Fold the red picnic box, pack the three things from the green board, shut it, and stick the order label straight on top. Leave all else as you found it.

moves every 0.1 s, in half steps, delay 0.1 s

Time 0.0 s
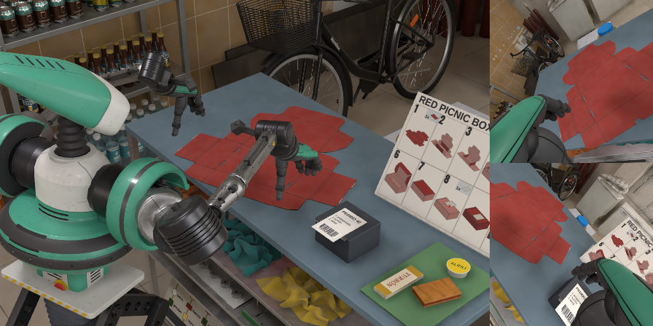C534 R523736579500600501552499586096t515488623i521606624m504606625r487607622l472604602e475690480 L458734645499600500447499415096t515512623i521394624m504394625r487393622l472396602e380722667

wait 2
R504498502502498500500
R508498506504496502500
R513498511506496504500e526522501
R519498515510494506500e536532502
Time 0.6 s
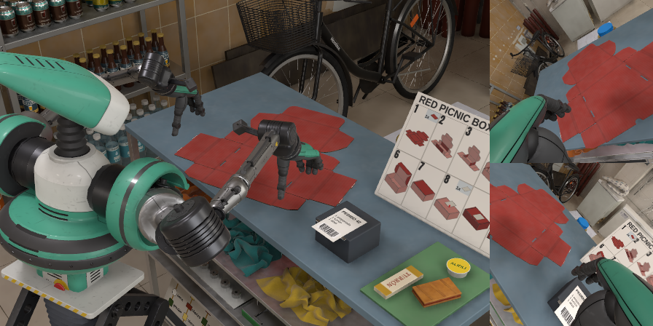C534 R524736580499600503550498586096t515488623i521606624m504606625r487607622l472604602e476691480 L458734645500600500447499415096t515512623i521394624m504394625r487393622l472396602e380722667

R525500521512490507500e544538504
R529504525512486507500e550542510
R530508532512484509500e557548517
R532510542514482509500e563554525
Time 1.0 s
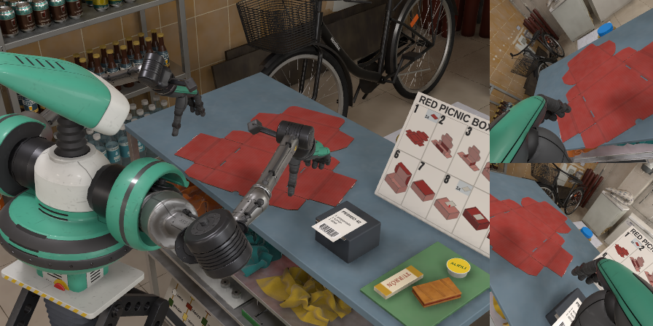C534 R529736585493599511543493590096t515488623i521606624m504606625r487607622l472604602e485699482 L458735645500600500447499415096t515512623i521394624m504394625r487393622l472396602e380722667

R532514550514480509500e566556533 L500498500
R529520560512478509500e570556546
R525524569512476509500e571554560
R518528579510472506500e567550567
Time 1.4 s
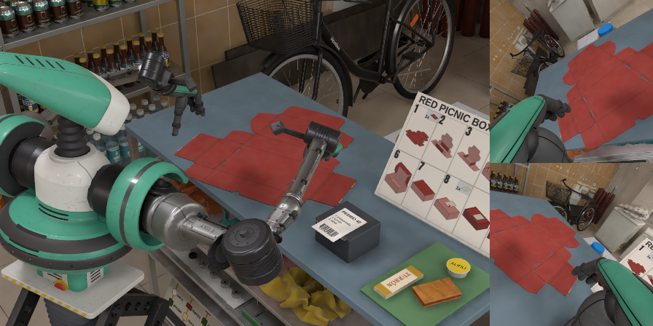C534 R536739597483597518529487595096t515488623i521606624m504606625r487607622l472604602e500711489 L458734645500600500447499415096t515512623i521394624m504394625r487393622l472396602e380722667

R512530589508470504500e564544579
R501532596506470502500
R493530602504468500500
R483528603502466496500e545520604
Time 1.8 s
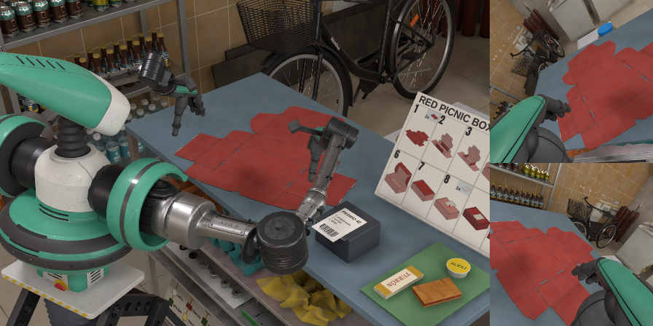C534 R537746617476595518507483598096t515488623i521606624m504606625r487607622l472604602e514721506 L458734645500600500447499415096t515512623i521394624m504394625r487393622l472396602e380722667

R475524605500466492500e533506606
R469516603500466490500e523498605
R463516596499468488500e515494605
R461512590497470484500e505486598
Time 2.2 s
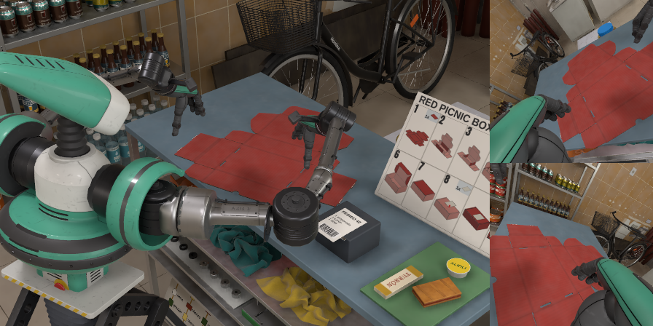C534 R531752639476596511480484597096t515488623i521606624m504606625r487607622l472604602e522724530 L458734645499600500447499415096t515512623i521394624m504394625r487393622l472396602e380722667

R462506584497470484500e497482596
R460502574499472484500e492478584
R463500564499476482500e488478574
R467496554499480484500e485478561
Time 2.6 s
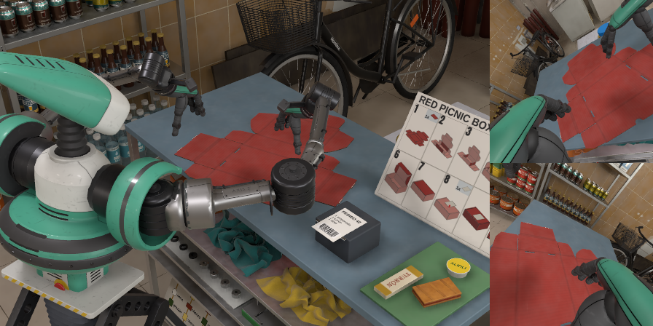C534 R523753656486599505458490590096t515488623i521606624m504606625r487607622l472604602e522720552 L458735646499600500447499415096t515512623i521394624m504394625r487393622l472396602e380722667

R472494545499482486500e485480557
R478494535499486486500e486482543
R483496527498490490500e486486531
R487494519500492492500
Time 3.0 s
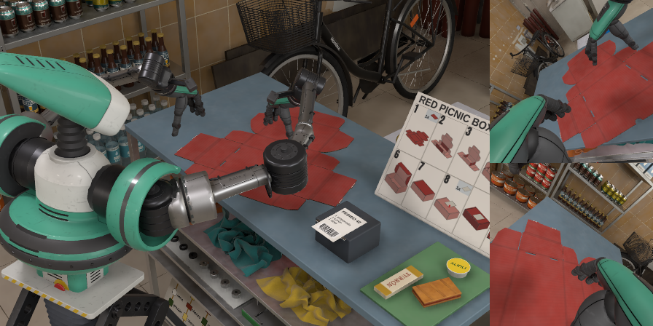C534 R518753665496600502446496584096t515488623i521606624m504606625r487607622l472604602e519716564 L458734645499600499447499415096t515512623i521394624m504394625r487393622l472396602e380722667

R492498510
hold
hold
hold
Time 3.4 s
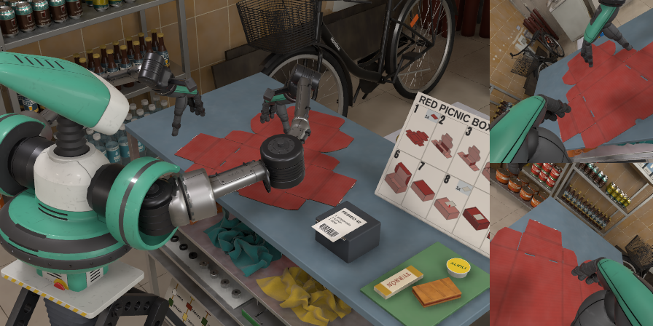C534 R517752667499600502444498583096t515488623i521606624m504606625r487607622l472604602e517715567 L458734645499600499447499415096t515512623i521394624m504394625r487393622l472396602e380722667

hold
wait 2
R500508500e502524504 L500506500e502510502
R500524502e505566510 L502522502e504524506
R500544502498500500500e507598514 L502540502e503534510
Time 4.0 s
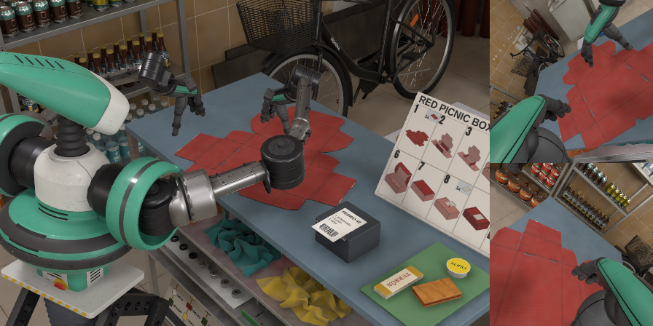C534 R517753667499600502444497583096t515488623i521606624m504606625r487607622l472604602e517717567 L458735645500600500447499415096t515512623i521394624m504394625r487393622l472396602e380722667

R502554502e505608516 L502552504498500502500e501536514
R502548502e503596516 L502548502e501532514
R500536500e503578514 L500536500e503528512
R498528498e503568514 L498530498e505526512
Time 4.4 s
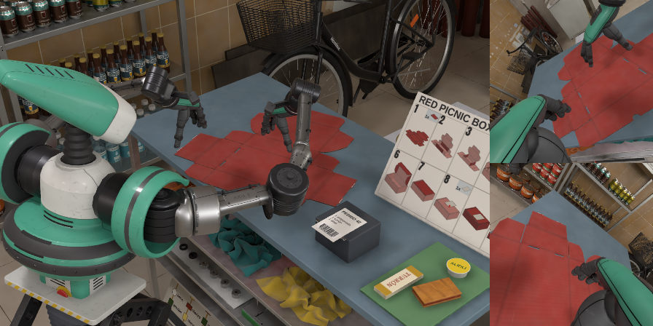C534 R517764668498600501444498583096t515488623i521606624m504606625r487607622l472604602e519738570 L459745646499600498447498415096t515512623i521394624m504394625r487393622l472396602e381730670

R496528498e503570516 L496530498e505526512
R498524500e501572518 L498526498e507524512
R500510500e499562522 L498510498502500498500e510514508
R498496498e497534516 L498498496e506502504
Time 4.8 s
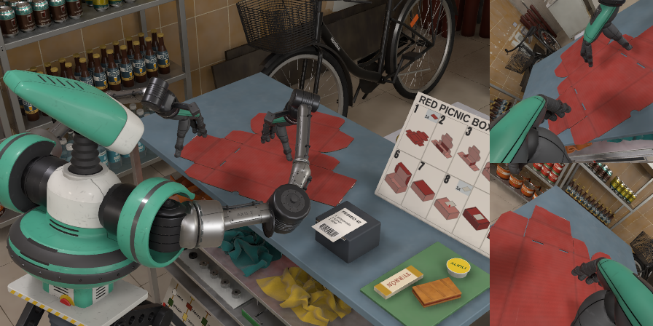C534 R517770668498600501444498583096t515488623i521606624m504606625r487607622l472604602e519754573 L458752646499600499448498415096t515512623i521394624m504394625r487393622l472396602e382735672

Re496510506
hold
hold
hold
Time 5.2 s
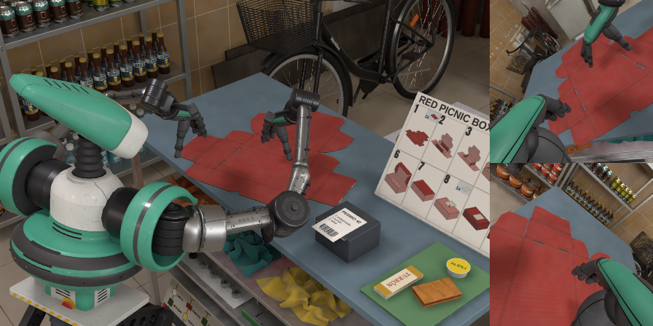C534 R517769667499600502444498583096t515488623i521606624m504606625r487607622l472604602e519758575 L458751645500600500447500415096t515512623i521394624m504394625r487393622l472396602e382735673

Lm500502500
Li498500500m500519499r500511501l500502501
Li496500500m500544485r500542494l502524507
Li495500500m502554462r502563467l506554496
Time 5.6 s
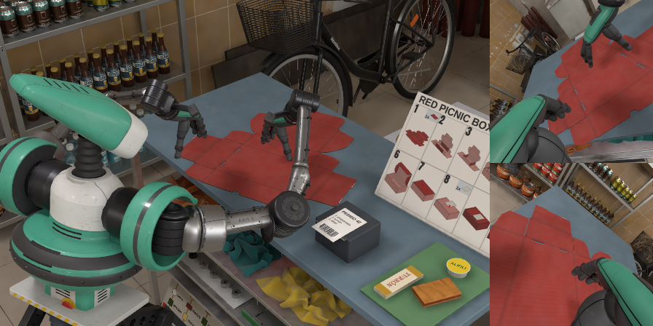C534 R517770667498600501444498583096t515488623i521606624m504606625r487607622l472604602e519758575 L458752646500600500447499415096t515512623i521394624m504400625r488396622l472396603e382736673

Lm502539457r503549448l507560468
Li498500500m502516471l505536455
Ll501509466
Lm500501494r500500496l500499485
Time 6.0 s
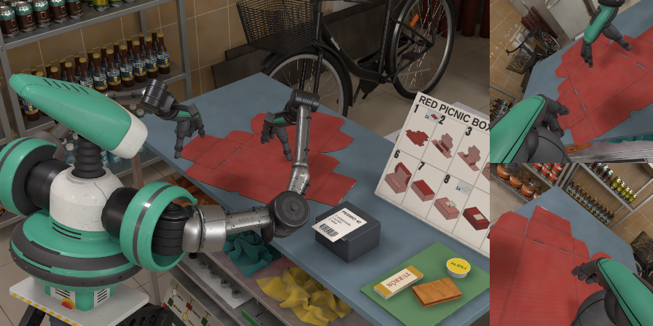C534 R517770667498600501444498583096t515488623i521606624m504606625r487607622l472604602e519758575 L458752645500600500447499415071t515512623i516396624m506456581r490461574l479462576e382736673

Li500501500m500500495r500499495
R500524500502500500500 L495504514504510500500t500494502i500506502l500499497e474496509
R498564502 L488512537508524498500t500489501i500511501e437484515
R498578502 L483518553512532499500t500489501i500515498e411484520
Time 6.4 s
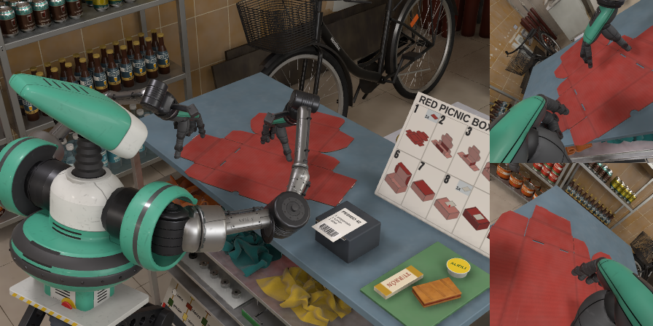C534 R517771667498600502444498583096t515488623i521606624m504606625r487607622l472604602e519759575 L458752647500600501445500417069t515511623i515397624m506457574r490460567l478461560e380735673

R498566500 L479520557512536499500t500490499i500511495e411502516
R498546500 L479520557512536499500t500491495i500510488
R498530500500498498500 L481520557512536499500t500489489i501510485
R500516500 L481520557512534499500t501489484i500504493e430542503
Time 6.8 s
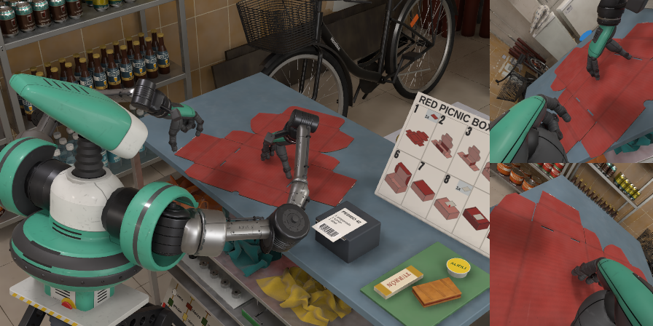C534 R516786668498600502444497583096t515488623i521606624m504606625r487607622l472604602e518766571 L454757659502600509426507434045t515496623i515415619m506457574r490460566l478461559e362735677

R500514498498500500500 L481520557512534497500t499496491i500503495
L481522559512536499500t500496493
L481522559512536499500t499495500i500506498m500500499r500500499
L481522557512534499500t500499498i500500499m500500501r499500500
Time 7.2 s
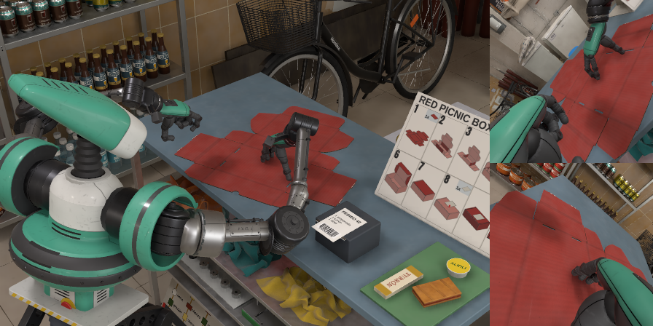C534 R516786668499600504444496583096t515488623i521606624m504606625r487607622l472604602e518766571 L451761671507598517411514457031t516486609i516422609m506457574r490460566l478460559e347743676

L481520557514534499500t501494498i501504498m500500499r500500499
L483520559514536499500t501501498i500498499m500500501r500500501
Rm501500501 L483520559512536499500t500502499
Rt501500500 L481522559512536499500
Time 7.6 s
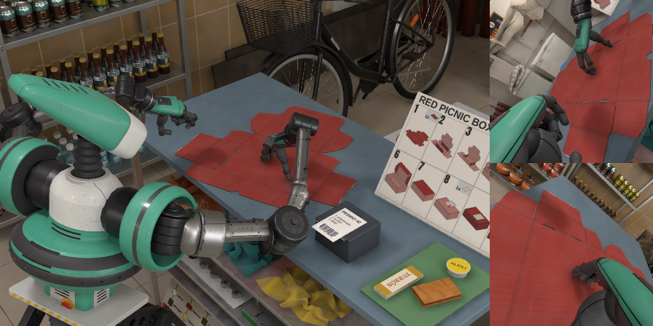C534 R516786668499600504444496583096t515488623i521606624m504606625r487607622l472604602e518766571 L447765684513596524403518483025t516481607i516425607m506457574r490460566l478460559e336747674

L481522559512536499500
Rm501500501 L481522559512536499500
L481520557512536499500
L486516543510526498500
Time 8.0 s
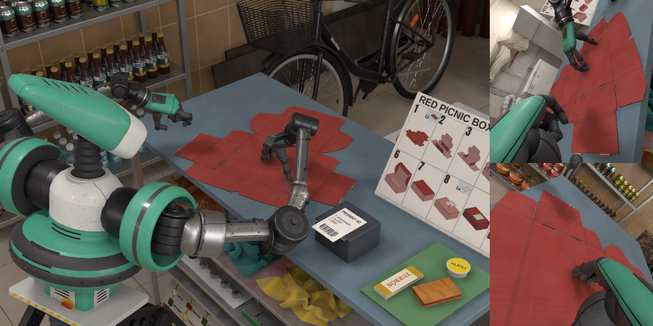C534 R516786668499600504444496583096t515487623i521606624m504606625r487607622l472604602e518766571 L443770697522594528403519512029t516484607i516423607m506457575r490460566l478460559e330750671

Rm500500501 L495508520
hold
hold
R498512504
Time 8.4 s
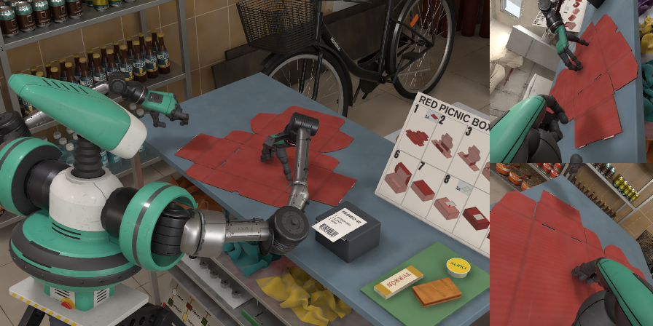C534 R516786668499600504444496583096t515487623i521606624m504606625r487607622l472604602e518766571 L441772702526592529405520523029t516484607i516423607m506457575r490460566l478460559e329752671

R487512517t501501500m501500501
R474514535496502500500
R466514544496504498500m500504501
R466514544494504498500
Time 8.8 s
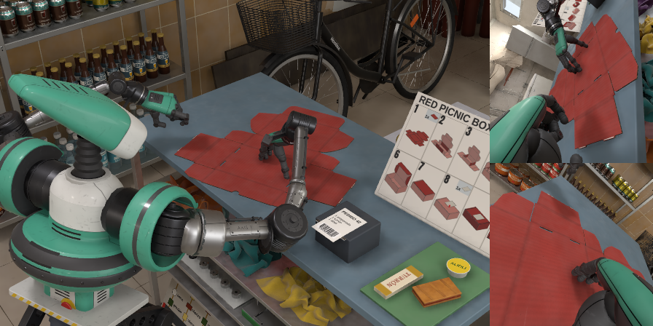C534 R514786671498600504445495583096t516487623i521606624m505602626r487607622l472604602e517766574 L442771702526592529405519523029t516484607i516423607m506457575r490460566l478460559e330752671

R468514544494504498500m499506500
R466514544m499507500
R466514544496504498500t499500500m499508499
R466514544496504498500m500508499
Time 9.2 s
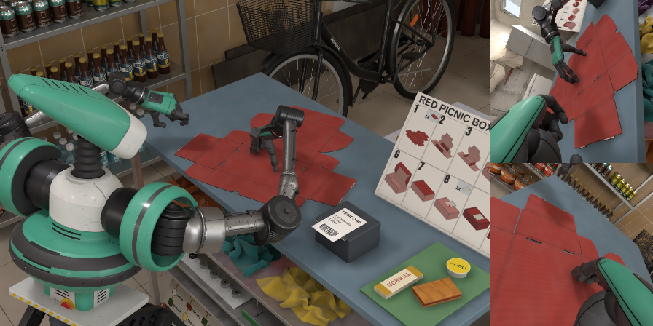C534 R507786680498600504447496585096t516488623i521606624m504603626r487607622l472604602e513765581 L441771702526592529405519523029t516484607i516423607m506457575r490460566l478460559e330752671

R466514544494504498500m500507499
R468512540
R479512527496502500500m500502500
Rt501502501m500500501
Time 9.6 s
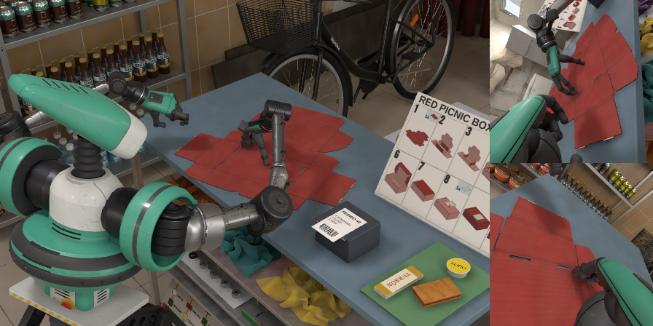C534 R500786689499600504449496586096t515486622i521606624m504611625r487607622l472604602e509764589 L441772702526592529405519523029t516484607i516423607m506457575r490460566l478460559e329752671

Rt501503501m500499501
Rt501504501m500498501
Rt501504501m500497501e502494500
Rt501504501m500496501e510480497
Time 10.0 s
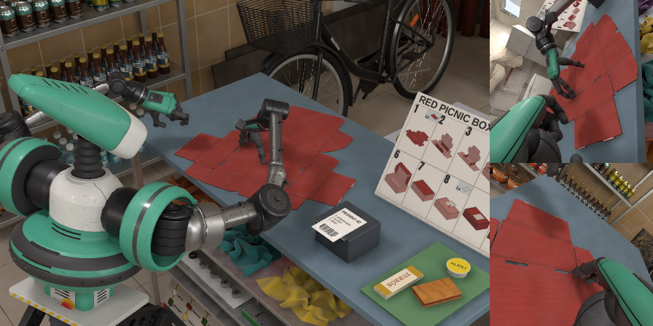C534 R499786690498600504450496586096t515486622i521606624m504611625r487607622l472604602e508764590 L441771702526592529405519523029t516484607i516423607m506457575r490460566l478460559e329752671

Rt501505501m500495501e516468493
Rt501505501e516464491 L500500502
Rt501505501m501494501e516462493
R502512500t501504501m501493502e514460493
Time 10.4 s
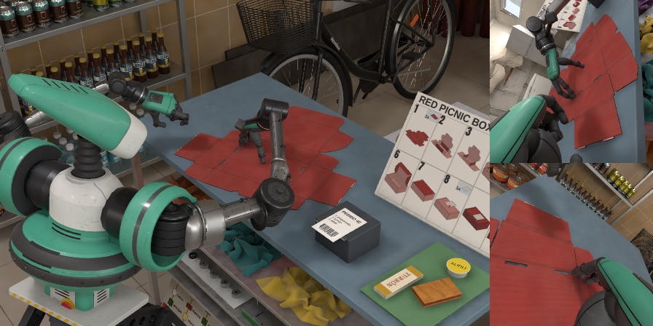C534 R499786691499600504450496586096t515488622i521606624m504610624r487607622l472604602e511758588 L441772702526592529405519523029t516484607i516423607m506457575r490460566l478460559e329752671

Rm501493502e510462493
R502512498m500492502e508462494
Rm500492502e506466496
Rm500491502
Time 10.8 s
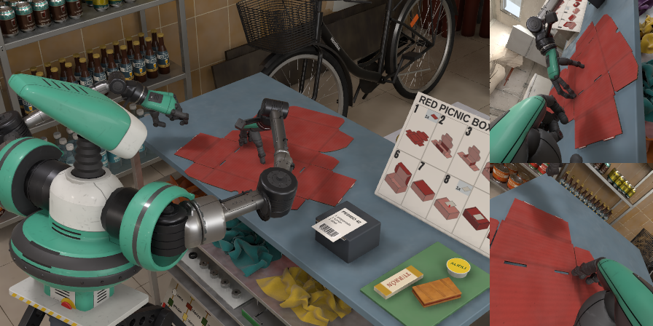C534 R499786691499600504450496586096t515489623i521606624m504610625r487607622l472604602e514749587 L441771702526592529405519523029t516484607i516423607m506457575r490460566l478460559e329752671

hold
Rm500490502
hold
Rm500489502
hold
R504502496m500488502
R506482490
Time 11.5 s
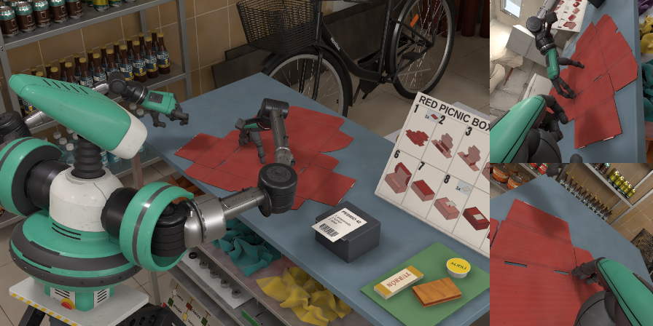C534 R499786691499600504450496586096t515489623i521606624m504609625r487607622l472604602e514747587 L441771702526592529405519523029t516484607i516423607m506457575r490460566l478460559e329752671

R517470473
R537472444500498500500t500497500m500502500
R550486418502496502500t499496500m500507499
R557496409m500508499e536504412
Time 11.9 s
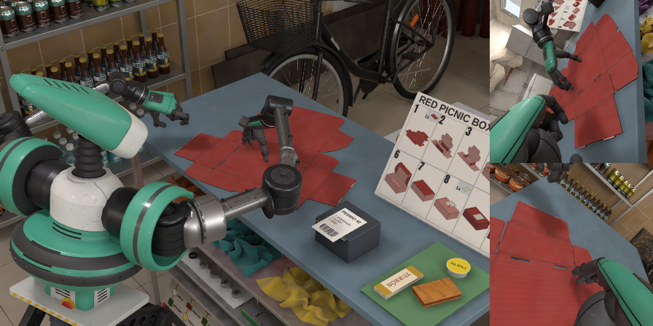C534 R503782685499600503449497586096t516491623i521606624m504598627r487607622l472604602e518746581 L441772702526592529405519523029t516484607i516423607m506457575r490460566l478460559e330752671

R557498407500496502500m500505499e530498411
R557498409500496502500
R557498409500496502500
R557496409500496502500
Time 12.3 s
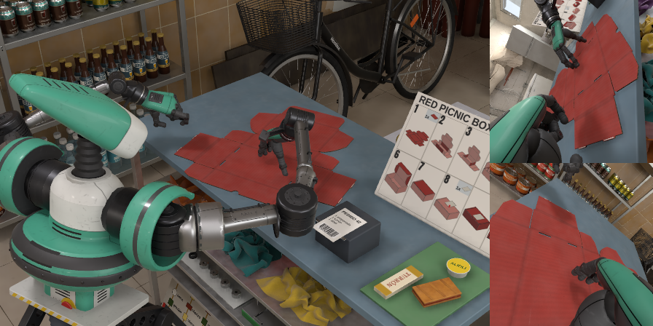C534 R515781665498600505447495585096t515488623i521606624m504606626r487607622l472604602e525746562 L441772702526592529405519523029t516484607i516423607m506457575r490460566l478460559e329752671

R555500411500496502500
R552504414500496502500
R541514432500498502500 L500500500
R522528465500498502500
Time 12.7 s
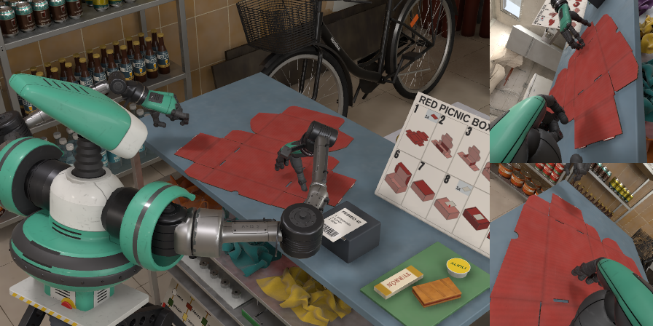C534 R527781646497600506445494583096t515488623i521606624m504606626r487607622l472604602e526747545 L441772702526592529405519523029t516484607i516423607m506457575r490460566l478460559e329752671

R506534490
R500530500
R500518500
hold
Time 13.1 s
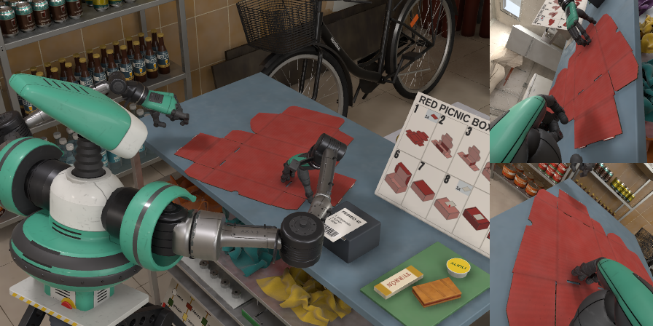C534 R530786641497600506444493583096t515487623i521606624m504606625r487607622l472604602e526748540 L442772702526592529405519523029t516484607i516423607m506457575r490460566l478460559e330752671

R500512500
Rt501501500
hold
R500512504t500501500e500496502
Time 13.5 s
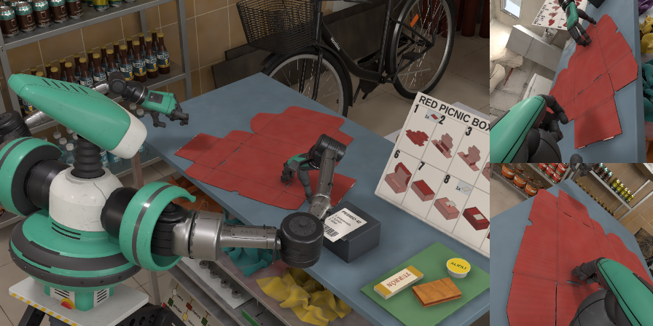C534 R530787641497600506444493583096t515487623i521606624m504606625r487607622l472604602e526749540 L441772702526592529405519523029t516484607i516423607m506457575r490460566l478460559e330752671

R498510510500500502500
R493510518t501502501
R489508523500500502500m500502500
R483508529t499506502
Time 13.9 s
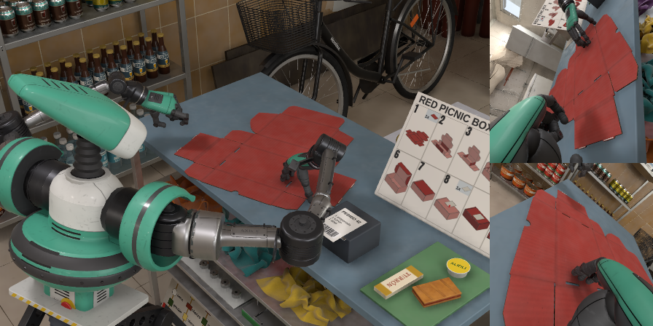C534 R530787643496600507445492583096t516483621i521606624m504605625r487607622l472604602e526748542 L441771702526592529405519523029t516484607i516423607m506457575r490460566l478460559e330752671

R474508535500502500500t499508502
R466506540502504500500t499511503
R464506542502504500500t500511504m499499501
R464508542t501510503
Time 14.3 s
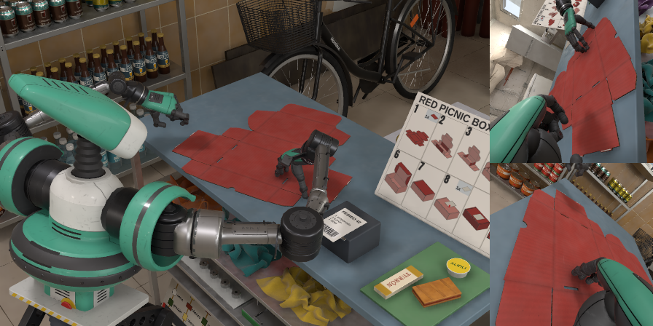C534 R525787649496600507446492584096t514484621i521606624m504608625r487607622l472604602e526749546 L442772702526592529405519523029t516484607i516423607m506457575r490460566l478460559e330752671

R464508542502504502500t501511503m500499500
R464508540t502513504e499498530
R464508540500504502500
R464508542t503514504m500498500
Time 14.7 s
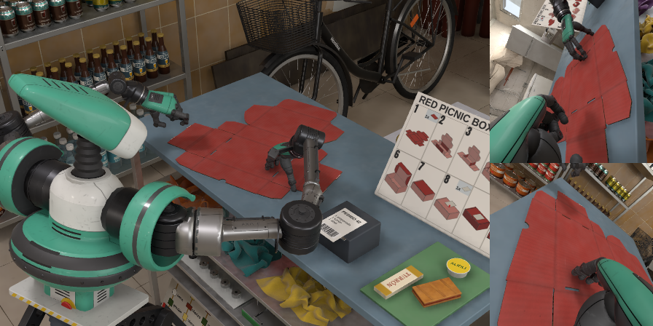C534 R518787658496600507448492585096t513483621i521606624m504608625r487607622l472604602e526749553 L442772702526592529405519523029t516484607i516423607m506457575r490460566l478460559e330752671

R464508542502504500500t503514504
R470508535t503515504
R483508519t503515504m500499501
Rt503515504m500499501
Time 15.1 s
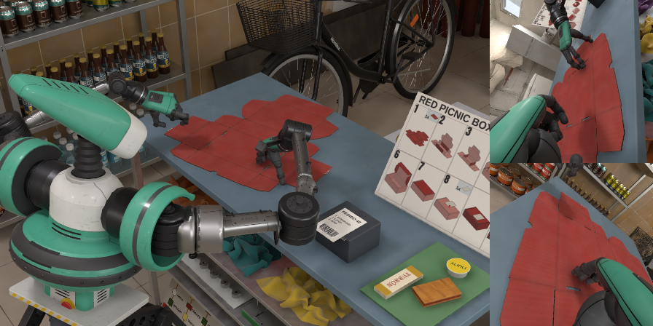C534 R511787666497600507450492586096t514486622i521606624m504607625r487607622l472604602e525749560 L441771702526592529405519523029t516484607i516423607m506457575r490460566l478460559e330752671

Rt503515504
Rt503515504
R496502502t503514503
R496486502
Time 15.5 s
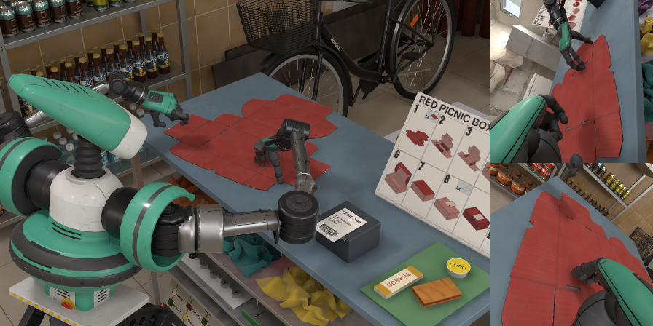C534 R511786666497600507450493586096t515488623i521606624m504607625r487607622l472604602e525748560 L441771702526592529405519523029t516484607i516423607m506457575r490460566l478460559e330752671

R491470518t502511502
R478460547500500500500t501503501
R467460568496498498500t498491499m500501500
R460464580496498498500t498489498e469472591
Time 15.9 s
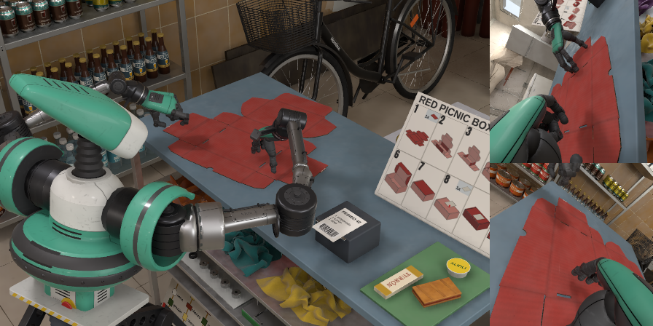C534 R507780673497600506450493586091t517499626i521606624m504606626r487607622l472604602e524747565 L442771702526592529405519523029t516484607i516423607m506457575r490460566l478460559e329752671

R460466584496498496500t498491498
R462464584496498496500
R467472566496498496500t500498499
R482484533
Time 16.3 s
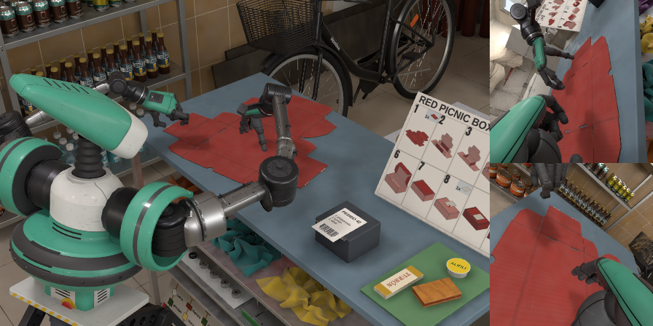C534 R499773690498600502448497585096t515489623i521606624m504607626r487607622l472604602e515741586 L442772702526592529405519523029t516484607i516423607m506457575r490460566l478460559e330752671

R498496508t500499500
R502498500502500500500
hold
hold
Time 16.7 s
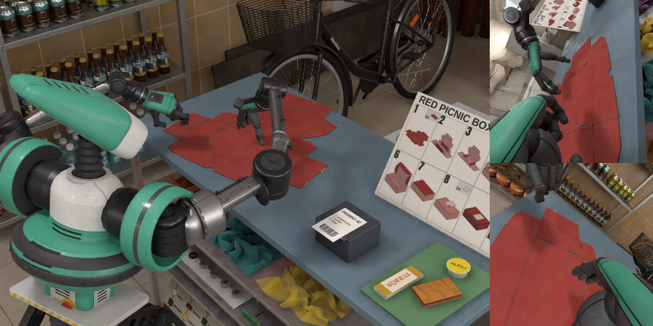C534 R498772693499600502448498585096t515487623i521606624m504607626r487607622l472604602e511740591 L442772702526592529405519523029t516484607i516423607m506457575r490460566l478460559e330752671

B501503496
R500500498 B505510485
B510517473
B511518471
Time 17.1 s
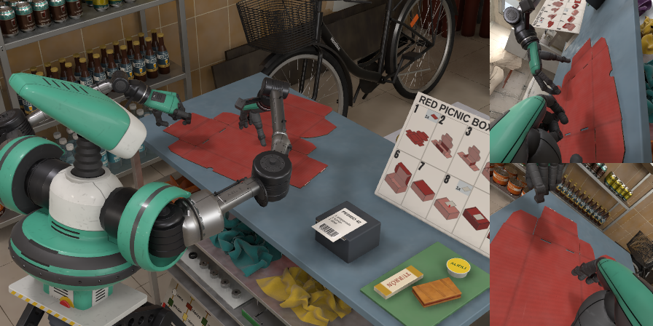C534 R501772691499600502450497587096t515488623i521606624m504607626r487607622l472604602e511740590 L444771703527592529405519526029t516484607i516423607m506457575r490460566l478460559e331752674

B506512482
hold
hold
hold
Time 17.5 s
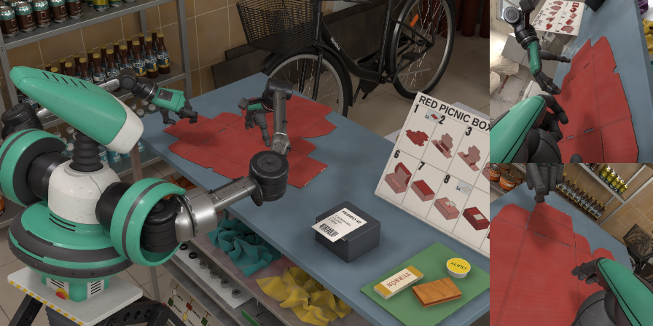C534 R504772692499600502454498589096t515488623i521606624m504607626r487607622l472604602e509740589 L448772706528592527407519530029t516484607i516423607m506457575r490460566l478460559e334752682

hold
hold
hold
hold
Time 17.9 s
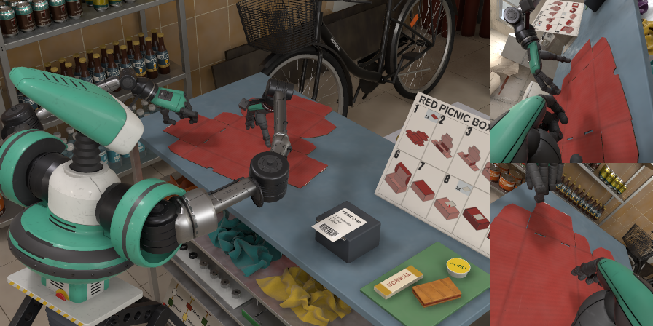C534 R504772692499600502454498589096t515488623i521606624m504607626r487607622l472604602e509740589 L448772706528592527407519530029t516484607i516423607m506457575r490460566l478460559e334752682

hold
hold
R484532509 L479536513500498500500
R471562519500502500500 L463572522
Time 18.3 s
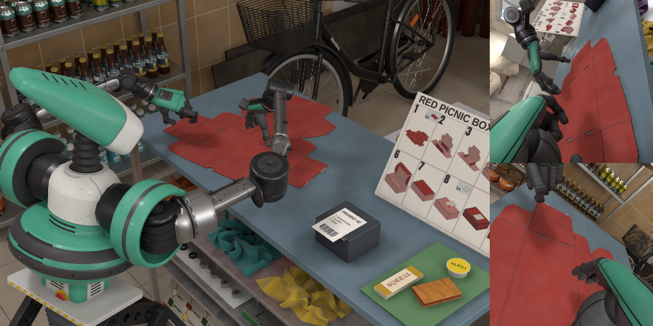C534 R504772692499600502454498589096t515488623i521606624m504607626r487607622l472604602e509740589 L448772705528592527407519530029t516484607i516423607m506457575r490460566l478460559e334752682

R475566515 L463574520500498500500
R492550504 L475554513500498500500
R500536498 L488536505
R500526498 L496524502
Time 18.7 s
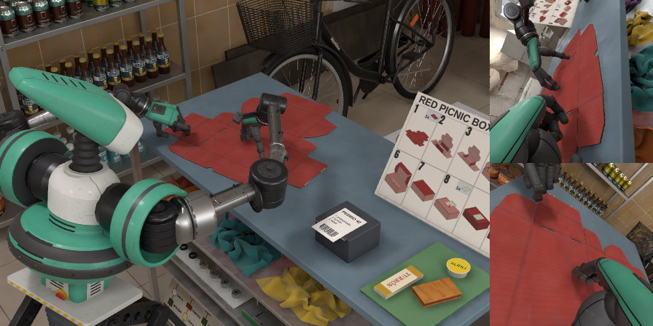C534 R500786694499600502455498589096t515488623i521606624m504607626r487607622l472604602e509746590 L441787709527592527406519528029t516484607i516423607m506457575r490460566l478460559e327755679

R500524498 L500520500
R500530498 L500520502
R500532500 L502514502
hold
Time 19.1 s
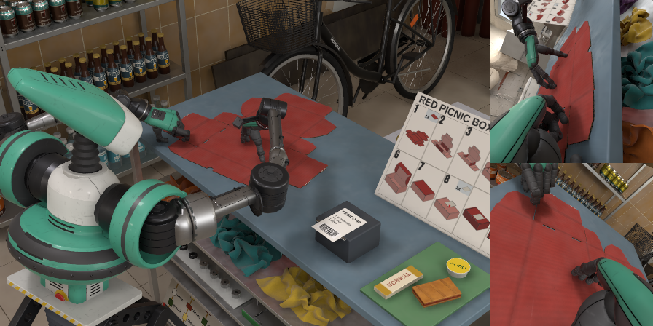C534 R499786694499600505455495589096t514487623i521606624m504607625r487607622l472604602e509748589 L441790709528592528406520529029t516484607i516423607m506457575r490460566l478460559e327756678

R502530500
Rt501502501m501500501
Lt501501500
R502534500 L508504500
R502536500t502502501 L516504495
R502538498t502503501 L520506493
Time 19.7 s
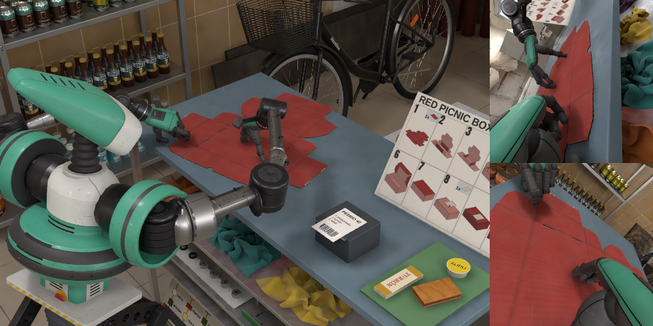C534 R499786694499600505456495589096t514486622i521606624m504606625r487607622l472604602e509748589 L441790709527592528406519528029t515484607i516423607m506457575r490460566l478460559e327757679

L518506493t502501500
L518506493
Rt502504502m501500502 L518506493
L514506497
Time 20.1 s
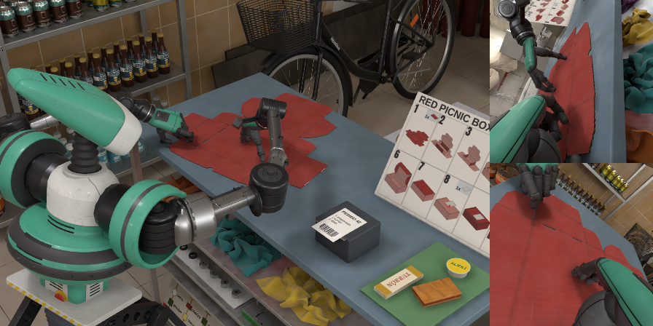C534 R499786694499600505456495589096t514486622i521606624m504606624r487607622l472604602e509748589 L444790707527592528406519529030t516484607i516423607m506457575r490460566l478460559e329757680

Rt502505502 L510508498498502500500t502499500
Rt503505502m501501502
L510508500t503497499
Rt503505502m501501502 L510506500
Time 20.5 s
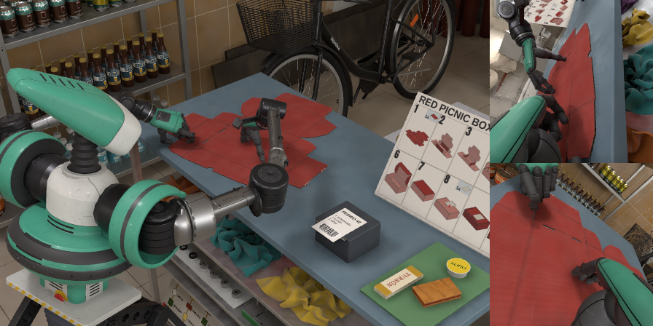C534 R499786694499600506456495589096t514487623i521606624m504606625r487607622l472604602e509748589 L445790706527592528406519529032t515486608i516423607m506457575r490460566l478460559e330758680

Rt503505502 L510500500
L512490499t503496499
Rt503506502 L514482497
L514480495t502495498e504488504
L514480493
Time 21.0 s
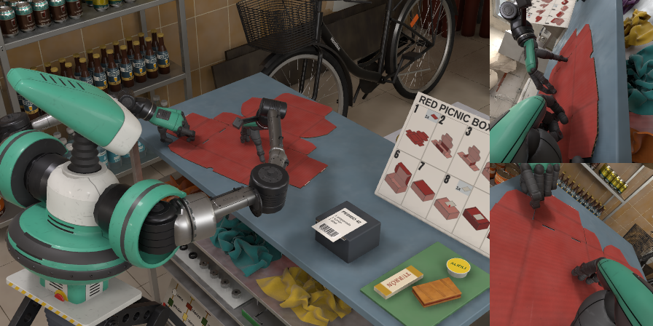C534 R499786694499600506456495589096t515487623i521606624m504606625r487607622l472604602e510748588 L445788706527592528406519529032t516486608i516423607m506457575r490460566l478460559e331757680

L516480493t502494497
Rt503507502m501502501 L520478491t502494496
L525476487
L529478483
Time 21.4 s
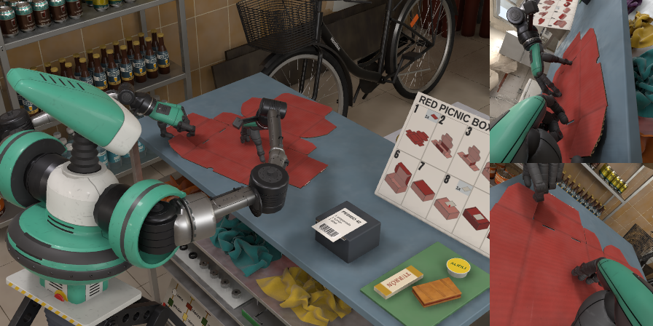C534 R499786694499600506456495589096t514487623i521606624m504606625r487607622l472604602e510748588 L446783706527592528406519529031t516485608i516423607m506457575r490460566l478460559e331755681

L527484485
Rt505508503 L506492504496500496500t502497498
L483504523496500494500
L475526529t501501499
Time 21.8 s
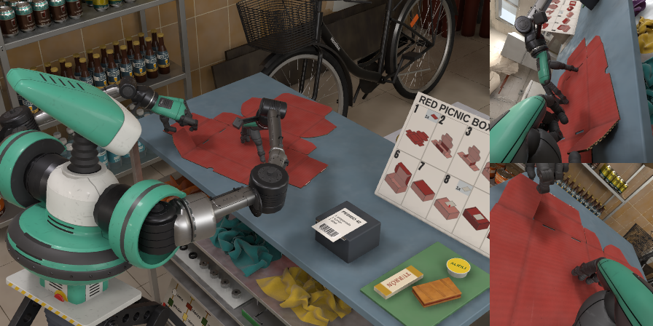C534 R500786694499600505456495589096t514487623i521606624m504607625r487607622l472604602e509748589 L448777703528592527407520530025t516480605i516423607m506457575r490460566l478460559e333754682

L481546521t499504501
Rm500500501 L491558514t499504502
Rm500500501 L500552508t499504501
L510532500
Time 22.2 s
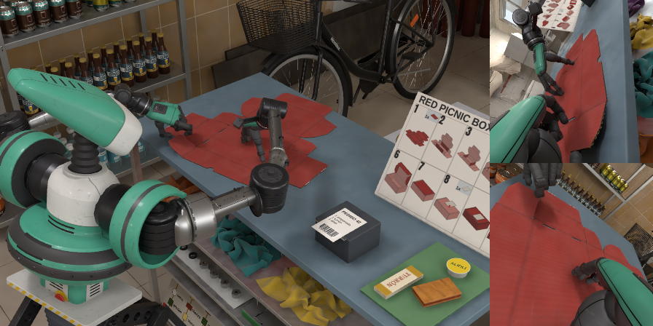C534 R500786694499600505455495589096t515488623i521606624m505607625r487607622l472604602e510748589 L443785707530592526407522529027t517482606i516423607m506457575r490460566l478460559e328756679

Rt504506502 L518512491
Rm500499502 L525496485500500498500
L527484485498500498500
Rm499499501 L527470487496500500500e518490509
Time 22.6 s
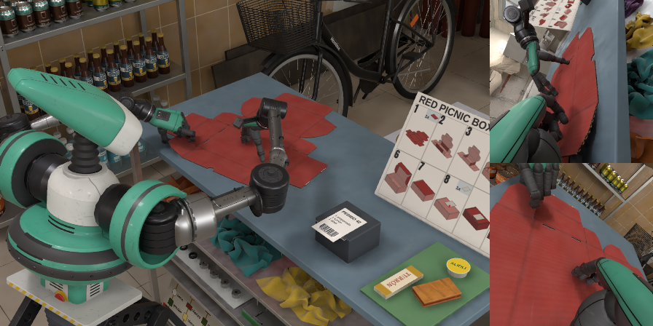C534 R500786694499600505455495589096t515488623i521606624m504607625r487607622l472604602e509748589 L446788705531591527407523529029t516484607i516423607m506457575r490460566l478460559e330758680

L529460485494500500500e523484511
L533460480490502503500
L537468476484504505500t499500500
L543476474480506505500
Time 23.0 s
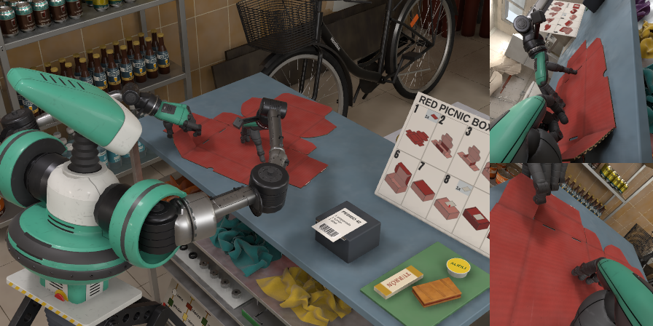C534 R500786694499600505455495589096t515488623i521606624m504607625r487607622l472604602e509748589 L452780700530593522407523529029t516484607i516423607m506457575r490460566l478460559e335755682

Rm500499502 L545486472480504503500
L546500470486502497500
L546512470492502492500
L543526472495500490500
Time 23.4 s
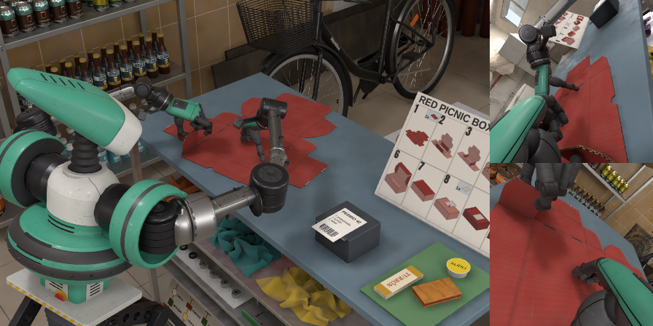C534 R500786694499600505455495589096t515488623i521606624m504607625r487607622l472604602e509748589 L461776693530595510408526528030t515484607i516423607m506457575r490460566l478460559e345756684

L539536476497500488500
L531546480497500488500
L523550487497500488500t501500500e498522496
Re498504504 L514536495
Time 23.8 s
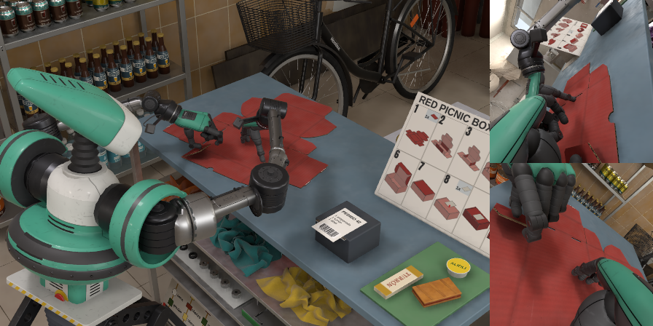C534 R500786694499600505455495589096t515488623i521606624m504607625r487607622l472604602e509748589 L469783686537593507410534528030t515484607i516423607m506457575r490460566l478460559e348761684

hold
Lt501500500
hold
Rm501499501 L502504506
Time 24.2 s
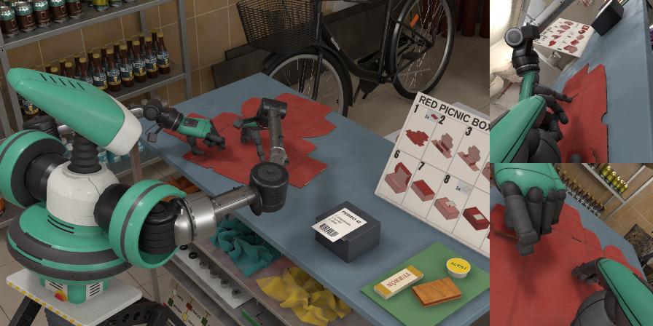C534 R500786694499600506455495589096t515487623i521606624m504606625r487607622l472604602e509747588 L470786685540591506411537528029t515484607i516423607m506457575r490460566l478460559e347762683

L500482510498500502500
Rt505507502 L493456516500498506500
L485438523503498510500t501500500
L476436531505500514500t500501500
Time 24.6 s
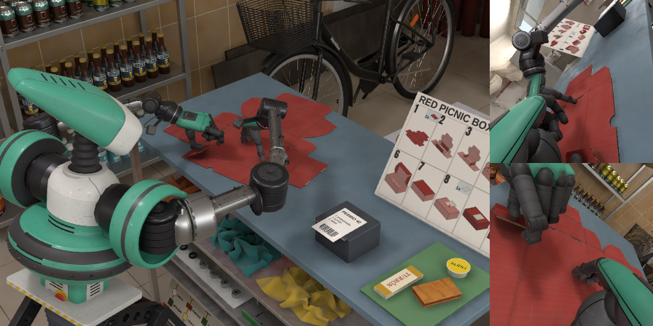C534 R500786694499600505455495589096t515487623i521606624m504607625r487607622l472604602e510747589 L469780686538592507410535527029t516484607i516423607m506457575r490460566l478460559e348760684

Rm500499502 L473444551507500518500
L477458569511500519500
Rt504508503 L494488584513500511500
L513518593514500501500
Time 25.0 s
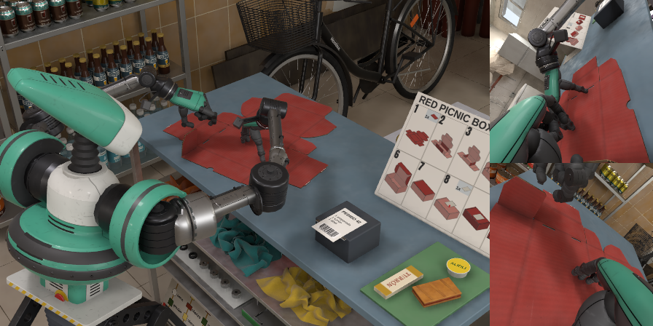C534 R500786694499600505455495589096t515487623i521606624m504607625r487607622l472604602e509747589 L463768698527595514407522530030t516484607i516423607m506457575r490460566l478460559e350753686

L523534595514498497500
L523536595516498497500e530506501
L523536595518500495500e534504502
L523534597518500495500
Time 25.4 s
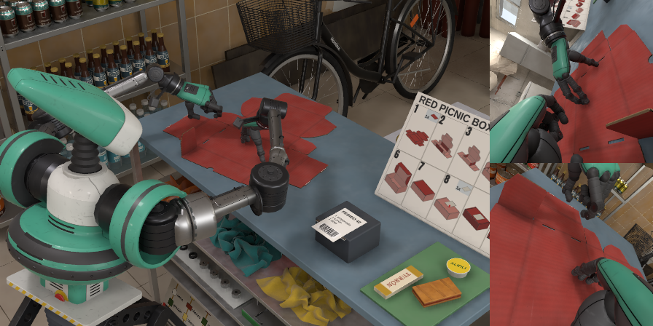C534 R500786694499600505455495589096t515487623i521606624m504607625r487607622l472604602e510747588 L467774718529593525407520531030t516484607i516423607m506457575r490460566l478460559e356754686

Rm500498501 L523538597516500495500
L525538597516498495500
L525538597518498495500
L524536589518500495500
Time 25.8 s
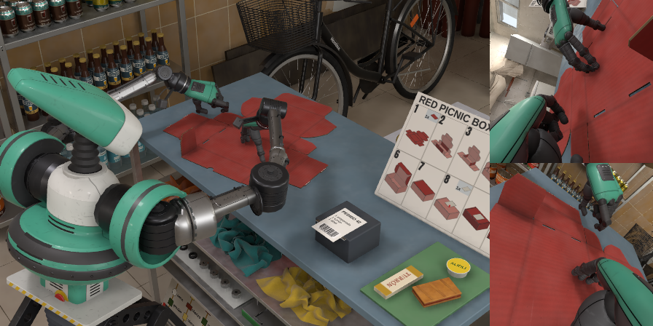C534 R500786694499600505455495589096t515487623i521606624m504606625r487607622l472604602e510747589 L472781739532588535408520534030t516484607i516423607m506457575r490460566l478460559e367755685

L517536561512500497500
Rm499498502 L510536533
Rt504509503 L505534516504498500500
L504530508
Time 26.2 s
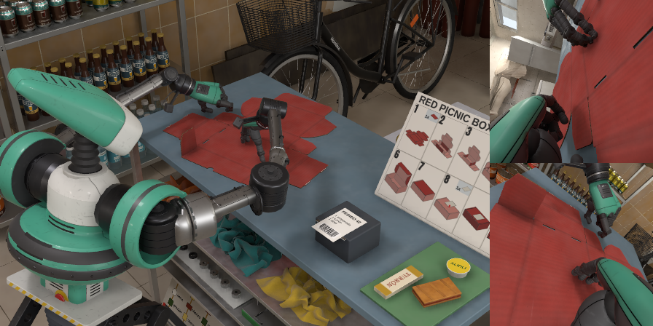C534 R500786694499600505455495589096t515487623i521606624m504607625r487607622l472604602e510747589 L475787749534584541409519535030t516484607i516423607m506457575r490460566l478460559e378756683

L508520500
L514510497
L516508495t500499500
Rm500498502 L516508493
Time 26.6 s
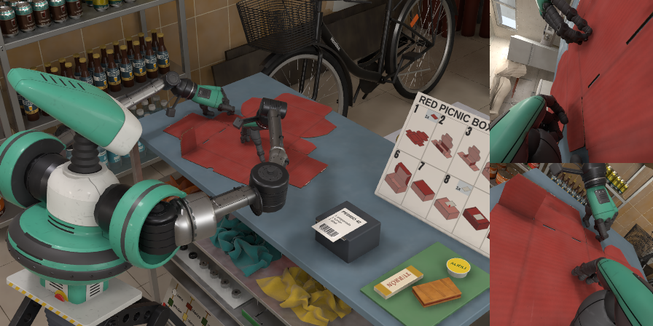C534 R500786694499600505455495589096t515488623i521606624m504607625r487607622l472604602e510747589 L476790748534584543408519535030t516484607i516423607m506457575r490460566l478460559e379757682

L516508493
L516506495t501500500
L514506497
hold
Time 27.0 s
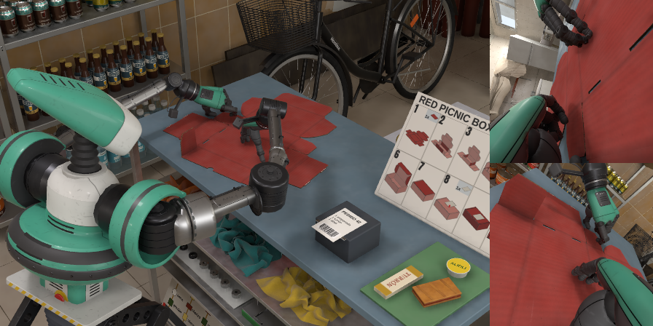C534 R499786694499600506455495589096t515488623i521606624m503606626r487607622l472604602e510747589 L478790747533584543408518535031t514485608i516423607m506457575r490460566l478460559e379758682

Rt505509503m501499501 Lt503498499
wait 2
L512508499
L512506497t503497498
L514498497
L514488495t504496498
L516478493
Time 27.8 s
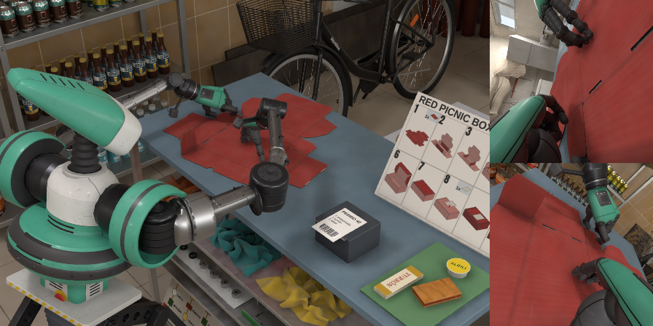C534 R500786694499600505455495589096t515487623i521606624m504606625r487607622l472604602e510747588 L478789747533584543408518535031t515486608i516423607m506457575r490460566l478460559e379757682

L518474491
L523472487e504482502
Rm500500502 L527472485t504495497e506480500
L531474482
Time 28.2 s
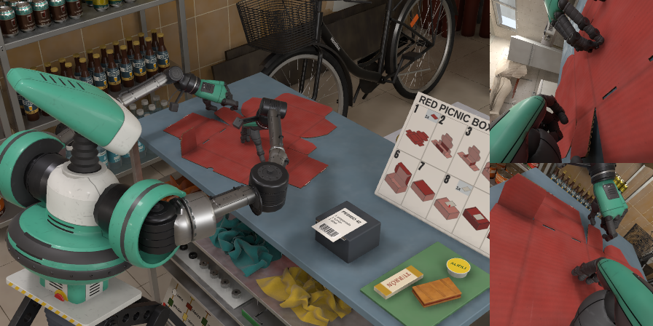C534 R500786694499600505455495589096t515487623i521606624m504606625r487607622l472604602e510747588 L479783746533584543408518535031t515485608i516423607m506457575r490460566l478460559e379755683

L531478482t504495496
Rt505509502m501500501 L508490500496500496500t505496497
Rt505509502 L485506521494500494500t506498498
L477532529t505501499
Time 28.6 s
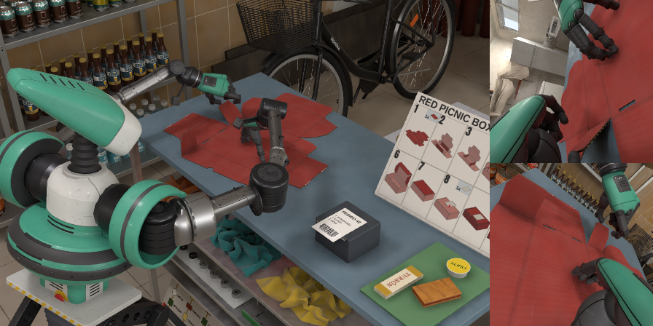C534 R500786694499600505455495589096t515488623i521606624m504607625r487607622l472604602e510747588 L481777745535584542409520535025t516479605i516423607m506457575r490460566l478460559e380752683

L481550523t501503500
L489558515t497504501
Rt504508503 L498552510t497504501
L510534498t497503501
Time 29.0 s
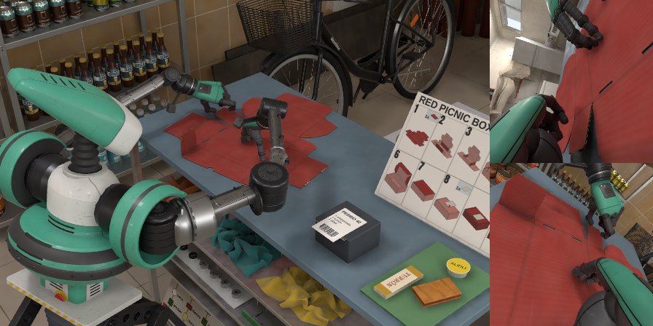C534 R500786694499600505455495589096t516488623i521606624m504607625r487607622l472604602e509747589 L477786748536584541409522535027t518482606i516423607m506457575r490460566l478460559e379756683

Rt503509503 L520514491500500498500
L525498485
L525488485
L527472485498500500500
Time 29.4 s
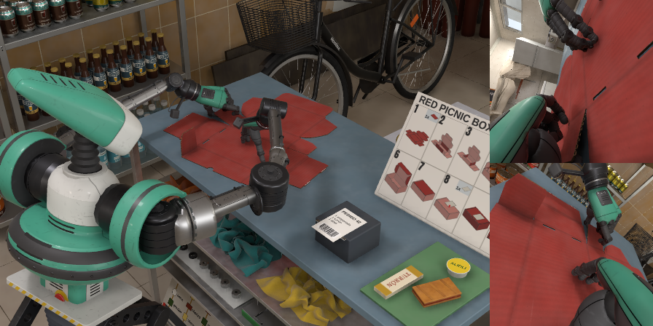C534 R500786694499600505455495589096t516488623i521606624m504607625r487607622l472604602e510747589 L480788745537583541409523535029t516484607i516423607m506457575r490460566l478460559e379758682

L529462485
L533462482e510472500
Rt503508502m500499502 L537468476e512476501
L541476474
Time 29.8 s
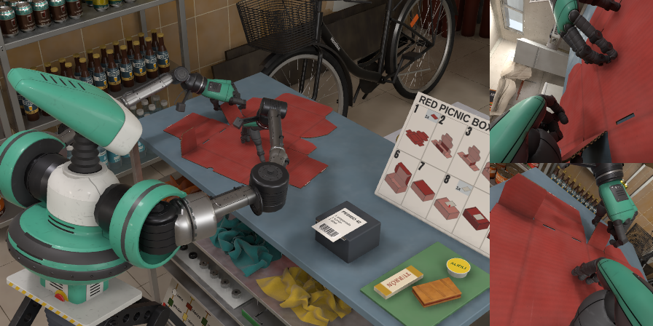C534 R500786694499600505455495589096t516488623i521606624m504607625r487607622l472604602e510747589 L486779740537583541409523535030t516484607i516423607m506457575r490460566l478460559e381754682

L546486470498500498500
Rm501499502 L546500470496500494500
L546516470497500490500
L543528472497500488500
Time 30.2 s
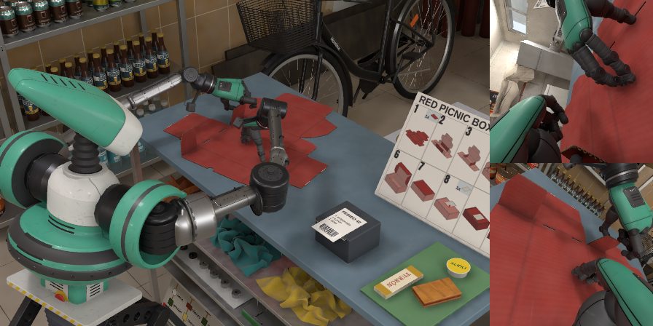C534 R500786694499600505455495589096t515487623i521606624m504607625r487607622l472604602e510747589 L495776733540583540410526534030t516484607i516423607m506457575r490460566l478460559e386753681

L539536476495500488500
Rt502509503 L531548482495500488500
L525552487497500490500
Rt502509503 L514538495496500494500
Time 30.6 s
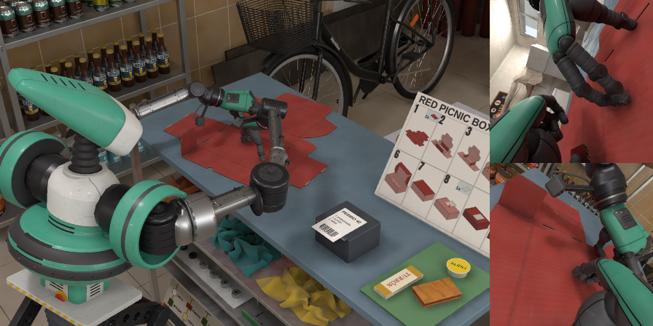C534 R500786694499600505455495589096t515488623i521606624m504606626r487607622l472604602e510747589 L503784727547580537413535534030t516484607i516423607m506457575r490460566l478460559e388759679

hold
Rm501499501 Lt502500500
Lt503500500
R500536502 L502508506
R500522502 L500488510500500502500t504501500
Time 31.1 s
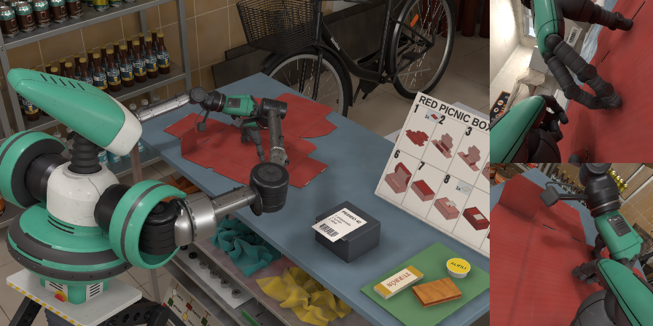C534 R500786694499600505456495589096t515488623i521606624m504607625r487607622l472604602e510747588 L504786726548579537413537533028t514483606i516423607m506457575r490460566l478460559e388761678

R500506500 L493462514502500504500
R498490500 L485444519504500508500
R498476502 L477436521503502512500t500501500e498446508
R498462500t500501500m500499500 L467430526505502518500t499500500
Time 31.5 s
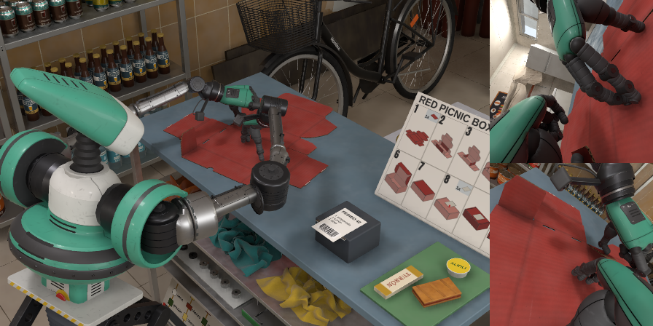C534 R500785694499600503455497589096t517495625i521606624m505606626r487607622l472604602e510746589 L502777729545581538412533534029t518484607i516423607m506457575r490460566l478460559e388757679

R498462498t498494498m499500499 L458432530509500520500
R500478498t498492498m499501499 L473460519505500514500t499500500
L490488507t499500500
L500502502
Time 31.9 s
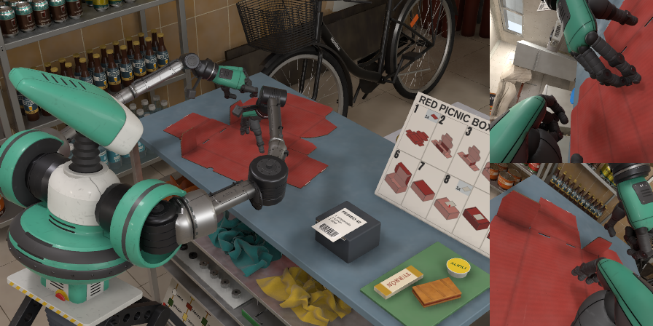C534 R500778694499600502455498589096t515489623i521606624m504606626r487607622l472604602e509743590 L495766734536584541409521536029t517484607i516423607m506457575r490460566l478460559e388746680

R500502500
hold
Lt500501501i500499502
Lt501505508i500493510m500499511
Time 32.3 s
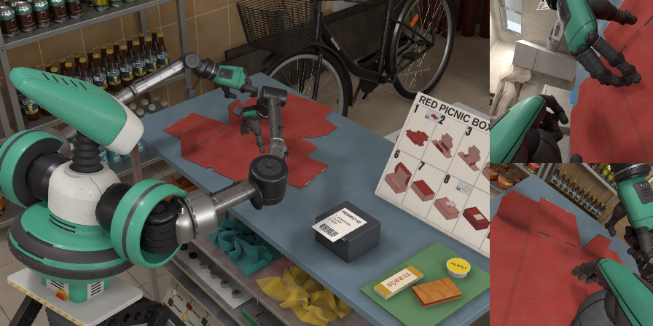C534 R500779694499600502455498589096t515488623i521606624m504606626r487607622l472604602e509743590 L495766734536584541409521536029t516484607i516423607m506457575r490460566l478460559e388745680

Lt503513515i502482517m499491532
Lt498522514i504477513m499462546
Lt499521507i507483505m501441535
Li506493500m501456515
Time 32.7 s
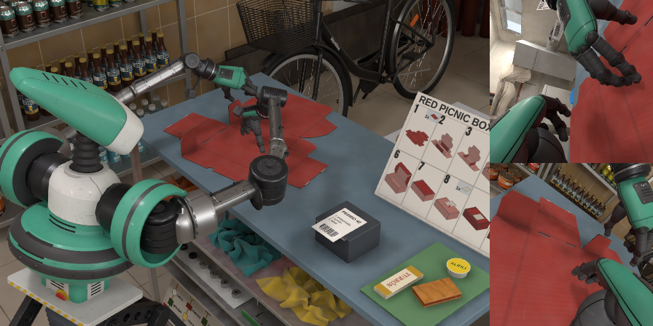C534 R500779694499600502455498589096t515488623i521606624m504606626r487607622l472604602e509743590 L495766734536584541409521536072t516503623i519399625m505433619r490460566l478460559e388745680

Lt499505500i504497500m501474502
Lt499503500m500490500
Li500499500
hold
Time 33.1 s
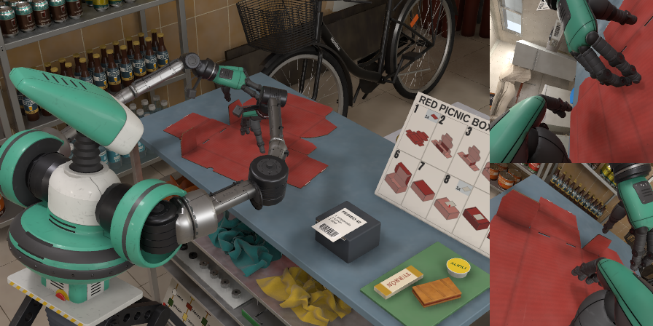C534 R500779694499600502455498589096t515488623i521606624m504606626r487607622l472604602e509743590 L495766734536584541409521536096t515512623i524394624m506395626r490460566l478460559e388745680

Ri499500500m500492500r500498500
Ri497500500m500465493r500475500l501490505
Ri495500500m501445471r501445484l504460505
Rm502452456r502442458l507438483
Ri497500500m501476464r502465448l506451456
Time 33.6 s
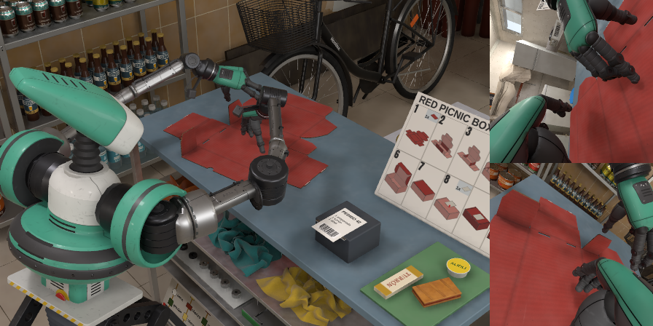C534 R500779694499600502455498589083t515488623i518605624m505567615r488575619l473587609e509743590 L495766734536584541409521536096t515512623i524394624m506394626r490460566l478460559e388745680

Rm500493479r501490464l503479457
Rm501499491l500499479
Rl500500495
Rl501500498
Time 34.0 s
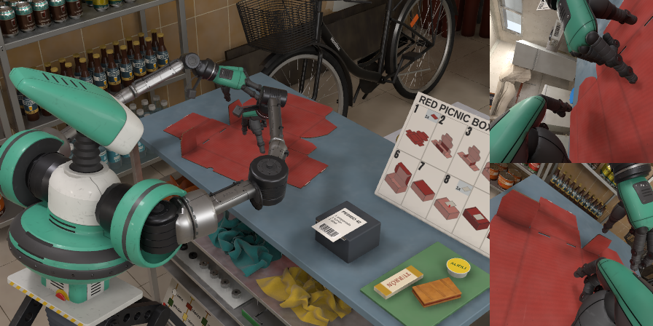C534 R500779694499600502455498589071t515488623i515605624m506543576r490540567l479539564e509743590 L495766734536584541409521536096t515512623i524394624m506394626r490460566l478460559e388745680

Rm500500499l501500498
R504498500t500507501i500493501l500501497 L498502494498500502500
R522496499506500494500t500513501i500487501 L489514471489504511500
R540494500513498489500t500514500i500485497 L482526451481508521500
R548494500515498487500t500512494i500487490 L479530443477512525500
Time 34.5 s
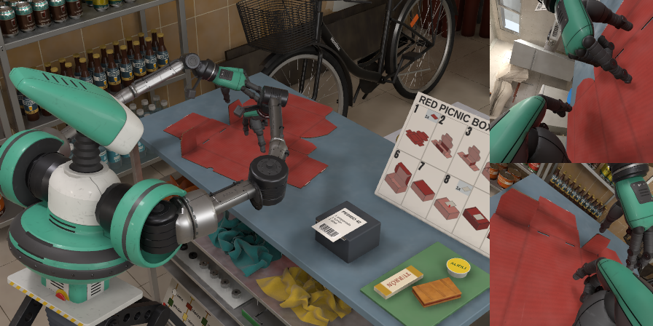C534 R502778694501600504455497589060t515495624i515597625m506544574r490540567l478539560e509743589 L494768731533586538409519536096t515512623i524394624m506394626r490460566l478460559e388746680

R548494500515498487500t500511488i501487483 L481530439477512525500
R548494500515498487500t500511484i500495492e511498479 L479530439477512525500
R546494500515498485500t500505491i501497493 L479534443477510525500
R548494500515500485500t499501498i499500500 L482542451479510523500
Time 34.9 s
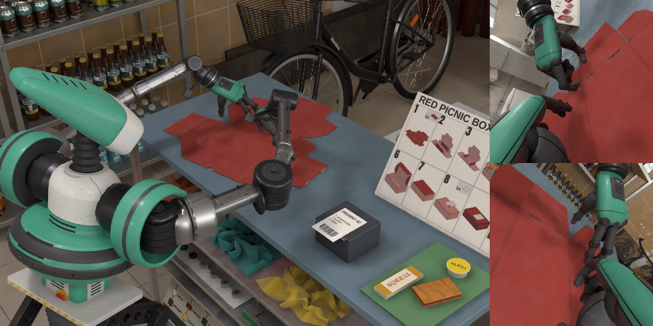C534 R513777695511598515453492588034t516512613i516579611m506544574r490540566l478539560e512744585 L489775718519596521410509542096t515512623i524394624m506394626r490460566l478460559e389746680

R548496500515500487500t500506500i501493498m500500499r500500498l501500498 L488548461483508517500
R548494500517498487500t500502497i500499498m500499500r501500500l501500499 L493546480492504510500
R546494500517498485500t500505499i501495498m500500499r500500499 L496540492
R548494500515498485500t501499498i500502499m500500501r500500501 L498530498
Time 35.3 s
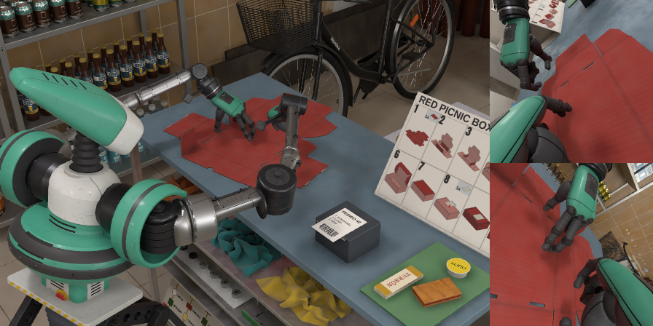C534 R524776695521594526451487586027t516517609i516575608m506543574r490540565l479539559e514745582 L486785710507599509411502546096t515512623i524394624m506394626r490460566l478460559e391749679

R548496500515498487500i500502500 L500524500
R548502502515498487500t500498499 L500530500m501499500
R550514504513498489500 L500536502
R549544512508498490500 L500538504498500504500t502498501
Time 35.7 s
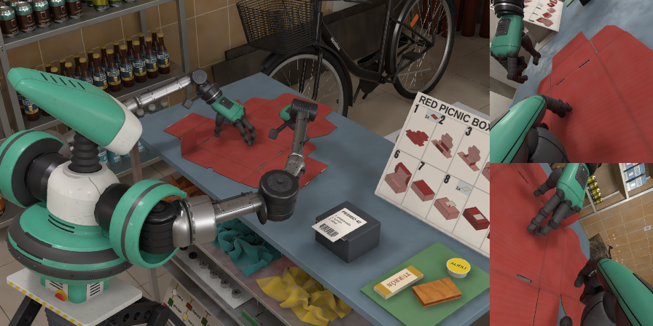C534 R534774695530588537448483584029t516517607i516577608m506543575r490540566l479539559e515747579 L486787709508599509411503546096t514514622i524394624m505395625r490460566l478460559e390751679

R543568518506500494500
R527560515e494522510 Lt503496502m503497501
R512538509e498510502 Lm503496501e498506502
R504526504e500508498 Lt503495502
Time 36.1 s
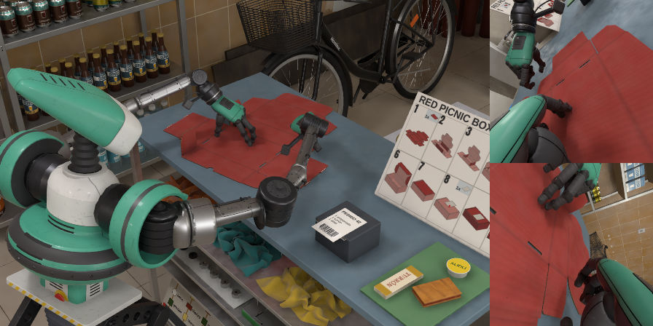C534 R542785697534584541447481583029t516516607i516577608m506543575r490540566l479539559e513753581 L486787709509599509411504546096t513515622i524394624m505396625r490460566l478460559e390751679

R502526504e498510500 Lt504495502m503495501
R498516510e498504502 Lt504495502
R493508514 Lt504495502m503495501
R489506515 Lt504494502m503495501
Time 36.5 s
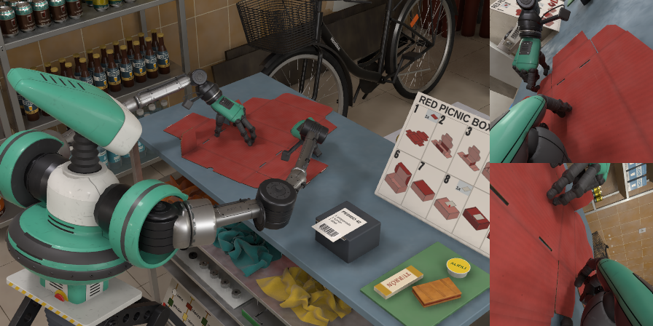C534 R542789698535584541448481583029t515516607i516577608m506543575r490540566l479539559e513754581 L486787709509599509411504545096t514514622i524394624m506395625r490460566l478460559e390750679

R489506515
R485506519 Lm504495500
R483506521t502502499 L500538502t505494502m504494500
R485508519 Lt505493502
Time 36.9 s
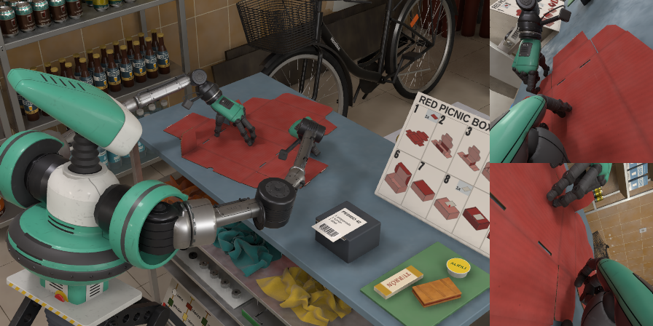C534 R541789699535584541448481583032t514514608i516577608m506543575r490540566l479539559e512754582 L486787709509599509411504545096t514514622i524394624m506395625r490460566l478460559e390750679

Rt504504498 Lt505492503m504493500
Rt506505498
Rt506506497 Lt505491503m504493500
R487506515 Lt505491503
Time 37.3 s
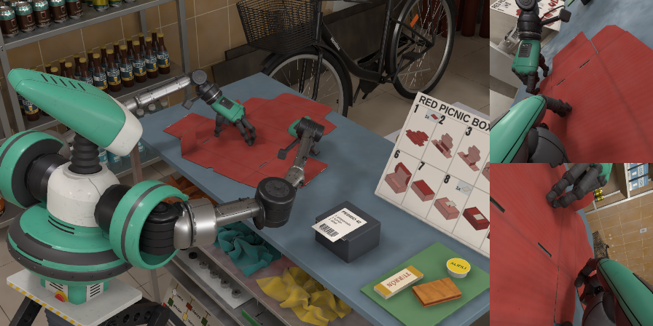C534 R541789699535584541448481583033t513513608i516577608m506543575r490540566l479539559e512754583 L486787709509599509411504545096t514514622i524394624m506394625r490460566l478460559e390750679

R487498515t507506497 Lt505490503
R487488515t507506496
R485482515 Lm502495500
R481478515t506507495 Lt504489503
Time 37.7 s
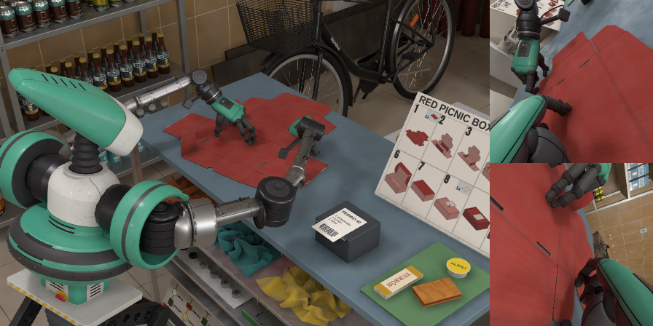C534 R541788700535584541448482583031t515514609i516577608m506543575r490540566l479539559e512753583 L486787709508599509411504545096t515514622i524394624m508392625r490460566l478460559e390750679

R479480517
R477482519 Lt504488503
R475480523t506505495 Lt504488504m502496500
R471478527 Lt504487504m501496500
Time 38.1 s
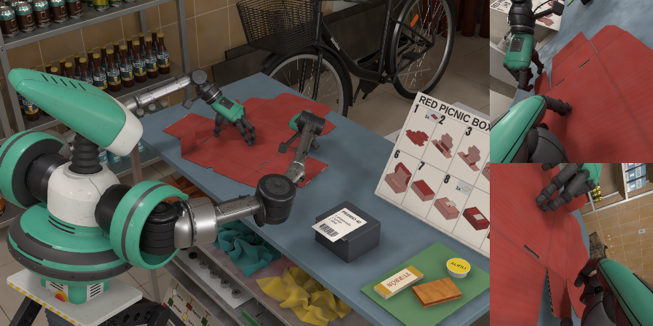C534 R541783700535584541447481583029t515517607i516577608m506543575r490540566l479539559e512751583 L486787709508599509411503545096t515515622i524394624m507392625r490460566l478460559e390750679

R467482528500500502500 Lm501497501
R473490525t507501497 Lt505487504
R498500506502500504500
R523514487506500506500t508497499 Lm502498500
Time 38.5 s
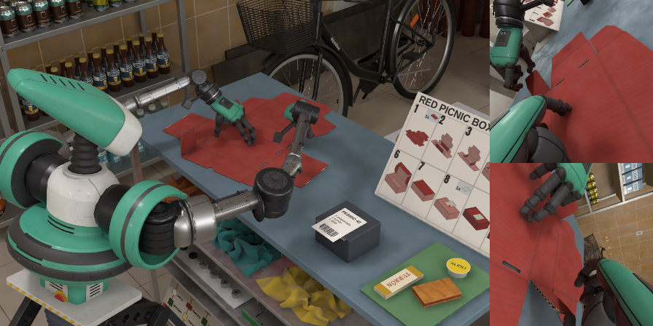C534 R537775702535584542447481583023t514522604i516577608m506543575r490540566l479539559e512748585 L485787709508599509411503545096t514513623i523394624m506392625r490460566l478460559e390750679

R529538483t506495499e511516477 Lm502499500
R523554489t503494500 Lm502500500
R514558495t497495501 Lm502501501
R508554500t494496501
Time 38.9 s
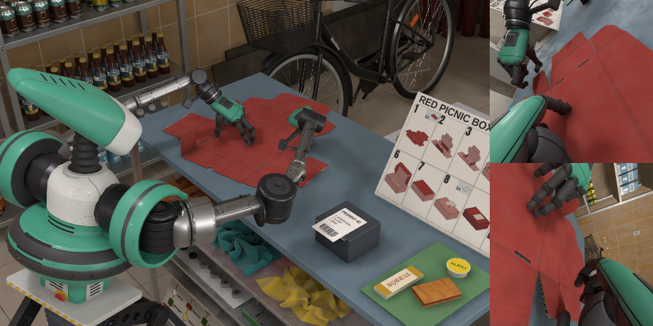C534 R541781699533583544447478582026t522520605i516577608m506543575r490540566l479539559e513751582 L485787709508599509411503545096t515512623i524394624m507391625r490460566l478460559e390750679

R498532510t496497501 Lm502502501
R487512519t496498501
R481496523 Lm501502501
R479486523500500502500 Lm501503501
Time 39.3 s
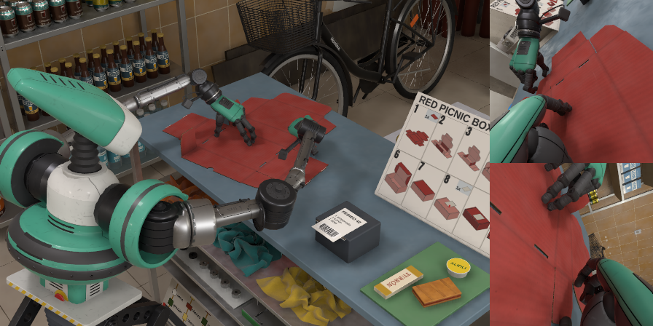C534 R540788700533583544448477582030t517516607i516577608m506543575r490540566l479539559e512755582 L485787709508599509411503546096t515513623i524394624m507391625r490460566l478460559e390750679

R479472523502500502500
R481462523t501500500
R475462529 Lt505487504m501504502
R468470532498500500500
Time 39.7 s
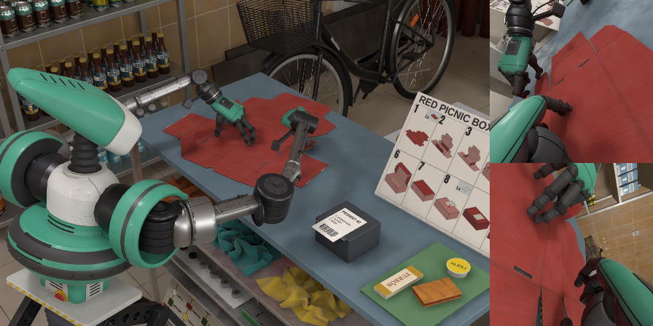C534 R535781704533583545448476582030t515515607i516577608m506543575r490540566l479539559e511752585 L485787709508599509411503546096t515513623i524394624m506392624r490460566l478460559e390750679

R464480536e487478525 Li501500500
R462490538502500502500e487482525
R462502540506500504500e485500521 Lm502505502
R462512538510500506500e487512517
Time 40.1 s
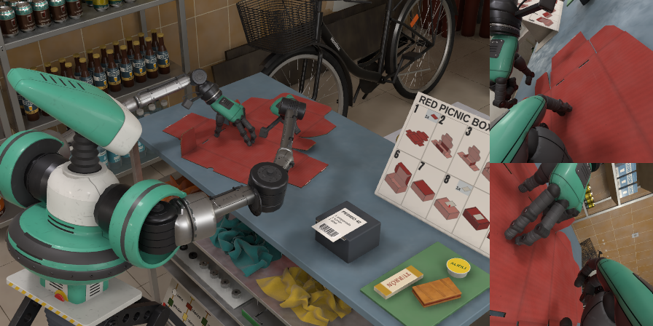C534 R526775711532583545448476582030t516515607i516577608m506543575r490540566l479539559e508748590 L485787709508599509411503546096t515513623i524394624m506392625r490460566l478460559e390750679

R462528536512500507500
R468538532512500507500 Lt505486504m501506502
R475550527510500508500
R483550519510500506500
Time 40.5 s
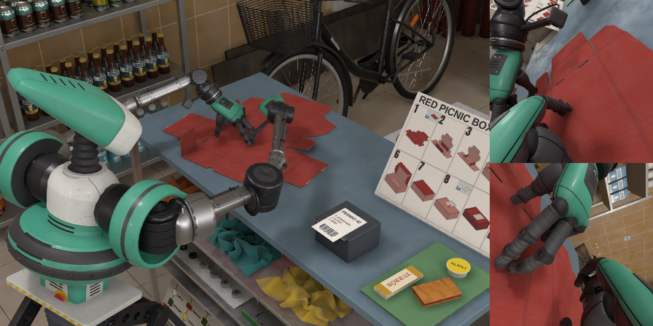C534 R517779719529581551449467580030t516515607i516577608m506543575r490540566l479539559e506752594 L485787709508599509411503546096t515513623i524395624m506392625r490460566l478460559e390750679

R493532512 Lt505486503
R502514506 Lm501507502
R504506504 Li500499499
Li500499500
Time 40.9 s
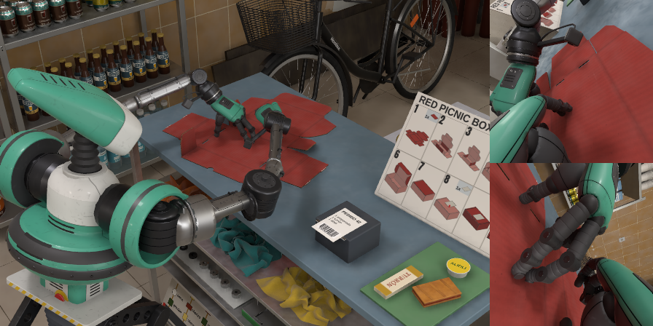C534 R515785721527579555450462578030t516515607i516577608m506543575r490540566l479539559e504756594 L485787709508599509411503546096t515514622i524395624m506392625r490460566l478460559e390750679

Lt505484504m501507502
hold
R504506504 Lm501508502
R506508506 Lt505483504
R506508508
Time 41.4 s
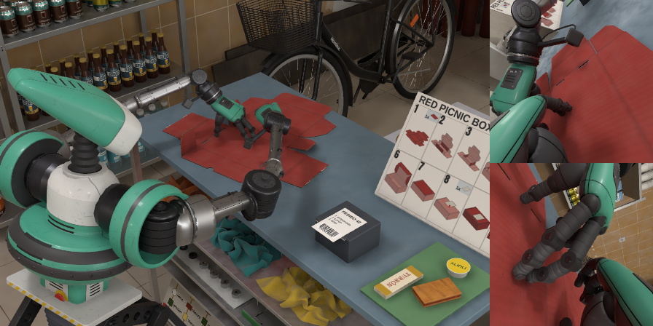C534 R515785721527579555450463578030t516515607i516577608m506543575r490540566l479539559e504756594 L485787709508599509411503546096t515514622i524394624m506392625r490460566l478460559e390750679

R506508506 Li500501500
R504506504 Lm501509502
Lt505482505
hold
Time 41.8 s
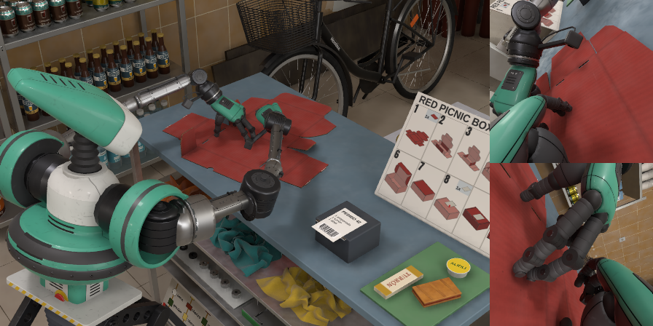C534 R515786721527579555450463578030t516515607i516577608m506543575r490540566l479539559e504757595 L485787709508599509411503546096t515514622i524394624m506393625r490460566l478460559e390750679

Lm502509503
R510494500498498500500 Li499500500
R522474491492498498500 L500540502t504483504
R541466474490498496500 L500542502
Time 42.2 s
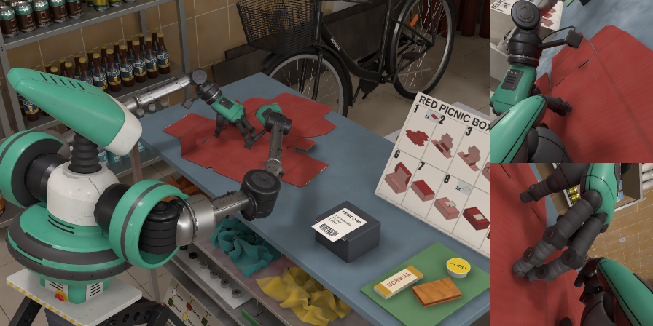C534 R515785721527579555450463578030t516515607i516577608m506543575r490540566l479539559e504756595 L485787709508599509411503546096t515513623i524394624m506392625r490460566l478460559e390750679

R564478455488500493500 Lm501510502
R579494444488500495500e530486461 Li501500500
R585502440490500496500e528490459
R583510444492500496500e522496463 Lm502510502
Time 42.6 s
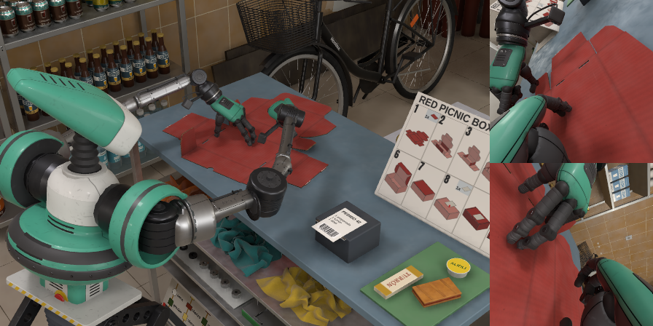C534 R527779711530582549448471580030t516515607i516577608m506543575r490540566l479539559e509752589 L486787709509599509411504546096t515514622i523394624m506393625r490460566l478460559e390750679

R572516452492500496500
R554530465492500498500
R529540483
R510544498
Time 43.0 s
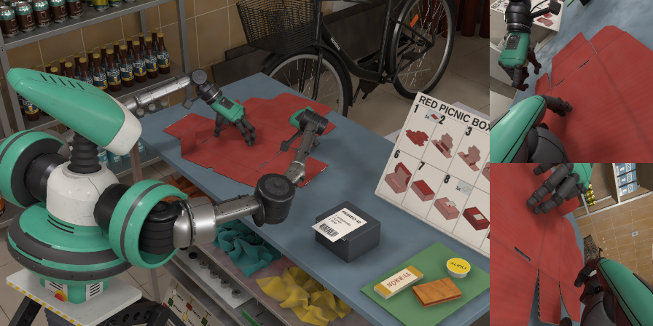C534 R542782700533583545447477582030t516515607i516577608m506543575r490540566l479539559e512752583 L486787709509599509411503546096t515514622i524394624m506393625r490460566l478460559e390750679

R500536508 Lt505483504
R493526514 Lt505484504
R489514517
R487506517 Lt505485504m502510502
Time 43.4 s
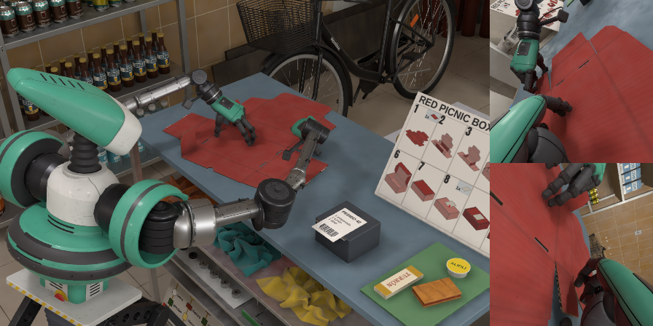C534 R542788700533583544447477582030t516515607i516577608m506543575r490540566l479539559e512755583 L486787709509599509411503546096t515514622i524394624m506393625r490460566l478460559e390750679

R485506519t500501500
R485502519 Lt505486504
R489494517 Lm502510502
R491484514502500502500 Lt504486504
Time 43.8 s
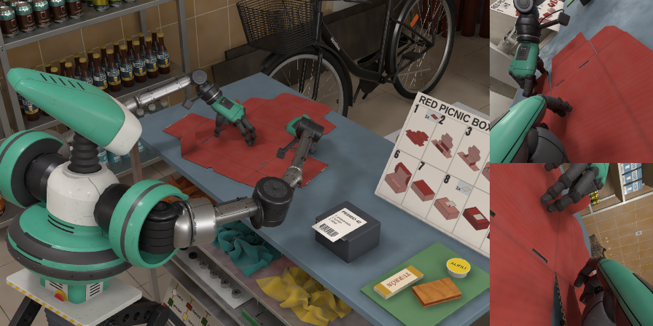C534 R538788703533583544447478582029t516516607i516577608m506543575r490540566l479539559e511755585 L486787709509599509411504546096t515514622i524394624m506394625r490460566l478460559e390750679

R489480513t500500499
R491484514
L498542504
Lm503509502
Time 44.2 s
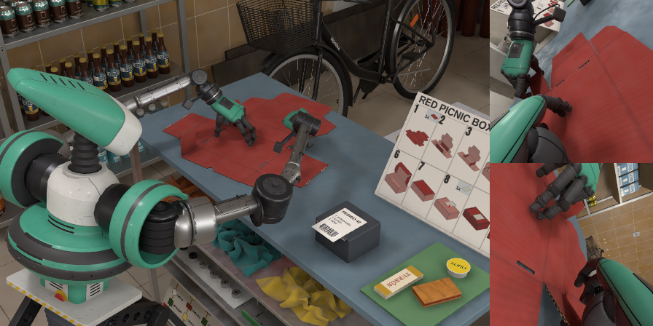C534 R536784704532583545447476581029t515516607i516577608m506543575r490540566l479539559e510753586 L486787709509599509411504546096t515515622i524394624m506394625r490460566l478460559e390750679

hold
hold
Rt501500500
hold
R502504506
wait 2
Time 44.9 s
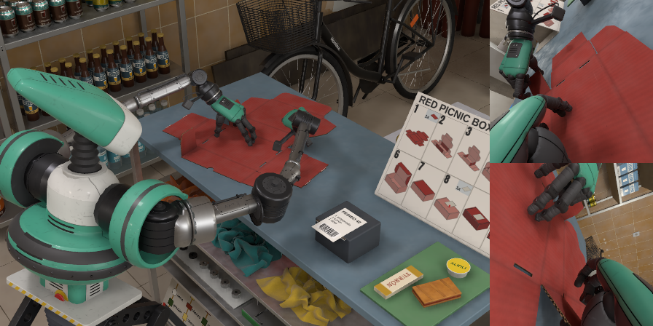C534 R536783705532583545447476581029t516516607i516577608m506543575r490540566l479539559e510753586 L486787709509599509411504546096t515515622i524394624m506394625r490460566l478460559e390750679

hold
R491490516
R479474525e495478514
R470470531
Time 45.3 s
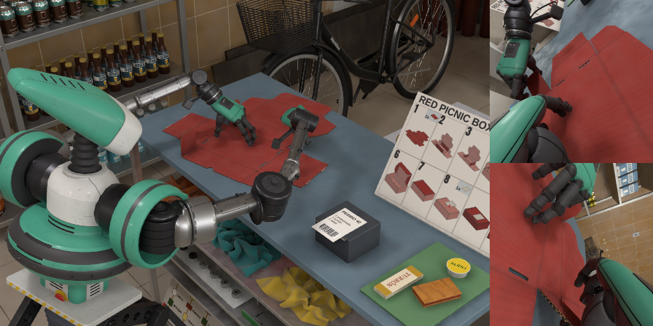C534 R534781706532583545447476581030t516516607i516577608m506543575r490540566l479539559e510753587 L486787709509599509411504546096t515515622i524394624m506394625r490460566l478460559e390750679

R468476532498500500500
R464486536500500500500
R462496536504500502500t499500499
R462508536508500504500 Lm502509503
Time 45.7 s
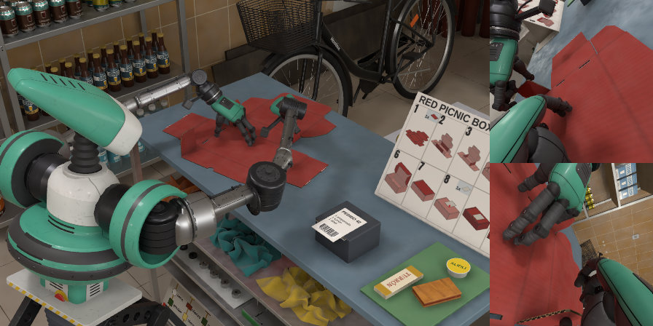C534 R526776713532583546447476581030t517516607i516577608m506543575r490540566l479539559e508749591 L486787709509599509411504545096t515515622i524394624m506394625r490460566l478460559e390750679

R464518536508500506500
R468530534510500506500
R472538531510500506500 Lm502509502
R477546525510500506500
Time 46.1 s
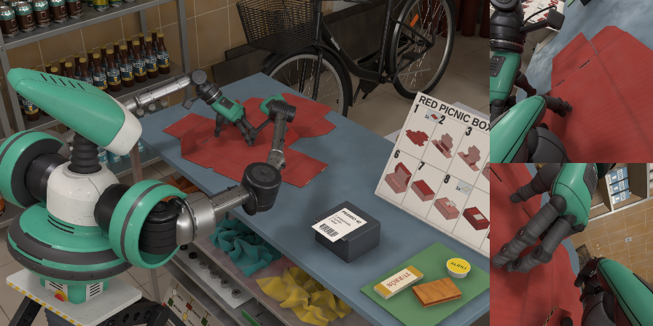C534 R518779719528581551448468579029t516516607i516577608m506543575r490540566l479539559e505751595 L486787709509599509411504546096t515514622i524394624m506394626r490460566l478460559e390750679

R485548519508500506500e492524504
R493534512504500504500
R500516506502500502500
Rt502499500
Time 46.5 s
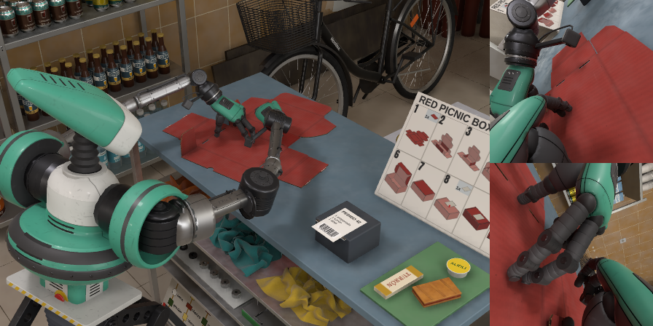C534 R515785722526579555449463578028t514517606i516577608m506543575r490540566l479539559e503756596 L486787709509599509411504546096t515514622i524394624m506394625r490460566l478460559e390750679

Rt503498500
R504510506t504498500
R508488502498500500500 L498544504t505486503
R514462497494500498500t504498500 L498546504t505486504
R525442489492500496500 L498546504t505486504m503508502
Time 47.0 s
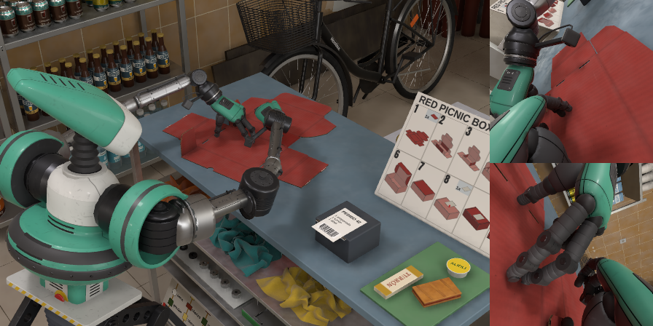C534 R515784722526580555449463578029t516516607i516577608m506543575r490540566l479539559e503755596 L486787709509599509411504546096t515515622i524394624m506394625r490460566l478460559e390750679

R533438482488500493500t500499500
R546440468483500489500t499500500
R556446455481500489500
R559466439484500493500e530468459
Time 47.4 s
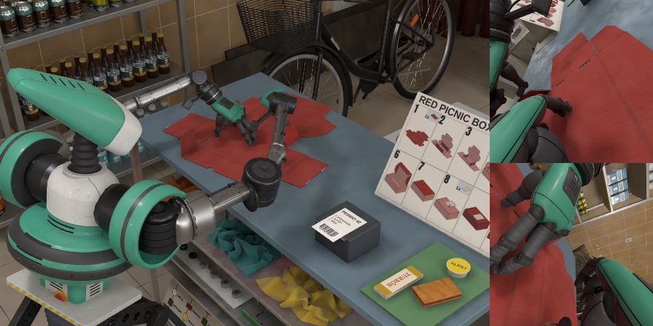C534 R521770716531582548447473580030t517516607i516577608m506543575r490540566l479539559e505747594 L486787709509599509411504546096t515515622i524394624m506394625r490460566l478460559e390750679

R560488427490500498500t499500500e541484440
R560504421494500500500
R556514421494500502500
R548532422494500506500
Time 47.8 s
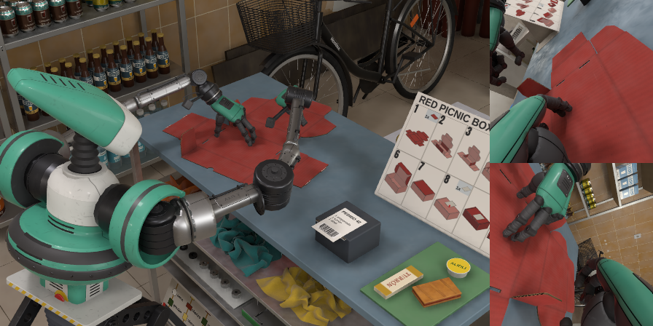C534 R533764700534584542446481582030t516516607i516577608m506543575r490540566l479539559e513743582 L486787709509599509411504546096t515515622i524394624m506394625r490460566l478460559e390750679

R540546424496498508500
R534560428496498508500
R530568429496498508500
R527572431496498508500e511520434
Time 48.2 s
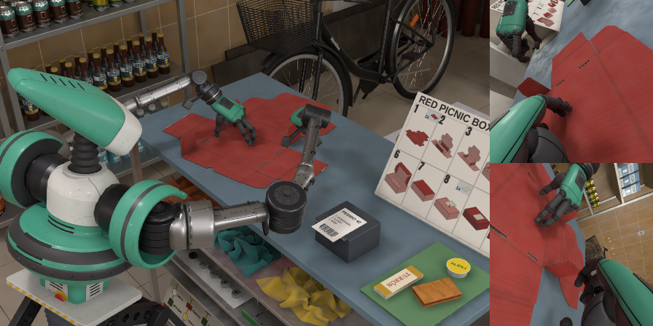C534 R541772682531586540446481582030t516516607i516577608m506543575r490540566l479539559e519748566 L486787709509599509411504546096t515515622i524394624m506394625r490460566l478460559e390750679

R525568437496498508500 Lt506486504
R518554461 Lm502507502
R509542484498500504500
R504532500
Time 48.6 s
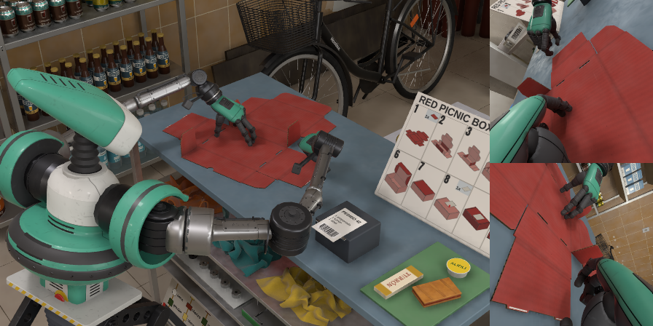C534 R546785668527588538446481582030t516516607i516577608m506543575r490540566l479539559e521752554 L486787709509599509411504546096t515515622i524394624m506394625r490460566l478460559e390750679

R502528506498500502500
R498520510
R493514514
R489512517 Lm503507502
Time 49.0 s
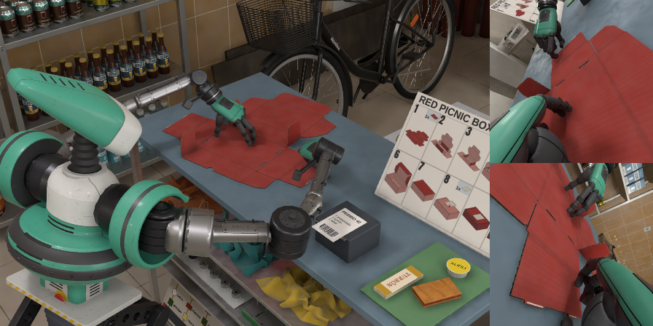C534 R545789668526589538447481582030t515516607i516577608m506543575r490540566l479539559e520754554 L486787709509599509411504546096t515515622i524394624m506394625r490460566l478460559e390750679

R487512517t502500500
R487512517
R485512519t504501500
R487512519t504502499
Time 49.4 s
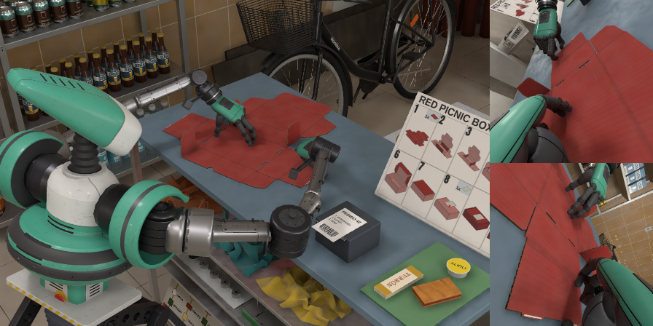C534 R543789670527589537447481583031t513514607i516577608m506543575r490540566l479539559e520754555 L486787709509599509411504546096t515515622i524394624m506394625r490460566l478460559e390750679

Rt505504499
hold
Rt506505498
Rt506506498
R489504515 Lm503506503
R487496515t506506498
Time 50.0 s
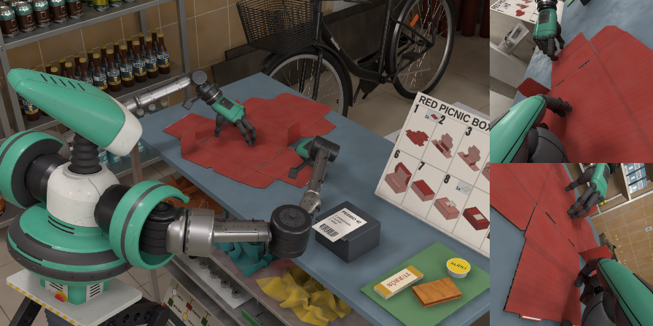C534 R543789670527589537447482583032t514514608i516577608m506543575r490540566l479539559e520754555 L486787709509599509411504546096t515515622i524394624m506394625r490460566l478460559e390751679

R487488517t506507497
R487482517 Lm503505502
R483480519t505508495
R481480521
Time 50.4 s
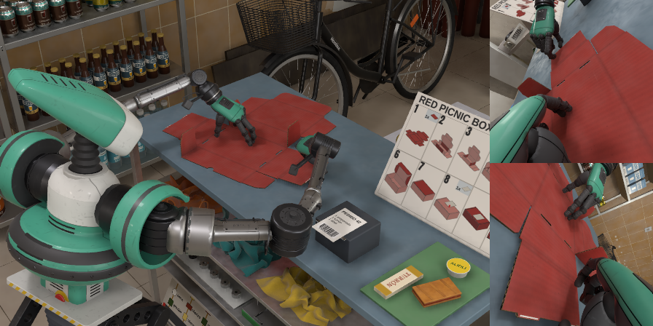C534 R543786670527589537446481582032t516514609i516577608m506543575r490540566l479539559e520753555 L486787709509599509411504546096t515515622i524394624m507394626r490460566l478460559e389751679

R477476523t504508494
R473476527t504508494 Lm503504502
R468480530
R473486529e499486512
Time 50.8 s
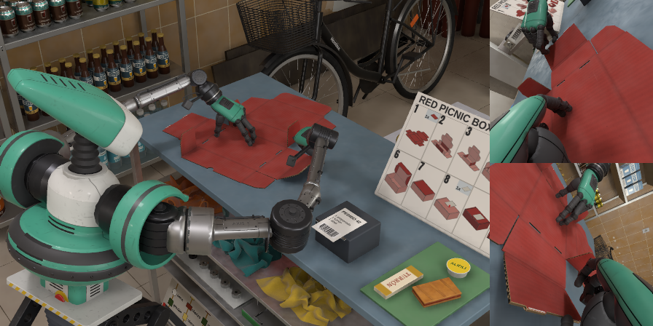C534 R541778671527589538446481582026t516520605i516577608m506543575r490540566l479539559e520751556 L486787709509599509411504546096t515515622i524394624m506394626r490460566l478460559e390751679

R498494510502500504500t504501498
R523504489504500506500t504499499
R533528482504500504500t503496500
R527550487t501495500
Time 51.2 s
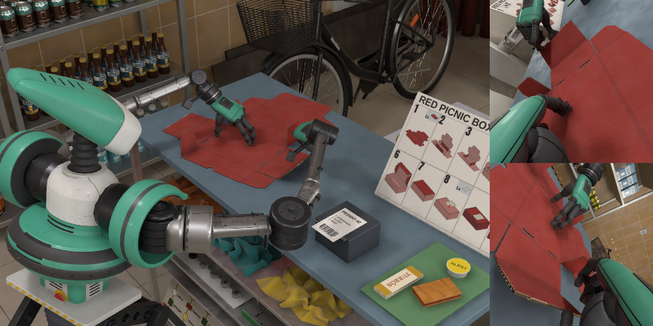C534 R542776671524589540446478581023t520522604i516577608m506543575r490540566l479539559e521749556 L486787709509599509411504545096t515514622i524394624m507393626r490460566l478460559e390750679

R518562493t499495500 Lm502505501
R512560497t498495500
R500540508t497496501
R487518519t497497501
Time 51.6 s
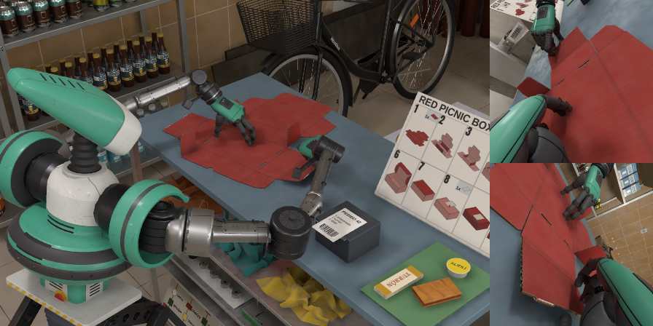C534 R545788668524588540446478581027t519518606i516577608m506543575r490540566l479539559e520754554 L486787709508599509411503545096t515514622i524394624m507393625r490460566l478460559e390750679

R481502523502500502500
R479494523 Lm502506502
R479478523504496502500e502488510 Li499500500
R477464525504492502500 Lt505487503
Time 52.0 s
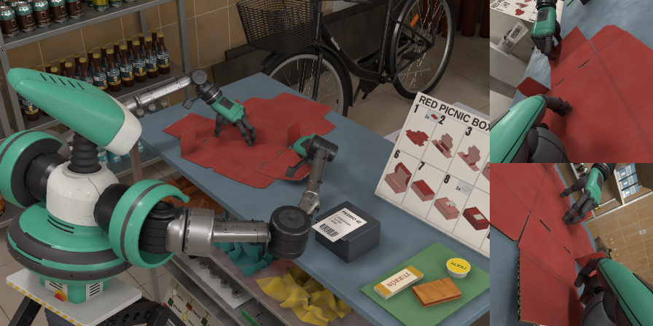C534 R540786672523588542446476581029t516516607i516577608m506543575r490540566l479539559e520755555 L486787709508599509411503546096t515514622i524394624m507393625r490460566l478460559e390750679

R473460527498486500500
R464466530490482496500 Lm502505503
R460474534488480493500 Lm502505503
R460484532492478494500 Li500501501
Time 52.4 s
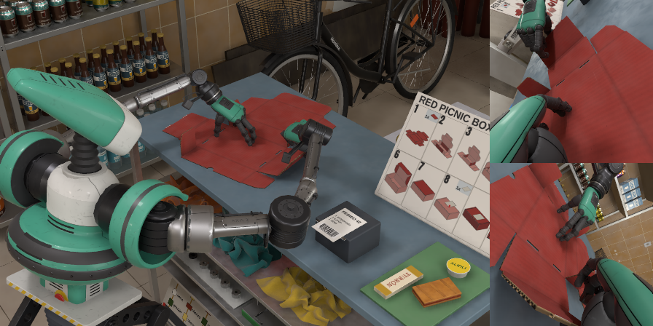C534 R533777677520588542437479575030t516516607i516577608m506543575r490540566l479539559e520751560 L486787709509599509411503546096t515515622i523394624m506394625r490460566l478460559e390750679

R487500513496484496500t500501500 Li501500500
R518514491498492500500
R533522478498496502500 Lt505487503m502506502
R535524476
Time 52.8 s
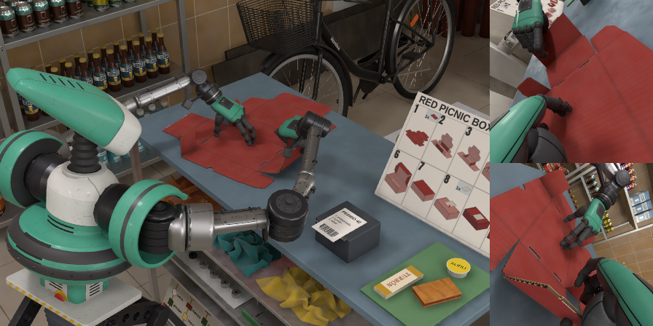C534 R531777677518589542430482569030t516516607i516577608m506543575r490540566l479539559e519750565 L486787709509599509411504546096t515514622i524395624m506393625r490460566l478460559e390750679

R535528480 Lt504487503
R531530484500498500500
R520522491
hold
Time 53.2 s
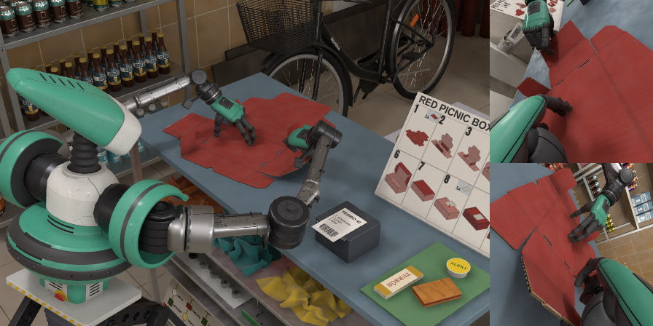C534 R537782672518589542429482568029t516516607i516577608m506543575r490540566l479539559e519753561 L485787709509599509411503546096t515514622i524394624m506393625r490460566l478460559e390750679

Lm502507502
R504506506
hold
hold
R506506504
Lm502508502
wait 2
Rt500501500i500499500
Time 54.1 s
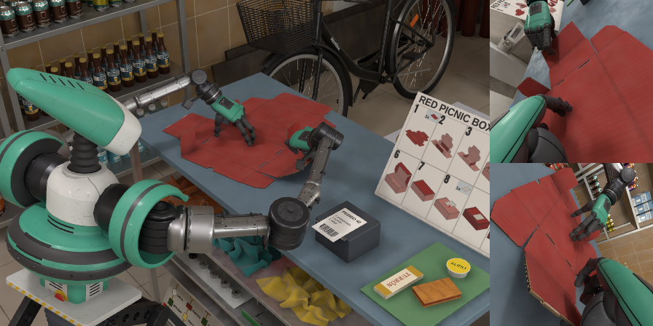C534 R537782672518589542429482568029t516516607i516577608m506543575r490540566l479539559e520753561 L485787709508599509411503546096t515514622i524394624m506393625r490460566l478460559e390750679

Rt500506499i500495500
Rt501506499
Rt500500499i501495500
Rt500498500i501495500
Ri501495500
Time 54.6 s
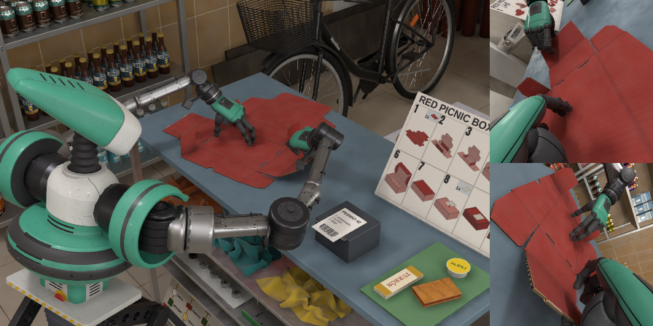C534 R537782672518589542429482568023t516520606i517572608m506543575r490540566l479539559e520753561 L485787709508599509411503546096t515514622i524394624m506393625r490460566l478460559e390750679

Ri500495500 Lm502509502
Ri500495500
Ri501495500
Ri501495500
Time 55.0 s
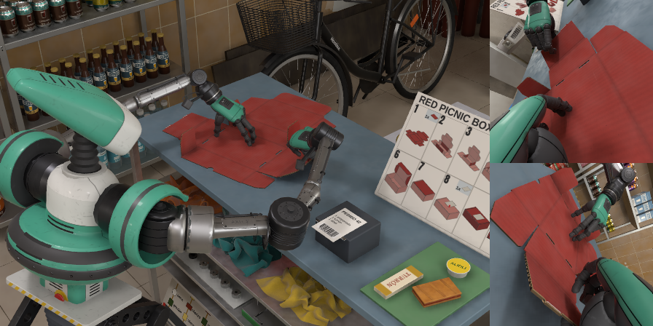C534 R537782672518589542429482568021t516518607i517565608m506543575r490540566l479539559e520753561 L485787709508599509411503546096t515514622i524394624m506393625r490460566l478460559e390750679

Ri501495500
Ri500495500
Ri500495500
Ri500495500
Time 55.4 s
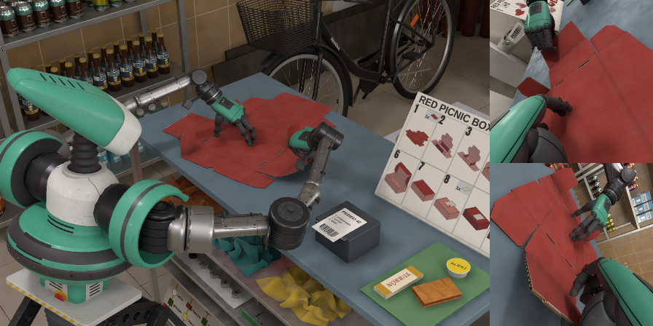C534 R537782672518589542429482568018t516518607i518559608m506543575r490540566l479539559e520753561 L485787709508599509411503546096t515514622i524394624m506393625r490460566l478460559e390750679

Ri501495500
Ri501495500 Lm502510502
Rt500502500i500499500
Rt500506499i500497498m500500498r500500499l500500499
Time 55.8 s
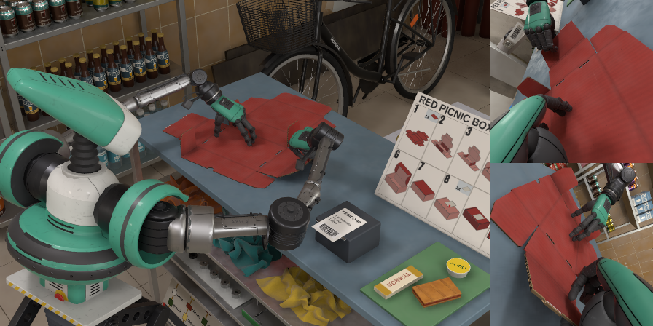C534 R537782672518589542429482568015t516518607i519553608m506543575r490540566l479539559e520753561 L486787709508599509411503546096t515514622i524394624m506393625r490460566l478460559e390750679

Rt501510498i501494496m500500497r500500497l500500497
Rt501512497i502491494m500500497 Li499500500
Rm500500497r500500497l501500497 Lm502510503
Rt501509497i502490496m500500497r500500497
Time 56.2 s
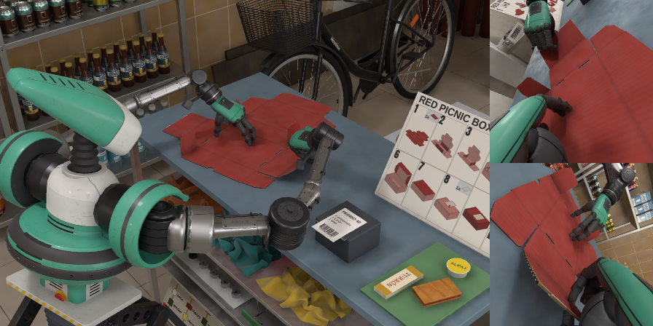C534 R537782672518589542429482568003t517528606i520550605m506543571r490540563l479539557e520753561 L486787709508599509411503546096t515514622i524394624m506393625r490460566l478460559e390750679

Rm500500497r500500497l501501498
Rt500507496i502489494m500500497r500500497l500500498
Rm500500497r500500497l500500498
Ri502489493m500500497l500500498 Lm502511502
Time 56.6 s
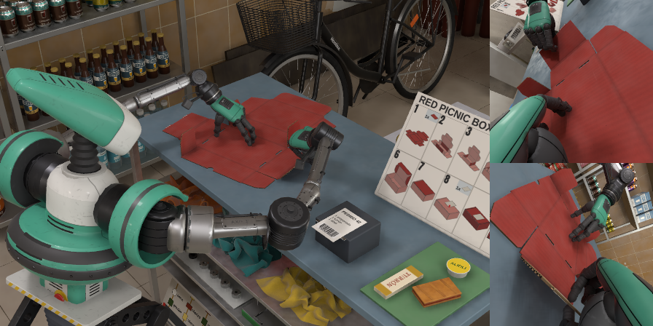C534 R537782672518589542429482568000t518532607i520550607m507544567r490540560l479540554e520753561 L485787709509599509411503546096t515514622i523394624m506393625r490460566l478460559e390750679

hold
Rm500501497r500501498l500501499
hold
R502496510494500496500e502484506 Li501500500
R493478518488500491500m500501499r500502499l500501499
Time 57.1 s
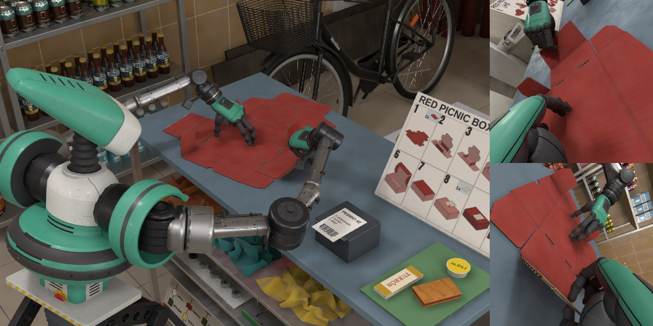C534 R537782672518589542429482568001t518532607i520550607m507544563r490540557l478541552e520753561 L486787709508599509411503546096t515514622i523394624m506393625r490460566l478460559e390750679

R485466523487500487500
R481462525487500485500 Lt505487503m503511503
R479464527487500485500
R477464529487502485500t499503497i502489492r499501499
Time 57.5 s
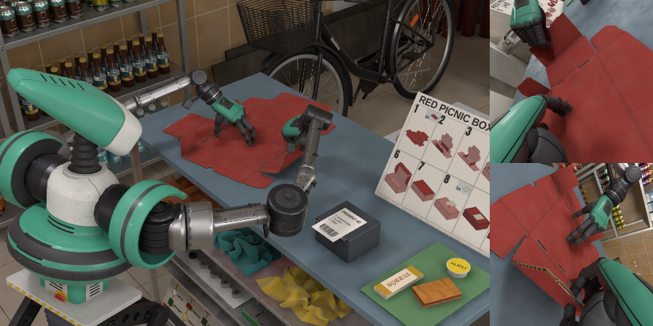C534 R533774675526590534428495569000t518533606i520549607m507545562r490542556l478542551e519747565 L486787709509599509411503546096t515514622i524394624m506393625r490460566l478460559e390750679

R474468531485502485500
R472472533485500487500
R470478535487500487500
R468482536487500487500e478466543 Lm502512502
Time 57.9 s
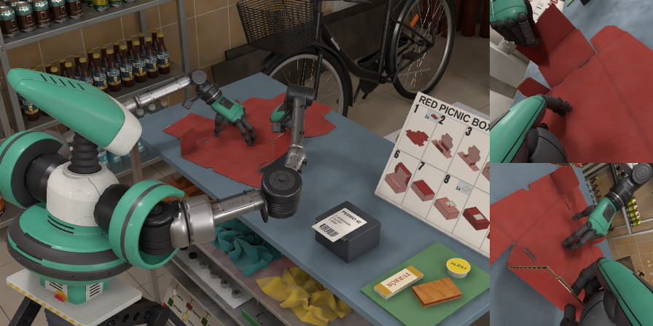C534 R527766680535590525428510569000t518533606i520548607m507546562r490543556l478542551e517741574 L486787709509599509411504546096t515514622i524394624m506393625r490460566l478460559e390750679

R466488538487500487500
R464492540487500487500
R464498540487500487500
R462504542487500487500
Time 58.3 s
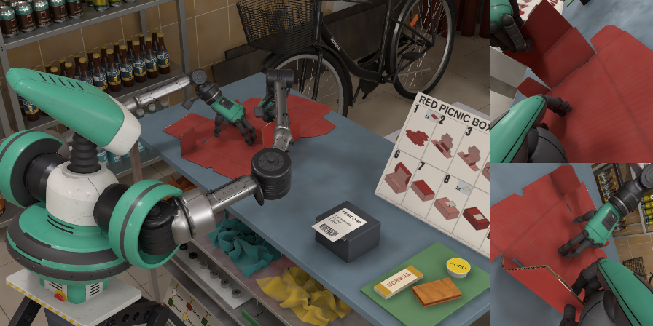C534 R519762686545588516430523567000t518533606i520547606m507546562r490543556l478542551e512734584 L486787709509599509411503546096t515514622i524394624m506393625r490460566l478460559e390750679

R464510542487500487500
R464516540487500487500
R474516533490500492500
hold
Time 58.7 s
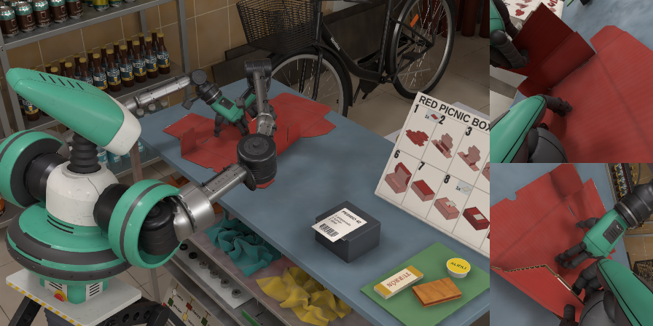C534 R510762693553584508433537564000t518532606i520547606m507547562r490543556l478542551e504731595 L486787709509599509411503546096t515514622i524394624m506393625r490460566l478460559e390750679

R503510510
hold
hold
hold
R520508495504502508500t499503498i501494496 Lm503512502
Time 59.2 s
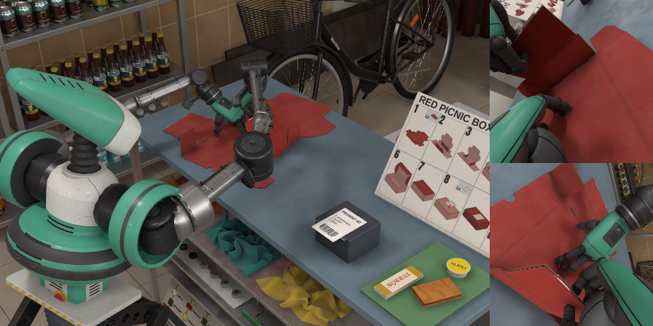C534 R509763693554584507433538564000t518532606i520547606m507547562r490543556l478542551e502730597 L486787709509599509411503546096t515514622i524394624m506393625r490460566l478460559e390750679

R537508484507502514500t499501499i500498499m500500501
R545508476507500516500t500499500i500501500e534508460
R545510476507500516500t500498500 Lm503513503
R545510476507500516500t500498500i500502501
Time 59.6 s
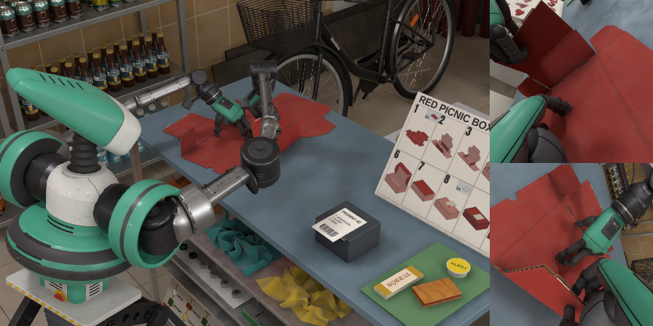C534 R514762690548587511431530566000t518531606i520547606m507547562r490543556l478542551e507731591 L486787709509599509411503546096t515514622i524394624m506393625r490460566l478460559e390750679

R543508476509500516500t500498500i500503501
R543502474511502519500t500494500i499509501m500499502r500499502l500499501
R539492474511502519500t498490500i497518501m500498506r500498506l501497503
R533482474515502521500t498489502i497521501m500498507r500499504l500499504
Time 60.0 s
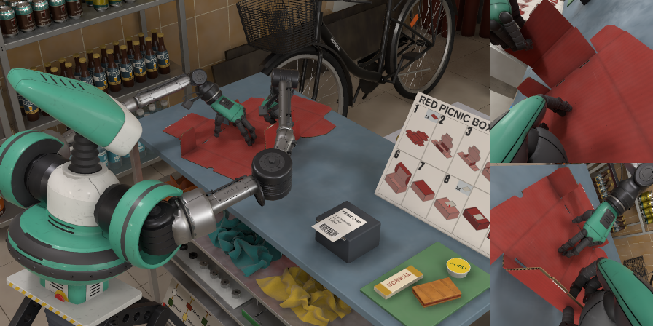C534 R522762683538591517429517568006t518527607i520551607m507546564r490543556l478541551e513735582 L486787709509599509411504546096t515514622i524394624m507393625r490460566l478460559e390750679

R524476469517504523500t496485510i497520500m500498507r500497504l500499503
R501488448517514521500t497490508m500499505r500498504l500501504
R476508429517524519500t499495503e532522377
R460522418515530517500t500501497
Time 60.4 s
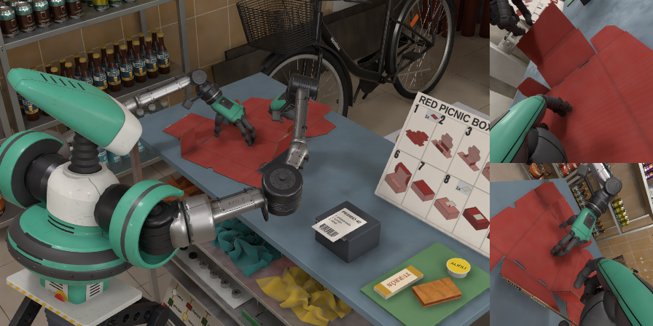C534 R525757675526593527432498573034t514511615i516576608m507543572r490539562l478540556e518739569 L486787709509599509411504546096t515514622i524394624m507393625r490460566l478460559e390750679

R454534420513530517500t501503495r500501502l501500501
R459564442509522514500t501504494m500500501
R468590468505514510500t501504495l500499501
R480608493502508506500
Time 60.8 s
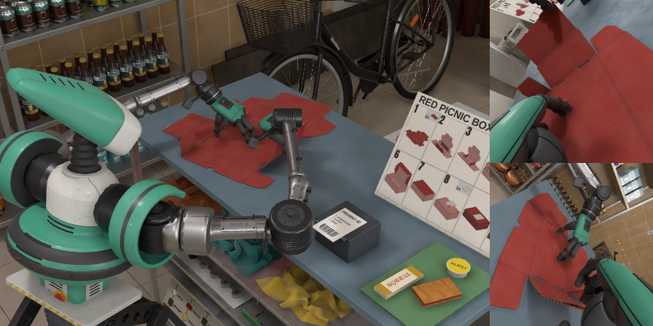C534 R516763658522592533449482584032t515514610i516578608m507543574r490540565l479540558e521743543 L486787709509599509411504545096t515514622i524394624m506393625r490460566l478460559e390750679

R490608507r500500501l500499501
R496584510
R500556508e500506500 Lm502513502
R502538506
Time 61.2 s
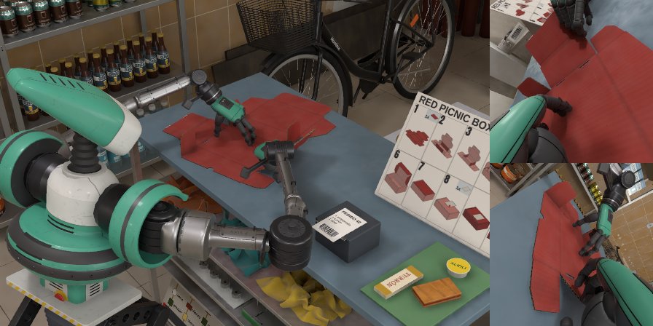C534 R512784657521592533452480586029t516516607i516578608m507543574r490540566l478539559e520749538 L486787709509599509411504546096t515514622i524394624m507393625r490460566l478460559e390750679

R504530506
R498522508
R493512514
R491510516
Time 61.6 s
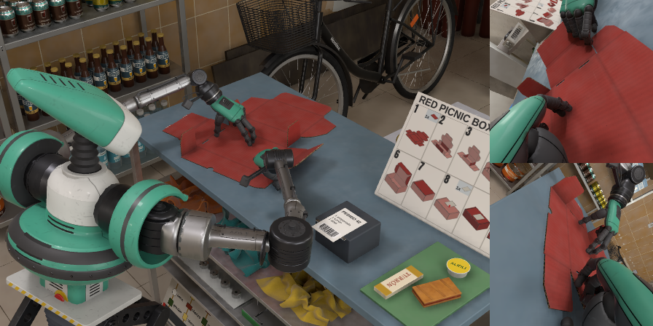C534 R511789657521592533452480586029t515517607i516578607m507543574r490540566l478539559e520749539 L486787709509599509411504546096t515514622i524394624m506393625r490460566l478460559e390750679

R491510516t502499500
R489510517
R489510517
R491512516t504501500i500501501
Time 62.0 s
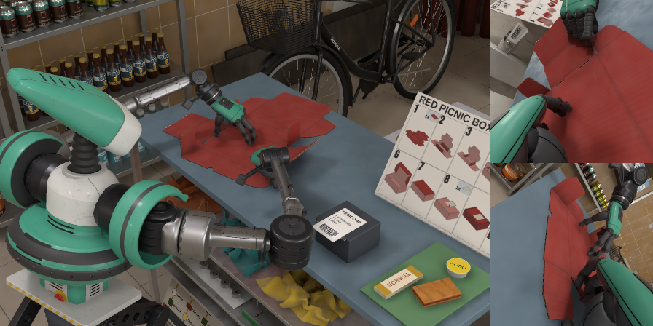C534 R509789659522592533452481586031t514515607i516577607m507543574r490540566l478539559e521750541 L486787709509599509411504546096t515514622i524394624m506394625r490460566l478460559e390750679

R493512514
Rt505503499
Rt506504499i500502500 Lm503512502
hold
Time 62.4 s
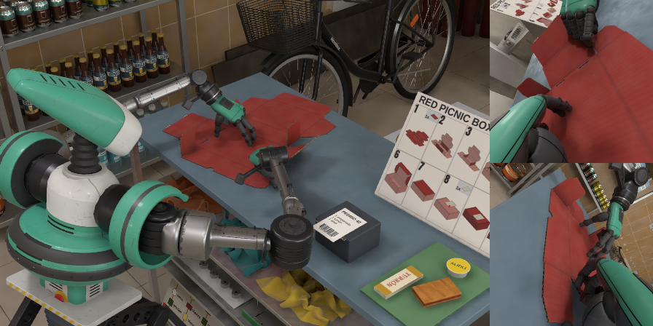C534 R509789659522592533452481586032t513513608i516577608m507543574r490540566l478539559e521750541 L486787709509599509411504546096t514514622i524394624m506394625r490460566l478460559e390750679

R495510514t506505498i499502500
R495502514t507506498
R493494514
R493486514t506506497 Lm503511503
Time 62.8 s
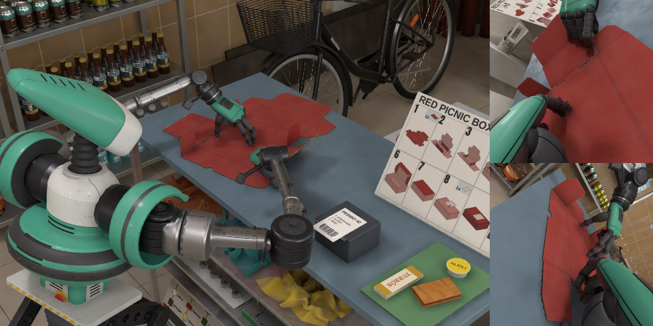C534 R509788659522592532452481586032t517514608i516579608m507543574r490540566l478539559e521750542 L486787709509599509411504546096t514514622i524394624m507395625r490460566l478460559e390750679

R493480514t499505499i500497500m500500499r500501499
R491478514t498508498i501493498m500500497r500500497l501500498
R491480516t498511498i501490498r500500497
R489478519t499503498i500502500m500500501r500500501l500500501
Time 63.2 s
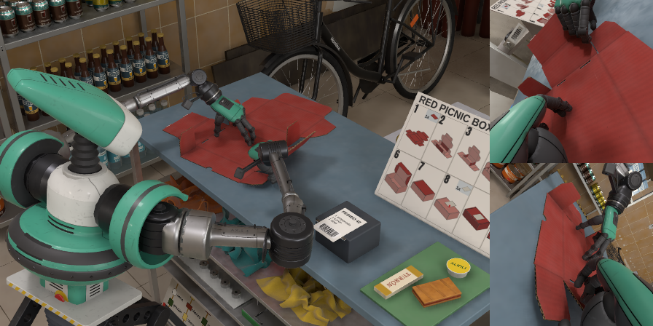C534 R508784660521592533452481586030t516514609i517574606m507544572r490540564l479539558e521749542 L486787709509599509411504546096t514514622i524394624m507395625r490460566l478460559e390750679

R487476521l500500502 Lm502510502
R483476525t502503498
R485480521
R506488502504500502500t503504498 Lm501509503
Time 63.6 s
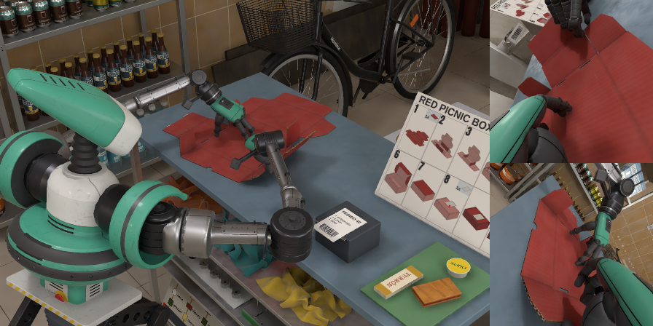C534 R505778662521592533452481586031t514514607i516578607m507543574r490540566l479539560e521747545 L486787709509599509411504546096t514514622i524394624m507395625r490460566l478460559e390750679

R529502485506500504500
R535528480
R525550487t500498500 Lt505487503
R514560497t499498501
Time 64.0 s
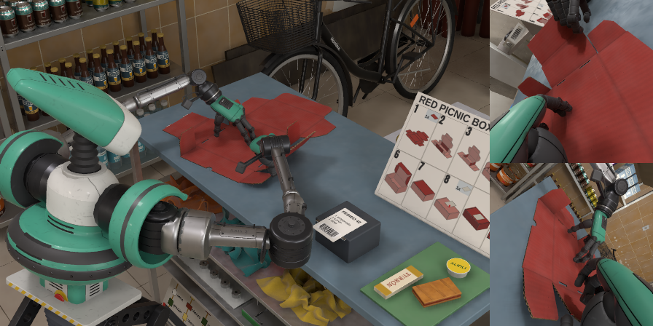C534 R509780658520591535452478585027t517518606i516578607m507544574r490540566l479539560e520748540 L485787709509599509411504546096t514513622i524394624m507394626r490460566l478460559e390750679

R508552502e498506494 Lm501509502
R497532512e502498504
R487510519e503498514
R481498523500500502500 Lm500509502
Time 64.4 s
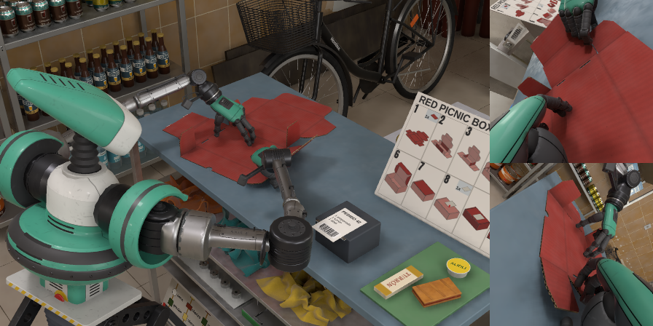C534 R509788659520591535452478585029t516517607i516578607m507544574r490540566l479539560e520749539 L485787709509599509411504546096t514514622i524394624m507394625r490460566l478460559e390750679

R481486525
R481470525500500504500
R481460525498498506500
R475462529494496510500 Lm501508502
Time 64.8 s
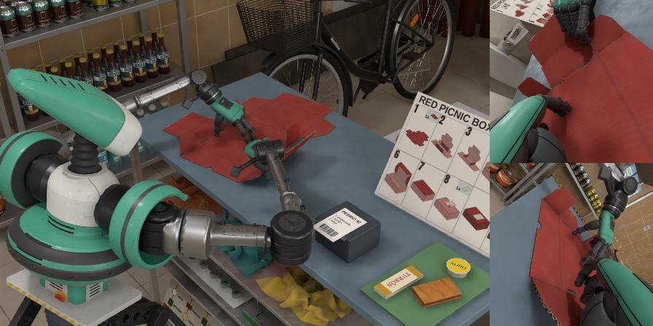C534 R504782663518592536453476585029t516516607i516578607m507544574r490540566l479539560e521749543 L485787709509599509411504546096t514514622i524394624m506394625r490460566l478460559e390751679

R470466535491496514500
R466476538491496518500
R462488540493496518500
R460502540499498514500t500500499
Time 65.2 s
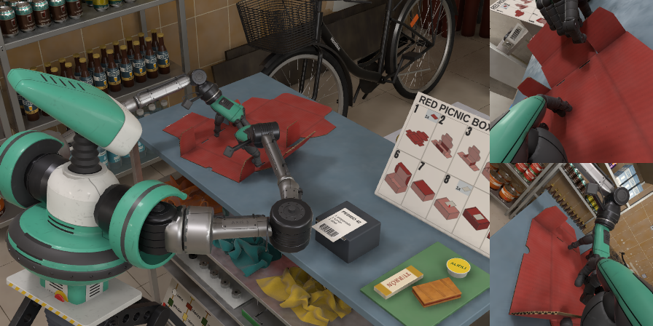C534 R496775669507595531452476585030t516516607i516578607m507544574r490540566l479539560e521748552 L485787709509599509411503546096t514514622i524394624m506394625r490460566l478460559e390751679

R460514540505500510500
R464526536510500508500
R468538532512500507500e495516514 Lm501508503
R475550527512500507500e496518508
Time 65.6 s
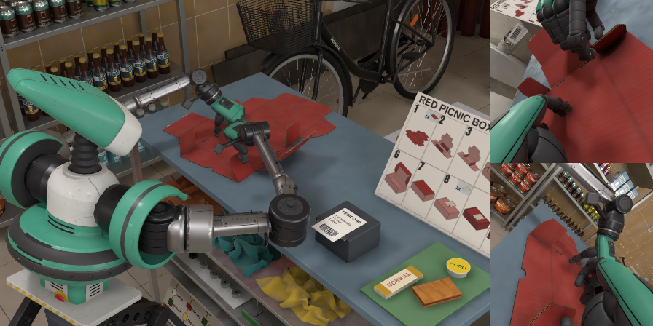C534 R486778676500594535454469583029t516516607i516578607m507544574r490540566l479539560e520750560 L485787709509599509411503546096t514514622i524394624m506394625r490460566l478460559e390751679

R483550521510500506500t500499500
R493536514506500504500 Lm500507502
hold
hold
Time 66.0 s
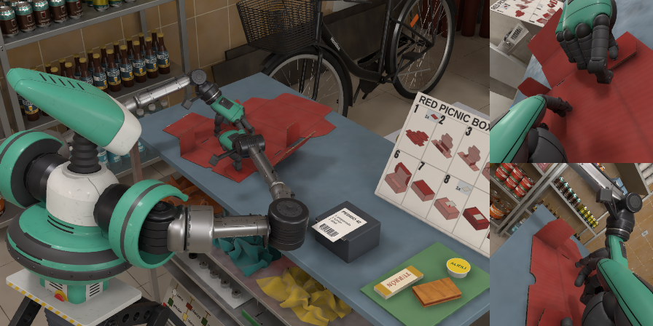C534 R482785680497591541455462581030t516516607i516578607m507544574r490540566l479539560e519754561 L485787709509599509411504546096t514514622i524394624m506394625r490460566l478460559e390750679

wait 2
R512488499493496490500t501504500i500496501
R518468491485492477500t502510500i501490501 Lm501507502
R523464481483490473500t501511499i501488500
R523474473485490475500t500503499i500499499 Lm501506502
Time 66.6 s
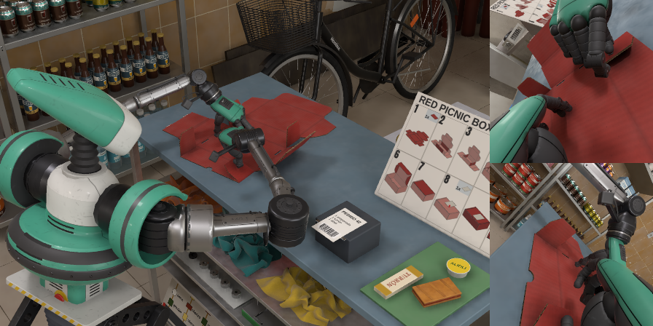C534 R484781678504593536450470581023t516520607i516573608m507544574r490540566l479539560e520751562 L485787709509599509411504546096t514514622i524394624m506394625r490460566l478460559e390750679

R526488469491488482500t500502499i500498498m500500499r500500499l500500499
R528500467493486484500t501505498i501495497m500500497r500500497l501500497
R528508467493486486500t501509497i502490496
R528508467495484486500t501509497i501491497m500500497r500500497l501501497
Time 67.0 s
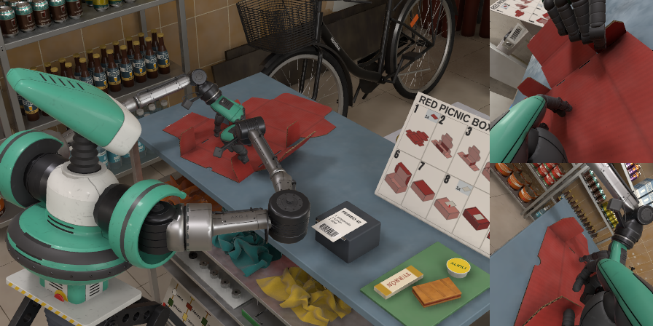C534 R489777670516594530439485578013t517527605i518567606m507544573r490540565l479539558e520747559 L485787709509599509411504546096t514514622i524394624m506394625r490460566l478460559e390750679

R526508465495484486500t501507498i501494499m500500497r500500497l501500497
R526506469495486488500t500495503i499505504m500500504r500500503l500500503
R517506483t500493504r500501504
R508508498496498498500r500501503
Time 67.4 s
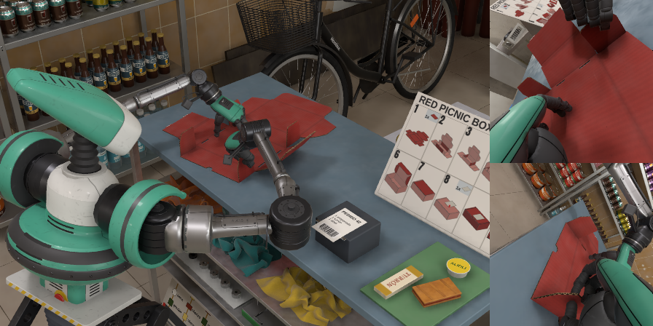C534 R494778662523592530429495571002t518535604i519559605m507543570r490540562l479539556e521746552 L485787709509599509411504546096t514514622i524394624m506394625r490460566l478460559e390750679

Rm499500504r500500501
hold
hold
R506512506t500504500i500497501m500501502 Lm501505502
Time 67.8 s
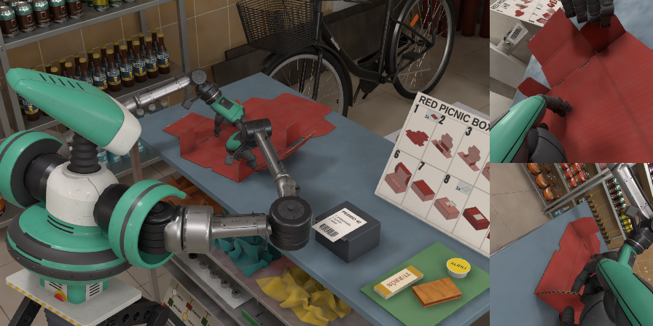C534 R494777661524592530429496570010t518529607i518565607m506543573r490540566l479539559e521746552 L485787709509599509411504546096t514514622i524394624m506394625r490460566l478460559e390750679

Rt499505500i500495501m500501501
Rt500505500
Ri501494500
Ri501494499
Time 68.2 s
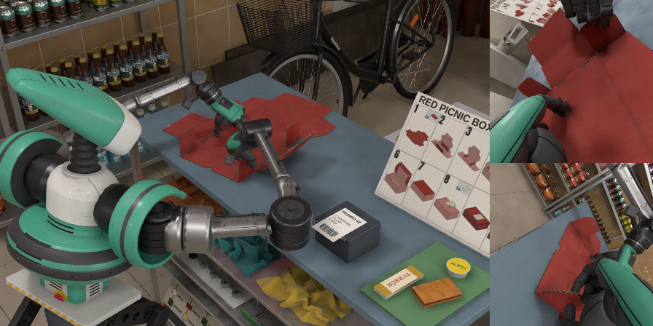C534 R494777661524592529429497570003t517534607i518561609m506544573r490540566l479539559e521746552 L485787709509599509411504546096t514514622i524394624m506394625r490460566l478460559e390750679

Ri501494499
Rt500502499i500499499
Rt500503499m500500502
Rt500503500
Rt500503500
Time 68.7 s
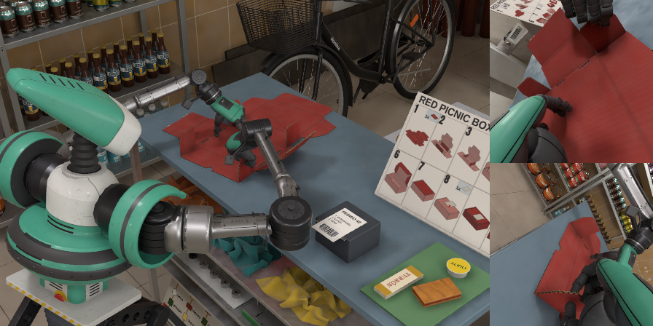C534 R494777661524592529429497570000t518536606i518558608m506543572r490540566l479539559e521746552 L485787709509599509411503546096t514514622i524394624m506394625r490460566l478460559e390750679

hold
Rt500503500
Rt500503500
Rt500503500
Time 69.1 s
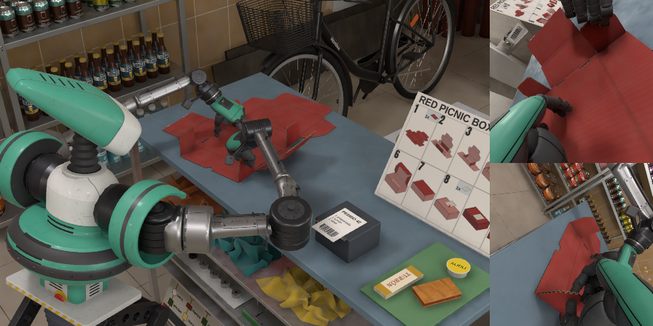C534 R494777661524592529429497570000t518540606i518558608m506543572r490540566l479539559e521746552 L485787709509599509411503546096t514514622i524394624m506394625r490460566l478460559e390750679

Rt500499499i500498499
Rt500503497i501494497m500500499r500500498l500500499
Rt501508494i502490494m500500497r500500497l500500497
Rt501509494i502489493m500500497r500500497
Ri502490494m500500497r500500497l501501497 Lm501504502
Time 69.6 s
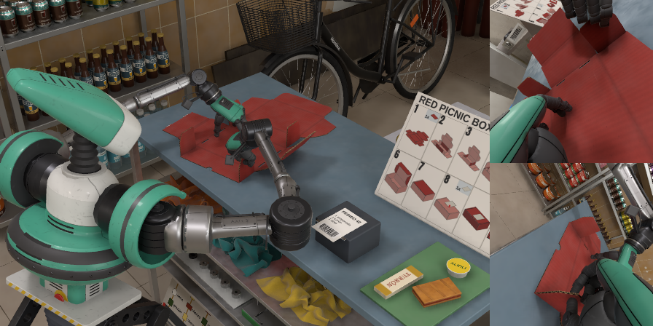C534 R494777661524592529429497570000t518542605i519556607m506543570r490540564l479539558e521746552 L485787709509599509411504546096t514514622i524394624m506394625r490460566l478460559e390750679

Rm500500497r500500497
R506508506m500500497r500500497l501501498
R509502512500500500500m500500497r500500497l500500498
R515496519502502498500
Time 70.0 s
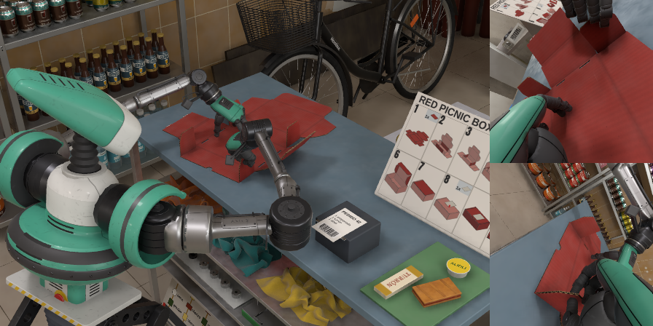C534 R494777661524592529429497570000t518542605i519556607m506543566r490540560l479541554e521746552 L485787709509599509411503546096t514513622i524394624m506394625r490460566l478460559e390750679

R519492523504502496500t501509495m500501498r500501497l500500498e500490508
R521492525504500496500t501508496i502491495m500501498l500501498
R525492527504500496500t502509495i502490494
R527494529504502496500m500501499r499501499l500501499
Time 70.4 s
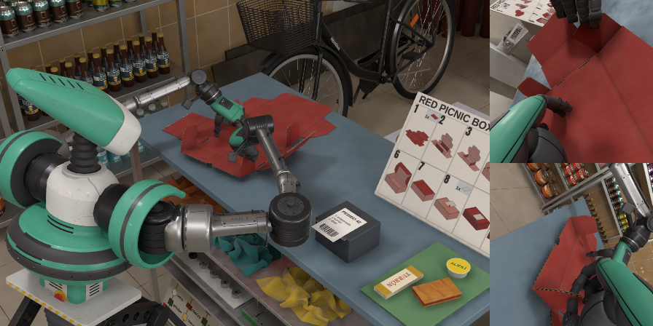C534 R497775664527591532428497570000t518542605i519556607m506544563r491541557l479541552e521745554 L485787709509599509411503546096t514513622i524394624m506394625r490460566l478460559e390750679

R528494533506502494500
R530496538508502492500r499502499 Lm503504502
R534502542508502492500
R534508542506500494500
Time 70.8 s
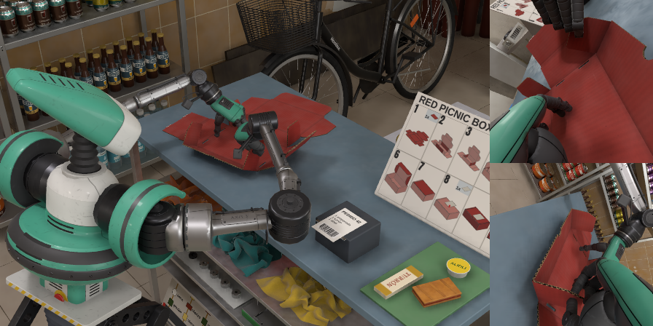C534 R502773670531588536429497570000t518541605i519556607m506545563r490543556l478542551e521745557 L485787709508599509411503546096t514513622i524394624m505393625r490460566l478460559e390750679

R532514542506500494500
R530516538506502494500
R521512525504502496500 Lm503505502
R511508515
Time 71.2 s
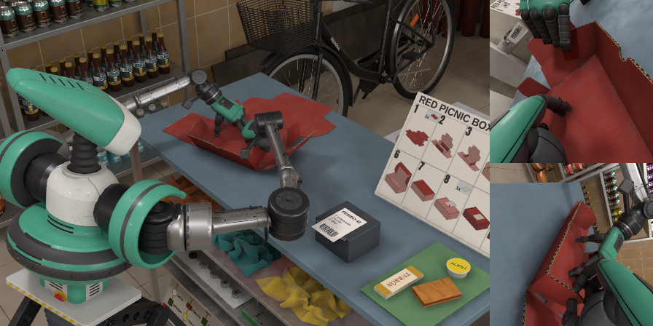C534 R508775676535585540429497570000t518541605i519556607m506545563r490543556l478542551e520746561 L485787709508599509411503546096t514513622i524394624m506393625r490460566l478460559e390750679

hold
hold
Lm503505502
R506506506
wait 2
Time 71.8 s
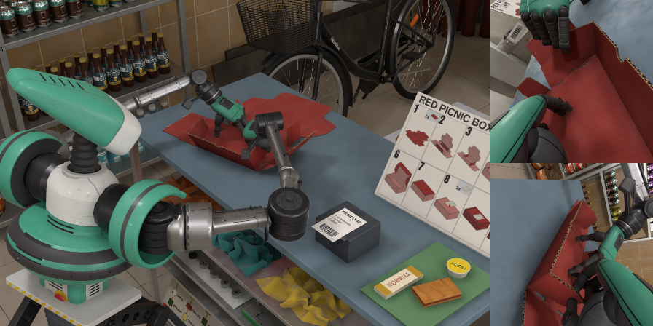C534 R508775676535584540429497570000t518541605i519556607m506545563r490543556l478542551e520746561 L485787709508599509411503545096t514513622i524394624m506393625r490460566l478460559e390750679

hold
R506506506 Lm504505502
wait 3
Ri502490495
R506506508t500504498i501495498 Lm503506502
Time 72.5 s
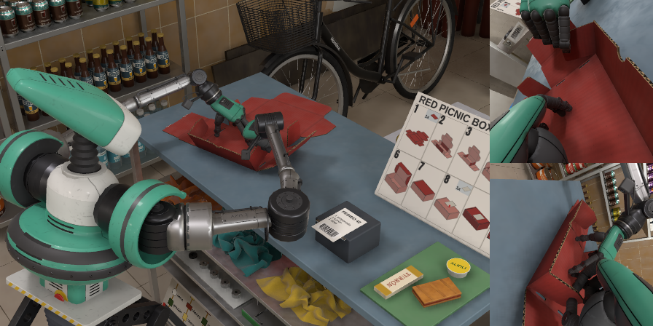C534 R508775676535584540429497570000t518541605i519556607m506545563r490543556l478542551e520746561 L485787709508599509411503545096t514513622i524394624m506393625r490460566l478460559e390750679

R505506510t499500500i499500500
R505506512t499499500i499501500
Rt500498500i499502500
Rt500498500i500503500
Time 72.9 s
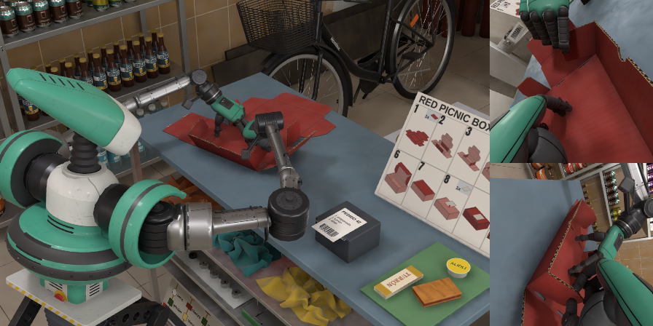C534 R508775677535584540429497570000t518540605i519556608m506545563r490543556l478542551e520746561 L485787709508599509411503545096t514513622i524394624m506393625r490460566l478460559e390750679

Rt500497500i499504500
Rt500490501i499509500m500499505r500499502l500500502
Rt499485501i498513500m500498507r500498506l500499503
Rt498481502i498516500m500498508r500499504l501497504
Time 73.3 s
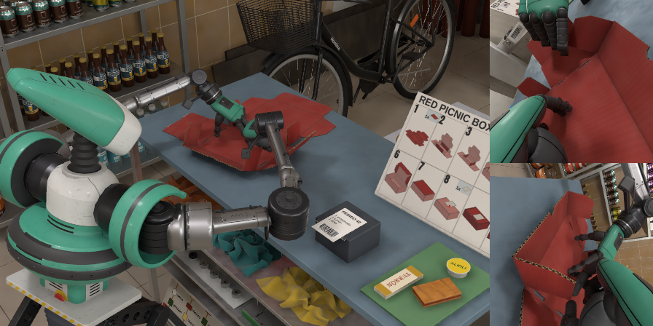C534 R508775677535584540429497570003t518535605i518562607m506545564r490543556l478542552e520746561 L486787709508599509411503545096t515513622i524394624m506393625r490460566l478460559e390750679

Rt497487501m500500506l501498505
Rt498493501r501498504l500500503
Rt500497500m500501502l500500503
Rr500499503
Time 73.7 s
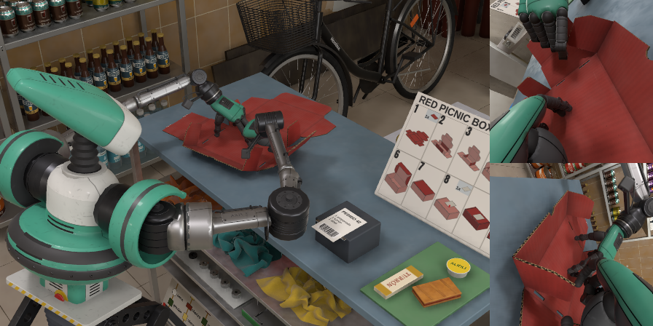C534 R508775677535584540429497570028t515517607i516577608m506543573r490541562l478539557e520746561 L485787709508599509411503545096t514513622i524394624m506393625r490460566l478460559e390750679

Rm500500501r500500502
Rl501500501
R504504504r500501501
R498486496l500500501
R489458485
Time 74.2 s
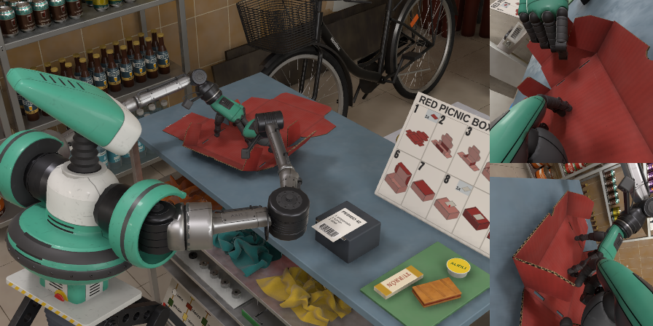C534 R508775677535585540429497570030t516516607i516578608m506544574r490540566l479539559e520746561 L486787709508599509411503545096t515513622i524394624m507393625r490460566l478460559e390750679

R481444479500504502500
R475446479500510506500
R475460487502518510500 Lm502507502
R476482495501526514500
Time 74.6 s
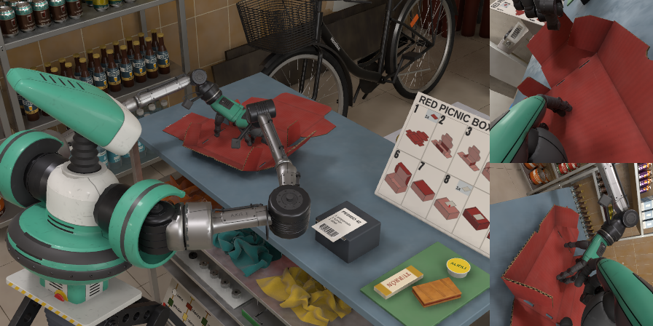C534 R502762672535585539433494574030t516516607i516578608m506544574r490540566l478539560e521743558 L486787709508599509411503545096t515513622i524394624m507393625r490460566l478460559e390750679

R478498501503532516500
R480508505503534516500e500494500
R482512507503534516500e500494504
R482512507503532516500e497496512
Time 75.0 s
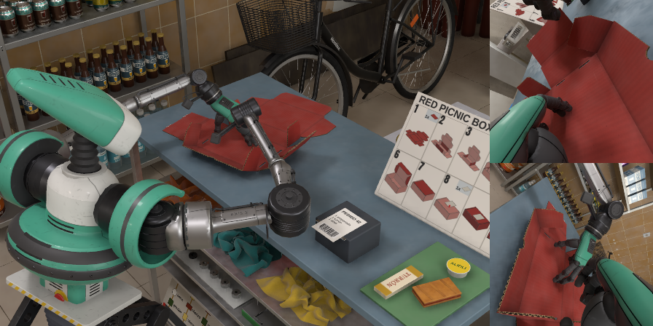C534 R497761671534588533453486587030t516516607i516578608m506544574r490540566l478539560e521741558 L486787709508599509411503545096t515513622i524394624m506393625r490460566l478460559e390750679

R482514507501532518500
R482512507501534518500
R482514507503534516500
R484514507503532516500
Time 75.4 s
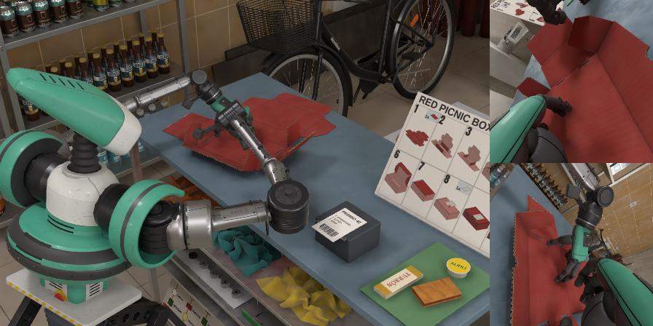C534 R491763671529592527478479595030t516516607i516578608m506544574r490540566l478539560e520741560 L486787709508599509411503545096t514513622i524394624m506393625r490460566l478460559e390750679

R482514507503532516500 Lm503507501
R482512507503534516500
R482512507503534516500
R484512507501532516500e493498528
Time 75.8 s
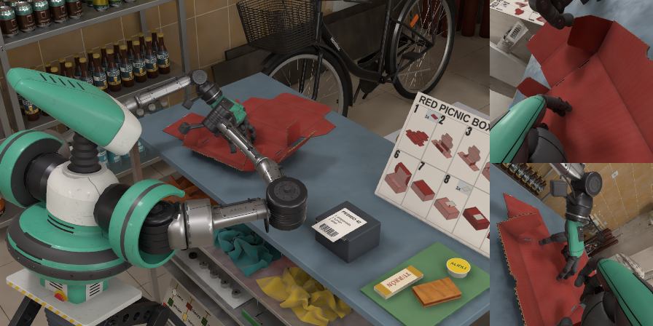C534 R486765671524594523505476597030t516516607i516578608m506544574r490540566l478539560e519742565 L486787709508599510411503545096t515513622i524394624m506393624r490460566l478460559e390750679

R482514507501532516500e493496530 Li499500500m502507502
R482514507503532516500 Lm502507503
R482520505503532516500
R484522505503534516500
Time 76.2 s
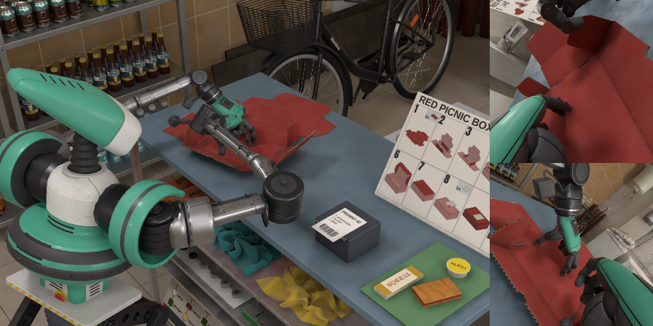C534 R481768671517596520531476592030t516516607i516578608m506544574r490540566l478539560e518742571 L485787709508599509411503545096t514513622i523394624m506393625r490460566l478460559e390750679

R486540505503530514500
R488558505503522510500
R494572506502512506500
R502578506502504500500e498528498 Lm503508502
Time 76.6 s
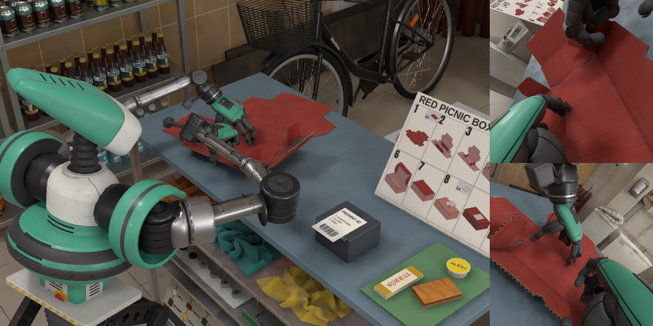C534 R477777671512597520550477583030t516516607i516578608m506544574r490540566l478539560e516746577 L485787709508599509411503545096t514513622i523394624m506393625r490460566l478460559e390750679

R511562513e500518496
R519530523502500500500
R524504531
R526488533
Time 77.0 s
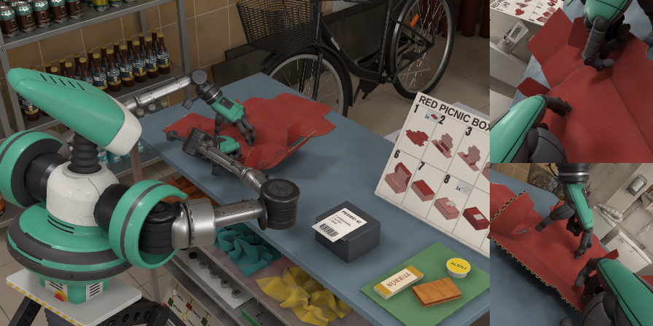C534 R479786674513597521551476582030t516516607i516578608m506544574r490540566l478539560e515751577 L486787709508599509411503545096t514513622i523394624m506393625r490460566l478460559e390750679

R528476533494500502500
R530464536488500507500 Lm503508503
R536464542483500511500
R542472548479500513500
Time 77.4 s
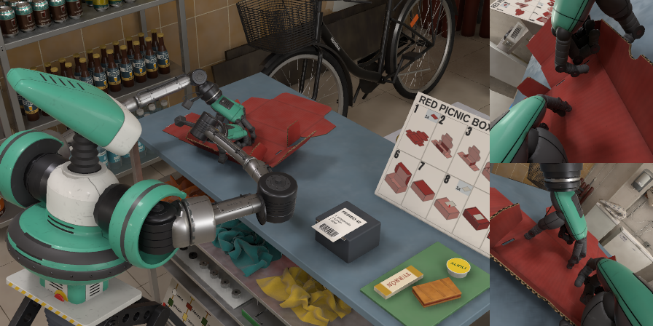C534 R485780680509598515552482584031t517515608i516578608m506544574r490540566l478539560e514748580 L486787709508599509411503545096t514513622i523394624m506393625r490460566l478460559e390750679

R534482540483500511500t499502499e485476529
hold
R508498508t498503498
Rt498503498 Lm502508502
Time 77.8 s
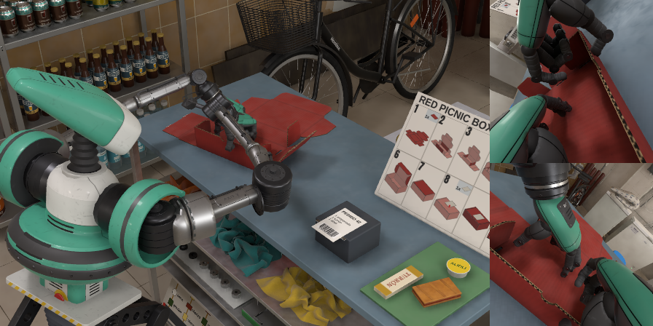C534 R489776685504600507552492585031t517515608i516578608m506544574r490540566l478539560e512744585 L486787709509599509411504545096t515513622i523394624m507393626r490460566l478460559e390750679

hold
Ri500501501
R510504506496500502500t498495508i499506509
R513502511492500506500t497489515i499512517
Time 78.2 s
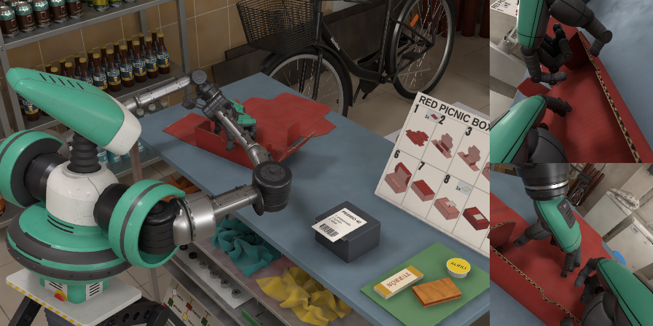C534 R489776685504600506552493585030t516516607i516579609m506544574r490540566l478539560e512744585 L486787709509599509411503545096t514513622i523394624m506394626r490460566l478460559e390750679

R515500513488500507500t492486515i500515514
R515502513488500507500t498492509 Lm503508501
R515500513490500505500t500499503
R515500513490500505500t502504501
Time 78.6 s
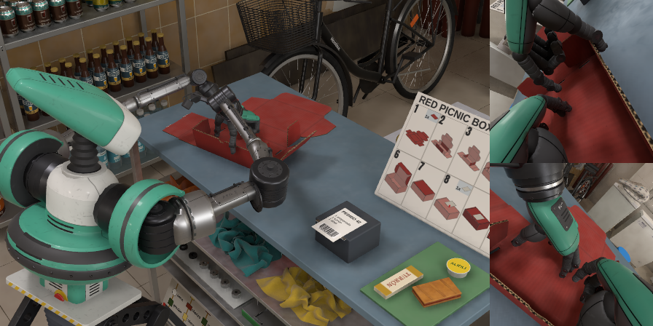C534 R491775687499600499552501585058t512497624i515595625m506544574r490540566l478539560e510743588 L486787709508599509411503545096t514513622i523394624m506393625r490460566l478460559e390750679

R513508513490500505500t503505500
R508520508492500506500
R504526504492500506500t503505500 Li501500500
R502532504492500506500
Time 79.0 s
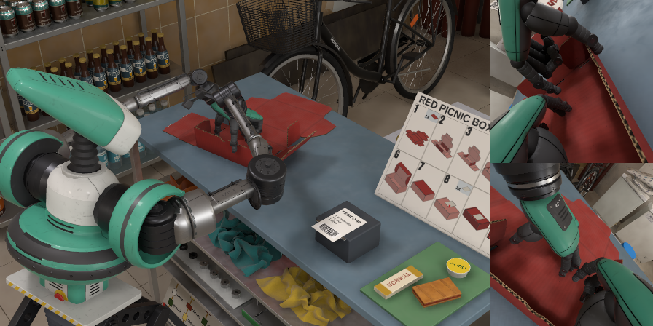C534 R492776687495600493552508585056t515498624i515595625m506544574r490540566l478539560e508743590 L486787709508599510411503545096t514513622i523394624m506393625r490460566l478460559e390750679

R504534506492500504500 Lm503508503
R504536506492500504500
R504536504494500504500t500502501
R504536502494500506500
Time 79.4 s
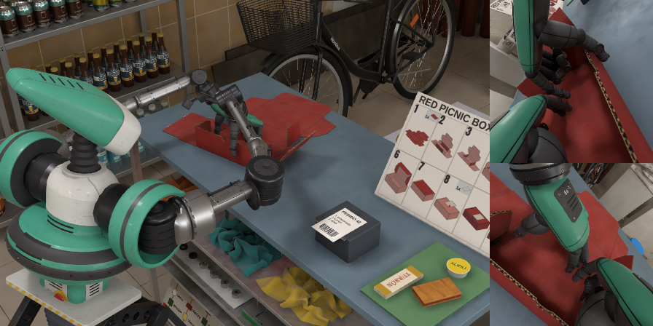C534 R491781687492599488552514584054t517500624i515595625m506544574r490540566l478539560e507744592 L485787709508599509411503545096t514513622i524394624m506393625r490460566l478460559e390750679

R506534504492502506500
R506534504492502504500t499503501
R506534504494500502500t499503501
hold
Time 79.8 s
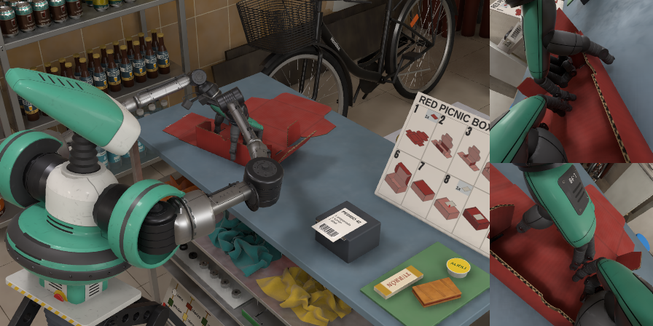C534 R491784687490598485552517584057t516498624i515596625m506544574r490540566l478539560e507746593 L485787709509599510411503545096t513512622i524394624m506393625r490460566l478460559e390750679

R506534504492500504500
Ri500501501 Lm504509502
hold
hold
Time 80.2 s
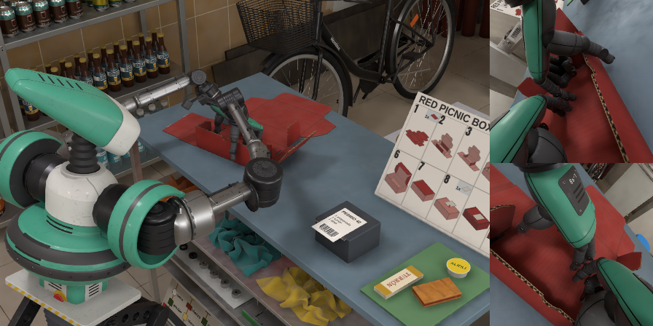C534 R491784687490599486551517584057t515497624i514595626m506544574r490540566l478539560e507746593 L485787709509599510411503545096t513512622i524394624m505393625r490460566l478460559e390750679

Rt501505501
R508536504 L502544504t504486503i500509502m502508501
R508538504i501502499 L502534504t502484502i500515501m501511500
R508542504 L502520504t502482502i500515501m501513500
R508544502 L504508506i500516501m501513500
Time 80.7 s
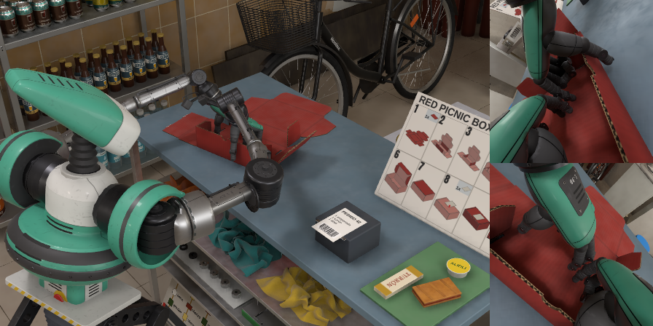C534 R491784687490599486551517584057t515498624i514595626m506544574r490540566l478539560e507746592 L485787709508599509411503545094t512508623i524400624m506398625r490460566l478460559e390750679

R508546502 L506490506t503488501i500516501m500512500
Ri502503500 L504462504t502488500i500514500m500512500
L502434504t501487500i500512500m500512500
Rt500507502 L502428508502500498500t500485500i500512500m500512500
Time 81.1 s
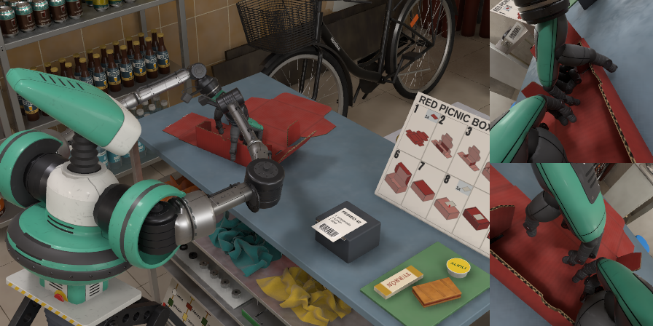C534 R491784687491599487551516584058t515496624i515594625m506544574r490540566l478539560e507747592 L485780708507599509411502546058t515491624i524420625m506415625r490460566l478460559e390748679

L501436518508502496500t500489500i500505500m500512500
Rt500508502i502505499 L498456538518504491500t500496500i500505500m500505500
R506546502 L495476554525506487500t500498500m500505500
Rt500509502 L493488562529506485500i500501500m500502500r500500499
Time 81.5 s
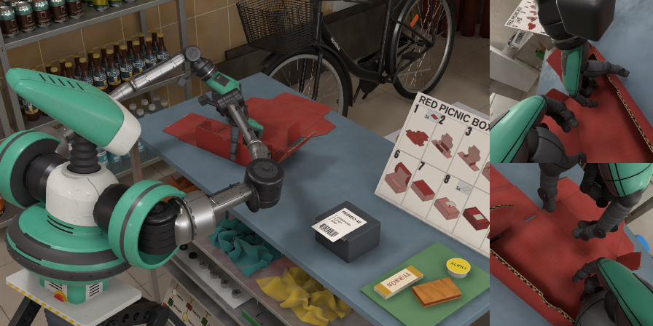C534 R491784687490599487551516584059t515495624i515595625m506544574r490540566l478539560e507746592 L484767713513597519412502548036t515479624i524429625m506427625r490460566l478460559e389742680

Rt500510502 L495494562531508484500t501481495i499509498m500510497r500500498l501500499e461502514
L495500564533508484500t500498500i500501500m500501500r500500499l501500500
Rt501511502i502504500 L497504564531506484500i500498501r500500501
Ri502504500 L503516560525504487500r500500501
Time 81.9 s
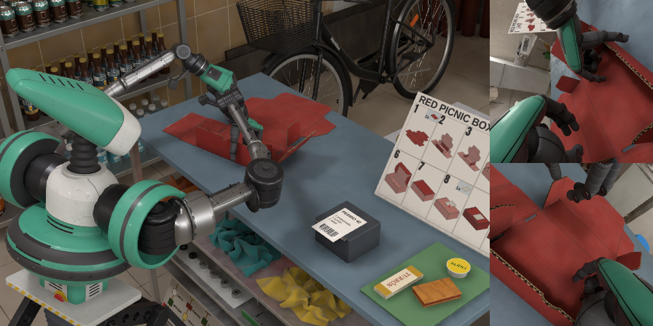C534 R491784687490599486552517584059t515496624i515596625m506544574r490540566l478539560e507747592 L482763725526588540415501553023t515471623i523433625m506432624r490460565l479460559e382742682

Rt501511502 L507528554518504491500
L514540543
L516546531502500498500
L519548527
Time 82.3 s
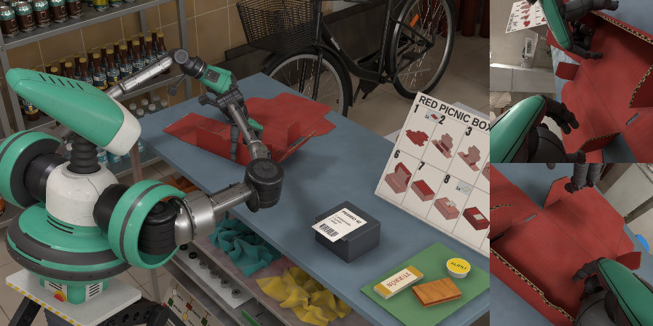C534 R491784687490599486552517584057t515498625i515596625m506544574r490540566l478539560e507747592 L483768735532581549417500555031t515476625i524430626m506430625r490460566l479460559e382745683

L519548527
L519546527
L517544525
L511530517
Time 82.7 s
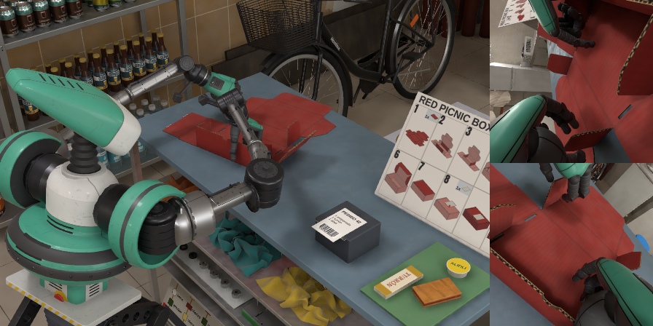C534 R491784687490599486552517584057t515498625i515596625m506544574r490540566l478539560e507747592 L486776739533581549416500555031t515476625i524430626m506430625r490460566l479460559e387747680

hold
Rt501509501
hold
hold
Ri503504500 Lt500498500i500503500m500501500
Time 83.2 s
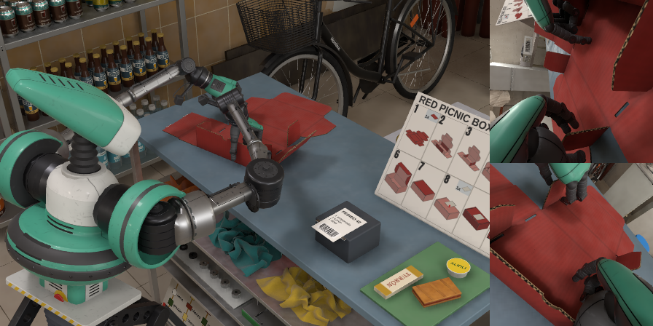C534 R491784687490599487552516584055t515500625i515596625m506544574r490540566l478539560e507747592 L486778739533581549416500555031t515476625i524430626m506430625r490460566l479460559e389748679

Rt501506501 Lt500494500i500506500m500505500
Rt501505501 L506508508i500507500
Lt500495500i500507500m500505500
Rt500504501 Lt500496500i500507500m500505500
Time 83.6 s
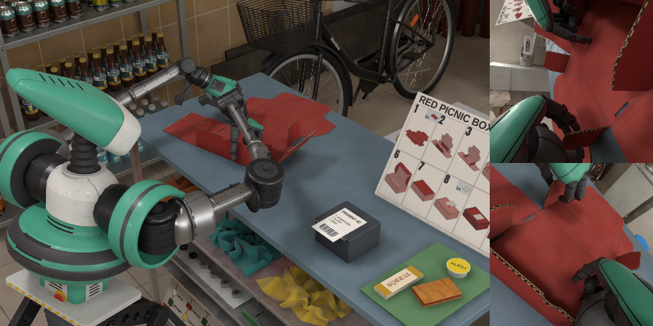C534 R491784687491599487552516584054t516500625i515595626m506544574r490540566l478539560e507747592 L486777739533581549416500555020t515471625i524437626m506434625r490460566l479460559e389748679

Lt500496500i500507499m500505500
Rt500504501i503505499 Lt500495500i500507499m500505500
Lt500495500i500506500m500505500
Lt500495500i500505500m500505500
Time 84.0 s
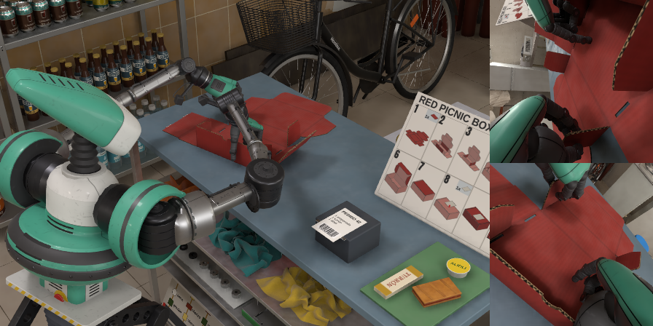C534 R491784687491599487552516584056t516498624i515595626m506544574r490540566l478539560e507747592 L486777739533581549416500555008t515465625i524445625m506441625r490460566l479460559e389748679

Rt500505501 Lt500495500m500505500
Ri502506499 Lt500499500i500501500m500505500
Lt500497499i499502499
Rt499505501 Lt501484494i498509497m500506497r500500498l500500499
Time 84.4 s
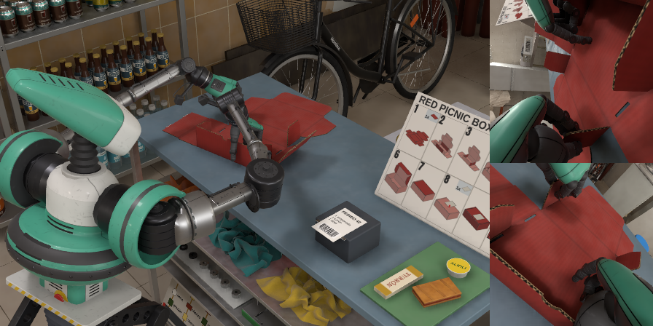C534 R491784687491599487552516584057t515498624i515595626m506544574r490540566l478539560e507747592 L486777739533581549416500555001t515463625i524447626m506446626r490460566l479460559e389748679

Lt503471487i496514494m499510493r500500497l500500497
Lt505465482i495518492m499514491r500500497
Li495518491r500500497l501500498
Lr500500497l501499498
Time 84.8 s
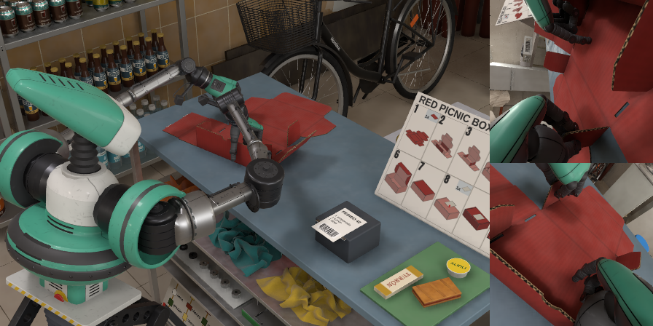C534 R491784687491599487552516584057t515498624i515595626m506544574r490540566l478539560e507747592 L486778739533581549416500555000t514460624i523449626m502448624r490460563l479460556e390748679

Lr500500497l500499498
Ri502507499 L504506506500500500500r500500497l500500498
Rt501506502 L500500502504500498500m504514492r500499497l500500498
Ri503507498 L494494496506500498500
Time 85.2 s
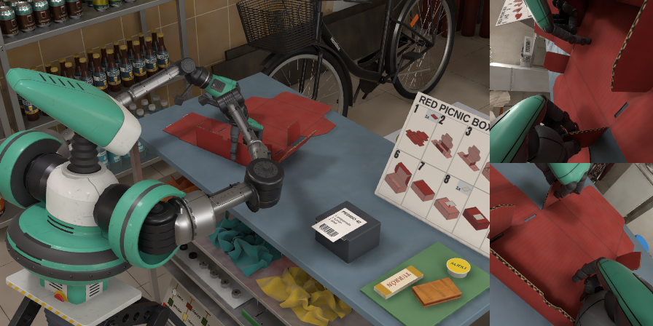C534 R491784687491599487552516584057t515497624i515595626m506544574r490540566l478539560e507747592 L486777739533580550417500555000t514461624i523449625m501448624r490460559l479460554e389748680

Rt500505501i502507498 L490492492506500496500t505466482r500499498l500499498
Rt501508501i500495501l500500499 L489494485504500496500
Rt501509501i500492502m500500498r500500498l501500498 L487492481504500496500e449506515
Rt501507501i499492502m500500497r500500497l501500497e496506504 L485492475506500496500i495518491m501513492r499499499l500499499e445504513
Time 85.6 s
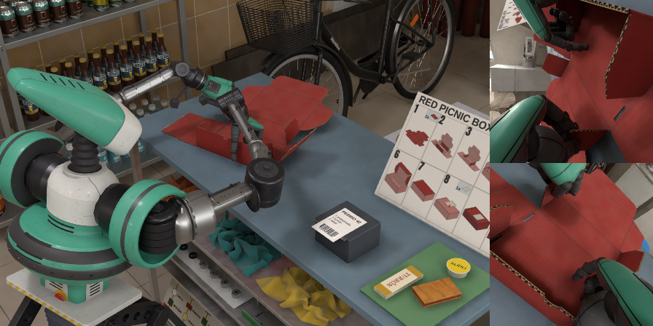C534 R491784688490599487551516584057t514499625i516597625m506544574r490540566l478539559e507747592 L483776737535577554416500555000t514461624i523449625m504448624r490459557l478459552e380751683

Rm500500497 L483494471506500494500e443508511
Rm500500497r500500497l500500498 L482498469506500494500
Rt502505501i500496501m500500497r500500497l500500498 L480504469508500494500m498511494r500498499
Rt502504501m500500497l500500498 L483508473506502496500
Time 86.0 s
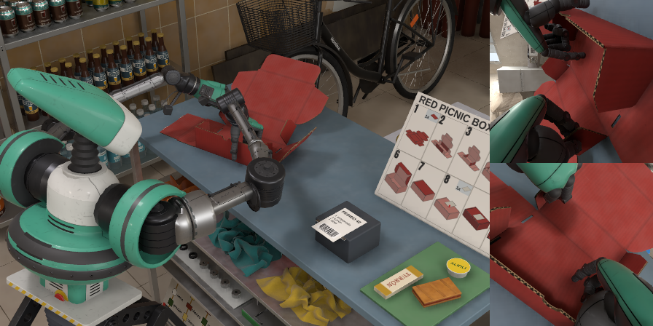C534 R491784688490599488551515585056t513499624i516595626m506544570r490540562l479539556e507746592 L479775731538571559416500554000t515461624i525450625m508449623r490458556l478458551e368753685

Rm500500497r499501498l500501498 L491508482
Rt502506501i499495500
Rt502507501r500501499l500501499 L502504496498500502500
Rr500501499 L504504498i493518491m498510495
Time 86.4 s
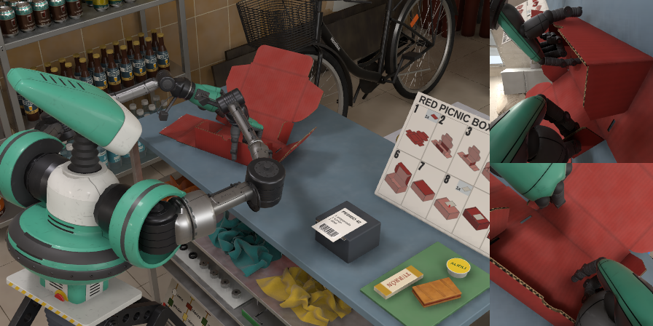C534 R491784688490599488551515585056t513498624i516595626m506544566r490541560l478540554e507746592 L477775728540569561416500555000t514461624i525450625m507449623r490457556l478458551e362755686

Ri499495501
Rt502503501i499498501 L500506496498500502500
Rt502502501i499499500 L491508490500496500500
Rt502501501m500500502r500500501l501499501 L483512483502492500500t506465482
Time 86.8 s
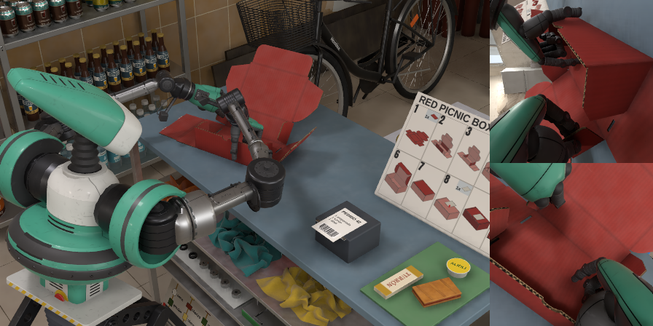C534 R491784688490599488550515585056t514498624i516594626m506544566r490542559l478541554e507746592 L476775728540568562416500554000t514461624i525449625m507449623r490457556l478458551e361755686

Ri499500500r500499502l501499502 L479516481502492498500
Rt502502501i499501500m500500503r500499503 L481520479504494498500
Rm500500503l500500502 L485526479504496498500
Rt502504501r500500502l500500502 L489532481504500500500
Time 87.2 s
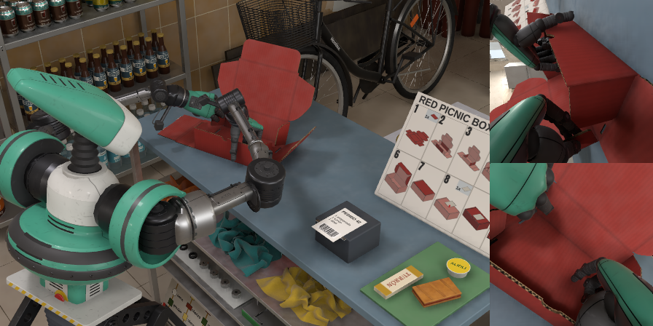C534 R491784688490599488550515585060t513495624i517594626m506544569r490541561l479540556e508746592 L472777724538564567413501549000t513461624i525449625m507449623r490457556l478458551e354756686

Rt502507501i498498500l500500501 L491536484502500502500t508465482i493519490m498510496
Rt502508502i498497501m500500499r500500499l500500499 L493536488
Rt502506501i498498500m500500498 L496528496
Rt502504501i498499500
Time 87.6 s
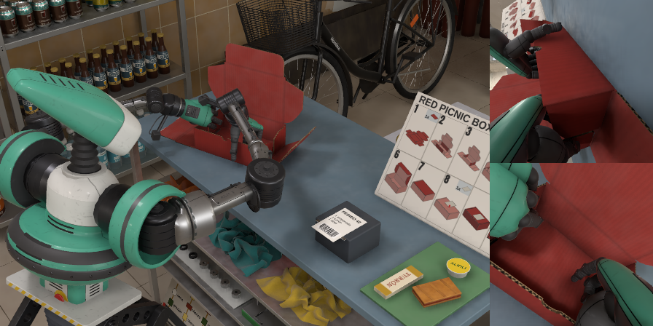C534 R491784688490599488550515585058t513497624i517595626m506544570r490541562l478540556e507746592 L469781721539562569413500549000t512461624i524450625m507448624r490457556l478458551e350758685

Rt502506501i498497500 Lt510465482
Rt501504501i498498500m500500499r500501499
Rt502503501i498500500 Lt510468484i494518491m499508496
Rt502502501m500500501r500500501 L504522506498500502500t510472487i495516492m499506498
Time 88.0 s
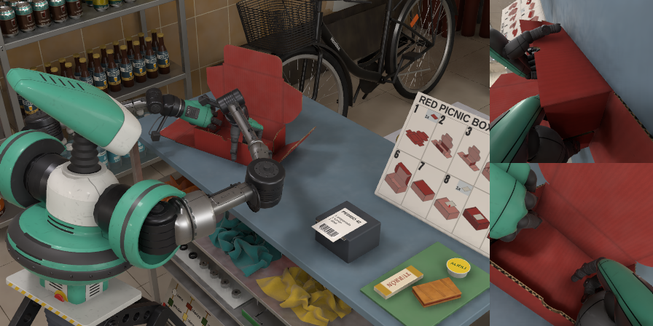C534 R491784688490599488550515585057t513497624i517595626m506544568r490541561l478540556e507746592 L469782721539562568413500549000t513461624i524450625m507448624r490457556l478458551e349758685

Rt502502501m500500502l501500501 L504528508500498502500t509475489i495514493m499505499
Rt502502501i498500500m500500502r500500502 L505532512500498502500t509477491i496514494m499503500
Ri498500500m500500502 L507532516500498502500t510479492i500513495
Rt502505501i498498500r500500501l500500501 L507534518500498502500t511480492i503512495
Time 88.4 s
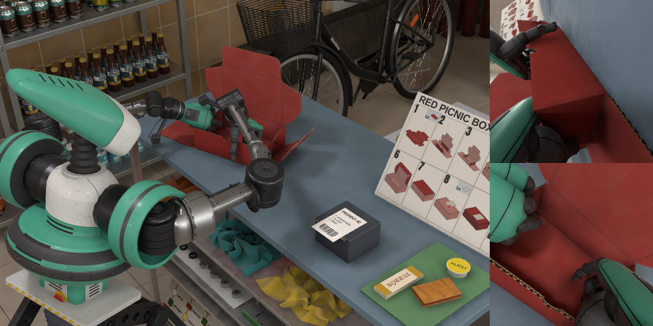C534 R491784687490599488550515585059t513496624i517596626m506544570r490541562l479540556e507746592 L469783721540560570413501549000t511461624i518449625m506447625r490457556l478458551e349759684

Rt502509501i499493501m500500499r500500499l500500499 L507538518500498502500t511481493
Rm500500497r500500498l500501498 L507544520500498502500t504482493i498509496m500507496
Rr500500497 L507548522500498504500t504483494i498508497
Rt501502501i498494501m500500497l500501498 Lm500506497
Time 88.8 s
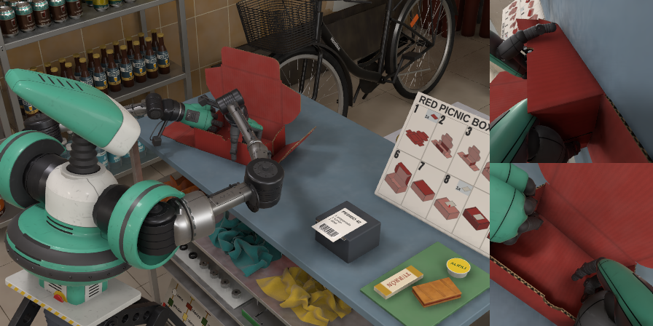C534 R491784687490599488551515585054t514502625i517597625m506544569r490541561l479540555e507746592 L470783721540558571412502548000t512461624i523450625m506448624r490457556l478458551e349760684

Rt501499501i498496501r500501498 Lm500505498
Rt501499500r499500500
Rm500500501l501499501
R510542502t501506501i498492501m500500502r500500502 Lt505483494
R510534500i499492501r500500501
R508524500t501506501i499491501 L505544520
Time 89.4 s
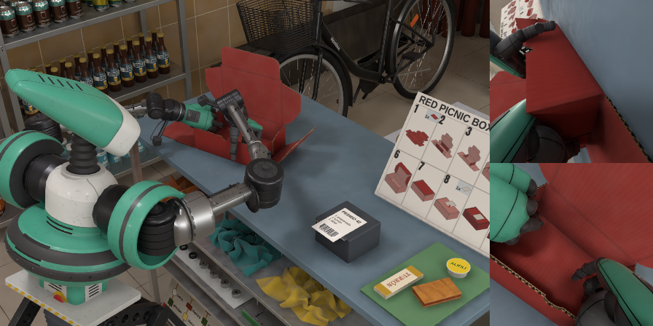C534 R491784687491599488551515585055t514500625i516597626m506544568r490541560l479540555e507746592 L470784721540558571412501548000t512461624i524450625m507448624r490457556l478458551e350760684

R508516500m500500499r500500499l500500499
R508502500m500500498
R506478500r500501498l500501499
R502452502t499493499i499505499m500500501r500500501l500500501
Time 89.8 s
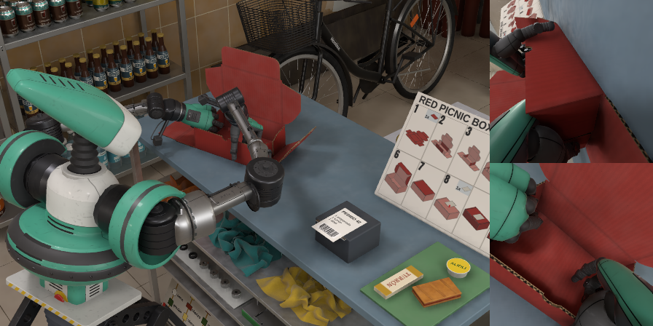C534 R491784686490598485551518584048t515505625i516591626m506544568r490541560l479540554e507746592 L470784722539559571412501548000t511462624i524450625m507448624r490457556l478458551e350760684

R500436504t500492499m500500506r500499506l500499506
R500438504m500500506
R502468504m500500505l501499503
hold
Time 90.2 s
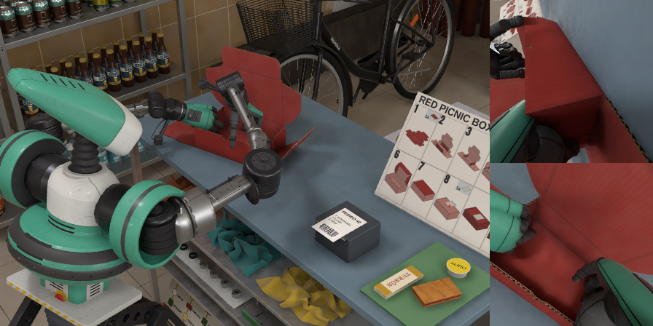C534 R491770686489598483551520583056t515499625i515596625m506544572r490540565l478539559e506740594 L471784722539559570412501548000t511462624i524450625m507448624r490457556l478458551e350760684

hold
R504504506 L502506506500500500500
hold
L504508506
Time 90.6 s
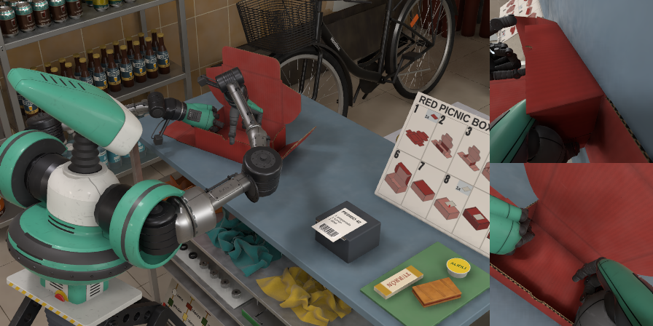C534 R491769686489598482551521583057t515498625i515596625m506543574r490540566l479539559e505739594 L471784722539560570412501548000t512462624i524450625m507448624r490457556l478458551e350760684

hold
hold
R496472496 L498534506502500502500
R492448494 L498554510
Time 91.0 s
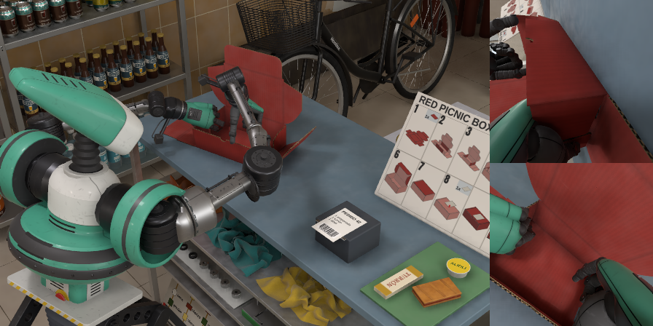C534 R491769686489598482551521583057t515498625i515596625m506543574r490540566l479539559e505739594 L471783723539559570412501548000t512462624i524450625m507448624r490457556l478458551e350760684

R494460496 L495554512
R500492502 L497554512
hold
L497552512506500500500
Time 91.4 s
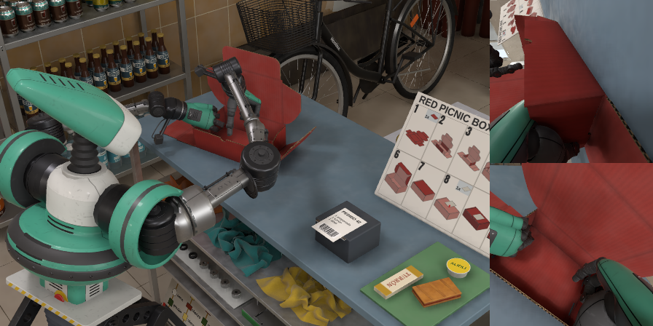C534 R490761684489598483551520583057t515498625i515596625m506543574r490540566l479539559e505736595 L471784722539560570412501548000t511462624i524450625m507448624r490457556l478458551e351760684

R502504508500500500500
hold
hold
Rt500499500i501502500m500500504
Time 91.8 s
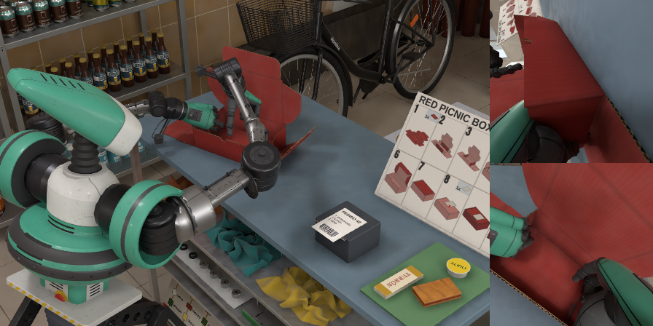C534 R490761684489598483551520583057t515498625i515596625m506543574r490540566l479539559e505736595 L471784722539561569412501548000t510462624i524450625m507448624r490457556l478458551e351760684

Rt500496500i504505500m499503521
Rt500493499i506506500m498525542
Rt500492498i506505499m500548542
Ri505504499m501556526
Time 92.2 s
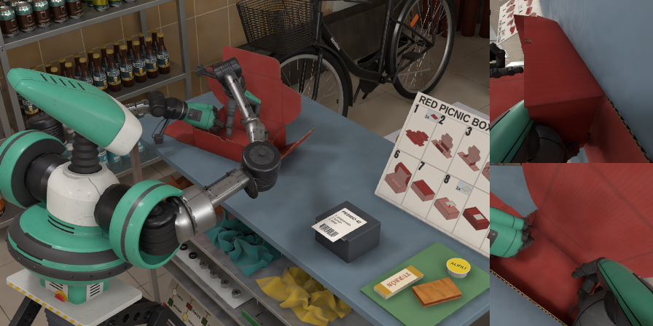C534 R490761684489598483551520583072t515492624i520603625m504557610r490540566l479539559e505736595 L471784722539561569412501548000t510462624i524450625m507448624r490457556l478458551e351760684

Ri503503499m502532509
Rm501518500
hold
hold
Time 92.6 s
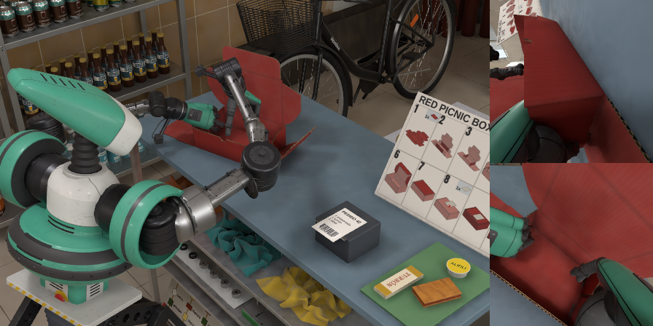C534 R490761684489598483551520583096t515488623i523604625m506604626r490540566l479539559e505736595 L471784722539561569412501548000t510462624i524450625m507448624r490457556l478458551e351760684

hold
hold
hold
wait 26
R516496491504486496500t500506501i500499500m500498500
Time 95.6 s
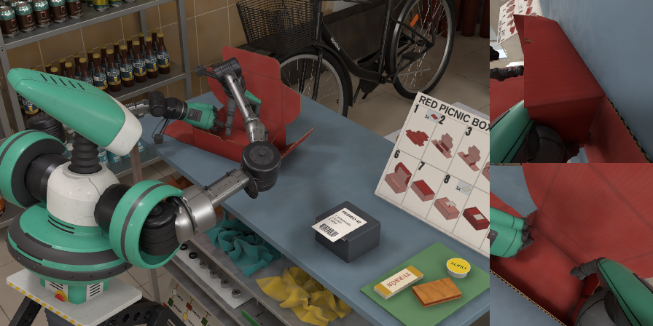C534 R490761684489598483551520583096t515488623i523604625m506606625r490540566l479539559e505736595 L471784722539561569412501548000t510462624i524450625m507448624r490457556l478458551e351760684

R529488473510472493500t500513501i500493500m500492500
R536484466512468493500t500517501i500489500m500488500
R534484468512466495500t500515500m500488500
R532486470512466495500t500514500i500491499m500488500
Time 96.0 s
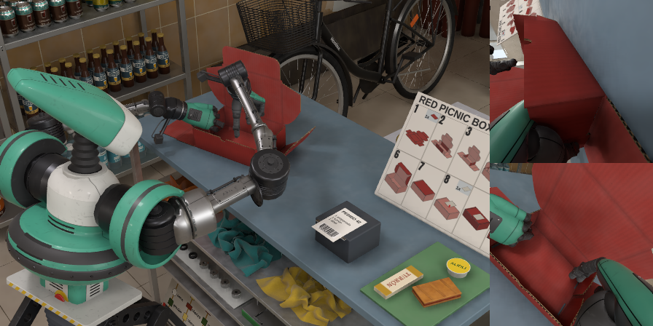C534 R495758679496599489538512592081t515501624i523595626m506599625r490540566l479539559e511737586 L471784722539561569412501548000t510462624i524450625m507448624r490457556l478458551e351760684

R532486470512466493500t500506500i500488500m500488500
R534484470512466493500t500505500i500489500m500488500e525506439
R534486470510466495500t500506500i500498500m500498500
R536486470510468495500t500501500i500499500m500499500
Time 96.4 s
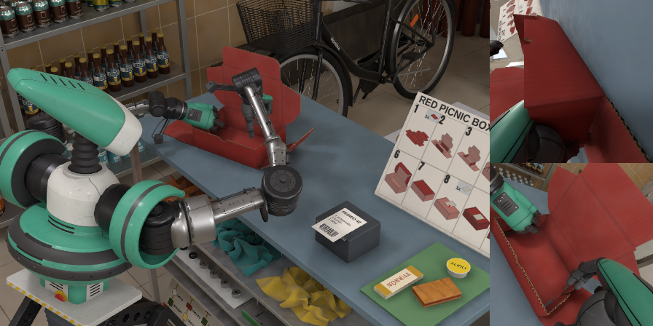C534 R501754671504600499513500599055t515512624i523582625m506583625r490540566l479539559e517740573 L471784722539561569412501548000t510462624i524450625m507448624r490457556l478458551e351760684

R538488470512468493500t500501500i500498500m500498500
R541490472512466495500t500508499i500493499m500493499r500500499l500501499
R545494474510464495500t500501500i500499500m500499500r500500501l500501500
R553500479510466497500t500497500m500500501r500500501l500500501
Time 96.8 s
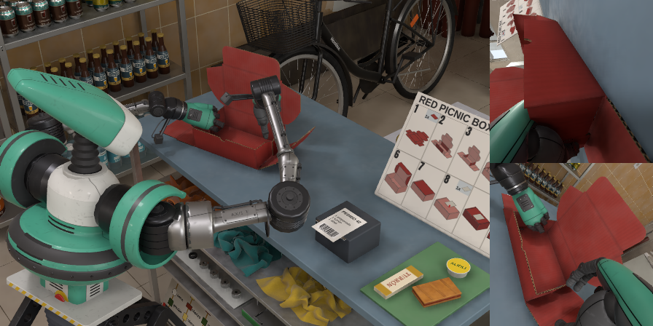C534 R509750663509599511488490599047t515517624i523578625m506579625r490540565l479539559e520742561 L471784722539561569412501548000t510462624i524450625m507448624r490457556l478458551e351760685

R561504481508466496500t500495501m500501501
R571512485508464496500
R578520492508462498500
R586524494506464498500
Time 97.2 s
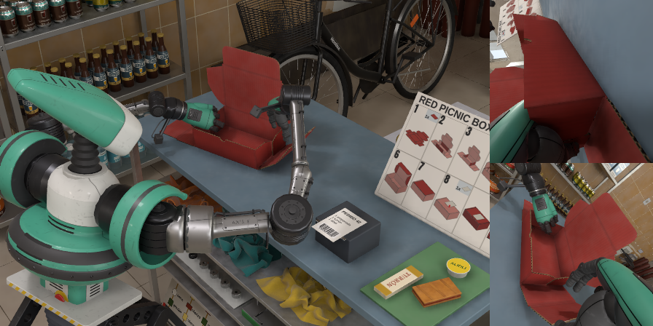C534 R522749658508597521462483591050t515515624i523580625m506579626r490540566l479539560e521746555 L471784722539561569412501548000t510462624i524450625m507448624r490457556l478458551e351760685

R586528496506464498500e497502524
R576540498506468500500
R564552499508474500500
R538572504508484504500
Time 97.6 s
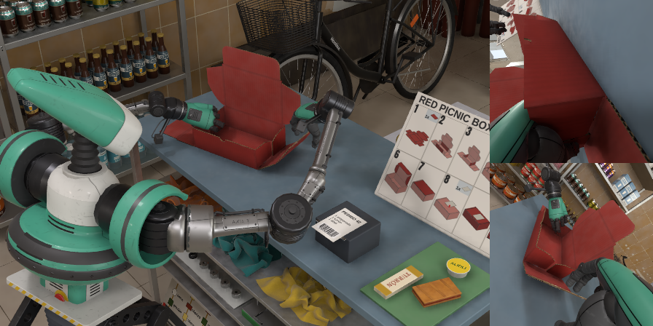C534 R539755656503596529440478577050t515515625i523580625m506579626r490540566l479539560e520747559 L471784722539561569412501548000t510462624i524450625m507448624r490457556l478458551e351760684

R514584509510494506500
R497586512510500508500
R489576513509500510500
R475548525508500508500
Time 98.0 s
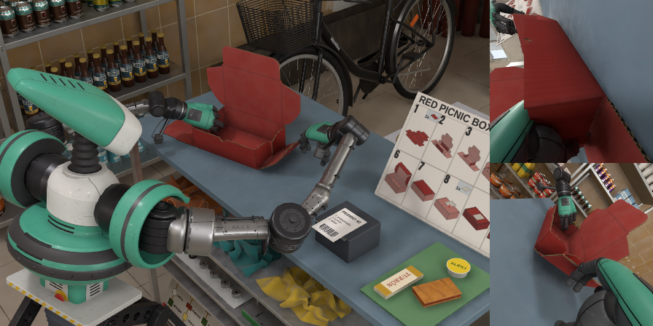C534 R543771656496593536436470571050t515515625i523580625m506579626r490540566l479539560e520755558 L471784722539561569412501548000t510462624i524450625m507448624r490457556l478458551e351760684

R464522534508500506500e498514494
R456506540508500506500
R456502538506500508500
R460496538507496512500
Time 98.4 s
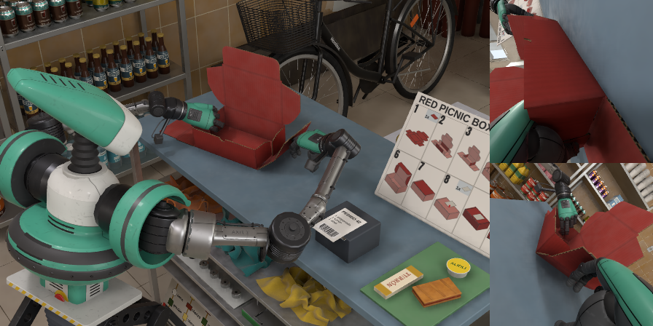C534 R535776661491590542438462569050t515515625i523580625m506579626r490540566l479539560e519760556 L471784722539561569412501548000t510462624i524450625m507448624r490457556l478458551e351760684

R464492538507492516500
R466488536505490518500
R468482536503488518500
R468480536503486516500
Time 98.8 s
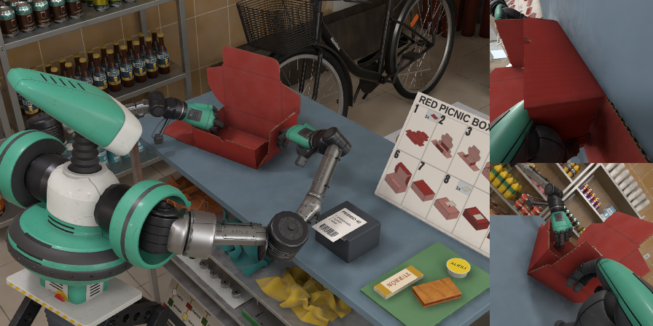C534 R526774668479586546440452564050t515515625i523580625m506579626r490540566l479539560e518762562 L471784722539561569412501548000t510462624i524450625m507448624r490457556l478458551e351760684

R466482538501486516500m500501499
R466484538497488514500
R466490538498488510500i501502500m500501500
R466498536496488508500e488488539
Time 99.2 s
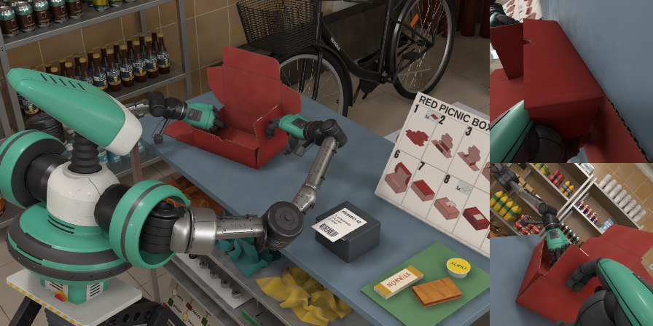C534 R518768675465583544440444557048t515514625i523577625m506579625r490540566l479539560e515762572 L471784722539561569412501548000t510462624i524450625m507448624r490457556l478458551e351760684

R464508536494490506500i501508502
R470518535492492500500i501507501
R474526533488494493500i501508501
R483532529481496483500
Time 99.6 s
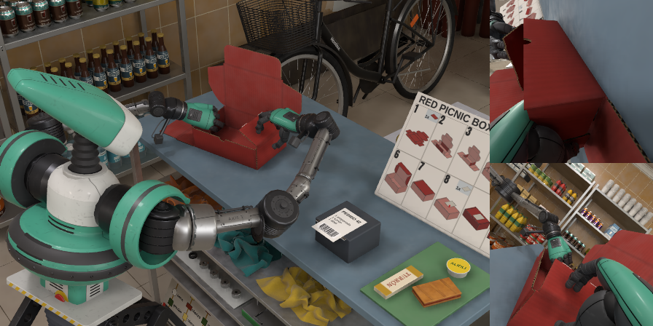C534 R510768680458582539438443554049t515514625i524578625m506580625r490540566l479539560e512760580 L471784722539561569412501548000t510462624i524450625m507448624r490457556l478458551e351760684

R493534522477498477500i500501500
R501524514485500483500i500497500
R504514508492502492500
Rm500499501
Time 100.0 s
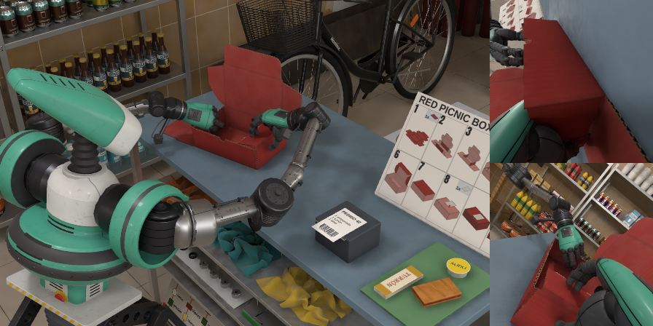C534 R508772683468591527431458558051t515514625i524582626m506580625r490540566l479539560e510756585 L471784723539561569412501548000t510462624i524450625m507448624r490457556l478458551e351760684

hold
Ri499499500m500498500
hold
R504508506498500500500t500503500i500497500
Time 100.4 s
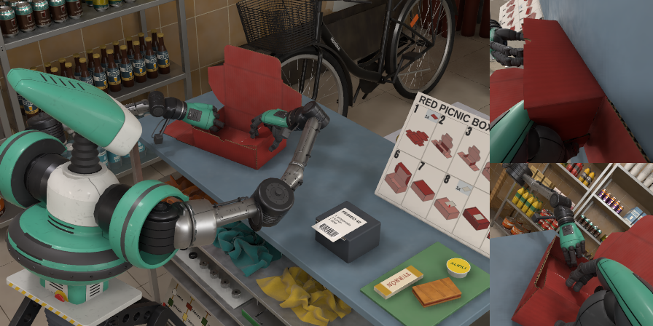C534 R508773683469591527430459559051t515514625i524580626m507580626r490540566l479539560e511756585 L471784723539561569412501548000t510462624i524450625m507448624r490457556l478458551e351760684

R508514502492502492500t500505500i500495500m500499500
R510520498485502483500t500501500i500499500
R510524497483502483500t500505499i499497499m500496499r500500499l500500499
R510524497487502487500t500505499i500496499r500500497l500500498
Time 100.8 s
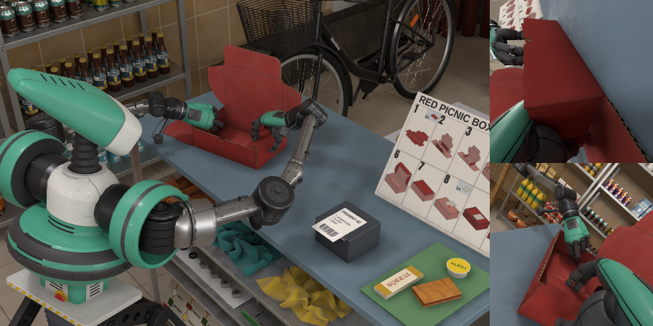C534 R509775682477595521428469562048t515517625i524580626m507581626r490540566l479539560e511755585 L471784723539561569412501548000t510462624i524450625m507448624r490457556l478458551e351760684

R508522500492502492500t500506499i500495499m500495499l500500497
R504522504i500495500m500495500r500500497
R504524504t500503500m500495500r500501498l501501498
R504528502t500503500i500496500m500496500
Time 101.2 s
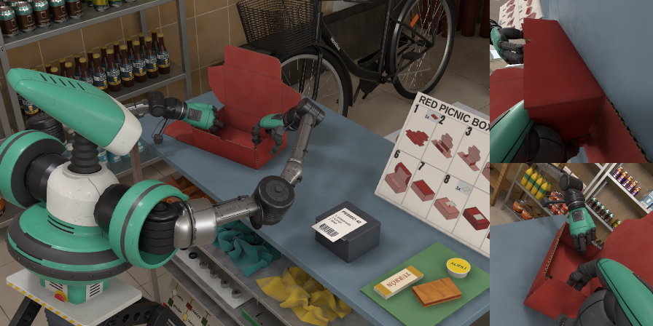C534 R509777681482597518427475564037t515524624i523575625m506576625r490541562l478539557e511754585 L471784723539561570412501548000t510462624i524450625m507448624r490457556l478458551e351760684

R506534502t500496501i500499500m500499500r500500502l500500502
R506538502r500499503l500500502
R506540502494500502500i501501500r500499504
Rm500499501r499499505l500500502
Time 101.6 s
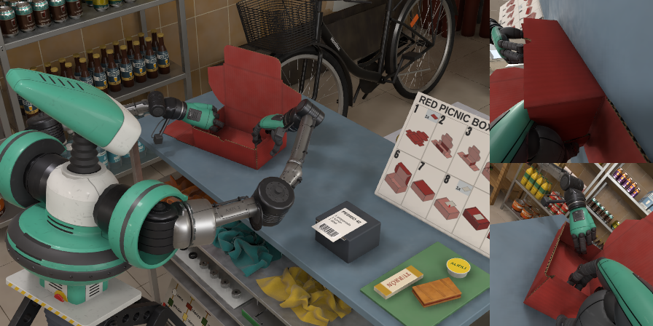C534 R510778681483597519427474564039t515521624i523574625m506575625r490542562l479540558e511755584 L471784723539560570412501548000t510462624i524450625m507448624r490457556l478458551e351760684

Rr499499506
R504540504i500499500m500498500
Rr500499506
Rm500497500r500498506
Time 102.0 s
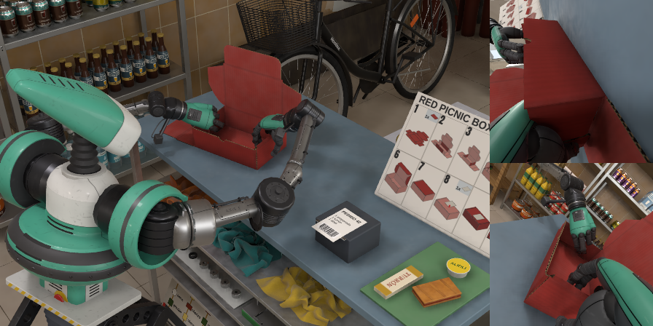C534 R510777681483597520427474564040t515520625i524575625m506575626r489542563l478540559e511755584 L471784722539561570412501548000t510462624i524450625m507448624r490457556l478458551e351760684

Rm500497500r501498506 Lt505487496i498505498m499504498
Rr501498507 L501548512510498497500t502496499i499502499m500501499
Ri499498500m500497499r501498507 L501546514514498493500t500501500i500499500m500499500
Rr500498507 Lt500501500
Ri500499500m500497499r500499507 Lt500501500i500498500m500498500
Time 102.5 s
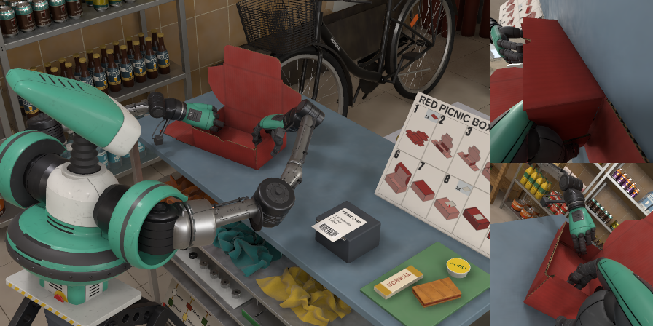C534 R510777681483596520427474564040t515520625i524574625m506575626r491540565l478539560e511755584 L471784723539559571412501548000t510463624i524450625m507447624r490457556l478458551e351761684

Rm500497499 Lt501501500i500497500m500497500
Ri500499500m500496499 L501546514512500495500t502504500i500493500m500495500r500501501l500501501
Lt504503500i500493500m500496501r500501502l500500503
Rr499500506 L501548516t505503500m500497501r500502506l500501504
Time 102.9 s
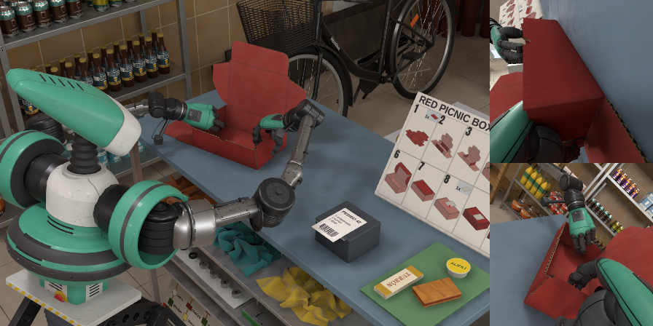C534 R510777681483596520427474563039t515520625i524574625m506575626r491539566l478540560e512755584 L471784722539560570412501548006t510466624i524446625m507444624r490457556l478458551e351760684

L503548520t505501500r500501504l501502506
Rr499501506 L505550522r500501507
Rm499496498 L505552524t502499499r500501505l500500502
L505554524r500501503l500500502
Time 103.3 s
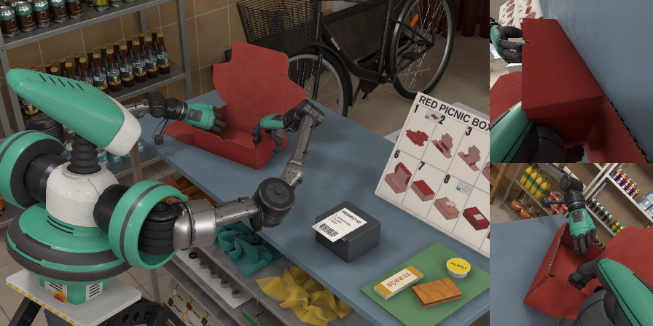C534 R510777681483596520427474564039t515520625i524574626m507575626r490539566l478540560e512755584 L471785723539560570412501548013t516469624i524441625m507441625r490459562l478460557e351760684

Rr500501505 L505554524t501499500r500500501
Rm500496499 Lt500499500r500500501
Rr500501505 L501552520l501501501
Rm500495499r500501505 Lt499498500
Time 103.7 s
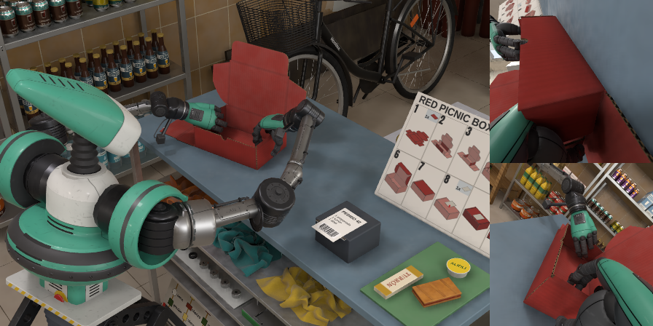C534 R510777681483596520427474564039t515520625i524574626m506575625r490539566l478540560e512755584 L472785724539560570412501548013t517468624i524441625m507441625r490460566l478460559e353760685

hold
Rm500495499 Lt499498500
Lt499501500i500504500m500504500
Lt499501500
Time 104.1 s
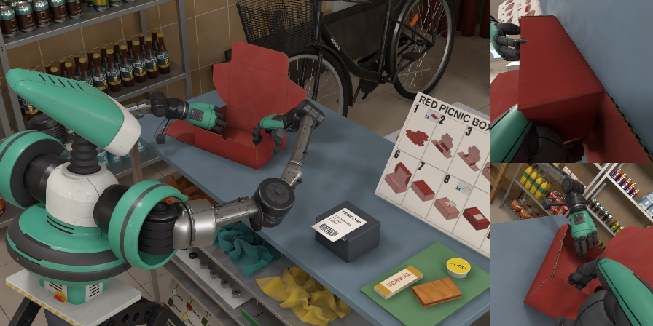C534 R510777681483596520427474564039t515520625i524574626m506574625r490540565l478540560e511755584 L472785724539560570412501548012t516468624i524441625m507441625r490460566l479461560e353760685

Li500505500m500505500
Ri499498499 Li500505500m500505500
Li500505500m500504500
Lt500492498i499502499m499502499r500500499l500500499
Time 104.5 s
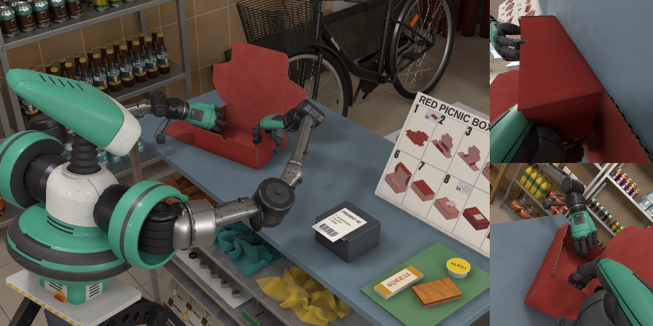C534 R510777681483596520427474564039t515520625i523574625m506574625r490540565l478540560e511755584 L472785724539560570412501548007t515469624i524447626m507448625r490460566l479461560e353760685

Ri500499500m501496500r500501506 Lt501481494i498505496m499505496r500500497l500500498
Lt503472489i497509495m499509494l501500497
L501552518t503472487i498509495m499510493r500500497
Lm499509494r500500497l501499497
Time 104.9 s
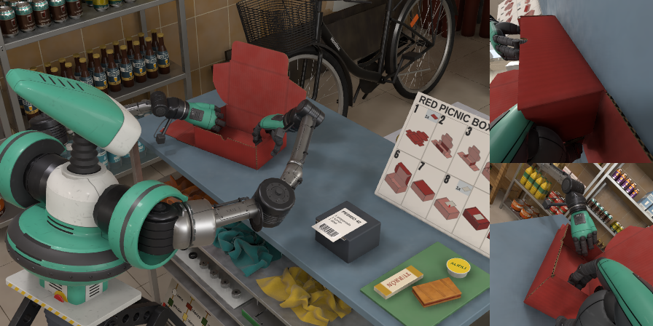C534 R510777681483596520427474564039t515520625i523574625m507574626r490540566l478540560e512755584 L472785725538560570412500548000t515465623i522452623m506450623r490459565l479461557e353760685

Ri501499500r500501505 Lt504473488
Rm499495499 Lr500500497l500500498
Lr500500497l500500498
Rm500496498 Ll500500498
Rm500496498
L499552518512500493500r500500497l500499498
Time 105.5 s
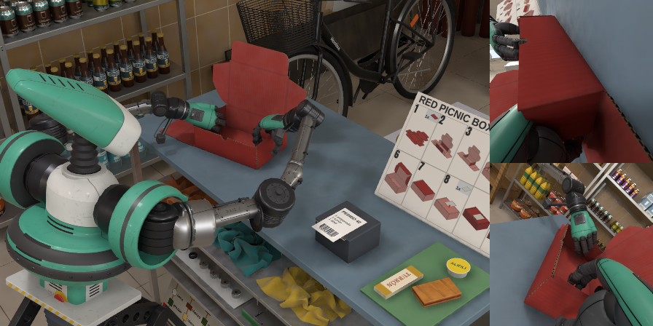C534 R510777681483596520427474564039t515520625i524574625m506574626r490540565l478540560e512755583 L472785724538560570412500548000t515464623i523453622m504450623r490458563l479460554e353760685

L499554516506500496500
Ri499499501r499500506 L499556514502498498500
Rm500496499 L497558514500498500500i498506497r500500497l500499499
Ri499500500 L497558512498500502500
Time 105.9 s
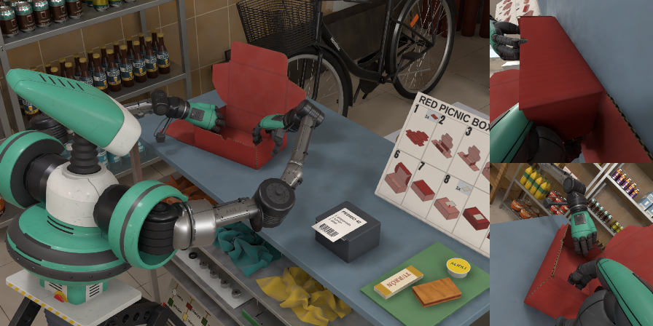C534 R510777681483596520427474564039t515520625i524574625m506574625r490540565l478540560e512755583 L472786724537563568412499548000t513464623i522453622m504450623r490457561l479459552e353760685

L497558512496500504500
L497558512498500502500t507473488i499506497r500500498
Rr500499506 L497558512498500502500
Ri501500500 L497558512498500502500
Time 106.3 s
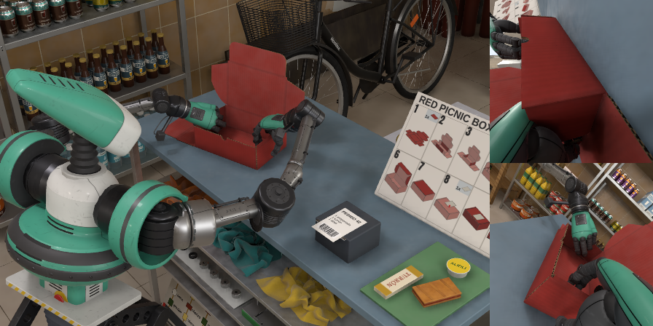C534 R510777681483596520427474564039t515520625i523574626m506574625r490540566l478540560e512755584 L471787724535566566412499548000t511464623i521453622m504450623r490456559l478459551e354759685

Rm500496500
Rr501500505
hold
R502546508m500497499
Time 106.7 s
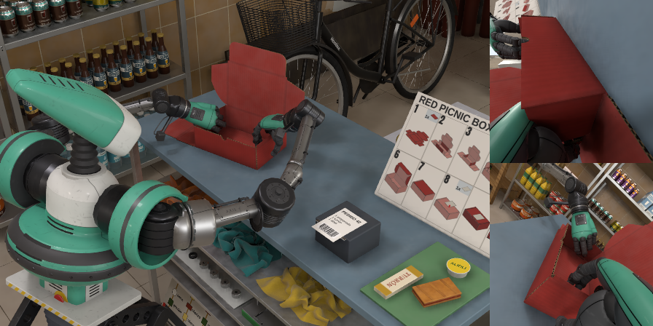C534 R510777681483596520427474564039t515520625i524574626m506574626r491540566l478540560e511755584 L472787724535566566412499548000t511465623i522454622m504450622r490455559l478459551e354759685

R500550510490498502500r500500504
R499552512490496502500
R497556512r499500505
R495556514e494506510
R491554516m499499500r499500507
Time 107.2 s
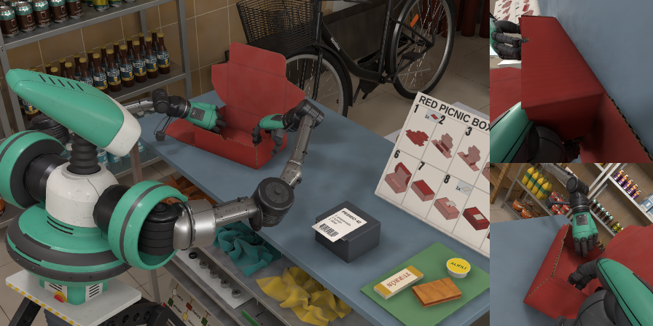C534 R509778682484596521426474563038t515520625i524574626m506572625r491539563l478540560e511755584 L472787724535566566412499548000t511465623i522454622m504450622r490455559l478459551e355759685

R489554515
R487554517m500501500r500500508
R483554519r500500509
R483554519r500501511
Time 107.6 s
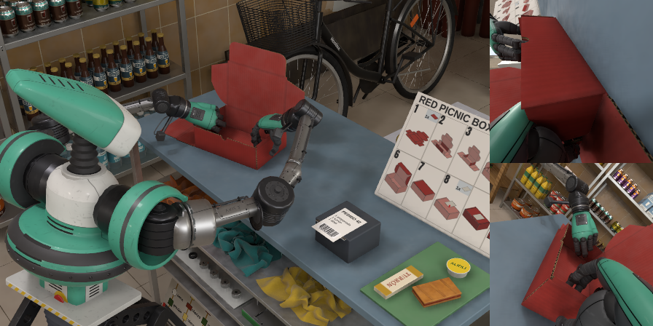C534 R508778683484596521427474563038t515520625i524574626m506572625r490538561l478539560e511754585 L472787724535566566412499548000t511465623i522454622m504450622r490455559l478459551e354759685

Rm500501501
Rr500502513
Rm500501500
Rr499503514
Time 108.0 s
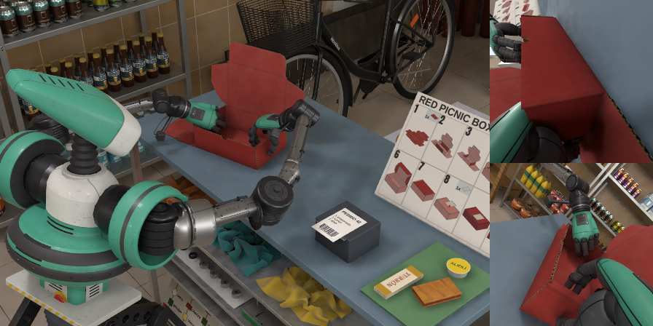C534 R507778684484597520427474563039t515520625i524574626m506574626r491538560l478540560e511754585 L472787724535566566412499548000t511465623i522454622m504450622r490455559l478459551e354759685

Rr499503514
Rr499503515
hold
Rt500501500r499504515
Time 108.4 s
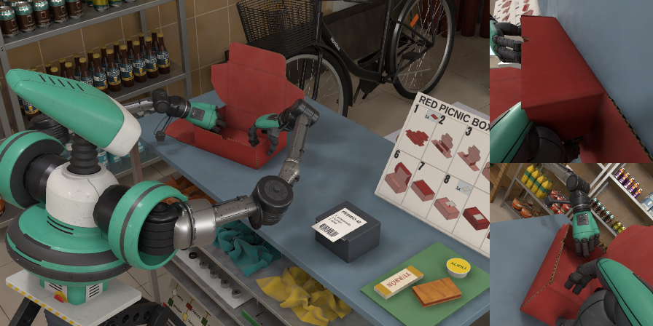C534 R507778684484597520427475563040t515519625i524574626m506574625r490539562l478540560e510754585 L471787724535566566412499548000t511465623i522454622m504450622r490455559l478459551e354759685

Rr499504516
Rt500501499r499504516
R495550512r500505517
hold
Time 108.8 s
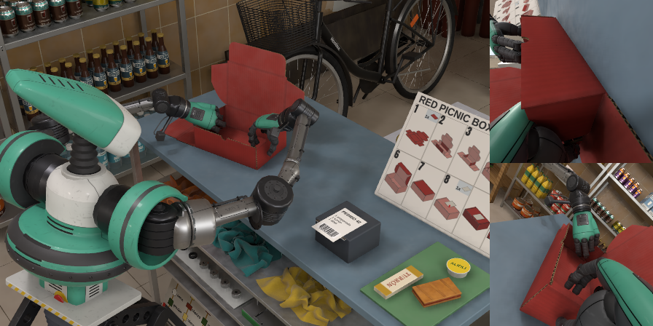C534 R507778684484597520427475563040t515519624i524574626m506574625r490539563l478540560e511754585 L471787724535566566412499548000t511465623i522454622m504450622r490455559l478459551e354759685

Rt500501500
L505512512498500500500
hold
Rr498503516
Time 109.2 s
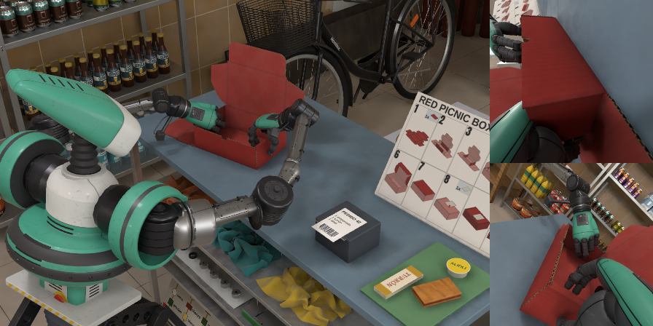C534 R507778684484597520427475563040t515519624i524574626m506574625r491540564l478540560e511754585 L471787724534567566412498548000t511464623i522453622m504450623r490455559l478459551e355759685

hold
hold
L504508508498500500500
hold
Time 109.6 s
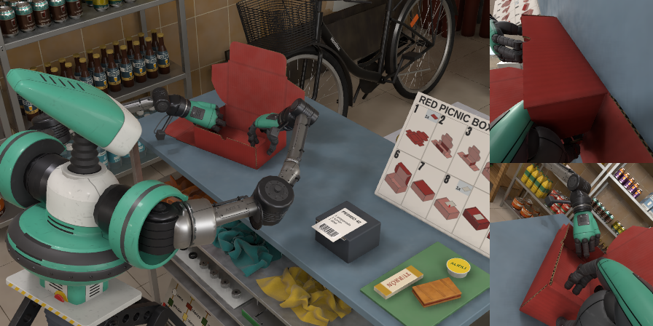C534 R506778684484597521427475563040t515519624i524574626m506574625r490540564l478540560e511754585 L471786725535567566412498548000t511465623i522453622m504450623r490455559l478459551e355759685

Rr500502516
Rt500501501
Lt505478491i499505497m501508496
Rt500502500 Lt502491497i499502499m501503498
Lt500501500i500499500m500499500r500500501
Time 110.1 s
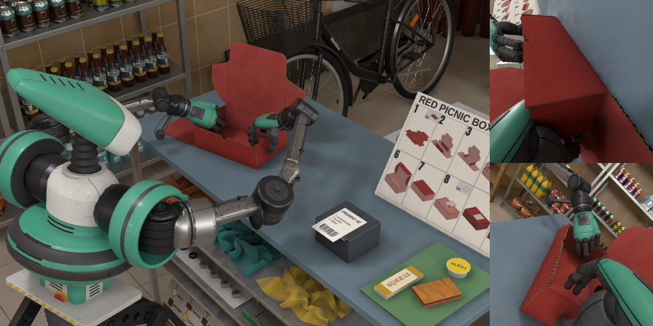C534 R506778684485597521427475563040t515519625i524574626m506574625r490540565l478540560e511754585 L471786725534567566412498548000t512465623i523453622m505450623r490455559l478459551e355759685

Li500499500r500500501
Lt500501500i500498500m499498500
hold
Rr500502515 Li500499500r500500499
hold
Rt501502500 L504512508
Rr499502515 L504530508504500498500t500500499
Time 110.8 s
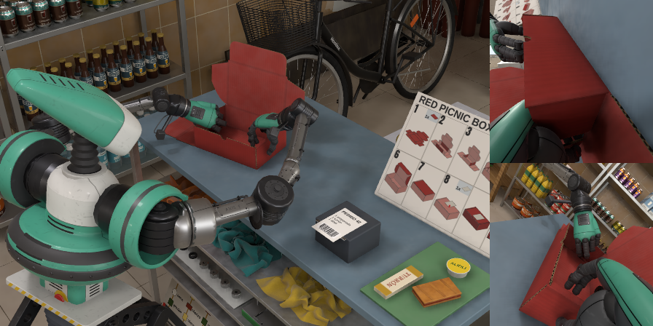C534 R506778684485597520426475563040t515519625i524574626m506574625r491539565l478540560e511754585 L472786725535567566412499548003t512467623i522451622m504448623r490455559l478459551e355759685

L502550510508500494500
Rt500503499 L500550510510500495500
L501550512514502495500t500499500
L503548514518502491500
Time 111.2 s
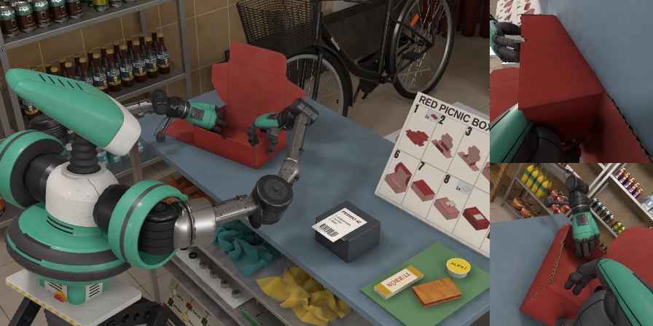C534 R506778684485597520426475563040t515519625i524574626m506574625r490539565l478540560e510754586 L472786725536564568412500547004t512468623i522451622m504448623r490455559l478459551e354760685

L501546516521500489500t500498500
Rr499502514 L501548516519500489500
hold
hold
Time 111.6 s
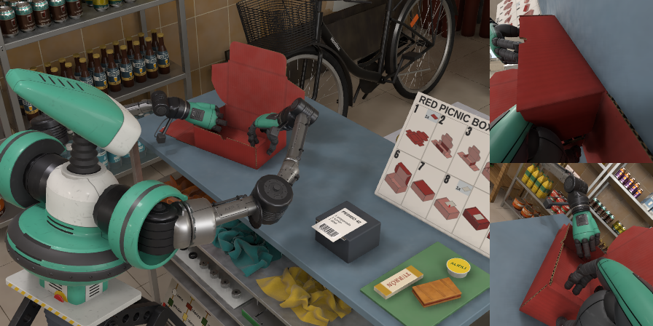C534 R506778684485597520426475563040t515519624i524574626m506574625r490539565l478540560e510754586 L472786725538561570412500548004t512468623i522451622m504448623r490455559l478459551e353760685

Rt501503500 L499550516t500498499
Lt503501501i501494503m501497502r500505508l500502508
Li501496504m502499503
Rr500501514 Lt503502501i501499502m502500502
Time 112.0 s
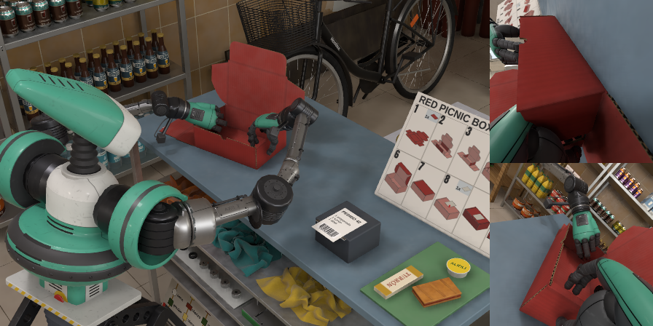C534 R506778684485597520426475563040t515519624i524574626m506574625r490539565l478540560e510754586 L472786725538561569412500548008t513469623i523447624m505446624r490459563l478460556e353760685

Li500504501m501503501r500500501
Lt501495499i500502499m500501499
Lt502484496i498505497m499505497r500500498l501500499
Lt503473491i497510495m499509494r500500497l501500497
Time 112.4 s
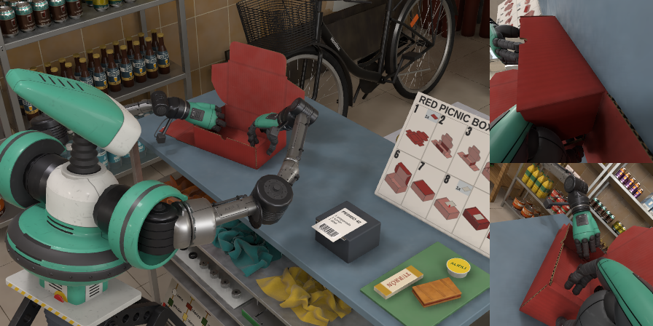C534 R506778684485597520426475563040t515519624i524574626m506574625r490539565l478540560e510754586 L472786725539561569412500548004t515468624i523450625m506448625r490460566l478461559e353760685

Rr500501514 Lt504469486i497512494m499512493r500500497
Lm499510494r500500497l501500497
Lr500500497
Lr500500497l500499498
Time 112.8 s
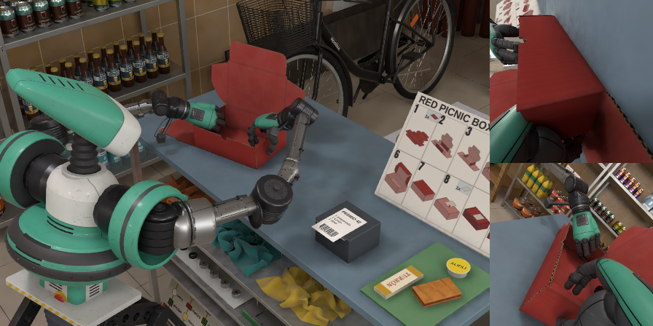C534 R506778684485597520426475563040t515519624i524574626m506574625r490539565l478540560e510754586 L472786725538561569412499548000t515465623i522453623m504451623r490459564l479461556e354760685

Lr500500497l500500498
Lr500500497l500500498
hold
Rr500501513 Lr500500497l500499498
Rt501504500
L499550514510498491500
L497552512506498494500r500500497l500499499
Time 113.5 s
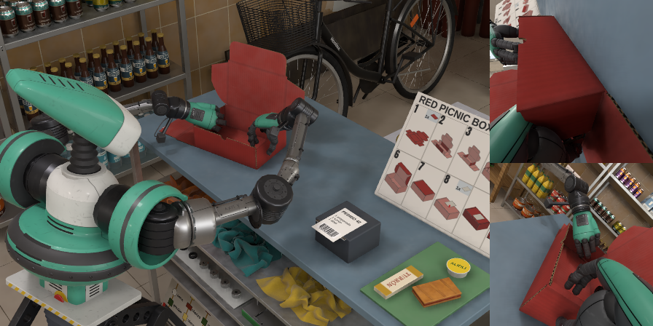C534 R506778684485597520426475563040t515519625i524574626m506574625r491539565l478540560e510754586 L472786725538561569412499548000t514465623i522453623m504450623r490457562l479460552e354760685

L497554512504500496500
L498554510502500498500
L498554510502500500500r500500498
Rt500504500 L498556508498500500500
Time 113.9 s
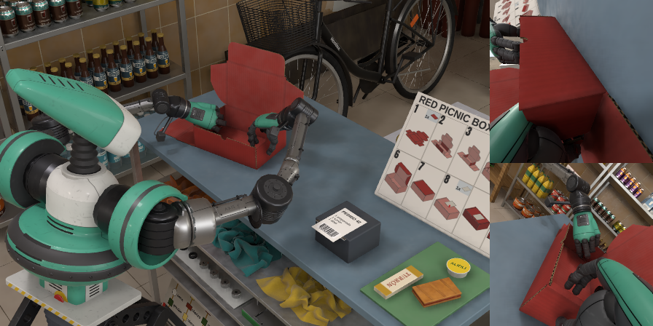C534 R506778684485597520426475563040t515519625i524574626m506574625r491539565l478540560e510754586 L472786725536565567412499548000t512465623i522454623m504451623r490456560l478459551e354760685

L496556508498500500500
hold
hold
R500546506i500497500m500498500r499500508
R502542506t500503499i500491500m500493500r499501503
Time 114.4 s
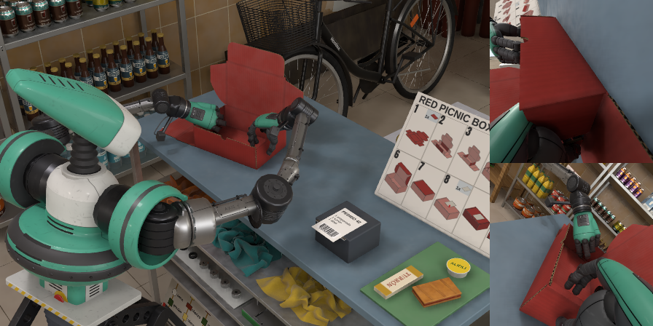C534 R506778684485597520426476563039t515520625i524574626m506574625r490539565l478540560e510754586 L472787725536565567412499548000t512465623i522454622m504451623r490455559l478459551e355760685

R502536504i500494500m500495500r500501502
R502530504t501514498i499497499m500498499r500500501l501500499
R504524502494502506500t503528493i498493497m500494497r500499500l501500498
R504518502t505541485i498486495m499487494r500500498l501500497
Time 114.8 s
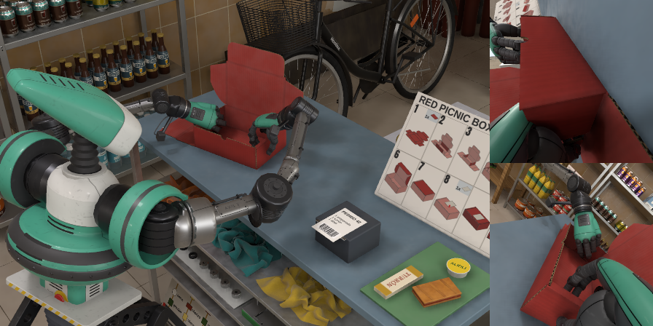C534 R506778684484597518426477563032t514521625i523567625m506568624r490542563l479540559e510754587 L472787725536565567412499548000t512465623i522454622m504451623r490455559l478459551e354760685

R502512502t505542482i498486495m499487494r500501498
R500506506t506542481i499487496m500489496r500501498l501500498
R498500508t506540482m500493499l500500498
R496494508t506540481m500494500r500500499l500500498
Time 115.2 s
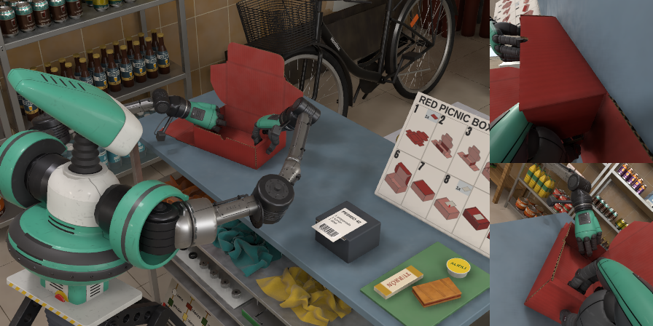C534 R508778682484597516426478564008t514531623i522553621m506555619r489545560l479540556e511754586 L472787725536565567412499548000t512465623i522454622m504451623r490455559l478459551e354760685

R496496508498502504500t505536484i500496500l500500498
R498502510496502502500t504528489i500499501m500499501r500499499l500501498
R498504510496502500500t503519493i500502501m500502501l500501498
R498504510494500500500t502513496i500504501m500504502r500499499l500501498
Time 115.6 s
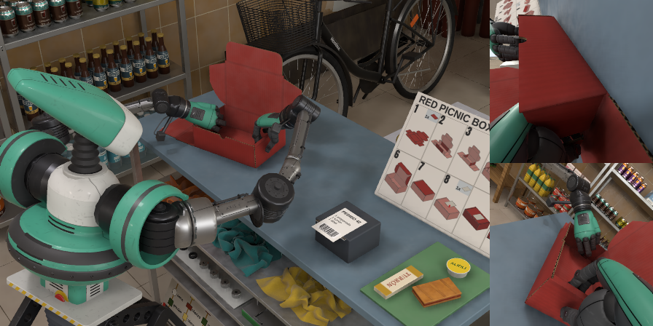C534 R508777682485598515426479564006t514534624i523554623m506555622r489545559l478540553e511753585 L472787725536565566413500548000t512465623i522454622m504451622r490456559l478459551e354760685

R498502508494500500500t501509498i501505502m500505502l500501498
R500502508494500498500t501505499i501505502m500504502r500499499
R500504508494500496500t500504499m500503501r500499499
R502506508492502494500t500502499i500502500r500498499l501500501
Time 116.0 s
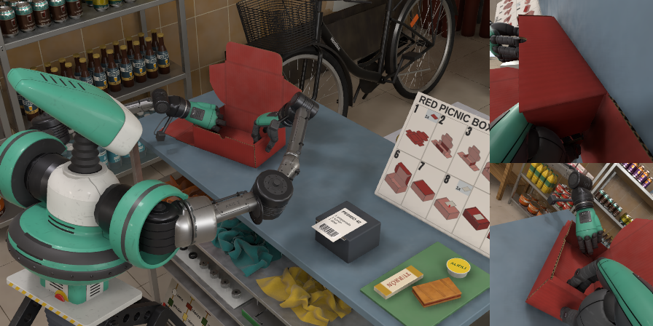C534 R508777682488599511426484565012t514533624i523560625m506561624r489544558l478541551e510751587 L472787725537565566413500548000t512465623i522454622m504451622r490456559l478459551e354760685

R502506508490502492500t500501499m500501500r501498501l501499502
R504504506489500489500t501501500i500501500r501498502l501499503
R504504506491500490500m500499500r500498503l500499503
R504508506491500490500t501505499i500497499m500497499
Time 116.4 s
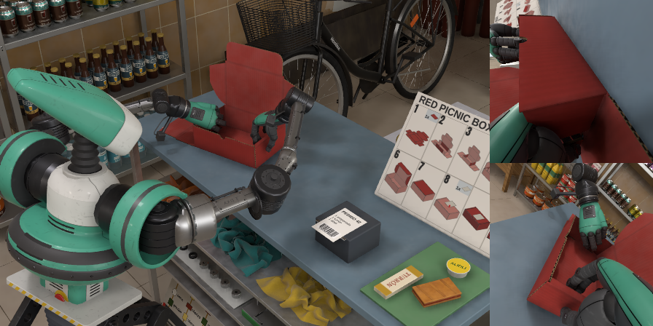C534 R508777682495600505425493566015t514533624i524563625m506564625r490542559l479540554e509749589 L472787725537565566413500548000t512465623i522454622m504451623r490456559l478459551e354760685

Rt501506498r500500499l500501500
Rt501504499l501501499
R504506506t500501500i500499500m500499500
Rt500501500
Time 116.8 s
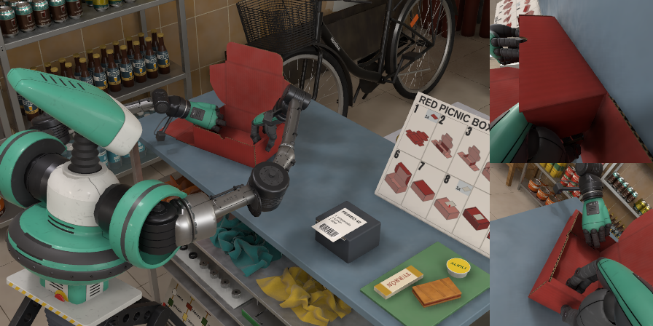C534 R508777681499600502425498566011t515536623i524561625m506563624r490542559l479541554e509747590 L472787725536565566413500548000t512465623i522454622m504451622r490456559l478459551e354760685

hold
Rt501500500
Rt500499500r500500501l500499501
R502506508i500499500m500499500r500499502l500499502
Rt500499500r500499503
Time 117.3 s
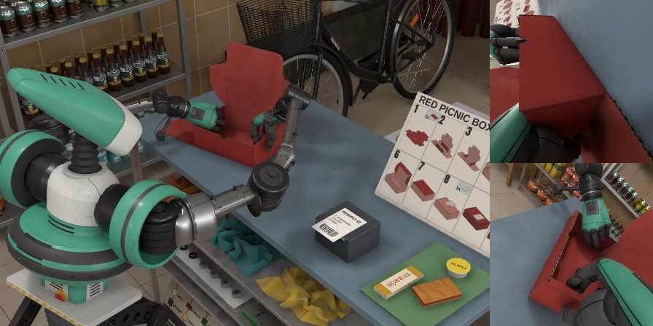C534 R508777681499600502425498566012t515535624i524562625m506563625r490541560l479540554e509747590 L472787725536565566413500548000t512465623i522454622m504451622r490456559l478459551e354760685

R502506506i499500500l500500502
Rm501500500r500500502
Rl500500502
Rt501504499i500498499m500498499
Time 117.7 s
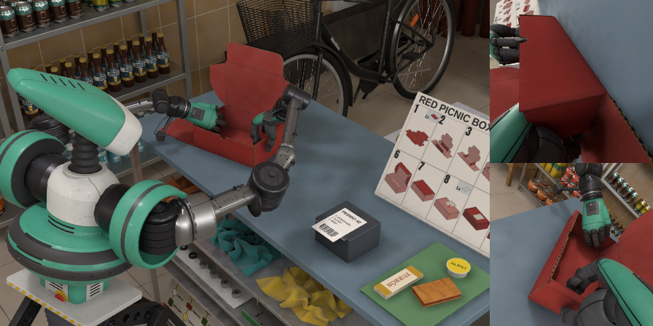C534 R508777681499600502425498566014t515534624i523562625m507564625r490541563l478540557e509747590 L472787725536565566412499548000t512465623i522454622m504451622r490455559l478459551e354760685

R504506506500500502500t502516495i499491498m499491497l501500500
R504506506502500504500t504529487i498484494m499485493r500500498l501500498
R502504506502500504500t505536481i497482492m499482491r500500497
R502504508502500504500i498486494m499487493r500500497l500500498
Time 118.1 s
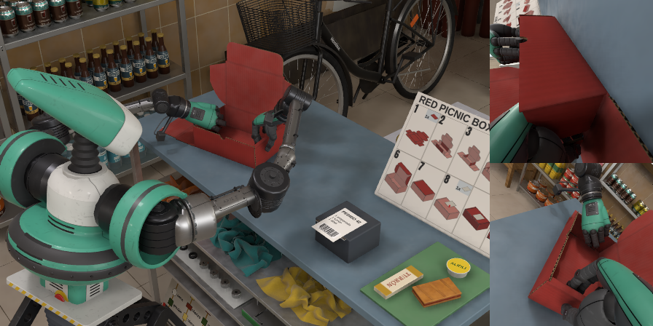C534 R508777681498600503425496566004t515539623i523556624m506558623r490541562l479540556e509748590 L472787725536565567412499548000t512465623i522454622m504451622r490456559l478459551e354760685

R502502508502500504500t505534481i498485494m499486493r500500497l500500498
R502504508502500504500l500501498
Rr500501497l501501498
Rl500501498
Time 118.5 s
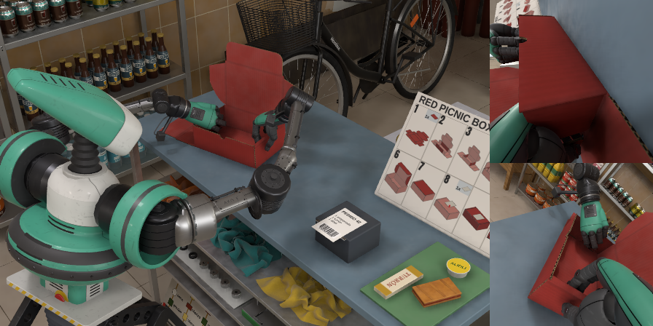C534 R509777681495600505425493566003t515540622i523557624m507558624r490541559l479540554e509749589 L472787725536565566413500548000t512465623i522454622m504451622r490456559l478459551e354760685

R500504508
Ri498484493r499501498l500501498
Rt504530485i498486494m498487494 Lt504478492i499505497m501507496r500500499
R498506508498500500500t503524489i498489496m498490496 L496550508502498500500t501494498i500502499m501502499
R498508508496500498500t502520491i498492496m498492496 L496546508504498500500t500501500i500499500m500499500r500500501
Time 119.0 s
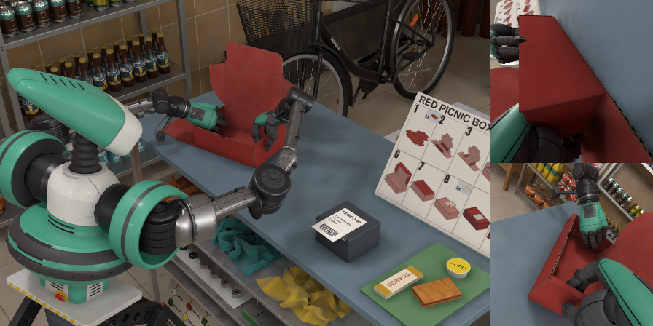C534 R509777681495600505425493566003t516539622i524557624m507558624r490543556l478542551e509749589 L472787725536565566412500548000t512466623i522454622m504451622r490455559l478459551e354760685

R498508508496500498500t501517493i498493497m499494497 L496542506506500498500t500501500i500499500m500498500r500500501
R498506508496502496500t501515494i499495498m500495498 L496538506t500501499i500497500m499497500
R496506508496502496500t501514495m500496498 Lt501501499m499497500
R496506508496500496500t501513496i499496499 L498536506t501501500i501496501
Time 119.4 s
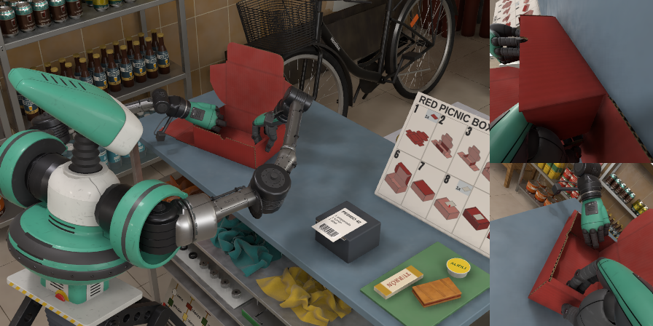C534 R509777681498600503426497567004t515538623i523557624m506559624r490543556l478542551e509748589 L472787724536566566412499548003t511469623i521453621m503448622r490455559l478459551e354760685

R496506508496500498500t501512496i499497499m500497499
R496508508496500498500m500498499 Li501496502
R496514508i500498499 Li501495502
R496518506
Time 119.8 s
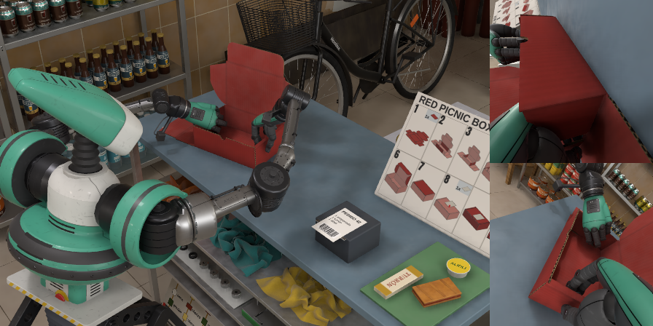C534 R508778681500600501426500567005t515537623i523557624m506558624r490543556l478542551e509748590 L472787724536566566412499548005t512470623i521453621m503447622r490455559l478459551e354760685

R496524506t501512496m500499500 Li501494503
R498530508t501511496 Li501494503
R498532508
R498538508t502511496m500497498 Lt501499499
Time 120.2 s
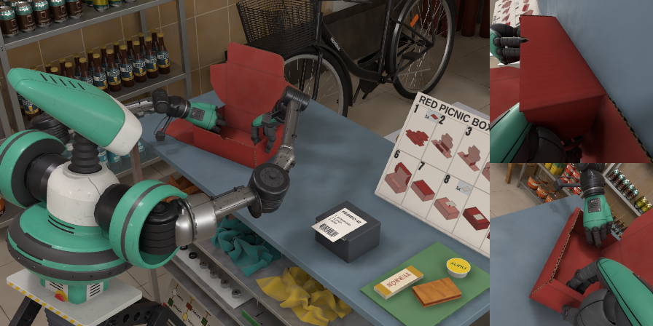C534 R508779681500600502426499567005t514537623i523556624m506558624r490543555l478542551e509748590 L471787724535566566412499548006t512470623i522451622m503447622r490455559l478459551e354760685

R500542506m500498499
R500546506
hold
Lt503497501i502493503m503496502r500504506l501502508
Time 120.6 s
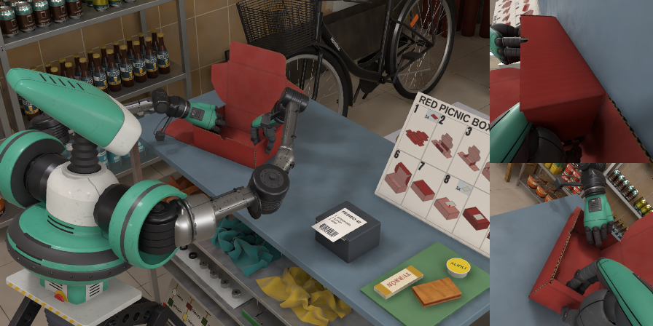C534 R508779682501600503426499567006t514535624i523555623m506557623r490543554l478542550e509749589 L471787724535566566412499548006t513469622i522451623m503447622r490455559l478459551e354760685

Lt503492499i501497501m503498501r500504504l501502506
Lt503488498i501499501m502501500r500502499l500500502
R502546504 L500536506508500496500t502492498i501498501m501501499r500500497l500500498
R502546504 Lt501496499i501496501m500499500l501499498
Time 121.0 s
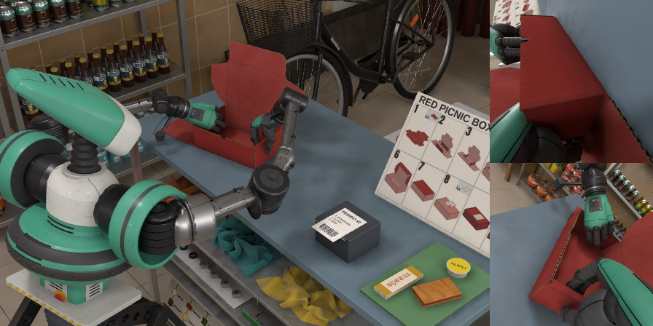C534 R508779682501600503426499567007t514535624i523555623m506557623r490543554l478542550e509749589 L471787724535566567412499548004t515467623i522451623m506446623r490458563l479460556e354760685

R502550504 Lt501498500i501495502r500500497l501499498
R502552504 Lt501499500i501494502m500497501l500499498
R502554502 L502536506t501500500l500500499
Re502512498 Lt501500500m500498501r500501500l500501501
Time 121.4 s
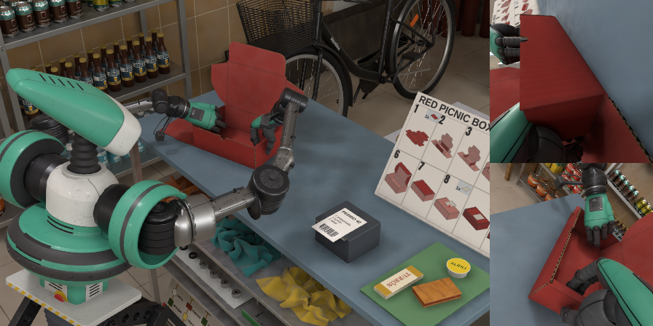C534 R508780682502600504426499567007t514534624i523555623m506557623r490543553l478542550e509749589 L471787724535566567412499547007t514468624i522450623m506443624r490458560l479459553e354760685

Ri500499500 Lt501500500i501494502r500501502l500501502
Lt501499500
Lt501497500i501495502r500500501
L506508508498500500500t501496499i501496502m500501500r500500499
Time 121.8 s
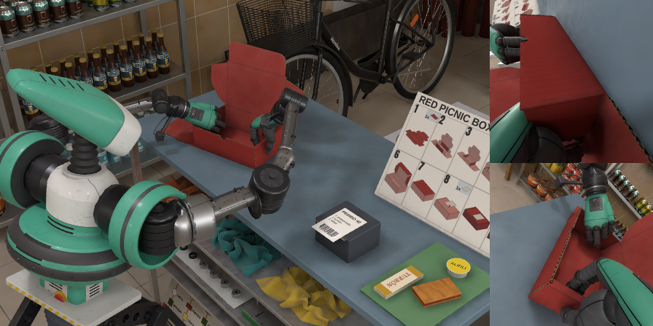C534 R508780682502600504425499567007t514534624i523555623m506557623r490543553l478542550e509748589 L471787724535566567412499547008t515469624i522450623m506442624r490459561l478460555e354760685

Lr500499498l501499499
Lt501496499i501497501m500502499
hold
Li501498501m500501500r500500499l500500499
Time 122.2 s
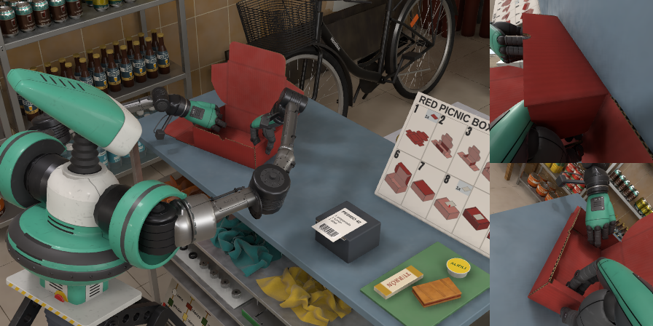C534 R508780682502600504425499567007t514534624i523555623m506556623r490543553l478542550e510749589 L471786725534567566412499547007t516468624i522449623m506444624r490458560l479459554e354760685

hold
L504506506498500500500r500500499
hold
L506508506500500500500t500496499m500501500
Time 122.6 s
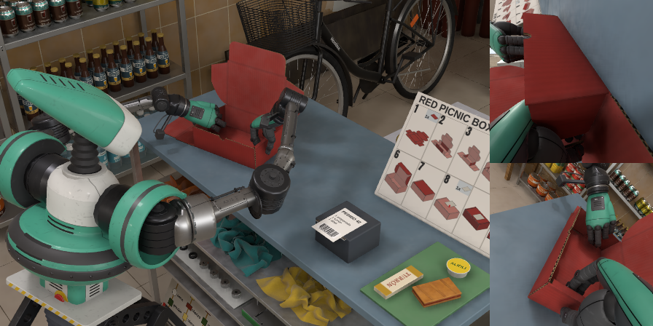C534 R508780682502600504425499567007t514534624i523555623m506556623r490543553l478542550e510748589 L471786725534568565412499547007t516468624i523448624m506444624r490458559l479460553e354760685

hold
Rt502512497r500500502
R502546502t501504499r500500501l500500501 Lt499500500i501494502m501495501r500501501l500500501
R502538502t500499500i500501500m500501500l500500501 Lt499509500i501483502m501486501r500502503
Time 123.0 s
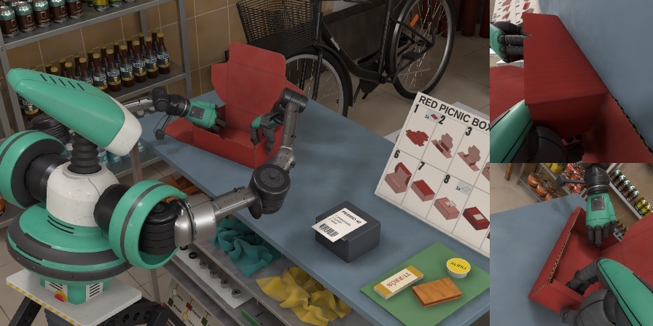C534 R508780682502600504425499567007t515533624i523555623m506556623r490543553l478542550e510748588 L471786725534567566412499547007t516468624i523448624m506445624r490458559l479460553e354760685

Ri500502500m500502500r500500501l501500500 Lt499515501i501478502m500480501r500501503l500501506
R504534500t500500499i500503500m500503500l501500500 Lt499515500i501481501m500483500
Rt500500499i500503500m500503500 Li501478501r500500502
Rt501498500i500506501m500505501r500500503 Lt500503500i501481500r500500502
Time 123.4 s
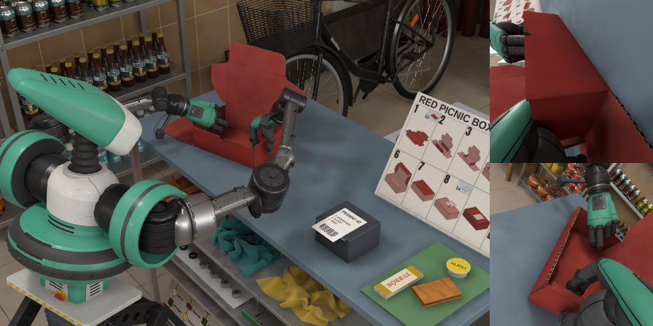C534 R507780683502600503425500566014t514528624i523557623m506559623r490543552l478542551e509749589 L471786725535567566412499547040t515483624i523432624m506424625r490459563l478461559e354759685

Rt501492500i501513502m500512502r500498508l501498504 Li501484500r500500502
Rt501484500i501518502m500517502r499500511l500499503 Li501490500r500500502
Rt501481500i501520501m500519501r499498512l501498505
Rt500483500i500519500m500519500r500499515 Li502497500
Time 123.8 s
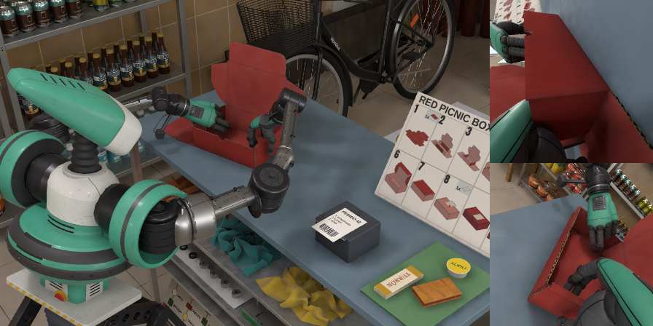C534 R507780683501600503425499566042t515516624i524573626m506574625r490542555l478540554e509749589 L471786725535567566412500547050t515484624i523416625m506422625r490459565l478461560e354759685

Rt500484500i500519500m500518500r500499514l501500502 Lt501495500i501501501m500502500
Rt500490500r500500514l500500502 Lt501490499i500506501m500504500r500500498l501500498
Rm500506500r499501513 Lt501485498i500509500m500507499r500500497
Rm500502500r499501513l500500502 Lt500490498m500505499l501500497
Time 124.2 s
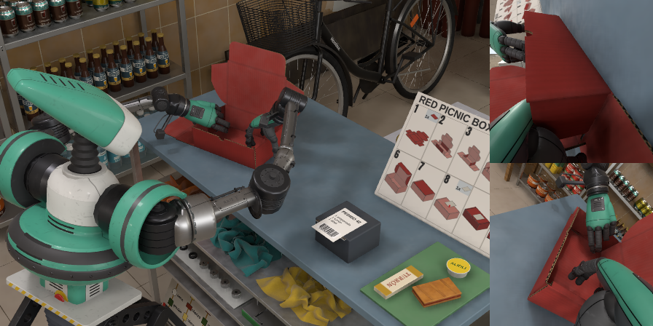C534 R507779682502600504426499567082t515498624i524595626m506595625r490540560l478539557e510748589 L471786725535567566412500547041t516477624i523418625m506425625r490459564l479461559e354760685

Rr500502514 Lt500495499i501506499m500504499r500500497
Rr500502515l501500501 Lt500500501i501504500m500502500r500500497l501500498
Rr500503516 L504510506t500502501i501502500r500500497l500500498
Rr499504516 Lt500502501r500499498l500500498
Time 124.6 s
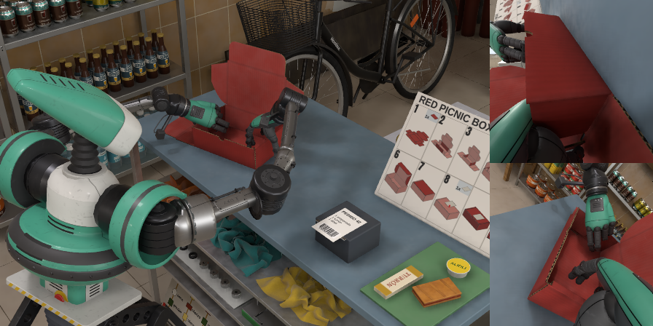C534 R507779682501600504426498567083t515498624i524595626m506596625r490539563l478539559e510749588 L471786725535567566412500547029t516471623i523424625m506430624r490459561l479460556e354760685

Rr499505516 Li500502500l500499499
Lt500502500r500500501
Lr500500502l500500502
Li501501500m500500501r500500503
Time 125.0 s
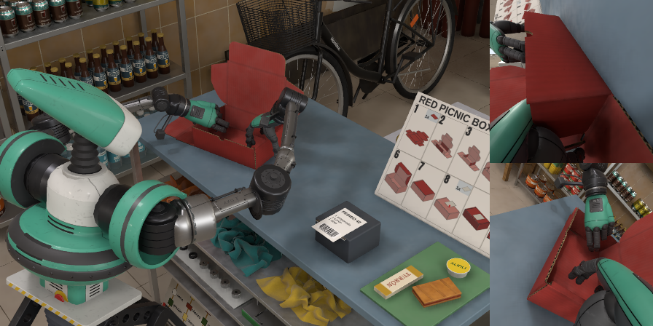C534 R507779682501600505426498567083t515498624i524595626m506596625r490540566l479539559e510749588 L471786725535567566412500547031t515473624i523425625m506430624r491459560l479460554e354760685

Ll500501502
Rr499503513 Lt500501500r499500502
Rr499503512 Ll500500501
R504538502 L502514506t500501501m500499500
R504528502 L502520506r500501501l501500501
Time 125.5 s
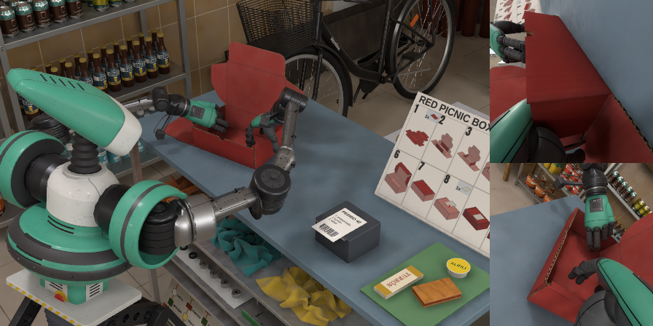C534 R507779682501600505426498567083t515498624i524595626m506596625r490540566l479539559e510749588 L471786725535567566412500547032t515474624i523425625m506430625r490459563l478460557e354760685

R504518502r500502511 L504520504
R504510502 L504512504
R504504504r500502509 L504502502i501499501
R502498506494500502500r499503507 L502492500
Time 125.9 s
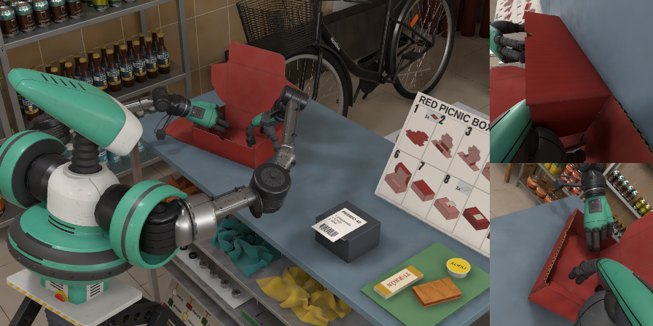C534 R508777682501600502426499567083t515498624i524595626m506596625r490540572l479539559e510748589 L472786724535567565412500547032t515475625i523427625m506429625r490460564l479461558e354760685

R502482504r499504505 L502482496
R504458504r499503503 L502474494t500504500i500502500m500499500r500500502l500500502
R504438506r500499497 L500468492t500509500i500497500m500493500
R500432510498502500500r501498493 L498460490
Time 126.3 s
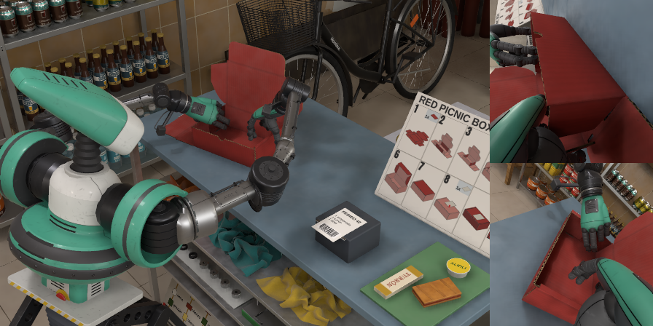C534 R509771683500600501426500567083t515498624i524595626m506596625r489543577l479539559e508745591 L472782724534567566412499547035t515477625i523426626m506428625r490460565l479461559e355758685

R491446520500510500500r501498493 L497452490
R476474535502524500500 L495442490
R466498542502532500500r500500498e498496504 L490440494494500504500
R460506544502536500500r500500498 L480446501482502507500
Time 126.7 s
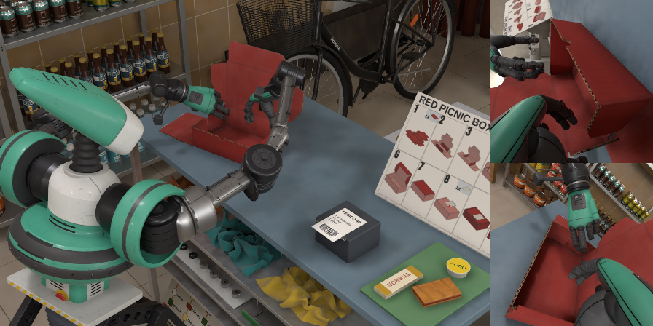C534 R505762689500600501434499575083t515498624i524595626m506596625r490541570l479539559e505739595 L471770721534568565412499547046t515484625i524423626m506422625r490460566l479461560e355755686

R460508542502536500500r500500498 L472456507472504509500
R460510544502536502500r500500498 L467470510465506510500
R466508536502528502500 L467478512463506510500
R483504517502514500500r500499498 L467484514463506512500
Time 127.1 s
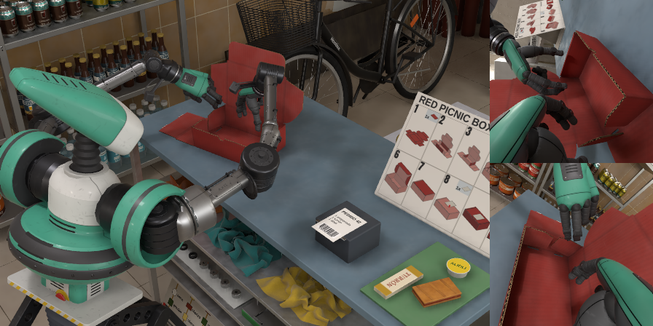C534 R497763698499600501456498590083t515498624i524595626m506596625r490541568l479539559e503739597 L465762722531582548414503550047t515484625i524423626m506422625r490460566l479461560e356750687

L473486511471504511500
L488494503486502505500
L498498500
hold
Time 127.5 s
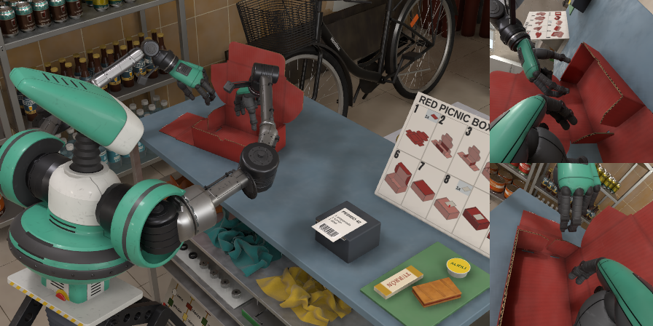C534 R496763699499600502460498591083t515498624i524595626m506596625r490540566l479539559e503739597 L461760724527590533415507552047t515484625i524423626m506422625r490460566l479461560e360747687

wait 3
R500498498
R498496494
R498496494
hold
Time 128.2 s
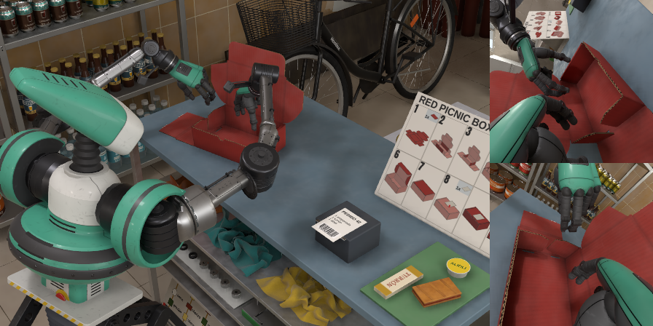C534 R495763699499600502459498591083t515498624i524595626m506596625r490540566l479539559e503739597 L461760724527590533415507551047t515484625i524423626m506422625r490460566l479461560e360747687

hold
hold
Lt500501500i500498500m500501500
Lt500507501i499491501m499509497
Lt500514501i496482501m498526480
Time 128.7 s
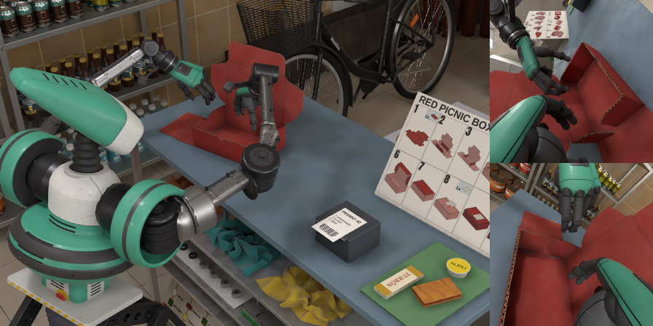C534 R495763698499600502459498591083t515498624i524595626m506596625r490540566l479539559e504739597 L461760724527590533414507551048t515484625i524421626m506423625r490460566l479461560e360747687

Lt500521499i495480499m499531460
Lt501517499i495483497m501520461
Lt500513498i495491497m501508476
Lt500508498i497495498m501501489
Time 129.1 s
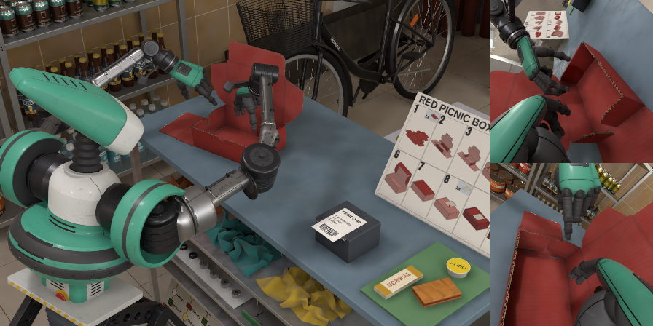C534 R495763698499600502459498591083t515498624i524595626m506596625r490540566l479539559e504739597 L461760724527590533414507551066t515507625i518397625m505456583r490460566l479461560e360747687

Lt500504499m501501494
Lm500500496
hold
hold
hold
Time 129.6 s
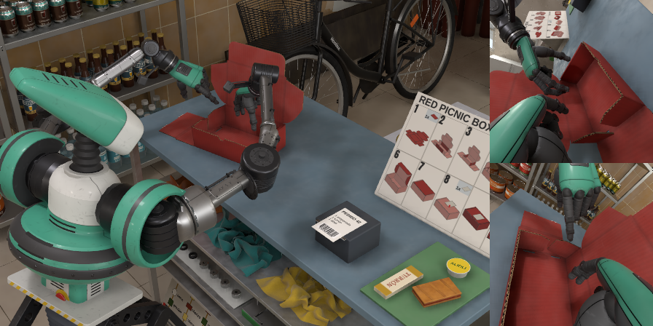C534 R495763698499600502459498591083t515498624i524595626m506596625r490540566l479539559e504739597 L461760724527590533414507551072t515512623i516394623m506457574r490460566l479461560e360747687

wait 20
R496542502 L473518529498492496500t500497501i500510502e472506501
R494584506 L447536559496482492500t500492501i500515502e450516498
R494594506 L434544573495480490500t500489501i500517495
R496576504 L436542571497480490500t500488500i500513489
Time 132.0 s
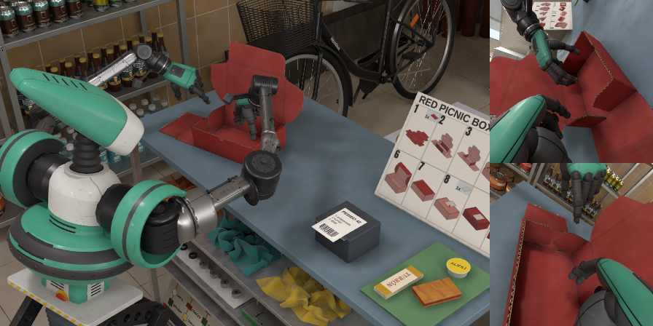C534 R495774699499600502459498591083t515498624i524596626m506596625r490540566l479539559e504743596 L454765732528590534411511544059t516506624i516407625m506457574r490460566l479461560e355749687

R498560500 L436542569497480490500t500490497i501512483
R500542498 L441538563497480490500t500490491i500503493
R500530498e504508496 L462524540t500488483i500503494
R498524500 Lt501490490i500501498
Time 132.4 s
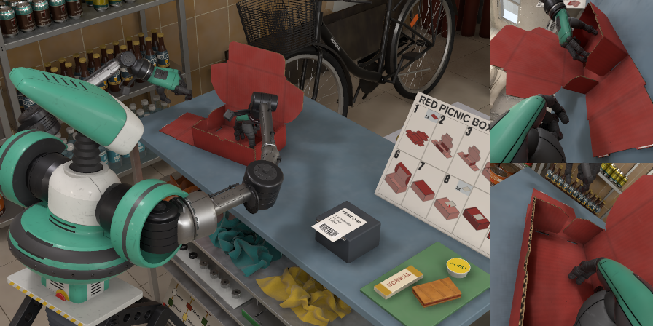C534 R494786699499600502460498591083t515498624i524596626m506595625r490540566l479539559e505750595 L441774746529589535407519530038t516491618i516420611m506457574r490460566l479461560e346754685

R500528498 Lt500497503i501506496m500500499r500500499l500500499
R500536498m500502501 Lt499502502i500500499m501500500r501500500l500501500
Lt499502498i500500499m500500501r501500500
R502536498 Lt499497496i500502500m500500499r500500499l500500499
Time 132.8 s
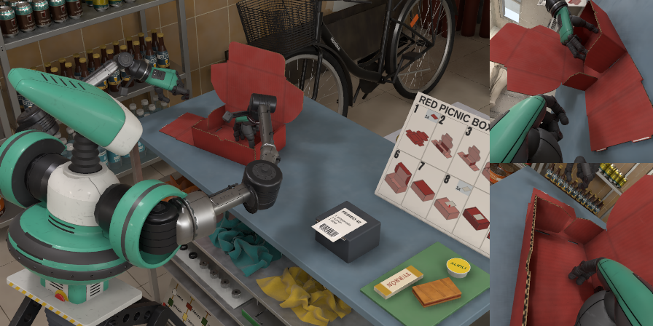C534 R494786699500600503460497592084t514496624i524596626m505594625r490540566l479539559e505750595 L440773746530589535407519530031t516486614i516424607m506457574r491460566l479461560e345754685

Rt502502501m501503501 Lt500498494i499499501m499500500r499500500l500499500
Lt500499499i500501500
Rt502503501m502504501 Lt501500497i500498500m500500501
Rt503503501 Lt500500498
L504502506
Rt503503501m502505502 L506502506
hold
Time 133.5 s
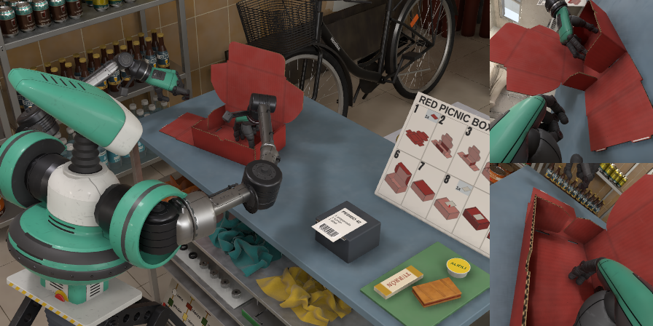C534 R494786700500600503460498592083t514497624i524596626m506594625r490540566l479539559e505750595 L440774747530589535407519530029t516484607i516423607m506457574r490460566l478461560e346755685

L504502504
R502538498498498502500t503503500m501506501
Rt503503500
L504522504498498500500
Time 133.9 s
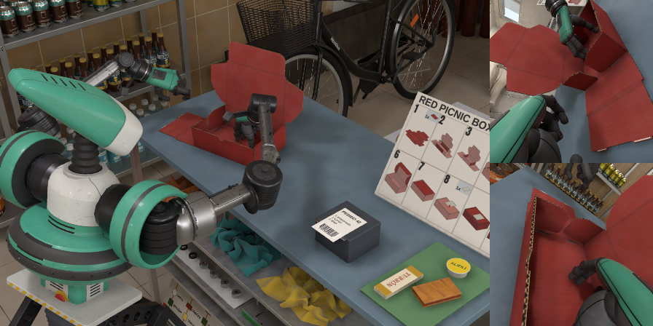C534 R494786699500600503460497592083t515497625i524596626m507595625r490540566l479539559e505750595 L440773747530589535407519530029t516484607i516423607m506457574r490460566l478461560e346755685

R500542498 L508564504e492518496
L508584504500498500500e490524494
R500542500m501506501 L504564504
L504540504
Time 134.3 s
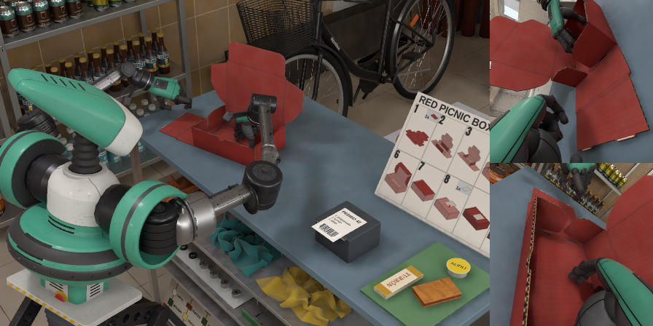C534 R494786699500600503460497591083t515497624i524596626m506595625r490540566l479539559e505750595 L441784747529589535406519529029t516484607i516423607m506457574r490460566l478461560e345758684

L504532504
Rt503504501 L506526502
L512514499
Rm501507501 L516510495t501500500
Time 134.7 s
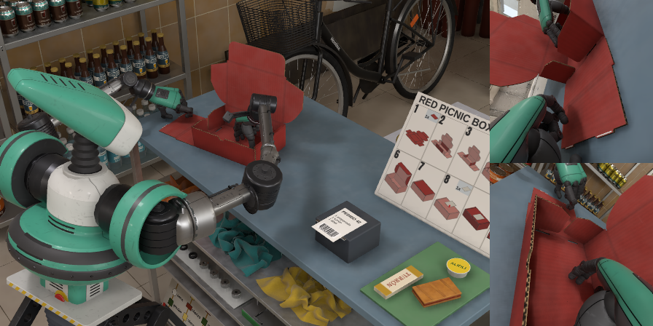C534 R494786699500600503460497591083t515497624i524596626m506595625r490540566l479539559e505750595 L441790746529589536406520529029t515484607i516423607m506457574r490460566l478461560e345760684

L520508493
L520508493t503501500
L520508493
L516508495
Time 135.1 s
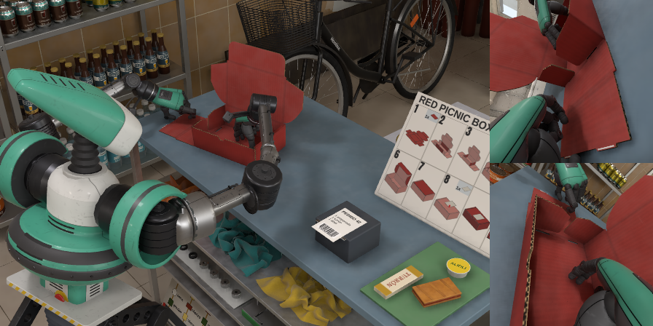C534 R494786699500600503460497591083t515498624i524596626m506595625r490540566l479539559e505750595 L444790744529589536406519529029t514484607i516423607m506457574r490460566l478461560e346761684

Lt503500500
Rm501508500
Lt504499500
hold
L512510499
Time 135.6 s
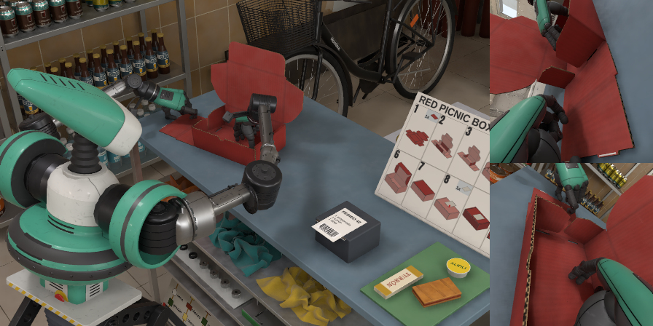C534 R494786699500600503460497591083t515497624i524596626m506595625r490540566l479539559e505750595 L445790744529589536406519529031t514485607i516423607m506457574r490460566l478461560e346761684

L514508497t505498499
L516504497
Rt504505502 L516494495t505497499
L516484493
Rm501508501 L518478491t504496498
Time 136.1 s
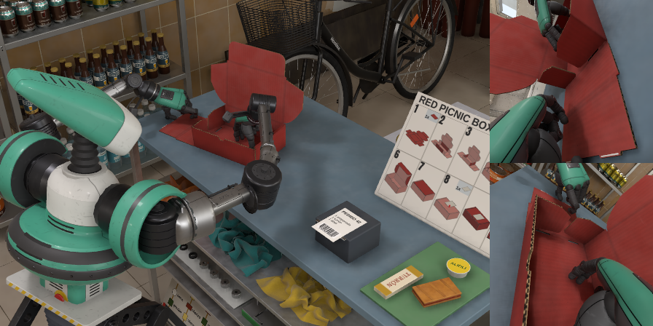C534 R494786700500600503460497591084t514497624i524596626m506596625r490540566l479539559e505750595 L445789744529589536406519529032t516486608i516423607m506457574r490460566l478461560e346760684

R502542498t503503501i500501500m501505501 L521476489
Rt501506501i500498500m500498501r500500499 L525472487t504495497
Rt501512501i499495500m500494500r500500497l500500497 L531470484t503494496
Rt501516502i499493501m500492501l501500497 L535472480
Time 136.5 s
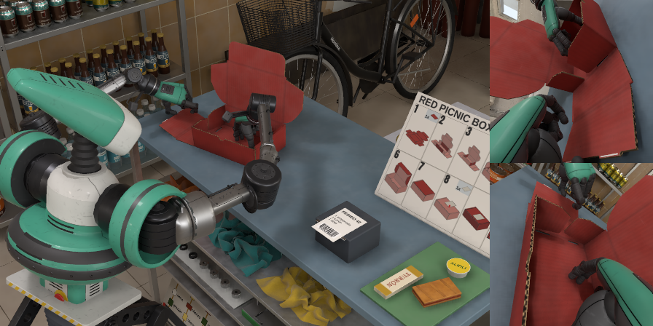C534 R494786700500600503459497591085t514496625i524596626m506596625r490540566l479539559e505750595 L446783743529589536406519529031t516486608i516423607m506457574r490460566l478461560e347758685

Rt502517502r500500497 L523478489
Rt502516502m501495501r500500497l501501498 L496488508496500496500e490492500
Rr500500497l500500498 L475506523496500494500
Rt502517501m500494500r500500497l500500498 L473534525t502501499
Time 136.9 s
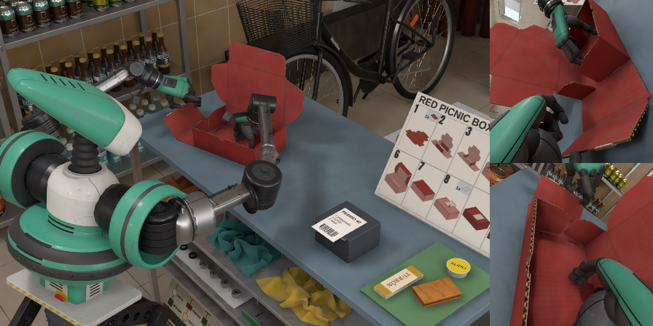C534 R494786699499600503459497591084t513495624i523594626m506594625r490540562l479540556e505750595 L448777741530589535407520529026t517480605i516423607m506457574r490460566l478461560e348756685

Rr500500497l500500498 L483556519
Rt502517502l500501498 L489562513t499503501
Rt502515502m500497501r500501498l500501498 L498554508t497504501
Rt502511502i500496500m500499501 L512530499t497503501
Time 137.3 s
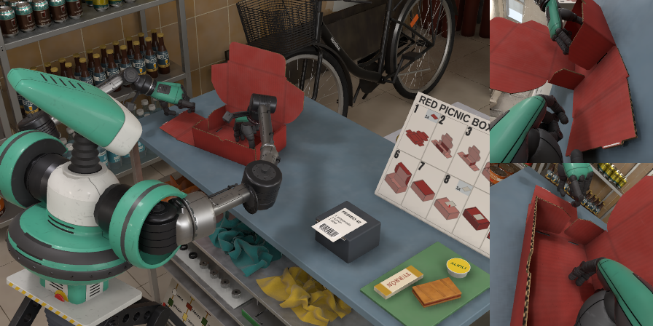C534 R494786699499600503459497591083t513496624i523595626m506592625r490540559l479540553e505750595 L443786745532588535407522529026t519481606i516423607m506457574r490460566l478461560e345760684

Rt502509501i501498500m500500501l500501499 L525510489
Rt502507501m500502501r499502500l500501500 L531498486498500498500
Rt502506501i501499500r499501501l500500501 L531486486498502496500t500501500
Ri501500500m500503501r500500502l501499503 L529470485498506496500
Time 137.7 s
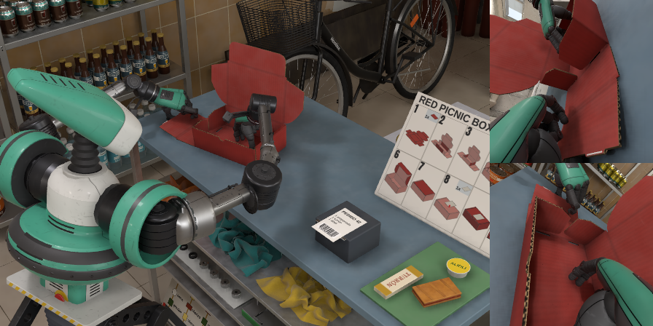C534 R494786699500600503459497591083t513495624i523594626m506592625r490541557l478541552e505750595 L447789742533588534407523529029t516483607i516423607m506457574r490460566l478461560e346761684

Rt502505501r500499503 L529462483498510498500
Rr500500503l500499503 L535462478502516506500e528476509
Ri500501500r500500503 L543468472503520512500e538472510
Rt502504501m500504501l500499502 L548478466503522512500e544478508
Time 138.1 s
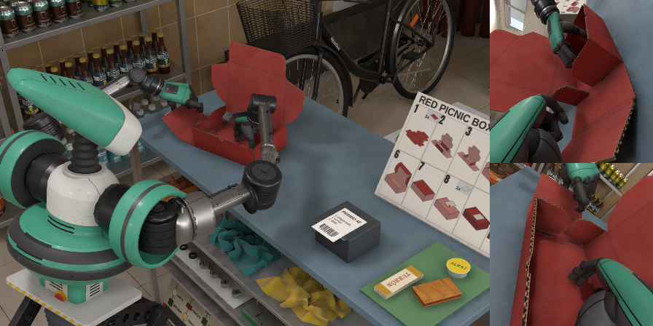C534 R494786699500600503459497591083t513495624i523594625m506591624r490541561l479540555e505750595 L452781738535588532410523536030t516485607i516423607m506457574r490460566l478461560e350759685

Rr500500502 L533492476502520508500
Rl501500502 L504506500500512504500t500499500
L477516519500506500500
Rr500499501 L469522524
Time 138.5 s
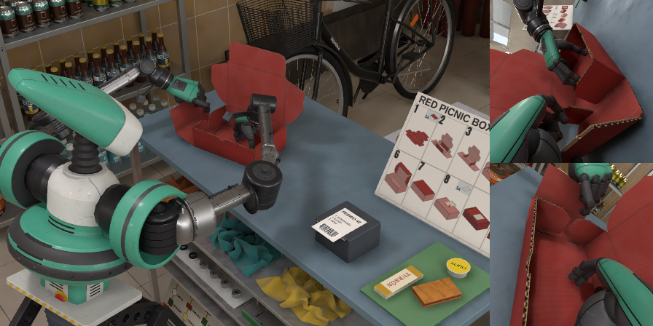C534 R494786699500600503459497591083t513495624i523594626m506592624r490541563l479539557e505750595 L457777733534589529414517548030t516485607i516423607m506457574r490460566l478461560e356756686

L469524528500502502500
L473530527
L479528519
hold
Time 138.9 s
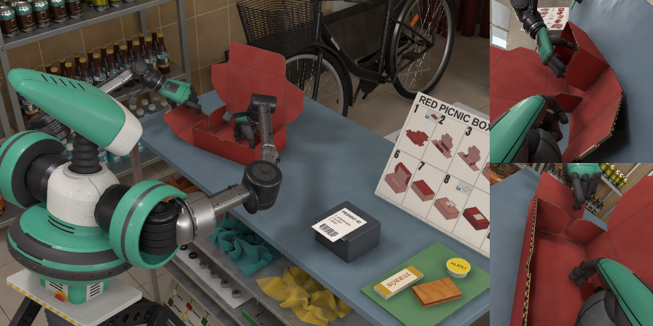C534 R494786699500600503459497591083t513495624i523595626m506592624r490540564l479540558e505750595 L450782738535589529415517550029t516484607i516423607m506457574r490460566l478461560e353758685

L500508508
hold
hold
L504504504
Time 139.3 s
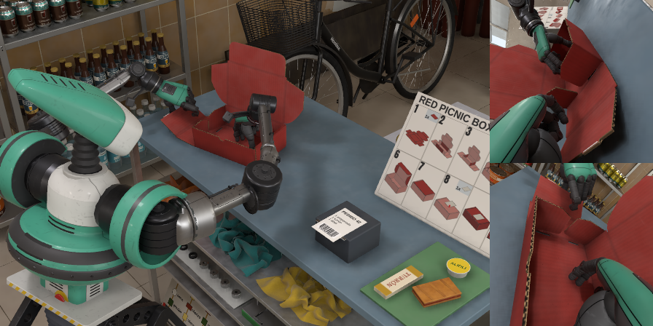C534 R494786699500600503459497591083t513495624i523595626m506592624r490540564l479540558e505750595 L448783739535589529415517550029t516484607i516423607m506457574r490460566l478461560e352758685

hold
L504506504
L504508504
hold
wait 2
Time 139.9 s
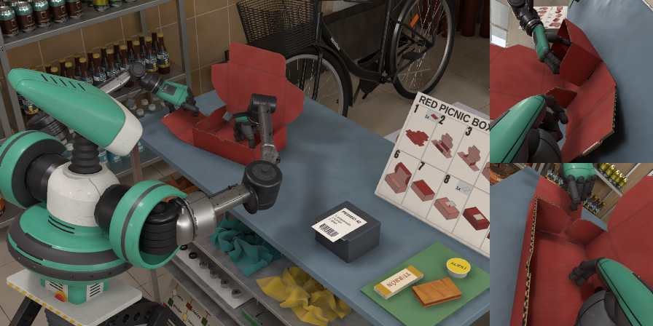C534 R494786699500600503459497591083t513495624i523595626m506592624r490540564l479540558e505750595 L448784739535589529415517550029t516484607i516423607m506457574r490460566l478461560e352758685

Lt500496499i500505500
hold
Lt500499500i500505501
Li500504501
Lt500501500i500505500
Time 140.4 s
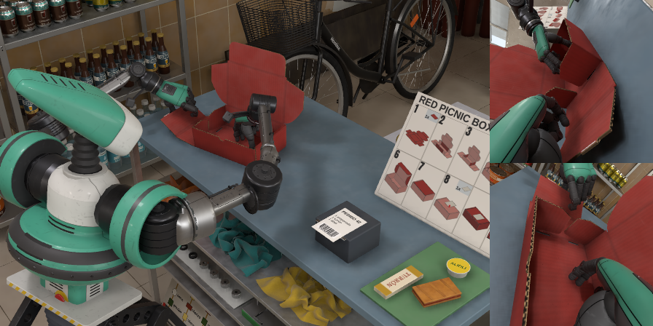C534 R494786699500600503459497591083t513495624i523595626m506592624r490540564l479540558e505750595 L448784739535589529415517550024t516482607i517428608m506457574r490460566l478461560e352758685

Li501505500
Li501505500
Li501505500
Li500505500
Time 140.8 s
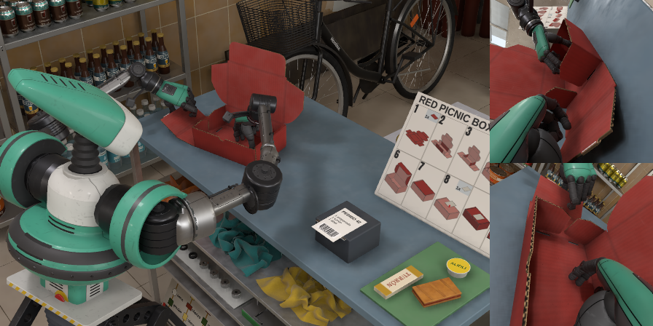C534 R494786699500600503459497591083t513495624i523595626m506592624r490540564l479540558e505750595 L448784739535589529415517550022t516482607i518434608m506457574r490460566l478461560e352758685

Li500505500
Li500505500
Li501505500
Li501506500
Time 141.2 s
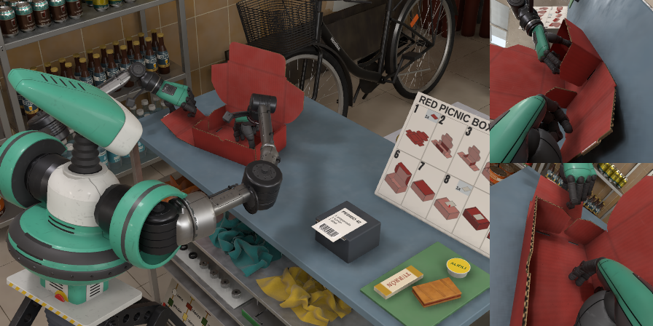C534 R494786699500600503459497591083t513495624i523595626m506592624r490540564l479540558e505750595 L448784739535589529415517550019t516482607i518440608m506457574r490460566l478461560e352758685

Li501506500
Li500506500
Lt500498500i500502499
Lt501493499i501504497m500500498r500500499l501500499
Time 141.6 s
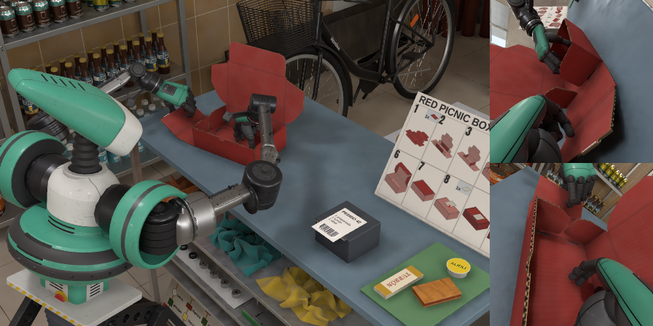C534 R494786699500600503459497591083t513495624i523595626m506592624r490540564l479540558e505750595 L448784739535589529415517550015t516482607i519447609m506457574r490460566l478461560e352758685

Lt501489498i502507495m500500497r500500497l501500497
Lt501489497i502509495m500500497
Li501507496m500500497r500500497l501500497
Lt500491496i501510495m500500497r500500497
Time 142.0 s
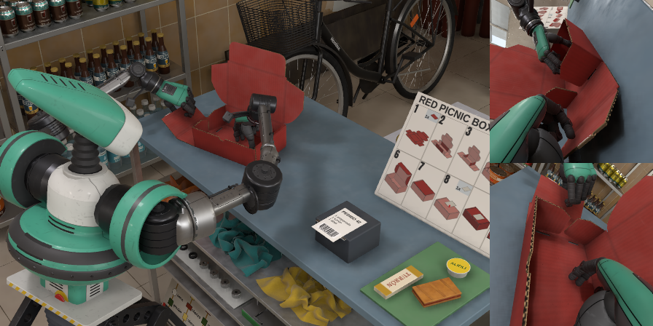C534 R494786699500600503459497591083t513495624i523595626m506592624r490540564l479540558e505750595 L448784739535589529415517549004t517473606i520450606m506457571r490460563l479460557e352758685

Li502511495m500500497l500500498
Lt500493496m500500497r500500497l500500498
Li502511494m500500497l500500498
Lm500500497r500499497l500499498
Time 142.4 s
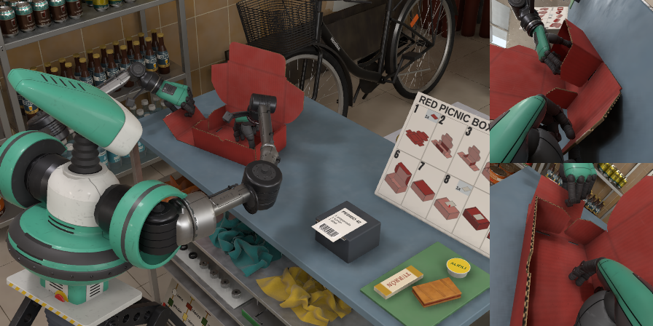C534 R494786699500600503459497591083t513495624i523595626m506592624r490540564l479540558e505750595 L448784738535589529415518549002t518470607i520450607m506457567r490460560l479460554e352758685

L508498504502500504500
L518482497505500510500m500499498r500499498l500499498
L526468491507500514500
L531462488509500516500
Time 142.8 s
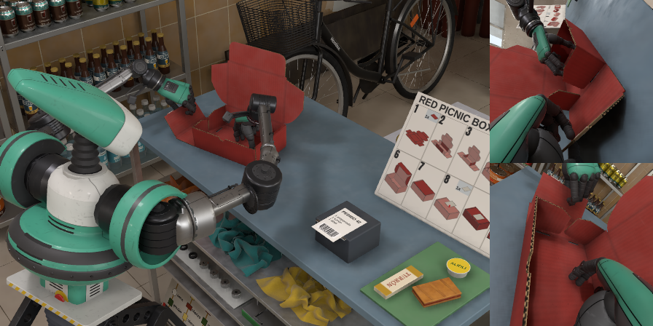C534 R494786699500600503459497591083t513495624i523595626m506592624r490540564l479540558e505750595 L450780737531590531414513550000t518469607i520451607m506456564r490459557l478459552e353757686

L533462486509500518500m500499499r500498499l500499499
L533466484509500518500
L537468482509500516500e534462502
L541472480509500516500
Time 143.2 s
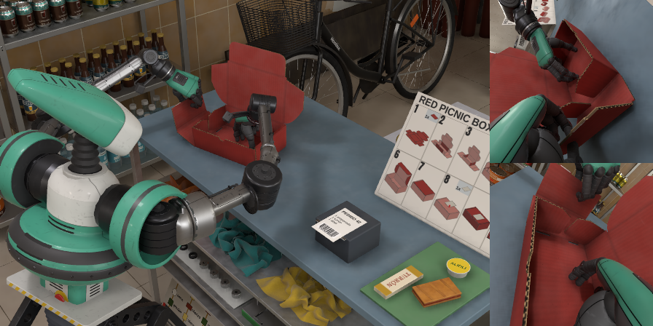C534 R494786699500600503459497591083t513495624i523595626m506592624r490540564l479540558e505750595 L455772734520591537414498550000t518468605i520452607m506455563r490457556l478458551e360750687

L541476480509498516500
L543482478509498516500
L547486476509500516500
L549492474507500516500
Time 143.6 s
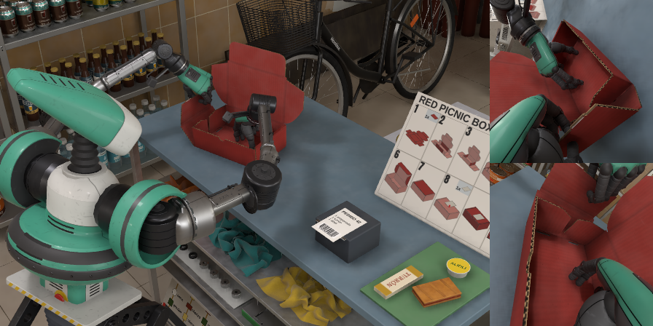C534 R494786699500600503459497591083t513495624i523595626m506592624r490540564l479540558e505750595 L463765728509589544414484549000t518468605i520453607m506454563r490457556l478458551e368743686

L549498474507500516500
L551504475509500516500
L551512475509500516500
L551518477507500516500
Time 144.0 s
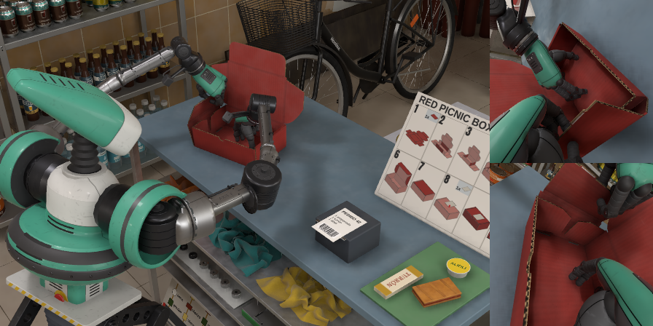C534 R494786699500600503459497591083t513495624i523595626m506592624r490540564l479540558e505750595 L472763722499586551417470548000t518468606i520453607m506454562r490457556l478458551e379738683

L541520484505500514500
L524518497
L512512505
hold
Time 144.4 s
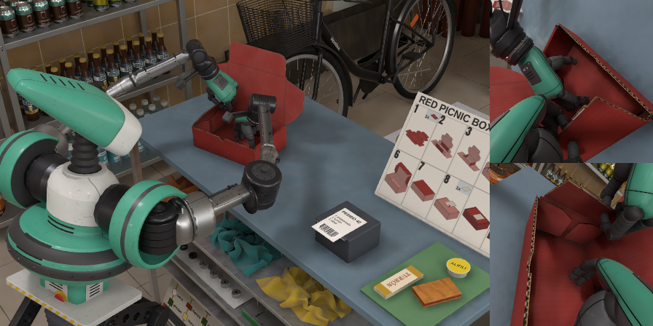C534 R494786699500600503460497591083t513495624i523595625m506592624r490540564l479540558e505750595 L477764718491584554420462547000t518468606i520453607m506454563r490457556l478458551e389736680

Lt499496497i502509492
L501510512496498496500t499498499i501505496
L485508523492498492500t500499500i500501500
L470508535489500487500t500501500i500499500e459510520
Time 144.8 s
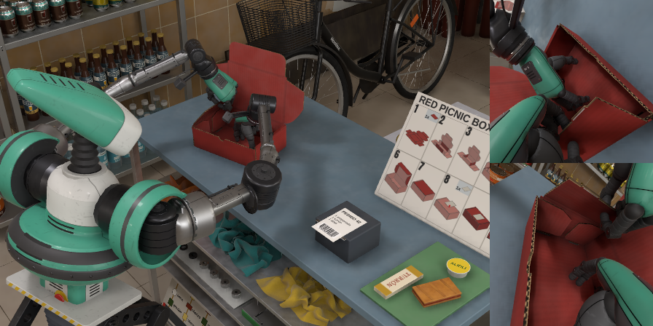C534 R494786699500600503459497591083t513495624i523595625m506592624r490540564l479540558e505750595 L476764718493584553419464547000t518468606i520453607m506454562r490457556l478458551e388736680

L462510538487500487500t500502500i500498500e451510520
L462508538487498487500t500503501i500498501
L464506536487498487500t500503501i499497501
L462504534485500485500t499509500i498489501m500500503r500502502l500501501
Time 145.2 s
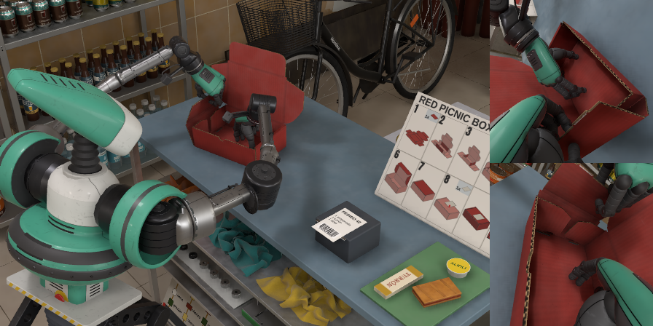C534 R494786699500600503459497591083t513495624i523595626m506592624r490540564l479540558e505750595 L468764724501589546416476548003t518471607i520451608m506455562r490457556l478458551e379738684

L462498534485500483500t498514500i497480500m500501506r500502506l501502505
L464486532485500481500t496516504i497479499r500500505l501501504
L468472530485500479500t498512509i498483499m500501507r500500503l501502504
L477472525487500481500t499506508r500500502l501502503
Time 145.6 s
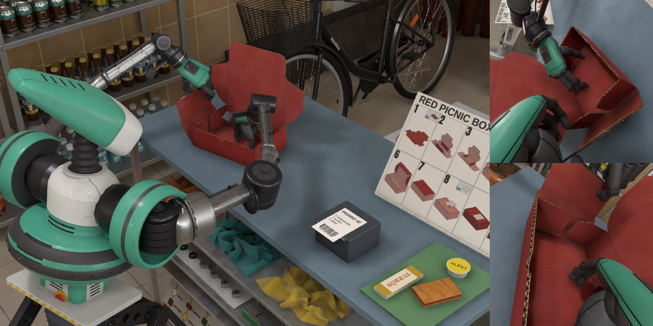C534 R494786699500600503459497591083t513495624i523595626m506592624r490540564l479540558e505750595 L460761730513592537414492550030t515487610i517429608m506456568r490459561l479460555e370741686

L489488513t500501504m500500504
L500502506498500498500t500499499m500500502r500500502l500500502
Lt500497496r500500502
Lt501497495m500500501
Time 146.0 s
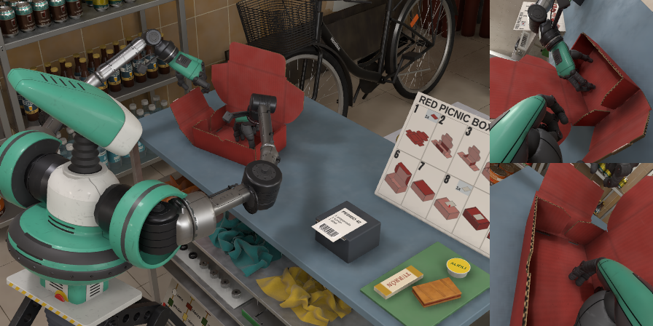C534 R494786699500600503459497591083t513495624i523595626m506592624r490540564l479540558e505750595 L458757732519593533414500550035t515489614i516423608m506456574r490459564l479461558e367742686

Li500499501m500500501r500500501l500500501
Lt501502504i500494509m499500510
Lt502511511i502483516m498489532r500500501
Lt498519512i504477514m499460547
L504504506t499519506i505484506m500447537r500501501
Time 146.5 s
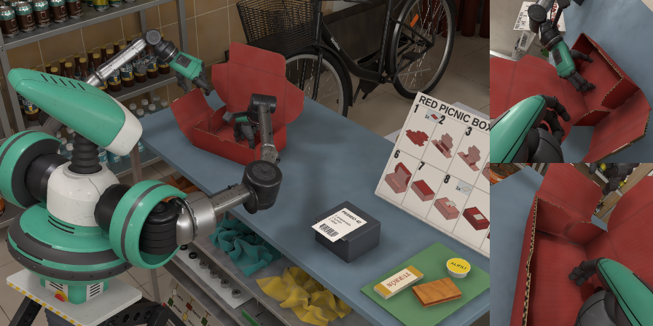C534 R494786699500600503459497591083t513495624i523595626m506592624r490540564l479540558e505750595 L458757732519593533414500550050t517495620i517408622m505452599r490459565l479462559e367742686

Lt500512501i506495501m502458517
Lt500506499i504497499m502474501
Lm501487499
hold
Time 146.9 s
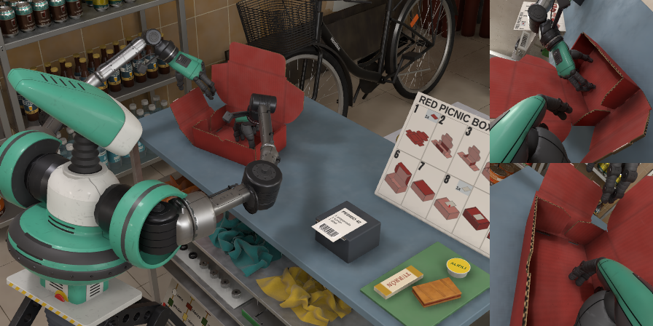C534 R494786699500600503459497591083t513495624i523595626m506592624r490540564l479540558e505750595 L458757732519593533414500550096t515511623i523396625m506398626r490460566l479462559e367742686

hold
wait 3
L461502514488494495500t500491502i500508502m500503500
L417500522476490491500t500486501i500514501m500509500
L397498525473488489500t500484501i500515501m500512500e418516500
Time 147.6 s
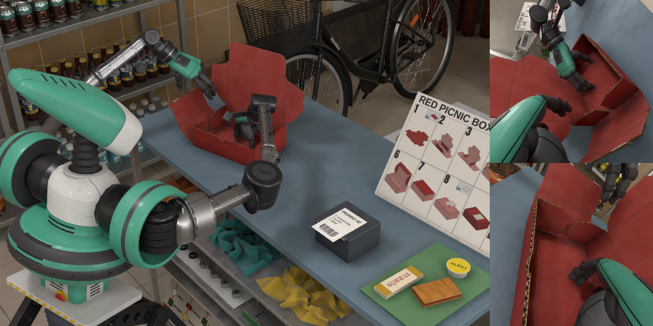C534 R494786699500600503459497591083t513495624i523595626m506592624r490540564l479540558e505750595 L455757732520593530413503549096t515510623i523397625m506394625r490460566l479461559e364743687

L401502523473488489500t500488500i500511500m500512500e422512496
L421522520477490489500t500488500i500511500m500512500
L445546517481494487500t500494500i500505500m500512500
L473568511487498487500t500495500i500504500m500511500
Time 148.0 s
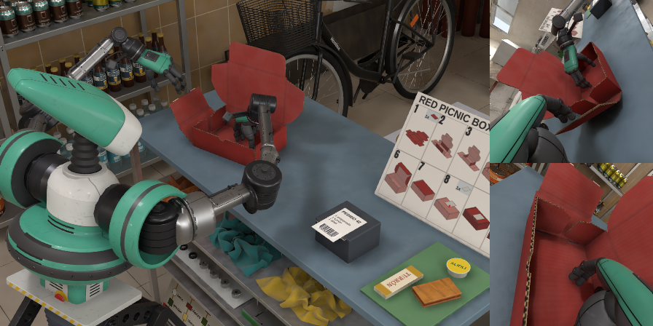C534 R494786699500600503459497591083t513495624i523595626m506592624r490540564l479540558e505750595 L434758736527595515410519539064t515492624i523415626m506410625r491460566l479461559e348747686

L494580508493500490500t500497500i500503500m500505500
L508582500495500490500t500499500i500501500m500500499
L518572495493500488500t501492499i500505499m500503499r500500499l500499499
L531546486495500490500t500499500i500501500m500501500r499500500l500499500
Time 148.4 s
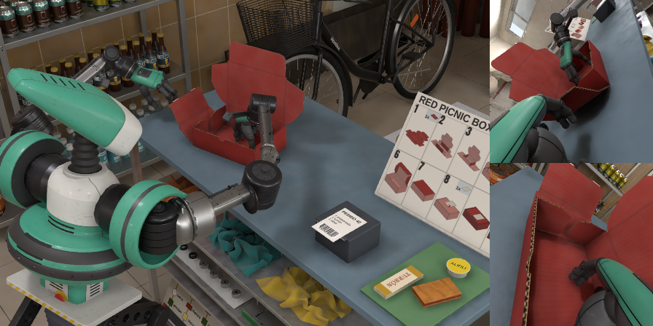C534 R494786699500600503459497591083t513495624i523595626m506592624r490540564l479540558e505750595 L431772736535593509412530537053t515487624i523419626m506419625r491460566l479461559e341756684

L543518478495500490500t500492499i500505500m500505500r500499499l500499499
L549504474495500490500t500503500i500499500m500500501r500500501l500500501e504508500
L549504474495502490500
L545498476491506490500
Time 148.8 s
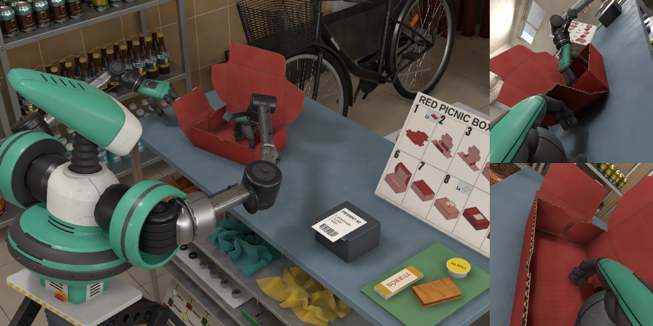C534 R494786699500600503459497591083t513495624i523595626m506592624r490540564l479540558e505750595 L438778730543590505415539535044t515481624i523423625m506423625r490460565l478460559e341760683

L543494478487510487500m500499500
L543488482485512487500
L543484484484512491500
L543482484484512493500
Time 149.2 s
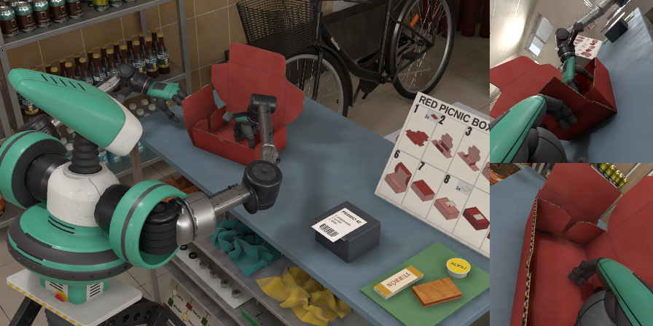C534 R494786699500600503459497591083t513495624i523595626m506592624r490540564l479540558e505750595 L447775724551586494421549537050t515486624i523421625m506422625r490460566l478461559e347762684

L543482482486512495500m500498499
L545486480488514497500m500499500
L545490480490512500500
L543500482492510502500i501497501
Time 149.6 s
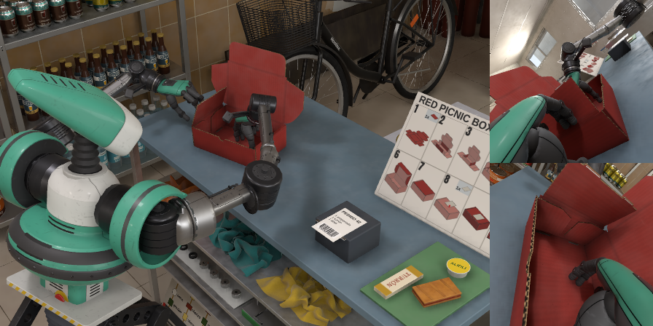C534 R494786699500600503459497591083t513495624i523595626m506592624r490540564l479540558e505750595 L456770719553582481427556539049t515486624i523423625m506420625r490460566l478461559e357762685

L543510480494510504500i502492501e538490500
L541520482498508510500i502489502
L537528486503506516500i501491501
L528532493509504522500i500495501
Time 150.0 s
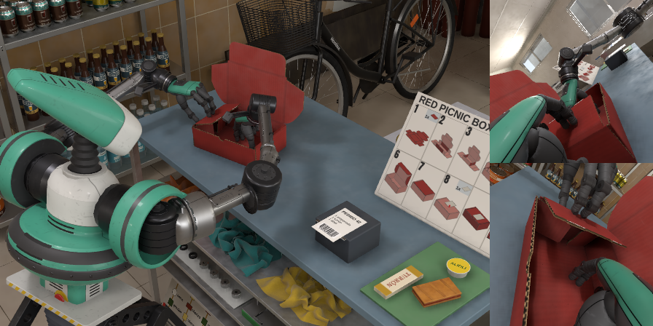C534 R494786699500600503459497591083t513495624i523595626m506592624r490540564l479540558e505750595 L463770714550583473428556541050t515486624i524421625m506420625r490460566l478461559e366760685

L520530501515500527500i499501500
L512520505511498519500i499504499m500501500
L506510504504500508500
L504508506i500502500
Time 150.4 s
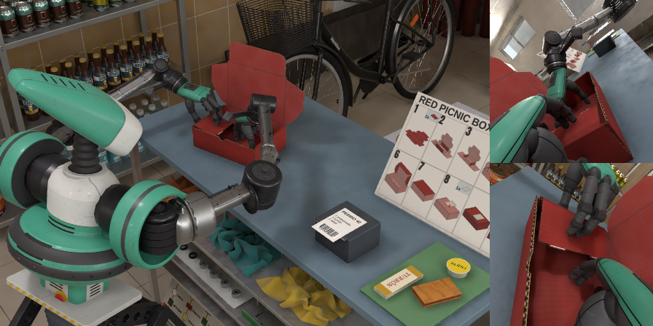C534 R494786699500600503459497591083t513495624i523595626m506592624r490540564l479540558e505750595 L467775713536591479422542546052t515486624i524419626m506420625r490460566l478461559e371756685

hold
hold
Lm500502501
hold
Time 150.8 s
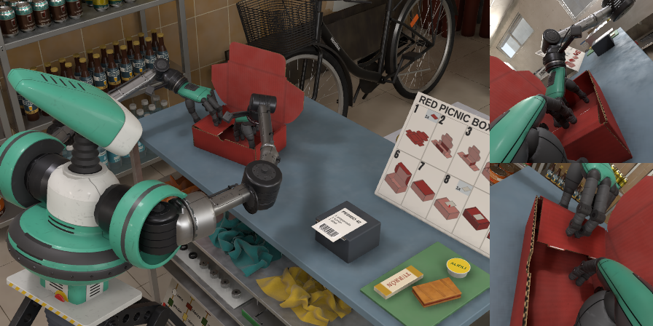C534 R494786699500600503459497591083t513495624i523595626m506592624r490540564l479540558e505750595 L467775713535591479421541546051t515486624i524421626m506420625r490460566l478461559e371756685

L504506506500500502500t500497500m500500501
L500514508505500510500t500495501m500499500
L496520510511500521500t500495500
L494522510511500521500t500498500i500502500m500504499r500500499l501500500
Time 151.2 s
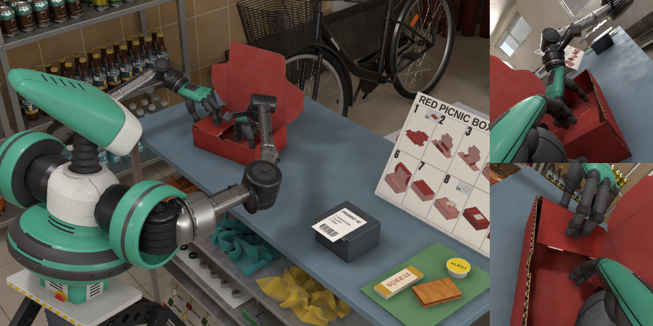C534 R494786699500600503459497591083t513495624i523595626m506592624r490540564l479540558e505750595 L466776713533593481420538547049t515483624i524421626m507419626r490460566l478461559e371755685

L496524510509500516500t500496499i500505499m500506498r500499498l501500499
L498524508505500510500m500506499r500500497l500500498
L502524506r500500497l500500497
L502524506t500497500i500504500m500505500r500500498
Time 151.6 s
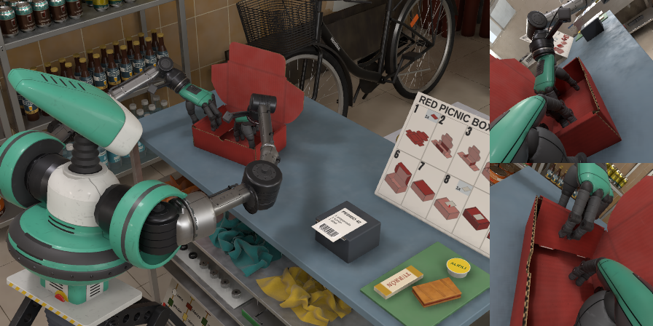C534 R494786699500600503459497591083t513495624i523595626m506592624r490540564l479540558e505750595 L465779714522597488417525550042t516479624i524423625m507422625r490459564l479461558e372753685

L500530506t500497500m500505500
L500536506498500504500t500497500i500503500r500500499
L500540506t499504501i500500501m500501501r500502504l500501502
L500540506r500502505l500500503
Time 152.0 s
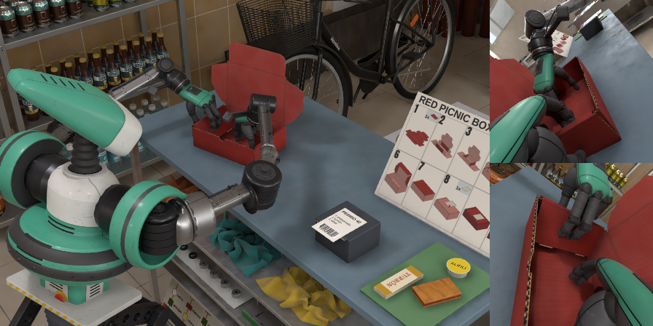C534 R494786699500600503459497591083t513496624i523595625m506593624r490540564l479540558e505750595 L465780714523597489417525550035t516476624i524426625m506426625r490458561l479461556e372754685

Lr500502506l500500502
Li500501500r500502506l500500502
Lm500502500r500502507
L500542506
L502546506r500500507
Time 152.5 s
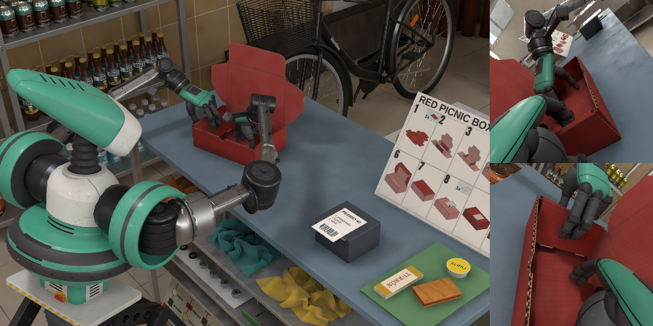C534 R494786699500600503460497591083t513496624i523596625m505593624r490540564l479540558e505750595 L465780714523597490417525550041t515480625i524425626m507424626r490460563l478461560e372754685

L504550504m499503500
L504552502i500502499m499503499r499500507
L506554502r499500508
L510556500m500503499
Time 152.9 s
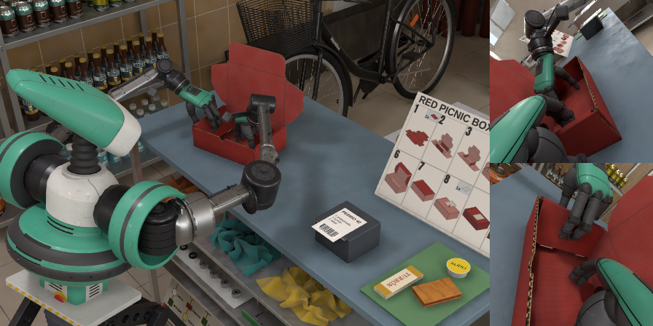C534 R494786699500600503460497591083t512496624i523596625m505593624r490540564l479540558e505750595 L465780714524597491417526550040t515480625i524426625m506425626r490460563l478461560e372754685

L512556497
L514556495m500503500r500500509
L518556493r500500510
L520556491
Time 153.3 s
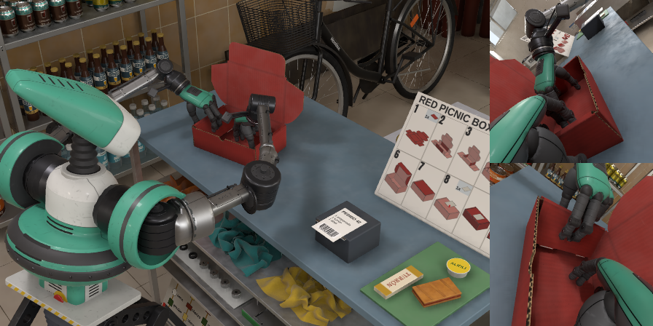C534 R494786699500600503460497591083t512496624i523595625m505593624r490540564l479540558e505750595 L466780714525596491417526549039t515480625i524426625m506426625r490461561l478461560e372755685

L521556489i500500501
Lr501499512
Li500499500r501499513
Lr500498514
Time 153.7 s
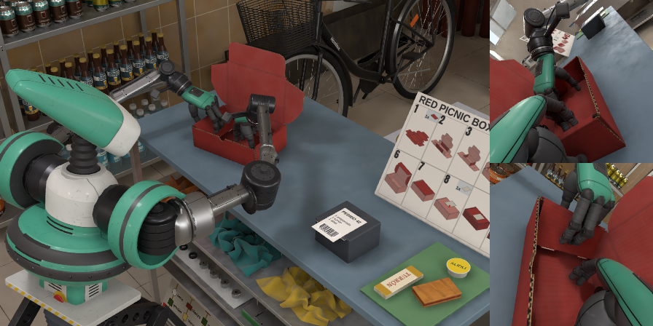C534 R493786699500600503460497591084t511496624i523595625m505593624r490540564l479540558e505750595 L467780713525596491417526549040t515482625i524426626m506427625r491462560l478461560e373755685

Lm500499500r499498515
Lt501498499
L510552498i500503500m500501500r499498511
L508548500t501498500i500509500m501500500r500498507e508504496
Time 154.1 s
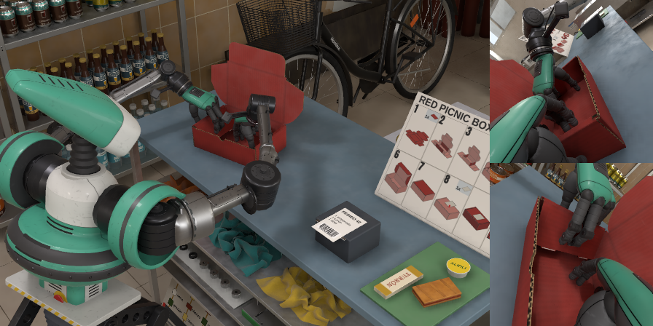C534 R494786699500600503460497591084t511496624i523596625m505593624r490540564l479540558e505750595 L468780713524597491417525550042t514483624i524426625m506426625r490461561l478461560e373755684

L508542500i500501500r500499506
L506536502t502481497i499506499m500508498r500499505l501499498
L504530502t504466490i498513496m499515495r500499502l501499497
L504524504t505457484i498518494m499519493r500499500
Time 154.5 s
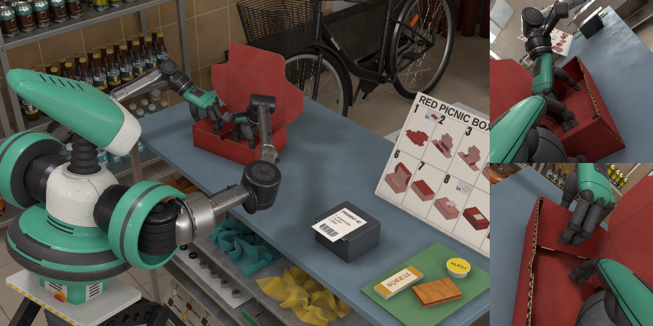C534 R494786699500600503459497591084t512496624i523595625m506593624r490540564l479540558e505750595 L467780713523597491417524550036t514481624i524431625m507430624r490459559l478461559e373754685

L504518502m499513494r500500499l501499497
L504512502t506457482i499510497m499511496r500500499
L504508504t506458482i499505499m500506499l500500498
L506502504t506459482r500501499l500500498
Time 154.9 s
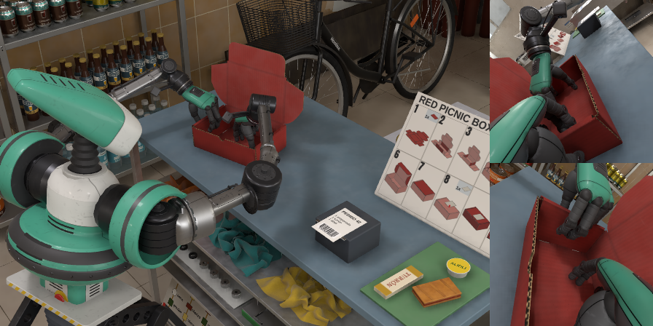C534 R494786699500600503459497591084t513495624i524595626m506592624r490540564l479540558e505750595 L466780713520597491417522551016t514475624i522445621m506443620r490455558l479460555e373753685

L506498502l500500498
L506498502496498502500t505465485i500503499m499504498l500499498
L506498502t504470489i500502500m499503499r500501499l500499498
L506498502498498504500t504475491i500501500m500503499l500499498
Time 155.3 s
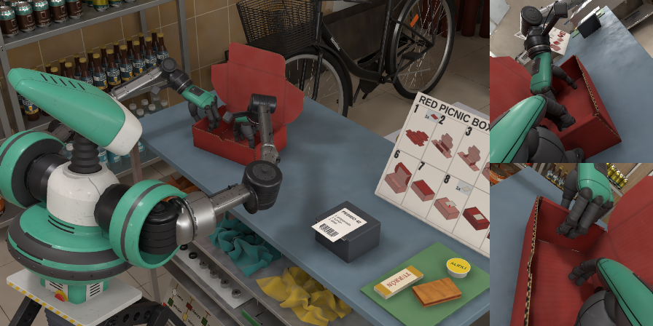C534 R494786699500600503459497591084t513494624i524595626m506592624r490540564l479540558e505750595 L466780714519598490416521551016t514472623i522442622m506441622r490455557l478459553e374753685

L506498502500498504500t503479493i500501500m500502499r500501499l500499498
L506498502500500504500t503482494i500501499r500501499
L506498502502500506500t503481494i500504499m500506498r500501499
L506498502504500508500t503475492i499510497m500512497
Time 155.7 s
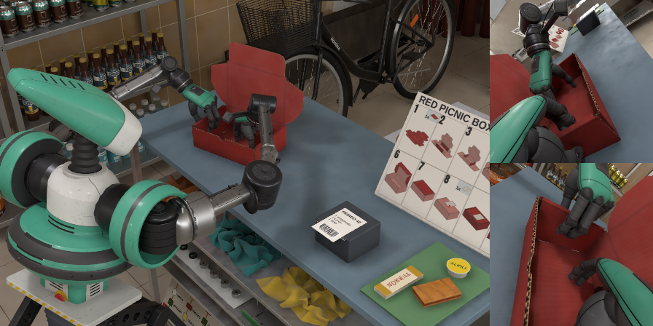C534 R494786699500600503459497591084t513494624i524595626m506592624r490540564l479540558e505750595 L465780714516598491416518550016t514470623i523440623m506438623r490456556l478458551e374752685

L506498502505500510500t504470488i498514496m499515495
L504500502505500512500t504469488
L504502504505500512500t504472490i499511497m499511496
L502502506505498512500t503478493i500506498m500508497
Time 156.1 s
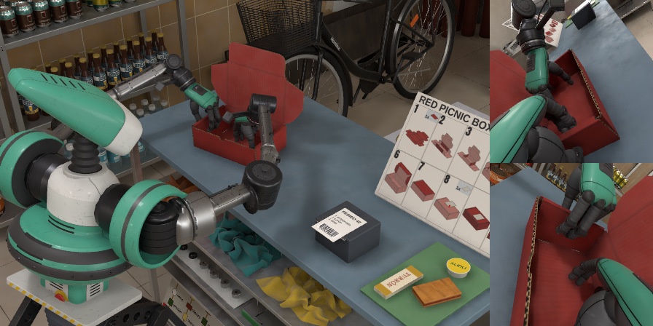C534 R494786699500600503459497591084t513495624i524595626m506592624r490540564l479540558e505750595 L465780714508600496415509551014t514470624i522442624m506440624r490457556l478458551e376749684

L500502506505498512500t502484495i500503499m500506498
L500504506504500508500t502489497i500502499m500504499
L502506506502500504500t501493498i500501500m500504499
Lt501495499i500501500m500503499
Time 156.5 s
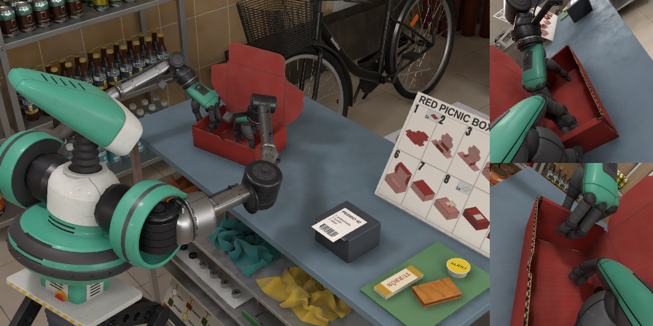C534 R494786699500600503459497591084t513495624i524595626m506592624r490540564l479540558e505750595 L465779714502600499414503551015t514469624i524439625m506438625r490457556l478458551e378747684

Lt501497499i499500500r500501501l501501501
Lt501494498i499503499m499505498r500501503l501501503
L500506506498500500500t502482494i498511496m499513495r500501503
L500506506498500498500t504469487i498518493m499519491
L500506506496500498500t505464483i497520492m499521489r500500499l500500499
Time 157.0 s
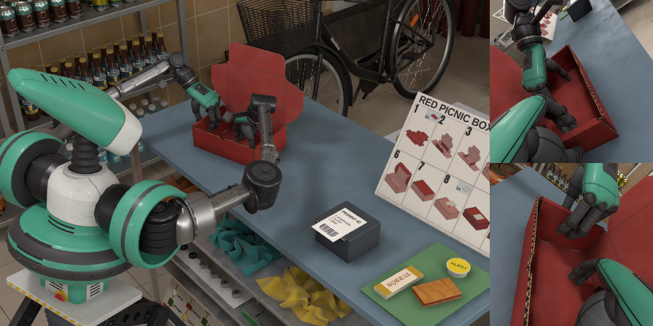C534 R494786699500600503459497591084t513495624i524595626m506592624r490540564l479540558e505750595 L465779714502600499414503551015t514469624i523439625m506438624r490458559l479459553e378747684

L500506506496500498500t506464483i497519492m498521489r500499498l500499498
L502504506496500496500m499521489r500499498
Lt507465483r500499498
L506502502498500498500t506466483i499514494
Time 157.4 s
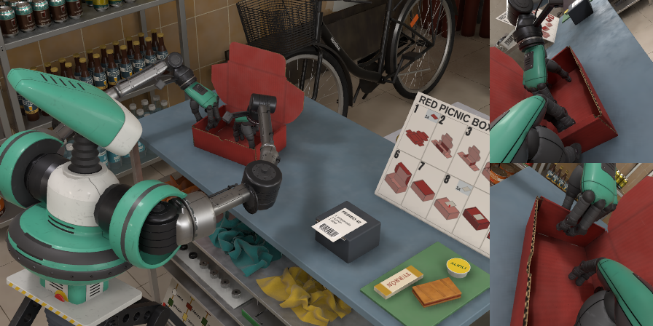C534 R494786699500600503459497591084t513495624i524595626m506592624r490540564l479540558e505750595 L464779714505600497414506551003t514464623i521446623m506445622r490457557l478458552e377748684

hold
hold
hold
L506510502500500502500t504469485i498511495m497514493l500500499
L506518502502500504500t503475489i499508496m498511495
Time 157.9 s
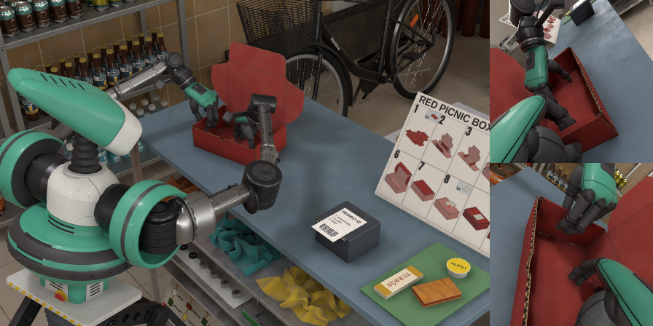C534 R494786699499600503459497591084t513494624i524594626m506592624r490540564l479540558e505750595 L464779715506600497414507551004t514464623i522446623m507445623r490457556l478458551e377748684

L506524502502500504500t503480492i499507497m500509496
L506530504502500504500t504483494i500505498m502508497
L506538504500500506500t503486495i500504498m500508496
L506544504500500506500t503484495i500503499m500505499
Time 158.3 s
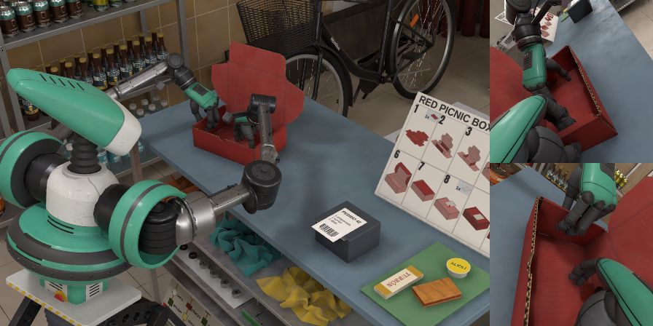C534 R494786699500600503459497591084t512495624i523595625m506592624r490540564l479540558e505750595 L464780714504600499414504551004t514464623i522446623m505444623r490457556l478458550e377748684

L506550504500500508500t503486495i500502499m500504499
L504554504500500508500t503486496i500501500
L504554504498500508500m500503499
Lt502487496
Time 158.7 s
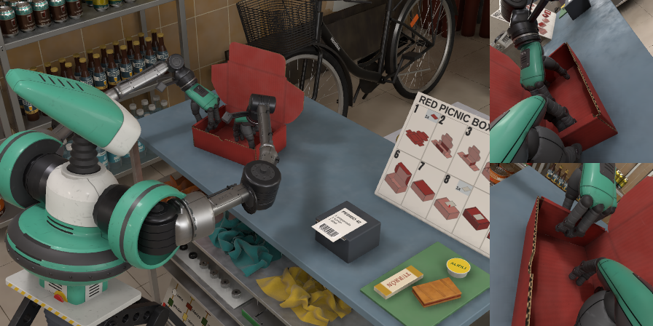C534 R494786699500600503459497591084t512495624i523596625m505593624r490540564l479540558e505750595 L465780714503600502414502551005t514465623i523446623m506445623r490457554l478458550e378748684

hold
L502552506m500502499
hold
Lt502487496
L502554506
L502556506
L502558506
L502560506
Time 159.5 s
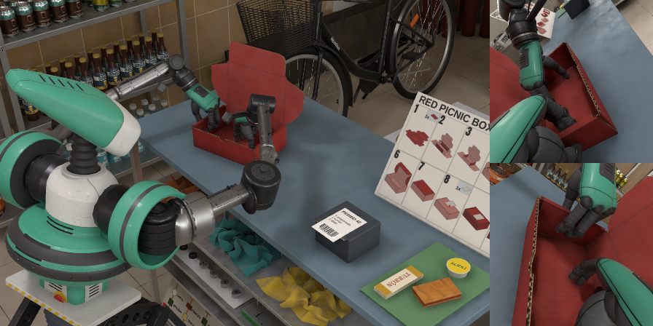C534 R494786699500600503459497591084t512496624i523596625m505593624r490540564l479540558e505750595 L465781714503600503414501551006t514466624i523446623m506445623r490457554l478458550e378748684

hold
hold
L500550506t501493498i499500500m500501500r500500501
L500542506t500499500i500499500m500499500
L502534506t500501500e502502498
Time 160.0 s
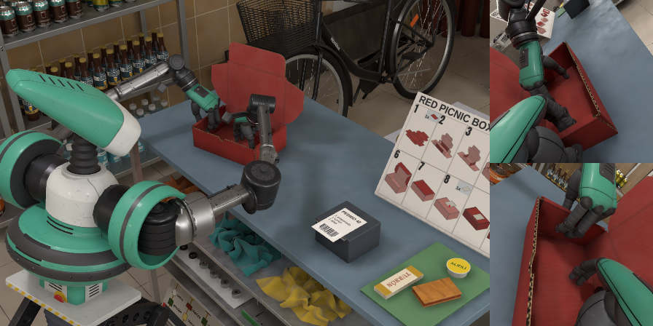C534 R494786699500600503459497591084t512496624i523596625m505593624r490540564l479540558e505750595 L465781714503600503414501552007t514467624i522446623m506445623r490457553l478458550e378748684

L500526506t500501500i501498500m500498500r500500501
L500516506t500501499i500497500m500497500
L500508506t501501499i500497500m500497500
L500498506t501508500i500489501m500489501r500501504l501502502
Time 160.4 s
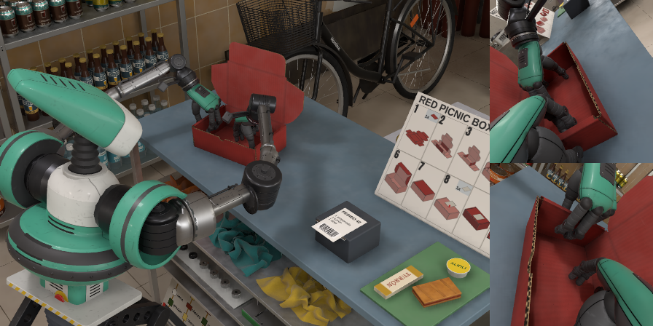C534 R494786699500600503459497591084t513495624i524595625m506593624r490540564l479540558e505750595 L465781714501600501414500552012t514470624i523443623m506442623r490457553l478458550e378747684

L500490506t501513501i501483502m500484502r500503509l501502505
L502486506t500517501i501479502m500480502r500502506l500501504
R504540500 L504482504t500518500i500480501m500481501r499501507l500501506
R504530500 L506466504t500515500i500483500m500484500
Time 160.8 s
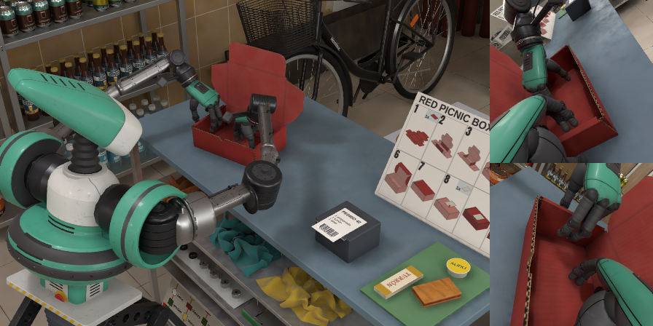C534 R494786699500600503459497591084t513495624i524595626m506592624r490540564l479540558e505750595 L464777714500600500414500551048t515485624i524423625m506423625r490459561l478460555e379746684

R504520500 L504448504i500490500m500490500r500500504l501500504
R504506500 L498438506500498500500
R502486500 L484436507500494500500
R500450500 L451448514498486498500e445482513
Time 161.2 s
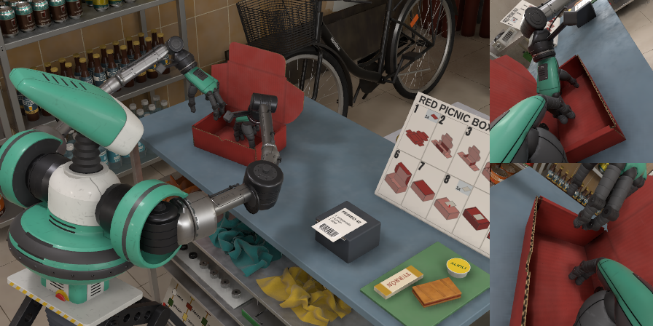C534 R494786699499600502459498591083t515497625i523595625m507594625r490540564l479540558e505750594 L464765715501600500413500550073t515497624i524410625m506410625r490460566l479461560e380740683

R498414500t500500499m500501500r500500502l500500501 L417464518498480496500
R498400498t500499500 L399476523498476494500
R500404492500502498500t500499500e494450506 L399482523498476494500
R516430465500504496500e519462471 L401484523498474494500
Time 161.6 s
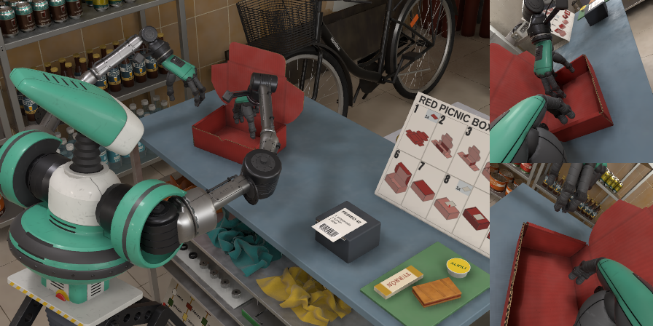C534 R494767699499600502459497591083t515497624i523595625m506596625r490540566l479540559e504743596 L447757720504600500407504536073t515497624i524410625m506410625r490460566l479461560e363739687

R531454435500508494500l500499501 L403482521498474494500
R540476418500510492500 L403482519498476496500
R540484412500510492500 L403480521498476496500
R539492410500510492500 L401482523498474496500e421496476
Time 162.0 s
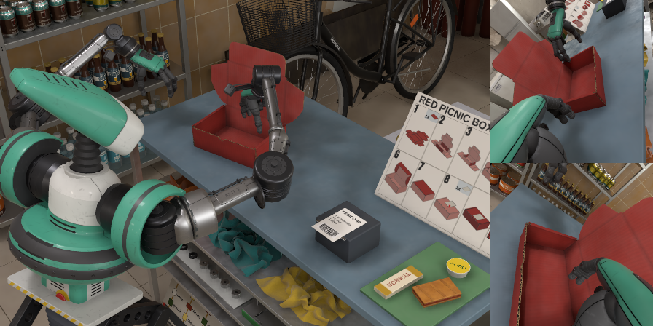C534 R501758685505600503465499594083t515497625i523595625m506596625r490540566l479539560e511738585 L426752724508600501402508518073t515497624i524410625m506410625r490460566l479461560e342742685

R539492410500510492500 L401482523498474494500e421494470
R541492410500510492500 L401480521498476494500e429498468
R538494416500510492500 L401482521498476496500e436496467
R525498447 L403482523498476496500
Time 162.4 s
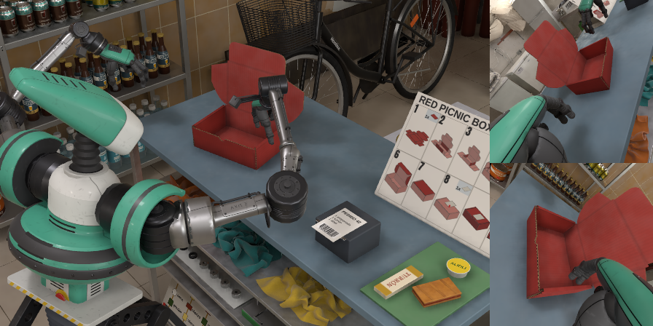C534 R510755666512599504472499596083t515497625i523595625m506596625r490540566l479539560e519738566 L404748729513599502401513499073t515497624i524410625m506410625r490460566l479461560e324741679

L403480523498474494500
L401482523498474494500
R500502502498500500500 L407484521498478496500
L443488513500486498500
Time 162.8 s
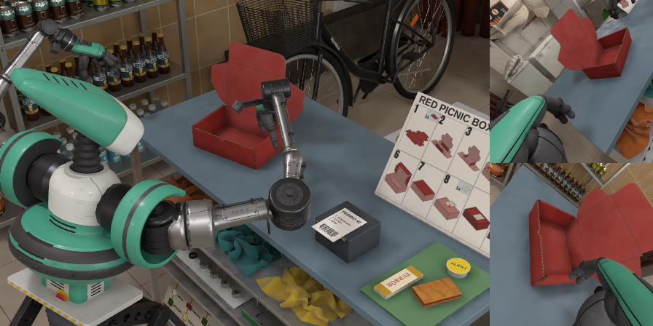C534 R512755662513599504473500596083t515497625i523595625m506596625r490540566l479539560e520739560 L383744735517599504404517479073t515497624i524410625m506410625r490460566l479461560e312741671

L482496503
hold
hold
hold
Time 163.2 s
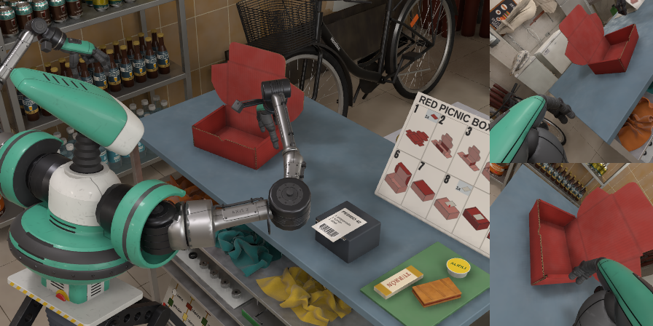C534 R512755661513599504473500596083t515497625i523595625m506596625r490540566l479539560e520739560 L378743736517598505405518476073t515497624i524410625m506410625r490460566l479461560e309740668

hold
L498498498
R498500500 L498496496
L498496496
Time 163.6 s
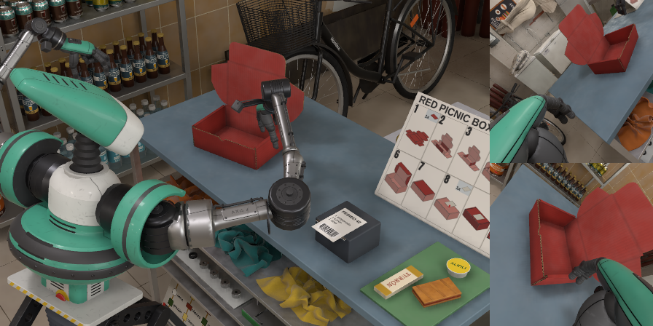C534 R512755661513599504473500596083t515497625i523595625m506596625r490540566l479539560e520739560 L378742735517598505405518476073t515497624i524410625m506410625r490460566l479461560e309740668

hold
hold
hold
B503497497
B511490490
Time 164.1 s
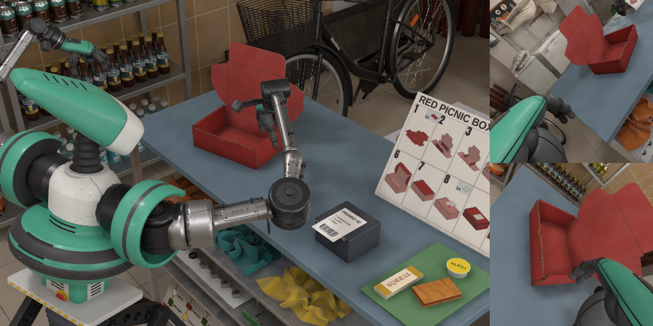C534 R512755662513599504473500596083t515497625i523595625m506596625r490540566l479539560e520739560 L378742735517598505405518476073t515497624i524410625m506410625r490460566l479461560e309740668

B519482483
B523478479
B522478479
B517484484
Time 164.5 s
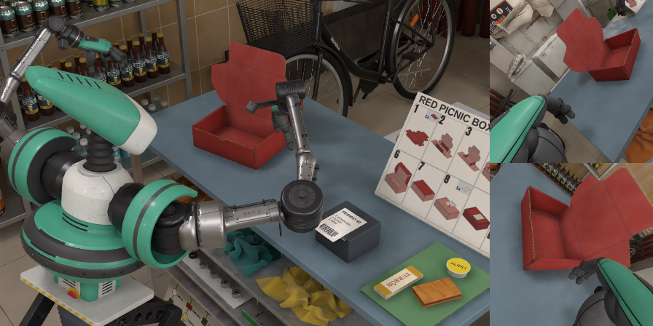C534 R525755658513599503478500597083t515497625i523595625m506596625r490540566l479539560e529739556 L395742737517598504404518480073t515497624i524410625m506410625r490460566l479461560e323740673

hold
hold
hold
hold
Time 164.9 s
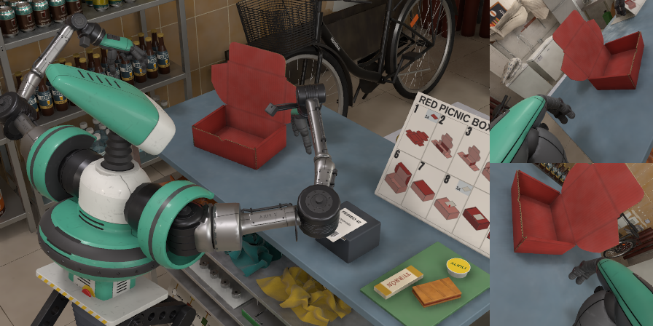C534 R534755655513599503480500598083t515497625i523595625m506596625r490540566l479539560e535739553 L406742738517598503403517483073t515497624i524410625m506410625r490460566l479461560e332740676

hold
hold
L498500500
hold
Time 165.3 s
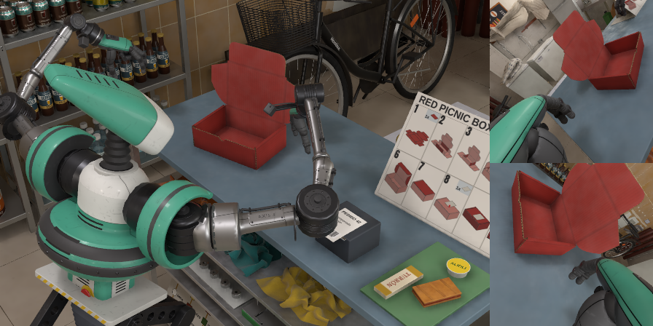C534 R534755655513599503480500598083t515497625i523595625m506596625r490540566l479539560e535739553 L406742738517598503403517483073t515497624i524410625m506410625r490460566l479461560e332740676

hold
hold
R532502470t500502500i500498500m500497500
R559504437500498498500t500504500i500495500m500495500
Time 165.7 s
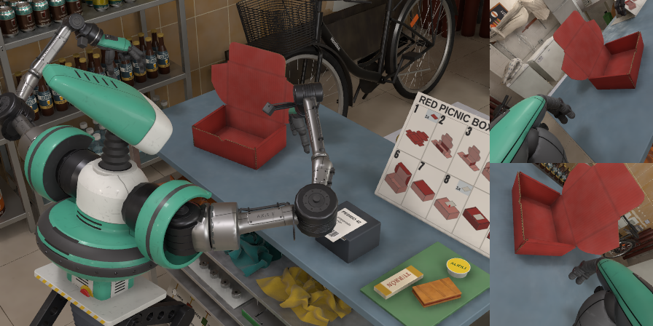C534 R533755655513599503480500598083t515497625i523595625m506596625r490540566l479539560e535739553 L405742738517598503403518483073t515497624i524410625m506410625r490460566l479461560e332740676

R572506423t500504500
R572506425500498498500t500501500i501500500m500499500
R570508427500498498500t500506500i500498500m500497500r500500499l500501499
R570506427500498498500t500501500i500499500m500499500
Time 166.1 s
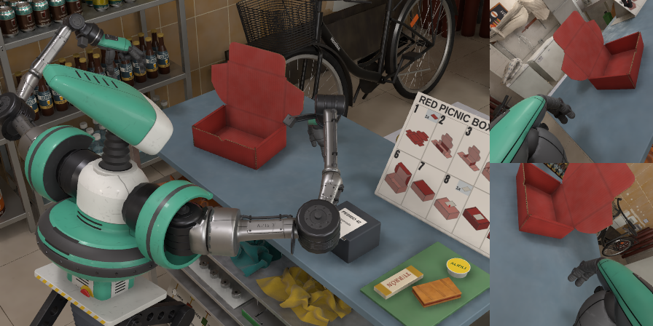C534 R548756641515599503479500598075t515501625i523591625m506591625r490540566l479539560e535741541 L405742738517598503403518483073t515497624i524410625m506410625r490460566l479461560e332740676

R570506427500498498500t500506500i500496500m500497500e490498449
R570504427t500499500i500501500m500501500r500500501
R572504425500498500500l500499501
R570508427500496498500
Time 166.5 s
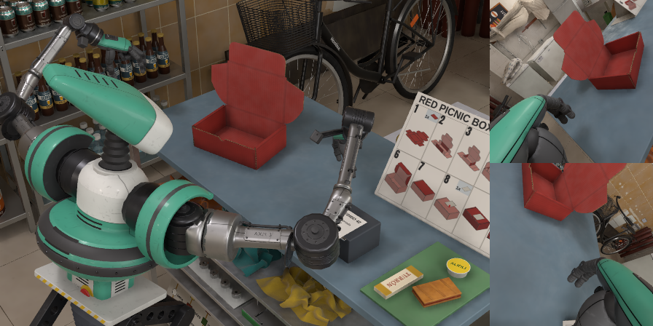C534 R563757625517599504478500598068t515506625i524589626m506589625r490540566l478540559e533742530 L405742738517598503403518483073t515497624i524410625m506410625r490460566l479461560e332740676

R570508427
R572506427500498498500
R570504427500498498500
R570506427
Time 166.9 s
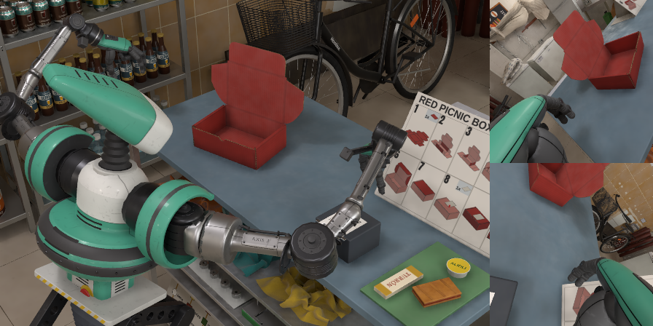C534 R579759609518598505476499597072t515504625i524591625m506591625r490540567l478539560e531742524 L405742738517598503403518483073t515497624i524410625m506410625r490460566l479461560e332740676

R566506425500498498500
R562506421
R554508415500498498500
R544508412500498496500t500499500
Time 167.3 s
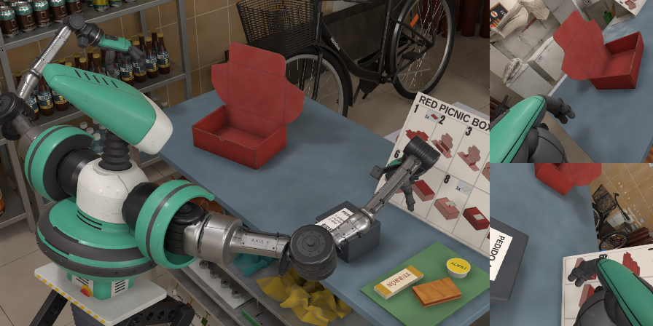C534 R594761592519598506475499597072t515504625i524591625m506591625r490540567l478539560e531742523 L405742738517598503403518483073t515497624i524410625m506410625r490460566l479461560e332740676

R533510406
R521512401498498498500
R509512400
R501512400500498498500
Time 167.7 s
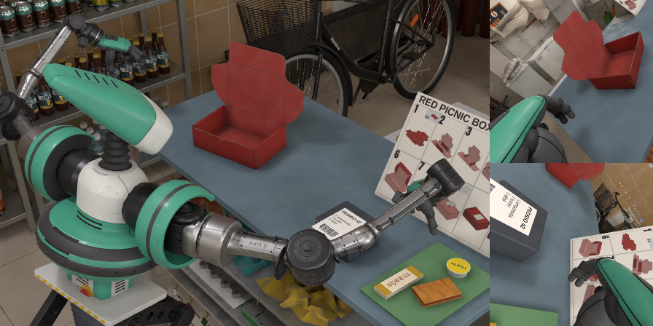C534 R601763572521598506473499596073t515503625i524591625m506591625r490540567l478539560e529742518 L405742738517598503403518483073t515497624i524410625m506410625r490460566l479461560e332740676

R499512400
R497512400500498498500
R497514400
R497514406
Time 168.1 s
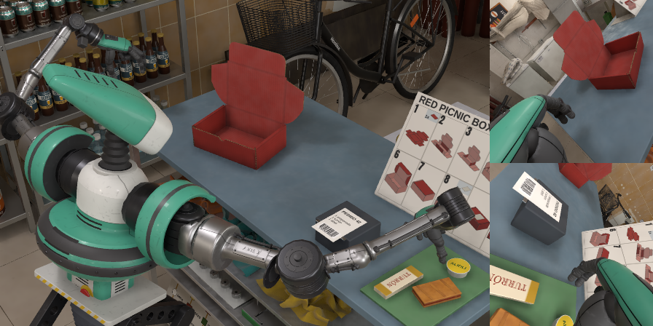C534 R601766550523597507472500596073t515503625i524591625m506591625r490540567l478539560e524741508 L405742738517598503403518483073t515497624i524410625m506410625r490460566l479461560e332740676

R497508442500500500500
R497502480
hold
hold
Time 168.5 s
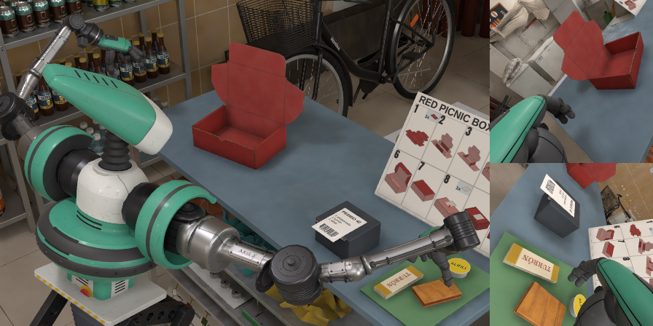C534 R601768537523597508472499596073t515503625i524591625m506591625r490540567l478539560e521741504 L405742738517598503403518483073t515497624i524410625m506410625r490460566l479461560e332740676

hold
hold
R502498500
hold
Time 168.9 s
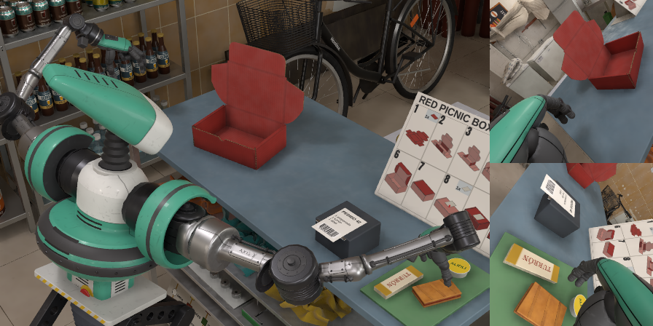C534 R601768537523597507472500596073t515503625i524591625m506591625r490540567l478539560e521741505 L405742738517598503403518483073t515497624i524410625m506410625r490460566l479461560e332740676

hold
hold
R508522500500498500500
R516544501500496500500
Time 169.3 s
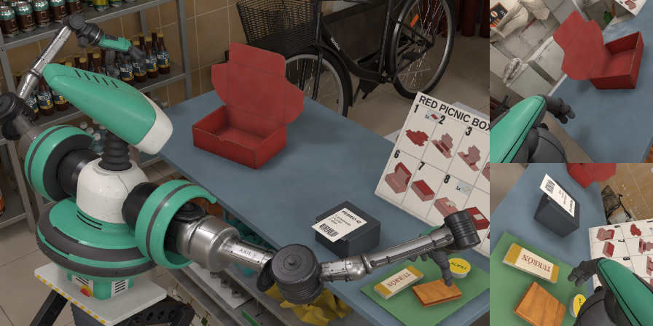C534 R601768537523597507471500596073t515503625i524591625m506591625r490540567l478539560e521741505 L405742738517598503403518483073t515497624i524410625m506410625r490460566l479461560e332740676

R520550503
R516546503500498500500
R508540500
R502534500
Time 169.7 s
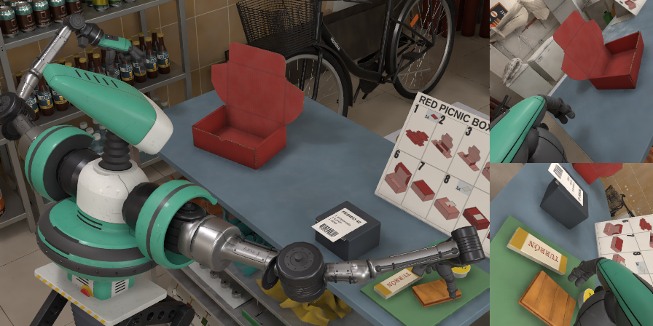C534 R605779538522597508469500595073t515503625i524591625m506591625r490540567l478539560e524742508 L406742738517598503403518483073t515497624i524410625m506410625r490460566l479461560e332740676

R500530500
R500528500
R500516500
hold
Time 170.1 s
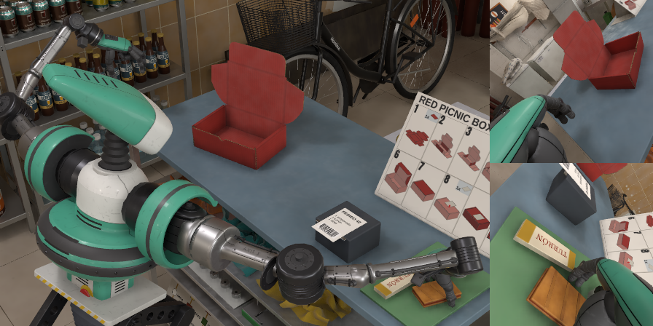C534 R605784538523597508469499595073t515503625i523591625m506591625r490540567l478539560e523743508 L405742738517598503403518483073t515497624i524410625m506410625r490460566l479461560e332740676

R502508500
Ri502500500
Rt500501500i501497500m500497500
R502504500t500503500i501495500m500495500
R502500498i501494500m500495500
R502500498t500503500i501494500m500495500
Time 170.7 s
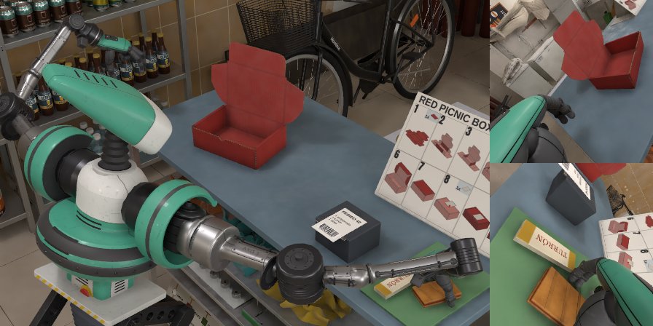C534 R605784538522597509469498595070t515504625i523590625m506588625r490540567l478539560e524743508 L405742738517598503403518483073t515497624i524410625m506410625r490460566l479461560e332740676

Rt500503500i501494501m500495500
R500500498t500503500i500494501m500495500
Rt500503500m500495500
Rt500504500i500496500m500495500
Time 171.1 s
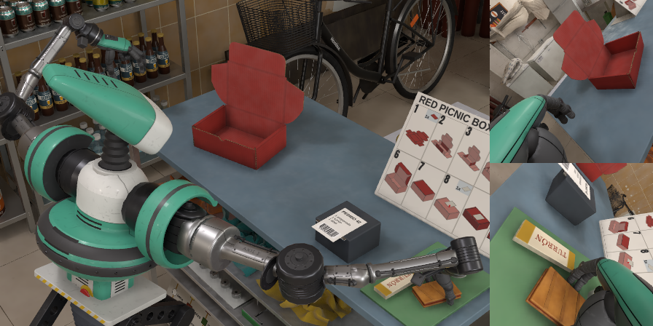C534 R605784538523597508469499595061t515507625i524585626m506582625r490540567l478539560e524743508 L405742738517598503403518483073t515497624i524410625m506410625r490460566l479461560e332740676

Ri500496500m500495500
Rt500499500m500499500
hold
Ri500496500
hold
Ri500496500
Ri500496500
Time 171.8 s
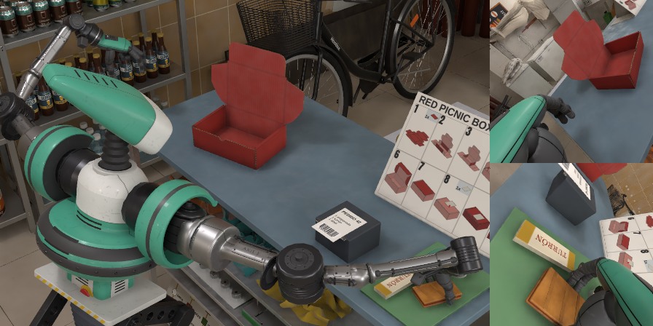C534 R605784538523597508469499595056t515508625i523581626m506578626r490540567l478539560e523743508 L405742738517598503403518483073t515497624i524410625m506410625r490460566l479461560e332740676

Ri500495500
hold
Ri501495500
Ri501495500
Ri500494500
Ri500494500
Rt500505500i500497499m500497499r500500499
Rt501513499i500494498m500494498r500500497l501501498
Rt501520498i499491498m500491498
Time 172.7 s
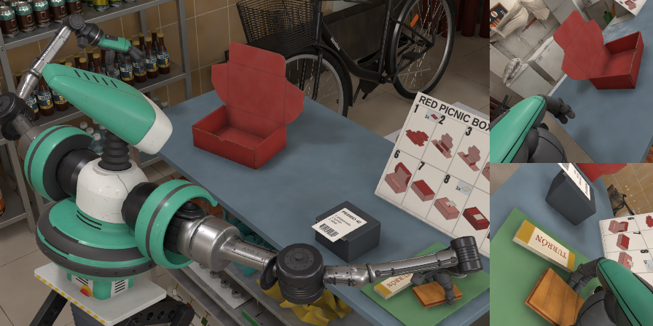C534 R605784538523597508469499595053t515509625i524577626m506577625r490540566l478539560e523743508 L405742738517598503403518483073t515497624i524410625m506410625r490460566l479461560e332740676

Rt501519498i499490499r500500497l501501497
Rt501520498i499488499m500490498r500500497
Rr500500497l501500498
Rr500500497l500500498
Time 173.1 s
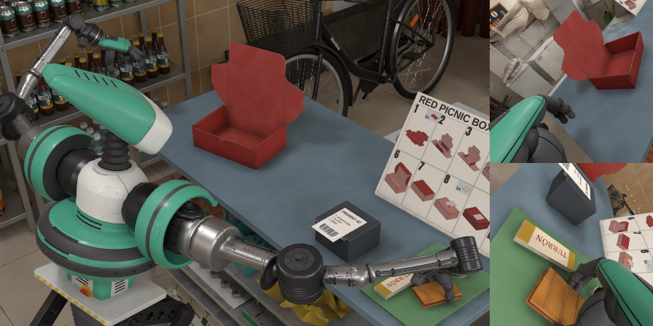C534 R605784538523597508469499595051t515510625i523576626m506576625r490540562l479540556e523743508 L405742738517598503403518483073t515497624i524410625m506410625r490460566l479461560e332740676

Rr500500497l500500498
hold
Rr500501497l500501498
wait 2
R502498498r499501499l500501498
R502492498
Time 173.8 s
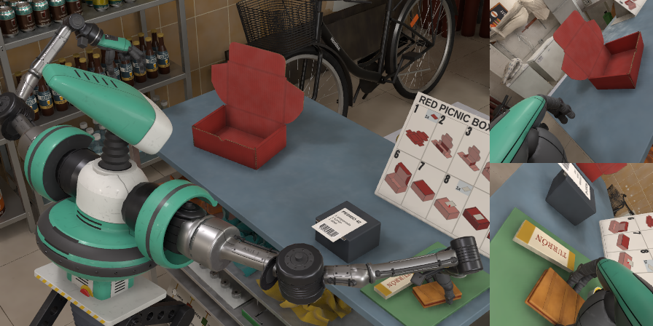C534 R605784538523597508469499595051t515510625i524576626m507576625r490541557l479541553e523743508 L405742738517598503403518483073t515497624i524410625m506410625r490460566l479461560e332740676

R500474500
R498450500r500502499
R498420502
R498404508
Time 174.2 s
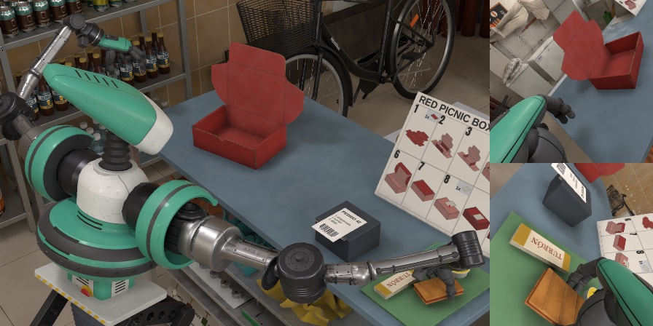C534 R605778538523597508469500595051t515510625i524576626m507576625r490542556l478542551e524743509 L406742738517598503403518483073t515497624i524410625m506410625r490460566l479461560e332740676

R490414534498496500500
R481436563498494500500
R472464587498492498500
R467486598498492498500
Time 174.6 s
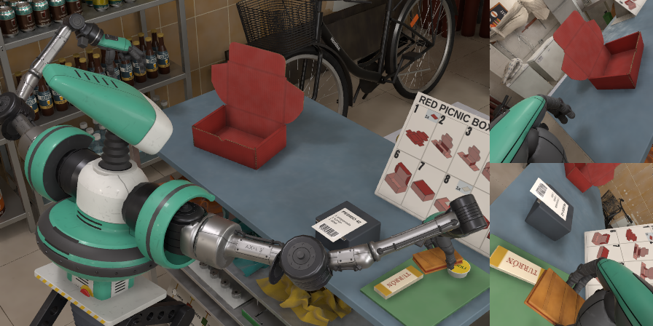C534 R603761545523597508467500594051t515510625i524576626m507576625r490543556l478542551e527741513 L405742738517598503403518483073t515497624i524410625m506410625r490460566l479461560e332740676

R467496600498492500500
R467498600498490500500
R467498602500490498500
R465498600500490498500e509502518
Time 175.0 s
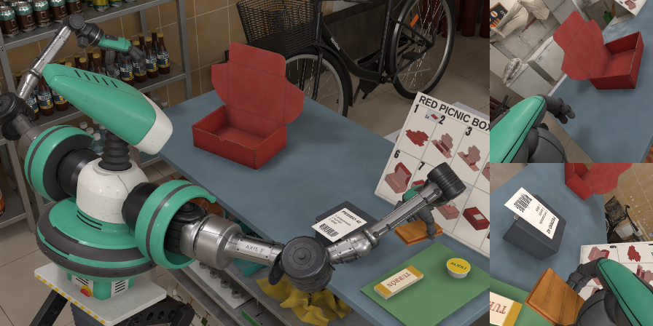C534 R596759566523597507461503592051t515510625i524576626m507576625r490543556l478542551e527742514 L405742738517598503403518483073t515497624i524410625m506410625r490460566l479461560e332740676

R461498598500490498500e511500523
R457496598500490498500e513504529
R453498594498492500500e512504531
R449498592498492500500
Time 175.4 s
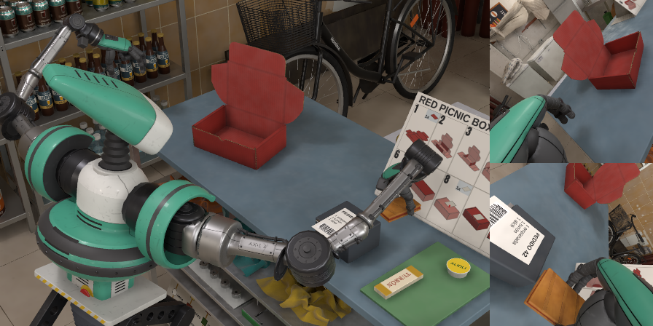C534 R587759588524597508454504589051t515510625i524576626m507576625r490543556l478542551e530743519 L405742738517598503403518483073t515497624i524410625m506410625r490460566l479461560e332740676

R443496589500490498500
R438498585500490498500
R434498583500490498500
R434498583498490500500
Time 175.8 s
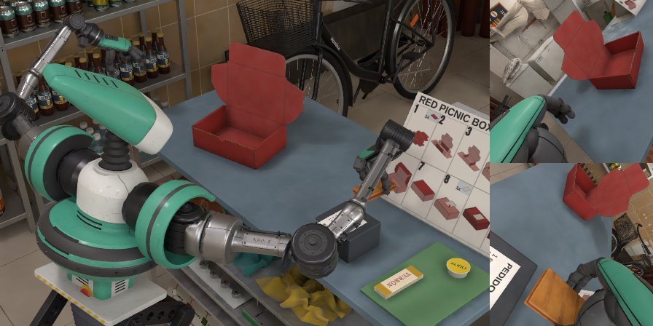C534 R575758608524597508448506585051t515510625i524576626m507576625r490543556l478542551e532744526 L405742738517598503403518483073t515497624i524410625m506410625r490460566l479461560e332740676

R434496583498490500500
R434496583498490498500e508498546
R432498581500492498500e508494548
R432498581500492498500
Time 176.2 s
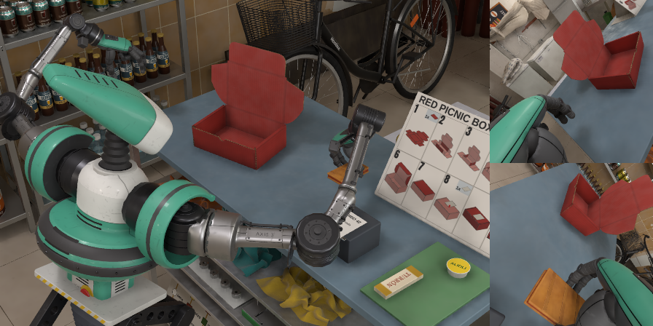C534 R561758626524597508442508581051t515510625i524576626m507576625r490543556l478542551e534744537 L405742738517598503403517483073t515497624i524410625m506410625r490460566l479461560e332740676

R432498581500490498500
R434496583498490498500
R434496581498490500500
R432496581500490500500e492490572
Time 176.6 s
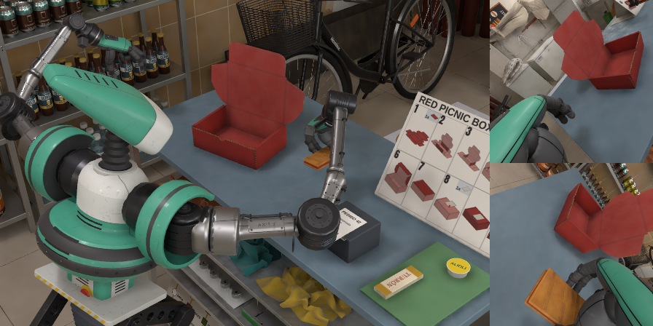C534 R546758644525596509437509577051t515510625i524576626m507576625r490543556l478542551e535744551 L405742738517598503403518483073t515497624i524410625m506410625r490460566l479461560e332740676

R432498581500490498500e488488572
R434496581500490498500e482490577
R434498583498492498500e476492579
R432496583500492498500e472484579
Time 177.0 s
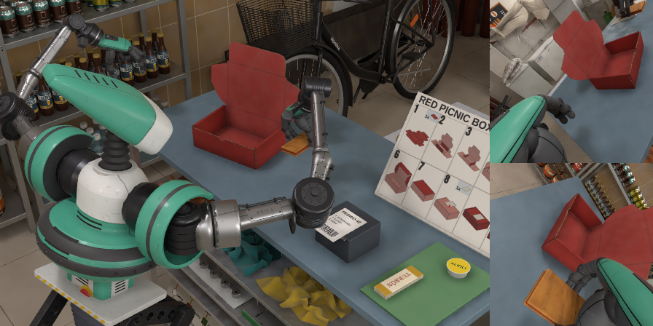C534 R531758662525596509431511572051t515510625i524576626m507576625r490543556l478542551e532742567 L405742738517598503403517483073t515497624i524410625m506410625r490460566l479461560e332740676

R432498581500490498500e466484578
R434496581500490498500e458482580
R434496581500490498500e450482580
R434500579500490498500e444484577
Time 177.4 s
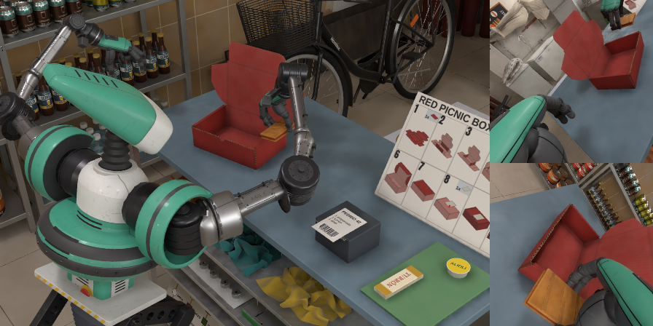C534 R517757680525596510427512567051t515510625i524576626m507576625r490543556l478542551e525739585 L405742738517598503403518483073t515497624i524410625m506410625r490460566l479461560e332740676

R438512573500492498500e445490567
R451532562500494498500e451500554
R472552535500496500500
R492568510
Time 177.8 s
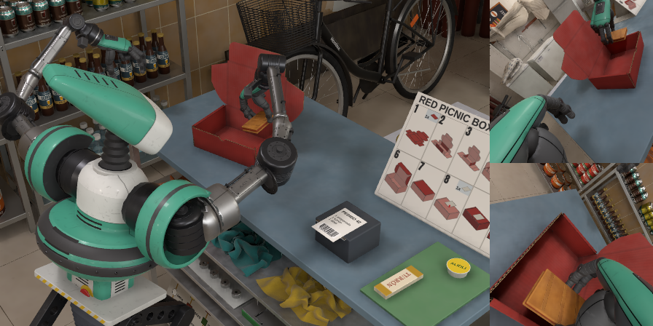C534 R504761696525596510423514562051t515510625i524576626m507576625r490543556l478542551e513736600 L405742738517598503403518483073t515497624i524410625m506410625r490460566l479461560e332740676

R500574500
R502568498
R502552498
R500536500
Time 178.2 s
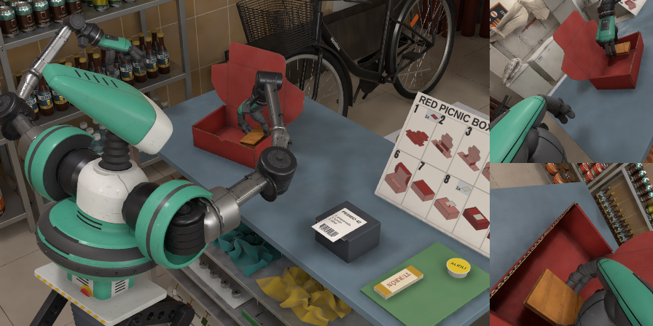C534 R502776698525596510422514561051t515510625i524576626m507576625r490543556l478542551e514744600 L406742738517598503403518483073t515497624i524410625m506410625r490460566l479461560e332740676

R498530500
R498528498
R500516498
hold
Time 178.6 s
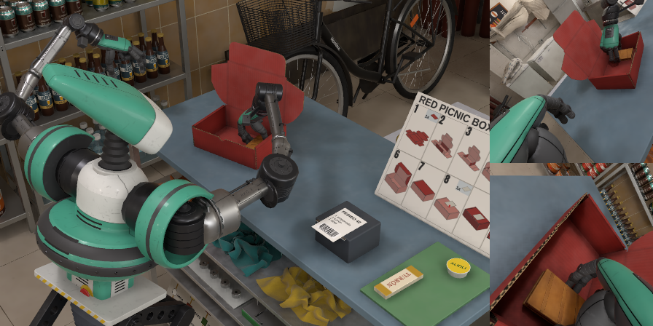C534 R502783698525596511422513562051t515510625i524576626m507576625r490543556l478542551e514749599 L405742738517598503403518483073t515497624i524410625m506410625r490460566l479461560e332740676

hold
R500500500
Rt501515499i500492499m499493499
Rt500505500i500497500m500498500
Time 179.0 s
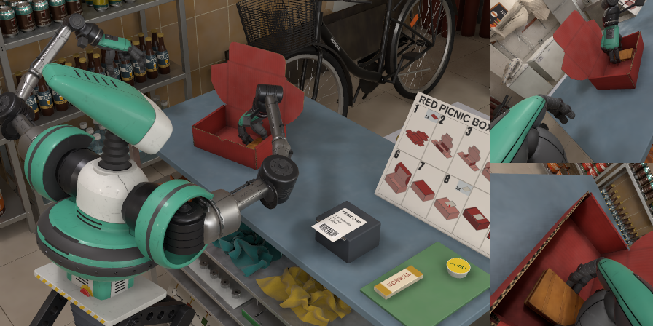C534 R502784698525596511422513562051t515510625i524576626m507576625r490543556l478542551e514749599 L405742738517598503403518483073t515497624i524410625m506410625r490460566l479461560e332740676

Rt500499500i500501500m500501500
Rt500499500i500501500
Rt500499500i500502500m500502500
Rt500498500i500502500m500502500
Rt500495500i500508500m500507500r500499501l500499501
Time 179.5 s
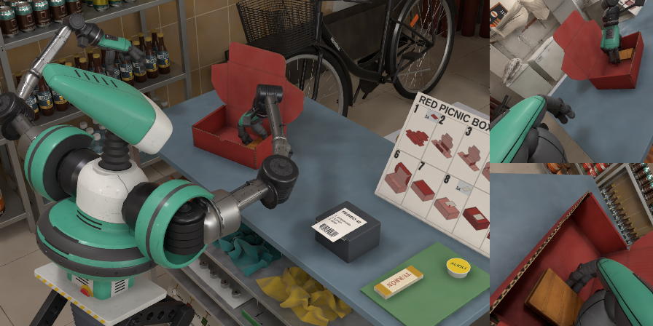C534 R502784698525596511422513562055t515507625i524577626m507578626r490543556l478542551e514749599 L405742738517598503403518483073t515497624i524410625m506410625r490460566l479461560e332740676

Rt500496500i499511500m500507500r500499502
Rt500500499i499511499r500498506l501498505
Rt500504500r500499504l501499504
Rm500501500r500497504
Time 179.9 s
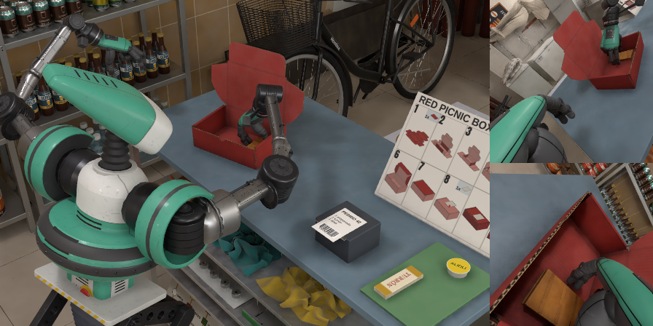C534 R502784698525596511422513562067t515504624i523587626m507585626r490541559l478540553e514749599 L405742738517598503403518483073t515497624i524410625m506410625r490460566l479461560e332740676

Rr500499505l500500502
Ri501501500
Ri501500500l500500502
Ri501499500l500500502
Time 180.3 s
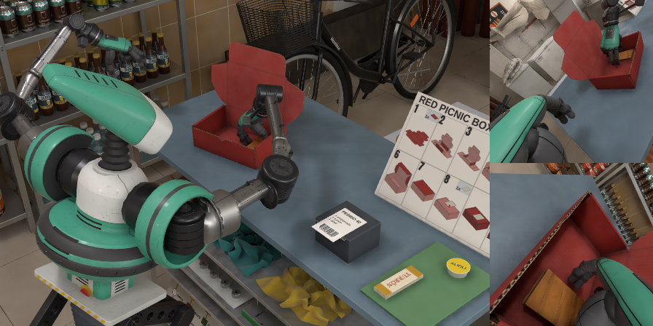C534 R502784698525596511422513562065t515507625i523589625m507586626r490540565l478540557e514749599 L405742738517598503403518483073t515497624i524410625m506410625r490460566l479461560e332740676

Ri501498500
R500494498i501498500
R500474498i501497500l501500501
R500446500e498468504
R500420500i499499501e494452508
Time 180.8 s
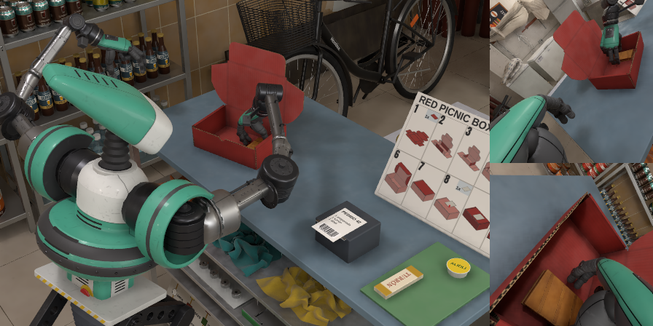C534 R502782697525596511422513562064t515508625i524587625m507586626r490540566l478540559e514748599 L405742738517598503403518483073t515497624i524410625m506410625r490460566l479461560e332740676

R502406498
R513408487i499500500
R527420471500502500500
R551454450502504500500
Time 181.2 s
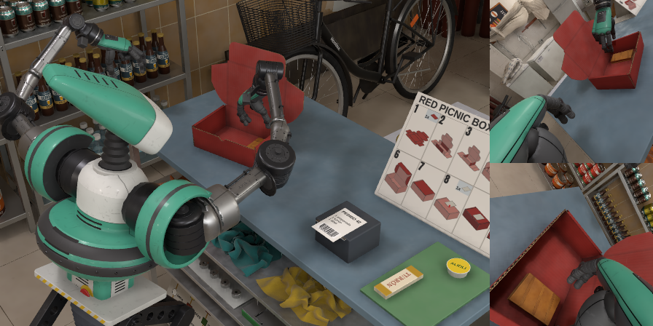C534 R503763697525596511422513561063t515508625i523586626m507586626r490540566l479540559e513738600 L405742738517598503403518483073t515497624i524410625m506410625r490460566l479461560e332740676

R565486433502504502500
R576502426500504502500e554516431
R576504426500504502500e548512428
R574504426500506502500e542514430
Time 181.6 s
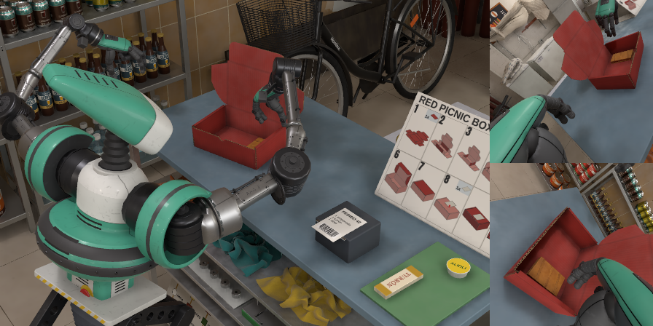C534 R517757684525596511424512564063t515508625i523586625m507586626r490540566l479540559e523738588 L406742738517598503403518483073t515497624i524410625m506410625r490460566l479461560e332740676

R574506428500506502500e533518432
R574504428502504502500e529512433
R574504426500504502500
R574504426500504502500
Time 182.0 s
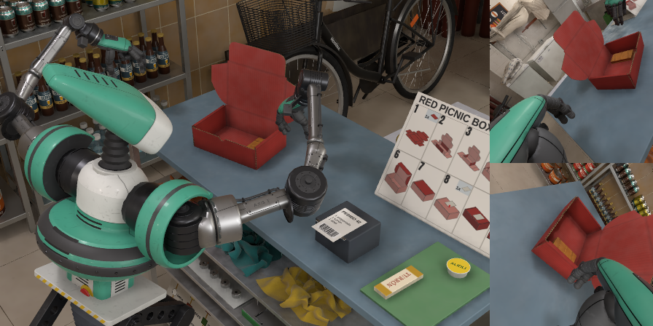C534 R533758668524596512426510567063t515508625i523586625m507586626r490540566l479540559e531741573 L405742738517598503403518483073t515497624i524410625m506410625r490460566l479461560e332740676

R574502428502504502500
R574504426500506502500
R574504426500506502500
R574504428500504502500e506498450
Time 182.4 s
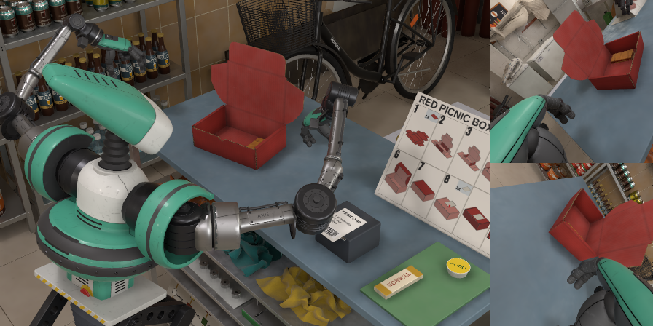C534 R549759652523596512429509570063t515508625i523586625m507586626r490540566l479540559e534744560 L405742738517598503403518483073t515497624i524410625m506410625r490460566l479461560e332740676

R576504428500504502500
R574502428502504502500
R574502426502506502500
R574504426500506502500
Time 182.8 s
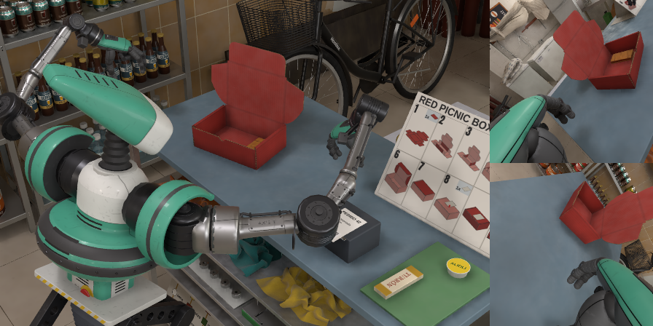C534 R565760636522597513431507572063t515508625i523586625m507586626r490540566l479540559e535744550 L405742738517598503403518483073t515497624i524410625m506410625r490460566l479461560e332740676

R572502425500504502500
R568504423502504502500
R562504417502506500500e499492470
R551506410500506500500e496492460
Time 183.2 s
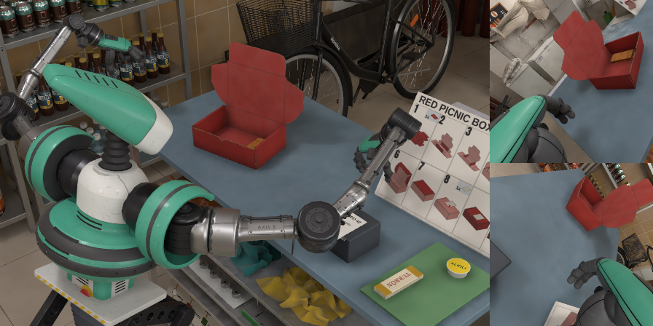C534 R581761619521597513433504575063t515508625i523586625m507586626r490540566l479540559e535744544 L405742738517598503403518483073t515497624i524410625m506410625r490460566l479461560e332740676

R537504404500504502500
R519508399502504502500
R507510396502506502500
R495508396
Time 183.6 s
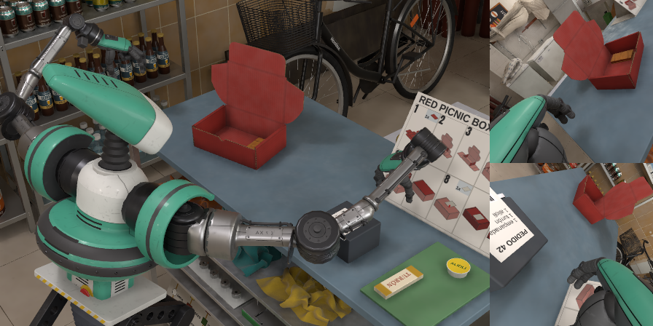C534 R589763599521597514436503577063t515508625i523586625m507586626r490540566l479540559e534744533 L405742738517598503403518483073t515497624i524410625m506410625r490460566l479461560e332740676

R489508397500504502500
R485510397500504502500
R485508397502504502500
R485508397502504502500
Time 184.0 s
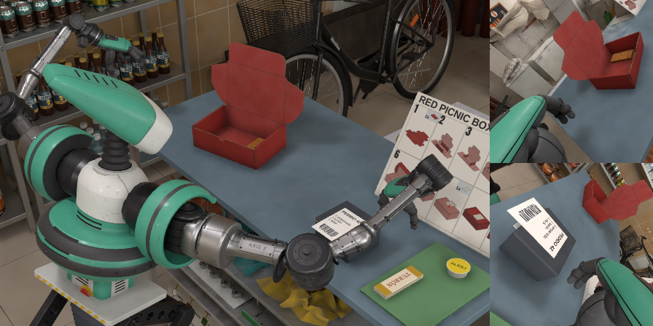C534 R588765576521597513439502579063t515508625i523586625m507586626r490540566l479540559e528744515 L405742738517598503403518483073t515497624i524410625m506410625r490460566l479461560e332740676

R485510397502504504500
R485510397
R487508403500504502500e460486454
R491504439
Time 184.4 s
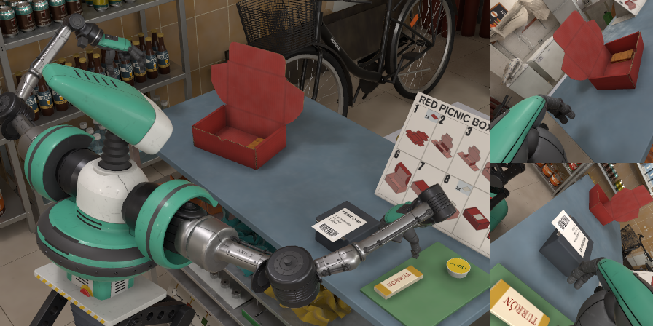C534 R585767554520597514441500581063t515508625i523586625m507586626r490540566l479540559e518739501 L405742738517598503403518483073t515497624i524410625m506410625r490460566l479461560e332740676

R497502480500500502500
hold
hold
R498520502t500502500i500497500m500497500
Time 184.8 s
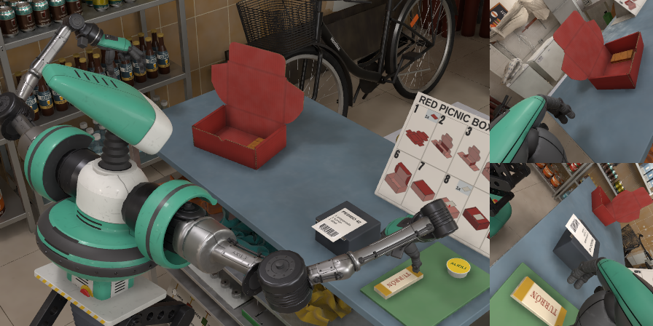C534 R584767546520597514442500581063t515508625i523586625m507586626r490540566l479540559e515738498 L405742738517598503403518483073t515497624i524410625m506410625r490460566l479461560e332740676

R496542500t500501500i500499500m500499500
R498550500t500507500i500496500m500496499r500500499l500500499
R500544500t500503500i500498500m500498500r500501500l500499500
R500536502t500506500i500496500m500496500
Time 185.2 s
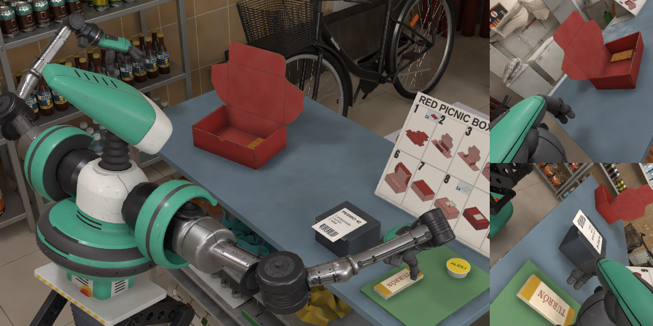C534 R583775546519597514442500581059t515510625i523584625m507583625r490540566l479540559e514738496 L405742738517598503403518483073t515497624i524410625m506410625r490460566l479461560e332740676

R498530500t500499500i501500500m499500500r500500501l500500501
R498528500m500501500
R500526498i500501500
R500516500
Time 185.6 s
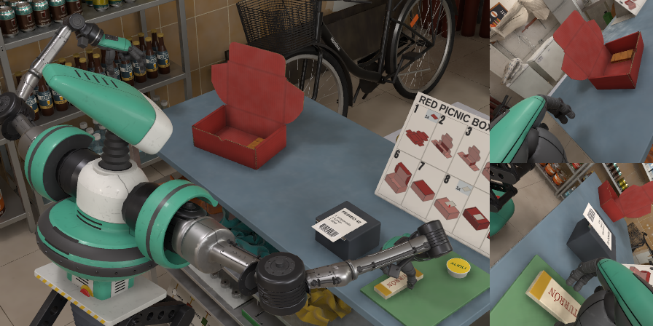C534 R583782546519597514442500581054t515512625i524582625m506582625r490540566l479539560e513738496 L405742738517598503403518483073t515497624i524410625m506410625r490460566l479461560e332740676

R500506500
hold
hold
Rt500505500i500495500m500495500
hold
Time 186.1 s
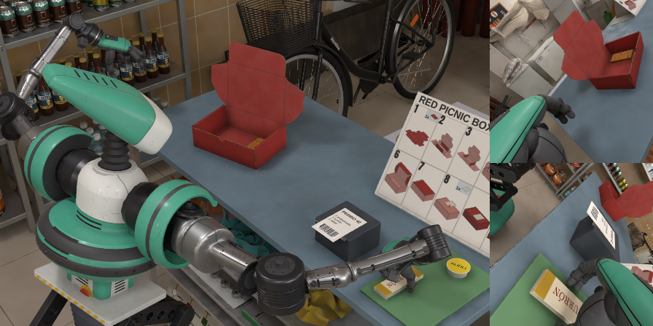C534 R583784546519597514442499581055t515512625i523582625m507582625r490540566l479539560e513738496 L405742738517598503403518483073t515497624i524410625m506410625r490460566l479461560e332740676

Rt500505500m500495500
Rt500504500i500495500m500495500
Rt500504500m500495500
Rt500504500i500495500m500495500
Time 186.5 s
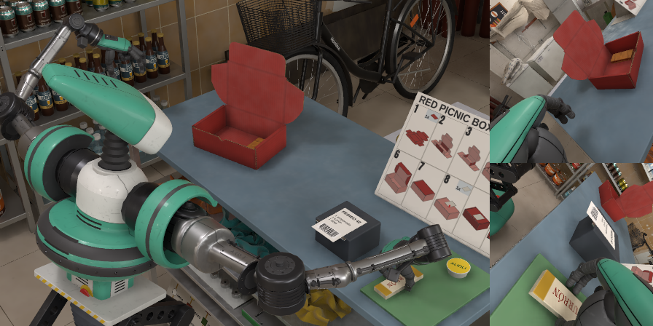C534 R583784546519597514442499581044t515518625i523579625m507575625r490540566l479539560e513738496 L405742738517598503403518483073t515497624i524410625m506410625r490460566l479461560e332740676

Rt500505500m500495500
Rt499500500i500495500m500499500
hold
Ri500495500
hold
Ri501495500
Ri501495500
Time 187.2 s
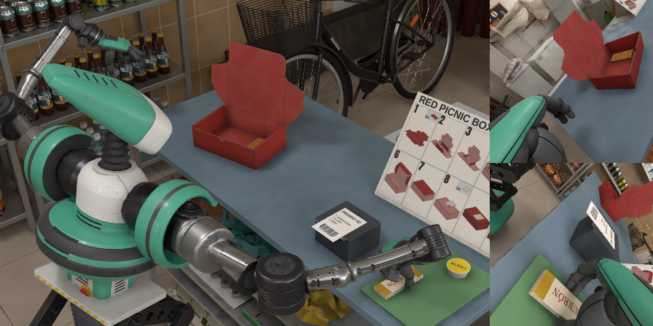C534 R583784547519597515442499581040t515519625i523574625m507572626r490540566l479539560e513738496 L405742738517598503403518483073t515497624i524410625m506410625r490460566l479461560e332740676

Ri500495500
Ri500494500
Ri500494500
Ri500496500
Rt501510498i500496499m500496499r500500499l500500499
Rt501517497i499493498m499493498r500500497l500500497
Rt502521495i499489497m499491497l501500497
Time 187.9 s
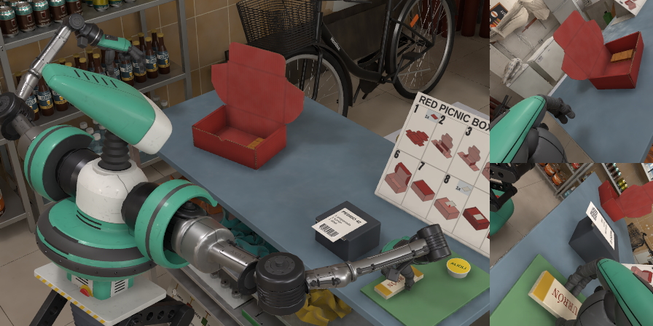C534 R583783547519597515442499581037t515519625i524571626m507571625r490540566l478539560e513738496 L405742738517598503403518483073t515497624i524410625m506410625r490460566l479461560e332740676

Rr500500497
Ri499488497m500490497r500500497l501501498
Rr500500497l501500498
Rr500500497l500500498
Rr500500497l500500498
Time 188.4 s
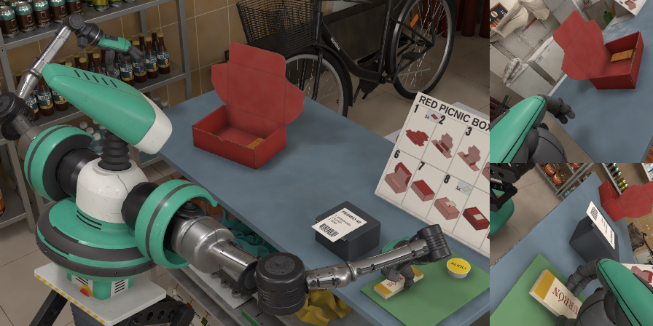C534 R583784547519597515442499581035t515521624i523571625m506571625r490540561l479540555e513738496 L405742738517598503403518483073t515497624i524410625m506410625r490460566l479461560e332740676

hold
Rr500501497l500501498
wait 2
R502500498t501519495r499501499l500501499
R502494498
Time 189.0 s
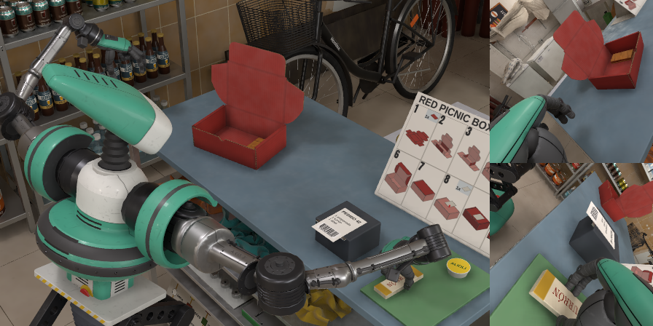C534 R583784547519597515442499581035t515521624i523571625m506571625r490541557l479541552e513738496 L405742738517598503403518483073t515497624i524410625m506410625r490460566l479461560e332740676

R502472498t501516497i499490498m500492498r500501499l500501499
R500446500t501513497i499492498m500494498r500502499
R498420504
R500404510
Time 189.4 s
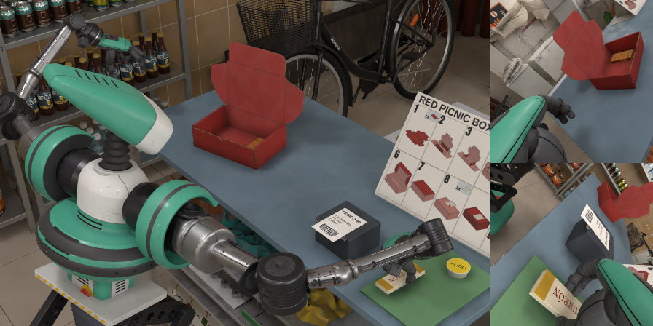C534 R583778546519597514442500581035t515521624i524571625m507571625r490542556l478542551e513738496 L406742738517598503403518483073t515497624i524410625m506410625r490460566l479461560e332740676

R502416540t501517497m499493498
R502440574500498500500t501519496i499491498
R501468596t501520496i499490498m500491498
R501488606502496502500m500491497
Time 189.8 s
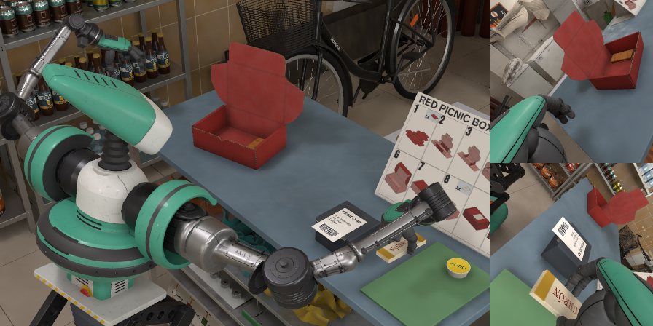C534 R583761555519597514441500581035t515521624i524570625m506570625r490543556l478542551e519739502 L405742738517598504403518483073t515497624i524410625m506410625r490460566l479461560e332740676

R501496610
R501498608502496500500
R499498608502496500500
R499498608502496500500e531506570
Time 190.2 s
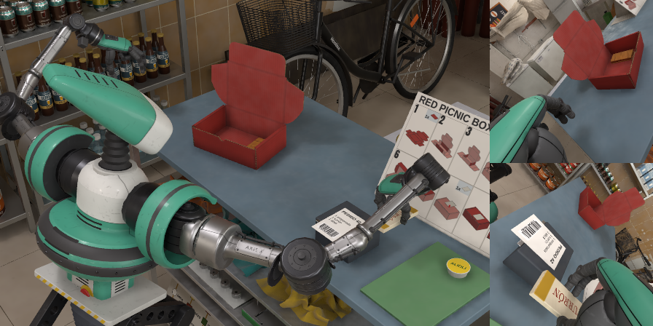C534 R583759578517597516439498579035t514521624i524570625m506570625r490543556l478542551e527743515 L405742738517598503403518483073t515497624i524410625m506410625r490460566l479461560e332740676

R497498608502496500500
R495496608502496500500
R483496605502496500500
R471498603502496500500
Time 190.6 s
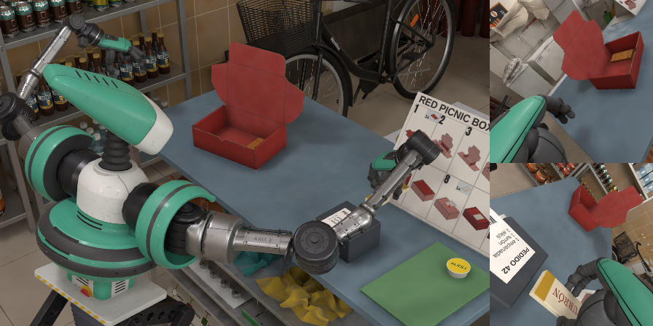C534 R583759602516597517437496577035t514521624i524570625m506570625r490543556l478542551e533744531 L405742738517598503403518483073t515497624i524410625m506410625r490460566l479461560e332740676

R457498596504496500500
R445498591504496500500
R434498583502496500500e501502524
R426498578502496500500
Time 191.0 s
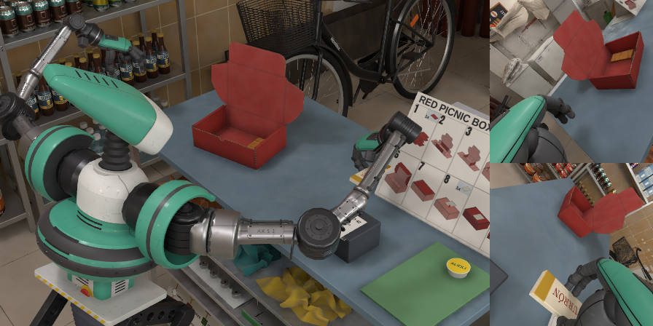C534 R574759623514597519434495575035t514521624i524570625m506570625r490543556l478542551e535746542 L405742738517598503403518483073t515497624i524410625m506410625r490460566l479461560e332740676

R422496574504496502500
R420498572504494502500
R420498572
R420498572502496502500t503520496e498500536
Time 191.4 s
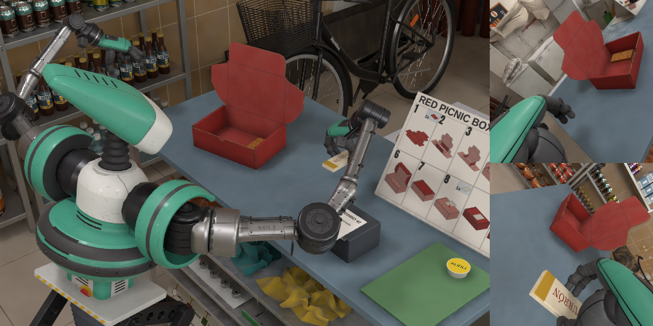C534 R557758640513597521432493573035t514521624i524570625m506570625r490543556l478542551e535747548 L405742738517598503403518483073t515497624i524410625m506410625r490460566l479461560e332740676

R420498572502496502500
R420496570502496500500
R418498572502494500500
R420498572504494502500
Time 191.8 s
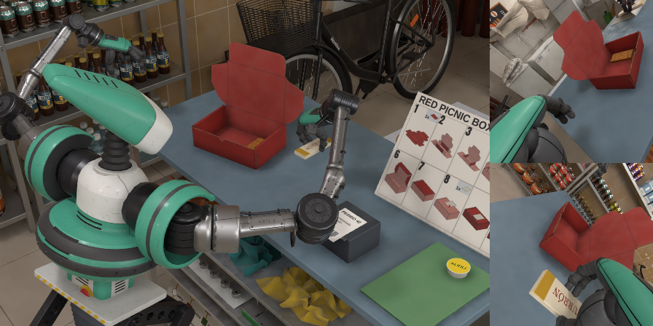C534 R540758656511597522430492571035t515521625i524570625m506570625r490543556l478542551e534747558 L405742738517598503403518483073t515497624i524410625m506410625r490460566l479461560e332740676

R420498572504496502500e487496555
R420498572502496502500e483492557
R420496572502496500500e479492563
R420498572504496500500e475494563
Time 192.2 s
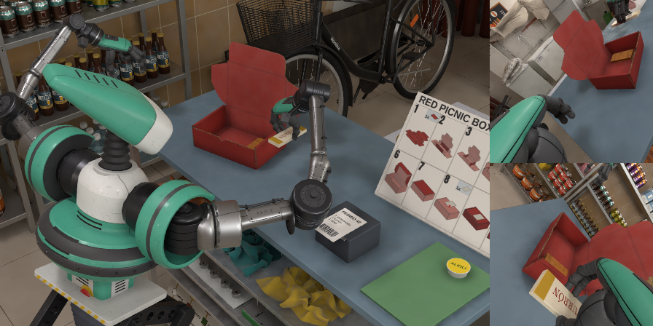C534 R522758672509597523427490568035t515521625i524571625m506570625r490543556l478542551e531746571 L405742738517598503403517483073t515497624i524410625m506410625r490460566l479461560e332740676

R420496572504496502500e471490563
R420496572502496502500
R420498572502496500500
R420498572504496500500
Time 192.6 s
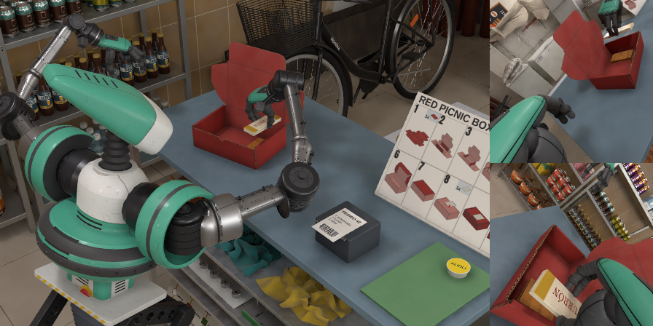C534 R505758688507597525425489566035t515521625i524570625m506570625r490543556l478542551e525744586 L405742738517598503403517483073t515497624i524410625m506410625r490460566l479461560e332740676

R420498572504496502500
R422498570504496502500t501520495
R429510565504496500500
R437526557502496500500e444496547
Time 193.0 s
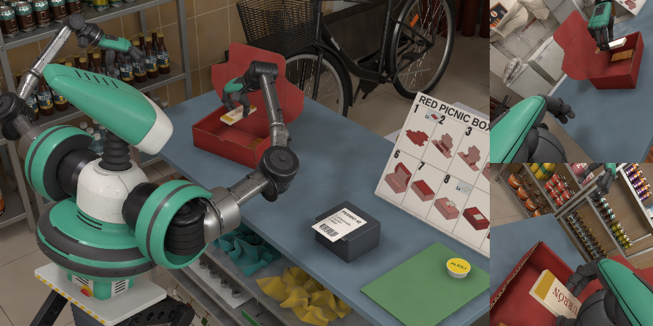C534 R487757704505596526423487563035t515521625i524570625m506570625r490543556l478542551e513742601 L405742738517598503403517483073t515497624i524410625m506410625r490460566l479461560e332740676

R462550536502498500500e471512523
R487568513
R500576500
R502570498
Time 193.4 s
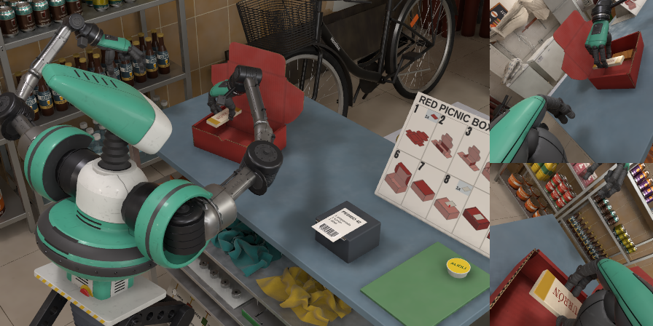C534 R478768712504596527422486562035t515521624i524570625m506570625r490543556l478542551e505745607 L405742738517598503403518483073t515497624i524410625m506410625r490460566l479461560e332740676

R502554498
R500538500
R498530500
R498530498
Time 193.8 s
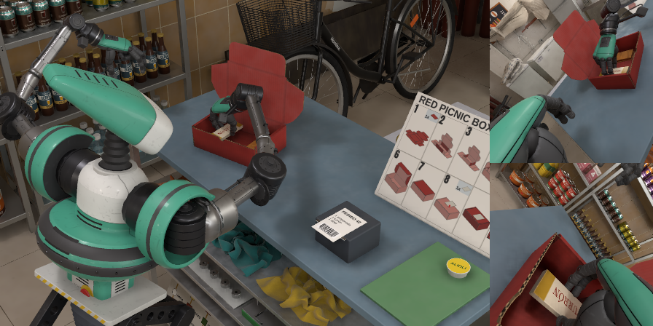C534 R478780712504596527423486562035t515521624i524570625m506570625r490543556l478542551e507752605 L405742738517598503403518483073t515497624i524410625m506410625r490460566l479461560e332740676

R500518498
hold
hold
hold
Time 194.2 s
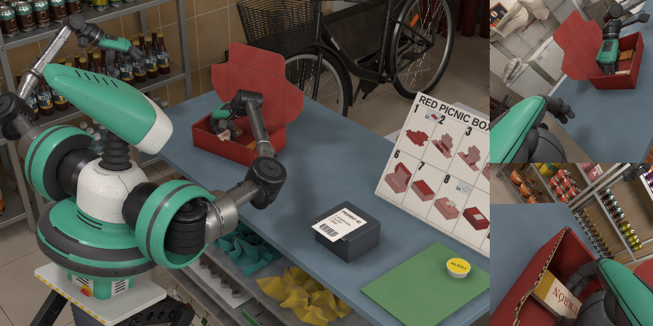C534 R478784712504596527423486562035t515521624i524570625m506570625r490543556l478542551e507754605 L405742738517598503403518483073t515497624i524410625m506410625r490460566l479461560e332740676

Rt500510498i499495499m500496499
Rt499500500i500499500m500499500
Rt500499500i500501500m500501500
Rt500499500i500502500m500502500
Rt501499500i500503500m500502500
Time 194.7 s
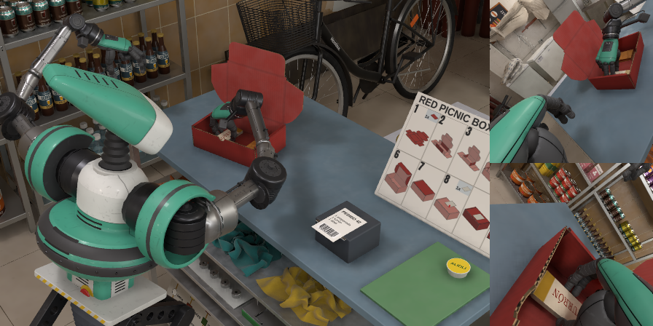C534 R478784712504596527423486562038t515518625i524572626m506571625r490543556l478542551e507754605 L405742738517598503403518483073t515497624i524410625m506410625r490460566l479461560e332740676

Rt500498500i500503500m500503500
R500500500t500497500i500504500m500506500r500498504l501498502
Rt500498500m500507500r500499504l500499503
Ri500502500m500506500r500498507l500498506
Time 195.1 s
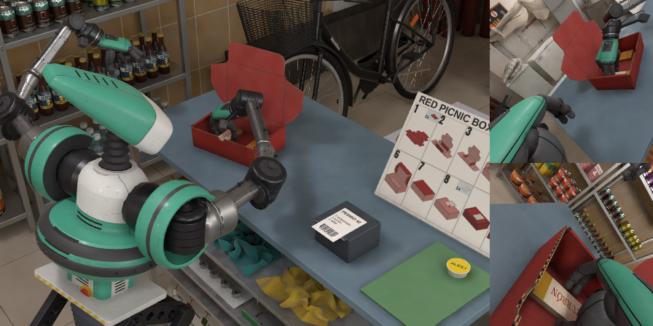C534 R478784712504596528423486562044t515516625i524576626m506576625r490542558l478541552e507754605 L405742738517598503403518483073t515497624i524410625m506410625r490460566l479461560e332740676

Rl500499504
Rr500500503
Rr500500502l501500502
Rr500500502
R500498500t500501500m499500500l500500502
R500484500m500499500r500500501
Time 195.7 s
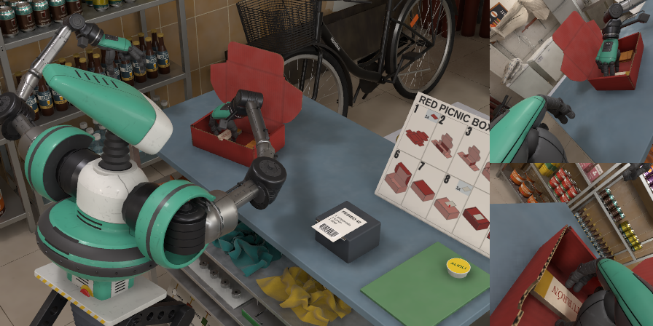C534 R478784712504596527423486562048t515516625i524577626m506580625r490541565l479539558e507754605 L405742738517598503403518483073t515497624i524410625m506410625r490460566l479461560e332740676

R500458500m500499500l500500501
R500432498m500498500e500460506
R500412498
R506406492500502500500m500499500
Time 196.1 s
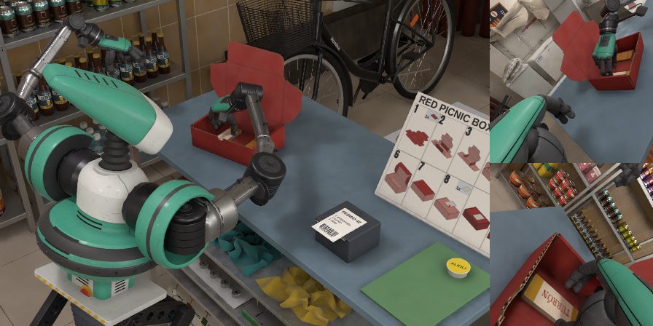C534 R478776712504596528422486561046t515516625i524577626m506578625r490541566l478539559e507750606 L405742738517598503403518483073t515497624i524410625m506410625r490460566l479461560e332740676

R519410481500506502500
R542436462498510502500
R561472443498516502500e559494447
R574496430496520504500e570508429
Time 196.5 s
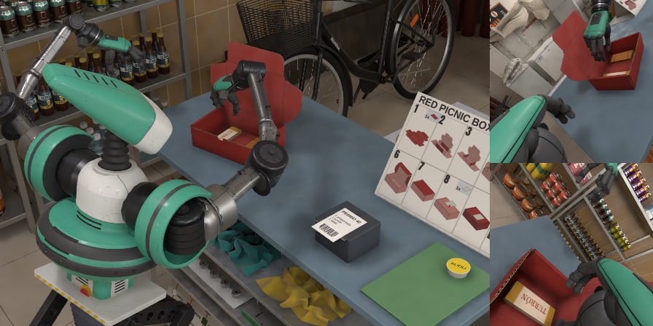C534 R482758708505596527425486565046t515516625i524577626m506577625r490541566l478539559e510742603 L405742738517598503403518483073t515497624i524410625m506410625r490460566l479461560e332740676

R576504426496520504500e564514425
R576506428496520504500e556516425
R576502428496520504500e548512424
R576504428496520504500e542512424
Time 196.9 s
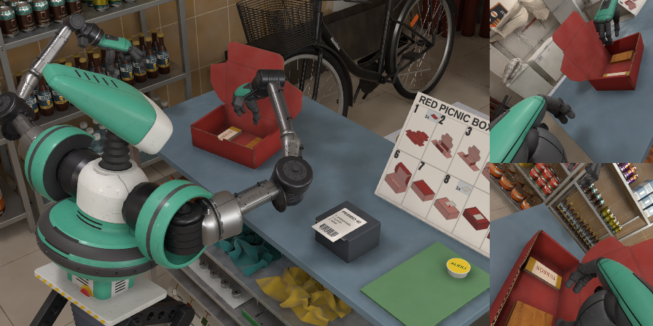C534 R499758693506597525436485575046t515516625i524577626m506577625r490541566l478539559e524744587 L405742738517598503403518483073t515497624i524410625m506410625r490460566l479461560e332740676

R576502428496520504500e534508426
R576504428496520504500e528508423
R576502428496520504500e524504423
R576504428496520504500e520504425
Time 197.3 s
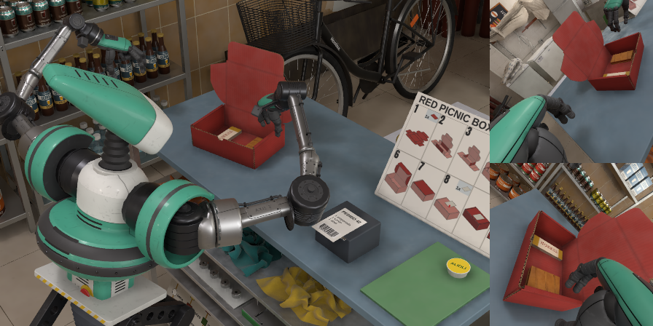C534 R515759677507597521449485585046t515516625i524577626m506577625r490541566l478539559e531746570 L405742738517598503403518483073t515497624i524410625m506410625r490460566l479461560e332740676

R576504428496520504500e514504429
R576502430496520504500e509502430
R574502428496520504500e505500432
R574504428496520504500e503498436
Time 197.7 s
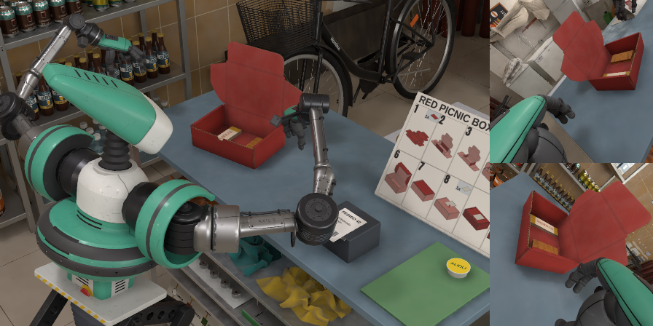C534 R532759661508598518463486592046t515516625i524577626m506577625r490541566l478539559e535747554 L405742738517598503403518483073t515497624i524410625m506410625r490460566l479461560e332740676

R574502428498520504500
R574504426496520504500
R572502423496520504500
R570504423496522504500
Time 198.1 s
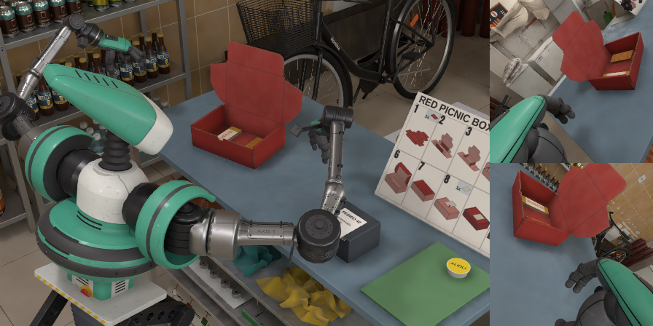C534 R548760645507599515478487597046t515516625i524577626m506577625r490541566l478539559e535747540 L405742738517598503403518483073t515497624i524410625m506410625r490460566l479461560e332740676

R568506423496522504500
R568506421496520502500
R566506419496520502500
R564506419498520504500
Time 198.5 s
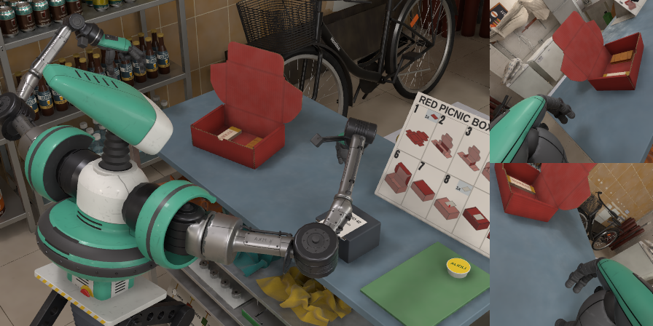C534 R563762628507599511494489599046t515516625i524577626m506577625r490541566l478539559e532746528 L405742738517598503403518483073t515497624i524410625m506410625r490460566l479461560e332740676

R564506417498520504500
R564506417496520504500
R564506419496520504500
R564506419496520504500
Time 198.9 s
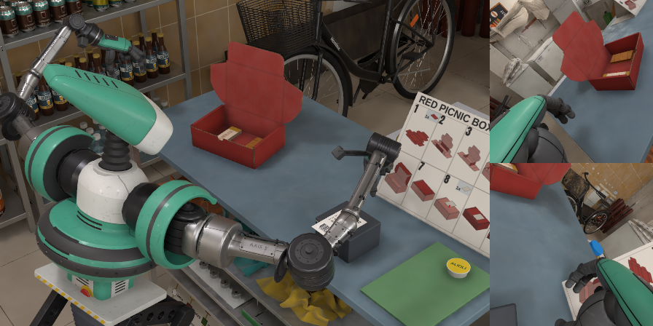C534 R577763610505600508509491599046t515516625i524577626m506577625r490541566l478539559e529745518 L405742738517598503403518483073t515497624i524410625m506410625r490460566l479461560e332740676

R564506419496520502500
R564506419496520502500
R564508417498520502500
R564508419498522504500
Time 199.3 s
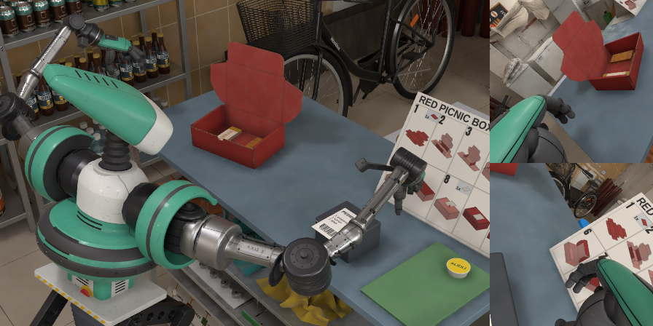C534 R592765592504600505524494597046t515516625i524577626m506577625r490541566l478539559e527744514 L405742738517598503403518483073t515497624i524410625m506410625r490460566l479461560e332740676

R564506419496522504500e502492500
R564504419496520502500
R564504417496520502500
R564506419496520502500
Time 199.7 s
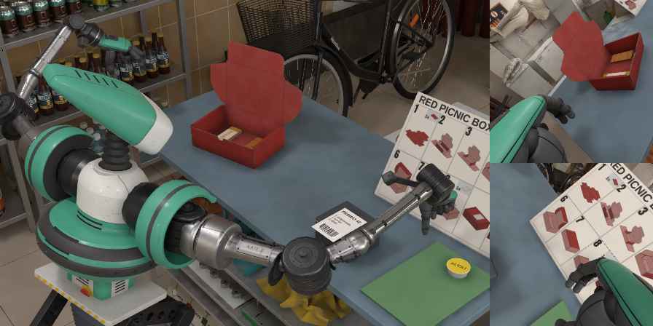C534 R606766574502600503539497592046t515516625i524577626m506577625r490541566l478539559e527743514 L405742738517598503403518483073t515497624i524410625m506410625r490460566l479461560e332740676

R566506419496520502500
R551504438496516502500
R523502473
hold
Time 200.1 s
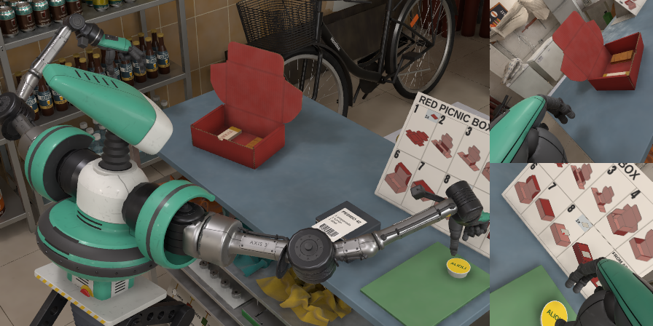C534 R619768557499600501552500586046t515516625i524577626m506577625r490541566l478539559e530742521 L406742738517598503403518483073t515497624i524410625m506410625r490460566l479461560e332740676

hold
hold
R498518498t500495500i500505500m500505500
R496536494t500489500i500511500m500511500
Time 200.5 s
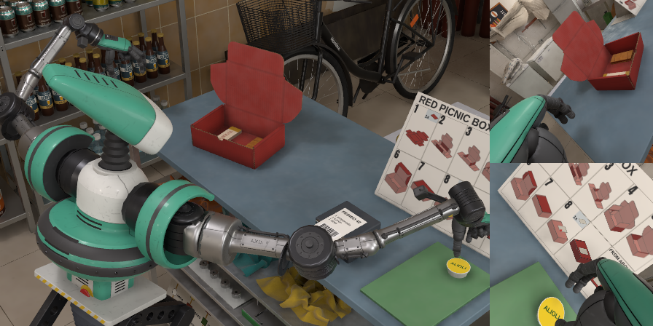C534 R619768557500600500552500585046t515516625i524577626m506577625r490541566l478539559e531742522 L405742738517598503403518483073t515497624i524410625m506410625r490460566l479461560e332740676

R496542494t500488500i500512500m500512500
R498538496
R498532498
R498526500
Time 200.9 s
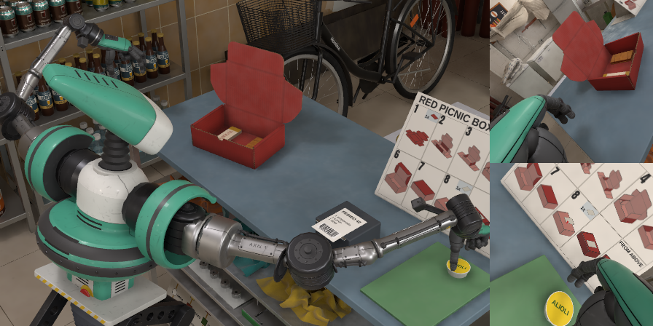C534 R619776556500600500552500585070t515505625i524589626m506590625r490541566l478539559e529744518 L405742738517598503403518483073t515497624i524410625m506410625r490460566l479461560e332740676

R500524500
R500522500
R500514498
hold
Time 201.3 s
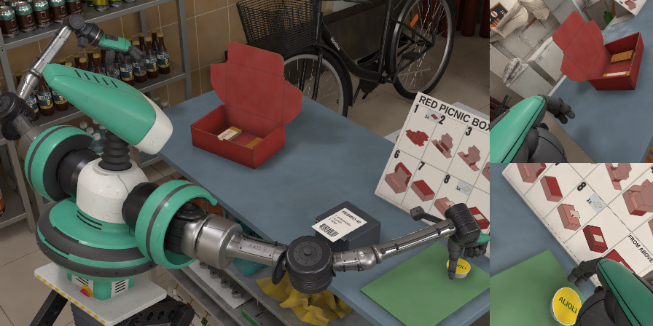C534 R619781556500600500552500585072t515504625i524590626m506590625r490541566l478539559e528746517 L405742738517598503403518483073t515497624i524410625m506410625r490460566l479461560e332740676

hold
hold
Rt500504500i500496500m500495500
hold
Rt500504500i500496500m500495500
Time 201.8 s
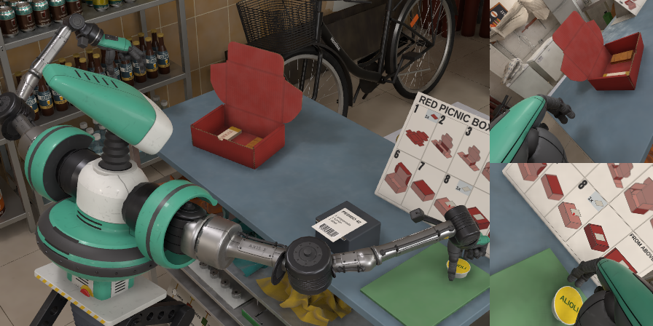C534 R619782555500600500552500585067t515505625i524588626m506588625r490541566l478539559e528746516 L405742738517598503403518483073t515497624i524410625m506410625r490460566l479461560e332740676

Rt500504500i500496500m500495500
Ri500496500m500495500
Rt500503500i500496500m500495500
Rt500504500i500495500m500495500
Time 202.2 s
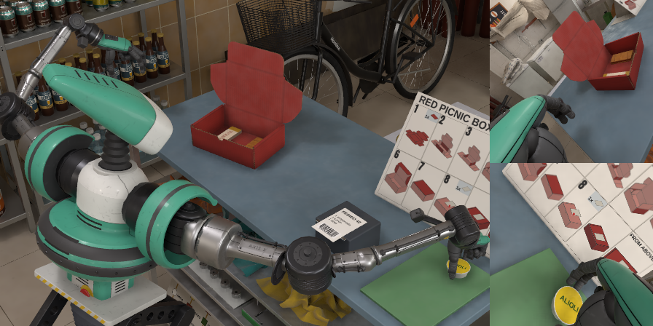C534 R619782555500600500552500585057t515510625i524583626m506581625r490541566l478539559e528746516 L405742738517598503403518483073t515497624i524410625m506410625r490460566l479461560e332740676

Ri500495500m500495500
Rt500504500i500495500m500495500
Rt500499500i500495500m500500499
Ri500494500m500501500
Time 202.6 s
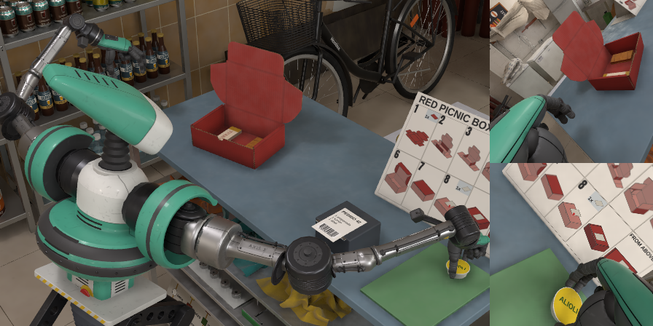C534 R619782555500600500552500585050t515512625i524577626m506577626r490541566l478539559e528746516 L405742738517598503403518483073t515497624i524410625m506410625r490460566l479461560e332740676

Rt500501500i500499500m500499500
Rt500509499i500498499m500496499l501500499
Rt501517498i499495499m500492498r500500497l501500497
Rt501521497i499491498m500491498
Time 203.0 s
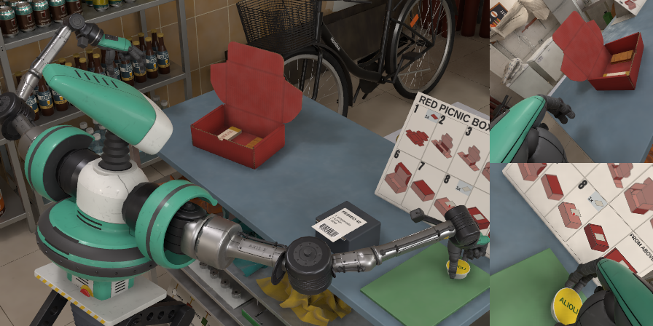C534 R619782555500600500552500585048t515512624i524575625m506577625r490541565l479539559e528746516 L405742738517598503403518483073t515497624i524410625m506410625r490460566l479461560e332740676

Rm500491498r500500497l500500497
Rt501518497i499490498m500488497r500500497l500500498
Rl500500498
Rr500500497l501501498
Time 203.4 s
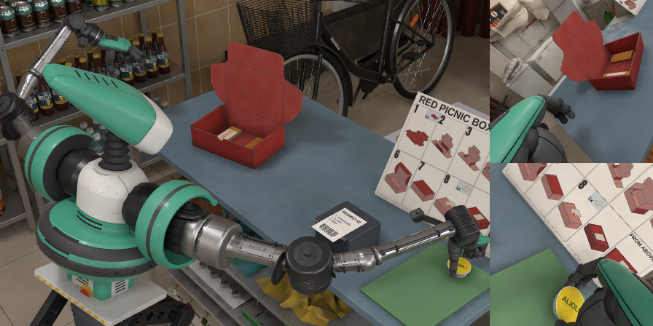C534 R619782556500600500552500585044t515515624i524573625m506575625r490541561l479540555e528746516 L405742738517598503403518483073t515497624i524410625m506410625r490460566l479461560e332740676

hold
Rt501519497m500490498r500501497l500501498
R500496500
R500494500
R500478500r499501498l500501499
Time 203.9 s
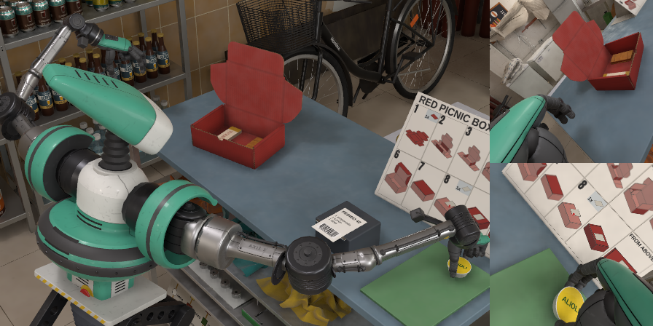C534 R619782556500600500552500585044t515515624i524572625m506575625r490541557l479541552e528746517 L405742738517598503403518483073t515497624i524410625m506410625r490460566l479461560e332740676

R500456500
R498430504
R494408508
R481412523
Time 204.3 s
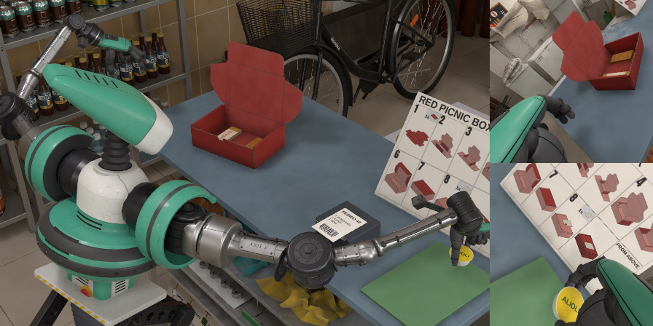C534 R619771556500600500552500585044t515515624i524572625m506575625r490542556l478542551e529744519 L405742738517598503403518483073t515497624i524410625m506410625r490460566l479461560e332740676

R461438550500498500500
R446466571
R438486581500496500500e488498467
R436496583
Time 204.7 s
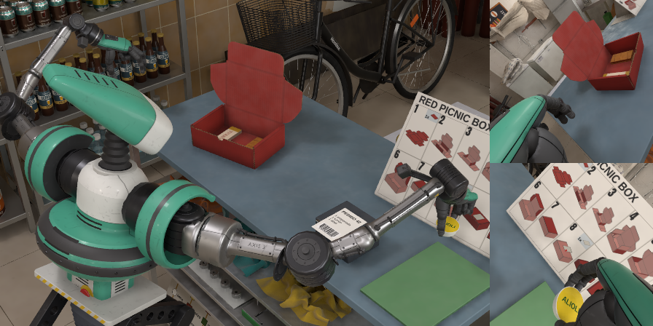C534 R610759568500600500551500586044t515515624i524572625m506575625r490542556l478542551e529742518 L405742738517598503403518483073t515497624i524410625m506410625r490460566l479461560e332740676

R436500583502496502500
R436500583500496502500
R436500585500496500500
R436500585502496500500
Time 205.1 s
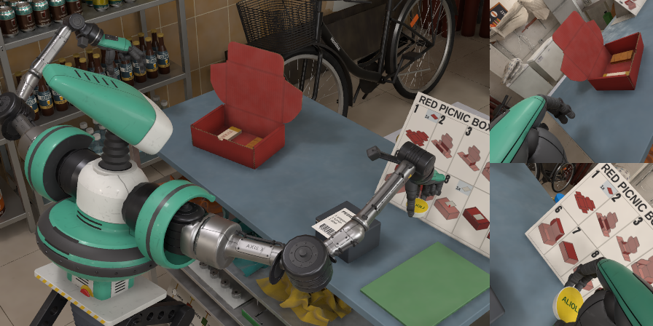C534 R596758586500600499549501587044t515515624i524572625m506575625r490542556l478542551e527742514 L405742738517598503403518483073t515497624i524410625m506410625r490460566l479461560e332740676

R436500583502496500500
R436498583500496500500
R436498583500496500500
R436498583
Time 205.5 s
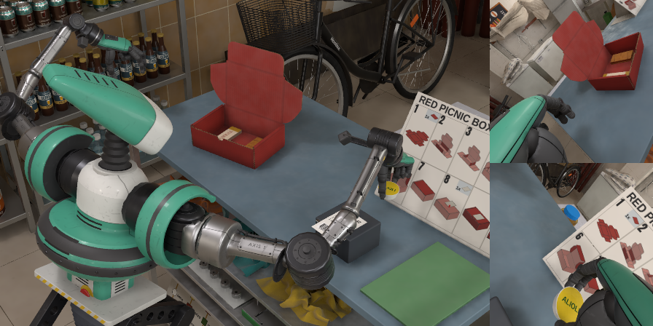C534 R581759604500600500546500589044t515515624i524572625m506575625r490542556l478542551e529743517 L405742738517598503403518483073t515497624i524410625m506410625r490460566l479461560e332740676

R436498583502496500500e514500537
R436498583e516498547
R436498583500496500500e515500553
R432500581500496500500e513502553
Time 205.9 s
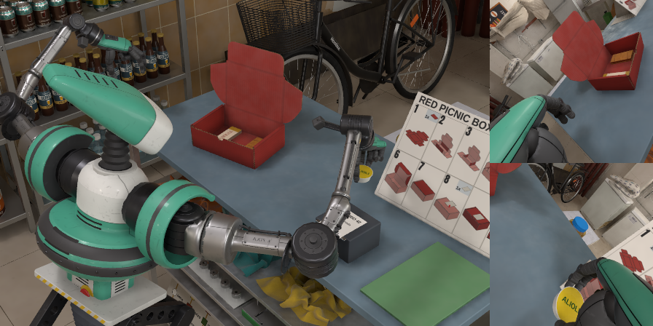C534 R567758623500600500544500590044t515515624i524572625m506575625r490542556l478542551e532744526 L405742738517598503403518483073t515497624i524410625m506410625r490460566l479461560e332740676

R432500579500496500500e511502555
R430498579502496500500
R428498577502496500500
R426500574500496500500
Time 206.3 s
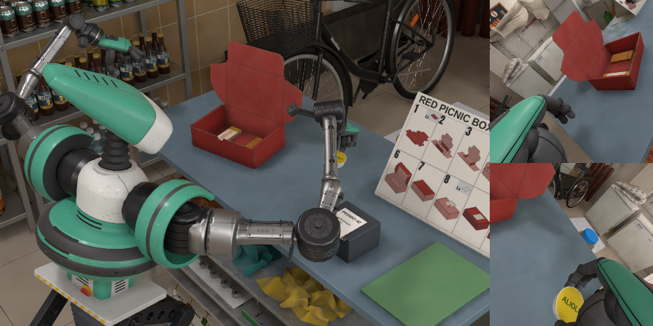C534 R552758640500600500541500591044t515515624i524572625m506575625r490542556l478542551e535744539 L405742738517598503403518483073t515497624i524410625m506410625r490460566l479461560e332740676

R424498574500496500500
R424498574e499492570
R424498572500496500500e495488568
R424498572
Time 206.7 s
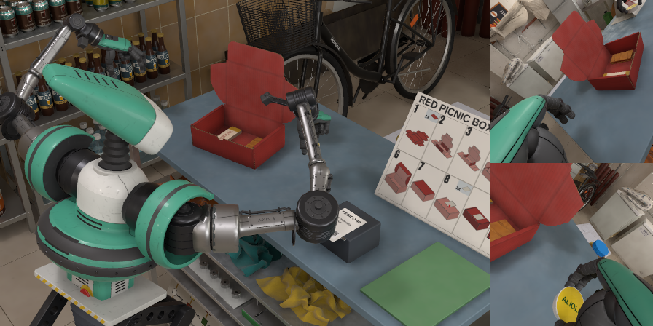C534 R536759656499600500539500592044t515515624i524572625m506575625r490542556l478542551e535744554 L405742738517598503403517483073t515497624i524410625m506410625r490460566l479461560e332740676

R424498572502496498500
R424500572502496498500
R424498572
R422498572502496500500
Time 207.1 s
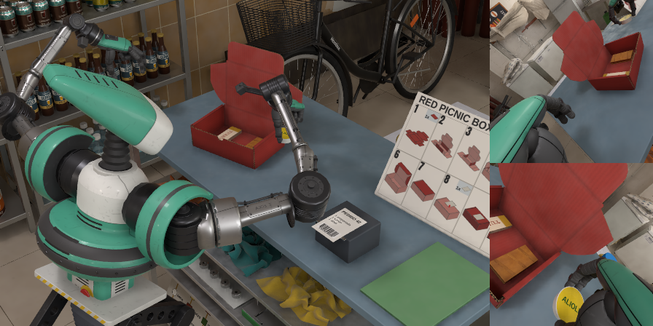C534 R519758672500600500536500593044t515515624i524572625m506575625r490542556l478542551e532742571 L405742738517598503403518483073t515497624i524410625m506410625r490460566l479461560e332740676

R424500572e462484574
R424498572500496500500e456480572
R424496572502496500500
R424502572502496500500t502519497i499492499m499489497r500501500l500500499
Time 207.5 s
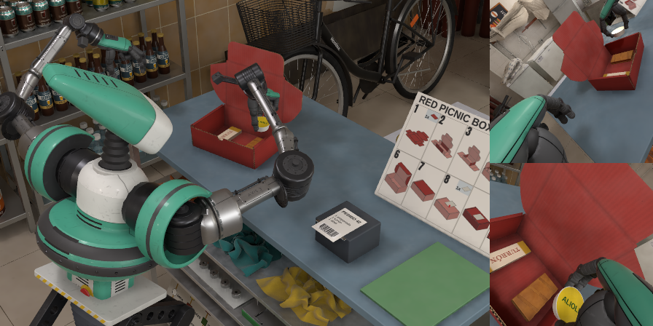C534 R503758688499600500534501594044t515515624i524572625m506575625r490542556l478542551e523739587 L405742738517598503403518483073t515497624i524410625m506410625r490460566l479461560e332740676

R424504572
R439520559502498498500
R462548534
R485568515502498500500e498528506
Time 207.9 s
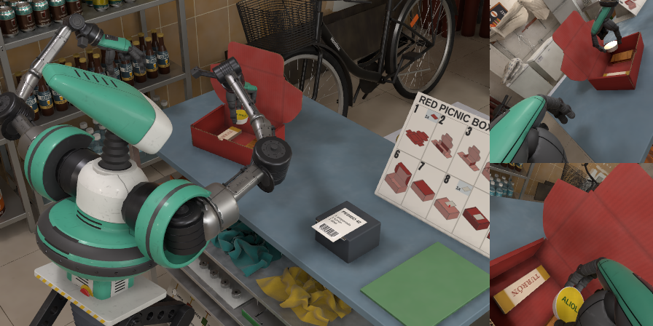C534 R488762702500600500532500595044t516515624i524572625m505575625r490543556l478542551e511738602 L405742739517598503403518483073t515497624i524410625m506410625r490460566l479461560e332740676

R496574504e506530498
R500568500
R500554498
R500544498t500519497
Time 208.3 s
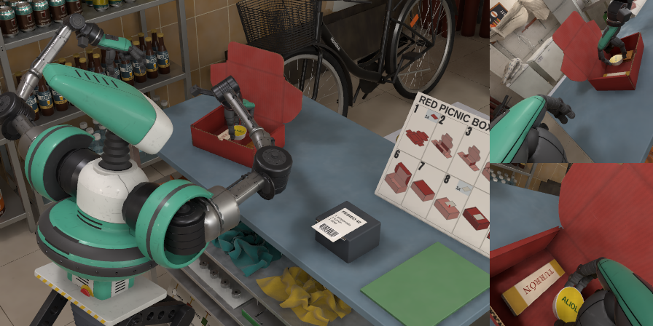C534 R487777703500600500531500595044t516515624i524572625m505575625r490543556l478542551e511744602 L406742738517598503403518483073t515497624i524410625m506410625r490460566l479461560e332740676

R500534500
R500522500
R500510498
hold
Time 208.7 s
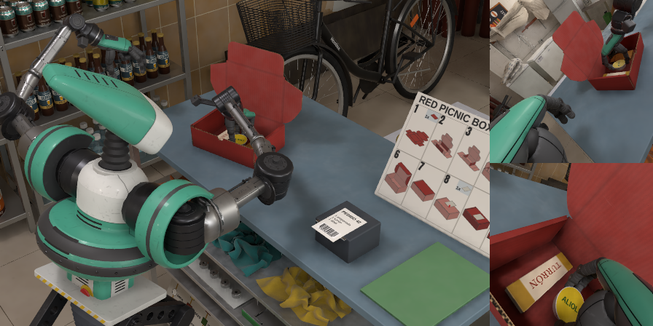C534 R487783703500600501531500595044t516515624i524572625m505575625r490543556l478542551e512748601 L405742738517598503403518483073t515497624i524410625m506410625r490460566l479461560e332740676

hold
hold
Rt500510499i500496500m500495499
Rt500501500i500499500m500499500
Rt500499500i500501500m500501500
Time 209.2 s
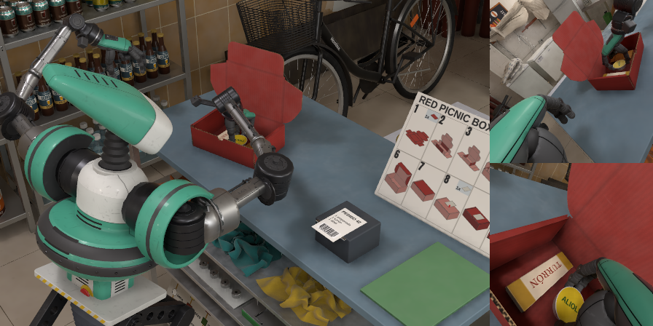C534 R487783703500600501531500595045t516514624i524573626m505575625r490543556l478542551e512749601 L405742738517598503403518483073t515497624i524410625m506410625r490460566l479461560e332740676

Rt500499500i500502500m500502500
Rt500499500i500502500m500502500
Rt500498500i500503500m500503500
Rt500496500i500507500m500505500r500499502l500499503
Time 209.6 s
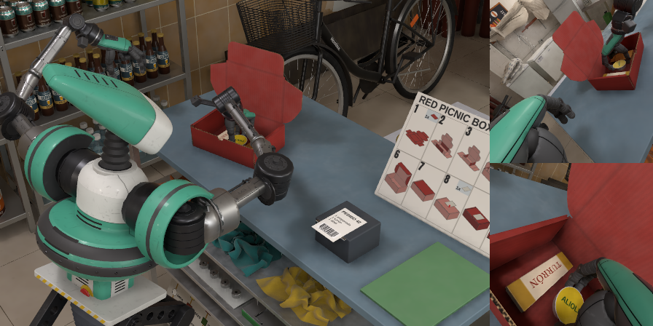C534 R487783703500600501531499595049t516512625i524575626m505578626r490543556l478542551e512748601 L405742738517598503403518483073t515497624i524410625m506410625r490460566l479461560e332740676

Rt500498500r500498506
Rt499500500m501502500r500499505l501498506
R500500500l501499503
Rt500501500r500500502
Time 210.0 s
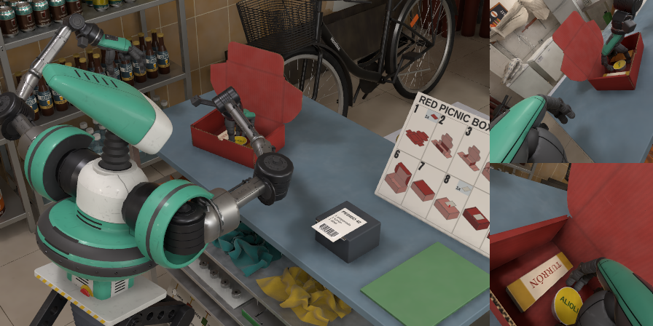C534 R487783703500600501531499595057t515510625i524581626m506582626r490541561l478540556e512748601 L405742738517598503403518483073t515497624i524410625m506410625r490460566l479461560e332740676

Rt500501500r500500502l500500502
Rr500500502
Rr500500502
R500484500r500500502l501500502
R500460500
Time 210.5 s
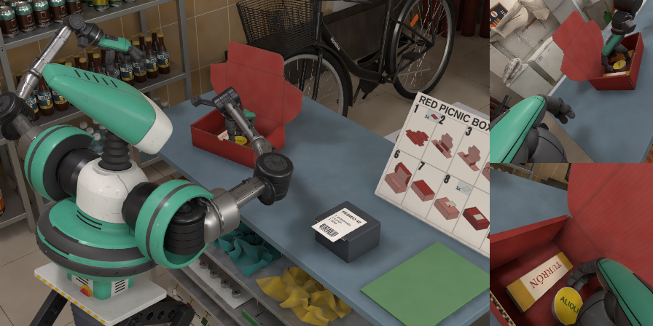C534 R487783703500600501531500595056t515511625i524582626m506582626r490541564l478540558e512749601 L405742738517598503403518483073t515497624i524410625m506410625r490460566l479461560e332740676

R500434498r500499501
R500414498e494454508
R496404496e490446509
R491404488
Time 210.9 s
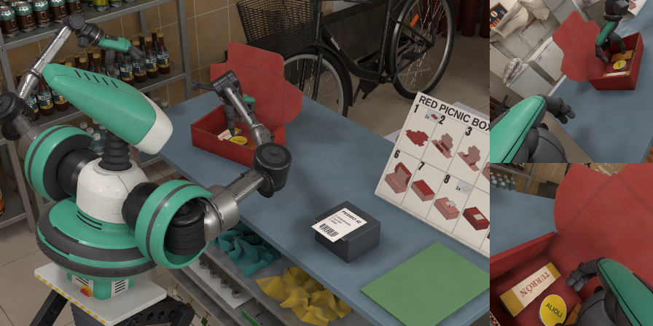C534 R487768703500600501531499595056t515511625i524582626m506582626r490540566l479540559e511742602 L405742738517598503403518483073t515497624i524410625m506410625r490460566l479461560e332740676

R479410473
R468420458
R472444461
R487474479498500500500
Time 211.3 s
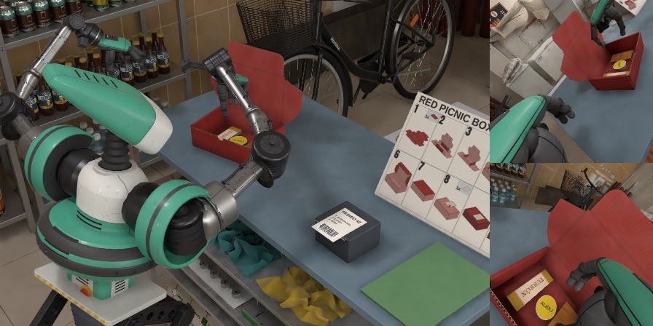C534 R482750697500600501531499595056t515511625i524582626m506582626r490540566l479540559e510733602 L405742738517598503403518483073t515497624i524410625m506410625r490460566l479461560e332740676

hold
R500500500
hold
R502484504506504496500t500505500i500495500m500495500 L519504489502506502500t500494500i500505500m500505500
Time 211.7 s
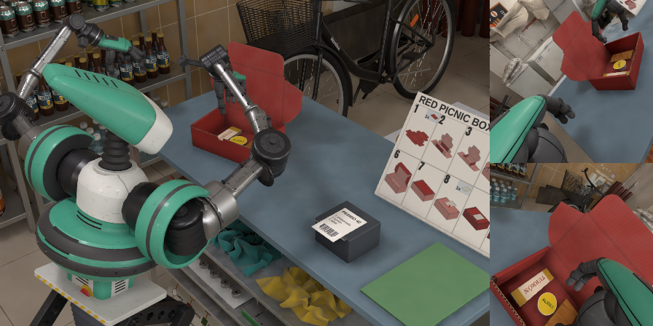C534 R481748695500600500531500595056t515511625i524582626m506582626r490540566l479540559e510732601 L405742738517598503403518483073t515497624i524410625m506410625r490460566l479461560e332740676

R511456515516510491500 L553516473506516504500i500510500
R517436523525512487500t500505500i500495500m500494500 L578526462508524504500t500495500i500504500m500505500
R519432525527514485500t500504500i500495500m500495500e492464496 L584530458508528504500t500495500i500505500m500505500
R517430525529514485500t500504500 L584530458508528504500t500495500m500505500
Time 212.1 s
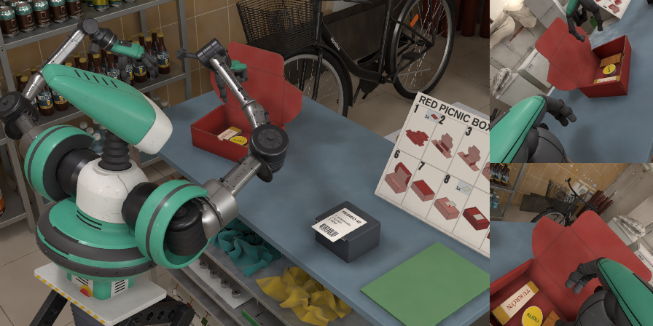C534 R484738699507599513537486592045t515516625i524576626m506576626r490540566l479540559e509728601 L417746732515599505401515496061t515492624i524417626m506415625r490460566l479461560e334741678

R517430525529514485500t500501500i500498500 L584530458508528504500t500499500i500501500m500501500
R517432525527514485500t500508499i499496499m500496499r500500499l500500499 L584530460510526504500t500495500i500502500m500502500l500500499
R517432525527514485500t500502500i500499500m500499500r500500501l500499500 L584530460510526504500t500498500i500501500l500501500
R517432527529512485500i500501500m500501500r500500501 L584530458508528504500t500496500i500503500m500503500
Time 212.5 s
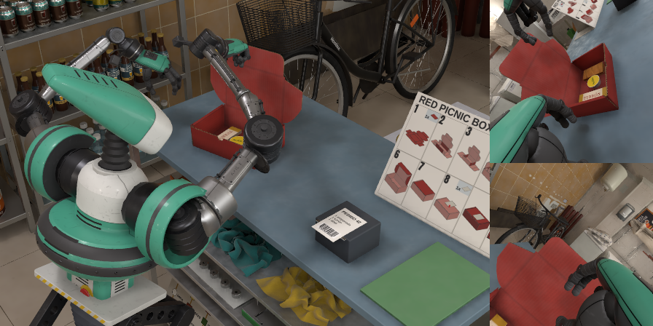C534 R488723706520593531544464582034t515522624i523571625m506571625r490540565l479539559e507722601 L435753724513599509402511517053t515487624i524420626m506419625r490460566l479461559e342743683

R517432527529512485500l500500501 L584530458508528506500t500501500i500499500m500501500e555504523
R519434525529514485500 L584530458508526506500t500501500i500499500e559500521
R517434525529514485500 L584528458508526504500m500499500
R511448519523510489500 L564522467508520502500
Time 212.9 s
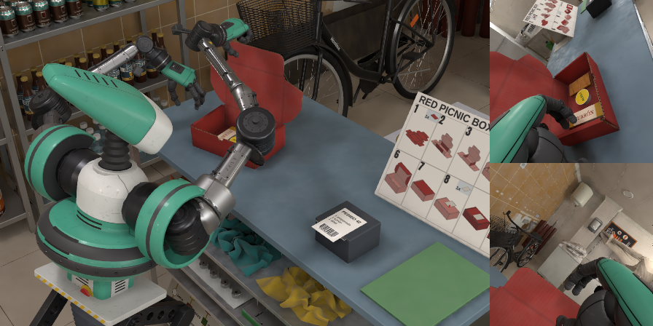C534 R493708712533582546547443568037t515521625i524573625m506573625r490540566l478539560e503717603 L454760714510599512408505538051t515486624i524420626m506420625r490460566l479461560e355744688

R504474508510506495500 L531510486504510500500
hold
hold
hold
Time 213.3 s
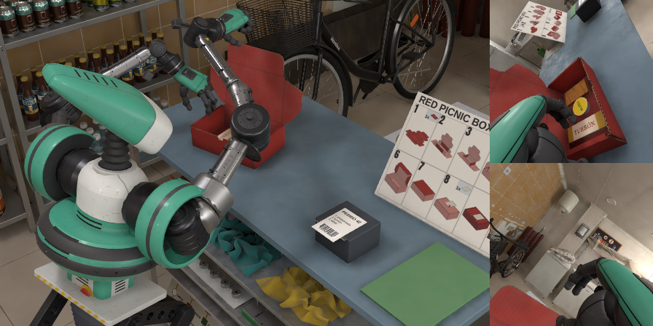C534 R494703714538578550547437562037t515521625i524573625m506573625r490540566l478539560e500715604 L460762712511598514410503544052t515487624i524420626m506420625r490460566l479461560e362745690

hold
R505520510500498500500 L498522500
R511540519e508514500 L498546500
R513546523500498500500 L496558502
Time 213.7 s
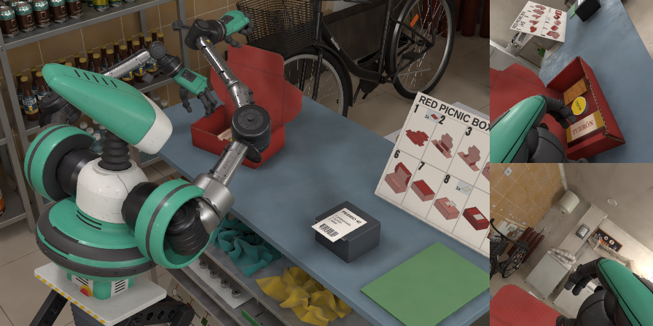C534 R495706715538577551546437562037t515521625i524573625m506573625r490540566l478539560e500716604 L460765711511598514410503544052t515487624i524420626m506420625r490460566l479461560e361745690

R513540523 L498556502500502500500
R513536519 L498544500e492508498
R513536517 L498534500e492502498
R513534517 L500524500
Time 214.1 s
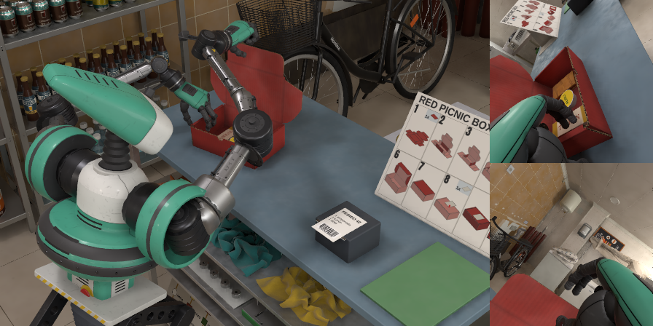C534 R498715720537577551546437562037t515521625i524573625m506573625r490540566l478539560e501720605 L459776712511598514411503545052t515487624i524420626m506420625r490460566l479461560e359749689

R511534517 L500522498
R507520510 L500522500
R502506504 L500520500
L498518500
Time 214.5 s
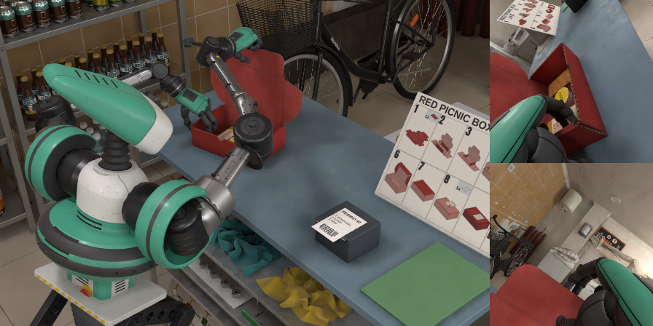C534 R500720723537577551546437562037t515521625i524573625m506573625r490540566l478539560e501723606 L460780712512598514411504545052t515487624i524420626m506420625r490460564l479462560e358750689

Lr500500502l500499500
hold
Lr499501503
hold
Lr499501504
Lr500500504
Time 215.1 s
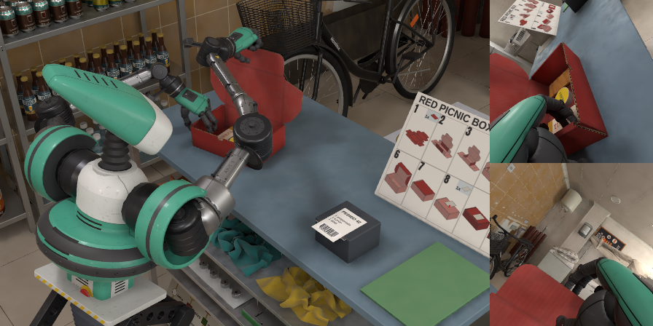C534 R499721723537577551546437562037t515521625i524573625m506573625r490540566l478539560e501723606 L460780712513598515411505545052t515487624i524420626m506420625r490460565l478461560e357750689

hold
R502500504
hold
R500500502
hold
Rt500506500i500495500m500495500 Lr500500504
hold
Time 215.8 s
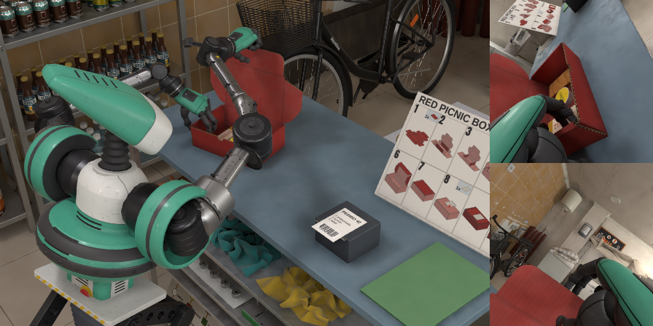C534 R499720723537577551546437562037t515521625i524573625m506573625r490540566l478539560e501723606 L460780712513598515411505545052t515487624i524420626m506420625r490460565l478461560e357750689

Rt500506500i500495500m500495500
Rt500505500i500495500m500495500
Rt500505500i500495500m500495500
Rt500505500i500494500m500495500
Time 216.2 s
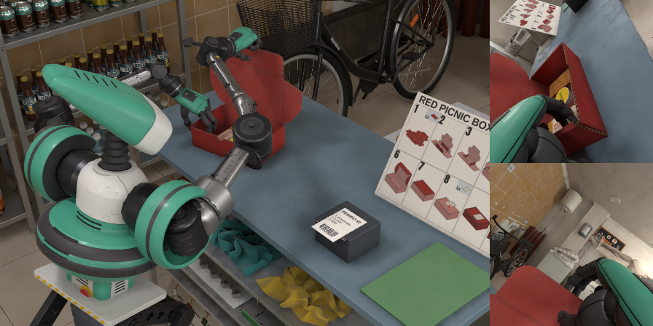C534 R499720723537577551546437562024t515528625i524567626m506567625r490540566l478539560e501723606 L460780712513598515411505545052t515487624i524420626m506420625r490460566l478461560e357750689

Rt500505500i500494500m500495500
Rt500505500i500494500m500495500
Rt500505500i500494500m500494500
Rt500505500i500494500m500494500
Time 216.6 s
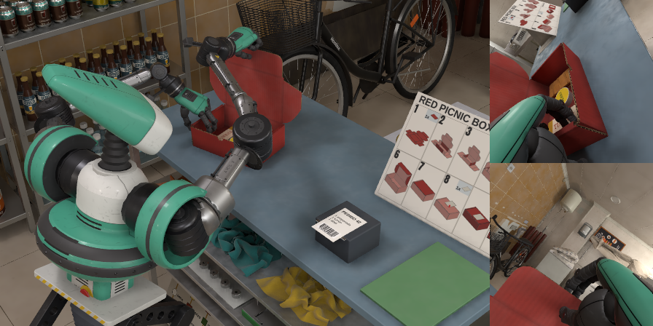C534 R500720723537577551546437562011t515534625i524560626m506560626r490540566l478539560e501723606 L460780712513598515411505545052t515487624i524420626m506420625r490460566l478461560e357750689

Rt500501500i500499500m500494500 Lr500499503
Rt500502499i499497499m500499499
Rt501513496i498492497m499495497r500500498l501500499
Rt502523491i497487495m499491495r500500497l501500497
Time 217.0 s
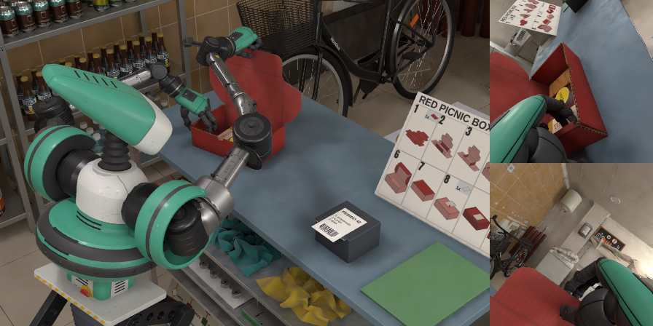C534 R499720723537577551546437562006t515535625i524558626m507556626r490540566l478539560e501723606 L460780712513598515411505545052t515487624i524420626m506420625r490460566l478461560e357750689

Rt503530487i497484494m499487493r500500497
Ri497486494r500500497l501500497
Rr500500497
Rr500500497l500500498
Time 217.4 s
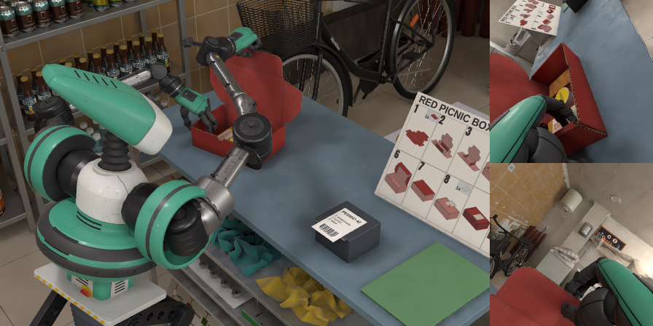C534 R499721723537578551546437562000t515539624i524554625m506554625r490540563l479539557e501723606 L460780712513598515411505545052t515487624i524420626m506420625r490460566l478461560e357750689

Ri498488495r500500497l500500498 Lr500500502
hold
Rr500501497l500501498
Lr499500502
hold
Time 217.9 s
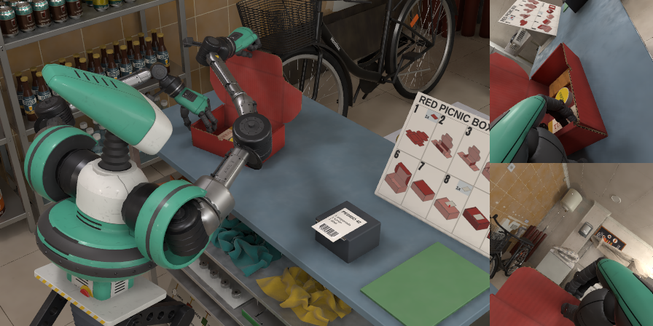C534 R499721723537578551546437562000t515539624i523554625m506554625r490541558l479540553e501723606 L460780712513598515411505545052t515487624i524420626m506420625r490460566l478461560e357750689

R504500502r500501498l500501498
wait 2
Rr499502499l500501500
hold
R502502502502500498500 Lr500500503
R500514498508500492500
R496524494517500487500
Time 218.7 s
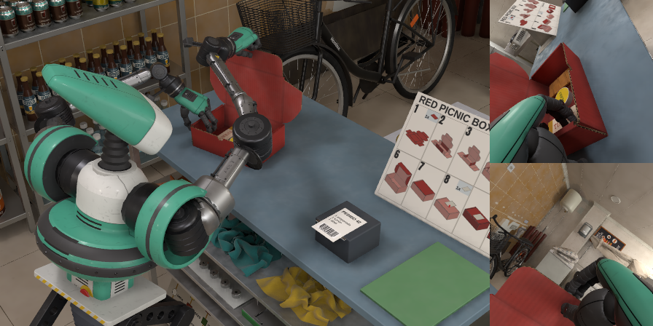C534 R499721723538577552546436562000t515539624i523555625m506554625r490543556l478542551e501723606 L460780712513598515411505545052t515487624i524420626m506420625r490460566l478461560e357750689

R491530486521500485500
R487532483521500483500t503524488i497486494m499486492 Lr500500502
R487536481523500483500
R487540483523500483500t502521490i497484494m498484492e523522487
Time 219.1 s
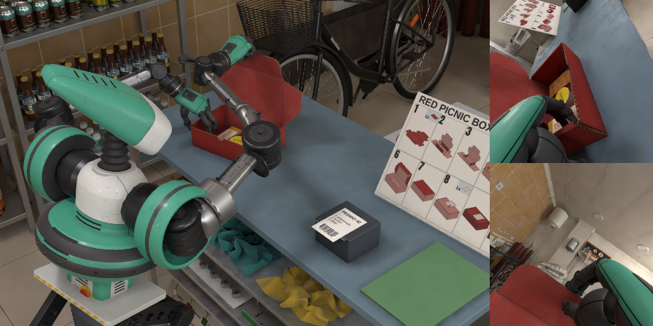C534 R497722719546562563537422550000t516543623i524557625m508556625r490543556l478542551e507727603 L459780712513598515411505545052t515487624i524420626m506420625r490460566l478461560e357750689

R487542485523498483500
R489544489521498483500t501519491i497484494m495483491
R490546492519500483500
R492546496519500485500
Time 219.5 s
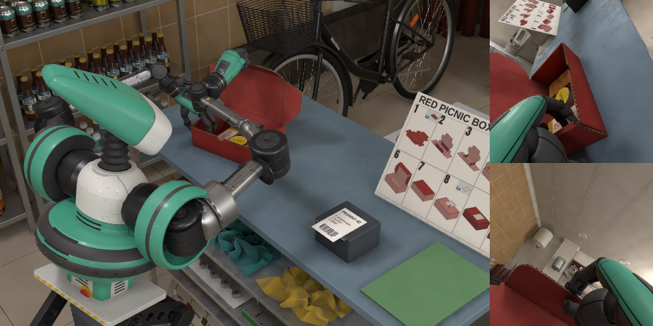C534 R494727715553543573526410535000t516543623i524555625m507555625r490543556l478542551e511732601 L460780712513598515411505545052t515487624i524420626m506420625r490460566l478461560e357750689

R496544498519500485500t502521490i497487494m499485492
R498546500519500487500e498522504
R500544502515500489500t503523489i497489495m500488493
R504540506510500491500
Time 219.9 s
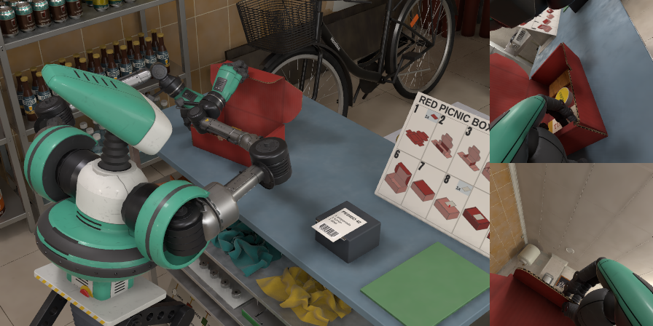C534 R493734714557526578516403520000t515541623i524553625m505554624r490543556l478542551e511737601 L460780712513598515411505545052t515487624i524420626m506420625r490460566l478461560e357750689

R504530506506500494500
hold
Lr500500502
hold
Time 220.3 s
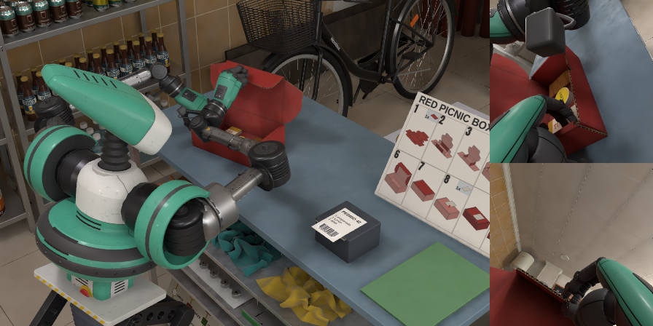C534 R493737714558519579511402515000t515541624i523554625m505555624r490543556l478542551e511740602 L460780712513598515411505545052t515487624i524420626m506420625r490460566l478461560e357750689

Rt502519492i498491497m500490496 Lt500497500i500503500m500503500r500500501
Rt500506498i499497499m500496499 Li500502500m500501500r499500500
R502510506t500499500i500500499m500501500 Lt500492499i500504499m500503499r500500499l501500499
Rt500499500i500501500 Lt501487498i499506499m500506499r500500497l501500497
R502504504t500498500i500501500m500502500 Lt501486498i499507499m500507499
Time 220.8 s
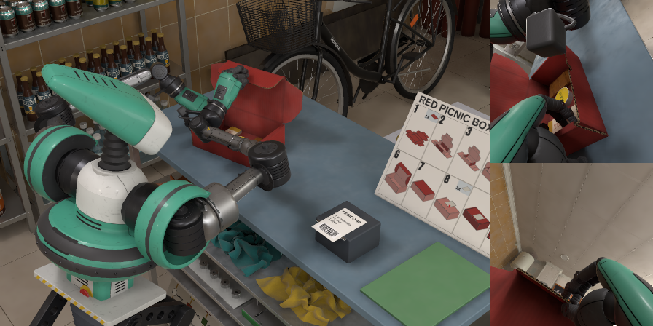C534 R493737714558519579511402515001t515539624i523555625m505556624r490543556l478542551e511740602 L460780712513598515411505545046t515483624i524422625m506422625r490460565l479461559e357750689

R498500498t500498500i500501500m500502500 Lt500504501i500499501m500500501r500500502l500500501
R492496492498500502500t500493500i500504500m500505500r500499501l500499501 L496510500
R483492477t500488500i500511499m500512500r500499502l500500503 L496490500
R474486465t500484500i500518498m501519499r500498506l500499504 L496468500r500500504
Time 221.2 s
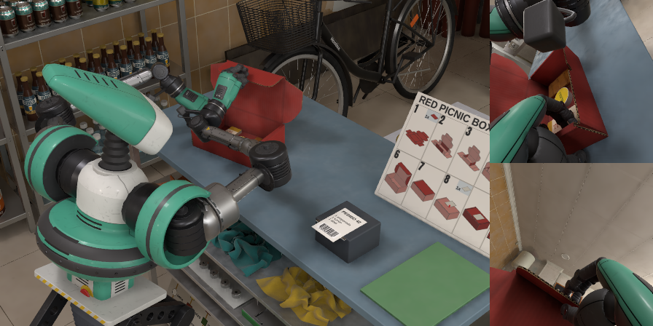C534 R493737713558520579512402516009t515536624i524560626m505560625r490543556l478542551e511740602 L460780712512598515411504545039t515479624i523425626m506425625r490459564l479461559e358750689

R474482457498498504500t500485500i500519498m501521499r500499504l501498506e513484487 L500446500r500501502
R482480453496496508500i499514499m501511500r500499507l501498504e519480479 L500440500t500501500
R504486452491492516500m501500501l501500502e534488462 L496444504494492502500r500500499
R526492455489488525500i500498501m500494501r500499503l501500502e545496446 L492448510486484501500
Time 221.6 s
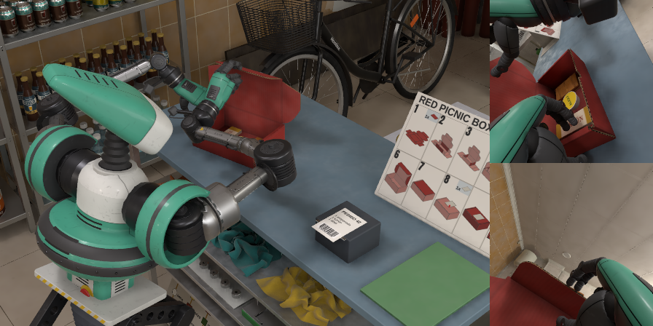C534 R488733705556523580515403518048t515519624i524582624m506583624r490541562l478540557e515737598 L459771712511598514411504545043t515482624i523424626m506424625r490460567l479460559e359748690

R540498460486486531500i501493501r500500501e547502438 L487458515480478501500
R546502462484486531500i501493501m500497500e545502432 L483472519478474501500
R546504464484486531500i500496501l500499501e542500430 L481482521476472503500
R546500466484486531500e538500428 L481484521476472503500
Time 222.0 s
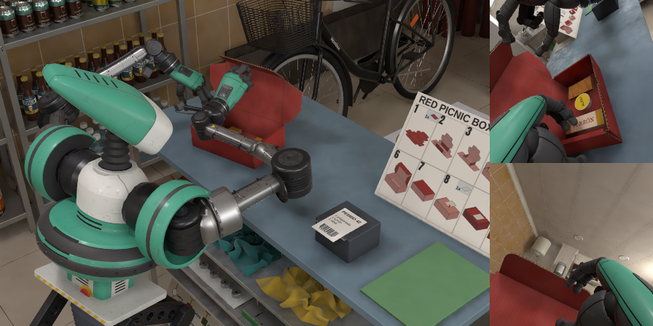C534 R495733695541541581532410530045t515517624i524578625m506577625r490540566l479540559e524737585 L457762714509600502405508530044t515482624i523424626m506424625r490460566l479460559e360745690

R546502466484484531500e532502427 L481486521474472501500
R546502466484484531500e528500425 L481486521476472501500
R546502464486486531500e522500429 L481488519476472503500
R546502464486486531500e518496429 L483488519476472503500
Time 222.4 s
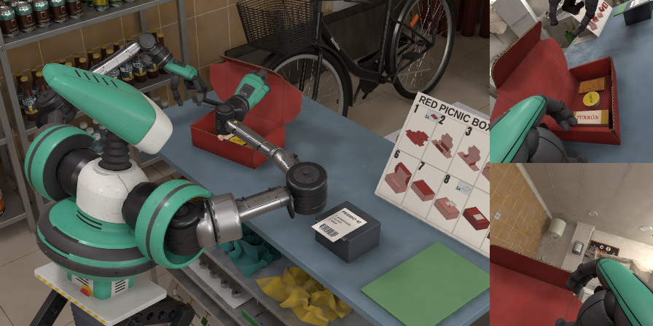C534 R504734688520558579548424544044t515517624i524576626m506576625r490540566l478539560e531736569 L453759719509599485401510507044t515482624i523424626m506424625r490460566l479460559e358744689

R548504466484484531500 L483488521476472501500
R548504466484484531500 L483488521476470501500
R548504470484486531500 L485488523476470499500
R547506474484488531500 L489488523478470499500
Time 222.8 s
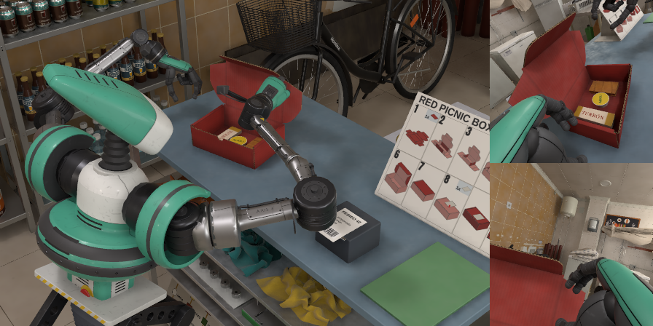C534 R513735680497568573558442557044t515517624i524576626m506576625r490540566l478539560e534736554 L449756723512594469402507484044t515482624i523424626m506424625r490460566l479460559e357743689

R549508482486490533500 L491490526478470497500
R552514493488492535500 L495492526478470495500
R554518509488496535500 L499492528480470495500
R553522525488500535500e499498522 L503492530482468493500
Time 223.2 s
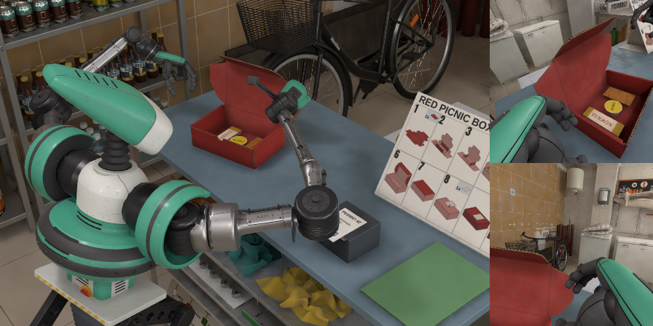C534 R523737676474571565565463566044t515517624i524576626m506576625r490540566l478539560e535736548 L447753727523588458408505461044t515482624i523424626m506424625r490460566l479460559e355744689

R552526541490504536500 L508492530482468491500
R551530553492510534500 L514494531484468491500
R553536561492512534500 L520496531487466489500
R549532559492512532500 L522496533489466487500
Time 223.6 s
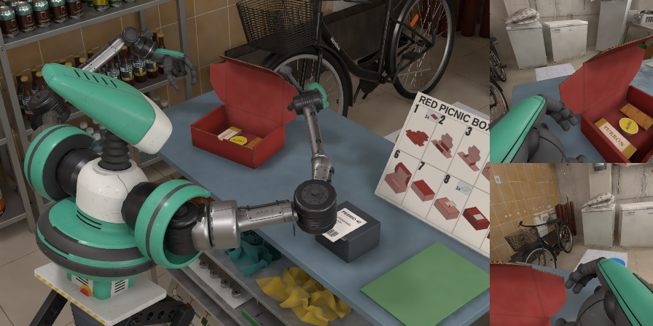C534 R534742684457566561573486567044t515517624i524576626m506576625r490540566l478539560e534737556 L450751734538580454420503440044t515482624i523424626m506424625r490460566l479460559e354744688

R530520536495508520500 L522494533489466487500
L522492531489466487500e494496498
R500500498 L523492529491466488500
L523494529491466488500
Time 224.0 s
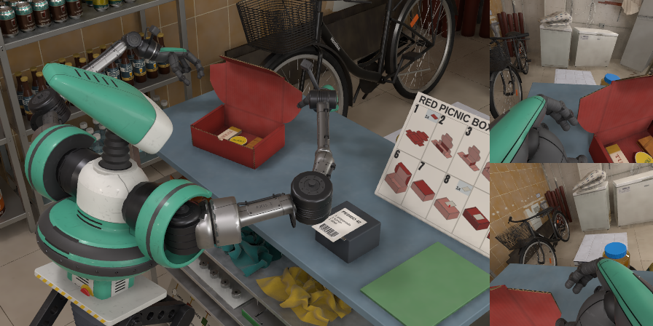C534 R541746693450561561578500563044t515517624i524576626m506576625r490540566l478539560e533739565 L456750742556572459439503421044t515482624i523424626m506424625r490460566l479460559e354744688

L524494531489466487500
L522496531489468487500
L515496519494480492500
hold
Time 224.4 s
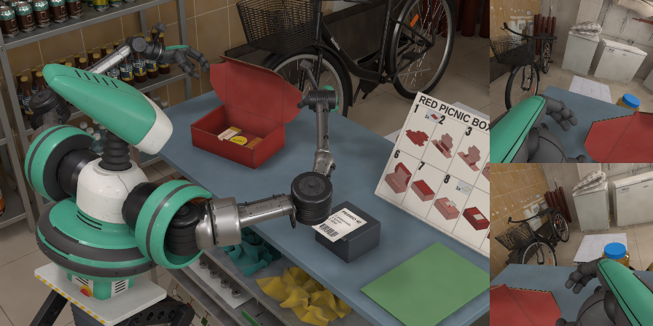C534 R540746692450561562578500563044t515517624i524576626m506576625r490540566l478539560e533739565 L461748749571563469460500408044t515482624i523424626m506424625r490460566l479460559e355744688

hold
L498500500500500500500
hold
hold
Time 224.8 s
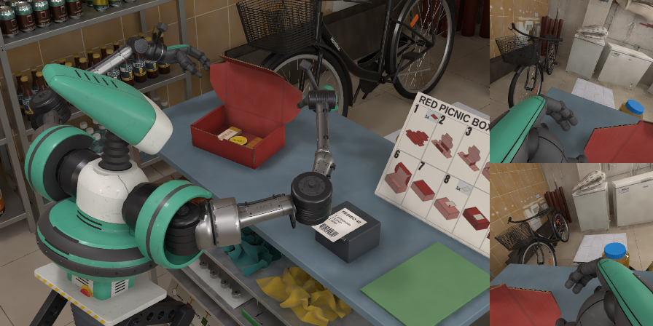C534 R540746692450561562578500563044t515517624i524576626m506576625r490540566l478539560e533739565 L462748750573562471463500407044t515482624i523424626m506424625r490460566l479460559e355744688

hold
R498498498e500492498
hold
hold
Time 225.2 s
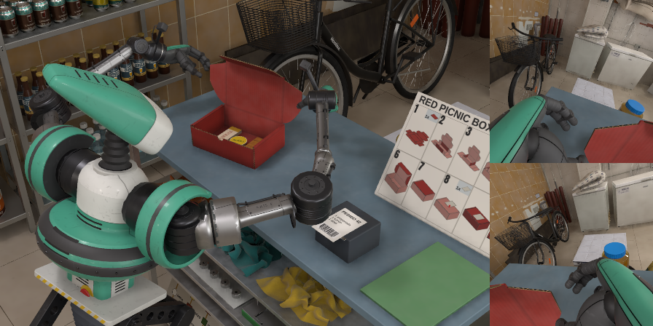C534 R540746692450561562578500563044t515517624i524576626m506576625r490540566l478539560e533739565 L462748750573562471463500407044t515482624i523424626m506424625r490460566l479460559e355744688

hold
hold
R488500507t500504501i500494500m500495500 L513500489t500495500i500506500m500505500
R473498517 L525498479
R467498520t500504500i500495500m500495500 L531498476t500495500m500505500
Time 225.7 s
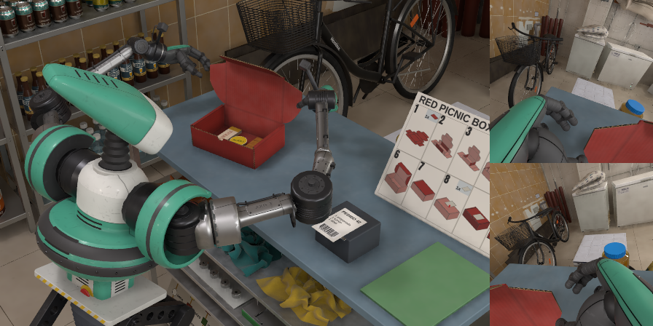C534 R539746693450561562578500563042t515518624i524575626m506575625r490540566l478539560e533738565 L463748749573562471463500407041t515481624i523425626m506425625r490460566l479460559e355744688

R467500520m500499500 L531500476t500496499i500503499m500502499
R469500520500502500500t501511498i499494499m500495499r500500499l501501498 L531500474t500499500i500501500m500501500
R471498519t500502500i500499500m500499500r501500500l501500500 L527498475
R481498511i500501500r500500501 L517498487
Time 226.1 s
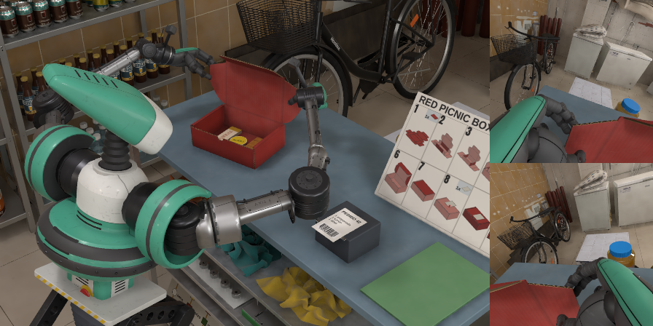C534 R532746697451561562578500562030t515524624i523568625m506570625r490540566l479539559e532738569 L470748743573562471463500407031t515476624i523431625m506430625r490460566l479460559e357744689

Rr500500501
hold
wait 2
Rt500503500i500497500m500497500 Lt500497500i500504500m500503500
Rt500506500i500495500m500495500 Lt500495500i500506500m500505500
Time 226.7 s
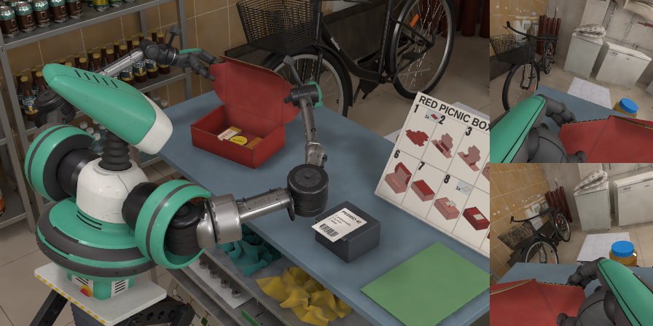C534 R530746699451561562578500562030t515524624i523569625m506569625r490540566l479539560e531737570 L472748742573562471463500407032t515477624i523430626m506430625r490460566l479460559e358744689

Ri500495500m500495500 Lt500495500i500506500m500505500
Rt500505500i500495500m500495500 Lt500495500i500506500m500505500
Rt500504500i500495500m500495500 Lt500496500i500506500m500505500
Rt500504500i500495500m500495500 Lt500496500i500507500m500505500
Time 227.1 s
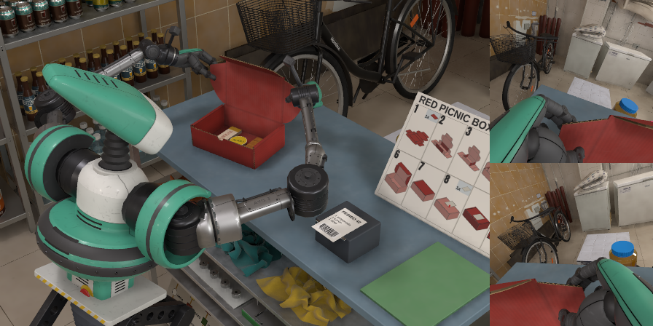C534 R530746699451561562578500562017t515531624i523563625m506563625r490540566l479539560e531737570 L472748742573562471463500407018t515471624i524438626m506436625r490460566l479460559e358744689

Rt500504500i500495500m500495500 Lt500496500i500507500m500505500
Rt500504500i500495500m500495500 Lt500495500i500507500m500505500
Rt500504500i500494500m500495500 Lt500495500i500506499m500505500
Rt500505500i500494500m500494500 Lt500495500m500505500
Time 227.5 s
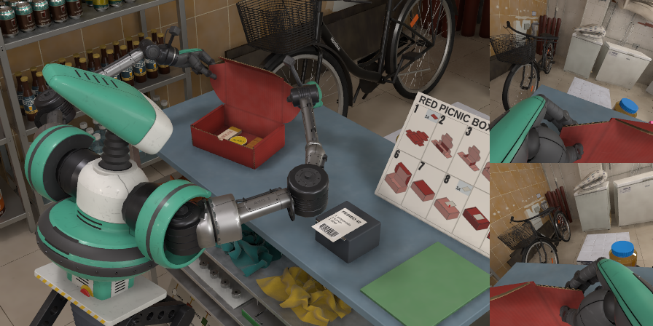C534 R530746699451561562578500562006t515535624i524556626m506557626r490540566l479539560e531737570 L472748742573562471463500407006t515465625i524446626m506443626r490460566l479460559e358744689

Rt500505500i500495500m500494500 Lt500495500m500505500
Rt500502499i500498499m500498499 Lt500498499i499502499m500501499
Rt500506497i499497498m499497497r500500499l500500499 Lt500492497i499505498m500503497r500500498l500500499
Rt501512495i499495497m499494496r500500497l500500497 L500500498t501486495i498508497m500506496r500500497l500500497
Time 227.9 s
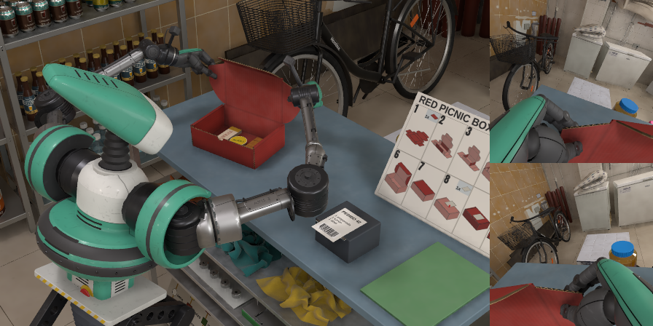C534 R530746699451561562578500562001t515537625i524552626m507554626r490540566l479539560e531737570 L472748742573562471463500407001t515463625i524448625m506446626r490460566l479460559e358744689

Rt502516494i498493497m499492496 Lt502485494i498508497m500507497r500500497
Rr500500497l501500497 Li497509497r500500497l501499498
Rr500500497l501501497 Lm499507497r500500497l501499498
Rr500500497 Lr500500497l501499498
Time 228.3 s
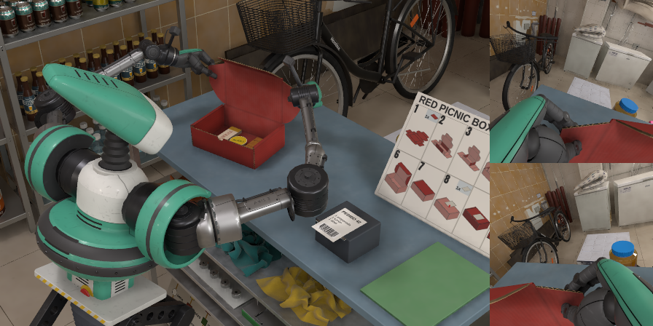C534 R530746699451561562578500562000t515539624i523552625m506554625r490540562l479539556e531737570 L472748742573562471463500407000t515461624i523449626m507447625r490460562l479460556e358744689

Rr500500497l500500498 Lr500500497l500500498
Rr500500497l500500498
Lt502485495r500499497l500500498
hold
R500498498r500501498l500501499
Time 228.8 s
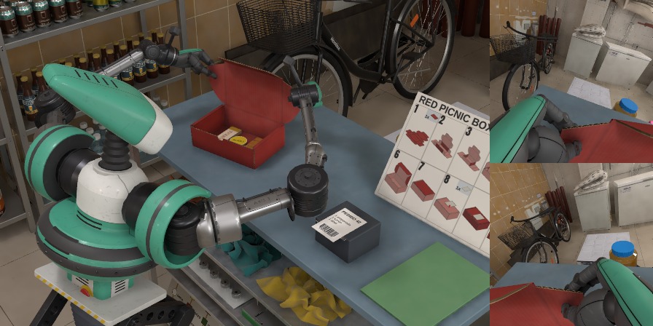C534 R530746699451561562578500562000t515539624i523552625m506554625r490540558l479540553e531737570 L472748742573562471463500407000t515462624i523450626m506447625r490459558l479459553e358744689

Lr499499499l500499499
hold
Rr499501499l500501499
Lr500499499l500500499
R498498496500508500500 L498498496500492500500
R494498492500524500500t502514495r500502499 L496498492500476500500
R491496490500534500500e500476490 L493498488500466500500
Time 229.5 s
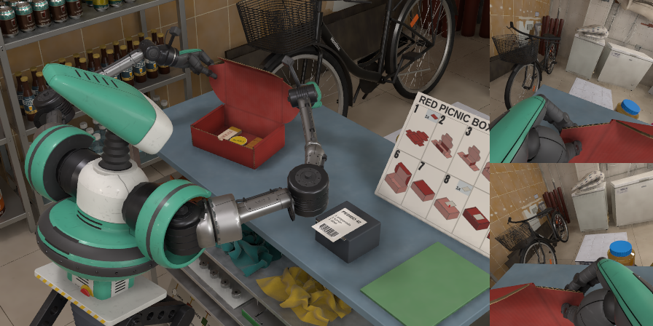C534 R530746699453561564581500559000t515539624i523552625m506554625r490542556l478541551e531737570 L472748742574562474467500406000t515462624i523449626m506447625r490457556l478458551e358744689

R489496489500538498500 L493498486500464500500e478486493
R489496489500538498500 L495498486500462500500
R486498491500538500500 L497498484500462500500
R484498491502538500500 L497498484500462500500
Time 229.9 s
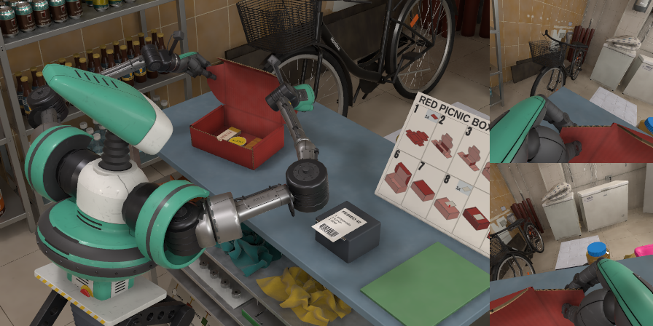C534 R528746697473562574594500534000t514539624i523551625m506555626r490543556l478541551e531733569 L471748739578562495494500400000t515462624i523450626m506447625r490457556l478458551e354741688

R482496493502538500500m500490495 L497498482500462498500
R478496493502538500500 L499498478500462498500
R474496495502538500500e480482539 L503498476500462498500
R468498496502536500500e476482545 L505500472500464496500
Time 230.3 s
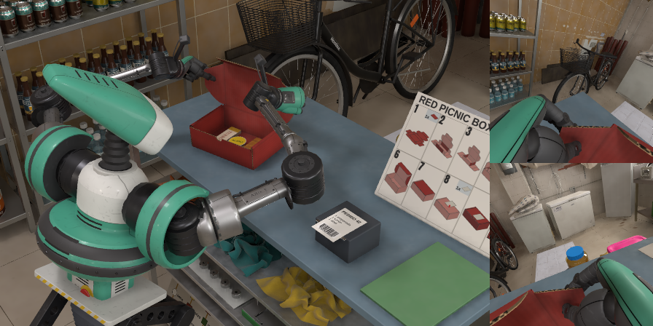C534 R526746695495561579600500506000t514540624i523551625m507555626r490543556l478541551e529731574 L470748736577562518522500403000t514462624i523450625m506446625r490457556l478458551e356741689

R464500498504534500500e474486547 L510500466502466494500
R460502502508532500500e471494551 L514502461502468494500
R456502504510530498500e467494552 L518504459504470492500
R454504506512526499500 L520506459504474490500
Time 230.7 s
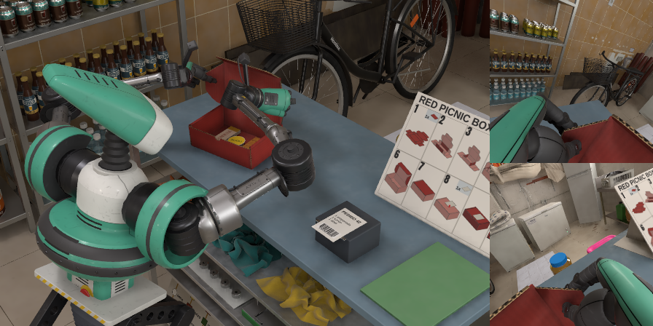C534 R520746694516557581598500481000t514541623i523553625m507554625r490543556l478541551e524728583 L471748731572558538547500412000t515461624i523448626m506448624r490457556l478458551e364740691

R454504508514522497500 L522508459507478488500t502487495i498512495m500504498
R464506508510514497500t503513495i498490496 L520508467506486490500i498511496
R478504507 L515506481
R486502505502498500500t501514495i498490497m499494497
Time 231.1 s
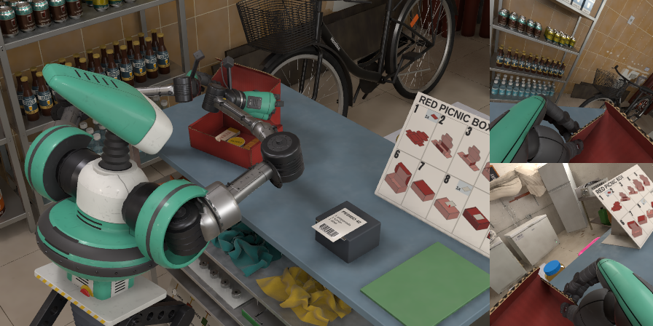C534 R514746695530550581594500466000t517539624i524555626m507553625r490543556l478541551e518728592 L473749725569550552560501420000t518461624i525445627m507448624r490457556l478458551e373741692

L508502492t498487495
hold
R488504499 L503506488500504500500
R480512491502496500500 L495514478500506496500
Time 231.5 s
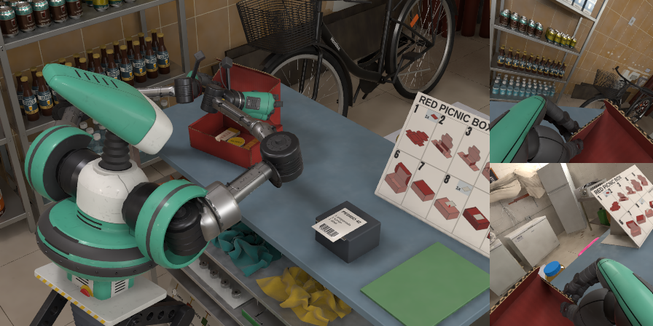C534 R514746695531549582594500465000t517540624i524556627m507553625r490543556l478541551e518729593 L473749725569550553560501420000t518461624i525444627m507447624r490457556l478458551e374741692

R477518485504498500500 L490522469502506494500
R475520483504498500500 L488526467502506496500t497488495m499504498e478506499
R475522483504496498500e504504496 L490530469502506498500
R477522485 L489532471502506498500
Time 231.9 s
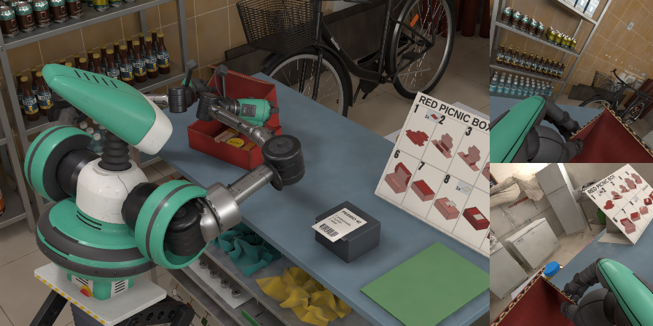C534 R510749691532545583593500464000t517540624i524556627m507553625r490543556l478541551e519730592 L469751720572544554560500420000t518460624i525444627m506447625r490457556l478458551e370743691

R477522485502496500500t500513495i497488495 L489536471500506496500
R477524485504498500500 L489540475500506496500
R479524487504496500500e506534500 L491542478502506498500t497489496i496516494m500505498
R481526489502494500500e508548498 L493544480502506498500
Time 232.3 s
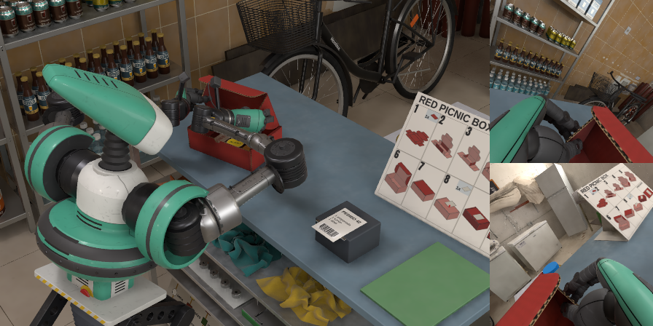C534 R507753686533541585593500464000t516540624i524556626m507553625r490543556l478541551e520732591 L466756715575539554559500419000t517460624i526443627m506446625r490457556l478458551e365745691

R485530489504494498500e508550496 L497538486500506498500
R484530491504494498500e506548494 L500526492
R486526495502494500500e504538496
hold
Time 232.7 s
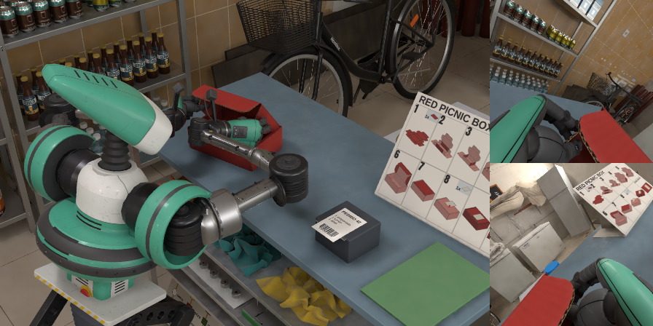C534 R504758683532537587594500465000t516540624i524556627m507553625r490543556l478541551e522742590 L464761713576536554558500418000t516461624i528444627m506447625r490457556l478458551e362748690

R494512502 Lt500488496i493515494m499503499
L508504496
hold
hold
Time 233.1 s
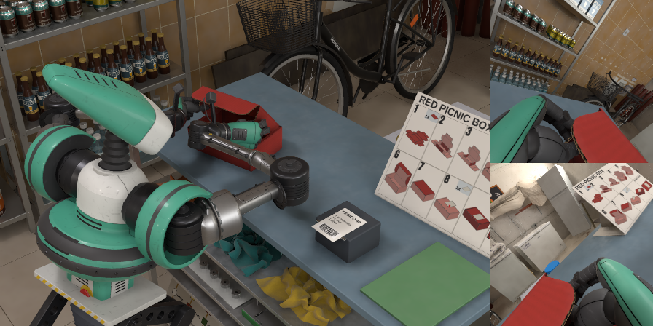C534 R504759683532536588594500466000t517540624i524556626m507553625r490543556l478541551e522744589 L464761713576536554558500418000t515461624i525444627m506447625r490457556l478458551e362748690

Rt499512495i497487495m499494497
Rt499509497i498491497m499496498
Rt500503499i499497499m500499499e498510502
Rt500499500i500501500m500501500
Rt500499500i500501500m500502500
Rt500498500i500501500m500502500
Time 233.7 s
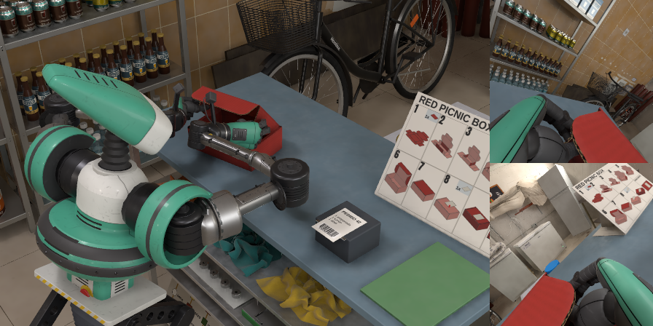C534 R504759683532536588594500466002t517539624i525558627m507554625r490543556l478541551e522745589 L464761713576536554558500418000t515461624i524444627m506447625r490457556l478458551e362748690

R498506504t500497500i499501499m500502500 Lt502488496i496516494m500502499
Rt500493500i499505499m500507500r500499502l500499501 Li496517493
Rt499488500i499511498m500513499r500498504l500499503
Rt499484500i499514497m500519499r500497505
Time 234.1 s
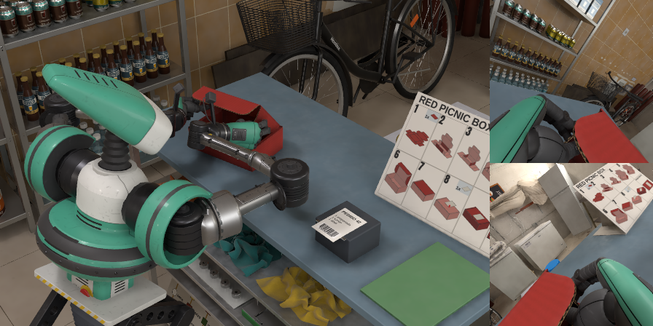C534 R504759683531537588594500467011t516535624i525564627m507559625r490543556l478541551e522745590 L464761713576536554557500418000t515461624i524445627m506447625r490457556l478458551e362748690

Rt499486500i498514497m499520499r500499506l501499505
Ri498510498m499515499
Ri500503500m499505500r500500504l500500503
Ri501496501m500496501l500500502
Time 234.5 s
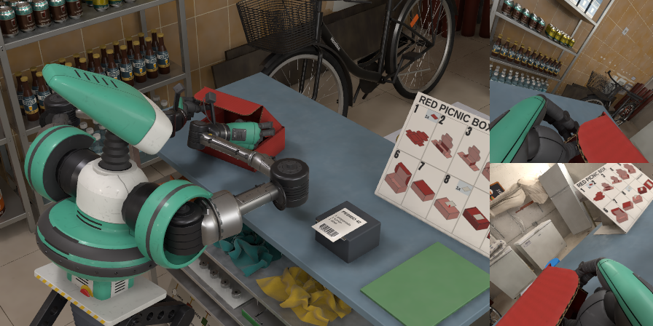C534 R503760683530537588594501467048t515519624i523581623m506582624r490541563l479540557e522745590 L464761713577536553557500418000t515461624i525447626m506447625r490457556l478458551e362748690

Ri501495502m500493502r500500502e500514500
Ri500496501r500500501
Rl501500501e498518500
R498498496
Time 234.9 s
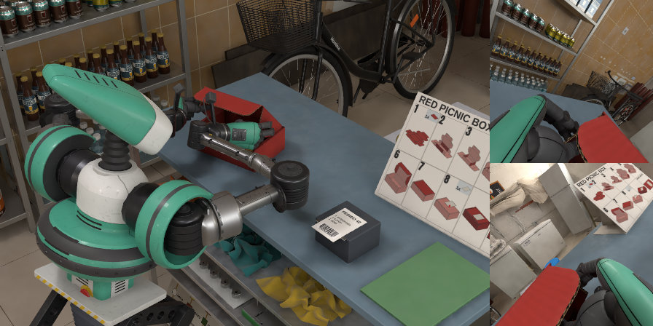C534 R503760683530538588594501467045t515517624i524577625m506577626r490540566l478540559e522747590 L465761713577536553557500418000t515461624i525447626m506447625r490457556l478458551e362748690

R487500477500496500500e505526488
R478502461500492500500i500498500e509536480
R476498455500490500500e511536477
R480492455496488498500e511526473
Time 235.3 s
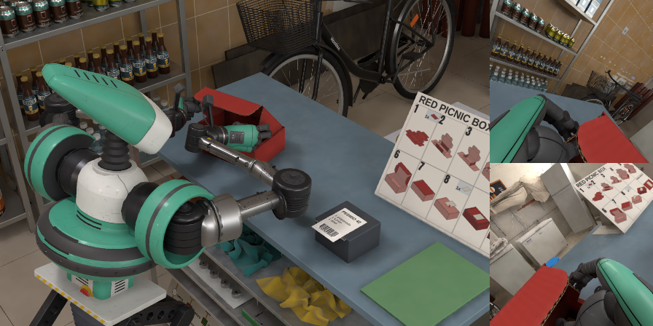C534 R501760679528538588595501470045t515517624i523577625m506577626r490540566l479540559e523753587 L465761713577536553557500418000t515461624i525447626m506447625r490457556l478458551e362748690

R488478457488484493500
R496464460482478491500i501500500
R500458464478474491500i500501500 Lt503487495i495516493
R504456468476474491500
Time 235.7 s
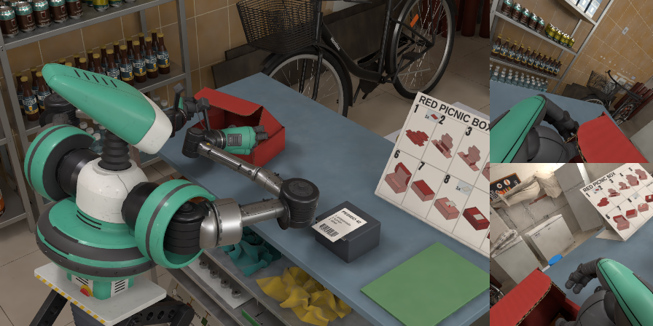C534 R497755669518543588598495482044t515517624i524575625m506577626r490540566l479540559e527753580 L465761713577537553557500418000t515462624i525447626m506447625r490457556l478458551e362748690

R503456474477476489500
R501456482479474489500
R500458492479474489500e511464471
R498462500479474489500
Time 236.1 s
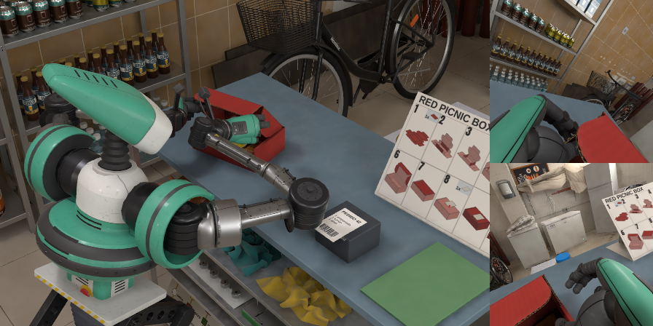C534 R497746663505557582599485504044t515517624i523576625m506577626r490540566l479540559e531747571 L465761713577537553557500418000t515462624i523447626m506447625r490457556l478458551e362748690

R495464512479474489500
R493466522481474489500
R490468532483472487500
R488470539483472487500
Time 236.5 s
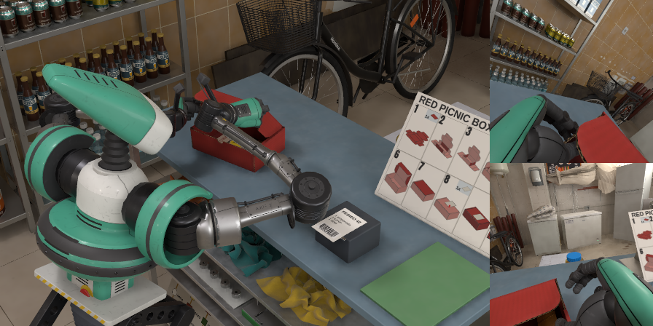C534 R496739665496569572594479526044t515517624i523576625m506577626r490540566l479540559e532741569 L465761713577537553557500418000t515462624i523447626m506447625r490457556l478458551e362748690

R488470545483472487500
R488472547483472487500
R486474547483472487500
R484474547483472487500 Lt502487496m501501500
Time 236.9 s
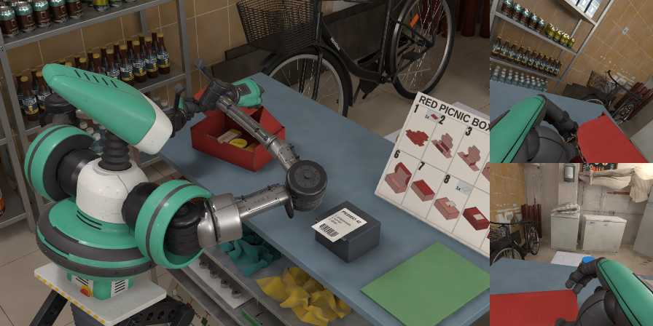C534 R493733674489579560584475548044t515517624i523576625m506577626r490540566l479540559e530736575 L465761713577537553557500418000t515462624i523447626m506447625r490457556l478458551e362748690

R479478553483472487500
R469486561483474487500
R452502570487478487500
R442516573491480490500
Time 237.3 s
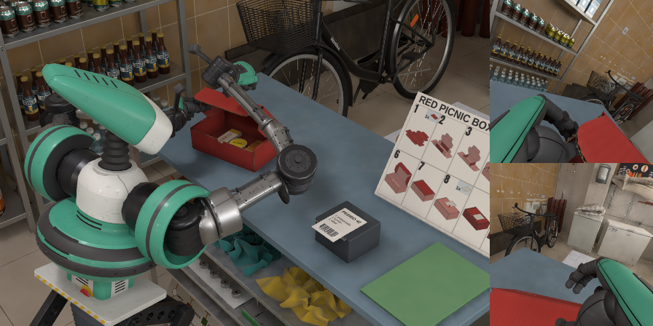C534 R488729685486588546569476568044t515517624i523576625m506577626r490540566l479540559e524731585 L465761713577537553557500418000t515462624i523447626m507447625r490457556l478458551e363748690

R447526561494486492500
R462532544496490494500
R481534523
R496534508
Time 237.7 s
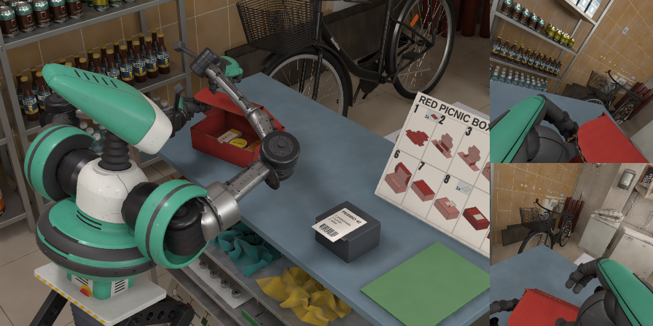C534 R477734698486591539559476577044t515517624i523576625m506577626r490540566l479540559e515730596 L465761713577537553557500418000t516462624i523447626m507447625r490457556l478458551e363748690

R500534500e508512494
R500530500
R500518500
hold
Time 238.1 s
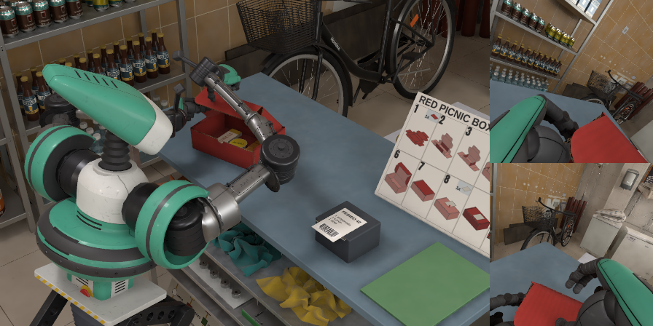C534 R476741699487591539559476577044t515518624i523576625m506577626r490540566l479540559e516733596 L465762713577537553557500418000t515462624i523447626m507447625r490457556l478458551e362748690

Rt500499501
hold
Lt502491497i498510496
Lt501497499i500503499m500501500
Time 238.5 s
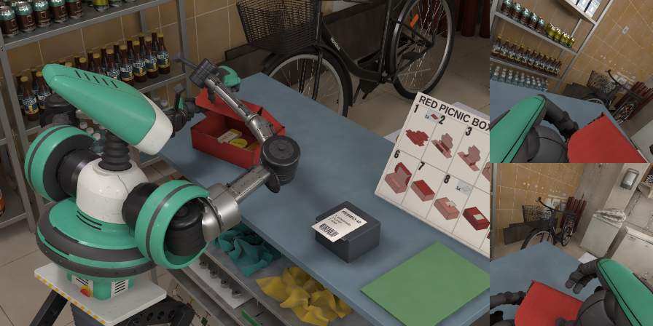C534 R476741699486591539559476577044t515518625i523576625m506577626r490540566l479540559e516733596 L465762713577537553557500418000t515462624i523447626m507447625r490457556l478458551e363748690

Lt500501500i500499500m500499500
Rt499499500 L502500500t500501500i499499500m500498500
Lt500502500i499498500m500497500
Lt500502500i499498500m500497500
Lt500506500i500491500m500493500r500501502l500501501
Lt500511500i500487499m500488500r500501504l500501504
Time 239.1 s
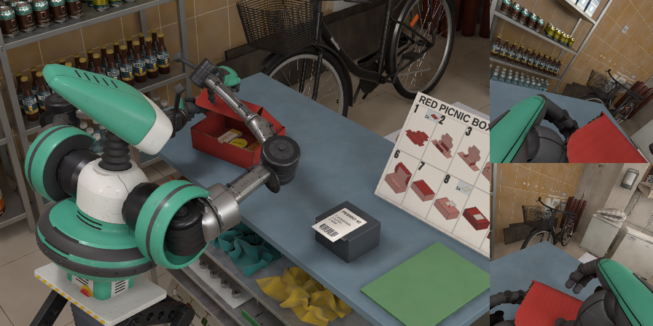C534 R476741699486591539559476577044t515518625i523576625m506577626r490540566l479540559e516733596 L465762713577537552556500417006t515465624i523444626m507444625r490457556l478458551e363748690

Lt500515500i500485499m500485500l500501503
Lt500517500i500485499m500484500r500501506l501501505
Lt500517500i501484500m500483500l501500503
Lt500518500i501483500m500483500r500501505l500499503
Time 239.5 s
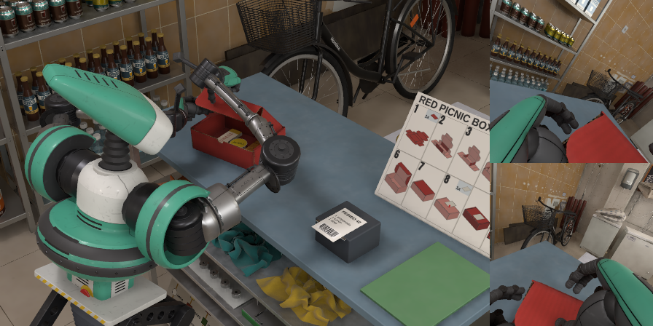C534 R476741699486591539559476577044t515517625i523576625m506577626r490540566l479540559e516733596 L465762713577537552556500417038t515480625i523427625m507428625r490459561l478460555e363748690

Rt499499499 Li500487500m499487500r500500502l500500502
Lt500506500r500500502
Li500498500
Ll501501501
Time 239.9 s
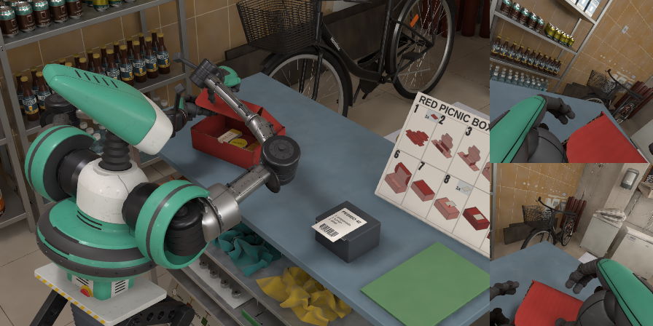C534 R476741699486591539559476577044t515517624i523576625m506577626r490540566l479540559e516733596 L465762713577537552556500417073t515497625i523410625m506410626r490460565l478460558e363748690

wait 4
Rt499500501 L496498496
L481500481
L468500466500502502500
L460498464500506504500
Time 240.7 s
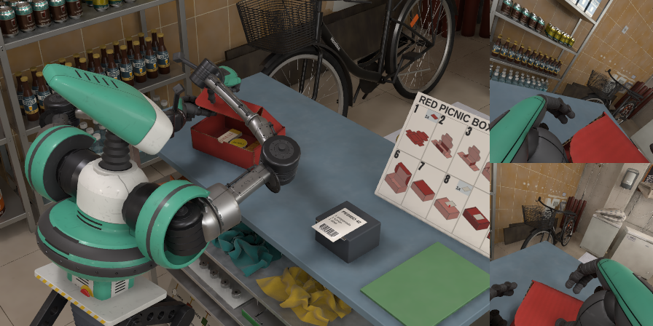C534 R476741699486591539559476577045t515517624i523576625m506577626r490540566l479540559e516733596 L463762711577537552556500417073t515498625i524409625m506409625r490460566l479461559e361748690

Rt499500500 L459496474502512506500
L464494496503522510500
Rt499500500 L469494512503530516500
L473492521501534518500
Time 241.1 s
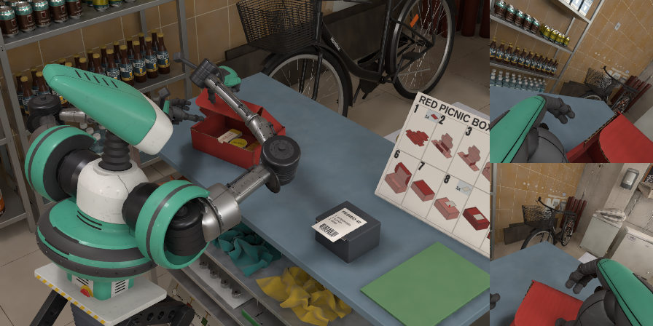C534 R476741699486591539559476577044t515517625i523576625m506577626r490540566l479540559e516733596 L455761706579541545548504412073t515498625i524409625m506409625r490460566l479461559e349747686

L477490525503534518500
L479490525503534516500
Rt499500500 L481492525503534516500
L483492527503534516500
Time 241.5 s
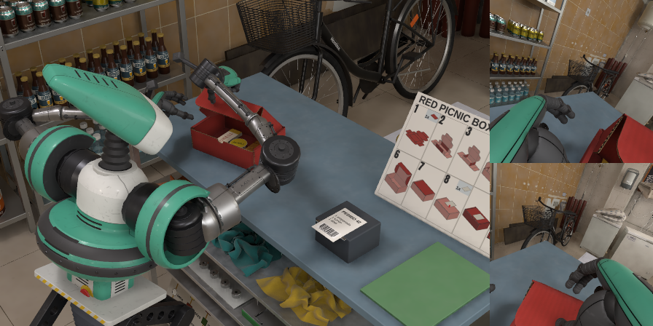C534 R476741699486591539559476577044t515517625i523576625m506577626r490540566l479540559e516733596 L450760710582551526524510403073t515497625i524409625m506409625r490460566l479461559e332744676

L487494529505536516500
L491498530507536516500
L495502530507534516500
L501506530507534514500
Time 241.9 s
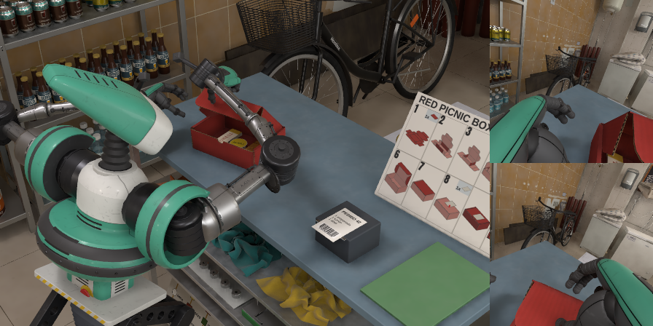C534 R476741699486591539559476577044t515517625i523576625m506577626r490540566l479540559e516733596 L447760715580560506496515401073t515497625i524409625m506409625r490460566l479461559e324743670

L506510532509534512500
Rt500500499 L512514533511534511500
L518518533513534511500
L522522533515534511500
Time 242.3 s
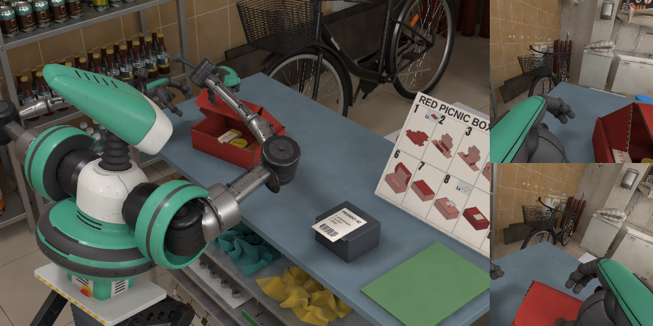C534 R476741699486591539559476577044t515517624i523576625m506577626r490540566l479540559e516733596 L448762721573567491470520407073t515497625i524409625m506409625r490460566l479461559e326743671

L526524533516534509500
L528524533516534509500e540502532
L526524535516534509500e546500532
L526522535516534509500
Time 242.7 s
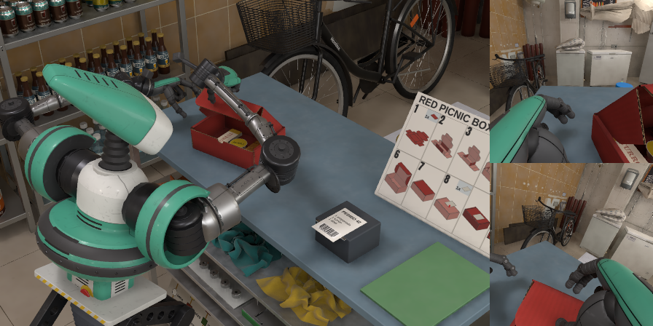C534 R476741699486591539559476577044t515517624i523576625m506577626r490540566l479540559e516733596 L453768728565574480446526420073t515497625i524409625m506409625r490460566l479461559e334744678

L528526531516534509500
Rt499500501 L528526531516534509500
L531524530514532509500
L537524516514528507500
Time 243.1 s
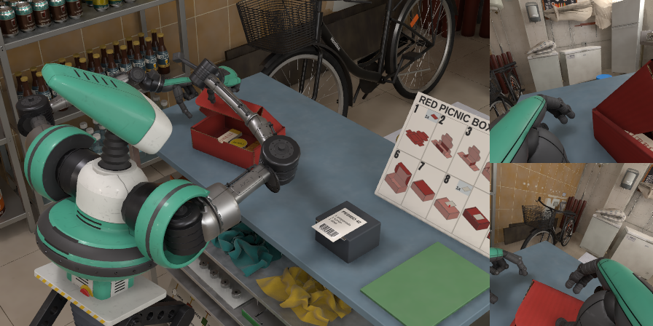C534 R476741699486591539559476577044t515518624i523576625m506577626r490540566l479540559e516733596 L459773735554580473426530440073t515497625i524409625m506409625r490460566l479461559e347747685

L544522500512522505500
L545520484506512504500
L543514472
L536510468
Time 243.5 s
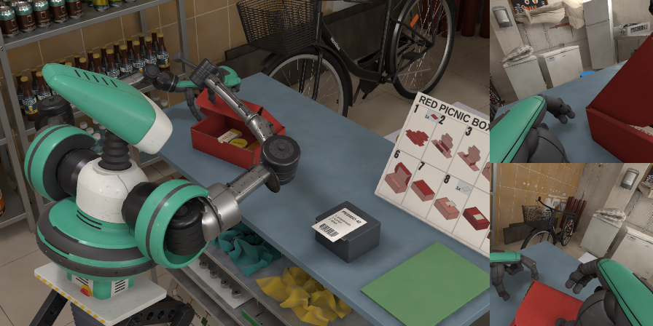C534 R476741699486591539559476577044t515518625i523576625m506577626r490540566l479540559e516733596 L468778736546584471416530456073t515497625i524409625m506409625r490460566l479461559e359750689

L526506467
L513504471e492492500
Rt500499500 L505504474
L503502486
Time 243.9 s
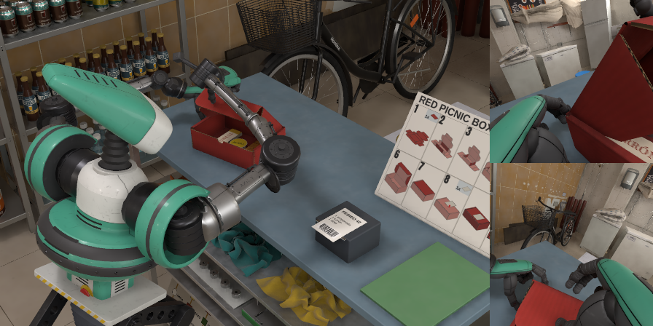C534 R476741699486591539559476577044t515518625i523576625m506577626r490540566l479540559e516733596 L474780729545584471416530456073t515497625i524409625m506409625r490460566l479461559e359749689

L500500494
hold
hold
R503510488506500492500
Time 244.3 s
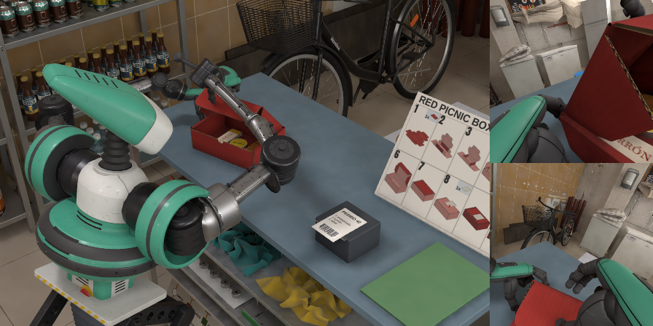C534 R476741699486591539559476577044t515517625i523576625m506577626r490540566l479540559e516733596 L474781727546584471416530455074t515497625i523408625m506409625r490460566l479461559e358749689

R503522478511500485500
R499528476513502477500 Li500502500
R495528480515504473500
R489530483517506471500m501499499 Li501502500
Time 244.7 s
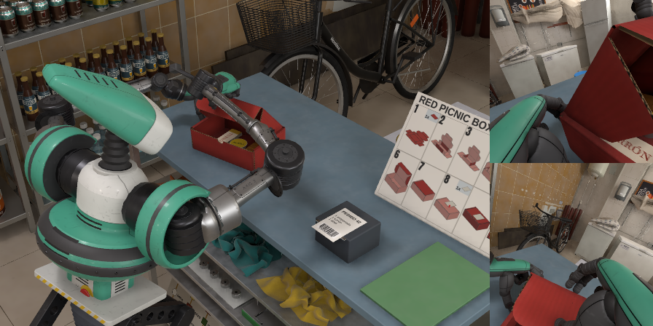C534 R476745696496589545556465575045t516517625i523576625m506577626r490540566l479540559e519735593 L474781727546584471416530455074t515497625i523409625m506409625r490460566l479461559e358749689

R487532485517506471500t498501499
R489532489518508469500
R494532494518510469500e489500513
R496532498517510471500m500498500e485500517
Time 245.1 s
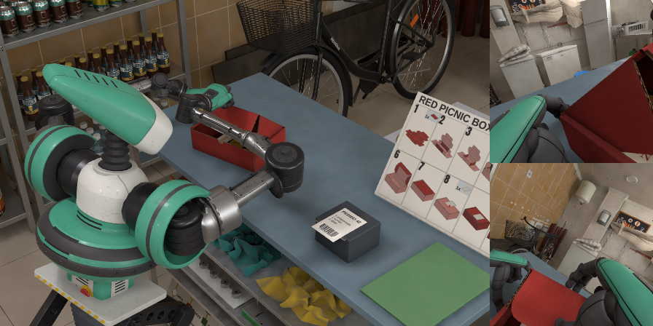C534 R475751693517581556550444566045t516517624i523577625m507577625r490540566l479540559e519737594 L474781727546584471416530455073t515497625i524409625m506409625r490460566l479461559e358749689

R498534500515510473500t499504500i500498500e481504521
R496532502509510478500t500510499i500495499m499496499r500500498l500500498
R496530502501510484500t501515498i500493499m499493498r500500497
R494526500492510494500t501512498i500495499m500495499r500500497l500500497
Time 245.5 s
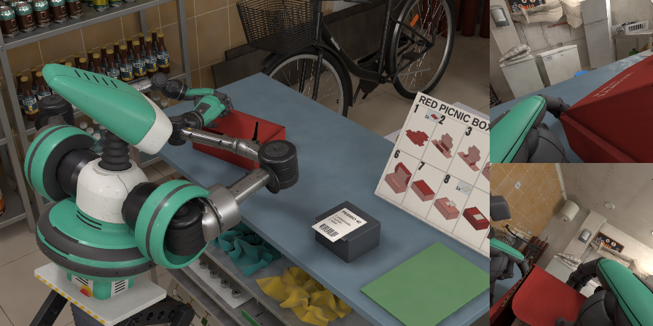C534 R474757693536570561542429556043t515518624i523576625m507576625r490540565l479540559e515737597 L474781727546584471416530455073t515497625i524409625m506409625r490460566l479461559e358749689

R494522498486508501500t501507499i500496500r500500497
R496514498479504511500t500502500i500498501m500499501r500500497l501500498 Li500501501
R498510498473502519500t500500501i500500501r500500497l500501498
R498506500471500521500t500499500m500500501r500501498
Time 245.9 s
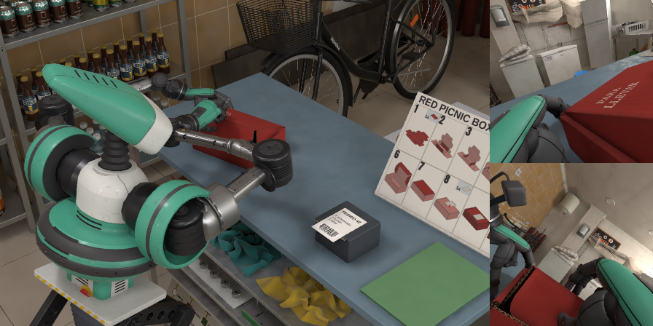C534 R473761692539576553545435560033t515524623i523572625m506572624r490540561l479540556e512738600 L474781727546584471416530455074t515497625i524409625m506409625r490460566l479461559e358749689

R498508500469500520500m500501500e498496502 Li500502500
R498508498469500522500t500495500i500502500m500502500r500500506l500499505e498494502
R500504498471500523500t500494501i500504500m500504501 Li500502500
R500504500471500521500i500505500
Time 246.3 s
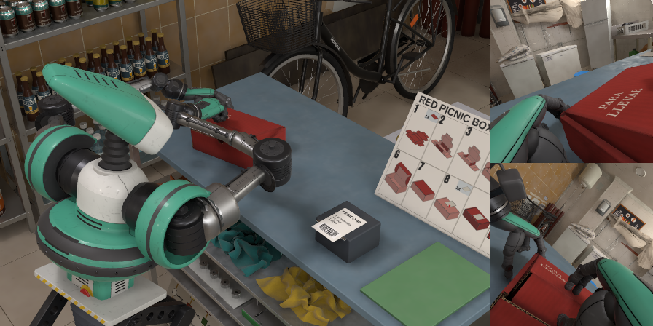C534 R472763691526590534554457572036t515522624i523573625m506574625r490541561l479540556e512738601 L474780727546584471416530455073t515497625i524409626m506409625r490460566l479461559e358749689

R500506500471500521500
R502506502471500523500i500501500
R502506502471500523500i500499500
R502508502473500521500
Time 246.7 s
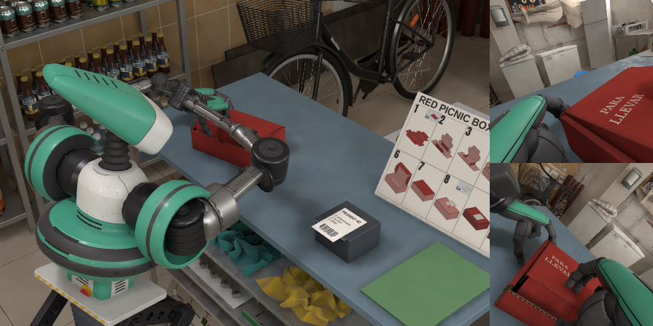C534 R472764690510599514559483579045t515518625i524578625m506577626r490540566l478539559e510738603 L474780727546584471416530455073t515497625i524409626m506409625r490460566l479461559e358749689

R502508502475500519500m500499500 Li500502500
R502504502483500513500
hold
Rm500498500
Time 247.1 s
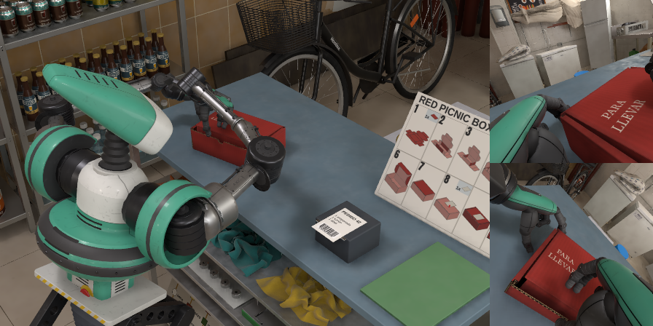C534 R472765690497600496560505580045t515518625i523577625m506578626r490540566l478539559e507739605 L474781727546584471416530455073t515497625i523410626m506409625r490460566l479461559e358749689

hold
R500496498t500503500i500497500m500497500 L498498502i501500500
R500468498t500505500i500495500m500494500e496478502 L489496515
R500436498t500505500i500495500e494450498 L477490529
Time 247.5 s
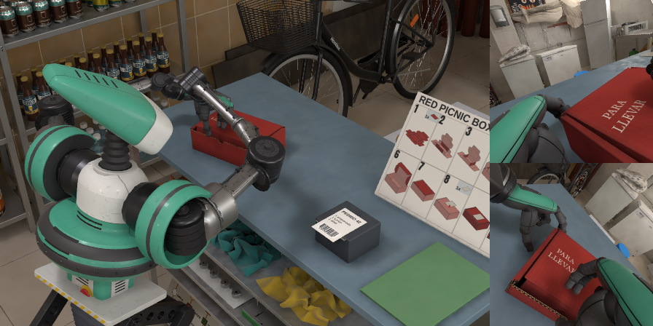C534 R472765690496600496560506580041t515519625i523575625m506575626r490540566l478539559e507739605 L473780728546584471416530455073t515497625i524410626m506409625r490460566l479461559e358749689

R507424488502496500500t500505500i500495500m500495500e503440488 L464474532i500499500
R517430473502492498500t500502500i500499500m500498500e519454473 L458458532
R539454446504486498500t500507499i500497500m500496499r500500499l501500499e551466444 L452436532i499499500
R556478425506482498500t500502500i500499500m500499500r499500500l501500500e576488418 L447420523502502500500
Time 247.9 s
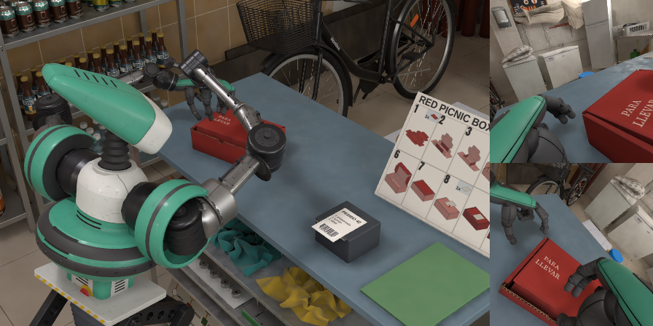C534 R474750686498600497556504583031t515524625i523570625m506570625r490540566l478539559e508729602 L465774735546584471416530455073t515497625i524410626m506409625r490460566l479461559e357748689

R566494413506478498500t500507498i500496499m500496499r500500499l500500499e583514404 L442416501510504506500
R566500413506476498500t500498500i500499500m500501500r500500501l500500501e575528400 L437424479517508513500
R566502413506476498500m500501500e565534393 L440442453523510517500
R568502417506476498500i500501501e553544395 L447460435527512519500
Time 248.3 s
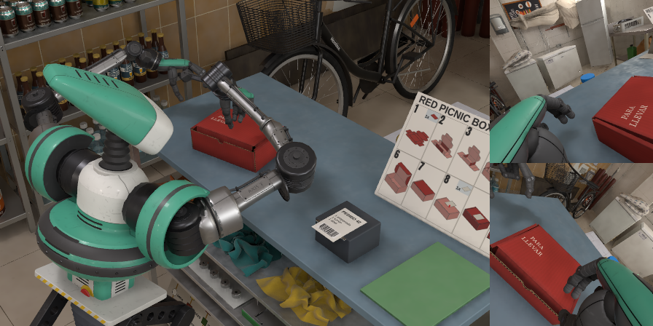C534 R488748668500600503542497591025t515528624i524567625m506568625r490540566l479539559e525730583 L452757734540589477412529462073t515497625i523409626m506409625r490460566l479461559e350742687

R574504422506476498500i500501500 L452472428527514521500
R578506424506476498500 L454478426527514521500
R582504430506476498500 L456478426527514521500
R585502434506476498500 L459480430527512519500
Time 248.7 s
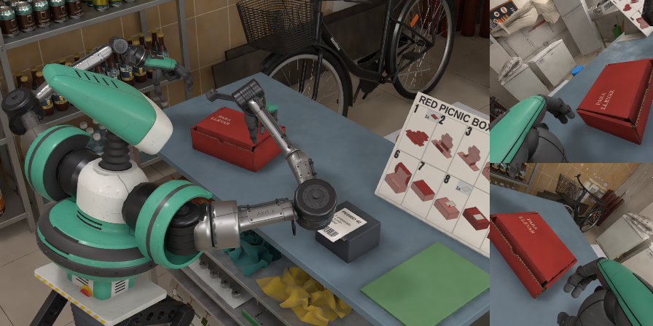C534 R505749652501600509525491596028t515525624i524568625m506568625r490540566l479539560e534739559 L441752720524597494406522476073t515497625i523409626m506409625r490460566l479461559e338740681

R587502436506478498500 L474488457517508513500
R587502438506478498500
R589502442506476498500
R585502446506478498500
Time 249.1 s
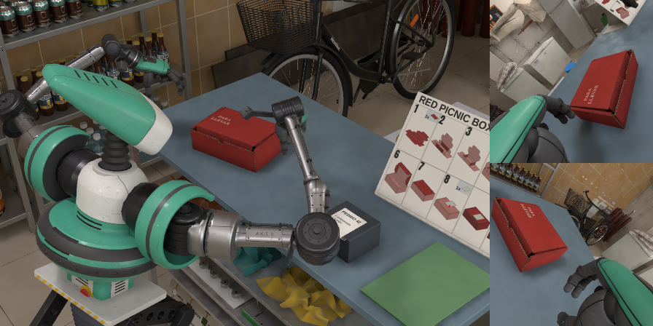C534 R524749638501599515508485599028t515525624i524569625m506568625r490540566l479539560e534744535 L436749713517598504403518482073t515497625i523409626m506409625r490460566l479461559e333739677

R552502465504486500500
R517500487
hold
hold
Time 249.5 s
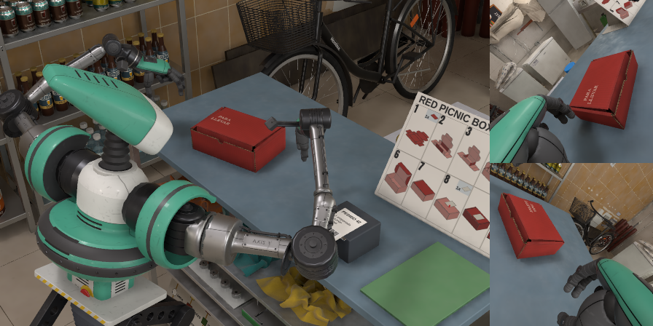C534 R533749632499598518499482598028t515525624i524569625m506568625r490540566l479539560e532745526 L436749713517598503403517482073t515497625i523409626m506409625r490460566l479461559e334739677

hold
hold
R500500500 L500498498
L502498498
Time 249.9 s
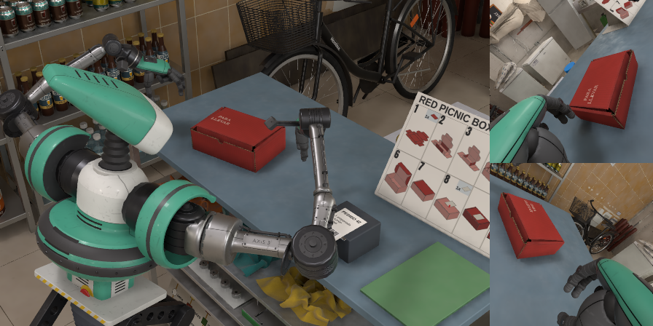C534 R533749632499598517499483598028t515525624i524569625m506568625r490540566l479539560e532745526 L436750713517598503403517482073t515497625i523409626m506409625r490460566l479461559e334739678

L502498498
hold
hold
B499502497
B495510489
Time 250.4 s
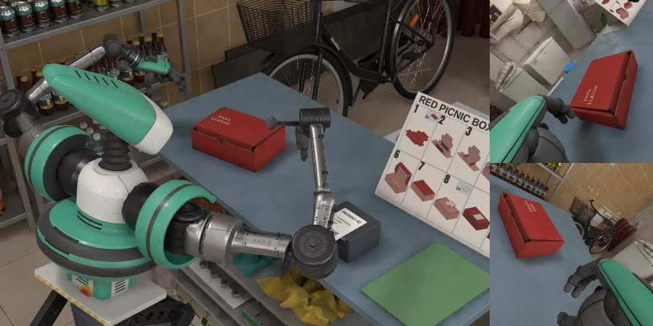C534 R533750632499599517500483599028t515525624i524569625m506568625r490540566l479539560e532745526 L437749712517598503403517482073t515497625i523409626m506409625r490460566l479461559e334739678

R498500500 B490521479
B486530469
B483537462
B481541458
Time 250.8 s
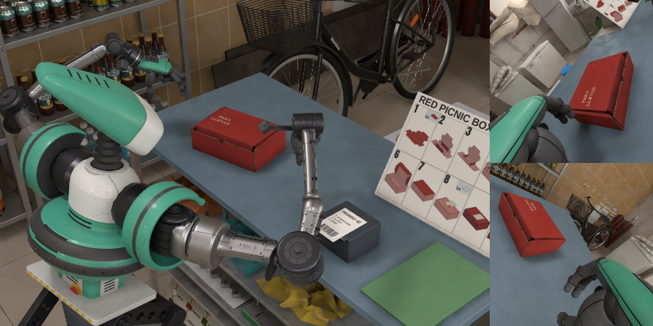C534 R528750627500599517505483598028t515525624i524569625m506568625r490540566l479539560e521745521 L437749712517599502402517488073t515497625i523409626m506409625r490460566l479461559e332739684

B482541458
B483537461
B485531467
B489523476
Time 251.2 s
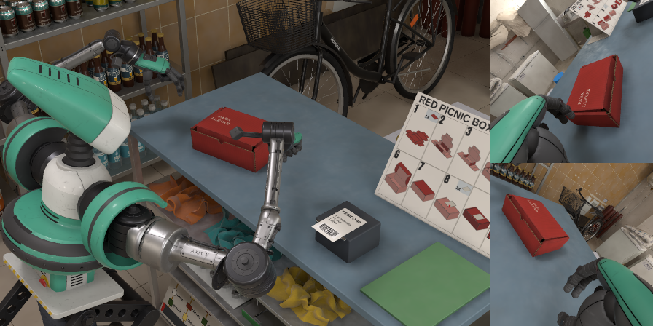C534 R516750617503599517517483597028t515525624i524569625m506568625r490540566l479539560e496745513 L436749714518598500402518500073t515497625i523409626m506409625r490460566l479461559e329739698

B494513487
hold
hold
hold
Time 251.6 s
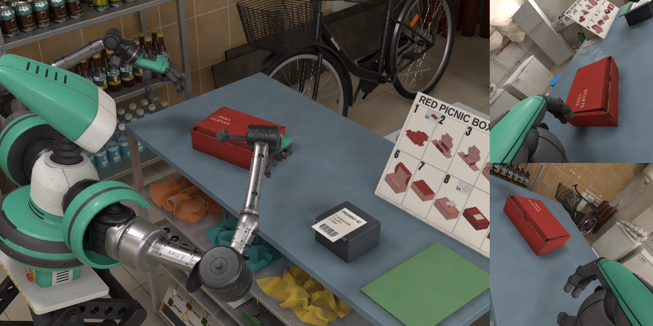C534 R511749614504599517522483596028t515525624i524569625m506568625r490540566l479539560e486745510 L435749714518598499402518505073t515497625i523409626m506409625r490460566l479461559e328739703

hold
hold
hold
hold
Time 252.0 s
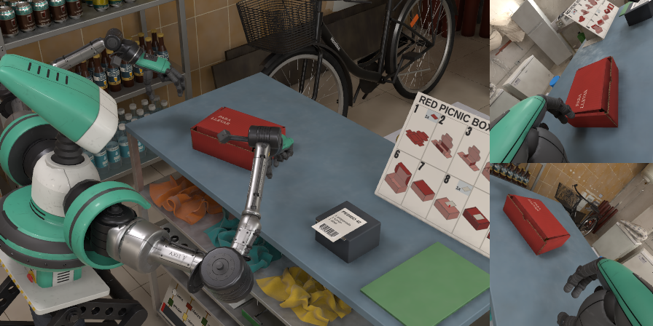C534 R511750614503599517522483596028t515525624i524569625m506568625r490540566l479539560e486745510 L436749714517598499402517505073t515497625i523409626m506409625r490460566l479461559e328739703

R504500492500502500500
R516498463504516498500
R529496431508530494500
R534496416510534493500
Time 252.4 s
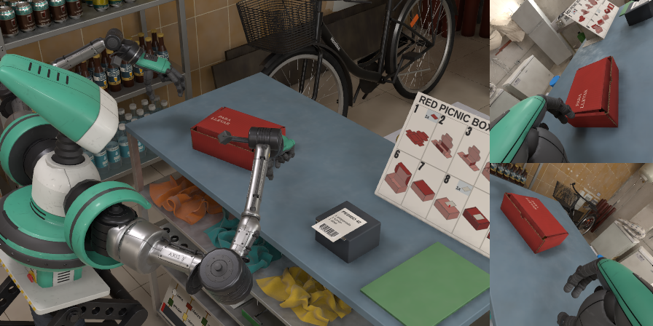C534 R513750611505598518526482595028t515525624i524569625m506568625r490540566l479539560e484744507 L436750714517598499402517505073t515497625i523409626m506409625r490460566l479461559e328739703

R536496414510536493500
R538496414508536494500
R536498416508536494500
R536498418510536495500
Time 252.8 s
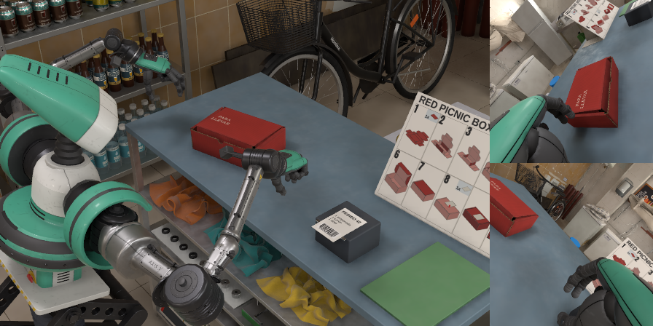C534 R522749592515596522549473583028t515525624i524569625m506568625r490540566l479539560e469739490 L436749713517598499402517505073t515497625i523409626m506409625r490460566l479461559e328739703

R536498416510536495500e430482460
R538496414508536492500
R534496422508534494500
R520500453504520496500
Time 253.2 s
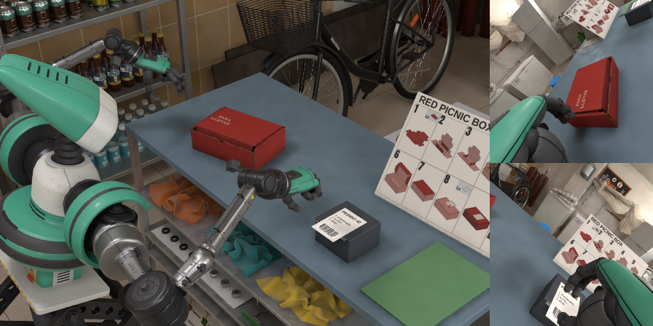C534 R530748574526594524568465564028t515525624i524569625m506568625r490540566l479539560e453735481 L436749714517598499402517505073t515497625i523409626m506409625r490460566l479461559e328739703

R507500484500508498500
hold
hold
hold
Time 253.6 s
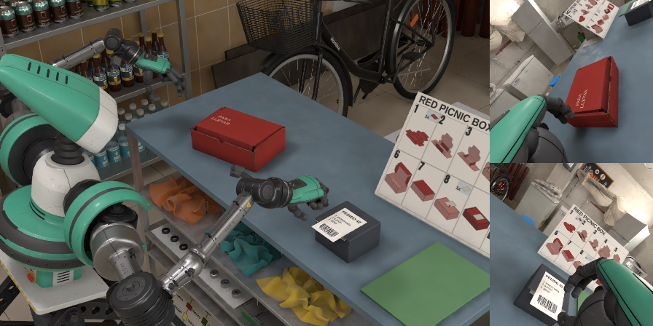C534 R533748568530593523573462557028t515525624i524569625m506568625r490540566l479539560e449734479 L436749714517598499402517505073t515497625i523409626m506409625r490460566l479461559e328739703

hold
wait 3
R500520498509500488500
R500540496519500477500
R498548494523500471500
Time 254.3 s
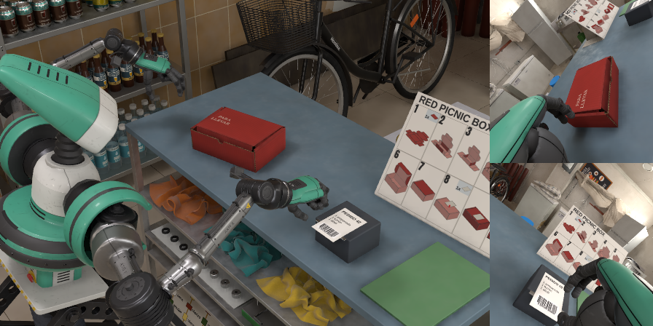C534 R533750568533591525572459556028t515525624i524569625m506568625r490540566l479539560e447733479 L436749714517598499402517505073t515497625i523409626m506409625r490460566l479461559e328739703

R498546494524500469500e455526486
R500548494523500471500e467566486
R502548498521500473500e478602493
R508544506519498475500e492614504
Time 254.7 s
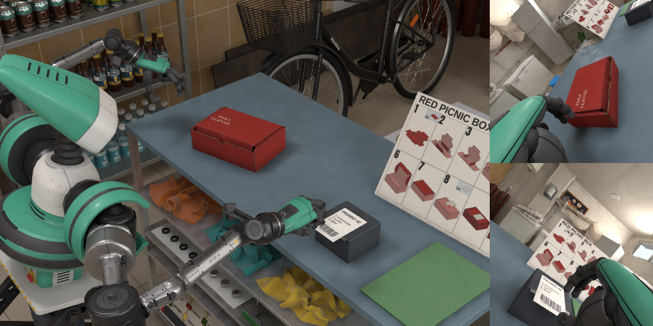C534 R534759567551576540561435546028t515525624i524569625m506568625r490540566l479539560e436739475 L436750714517598499402517505073t515497625i523409626m506409625r490460566l479461559e328739703

R515540515517498479500e503612514 Le500500498
R523530521511500485500
R527520525506500490500
R529516523504500492500
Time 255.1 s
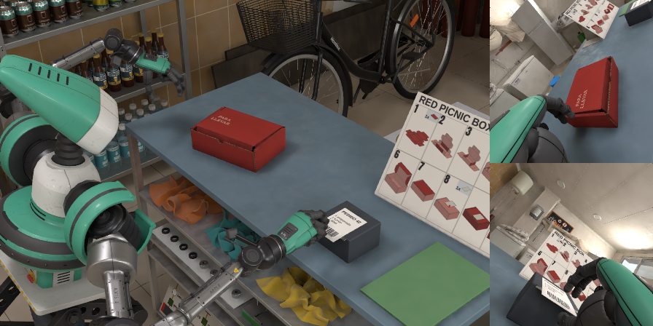C534 R537767570562562549549421538028t515525624i524569625m506568625r490540566l479539560e437762478 L436749713517598499402517505073t515497625i523409626m506409625r490460566l479461559e328739703

R525512521504500492500
R515506513
hold
hold
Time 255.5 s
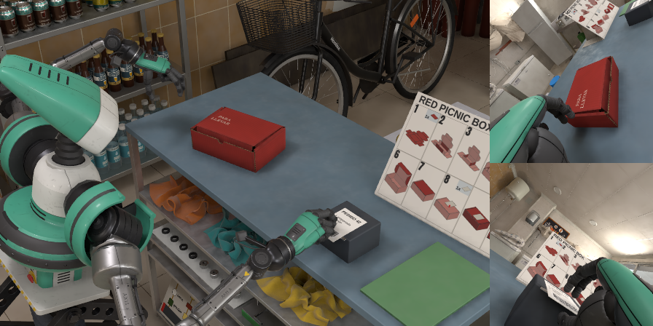C534 R543770575565557551545418536028t515525624i524569625m506568625r490540566l479539560e442771482 L436749714517598499402517505073t515497625i523409626m506409625r490460566l479461559e328739703

hold
Rt500505500i500496500m500496500
R500500500
Ri500495500m500495500
Rt500504500i500495500m500496500
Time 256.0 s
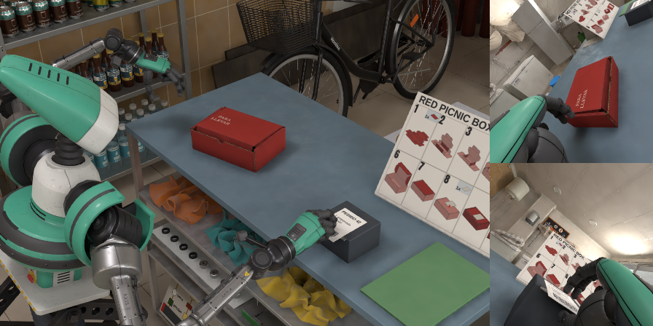C534 R543770575565557550545418536022t515529624i524566625m506566625r490540566l479539560e442771482 L436749714517598499402517505073t515497625i523409626m506409625r490460566l479461559e328739703

Ri500495500m500495500
Rt500503500i500495500m500495500
Rt500504500i500495500m500495500
Ri500495500m500495500
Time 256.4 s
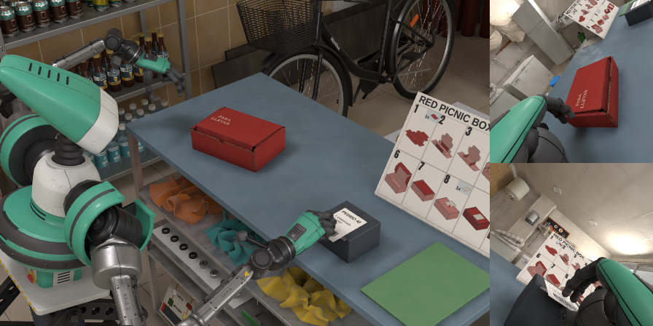C534 R543770575565557550545418535012t515533624i524560625m506560625r490540566l479539560e442771482 L436749714517598499402517505073t515497625i523409626m506409625r490460566l479461559e328739703

Rt500504500i500495500m500495500
Rt500504500i500495500m500495500
Rt499504500m500495500
Rt500503499i499498499m500498499
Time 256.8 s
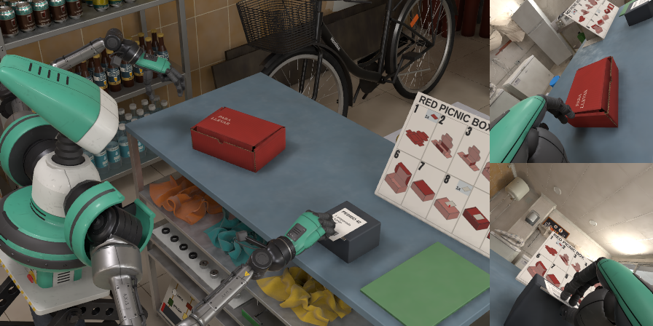C534 R543769574565557550545418535003t515536624i524554626m506554626r490540566l479539560e442771482 L436749714517598499402517505073t515497625i523409626m506409625r490460566l479461559e328739703

Rt501507497i499496498m500497497r500500498l500500498
Rt501511496i498494497m499495496r500500497
Rt501509497m499494497r500500497l501500497
Rt501507498r500500497
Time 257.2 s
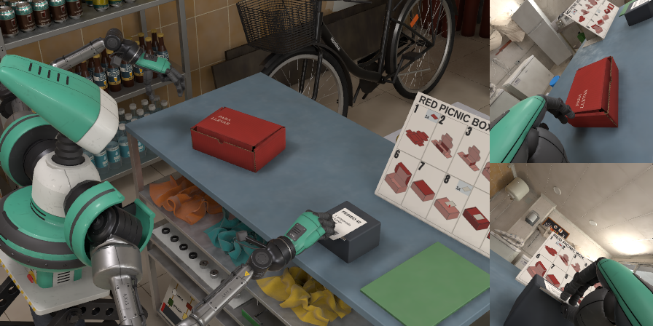C534 R543769575565557551545418535000t515539623i524554626m506554625r490540564l479540558e442771482 L436749714517598499402517505073t515497625i523409626m506409625r490460566l479461559e328739703

Rm500494497r500500497l501501498
Rr500500497l500500498
Rr500500497l500500498
R500500500
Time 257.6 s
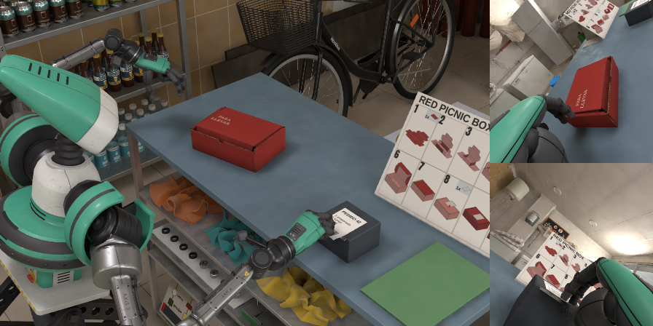C534 R543769575565557551545418535000t515540623i523554625m506554625r490540561l479540555e442771482 L436749714517598499402517505073t515497625i523409626m506409625r490460566l479461559e328739703

R500494500r500501497l500501498
R500486500
R500476500502500500500i499493498m499494498l500501498
R500464500502500496500t501507498i499494498r499501498l500501498
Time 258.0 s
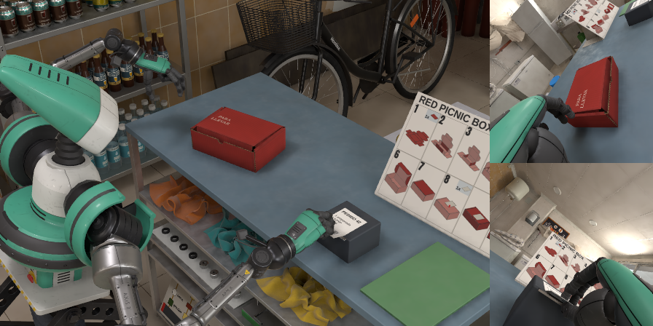C534 R543768575564557551545418535000t515540623i523553625m506553624r490541558l479541553e443770482 L436750714517598499402517505073t515497625i523409626m506409625r490460566l479461559e328739703

R500452500502500494500
R500446500504500494500t501508497r500501499
R502446500504500494500r500502500
R502446500504500494500
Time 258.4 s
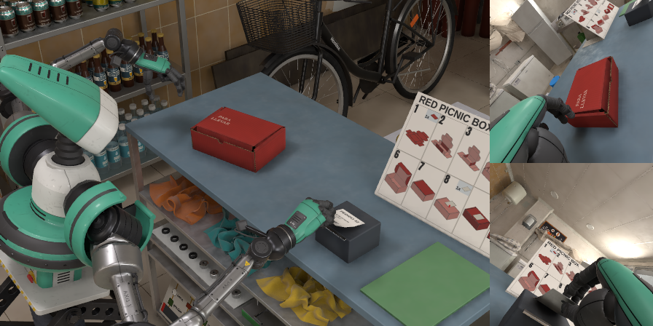C534 R543758575566554552542416533000t515540624i523551625m506551625r490542556l478542551e444767481 L436749714517598499402517505073t515497625i523409626m506409625r490460566l479461559e328739703

R500446500504500494500
R500446500506500494500
R500446500506500494500
R502458500
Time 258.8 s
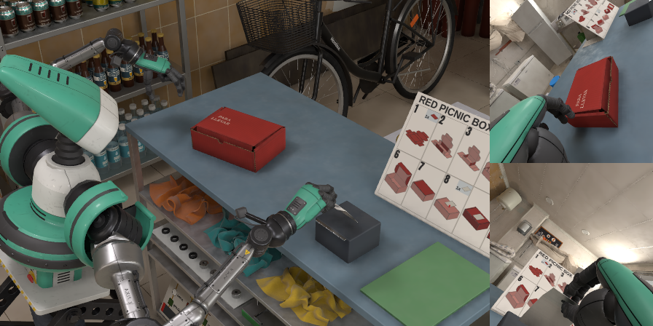C534 R543747575568549554539413530000t515540623i523551625m506551625r490543556l478542551e446764481 L436749714517598499402517505073t515497625i523409626m506409625r490460566l479461559e328739703

R500480500502502498500
hold
R500498500500500498500
hold
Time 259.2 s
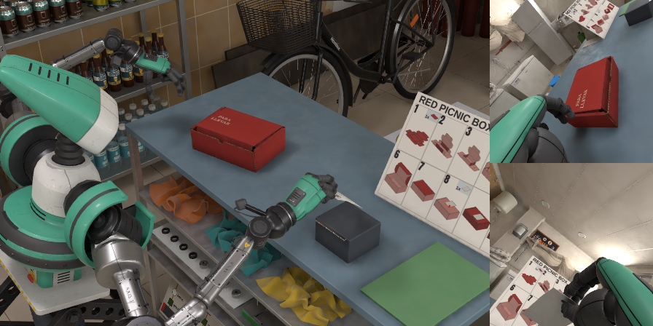C534 R544741575570547554537412528000t515540623i523551625m506551625r490543556l478542551e447763481 L436749714517598499402517505073t515497625i523409626m506409625r490460566l479461559e328739703

hold
R480500539500498500500
R462502580500494500500
R453500598500494498500e549494520
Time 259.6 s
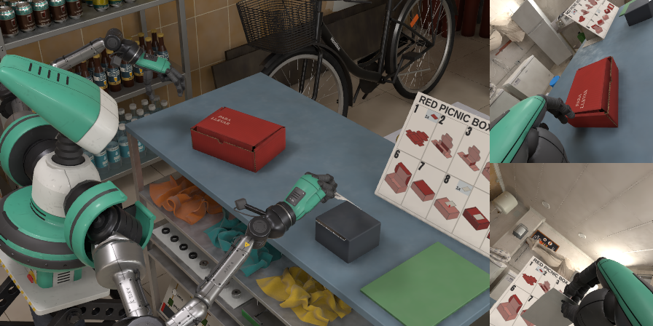C534 R542741578569547555537412529000t515540623i523551625m506551625r490543556l478542551e449763482 L436749713517598499402517505073t515497625i523409626m506409625r490460566l479461559e328739703

R455500596502494498500t500508498e555472521
R453498594502494498500e561442519
R453500594500494498500e569422527
R455502596500492500500e574416538
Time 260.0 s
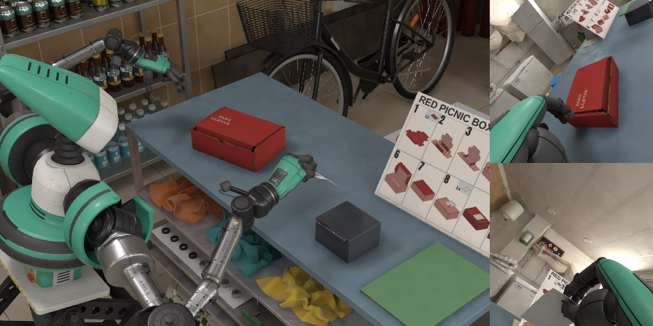C534 R532741599567546558535411530000t515540624i523551625m506551625r490543556l478542551e461757486 L436749714517598499402517505073t515497625i523409626m506409625r490460566l479461559e328739703

R455502596502492500500
R453502596502492500500
R453500594500494498500
R455500594500494498500
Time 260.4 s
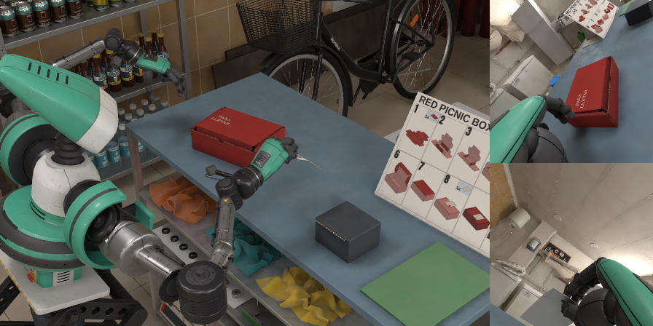C534 R522742621564545562533411531000t515540624i523552625m506552625r490543556l478542551e477740497 L436749714517598499402517505073t515497625i523409626m506409625r490460566l479461559e328739703

R455500596502494498500
R455502596500494500500
R455502594500494500500
R455500594500494498500e527466607
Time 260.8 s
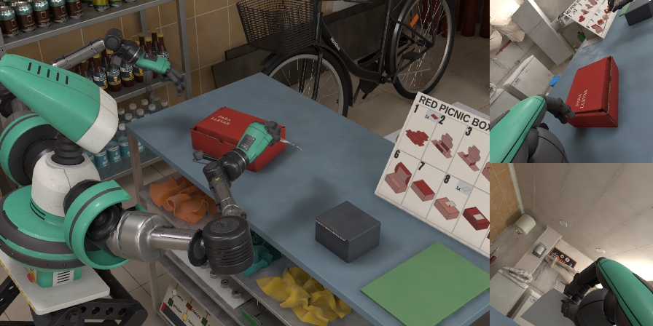C534 R512743642561545565531411532000t515540624i523552625m506552625r490543556l478542551e489729519 L436749714517598500402517505073t515497625i523409626m506409625r490460566l479461559e328739703

R453500594500494498500e519472607
R453498594502492498500e511482605
R455502594502492498500e503490606
R455500596502494498500e497490604
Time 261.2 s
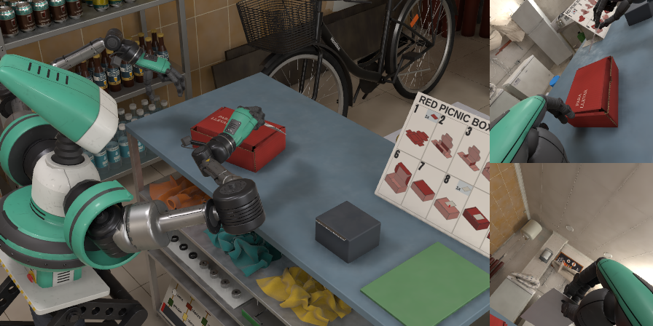C534 R502743663558544568529410533000t515540624i523552625m506552625r490543556l478542551e493723542 L436749714517599499402517505073t515497625i523409626m506409625r490460566l479461559e328739703

R453502594500494498500e489498600
R455500594500494498500e483502595
R457502590502494498500e480504587
R464512570502494500500e480510571
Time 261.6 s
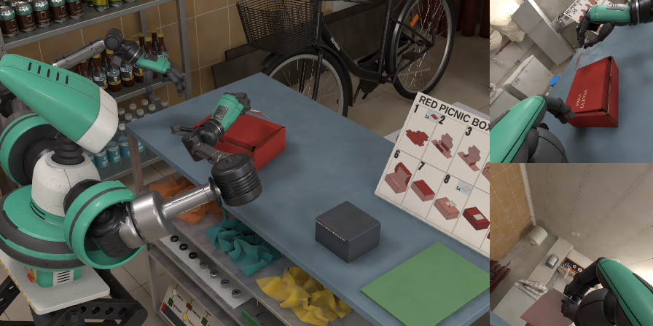C534 R492743684555543571526410534000t515540624i523552625m506552625r490543556l478542551e491722564 L436749714517598499402517505073t515497625i523409626m506409625r490460566l479461559e328738703

R478520545500496500500e486512547
R491524522
R498528506
R500520498
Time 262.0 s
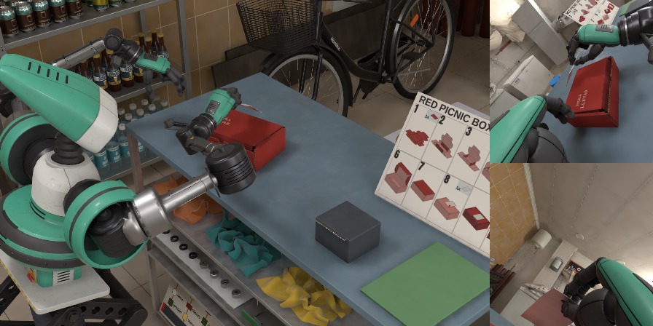C534 R487747695553543573525410534000t515540624i523552625m506552625r490543556l478542551e488725576 L436749714517598499402517505073t515497625i523409626m506409625r490460566l479461559e328738703

Rt499508497i500496499
hold
hold
R500504500
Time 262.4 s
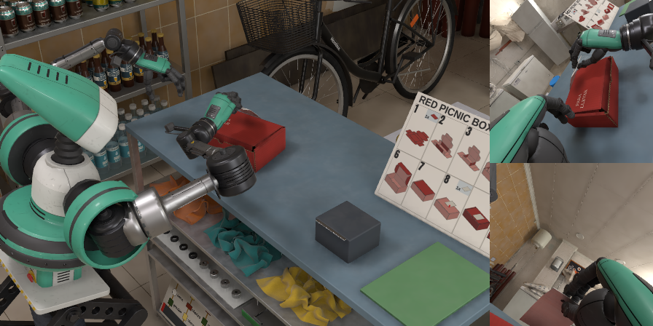C534 R487750695553542573525409534000t515540624i524552625m506552625r490543556l478542551e488726576 L436749714517598499402517505073t515497625i523409626m506409625r490460566l479461559e328738703

R500512500500498500500
R500516500
R500516498
R496518494498500502500
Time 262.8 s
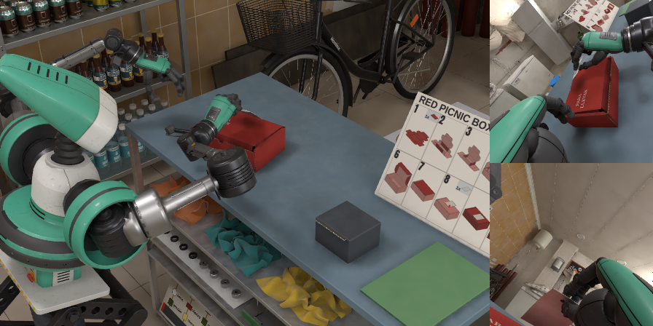C534 R487752695553542574525409535000t515540624i524551625m506552625r490543556l478542551e488728576 L436749714517598499402517505073t515497625i523409626m506409625r490460566l479461559e328738703

R494520492494500504500e500496498
R493522490492500506500
R493522490490500507500
R495522490486500509500
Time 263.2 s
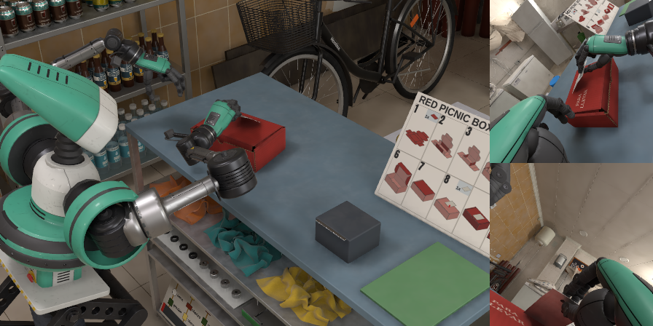C534 R486756694552546572527411538000t515540624i524551625m506552625r490543556l478542551e489728576 L436749714517598499402517505073t515497625i523409626m506409625r490460566l479461559e328739703

R494520492485500511500
R496512496
hold
hold
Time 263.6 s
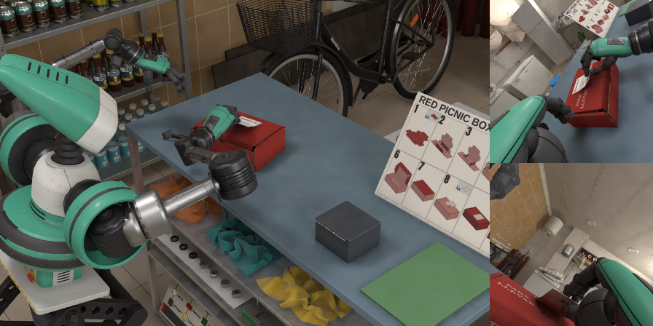C534 R485761692548556568533417545000t515540624i524551625m506552625r490543556l478542551e489728575 L436749714517598499402517505073t515497625i523409626m506409625r490460566l479461559e328739703

hold
R504496502486500509500t500504499i499498499m500498499e496478496
R506494506473500517500t499500500i500499500m500499500
R506492506471500521500t500499500i500501500m500501500
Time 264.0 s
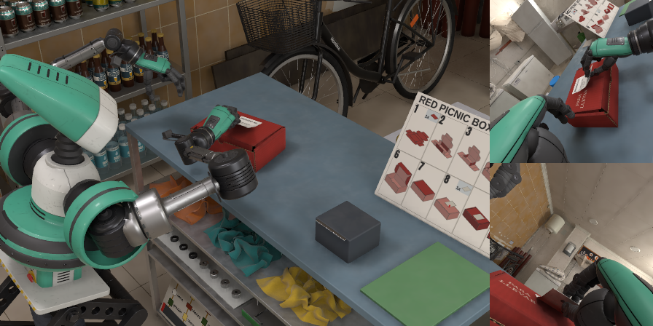C534 R485761692547560565535420548000t515540624i524551625m506552625r490543556l478542551e489726575 L436750714517598499402517505073t515497625i523409626m506409625r490460566l479461559e328739703

R506496506471500521500t500498500i500502500m500502500
R508498508471500521500t500498500i500503500m500503500e486466505 Le500502500
R507500510469502522500t500497500i500503500m500503500
R507500510469502522500t500490500i500510500m500510500r500498503l500499503
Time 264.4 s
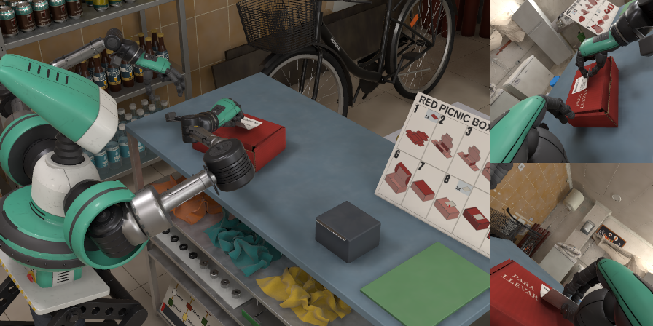C534 R486761693536579550545438564001t515538624i524553625m506554625r490543556l478542551e487720575 L436749714517598499402517505073t515497625i523409626m506409625r490460566l479461559e328739703

R507500510471500521500t500483500i500515500m500515500r500499503
R510502508471500521500t500476499i500518500m500518500r500498506l501498506
R508502508471500523500t500476498i500515500m500514500r500499504e481488527
R507502510471500521500t499481498r500500503l500500503
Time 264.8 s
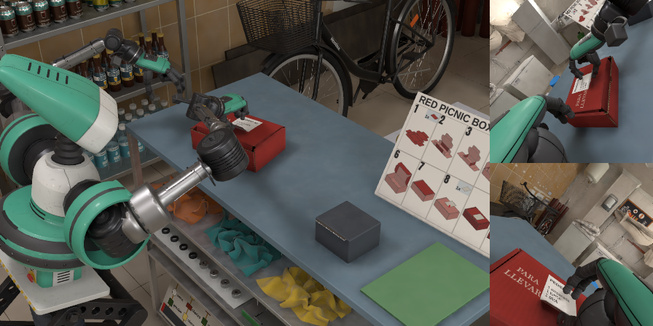C534 R487762695522592531554462575033t516521624i524569625m506569625r490542560l478540555e483716578 L436749714517598499402517505073t515497625i523409626m506409625r490460566l479461559e328739703

R505502510473500519500t499494500r500500502l500500502
R504504506477500517500t500507501r500500502
R502506502483500513500t500511502
R502506502486500509500r500500502l501500501
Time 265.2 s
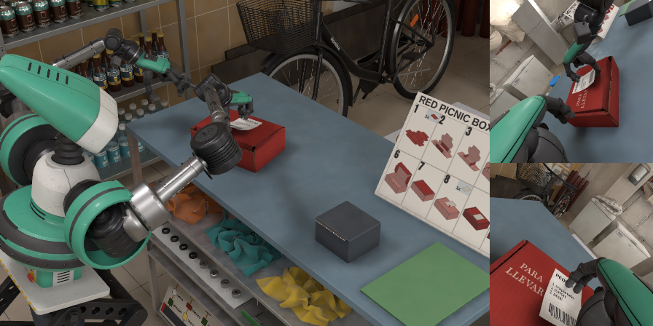C534 R488763697508599512557486581055t515507623i524577625m506577625r490541564l478539558e480716585 L436749714517598499402517505073t515497625i523409626m506409625r490460566l479461559e328739703

R502504502486500509500r500499501
R500506502486500509500r500499501
R500506502488500509500
R502506502488500509500
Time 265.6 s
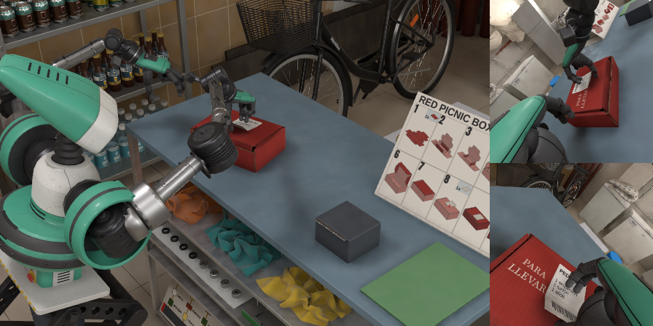C534 R488765697501600501558499582047t515515625i524578625m506577625r490540566l479539559e477719590 L436749714517598499402517505073t515497625i523409626m506409625r490460566l479461559e328739703

R502506500486502509500
R502504502486502509500
R500506502486500509500
R500508502486500509500
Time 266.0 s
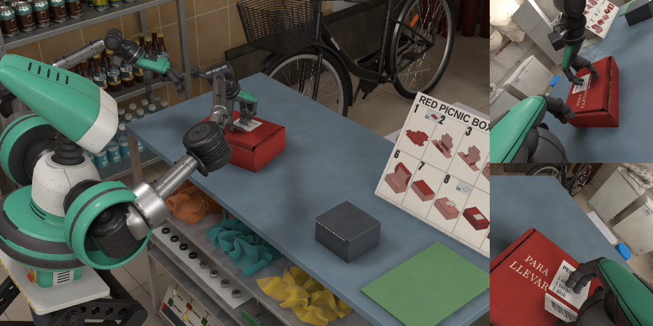C534 R488766697493599491558511581047t515515625i524577625m506577625r490540566l479539559e473722596 L436749714517598499402517505073t515497625i523409626m506409625r490460566l479461559e328739703

R500510502486500509500
R500508500492500508500
R498506500
hold
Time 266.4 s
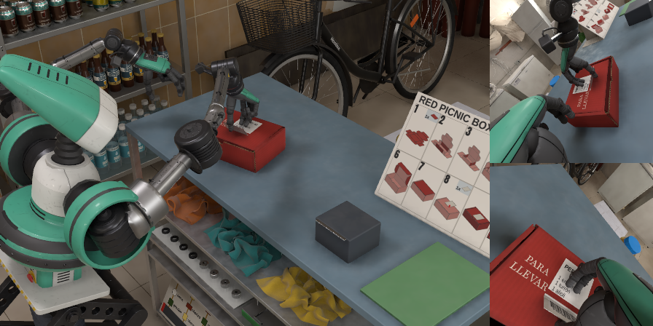C534 R488767697487598483557522579047t515515625i524578625m506577625r490540566l479539559e468724602 L436749714517598499402517505073t515497625i523409626m506409625r490460566l479461559e328739703

hold
R496504496t500497500i500503501m501504501
R496504494t500492500i500510501m501509501
R496504494t500487500i500517500m500514500
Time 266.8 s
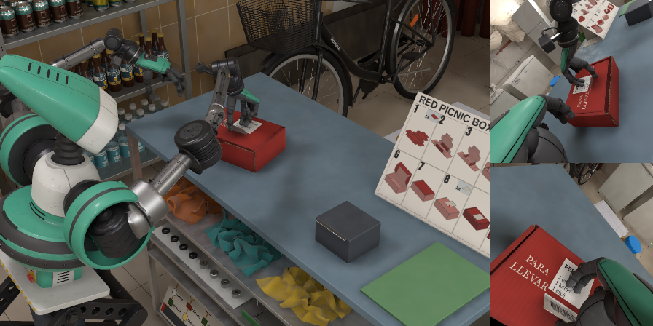C534 R488766697487598483557522579049t515515625i524579625m506578625r490540566l479539559e468724602 L436749714517598499402517505073t515497625i523409626m506409625r490460566l479461559e328739703

R496504494t500488500i500519499m500512500
R498506496i500519498m500510500
R498508496498500498500i500516498m500507500
R500508496i501513498e508508494
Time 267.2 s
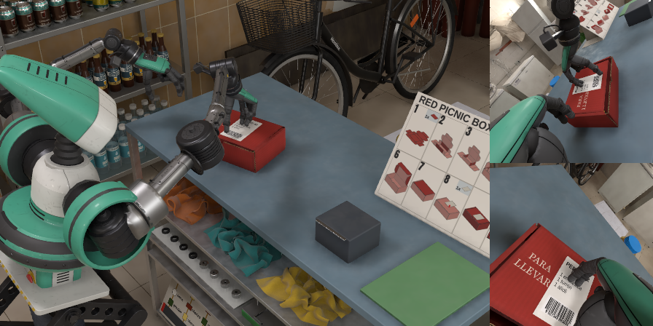C534 R487766695487598483557522579076t515501625i523592626m506592626r490540566l479539559e470723600 L436749713517598500402517505073t515497625i523409626m506409625r490460566l479461559e328739703

R500508496500500500500m500504499e512512495
R498506496i501505498m500502499e510510495
R498506496i501502499m500501500e506508496
R498504494i501499500m500499500e506506496
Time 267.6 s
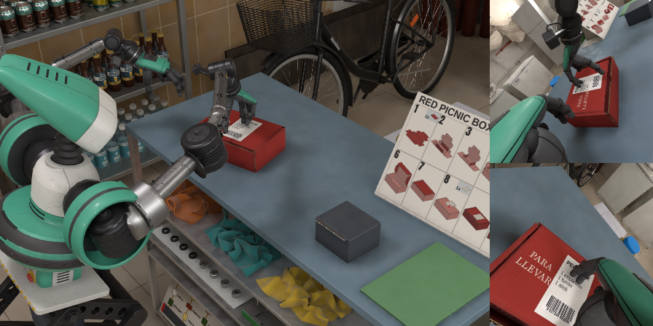C534 R486766694488598484557520580084t515500625i524602624m506597625r490540566l479539559e472724598 L436749713517598499402517505073t515497625i523409626m506409625r490460566l479461559e328739703

R496502494498500500500i500497501
Ri500494501m499497501
Ri500492501m500497501
Ri500492501
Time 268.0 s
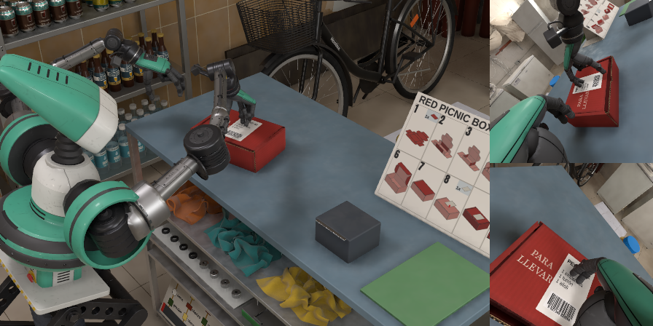C534 R486766694488598484557520580083t515500625i524601624m506596625r490540566l479539559e473725597 L436749714517598499402517505073t515497625i523409626m506409625r490460566l479461559e328739703

Ri500495500
R500500500500500500500t500501500i500497500m500497500
R502490504506500496500t500503500i499497500m500498500
R506480508512500491500t500508501i499496501m500496500r500500498l500500498
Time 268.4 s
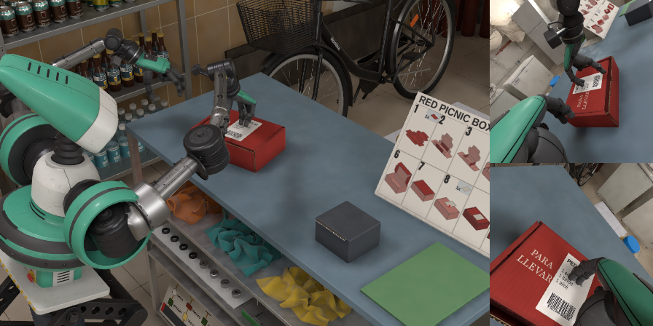C534 R486766694488598483557520580078t515500625i524592625m506594625r490540566l479539559e473725597 L436749714517598499402517505073t515497625i523409626m506409625r490460566l479461559e328739703

R511480515517500489500t500501500i500500501m500499500r500500501l500499500
R515488519517500489500i500502500r500500501l500500501
R515498521515500489500t500497499l500500501
R515506521512500491500
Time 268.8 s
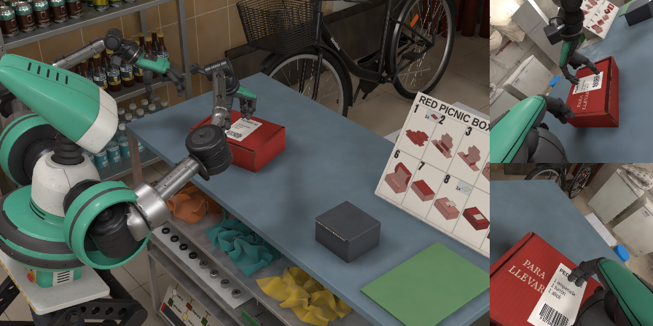C534 R488762697495600494558508581073t515503625i524591626m506591625r490540566l479539559e475724595 L436749714517598499402517505073t515497625i523409626m506409625r490460566l479461559e328739703

R509512512508500494500
R504518504
R502520500502500498500
R502520500
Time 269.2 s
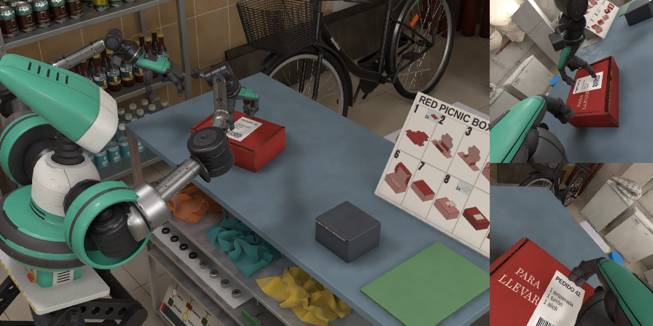C534 R491765700500600500558500581075t515502624i523592625m506591625r490540566l479539560e476725595 L436749714517598499402517505073t515497625i523409626m506409625r490460566l479461559e328739703

R500518500502500498500
R498518500
hold
hold
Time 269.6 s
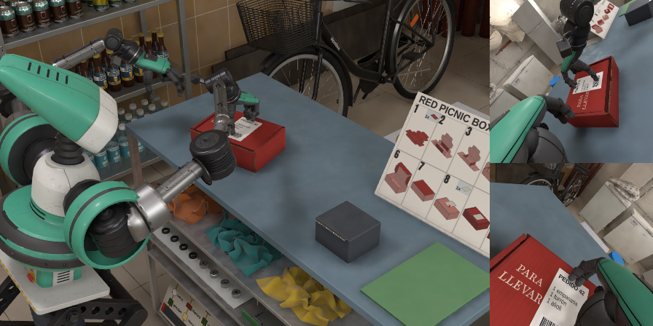C534 R491768701502600502558497581075t515502624i523592625m506591625r490540566l479539560e477727594 L436749714517598499402517505073t515497625i523409626m506409625r490460566l479461559e328739703

R500510500i500499500m500500501
hold
R500510500500500502500
R500508498506500496500e509492488
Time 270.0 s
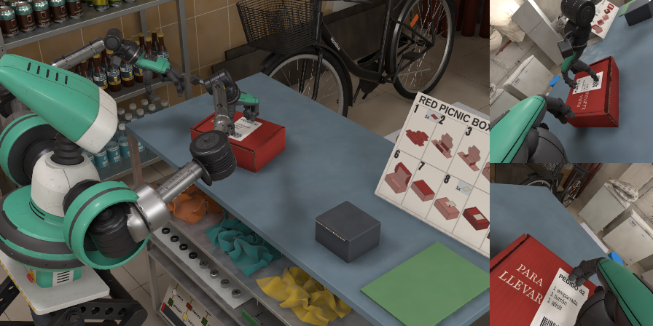C534 R491768700502600503558497581075t515502624i523592625m506592625r490540566l479539560e477727594 L436749713517598499402517505073t515497625i523409626m506409625r490460566l479461559e328739703

R498508498510500493500
R498510498508500494500
hold
Rt501500501
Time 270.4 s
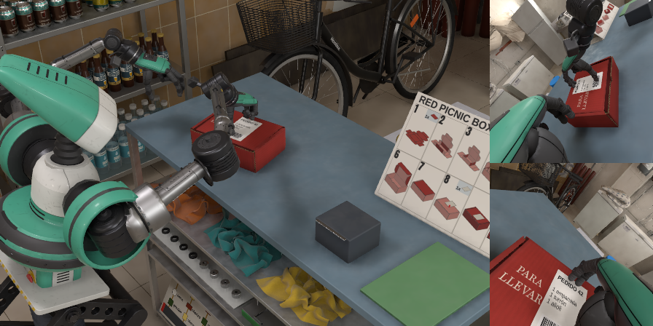C534 R491768700505600508558490581075t514502624i523592625m506592626r490540566l479539560e479725591 L436749713517598499402517505073t515497625i523409626m506409625r490460566l479461559e328739703

hold
R500508500
R500488500
R502464500t502499500
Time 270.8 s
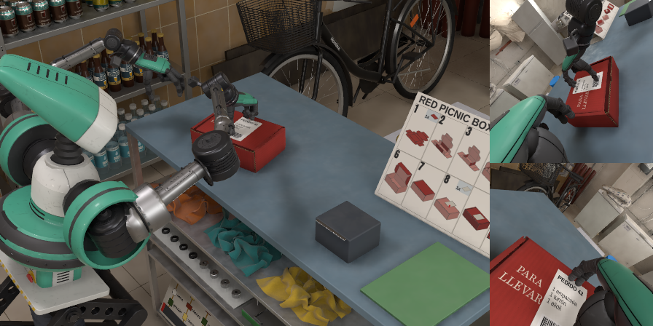C534 R490767700505600508558491581074t515503625i523592625m506592626r490540566l479539560e479725591 L436749714517598499402517505073t515497625i523409626m506409625r490460566l479461559e328739703

R500442498t501499500
R498436492502498498500
R501438476500496498500t499500499
R504442456500496500500e516470459 Le500502500
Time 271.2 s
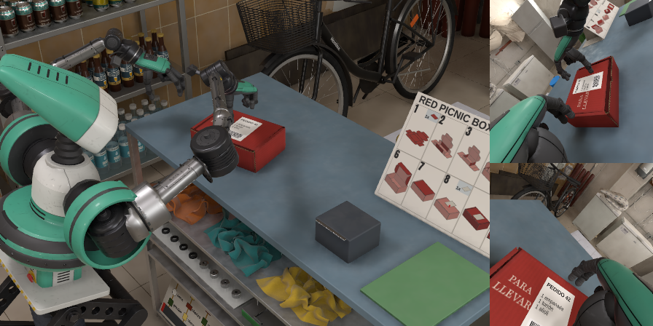C534 R491756699506599509557489581075t516501625i523592625m506592626r490540566l479539560e478722590 L436749714517598499402517505073t515497625i523409626m506409625r490460566l479461559e328739703

R507452434502494500500e531474433
R508460418502492500500e538482418
R508464410500490500500e536490412
R508466410500490500500e531492409
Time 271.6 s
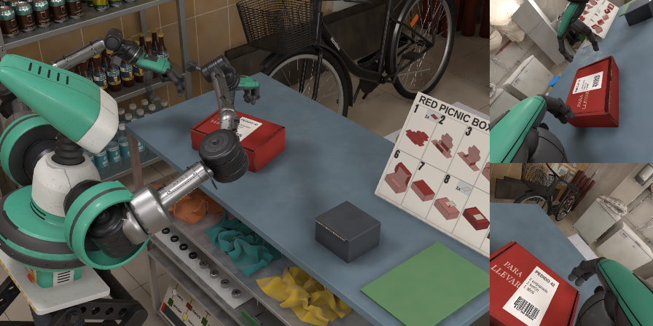C534 R492746684507599510553488584075t515502624i523592625m506592626r490540566l479539560e484716577 L436749714517598499402517505073t515497625i523409626m506409625r490460566l479461559e328739703

R508468410500490500500e524496411
R509466408500490500500e519498409
R509472408500490502500
R508468416500490502500
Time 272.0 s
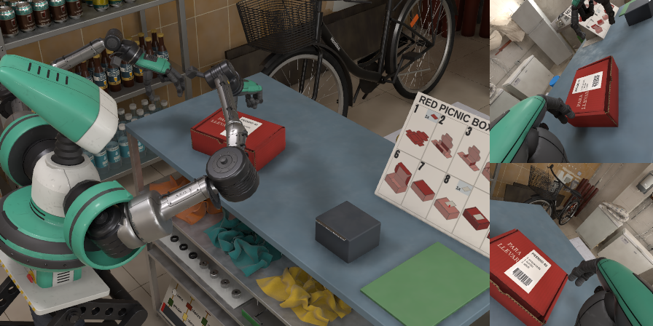C534 R494739665507599512547486587075t515502624i523592625m506592626r490540566l479539560e490716558 L436749714517598499402517505073t515497625i523409626m506409625r490460566l479461559e328739703

R505482446
hold
hold
R500502502500500500500
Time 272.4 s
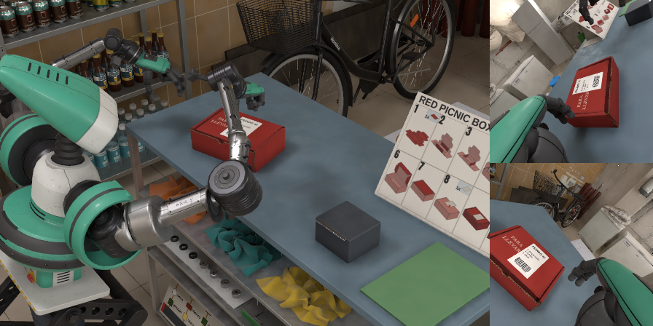C534 R495735656506599513544486589075t515502624i523592625m506592626r490540566l479539560e491717547 L436749713517598499402517505073t515497625i523409626m506409625r490460566l479461559e328739703

hold
hold
hold
hold
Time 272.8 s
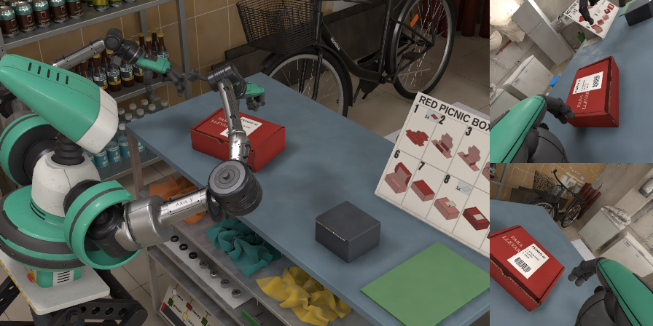C534 R495735656506599513543486589075t515502624i523592625m506592626r490540566l479539560e491717547 L436749714517598499402517505073t515497625i523409626m506409625r490460566l479461559e328739703

hold
hold
hold
hold
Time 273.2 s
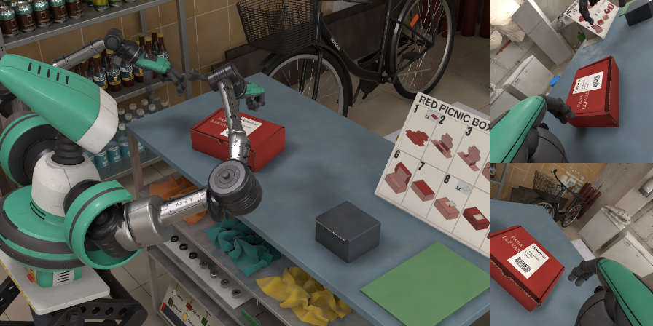C534 R495735656506599513544486589075t515502624i523592625m506592626r490540566l479539560e491717547 L436749714517598499402517505073t515497625i523409626m506409625r490460566l479461559e328739703

hold
hold
hold
hold
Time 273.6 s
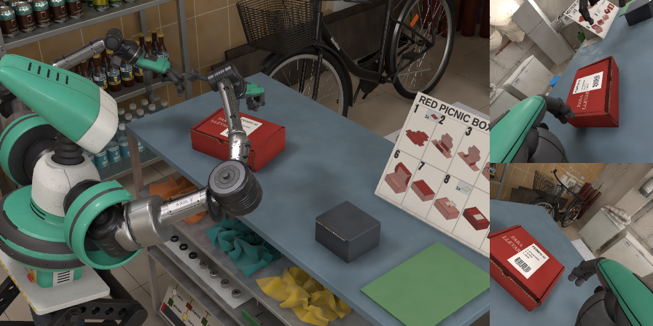C534 R495735656506599513544486589075t515502624i523592625m506592626r490540566l479539560e491717547 L436749714517598499402517505073t515497625i523409626m506409625r490460566l479461559e328739703

done
